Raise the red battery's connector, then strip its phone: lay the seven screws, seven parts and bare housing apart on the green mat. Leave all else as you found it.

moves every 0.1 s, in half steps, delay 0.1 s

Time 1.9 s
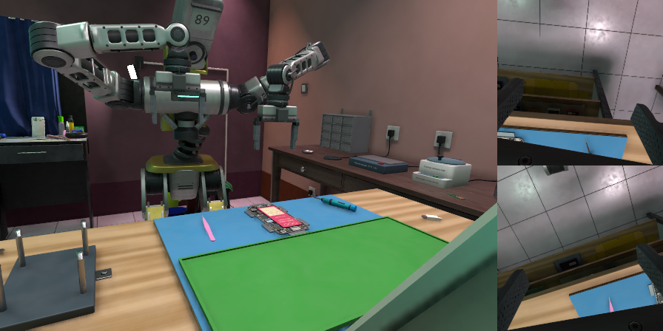C512 R455514446500600500595500532110e385470431 L523533471500600500595500532110e561456529

hold
B504500502
B515500508
B529500517
B543501525
B553502530
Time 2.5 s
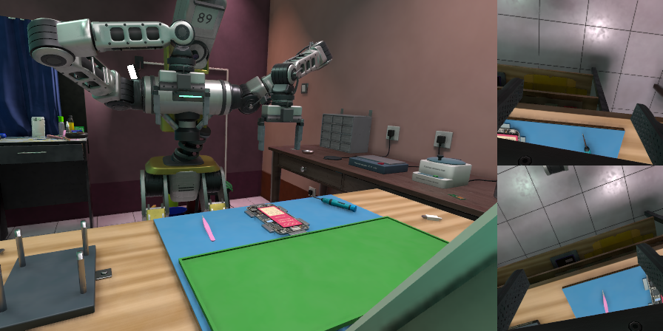C512 R460514439500600500594500535110e389470424 L528533466500600500594500535110e563456526

B559502533
B562502535
L501500501 B560502535
B555502532
B546501526
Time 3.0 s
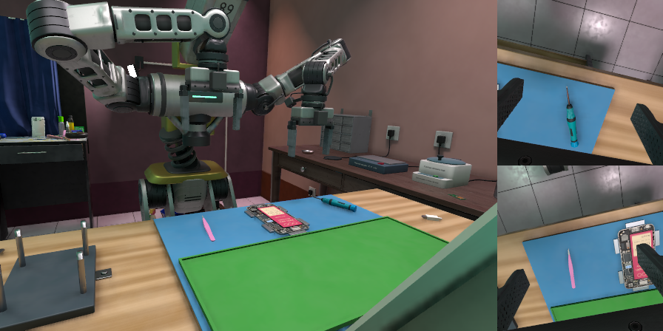C512 R483515413500600500589500546110e414470391 L547533448500600500588500547110e574456512

B534500519
L497498500 B519500512
hold
hold
hold
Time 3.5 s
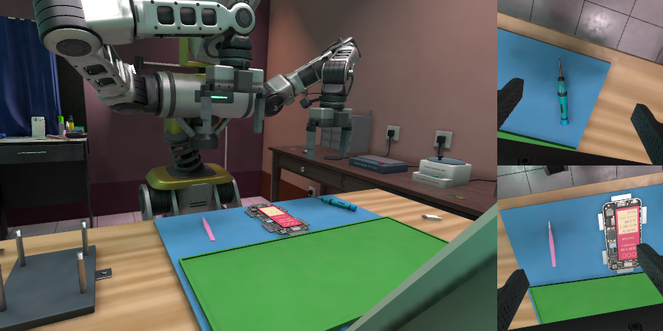C512 R494514403500600500586500551110e429470374 L555533442500600500586500551110e580456506

hold
hold
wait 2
L501500499
L506500497497502500500
L513500493494504497500
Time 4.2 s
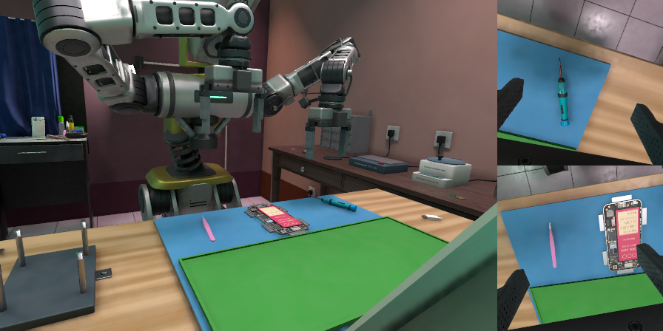C512 R493514404500600500586500551110e428470375 L555533442500600500586500551110e580456506

L522502488489508494500e500500511
L528500483485510492500e498500515
L535500479483514491500e499504520
L543498476481518488500e500508524
L549496474478520485500e502510528
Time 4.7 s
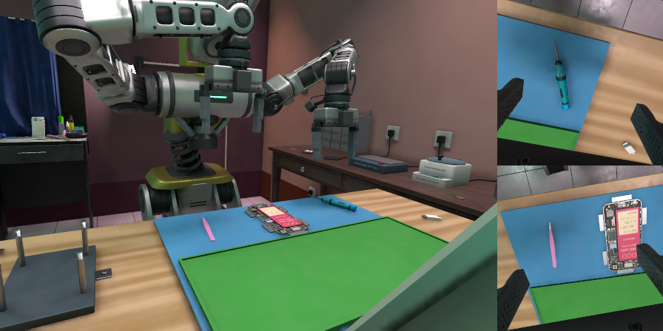C512 R493514404500600500586500551110e428470375 L561533439505599489590500544110e580457510

L554494473474524480500e500512533
L559492470473528476500e501516534
L561488469473532473500e501518537
L561484469472536469500e501522540
L559482470472540466500e501526540
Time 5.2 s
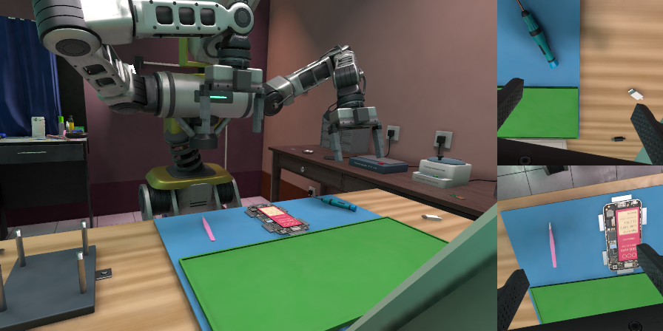C512 R493514404500600500586500551110e428470375 L576531431517592465597491522110e581460518

L556478470472542461500e501530540
L552478471474546454500e501534540
L542476472475550449500e501538537
L531474472475552447500e503542536
L517474471476554441500
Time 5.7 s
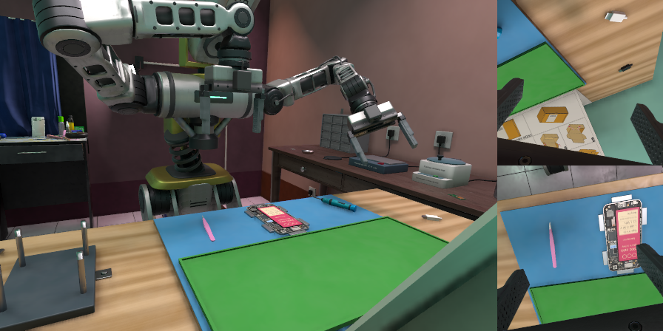C512 R493514404500600500586500551110e428470375 L590526423527571434589456489110e581469529

L501476472476558435500
L483474470476560432500e503556524
L464470470473562429500e503560519
L445466469469562425500e505564514
L423462470467564422500e508564506
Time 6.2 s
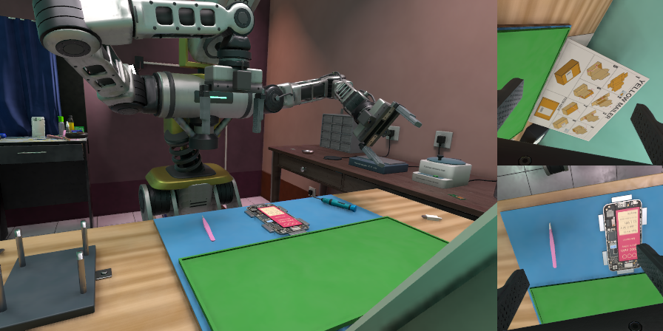C512 R493514404500600500586500551110e428470375 L588519415516538409535412469110e582482536

L406460475462566423500e509558498
L395460483462564426500
L387468492462562429500
Re500500500 L384472501461562430500e512540475
L382484511461562430500e514534471
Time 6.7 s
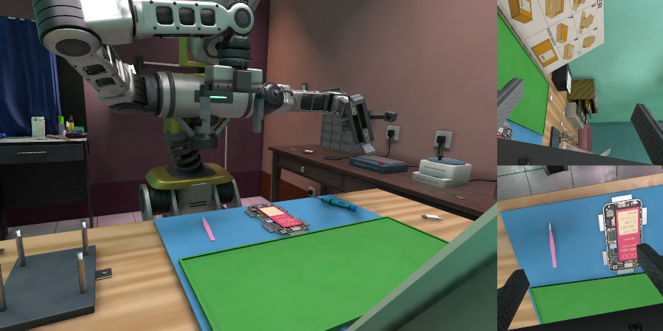C512 R493514404500600500586500551110e428470375 L563509410474508404459409504110e584497534

L377496520459564426500e514528462
L384514528462564426500e516522461
L397528535463562428500e515516457
L408542539465562429500e515510454
L423554543468562429500e513500450
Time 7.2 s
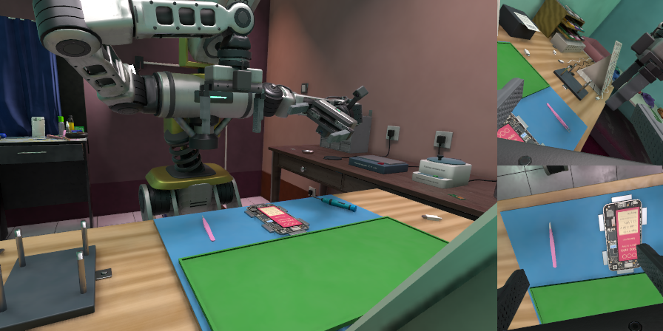C512 R493514404500600500586500551110e428470375 L533510416429511430433460562110e588504525

L443562544470562429500e513496452
L461568544472560431500e511490449
L480570540476558432500e511482452
L498570537479556433500e508480452
L516566532482554436500e506478456
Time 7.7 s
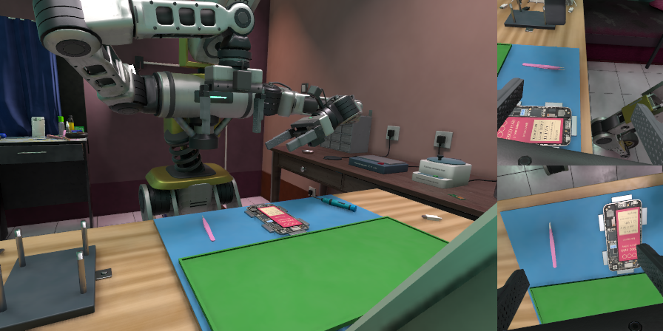C512 R493514404500600500586500551110e428470375 L519526427418548468472516595110e591502512

L531560525484550438500e505472461
L543552520488546440500e504468463
L552544518491542443500e500468467
L558536512494538446500e499468469
L559526508496534452500e498466474
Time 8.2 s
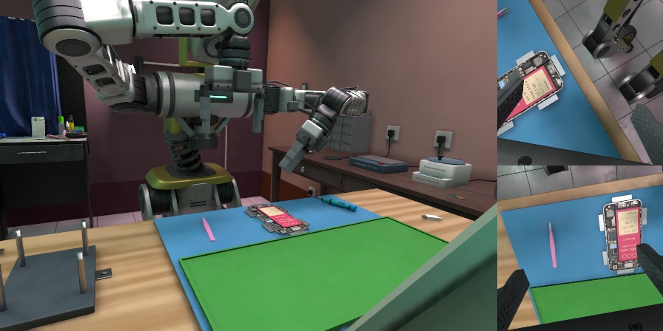C512 R493514404500600500586500551110e428470375 L528542434447584490530529591110e592495502

L559518505499530455500e498470477
L558510504500526459500e498470483
L552504501500522465500e498474486
L547500501501518469500e498476489
L538498500501514475500
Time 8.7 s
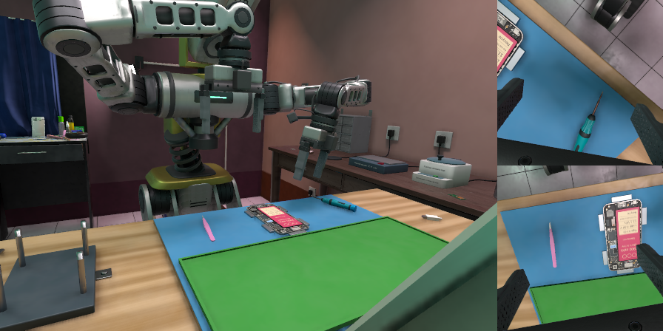C512 R493514404500600500586500551110e428470375 L543546435483598498562512578110e591487497

L530498500499512479500
L521498499499508484500
L514498501500504492500
hold
L503500500501500499500
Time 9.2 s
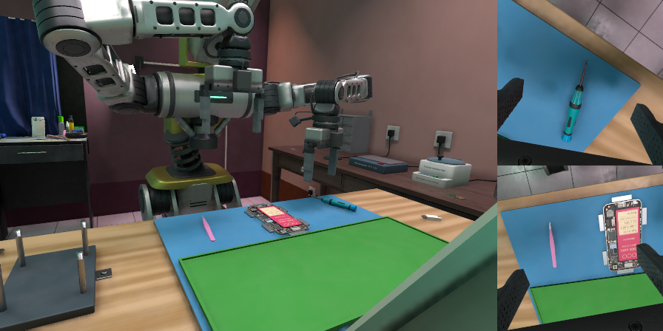C512 R493514404500600500586500551110e428470375 L551545435500600500570501572110e591484495

L500500500
hold
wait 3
L499500501
hold
hold
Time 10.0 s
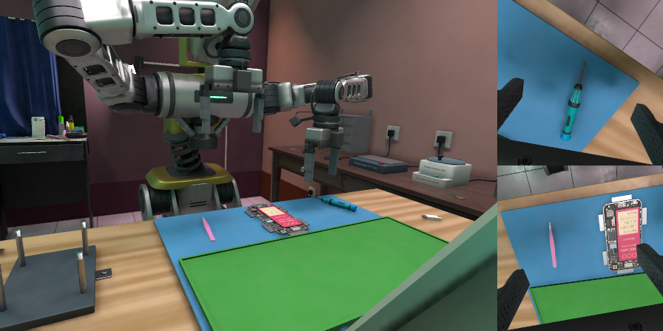C512 R493514404500600500586500551110e428470375 L551545435500600500570500572110e591484495

hold
L504510496500500500482
L507522493500500500460
L512536489500502500465
L513544488499502501464e502510496
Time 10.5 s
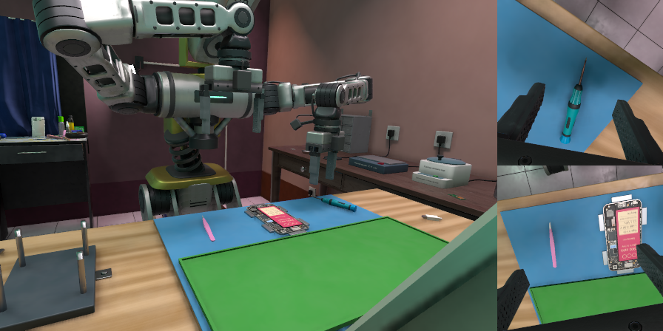C512 R493514404500600500586500551110e428470375 L552548434500600500570500572059e591485494

L513548488
R500500500500504500495 L512548489
R502502493498518504500 L507542493
R505504485495538510491 L503530497
R510506475495562515500 L500516500
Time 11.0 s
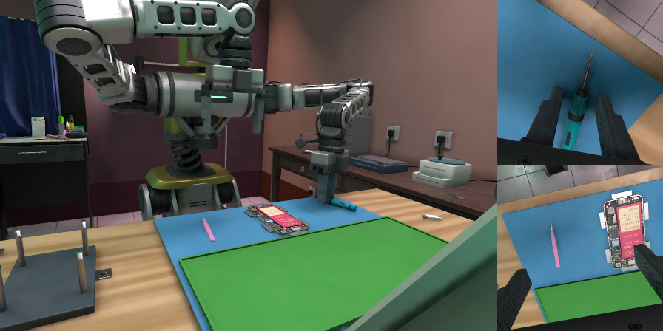C512 R494515403498600499590502543096e429470375 L555560432499600500570500571034e591489492

R511508471495582521491 L500506500500500500466
R513508469498590524500e533484513
R514508471502590523490e532490511 L500496500
R513506472506590521500e527502505 L500476500
R514506474509592522491e521508502 L497454497499504499500
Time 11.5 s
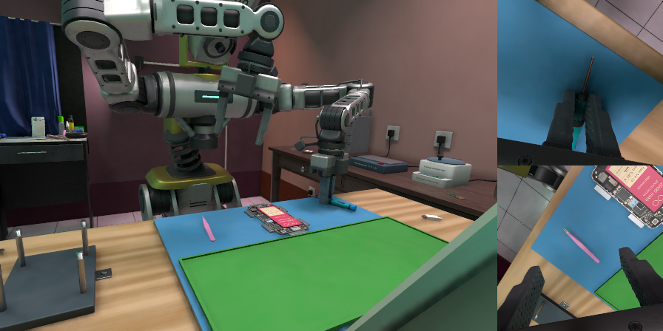C512 R497517395479598507593522470077e437467377 L555561432500600500570500571012e591490492

R515508475513592520500e516512499 L483438475489524491500
R519508477516590518491e507516496 L465434450475546482500
R522506477519590512500e498518491 L447448424461568476500
R525506474519590509491e486520488 L433468409451582477500
R527506473522590507500e474522486 L422478403445588485500
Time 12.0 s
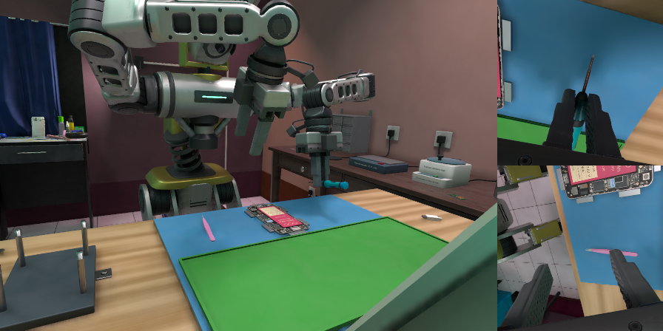C512 R502518389483590539536543417050e440470377 L546547420509597477592501539012e589484487

R529506473524592502490e461522484 L418478404442590493500
R531506472524592500500e448520485 L413476406440590503500
R530504470521588497496 L413474411443588512500
R525504474517572495500 L429478429454572515500
R519502480513552493500 L450484451468552516500e498514489
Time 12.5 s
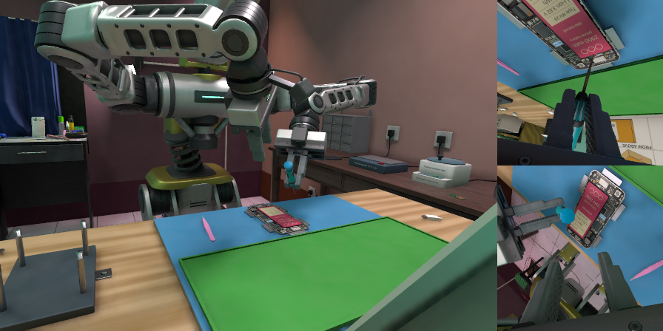C512 R509520381524580556468561427036e429475373 L524541396472573437592500460012e589488481

R509502489507528496500 L473492473483528511500
hold
hold
L503500500
hold
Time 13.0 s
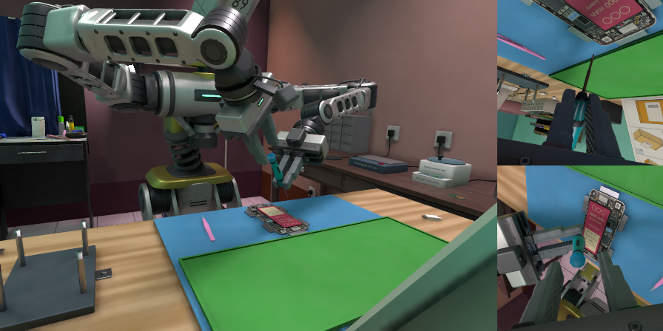C512 R511520379536576554457564437036e423476372 L519539391457564436583500444012e589490480

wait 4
R505508509
R509520516499500499500
R516534523
R520542528
R523546534
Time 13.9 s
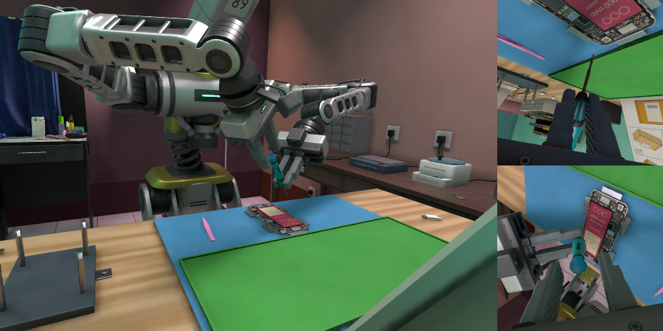C512 R513524382536577553458564436036e424478372 L519539391457564436583500445012e589490480

R521546532
R517538528
R513526518
R507514510
R501506504500500500464
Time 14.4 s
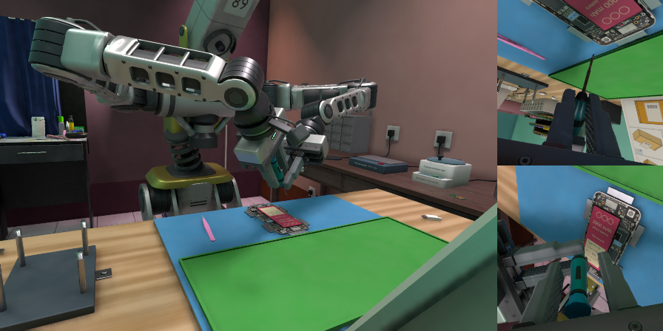C512 R518534389536577553458564436036e428481371 L519539391457564436583500445012e589490480

hold
hold
hold
L500500500500500500528
hold
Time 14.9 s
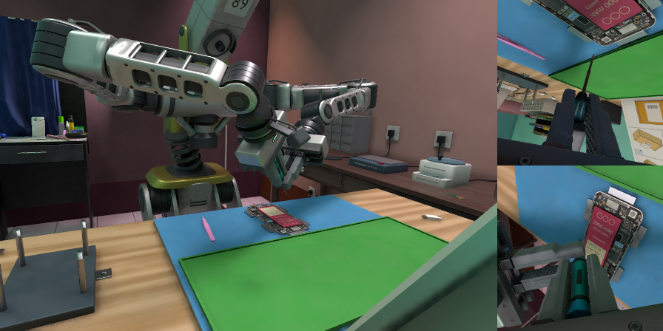C512 R518535390536577553458564436015e428482371 L519539391457564436583500445012e589490480

hold
hold
L501498501
L507490510
L515480522500500500497
L524470535506494497500
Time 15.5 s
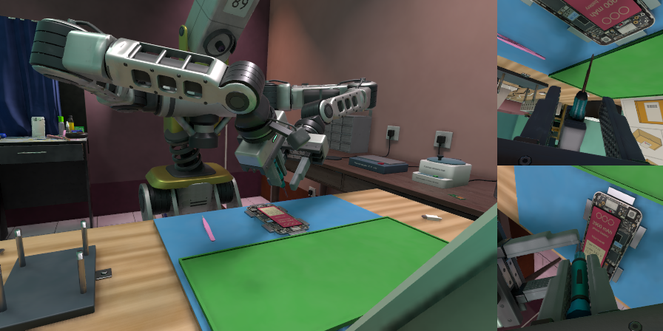C512 R518535390536577553458564436015e428482371 L520538391457564436583500445040e589490481

R500500500500502500500 L527470541514486495492
R491502502504508496500 L516496529529470493500
R481506503509516492500 L504528510543456491492
R469510504516524488500 L493546495550450492500e466466407
R460512504519530485500 L488552492550448498491e457472403
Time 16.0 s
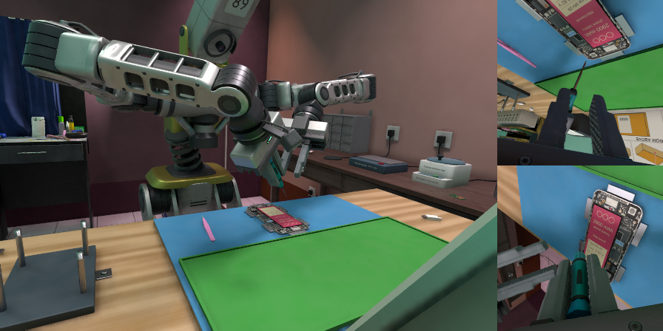C512 R517535390541574553456567441015e424483371 L524536399473578443593505463021e588484482

R456514505519534482500e403530507 L485552492549446504500
R456514505519536480500e397528515 L483550494549446509495
R456512505518536478500 L480550493547446516500
R456514505515532478500 L478550493544446522495
R464510503511526482500 L480538493535454520500
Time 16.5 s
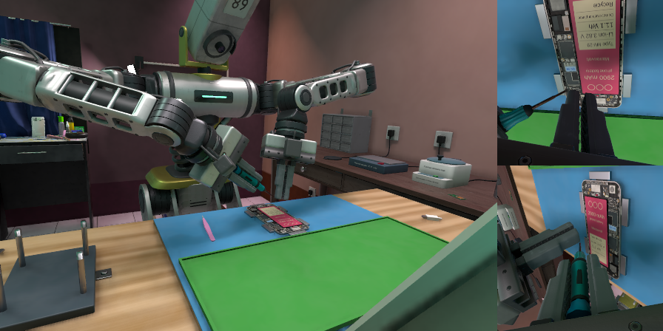C512 R505539391568556547455583468015e398491374 L520550397489596475598515516004e577481459

R474506502508520488500 L485526495523466517500
R487504501505510493500 L493512498512482510500
hold
L500500500
hold
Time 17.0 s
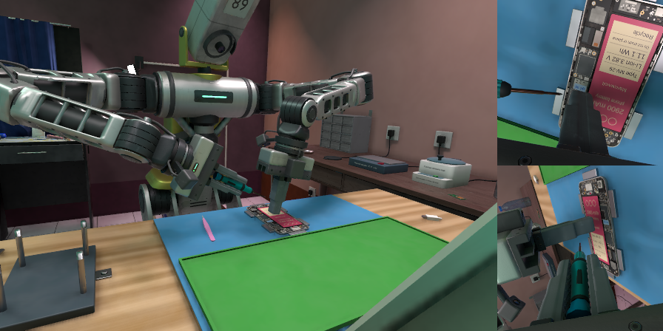C512 R500541392580545540460589479015e387496379 L517556396481598491587521544000e574487454

L500502500
R500508500 L501508499
R500516500 L501514499
R503528500 L500518500
R503534500 L500518500
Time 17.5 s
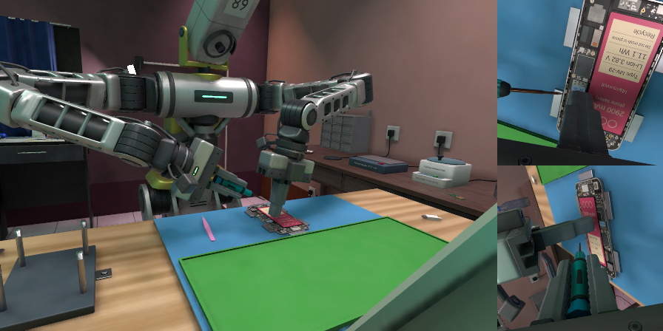C512 R500543392580545540460589479015e387497378 L517558396481598491588521544000e574487453

R503538500 L500516500
R501536501 L501512499
R503530503 L500512500
R503524500 L500514500
R501520499 L500514500
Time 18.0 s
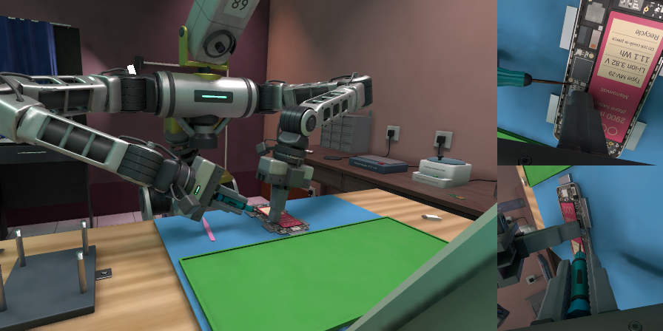C512 R501552392580545540460589479015e389502378 L517560396481598490588521543000e574489453

R500516500
R500508500
hold
hold
R504504502 L500514500500502500500
R507502502 L501516499
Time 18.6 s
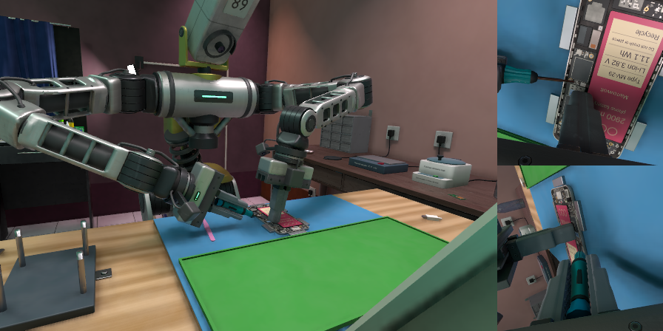C512 R501554392580544540461590480015e389504378 L517561396481598490588521544000e574489453

R511502503
R513502505
R511498503
R511496503
R513492505
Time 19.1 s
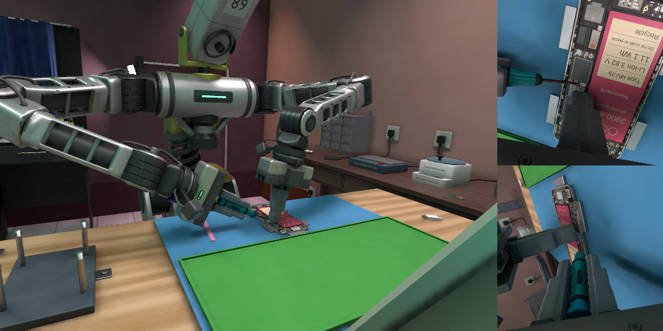C512 R502554393580546540459589479015e391503377 L517561396482598491588521543000e574489453

R513488505
R514484506502502496500
R517482506
R517480506
R518478508
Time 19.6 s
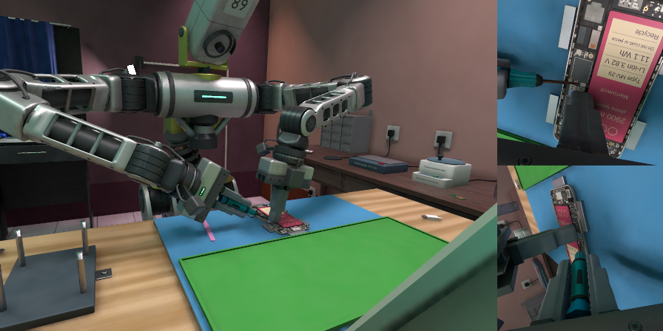C512 R502553393578549538456587479015e392500376 L517561396482598491588521543000e574489453

hold
hold
R511490506
hold
hold
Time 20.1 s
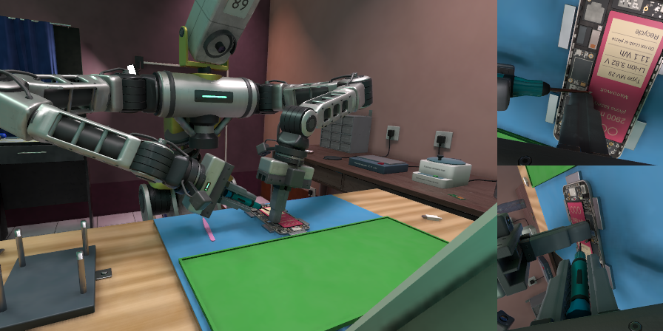C512 R505550394580545539460589480015e393501376 L517561396481598490588521543000e574489453

hold
hold
hold
R500502497
R502502496
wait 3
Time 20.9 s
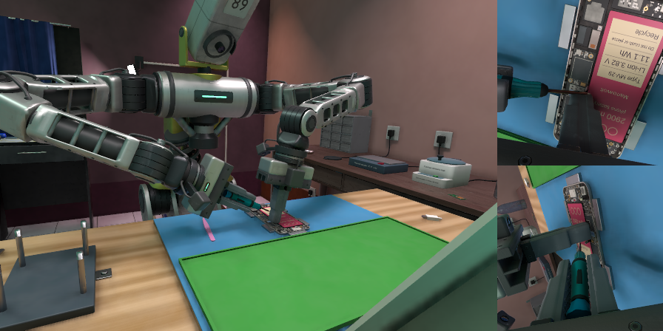C512 R505550394580545539460589480015e393501376 L517561396482598490588521543000e574489453

R495498494 L500492500
R493494493500500503500 L510470502501496499500
R500492494495500510500 L549458512503482494500
R514494498491498519500 L591464522506470489500
R527492497485498530500 L615480530511462485500e530472551
R533490494480500540500 L618490531512458484500e525474548
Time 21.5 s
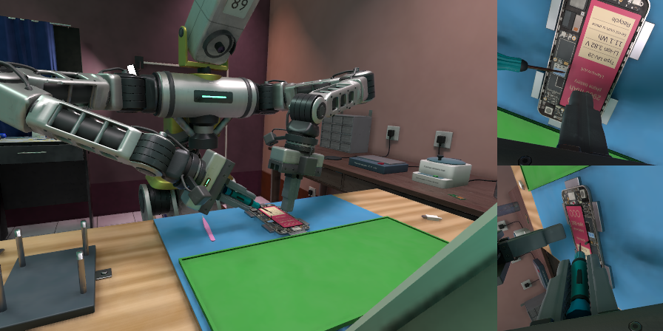C512 R505549393577552538454586477015e395496375 L527554398487599491583516553000e578485459

R534488490478502544500e612368501 L618492531512450486500
R533490489477502546500 L615494528512440489500
R533486489475500544500 L598496518509424495500
R532486490478500544500 L582500509506412497500
R532484490478500544500 L569500504503408500500
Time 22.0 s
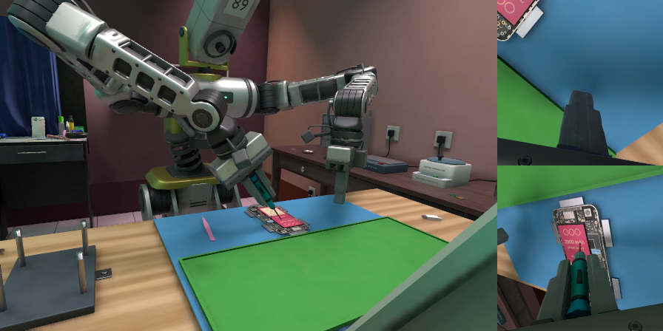C512 R514546390550583524426555463015e423466376 L557552405499600499546502589000e584481471

R532484490478500544500 L561500501500410500500e505496514
R531482493478500544500 L548500502500426500500
R530482494478500542500e597488549 L534500501500446500500
R524486494480500535500e576506536 L517502501500470500500
R517490495486500526500
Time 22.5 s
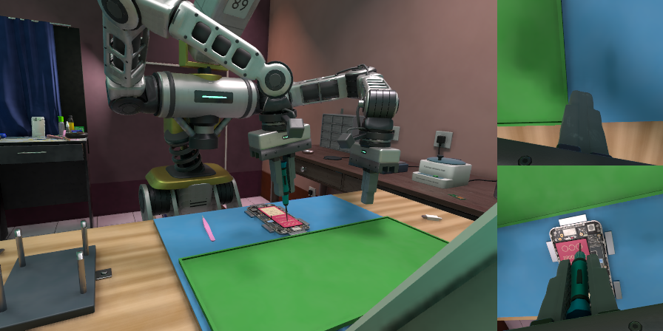C512 R522541388512599506411514456015e450455389 L571552406499600500476500597000e586481475

R509494498494500514500
R503498500 L500498500
hold
hold
R500500500500522500500 L499502493500478500500
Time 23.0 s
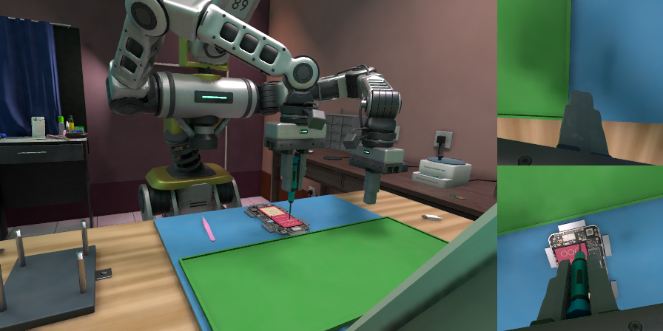C512 R524540387500600500410500456015e458457392 L572552406500600500472500596000e586481475

R500502500500544500500e497504494 L501504486500450500500
R500502500500554500500 L501504477500420500500
R499506499501556499500 L503504470500398500500
R500506500500554500500e499502499 L501504469500388500500
R500506500500554500500 L504504469500384500500e483492470
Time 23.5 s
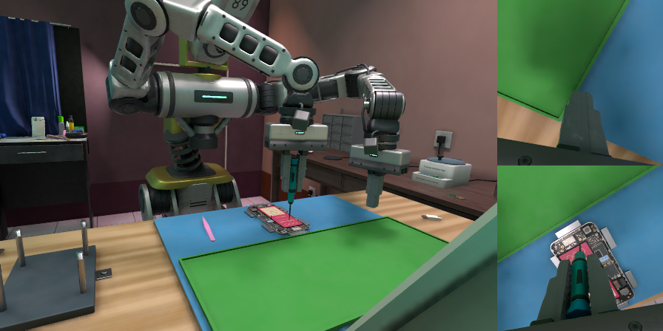C512 R524540387500600500400500490015e458457392 L572552401500600500427500568000e584481471

R500508500500554500500e500506497 L504504469500384500500e482490468
R500508500500554500500e499508493 L503502468500384500500
R499508501500554500500e500506494 L501504469500384500500
R500508500500554500500e500504497 L501506469500386500500
R501506501500554500500e500506497 L503504470500386500500
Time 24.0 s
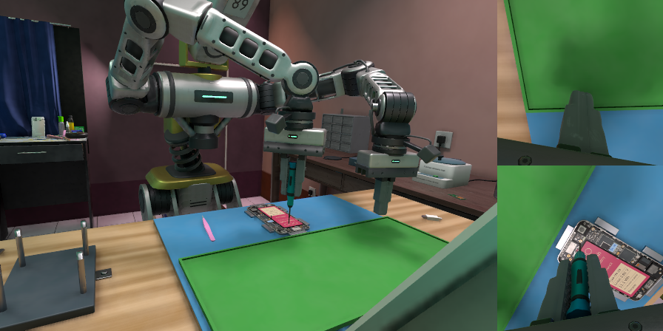C512 R524542387500600500408500539015e458458391 L573553393500600500405500470000e579479462

R500504500500554500500 L503502470500388500500
R500502500500556500500 L501502475500408500500
R500502500500552500500 L502502482499434499500
R500502500500532500500 L502502490499464499500
hold
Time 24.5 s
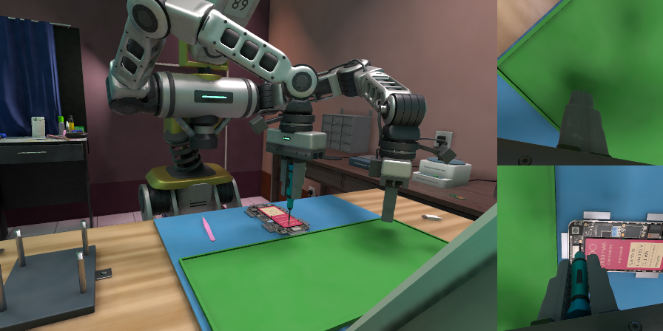C512 R524543387500600500438500578015e459458392 L574554386500600500462500407000e574480456

L500500500500498500500
hold
R500500500500500500500
hold
R500504500
R500510500
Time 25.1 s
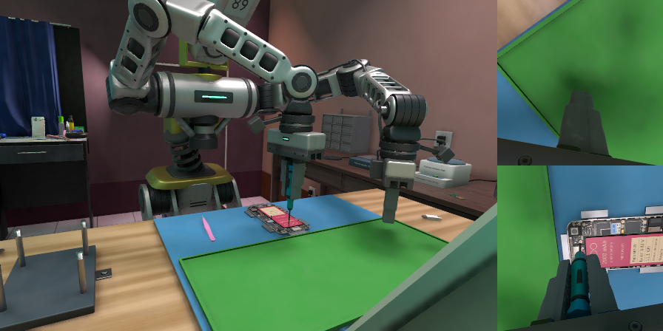C512 R524544387500600500442500581015e459457393 L574554386500600500468500405000e574480455

R500512500500472500500
R500506500500424500500
R500504500500390500500
R500504500500378500500
R499504501500376500500
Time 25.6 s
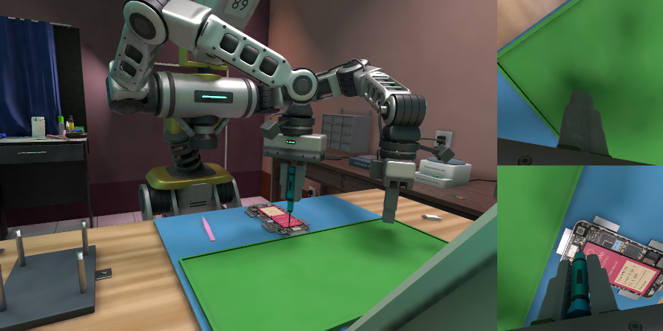C512 R524545387500600500407500537015e458461390 L574554386500600500468500405000e574480455

R497504500500376500500
R499504499501376501500
R499504499501376501500
R500504500500376500500e496522487
R499504499500376500500
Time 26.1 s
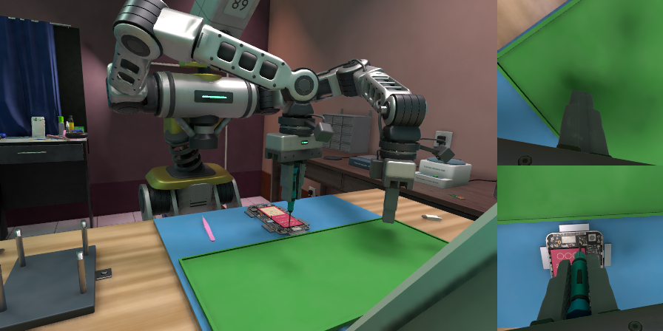C512 R524545387500600500427500432015e456468384 L574554386500600500468500405000e574480455

R499504499500376500500
R499504499500376500500
R500504500500376500500
R500504500499376501500
R499504499500376500500e497514494
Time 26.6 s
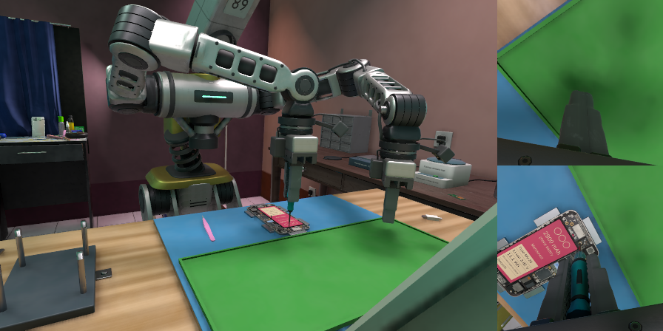C512 R524545388500600500529500404015e454474381 L574554386500600500468500405000e574480455

R499504499500376500500
R499504499500376500500
R500504500500376500500
R499504499500376500500
R499504499500376500500
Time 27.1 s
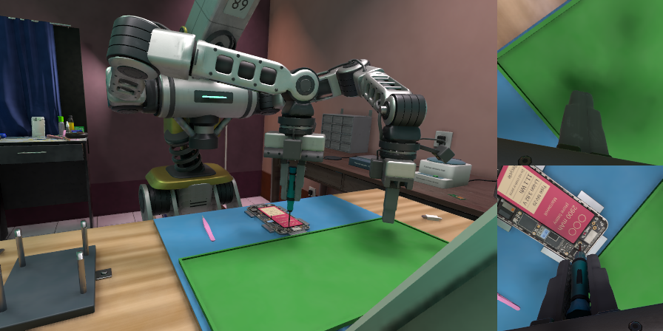C512 R524545388500600500599500485015e454478380 L574554386500600500468500405000e574480455

R499504499500376500500
R499504499500376500500e500510497
R500504500500376500500
R500504500500376500500
R501504499500402500500
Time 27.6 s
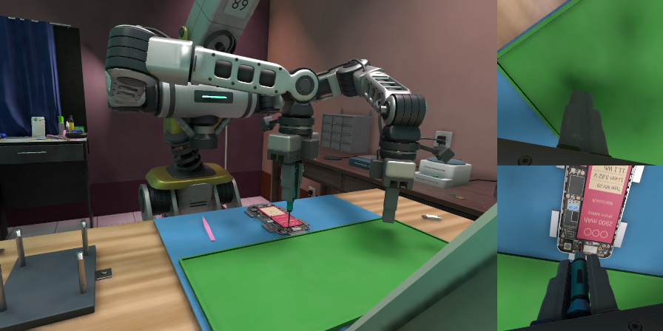C512 R524545388500600500557500582015e453481378 L574554386500600500468500405000e574480455

R500504497500450500500
hold
hold
R500500500
R500496500500508500500
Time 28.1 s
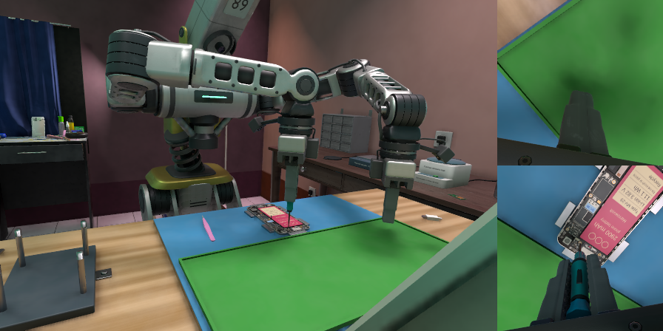C512 R524545388500600500527500596015e453483378 L574554386500600500468500405000e574480455

R501496499500548500500
R500496497500594500500
R500498500500618500500e501482504
R500500500500622500500
R500500500500622500500
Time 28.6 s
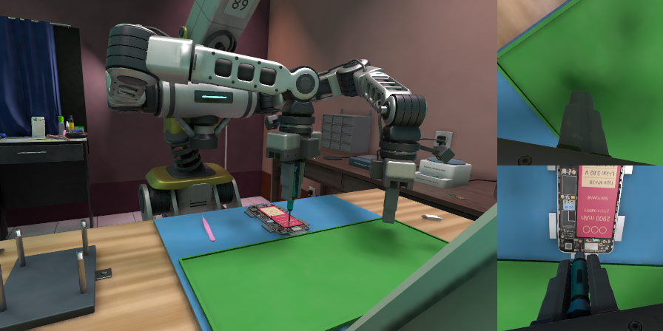C512 R524544387500600500581500558015e453481378 L574554386500600500468500405000e574480455

R500500500500622500500
R500500500500624500500
R500500500500624500500e503482506
R500500500500624500500
R500500500500622500500
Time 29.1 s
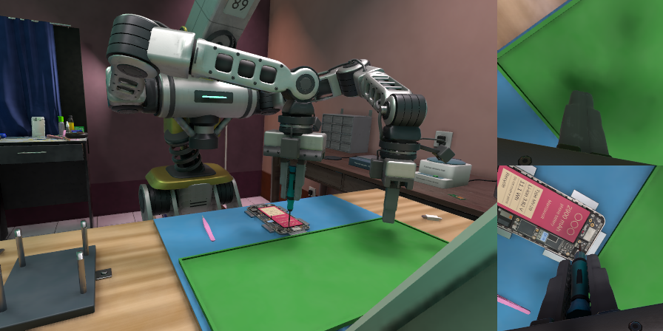C512 R524544387500600500588500452015e453477380 L574554386500600500468500405000e574480455

R500500500500622500500e502480509
R500500500500622500500
R500498500500624500500
R500500500500624500500
R500500500500622500500
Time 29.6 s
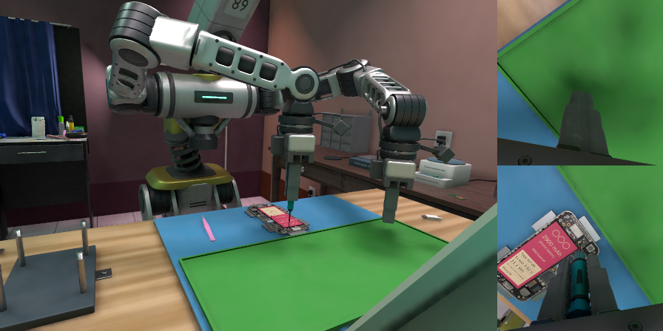C512 R524544387500600500495500400015e454472382 L574554386500600500468500405000e574480455

R500500500500622500500e507474513
R500498500500624500500
R500500500500624500500
R500502500500622500500
R500500500500622500500
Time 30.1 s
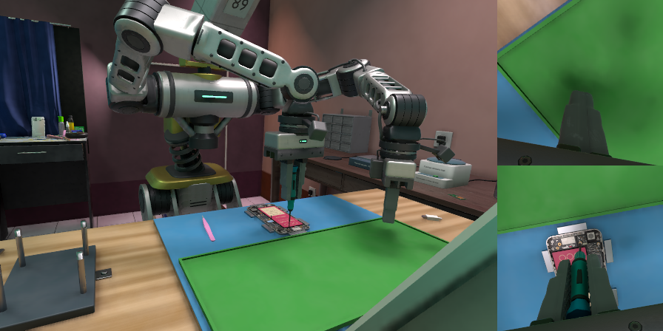C512 R524544387500600500408500462015e456466385 L574554386500600500468500405000e574480455

R499498501500622500500e510472523
R500498500500622500500
R500500500500624500500
R500500500500616500500
R500504500500572500500
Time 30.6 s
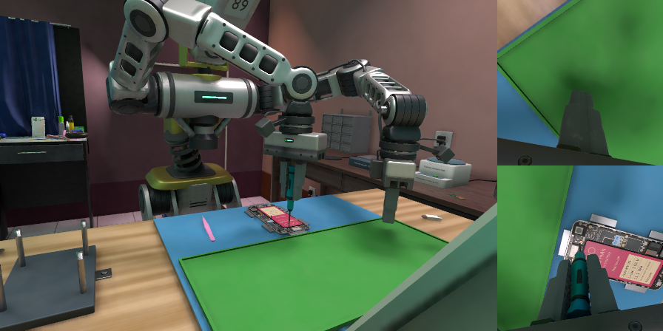C512 R524544387500600500425500566015e458460390 L574554386500600500468500405000e574480455

R500508500500518500500
R500508500500454500500
R500502500501406501500
R500502500501382501500
R500502500500376500500
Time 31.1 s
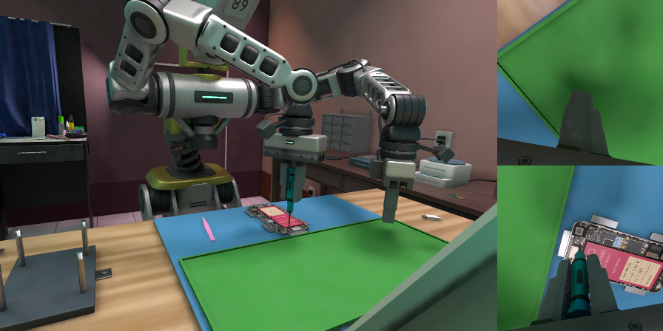C512 R524545387500600500412500547015e458461390 L574554386500600500468500405000e574480455

R499502501500376500500
R500502500500378500500
R500502500500378500500e494520484
R500502500500376500500
R500502500500376500500
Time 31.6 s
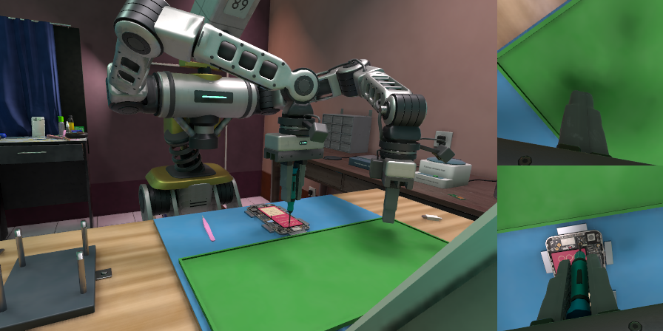C512 R524545387500600499420500440015e456467385 L574554386500600500468500405000e574480455

R500502500501378501500
R500502500501378501500
R500502500500378500500
R499502501500376500500e496516493
R500502500500376500500
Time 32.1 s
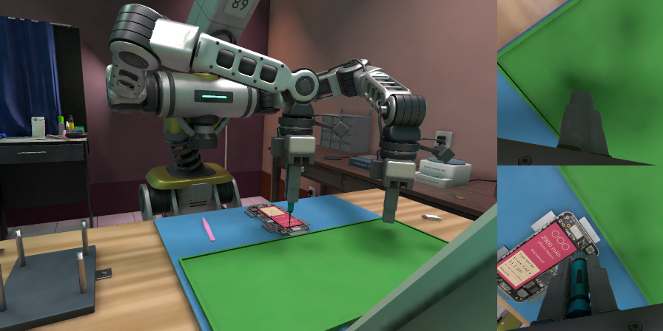C512 R524545387500600499519499402015e454473381 L574554386500600500468500405000e574480455

R500502500501378501500
R500502500501378501500
R499502501500376500500
R499502501500376500500e499512496
R499502501501378501500
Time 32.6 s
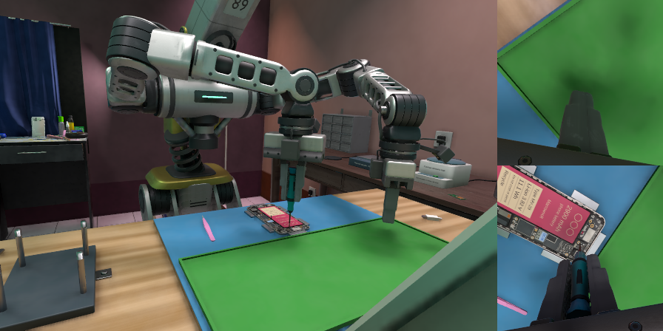C512 R524545387501600499597499475015e453478379 L574554386500600500468500405000e574480455

R500502500501378501500
R499502501501378501500
R497502500501376501500
R497502500499376501500
R497502500499386501500e501506499
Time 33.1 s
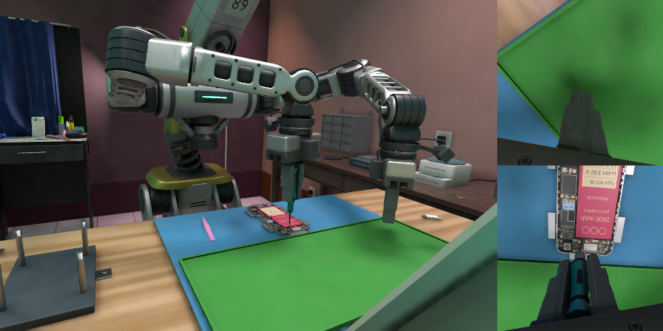C512 R524545387501600500565499576015e453482378 L574554386500600500468500405000e574480455

R499502499500428503500
R499502499500472503500
hold
hold
R499498499
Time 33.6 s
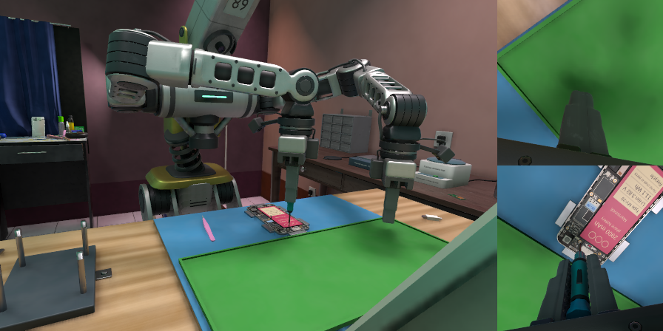C512 R524545387501600500526500597015e453483378 L574554386500600500468500405000e574480455

R497494500500510500500
R500494500500550500500
R501496501500596500500
R501498501500618500500
R500498500500622500500e503480506
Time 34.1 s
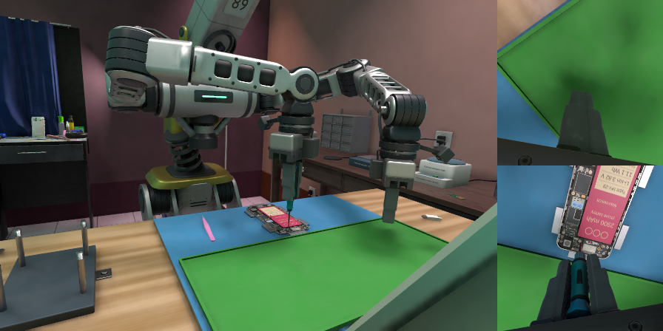C512 R524544387500600500567500574015e453482378 L574554386500600500468500405000e574480455

R500500500500622500500
R501500499500624500500
R500500500500624500500
R500498500500622500500
R500500500500622500500
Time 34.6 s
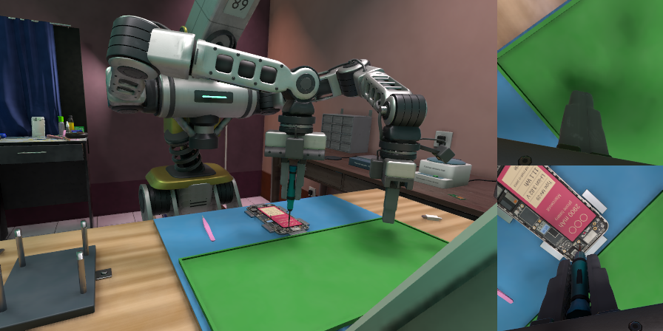C512 R524544387500600500596500472015e453478379 L574554386500600500468500405000e574480455

R500500500499624499500e501478507
R500500500499624499500
R500500500500622500500
R500500500501622499500
R500500500500622500500e502476511
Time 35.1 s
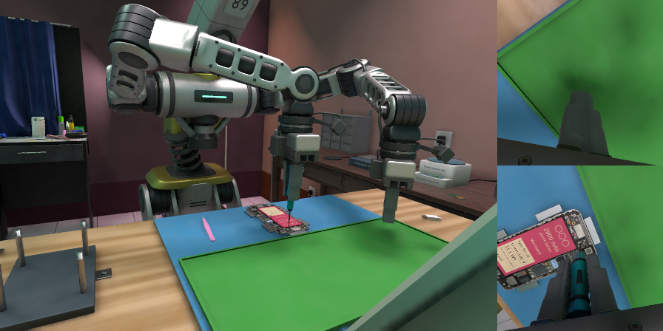C512 R524544387500600500517500401015e454473381 L574554386500600500468500405000e574480455

R500498500500624500500
R500500500500624500500
R500500500500622500500
R499500501500622500500
R500498500500624500500e509472519
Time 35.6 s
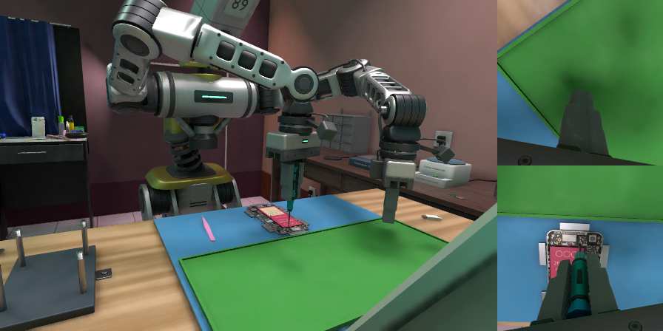C512 R524544387500600500419500442015e455468384 L574554386500600500468500405000e574480455

R500500500500624500500
R500500500500622500500
R500500500500622500500
R500500500500622500500
R500500500500614500500
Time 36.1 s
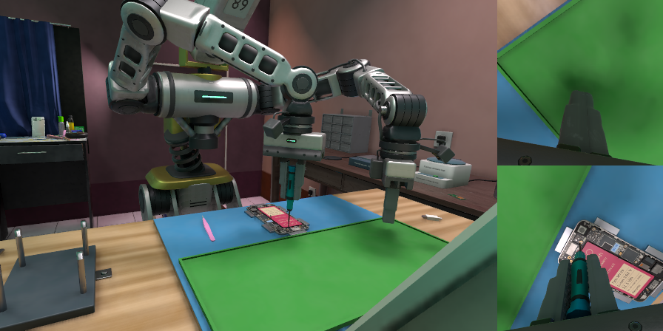C512 R524544387500600500412500548015e457461389 L574554386500600500468500405000e574480455

R500504500500574500500
R500506500500520500500
R500506500500454500500
R500504500500404500500
R500504500500380500500
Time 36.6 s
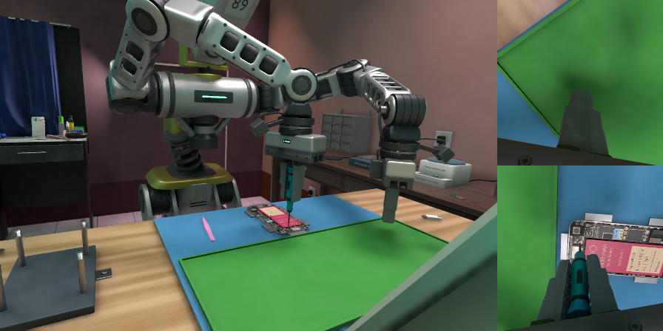C512 R524545387500600500424500565015e459459391 L574554386500600500468500405000e574480455

R500504500500376500500
R500504500500376500500e491524481
R499504499500374500500
R500504497500374500500
R500504497500374500500
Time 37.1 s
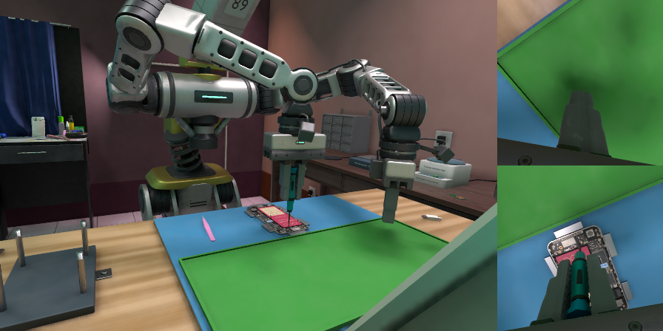C512 R524545388500600500408500460015e456466386 L574554386500600500468500405000e574480455

R500502500500376500500
R500502500500376500500e495520488
R500502500500376500500
R500502500500378500500
R499502499500378500500
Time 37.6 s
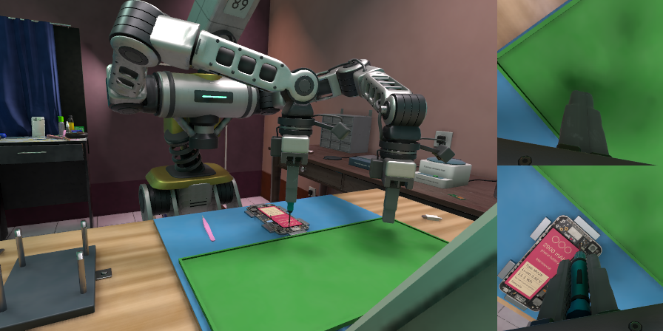C512 R524545387500600500497500400015e455472382 L574554386500600500468500405000e574480455

R499502499500376500500
R500502500500376500500e497514494
R500502500500378500500
R500502500500378500500
R500502500500376500500
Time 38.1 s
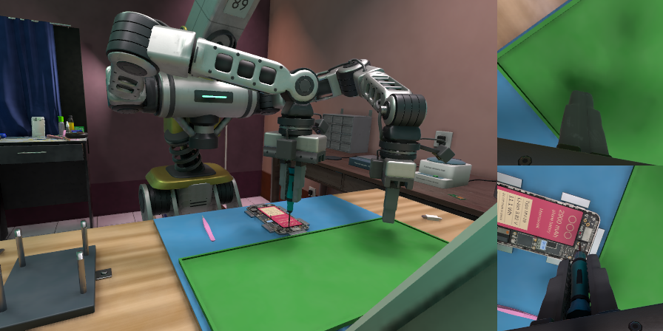C512 R524545387500600500588500453015e453476380 L574554386500600500468500405000e574480455

R500502500500376500500
R500502500500378500500
R500502500500378500500
R500502500499376501500e503506500
R500502500499376501500
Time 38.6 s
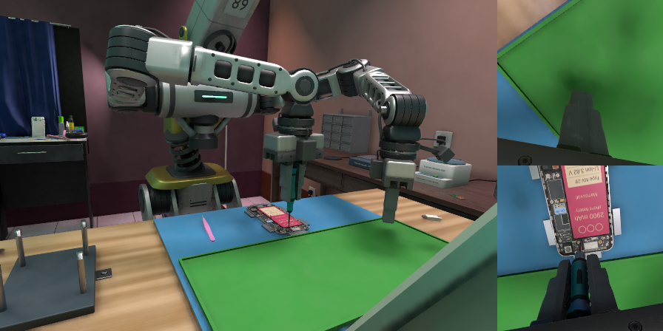C512 R524545387500600500580499560015e453481378 L574554386500600500468500405000e574480455

R500502500500386500500
R499502499500428500500
R499502499500472500500
hold
hold
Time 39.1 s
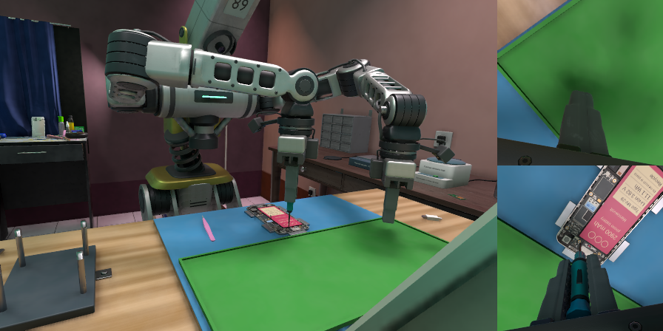C512 R524545387501600500526500597015e453483378 L574554386500600500468500405000e574480455

R499498499
R499494499499510501500
R499492499499552501500
R500496500500596500500
R501500501501618499500
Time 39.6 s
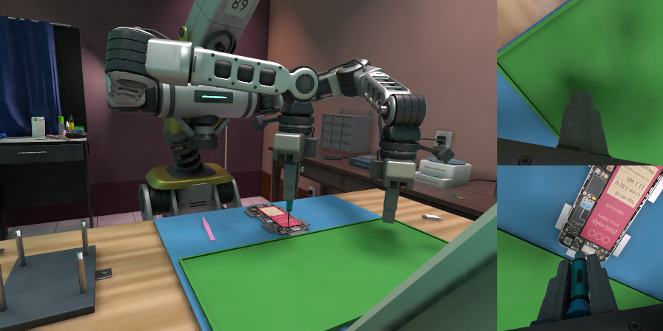C512 R524544387500600500549500587015e453482378 L574554386500600500468500405000e574480455

R501500501501622499500e501482504
R499498501500622500500
R500498500500622500500
R500500500500622500500
R500500500500624500500
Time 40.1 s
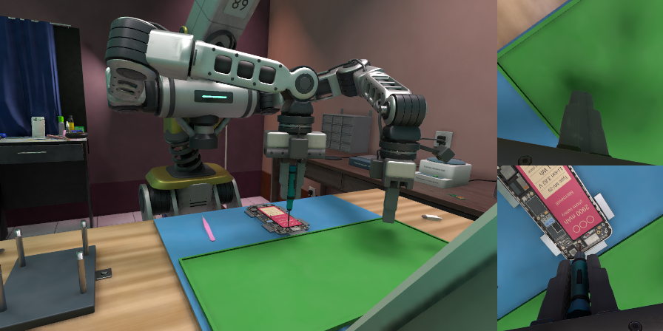C512 R524544387500600500600500495015e453479379 L574554386500600500468500405000e574480455

R500500500500624500500e501480507
R500500500500624500500
R500500500500622500500
R500500500500622500500
R500500500500622500500e502480509
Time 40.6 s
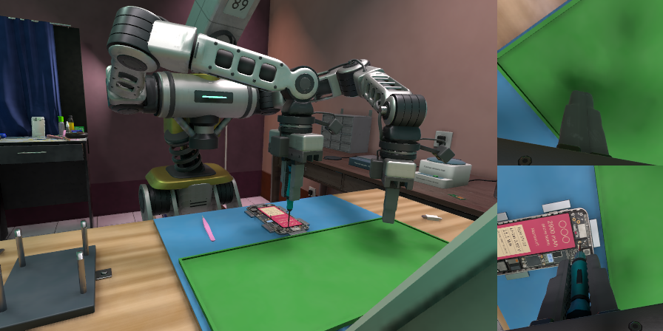C512 R524544387500600500538500408015e454474381 L574554386500600500468500405000e574480455

R500500500500624500500
R500500500500624500500
R500500500500622500500
R500500500500622500500e506472516
R500500500500622500500
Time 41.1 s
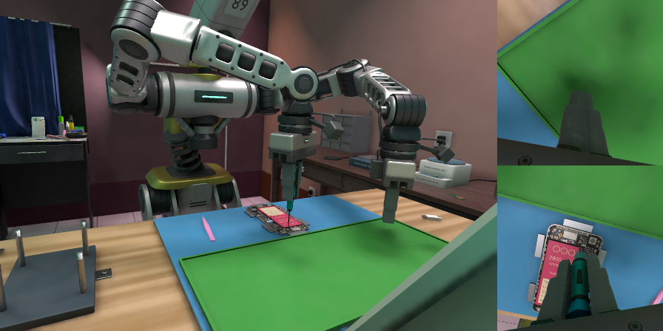C512 R524544387500600500433500425015e455469383 L574554386500600500468500405000e574480455

R500498500500624500500
R500500500500624500500
R500500500500622500500
R500500500500622500500
R500498500500624500500
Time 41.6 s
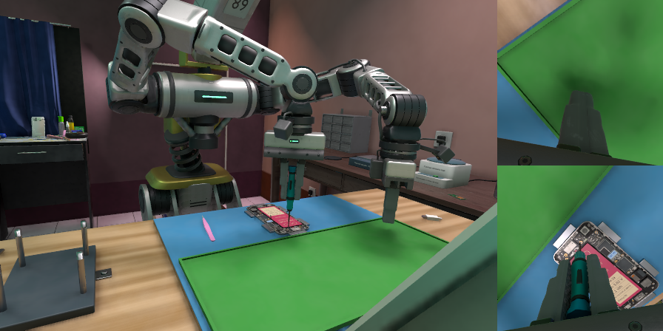C512 R524544387500600500404500528015e457463387 L574554386500600500468500405000e574480455

R500500500500614500500e514474528
R500504500500572500500
R500508500500520500500
R500506500500456500500
R500504500500404500500
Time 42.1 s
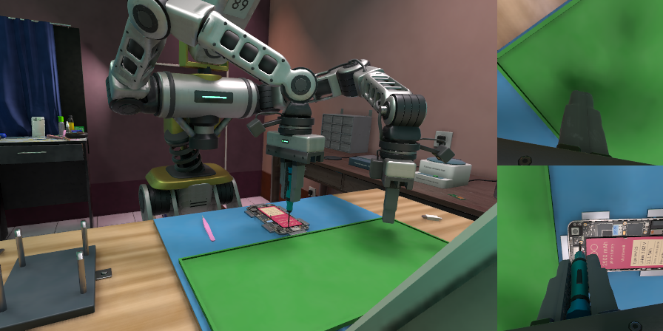C512 R524545387500600500437500578015e459458392 L574554386500600500468500405000e574480455

R500504500501380501500
R500504500501376501500
R499504499500374500500
R499504499500374500500
R499504499500376500500
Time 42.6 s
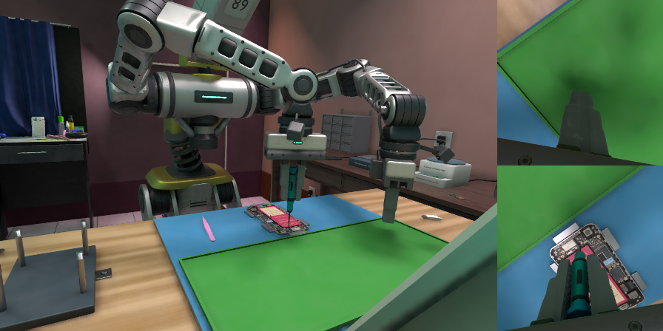C512 R524545387500600500402500482015e457465386 L574554386500600500468500405000e574480455

R499502501500376500500e493520487
R499502501500376500500
R500502500500376500500
R500502500500378500500
R500502500500378500500
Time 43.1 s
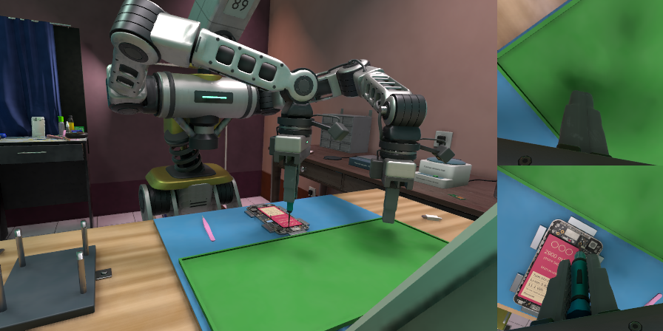C512 R524545387500600500474500403015e455471383 L574554386500600500468500405000e574480455

R499502499500376500500
R499502499501376501500e499516493
R500502500500378500500
R500502500499378501500
R500502500499376501500
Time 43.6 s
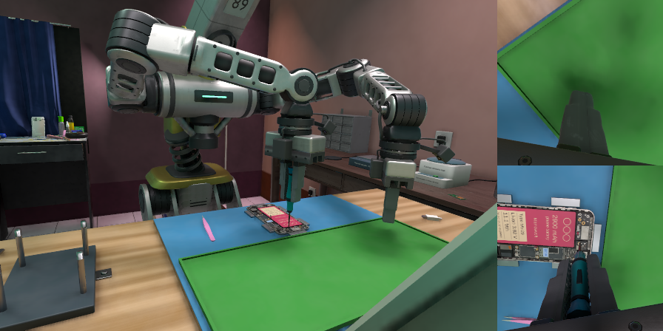C512 R524545387501600500576499435015e453476380 L574554386500600500468500405000e574479455

R499502499501376501500
R499502499501378501500
R499502499500378500500e500510497
R499502499499378501500
R499502499499376501500
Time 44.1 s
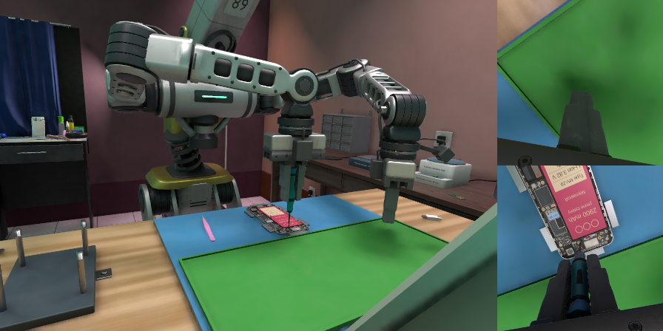C512 R524545387501600500592499540015e453480379 L574554386500600500468500405000e574480455

R499502499499376501500
R499502499499386501500
R497502500499428501500
R497502500499472501500
hold
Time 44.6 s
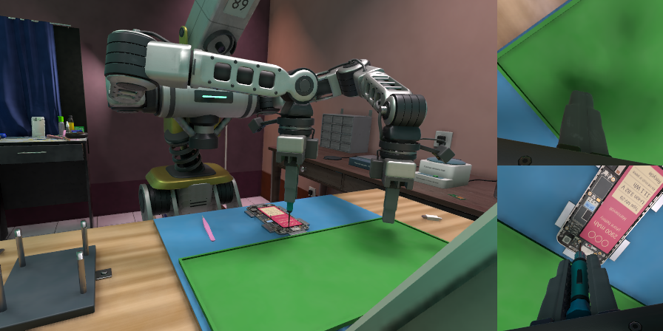C512 R524545387501600500527500596015e452483378 L574554386500600500468500405000e574480455

hold
hold
R499496499
R499492499501508501500
R499492499501550501500
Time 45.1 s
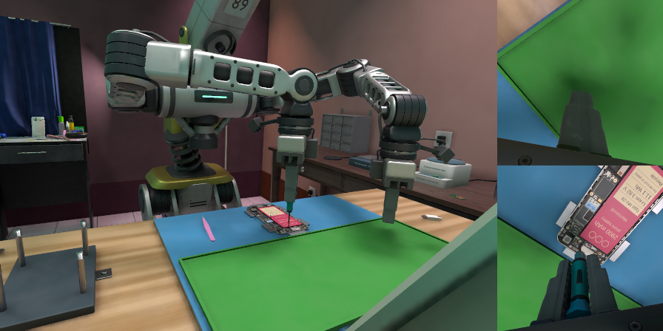C512 R524545387501600500527500596015e452483378 L574554386500600500468500405000e574480455

R500496500500596500500e501484504
R501500501500618500500
R501500501500622500500
R500500500500624500500
R500500500500624500500e501484504
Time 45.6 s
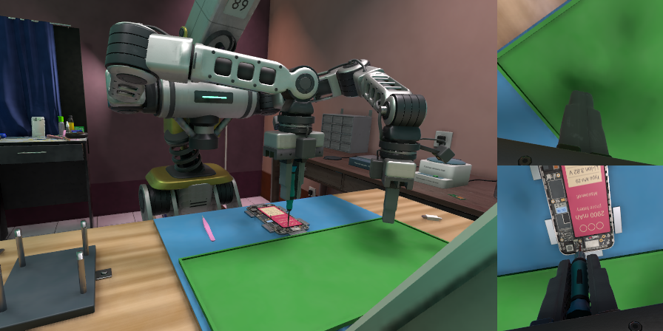C512 R524544387500600500592500538015e453480379 L574554386500600500468500405000e574480455

R500500500500622500500
R500498500500622500500
R499500501500624500500e500482506
R500500500499624499500
R500500500499622499500
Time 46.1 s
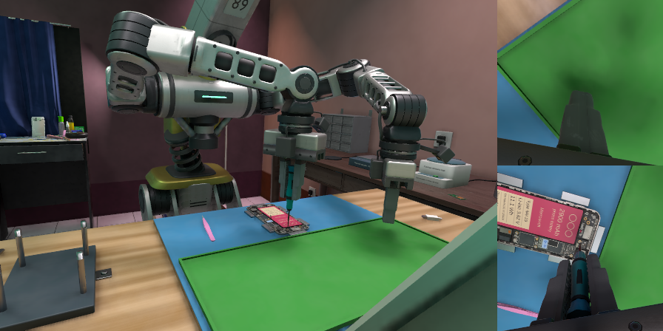C512 R524544387500600500574500433015e453476380 L574554386500600500468500405000e574480455

R500500500500622500500
R500498500500624500500e504478510
R500500500500624500500
R500500500500622500500
R500500500500622500500e504476513
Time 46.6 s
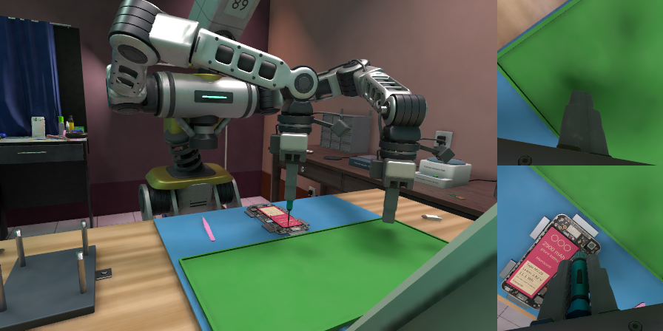C512 R524544387500600500472500404015e454471382 L574554386500600500468500405000e574480455

R500498500500622500500
R501500501500622500500
R500500500500624500500
R500500500500624500500e508472520
R500500500500622500500
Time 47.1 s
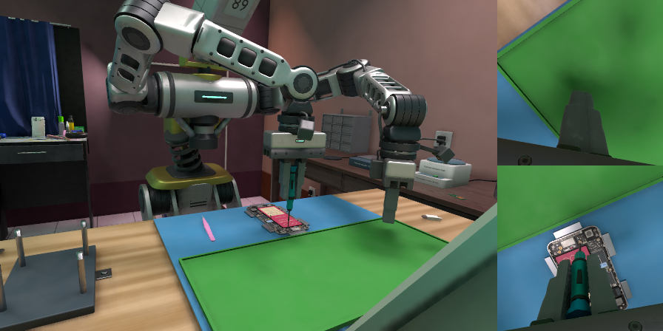C512 R524544387500600500401500484015e456465385 L574554386500600500468500405000e574480455

R500500500500622500500
R500498500500624500500
R500500500500614500500
R500500500500572500500
R500500500500528500500
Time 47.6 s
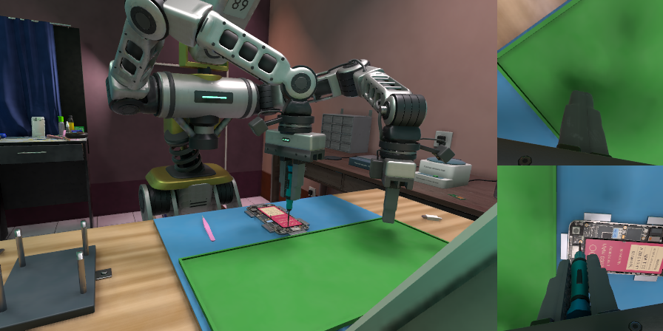C512 R524544387500600500437500578015e458459391 L574554386500600500468500405000e574480455

hold
hold
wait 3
R500498503
hold
hold
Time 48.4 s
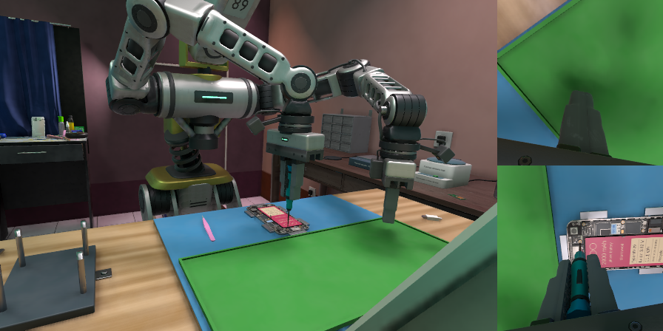C512 R524544388500600500441500581015e459458392 L574554386500600500468500405000e574480455

hold
R500506500
R500510500500492500500
R500508500500452500500
R500504500500406500500
R500504500500382500500
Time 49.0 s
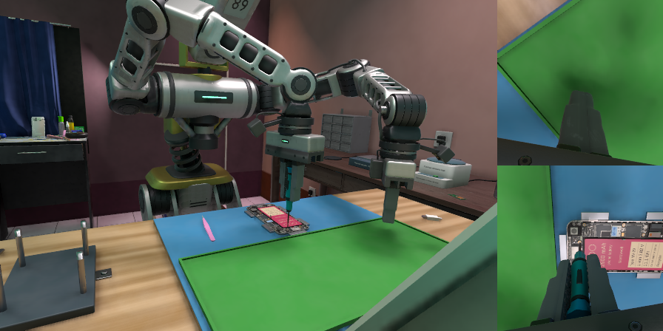C512 R524545388500600500431500572015e459459391 L574554386500600500468500405000e574480455

R500504500500376500500
R500504500500376500500
R500504500500376500500e492522483
R500504500501376499500
R500504500500376500500
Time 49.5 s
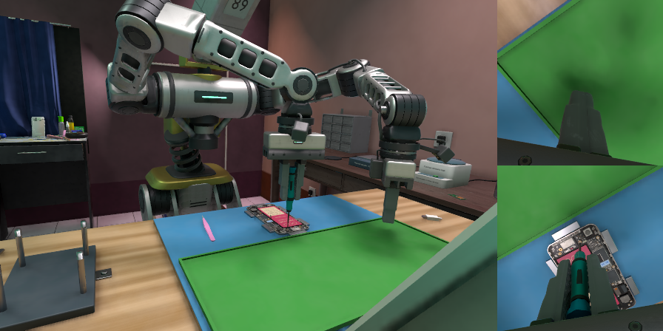C512 R524545388500600500404500472015e456465386 L574554386500600500468500405000e574480455

R500504500500376500500
R500504500500384500500
R500504500501424499500
hold
hold
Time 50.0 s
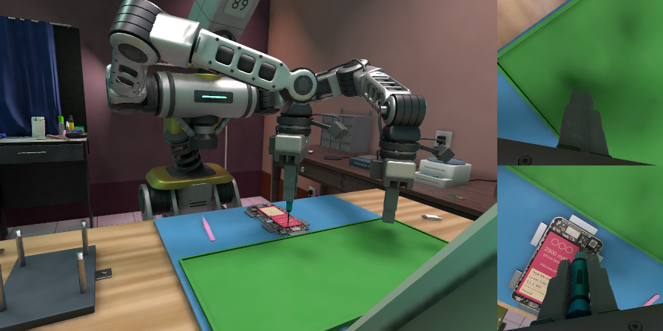C512 R524545388500600500470500405015e454471382 L574554386500600500468500405000e574480455

hold
R500504500500474500500
R500504500500448500500
R500504500500438500500
R501504499500434500500e500508497
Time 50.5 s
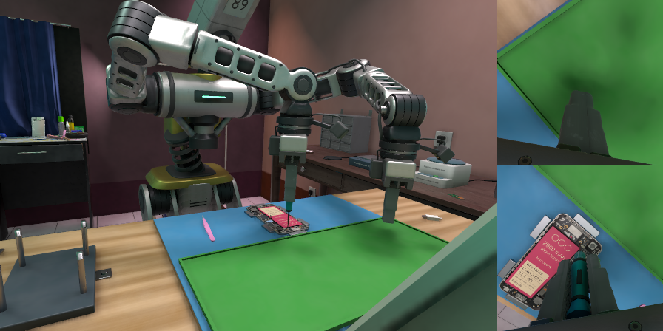C512 R524545388500600500490500400015e454472381 L574554386500600500468500405000e574480455

R501504499500412500500
R501504499500390500500
R500504500500378500500
R500504500500376500500
R500504500500376500500e497514494
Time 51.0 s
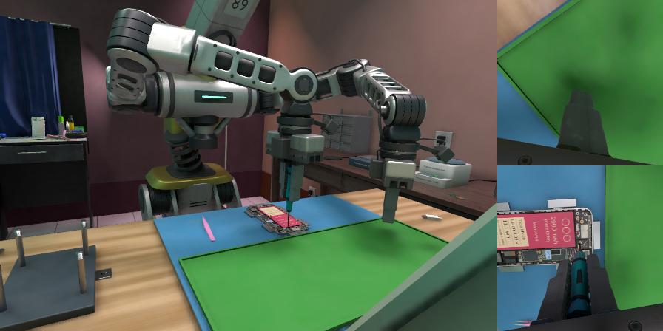C512 R524545388500600500568500427015e453476380 L574554386500600500468500405000e574480455

R501504499501376501500
R501504499501376501500
R500504500500376500500
R500504500501376499500
R500504500500376500500
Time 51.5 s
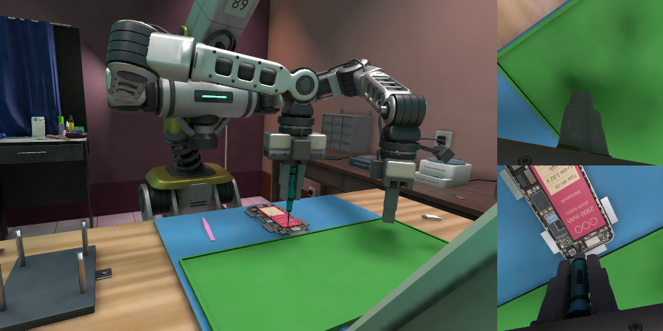C512 R524545388500600500596500529015e453480379 L574554386500600500468500405000e574480455

R500504500500374500500e501508499
R501504501500382500500
R500504500500426500500
R500504500500472500500
hold
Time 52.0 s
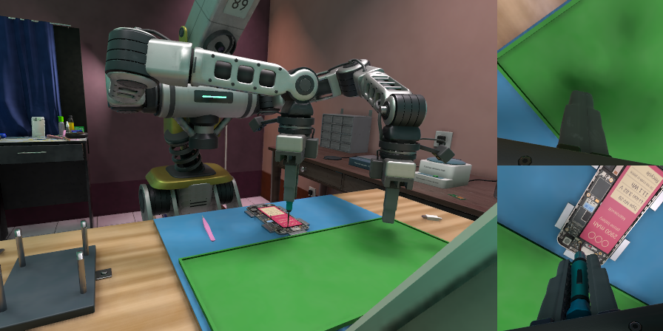C512 R524545388500600500529500596015e453482378 L574554386500600500468500405000e574480455

R500504500500498500500
hold
hold
R500500500
R500496500500508500500
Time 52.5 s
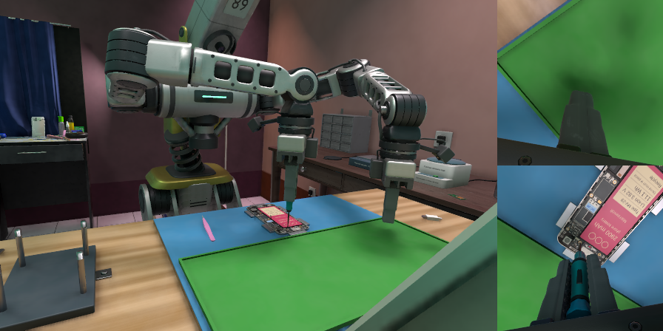C512 R524545388500600500526500596015e453482378 L574554386500600500468500405000e574480455

R500494500500550500500
R500496500500596500500
R500500500500618500500
R500500500500622500500
R500500500500622500500e503482506
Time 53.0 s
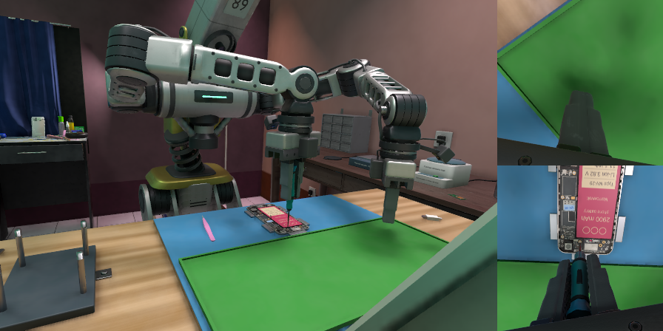C512 R524544388500600500581500558015e453481378 L574554386500600500468500405000e574480455

R500500500500624500500
R500500500500624500500
R499500499500622500500
R500500500500622500500
R500498500499624499500e501478507
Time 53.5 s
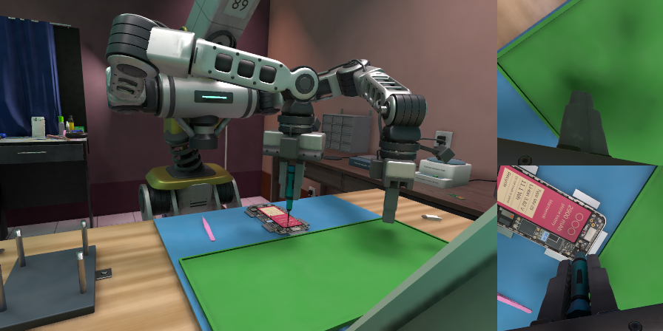C512 R524544387500600500588500452015e453477380 L574554386500600500468500405000e574480455

R499500501499624499500
R499500501500622500500
R500500500501622499500
R500500500500624500500e505476512
R500500500500624500500
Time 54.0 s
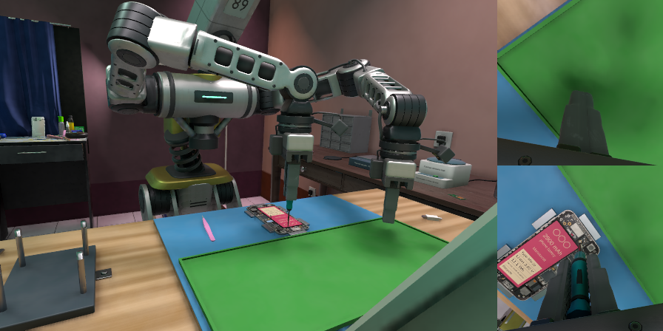C512 R524544388500600500494500400015e454473381 L574554386500600500468500405000e574480455

R501500501500622500500
R500500500500622500500
R500500500500622500500
R501500501500624500500e509472519
R500500500500624500500
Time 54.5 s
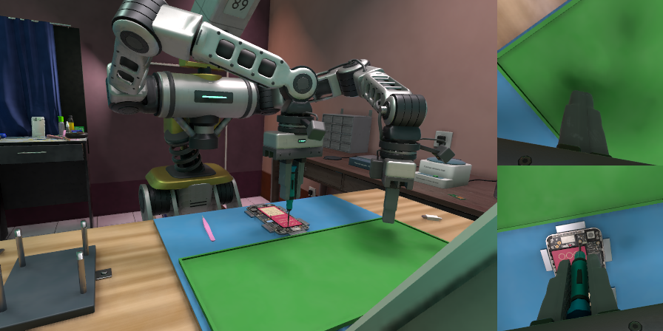C512 R524544388500600500408500462015e455467384 L574554386500600500468500405000e574480455

R500498500500622500500
R500500500500622500500
R500500500500622500500
R500500500500614500500
R500502500500574500500
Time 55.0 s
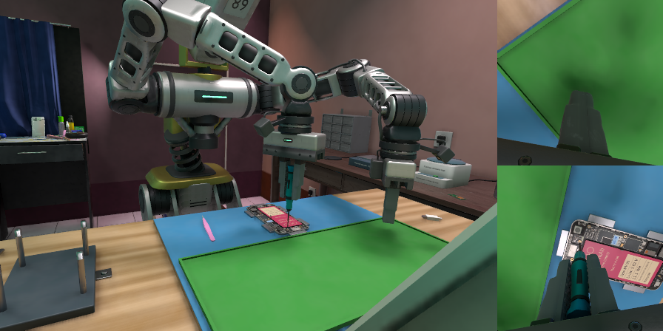C512 R524544388500600500425500566015e458460390 L574554386500600500468500405000e574480455

R500506500500520500500
R500506500500454500500
R500504500500404500500
R500504500500382500500
R500504500500378500500e491524481
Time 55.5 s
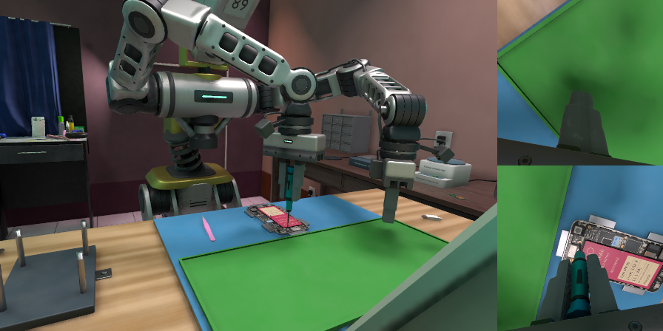C512 R524545388500600500412500547015e458460390 L574554386500600500468500405000e574480455

R500504500500376500500
R500504500500374500500
R500504500501374501500
R500504500500376500500
R500504500500376500500
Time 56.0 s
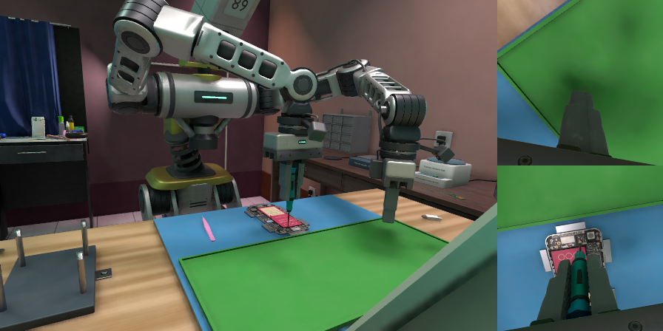C512 R524545388500600500419499441015e456467385 L574554386500600500468500405000e574480455

R500504500501376499500e492522486
R500504500501376501500
R500504500500374500500
R500504500500374500500
R500504500501376499500
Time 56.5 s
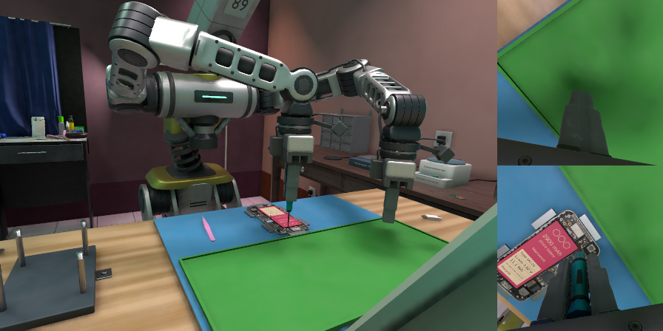C512 R524545388500600499518499402015e454473381 L574554386500600500468500405000e574480455

R501504499501376501500e496518493
R500504500501376501500
R500504500500376500500
R500504500501374499500
R500504500500374500500
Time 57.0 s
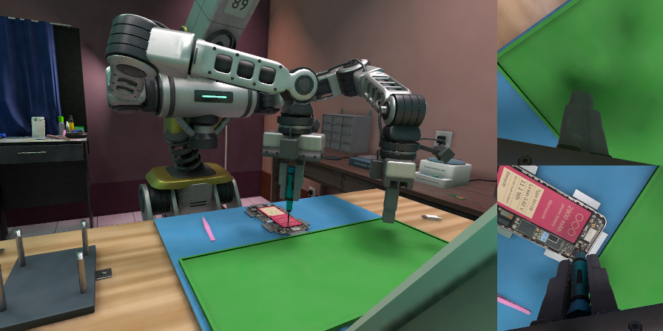C512 R524545388500600500596500473015e453477379 L574554386500600500468500405000e574480455

R500504500500376500500e500512497
R500504500500376500500
R500504500500376500500
R501504501500374500500
R501504501501382501500
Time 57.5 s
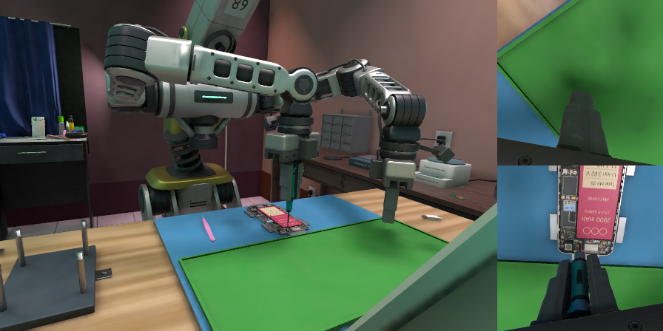C512 R524545388500600500566500575015e452481378 L574554386500600500468500405000e574480455

R500504500501426501500
R500504500500470500500
hold
hold
R500500500
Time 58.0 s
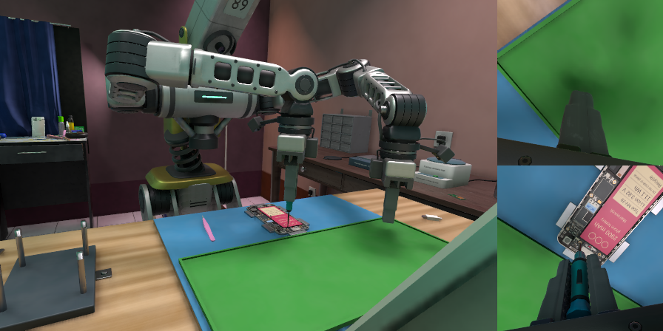C512 R524545388500600500527500596015e453483378 L574554386500600500468500405000e574480455

R500496500500508500500
R500494500500550500500
R500496500500594500500e501482504
R500500500500616500500
R500500500500622500500
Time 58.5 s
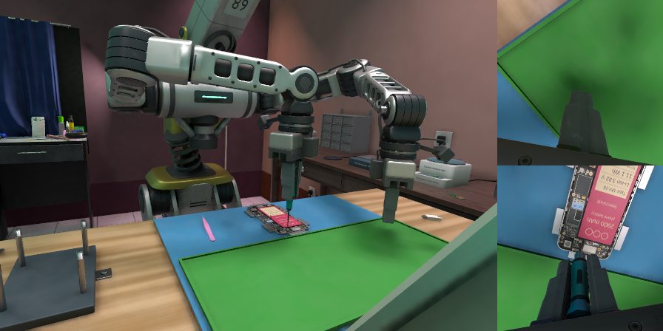C512 R524544388500600500566500575015e453481378 L574554386500600500468500405000e574480455

R500500500500624500500
R500500500501624499500
R500500500500622500500e500482506
R499498499500622500500
R500498500500624500500
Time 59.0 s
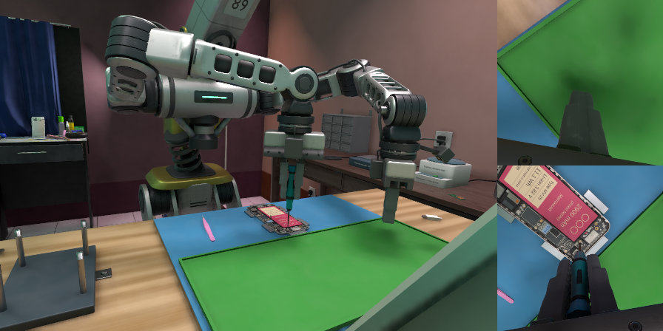C512 R524544388500600500596500473015e453478379 L574554386500600500468500405000e574480455

R500500500500624500500
R500502500500622500500
R500500500500622500500e502476509
R499500501500624500500
R500500503500624500500
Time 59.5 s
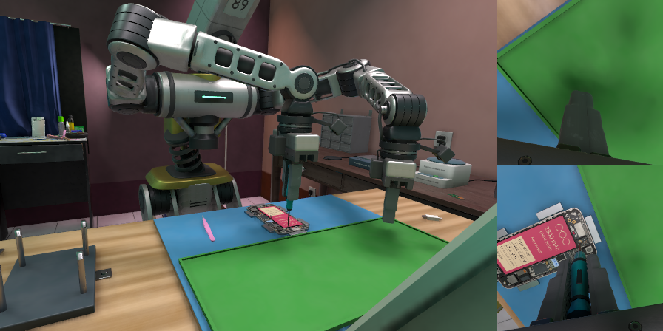C512 R524544387500600500517500401015e454473381 L574554386500600500468500405000e574480455

R500500500500622500500
R500498500500622500500
R500498500500624500500e506474516
R501500501500622500500
R501500501500622500500
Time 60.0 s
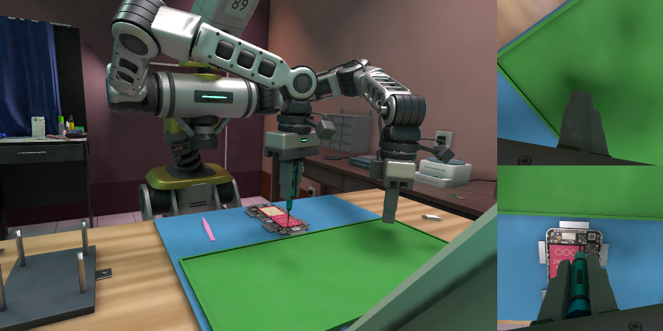C512 R524544388500600500418500442015e455468384 L574554386500600500468500405000e574480455

R500500500500624500500
R500500500500624500500
R500500500500622500500
R500500500500622500500e514470528
R501500499500614500500
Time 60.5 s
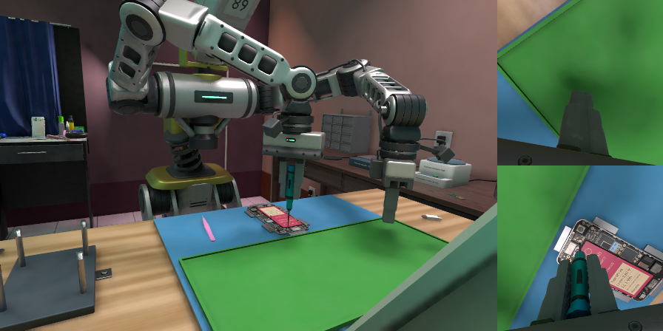C512 R524544388500600500412500548015e457461389 L574554386500600500468500405000e574480455

R501504499500574500500
R500508500500520500500
R499506501500454500500
R499504501501404501500
R500504500501380501500
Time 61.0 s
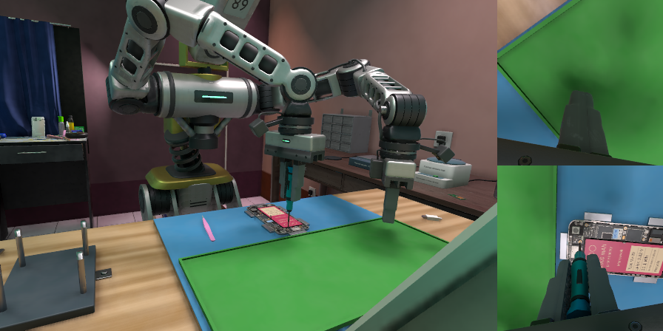C512 R524545388500600499424501565015e459458392 L574554386500600500468500405000e574480455

R500504500500376500500
R499504499500374500500
R499504499500374500500
R499504499500374500500
R499504499500374500500
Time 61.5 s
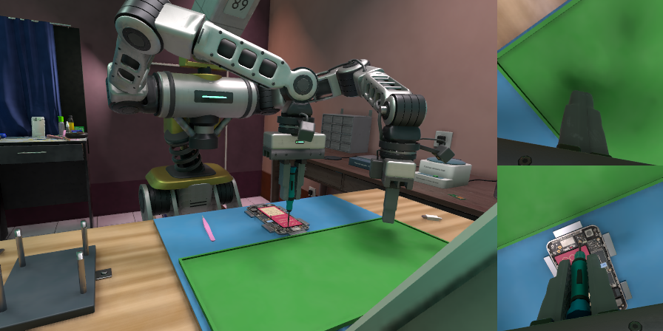C512 R524545388500600500408500460015e456466385 L574554386500600500468500405000e574480455

R500504500500376500500e493522487
R500504500500376500500
R500504500500374500500
R500504497501374499500
R500504497503374500500
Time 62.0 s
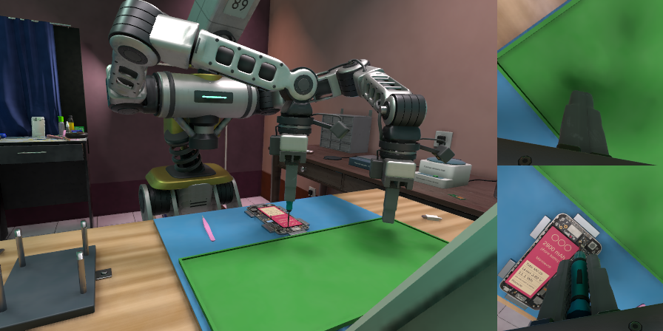C512 R524545388500600499496499400015e454471382 L574554386500600500468500405000e574480455

R501504499500374500500e499518493
R500504500500374500500
R500504500500374500500
R500504500500376500500
R500504500500376500500
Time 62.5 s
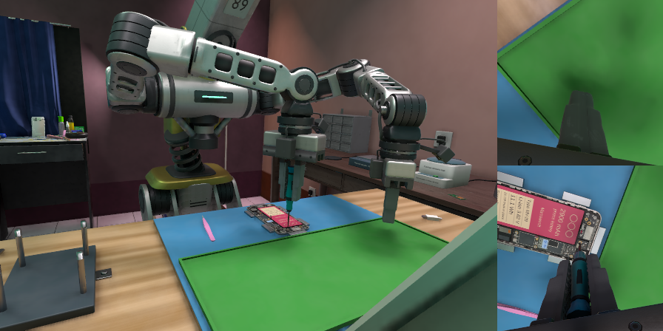C512 R524545388500600500588500453015e453477380 L574554386500600500468500405000e574480455

R501504499500374500500e499514496
R501504499503374500500
R500504500500374500500
R500504500500374500500
R500504500500374500500
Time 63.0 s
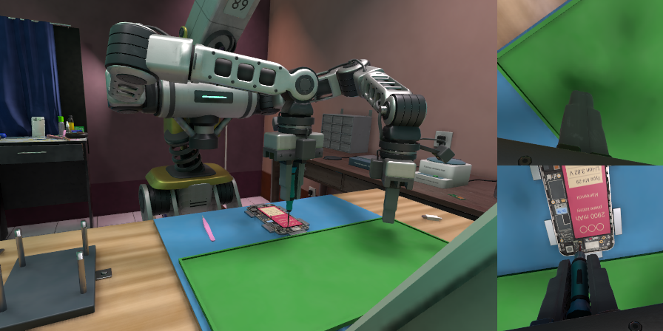C512 R524545388500600499581500559015e453480379 L574554386500600500468500405000e574480455

R500504500501384501500
R500504500500426500500
R500504500500470500500
hold
hold
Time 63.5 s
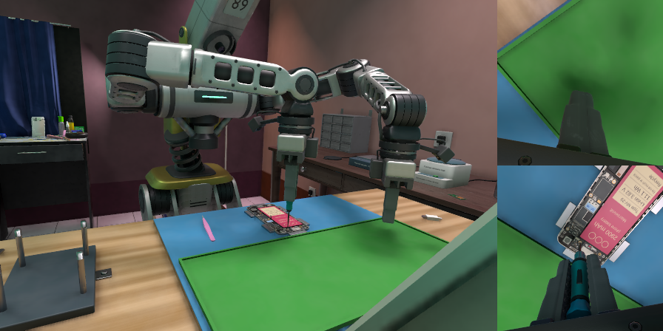C512 R524545388500600500527500596015e453483378 L574554386500600500468500405000e574480455

hold
R500500500
R500496500500506500500
R500494500500548500500e500486503
R500496500500594500500
R501500499500618500500
R500500500501622499500
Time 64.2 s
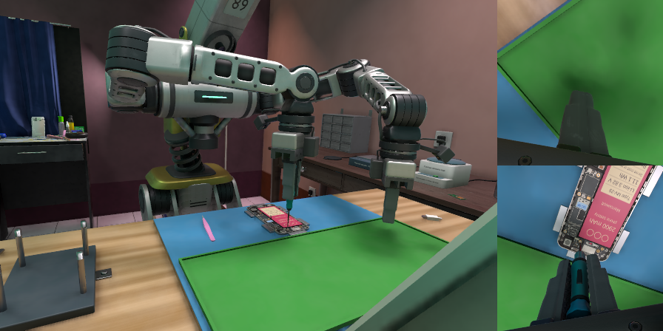C512 R524544388500600500558500582015e453481378 L574554386500600500468500405000e574480455

R499500499500624500500
R499500499500624500500e500478506
R500500500500622500500
R500498500500622500500
R499500501500624500500
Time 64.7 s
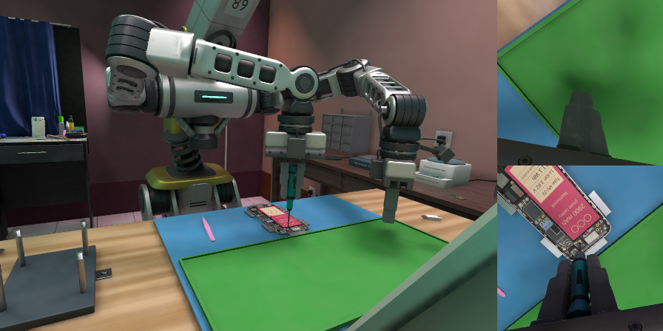C512 R524544387500600500599500483015e453477379 L574554386500600500468500405000e574480455

R500500500500624500500
R500500500500622500500
R500500500500622500500
R499500501500624500500e504476510
R499500501500624500500
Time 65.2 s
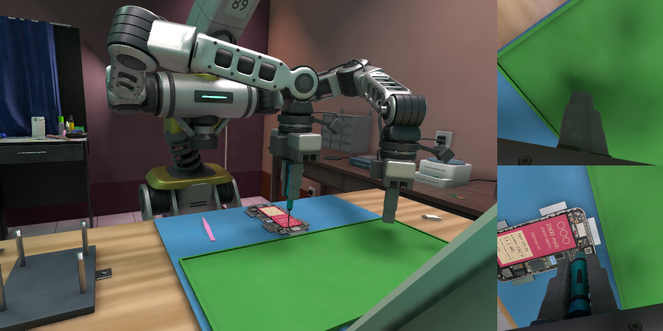C512 R524544387500600500528500404015e454474381 L574554386500600500468500405000e574480455

R500498500500622500500
R500500500500622500500
R500500500500624500500
R501500501500614500500e508474517
R501504501500572500500
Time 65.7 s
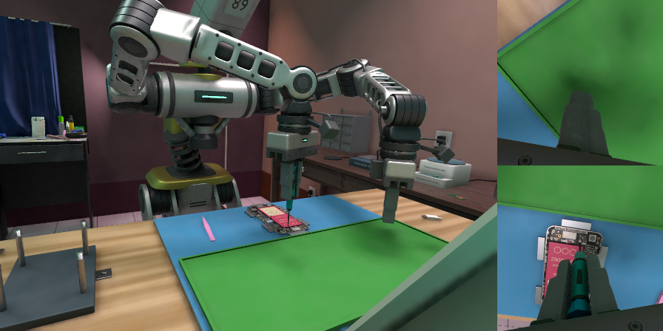C512 R524544388500600500425500434015e454468384 L574554386500600500468500405000e574480455

R500506500499520501500
R499506499500456500500
R499504499500404500500
R499504499500382500500
R500504500500376500500
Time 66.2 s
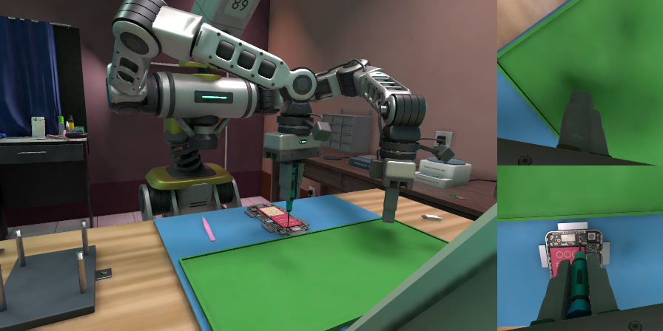C512 R524545388500600500427500432015e455468384 L574554386500600500468500405000e574480455

R500504500500376500500
R501504499500376500500e496520490
R501504499500376500500
R501504499500374500500
R500504500500374500500
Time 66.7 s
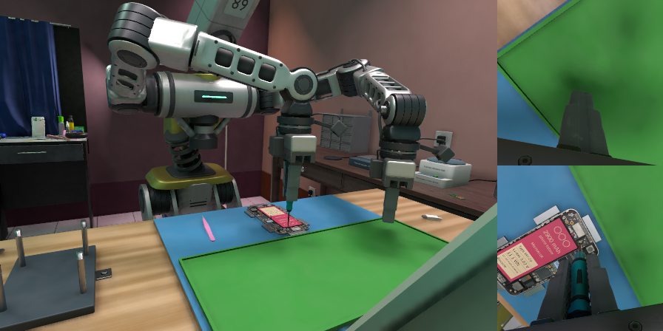C512 R524545388500600500529500404015e454473381 L574554386500600500468500405000e574480455

R501504499500376500500
R501504499500376500500e497516494
R501504499501376501500
R500504500500376500500
R500504500500376500500
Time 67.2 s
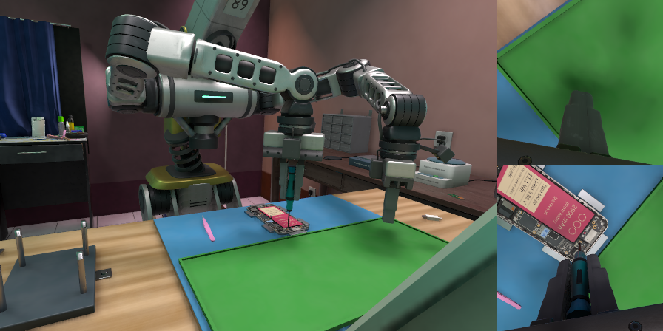C512 R524544387500600499599500485015e453478379 L574554386500600500468500405000e574480455

R500504500500374500500
R500504500501374501500e500512497
R500504500501376501500
R500502500500384500500
R500498500500426500500
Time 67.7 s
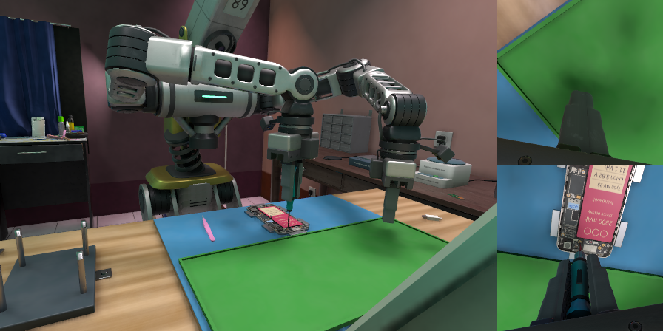C512 R524544388500600500557500582015e453482378 L574554386500600500468500405000e574479455

R500492500500474500500
R500482500500520500500
R500478500500544500500
R500486500500534500500
hold
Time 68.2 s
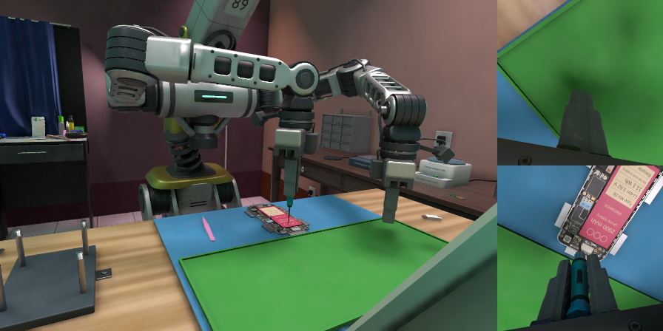C512 R524542388500600500542500591015e452481378 L574554386500600500468500405000e574480455

R500500500500502500500
hold
R499500499501504499500
R495500488513526491500
R491500478526550481500
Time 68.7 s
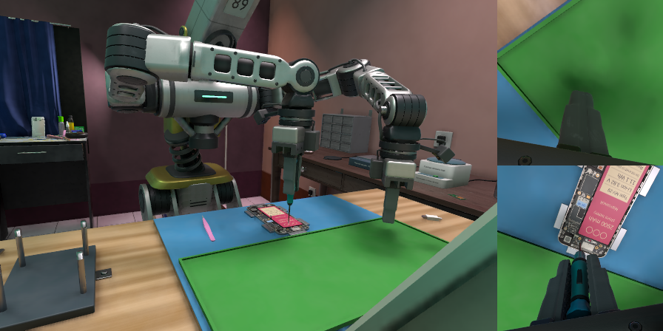C512 R524541387501600500548500588015e452481378 L574554386500600500468500405000e574479455

R490502468531562474500e430520472
R490504466528562471500 L496500498
R490506466523562468500 L482500495
R490508468520564465500 L461502487
R491508473516564464500 L439504480
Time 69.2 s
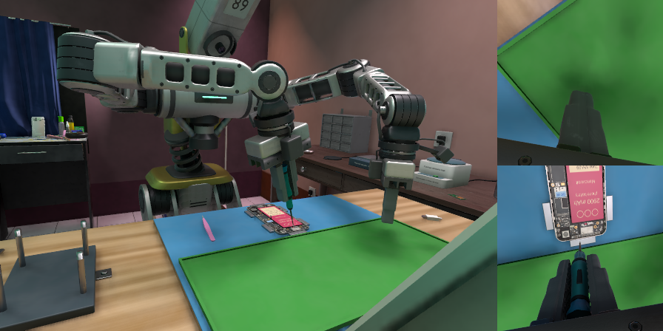C512 R522542380528595516581468549015e434487372 L572554385500600500468500405000e574480455

R491510476512562462500 L423506475
R492516486507560464500 L418506472
R492524497503558465500 L419506474
R494522508499552469500 L427504477
R494520517497546470500 L436504480
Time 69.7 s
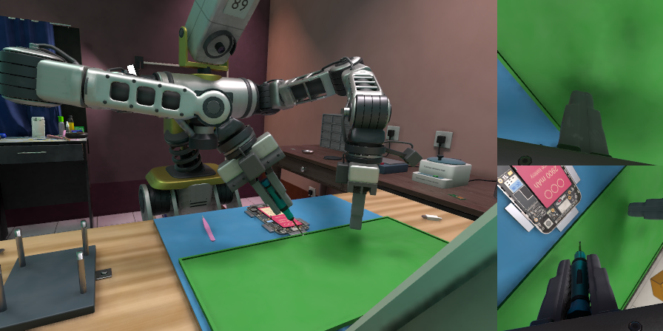C512 R519546375563578498578437498015e414492370 L553556379500600500468500405000e566479447

R496518520496542471500 L439504480
R497512511495530480500e488566505 L431508481
R499506501498514491500e494546505 L423512484
R494504500 L438514492
R491502502 L465514500
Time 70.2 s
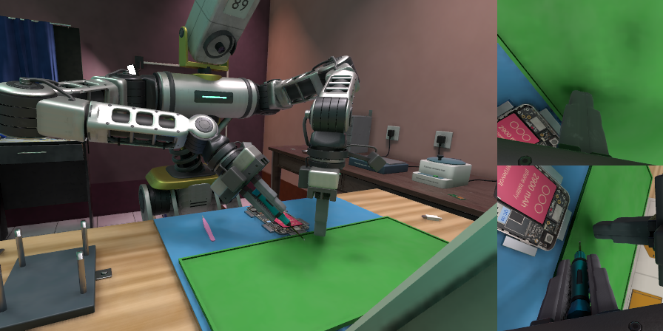C512 R518550378572564475561423479015e409505372 L535558374500600500468500405000e557481439

R491500502 L487514504
L496512501
R494500500
R490498504
R480490508 L501498501
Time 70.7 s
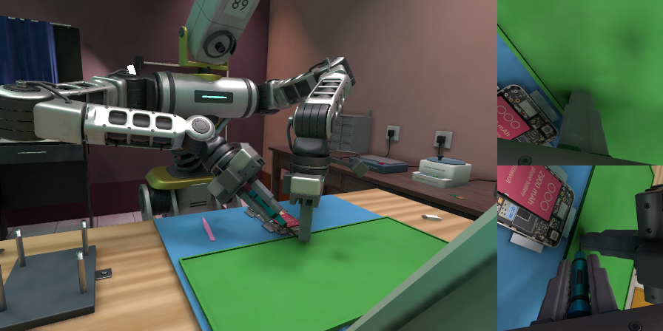C512 R516550379572565475561424479015e408506372 L530560374500600500468500405000e554482438

R476484509 L503490500
R476480506501500501500 L520482492
R481480506503500506500 L539478486
R488488505 L534484490
R496496501501500504500
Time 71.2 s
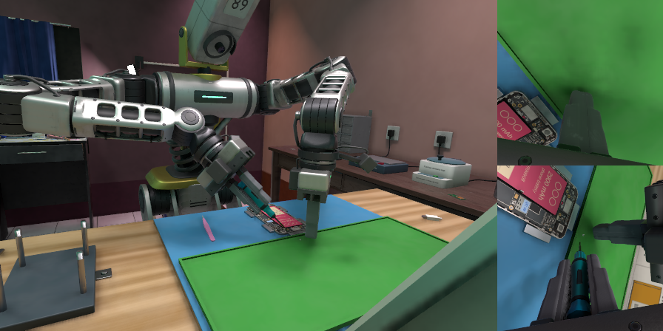C512 R510546381571566476562425479015e403503373 L534557373500600500468500405000e555481439

R497500500 L501500499
R500500500
R501500501500502500500 L501500501
R508500509503528506500 L515500505
R517496522508562512500e620490482 L535498511
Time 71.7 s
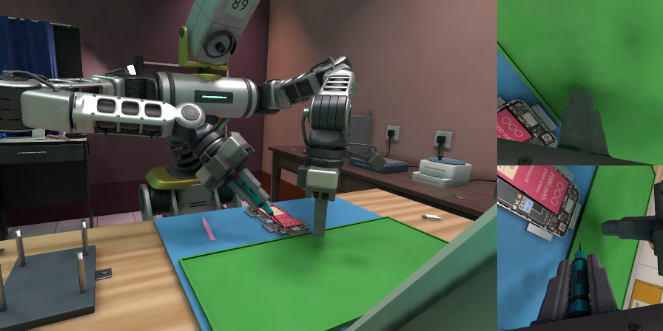C512 R510546381570567476563426478015e403502373 L536556372500600500468500405000e556481439

R526492528511586515500e670476487 L556498519e529488522
R529488525513602518500e694482510 L584496529
R530490524519610515500e690470535 L606492536
R533492521522612512500 L619494540
R529490514524614508500 L610494540
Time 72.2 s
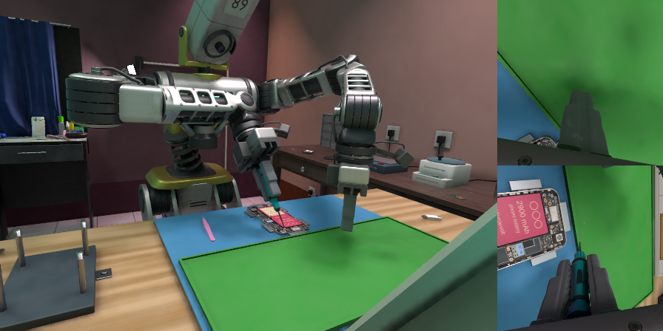C512 R516544387528579446535439429015e443498373 L553555378500600500468500405000e565479446

R522492507525614501500 L588496531
R518492499524614494500e562398547 L560496521e516502515
R513492493522612488500e539360540 L531498510e509502510
R508484488518620481500e517406528
R502492493518618478500e497478503
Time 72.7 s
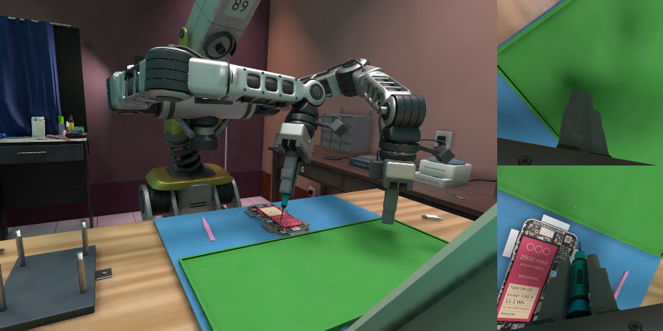C512 R522542389477590464452457424015e466484386 L573554385500600500468500405000e573480455

R495502491514614477500e477508481 L499502499
R491504490510612475500e459512467
R486508491504612475500e446508462
R486510494498612474500
R486508497491614476500
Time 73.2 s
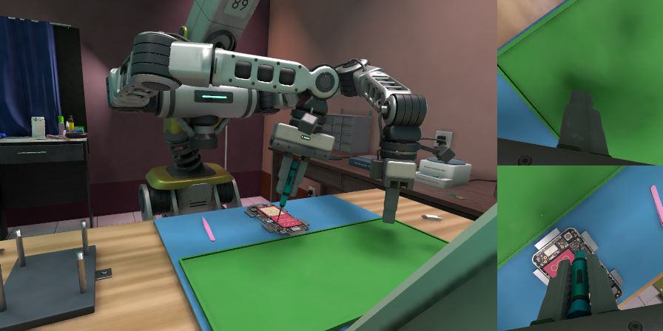C512 R521542386481598501402481505015e460483382 L574554385500600500468500405000e574480455

R487504501488614478500
R489504502487600482500
R494502503493558490500
R499500501497520497500
hold
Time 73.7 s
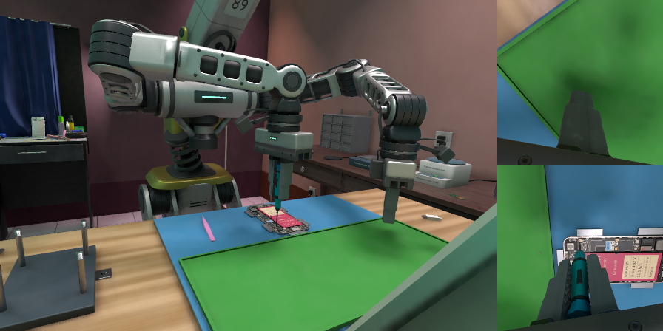C512 R518543386500600500439500579015e447480376 L573554385500600500468500405000e574480455

hold
R500506500
R500514500500494500500
R500512500500452500500
R499504501500406500500
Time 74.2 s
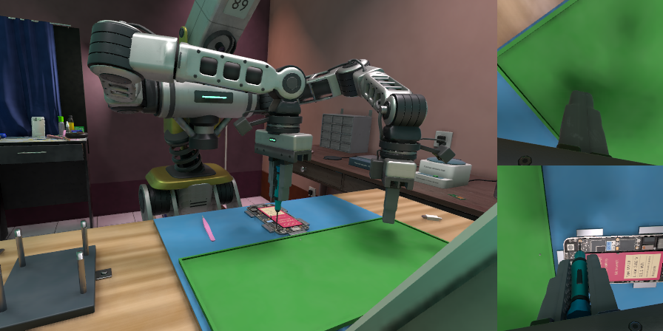C512 R518545386500600500439500579015e447481376 L574554385500600500468500405000e574480455

R497504500500382500500 L500502500
R497504500501376501500
R499504499501376501500
R499504499500376500500
R499504499500376500500
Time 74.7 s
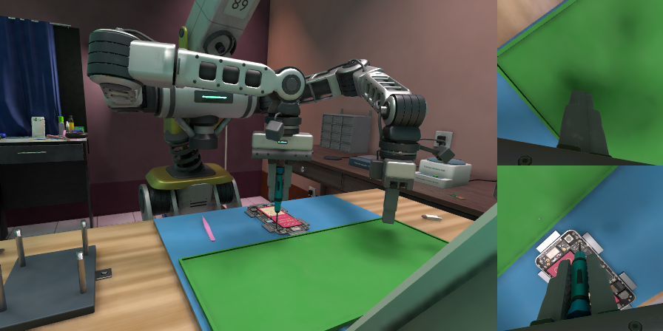C512 R518545387500600500400500493015e447484375 L573554385500600500468500405000e574480455

R499504499500376500500
R499504499500374500500
R499504499499374499500e499504499
R499504499499376499500
R500504497500376500500
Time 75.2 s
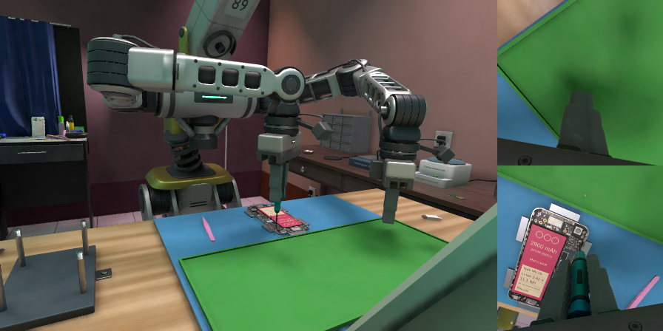C512 R517545386500600500463500407015e446486375 L573554385500600500468500405000e574480455

R500504497500376500500
R501504499500376500500
R501504499500376500500
R501504499500376500500
R501504499500376500500
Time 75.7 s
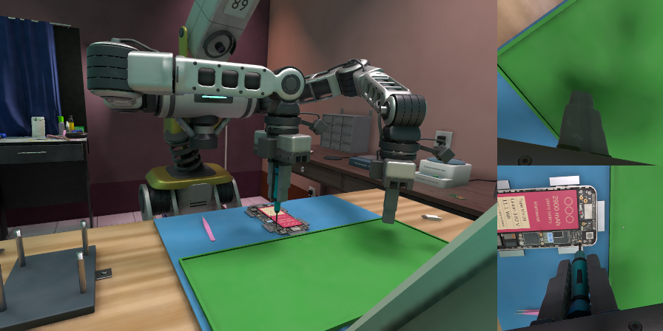C512 R517545386500600500568500426015e446488375 L573554385500600500468500405000e574480455

R501504499500374500500
R503504500500374500500
R501504501500376500500
R501504501500376500500
R501504501500376500500
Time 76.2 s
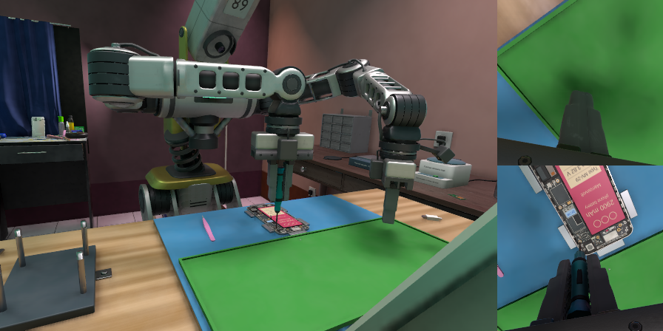C512 R518545386500600500596500529015e447490374 L573554385500600500468500405000e574480455

R501504501501376501500e497500500
R501504501501384501500
R500504500500424500500
R500504500500470500500
hold
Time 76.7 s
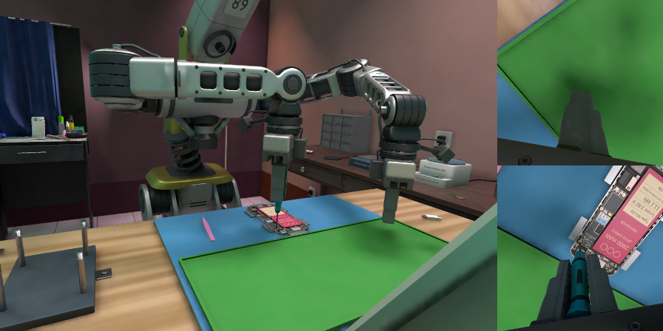C512 R518545386500600500529500596015e447490375 L573554385500600500468500405000e574480455

hold
R500500500
R500496500500506500500
R500496500500548500500
R500496500500594500500
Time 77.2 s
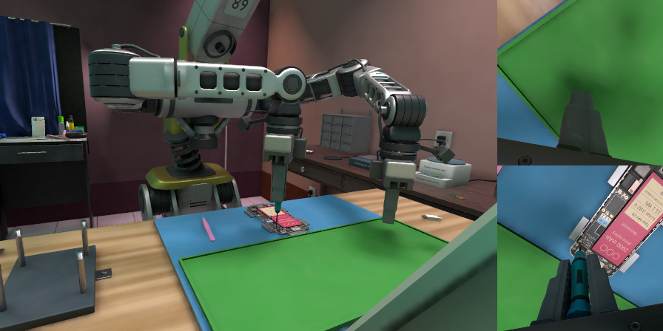C512 R518544386500600500528500596015e447490375 L573554385500600500468500405000e574480455

R499498499500618500500
R499500499500622500500
R499500499500622500500
R500500500500624500500
R500500500500624500500e494488500
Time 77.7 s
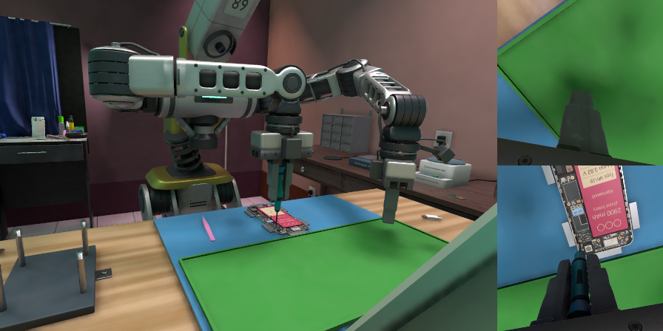C512 R518544386500600500596500529015e447490375 L573554385500600500468500405000e574480455

R499500501500622500500
R497500500500622500500
R499500501500624500500
R500500500500624500500
R499500501500622500500
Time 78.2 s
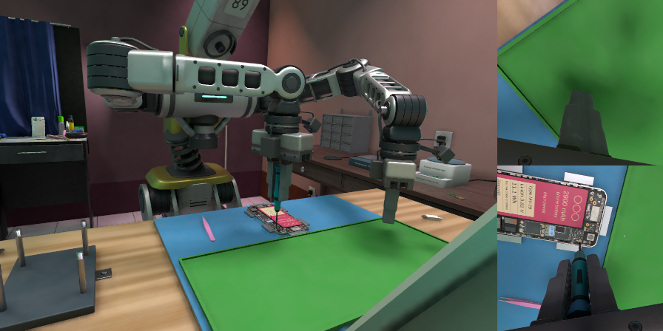C512 R517544386500600500567500426015e446487375 L573554385500600500468500405000e574480455

R499500501500622500500
R500500500500624500500
R501500501500624500500
R501500501500624500500e503486503
R501500501500622500500
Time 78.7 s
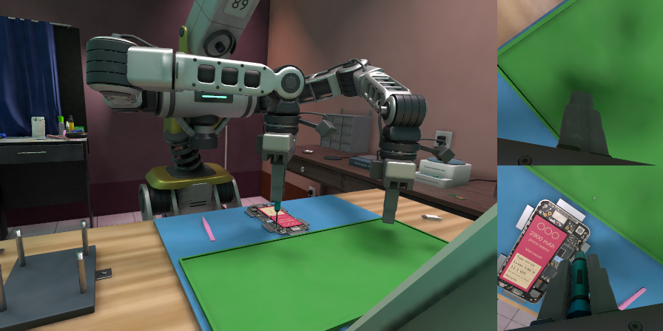C512 R517544386500600500462500407015e446486375 L573554385500600500468500405000e574480455

R500498500500622500500
R501500501500622500500
R501500501500624500500
R501500501500624500500
R500500500500622500500
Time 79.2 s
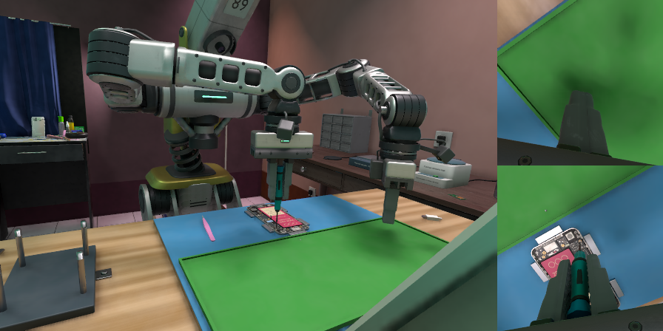C512 R518544386500600500400500494015e446483375 L573554385500600500468500405000e574480455

R500500500501622501500e505480506
R501500499501616501500
R501502499500574500500
R500508500500520500500
R499506499500454500500
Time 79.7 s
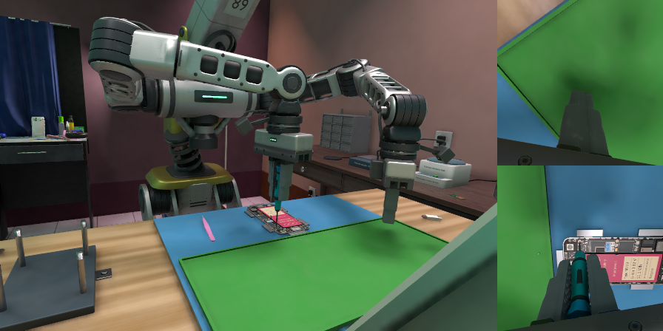C512 R518544386500600500439500579015e447479376 L573554385500600500468500405000e574480455

R499504499500404500500
R499504499500382500500
R497504500500376500500
R497504500500374500500
R499504499500374500500
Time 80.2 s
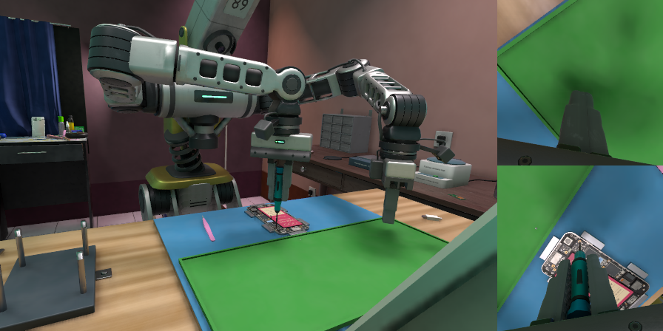C512 R518545387500600500401500515015e447482376 L573554385500600500468500405000e574480455

R499504499500376500500
R499504499500376500500
R499504499500374500500
R499504499500374500500
R499504499500374500500
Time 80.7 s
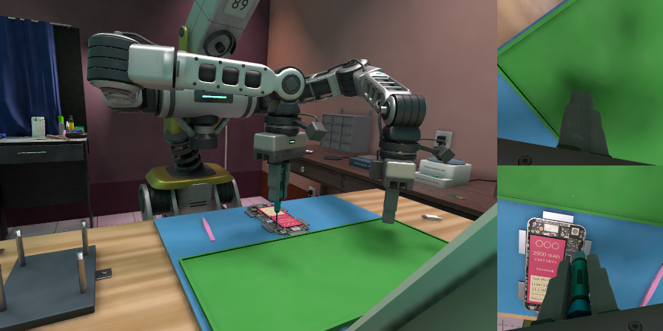C512 R517545386500600500443500418015e446485375 L573554385500600500468500405000e574480455

R499504499500376500500
R500504500500376500500
R501504499500374500500
R501504499500374500500e500502500
R501504499501374501500
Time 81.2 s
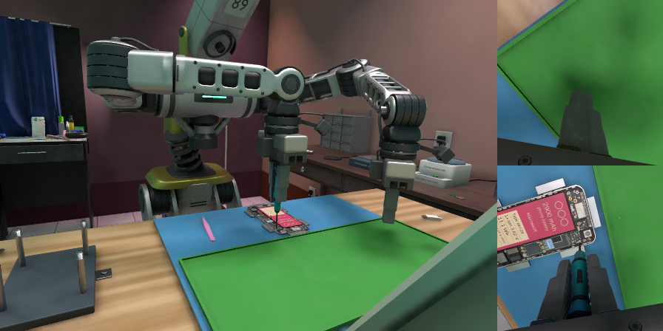C512 R517545386500600500550500413015e446488375 L573554385500600500468500405000e574480455

R501504499500374500500
R500504500500376500500
R500504500500376500500
R500504500501374501500
R500504500501374501500
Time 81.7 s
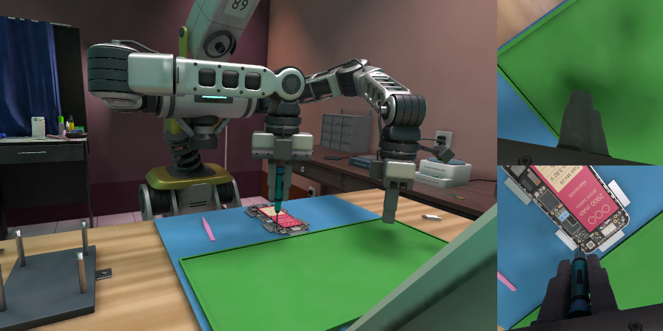C512 R518545386500600500600500507015e446489375 L573554385500600500468500405000e574480455

R500504500500374500500
R501504501500374500500
R500504500500384500500
R500504500500426500500
R500504500500470500500
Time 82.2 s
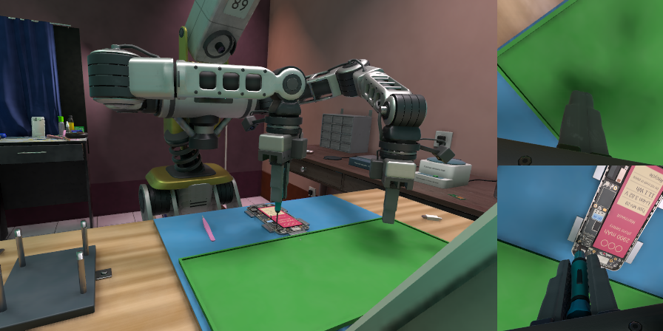C512 R518545386500600500539500592015e447491374 L573554385500600500468500405000e574480455

hold
hold
R500500500
R500496500500506500500
R500496500500548500500
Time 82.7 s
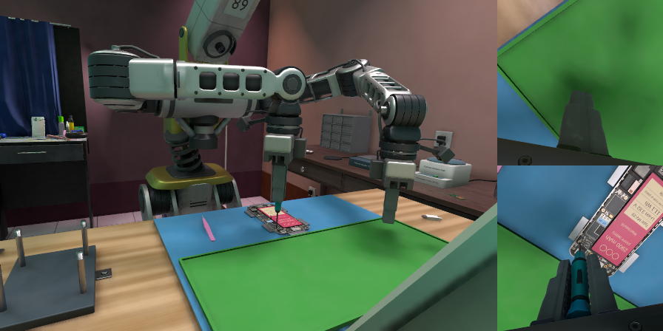C512 R518545386500600500527500596015e447491374 L573554385500600500468500405000e574480455

R499496499500594500500e497488500
R499500499500616500500
R499500499500622500500
R499500499500622500500
R499498499500622500500
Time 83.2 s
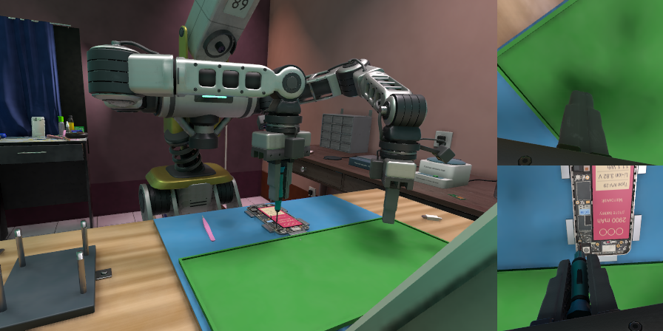C512 R518544386500600500587500549015e446489374 L573554385500600500468500405000e574480455

R499500501500624500500
R499500501500624500500
R499500501500624500500
R500500500500622500500e499488501
R500500500500622500500
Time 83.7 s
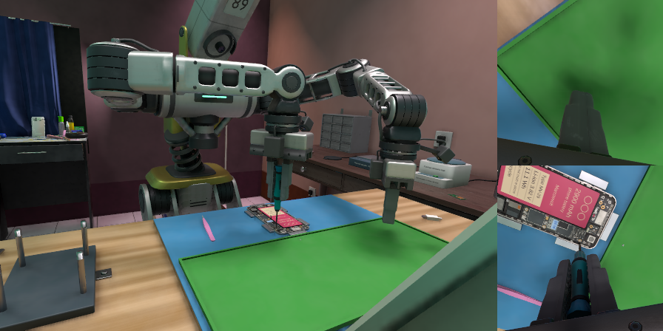C512 R517544386500600500582500443015e446488375 L573554385500600500468500405000e574480455

R500500500500624500500
R500500503500624500500
R500500503500622500500
R501500501500622500500
R500500500500624500500
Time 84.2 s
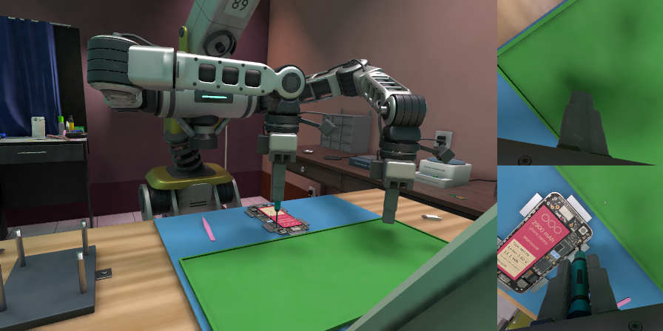C512 R517544386500600500484500401015e446486375 L573554385500600500468500405000e574480455

R500500500500624500500e500484503
R500500500500622500500
R501500501500622500500
R501498501500624500500
R501500501500624500500
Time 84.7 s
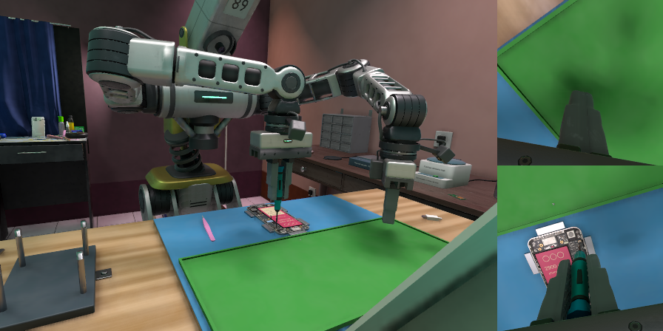C512 R518544386500600500404500471015e446483375 L573554385500600500468500405000e574480455

R501500499500622500500
R501500499500622500500
R500500500500614500500
R500504500500574500500
R500508500500520500500
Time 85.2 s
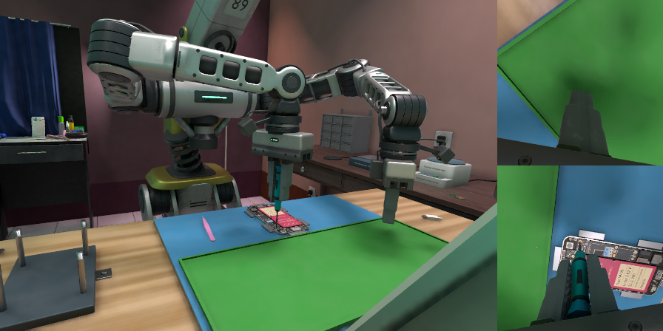C512 R518544386500600500431500572015e447480376 L573554385500600500468500405000e574480455

R500506500500456500500
R500504500500406500500
R500504500500380500500
R497504500500374500500
R497504500500374500500e497508497
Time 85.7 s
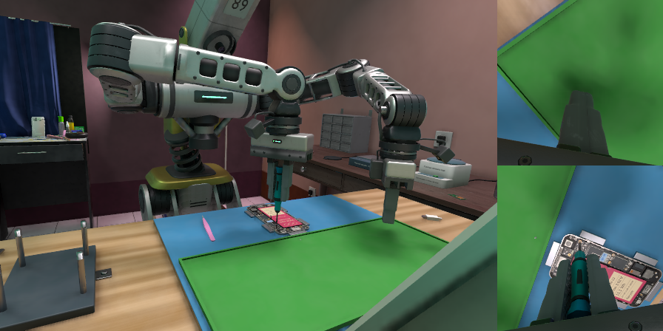C512 R518545386500600500407500536015e447482376 L573554385500600500468500405000e574480455

R499504499500376500500
R499504499500376500500
R499504499500374500500
R499504499500374500500
R499504499500376500500
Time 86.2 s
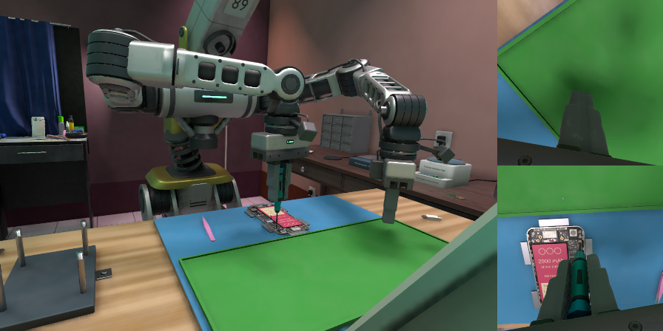C512 R518545386500600500427500432015e446484375 L573554385500600500468500405000e574480455

R499504499500376500500
R499504499500374500500
R500504497500374500500
R500504497500374500500
R501504499500376500500
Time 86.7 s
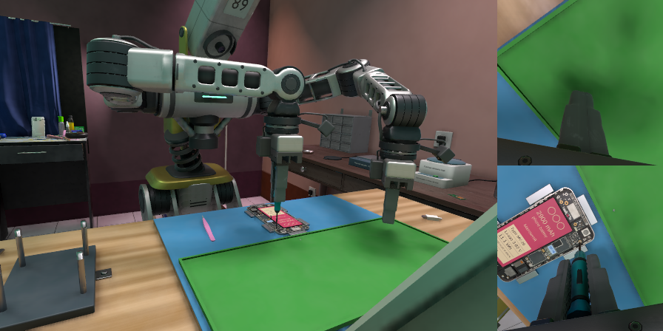C512 R517545386500600500530500405015e446487375 L573554385500600500468500405000e574480455

R501504499500376500500e500502500
R501504499500374500500
R501504499500374500500
R500504500500374500500
R500504500500374500500
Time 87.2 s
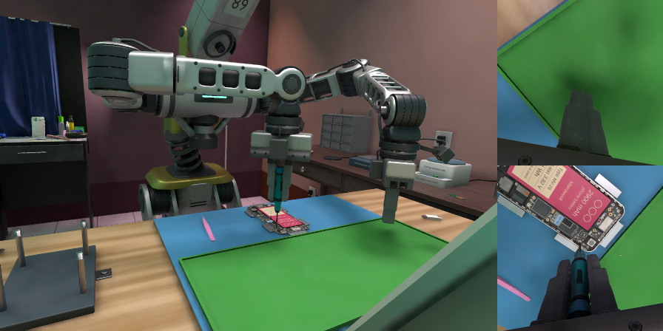C512 R518545386500600500599500485015e447488375 L573554385500600500468500405000e574480455

R500504500500376500500
R500504500500376500500
R501504501500374500500
R501504501500382500500
R500504500500424500500
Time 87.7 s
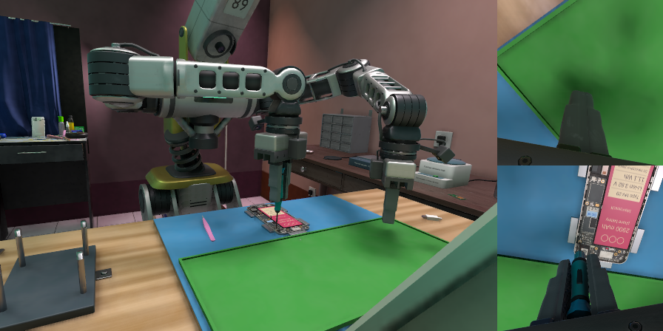C512 R518545386500600500556500583015e447490374 L573554385500600500468500405000e574480455

R500504500500470500500
hold
hold
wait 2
R500500500
R500496500500506500500
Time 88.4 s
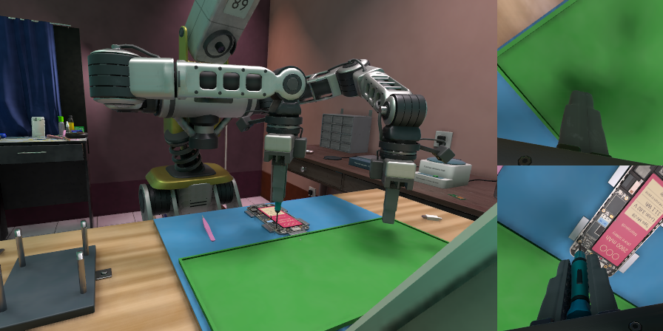C512 R518545386500600500526500597015e447491374 L573554385500600500468500405000e574480455

R500496500500548500500
R500496500500594500500e501488501
R499498499500618500500
R499498499500622500500
R497500500500624500500
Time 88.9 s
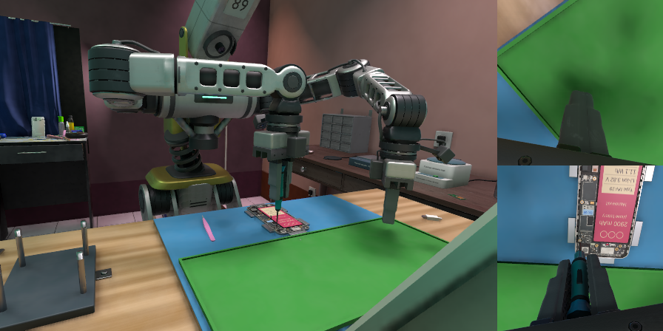C512 R518544386500600500581500559015e447489375 L573554385500600500468500405000e574480455

R499502499500624500500
R500500500500622500500
R500500500500622500500
R499500501500624500500
R499500501499624499500
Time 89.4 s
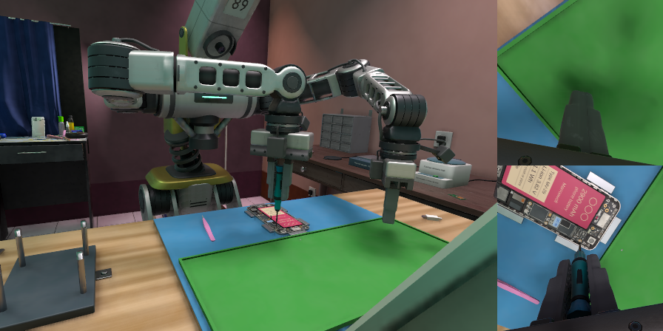C512 R518544386500600500588500453015e447488375 L573554385500600500468500405000e574480455

R500500500499622499500e499484501
R500500500500622500500
R499500501500624500500
R499500501500624500500
R501498501500622500500
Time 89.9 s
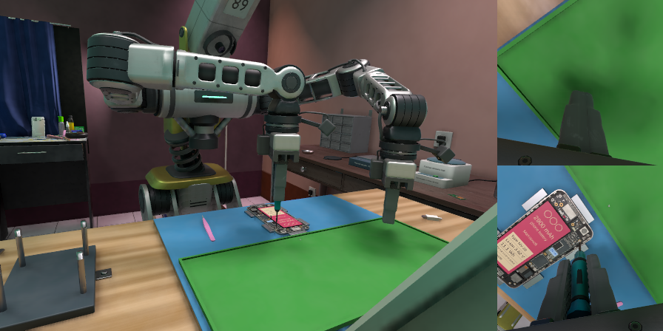C512 R517544386500600500495500400015e446485375 L574554385500600500468500405000e574480455

R501500501500622500500
R501500501500624500500
R500500500500624500500
R500500500500622500500
R501500501500622500500e501482504
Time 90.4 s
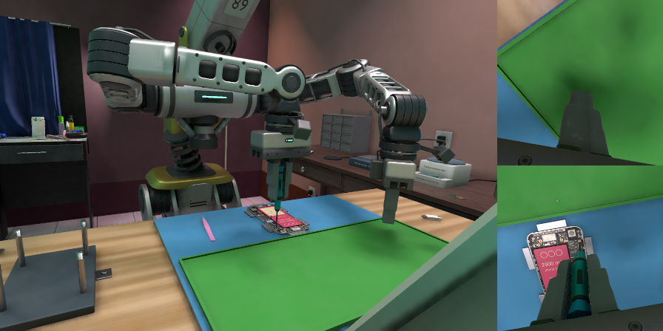C512 R518544386500600500408500461015e447483375 L573554385500600500468500405000e574480455

R501500501500624500500
R503500500500624500500
R501500499500622500500
R501500499500614500500
R500504500500574500500
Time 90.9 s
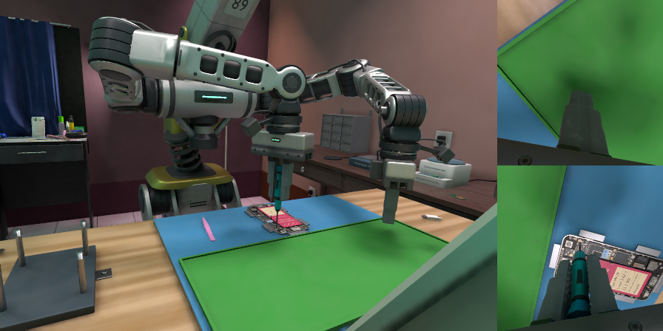C512 R518544386500600500424500565015e447479376 L573554385500600500468500405000e574480455

R500508500500520500500
R500506500500454500500
R499504501500406500500
R497504500500382500500
R497504500500376500500
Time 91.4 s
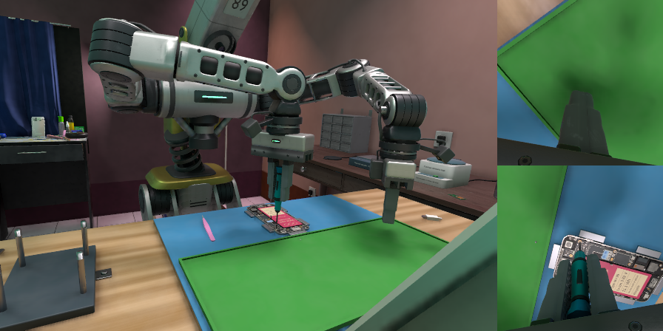C512 R518545387500600500412500547015e447480376 L573554385500600500468500405000e574480455

R499504499500374500500
R499504499500374500500
R499504499500374500500
R499504499500374500500
R499504499500374500500e499506499
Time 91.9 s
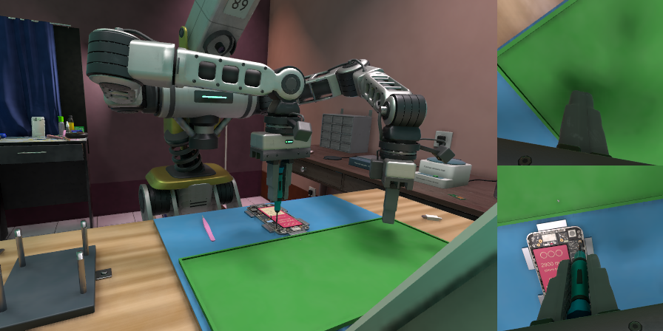C512 R518545386500600500420500441015e446483375 L573554385500600500468500405000e574480455

R499504499500376500500
R499504499500376500500
R499504499500374500500
R501504499500374500500
R501504499500374500500
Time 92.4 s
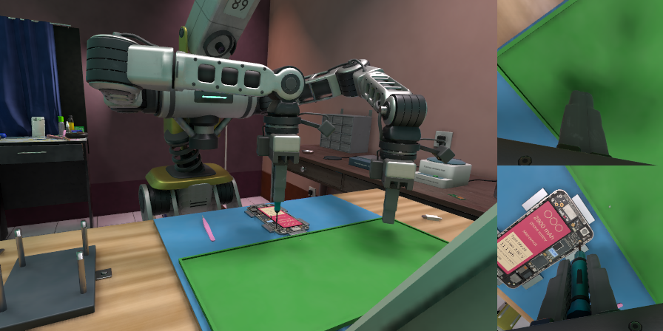C512 R517545386500600500519500402015e446486375 L573554385500600500468500405000e574480455

R501504499500374500500
R501504499500374500500
R501504499500376500500
R500504500500376500500
R500504500500374500500
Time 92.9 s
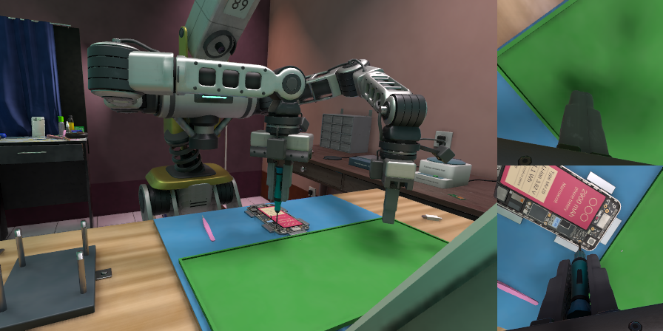C512 R518545386500600500597500474015e446488375 L573554385500600500468500405000e574480455

R500504500500374500500e503502500
R500504500500374500500
R500504500500374500500
R501504501501376501500
R501504501500384503500
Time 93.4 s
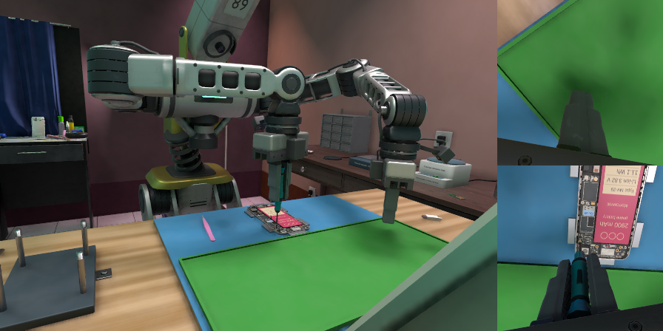C512 R518544386501600500565500576015e446489374 L573554385500600500468500405000e574480455

R500504500500424500500
hold
R500504500500494500500
hold
hold
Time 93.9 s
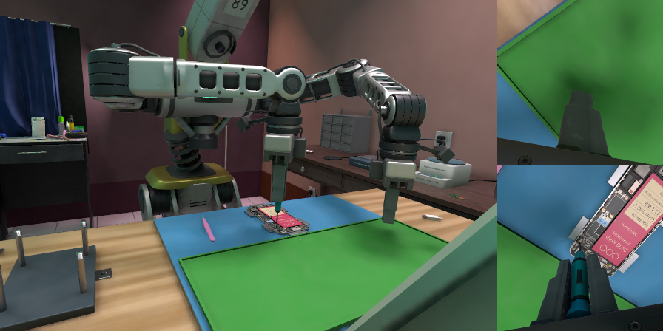C512 R518544386500600500526500596015e447490375 L573554385500600500468500405000e574480455

R500500500500498500500
R500496500500506500500
R500496500500548500500
R499496499500594500500
R499498499500618500500
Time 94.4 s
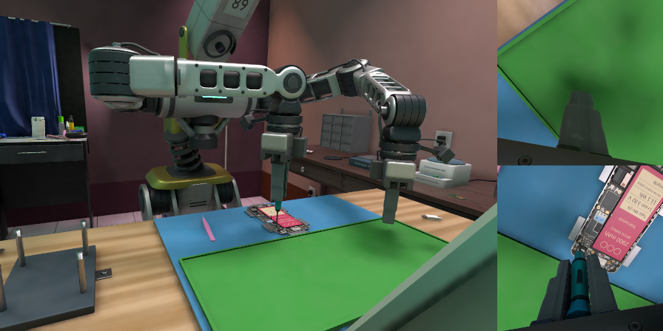C512 R518544386500600500548500588015e447490375 L573554385500600500468500405000e574480455

R499500499500622500500e501488501
R499500499500622500500
R500500500500624500500
R500500500500624500500
R499500501500622500500
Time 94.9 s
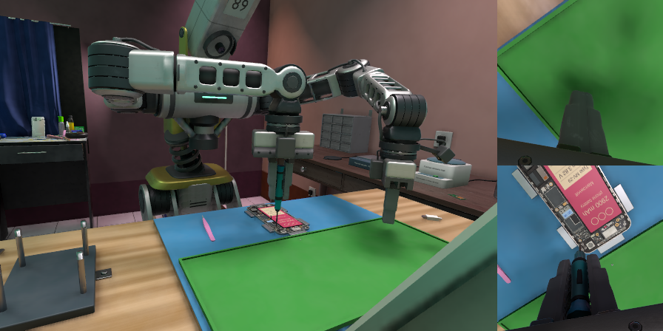C512 R518544386500600500600500495015e447488375 L573554385500600500468500405000e574480455

R499500501500622500500
R499500501500624500500
R499500501500624500500
R499500501500622500500
R500500500500622500500e499486501
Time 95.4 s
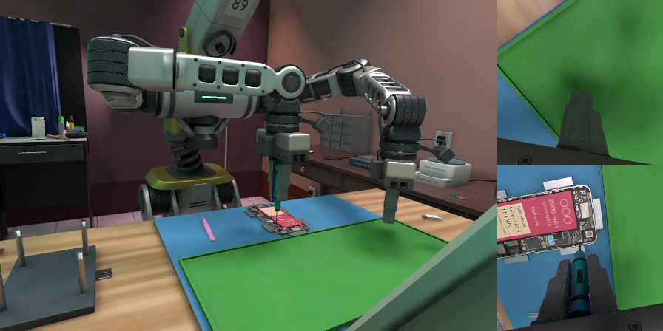C512 R517544386500600500539500408015e446486375 L573554385500600500468500405000e574480455

R500500500500624500500
R500500500500624500500
R501500501500622500500
R501500501499622501500
R501500501499616501500
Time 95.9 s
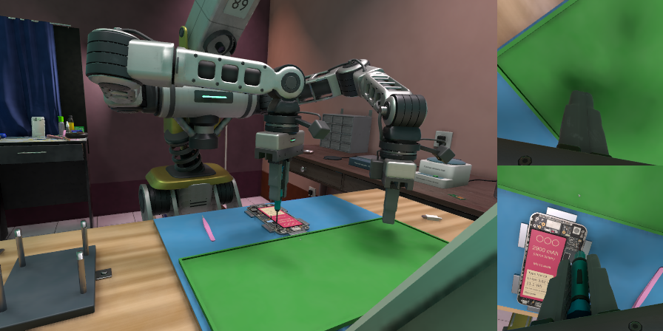C512 R518544386500600500434500424015e446483375 L573554385500600500468500405000e574480455

R500504500500574500500
R500508500500520500500
R500506500500454500500
R500504500500404500500
R499504499500382500500
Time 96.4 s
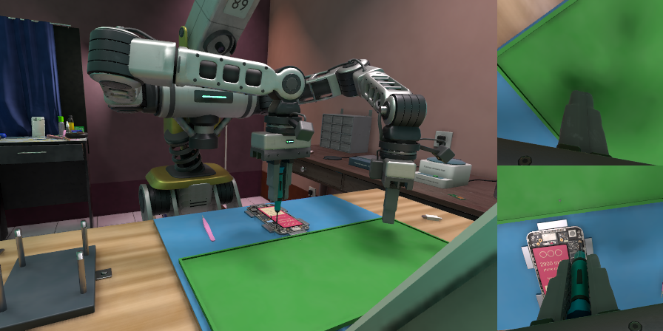C512 R518544386500600500420500439015e447483375 L573554385500600500468500405000e574480455

R499504499500376500500
R499504499500374500500e499506499
R499504499500374500500
R499504499500376500500
R500504497501376501500
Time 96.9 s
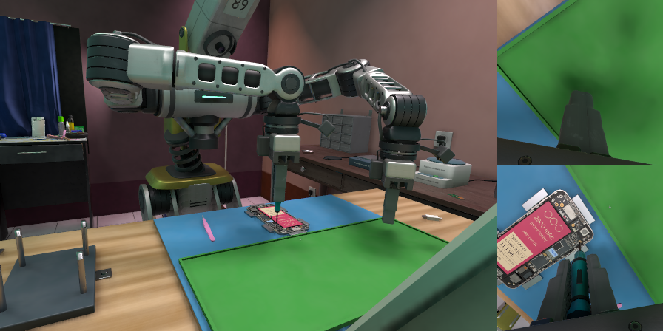C512 R517544386500600500519500402015e446485375 L573554385500600500468500405000e574480455

R501504499501374501500
R501504499500374500500
R500504500500374500500
R500504500500374500500
R500504500500374500500
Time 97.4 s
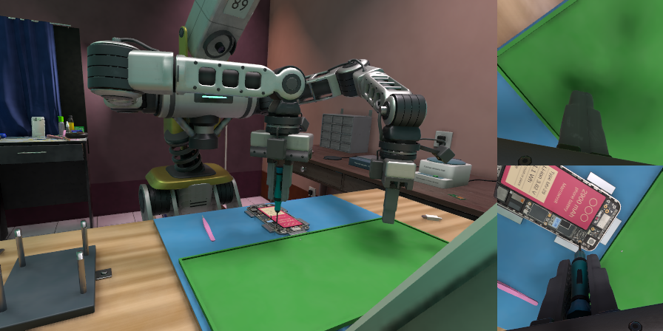C512 R518544386500600500597500474015e446488375 L573554385500600500468500405000e574480455

R500504500500376500500
R500504500500376500500e500502500
R500504500500374500500
R501504501500374500500
R501502501500384500500
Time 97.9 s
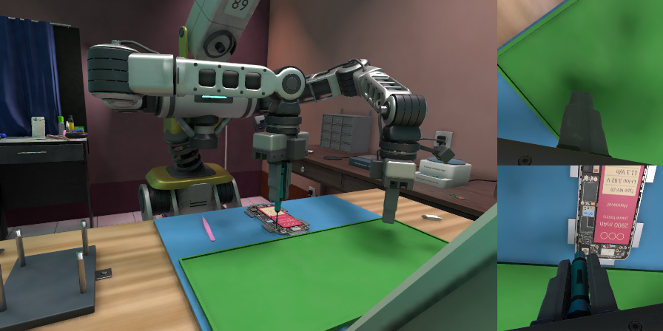C512 R518544386500600500565500576015e446489375 L573554385500600500468500405000e574480455

R500498500500424500500
R500492500500474500500
R500482500500518500500
R501478499500542500500
R501486499500534500500
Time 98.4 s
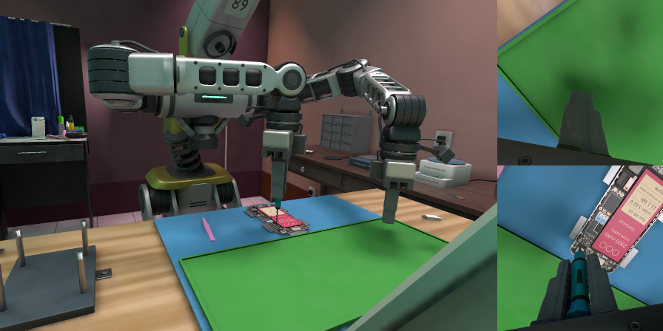C512 R518542386500600500537500593015e447489375 L573554385500600500468500405000e574480455

R500496500
hold
hold
R499500490513526491500
R499502479526552481500
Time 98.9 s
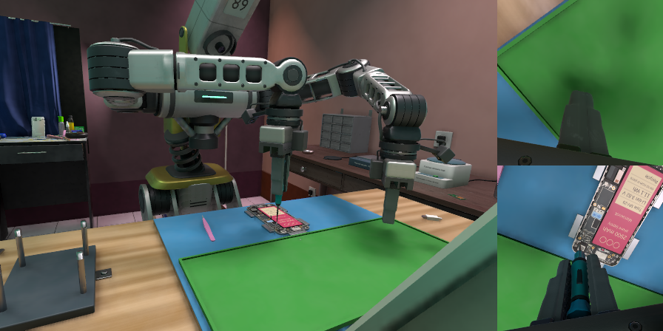C512 R518541386501600501548499588015e447488375 L573554385500600500468500405000e574480455

R501504472531564474500
R507504475528564471500
R514504477524564470500
R517506477520564465500e435526492 L497500500
R518508481516564464500e432522494 L479502495
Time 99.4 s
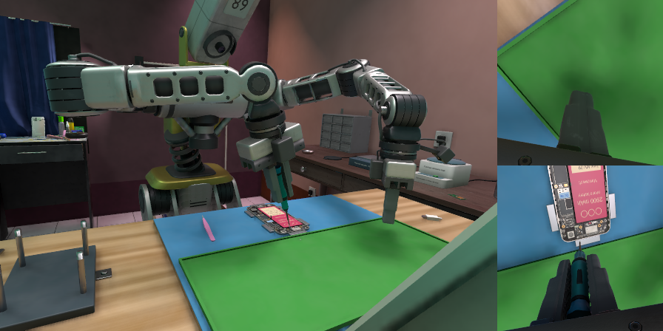C512 R520542379532593516583464544015e432496371 L573554385500600500468500405000e574480455

R515512486512564462500 L457504488
R512518495506564462500 L430504480
R508520503502564460500 L411504474
R504524516499560463500 L406506472
R498526521496554466500 L413508474
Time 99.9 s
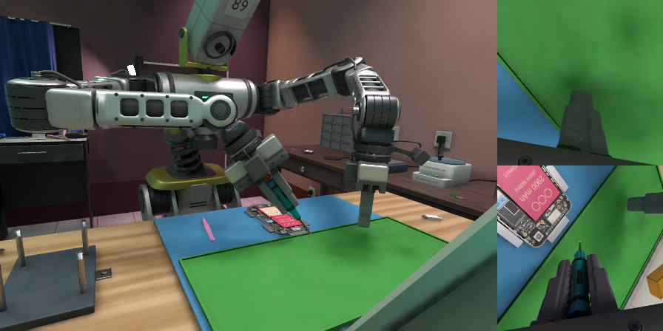C512 R523546378566575493575434493015e417502370 L557556381500600500468500405000e569479450

R496518517495540474500 L412510478
R498510507498520486500 L406514483
R496506501499506496500 L423516490
R490504501 L455516498
L483512502
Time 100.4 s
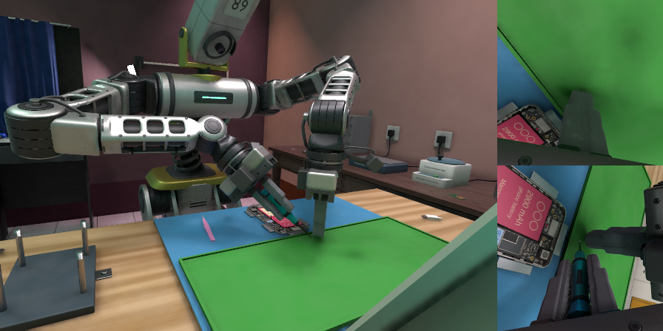C512 R522550381572564475561423479015e414513372 L536559376500600500468500405000e559480441

R497500500 L497510503
R494498500 L501508501
R489498502
R480492505 L503502500
R476484509 L503492500
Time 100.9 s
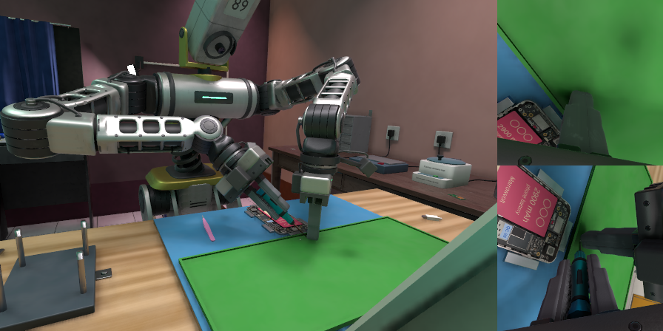C512 R519550382572564475561423479015e412513372 L534560377500600500468500405000e558481440

R477480508501500501500 L516484494
R479480506503500506500 L536478489
R486486505501500507500 L537482487
L519492494
R499500501
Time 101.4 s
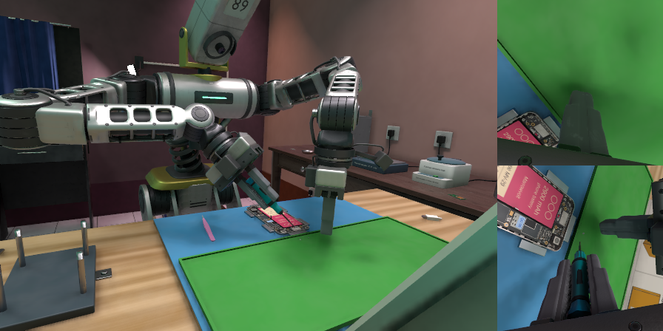C512 R514546383570567475563426478015e408509372 L540556375500600500468500405000e559480441

hold
L500500500
R505500509504522504500 L511498503
R513496520508556512500e602488487 L527498508
R521492529511580517500e662462493 L546498515
R524490529513596518500e682464512 L573496523
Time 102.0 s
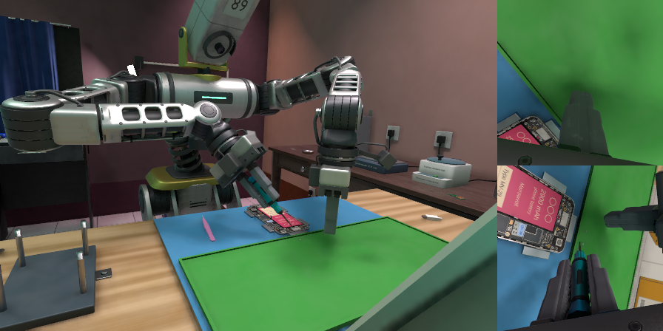C512 R515546385562571466561429465015e417509371 L543556375500600500468500405000e561480442

R521490532518606516500e678456535 L594494531
R517488530522608512500e654432549 L603494536
R513490526524608508500 L599494534
R508492520524608502500 L581494526
R505494517524608497500e558404545 L557496518e515502513
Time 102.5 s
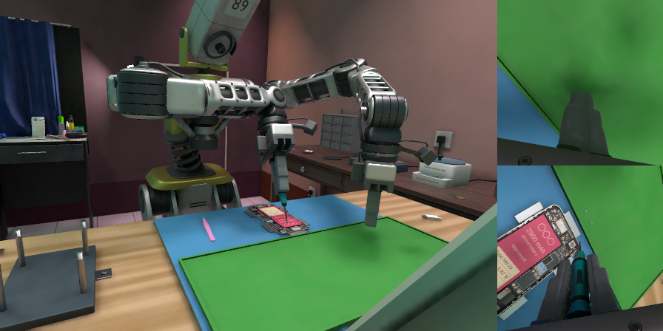C512 R521543393507584446510446416015e459497380 L566555383500600499468499405000e572480452

R498494513523608492500e532362538 L528500510e507496507
R493486507522612485500e508414520 L508498503500500500500
R486494508522610480500e483484491
R480496508516608479500e464508473 L499502499
R476498509511608476500
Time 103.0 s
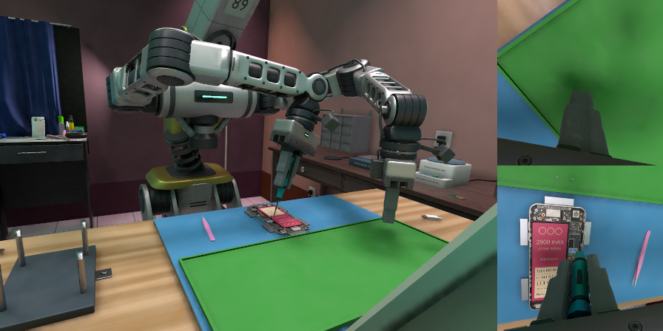C512 R520541396475594478428467440015e466480386 L574554385500600500468500405000e574480455

R474500507507608475500
R476506503502608476500
R480512502497608476500
R484514504492608477500
R489508502490598480500
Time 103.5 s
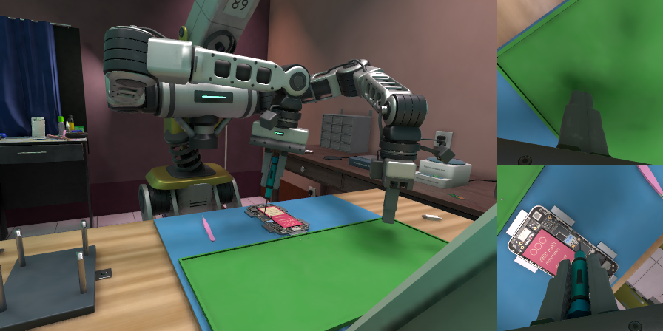C512 R514542398490599503405489529015e450482377 L573554385500600500468500405000e574480455

R493504501492560488500
hold
hold
hold
R501506501500502500500
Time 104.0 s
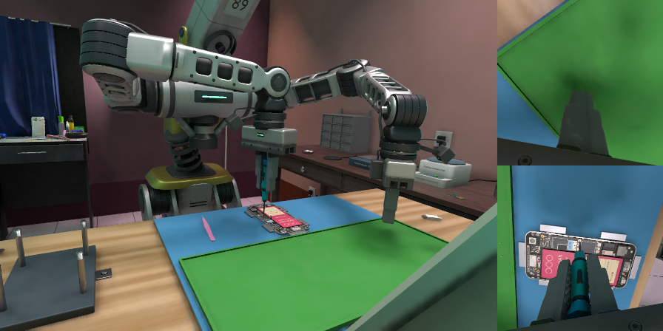C512 R512543398500600500427500569015e444480375 L574554386500600500468500405000e574480455

R501514501500494500500
R500512500500452500500
R499504499500406500500
R499504499500382500500
R499504499500376500500
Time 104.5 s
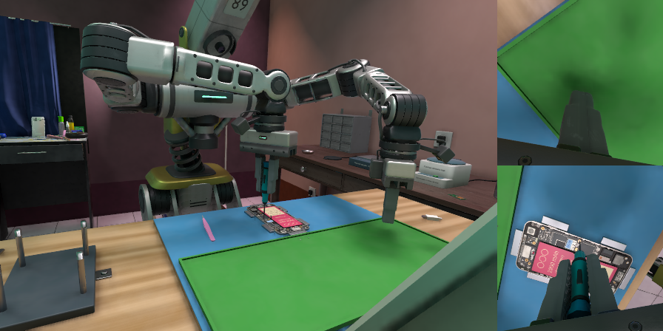C512 R512545398500600500409500541015e444482375 L573554386500600500468500405000e574480455

R499504499500374500500
R499504499500374500500
R499504499500376500500
R499504499500376500500e499506499
R499504499501376499500
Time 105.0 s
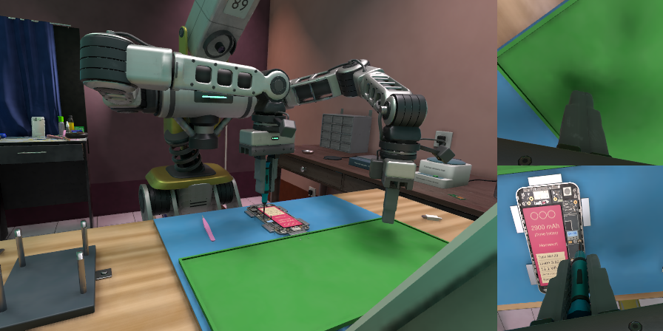C512 R512545398500600500423500436015e444485374 L573554386500600500468500405000e574480455

R500504497501376499500
R501504499500376500500
R501504499500376500500
R501504499500374500500
R501504499501374499500
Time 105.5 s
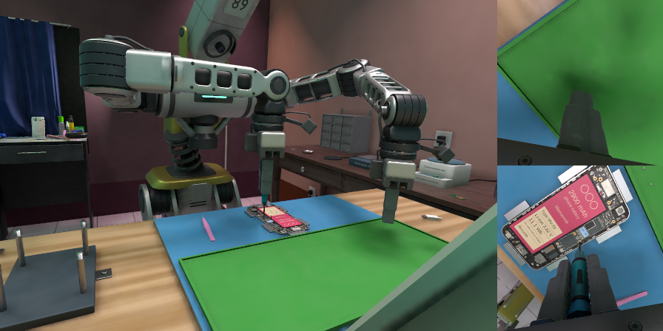C512 R512545398500600500524500403015e444487374 L573554386500600500468500405000e574480455

R501504499501376499500
R501504499500376500500
R501504499500376500500
R501504499501376501500e500500500
R503504500501376501500
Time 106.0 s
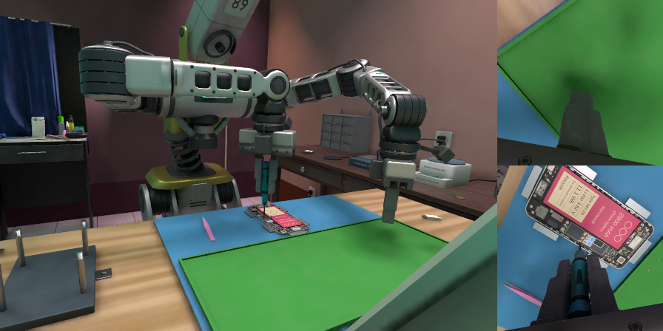C512 R512545398500600500598500480015e444490374 L573554386500600500468500405000e574480455

R501504501500376500500
R501504501500376500500
R501504501500374500500
R501504501500374500500
R501504501500384500500
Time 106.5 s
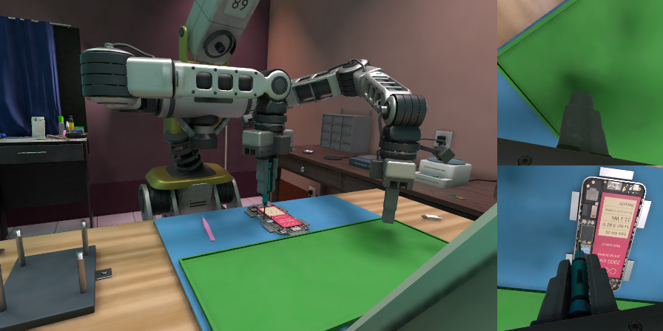C512 R512545398500600500560500580015e444490374 L573554386500600500468500405000e574480455

R500504500500426500500
R500504500500470500500
hold
hold
hold
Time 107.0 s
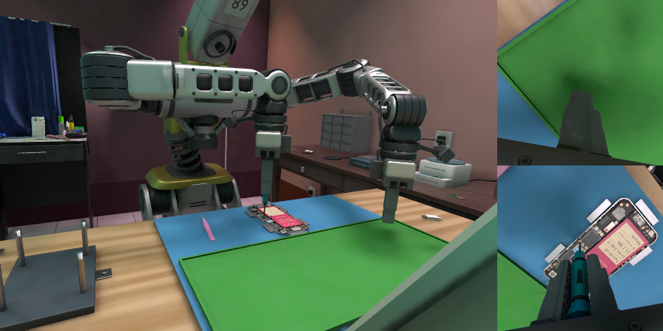C512 R512545398500600500509500600015e445491374 L573554386500600500468500405000e574480455

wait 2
R500500500
R500496500500508500500
R500496500500548500500
R499496499500594500500
R499498499500618500500
R499500499500622500500e497490500
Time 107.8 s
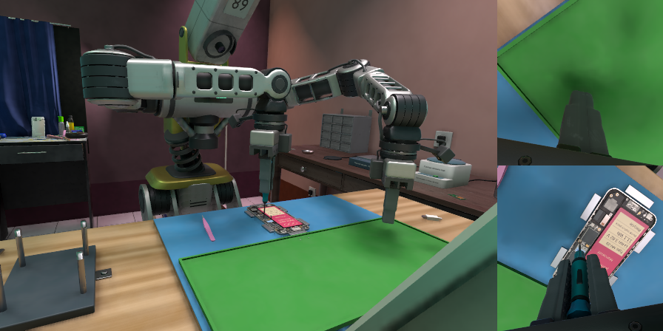C512 R512544398500600500542500591015e444491374 L573554386500600500468500405000e574480455

R499500499500622500500
R499500499500624500500
R499500499501624499500
R500500500500622500500
R499500501500622500500
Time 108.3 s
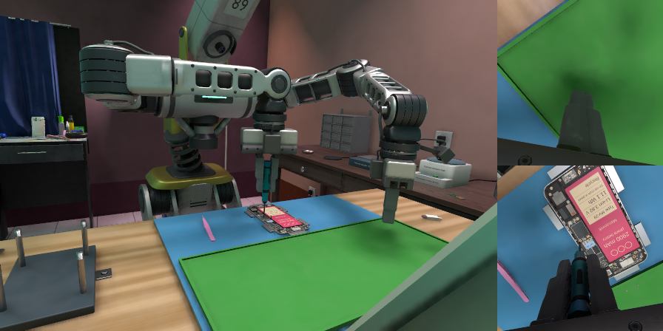C512 R512544397500600500600500501015e444489374 L573554386500600500468500405000e574480455

R499500501500624500500e499484501
R497500500500624500500
R499500501500622500500
R499500501500622500500
R500500500500624500500
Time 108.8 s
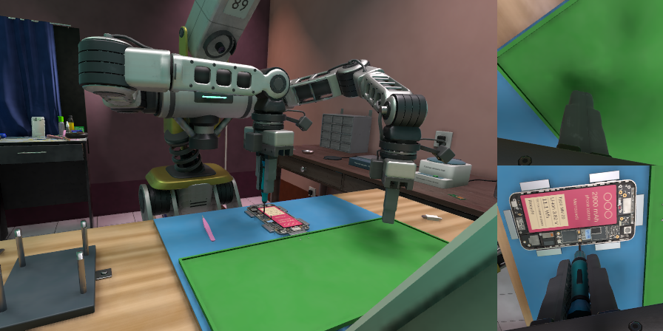C512 R512544398500600500545500411015e444486374 L573554386500600500468500405000e574480455

R501500501500624500500
R501500501500622500500
R501498501500622500500
R501500501500624500500
R501500501500624500500
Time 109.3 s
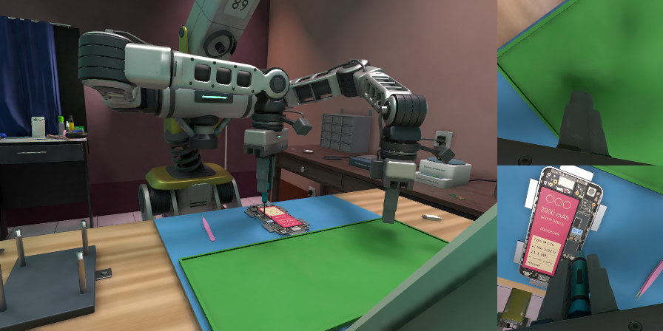C512 R512544398500600500439500421015e444484374 L573554385500600500468500405000e574480455

R501500501500622500500e504484504
R501500501500622500500
R501500501501624501500
R501500499501624501500
R501500499500614500500
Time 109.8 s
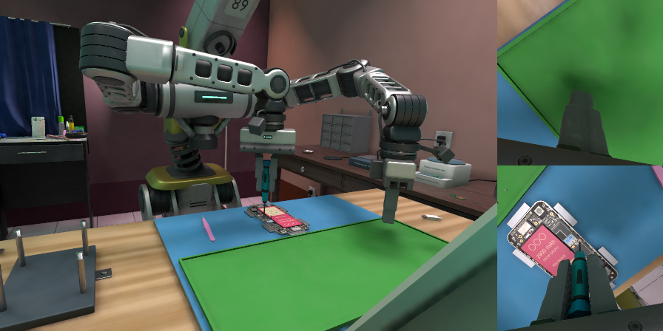C512 R512544398500600500402500521015e444481375 L573554386500600500468500405000e574480455

R500504500500572500500
R500508500500520500500
R500506500500456500500
R500504500500406500500
R499504501500380500500
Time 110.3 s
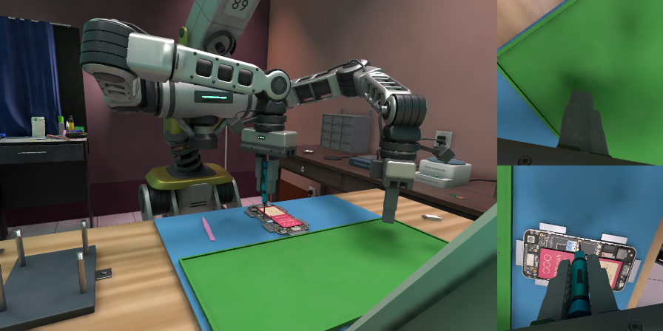C512 R512545398500600500419500558015e444480375 L573554386500600500468500405000e574480455

R497504500500376500500
R497504500500374500500e497508497
R499504499500374500500
R499504499500374500500
R499504499501376499500
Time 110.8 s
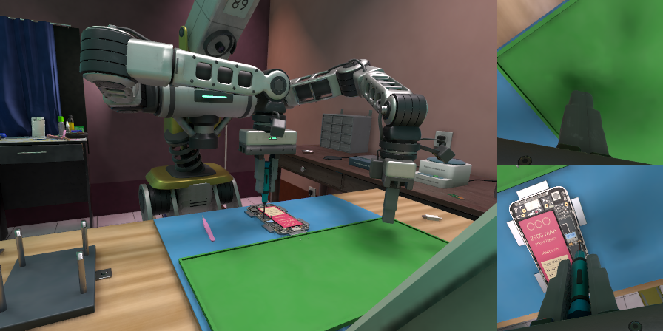C512 R512545398500600500411500454015e444483375 L573554386500600500468500405000e574480455

R499504499501376499500
R499504499500374500500
R500504497500374500500
R500504497500374500500
R501504499500376500500
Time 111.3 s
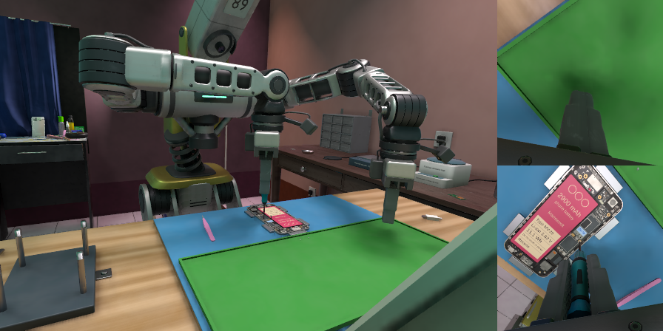C512 R512545398500600500503500400015e444486374 L573554386500600500468500405000e574480455

R501504499500376500500
R501504499500374500500
R501504499501374501500e500502500
R501504499501374501500
R501504499500374500500
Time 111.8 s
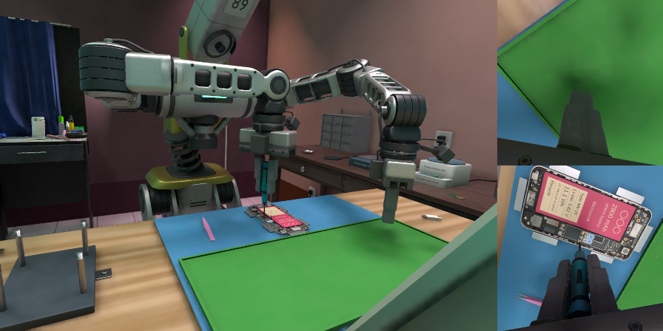C512 R512545397500600500591500459015e444488374 L573554386500600500468500405000e574480455

R500504500501374499500
R501504501500376500500
R501504501500376500500
R501504501500374500500
R501504501500374500500
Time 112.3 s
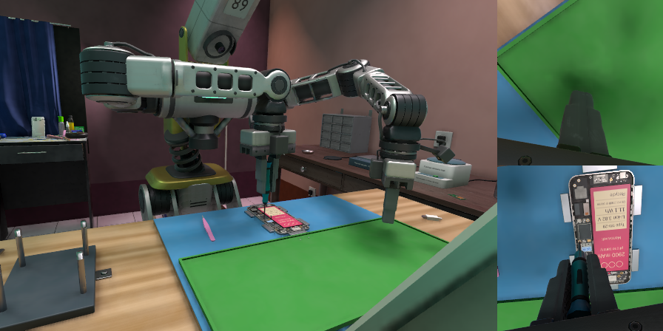C512 R512545398500600500577500564015e444490374 L573554386500600500468500405000e574480455

R501504501500384500500
R500504500500424500500
R500504500
hold
R500504500500498500500
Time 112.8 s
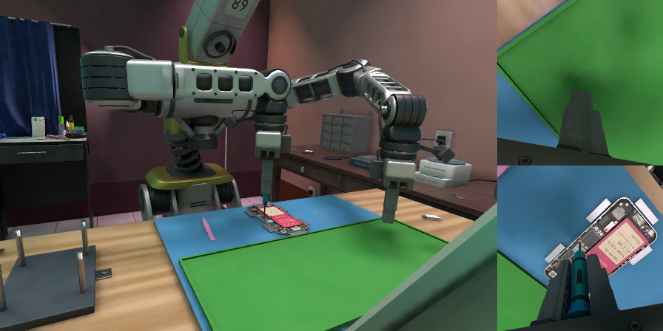C512 R512545398500600500510500600015e444491374 L573554386500600500468500405000e574480455

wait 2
R500500500
R500496500500506500500
R500496500500548500500
R499496499500594500500e497488500
R499498499500618500500
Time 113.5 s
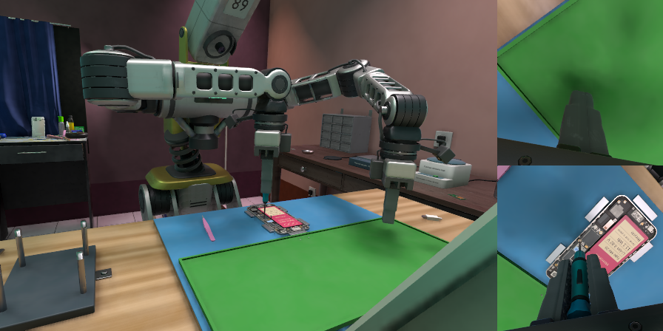C512 R513544398500600500523500597015e444491374 L573554385500600500468500405000e574480455

R499500499500622500500
R499502499500622500500
R499500499500622500500
R499498499500624500500
R497500500500624500500e497490500
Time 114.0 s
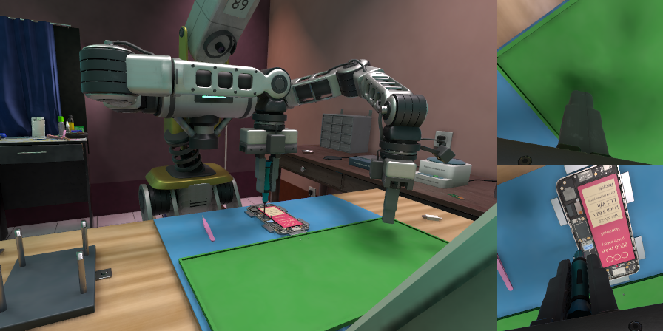C512 R512544398500600500597500524015e444489374 L573554385500600500468500405000e574480455

R499500501500624500500
R499500501500622500500
R500500500500622500500
R500500500500622500500
R499500501500624500500e499488501
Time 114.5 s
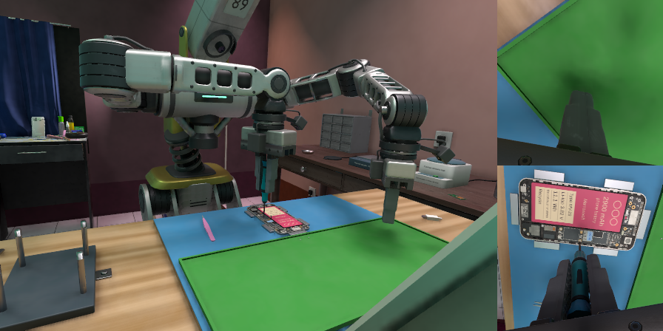C512 R512544398500600500564500423015e444487374 L573554385500600500468500405000e574480455

R499500501500624500500
R500500503500624500500
R501500501500622500500
R501500501500622500500
R501500501500624500500e504482504
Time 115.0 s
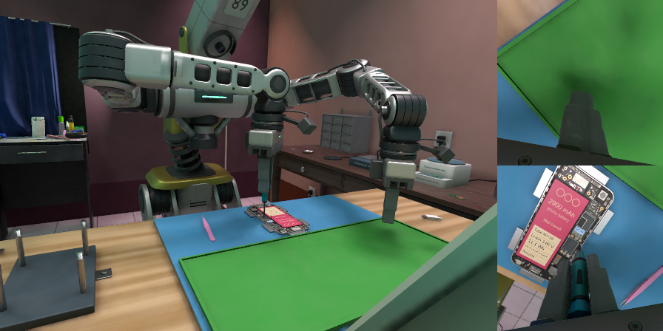C512 R512544398500600500458500409015e444484374 L573554385500600500468500405000e574480455

R501500501500624500500
R501498501500622500500
R501500501500622500500
R503500500500622500500
R501500499501624501500
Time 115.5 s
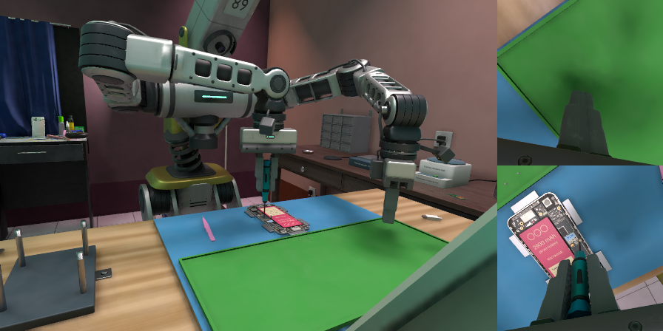C512 R512544398501600500400501498015e444481375 L573554385500600500468500405000e574480455

R501500499501616501500
R500504500500574500500
R500508500500520500500
R497506500500454500500
R499504499500404500500
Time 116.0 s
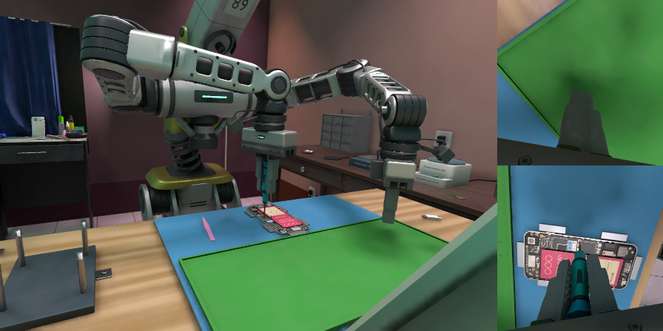C512 R512545398500600500426500567015e445479375 L573554386500600500468500405000e574480455

R497504500500380500500
R499504499500376500500e499506499
R499504499499376499500
R499504499499374499500
R499504499500374500500
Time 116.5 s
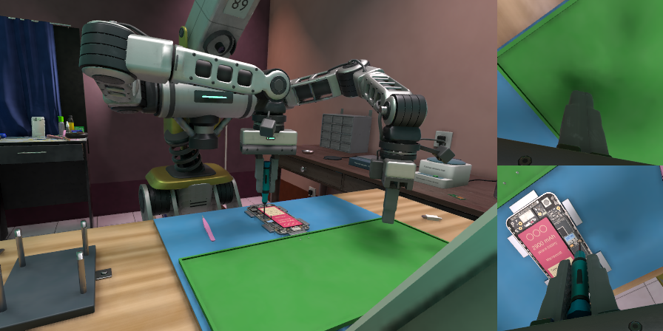C512 R512545398500600500403500475015e444481375 L573554386500600500468500405000e574480455

R499504499500374500500
R499504499500376500500
R499504499500376500500
R500504497500374500500
R500504497500374500500
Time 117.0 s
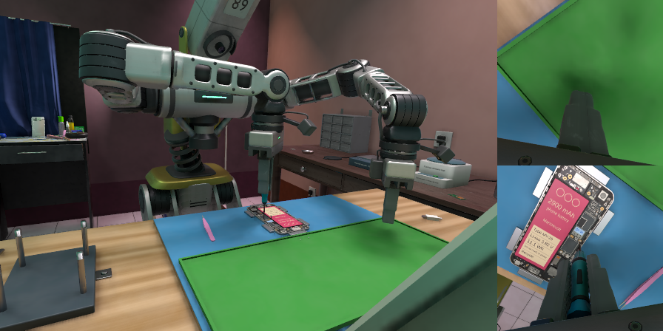C512 R512545398500600500480500402015e444485374 L573554386500600500468500405000e574480455

R501504499500374500500
R501504499501376499500
R501504499501376499500e499508499
R501504499500374500500
R501504499500374500500
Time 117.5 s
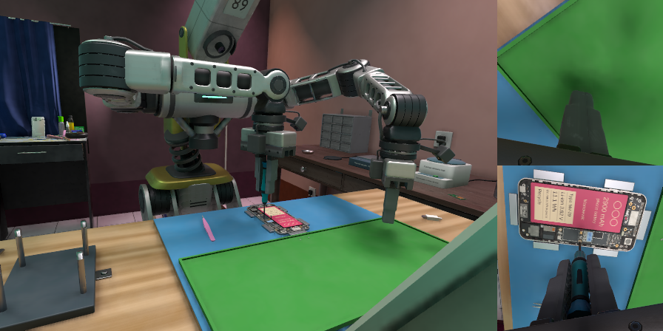C512 R512545398500600500580500440015e444487374 L573554385500600500468500405000e574480455

R501504499500374500500
R503504500500374500500
R503504500500376500500
R501504501500376500500
R501504501500374500500
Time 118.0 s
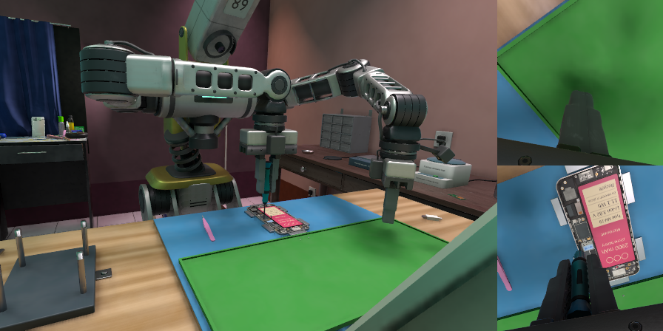C512 R512545398500600500589500546015e444489374 L573554386500600500468500405000e574480455

R501504501500374500500
R501504501500382500500e500502500
R500504500500424500500
R500504500500470500500
hold
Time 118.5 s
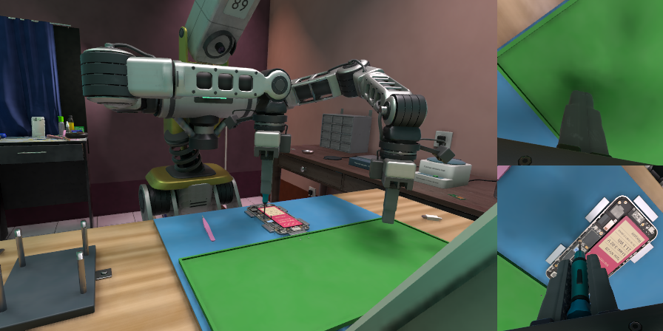C512 R512544398500600500511500599015e444490374 L573554386500600500468500405000e574480455

hold
R500500500500498500500
R500496500500506500500
R500496500500548500500
R499496499500592500500
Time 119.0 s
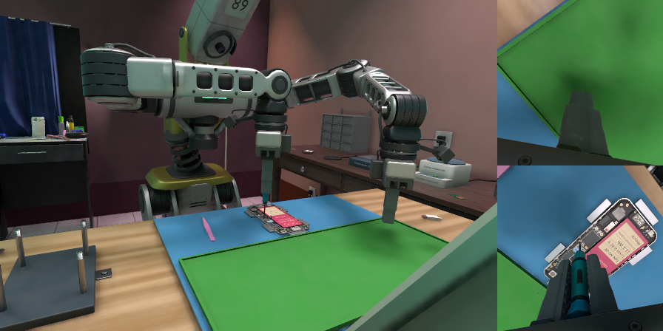C512 R512544398500600500511500599015e445490374 L573554385500600500468500405000e574480455

R499498499500616500500
R500500497500622500500
R499500499500624500500
R500500500500624500500e497488500
R499500501500622500500
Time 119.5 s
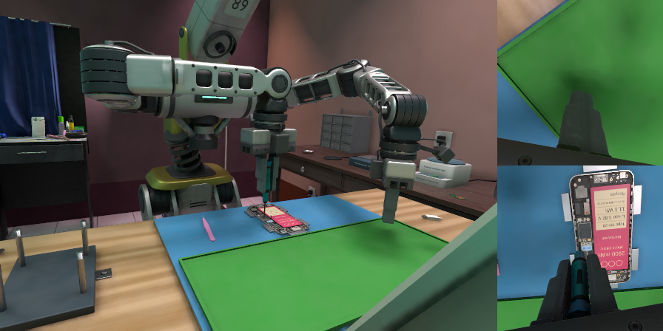C512 R512544397500600500589500546015e444489374 L573554385500600500468500405000e574480455

R499500501500622500500
R497500500500624500500
R499500499500624500500
R499500501500622500500
R499500501500622500500e499488501
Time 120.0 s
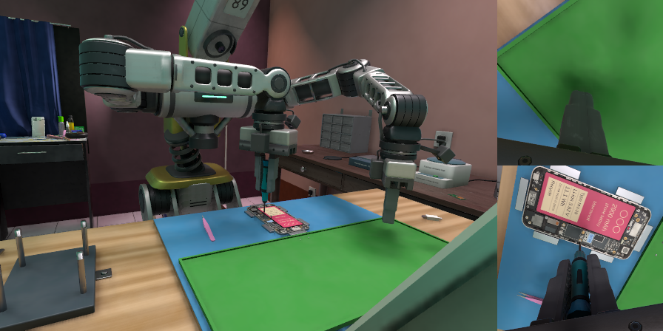C512 R512544398500600500580500440015e444487374 L573554385500600500468500405000e574480455

R499500501500624500500
R500500500500624500500
R501500501500622500500
R501500501500622500500
R500500503500624500500e500484503
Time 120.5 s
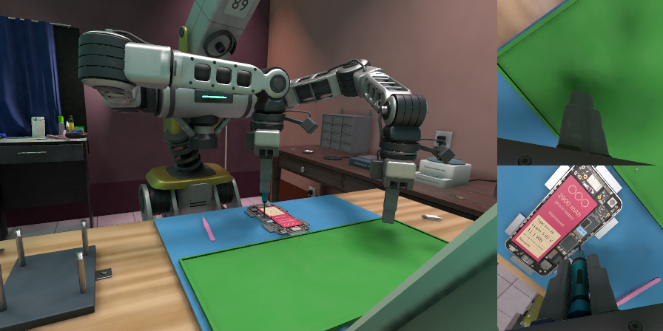C512 R512544398500600500480500402015e444484374 L573554385500600500468500405000e574480455

R500500503500624500500
R501498501499622501500
R503500500500622500500
R503500500500624500500
R500500500500624500500
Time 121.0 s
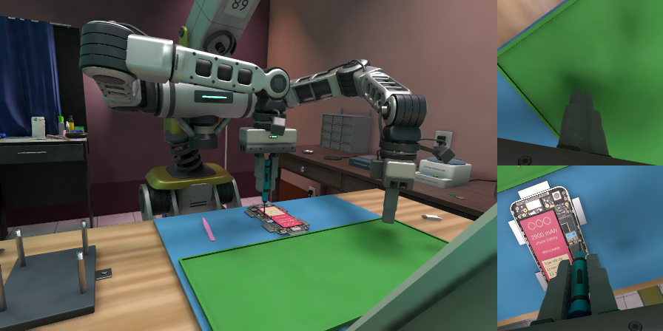C512 R512544398500600500403500475015e444481375 L573554386500600500468500405000e574480455

R500500500500622500500e503480506
R501500499500614500500
R501504499501574501500
R500508500500520500500
R499506501500454500500
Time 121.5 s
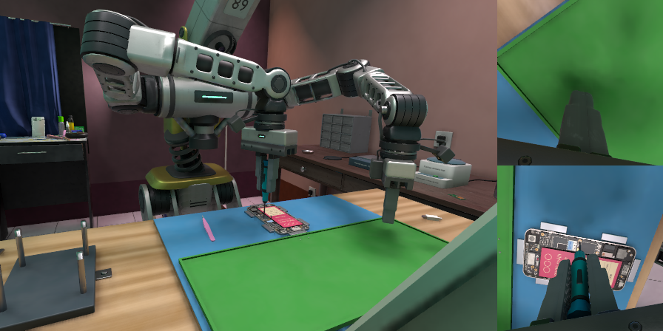C512 R512544398500600500426500567015e445477376 L573554386500600500468500405000e574480455

R499504501500404500500
R499504501500382500500
R497504500500376500500
R499504499500374500500
R499504499501374501500
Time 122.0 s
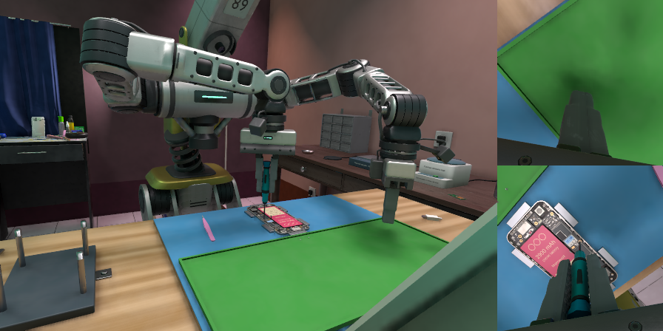C512 R512544398500600499400500497015e444480375 L573554386500600500468500405000e574480455

R499504499500376500500
R499504499500376500500e497510497
R499504499500374500500
R499504499500374500500
R500504497500374500500
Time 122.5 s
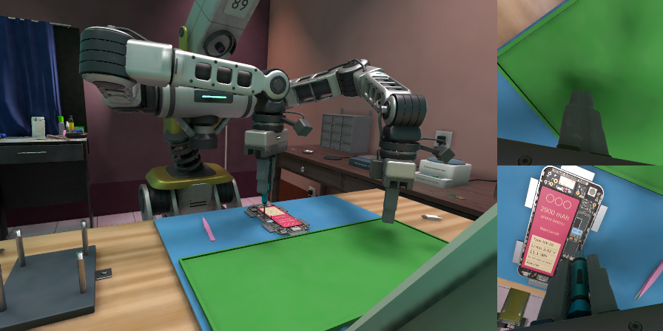C512 R512544398500600500460500408015e444483374 L573554386500600500468500405000e574480455

R500504497500374500500
R500504497500376500500
R500504497500376500500
R501504499500374500500
R501504499500374500500e500502500
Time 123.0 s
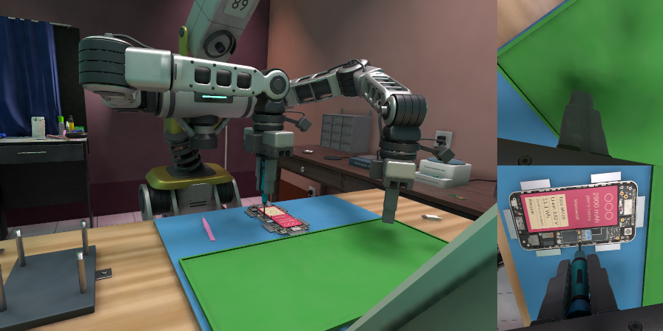C512 R512544398500600500565500424015e444487374 L573554386500600500468500405000e574480455

R501504499500374500500
R501504499500376500500
R503504500500376500500
R503504500500374500500
R501504501500374500500
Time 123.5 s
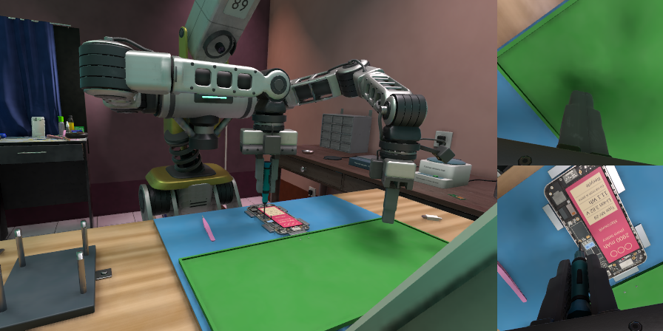C512 R512544398500600500597500525015e444488374 L573554386500600500468500405000e574480455

R501504501500374500500
R501504501500374500500
R501504501500382500500
R500504500500424500500
R500504500
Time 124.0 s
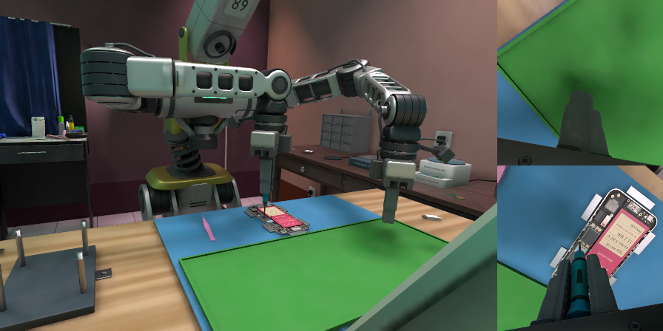C512 R512544398500600500521500598015e445490374 L573554386500600500468500405000e574480455

R500504500500494500500
hold
hold
R500500500
R500496500500508500500
R500496500500548500500
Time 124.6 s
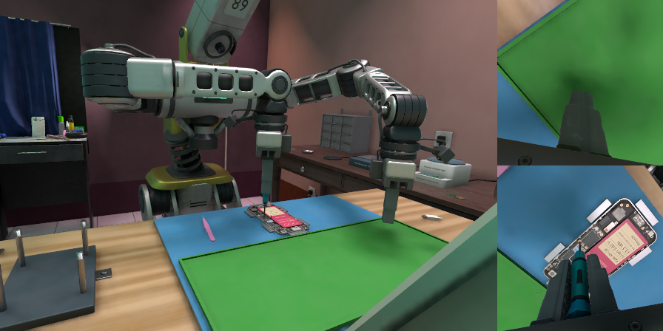C512 R513544398500600500508500600015e445490374 L573554386500600500468500405000e574480455

R499496499500594500500e497488500
R499498499500618500500
R499500499500622500500
R499502499500622500500
R499500499500622500500
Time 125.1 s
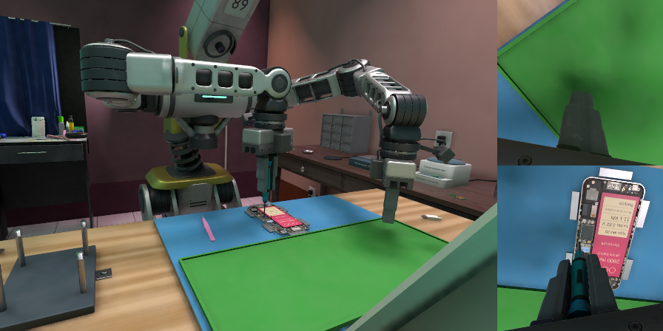C512 R512544398500600500577500564015e444488374 L573554385500600500468500405000e574480455

R499500501500624500500
R499500501500624500500e499486501
R499500499500622500500
R499498499500622500500
R499500501500624500500
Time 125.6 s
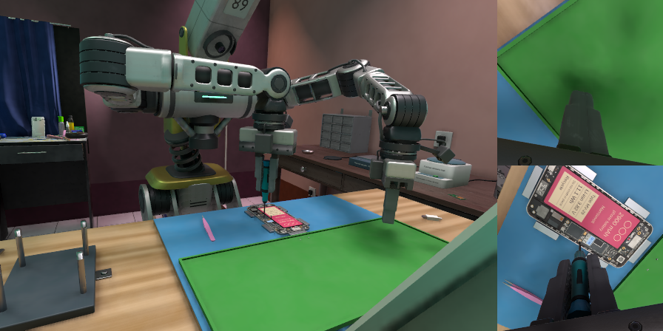C512 R512544397500600500591500459015e444486374 L573554386500600500468500405000e574480455

R500500503500624500500
R500500503500622500500
R499500501500622500500
R499500501500624500500e500482503
R500500500500624500500
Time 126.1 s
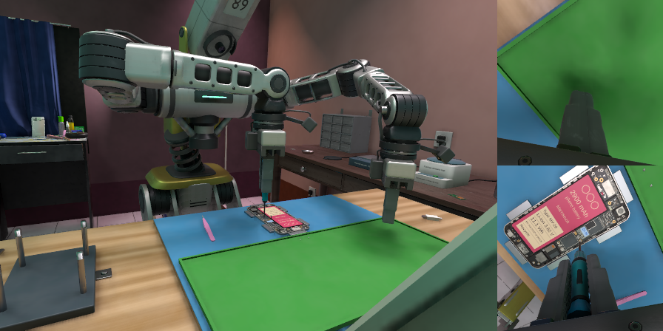C512 R512544398500600500503500400015e444484374 L573554385500600500468500405000e574480455

R501500501500622500500
R501500501500614500500
R501504501500574500500
R500506500500520500500
R500506500500454500500
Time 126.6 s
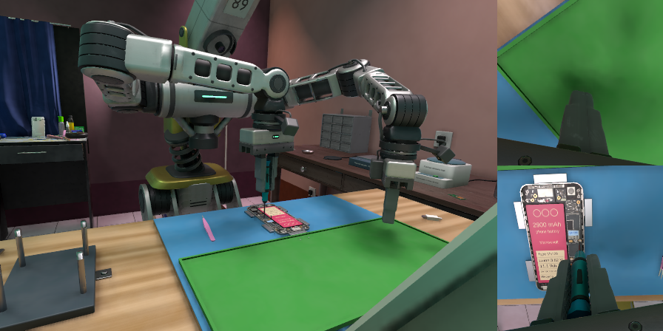C512 R512544398500600500418500442015e444481375 L573554385500600500468500405000e574480455

R499504499500406500500
R499504499500382500500
R500504497500376500500
R500504497500374500500
R500504497500374500500e499508499
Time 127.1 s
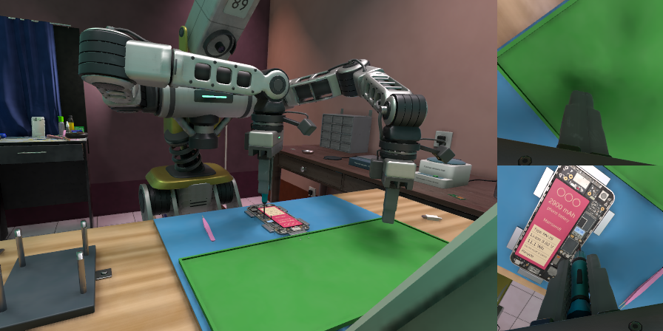C512 R512544398500600500481500402015e444484374 L573554386500600500468500405000e574480455

R500504497500374500500
R501504499500376500500
R501504499500376500500
R501504499500374500500
R501504499501374499500
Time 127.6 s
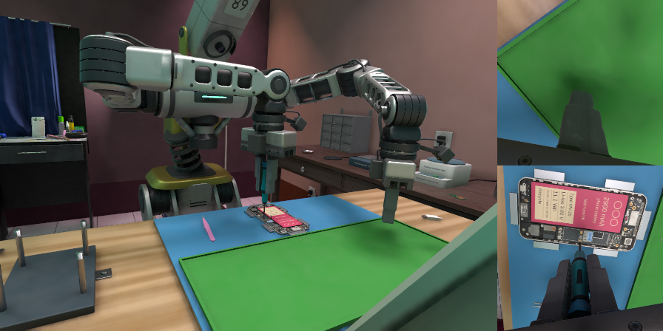C512 R512544398500600500580500440015e444486374 L573554386500600500468500405000e574480455

R503504500501374499500
R503504500500374500500
R501504501500376500500e504500502
R501504501500376500500
R501504501500374500500
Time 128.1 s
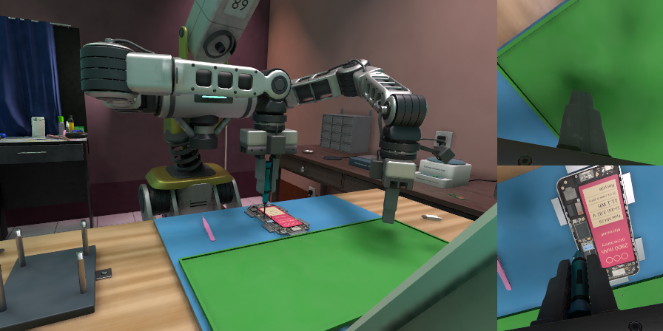C512 R512544398500600500589500546015e444488374 L573554386500600500468500405000e574480455

R501504501500374500500
R501502501500382500500
R500498500500424500500
R500492500500474500500
R500482500500520500500
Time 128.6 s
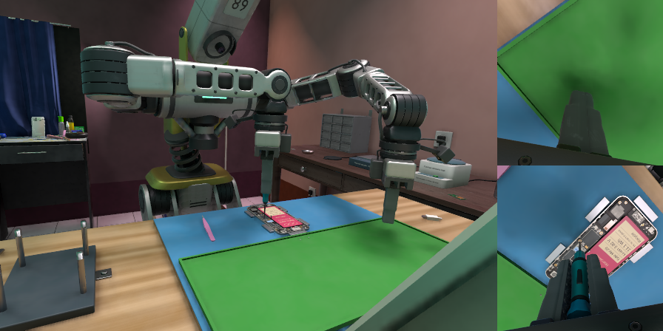C512 R513544398500600500510500599015e444489374 L573554385500600500468500405000e574480455

R500478500500542500500
R500486500500534500500
hold
hold
hold
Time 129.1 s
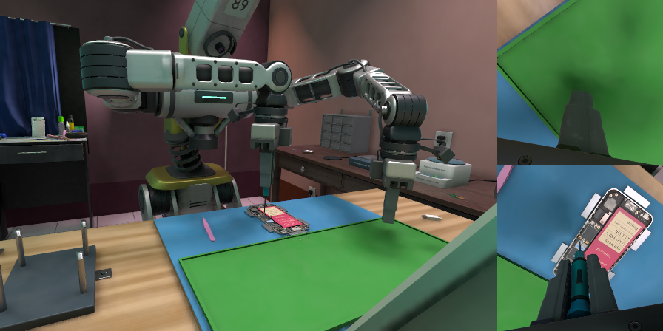C512 R512541398500600500530500595015e444488374 L573554385500600500468500405000e574480455

R503502486516530494500
R507502472530560486500
R514504460535572479500
R525504456532572476500
R533504453528572471500
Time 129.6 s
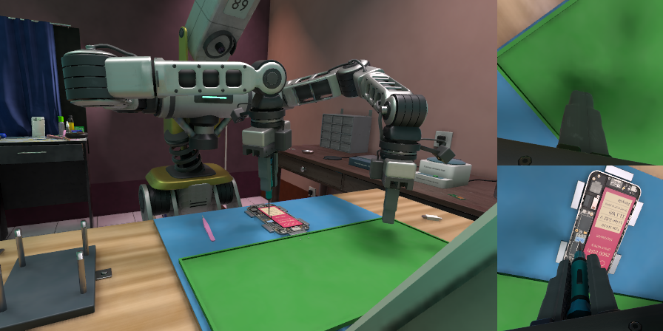C512 R514541393512598515559481578015e437492372 L573554385500600500468500405000e574480455

R536506453523572468500e448526494 L497500500
R539510459517572465500 L482502495
R537510466513572464500 L462504488
R534514475507572461500 L438506483
R528516486505572461500 L422506480
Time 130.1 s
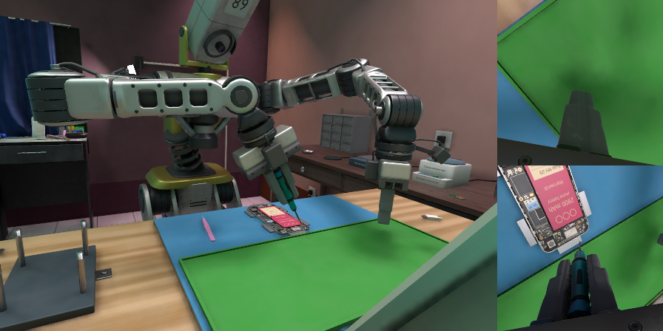C512 R524543382550586513583448522015e424500370 L570555384500600500468500405000e573479454

R517522504500564465500 L422506480500502500500
R504526516497558467500 L427506480
R499524517494546473500 L427508483
R498514510496526484500 L421512485
R497506503 L430516491
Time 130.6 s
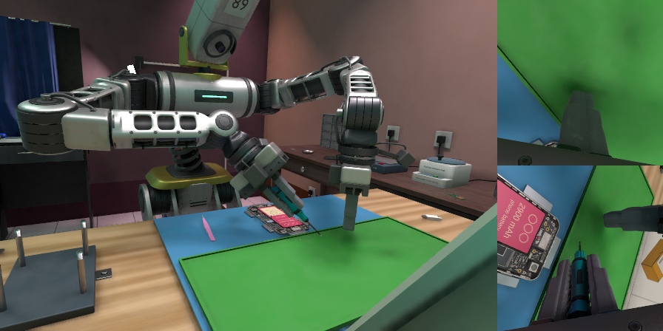C512 R527549382572566478563425481015e419512372 L550556379500600500467500406000e565479446

R492502500 L453516499
R490502501 L479512503
L494510503
R496500501 L500508500
R491498502
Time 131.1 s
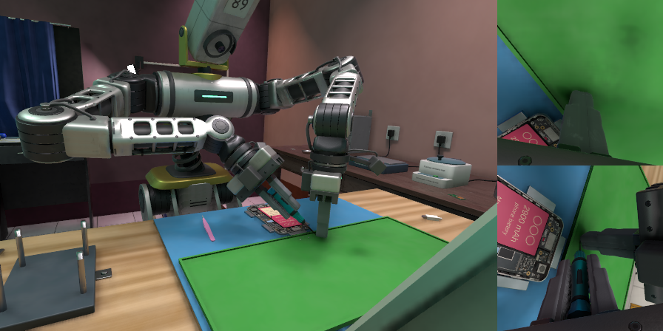C512 R525550383572564475561424479015e418514373 L539560379500600500467500406000e561480443

R484494506 L500502500
R477486508 L503494500
R476480509501500501500 L513486496
R477480508503500506500 L532478490
R483486505 L537480487
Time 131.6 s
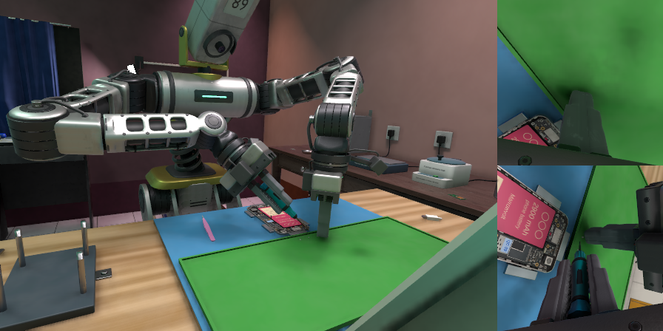C512 R521548385572565475561424479015e414513372 L540559378500600500467500406000e561480443

R494492503501500504500 L524490491
L506498497
hold
R500500500
R503500506503516503500 L507498502
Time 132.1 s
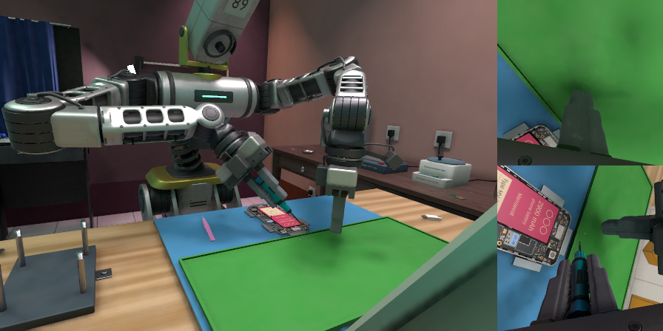C512 R519546385570567476563426478015e413511372 L545556377500600500467500406000e562480443

R512496519507552510500e594484493 L521498505
R518492532511580517500e661454501 L534498510
R520488536515600519500e687454524 L555498515
R517490539519612518500e683444549 L574494522
R512490540523616514500 L588494525
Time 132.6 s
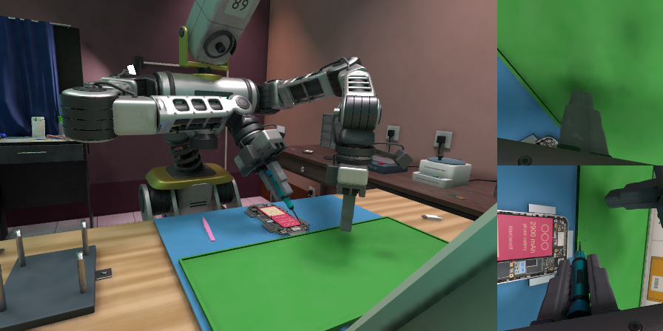C512 R522545391544576452550435442015e441505373 L552556379500600500467500406000e566480446

R508488536527618508500 L589494526
R499492531530618503500 L575496523
R492492527529618496500e545360540 L556496517e515502513
R485492522525618488500e515326525 L531498510e505496509
R477486519523630481500
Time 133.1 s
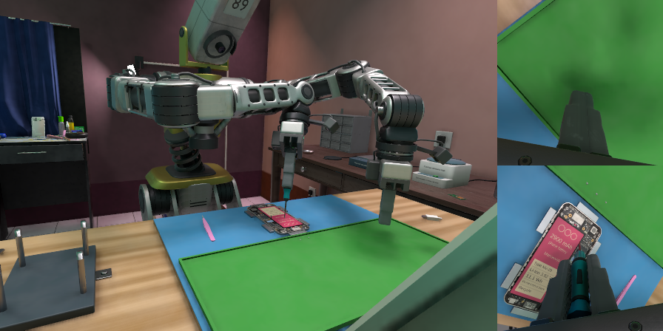C512 R524543400486590458474456414015e469494387 L572555384500600500467500406000e573481454

R472490520521626475500
R467498517517618474500
R465502513510618472500
R470510511504618472500 L500498500
R477514508497618473500
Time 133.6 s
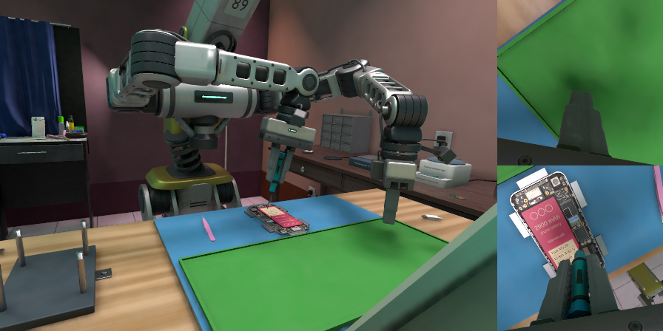C512 R516541405482598497403482487015e459482381 L573554385500600500467500406000e573480454

R483512505493616474500
R490508501492580483500 L500500500
R494502500496534493500
R500500500
hold
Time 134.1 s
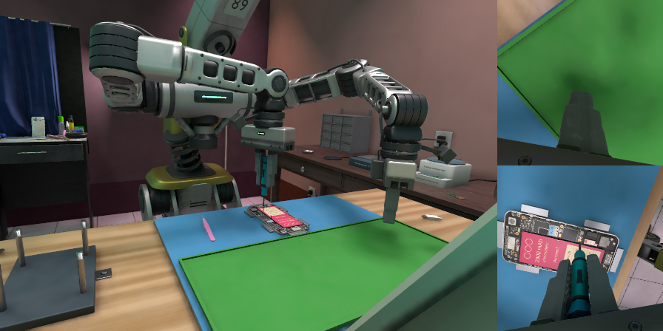C512 R512543406500600500421500561015e447481376 L574554385500600500467500406000e573480454

hold
R500506500
R500512500500498500500
R500510500500462500500
R499504499500412500500
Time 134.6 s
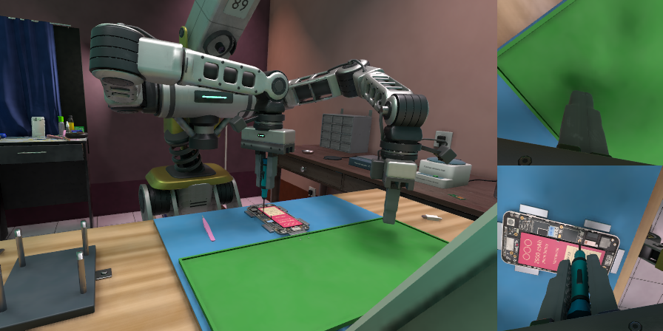C512 R512545406500600500419500558015e447482376 L574554385500600500467500406000e573480454

R497504500500384500500
R497504500500378500500
R499504499500376500500
R499504499500374500500e499506499
R499504499500376500500
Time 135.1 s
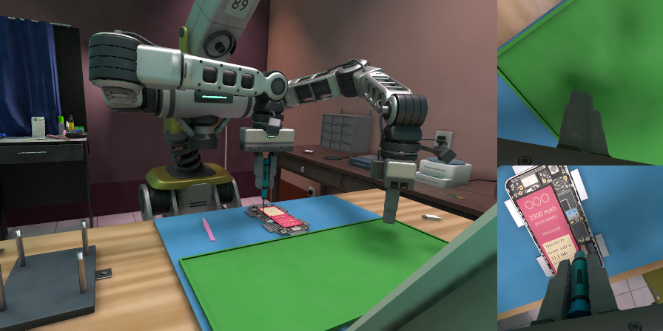C512 R512545406500600500409500459015e447485375 L574554385500600500467500406000e573480454

R499504499500376500500
R499504499500376500500
R500504497500376500500
R500504497500376500500
R501504499500374500500
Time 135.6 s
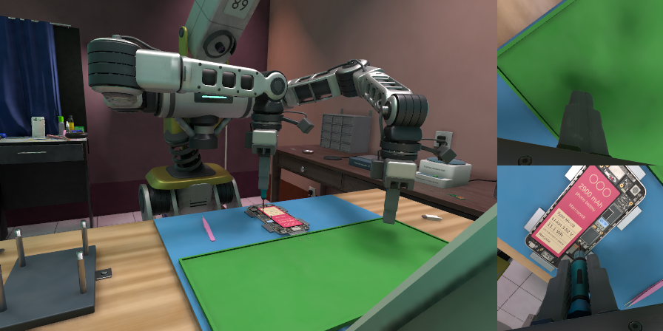C512 R512545406500600500497500400015e447487375 L574554385500600500467500406000e573480454

R501504499500374500500
R501504499500376500500
R501504499501376499500
R501504499503376500500
R503504500500376500500
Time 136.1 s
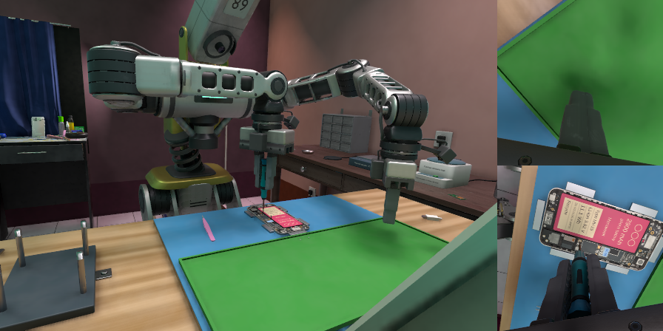C512 R512545405500600500589500454015e447489375 L574554385500600500467500406000e573480454

R503504500500376500500
R501504501500374500500e504502502
R501504501500374500500
R501504501500376500500
R501504501501376501500
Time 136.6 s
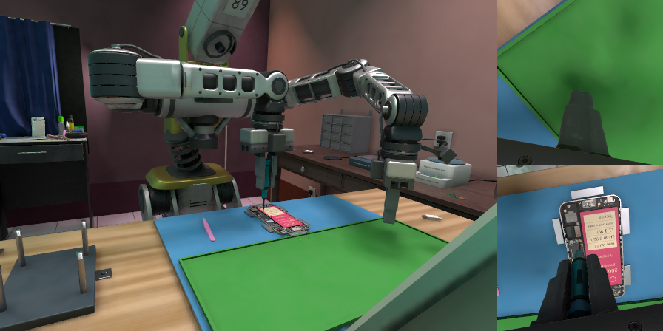C512 R512545405500600500580500560015e447490375 L574554385500600500467500406000e573480454

R501504501501376501500
R500504503500378500500
R500504503500416500500
R500504500500462500500
R500504500
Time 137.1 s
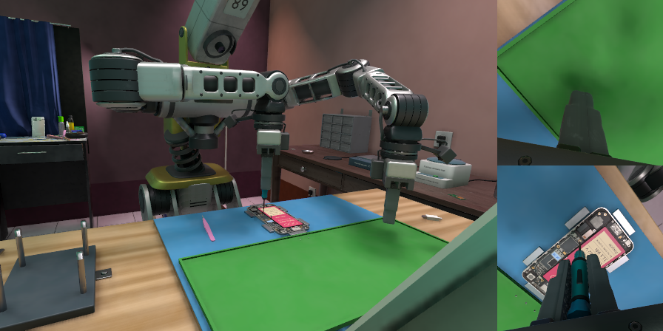C512 R513545406500600500500500600015e447492375 L574554385500600500467500406000e573480454

hold
hold
R500500500
R500496500
R500496500500538500500
R499496499500586500500
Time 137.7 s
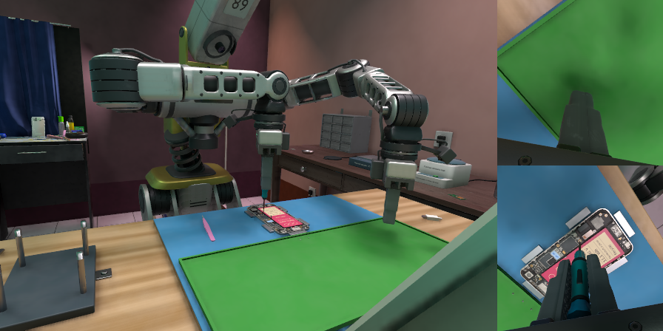C512 R513544406500600500498500600015e447492375 L574554385500600500467500406000e573480454

R499498499500614500500
R499500499500622500500e497486500
R499500499500624500500
R499500499500624500500
R500500500500622500500
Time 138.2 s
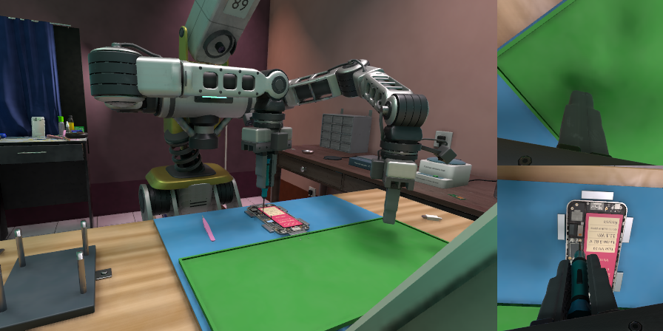C512 R512544405500600500581500558015e447490375 L574554385500600500467500406000e573480454

R500500500500622500500
R499500501500622500500
R497500500500624500500
R497500500500624500500
R499500501500624500500
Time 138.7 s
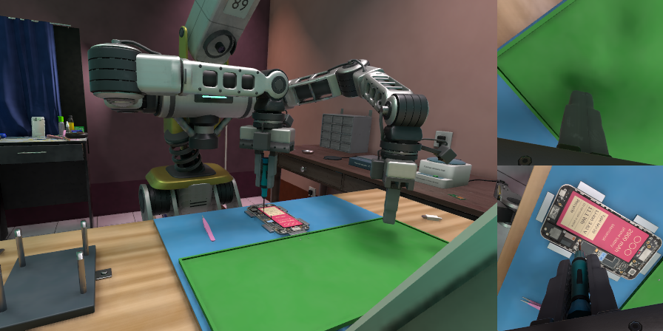C512 R512544405500600500588500452015e447488375 L574554385500600500467500406000e573480454

R500500503500622500500e499484501
R500500503500622500500
R499500501500622500500
R500500503500624500500
R501500501500624500500
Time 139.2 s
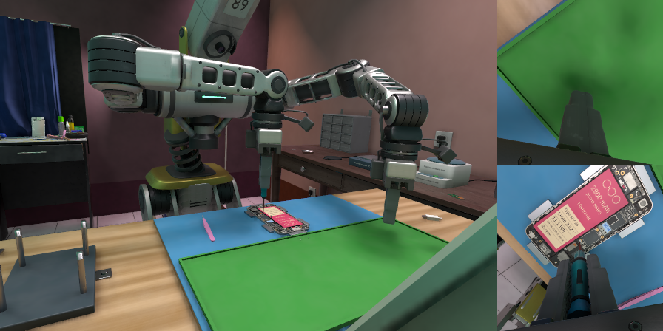C512 R512544406500600500495500400015e447485375 L574554385500600500467500406000e573480454

R501500501500622500500
R500500500500622500500
R501500501500624500500
R503500500500624500500
R503500500499624501500
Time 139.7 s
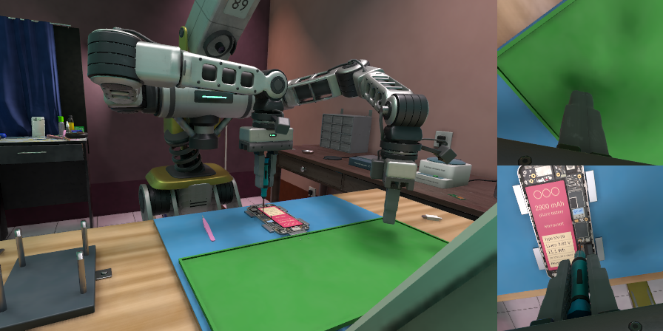C512 R512544406500600500408500461015e447483375 L574554385500600500467500406000e573480454

R501500499500622500500e503478506
R501500499500620500500
R500502500500582500500
R501506501
R500506500500468500500
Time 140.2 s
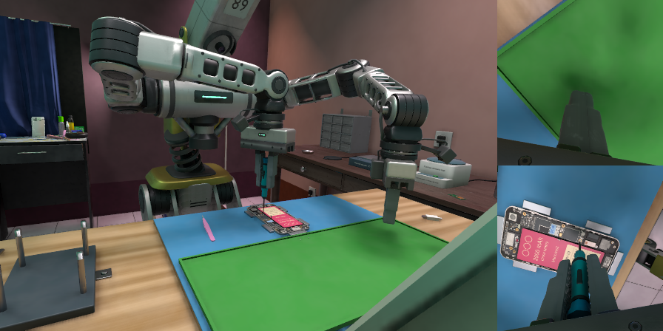C512 R512544406500600500418500558015e447479377 L574554385500600500467500406000e573480454

R497504500500412500500
R497504500500382500500
R497504500500376500500
R499504499500376500500
R499504499500376500500
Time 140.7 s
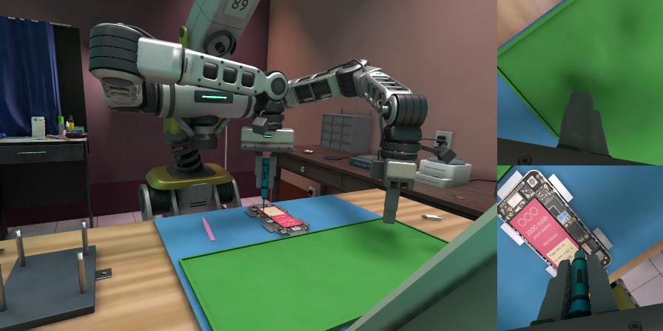C512 R512545406500600500400500490015e447482376 L574554385500600500467500406000e573480454

R499504499500374500500
R499504499500374500500
R500504497500374500500
R500504497500374500500
R500504497500376500500
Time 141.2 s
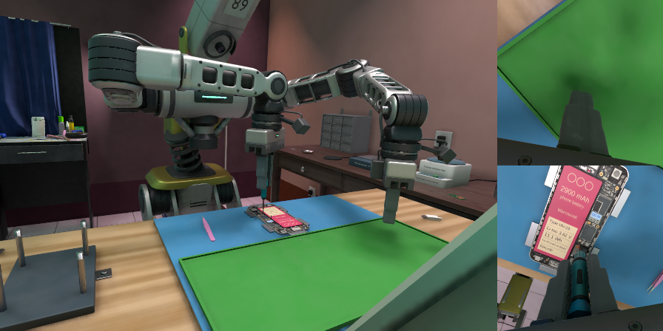C512 R512545406500600500465500406015e447485375 L574554385500600500467500406000e573480454

R500504497501376499500
R501504499501374499500e499506499
R501504499500374500500
R501504499500374500500
R501504499500374500500
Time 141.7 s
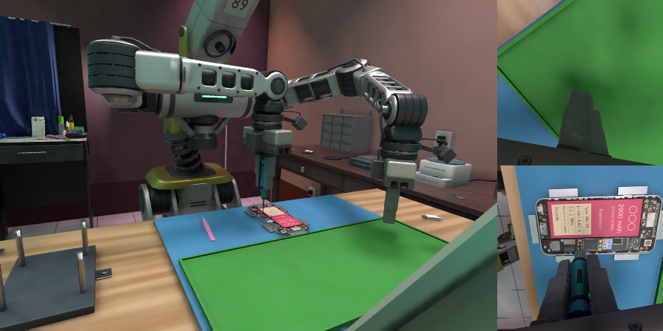C512 R512545405500600500569500428015e447487375 L574554385500600500467500406000e573480454

R503504500500374500500
R503504500500376500500
R503504500500376500500
R501504501500374500500
R501504501500374500500
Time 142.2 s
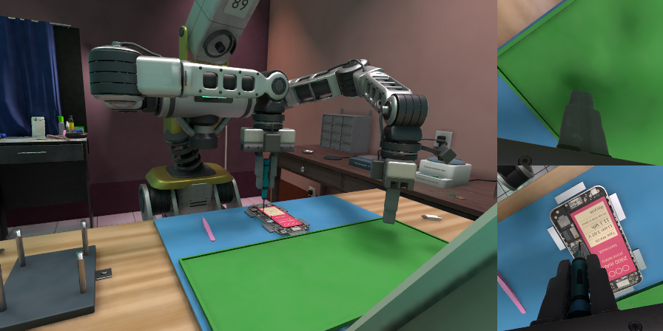C512 R512545405500600500595500531015e447490375 L574554385500600500467500406000e573480454

R501504501501374501500
R501504501501374501500
R501504501500378500500
R500504503500414500500
R500504500500462500500
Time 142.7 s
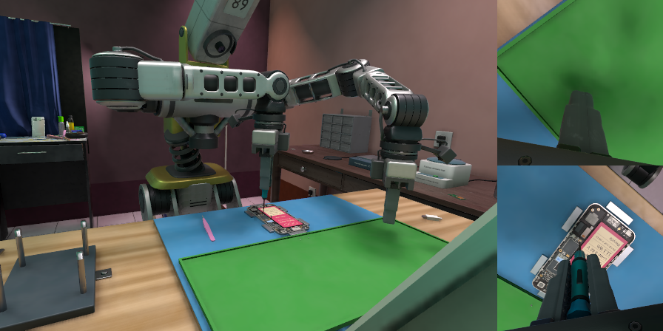C512 R513545406500600500514500599015e447491375 L574554385500600500467500406000e573480454

R500504500
hold
hold
R500500500
R500496500500502500500
R500496500500538500500
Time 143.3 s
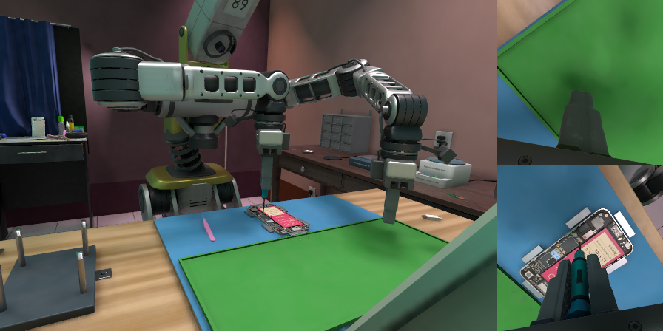C512 R513544406500600500498500600015e448492375 L574554385500600500467500406000e573480454

R499496499500586500500e497488500
R499498499500616500500
R499500499500622500500
R499500499500622500500
R499500499500624500500
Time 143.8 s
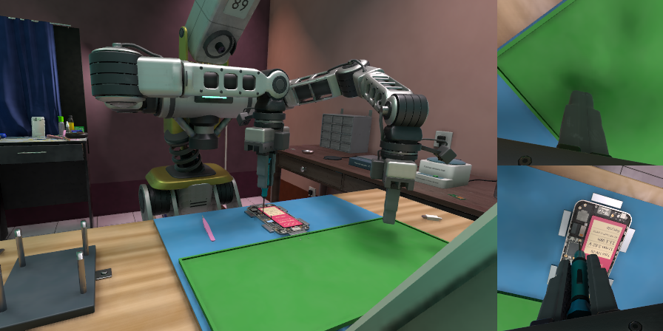C512 R512544405500600500566500575015e447490375 L574554385500600500467500406000e573480454

R499500499500624500500
R499500501500622500500
R499500501500622500500
R499500501500624500500e499484501
R497500500500624500500
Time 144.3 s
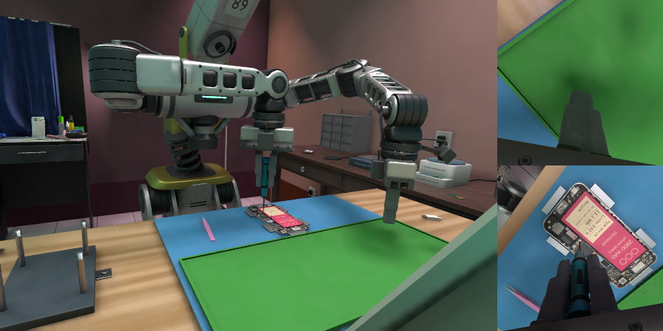C512 R512544405500600500596500473015e447488375 L574554385500600500467500406000e573480454

R499500501499622499500
R499500501500622500500
R501500501500624500500
R501500501500624500500
R500500503500622500500
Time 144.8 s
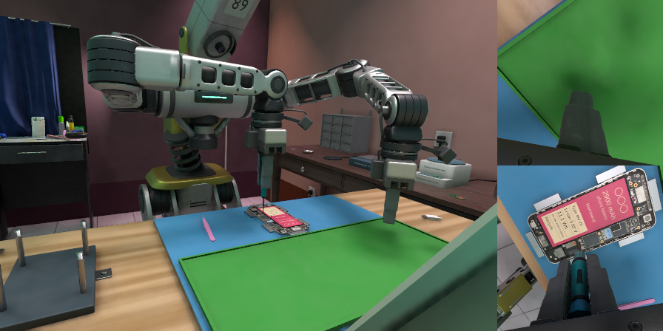C512 R512544406500600500517500402015e446485375 L574554385500600500467500406000e573480454

R499500501500622500500
R500500500500624500500
R501500501500624500500e504484504
R501500501500622500500
R503500500500622500500
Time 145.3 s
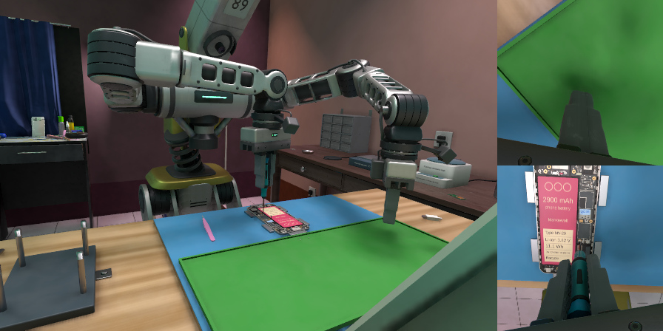C512 R512544406500600500419500442015e447483375 L574554385500600500467500406000e573480454

R503500500500624500500
R503500500500624500500
R501500499500620500500
R500502500500582500500
R500506500
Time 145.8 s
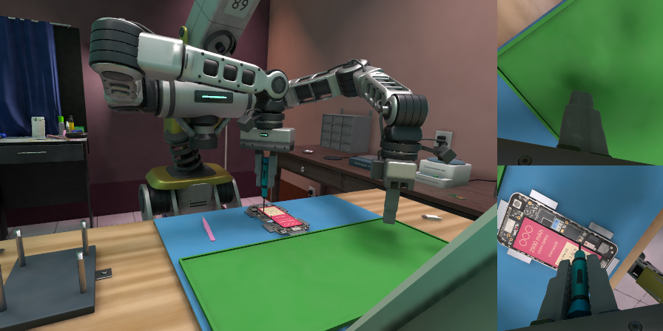C512 R512544406500600500412500547015e447479376 L574554385500600500467500406000e573480454

R500506500500468500500e500500500
R500504500500412500500
R497504500500382500500
R497504500500376500500
R499504499500376500500
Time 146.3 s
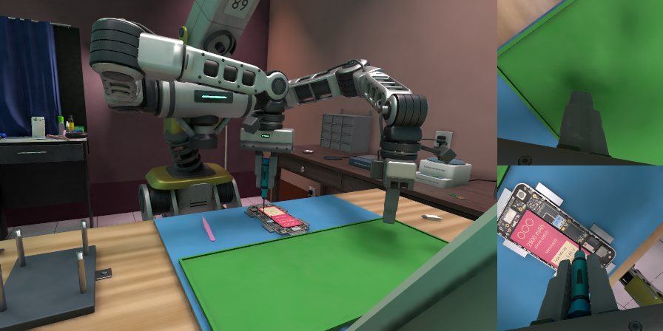C512 R512544406500600500401500513015e447480376 L574554385500600500467500406000e573480454

R499504499500374500500
R499504499500374500500
R499504499500374500500
R500504497500376500500
R500504497500376500500
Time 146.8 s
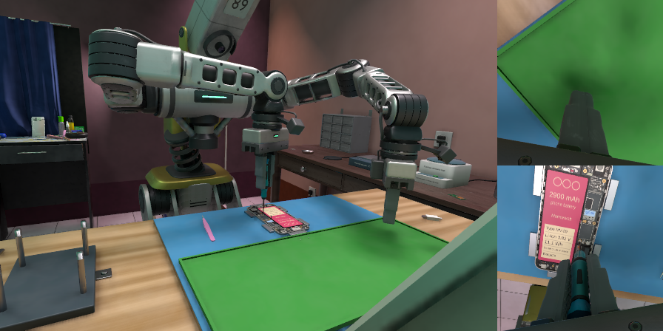C512 R512544406500600500445500416015e447484375 L574554385500600500467500406000e573480454

R500504497500374500500
R500504497500374500500e499506499
R501504499500374500500
R501504499500374500500
R501504499500374500500
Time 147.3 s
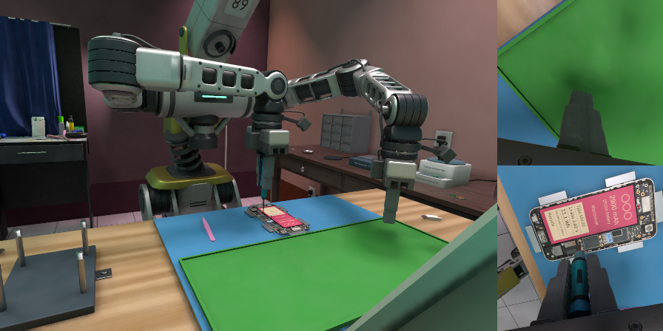C512 R512544405500600500552500414015e447486375 L574554385500600500467500406000e573480454

R501504499501376499500
R501504499503376500500
R503504500500374500500
R503504500500374500500
R501504501500374500500
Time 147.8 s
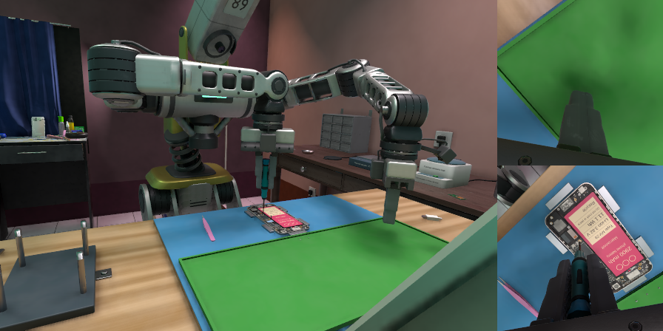C512 R512544405500600500600500509015e447489375 L574554385500600500467500406000e573480454

R501504501500374500500
R501504501500374500500
R501504501500374500500
R500504503500378500500e500500500
R500504503500416500500
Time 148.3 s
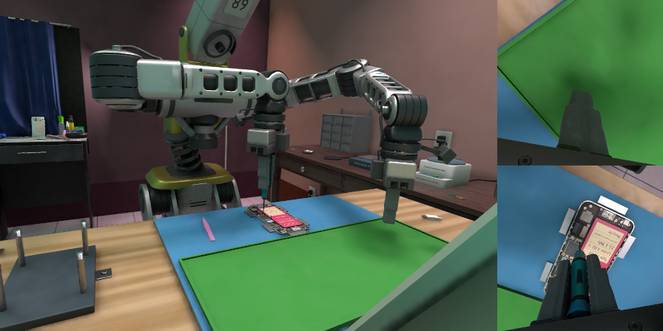C512 R512544405500600500534500594015e447491375 L574554385500600500467500406000e573480454

R500504500500462500500
R500504500
hold
hold
R500500500
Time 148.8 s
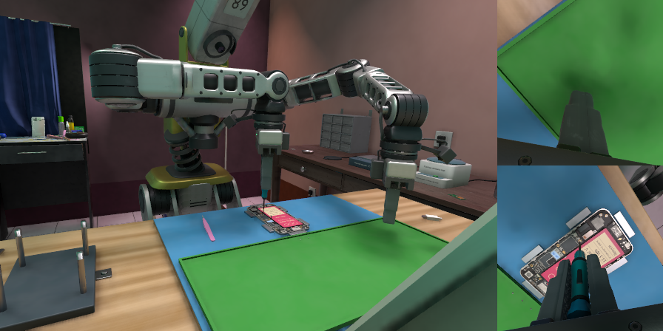C512 R513544406500600500498500600015e447490375 L574554385500600500467500406000e573480454

R500496500500502500500
R500496500500540500500
R500496500500586500500
R499498499500614500500
R499500499500622500500
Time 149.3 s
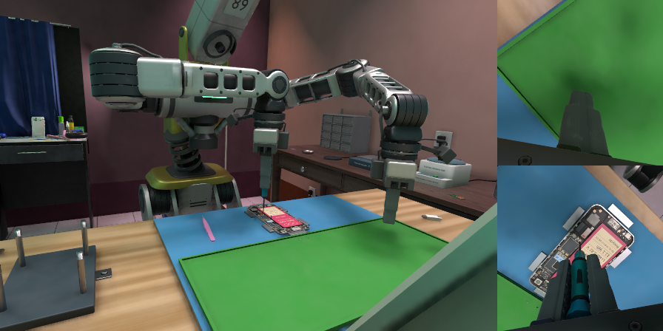C512 R512544406500600500527500596015e447490375 L574554385500600500467500406000e573480454

R499500499500624500500
R499500499500622500500
R499500499500622500500
R497500500500624500500e499486501
R499500501500624500500
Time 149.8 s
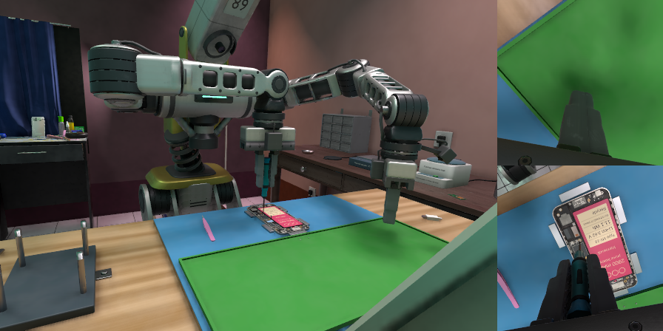C512 R512544405500600500598500518015e447489375 L574554385500600500467500406000e573480454

R499500501500622500500
R499500501500622500500
R499500501500624500500
R499500501500624500500
R500500500500622500500
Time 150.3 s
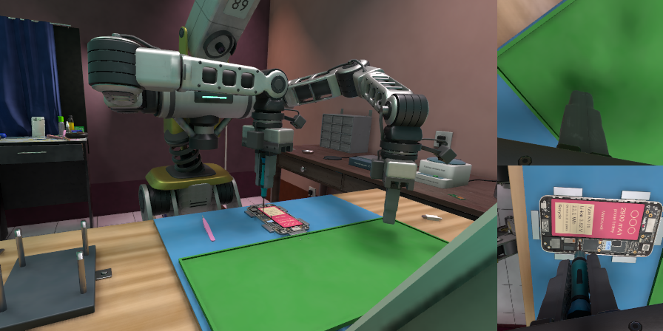C512 R512544405500600500559500419015e447486375 L574554385500600500467500406000e573480454

R501500501500622500500e499486501
R501500501500624500500
R500500503500624500500
R500500503500622500500
R501500501500622500500
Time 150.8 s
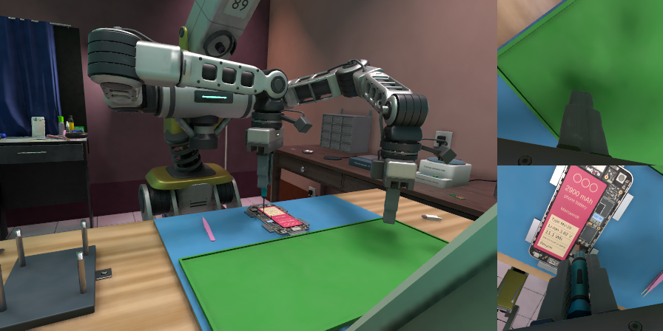C512 R512544406500600500452500412015e447483375 L574554385500600500467500406000e573480454

R503500500500624500500
R503500500500624500500e503478506
R500500500500622500500
R500500500500622500500
R501500499500620500500
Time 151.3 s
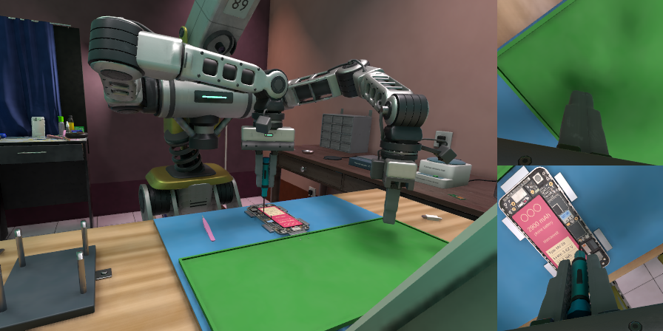C512 R512544406500600500400500505015e447479376 L574554385500600500467500406000e573480454

R503502500501584501500
R500506500501532501500
R499508499500468500500
R497504500500412500500
R497504500500384500500
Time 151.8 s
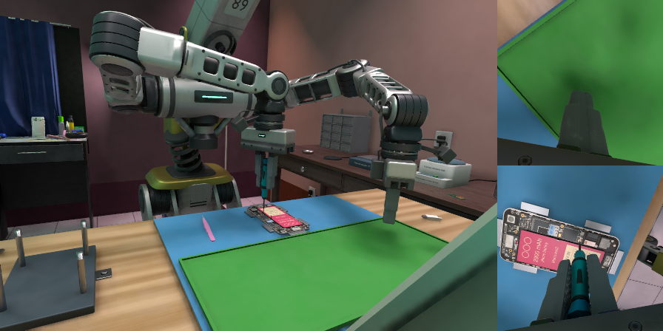C512 R512544406500600500414500551015e447477377 L574554385500600500467500406000e573480454

R497504500500376500500
R499504499499374499500
R499504499500374500500
R499504499500374500500
R499504499500374500500e497510497
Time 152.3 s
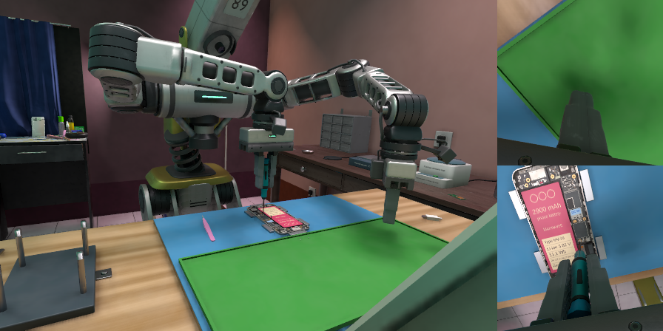C512 R512544406500600500415500448015e447482376 L573554385500600500467500406000e573480454

R499504499500376500500
R500504497500376500500
R500504497500374500500
R500504497501374499500
R501504499501374499500
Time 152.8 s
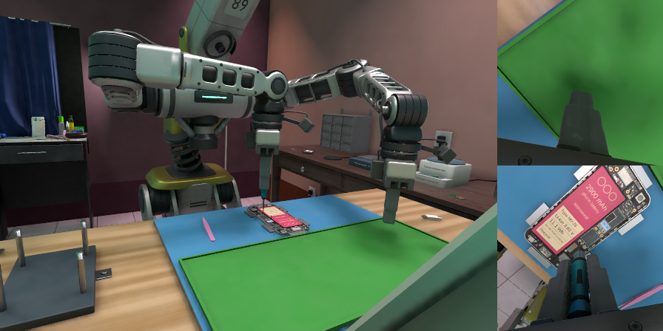C512 R512544406500600500510500400015e447485375 L574554385500600500467500406000e573480454

R501504499500374500500
R503504500500374500500
R503504500500376500500e499504499
R503504500501376499500
R503504500500374500500
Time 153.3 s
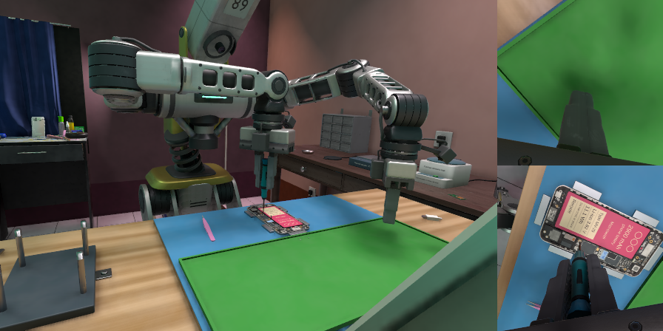C512 R512544405500600500594500465015e447487375 L574554385500600500467500406000e573480454

R501504501500374500500
R501504501500374500500
R501504501500374500500
R501504501500374500500
R501504501500374500500
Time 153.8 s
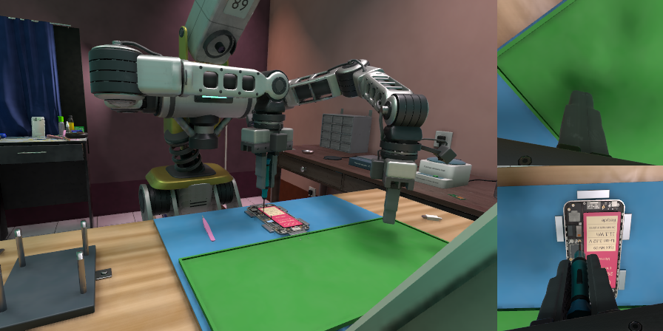C512 R512544405500600500572500570015e447489375 L574554385500600500467500406000e573480454

R501504501500378500500
R500504500500416500500
R500504500500462500500
hold
hold
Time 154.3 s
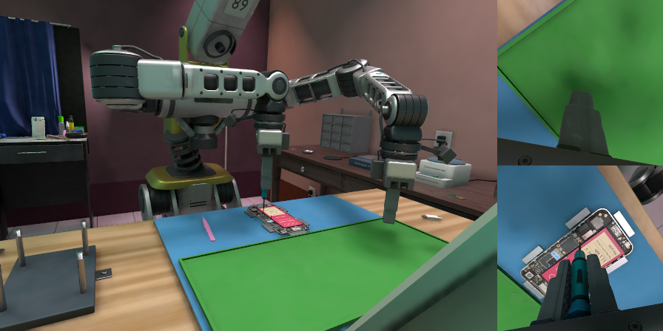C512 R512544406500600500498500600015e447491375 L574554385500600500467500406000e573480454

R500500500
R500496500500506500500
R500496500500548500500
R500496500500594500500e497486500
R499500499500618500500
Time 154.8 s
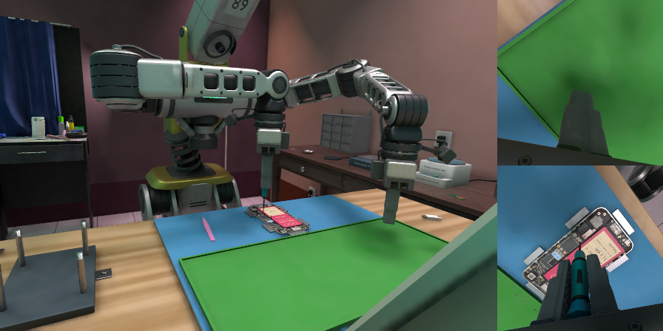C512 R512544406500600500511500599015e447490375 L574554385500600500467500406000e573480454

R500500497500622500500
R499500499500622500500
R499500499500622500500
R497500500500624500500
R497500500500624500500
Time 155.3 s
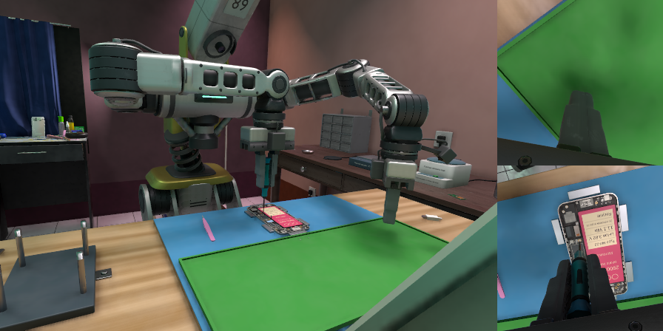C512 R512544405500600500593500536015e447488375 L574554385500600500467500406000e573480454

R499500501500622500500e499486501
R500500500500622500500
R499500501500624500500
R499500501500624500500
R499500501499622499500
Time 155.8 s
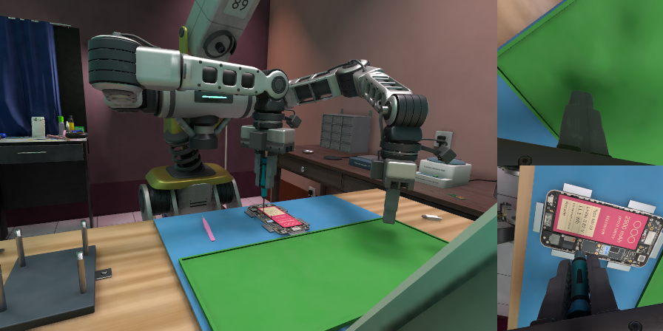C512 R512544405500600500572500431015e447485375 L574554385500600500467500406000e573480454

R500500500500622500500
R500500500500624500500
R501498501500624500500e501480504
R500498503500622500500
R500500503500614500500
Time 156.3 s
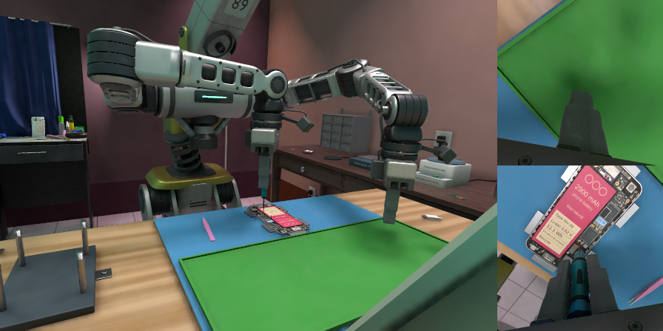C512 R512544406500600500469500405015e446482375 L574554385500600500467500406000e573480454

R501506501500574500500
R500508500500520500500
R499506499500456500500
R499504499500406500500
R499504499500380500500
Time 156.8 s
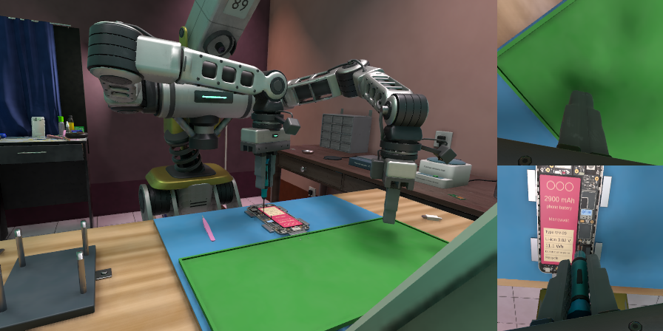C512 R512544406500600500433500425015e447481376 L574554385500600500467500406000e573480454

R500504497500374500500
R500504497500374500500
R500504497500376500500
R501504499500376500500e503506500
R501504499500374500500
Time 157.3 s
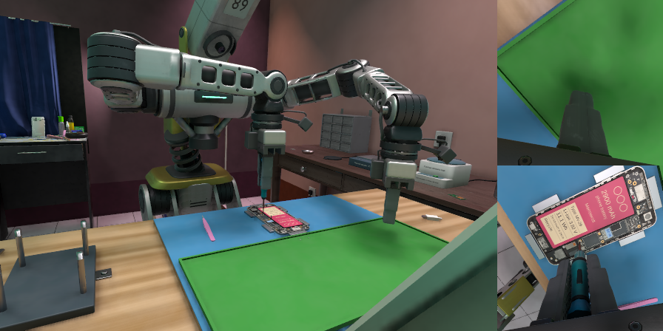C512 R512544406500600500536500407015e446485375 L574554385500600500467500406000e573480454

R501504499500374500500
R501504499500374500500
R501504499500374500500
R503504500500374500500
R503504500500374500500
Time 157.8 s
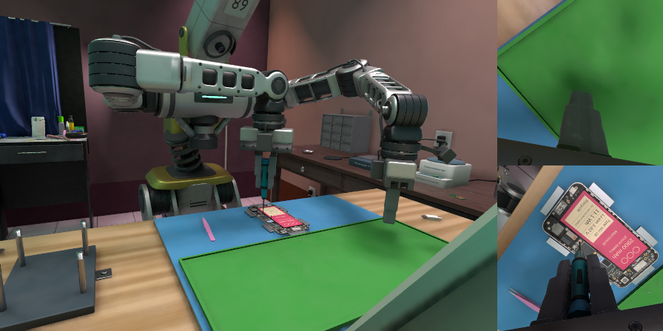C512 R512544405500600500600500492015e447487375 L574554385500600500467500406000e573480454

R503504500500376500500
R501504501500376500500
R501504501500374500500
R501504501500374500500
R501504501501382501500e500500500
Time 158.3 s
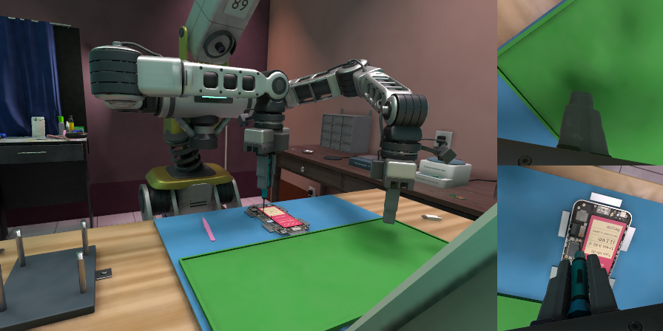C512 R512544405500600500551500586015e447489375 L574554385500600500467500406000e573480454

R501498501501424501500
R500492500500474500500
R500482500500518500500
R499480499500542500500
R500486500500534500500
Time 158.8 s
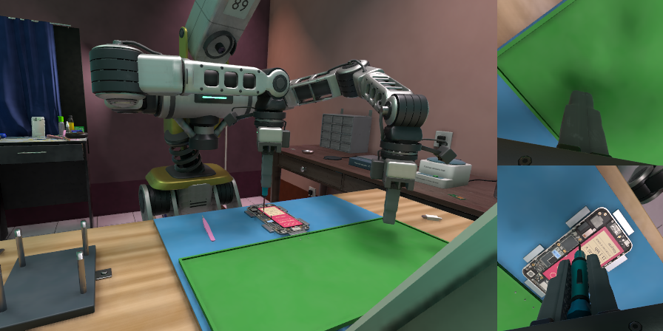C512 R513543406500600500504500600015e447488375 L574554385500600500467500406000e573480454

hold
hold
hold
R505500485516532494500
R511502468530564489500
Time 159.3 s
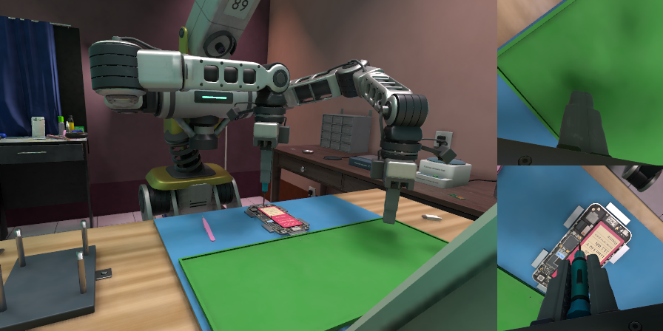C512 R513541406500600500519500598015e447487375 L574554385500600500467500406000e573480454

R520504451536576483500
R534504445534576477500
R541506441529578473500
R546508441525578469500
R548510445520576465500
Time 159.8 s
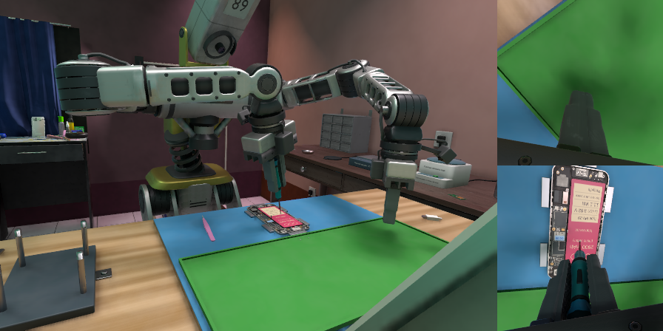C512 R519542394525594522571467563015e435496371 L574554385500600500467500406000e573480454

R547510451516576464500 L496500498
R543512464509578462500 L478502496
R536516477505576461500 L457504491
R521520499499568463500 L435506486
R506528516497562467500 L423508484
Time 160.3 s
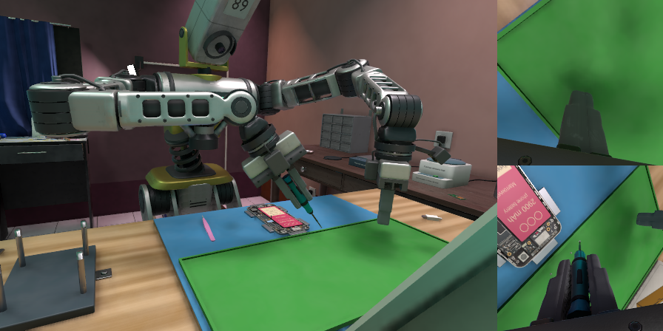C512 R531545382564577500577436502015e425505371 L569555384500600500467500406000e572480453

R501522518497550473500 L413510485
R501514510498526486500 L406514486
R499506501499508496500 L415518491
R492504500 L446518501
R489502502 L477514505
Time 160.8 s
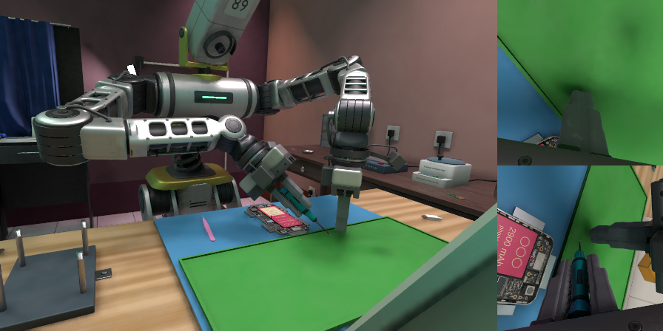C512 R531550385572564475561423479015e424515373 L547558380500600500467500406000e565479446

L493510504
R496500501 L499508501
R491498502
R484494506 L501502499
R477486508 L501494499
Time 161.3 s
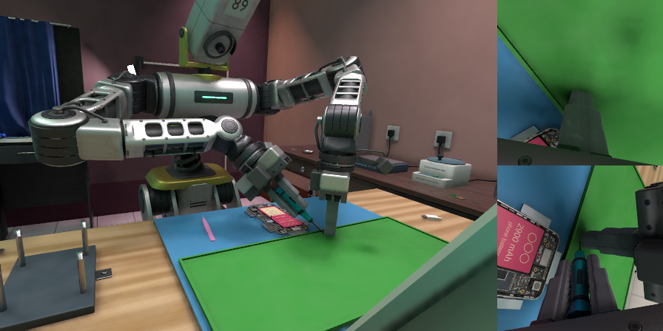C512 R529550385572564475561423479015e422516373 L544560381500600500467500406000e564480445

R476480509 L512486495
R477480508501500504500 L532478490
R484484504501500507500 L537480487
R493492501501500504500 L523490492
hold
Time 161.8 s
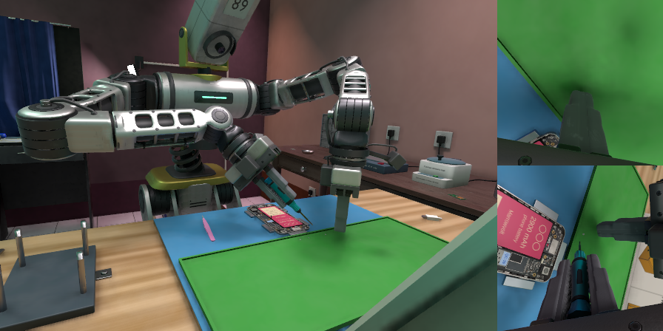C512 R524546387571566476563425479015e419513372 L549557379500600500467500406000e565479446

hold
hold
R509498516505538509500e568498500 L520498504
R514494530511576517500e644480509 L538496509
R518488540513598520500e679472526 L564496517
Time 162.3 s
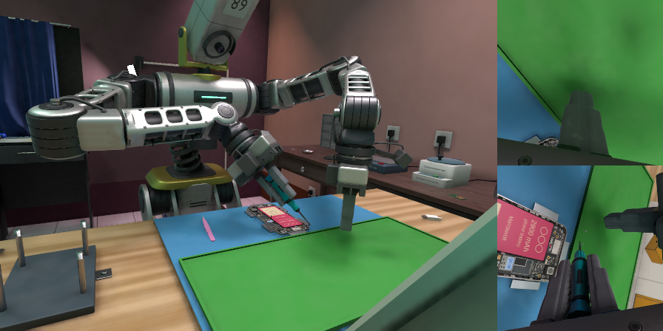C512 R524546389563570467561429465015e423512372 L552556379500600500467500406000e565480446

R512488543519608521500e679444547 L587494524
R507488546523612517500e655414559 L595492524
R501488543525614510500 L578492520
R491490538527616503500e580404557 L548496513e512502510
R481494536528616498500e548382546 L520500504
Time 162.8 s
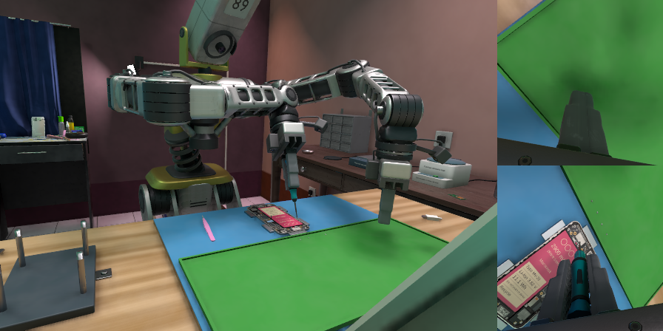C512 R526543401504586449506449414015e465499384 L572554385500600500467500406000e573480454

R475488529527618491500e517398530
R468494530528616486500e493444507 L500500500
R464494525522616480500e468472480
R458494525518616475500
R457498524514616474500
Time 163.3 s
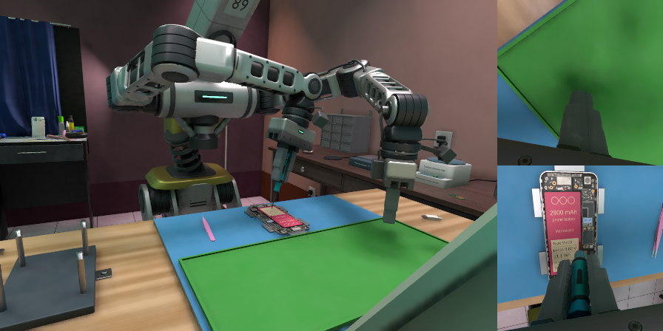C512 R519541408477596484419472448015e468478389 L574554385500600500467500406000e574480455

R460506518508614473500
R468510513501614472500
R477512508494616473500
R486510502494592479500
R494506500496546490500
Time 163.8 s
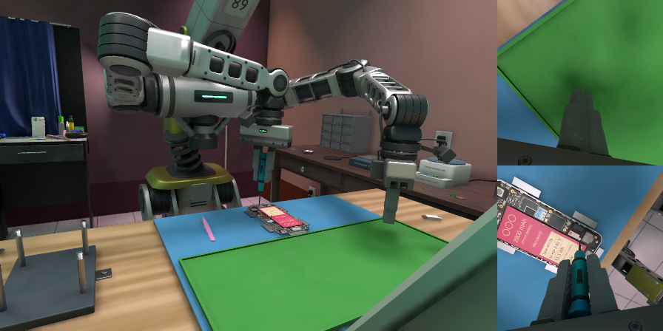C512 R510543412498600501411498545015e450477378 L573554385500600500467500406000e574480455

hold
hold
hold
R500508500
R500514500500492500500
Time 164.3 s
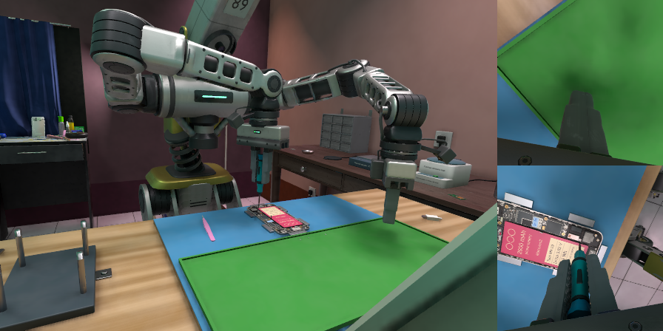C512 R510543412500600500416500554015e448476377 L574554385500600500467500406000e574480455

R500510500500452500500
R500504500500406500500
R500504500500382500500
R497504500500376500500
R499504499500376500500
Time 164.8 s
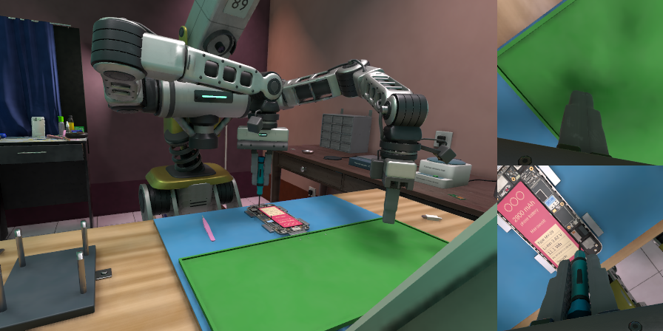C512 R510545412500600500400500491015e448479377 L573554385500600500467500406000e574480455

R499504499500376500500
R499504499500376500500
R499504499501376499500
R500504497500374500500e497510497
R500504497500374500500
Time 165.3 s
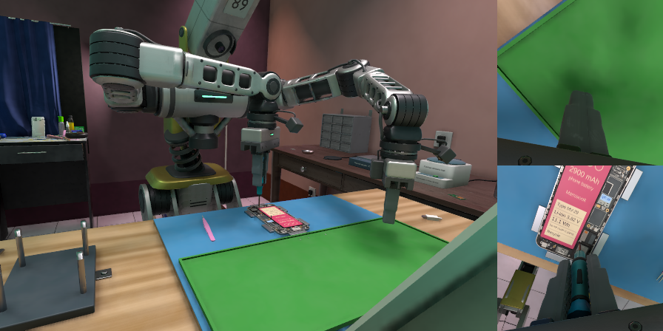C512 R509545412500600500465500406015e447483376 L573554385500600500467500406000e574480455

R500504497500376500500
R500504497500376500500
R501504499500376500500
R501504499500376500500
R503504497500376500500
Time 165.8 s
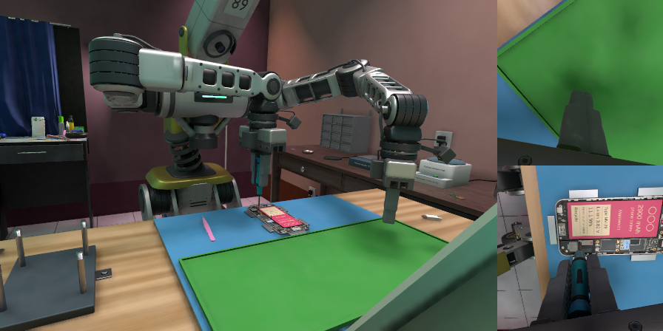C512 R509545411500600500569500428015e447486375 L573554385500600500467500406000e574480455

R503504497500376500500
R501504499500374500500
R503504500500374500500e499506499
R503504500500376500500
R503504500500376500500
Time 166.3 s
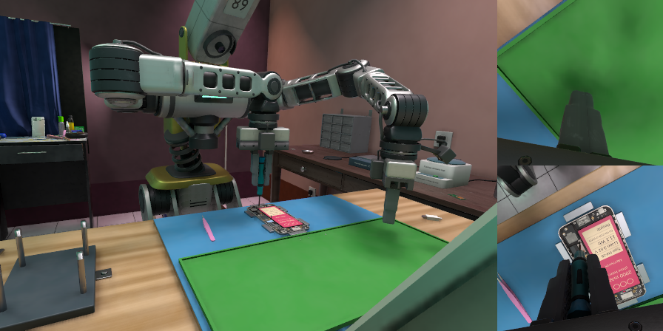C512 R510545411500600500595500532015e447488375 L573554385500600500467500406000e574480455

R501504501500376500500
R501504501500376500500
R501504501500376500500
R501504501500384500500
R500504500500424500500
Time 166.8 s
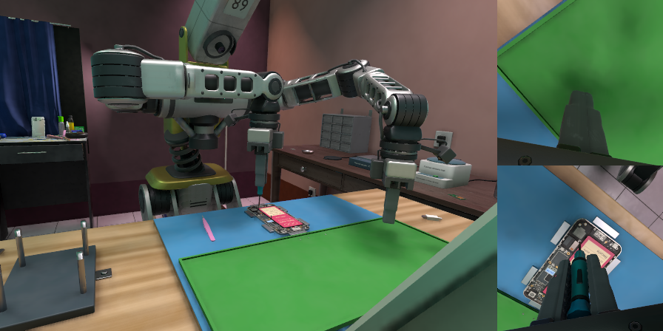C512 R510545411500600500514500599015e448490375 L573554385500600500467500406000e574480455

hold
hold
hold
R500500500500498500500
R500496500500504500500
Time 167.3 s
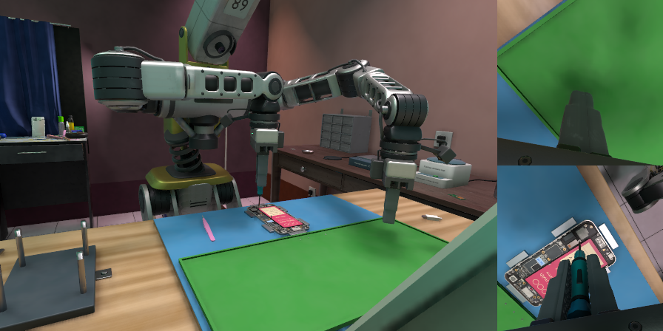C512 R510545411500600500491500600015e448491375 L573554385500600500467500406000e574480455

R500496497500546500500e497486500
R500496497500594500500
R500498497500618500500
R499500499500622500500
R499500499500622500500
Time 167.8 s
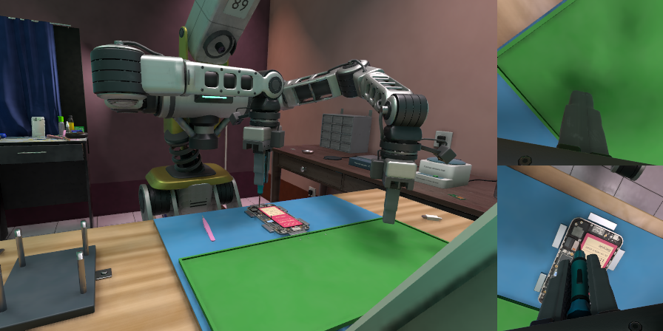C512 R510544411500600500554500584015e448489375 L574554385500600500467500406000e574480455

R499500499500622500500
R499500499500624500500
R497500500500624500500
R497500500500622500500
R497500500500622500500e494484500
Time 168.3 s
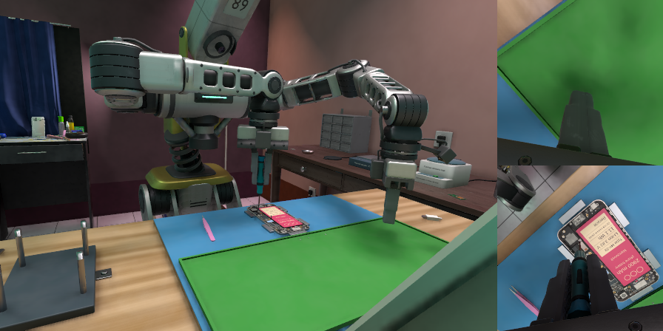C512 R510544411500600500599500488015e447487375 L574554385500600500467500406000e574480455

R499500501500624500500
R499500501500624500500
R500500503500622500500
R499500501500622500500
R500500503500622500500
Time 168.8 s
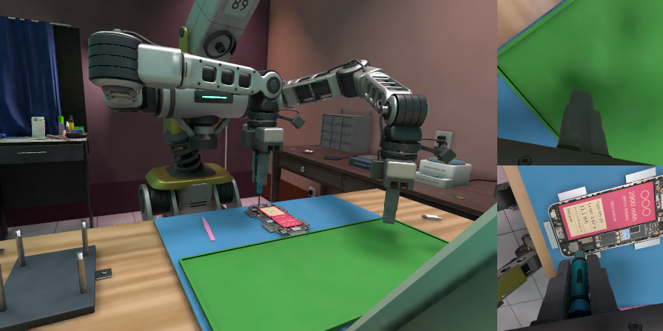C512 R509544411500600501532501405015e447484375 L574554385500600500467500406000e574480455

R500500503500624500500
R501500501499624501500
R501500501499622501500
R501500501500622500500e501480504
R501500501500624500500
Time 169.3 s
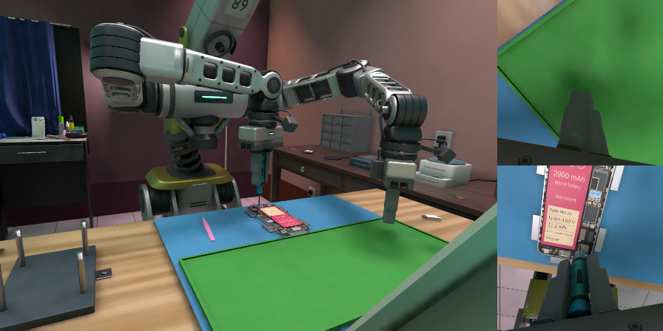C512 R509544412500600500429500430015e447481376 L574554385500600500467500406000e574480455

R501500501500624500500
R503500500500622500500
R501498499500622500500
R501500499500616500500
R500504500500574500500
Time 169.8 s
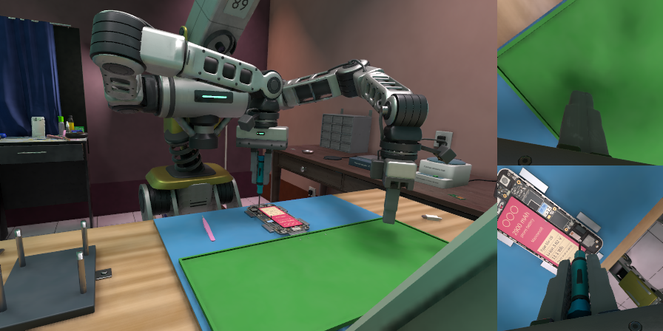C512 R510544412500600500406500533015e448477377 L574554385500600500467500406000e574480455

R500508500500520500500
R500506500500454500500
R499504501500404500500
R499504501500382500500
R497504500500376500500e500514497
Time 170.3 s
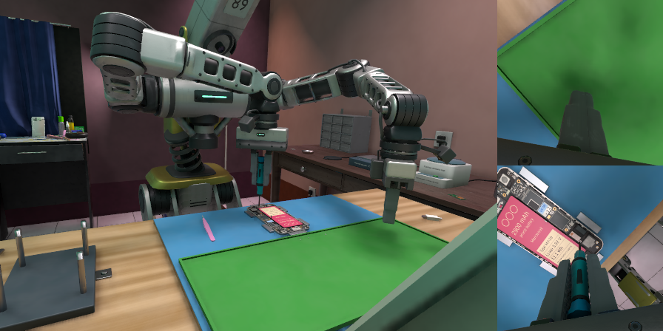C512 R510545412500600500401500511015e448477377 L573554385500600500467500406000e574480455

R497504500500374500500
R499504499500374500500
R499504499501374501500
R497504497501376501500
R497504497500376500500
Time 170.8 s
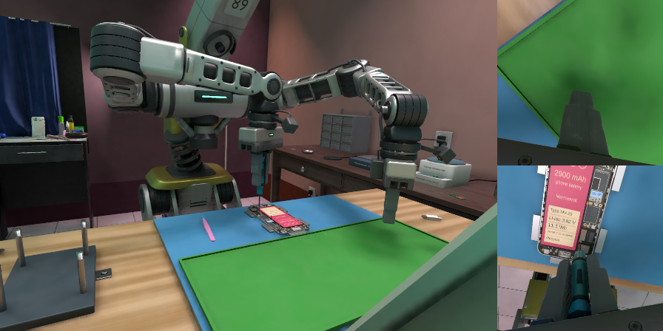C512 R510544412500600500447500415015e447481376 L573554385500600500467500406000e574480455

R499504499500374500500
R500504497500374500500
R500504497500374500500e499508499
R500504497500376500500
R500504497500376500500
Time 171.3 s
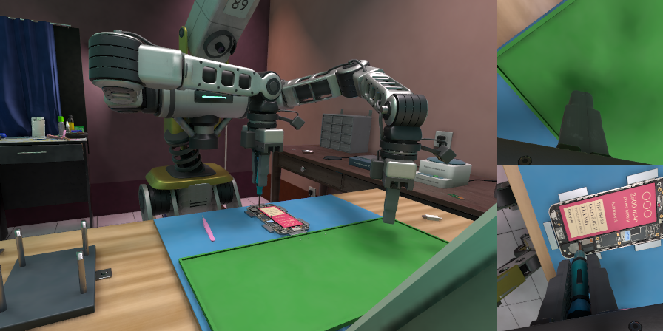C512 R509544411500600500553500415015e447485375 L573554385500600500467500406000e574480455

R500504497500374500500
R501504499500374500500
R501504499500376500500
R503504500500376500500
R503504500500374500500
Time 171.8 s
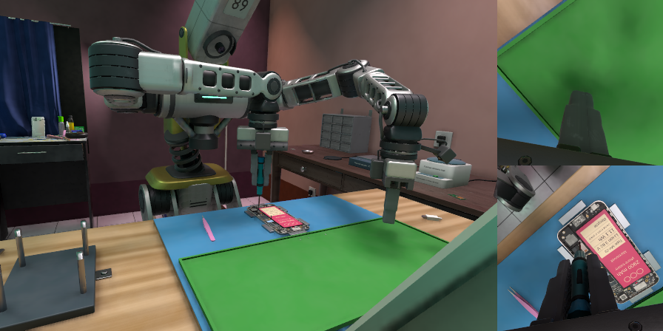C512 R510544411500600500599500511015e447487375 L573554385500600500467500406000e574480455

R503504500500374500500e503506500
R503504500500374500500
R501504501500374500500
R501504501500376500500
R500504500500384500500
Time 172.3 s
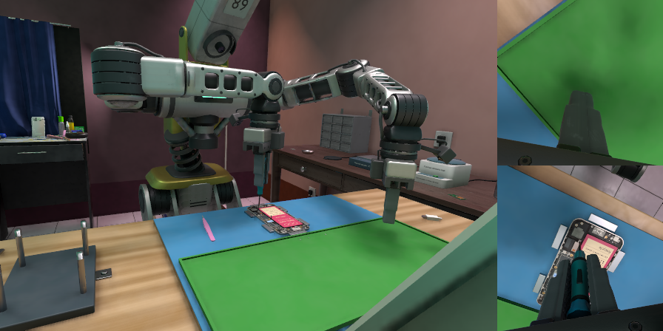C512 R510544411499600500533500594015e448489375 L574554385500600500467500406000e574480455

R500504500501424499500
hold
R500504500500494500500
hold
hold
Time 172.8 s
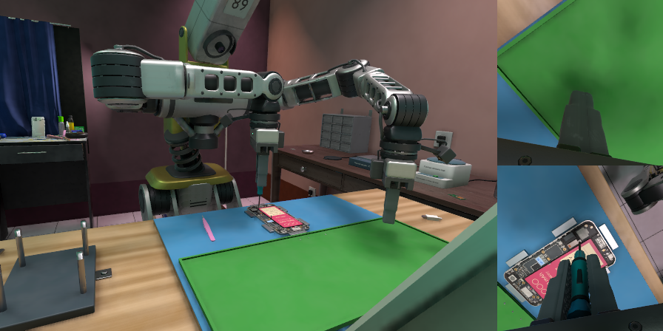C512 R510544411500600500490500599015e448490375 L573554385500600500467500406000e574480455

hold
R500500500
R500496500500510500500
R500496500500552500500
R501496499500594500500e497488500
R500498497500616500500
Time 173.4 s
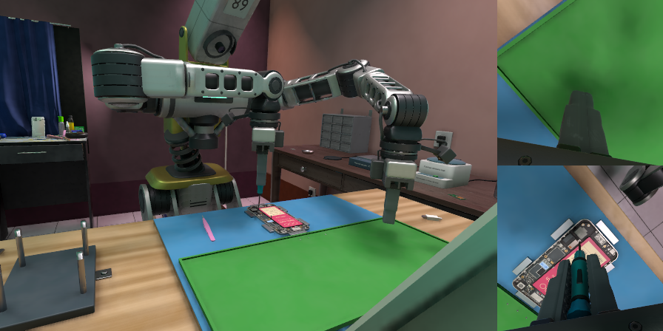C512 R510544411500600500514500599015e448490375 L573554385500600500467500406000e574480455

R499500499500622500500
R499500499500624500500
R499500499500624500500
R499500499500624500500
R497500500500622500500
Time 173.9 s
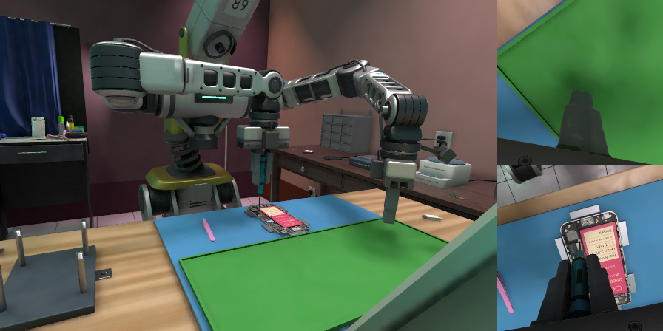C512 R510544411500600500595500531015e447488375 L574554385500600500467500406000e574480455

R497500500500622500500e499486501
R497500500500622500500
R499500501500624500500
R499500501500624500500
R499500501500622500500
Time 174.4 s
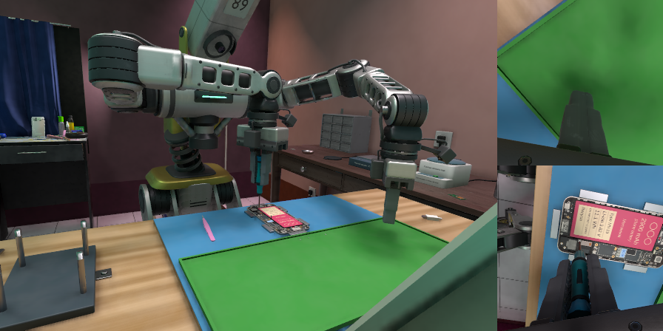C512 R509544411500600500569500427015e447485375 L574554385500600500467500406000e574480455

R499500501500622500500e501482504
R500500503500624500500
R500500503500624500500
R500500503500622500500
R501500501500622500500
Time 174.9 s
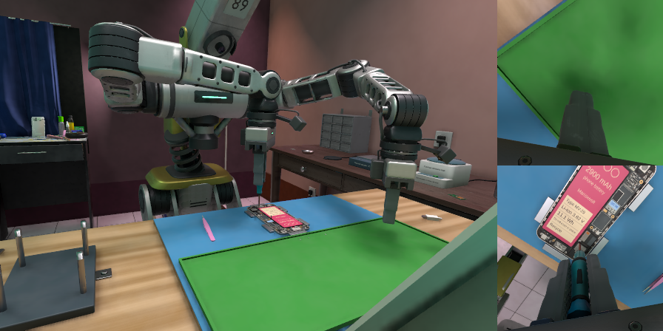C512 R509544411500600500465500406015e447481376 L574554385500600500467500406000e574480455

R501500501500624500500
R501500501501624501500e503478506
R503500500501622501500
R503498500500622500500
R503500500500624500500
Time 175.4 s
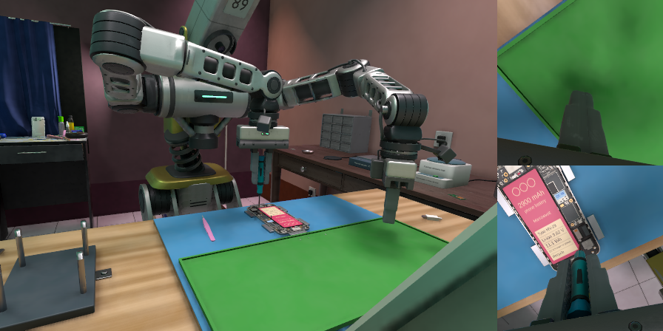C512 R510544412500600500400500491015e448477377 L574554385500600500467500406000e574480455

R501500499500616500500
R501504499500574500500
R500506500500520500500
R499506501500454500500
R499504501500404500500
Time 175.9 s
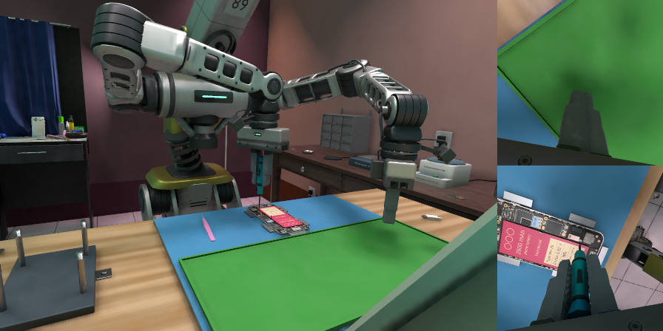C512 R510544412500600500413500550015e448474378 L573554385500600500467500406000e574480455

R497504500500380500500
R497504500500376500500
R497504500500376500500
R499504499500374500500
R499504499500374500500e496512496
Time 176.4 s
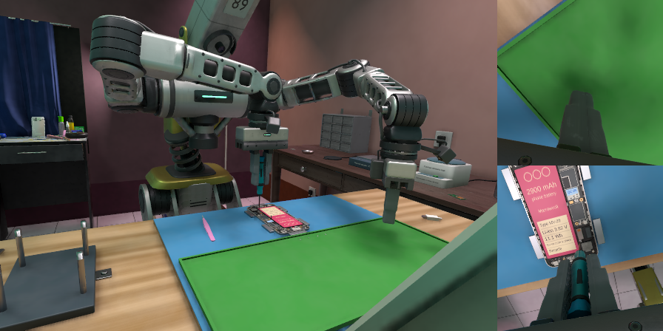C512 R510544412500600500414500448015e448479377 L573554385500600500467500406000e574480455

R497504497500374500500
R500504497500376500500
R500504497500376500500
R500504497500374500500
R500504497501374499500
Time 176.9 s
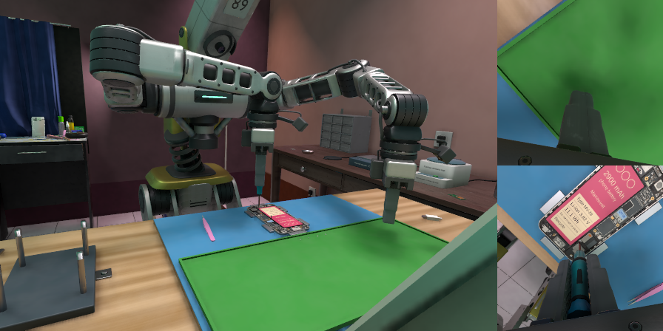C512 R509544411500600500510500400015e447482376 L573554385500600500467500406000e574480455

R500504497501376499500
R501504499500376500500
R503504497500374500500e503506500
R503504497500374500500
R501504499501374499500
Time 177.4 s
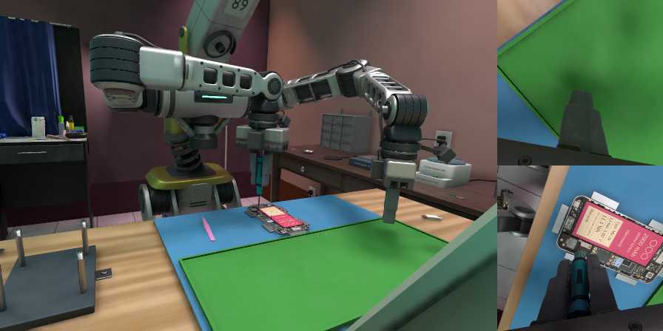C512 R510544411499600500594501466015e447485375 L574554385500600500467500406000e574480455

R503504500501376499500
R503504500500376500500
R501504501500374500500
R501504501500374500500
R501504501501374499500
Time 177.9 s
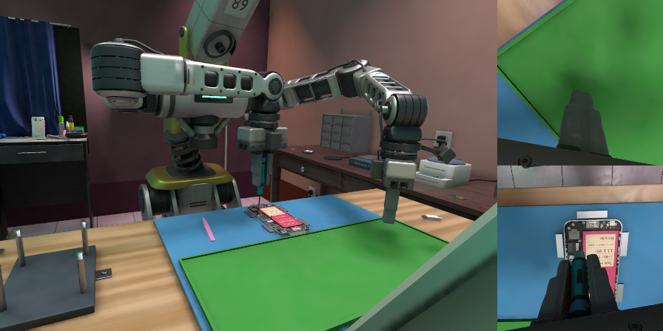C512 R510544411500600500572500570015e448488375 L574554385500600500467500406000e574480455

R501504501501376499500
R501504501500384500500e499506499
R500504500500424500500
R500504500
hold
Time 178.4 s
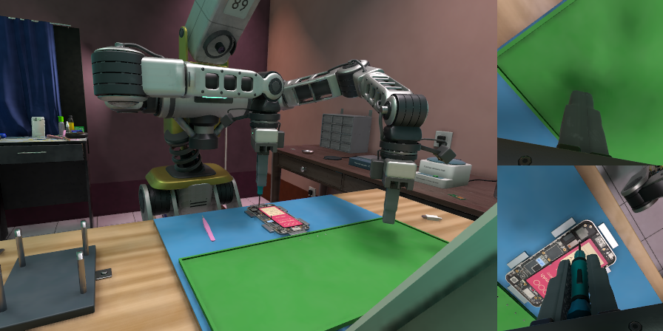C512 R510544411500600500491500600015e448490375 L573554385500600500467500406000e574480455

R500504500500498500500
hold
hold
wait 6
R500500500
R500496500500508500500
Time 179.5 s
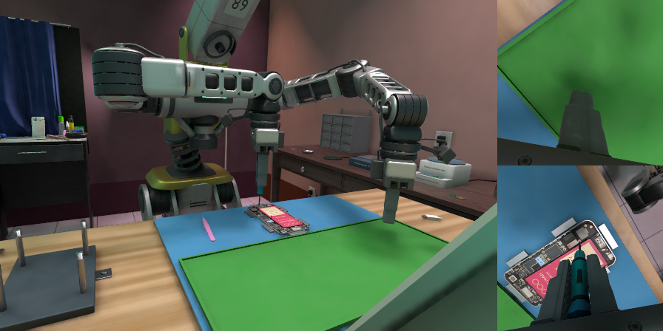C512 R510544411500600500491500600015e448490375 L573554385500600500467500406000e574480455

R499496499500550500500
R500496497500594500500
R500498497500616500500
R499500499500622500500e499484501
R499500499500624500500
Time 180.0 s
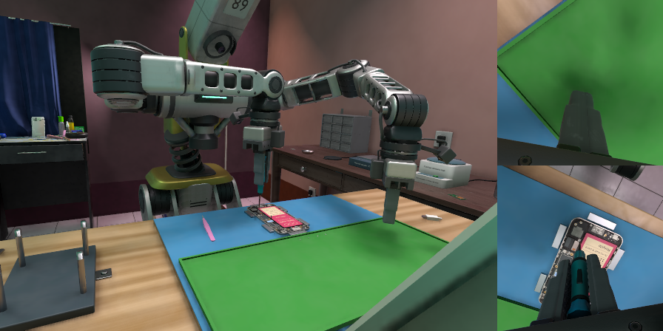C512 R510544411500600500555500583015e448489375 L574554385500600500467500406000e574480455

R499500499500624500500
R499500499500624500500
R497500500500622500500
R497500500500622500500
R499500501500622500500
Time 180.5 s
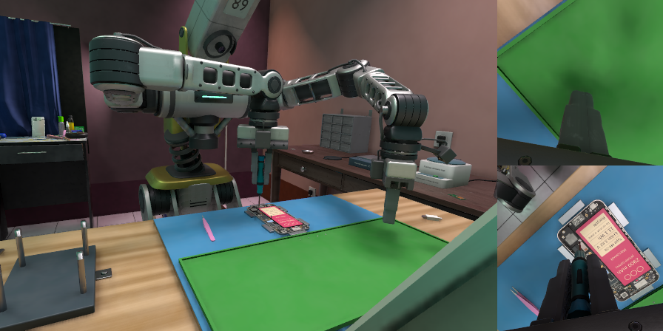C512 R510544411500600500599500486015e447486375 L574554385500600500467500406000e574480455

R499500501500624500500
R499500501500624500500e500484503
R499500501500622500500
R500500503500622500500
R500500503500624500500
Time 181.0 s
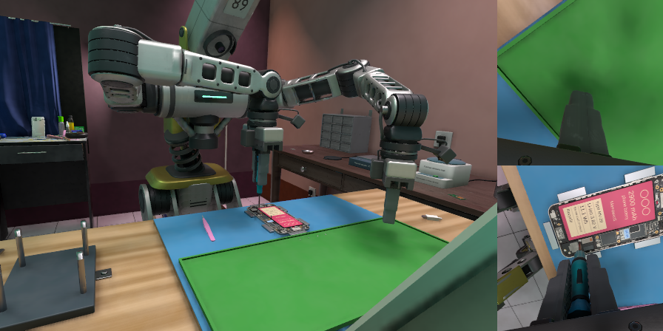C512 R509544411500600500531500405015e447482376 L574554385500600500467500406000e574480455

R500500503500624500500
R501500501500622500500e503478506
R501500501500622500500
R501500501500624500500
R500500500500624500500
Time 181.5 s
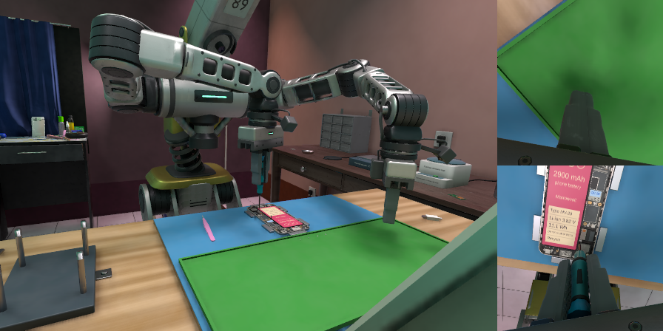C512 R510544412500600500427500431015e447478377 L574554385500600500467500406000e574480455

R501500499501622501500
R503500500501622501500
R503500500500624500500e504476510
R501500501500616500500
R500502500500572500500
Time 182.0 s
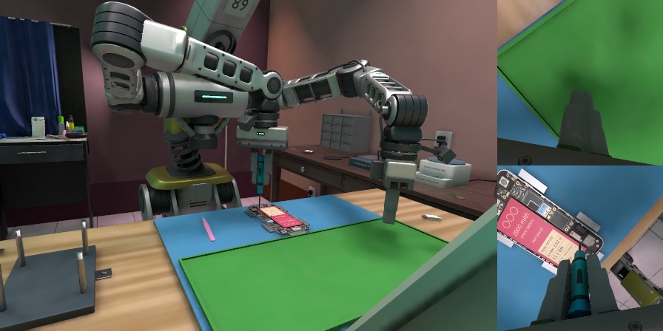C512 R510544412500600500406500535015e448474378 L574554385500600500467500406000e574480455

R500506500500520500500
R500506500500456500500
R499504501500404500500
R497504500500380500500
R497504500500376500500
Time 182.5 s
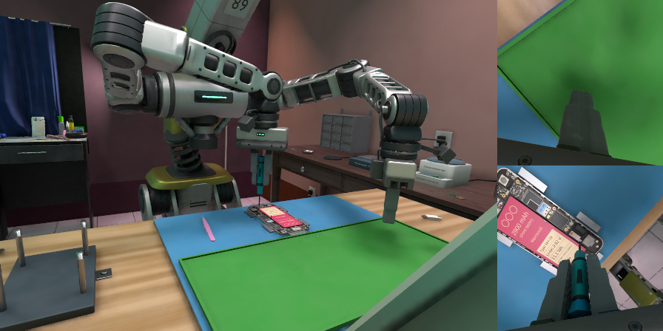C512 R510544412500600500401500513015e448474378 L573554385500600500467500406000e574480455

R499504499500376500500
R499504499500374500500
R499504499500374500500
R499504499500374500500e500512497
R500504497500376500500
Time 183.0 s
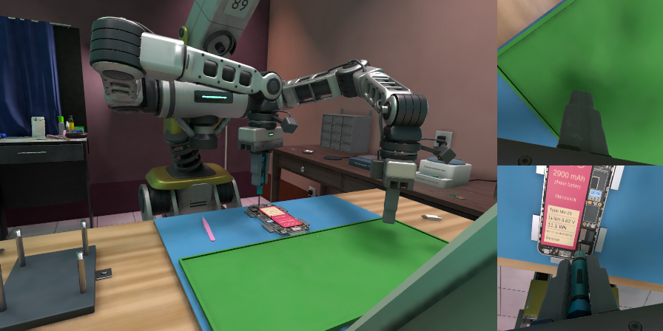C512 R509544412500600500445500416015e447479377 L573554385500600500467500406000e574480455

R500504497501376499500
R500504497501374499500
R500504497500374500500
R501504499500374500500
R501504499500376500500
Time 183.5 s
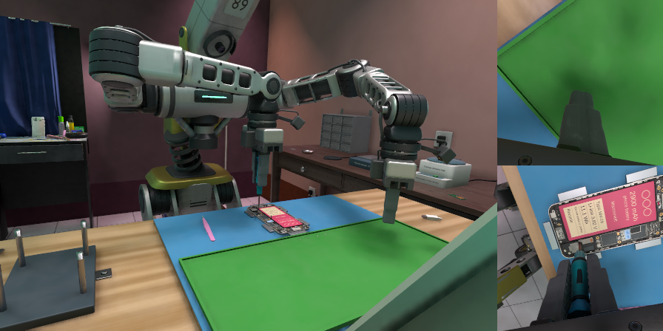C512 R509544411500600500552500414015e447483376 L573554385500600500467500406000e574480455

R501504499501376499500
R501504499501374499500e499508499
R503504500500374500500
R503504500500374500500
R503504500500376500500
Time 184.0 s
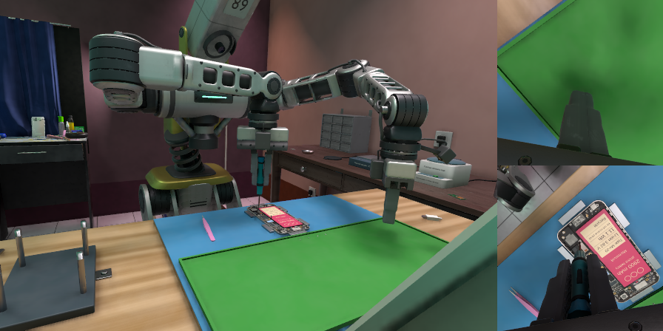C512 R510544411500600500600500510015e447485375 L573554385500600500467500406000e574480455

R503504500500376500500
R501504501500374500500
R501504501500374500500
R501504501501376499500
R501504501500384500500
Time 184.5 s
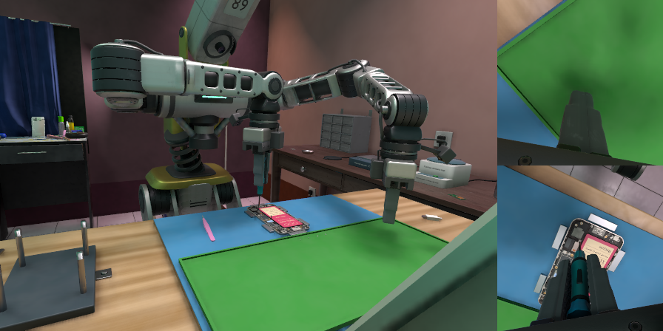C512 R510544411500600500534500594015e448488375 L573554385500600500467500406000e574480455

R500504500500424500500
R500504500
hold
R500504500500498500500
hold
hold
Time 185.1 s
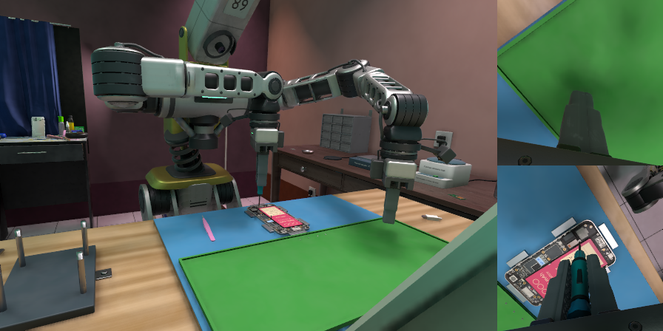C512 R510544411500600500491500600015e448490375 L573554385500600500467500406000e574480455

R500500500
R500496500500506500500
R500496497500548500500e497488500
R500496497500594500500
R500498497500618500500
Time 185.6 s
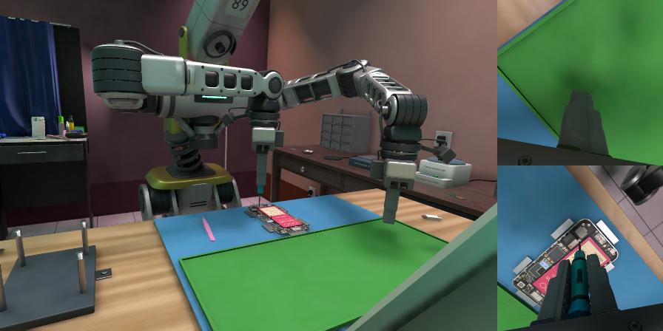C512 R510544411500600500514500599015e448489375 L574554385500600500467500406000e574480455

R499500499501622499500
R499500499501622499500
R499500499500622500500
R499500499500624500500e500484503
R497500500500624500500
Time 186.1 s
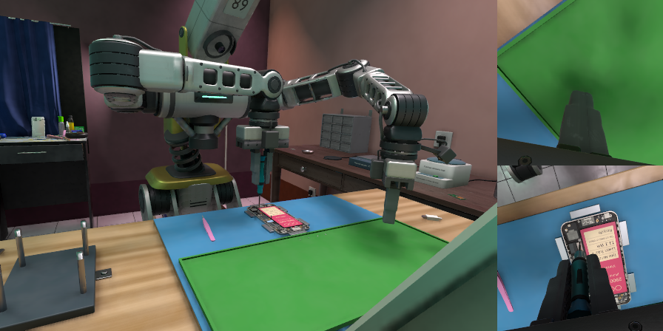C512 R510544411500600500595500531015e447487375 L574554385500600500467500406000e574480455

R497500500500624500500
R499500501500622500500
R499500501500622500500
R499500501500622500500
R499500501500624500500e500482503
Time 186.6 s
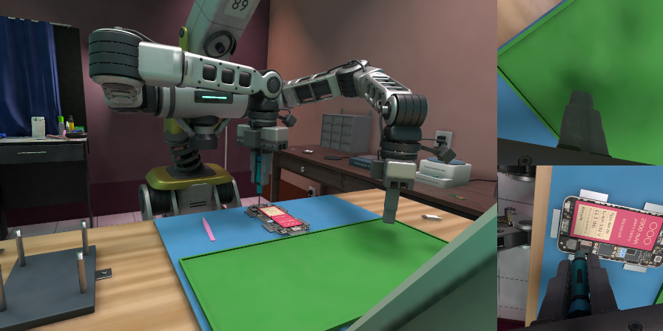C512 R509544411500600500569500428015e447483375 L574554385500600500467500406000e574480455

R500500503500624500500
R500500503500622500500
R500500503500622500500
R499500501500624500500e500480506
R501500501500616500500
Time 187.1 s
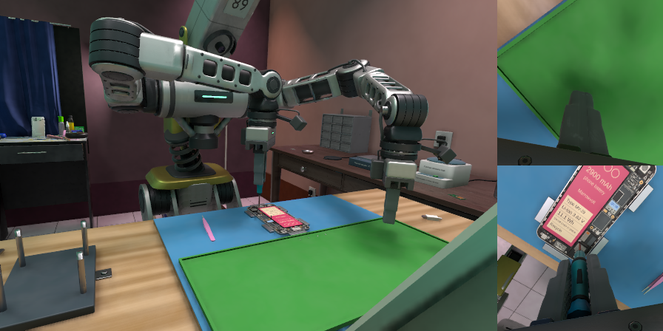C512 R509544412500600500465500406015e447479376 L574554385500600500467500406000e574480455

R501504501500572500500
R500508500500520500500
R499506499500456500500
R499504499500404500500
R500504497500380500500
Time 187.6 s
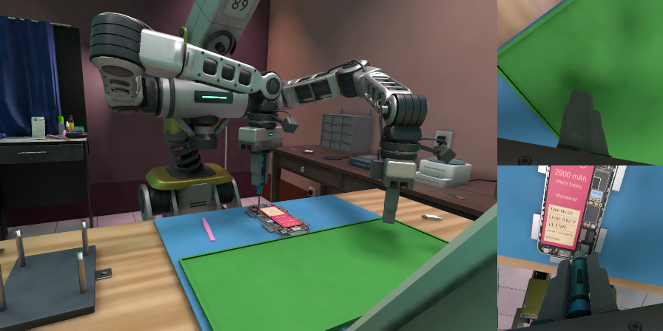C512 R509544412500600500446500416015e447478377 L573554385500600500467500406000e574480455

R500504497500376500500
R500504497500376500500
R500504497501374499500e496512496
R501504499501374499500
R501504499500374500500
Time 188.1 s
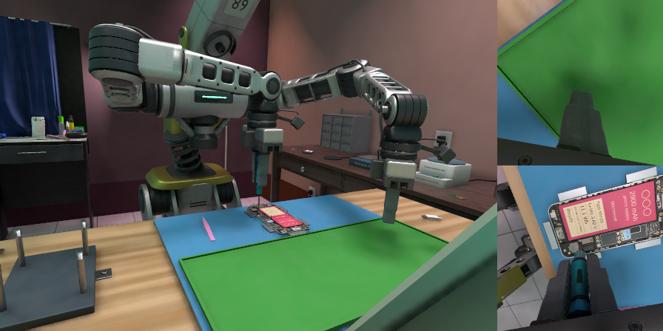C512 R509544411500600500552500415015e447482376 L573554385500600500467500406000e574480455

R501504499500374500500
R501504499500374500500
R503504500500376500500
R503504500500376500500
R503504500500374500500
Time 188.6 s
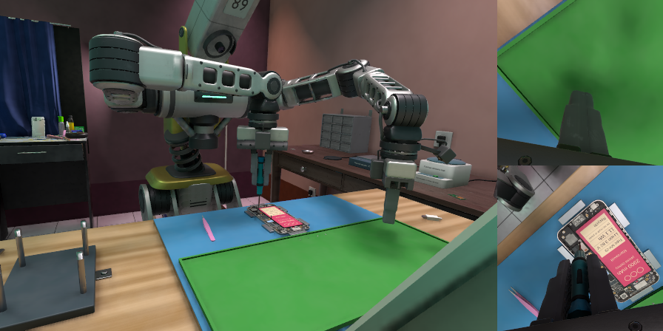C512 R510544411500600500600500510015e447485375 L573554385500600500467500406000e574480455

R503504500501374501500e503508500
R501504501501374501500
R501504501500374500500
R500504503501374499500
R501502501500384500500
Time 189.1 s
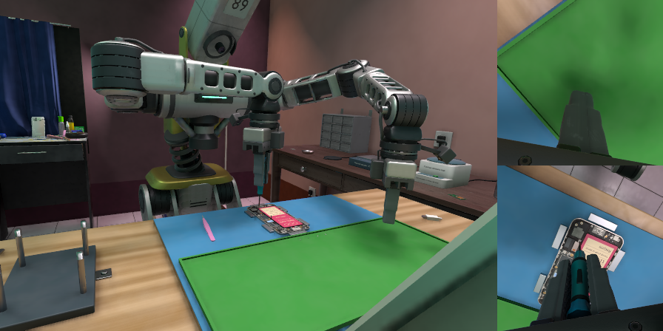C512 R510544411500600500534500594015e448487375 L573554385500600500467500406000e574480455

R501498501500426500500
R500492500500474500500
R499484499500518500500
R499480499500542500500
R500486500500534500500
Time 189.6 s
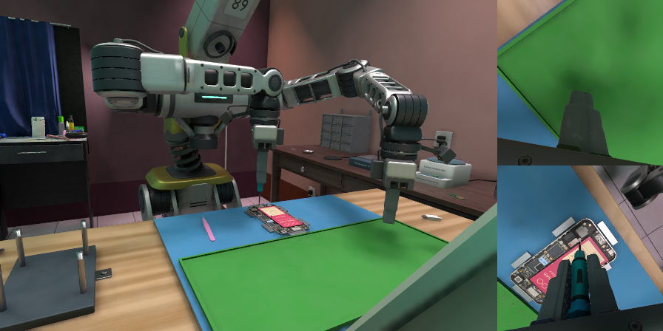C512 R510542411500600500502500600015e448488375 L573554385500600500467500406000e574480455

hold
R500498500
hold
R502500496503506500500
R508502482516534496500e478510491
R517502465530562491500e458518484
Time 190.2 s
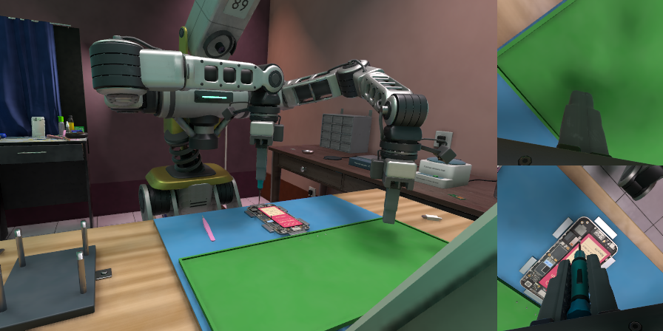C512 R510541411500600500514500599015e448487375 L574554385500600500467500406000e574480455

R530502450536576483500
R544504441535580479500
R555506436531580474500
R561508433527580470500
R562508438521580467500
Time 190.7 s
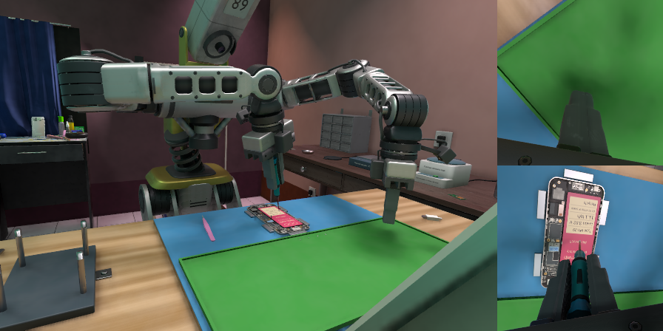C512 R519542398524594523568467566015e436495371 L573554385500600500467500406000e574480455

R560508445517580465500 L497500500
R557512459510578464500 L482502498
R548516472503576462500 L465504494
R531520493499570463500 L449506492
R515526513497562467500 L440506490
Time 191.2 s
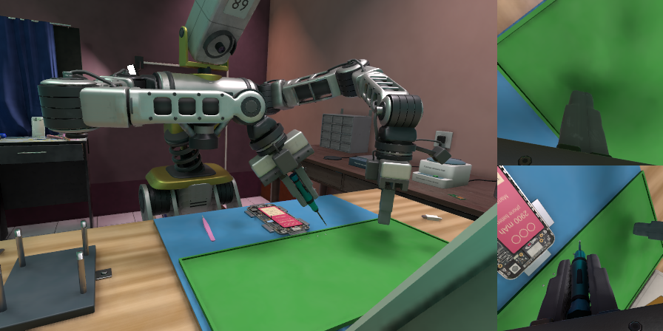C512 R534545384563578502578437503015e429503371 L570555384500600500467500406000e573480454

R505524520496552471500 L432510491
R501514513498532483500 L424514494500498500500
R498508504 L424518497
R493504504 L446516501
R490502504 L474514505
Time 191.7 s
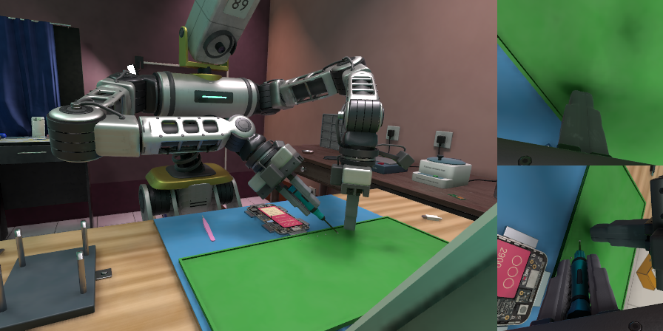C512 R536550387572564475561424478015e430514373 L552558383500600500468500405000e568479449

L493512504
R496500501 L499510501
R491498502
R483496505 L503504500
R477488508 L501494499
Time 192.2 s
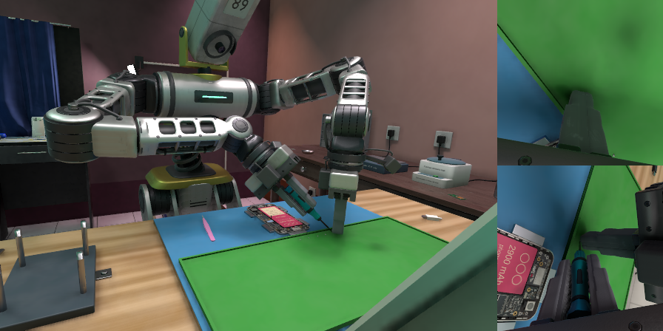C512 R534550388572565475561424479015e428514373 L548560383500600500468500405000e567479448

R477482508 L509488498
R479480506501500504500 L527480491
R481482506501500507500 L540480488
L527486491
hold
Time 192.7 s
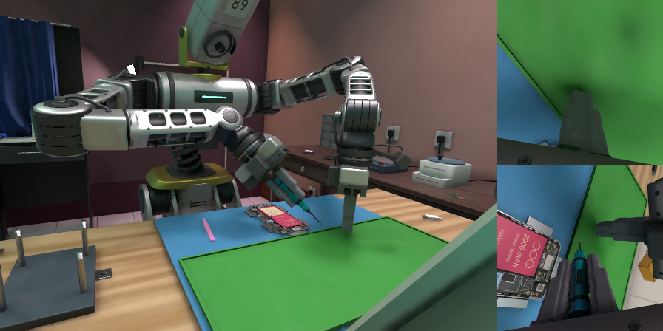C512 R528546390571566476563425478015e424511372 L553557382500600500468500405000e568479449

hold
hold
R517504495500500497500
R535510487
R542516486499500496500
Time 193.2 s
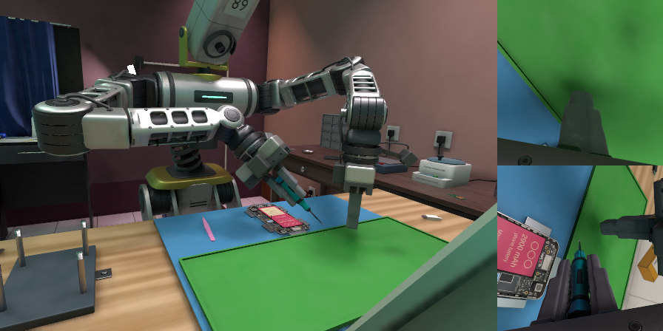C512 R530546389571566476562425478015e425511372 L554556381500600500468500405000e568479449

R535518487499500496500 L497502500
R519514494 L484508504
R504510499499500499500 L471514507
R494506503 L471516510
R490502504 L478514509
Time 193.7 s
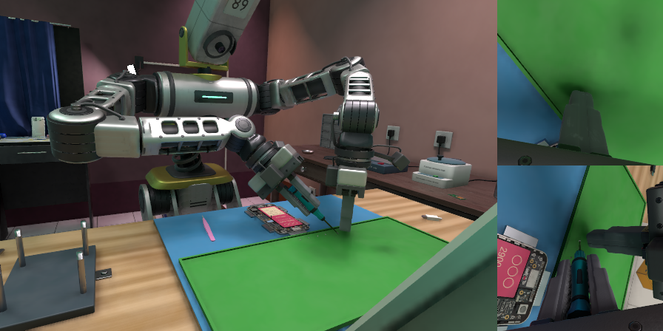C512 R536550387572564475561423479015e430514373 L550558382500600500468500405000e567479448

R491500502 L490512504
R496500501 L496510501
R493498501
R486496505
R477488508 L503500500
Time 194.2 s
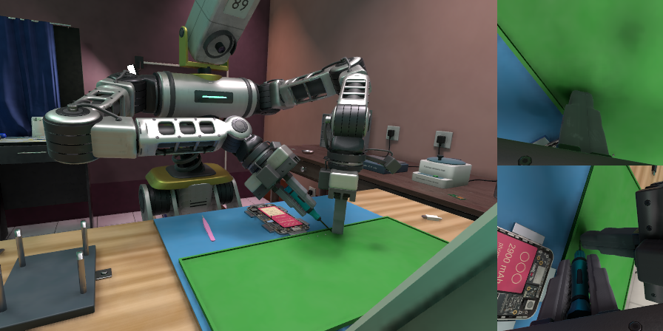C512 R534550388572564475561423479015e428514373 L548560383500600500468500405000e567479448

R476482509 L506490497
R477480508501500504500 L524480491
R481482506503500506500 L540478488
R489490502503500506500 L532486490
L512494495
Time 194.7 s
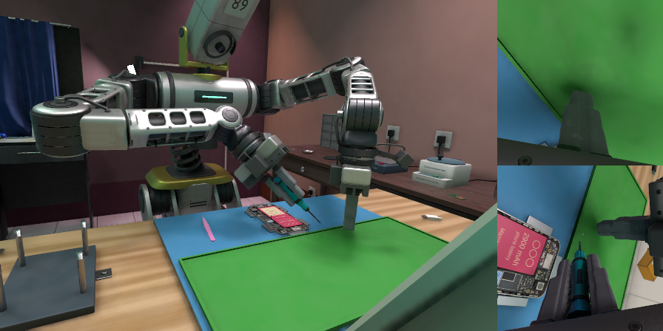C512 R528546389571566476563425478015e424512372 L554557381500600500468500405000e568479449

R500500500
hold
R503500503501506501500 L501500501
R507496513505536509500 L514500503
R512492527509570516500 L529498506
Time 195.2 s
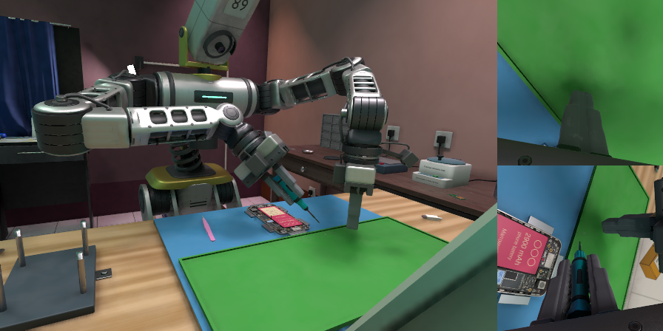C512 R528546390568568474563427474015e425511372 L554556381500600500468500405000e568479449

R511488539512594519500e664488540 L551496511
R505488544518606519500e666448554 L572492516
R495488545523612517500e643414561 L576492517
R485488543525614512500e606402560 L565494514e514502512
R474488540527614505500e569406551 L541496509e508498509
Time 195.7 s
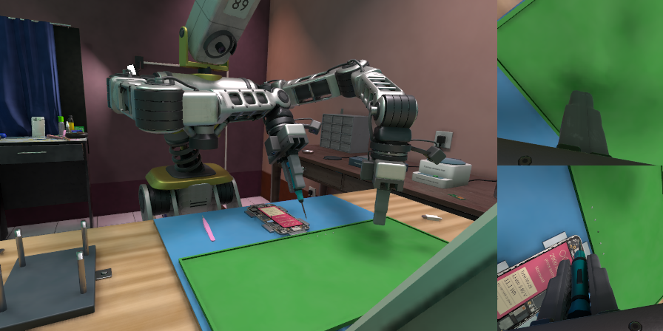C512 R529543400516583447524444420015e462502382 L570555385500600500468500405000e573480453

R466490537528612498500e537410537
R459492535529612490500e508412520
R452494530528614486500e480438496
R446494527523616481500e457476471
R442496526521614478500
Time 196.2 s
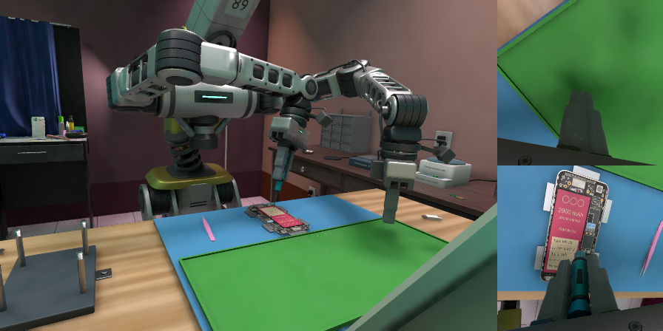C512 R519541409478594475436467431015e469480389 L574554385500600500468500405000e574480455

R444498524515612475500 L500500500
R447502522508614473500
R457508515503614473500
R471514507496614471500
R486514502494588479500
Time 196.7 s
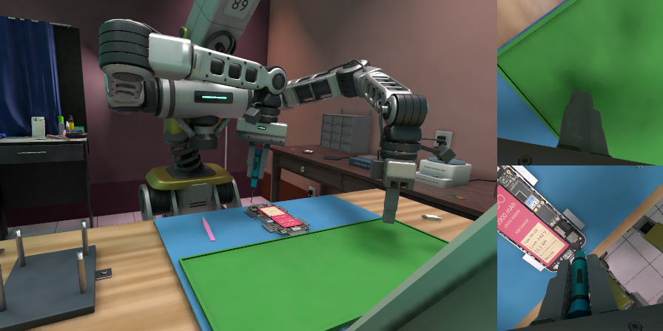C512 R506541414493600501403493521015e450479378 L574554385500600500468500405000e574480455

R496508501498544489500
hold
R500500500
hold
R500504500
R500510500500502500500
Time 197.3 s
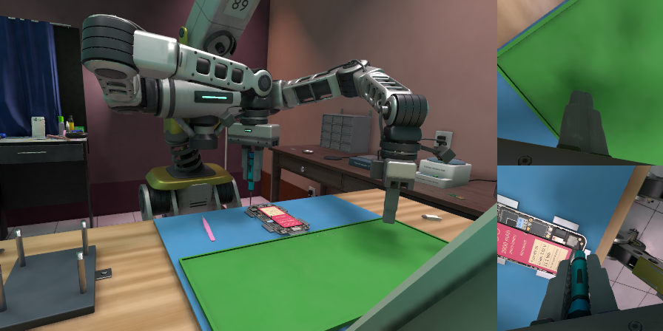C512 R505543415500600500413500549015e445479376 L574554385500600500468500405000e574480455

R500512500500476500500
R500506500500426500500
R499504499500390500500
R499504499500378500500
R499504499500376500500
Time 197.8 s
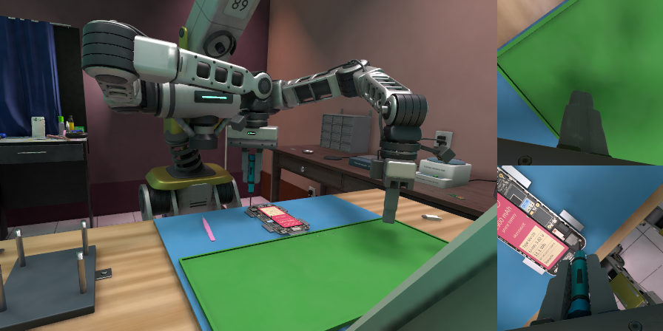C512 R505544415500600500400500507015e445481375 L574554385500600500468500405000e574480455

R499504499500376500500
R499504499500376500500
R499504499499376499500e499506499
R500504497499376499500
R500504497500376500500
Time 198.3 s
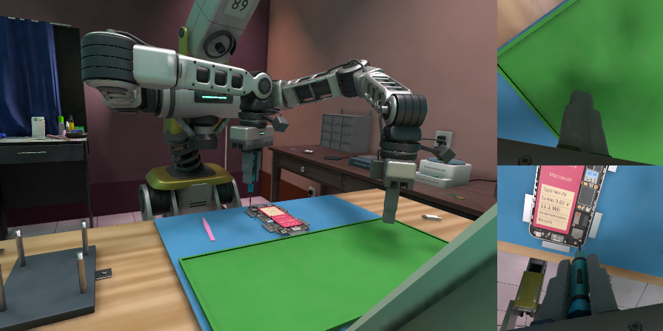C512 R504544414500600500450500413015e444484374 L574554385500600500468500405000e574480455

R500504497500376500500
R500504497501376499500
R502504496501376499500
R503504497500376500500
R503504497500374500500
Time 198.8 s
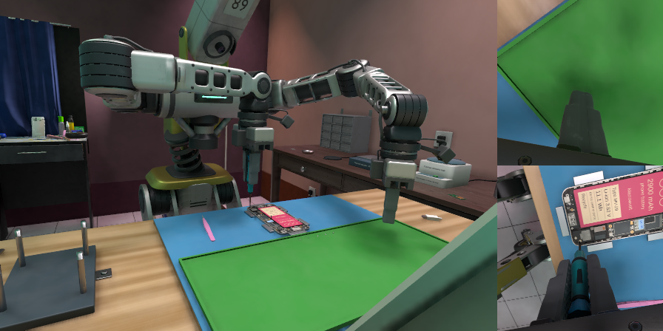C512 R504544414500600500556500417015e444487374 L574554385500600500468500405000e574480455

R503504500500374500500
R503504500500376500500e503504500
R503504500500376500500
R503504500501376499500
R503504500501376499500
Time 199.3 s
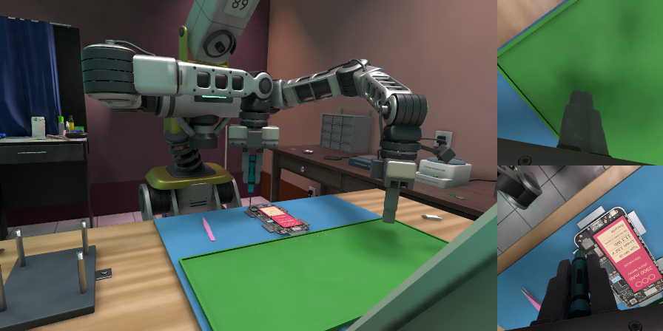C512 R505544414500600500599501516015e445489374 L574554385500600500468500405000e574480455

R503504500500376500500
R503504503500376500500
R501504501500376500500
R501504501500376500500
R501504501500402500500
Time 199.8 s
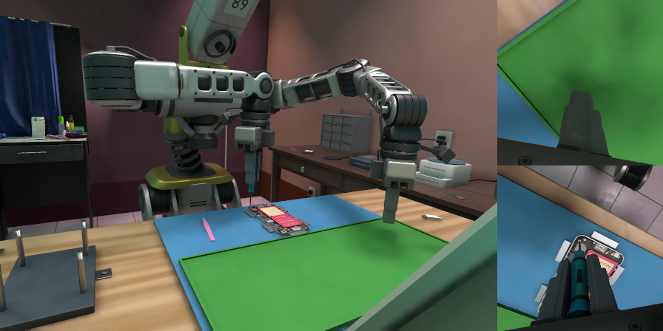C512 R505544414500600500529500596015e445491374 L574554385500600500468500405000e574480455

R501504501500450500500
hold
hold
R500500500
R500496500501506499500
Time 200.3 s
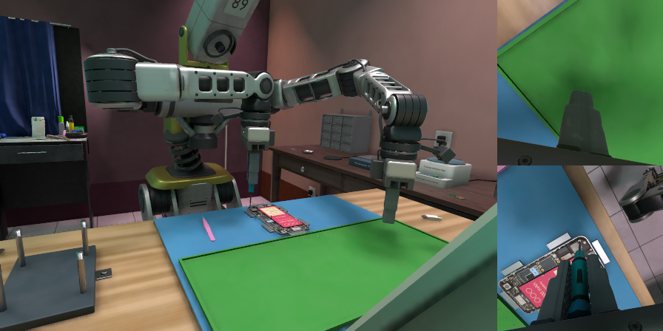C512 R505544414500600500485500599015e446492374 L574554385500600500468500405000e574480455

R501494499501548499500
R501496499500594500500e501490501
R500500497500618500500
R499500499500622500500
R499500499500624500500
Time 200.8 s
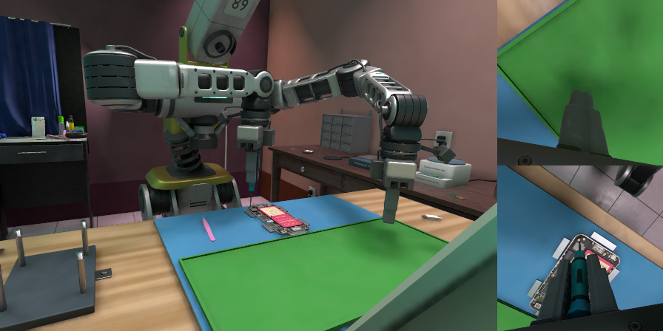C512 R505544414500600500540500592015e445491374 L574554385500600500468500405000e574480455

R499500499500624500500e497488500
R499500499500622500500
R497500500500622500500
R497500500500624500500
R497500500500624500500
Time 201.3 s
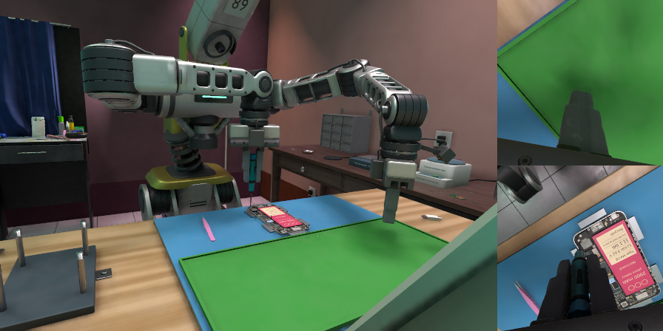C512 R505543414500600500600500504015e445489374 L574554385500600500468500405000e574480455

R499500501500622500500e499484501
R499500501500622500500
R499500501500622500500
R499500501500624500500
R500500503500624500500
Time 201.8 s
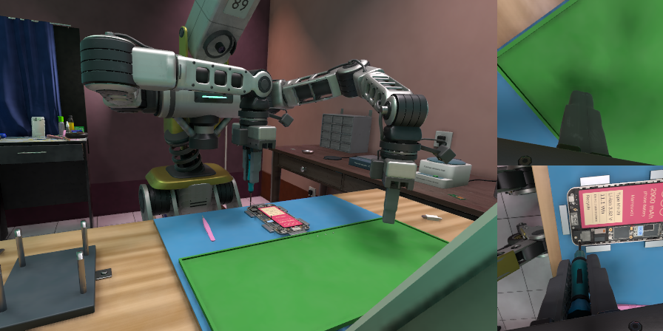C512 R504544414500600500547500412015e444486374 L574554385500600500468500405000e574480455

R500500503500622500500
R500500503500622500500
R501500501500624500500e500482503
R501500501500624500500
R501498501500622500500
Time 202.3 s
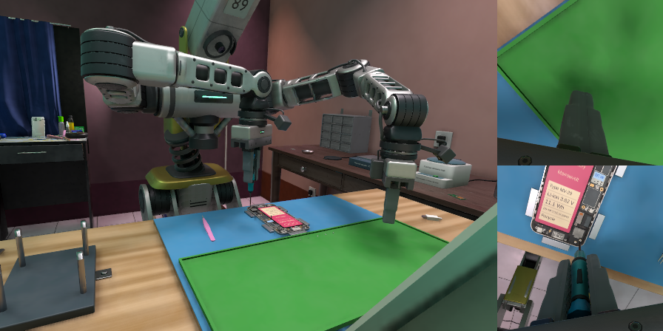C512 R504544414500600500440500420015e444483375 L574554385500600500468500405000e574480455

R501500501500622500500
R503500500500624500500
R503500500500624500500
R503500500500614500500
R501504499500572500500
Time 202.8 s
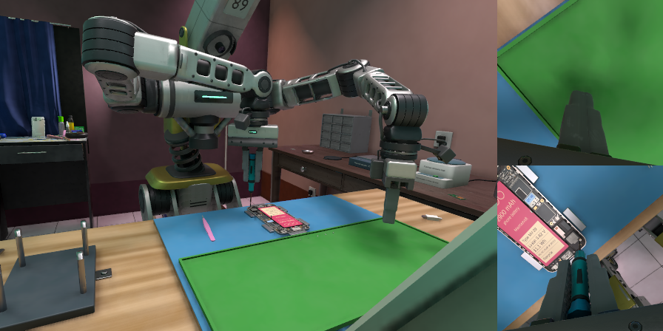C512 R505543415500600500402500519015e445479376 L574554385500600500468500405000e574480455

R500508500500520500500
R499506501500456500500
R499504501501406501500e501508499
R497504500501380501500
R497504500500376500500
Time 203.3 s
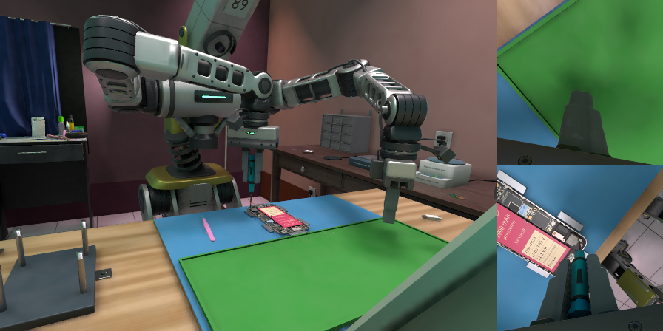C512 R505544415500600500402500518015e445479376 L574554385500600500468500405000e574480455

R497504500500376500500
R497504497500374500500
R497504497500374500500
R499504496500374500500
R500504497500374500500
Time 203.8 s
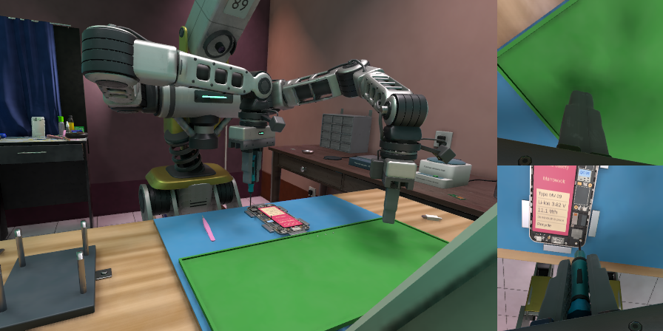C512 R504544415500600500441500419015e445483375 L574554385500600500468500405000e574480455

R500504497500376500500
R500504497500376497500e494508497
R502504496501374499500
R503504497500374500500
R503504497499374499500
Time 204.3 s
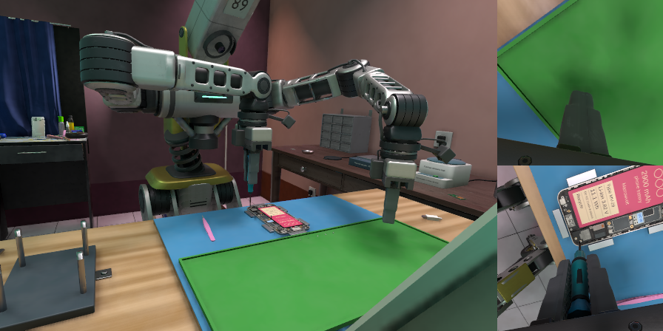C512 R504544414500600501547501412015e444486374 L573554385500600500468500405000e574480455

R501504499499374499500
R501504499500374500500
R504504499500376500500
R504504499500376500500
R503504500500374500500
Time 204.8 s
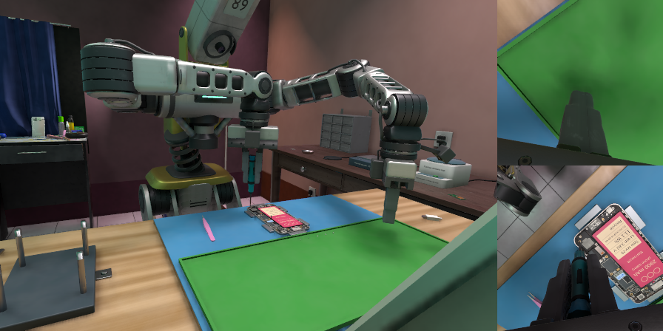C512 R505544414500600500600500504015e445489374 L574554385500600500468500405000e574480455

R503504500500374500500e499502499
R503504500500374500500
R501504501499376499500
R501504501500376497500
R501504501501382499500
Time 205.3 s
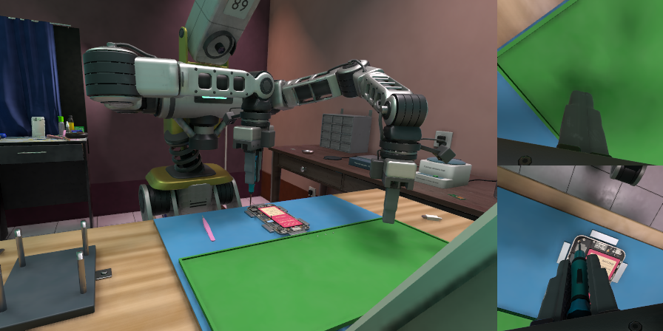C512 R505544414499600500539500592015e445490374 L574554385500600500468500405000e574480455

R501504499500424500500
R501504499500470500500
hold
hold
R500500500499498499500
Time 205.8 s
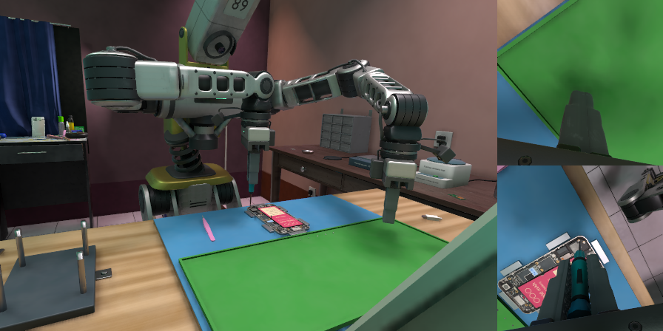C512 R505544414499600501485499599015e446491374 L574554385500600500468500405000e574480455

R499496499499504499500
R500496497500546500500
R500496497500594500500
R500498497500618500500
R499500499500622500500e497486500
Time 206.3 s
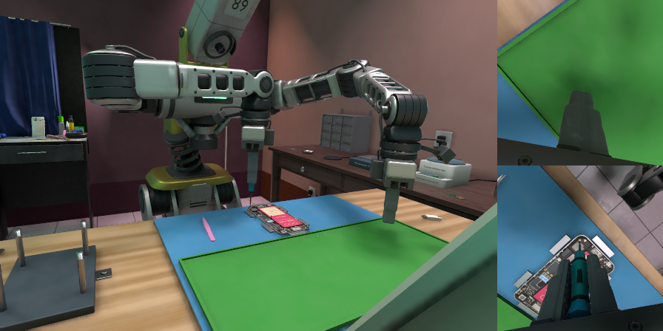C512 R505543414500600500518500598015e445491374 L574554385500600500468500405000e574480455

R499500499500622500500
R499500499500624500500
R497500500500624500500
R497500500500622500500
R499500501500622500500
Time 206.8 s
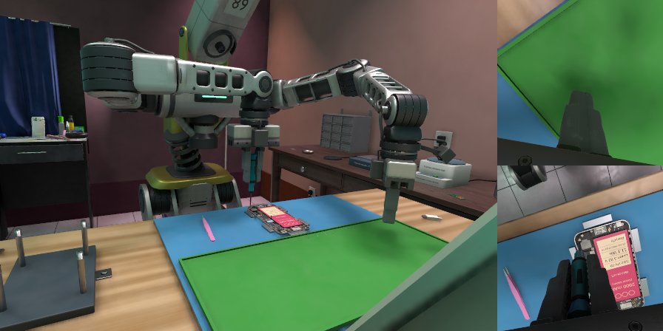C512 R505543414500600500596500526015e445488374 L574554385500600500468500405000e574480455

R499500501500624500500e499486501
R499500501500624500500
R499500501500622500500
R499500501500622500500
R499500501500624500500
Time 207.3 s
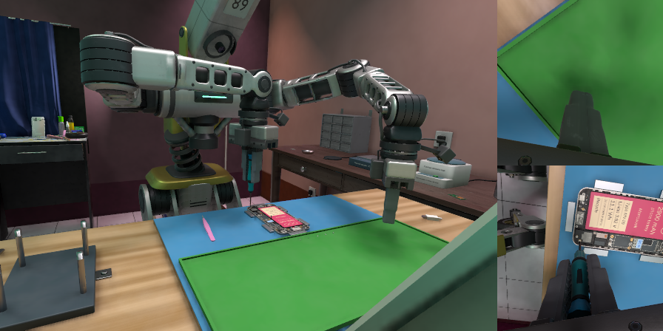C512 R504543414500600500566500425015e444485374 L574554385500600500468500405000e574480455

R499500501500624500500e501482504
R500500503500622500500
R501500501500622500500
R501500501500624500500
R501500501500624500500
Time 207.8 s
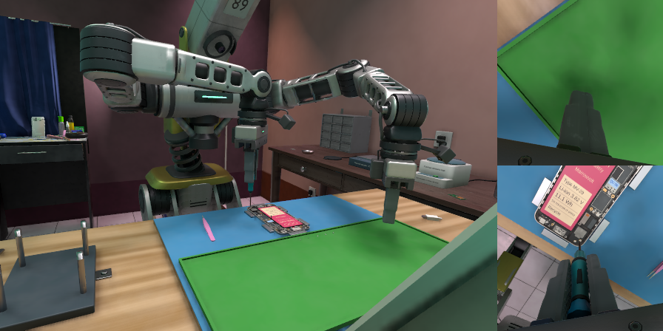C512 R504543414500600500461500408015e444482375 L574554385500600500468500405000e574480455

R501500501500622500500
R501500501500622500500
R501500501500624500500e504478507
R503500500500624500500
R501500499500614500500
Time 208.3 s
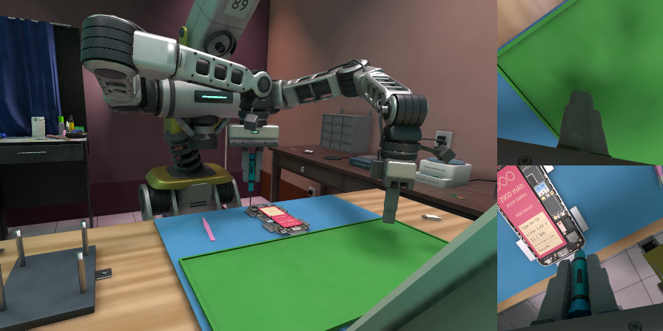C512 R505544415500600500400500496015e445478376 L574554385500600500468500405000e574480455

R501504499500572500500
R500506500501520501500
R500506500501456501500
R499504501500406500500
R497504500500380500500
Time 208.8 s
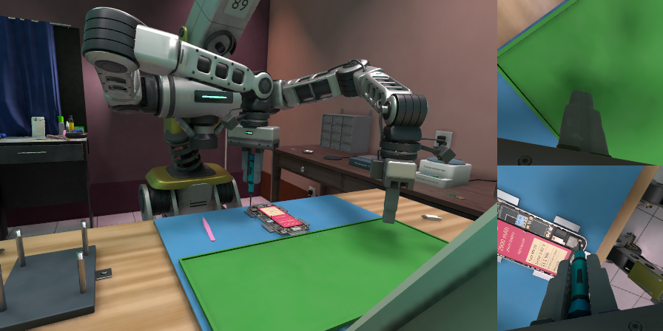C512 R505544414500600500407500536015e445476376 L574554385500600500468500405000e574480455

R497504500500374500500
R497504500500374500500
R499504499500376500500
R499504499500376500500e496512496
R497504497500374500500
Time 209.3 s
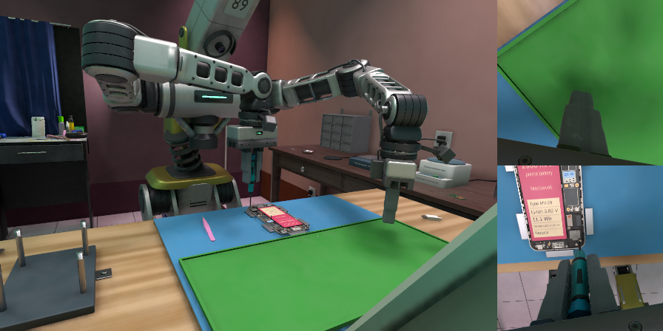C512 R504544415500600500425500434015e445481375 L574554385500600500468500405000e574480455

R500504497500374500500
R500504497500374500500
R500504497500374500500
R500504497500374500500
R503504497500376500500
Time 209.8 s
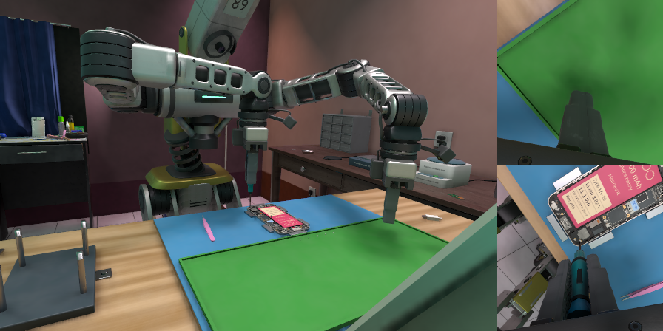C512 R504544414500600500528500404015e444484374 L574554385500600500468500405000e574480455

R503504497500376500500e497508497
R503504497500374500500
R501504499500374500500
R503504500500374500500
R503504500500374500500
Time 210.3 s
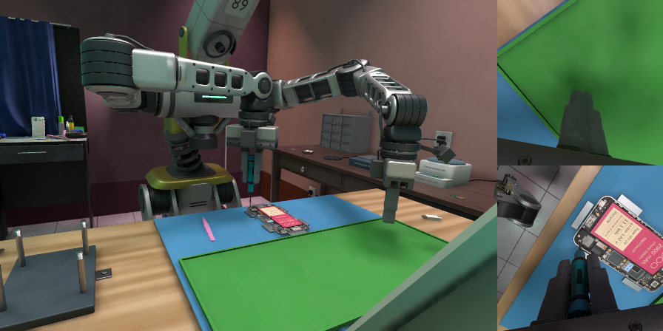C512 R505544414500600500599500483015e444487374 L574554385500600500468500405000e574480455

R503504500500376500500
R503504500500376500500
R501504501500374500500
R501504501500374500500
R501504501500374500500e499504499
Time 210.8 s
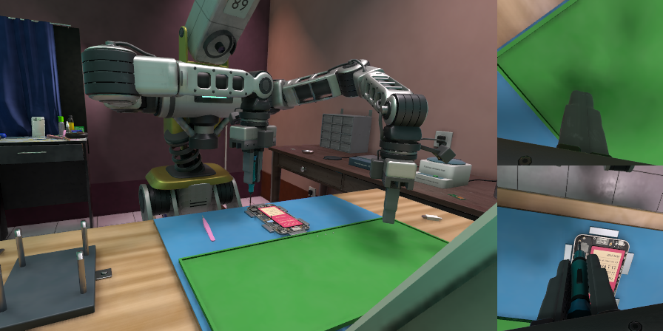C512 R505544414500600500558500581015e445490374 L574554385500600500468500405000e574480455

R501504501500382500500
R501504501500424500500
hold
hold
hold
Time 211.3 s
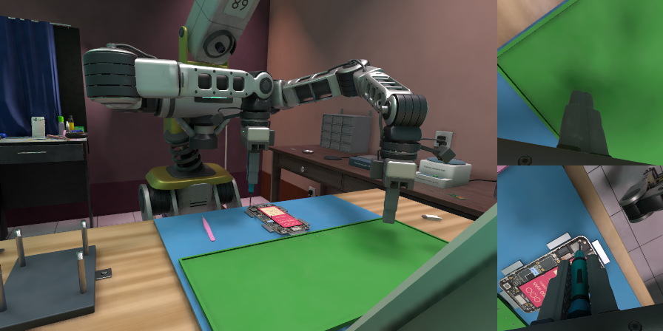C512 R505544414500600500484500599015e445490374 L574554385500600500468500405000e574480455

hold
R500500500
R500496500501506499500
R501496499501548499500
R500496497500594500500
R500498497500618500500
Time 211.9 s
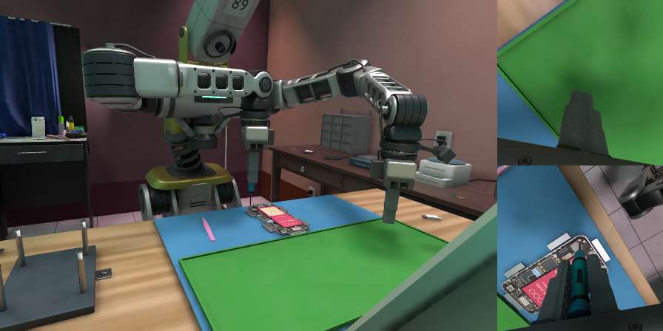C512 R505544414500600500498500600015e445490374 L574554385500600500468500405000e574480455

R499500499500622500500
R499500499500624500500e499484501
R499500499500624500500
R499500499500622500500
R497500500500622500500
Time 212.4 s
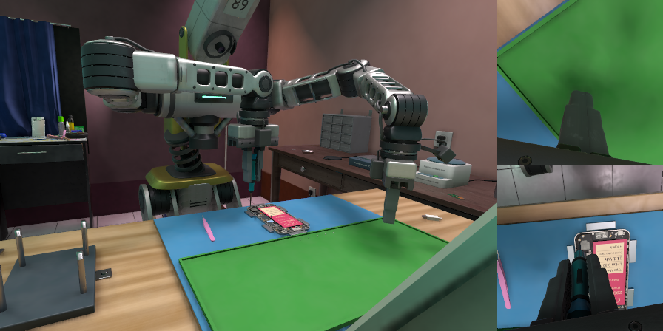C512 R505543414500600500588500547015e445487374 L574554385500600500468500405000e574480455

R497500500500624500500
R499500501500624500500
R499500501500622500500e499486501
R499500501500622500500
R499500501500624500500
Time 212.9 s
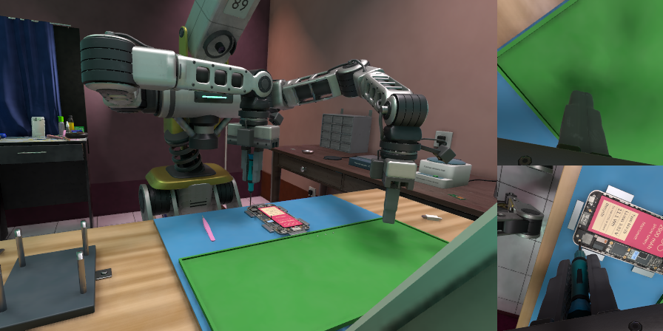C512 R504543414500600500581500441015e444485374 L574554385500600500468500405000e574480455

R499500501500624500500
R499500501500622500500
R500500503500622500500e501482504
R500500503500624500500
R501500501500624500500
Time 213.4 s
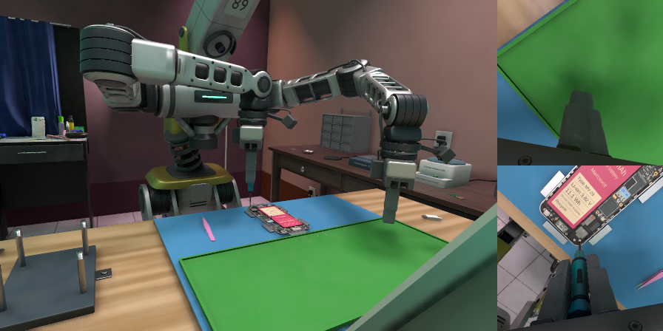C512 R504543414500600500482500402015e444482375 L574554385500600500468500405000e574480455

R501500501500622500500
R501500501500622500500
R501500501500624500500
R501500501499624501500e504476507
R503500500499622501500
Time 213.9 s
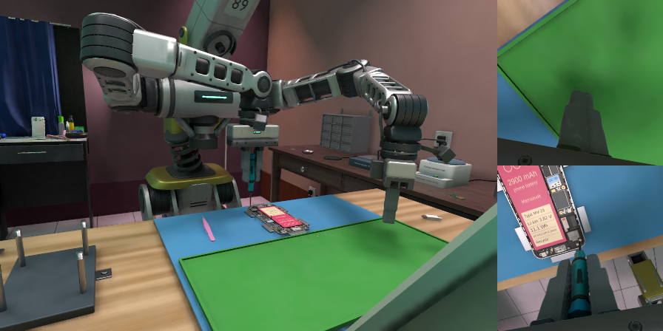C512 R504543415500600500403500474015e444478376 L574554385500600500468500405000e574480455

R503500500500614500500
R501504499501574499500
R500506500500520500500
R500506500500454500500
R499504501500404500500
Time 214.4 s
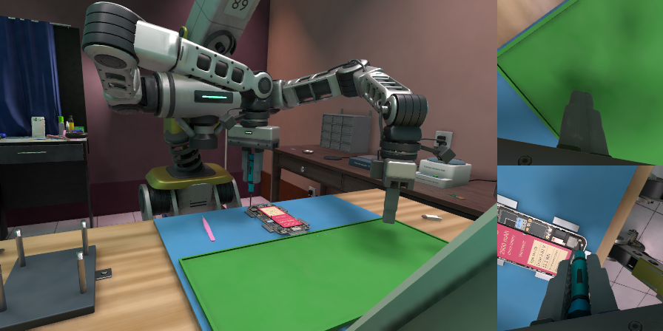C512 R505544415500600500412500547015e445474377 L574554385500600500468500405000e574480455

R497504500500382500500
R497504500500376500500
R499504499500374500500e499516496
R499504499500374500500
R499504499500376500500
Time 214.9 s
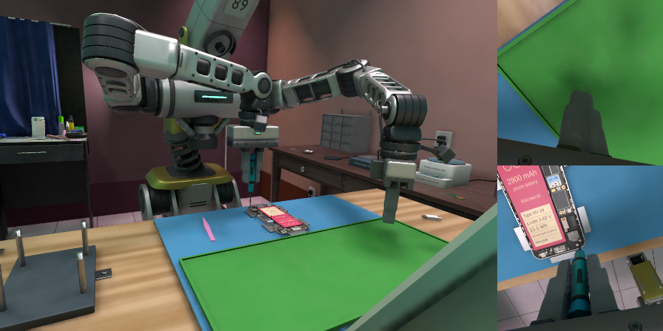C512 R504544415500600500412500452015e445478376 L574554385500600500468500405000e574480455

R499504499501376499500
R500504497501374499500
R500504497500374500500
R501504499500374500500e501510499
R501504499500374500500
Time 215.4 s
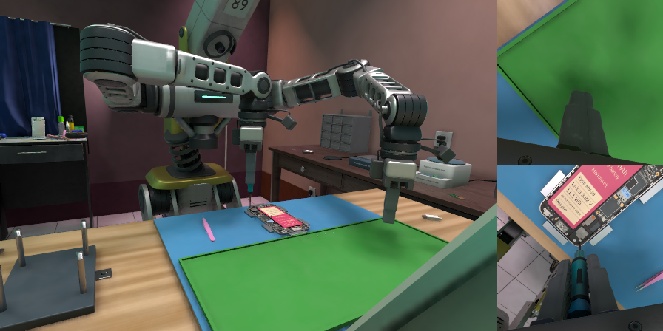C512 R504544414500600500505500400015e444483375 L574554385500600500468500405000e574480455

R501504499501374499500
R503504497501376499500
R501504499500376500500
R503504500500374500500
R503504500500374500500
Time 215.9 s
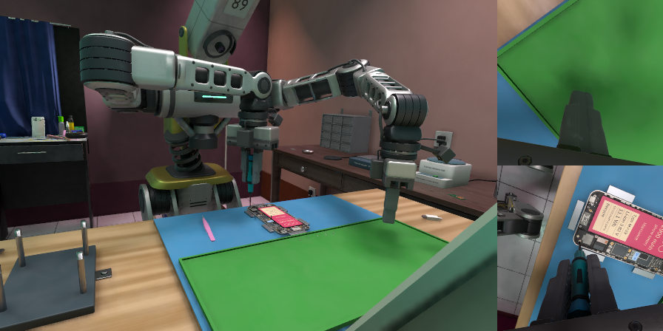C512 R504544414500600500592500461015e444486374 L574554385500600500468500405000e574480455

R503504500500374500500
R503504500500374500500e503508500
R503504500500374500500
R501504501500376500500
R501504501500376500500
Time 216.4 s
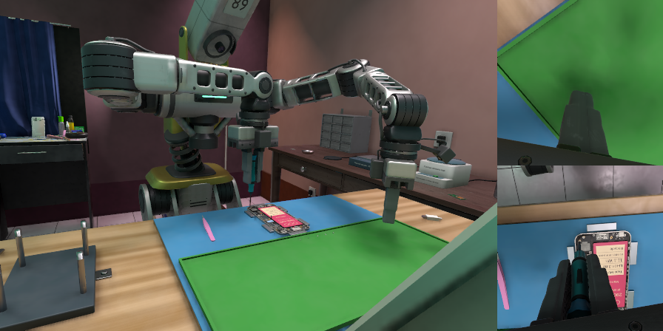C512 R505544414500600500575500566015e445488374 L574554385500600500468500405000e574480455

R501504501500374500500
R501504501501382501500
R501504501500424500500
R501504501500470500500
hold
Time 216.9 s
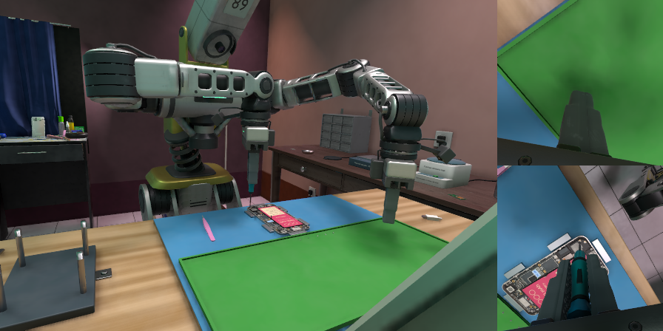C512 R505544414500600500487500599015e445490374 L574554385500600500468500405000e574480455

R500504500
hold
hold
R500500500
R500496500501508499500
R500496500501550499500e499488501
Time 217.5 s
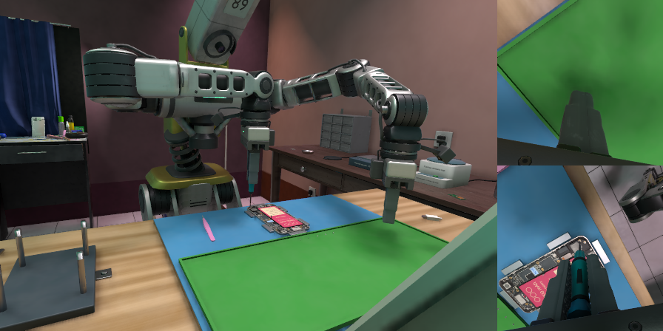C512 R505544414500600500485500599015e445490374 L574554385500600500468500405000e574480455

R500496497500594500500
R500498497500616500500
R499500499500622500500
R499500499500624500500
R499500499500624500500
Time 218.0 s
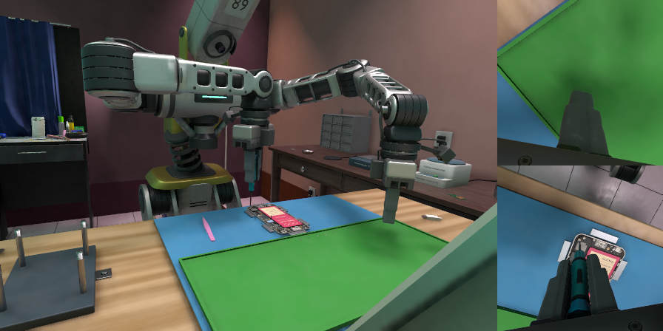C512 R505543414500600500559500580015e445488374 L574554385500600500468500405000e574480455

R499500499500622500500
R497500500500622500500e494484500
R497500500500622500500
R499500501500624500500
R499500501500624500500
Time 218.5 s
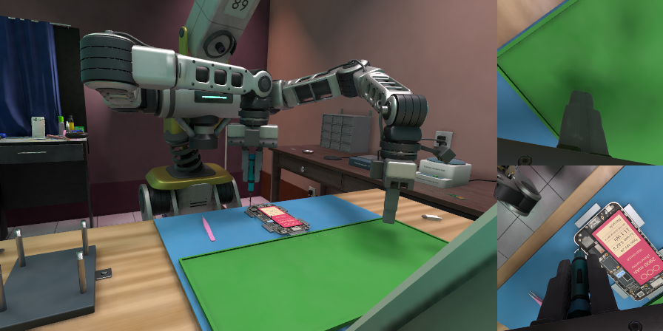C512 R504543414500600500598500482015e444485374 L574554385500600500468500405000e574480455

R499500501500622500500
R499500501500622500500
R499500501500624500500e501482504
R500500503500624500500
R500500503500622500500
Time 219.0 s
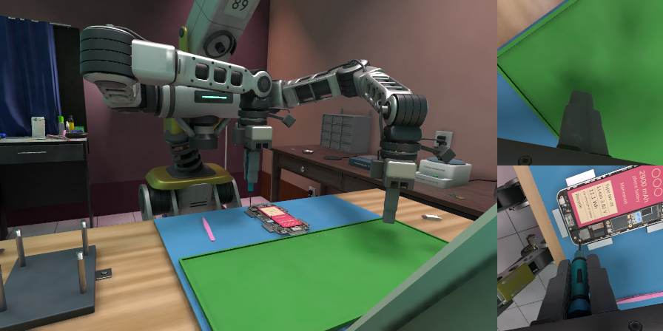C512 R504543414500600500526500403015e444482375 L574554385500600500468500405000e574480455

R501500501500622500500
R501500501500614500500
R501504501500574500500
R499508501500520500500
R499506499500456500500e500502500
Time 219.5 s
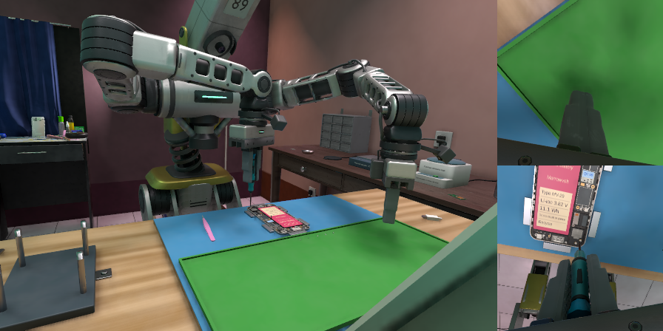C512 R504544414500600500434500425015e444479375 L574554385500600500468500405000e574480455

R499504499500406500500
R499504499500380500500
R500504497500374500500
R500504497500374500500
R500504497500376500500
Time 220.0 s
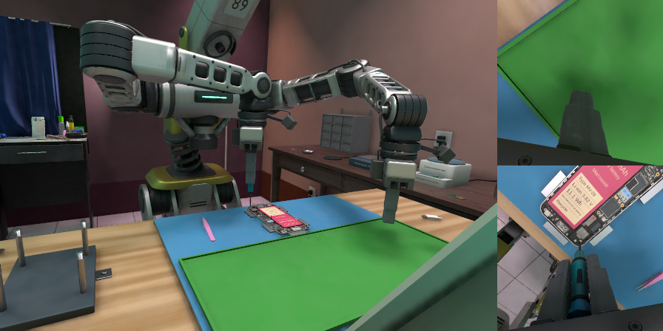C512 R504544414500600500505500400015e444481375 L574554385500600500468500405000e574480455

R500504497500376500500e501512499
R503504497500374500500
R503504497500374500500
R503504497500376500500
R503504500501376499500
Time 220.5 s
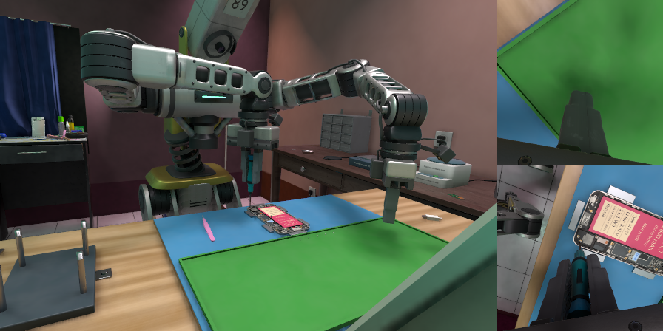C512 R504544414500600500592500461015e444485374 L574554385500600500468500405000e574480455

R503504500501374499500e503510500
R503504500500374500500
R503504500500374500500
R501504501500376500500
R501504501501376499500
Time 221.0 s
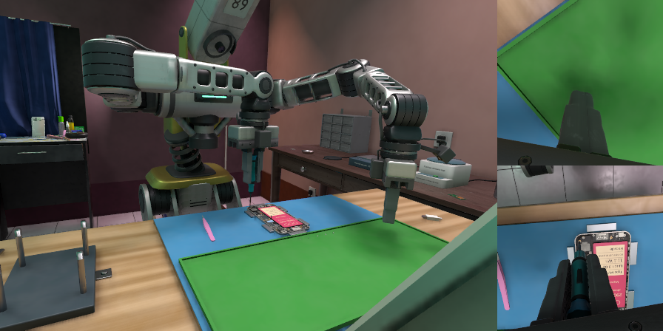C512 R505544414499600500575500566015e445487374 L574554385500600500468500405000e574480455

R501504501501374499500
R501502501500382500500
R501498501500424500500
R500492500500474500500
R501482499500518500500e499482501
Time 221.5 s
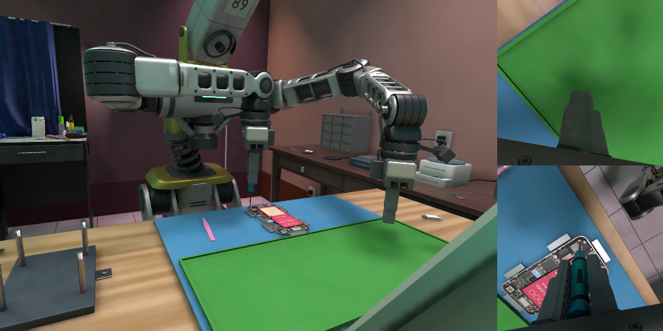C512 R505544414500600500487500599015e445490374 L574554385500600500468500405000e574480455

R501478499500542500500
R500486500500534500500
R500496500500514500500
hold
R500500500
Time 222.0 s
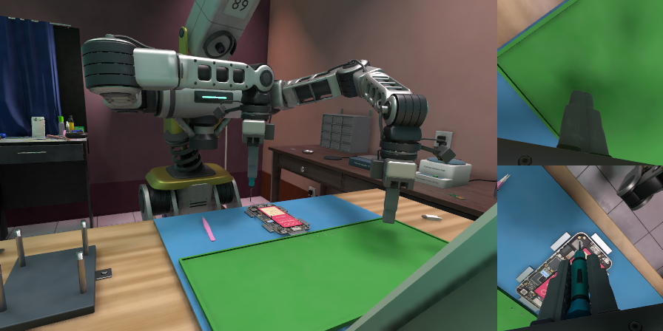C512 R505540414500600500507500600015e445487374 L574554385500600500468500405000e574480455

R500500497503506500500
R511500482516534496500
R524502464530564491500
R542504448536580486500
R558504439535582482500
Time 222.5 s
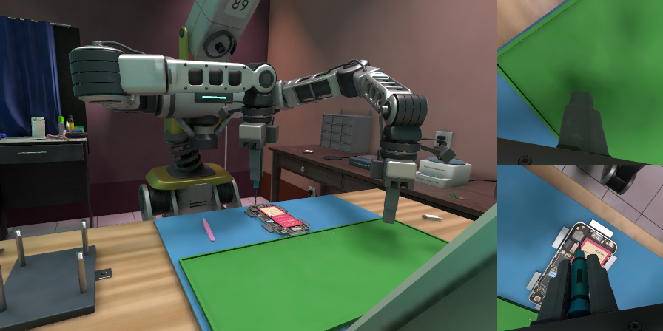C512 R509541409506599514537485592015e441490373 L574554385500600500468500405000e574480455

R572506434532582476500
R582508433528582471500
R586510437521582467500
R586510443516584464500e489524500 L497500500
R577512457510582461500 L486502499
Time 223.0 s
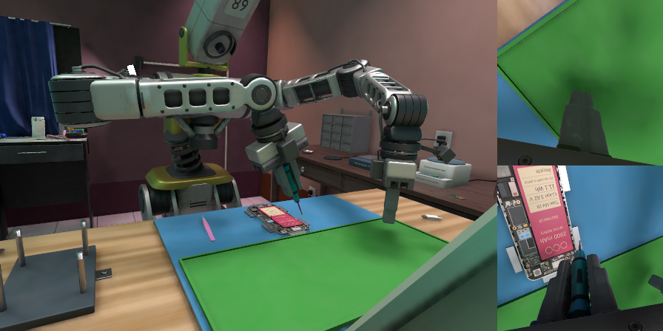C512 R529543392544587520580451536015e434500371 L574554385500600500468500405000e574480455

R564514472506578462500 L472506499
R541520495500572465500 L459508497
R521524514494566467500 L451506496
R509524522494554470500 L443508498
R504516513498530483500 L438512500
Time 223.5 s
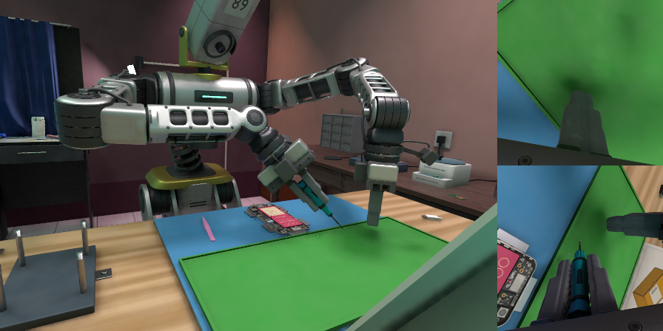C512 R540548388571568482566427484015e434508372 L564556385500600500468500405000e572479453

R500508506499510493500 L440516503
R493504504 L457516504
R490502504500500500500 L477516505
R493500501 L491512502
R496500501 L499508501
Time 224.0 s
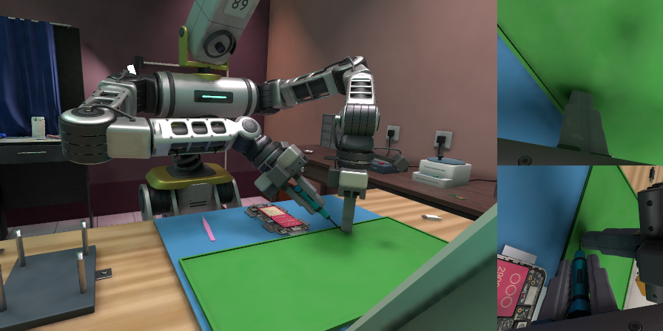C512 R539550390572564475561423479015e434514373 L553560386500600500468500405000e570479451

R491498502 L500506500
R484496506 L500504500
R477488508 L501494499
R476482509501500501500 L509488498
R479478506501500504500 L527480491
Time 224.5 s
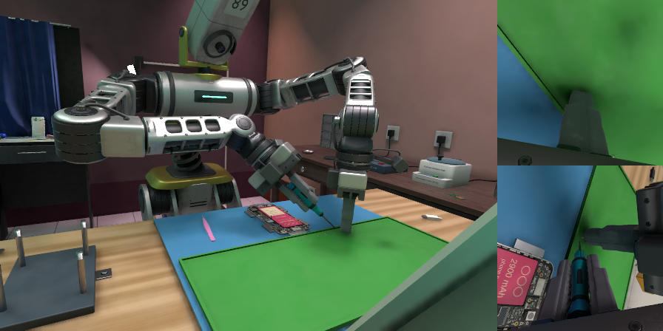C512 R536549391573564475561423479015e431514373 L553560385500600500468500405000e570479451

R483482505501500507500 L539480489
L527488491
L510496496
R500500500
hold
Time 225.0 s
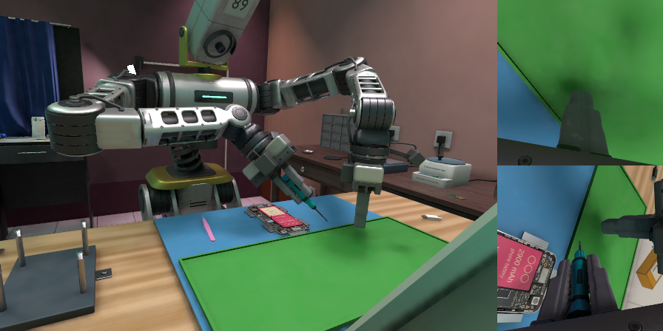C512 R533546392570567476563426479015e430511372 L559556384500600500468500405000e570479451

R501498504503512503500 L503500500
R508494517507546510500 L513498502
R513490532511578517500 L525496504
R508488541516598521500e660472554 L545494508
R497488544520608519500e649428562 L559492508
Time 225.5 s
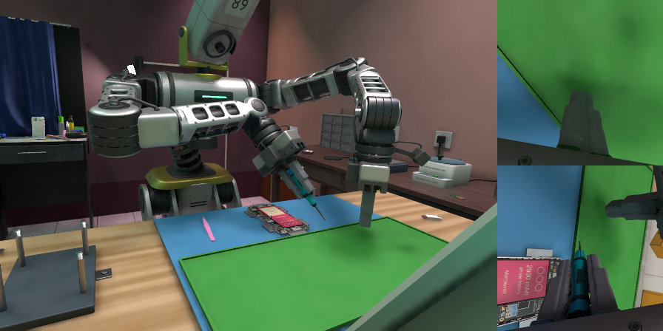C512 R534544397551574457556433450015e445512375 L562556384500600500468500405000e571479452

R485490543522612515500e623400566 L558494507
R478490542525614510500e587402562 L542496505e507504505
R466490537528614501500e552410548 L524496502e503498506
R456492535530612497500e519412529
R448492532529612490500e494426508
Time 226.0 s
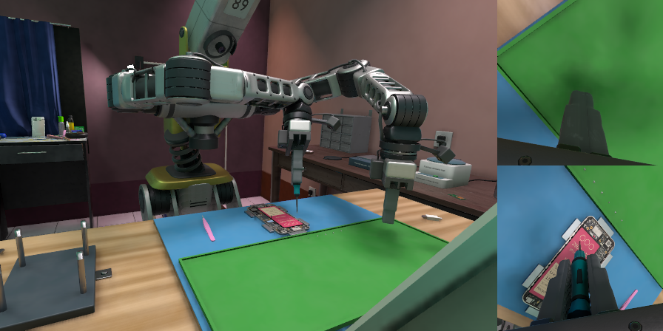C512 R529542407493588454484453413015e473490391 L574554385500600500468500405000e574480455

R444492530528614486500e468460480
R438494527523614481500e449496457
R435496524519612477500e433508445
R438500521512612475500
R444504519508614473500
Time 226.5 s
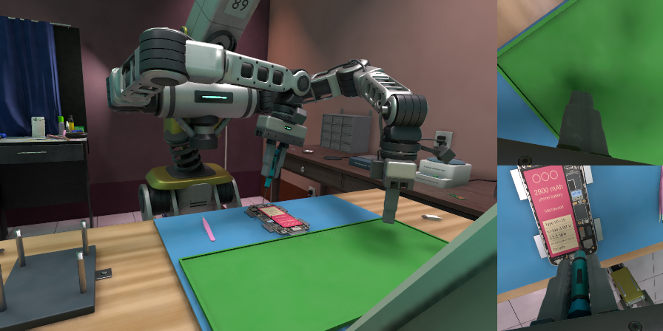C512 R513540414481598492409479465015e464480385 L574554385500600500468500405000e574480455

R460512512501614472500
R474516505496610471500
R489512502497576481500
R496504501499532493500
hold
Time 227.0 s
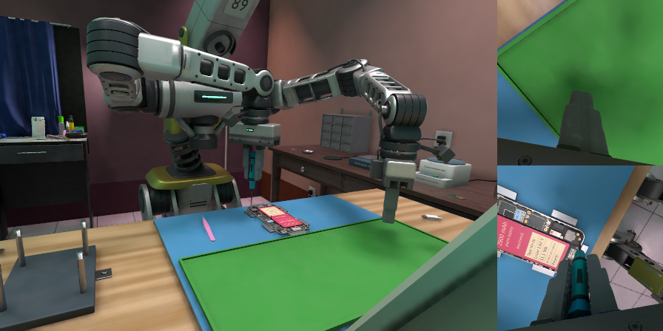C512 R506543416500600500412500547015e446480376 L573554385500600500468500405000e574480455

hold
R500508500
R500514500500492500500
R500510500500450500500
R499504499500406500500
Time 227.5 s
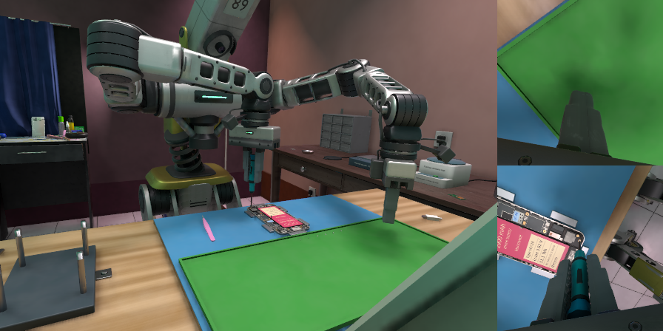C512 R505544416500600500409500542015e446480376 L573554385500600500468500405000e574480455

R499504499500382500500
R497504500500376500500
R499504499500376500500
R499504499500376500500
R499504499500376500500
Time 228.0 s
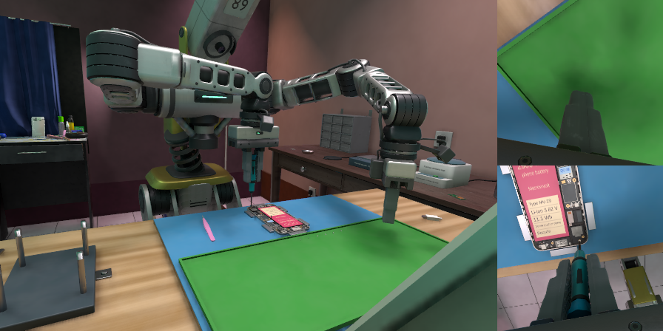C512 R505544416500600500419500441015e446484375 L573554385500600500468500405000e574480455

R499504499500376500500e497508497
R500504497501376499500
R500504497501374499500
R500504497500374500500
R501504499500376500500
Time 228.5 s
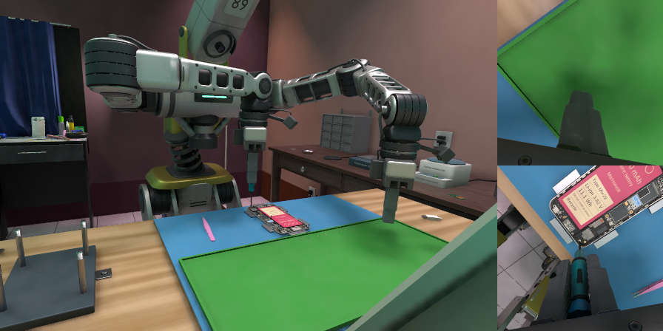C512 R505544416500600500518500402015e446486374 L573554385500600500468500405000e574480455

R501504499500376500500
R501504499501376499500
R501504499503376500500
R503504500501376501500
R503504500500376500500
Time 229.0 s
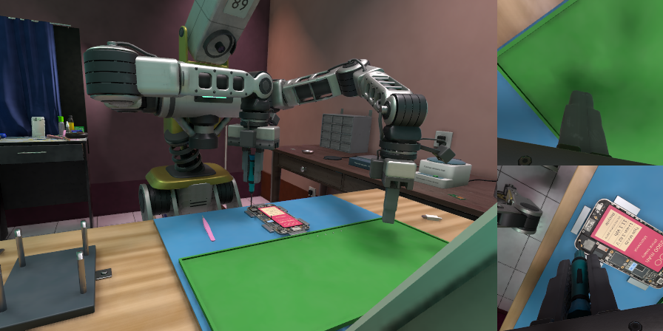C512 R505544415500600500596500473015e446489374 L573554385500600500468500405000e574480455

R503504500500376500500e499504499
R501504501500374500500
R501504501500374500500
R501504501501376501500 L500500500
R501504501501376501500
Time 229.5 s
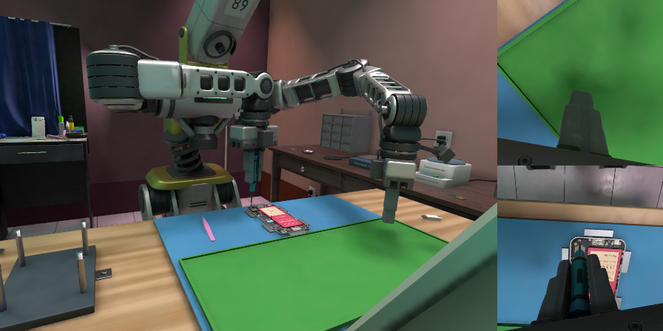C512 R506544415500600500566500575015e446491374 L573554385500600500468500405000e574480455

R500504503500376500500
R500504503500384500500
R500504500500426500500
R500504500501470501500
hold
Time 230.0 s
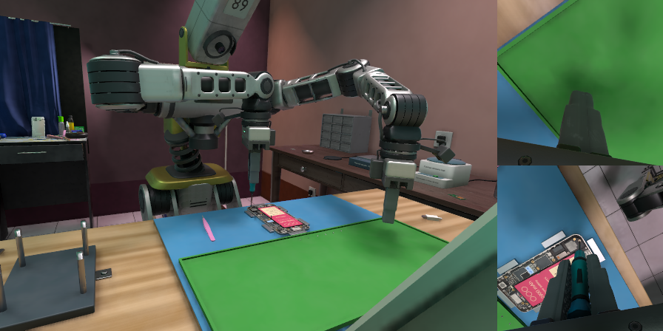C512 R506544416500600500484500599015e447493374 L573554385500600500468500405000e574480455

hold
R500500500500498500500
R500496500500506500500
R499496499500548500500
R499496499500594500500e497486500
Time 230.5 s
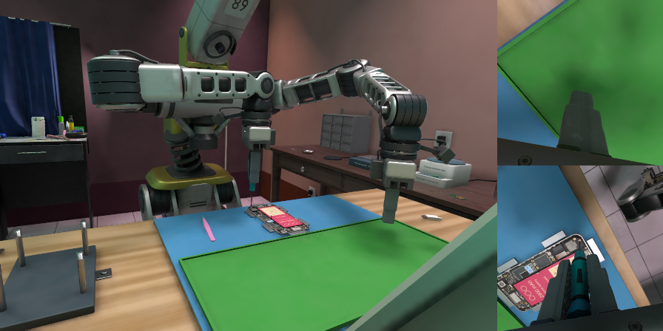C512 R506544416500600500488500599015e447493374 L573554385500600500468500405000e574480455

R500498497500618500500
R500500497500622500500
R499500499500622500500
R499500499500624500500
R499500499500624500500
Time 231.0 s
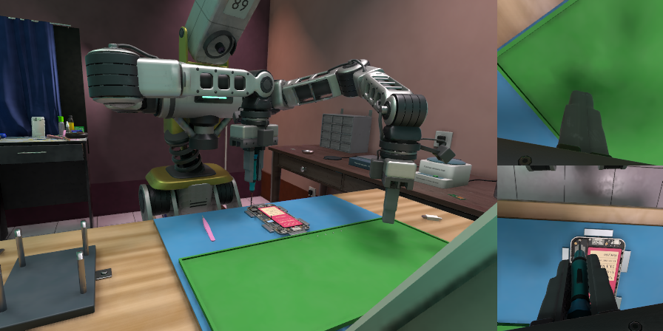C512 R506543415500600500581500559015e446490374 L573554385500600500468500405000e574480455

R499500499500624500500
R497500500500622500500
R497500500500622500500e499484501
R499500501500622500500
R499500501500624500500
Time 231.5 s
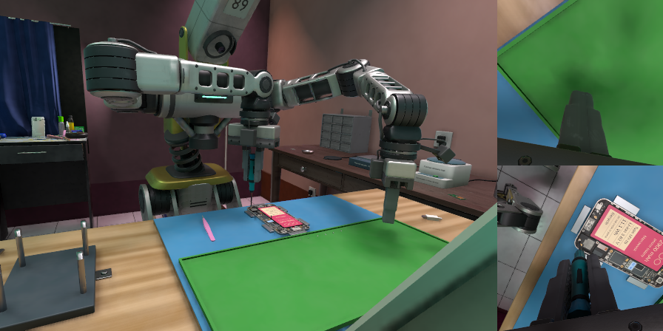C512 R505543415500600500588500453015e446488374 L573554385500600500468500405000e574480455

R497500503500624500500
R499500501500622500500
R500500503500622500500
R500500503500624500500
R500500503500624500500
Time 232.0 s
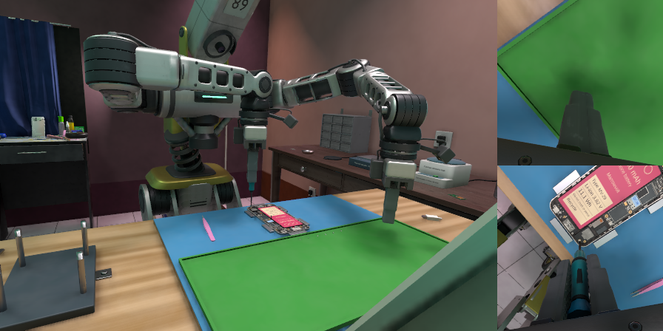C512 R505544416500600500495500400015e445486375 L573554385500600500468500405000e574480455

R501500501500622500500e501480504
R501500501500622500500
R501498501500624500500
R501500501500624500500
R503500500500622500500
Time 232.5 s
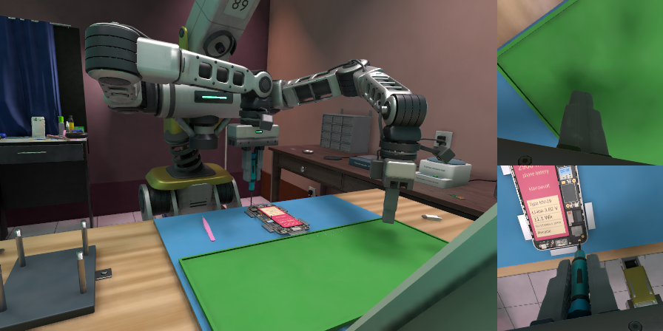C512 R505543416500600500408500461015e446481375 L573554385500600500468500405000e574480455

R503500500500622500500
R503500500500616500500
R501504501500574500500
R500508500501520501500
R497506500501454501500
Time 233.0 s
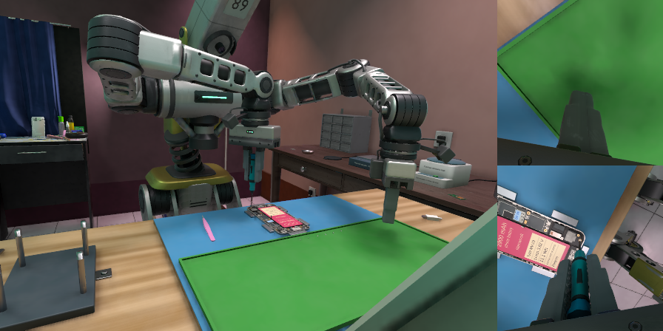C512 R506544416500600500411500546015e446478376 L573554385500600500468500405000e574480455

R497504500500404500500
R497504500500380500500
R497504500500376500500e501510499
R497504497500376500500
R497504497500376500500
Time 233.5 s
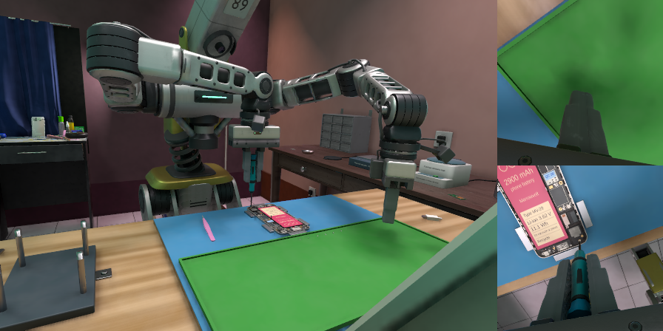C512 R505544416500600500408500460015e446481376 L573554385500600500468500405000e574480455

R497504497500374500500
R499504499500374500500
R500504497500374500500
R500504497500374500500
R500504497501376499500
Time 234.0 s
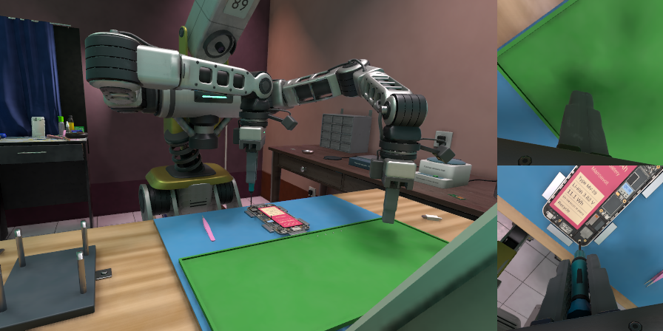C512 R505544416500600500496500400015e446485375 L573554385500600500468500405000e574480455

R500504497501376499500
R501504499500374500500
R501504499500374500500e499506499
R501504499500374500500
R501504499500376500500
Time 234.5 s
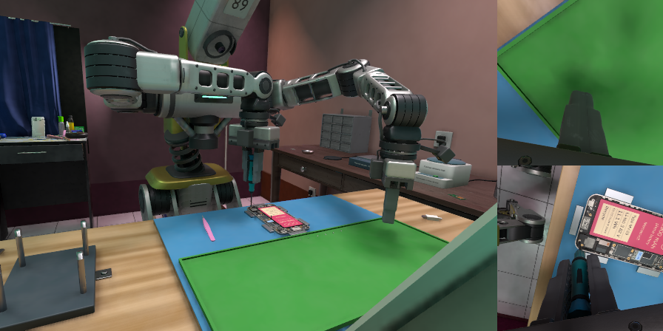C512 R505544415500600500588500453015e446487374 L573554385500600500468500405000e574480455

R503504500501376501500
R503504500501374501500
R501504501500374500500
R501504501500374500500
R501504501501374501500
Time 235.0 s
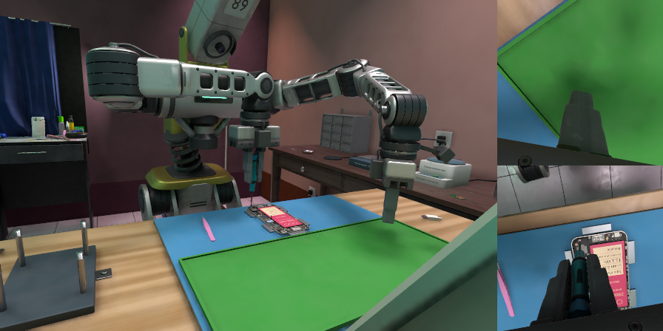C512 R506544415500600499580500559015e446490374 L573554385500600500468500405000e574480455

R501504501501376501500
R500504503500376500500e499504499
R499504501500382500500
R499504501500424500500
R500504500501470501500
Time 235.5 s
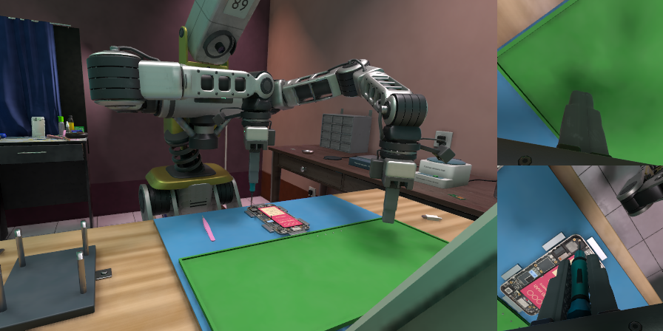C512 R506544416500600500487500599015e447491374 L573554385500600500468500405000e574480455

hold
hold
R500500500
R500496500500508500500
R499496499500548500500
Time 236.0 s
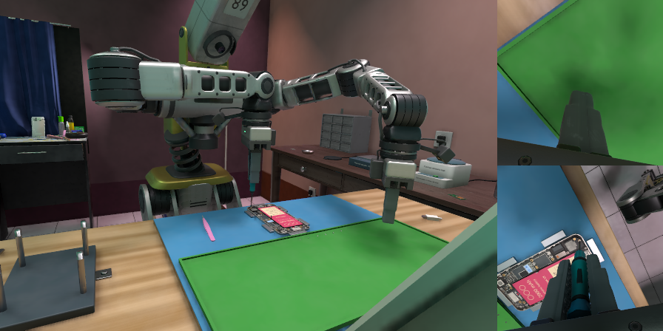C512 R506544416500600500482500598015e447491374 L573554385500600500468500405000e574480455

R499496499500594500500
R500498497500618500500
R500500497500622500500
R499500499500622500500e499484501
R499500499500622500500
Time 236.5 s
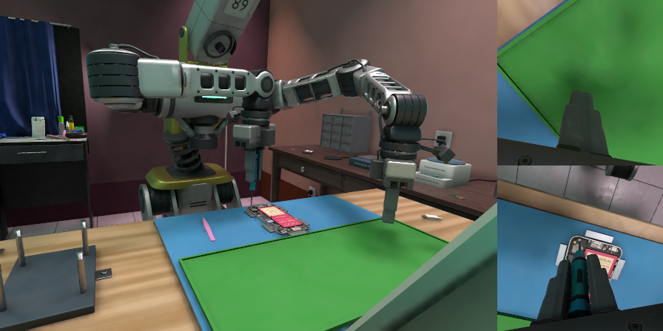C512 R506543415500600500566500575015e446490374 L573554385500600500468500405000e574480455

R499500499500624500500
R497500500500624500500
R497500500500622500500
R497500500500622500500
R497500500500624500500
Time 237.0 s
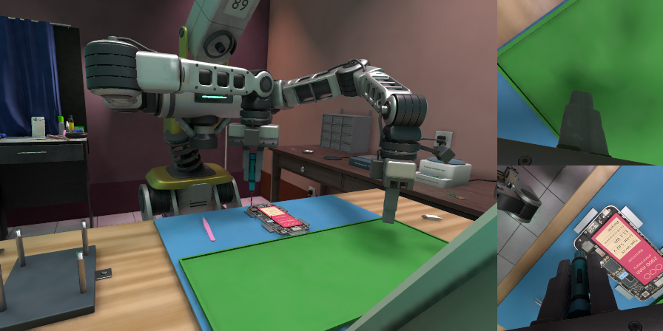C512 R505543415500600500596500474015e446487374 L573554385500600500468500405000e574480455

R499500501500624500500
R499500501500622500500
R500500503500622500500e500480503
R500500503500624500500
R500500503500624500500
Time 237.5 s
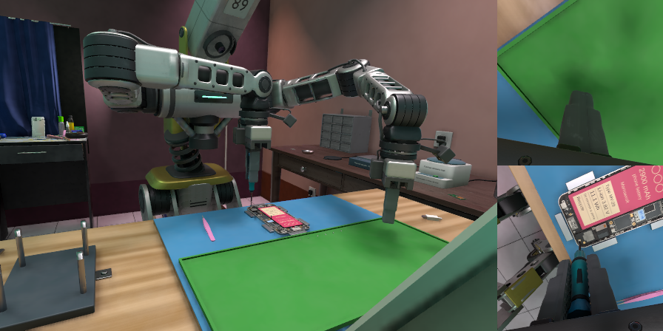C512 R505543416500600500518500402015e445484375 L573554385500600500468500405000e574480455

R500500503500622500500
R501500501500622500500
R501500501500624500500
R501500501500624500500
R501500501500622500500
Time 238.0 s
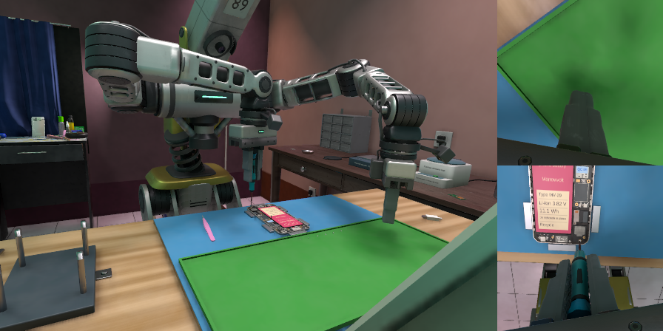C512 R505543416500600500419500442015e446481375 L573554385500600500468500405000e574480455

R503500500500622500500
R503500500500624500500e503478506
R503500500500616500500
R500504500501574501500
R500508500501520501500
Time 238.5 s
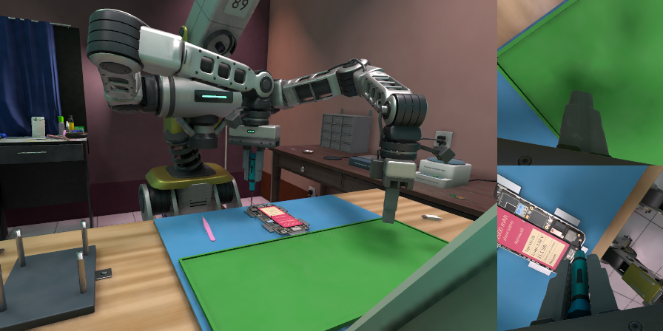C512 R506544416500600500409500542015e446476377 L573554385500600500468500405000e574480455

R499506499500454500500
R497504500500404500500
R497504500500380500500
R497504500500376500500
R499504499500374500500
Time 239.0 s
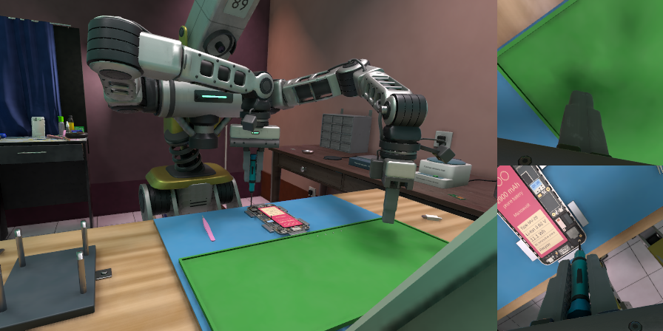C512 R505544416500600500402500481015e446479376 L573554385500600500468500405000e574480455

R499504499500374500500
R499504499501374499500
R499504499501376499500e493510495
R500504497501376499500
R500504497500374500500
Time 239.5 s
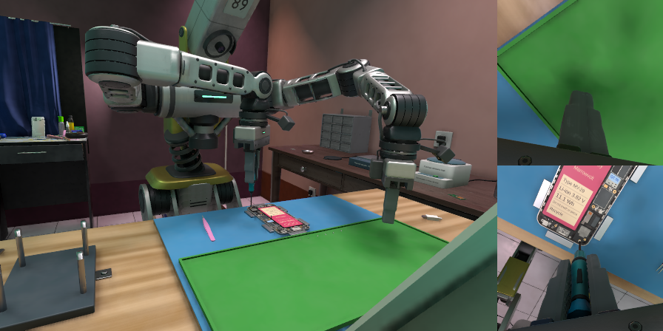C512 R505544416500600500474500404015e446483375 L573554385500600500468500405000e574480455

R500504497500374500500
R501504499500374500500
R501504499501374499500
R501504499501374499500
R501504499500376500500
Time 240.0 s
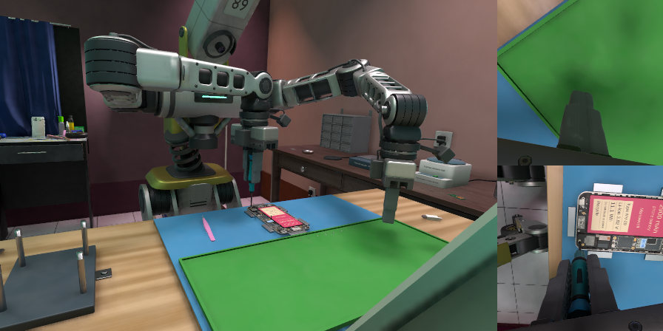C512 R505544415500600500576500435015e446486375 L573554385500600500468500405000e574480455

R503504500500376500500
R503504500500374500500e504506502
R503504500500374500500
R501504501500374500500
R501504501501374501500
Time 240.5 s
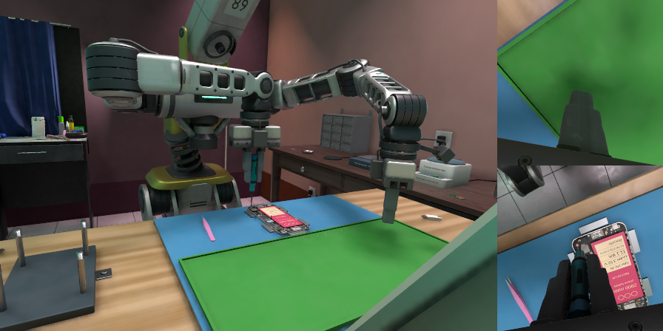C512 R506544415500600500592500540015e446488374 L573554385500600500468500405000e574480455

R501504501501374501500
R501504501500376500500
R500504503500376500500
R499504501500382500500
R500504500500424500500
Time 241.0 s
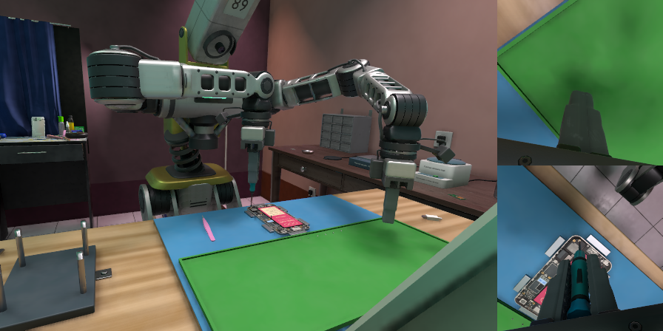C512 R506544416500600500505500600015e447491374 L573554385500600500468500405000e574480455

R500504500500470500500
hold
hold
R500504500500498500500
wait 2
R500500500
R500496500500508500500
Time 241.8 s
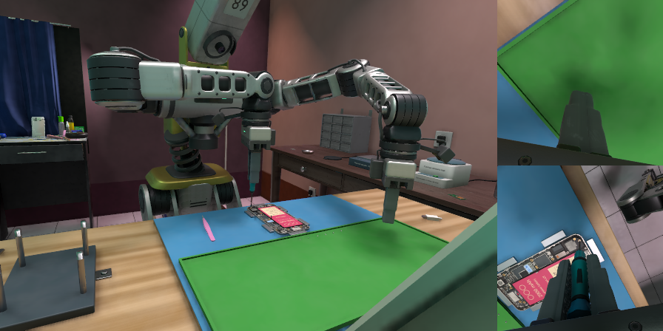C512 R506544416500600500482500598015e447491374 L573554385500600500468500405000e574480455

R499496499500550500500e497486500
R500496497500596500500
R500498497500618500500
R500500497500622500500
R499500499500622500500
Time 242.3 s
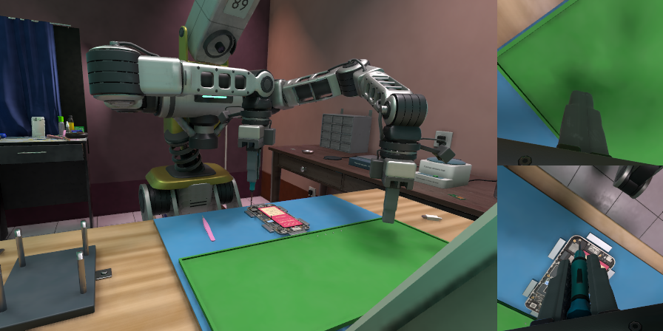C512 R506543416500600500538500592015e447489375 L573554385500600500468500405000e574480455

R499500499500624500500
R497500500500624500500
R497500500500622500500
R497500500500622500500e494484500
R499500499500624500500
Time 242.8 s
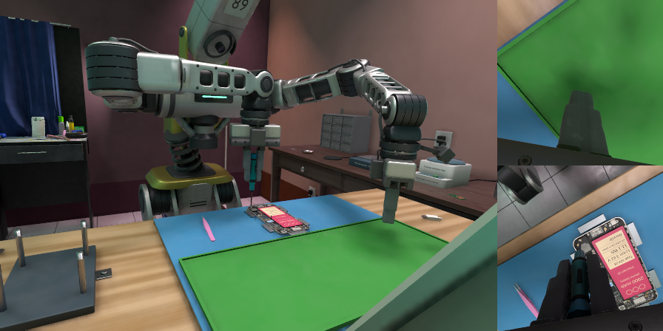C512 R505543415500600500600500506015e446488374 L573554385500600500468500405000e574480455

R499500501500624500500
R499500501500622500500
R499500501500622500500
R499500501500624500500
R500500503500624500500
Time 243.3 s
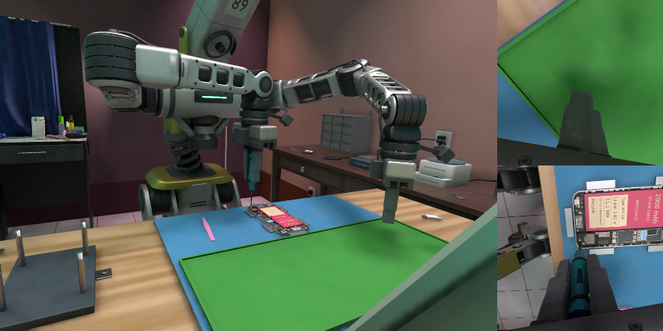C512 R505543415500600500549500413015e445484375 L573554385500600500468500405000e574480455

R500500503500622500500e501480504
R500500503500622500500
R500500503499622501500
R501500501499624501500
R503500500500624500500
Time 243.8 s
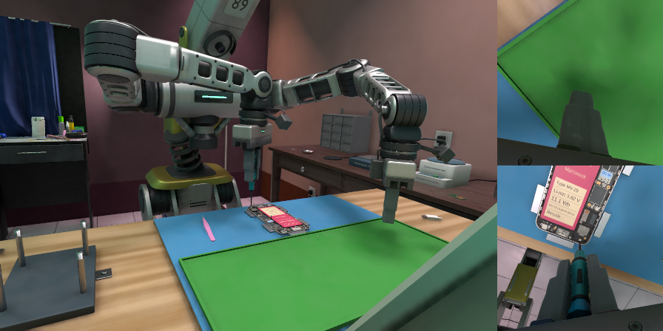C512 R505543416500600500443500418015e446480376 L573554385500600500468500405000e574480455

R501500501500622500500
R501500501500622500500
R503500500500624500500
R503500500500616500500e501476507
R501504499500574500500
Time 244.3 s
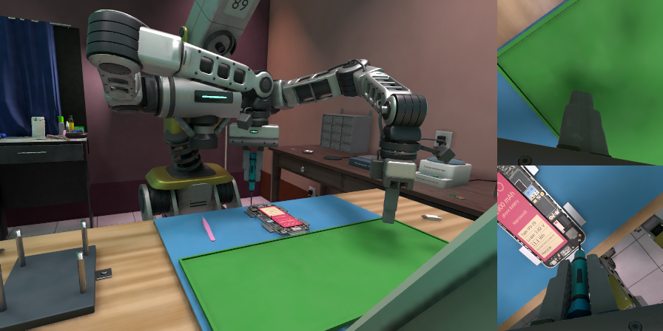C512 R505543416500600500401500517015e446476377 L573554385500600500468500405000e574480455

R500508500500520500500
R500506500500454500500
R499504501500404500500
R497504500500380500500
R497504500500376500500
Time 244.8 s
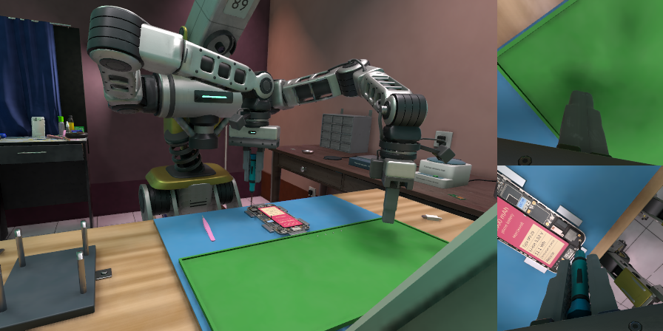C512 R505544416500600500401500515015e447476377 L573554385500600500468500405000e574480455

R499504499500374500500
R499504499500374500500
R497504497500374500500
R499504499500376500500
R500504497500376500500
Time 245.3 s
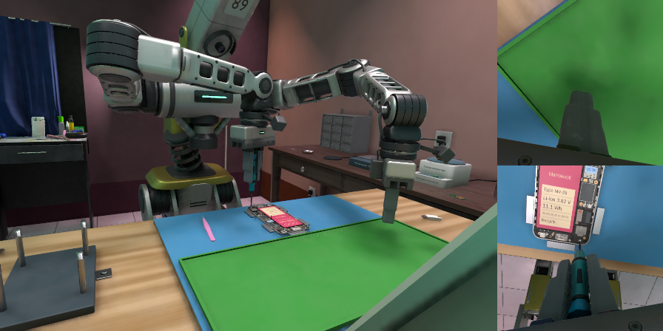C512 R505544416500600500443500418015e446481376 L573554385500600500468500405000e574480455

R500504497500374500500e497510497
R500504497501374499500
R500504497500374500500
R501504499500374500500
R503504497500374500500
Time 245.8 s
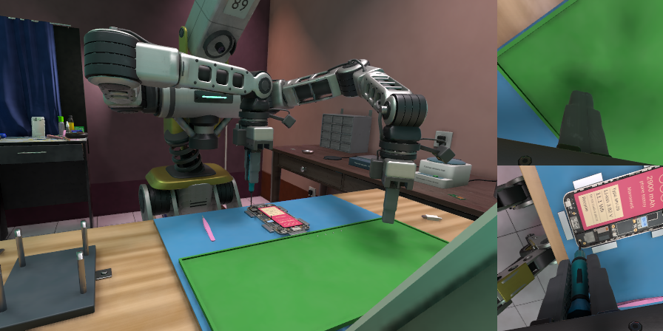C512 R505544416500600500549500413015e446484375 L573554385500600500468500405000e574480455

R501504499501376501500
R501504499500376500500
R503504500501374499500
R503504500501374499500e499508499
R503504500500374500500
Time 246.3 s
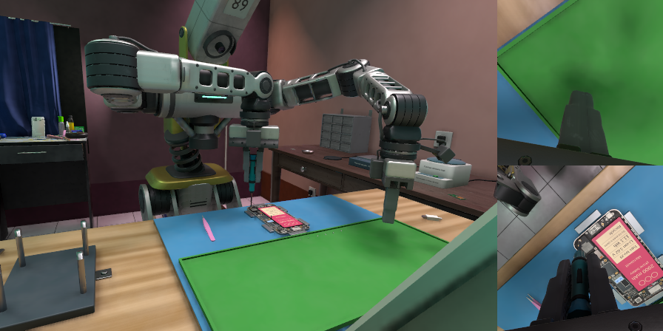C512 R505544415500600500600500507015e446487374 L573554385500600500468500405000e574480455

R501504501500374500500
R501504501500376500500
R501504501500376500500
R501504501500374500500
R501504501500382500500
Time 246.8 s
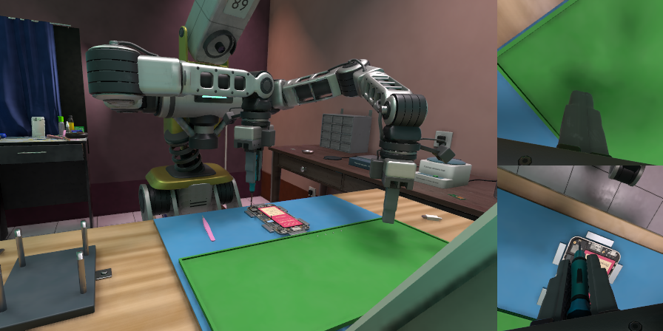C512 R506544416500600500537500593015e446489374 L573554385500600500468500405000e574480455

R501504501500424500500
R500504500500470500500
R500504500
hold
hold
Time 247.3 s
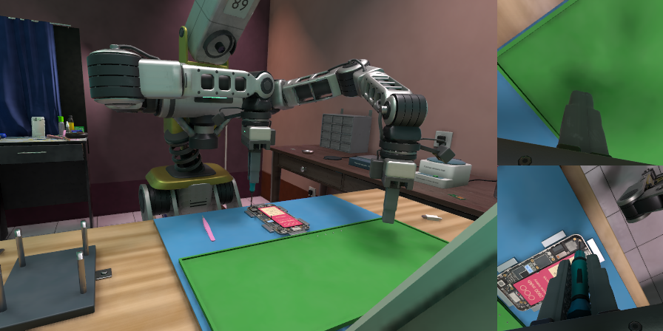C512 R506544416500600500483500598015e447491374 L573554385500600500468500405000e574480455

R500500500
R500496500500506500500
R500496500500548500500
R500496497500594500500e497488500
R500498497500618500500
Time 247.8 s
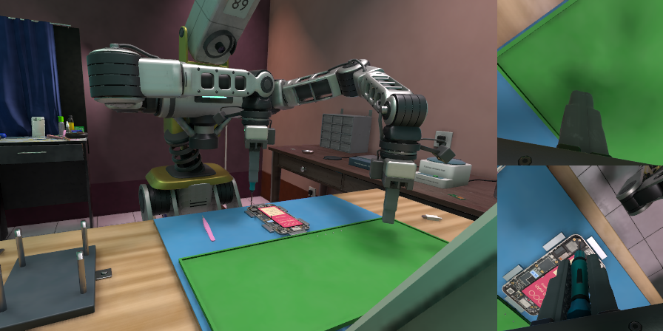C512 R506543416500600500506500600015e447490374 L573554385500600500468500405000e574480455

R500500497500624500500
R499500499500624500500
R499500499500622500500
R497500500500622500500e499486501
R497500500500624500500
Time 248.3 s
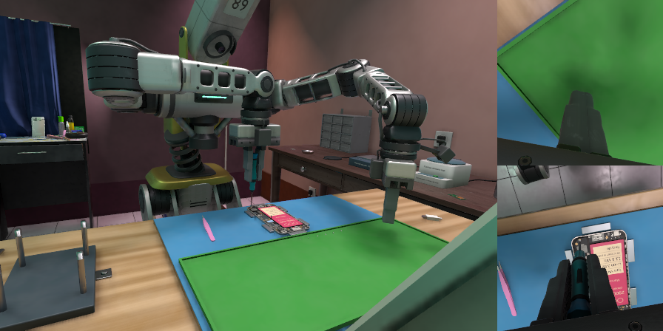C512 R506543415500600500592500539015e446488375 L573554385500600500468500405000e574480455

R497500500500624500500
R497500500500622500500
R499500501500622500500
R499500501500622500500e496482501
R499500501500624500500
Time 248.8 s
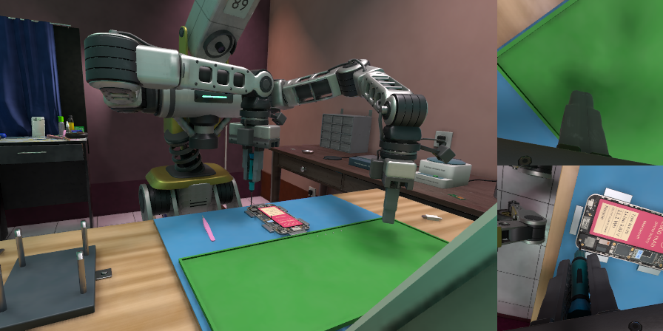C512 R505543415500600500575501434015e446485375 L573554385500600500468500405000e574480455

R499500501500624500500
R500500503500622500500
R500500503500622500500
R501500501500624500500
R501500501499616501500
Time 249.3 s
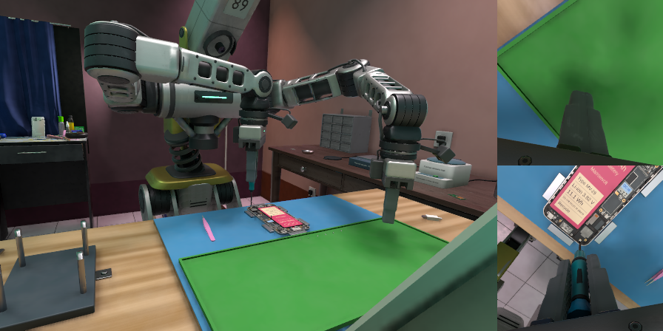C512 R505543416500600501472501404015e445481375 L573554385500600500468500405000e574480455

R500504500499574501500
R500508500500520500500
R500506500500454500500e499502499
R500504500500404500500
R499504499500380500500
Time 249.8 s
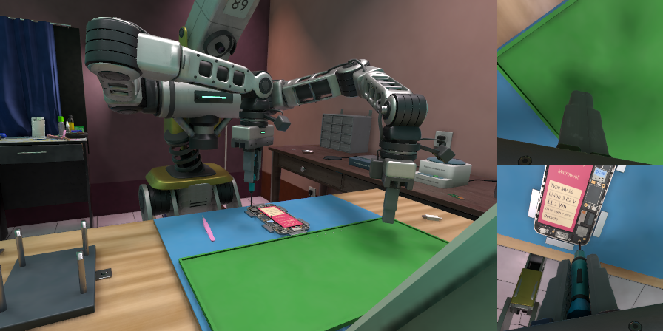C512 R505544416500600500453500412015e446479376 L573554385500600500468500405000e574480455

R499504499501376499500
R500504497501374499500
R501504499501374501500
R501504499500376500500e501510499
R501504499500376500500
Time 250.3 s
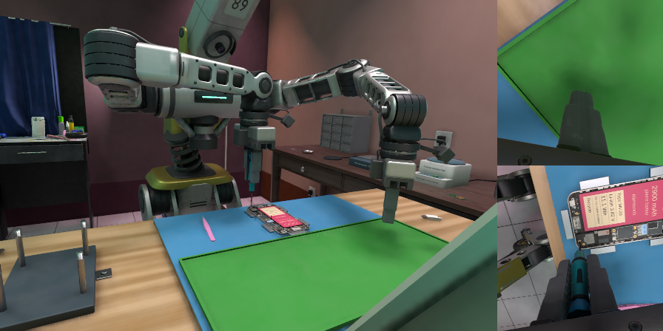C512 R505544415500600500559500419015e445484375 L573554385500600500468500405000e574480455

R501504499500374500500
R501504499500374500500
R501504499500374500500
R501504499500374500500
R503504500500376500500
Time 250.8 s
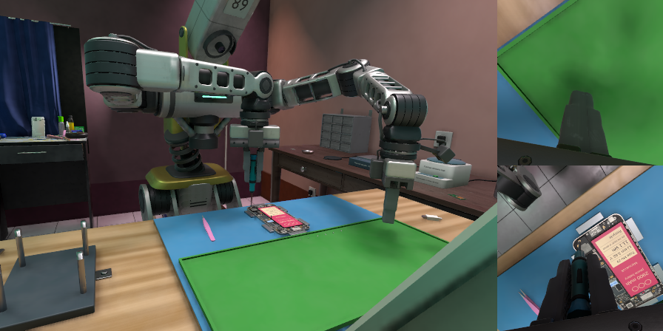C512 R505544415500600500598500518015e446486375 L573554385500600500468500405000e574480455

R501504501500376500500
R501504501500374500500e504504502
R501504501500374500500
R501504501500374500500
R501504501500384500500
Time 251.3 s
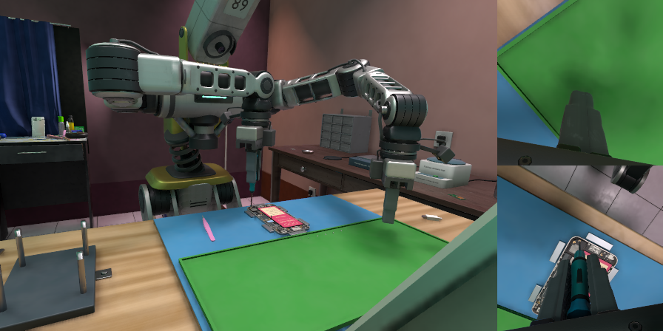C512 R506544416500600500527500596015e446488375 L573554385500600500468500405000e574480455

R500498500500426500500
R500492500500474500500
R500484500500518500500
R500480500500542500500
R501486499500534500500
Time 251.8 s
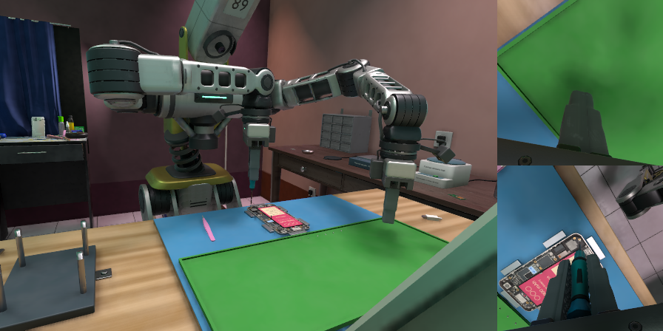C512 R506542416500600500494500600015e447489375 L573554385500600500468500405000e574480455

hold
R500498500
hold
R501500499501504499500
R512502484516534496500
R527502464531566493500
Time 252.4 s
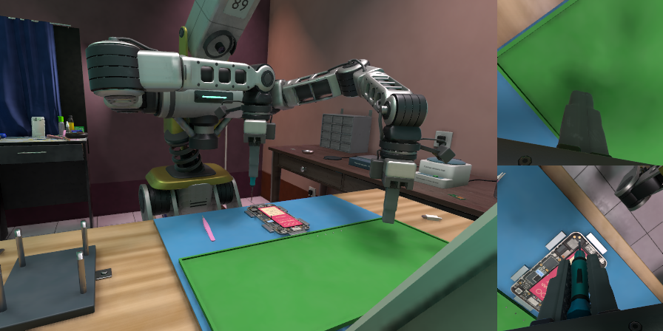C512 R506540416500600501506499600015e446488375 L573554385500600500468500405000e574480455

R546504447537580487500
R566504439535584482500
R582506436531584477500e475526493
R591508433528584471500e480528496
R595510438521582467500
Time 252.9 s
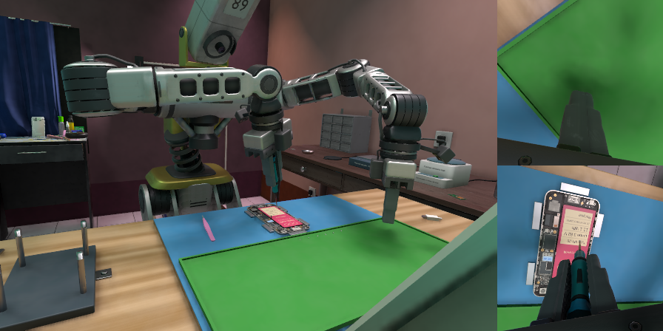C512 R520541402522595524565468569015e438496372 L573554385500600500468500405000e574480455

R591512446517584465500
R582512460512582462500
R571512473505580461500
R547520495499572463500 L487502501
R525526512496564466500 L473506503
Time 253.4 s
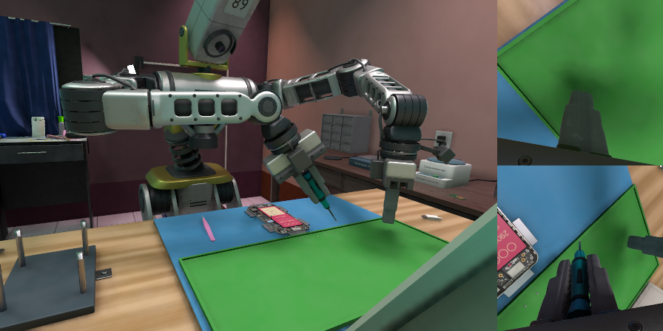C512 R542545389562578503578438505015e437503372 L573554385500600500468500405000e574479455

R512524519496554471500 L460510504
R505516514498532483500 L439516507
R500508506499512493500 L430520510
R491504502 L446518509
R490502504 L473516506
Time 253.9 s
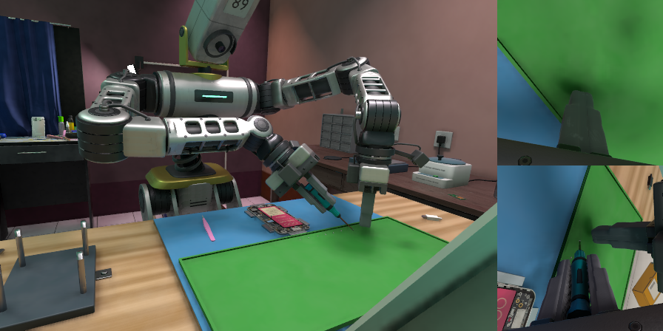C512 R545550392573564475561423479015e440514375 L561558387500600500468500405000e573478454

L491514502
R496500501 L499510501
R491498502
R484496506 L501504501
R477488508 L503496500
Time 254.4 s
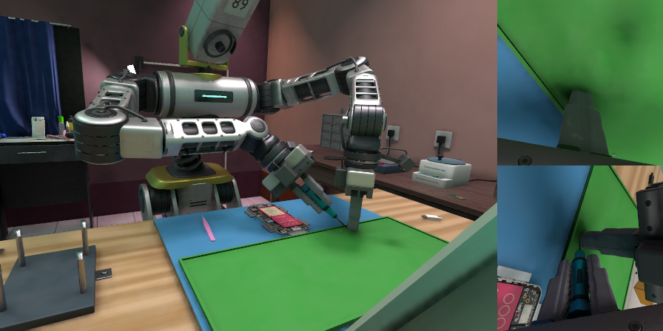C512 R543550392573564475561423479015e438515374 L557560388500600500468500405000e572479453

R474480507501500501500 L509488498
R477478508501500504500 L529480490
R483484505501500507500 L539478486
R491492502 L527488491
R497498503501500501500
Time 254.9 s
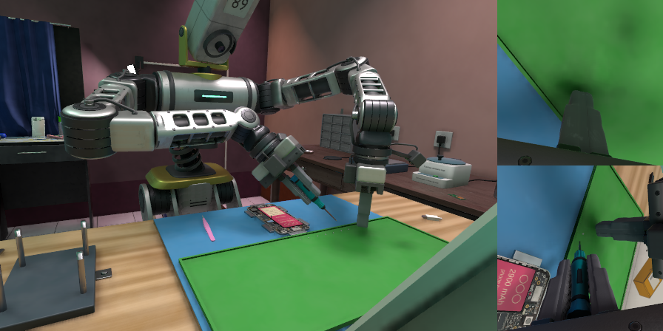C512 R537546394571566476563425479015e435512373 L562557386500600500468500405000e572478454

hold
hold
R493496495510508505500 L501494507500522500500
R483492491521520511500 L504490516500550500500
R472486485530532515500 L505484526500582500500
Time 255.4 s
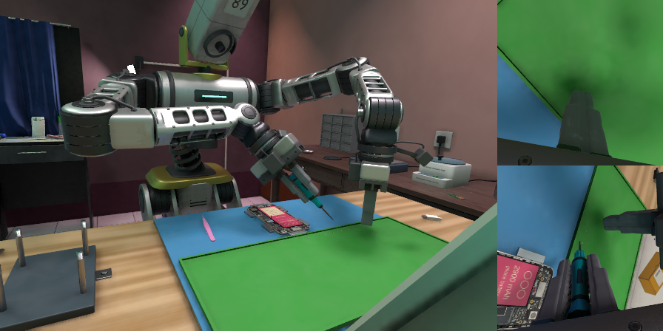C512 R536545394568570476564428472015e435511373 L563556387500600500458500409000e573478454

R465484483540538517500 L507480531500604500500
R464484481545540516500 L507476534500614500500
R467484484545540516500 L506476536500618500500
R468484486542540516500 L503478536503618500500e516492532
R469484487542538516500 L499480534504618499500e512490527
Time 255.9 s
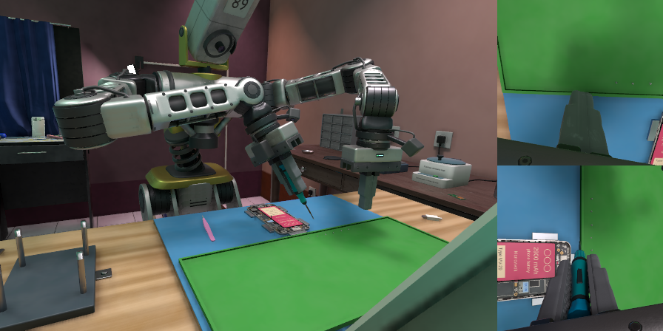C512 R527541390549586485555456429015e434508372 L565550395500600500401500484000e579478463

R472486490542536516500 L494482532507618499500e509496519
R475488493540536514500 L493482531510616496500e505494512
R479490495538536514500 L492484529512616492500e501490507
R482490495538536514500 L487484528510616488500
R486492499540536514500 L483484526508616485500
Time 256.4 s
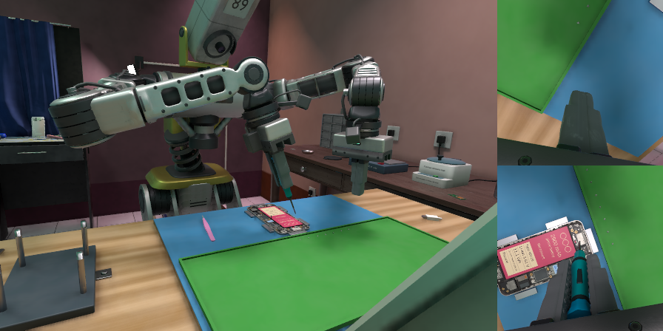C512 R520538387535594505530494405015e433507372 L563545404508600505439501579000e581475468

R489494502540536514500 L483486523506616483500
R491496502540536514500 L482486519504614480500e503482521
R494496503540538514500 L479486516499614479510e506484527
R497496506543538515500 L473484512494614479506e511488539
R498496507543540515500 L467482506488614481500e515496546
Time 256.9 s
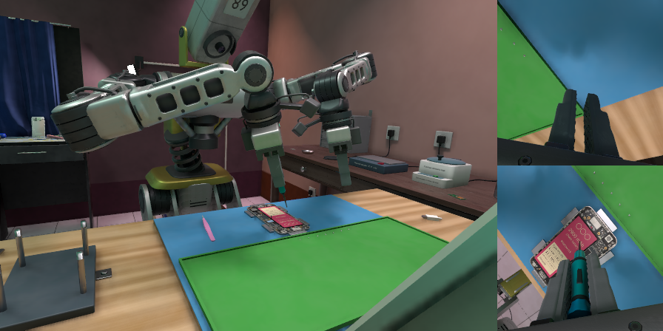C512 R518536388529591530494533406015e434509372 L558541409524596489539501592010e582472473

R500496506545540516500 L458482498482612481504e519500553
R500496506545540513500 L447478486474612480517e518508552
R501496504539534510500 L432476476465610486500e518522549
R503496503528526507500 L418474467459608491511e519528548
R503498503514514503500 L411474465456604500500e517532542
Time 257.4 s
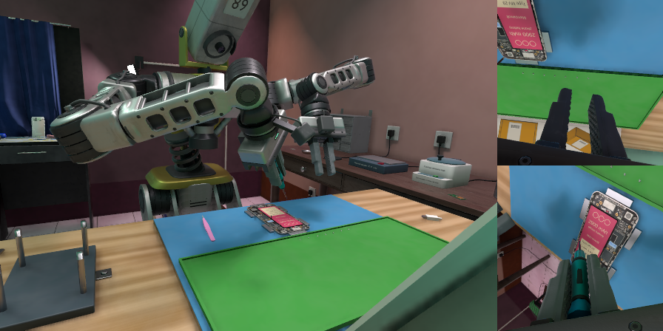C512 R518535389533578553460562432015e433514373 L544535406507585447599501514030e587473486

L409478466457600507504e510526526
L415498458466580510500e502518485
L427524445477554510500
L447538448490528507500
L468536462
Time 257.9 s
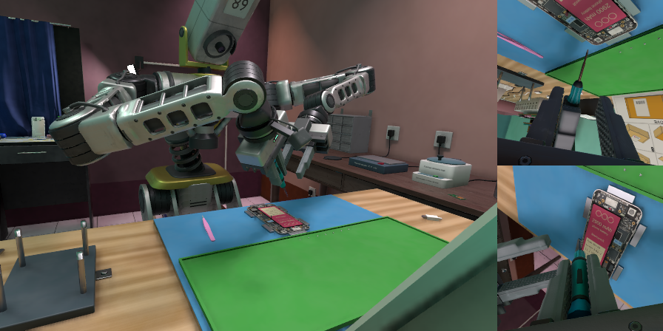C512 R518535390534577554457564436015e432515373 L522535395459565436584499446034e588479486

L485522478
L496510490501500501466
hold
hold
L500500500
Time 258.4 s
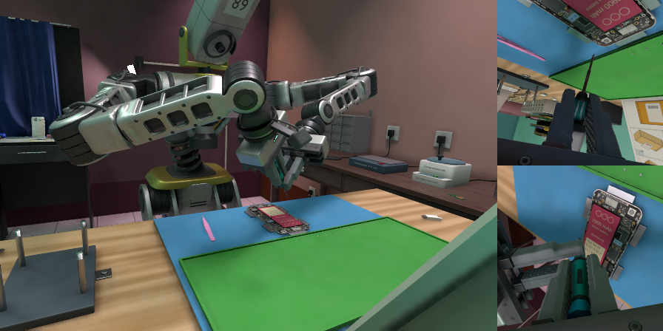C512 R518535390534577554457564436015e432515373 L519539391457564437583500444012e587482478

hold
hold
R500500500500500500520
hold
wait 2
R497492494
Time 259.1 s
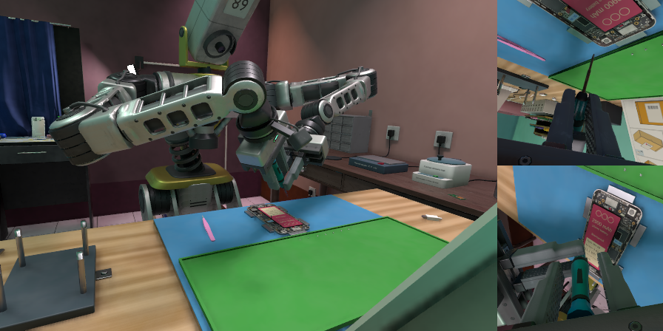C512 R518535390534577554457564436035e432515373 L519539391457565437583500444012e587482478

R489476483
R479456468
R471438453
R463440447494484503496 L508502509503492497500
R453466446484452506500e524434494 L527508524514474492500
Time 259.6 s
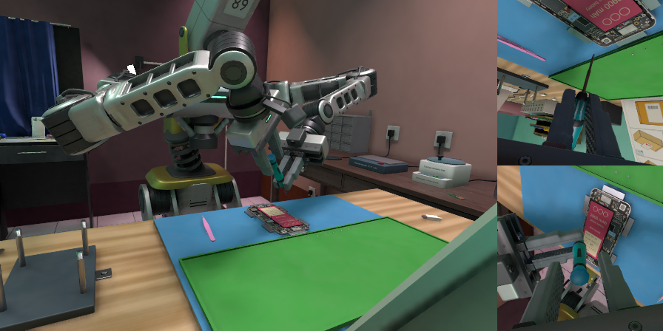C512 R513524382534577554458564435035e431510372 L519539391458565437583500445012e587482478

R451498453474424510492e540418499 L549514545527452488500
R456520458469412507500e538412503 L571520565542430486500e500492511
R461532463466410501487e527418508 L583524584551416488500e495468507
R465538462466408496500e512430508 L587524594558410495500e491458505
R468540462466408490495e497452506 L582522598558410504500e495470513
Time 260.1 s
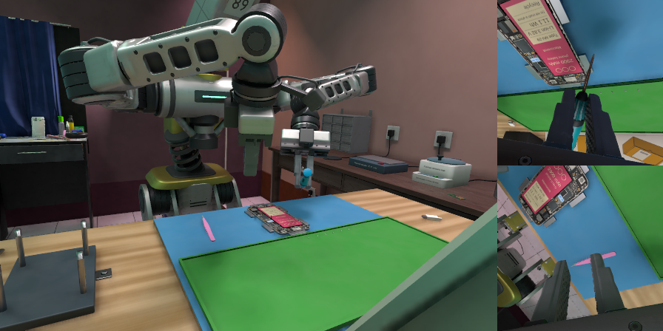C512 R502527370494591542512542410022e438490372 L535544407498587450600501498012e587479482

R472540463468408486500e480478499 L578522600557410515500e503492527
R475538464472408482496 L570530594553416522500e510510537
R477538464476408476500 L555548580544426525500e515524540
R480538464480410472496 L537560558529446520500
R482536468486410470500 L519560529514474509500
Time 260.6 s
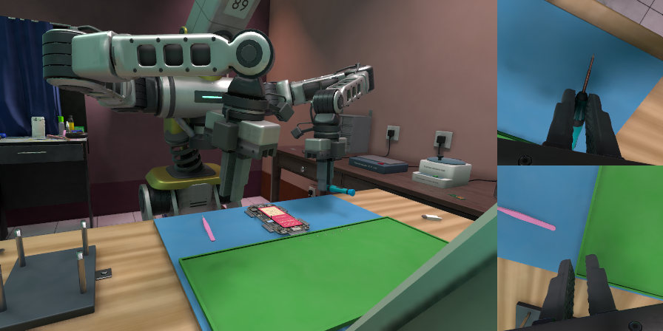C512 R495537361490599507583512445009e431485371 L553553430502600496575501566012e589478490

R483536472490408468500 L504548507
R484538474496408466500 L499528499500500500500
R484544477503412468491 L500510500500500500520
R484556479506416471500 L500502500
R486564485505434476500 L500492500
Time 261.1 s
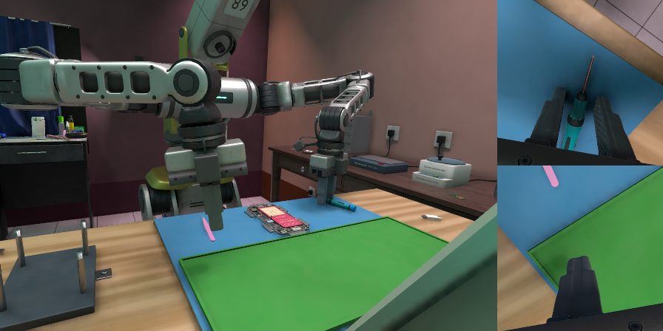C512 R490548354517598505596482522000e413494370 L555562432500600500570500571032e590483490

R493562493505466487500 L499472499
R499548499 L491458487500502500495
R501530501500498500500 L473456465500508500500
R500518500 L454468441500514500494e480474431
R499514499 L444486427500516500500e471480410
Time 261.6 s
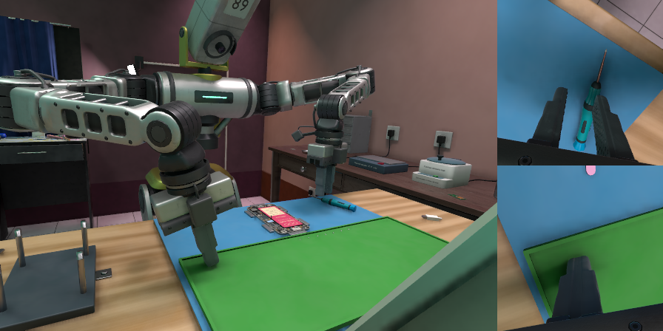C512 R489560352523596512586474543000e409502371 L551553427500600500573500568021e589480487

R499516499 L440502422500516500494e464490405
Re501498499 L438510421500516500500e459500405
L437510419499518501494e454506412
L437508419499518501500
L440508420500516500500
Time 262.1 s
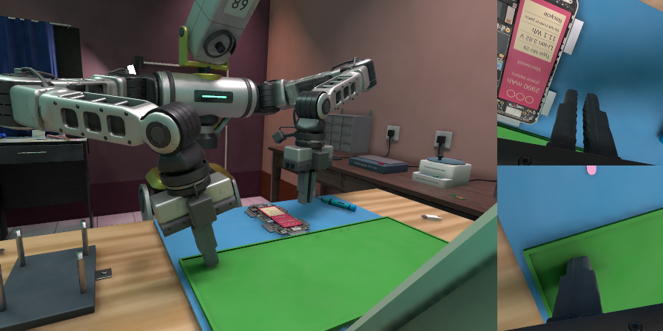C512 R489560352524596512586473543000e409501371 L534554407500600500583500556008e579478463

L440508420500516500500
L445508428500516500492
L456504443499512501500
L473504462499508501500
L488502481
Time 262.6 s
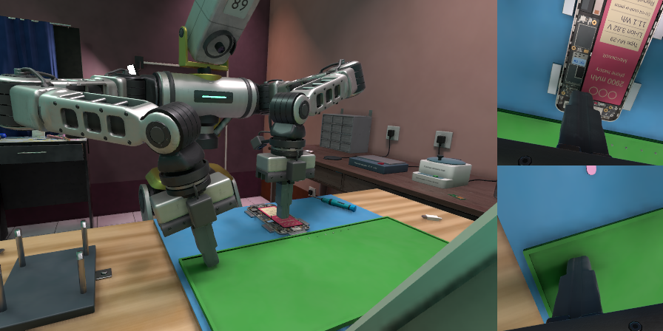C512 R489560352524596512586473543000e409502371 L520555389500600500589500545000e564482444

hold
hold
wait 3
L503502497
hold
L502502496
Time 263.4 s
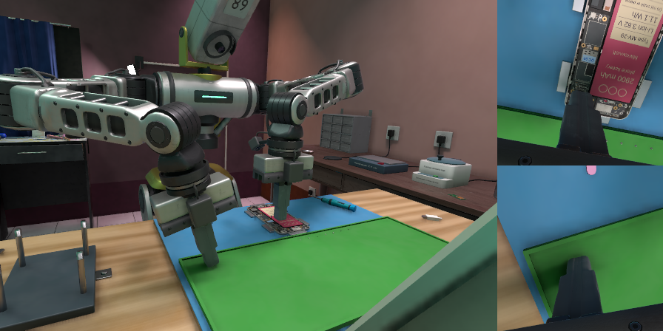C512 R489560352524596512586473543000e409502371 L520556388500600499590500544000e562483443

hold
hold
L499516499
L497530497500500503500
L499530496
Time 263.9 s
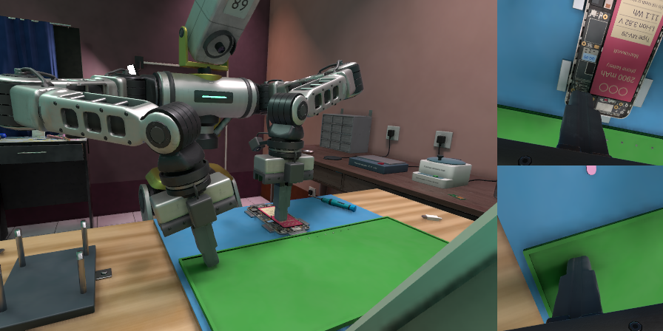C512 R489560352524596512586473543000e409502371 L520557387500600499590500544000e562483443

L503518497
L501510499
L503506500
L506506503
L508506506
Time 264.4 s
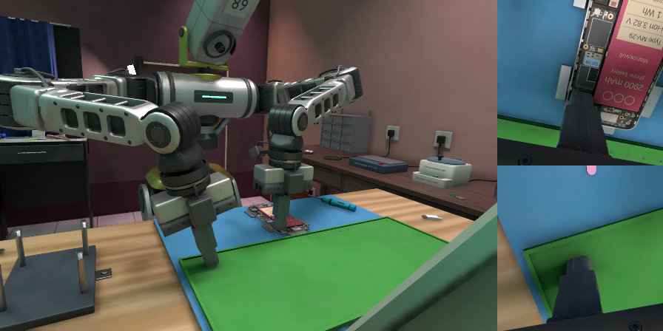C512 R489560352524596512586473543000e409502371 L519561387499600499590502544000e562486442

L511508509
L512508510
L511508512501500499500
hold
L505506506
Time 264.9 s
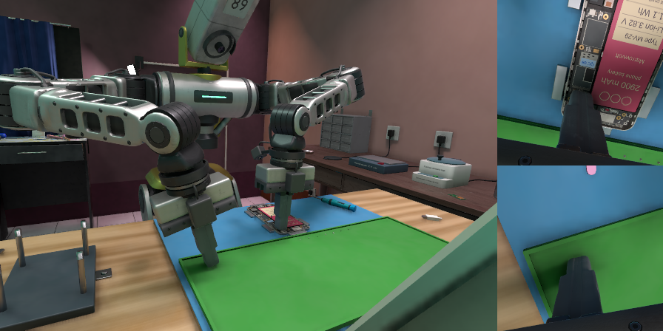C512 R489560352524596512586473543000e409502371 L520561388498600497590503544000e564486444

L501504501
L497500494
L495494494501500499510
L494484505503500497507e494480500
L493478522503500494500
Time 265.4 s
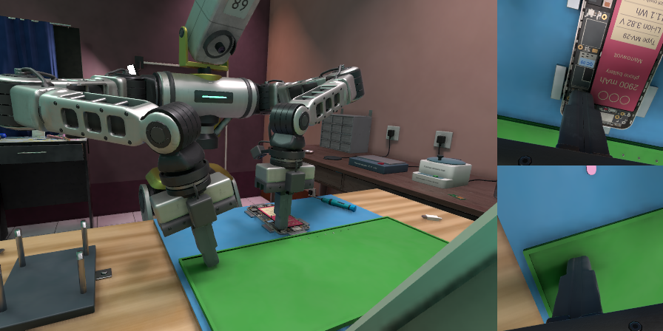C512 R489560352524596512586473543000e409502371 L520560388499600499590502544010e563485443

L491484538505500493508
L490496545506500492511
L491500538505500493500
L493502528503500494500
L497502514
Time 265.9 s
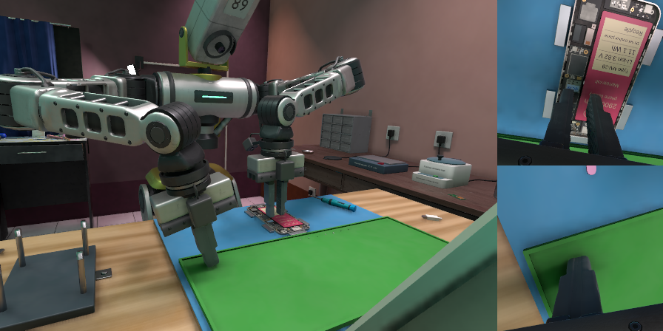C512 R489560352524596512586473543000e409502371 L518557397505600502590495544015e563480444

L498502504501500499500
hold
L500500497
L500500497500500500485
hold
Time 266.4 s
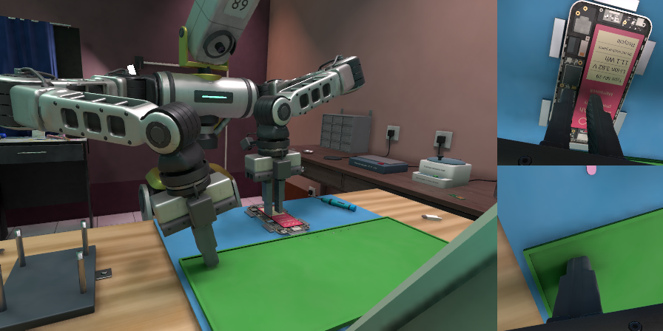C512 R489560352524596512586473543000e409502371 L517557399507600503590493544015e563479445

hold
hold
L502502496
L504502480498500504500
L507504464498500507500
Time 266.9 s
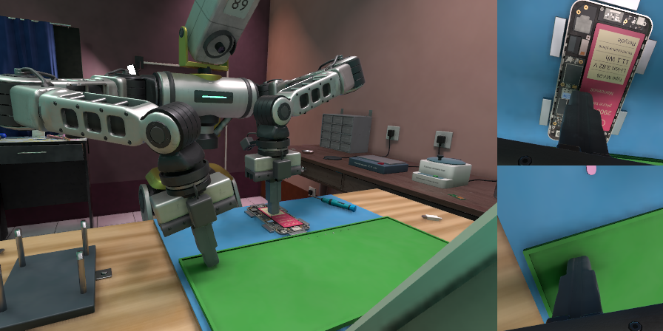C512 R489560352524596512586473543000e409502371 L517557398506600502590493544000e563479444

L512512445495500510500
L512520440494500511500
L509520459497500508500
L503516486
L501510499
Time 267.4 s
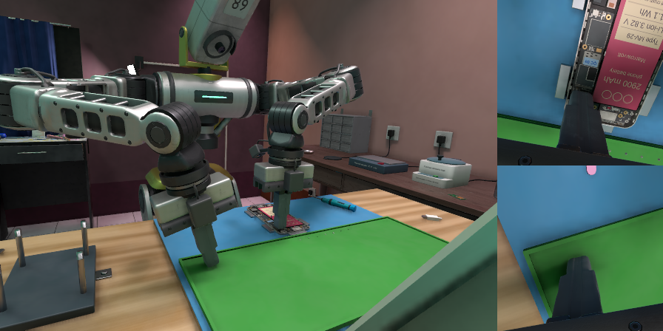C512 R489560352524596512586473543000e409502371 L519560387498600499590502544000e562485443

L503508500
L507506502
L511506506
L518508511
L518510514
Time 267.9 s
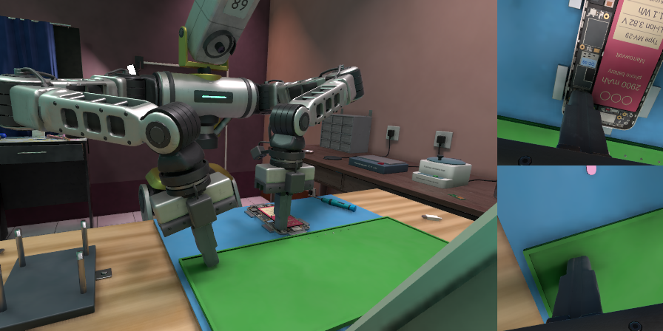C512 R489560352524596512586473543000e409502371 L520561388498600498590503544000e563486443

L519510515
L514510512
L501508501
L493504493
L491498490
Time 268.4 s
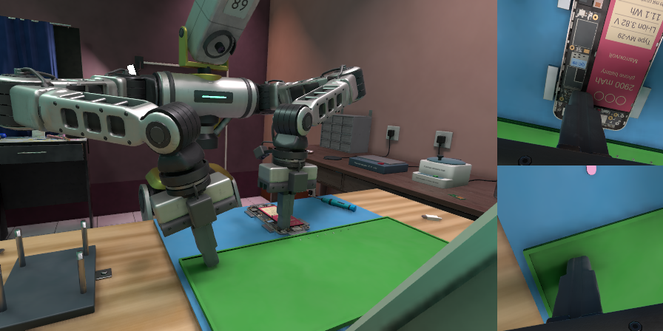C512 R489560352524596512586473543000e409502371 L522561389498600499590502544000e565485445

L492494491501500499510
L495484507500500497507
L493478522502500496505
L490484536505500493500e500472506
L488494543506500492509
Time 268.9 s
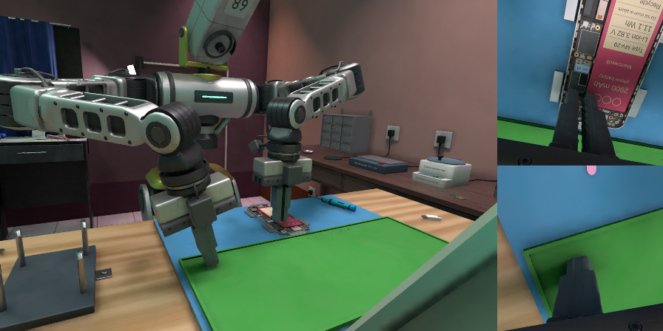C512 R489560352524596512586473543000e409502371 L519557391501600500590499544011e564483444

L490500539505500490500
L493502528
L497502514503500497500
hold
hold
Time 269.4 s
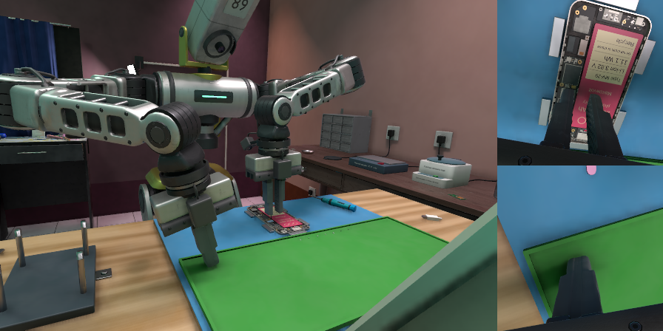C512 R489560352524596512586473543000e409501371 L517557399506600503590493544015e563479445

hold
hold
L499502499
L497502497
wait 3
L500502500500500500485
hold
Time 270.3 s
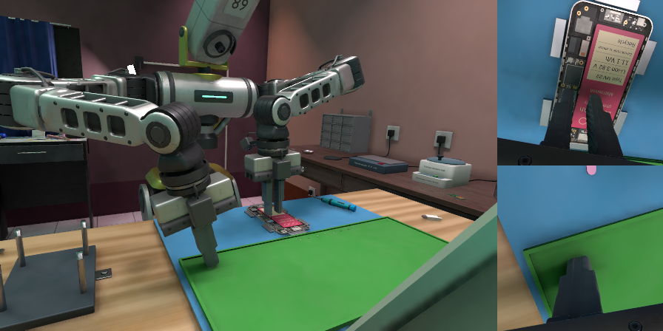C512 R489560352524596512586473543000e409501371 L517557399506600503590493544015e563479444

L501500499
hold
hold
hold
L502502487499500501500
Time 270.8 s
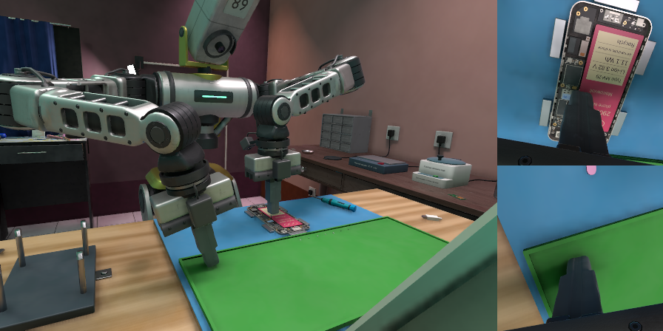C512 R489560352524596512586473543000e409501371 L517557399506600503590493544000e563479444

L506502471497500506500
L509508454497500508500
L511518441497500511500
L511522449495500510500
L505520473
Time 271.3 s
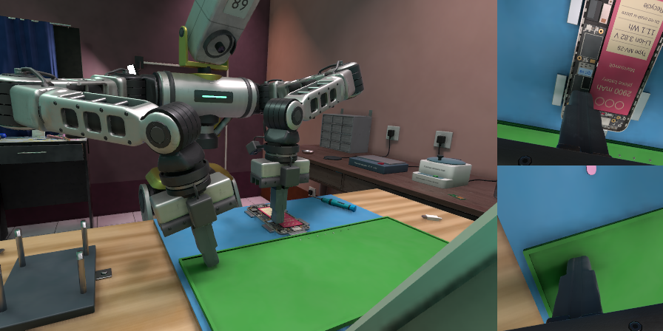C512 R489560352524596512586473543000e409501371 L519559389500600500590500544000e562483443

L502512493
L501508499
L504506502
L510508505
L517508509
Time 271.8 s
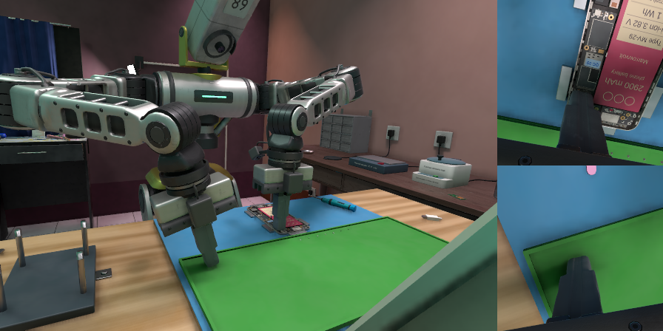C512 R489560352524596512586473543000e409501371 L519561387498600498590502544000e562486442

L522510515
L523512517
L522512518
L507510507
L493506495
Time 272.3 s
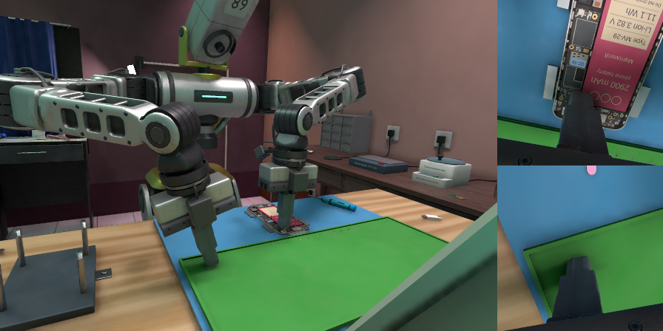C512 R489560352524596512586473543000e409501371 L522561389498600498590503544000e565485445

L488502490
L486498488
L492488497501500499510
L494478514503500497507
L492480529503500494505
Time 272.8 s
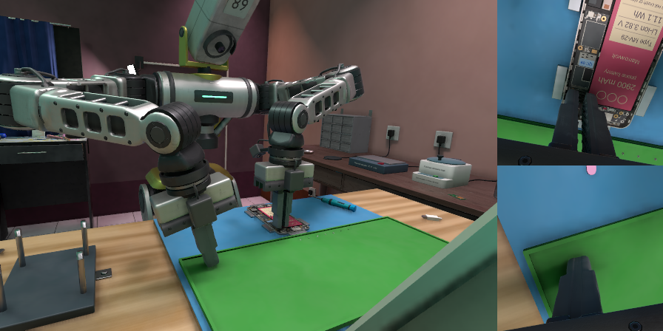C512 R489560352524596512586473543000e409501371 L520559388500600500590501544010e563485443

L490490542503500492500e501474507
L490498542505498490504e498478504
L491502535505500493500e496484501
L495502521504500496500e499492501
L497502508
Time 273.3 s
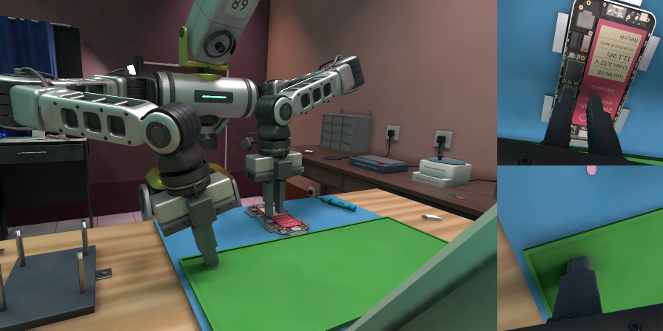C512 R489560352524596512586473543000e409501371 L517557398506600502590493544015e563479444

hold
hold
hold
L500500497500500500485
hold
hold
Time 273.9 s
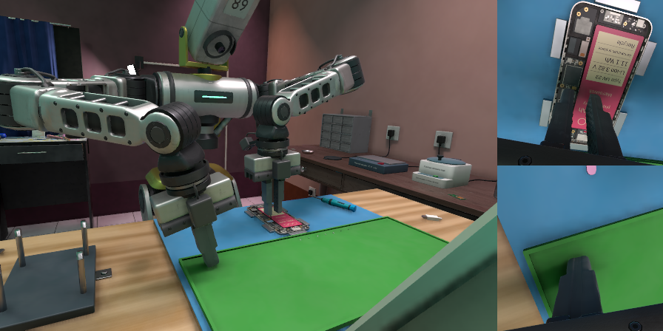C512 R489560352524596512586473543000e409502371 L517557399507600503589493544001e563479444

L501502499
L503502489500500503500
L505502473497500506500
L509508454495500510500
L511518438494500511500
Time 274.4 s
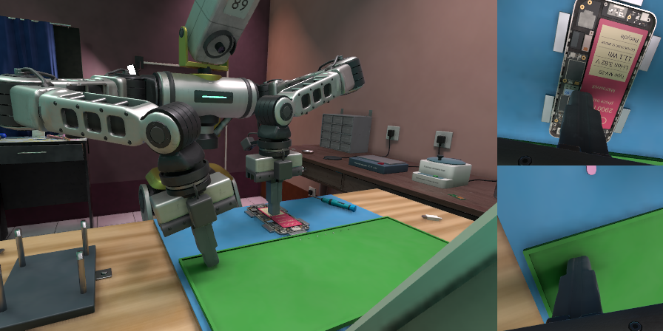C512 R489560352524596512586473543000e409502371 L517557397505600502589495544000e563480444

L509522448495500510500
L505518473
L503512492
L501508499
L504506502
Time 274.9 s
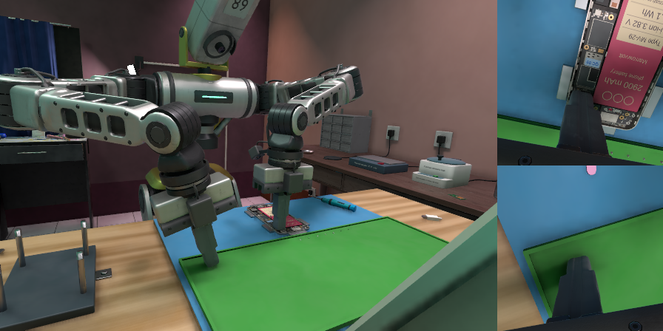C512 R489560352524596512586473543000e409502371 L519561387498600499590502544000e562485442

L507508505
L514510509
L522512515
L522512518
L523514519
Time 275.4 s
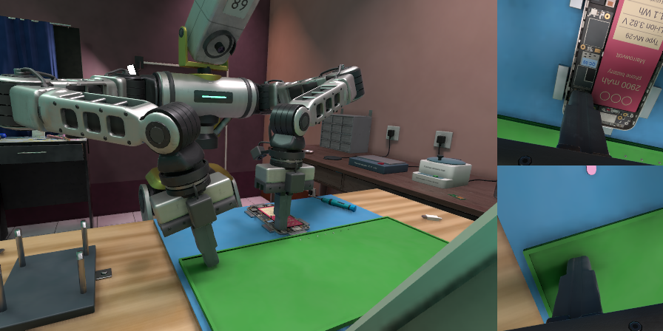C512 R489560352524596512586473543000e409502371 L520561388497600497590504544000e564485444

L511510509
L499508499
L489502491
L489496488
L494488500501500499510
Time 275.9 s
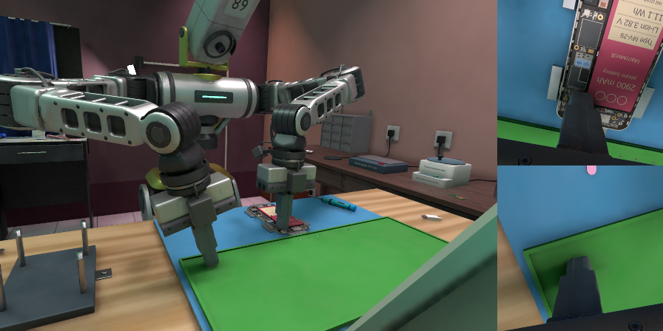C512 R489560352524596512586473543000e409502371 L521561388498600499590502544000e564485444

L495480515502500496507
L490480531505500493511
L488490541506500492500
L490498542506500492511
L493502534503500494500e497482503
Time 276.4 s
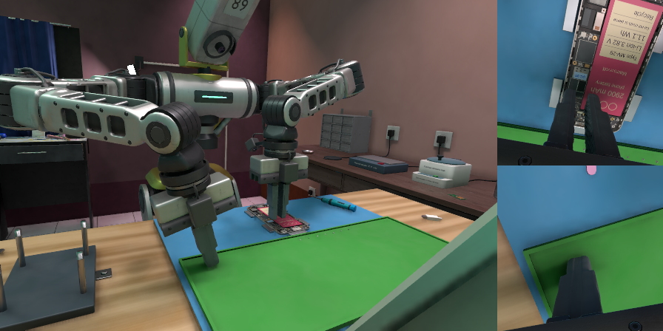C512 R489560352524596512586473543000e409502371 L518557394503600501590497544011e563482444

L495502521502500496500e494484500
Le497492500
hold
hold
L496506501
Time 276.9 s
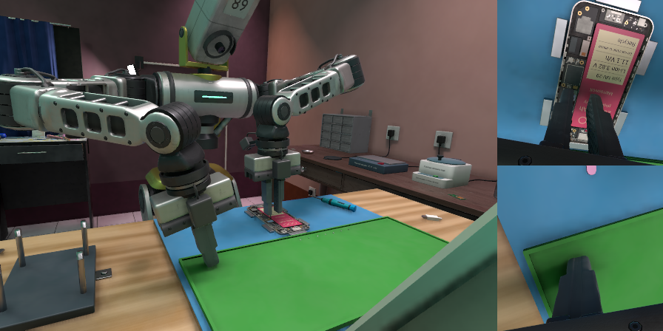C512 R489560352524596512586473543000e409502371 L517557399506600502589493544015e563479444

L493510504
L496514504
L500516500
L501514499
hold
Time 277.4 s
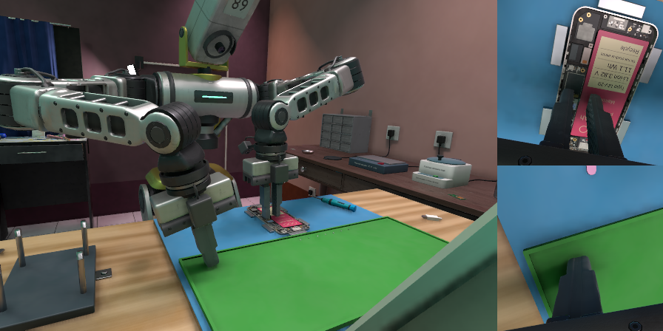C512 R489560352524596512586473543000e409502371 L516560400506600503589493544015e563480444

hold
L499502499500500500485
hold
hold
hold
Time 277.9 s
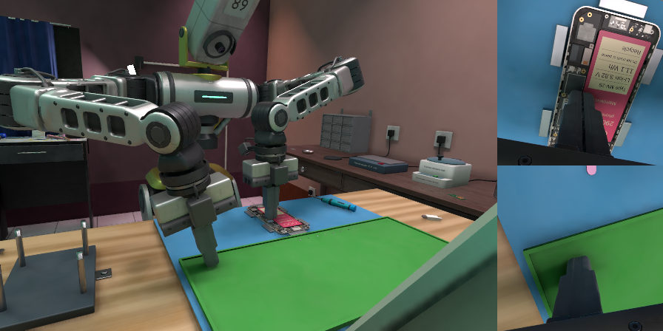C512 R489560352524596512586473543000e409502371 L516560400507600503589493544000e563480444

hold
L500498500
L500496500
L499492499
L497492497
L490494493
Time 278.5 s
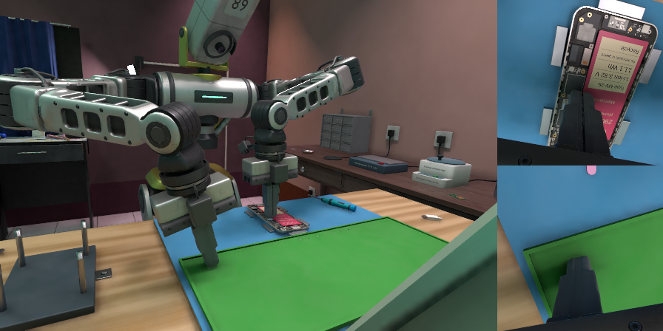C512 R489560352524596512586473543000e409502371 L516559400506600503589493544000e563480444

L485498489
L485502492
L492506494501500499515
L496504496
hold
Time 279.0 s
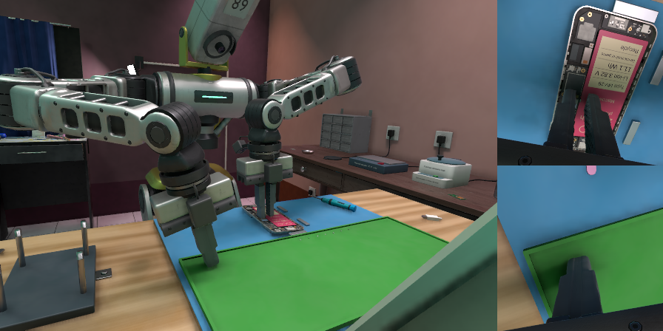C512 R489560352524596512586473543000e409502371 L513559398507600503589493544015e560480442

hold
L501500499501500501505
L501492499
L501484501499500501529
L509486516495500510500
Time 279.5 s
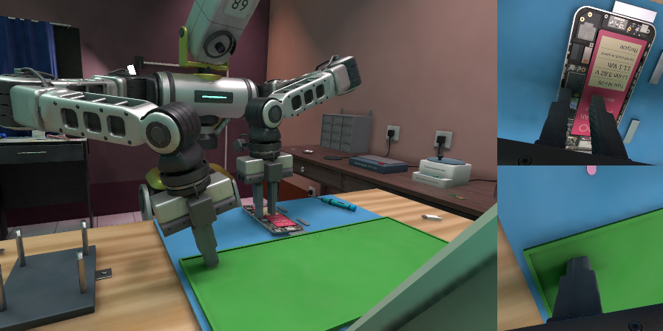C512 R489560352524596512586473543000e409502371 L513557398506600503589493544034e560480442

L519492529492500518516
L520496531492500518500
L513496523494500514500
L507498510
hold
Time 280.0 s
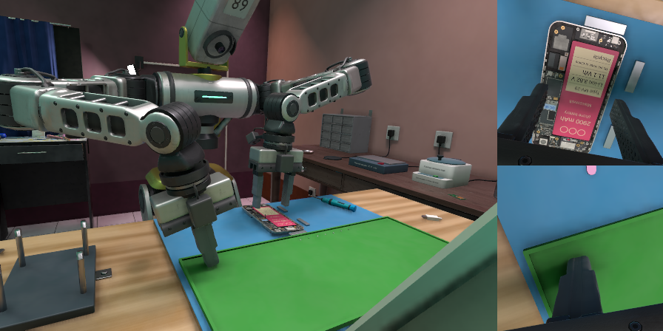C512 R489560352524596512586473543000e409502371 L516555405494600497589507544064e571480452

hold
L495502488503502494480
L490504477506502489460
L483512467509502483460
L483520464508502482489
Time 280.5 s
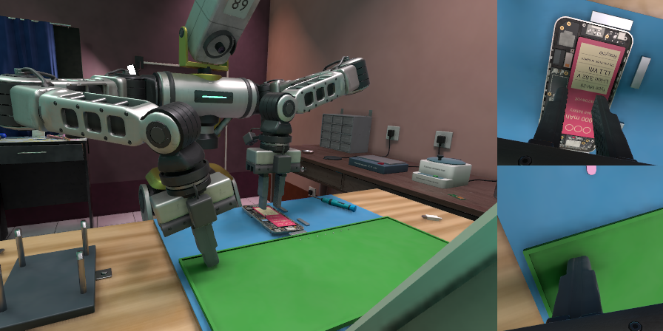C512 R489560352524596512586473543000e409502371 L515555402499600500590501544016e568479449

L488524475505500487500
L498520491
L501514499
L501508499
hold
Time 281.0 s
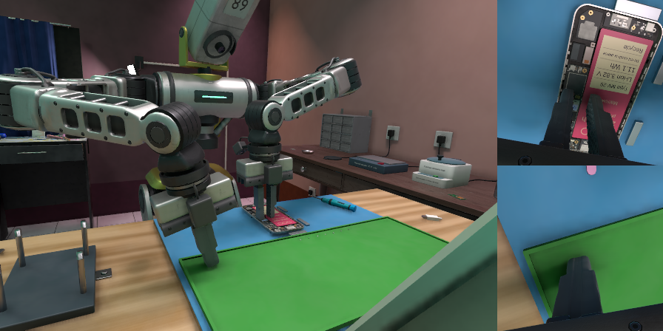C512 R489560352524596512586473543000e409502371 L513559398506600503590493543015e560481442

L501506499501500499485
hold
hold
L501506499
hold
L501502501
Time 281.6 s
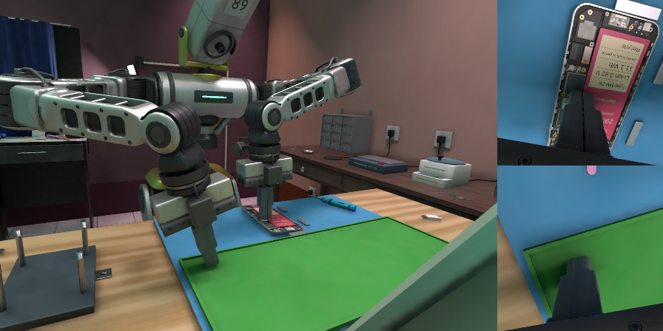C512 R489560352524596512586473543000e409502371 L513559398507600503590493543000e560481441

L500500503
L499496501
L496492498
L492494494
L485498489
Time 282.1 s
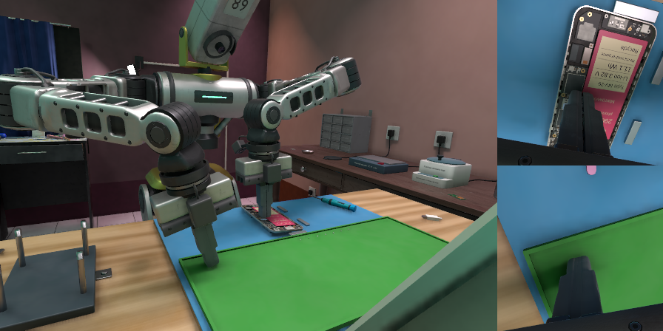C512 R489560352524596512586473543000e409502371 L512558398507600503590492543000e560481442

L486502491
L489504494500500500515
hold
hold
L501502499
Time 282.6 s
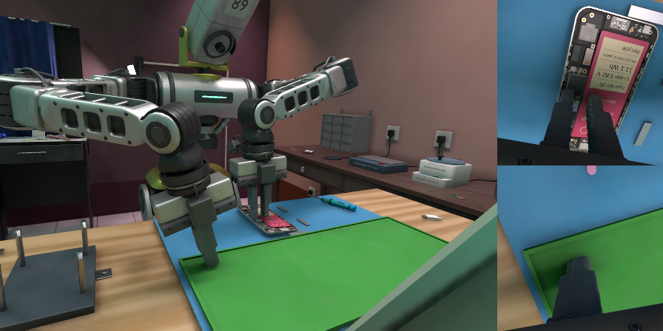C512 R489560352524596512586473543000e409502371 L509559397507600503590492543015e557481440

L501502499501500501505
L501492499
L503484500499498501518
L511486512497498506500
L520494522495500510517
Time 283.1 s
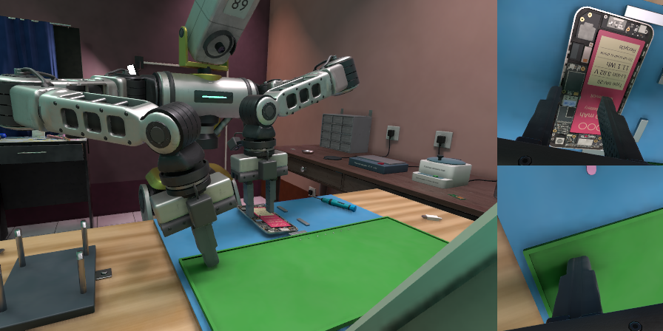C512 R489560352524596512586473543000e409502371 L510556397506600502590494544038e558480441

L526496528494500514500
L526496528494500514509
L520498522494500511500e538496538
L514498515497500508500
L507500507
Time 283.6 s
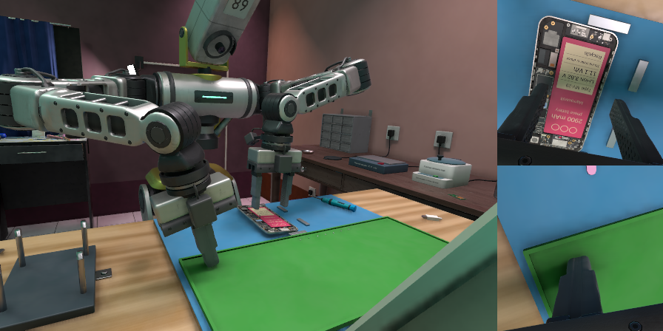C512 R489560352524596512586473543000e409502371 L516555404495600497590506544064e570480451

hold
L501502499
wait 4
L501502499
hold
hold
L496502490500500500510
L489506483500502500526
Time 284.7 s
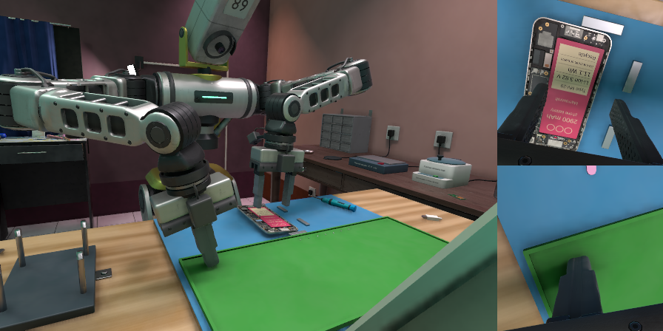C512 R489560352524596512586473543000e409502371 L517555405494600497590507544064e572480452

L483512475
L481518471
L487522480
L496524493
L501516499
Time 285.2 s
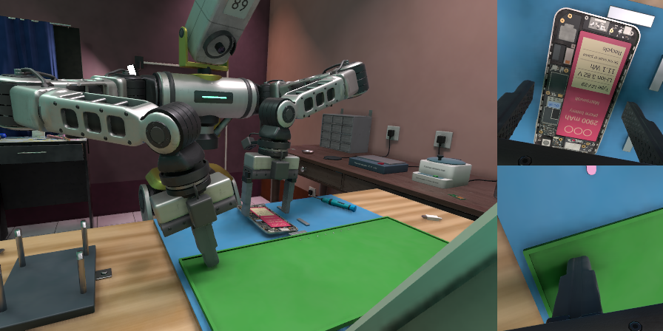C512 R489560352524596512586473543000e409502371 L513559400494600497590507543090e567482447

L501508499
hold
hold
L499502499499502501483
hold
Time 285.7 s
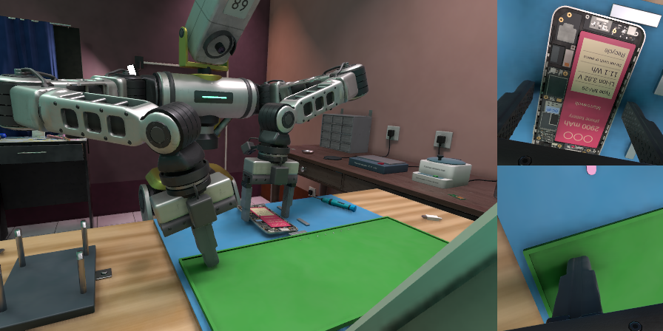C512 R489560352524596512586473543000e409502371 L513561400494600497590507543090e567483447

L501502499501500501500
hold
hold
L501502499500500500494
hold
L506500500
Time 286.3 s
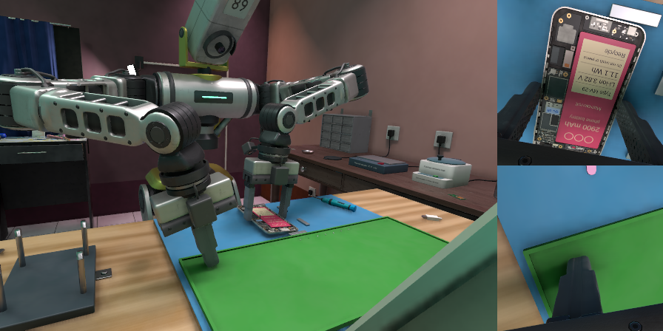C512 R489560352524596512586473543000e409502371 L513561400493600496590508543077e568484447

L508500503
L513500505
L517500506500498500500
L521500508
L518500508
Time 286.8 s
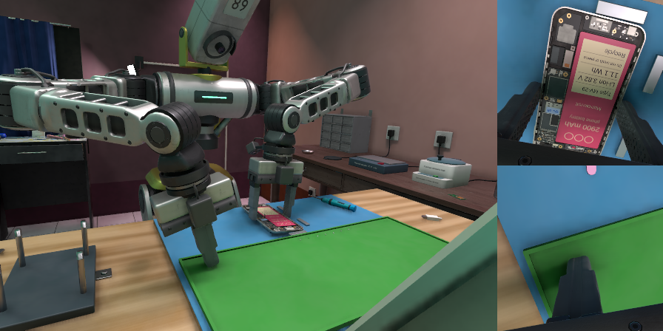C512 R489560352524596512586473543000e409502371 L516561401493600496590508543077e570484449

L515500505
L511502503501500499500
L507502502503498494500
L503504500505498493500
L500504500506500492500
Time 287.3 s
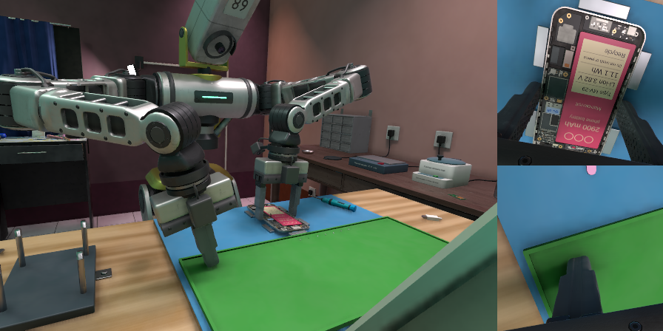C512 R489560352524596512586473543000e409502371 L519561402495600497589505544077e571483451

L500504500505502490511
hold
hold
hold
hold
L500490497
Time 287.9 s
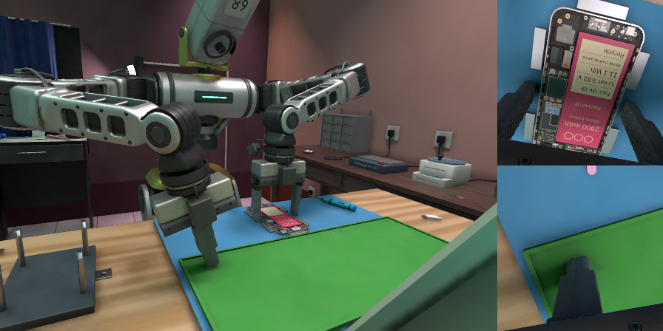C512 R489560352524596512586473543000e409502371 L519561403500600500590500544088e569482449

L500480497
L500476497
L500478497
L500486497
hold
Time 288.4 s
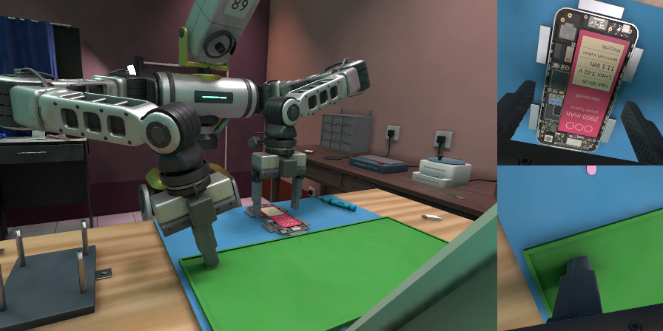C512 R489560352524596512586473543000e409502371 L519557402500600499590500544088e569480450

hold
hold
L500500500500500500460
L500500500500500500460e497492500
L500502497501500501460
L500502497501500501460
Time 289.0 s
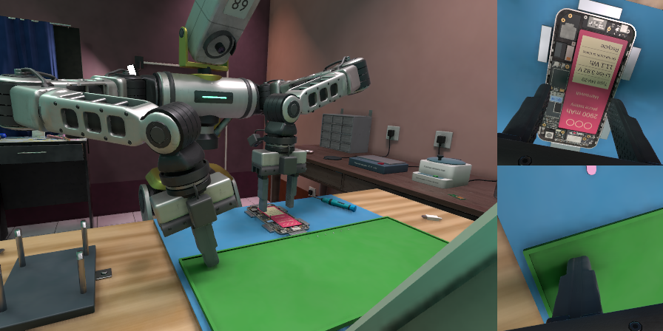C512 R489560352524596512586473543000e409502371 L519556402500600499590500544048e569479450

L501502499500500500460
L500500500500500500463
hold
L500502497
L501502486
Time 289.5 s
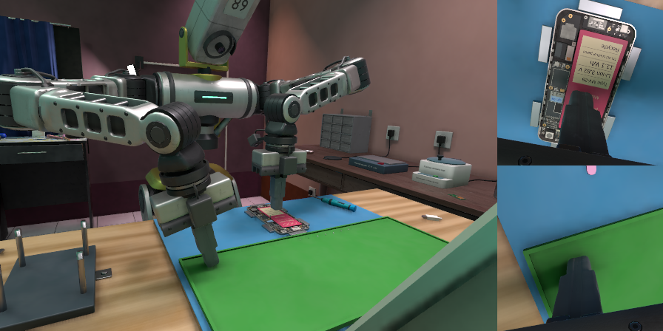C512 R489560352524596512586473543000e409502371 L519556402500600500590500544000e569479450

L502502463
L501508439
L500522424500500503500
L500528435
L501524466
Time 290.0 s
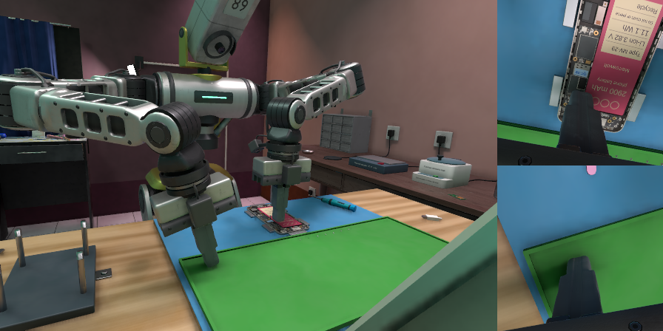C512 R489560352524596512586473543000e409502371 L519559390499600500590501544000e564483444

L502514490
L504508499
L506506500
L508506503
L512506508
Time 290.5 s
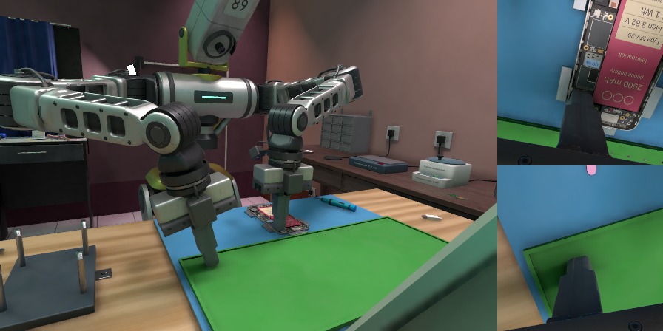C512 R489560352524596512586473543000e409502371 L519561387498600499590502544000e562486442

L514508509
L512508510
L511510512
L508510509
hold
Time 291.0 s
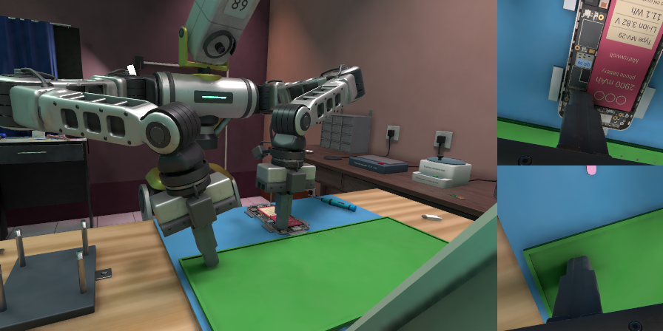C512 R489560352524596512586473543000e409502371 L521561389498600498590503544000e564485444

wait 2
L503506503
L501502499
L500498497501500501500
L497494494
L492496494499500501500
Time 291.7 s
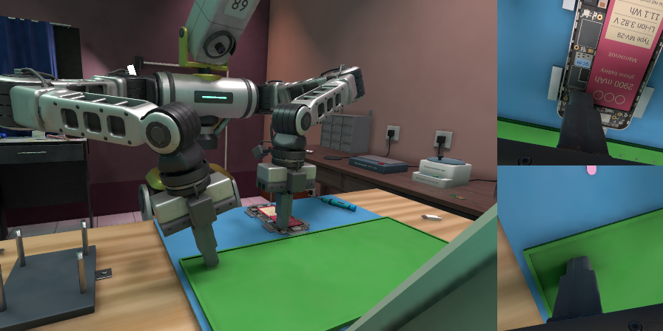C512 R489560352524596512586473543000e409502371 L521560389497600499590503544000e564485444

L488500492
L492506494
L499510496
L501510499
L503506500
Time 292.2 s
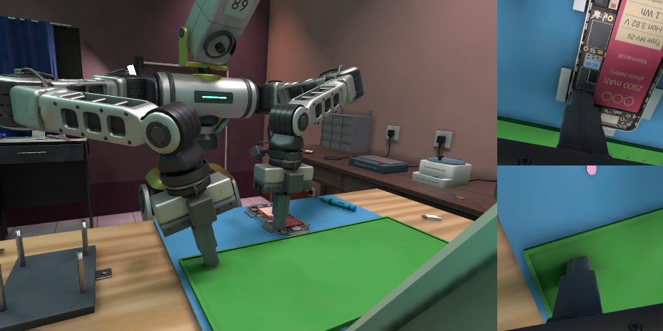C512 R489560352524596512586473543000e409502371 L519561388497600498590503544000e563486443

L506504503
L508506503
hold
hold
L508506503
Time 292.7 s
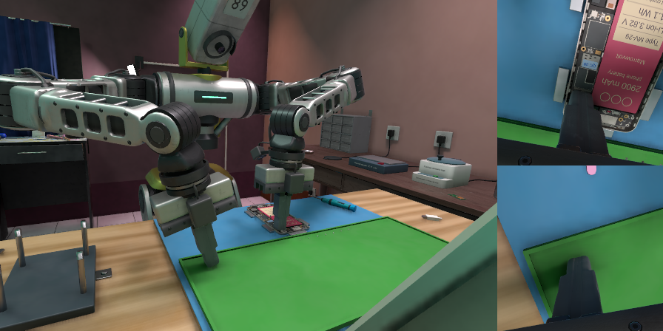C512 R489560352524596512586473543000e409502371 L520561388497600498590504544000e564486444

L510508505
hold
L511508503
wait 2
L513510505
L514510506
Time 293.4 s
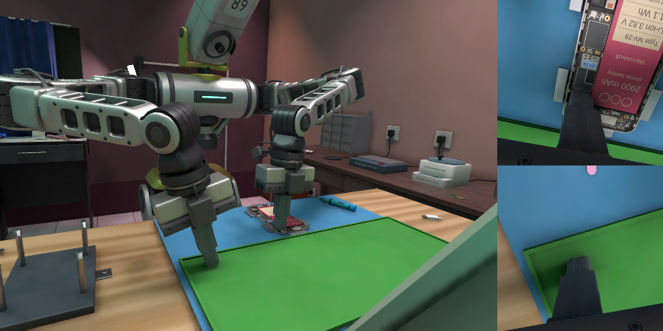C512 R489560352524596512586473543000e409502371 L520561388496600497590505543000e564486444

L515512505
hold
hold
L514510506506498492500
L514510506508498488500
L514510506509500486500
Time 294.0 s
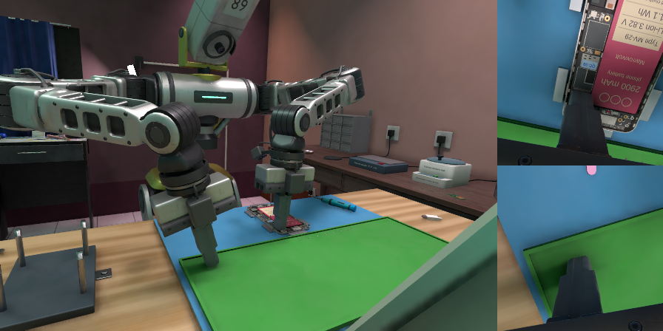C512 R489560352524596512586473543000e409502371 L520561388497600498590503544000e564486444

L514508506509500486500
hold
hold
hold
L514508506506500492500
L514508506508500488500
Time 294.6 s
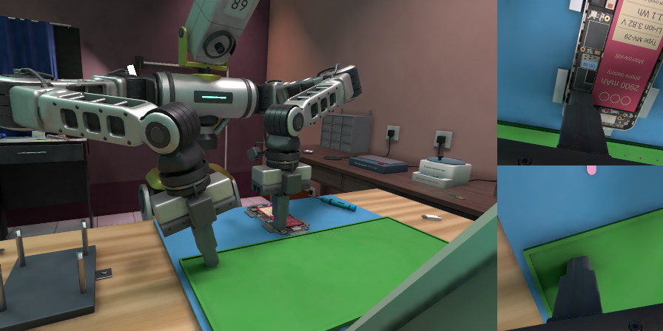C512 R489560352524596512586473543000e409502371 L520561388502600501590498544000e561485442

L514508506508500488500
hold
hold
L506508500500500503500
L499506496497500508500
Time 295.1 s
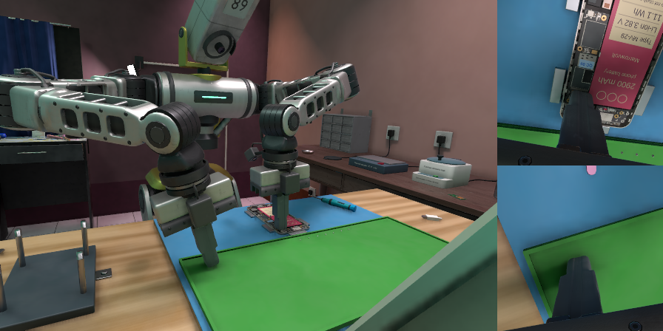C512 R489560352524596512586473543000e409502371 L520561388507600503590492544000e559485440

L497506494494500514500e516500512
L497506494494500514500
L503508497495500510500
L507510499
L510512502
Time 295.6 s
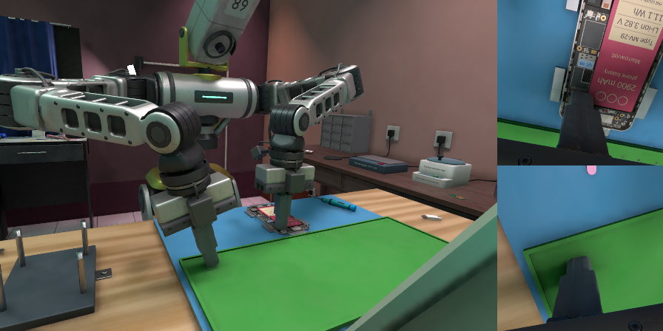C512 R489560352524596512586474543000e409502371 L520561388498600499590502544000e563485443

L514512503500500497500
hold
R497516500
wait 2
L507506502501500499500
L501502499500500500500
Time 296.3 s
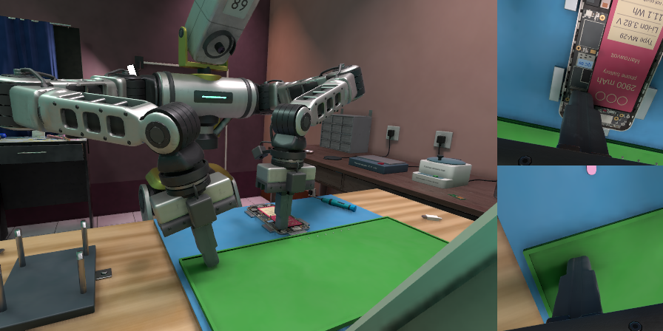C512 R489560352524596512586473543000e409502371 L520561388497600498590503544000e564485444

L500498497
L499496496
L495496494
L490500493
L493506495
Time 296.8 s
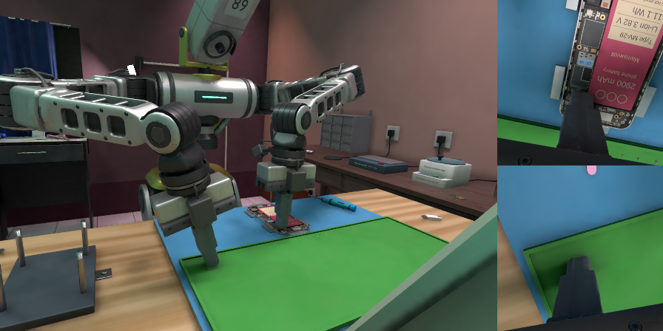C512 R489560352524596512586473543000e409502371 L520560388497600498590503544000e564485444

L499510499
L501510499
L501506499
L504504502
L508504503
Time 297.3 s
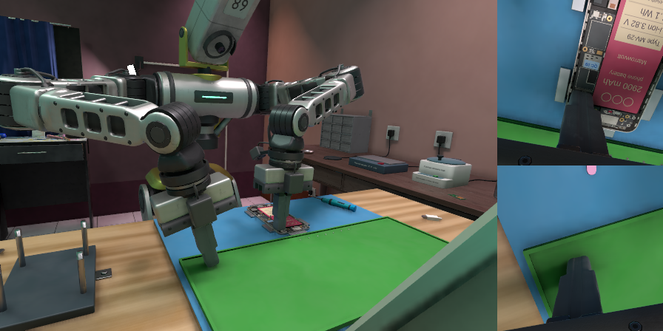C512 R489560352524596512586473543000e409502371 L519561388497600498590503544000e563485443

L513504505
L513504505
L514504503
hold
hold
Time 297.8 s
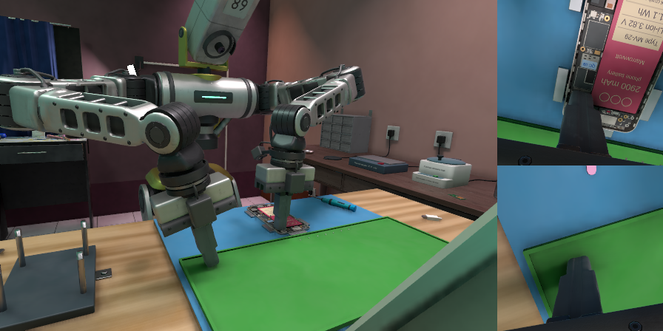C512 R489560352524596512586473543000e409502371 L520561388496600497590505543000e564485444

L515504505
L520504507
hold
hold
L506502500
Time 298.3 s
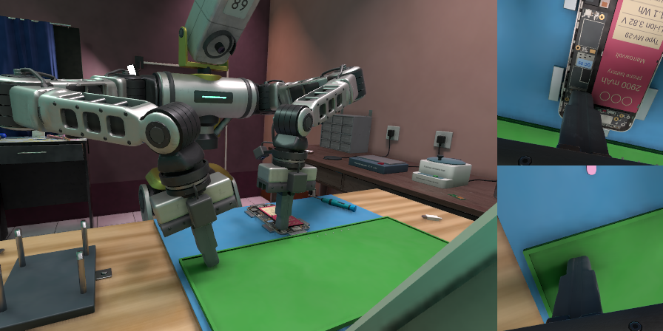C512 R489560352524596512586473543000e409502371 L521561388496600497590505544000e565485445

L500500497
L497496497
L496492498501500499510
L495482510503500497507
L495478524503500494503
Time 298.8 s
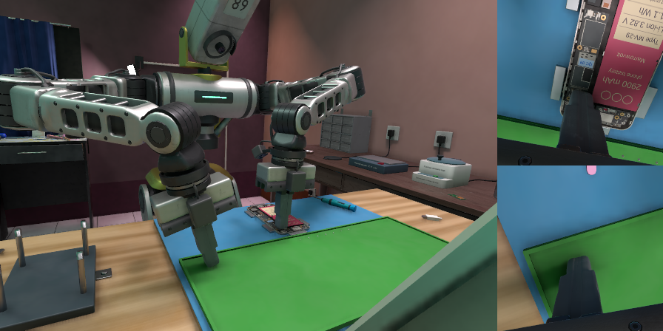C512 R489560352524596512586473543000e409502371 L520560388497600498590504544009e564485444

L493484536505500490500
L491496543506500489504
L490502539505500490500
L493502531505500493500
hold
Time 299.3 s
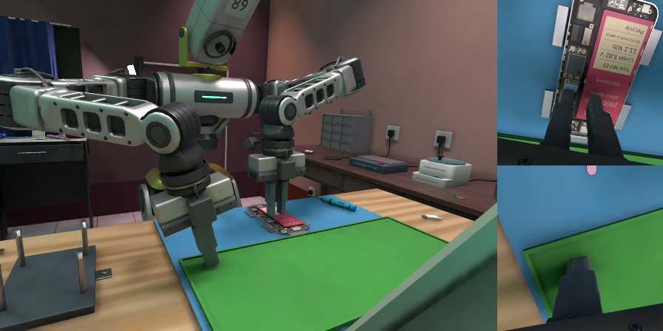C512 R489560352524596512586473543000e409502371 L518557397505600501590495544015e564480445

hold
L500502500
hold
hold
L497504500
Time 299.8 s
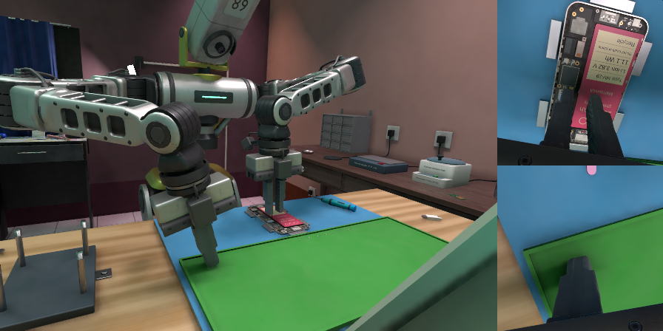C512 R489560352524596512586473543000e409502371 L518557400506600503590493544015e564479445

L494510503501498499500
L496516504
L501516501
L503512500
L501508499
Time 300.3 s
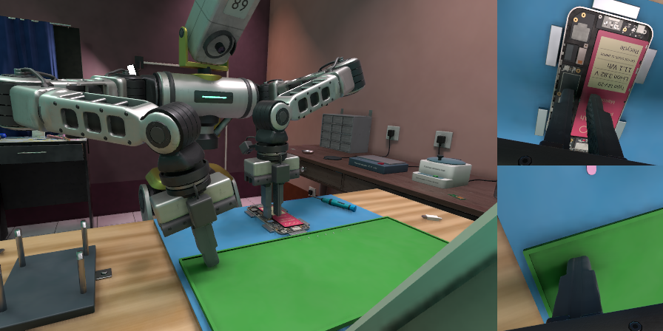C512 R489560352524596512586473543000e409502371 L517560401507600503589493544015e563481444

hold
hold
L501500499500500500485
hold
hold
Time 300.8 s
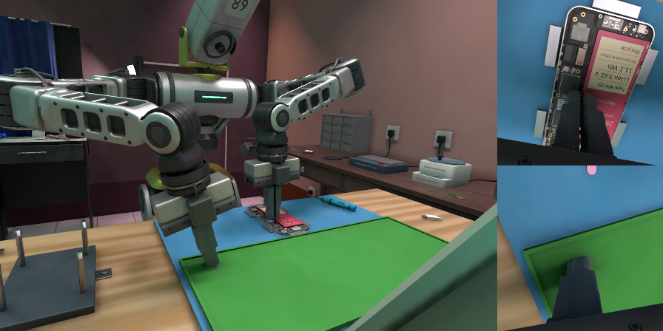C512 R489560352524596512586473543000e409502371 L517560401507600503589493544000e564481444

hold
hold
L500500500
L499496501
L497492500
L494492497
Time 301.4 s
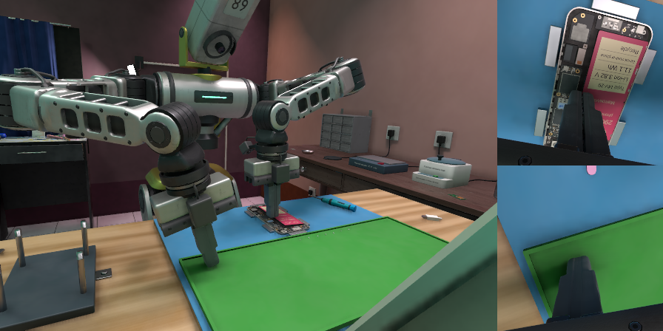C512 R489560352524596512586473543000e409502371 L517559401507600503589492544000e564481445

L488496492
L481498488500502500500
L482502489
L488506492501500501515
L493506495
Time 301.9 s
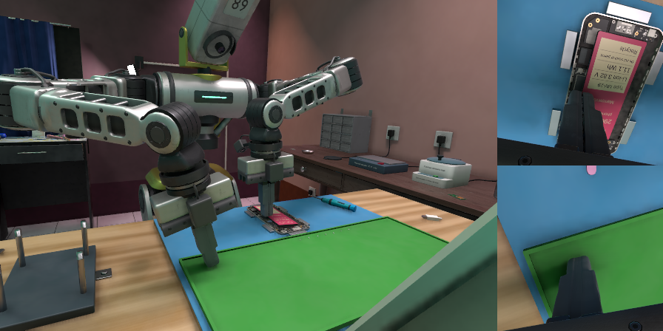C512 R489560352524596512586473543000e409502371 L513558399507600503590492544000e561480443

hold
hold
L501500499500500500505
L501492499
L501484501499500501529
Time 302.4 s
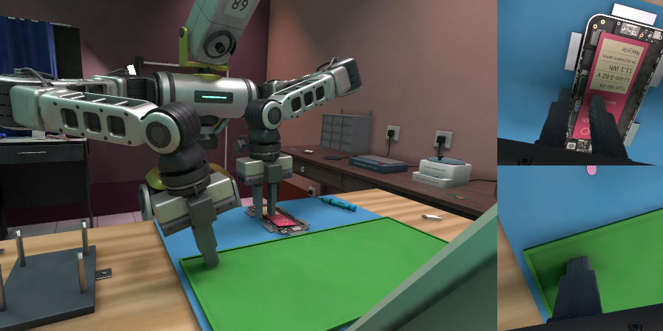C512 R489560352524596512586473543000e409502371 L513559399506600504589493544020e560481442

L511484515495500510500
L519490529491500517516e550490546
L520494531492500518500
L513496523494500514500
L508500512
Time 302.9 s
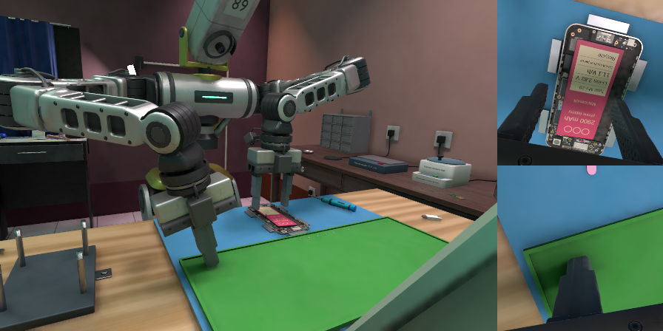C512 R489560352524596512586473543000e409502371 L516555404496600498590505544064e569479450

hold
hold
hold
L504516496500502500491
L506528495
L506528495
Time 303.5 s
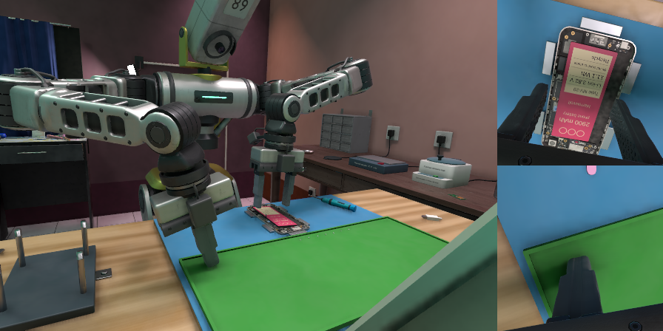C512 R489560352524596512586473543000e409502371 L517556405494600497590507544060e572480453

L502520496
L500512497
L500506500
hold
hold
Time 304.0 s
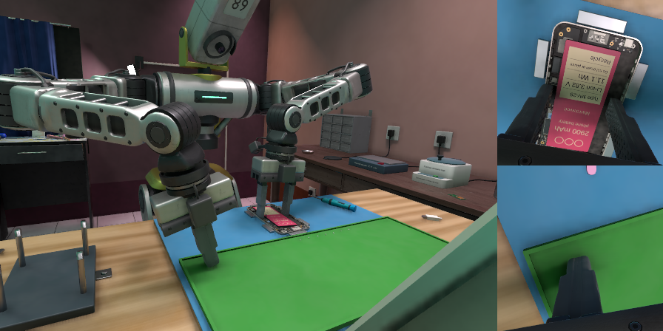C512 R489560352524596512586473543000e409502371 L517561405494600497590507543055e572482452

hold
L500502497500500500487
hold
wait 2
L500498500
L500494500501500501493
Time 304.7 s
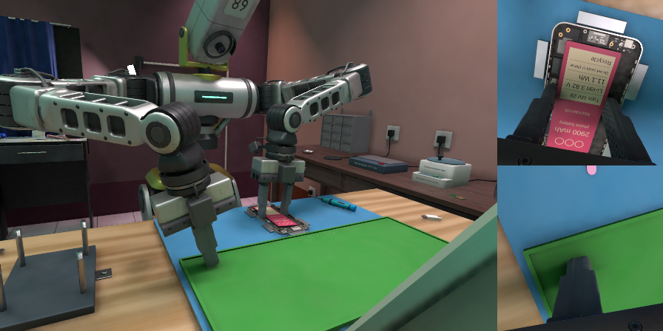C512 R489560352524596512586473543000e409502371 L517561405494600496590507543048e572483452

L501484499501500501504
L500474497
L500474497
hold
hold
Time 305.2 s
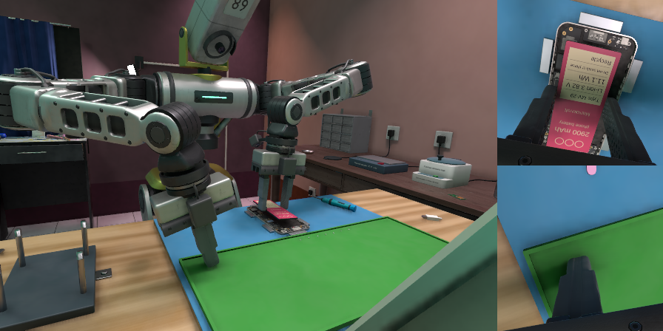C512 R489560352524596512586473543000e409502371 L517556405493600497590507543048e572481453

hold
hold
hold
L521500494501500499500
L547500486
L575502478500500497500
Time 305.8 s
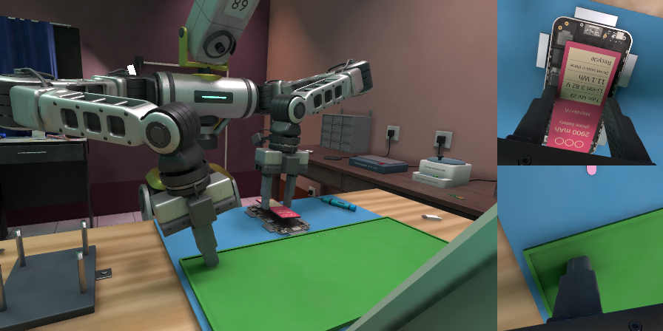C512 R489560352524596512586473543000e409502371 L520556404494600498590506543048e573480453

L595502473
L605502472502498496500
L606502471e515504519
L605502472502500496500
L606500471502500496500
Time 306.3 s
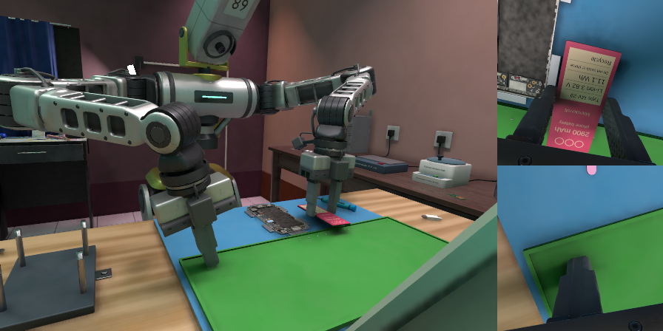C512 R489560352524596512586473543000e409502371 L546556397496600498590504544048e578483460

L605502472
L605500472502498496500
L605502472
L599504472502500496500
L570518479
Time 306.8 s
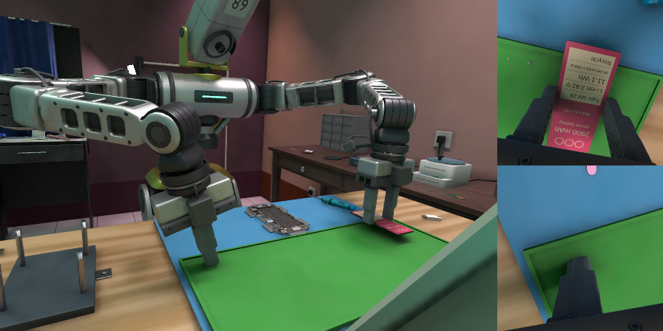C512 R489560352524596512586473543000e409501371 L574556390499600500589501545048e579486461

L537530487
L514524492
L504510496500500497510
hold
L499502499500500500500
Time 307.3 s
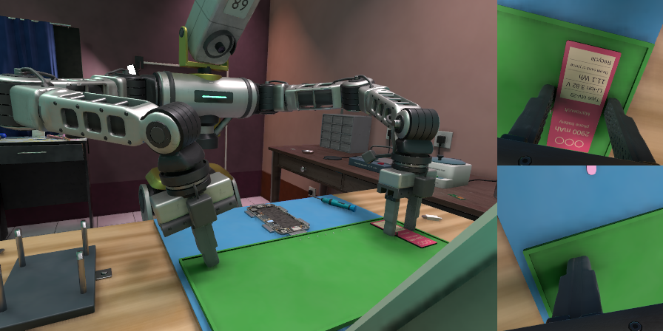C512 R489560352524596512586473543000e409501371 L581561388501600500590499545058e578490458

hold
L499498499
L493482501
L481468503500500500488
L450476511
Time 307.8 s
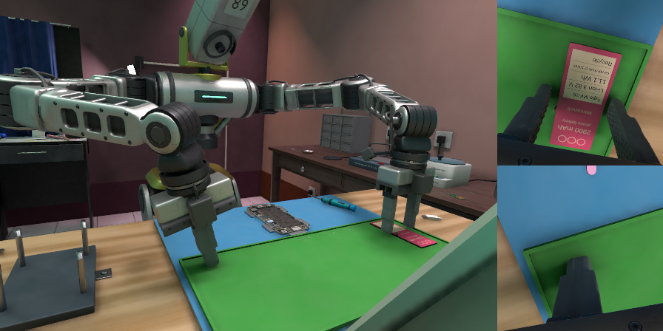C512 R489560352524596512586473543000e409501371 L580558388500600500590500545053e578489458

L417492519500500500490
L399502523e500476506
L396504525501500501490
L396504525
L397504524501500501490
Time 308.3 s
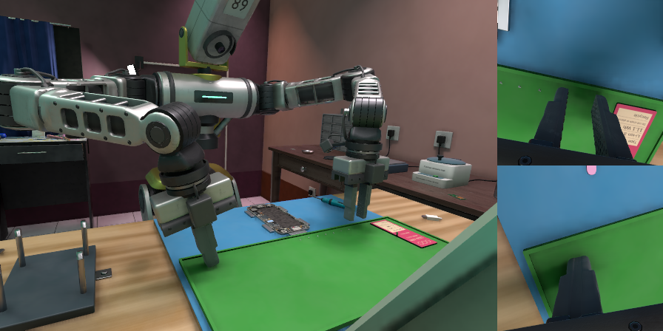C512 R489560352524596512586473543000e409502371 L557556394500600500589500545026e579484460

L396502522
L396502522500500500492
L397504524
L401504523501500501495
L419502518e469488469
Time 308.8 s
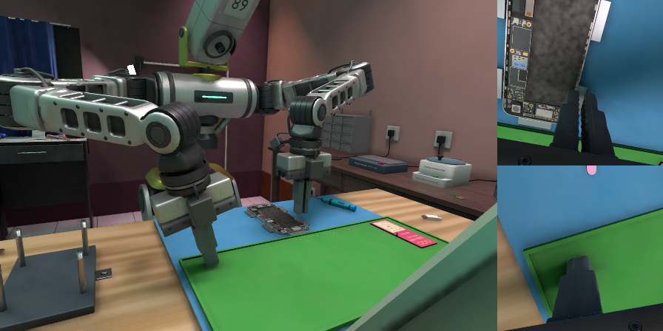C512 R489560352524596512586473543000e409502371 L530557401501600500590499545000e574481455

L441502513e476490476
L470502506
hold
L499502499
hold
L500502500
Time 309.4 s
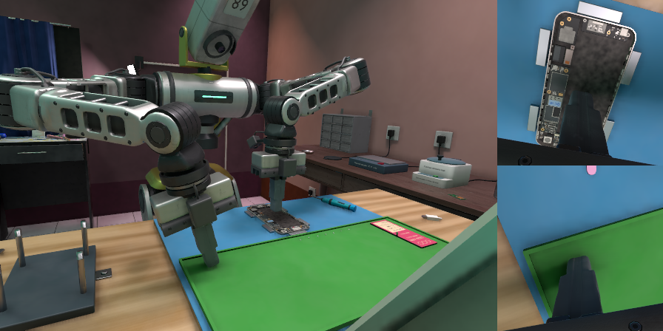C512 R489560352524596512586473543000e409501371 L519557403500600500589500545000e569479450

L499510501
L496520504
L496522504
L499518501
L500512497
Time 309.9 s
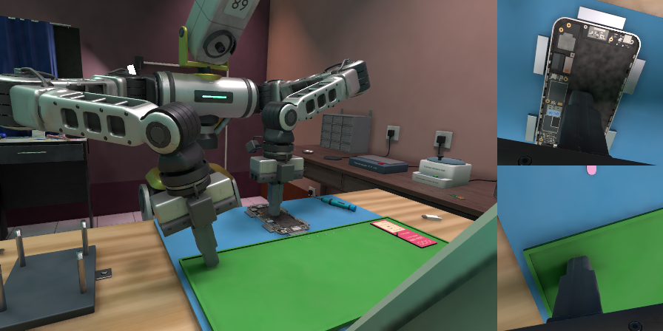C512 R489560352524596512586473543000e409501371 L518560404500600500590500545000e569481449

L499508496
L493504495
L489502494
L487502495499500501500
L489502497498500504500
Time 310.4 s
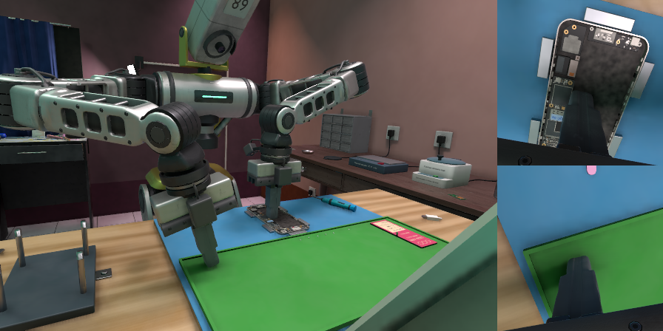C512 R489560352524596512586473543000e409501371 L517562403500600500589500545000e568482448

L489502500495500510500
L486502499494502517500
L492502500492500518500
L490500501492500518500
L493502501
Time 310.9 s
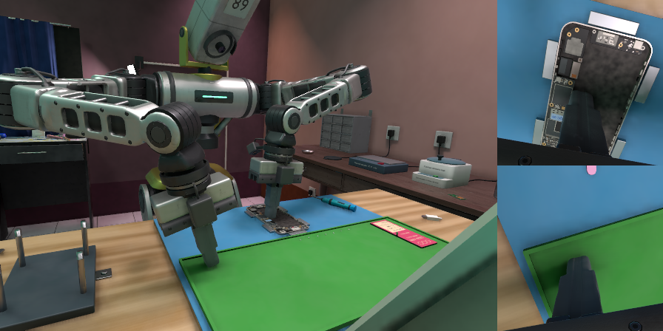C512 R489560352524596512586474543000e409501371 L516561403491599495589511545000e571483451

L497502503
L501500501504502496500
L506498503508502488500
L507496502508500482500
L501494499509500483500
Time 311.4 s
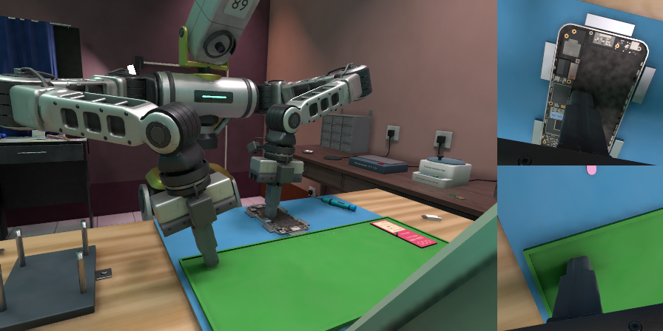C512 R489560352524596512586473543000e409501371 L516561404494600497590507544000e572483451

L486494491506500489500
L472498485
L478504488
L490508495
L499508501
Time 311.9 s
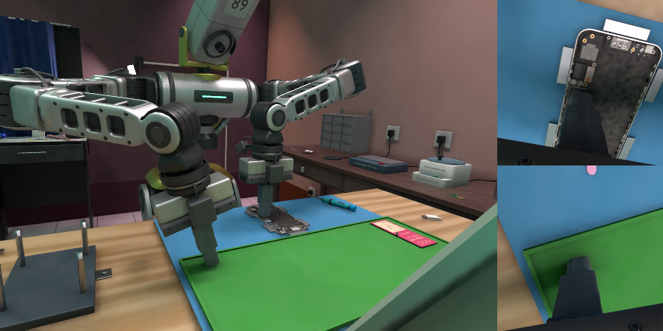C512 R489560352524596512586473543000e409501371 L512560402501600500590499544000e565482445

L498506504
L502504509
L507504510501502501500
L514504509501510501500
L520504507501520499500
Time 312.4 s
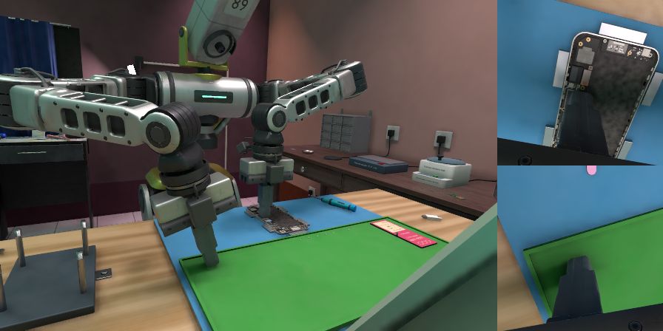C512 R489560352524596512586473543000e409501371 L513561404500600500590500543000e566482446

L521504505501524499500
L520504504500522500500
L513500502500514500500
L506496500501506499524e500490503
L497486497
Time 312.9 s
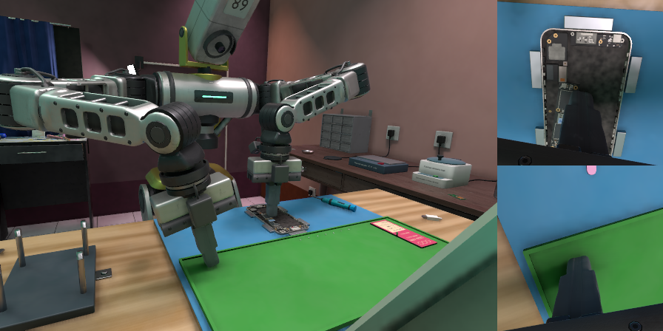C512 R489560352524596512586473543000e409501371 L517561405500600500596500528000e569482449

L492478497500500500534
L493480498
L493486498
hold
hold
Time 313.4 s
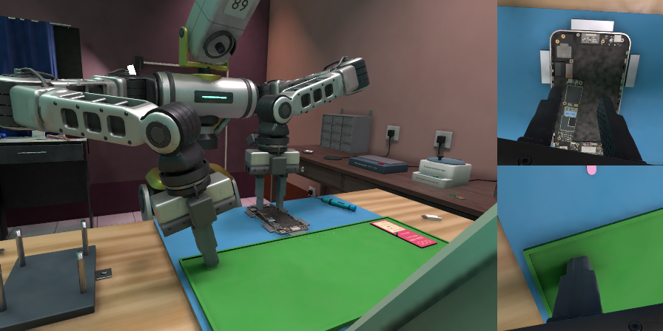C512 R489560352524596512586473543000e409502371 L515556405500600500596500527037e568479449

hold
L501500499500500500463
hold
hold
L499502499
L497510494501490501500
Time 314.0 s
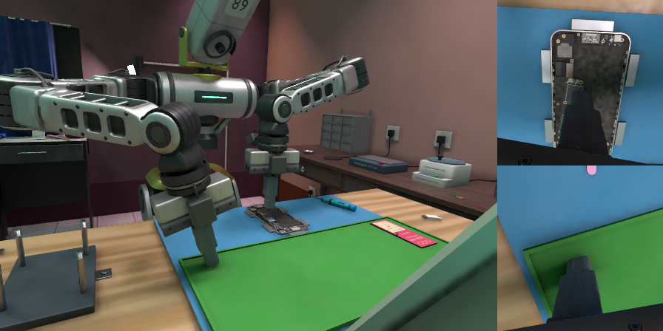C512 R489560352524596512586473543000e409502371 L515556405500600500596500527000e568479449

L496524487501470501500
L498528486500466500500
L499520493500480500500
L501512499
L504506502500502500500
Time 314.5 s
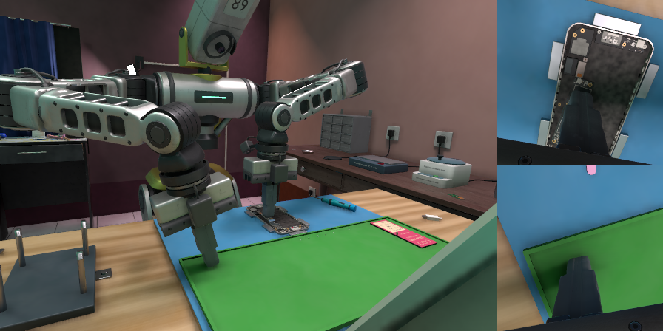C512 R489560352524596512586473543000e409502371 L515560403500600500590500545000e567482447

L507504505500506500500
L511504509500508500500
L511502509501506499500
L507498505501504499500
L501490501500508500524
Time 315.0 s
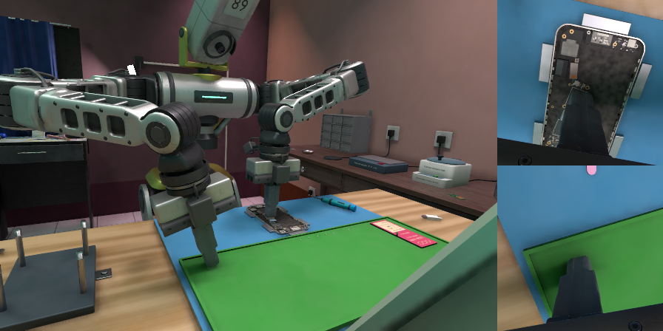C512 R489560352524596512586473543000e409502371 L516561404500600500591500541000e568482448

L494482500500516500500
L492480500500518500534
L493482498500516500500
L497490497500512500500
hold
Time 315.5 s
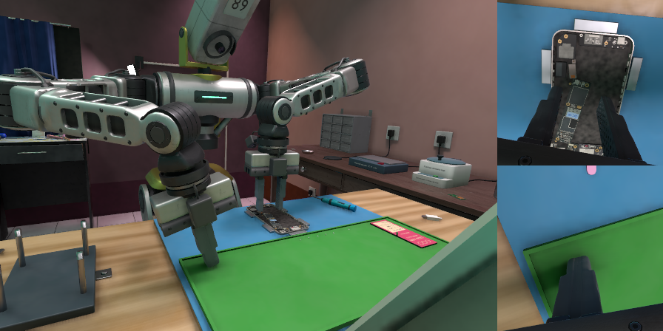C512 R489560352524596512586473543000e409502371 L515557405500600500595500530037e568480449

L499500499
hold
hold
hold
L503514497501502501491
L502526496501504501500
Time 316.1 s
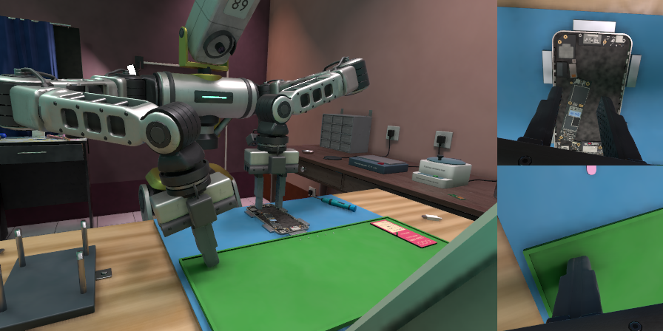C512 R489560352524596512586473543000e409502371 L515556405500600500596500527034e568480449

L502528496
L500522497
L501512499
L500506500
hold
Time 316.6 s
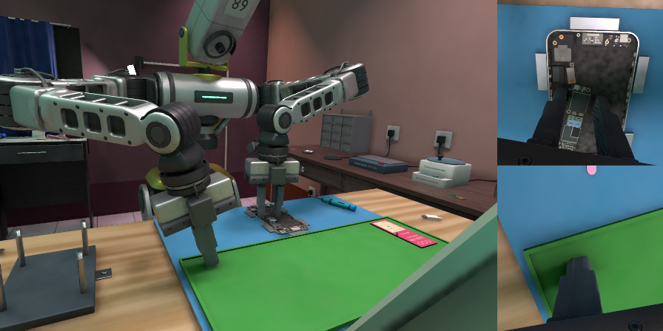C512 R489560352524596512586473543000e409502371 L515561404500600500597500526028e568483448

hold
L500502500500500500487
hold
hold
L500502497
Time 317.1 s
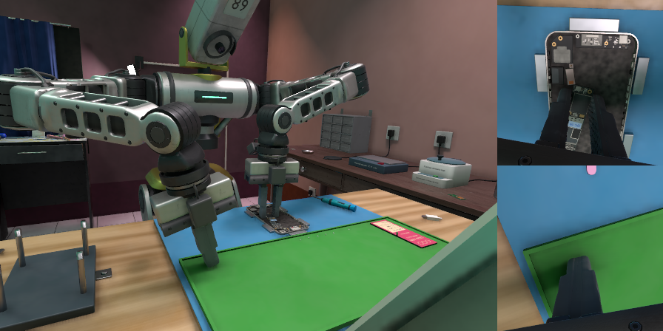C512 R489560352524596512586473543000e409502371 L515562405500600500597500526020e568483448

L500500497
L499498499500500500493e496490498
L499494501500500500504
L497492506
L494490508
L494484508
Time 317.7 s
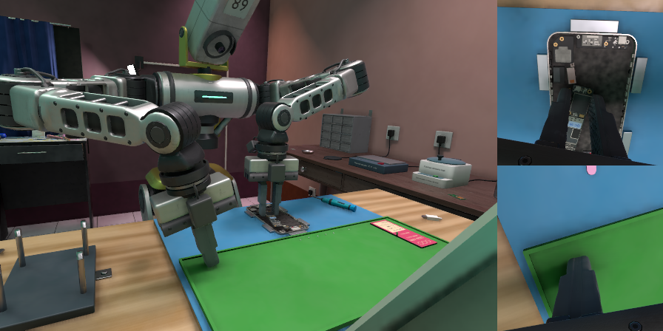C512 R489560352524596512586473543000e409502371 L515560405500600499597500526020e568481448

L497480506
L503484500
L501494499
hold
hold
L522500491500498500500
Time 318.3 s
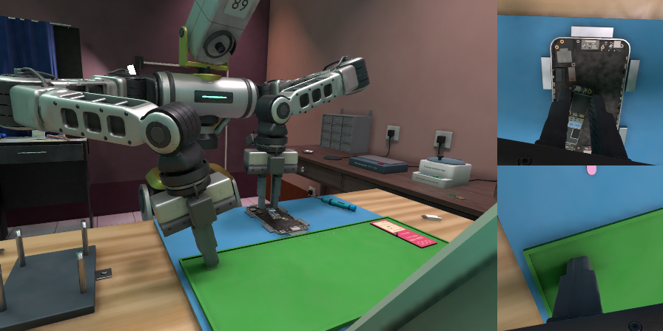C512 R489560352524596512586473543000e409502371 L514557406500600500597500526020e568479449

L546500479500496500500
L575502469500492500500
L594502460501490499500
L604500456501488499500
L604500456500488500500
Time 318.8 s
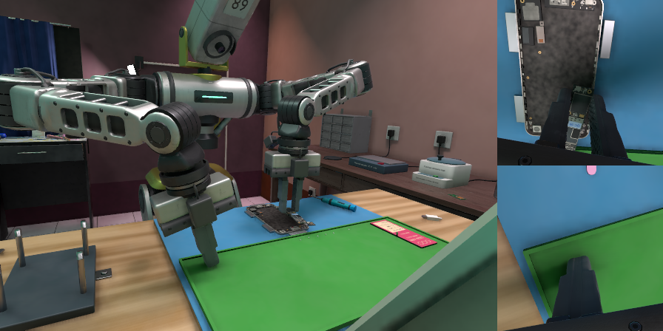C512 R489560352524596512586473543000e409502371 L529556400500600500595500531020e573481453

L604500456499488499500
L604500456499488499500
L604500456500488500500e500510497
L598504459500490500500
L569516469499492499500
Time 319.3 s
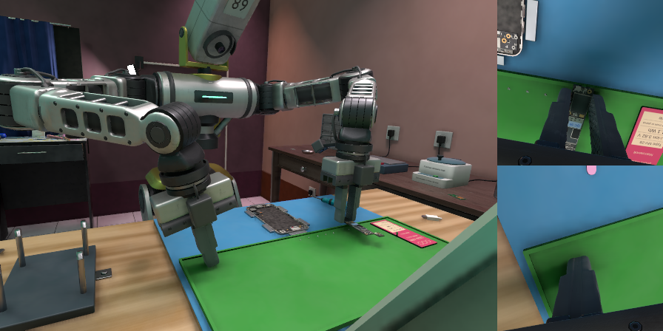C512 R489560352524596512586473543000e409502371 L556556389499600500591500541020e576485456

L538530482
L514526492
L504512496500500500510
L501504499500500500509
hold
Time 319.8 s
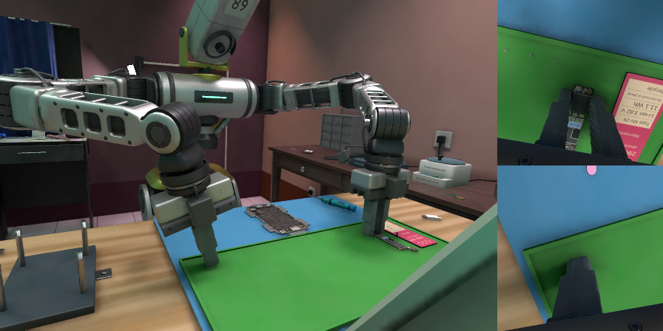C512 R489560352524596512586473543000e409502371 L567561385500600500590500544021e575489454

hold
L499498499
L493482501
L479468506501500499493
L445476520
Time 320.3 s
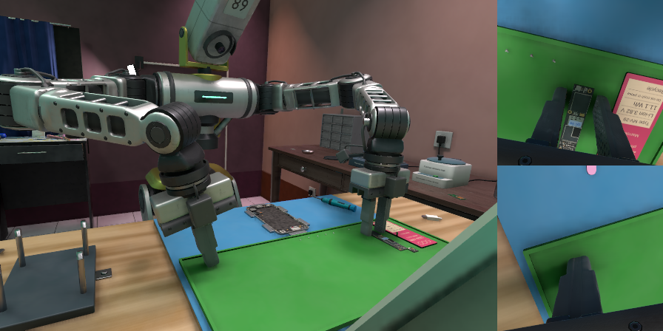C512 R489560352524596512586473543000e409502371 L566559385500600500590500544029e575488455

L414492530500500500494
L398502537
L394502538501500501494e492482494
L392504539e485480487
L394504538501500501497
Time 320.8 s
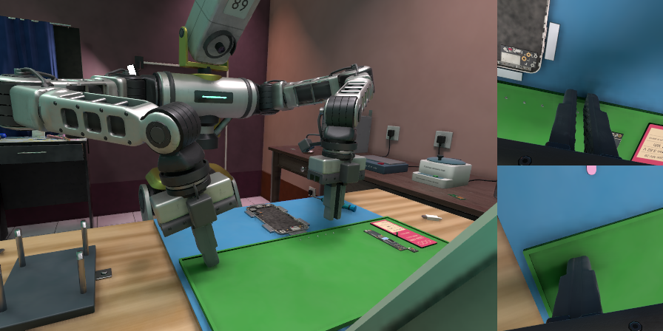C512 R489560352524596512586473543000e409502371 L544556393501600500590500544009e575483455

L395504539
L399504535500500500495
L417504530
L441502522
L468500510
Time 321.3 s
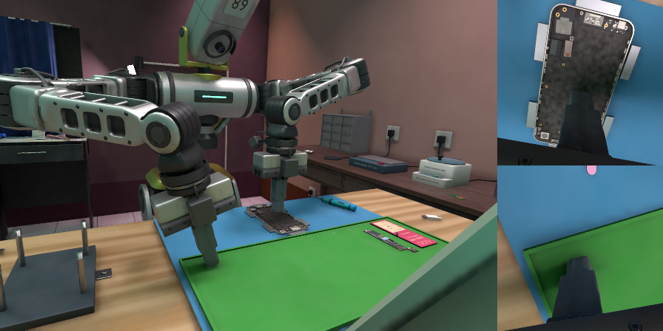C512 R489560352524596512586473543000e409501371 L518557403501600500590499544000e568479449

hold
hold
L501502499501500501500
L500502500
L494506508
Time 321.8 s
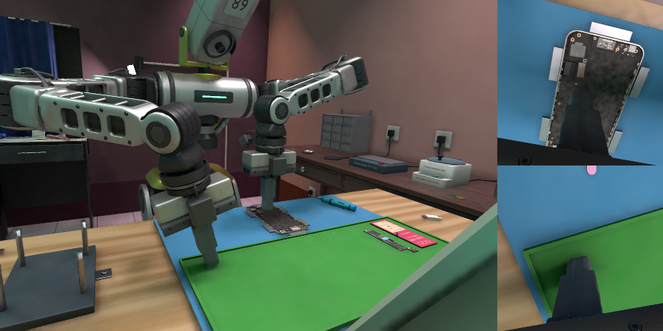C512 R489560352524596512586473543000e409501371 L514557405500600500590500544000e567479448

L486512518
L482516522
L484516521
L490514512
L496510504
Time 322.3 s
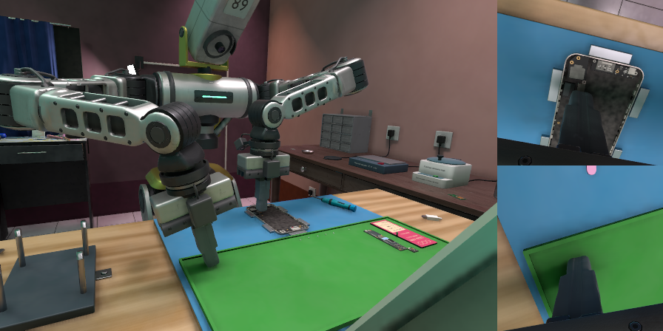C512 R489560352524596512586473543000e409501371 L511560409500600500590500544000e567480447

L504508499e501498501
L509506498e504496504
L514504501
L517504501
L521504499
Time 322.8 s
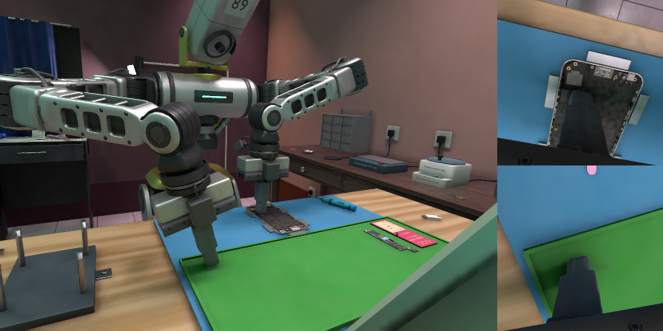C512 R489560352524596512586473543000e409502371 L511561410500600500590500544000e567480448

L521504499
L521504502
L520504501
L513500499
L506496497500500500515
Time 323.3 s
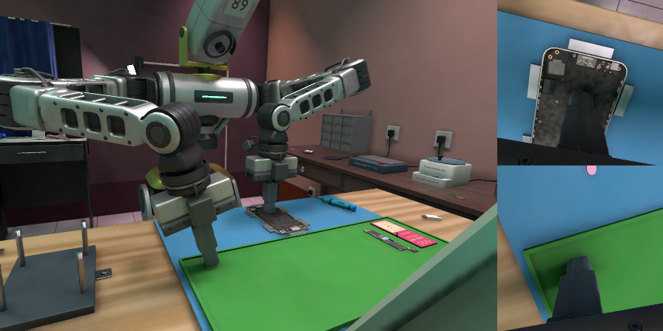C512 R489560352524596512586473543000e409502371 L516561410500600500590500544000e570480451

L500486494500494500500
L500478492500490500514
L500480492500490500500
L499486493500492500500
L500494494
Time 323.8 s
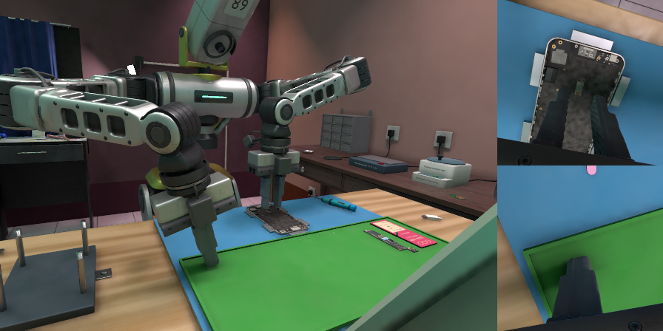C512 R489560352524596512586473543000e409502371 L517557409500600500587500549023e570478451

hold
hold
hold
L497514503500502500493
L494526505500504500500
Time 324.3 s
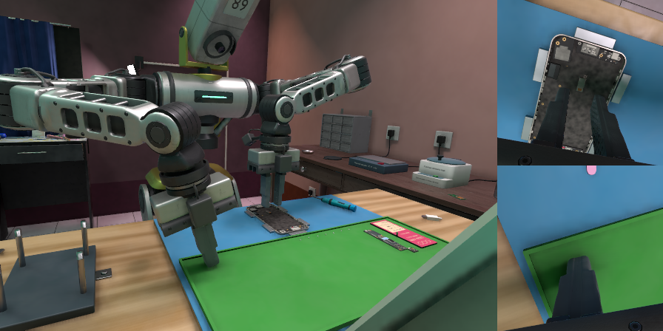C512 R489560352524596512586473543000e409502371 L517556408500600500586500550023e570478451

L494528505
L499520501
L499512499
L500506497
hold
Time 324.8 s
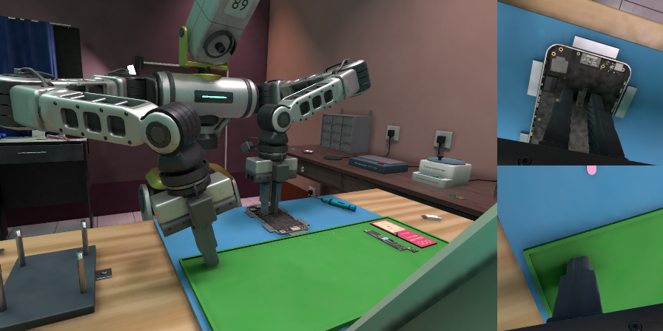C512 R489560352524596512586473543000e409502371 L516561409500600500587500549016e570481450

hold
L501502499501500501484
hold
hold
hold
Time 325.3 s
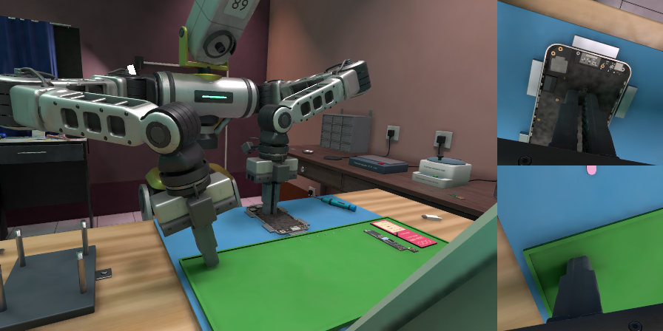C512 R489560352524596512586473543000e409502371 L516562409499600500587500549006e570481450

L499498499
L499494499
L499484499
L501474499
L501476499
L501488499
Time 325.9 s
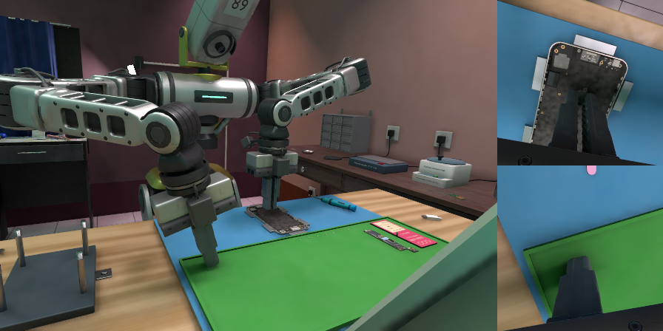C512 R489560352524596512586473543000e409502371 L516557409499600500587501549006e570479451

hold
hold
hold
L509502478e492494494
L520502454500502500500e489502488
L534500425
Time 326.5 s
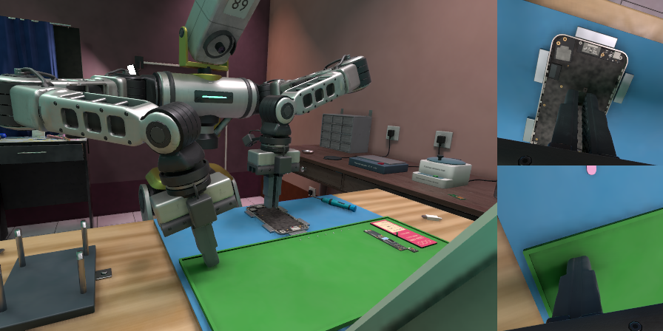C512 R489560352524596512586473543000e409502371 L517557407499600500587500549006e570478451

L542500407500504500500
L546500396500504500500
L547500394499504499500
L547502394499504499500
L544504400499504499500
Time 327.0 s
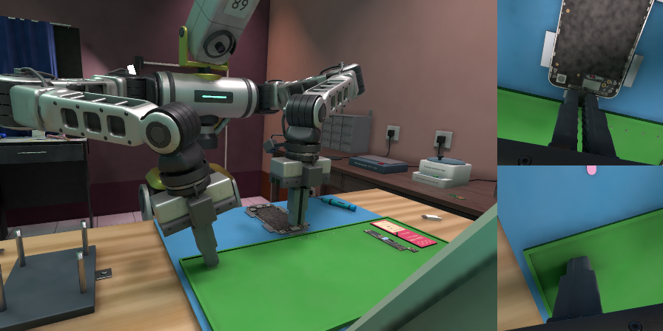C512 R489560352524596512586473543000e409501371 L528556382499600501589500546006e564484444

L531518428
L519530458
L509526481
L502512493499502499510
L501504499500500500509
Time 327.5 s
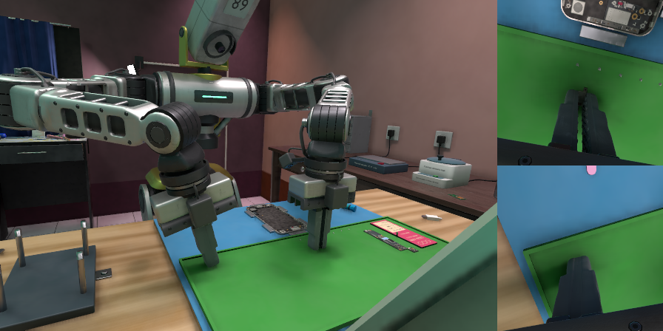C512 R489560352524596512586473543000e409501371 L534561368500600500589500545006e554492436

hold
hold
L499498499
L497484503500494500500
L497470508500482500496
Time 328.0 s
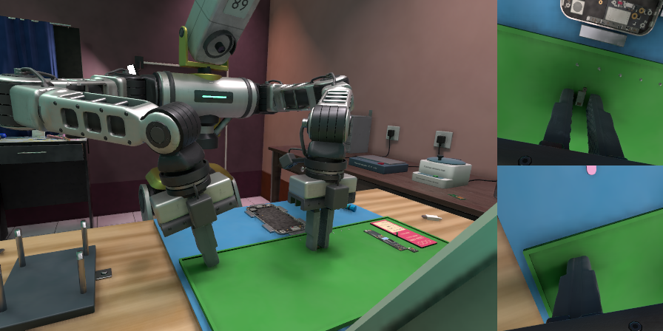C512 R489560352524596512586473543000e409501371 L534560369500600500589500545015e554492436

L493476525500454500500
L488490541500426500500e529466522
L485500549500412500500
L484502550500408500496
L484504550501408501500
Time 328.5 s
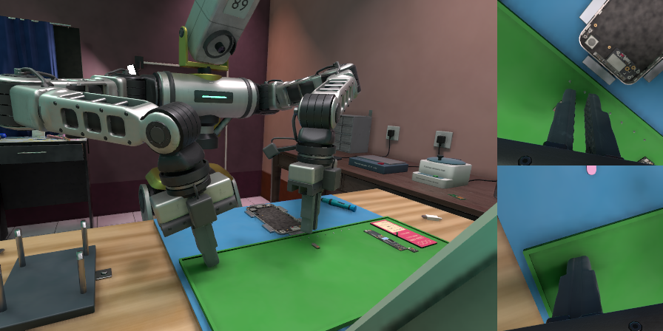C512 R489560352524596512586473543000e409502371 L531556378500600500552500586005e560484441

L485504549501408501495
L484504547501408501500
L484504547503410500500e511472517
L487502539501426499500e505472514
L493502528500446500500e504480510
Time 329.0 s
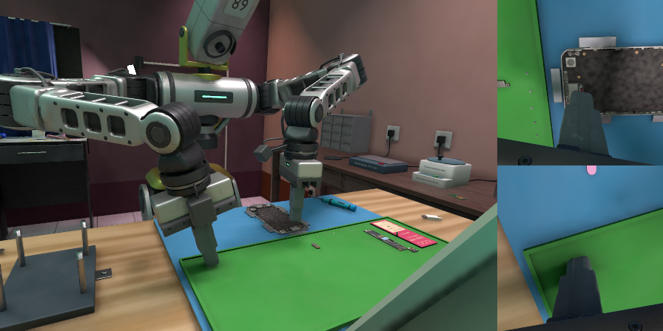C512 R489560352524596512586473543000e409501371 L527557391500600500473500596000e565478446

L497502514500470500500
hold
hold
hold
L491502490
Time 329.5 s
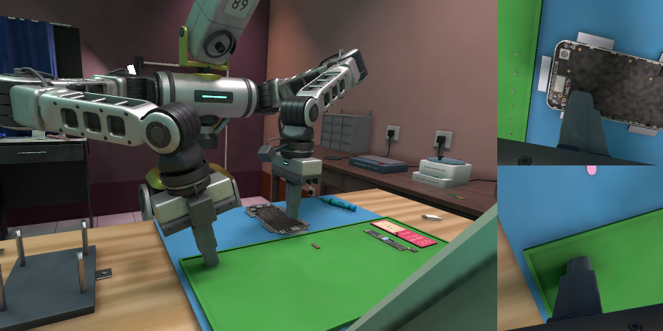C512 R489560352524596512586473543000e409501371 L527557394500600500456500590000e565475448

L481504479
L473512473501498501500
L474520472
L484522482
L496516493
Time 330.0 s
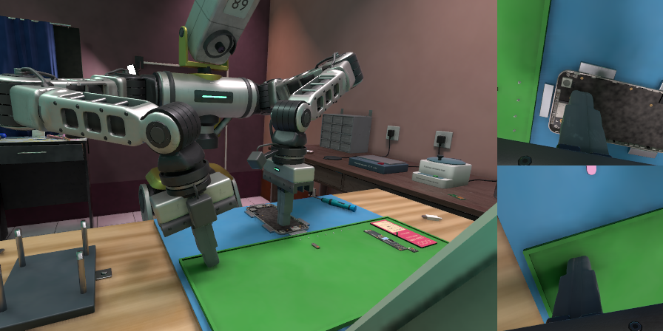C512 R489560352524596512586473543000e409501371 L521560389500600501455499589000e561478443

L501512499
L503508500
L507504502
L510502505
L511502506500500497500
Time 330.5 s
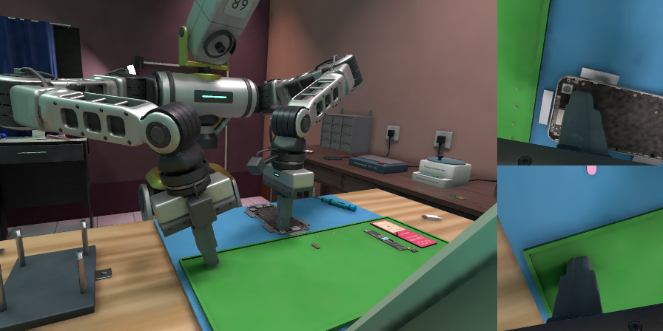C512 R489560352524596512586473543000e409501371 L522562389500600500455500589000e561479443

L508504506502500496500
L507504507
L505504509504500496500
L504502507503500494500
L503502503503500494500
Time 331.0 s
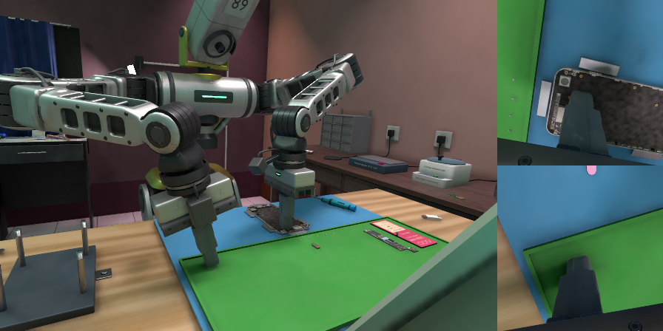C512 R489560352524596512586473543000e409501371 L523561390502600501455500589000e561478443

L501502501
L499502499
L496500496501500501500
L493498493498500504500
L493496493497500506500
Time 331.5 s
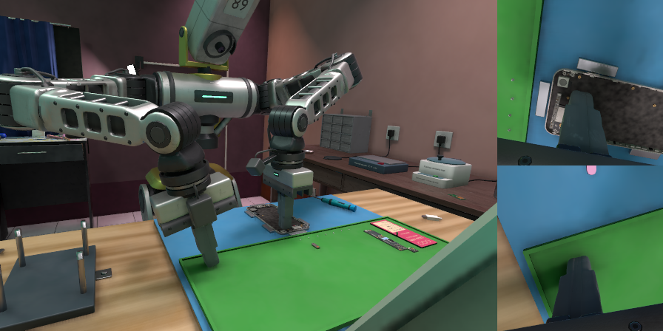C512 R489560352524596512586473543000e409501371 L522561390503600502455500589000e560478442

L500494497497500506500
L527496503498500504500
L551498505
L541504503
L514510501
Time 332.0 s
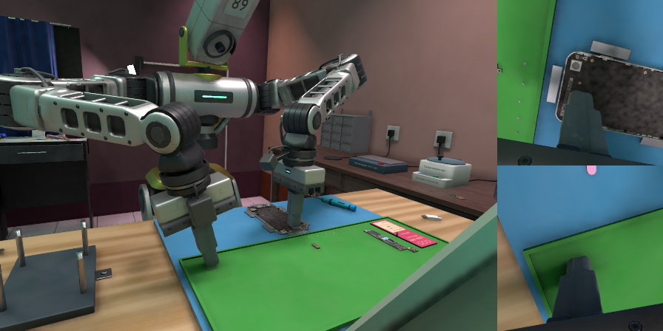C512 R489560352524596512586473543000e409501371 L529560391500600500455500589000e564478446

L499510501
L494506505
L493504510
L490504512
L488504514
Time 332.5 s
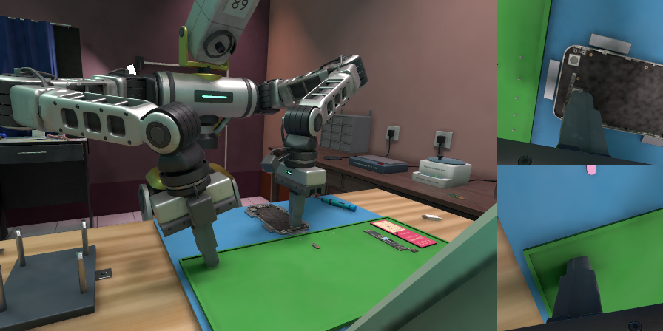C512 R489560352524596512586473543000e409501371 L528561392500600500455500589000e566478447

L490504512
L493500507
L497496503500500500524
L506486497
L512478495500500500521
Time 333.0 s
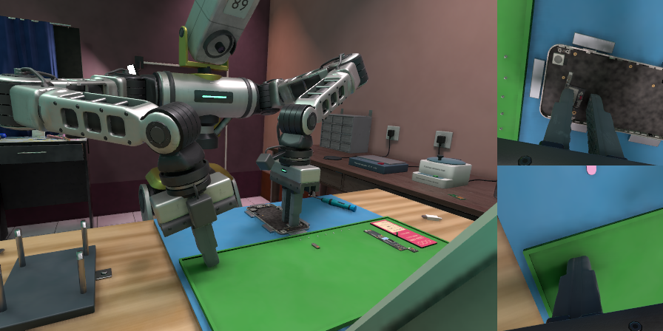C512 R489560352524596512586473543000e409501371 L526560395500600500455500589024e566477447

L512478495
L509484498
L506492497
hold
hold
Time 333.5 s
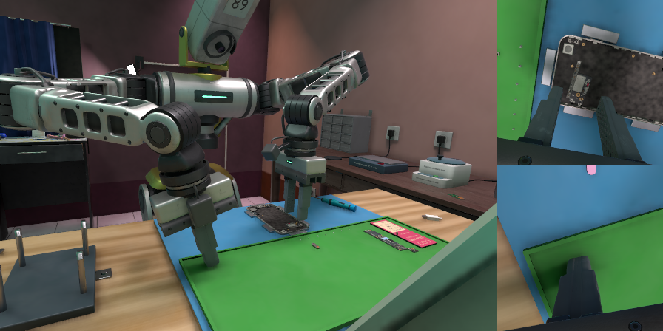C512 R489560352524596512586473543000e409501371 L528556394500600500455500589036e567475449

hold
L499516496501510501493
L499528493501518501500e493512490
L500528494
L500520497500504500500
L501512499
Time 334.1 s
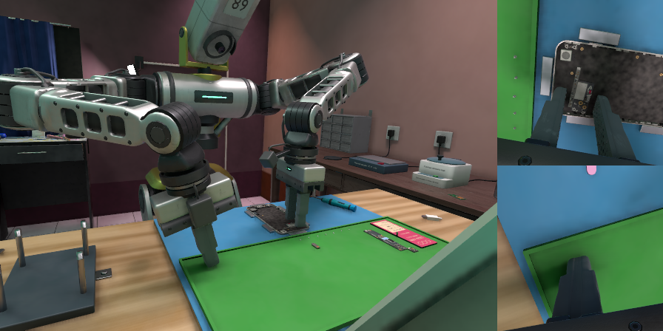C512 R489560352524596512586473543000e409502371 L528560393500600500462500593029e566477448

L500506497
hold
L499502499500500500485
hold
L500502500
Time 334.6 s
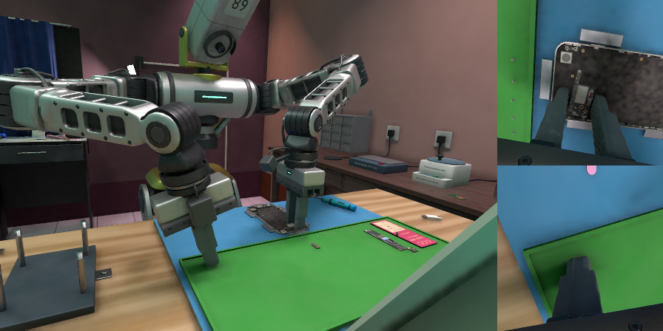C512 R489560352524596512586473543000e409502371 L528561393500600500462500593019e566478447

hold
L501500499500500500493
L501494499
L501484499
L500474497500500500504
L499476499
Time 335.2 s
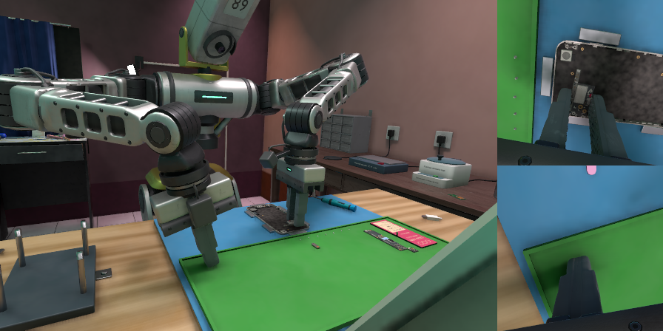C512 R489560352524596512586473543000e409502371 L528559393500600500462500593020e566477448

L500488500
hold
hold
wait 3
L513500491501518499500
L528500483501538499500
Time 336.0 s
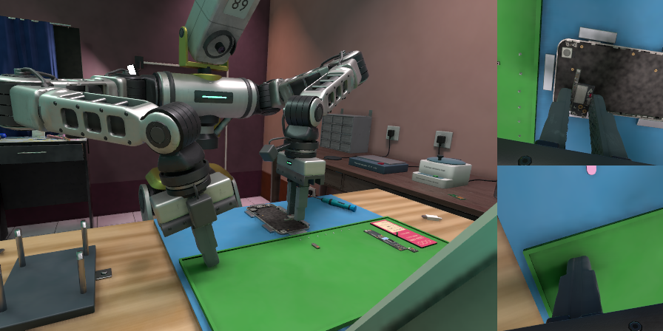C512 R489560352524596512586473543000e409502371 L528557393500600500462500593020e566476449

L545502475500560500500
L556502470500576500500
L564500466500584500500
L564500466500586500500
L564502466500588500500
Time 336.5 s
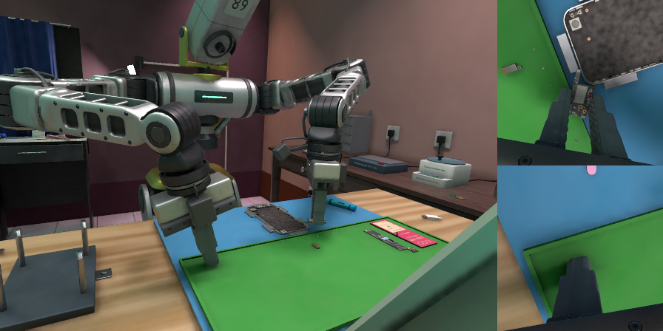C512 R489560352524596512586473543000e409502371 L540556387500600500517500599020e569481449

L562502467500588500500
L561502466500588500500e493518490
L559504467500582500500e489518485
L542518475500560500500e489518488
L523528487499534499500e495520491
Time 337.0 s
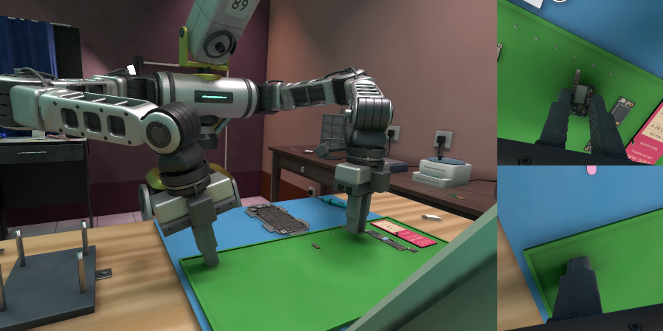C512 R489560352524596512586473543000e409502371 L557557378499600500581500558020e568487447

L509524495499514499500
L503512497500504500510
L500504497500500500508
hold
hold
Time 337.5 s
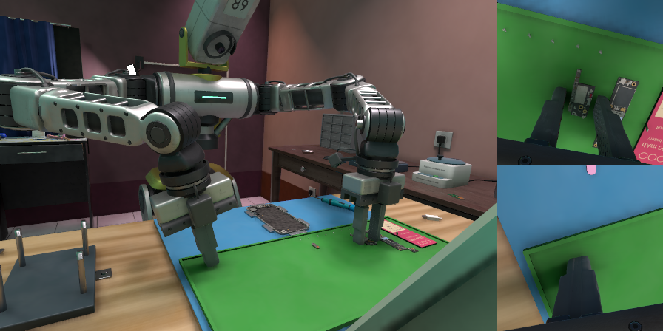C512 R489560352524596512586473543000e409502371 L560561377500600500589500545028e568490446

L500498500
L496484501500494500500
L487470504500484500493
L464476508500454500500
L444490516501424501494
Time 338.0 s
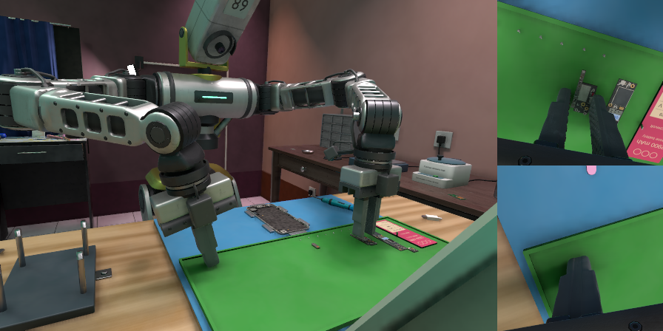C512 R489560352524596512586473543000e409502371 L558556377500600499585500553021e568488447

L434500520503410500500
L434502520501408499495
L431506520500408500500e489478494
L433504521500406500497e486474494
L433504521500406500500e483476491
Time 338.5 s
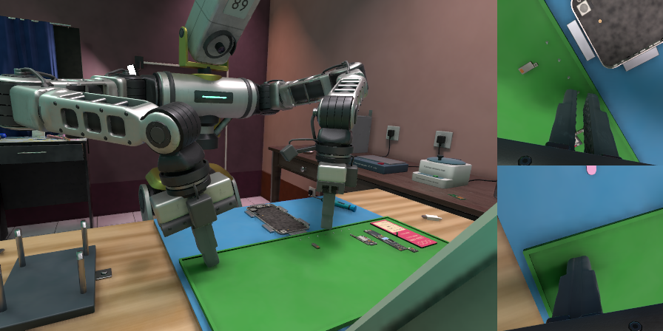C512 R489560352524596512586473543000e409502371 L540557383500600500520500598002e567483447

L434504520500410500495e481476491
L447504516501426501500
L461502511501446501500
L481500503500470500500
hold
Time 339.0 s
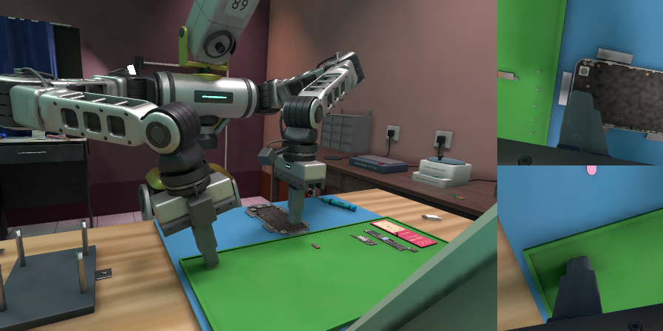C512 R489560352524596512586473543000e409502371 L526557387500600501456500590000e562477444

L499502499
hold
hold
L489506502
L476512503
L469514504
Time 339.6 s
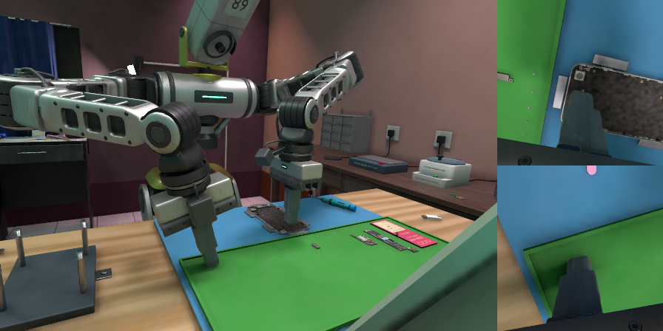C512 R489560352524596512586473543000e409502371 L524558388500600500455500589000e562477444

L473514503
L483514502
L494514500
L500512497
L502508496
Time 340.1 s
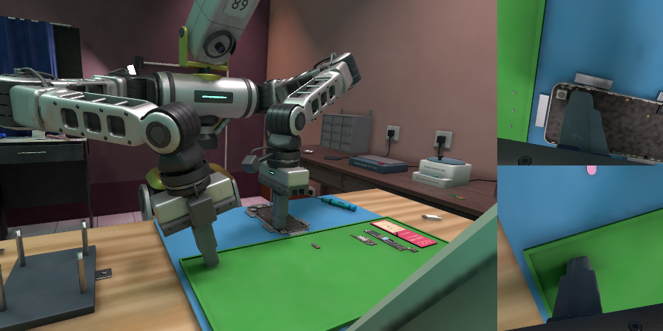C512 R489560352524596512586473543000e409502371 L519561389500600500455500589000e559478442

L505504493
L506502489
L509502489499500501500
L509504492497500500500
L512504492494498497500
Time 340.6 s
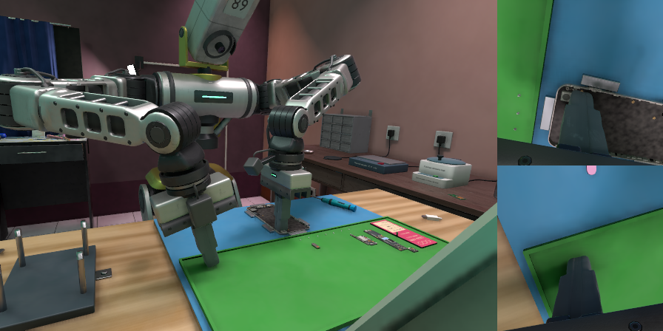C512 R489560352524596511586473543000e409502371 L520562387500600500455500589000e559479441

L516502491493498495500
L513504493493500495500
L512502495493500495500
L510502496
L508502500
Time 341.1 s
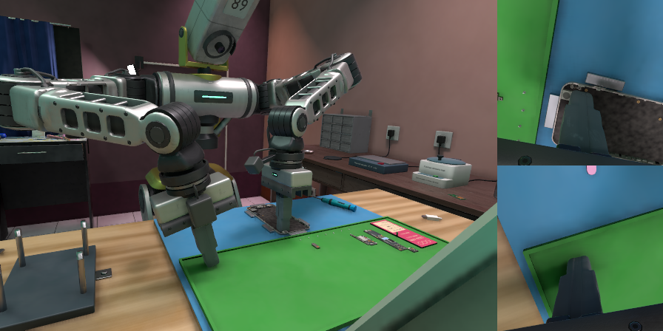C512 R489560352524596511586473543000e409502371 L521561387502600495455505589000e560478442

L504500502503500500500
L498498504504500502500
L496496504506500503500
L497492500508500503500
L502494490
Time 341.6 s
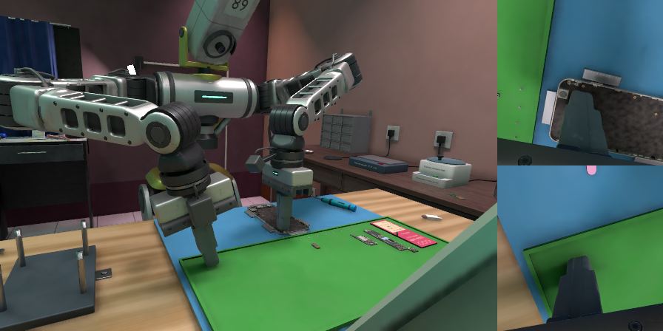C512 R489560352524596512586473543000e409502371 L521561388501600499455502589000e560478443

L506498483
L505504487
L503508494
L503508500
L507506502
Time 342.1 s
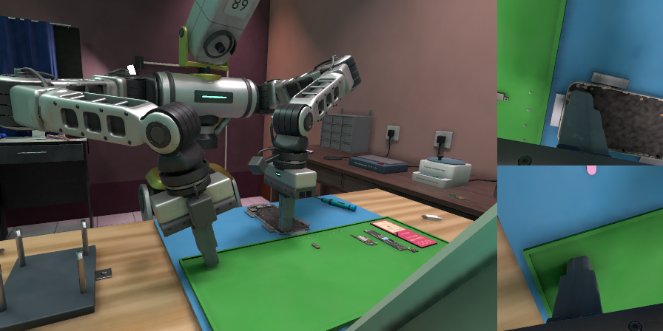C512 R489560352524596512586473543000e409502371 L522561386500600500455500589000e559480441

L510504507
L512504513
L508504517
L503504519
L502504520
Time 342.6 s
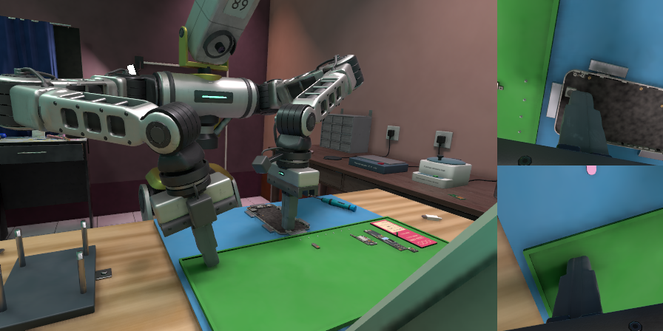C512 R489560352524596512586473543000e409502371 L524561389500600500455500589000e562479443

L503504519
L503504519
L501502516
L500498508
L501492501500500500517
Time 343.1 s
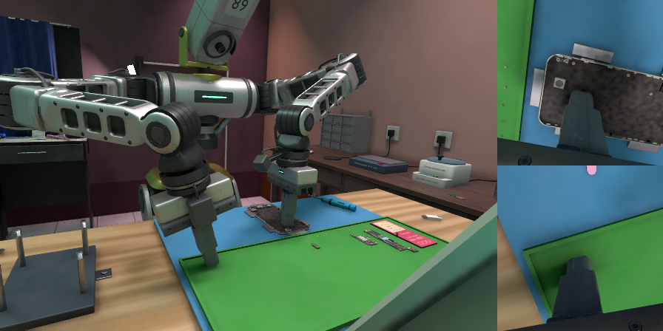C512 R489560352524596512586473543000e409502371 L524561394500600500455500589000e564478446

L505484493
L506480489500500500520
L508482488
L507486490
hold
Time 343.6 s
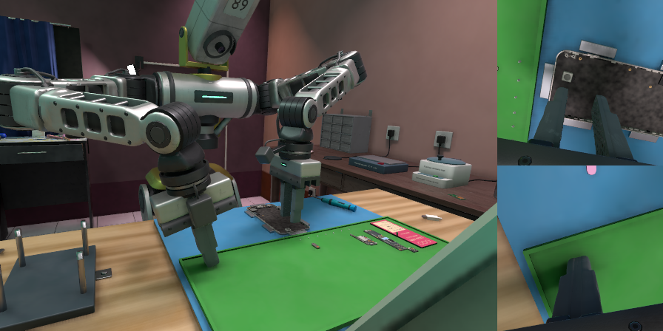C512 R489560352524596512586473543000e409502371 L526557392500600500455500589026e565476447

hold
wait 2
L499502499500500500474
hold
hold
L501500499
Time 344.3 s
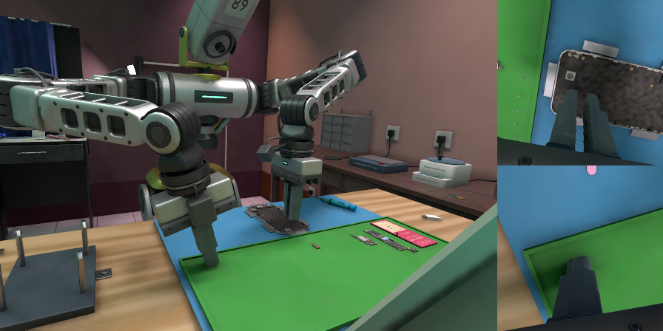C512 R489560352524596512586473543000e409502371 L526556392500600500455500589000e565476447

L500502497
L498508489
L492514480
L491518476
L492518477
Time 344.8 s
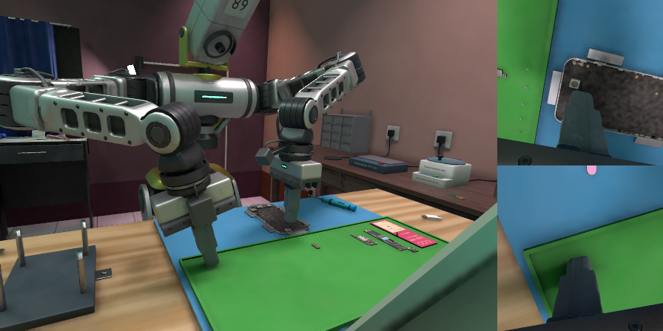C512 R489560352524596512586473543000e409502371 L525558389500600500455500589000e563477445

L496516484
L497514494
L501508501e499498499
L505504506e503494503
L507504510e507494507
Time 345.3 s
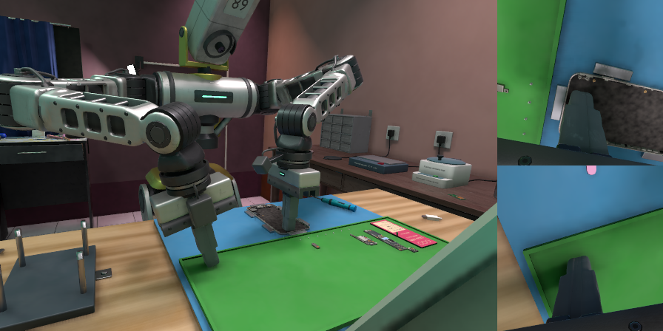C512 R489560352524596512586473543000e409501371 L524561387500600500455500589000e561479443

L505504517
L502504520
L499504520
L499504520
L499504520
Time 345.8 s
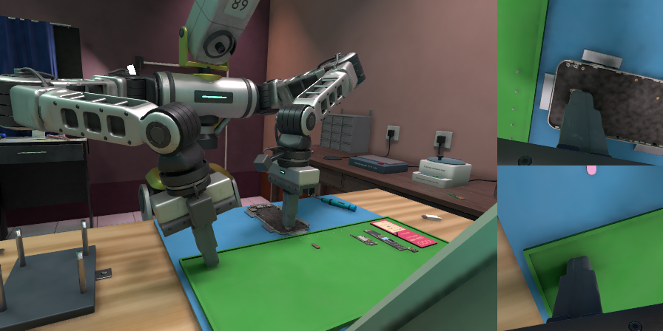C512 R489560352524596512586473543000e409502371 L525561391500600499455501589000e563478445

L500500511
L500496503503500500517
L503486497501502501500
L504480496500506500511
L506480495500508500500
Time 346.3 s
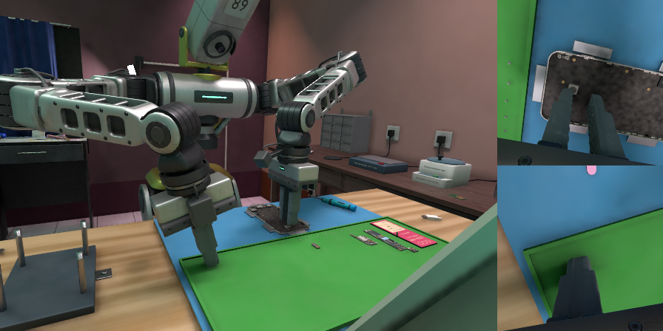C512 R489560352524596512586473543000e409502371 L525559393500600500456500590026e564476447

L504486496500506500500
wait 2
L500500497
hold
L500504497500500500493
L495516491
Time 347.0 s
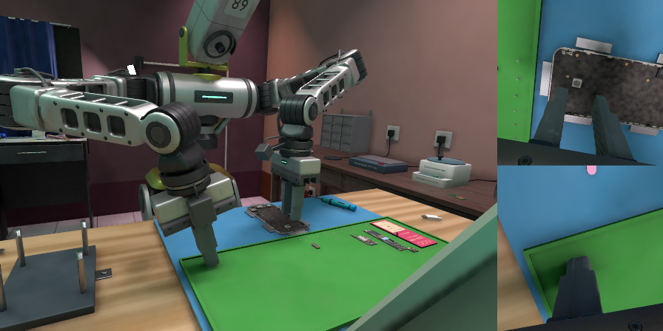C512 R489560352524596512586473543000e409502371 L526556393500600500459500591026e565475447

L491526484
L492526486
L496520493
L500512497
L501506499
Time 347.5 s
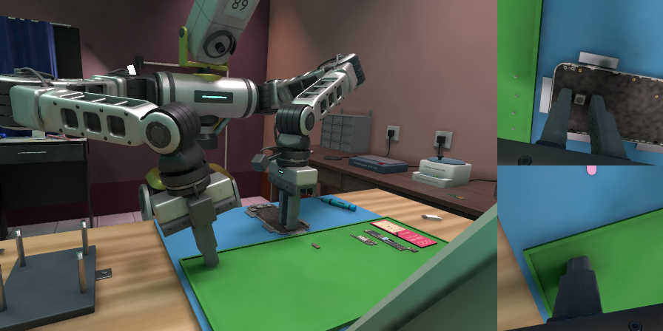C512 R489560352524596512586473543000e409502371 L524561391500600500459500591019e563478445

hold
L501502499501498501488
hold
L501502499500500500500
hold
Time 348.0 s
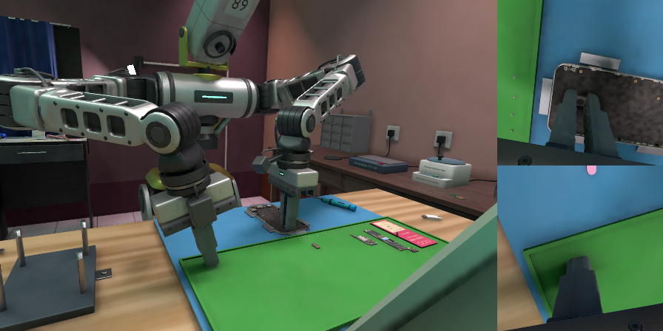C512 R489560352524596512586473543000e409502371 L524562391499600500458500591009e563479445

L501500499501500499497
L501496499501500499504
L499490499500500500500
L499480499
L500474497
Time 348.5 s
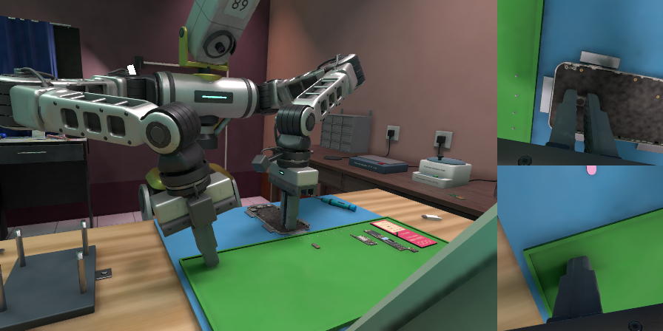C512 R489560352524596512586473543000e409502371 L524560391500600500459500591009e563478445

L500480497
hold
hold
hold
L500502492500518500500
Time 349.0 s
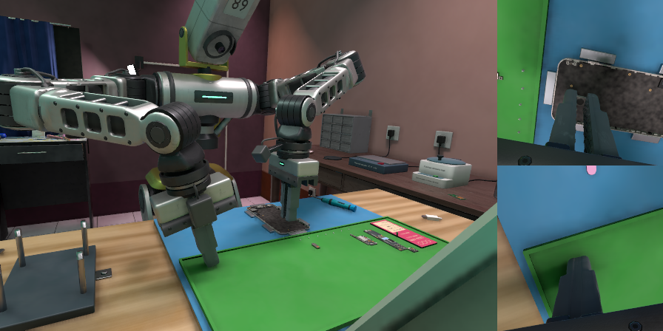C512 R489560352524596512586473543000e409502371 L524556391500600500458500591009e563476445

L499502482500540500500
L497502470500562500500
L496500463500578500500e481518479
L496500460500586500500e478516479
L498500459500588500500
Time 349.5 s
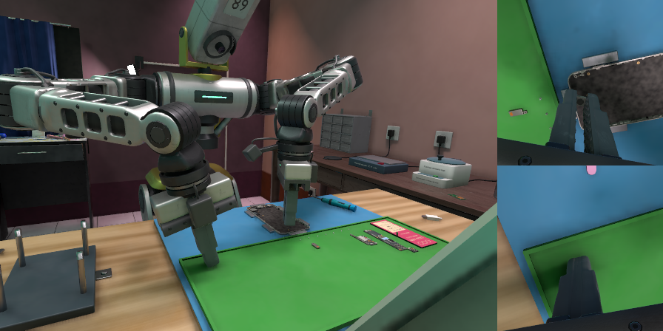C512 R489560352524596512586473543000e409502371 L524556384500600500507500600009e561480443

L498502459500588500500
L496502457500588500500
L498502459500588500500
L497506462500584500500
L497518473500562500500
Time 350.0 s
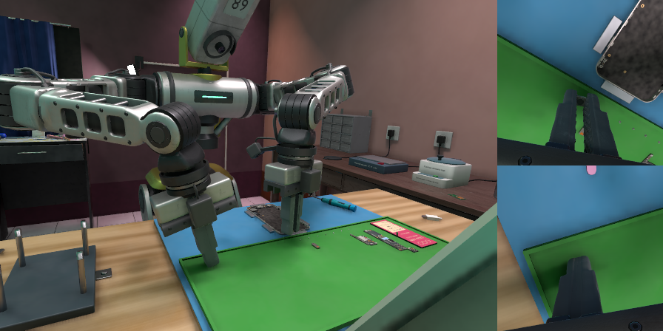C512 R489560352524596512586473543000e409502371 L523557374500600501576500565009e554486437

L498528483500536500500
L500522492500516500500
L500512497500506500510
L500504497500502500509
L501502499500500500500
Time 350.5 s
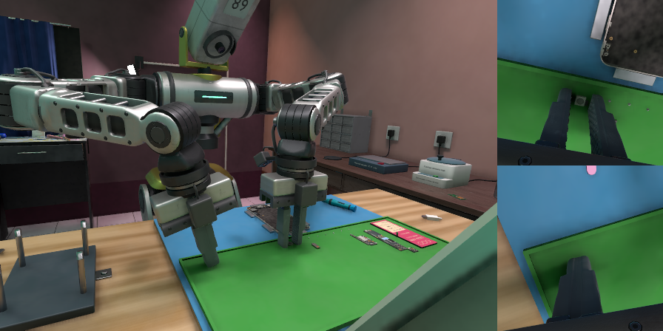C512 R489560352524596512586473543000e409502371 L522561371500600501590500544019e551490435

hold
L500498500500498500500
L498482504500494500500
L497470514500484500495
L494476544500456500500
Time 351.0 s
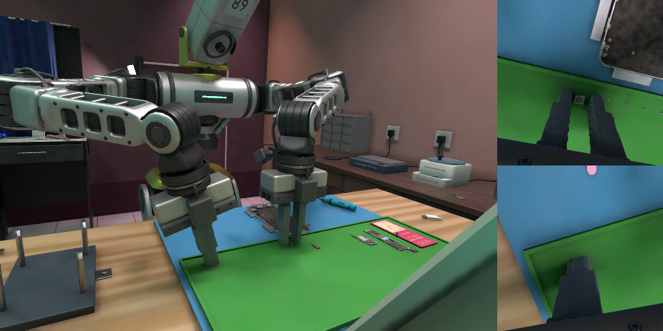C512 R489560352524596512586473543000e409502371 L522558371500600500588500547013e551489435

L491492570500426500497e545458534
L489500586500410500500
L488502590501406501500
L488504590501406501500
L489504589501406501490
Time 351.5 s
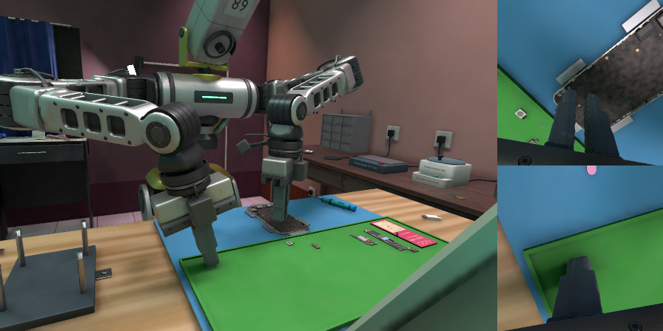C512 R489560352524596512586473543000e409502371 L520556392500600500537500593010e562480443

L488504587503406500500e521462532
L488504584503410500500
L490502569501426499500
L492502551500446500500
L496502525501470501500
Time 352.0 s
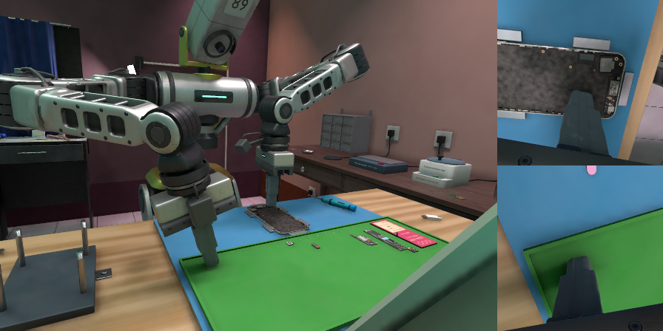C512 R489560352524596512586473543000e409501371 L517557413500600500463500593000e568471452

L500502508
hold
L500500497500500500500
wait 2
L493512495
L488522492500498500500
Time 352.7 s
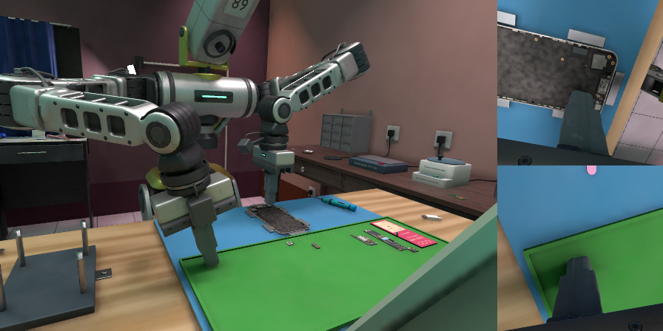C512 R489560352524596512586473543000e409501371 L516557415500600500455500589000e568470453

L490522495
L496516498
L499512501
hold
L498504504
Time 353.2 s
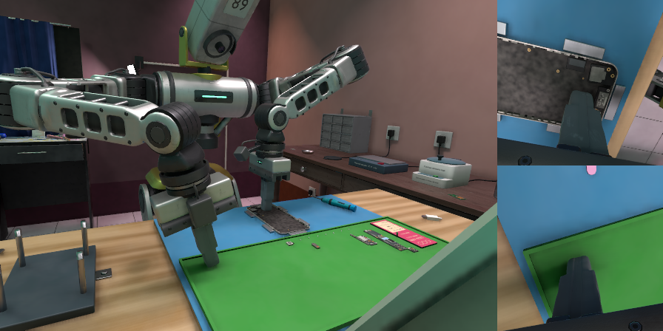C512 R489560352524596512586473543000e409501371 L514561414500600500454500589000e567472450

L494502508
L490502507503500500500
L487502504504500502500
L486502502506500503500
L486502499507500505500
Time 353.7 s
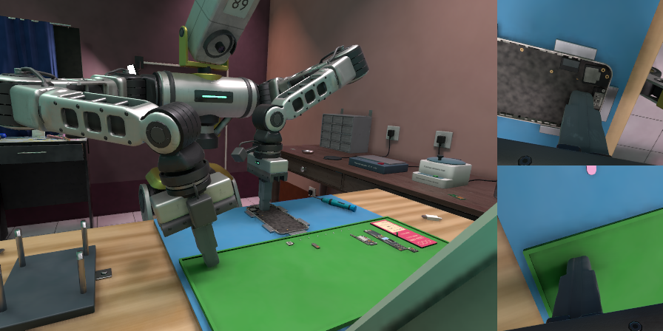C512 R489560352524596512586473543000e409501371 L513562416500600501454499589000e566472450

L486502499507500505500
L486502499507500505500
L490502498
L494502497
L499500496499500501500
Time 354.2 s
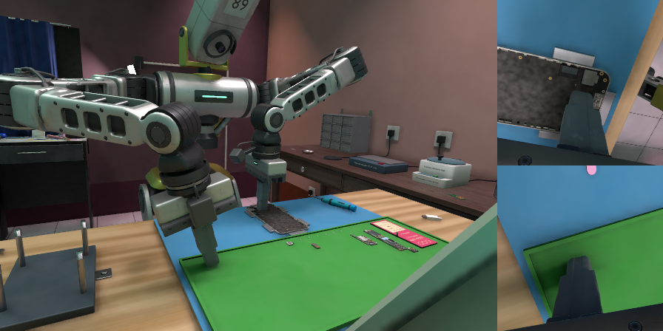C512 R489560352524596512586473543000e409501371 L512561415499600505454495589000e565473448

L505498493496500501500
L507494493493500498500
L504492496493500498500
L500494508496500498500e497482506
L498498521499500499500e498486507
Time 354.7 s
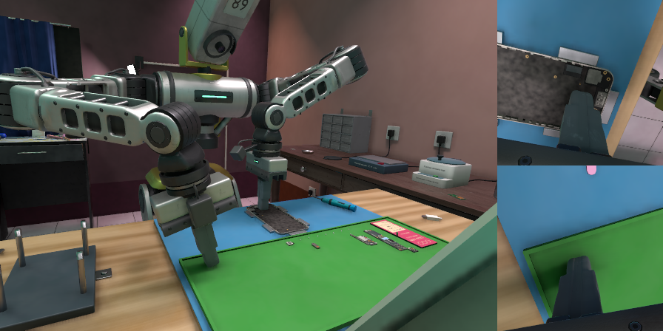C512 R489560352524596512586473543000e409501371 L512560414499600501454499589000e566472449

L498504518e500494503
L500508506
L502508496
L502506490
L505504485
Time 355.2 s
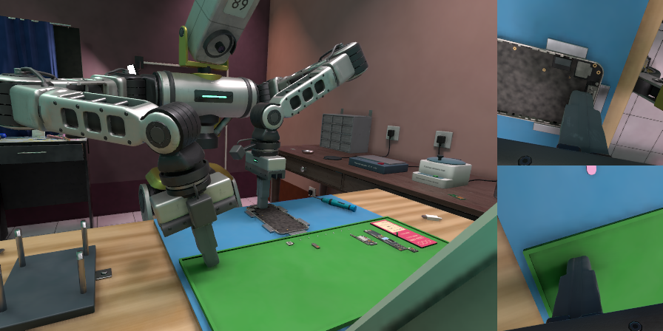C512 R489560352524596512586473543000e409501371 L512561417500600500454500589000e566471450

L508504482
L509504481
L509504481
L509504481
L508504482
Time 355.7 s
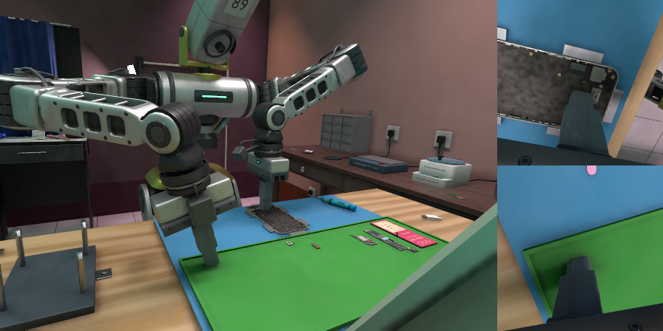C512 R489560352524596511586473543000e409501371 L514561413500600500454500589000e566472449

L506500486
L502492496500500500518
L501484504
L501480513500500500515
L501480513
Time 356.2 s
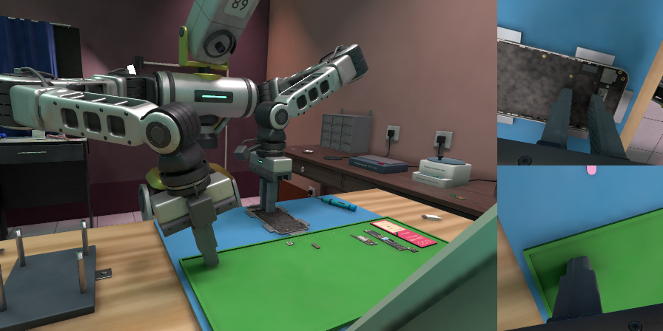C512 R489560352524596512586473543000e409501371 L515559411500600500454500589018e566472450

L501486510
L501494504
hold
hold
L490514504500502500491
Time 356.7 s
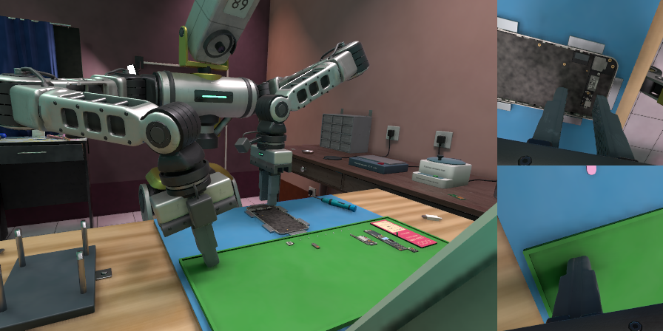C512 R489560352524596512586473543000e409501371 L515556414500600500454500589027e567469452

L481526509500504500500
L486526508
L494520503
L500512500
L500506497
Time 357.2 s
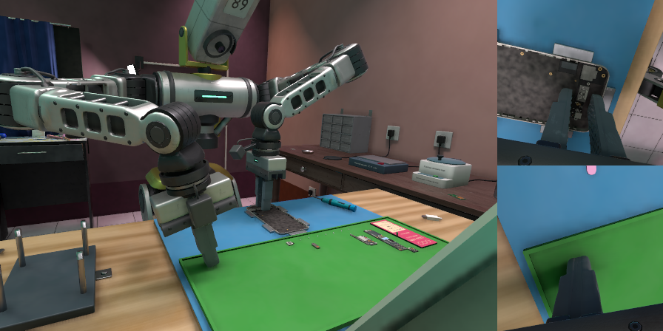C512 R489560352524596512586473543000e409501371 L512561415500600500456500590018e566472449

hold
hold
L500502500500500500489
hold
hold
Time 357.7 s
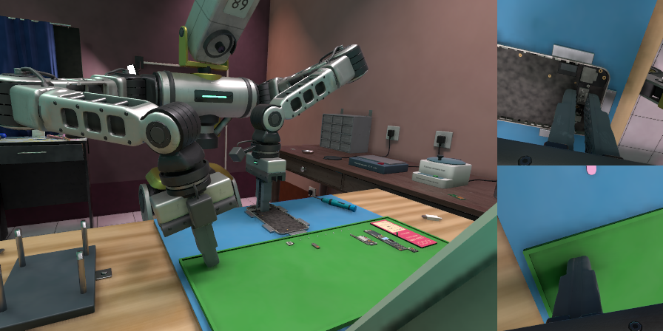C512 R489560352524596512586473543000e409501371 L512561415500600500456500590011e566472449

hold
L501500499501500501496
L501496499
L500490497500500500504
L500480497
L501472499
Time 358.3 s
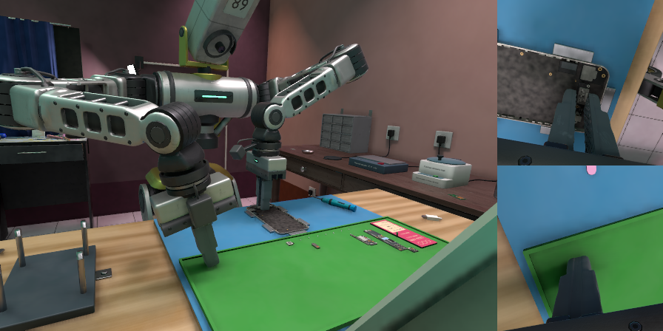C512 R489560352524596512586473543000e409501371 L512560415500600500456500590011e566472450

L500480500
hold
hold
hold
L518502481500518500500
L536500462500540500500
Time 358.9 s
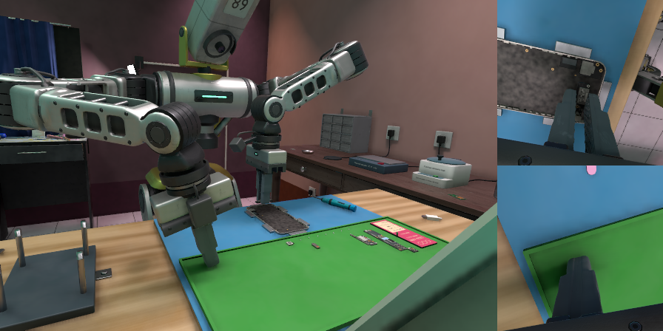C512 R489560352524596512586473543000e409501371 L512556415500600500456500590011e566470451

L555500441501564501500e514520506
L568500426500580500500
L576502420500588500500
L578502420500590500500
L578500420499592499500
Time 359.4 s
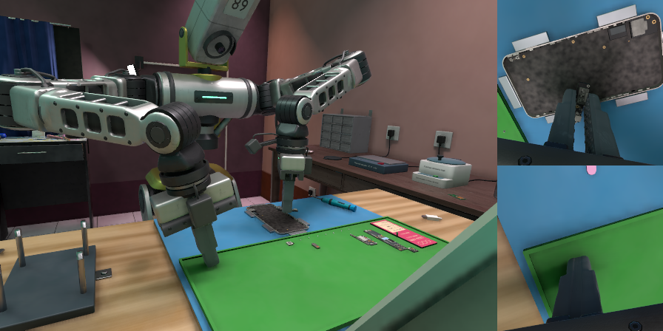C512 R489560352524596512586473543000e409502371 L527556400499600501513500599011e570476452

L576500420499592499500
L574502418499592499500
L573504422499586499500
L553518446499564499500
L528530469500538500500
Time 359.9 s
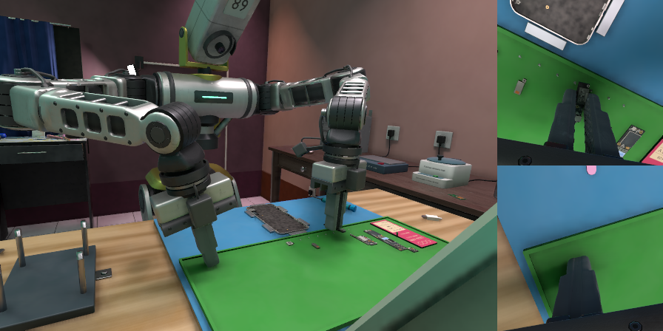C512 R489560352524596512586473543000e409502371 L547557379500600501581500559011e567486446

L511524485
L503510492499504499510
L500504497499502499508
hold
hold
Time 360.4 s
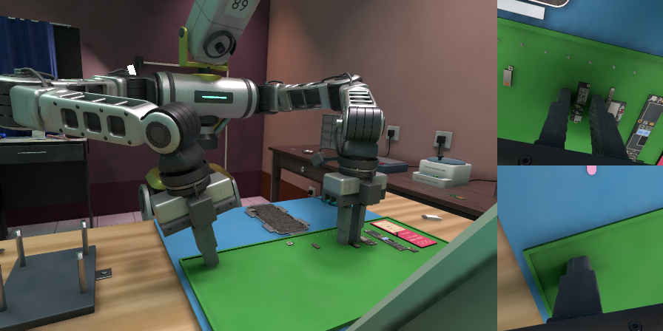C512 R489560352524596512586473543000e409502371 L551561375500600500590500544020e565490444

L497498500
L494482503
L485468511500500500496e507470510
L462476532
L437492555501498501496
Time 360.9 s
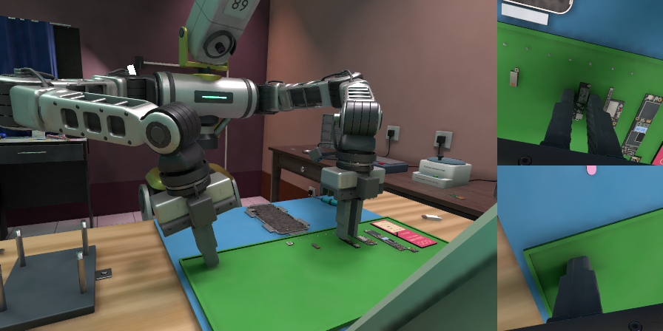C512 R489560352524596512586473543000e409502371 L549557376500600500590500544015e566487445

L423502567
L421502567
L421502567
L421504567500500500489e498480504
L422504566e494480500
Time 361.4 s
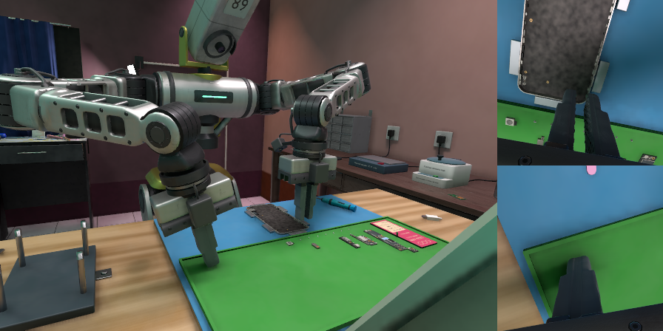C512 R489560352524596512586473543000e409501371 L530556393500600500589500545011e570482450

L424504565e489484494
L438502554e486488491
L454502539e486490491
L477502519
hold
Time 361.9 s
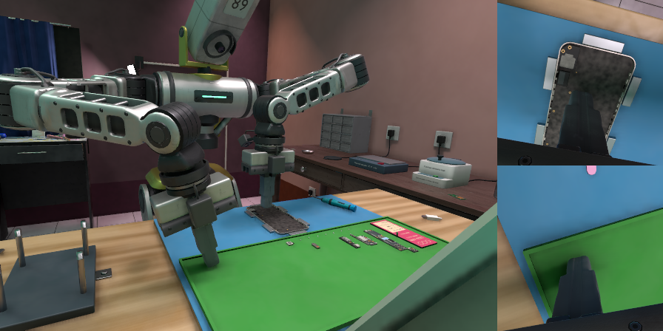C512 R489560352524596512586473543000e409501371 L513557408501600499589500545000e567477449

hold
L490506509
L479512519
L475516523
L478514520
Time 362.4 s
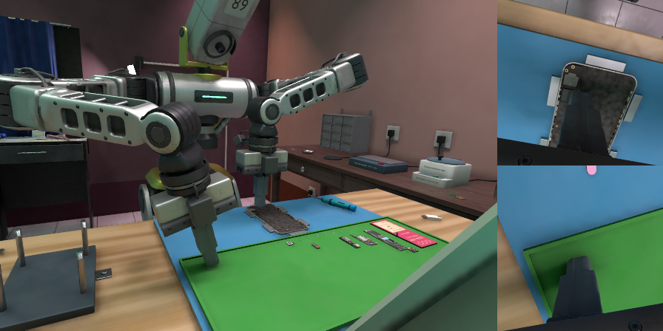C512 R489560352524596512586473543000e409502371 L509558411500600500589500545000e566477448

L485512514
L496512504
L500508494
L500504492
L500504492
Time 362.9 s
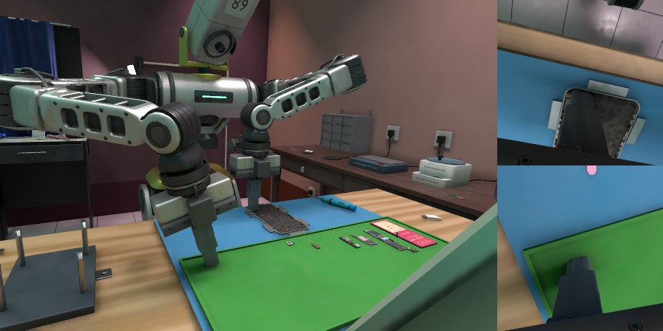C512 R489560352524596512586473543000e409501371 L506561414500600500589500545000e565478446

L505504493
L509504495
L516504499
L521504502
L522504504
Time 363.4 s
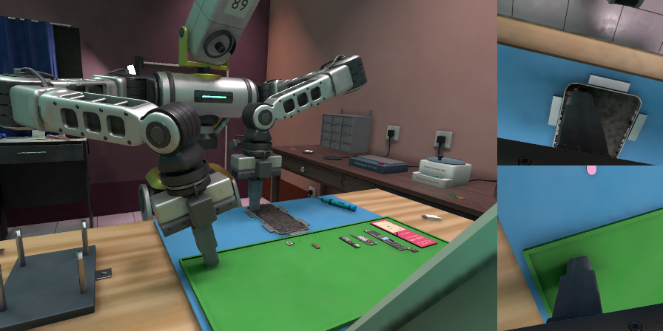C512 R489560352524596512586473543000e409502371 L508561414500600500589500545000e566479447

L522504504
L522504504
L522504504
L521504505
L520504504
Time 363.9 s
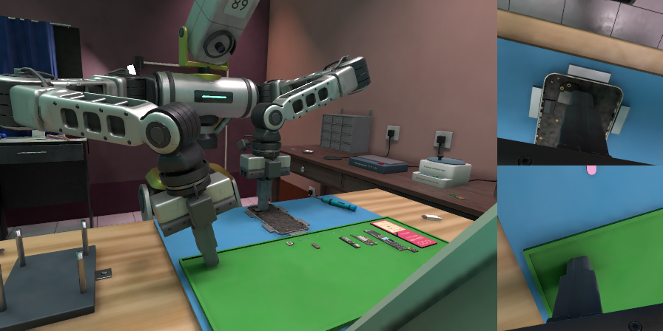C512 R489560352524596512586473543000e409502371 L513561415500600500589500545000e570479451

L520502504
L513500502
L504496499501500499523
L491486490
L482478484500500500525
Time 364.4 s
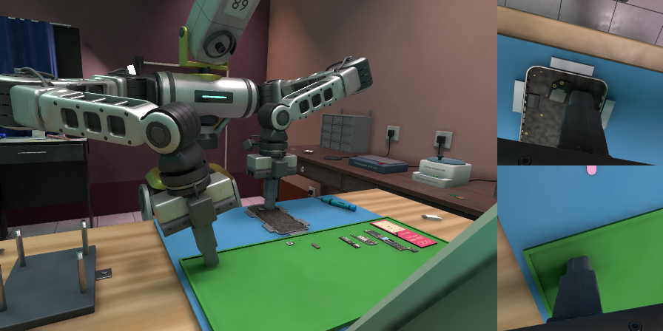C512 R489560352524596512586473543000e409502371 L516561416500600500589500545009e572478453

L482480484
L486486488
L493492493
hold
hold
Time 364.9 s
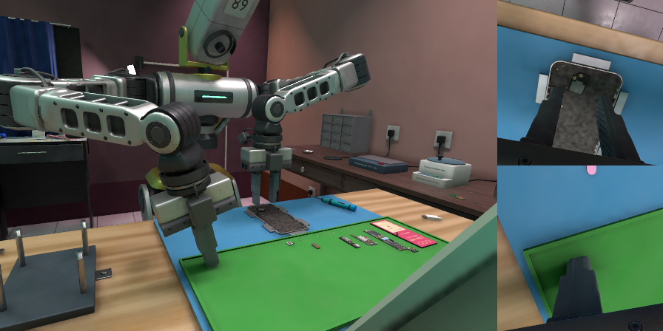C512 R489560352524596512586473543000e409502371 L513556413500600500589500545034e569477451

hold
L493516507501514501493
L487528515501528501500e495508491
L490528512500522500500e496508493
L497518503
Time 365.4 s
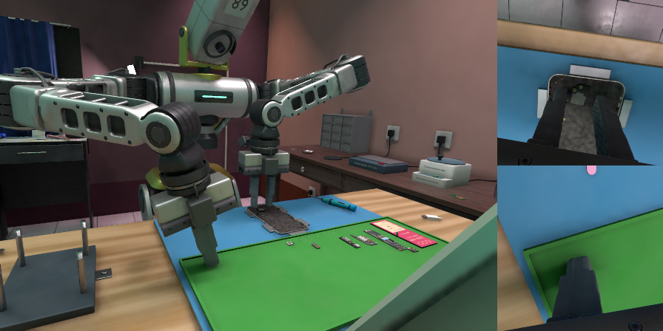C512 R489560352524596512586473543000e409501371 L511560415500600500594500534027e568478450

L501512499
hold
hold
L500502500500500500485
hold
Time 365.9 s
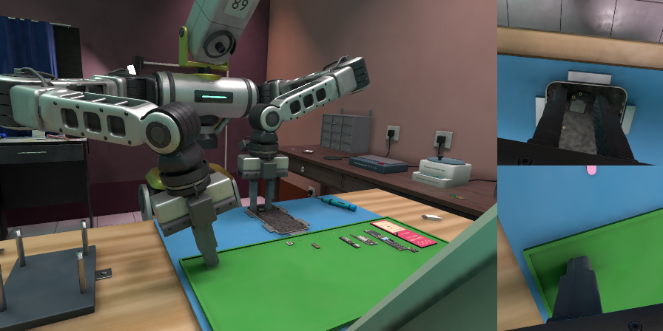C512 R489560352524596512586473543000e409502371 L511561415500600500595500533026e568479449

hold
hold
L500500497501500501493
L500496497501500501504
L500490497
L501480499
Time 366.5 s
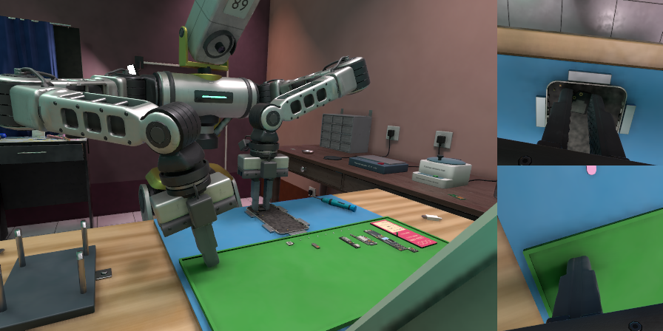C512 R489560352524596512586473543000e409502371 L511561415499600500595500533017e568479449

L501474499
L499480499
hold
hold
L501502499
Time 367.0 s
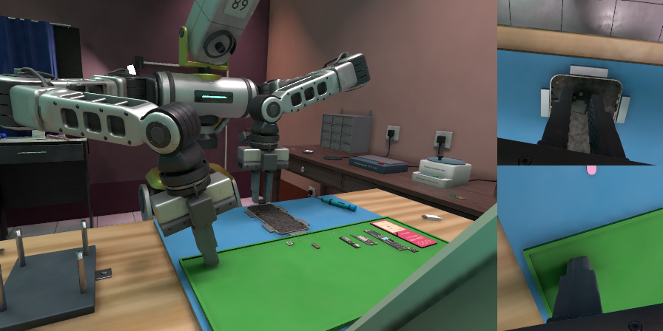C512 R489560352524596512586473543000e409502371 L511556415499600500595500533017e569477450

L504502496
L514500482
L526500463500496500500
L542500440500494500500
L557502423500494500500
L562500416499494499500e493510490
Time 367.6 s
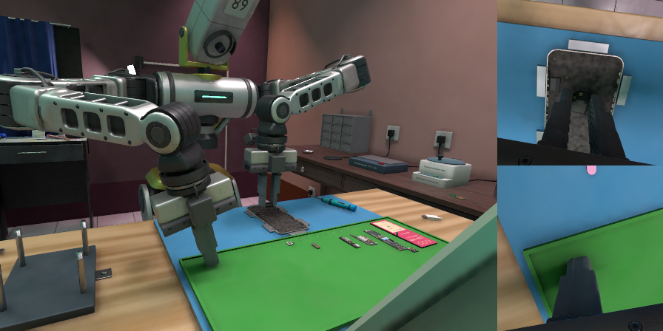C512 R489560352524596512586473543000e409502371 L516556408499600500594501535017e569478451

L562500416499492499500
L563500415499492499500
L563502415500492500500
L560502415500492500500
R497512500 L557504420499492499500
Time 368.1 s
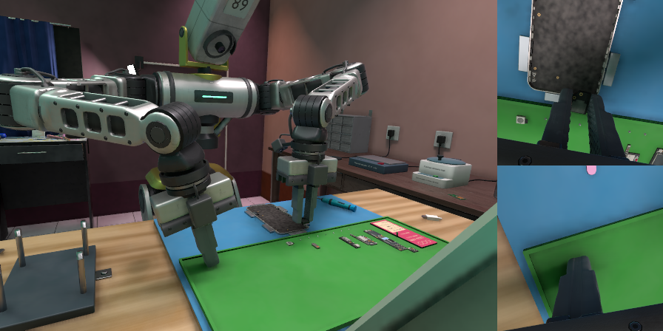C512 R489560352524596512586473543000e409501371 L533556386499600501591500541017e567483446

R497494500 L542518442
R500470506500500503513 L524530467499498499500
R514444528498500504500 L508524488
R529440555495500507523 L503508497500500500510
R541462577495500510500 L500502500500500500509
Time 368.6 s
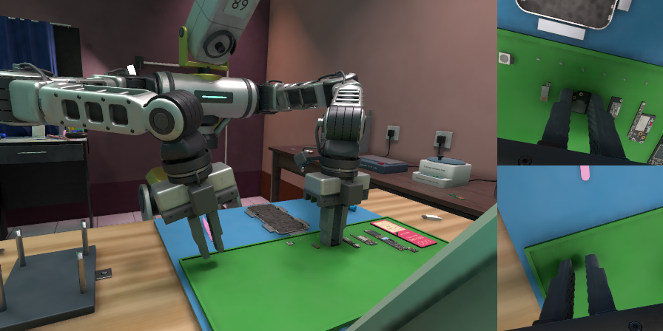C512 R490554354522597511587475543013e409499371 L542561373500600500590500544017e561490441

R547488590494500511519 L500498500
R551500597495500513500 L503480503500500500503
R552500599495500513520 L508456509500502500535
R551500597494500511500 L526436525500504500500
R550500598494500511519e587480509 L546426542500506500536e545450549
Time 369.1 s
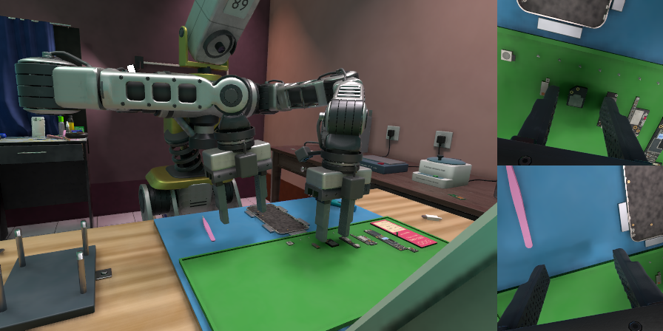C512 R502550378512599506589486544071e424495370 L543556374500600500590500544058e562487442

R551498597494500514500 L559422552500508500500e548448559
R550498596495500513510 L557426553500510500519
R541500577495500510500 L546440544500508500500
R529500555497500506500 L531456531
R514500528 L515478516503502500500
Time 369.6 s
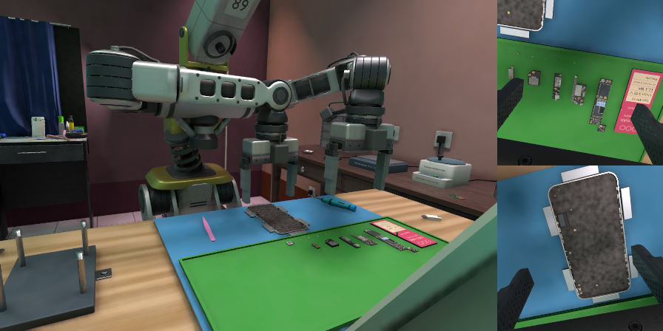C512 R515549402501600501589499545100e448491375 L556537386500600499593500537110e573476456

R504500510 L505494506
hold
R500500500500500500500
hold
hold
hold
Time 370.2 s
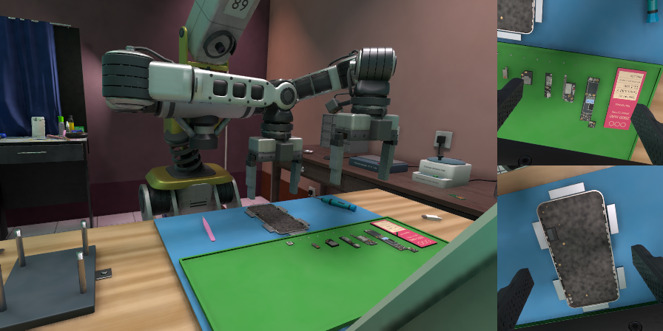C512 R517549406500600500590500545100e451491376 L558535388500600501593500537110e574475458

L499500501
hold
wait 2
R501512499500500500496
R501526499500500500491
R501542499
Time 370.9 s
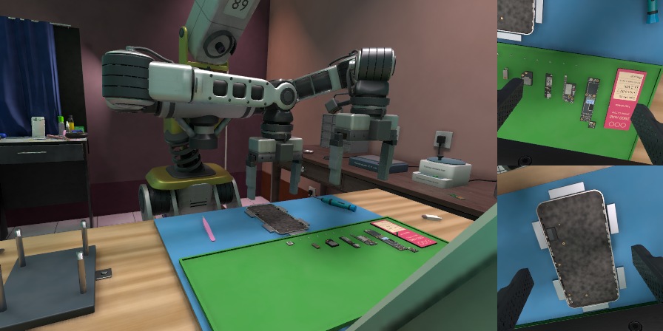C512 R517550405500600500590500545096e451491376 L558535388500600501593500537110e574475458

R502550496
R502544496
R500532497
R501518501
hold
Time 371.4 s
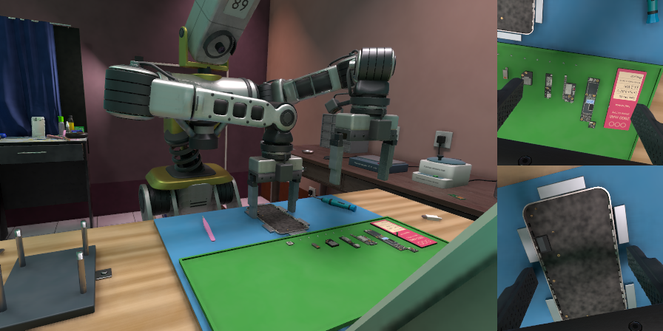C512 R517561405500600500590500545091e452497376 L558535388500600501593500537110e574475458

R500502500
R499500499500500500480
hold
hold
hold
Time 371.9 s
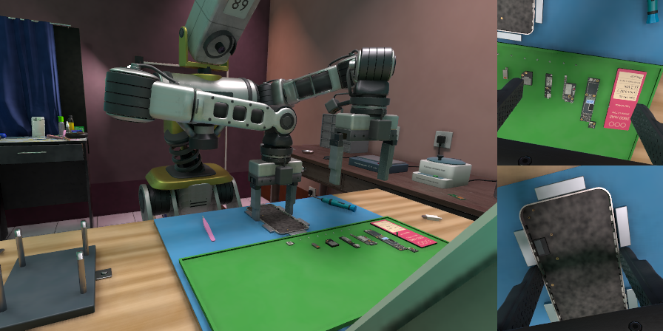C512 R517562405500600500589500545077e452497376 L558535388500600501593500537110e574475458

R500498500
R500494500500500500493
R500486500
R500476500
R500470500500500500504
R501478501
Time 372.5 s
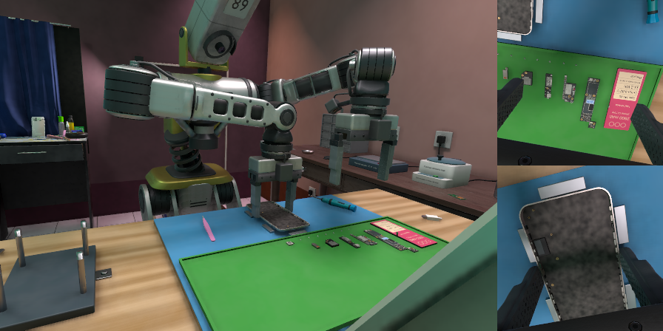C512 R517559405500600500589500545077e452496376 L558535388500600501593500537110e574475458

hold
R500498500
hold
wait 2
R494500479
R488500454
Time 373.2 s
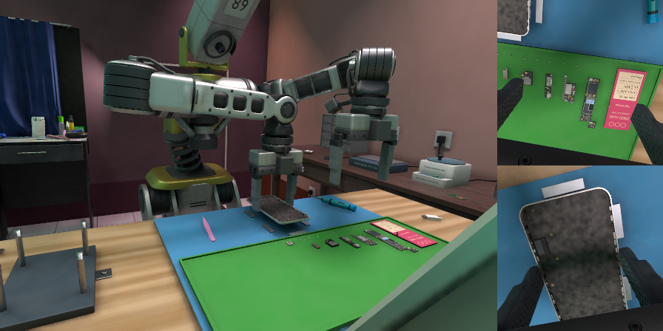C512 R517556405500600500589500545077e452494376 L558535388500600501593500537110e574475458

R479500427
R473500408
R470500397
R470500397
R470500400
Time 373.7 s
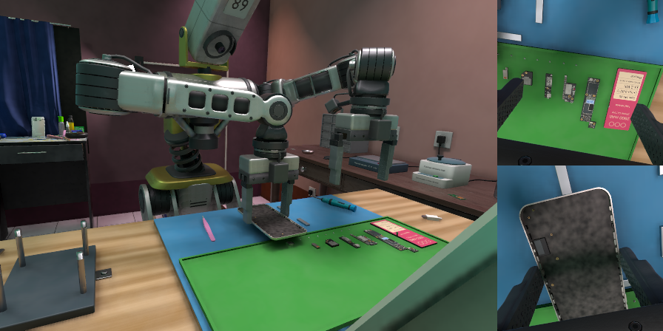C512 R512556385500600500589500545077e441495373 L558535388500600501593500537110e574475458

R470500400
R470500397
R470498397
R472500398
R473502405
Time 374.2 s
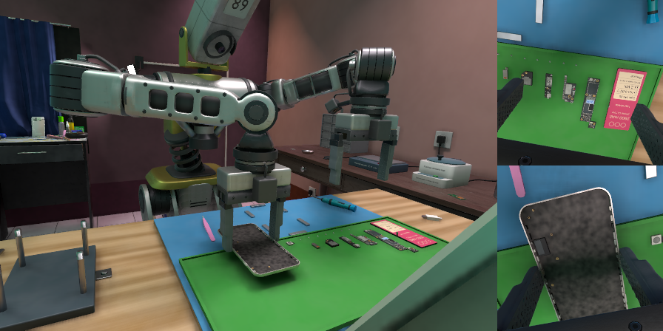C512 R504556358500600500589500545077e433495371 L558535388500600501593500537110e574475458

R480516431
R489528461
R498524486
R500510497500500500510
R501502501500500500509
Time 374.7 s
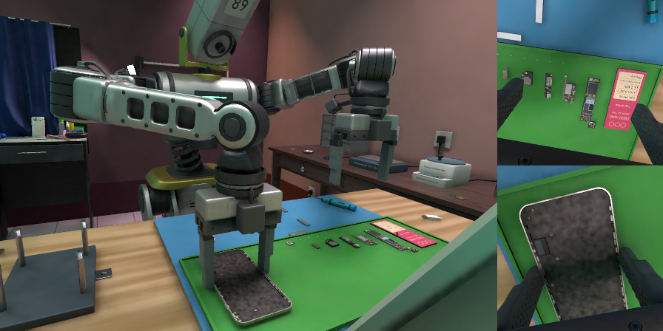C512 R499560343500600500589500545077e433498371 L558535388500600501593500537110e574475458

hold
hold
R500496500
R499476501
R500454506500502500508
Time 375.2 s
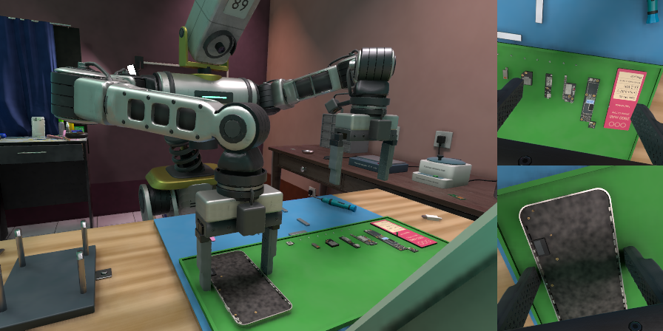C512 R499560343500600500589500545086e433498371 L558535388500600501593500537110e574475458

R496432528500510500500
R492422553500518500510
R486424573500526500500e463456498
R485434581500530500506e470458500
R487450572501526501500
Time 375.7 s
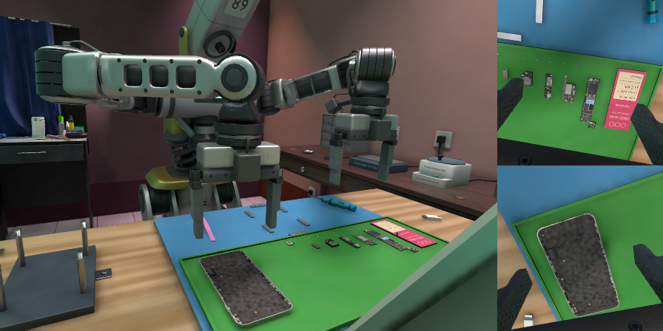C512 R498544353500600500594500534104e428489370 L558535388500600501593500537110e574475458

R491466552501518501500
R495482527501510501500
R498494510
hold
hold
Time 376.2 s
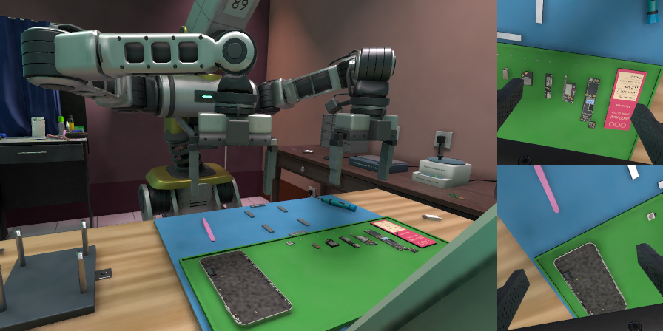C512 R496536364500600500598500520110e424485371 L558535388500600501593500537110e574475458

hold
hold
hold
hold
hold
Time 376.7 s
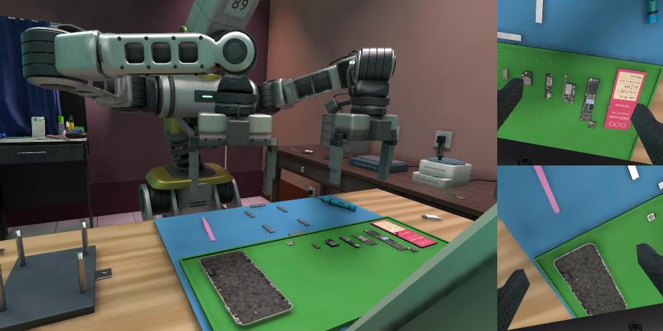C512 R496536364500600500598500520110e424485371 L558535388500600501593500537110e574475458

hold
hold
hold
hold
hold
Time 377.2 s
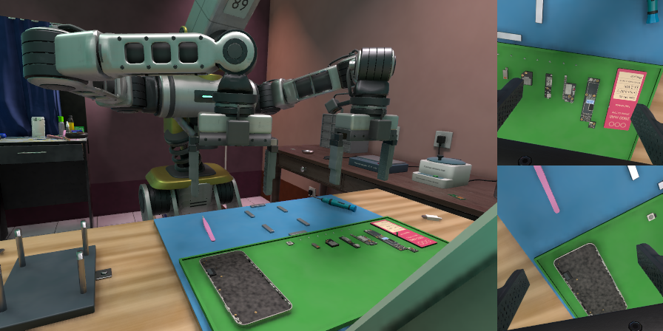C512 R496536364500600500598500520110e424485371 L558535388500600501593500537110e574475458

done
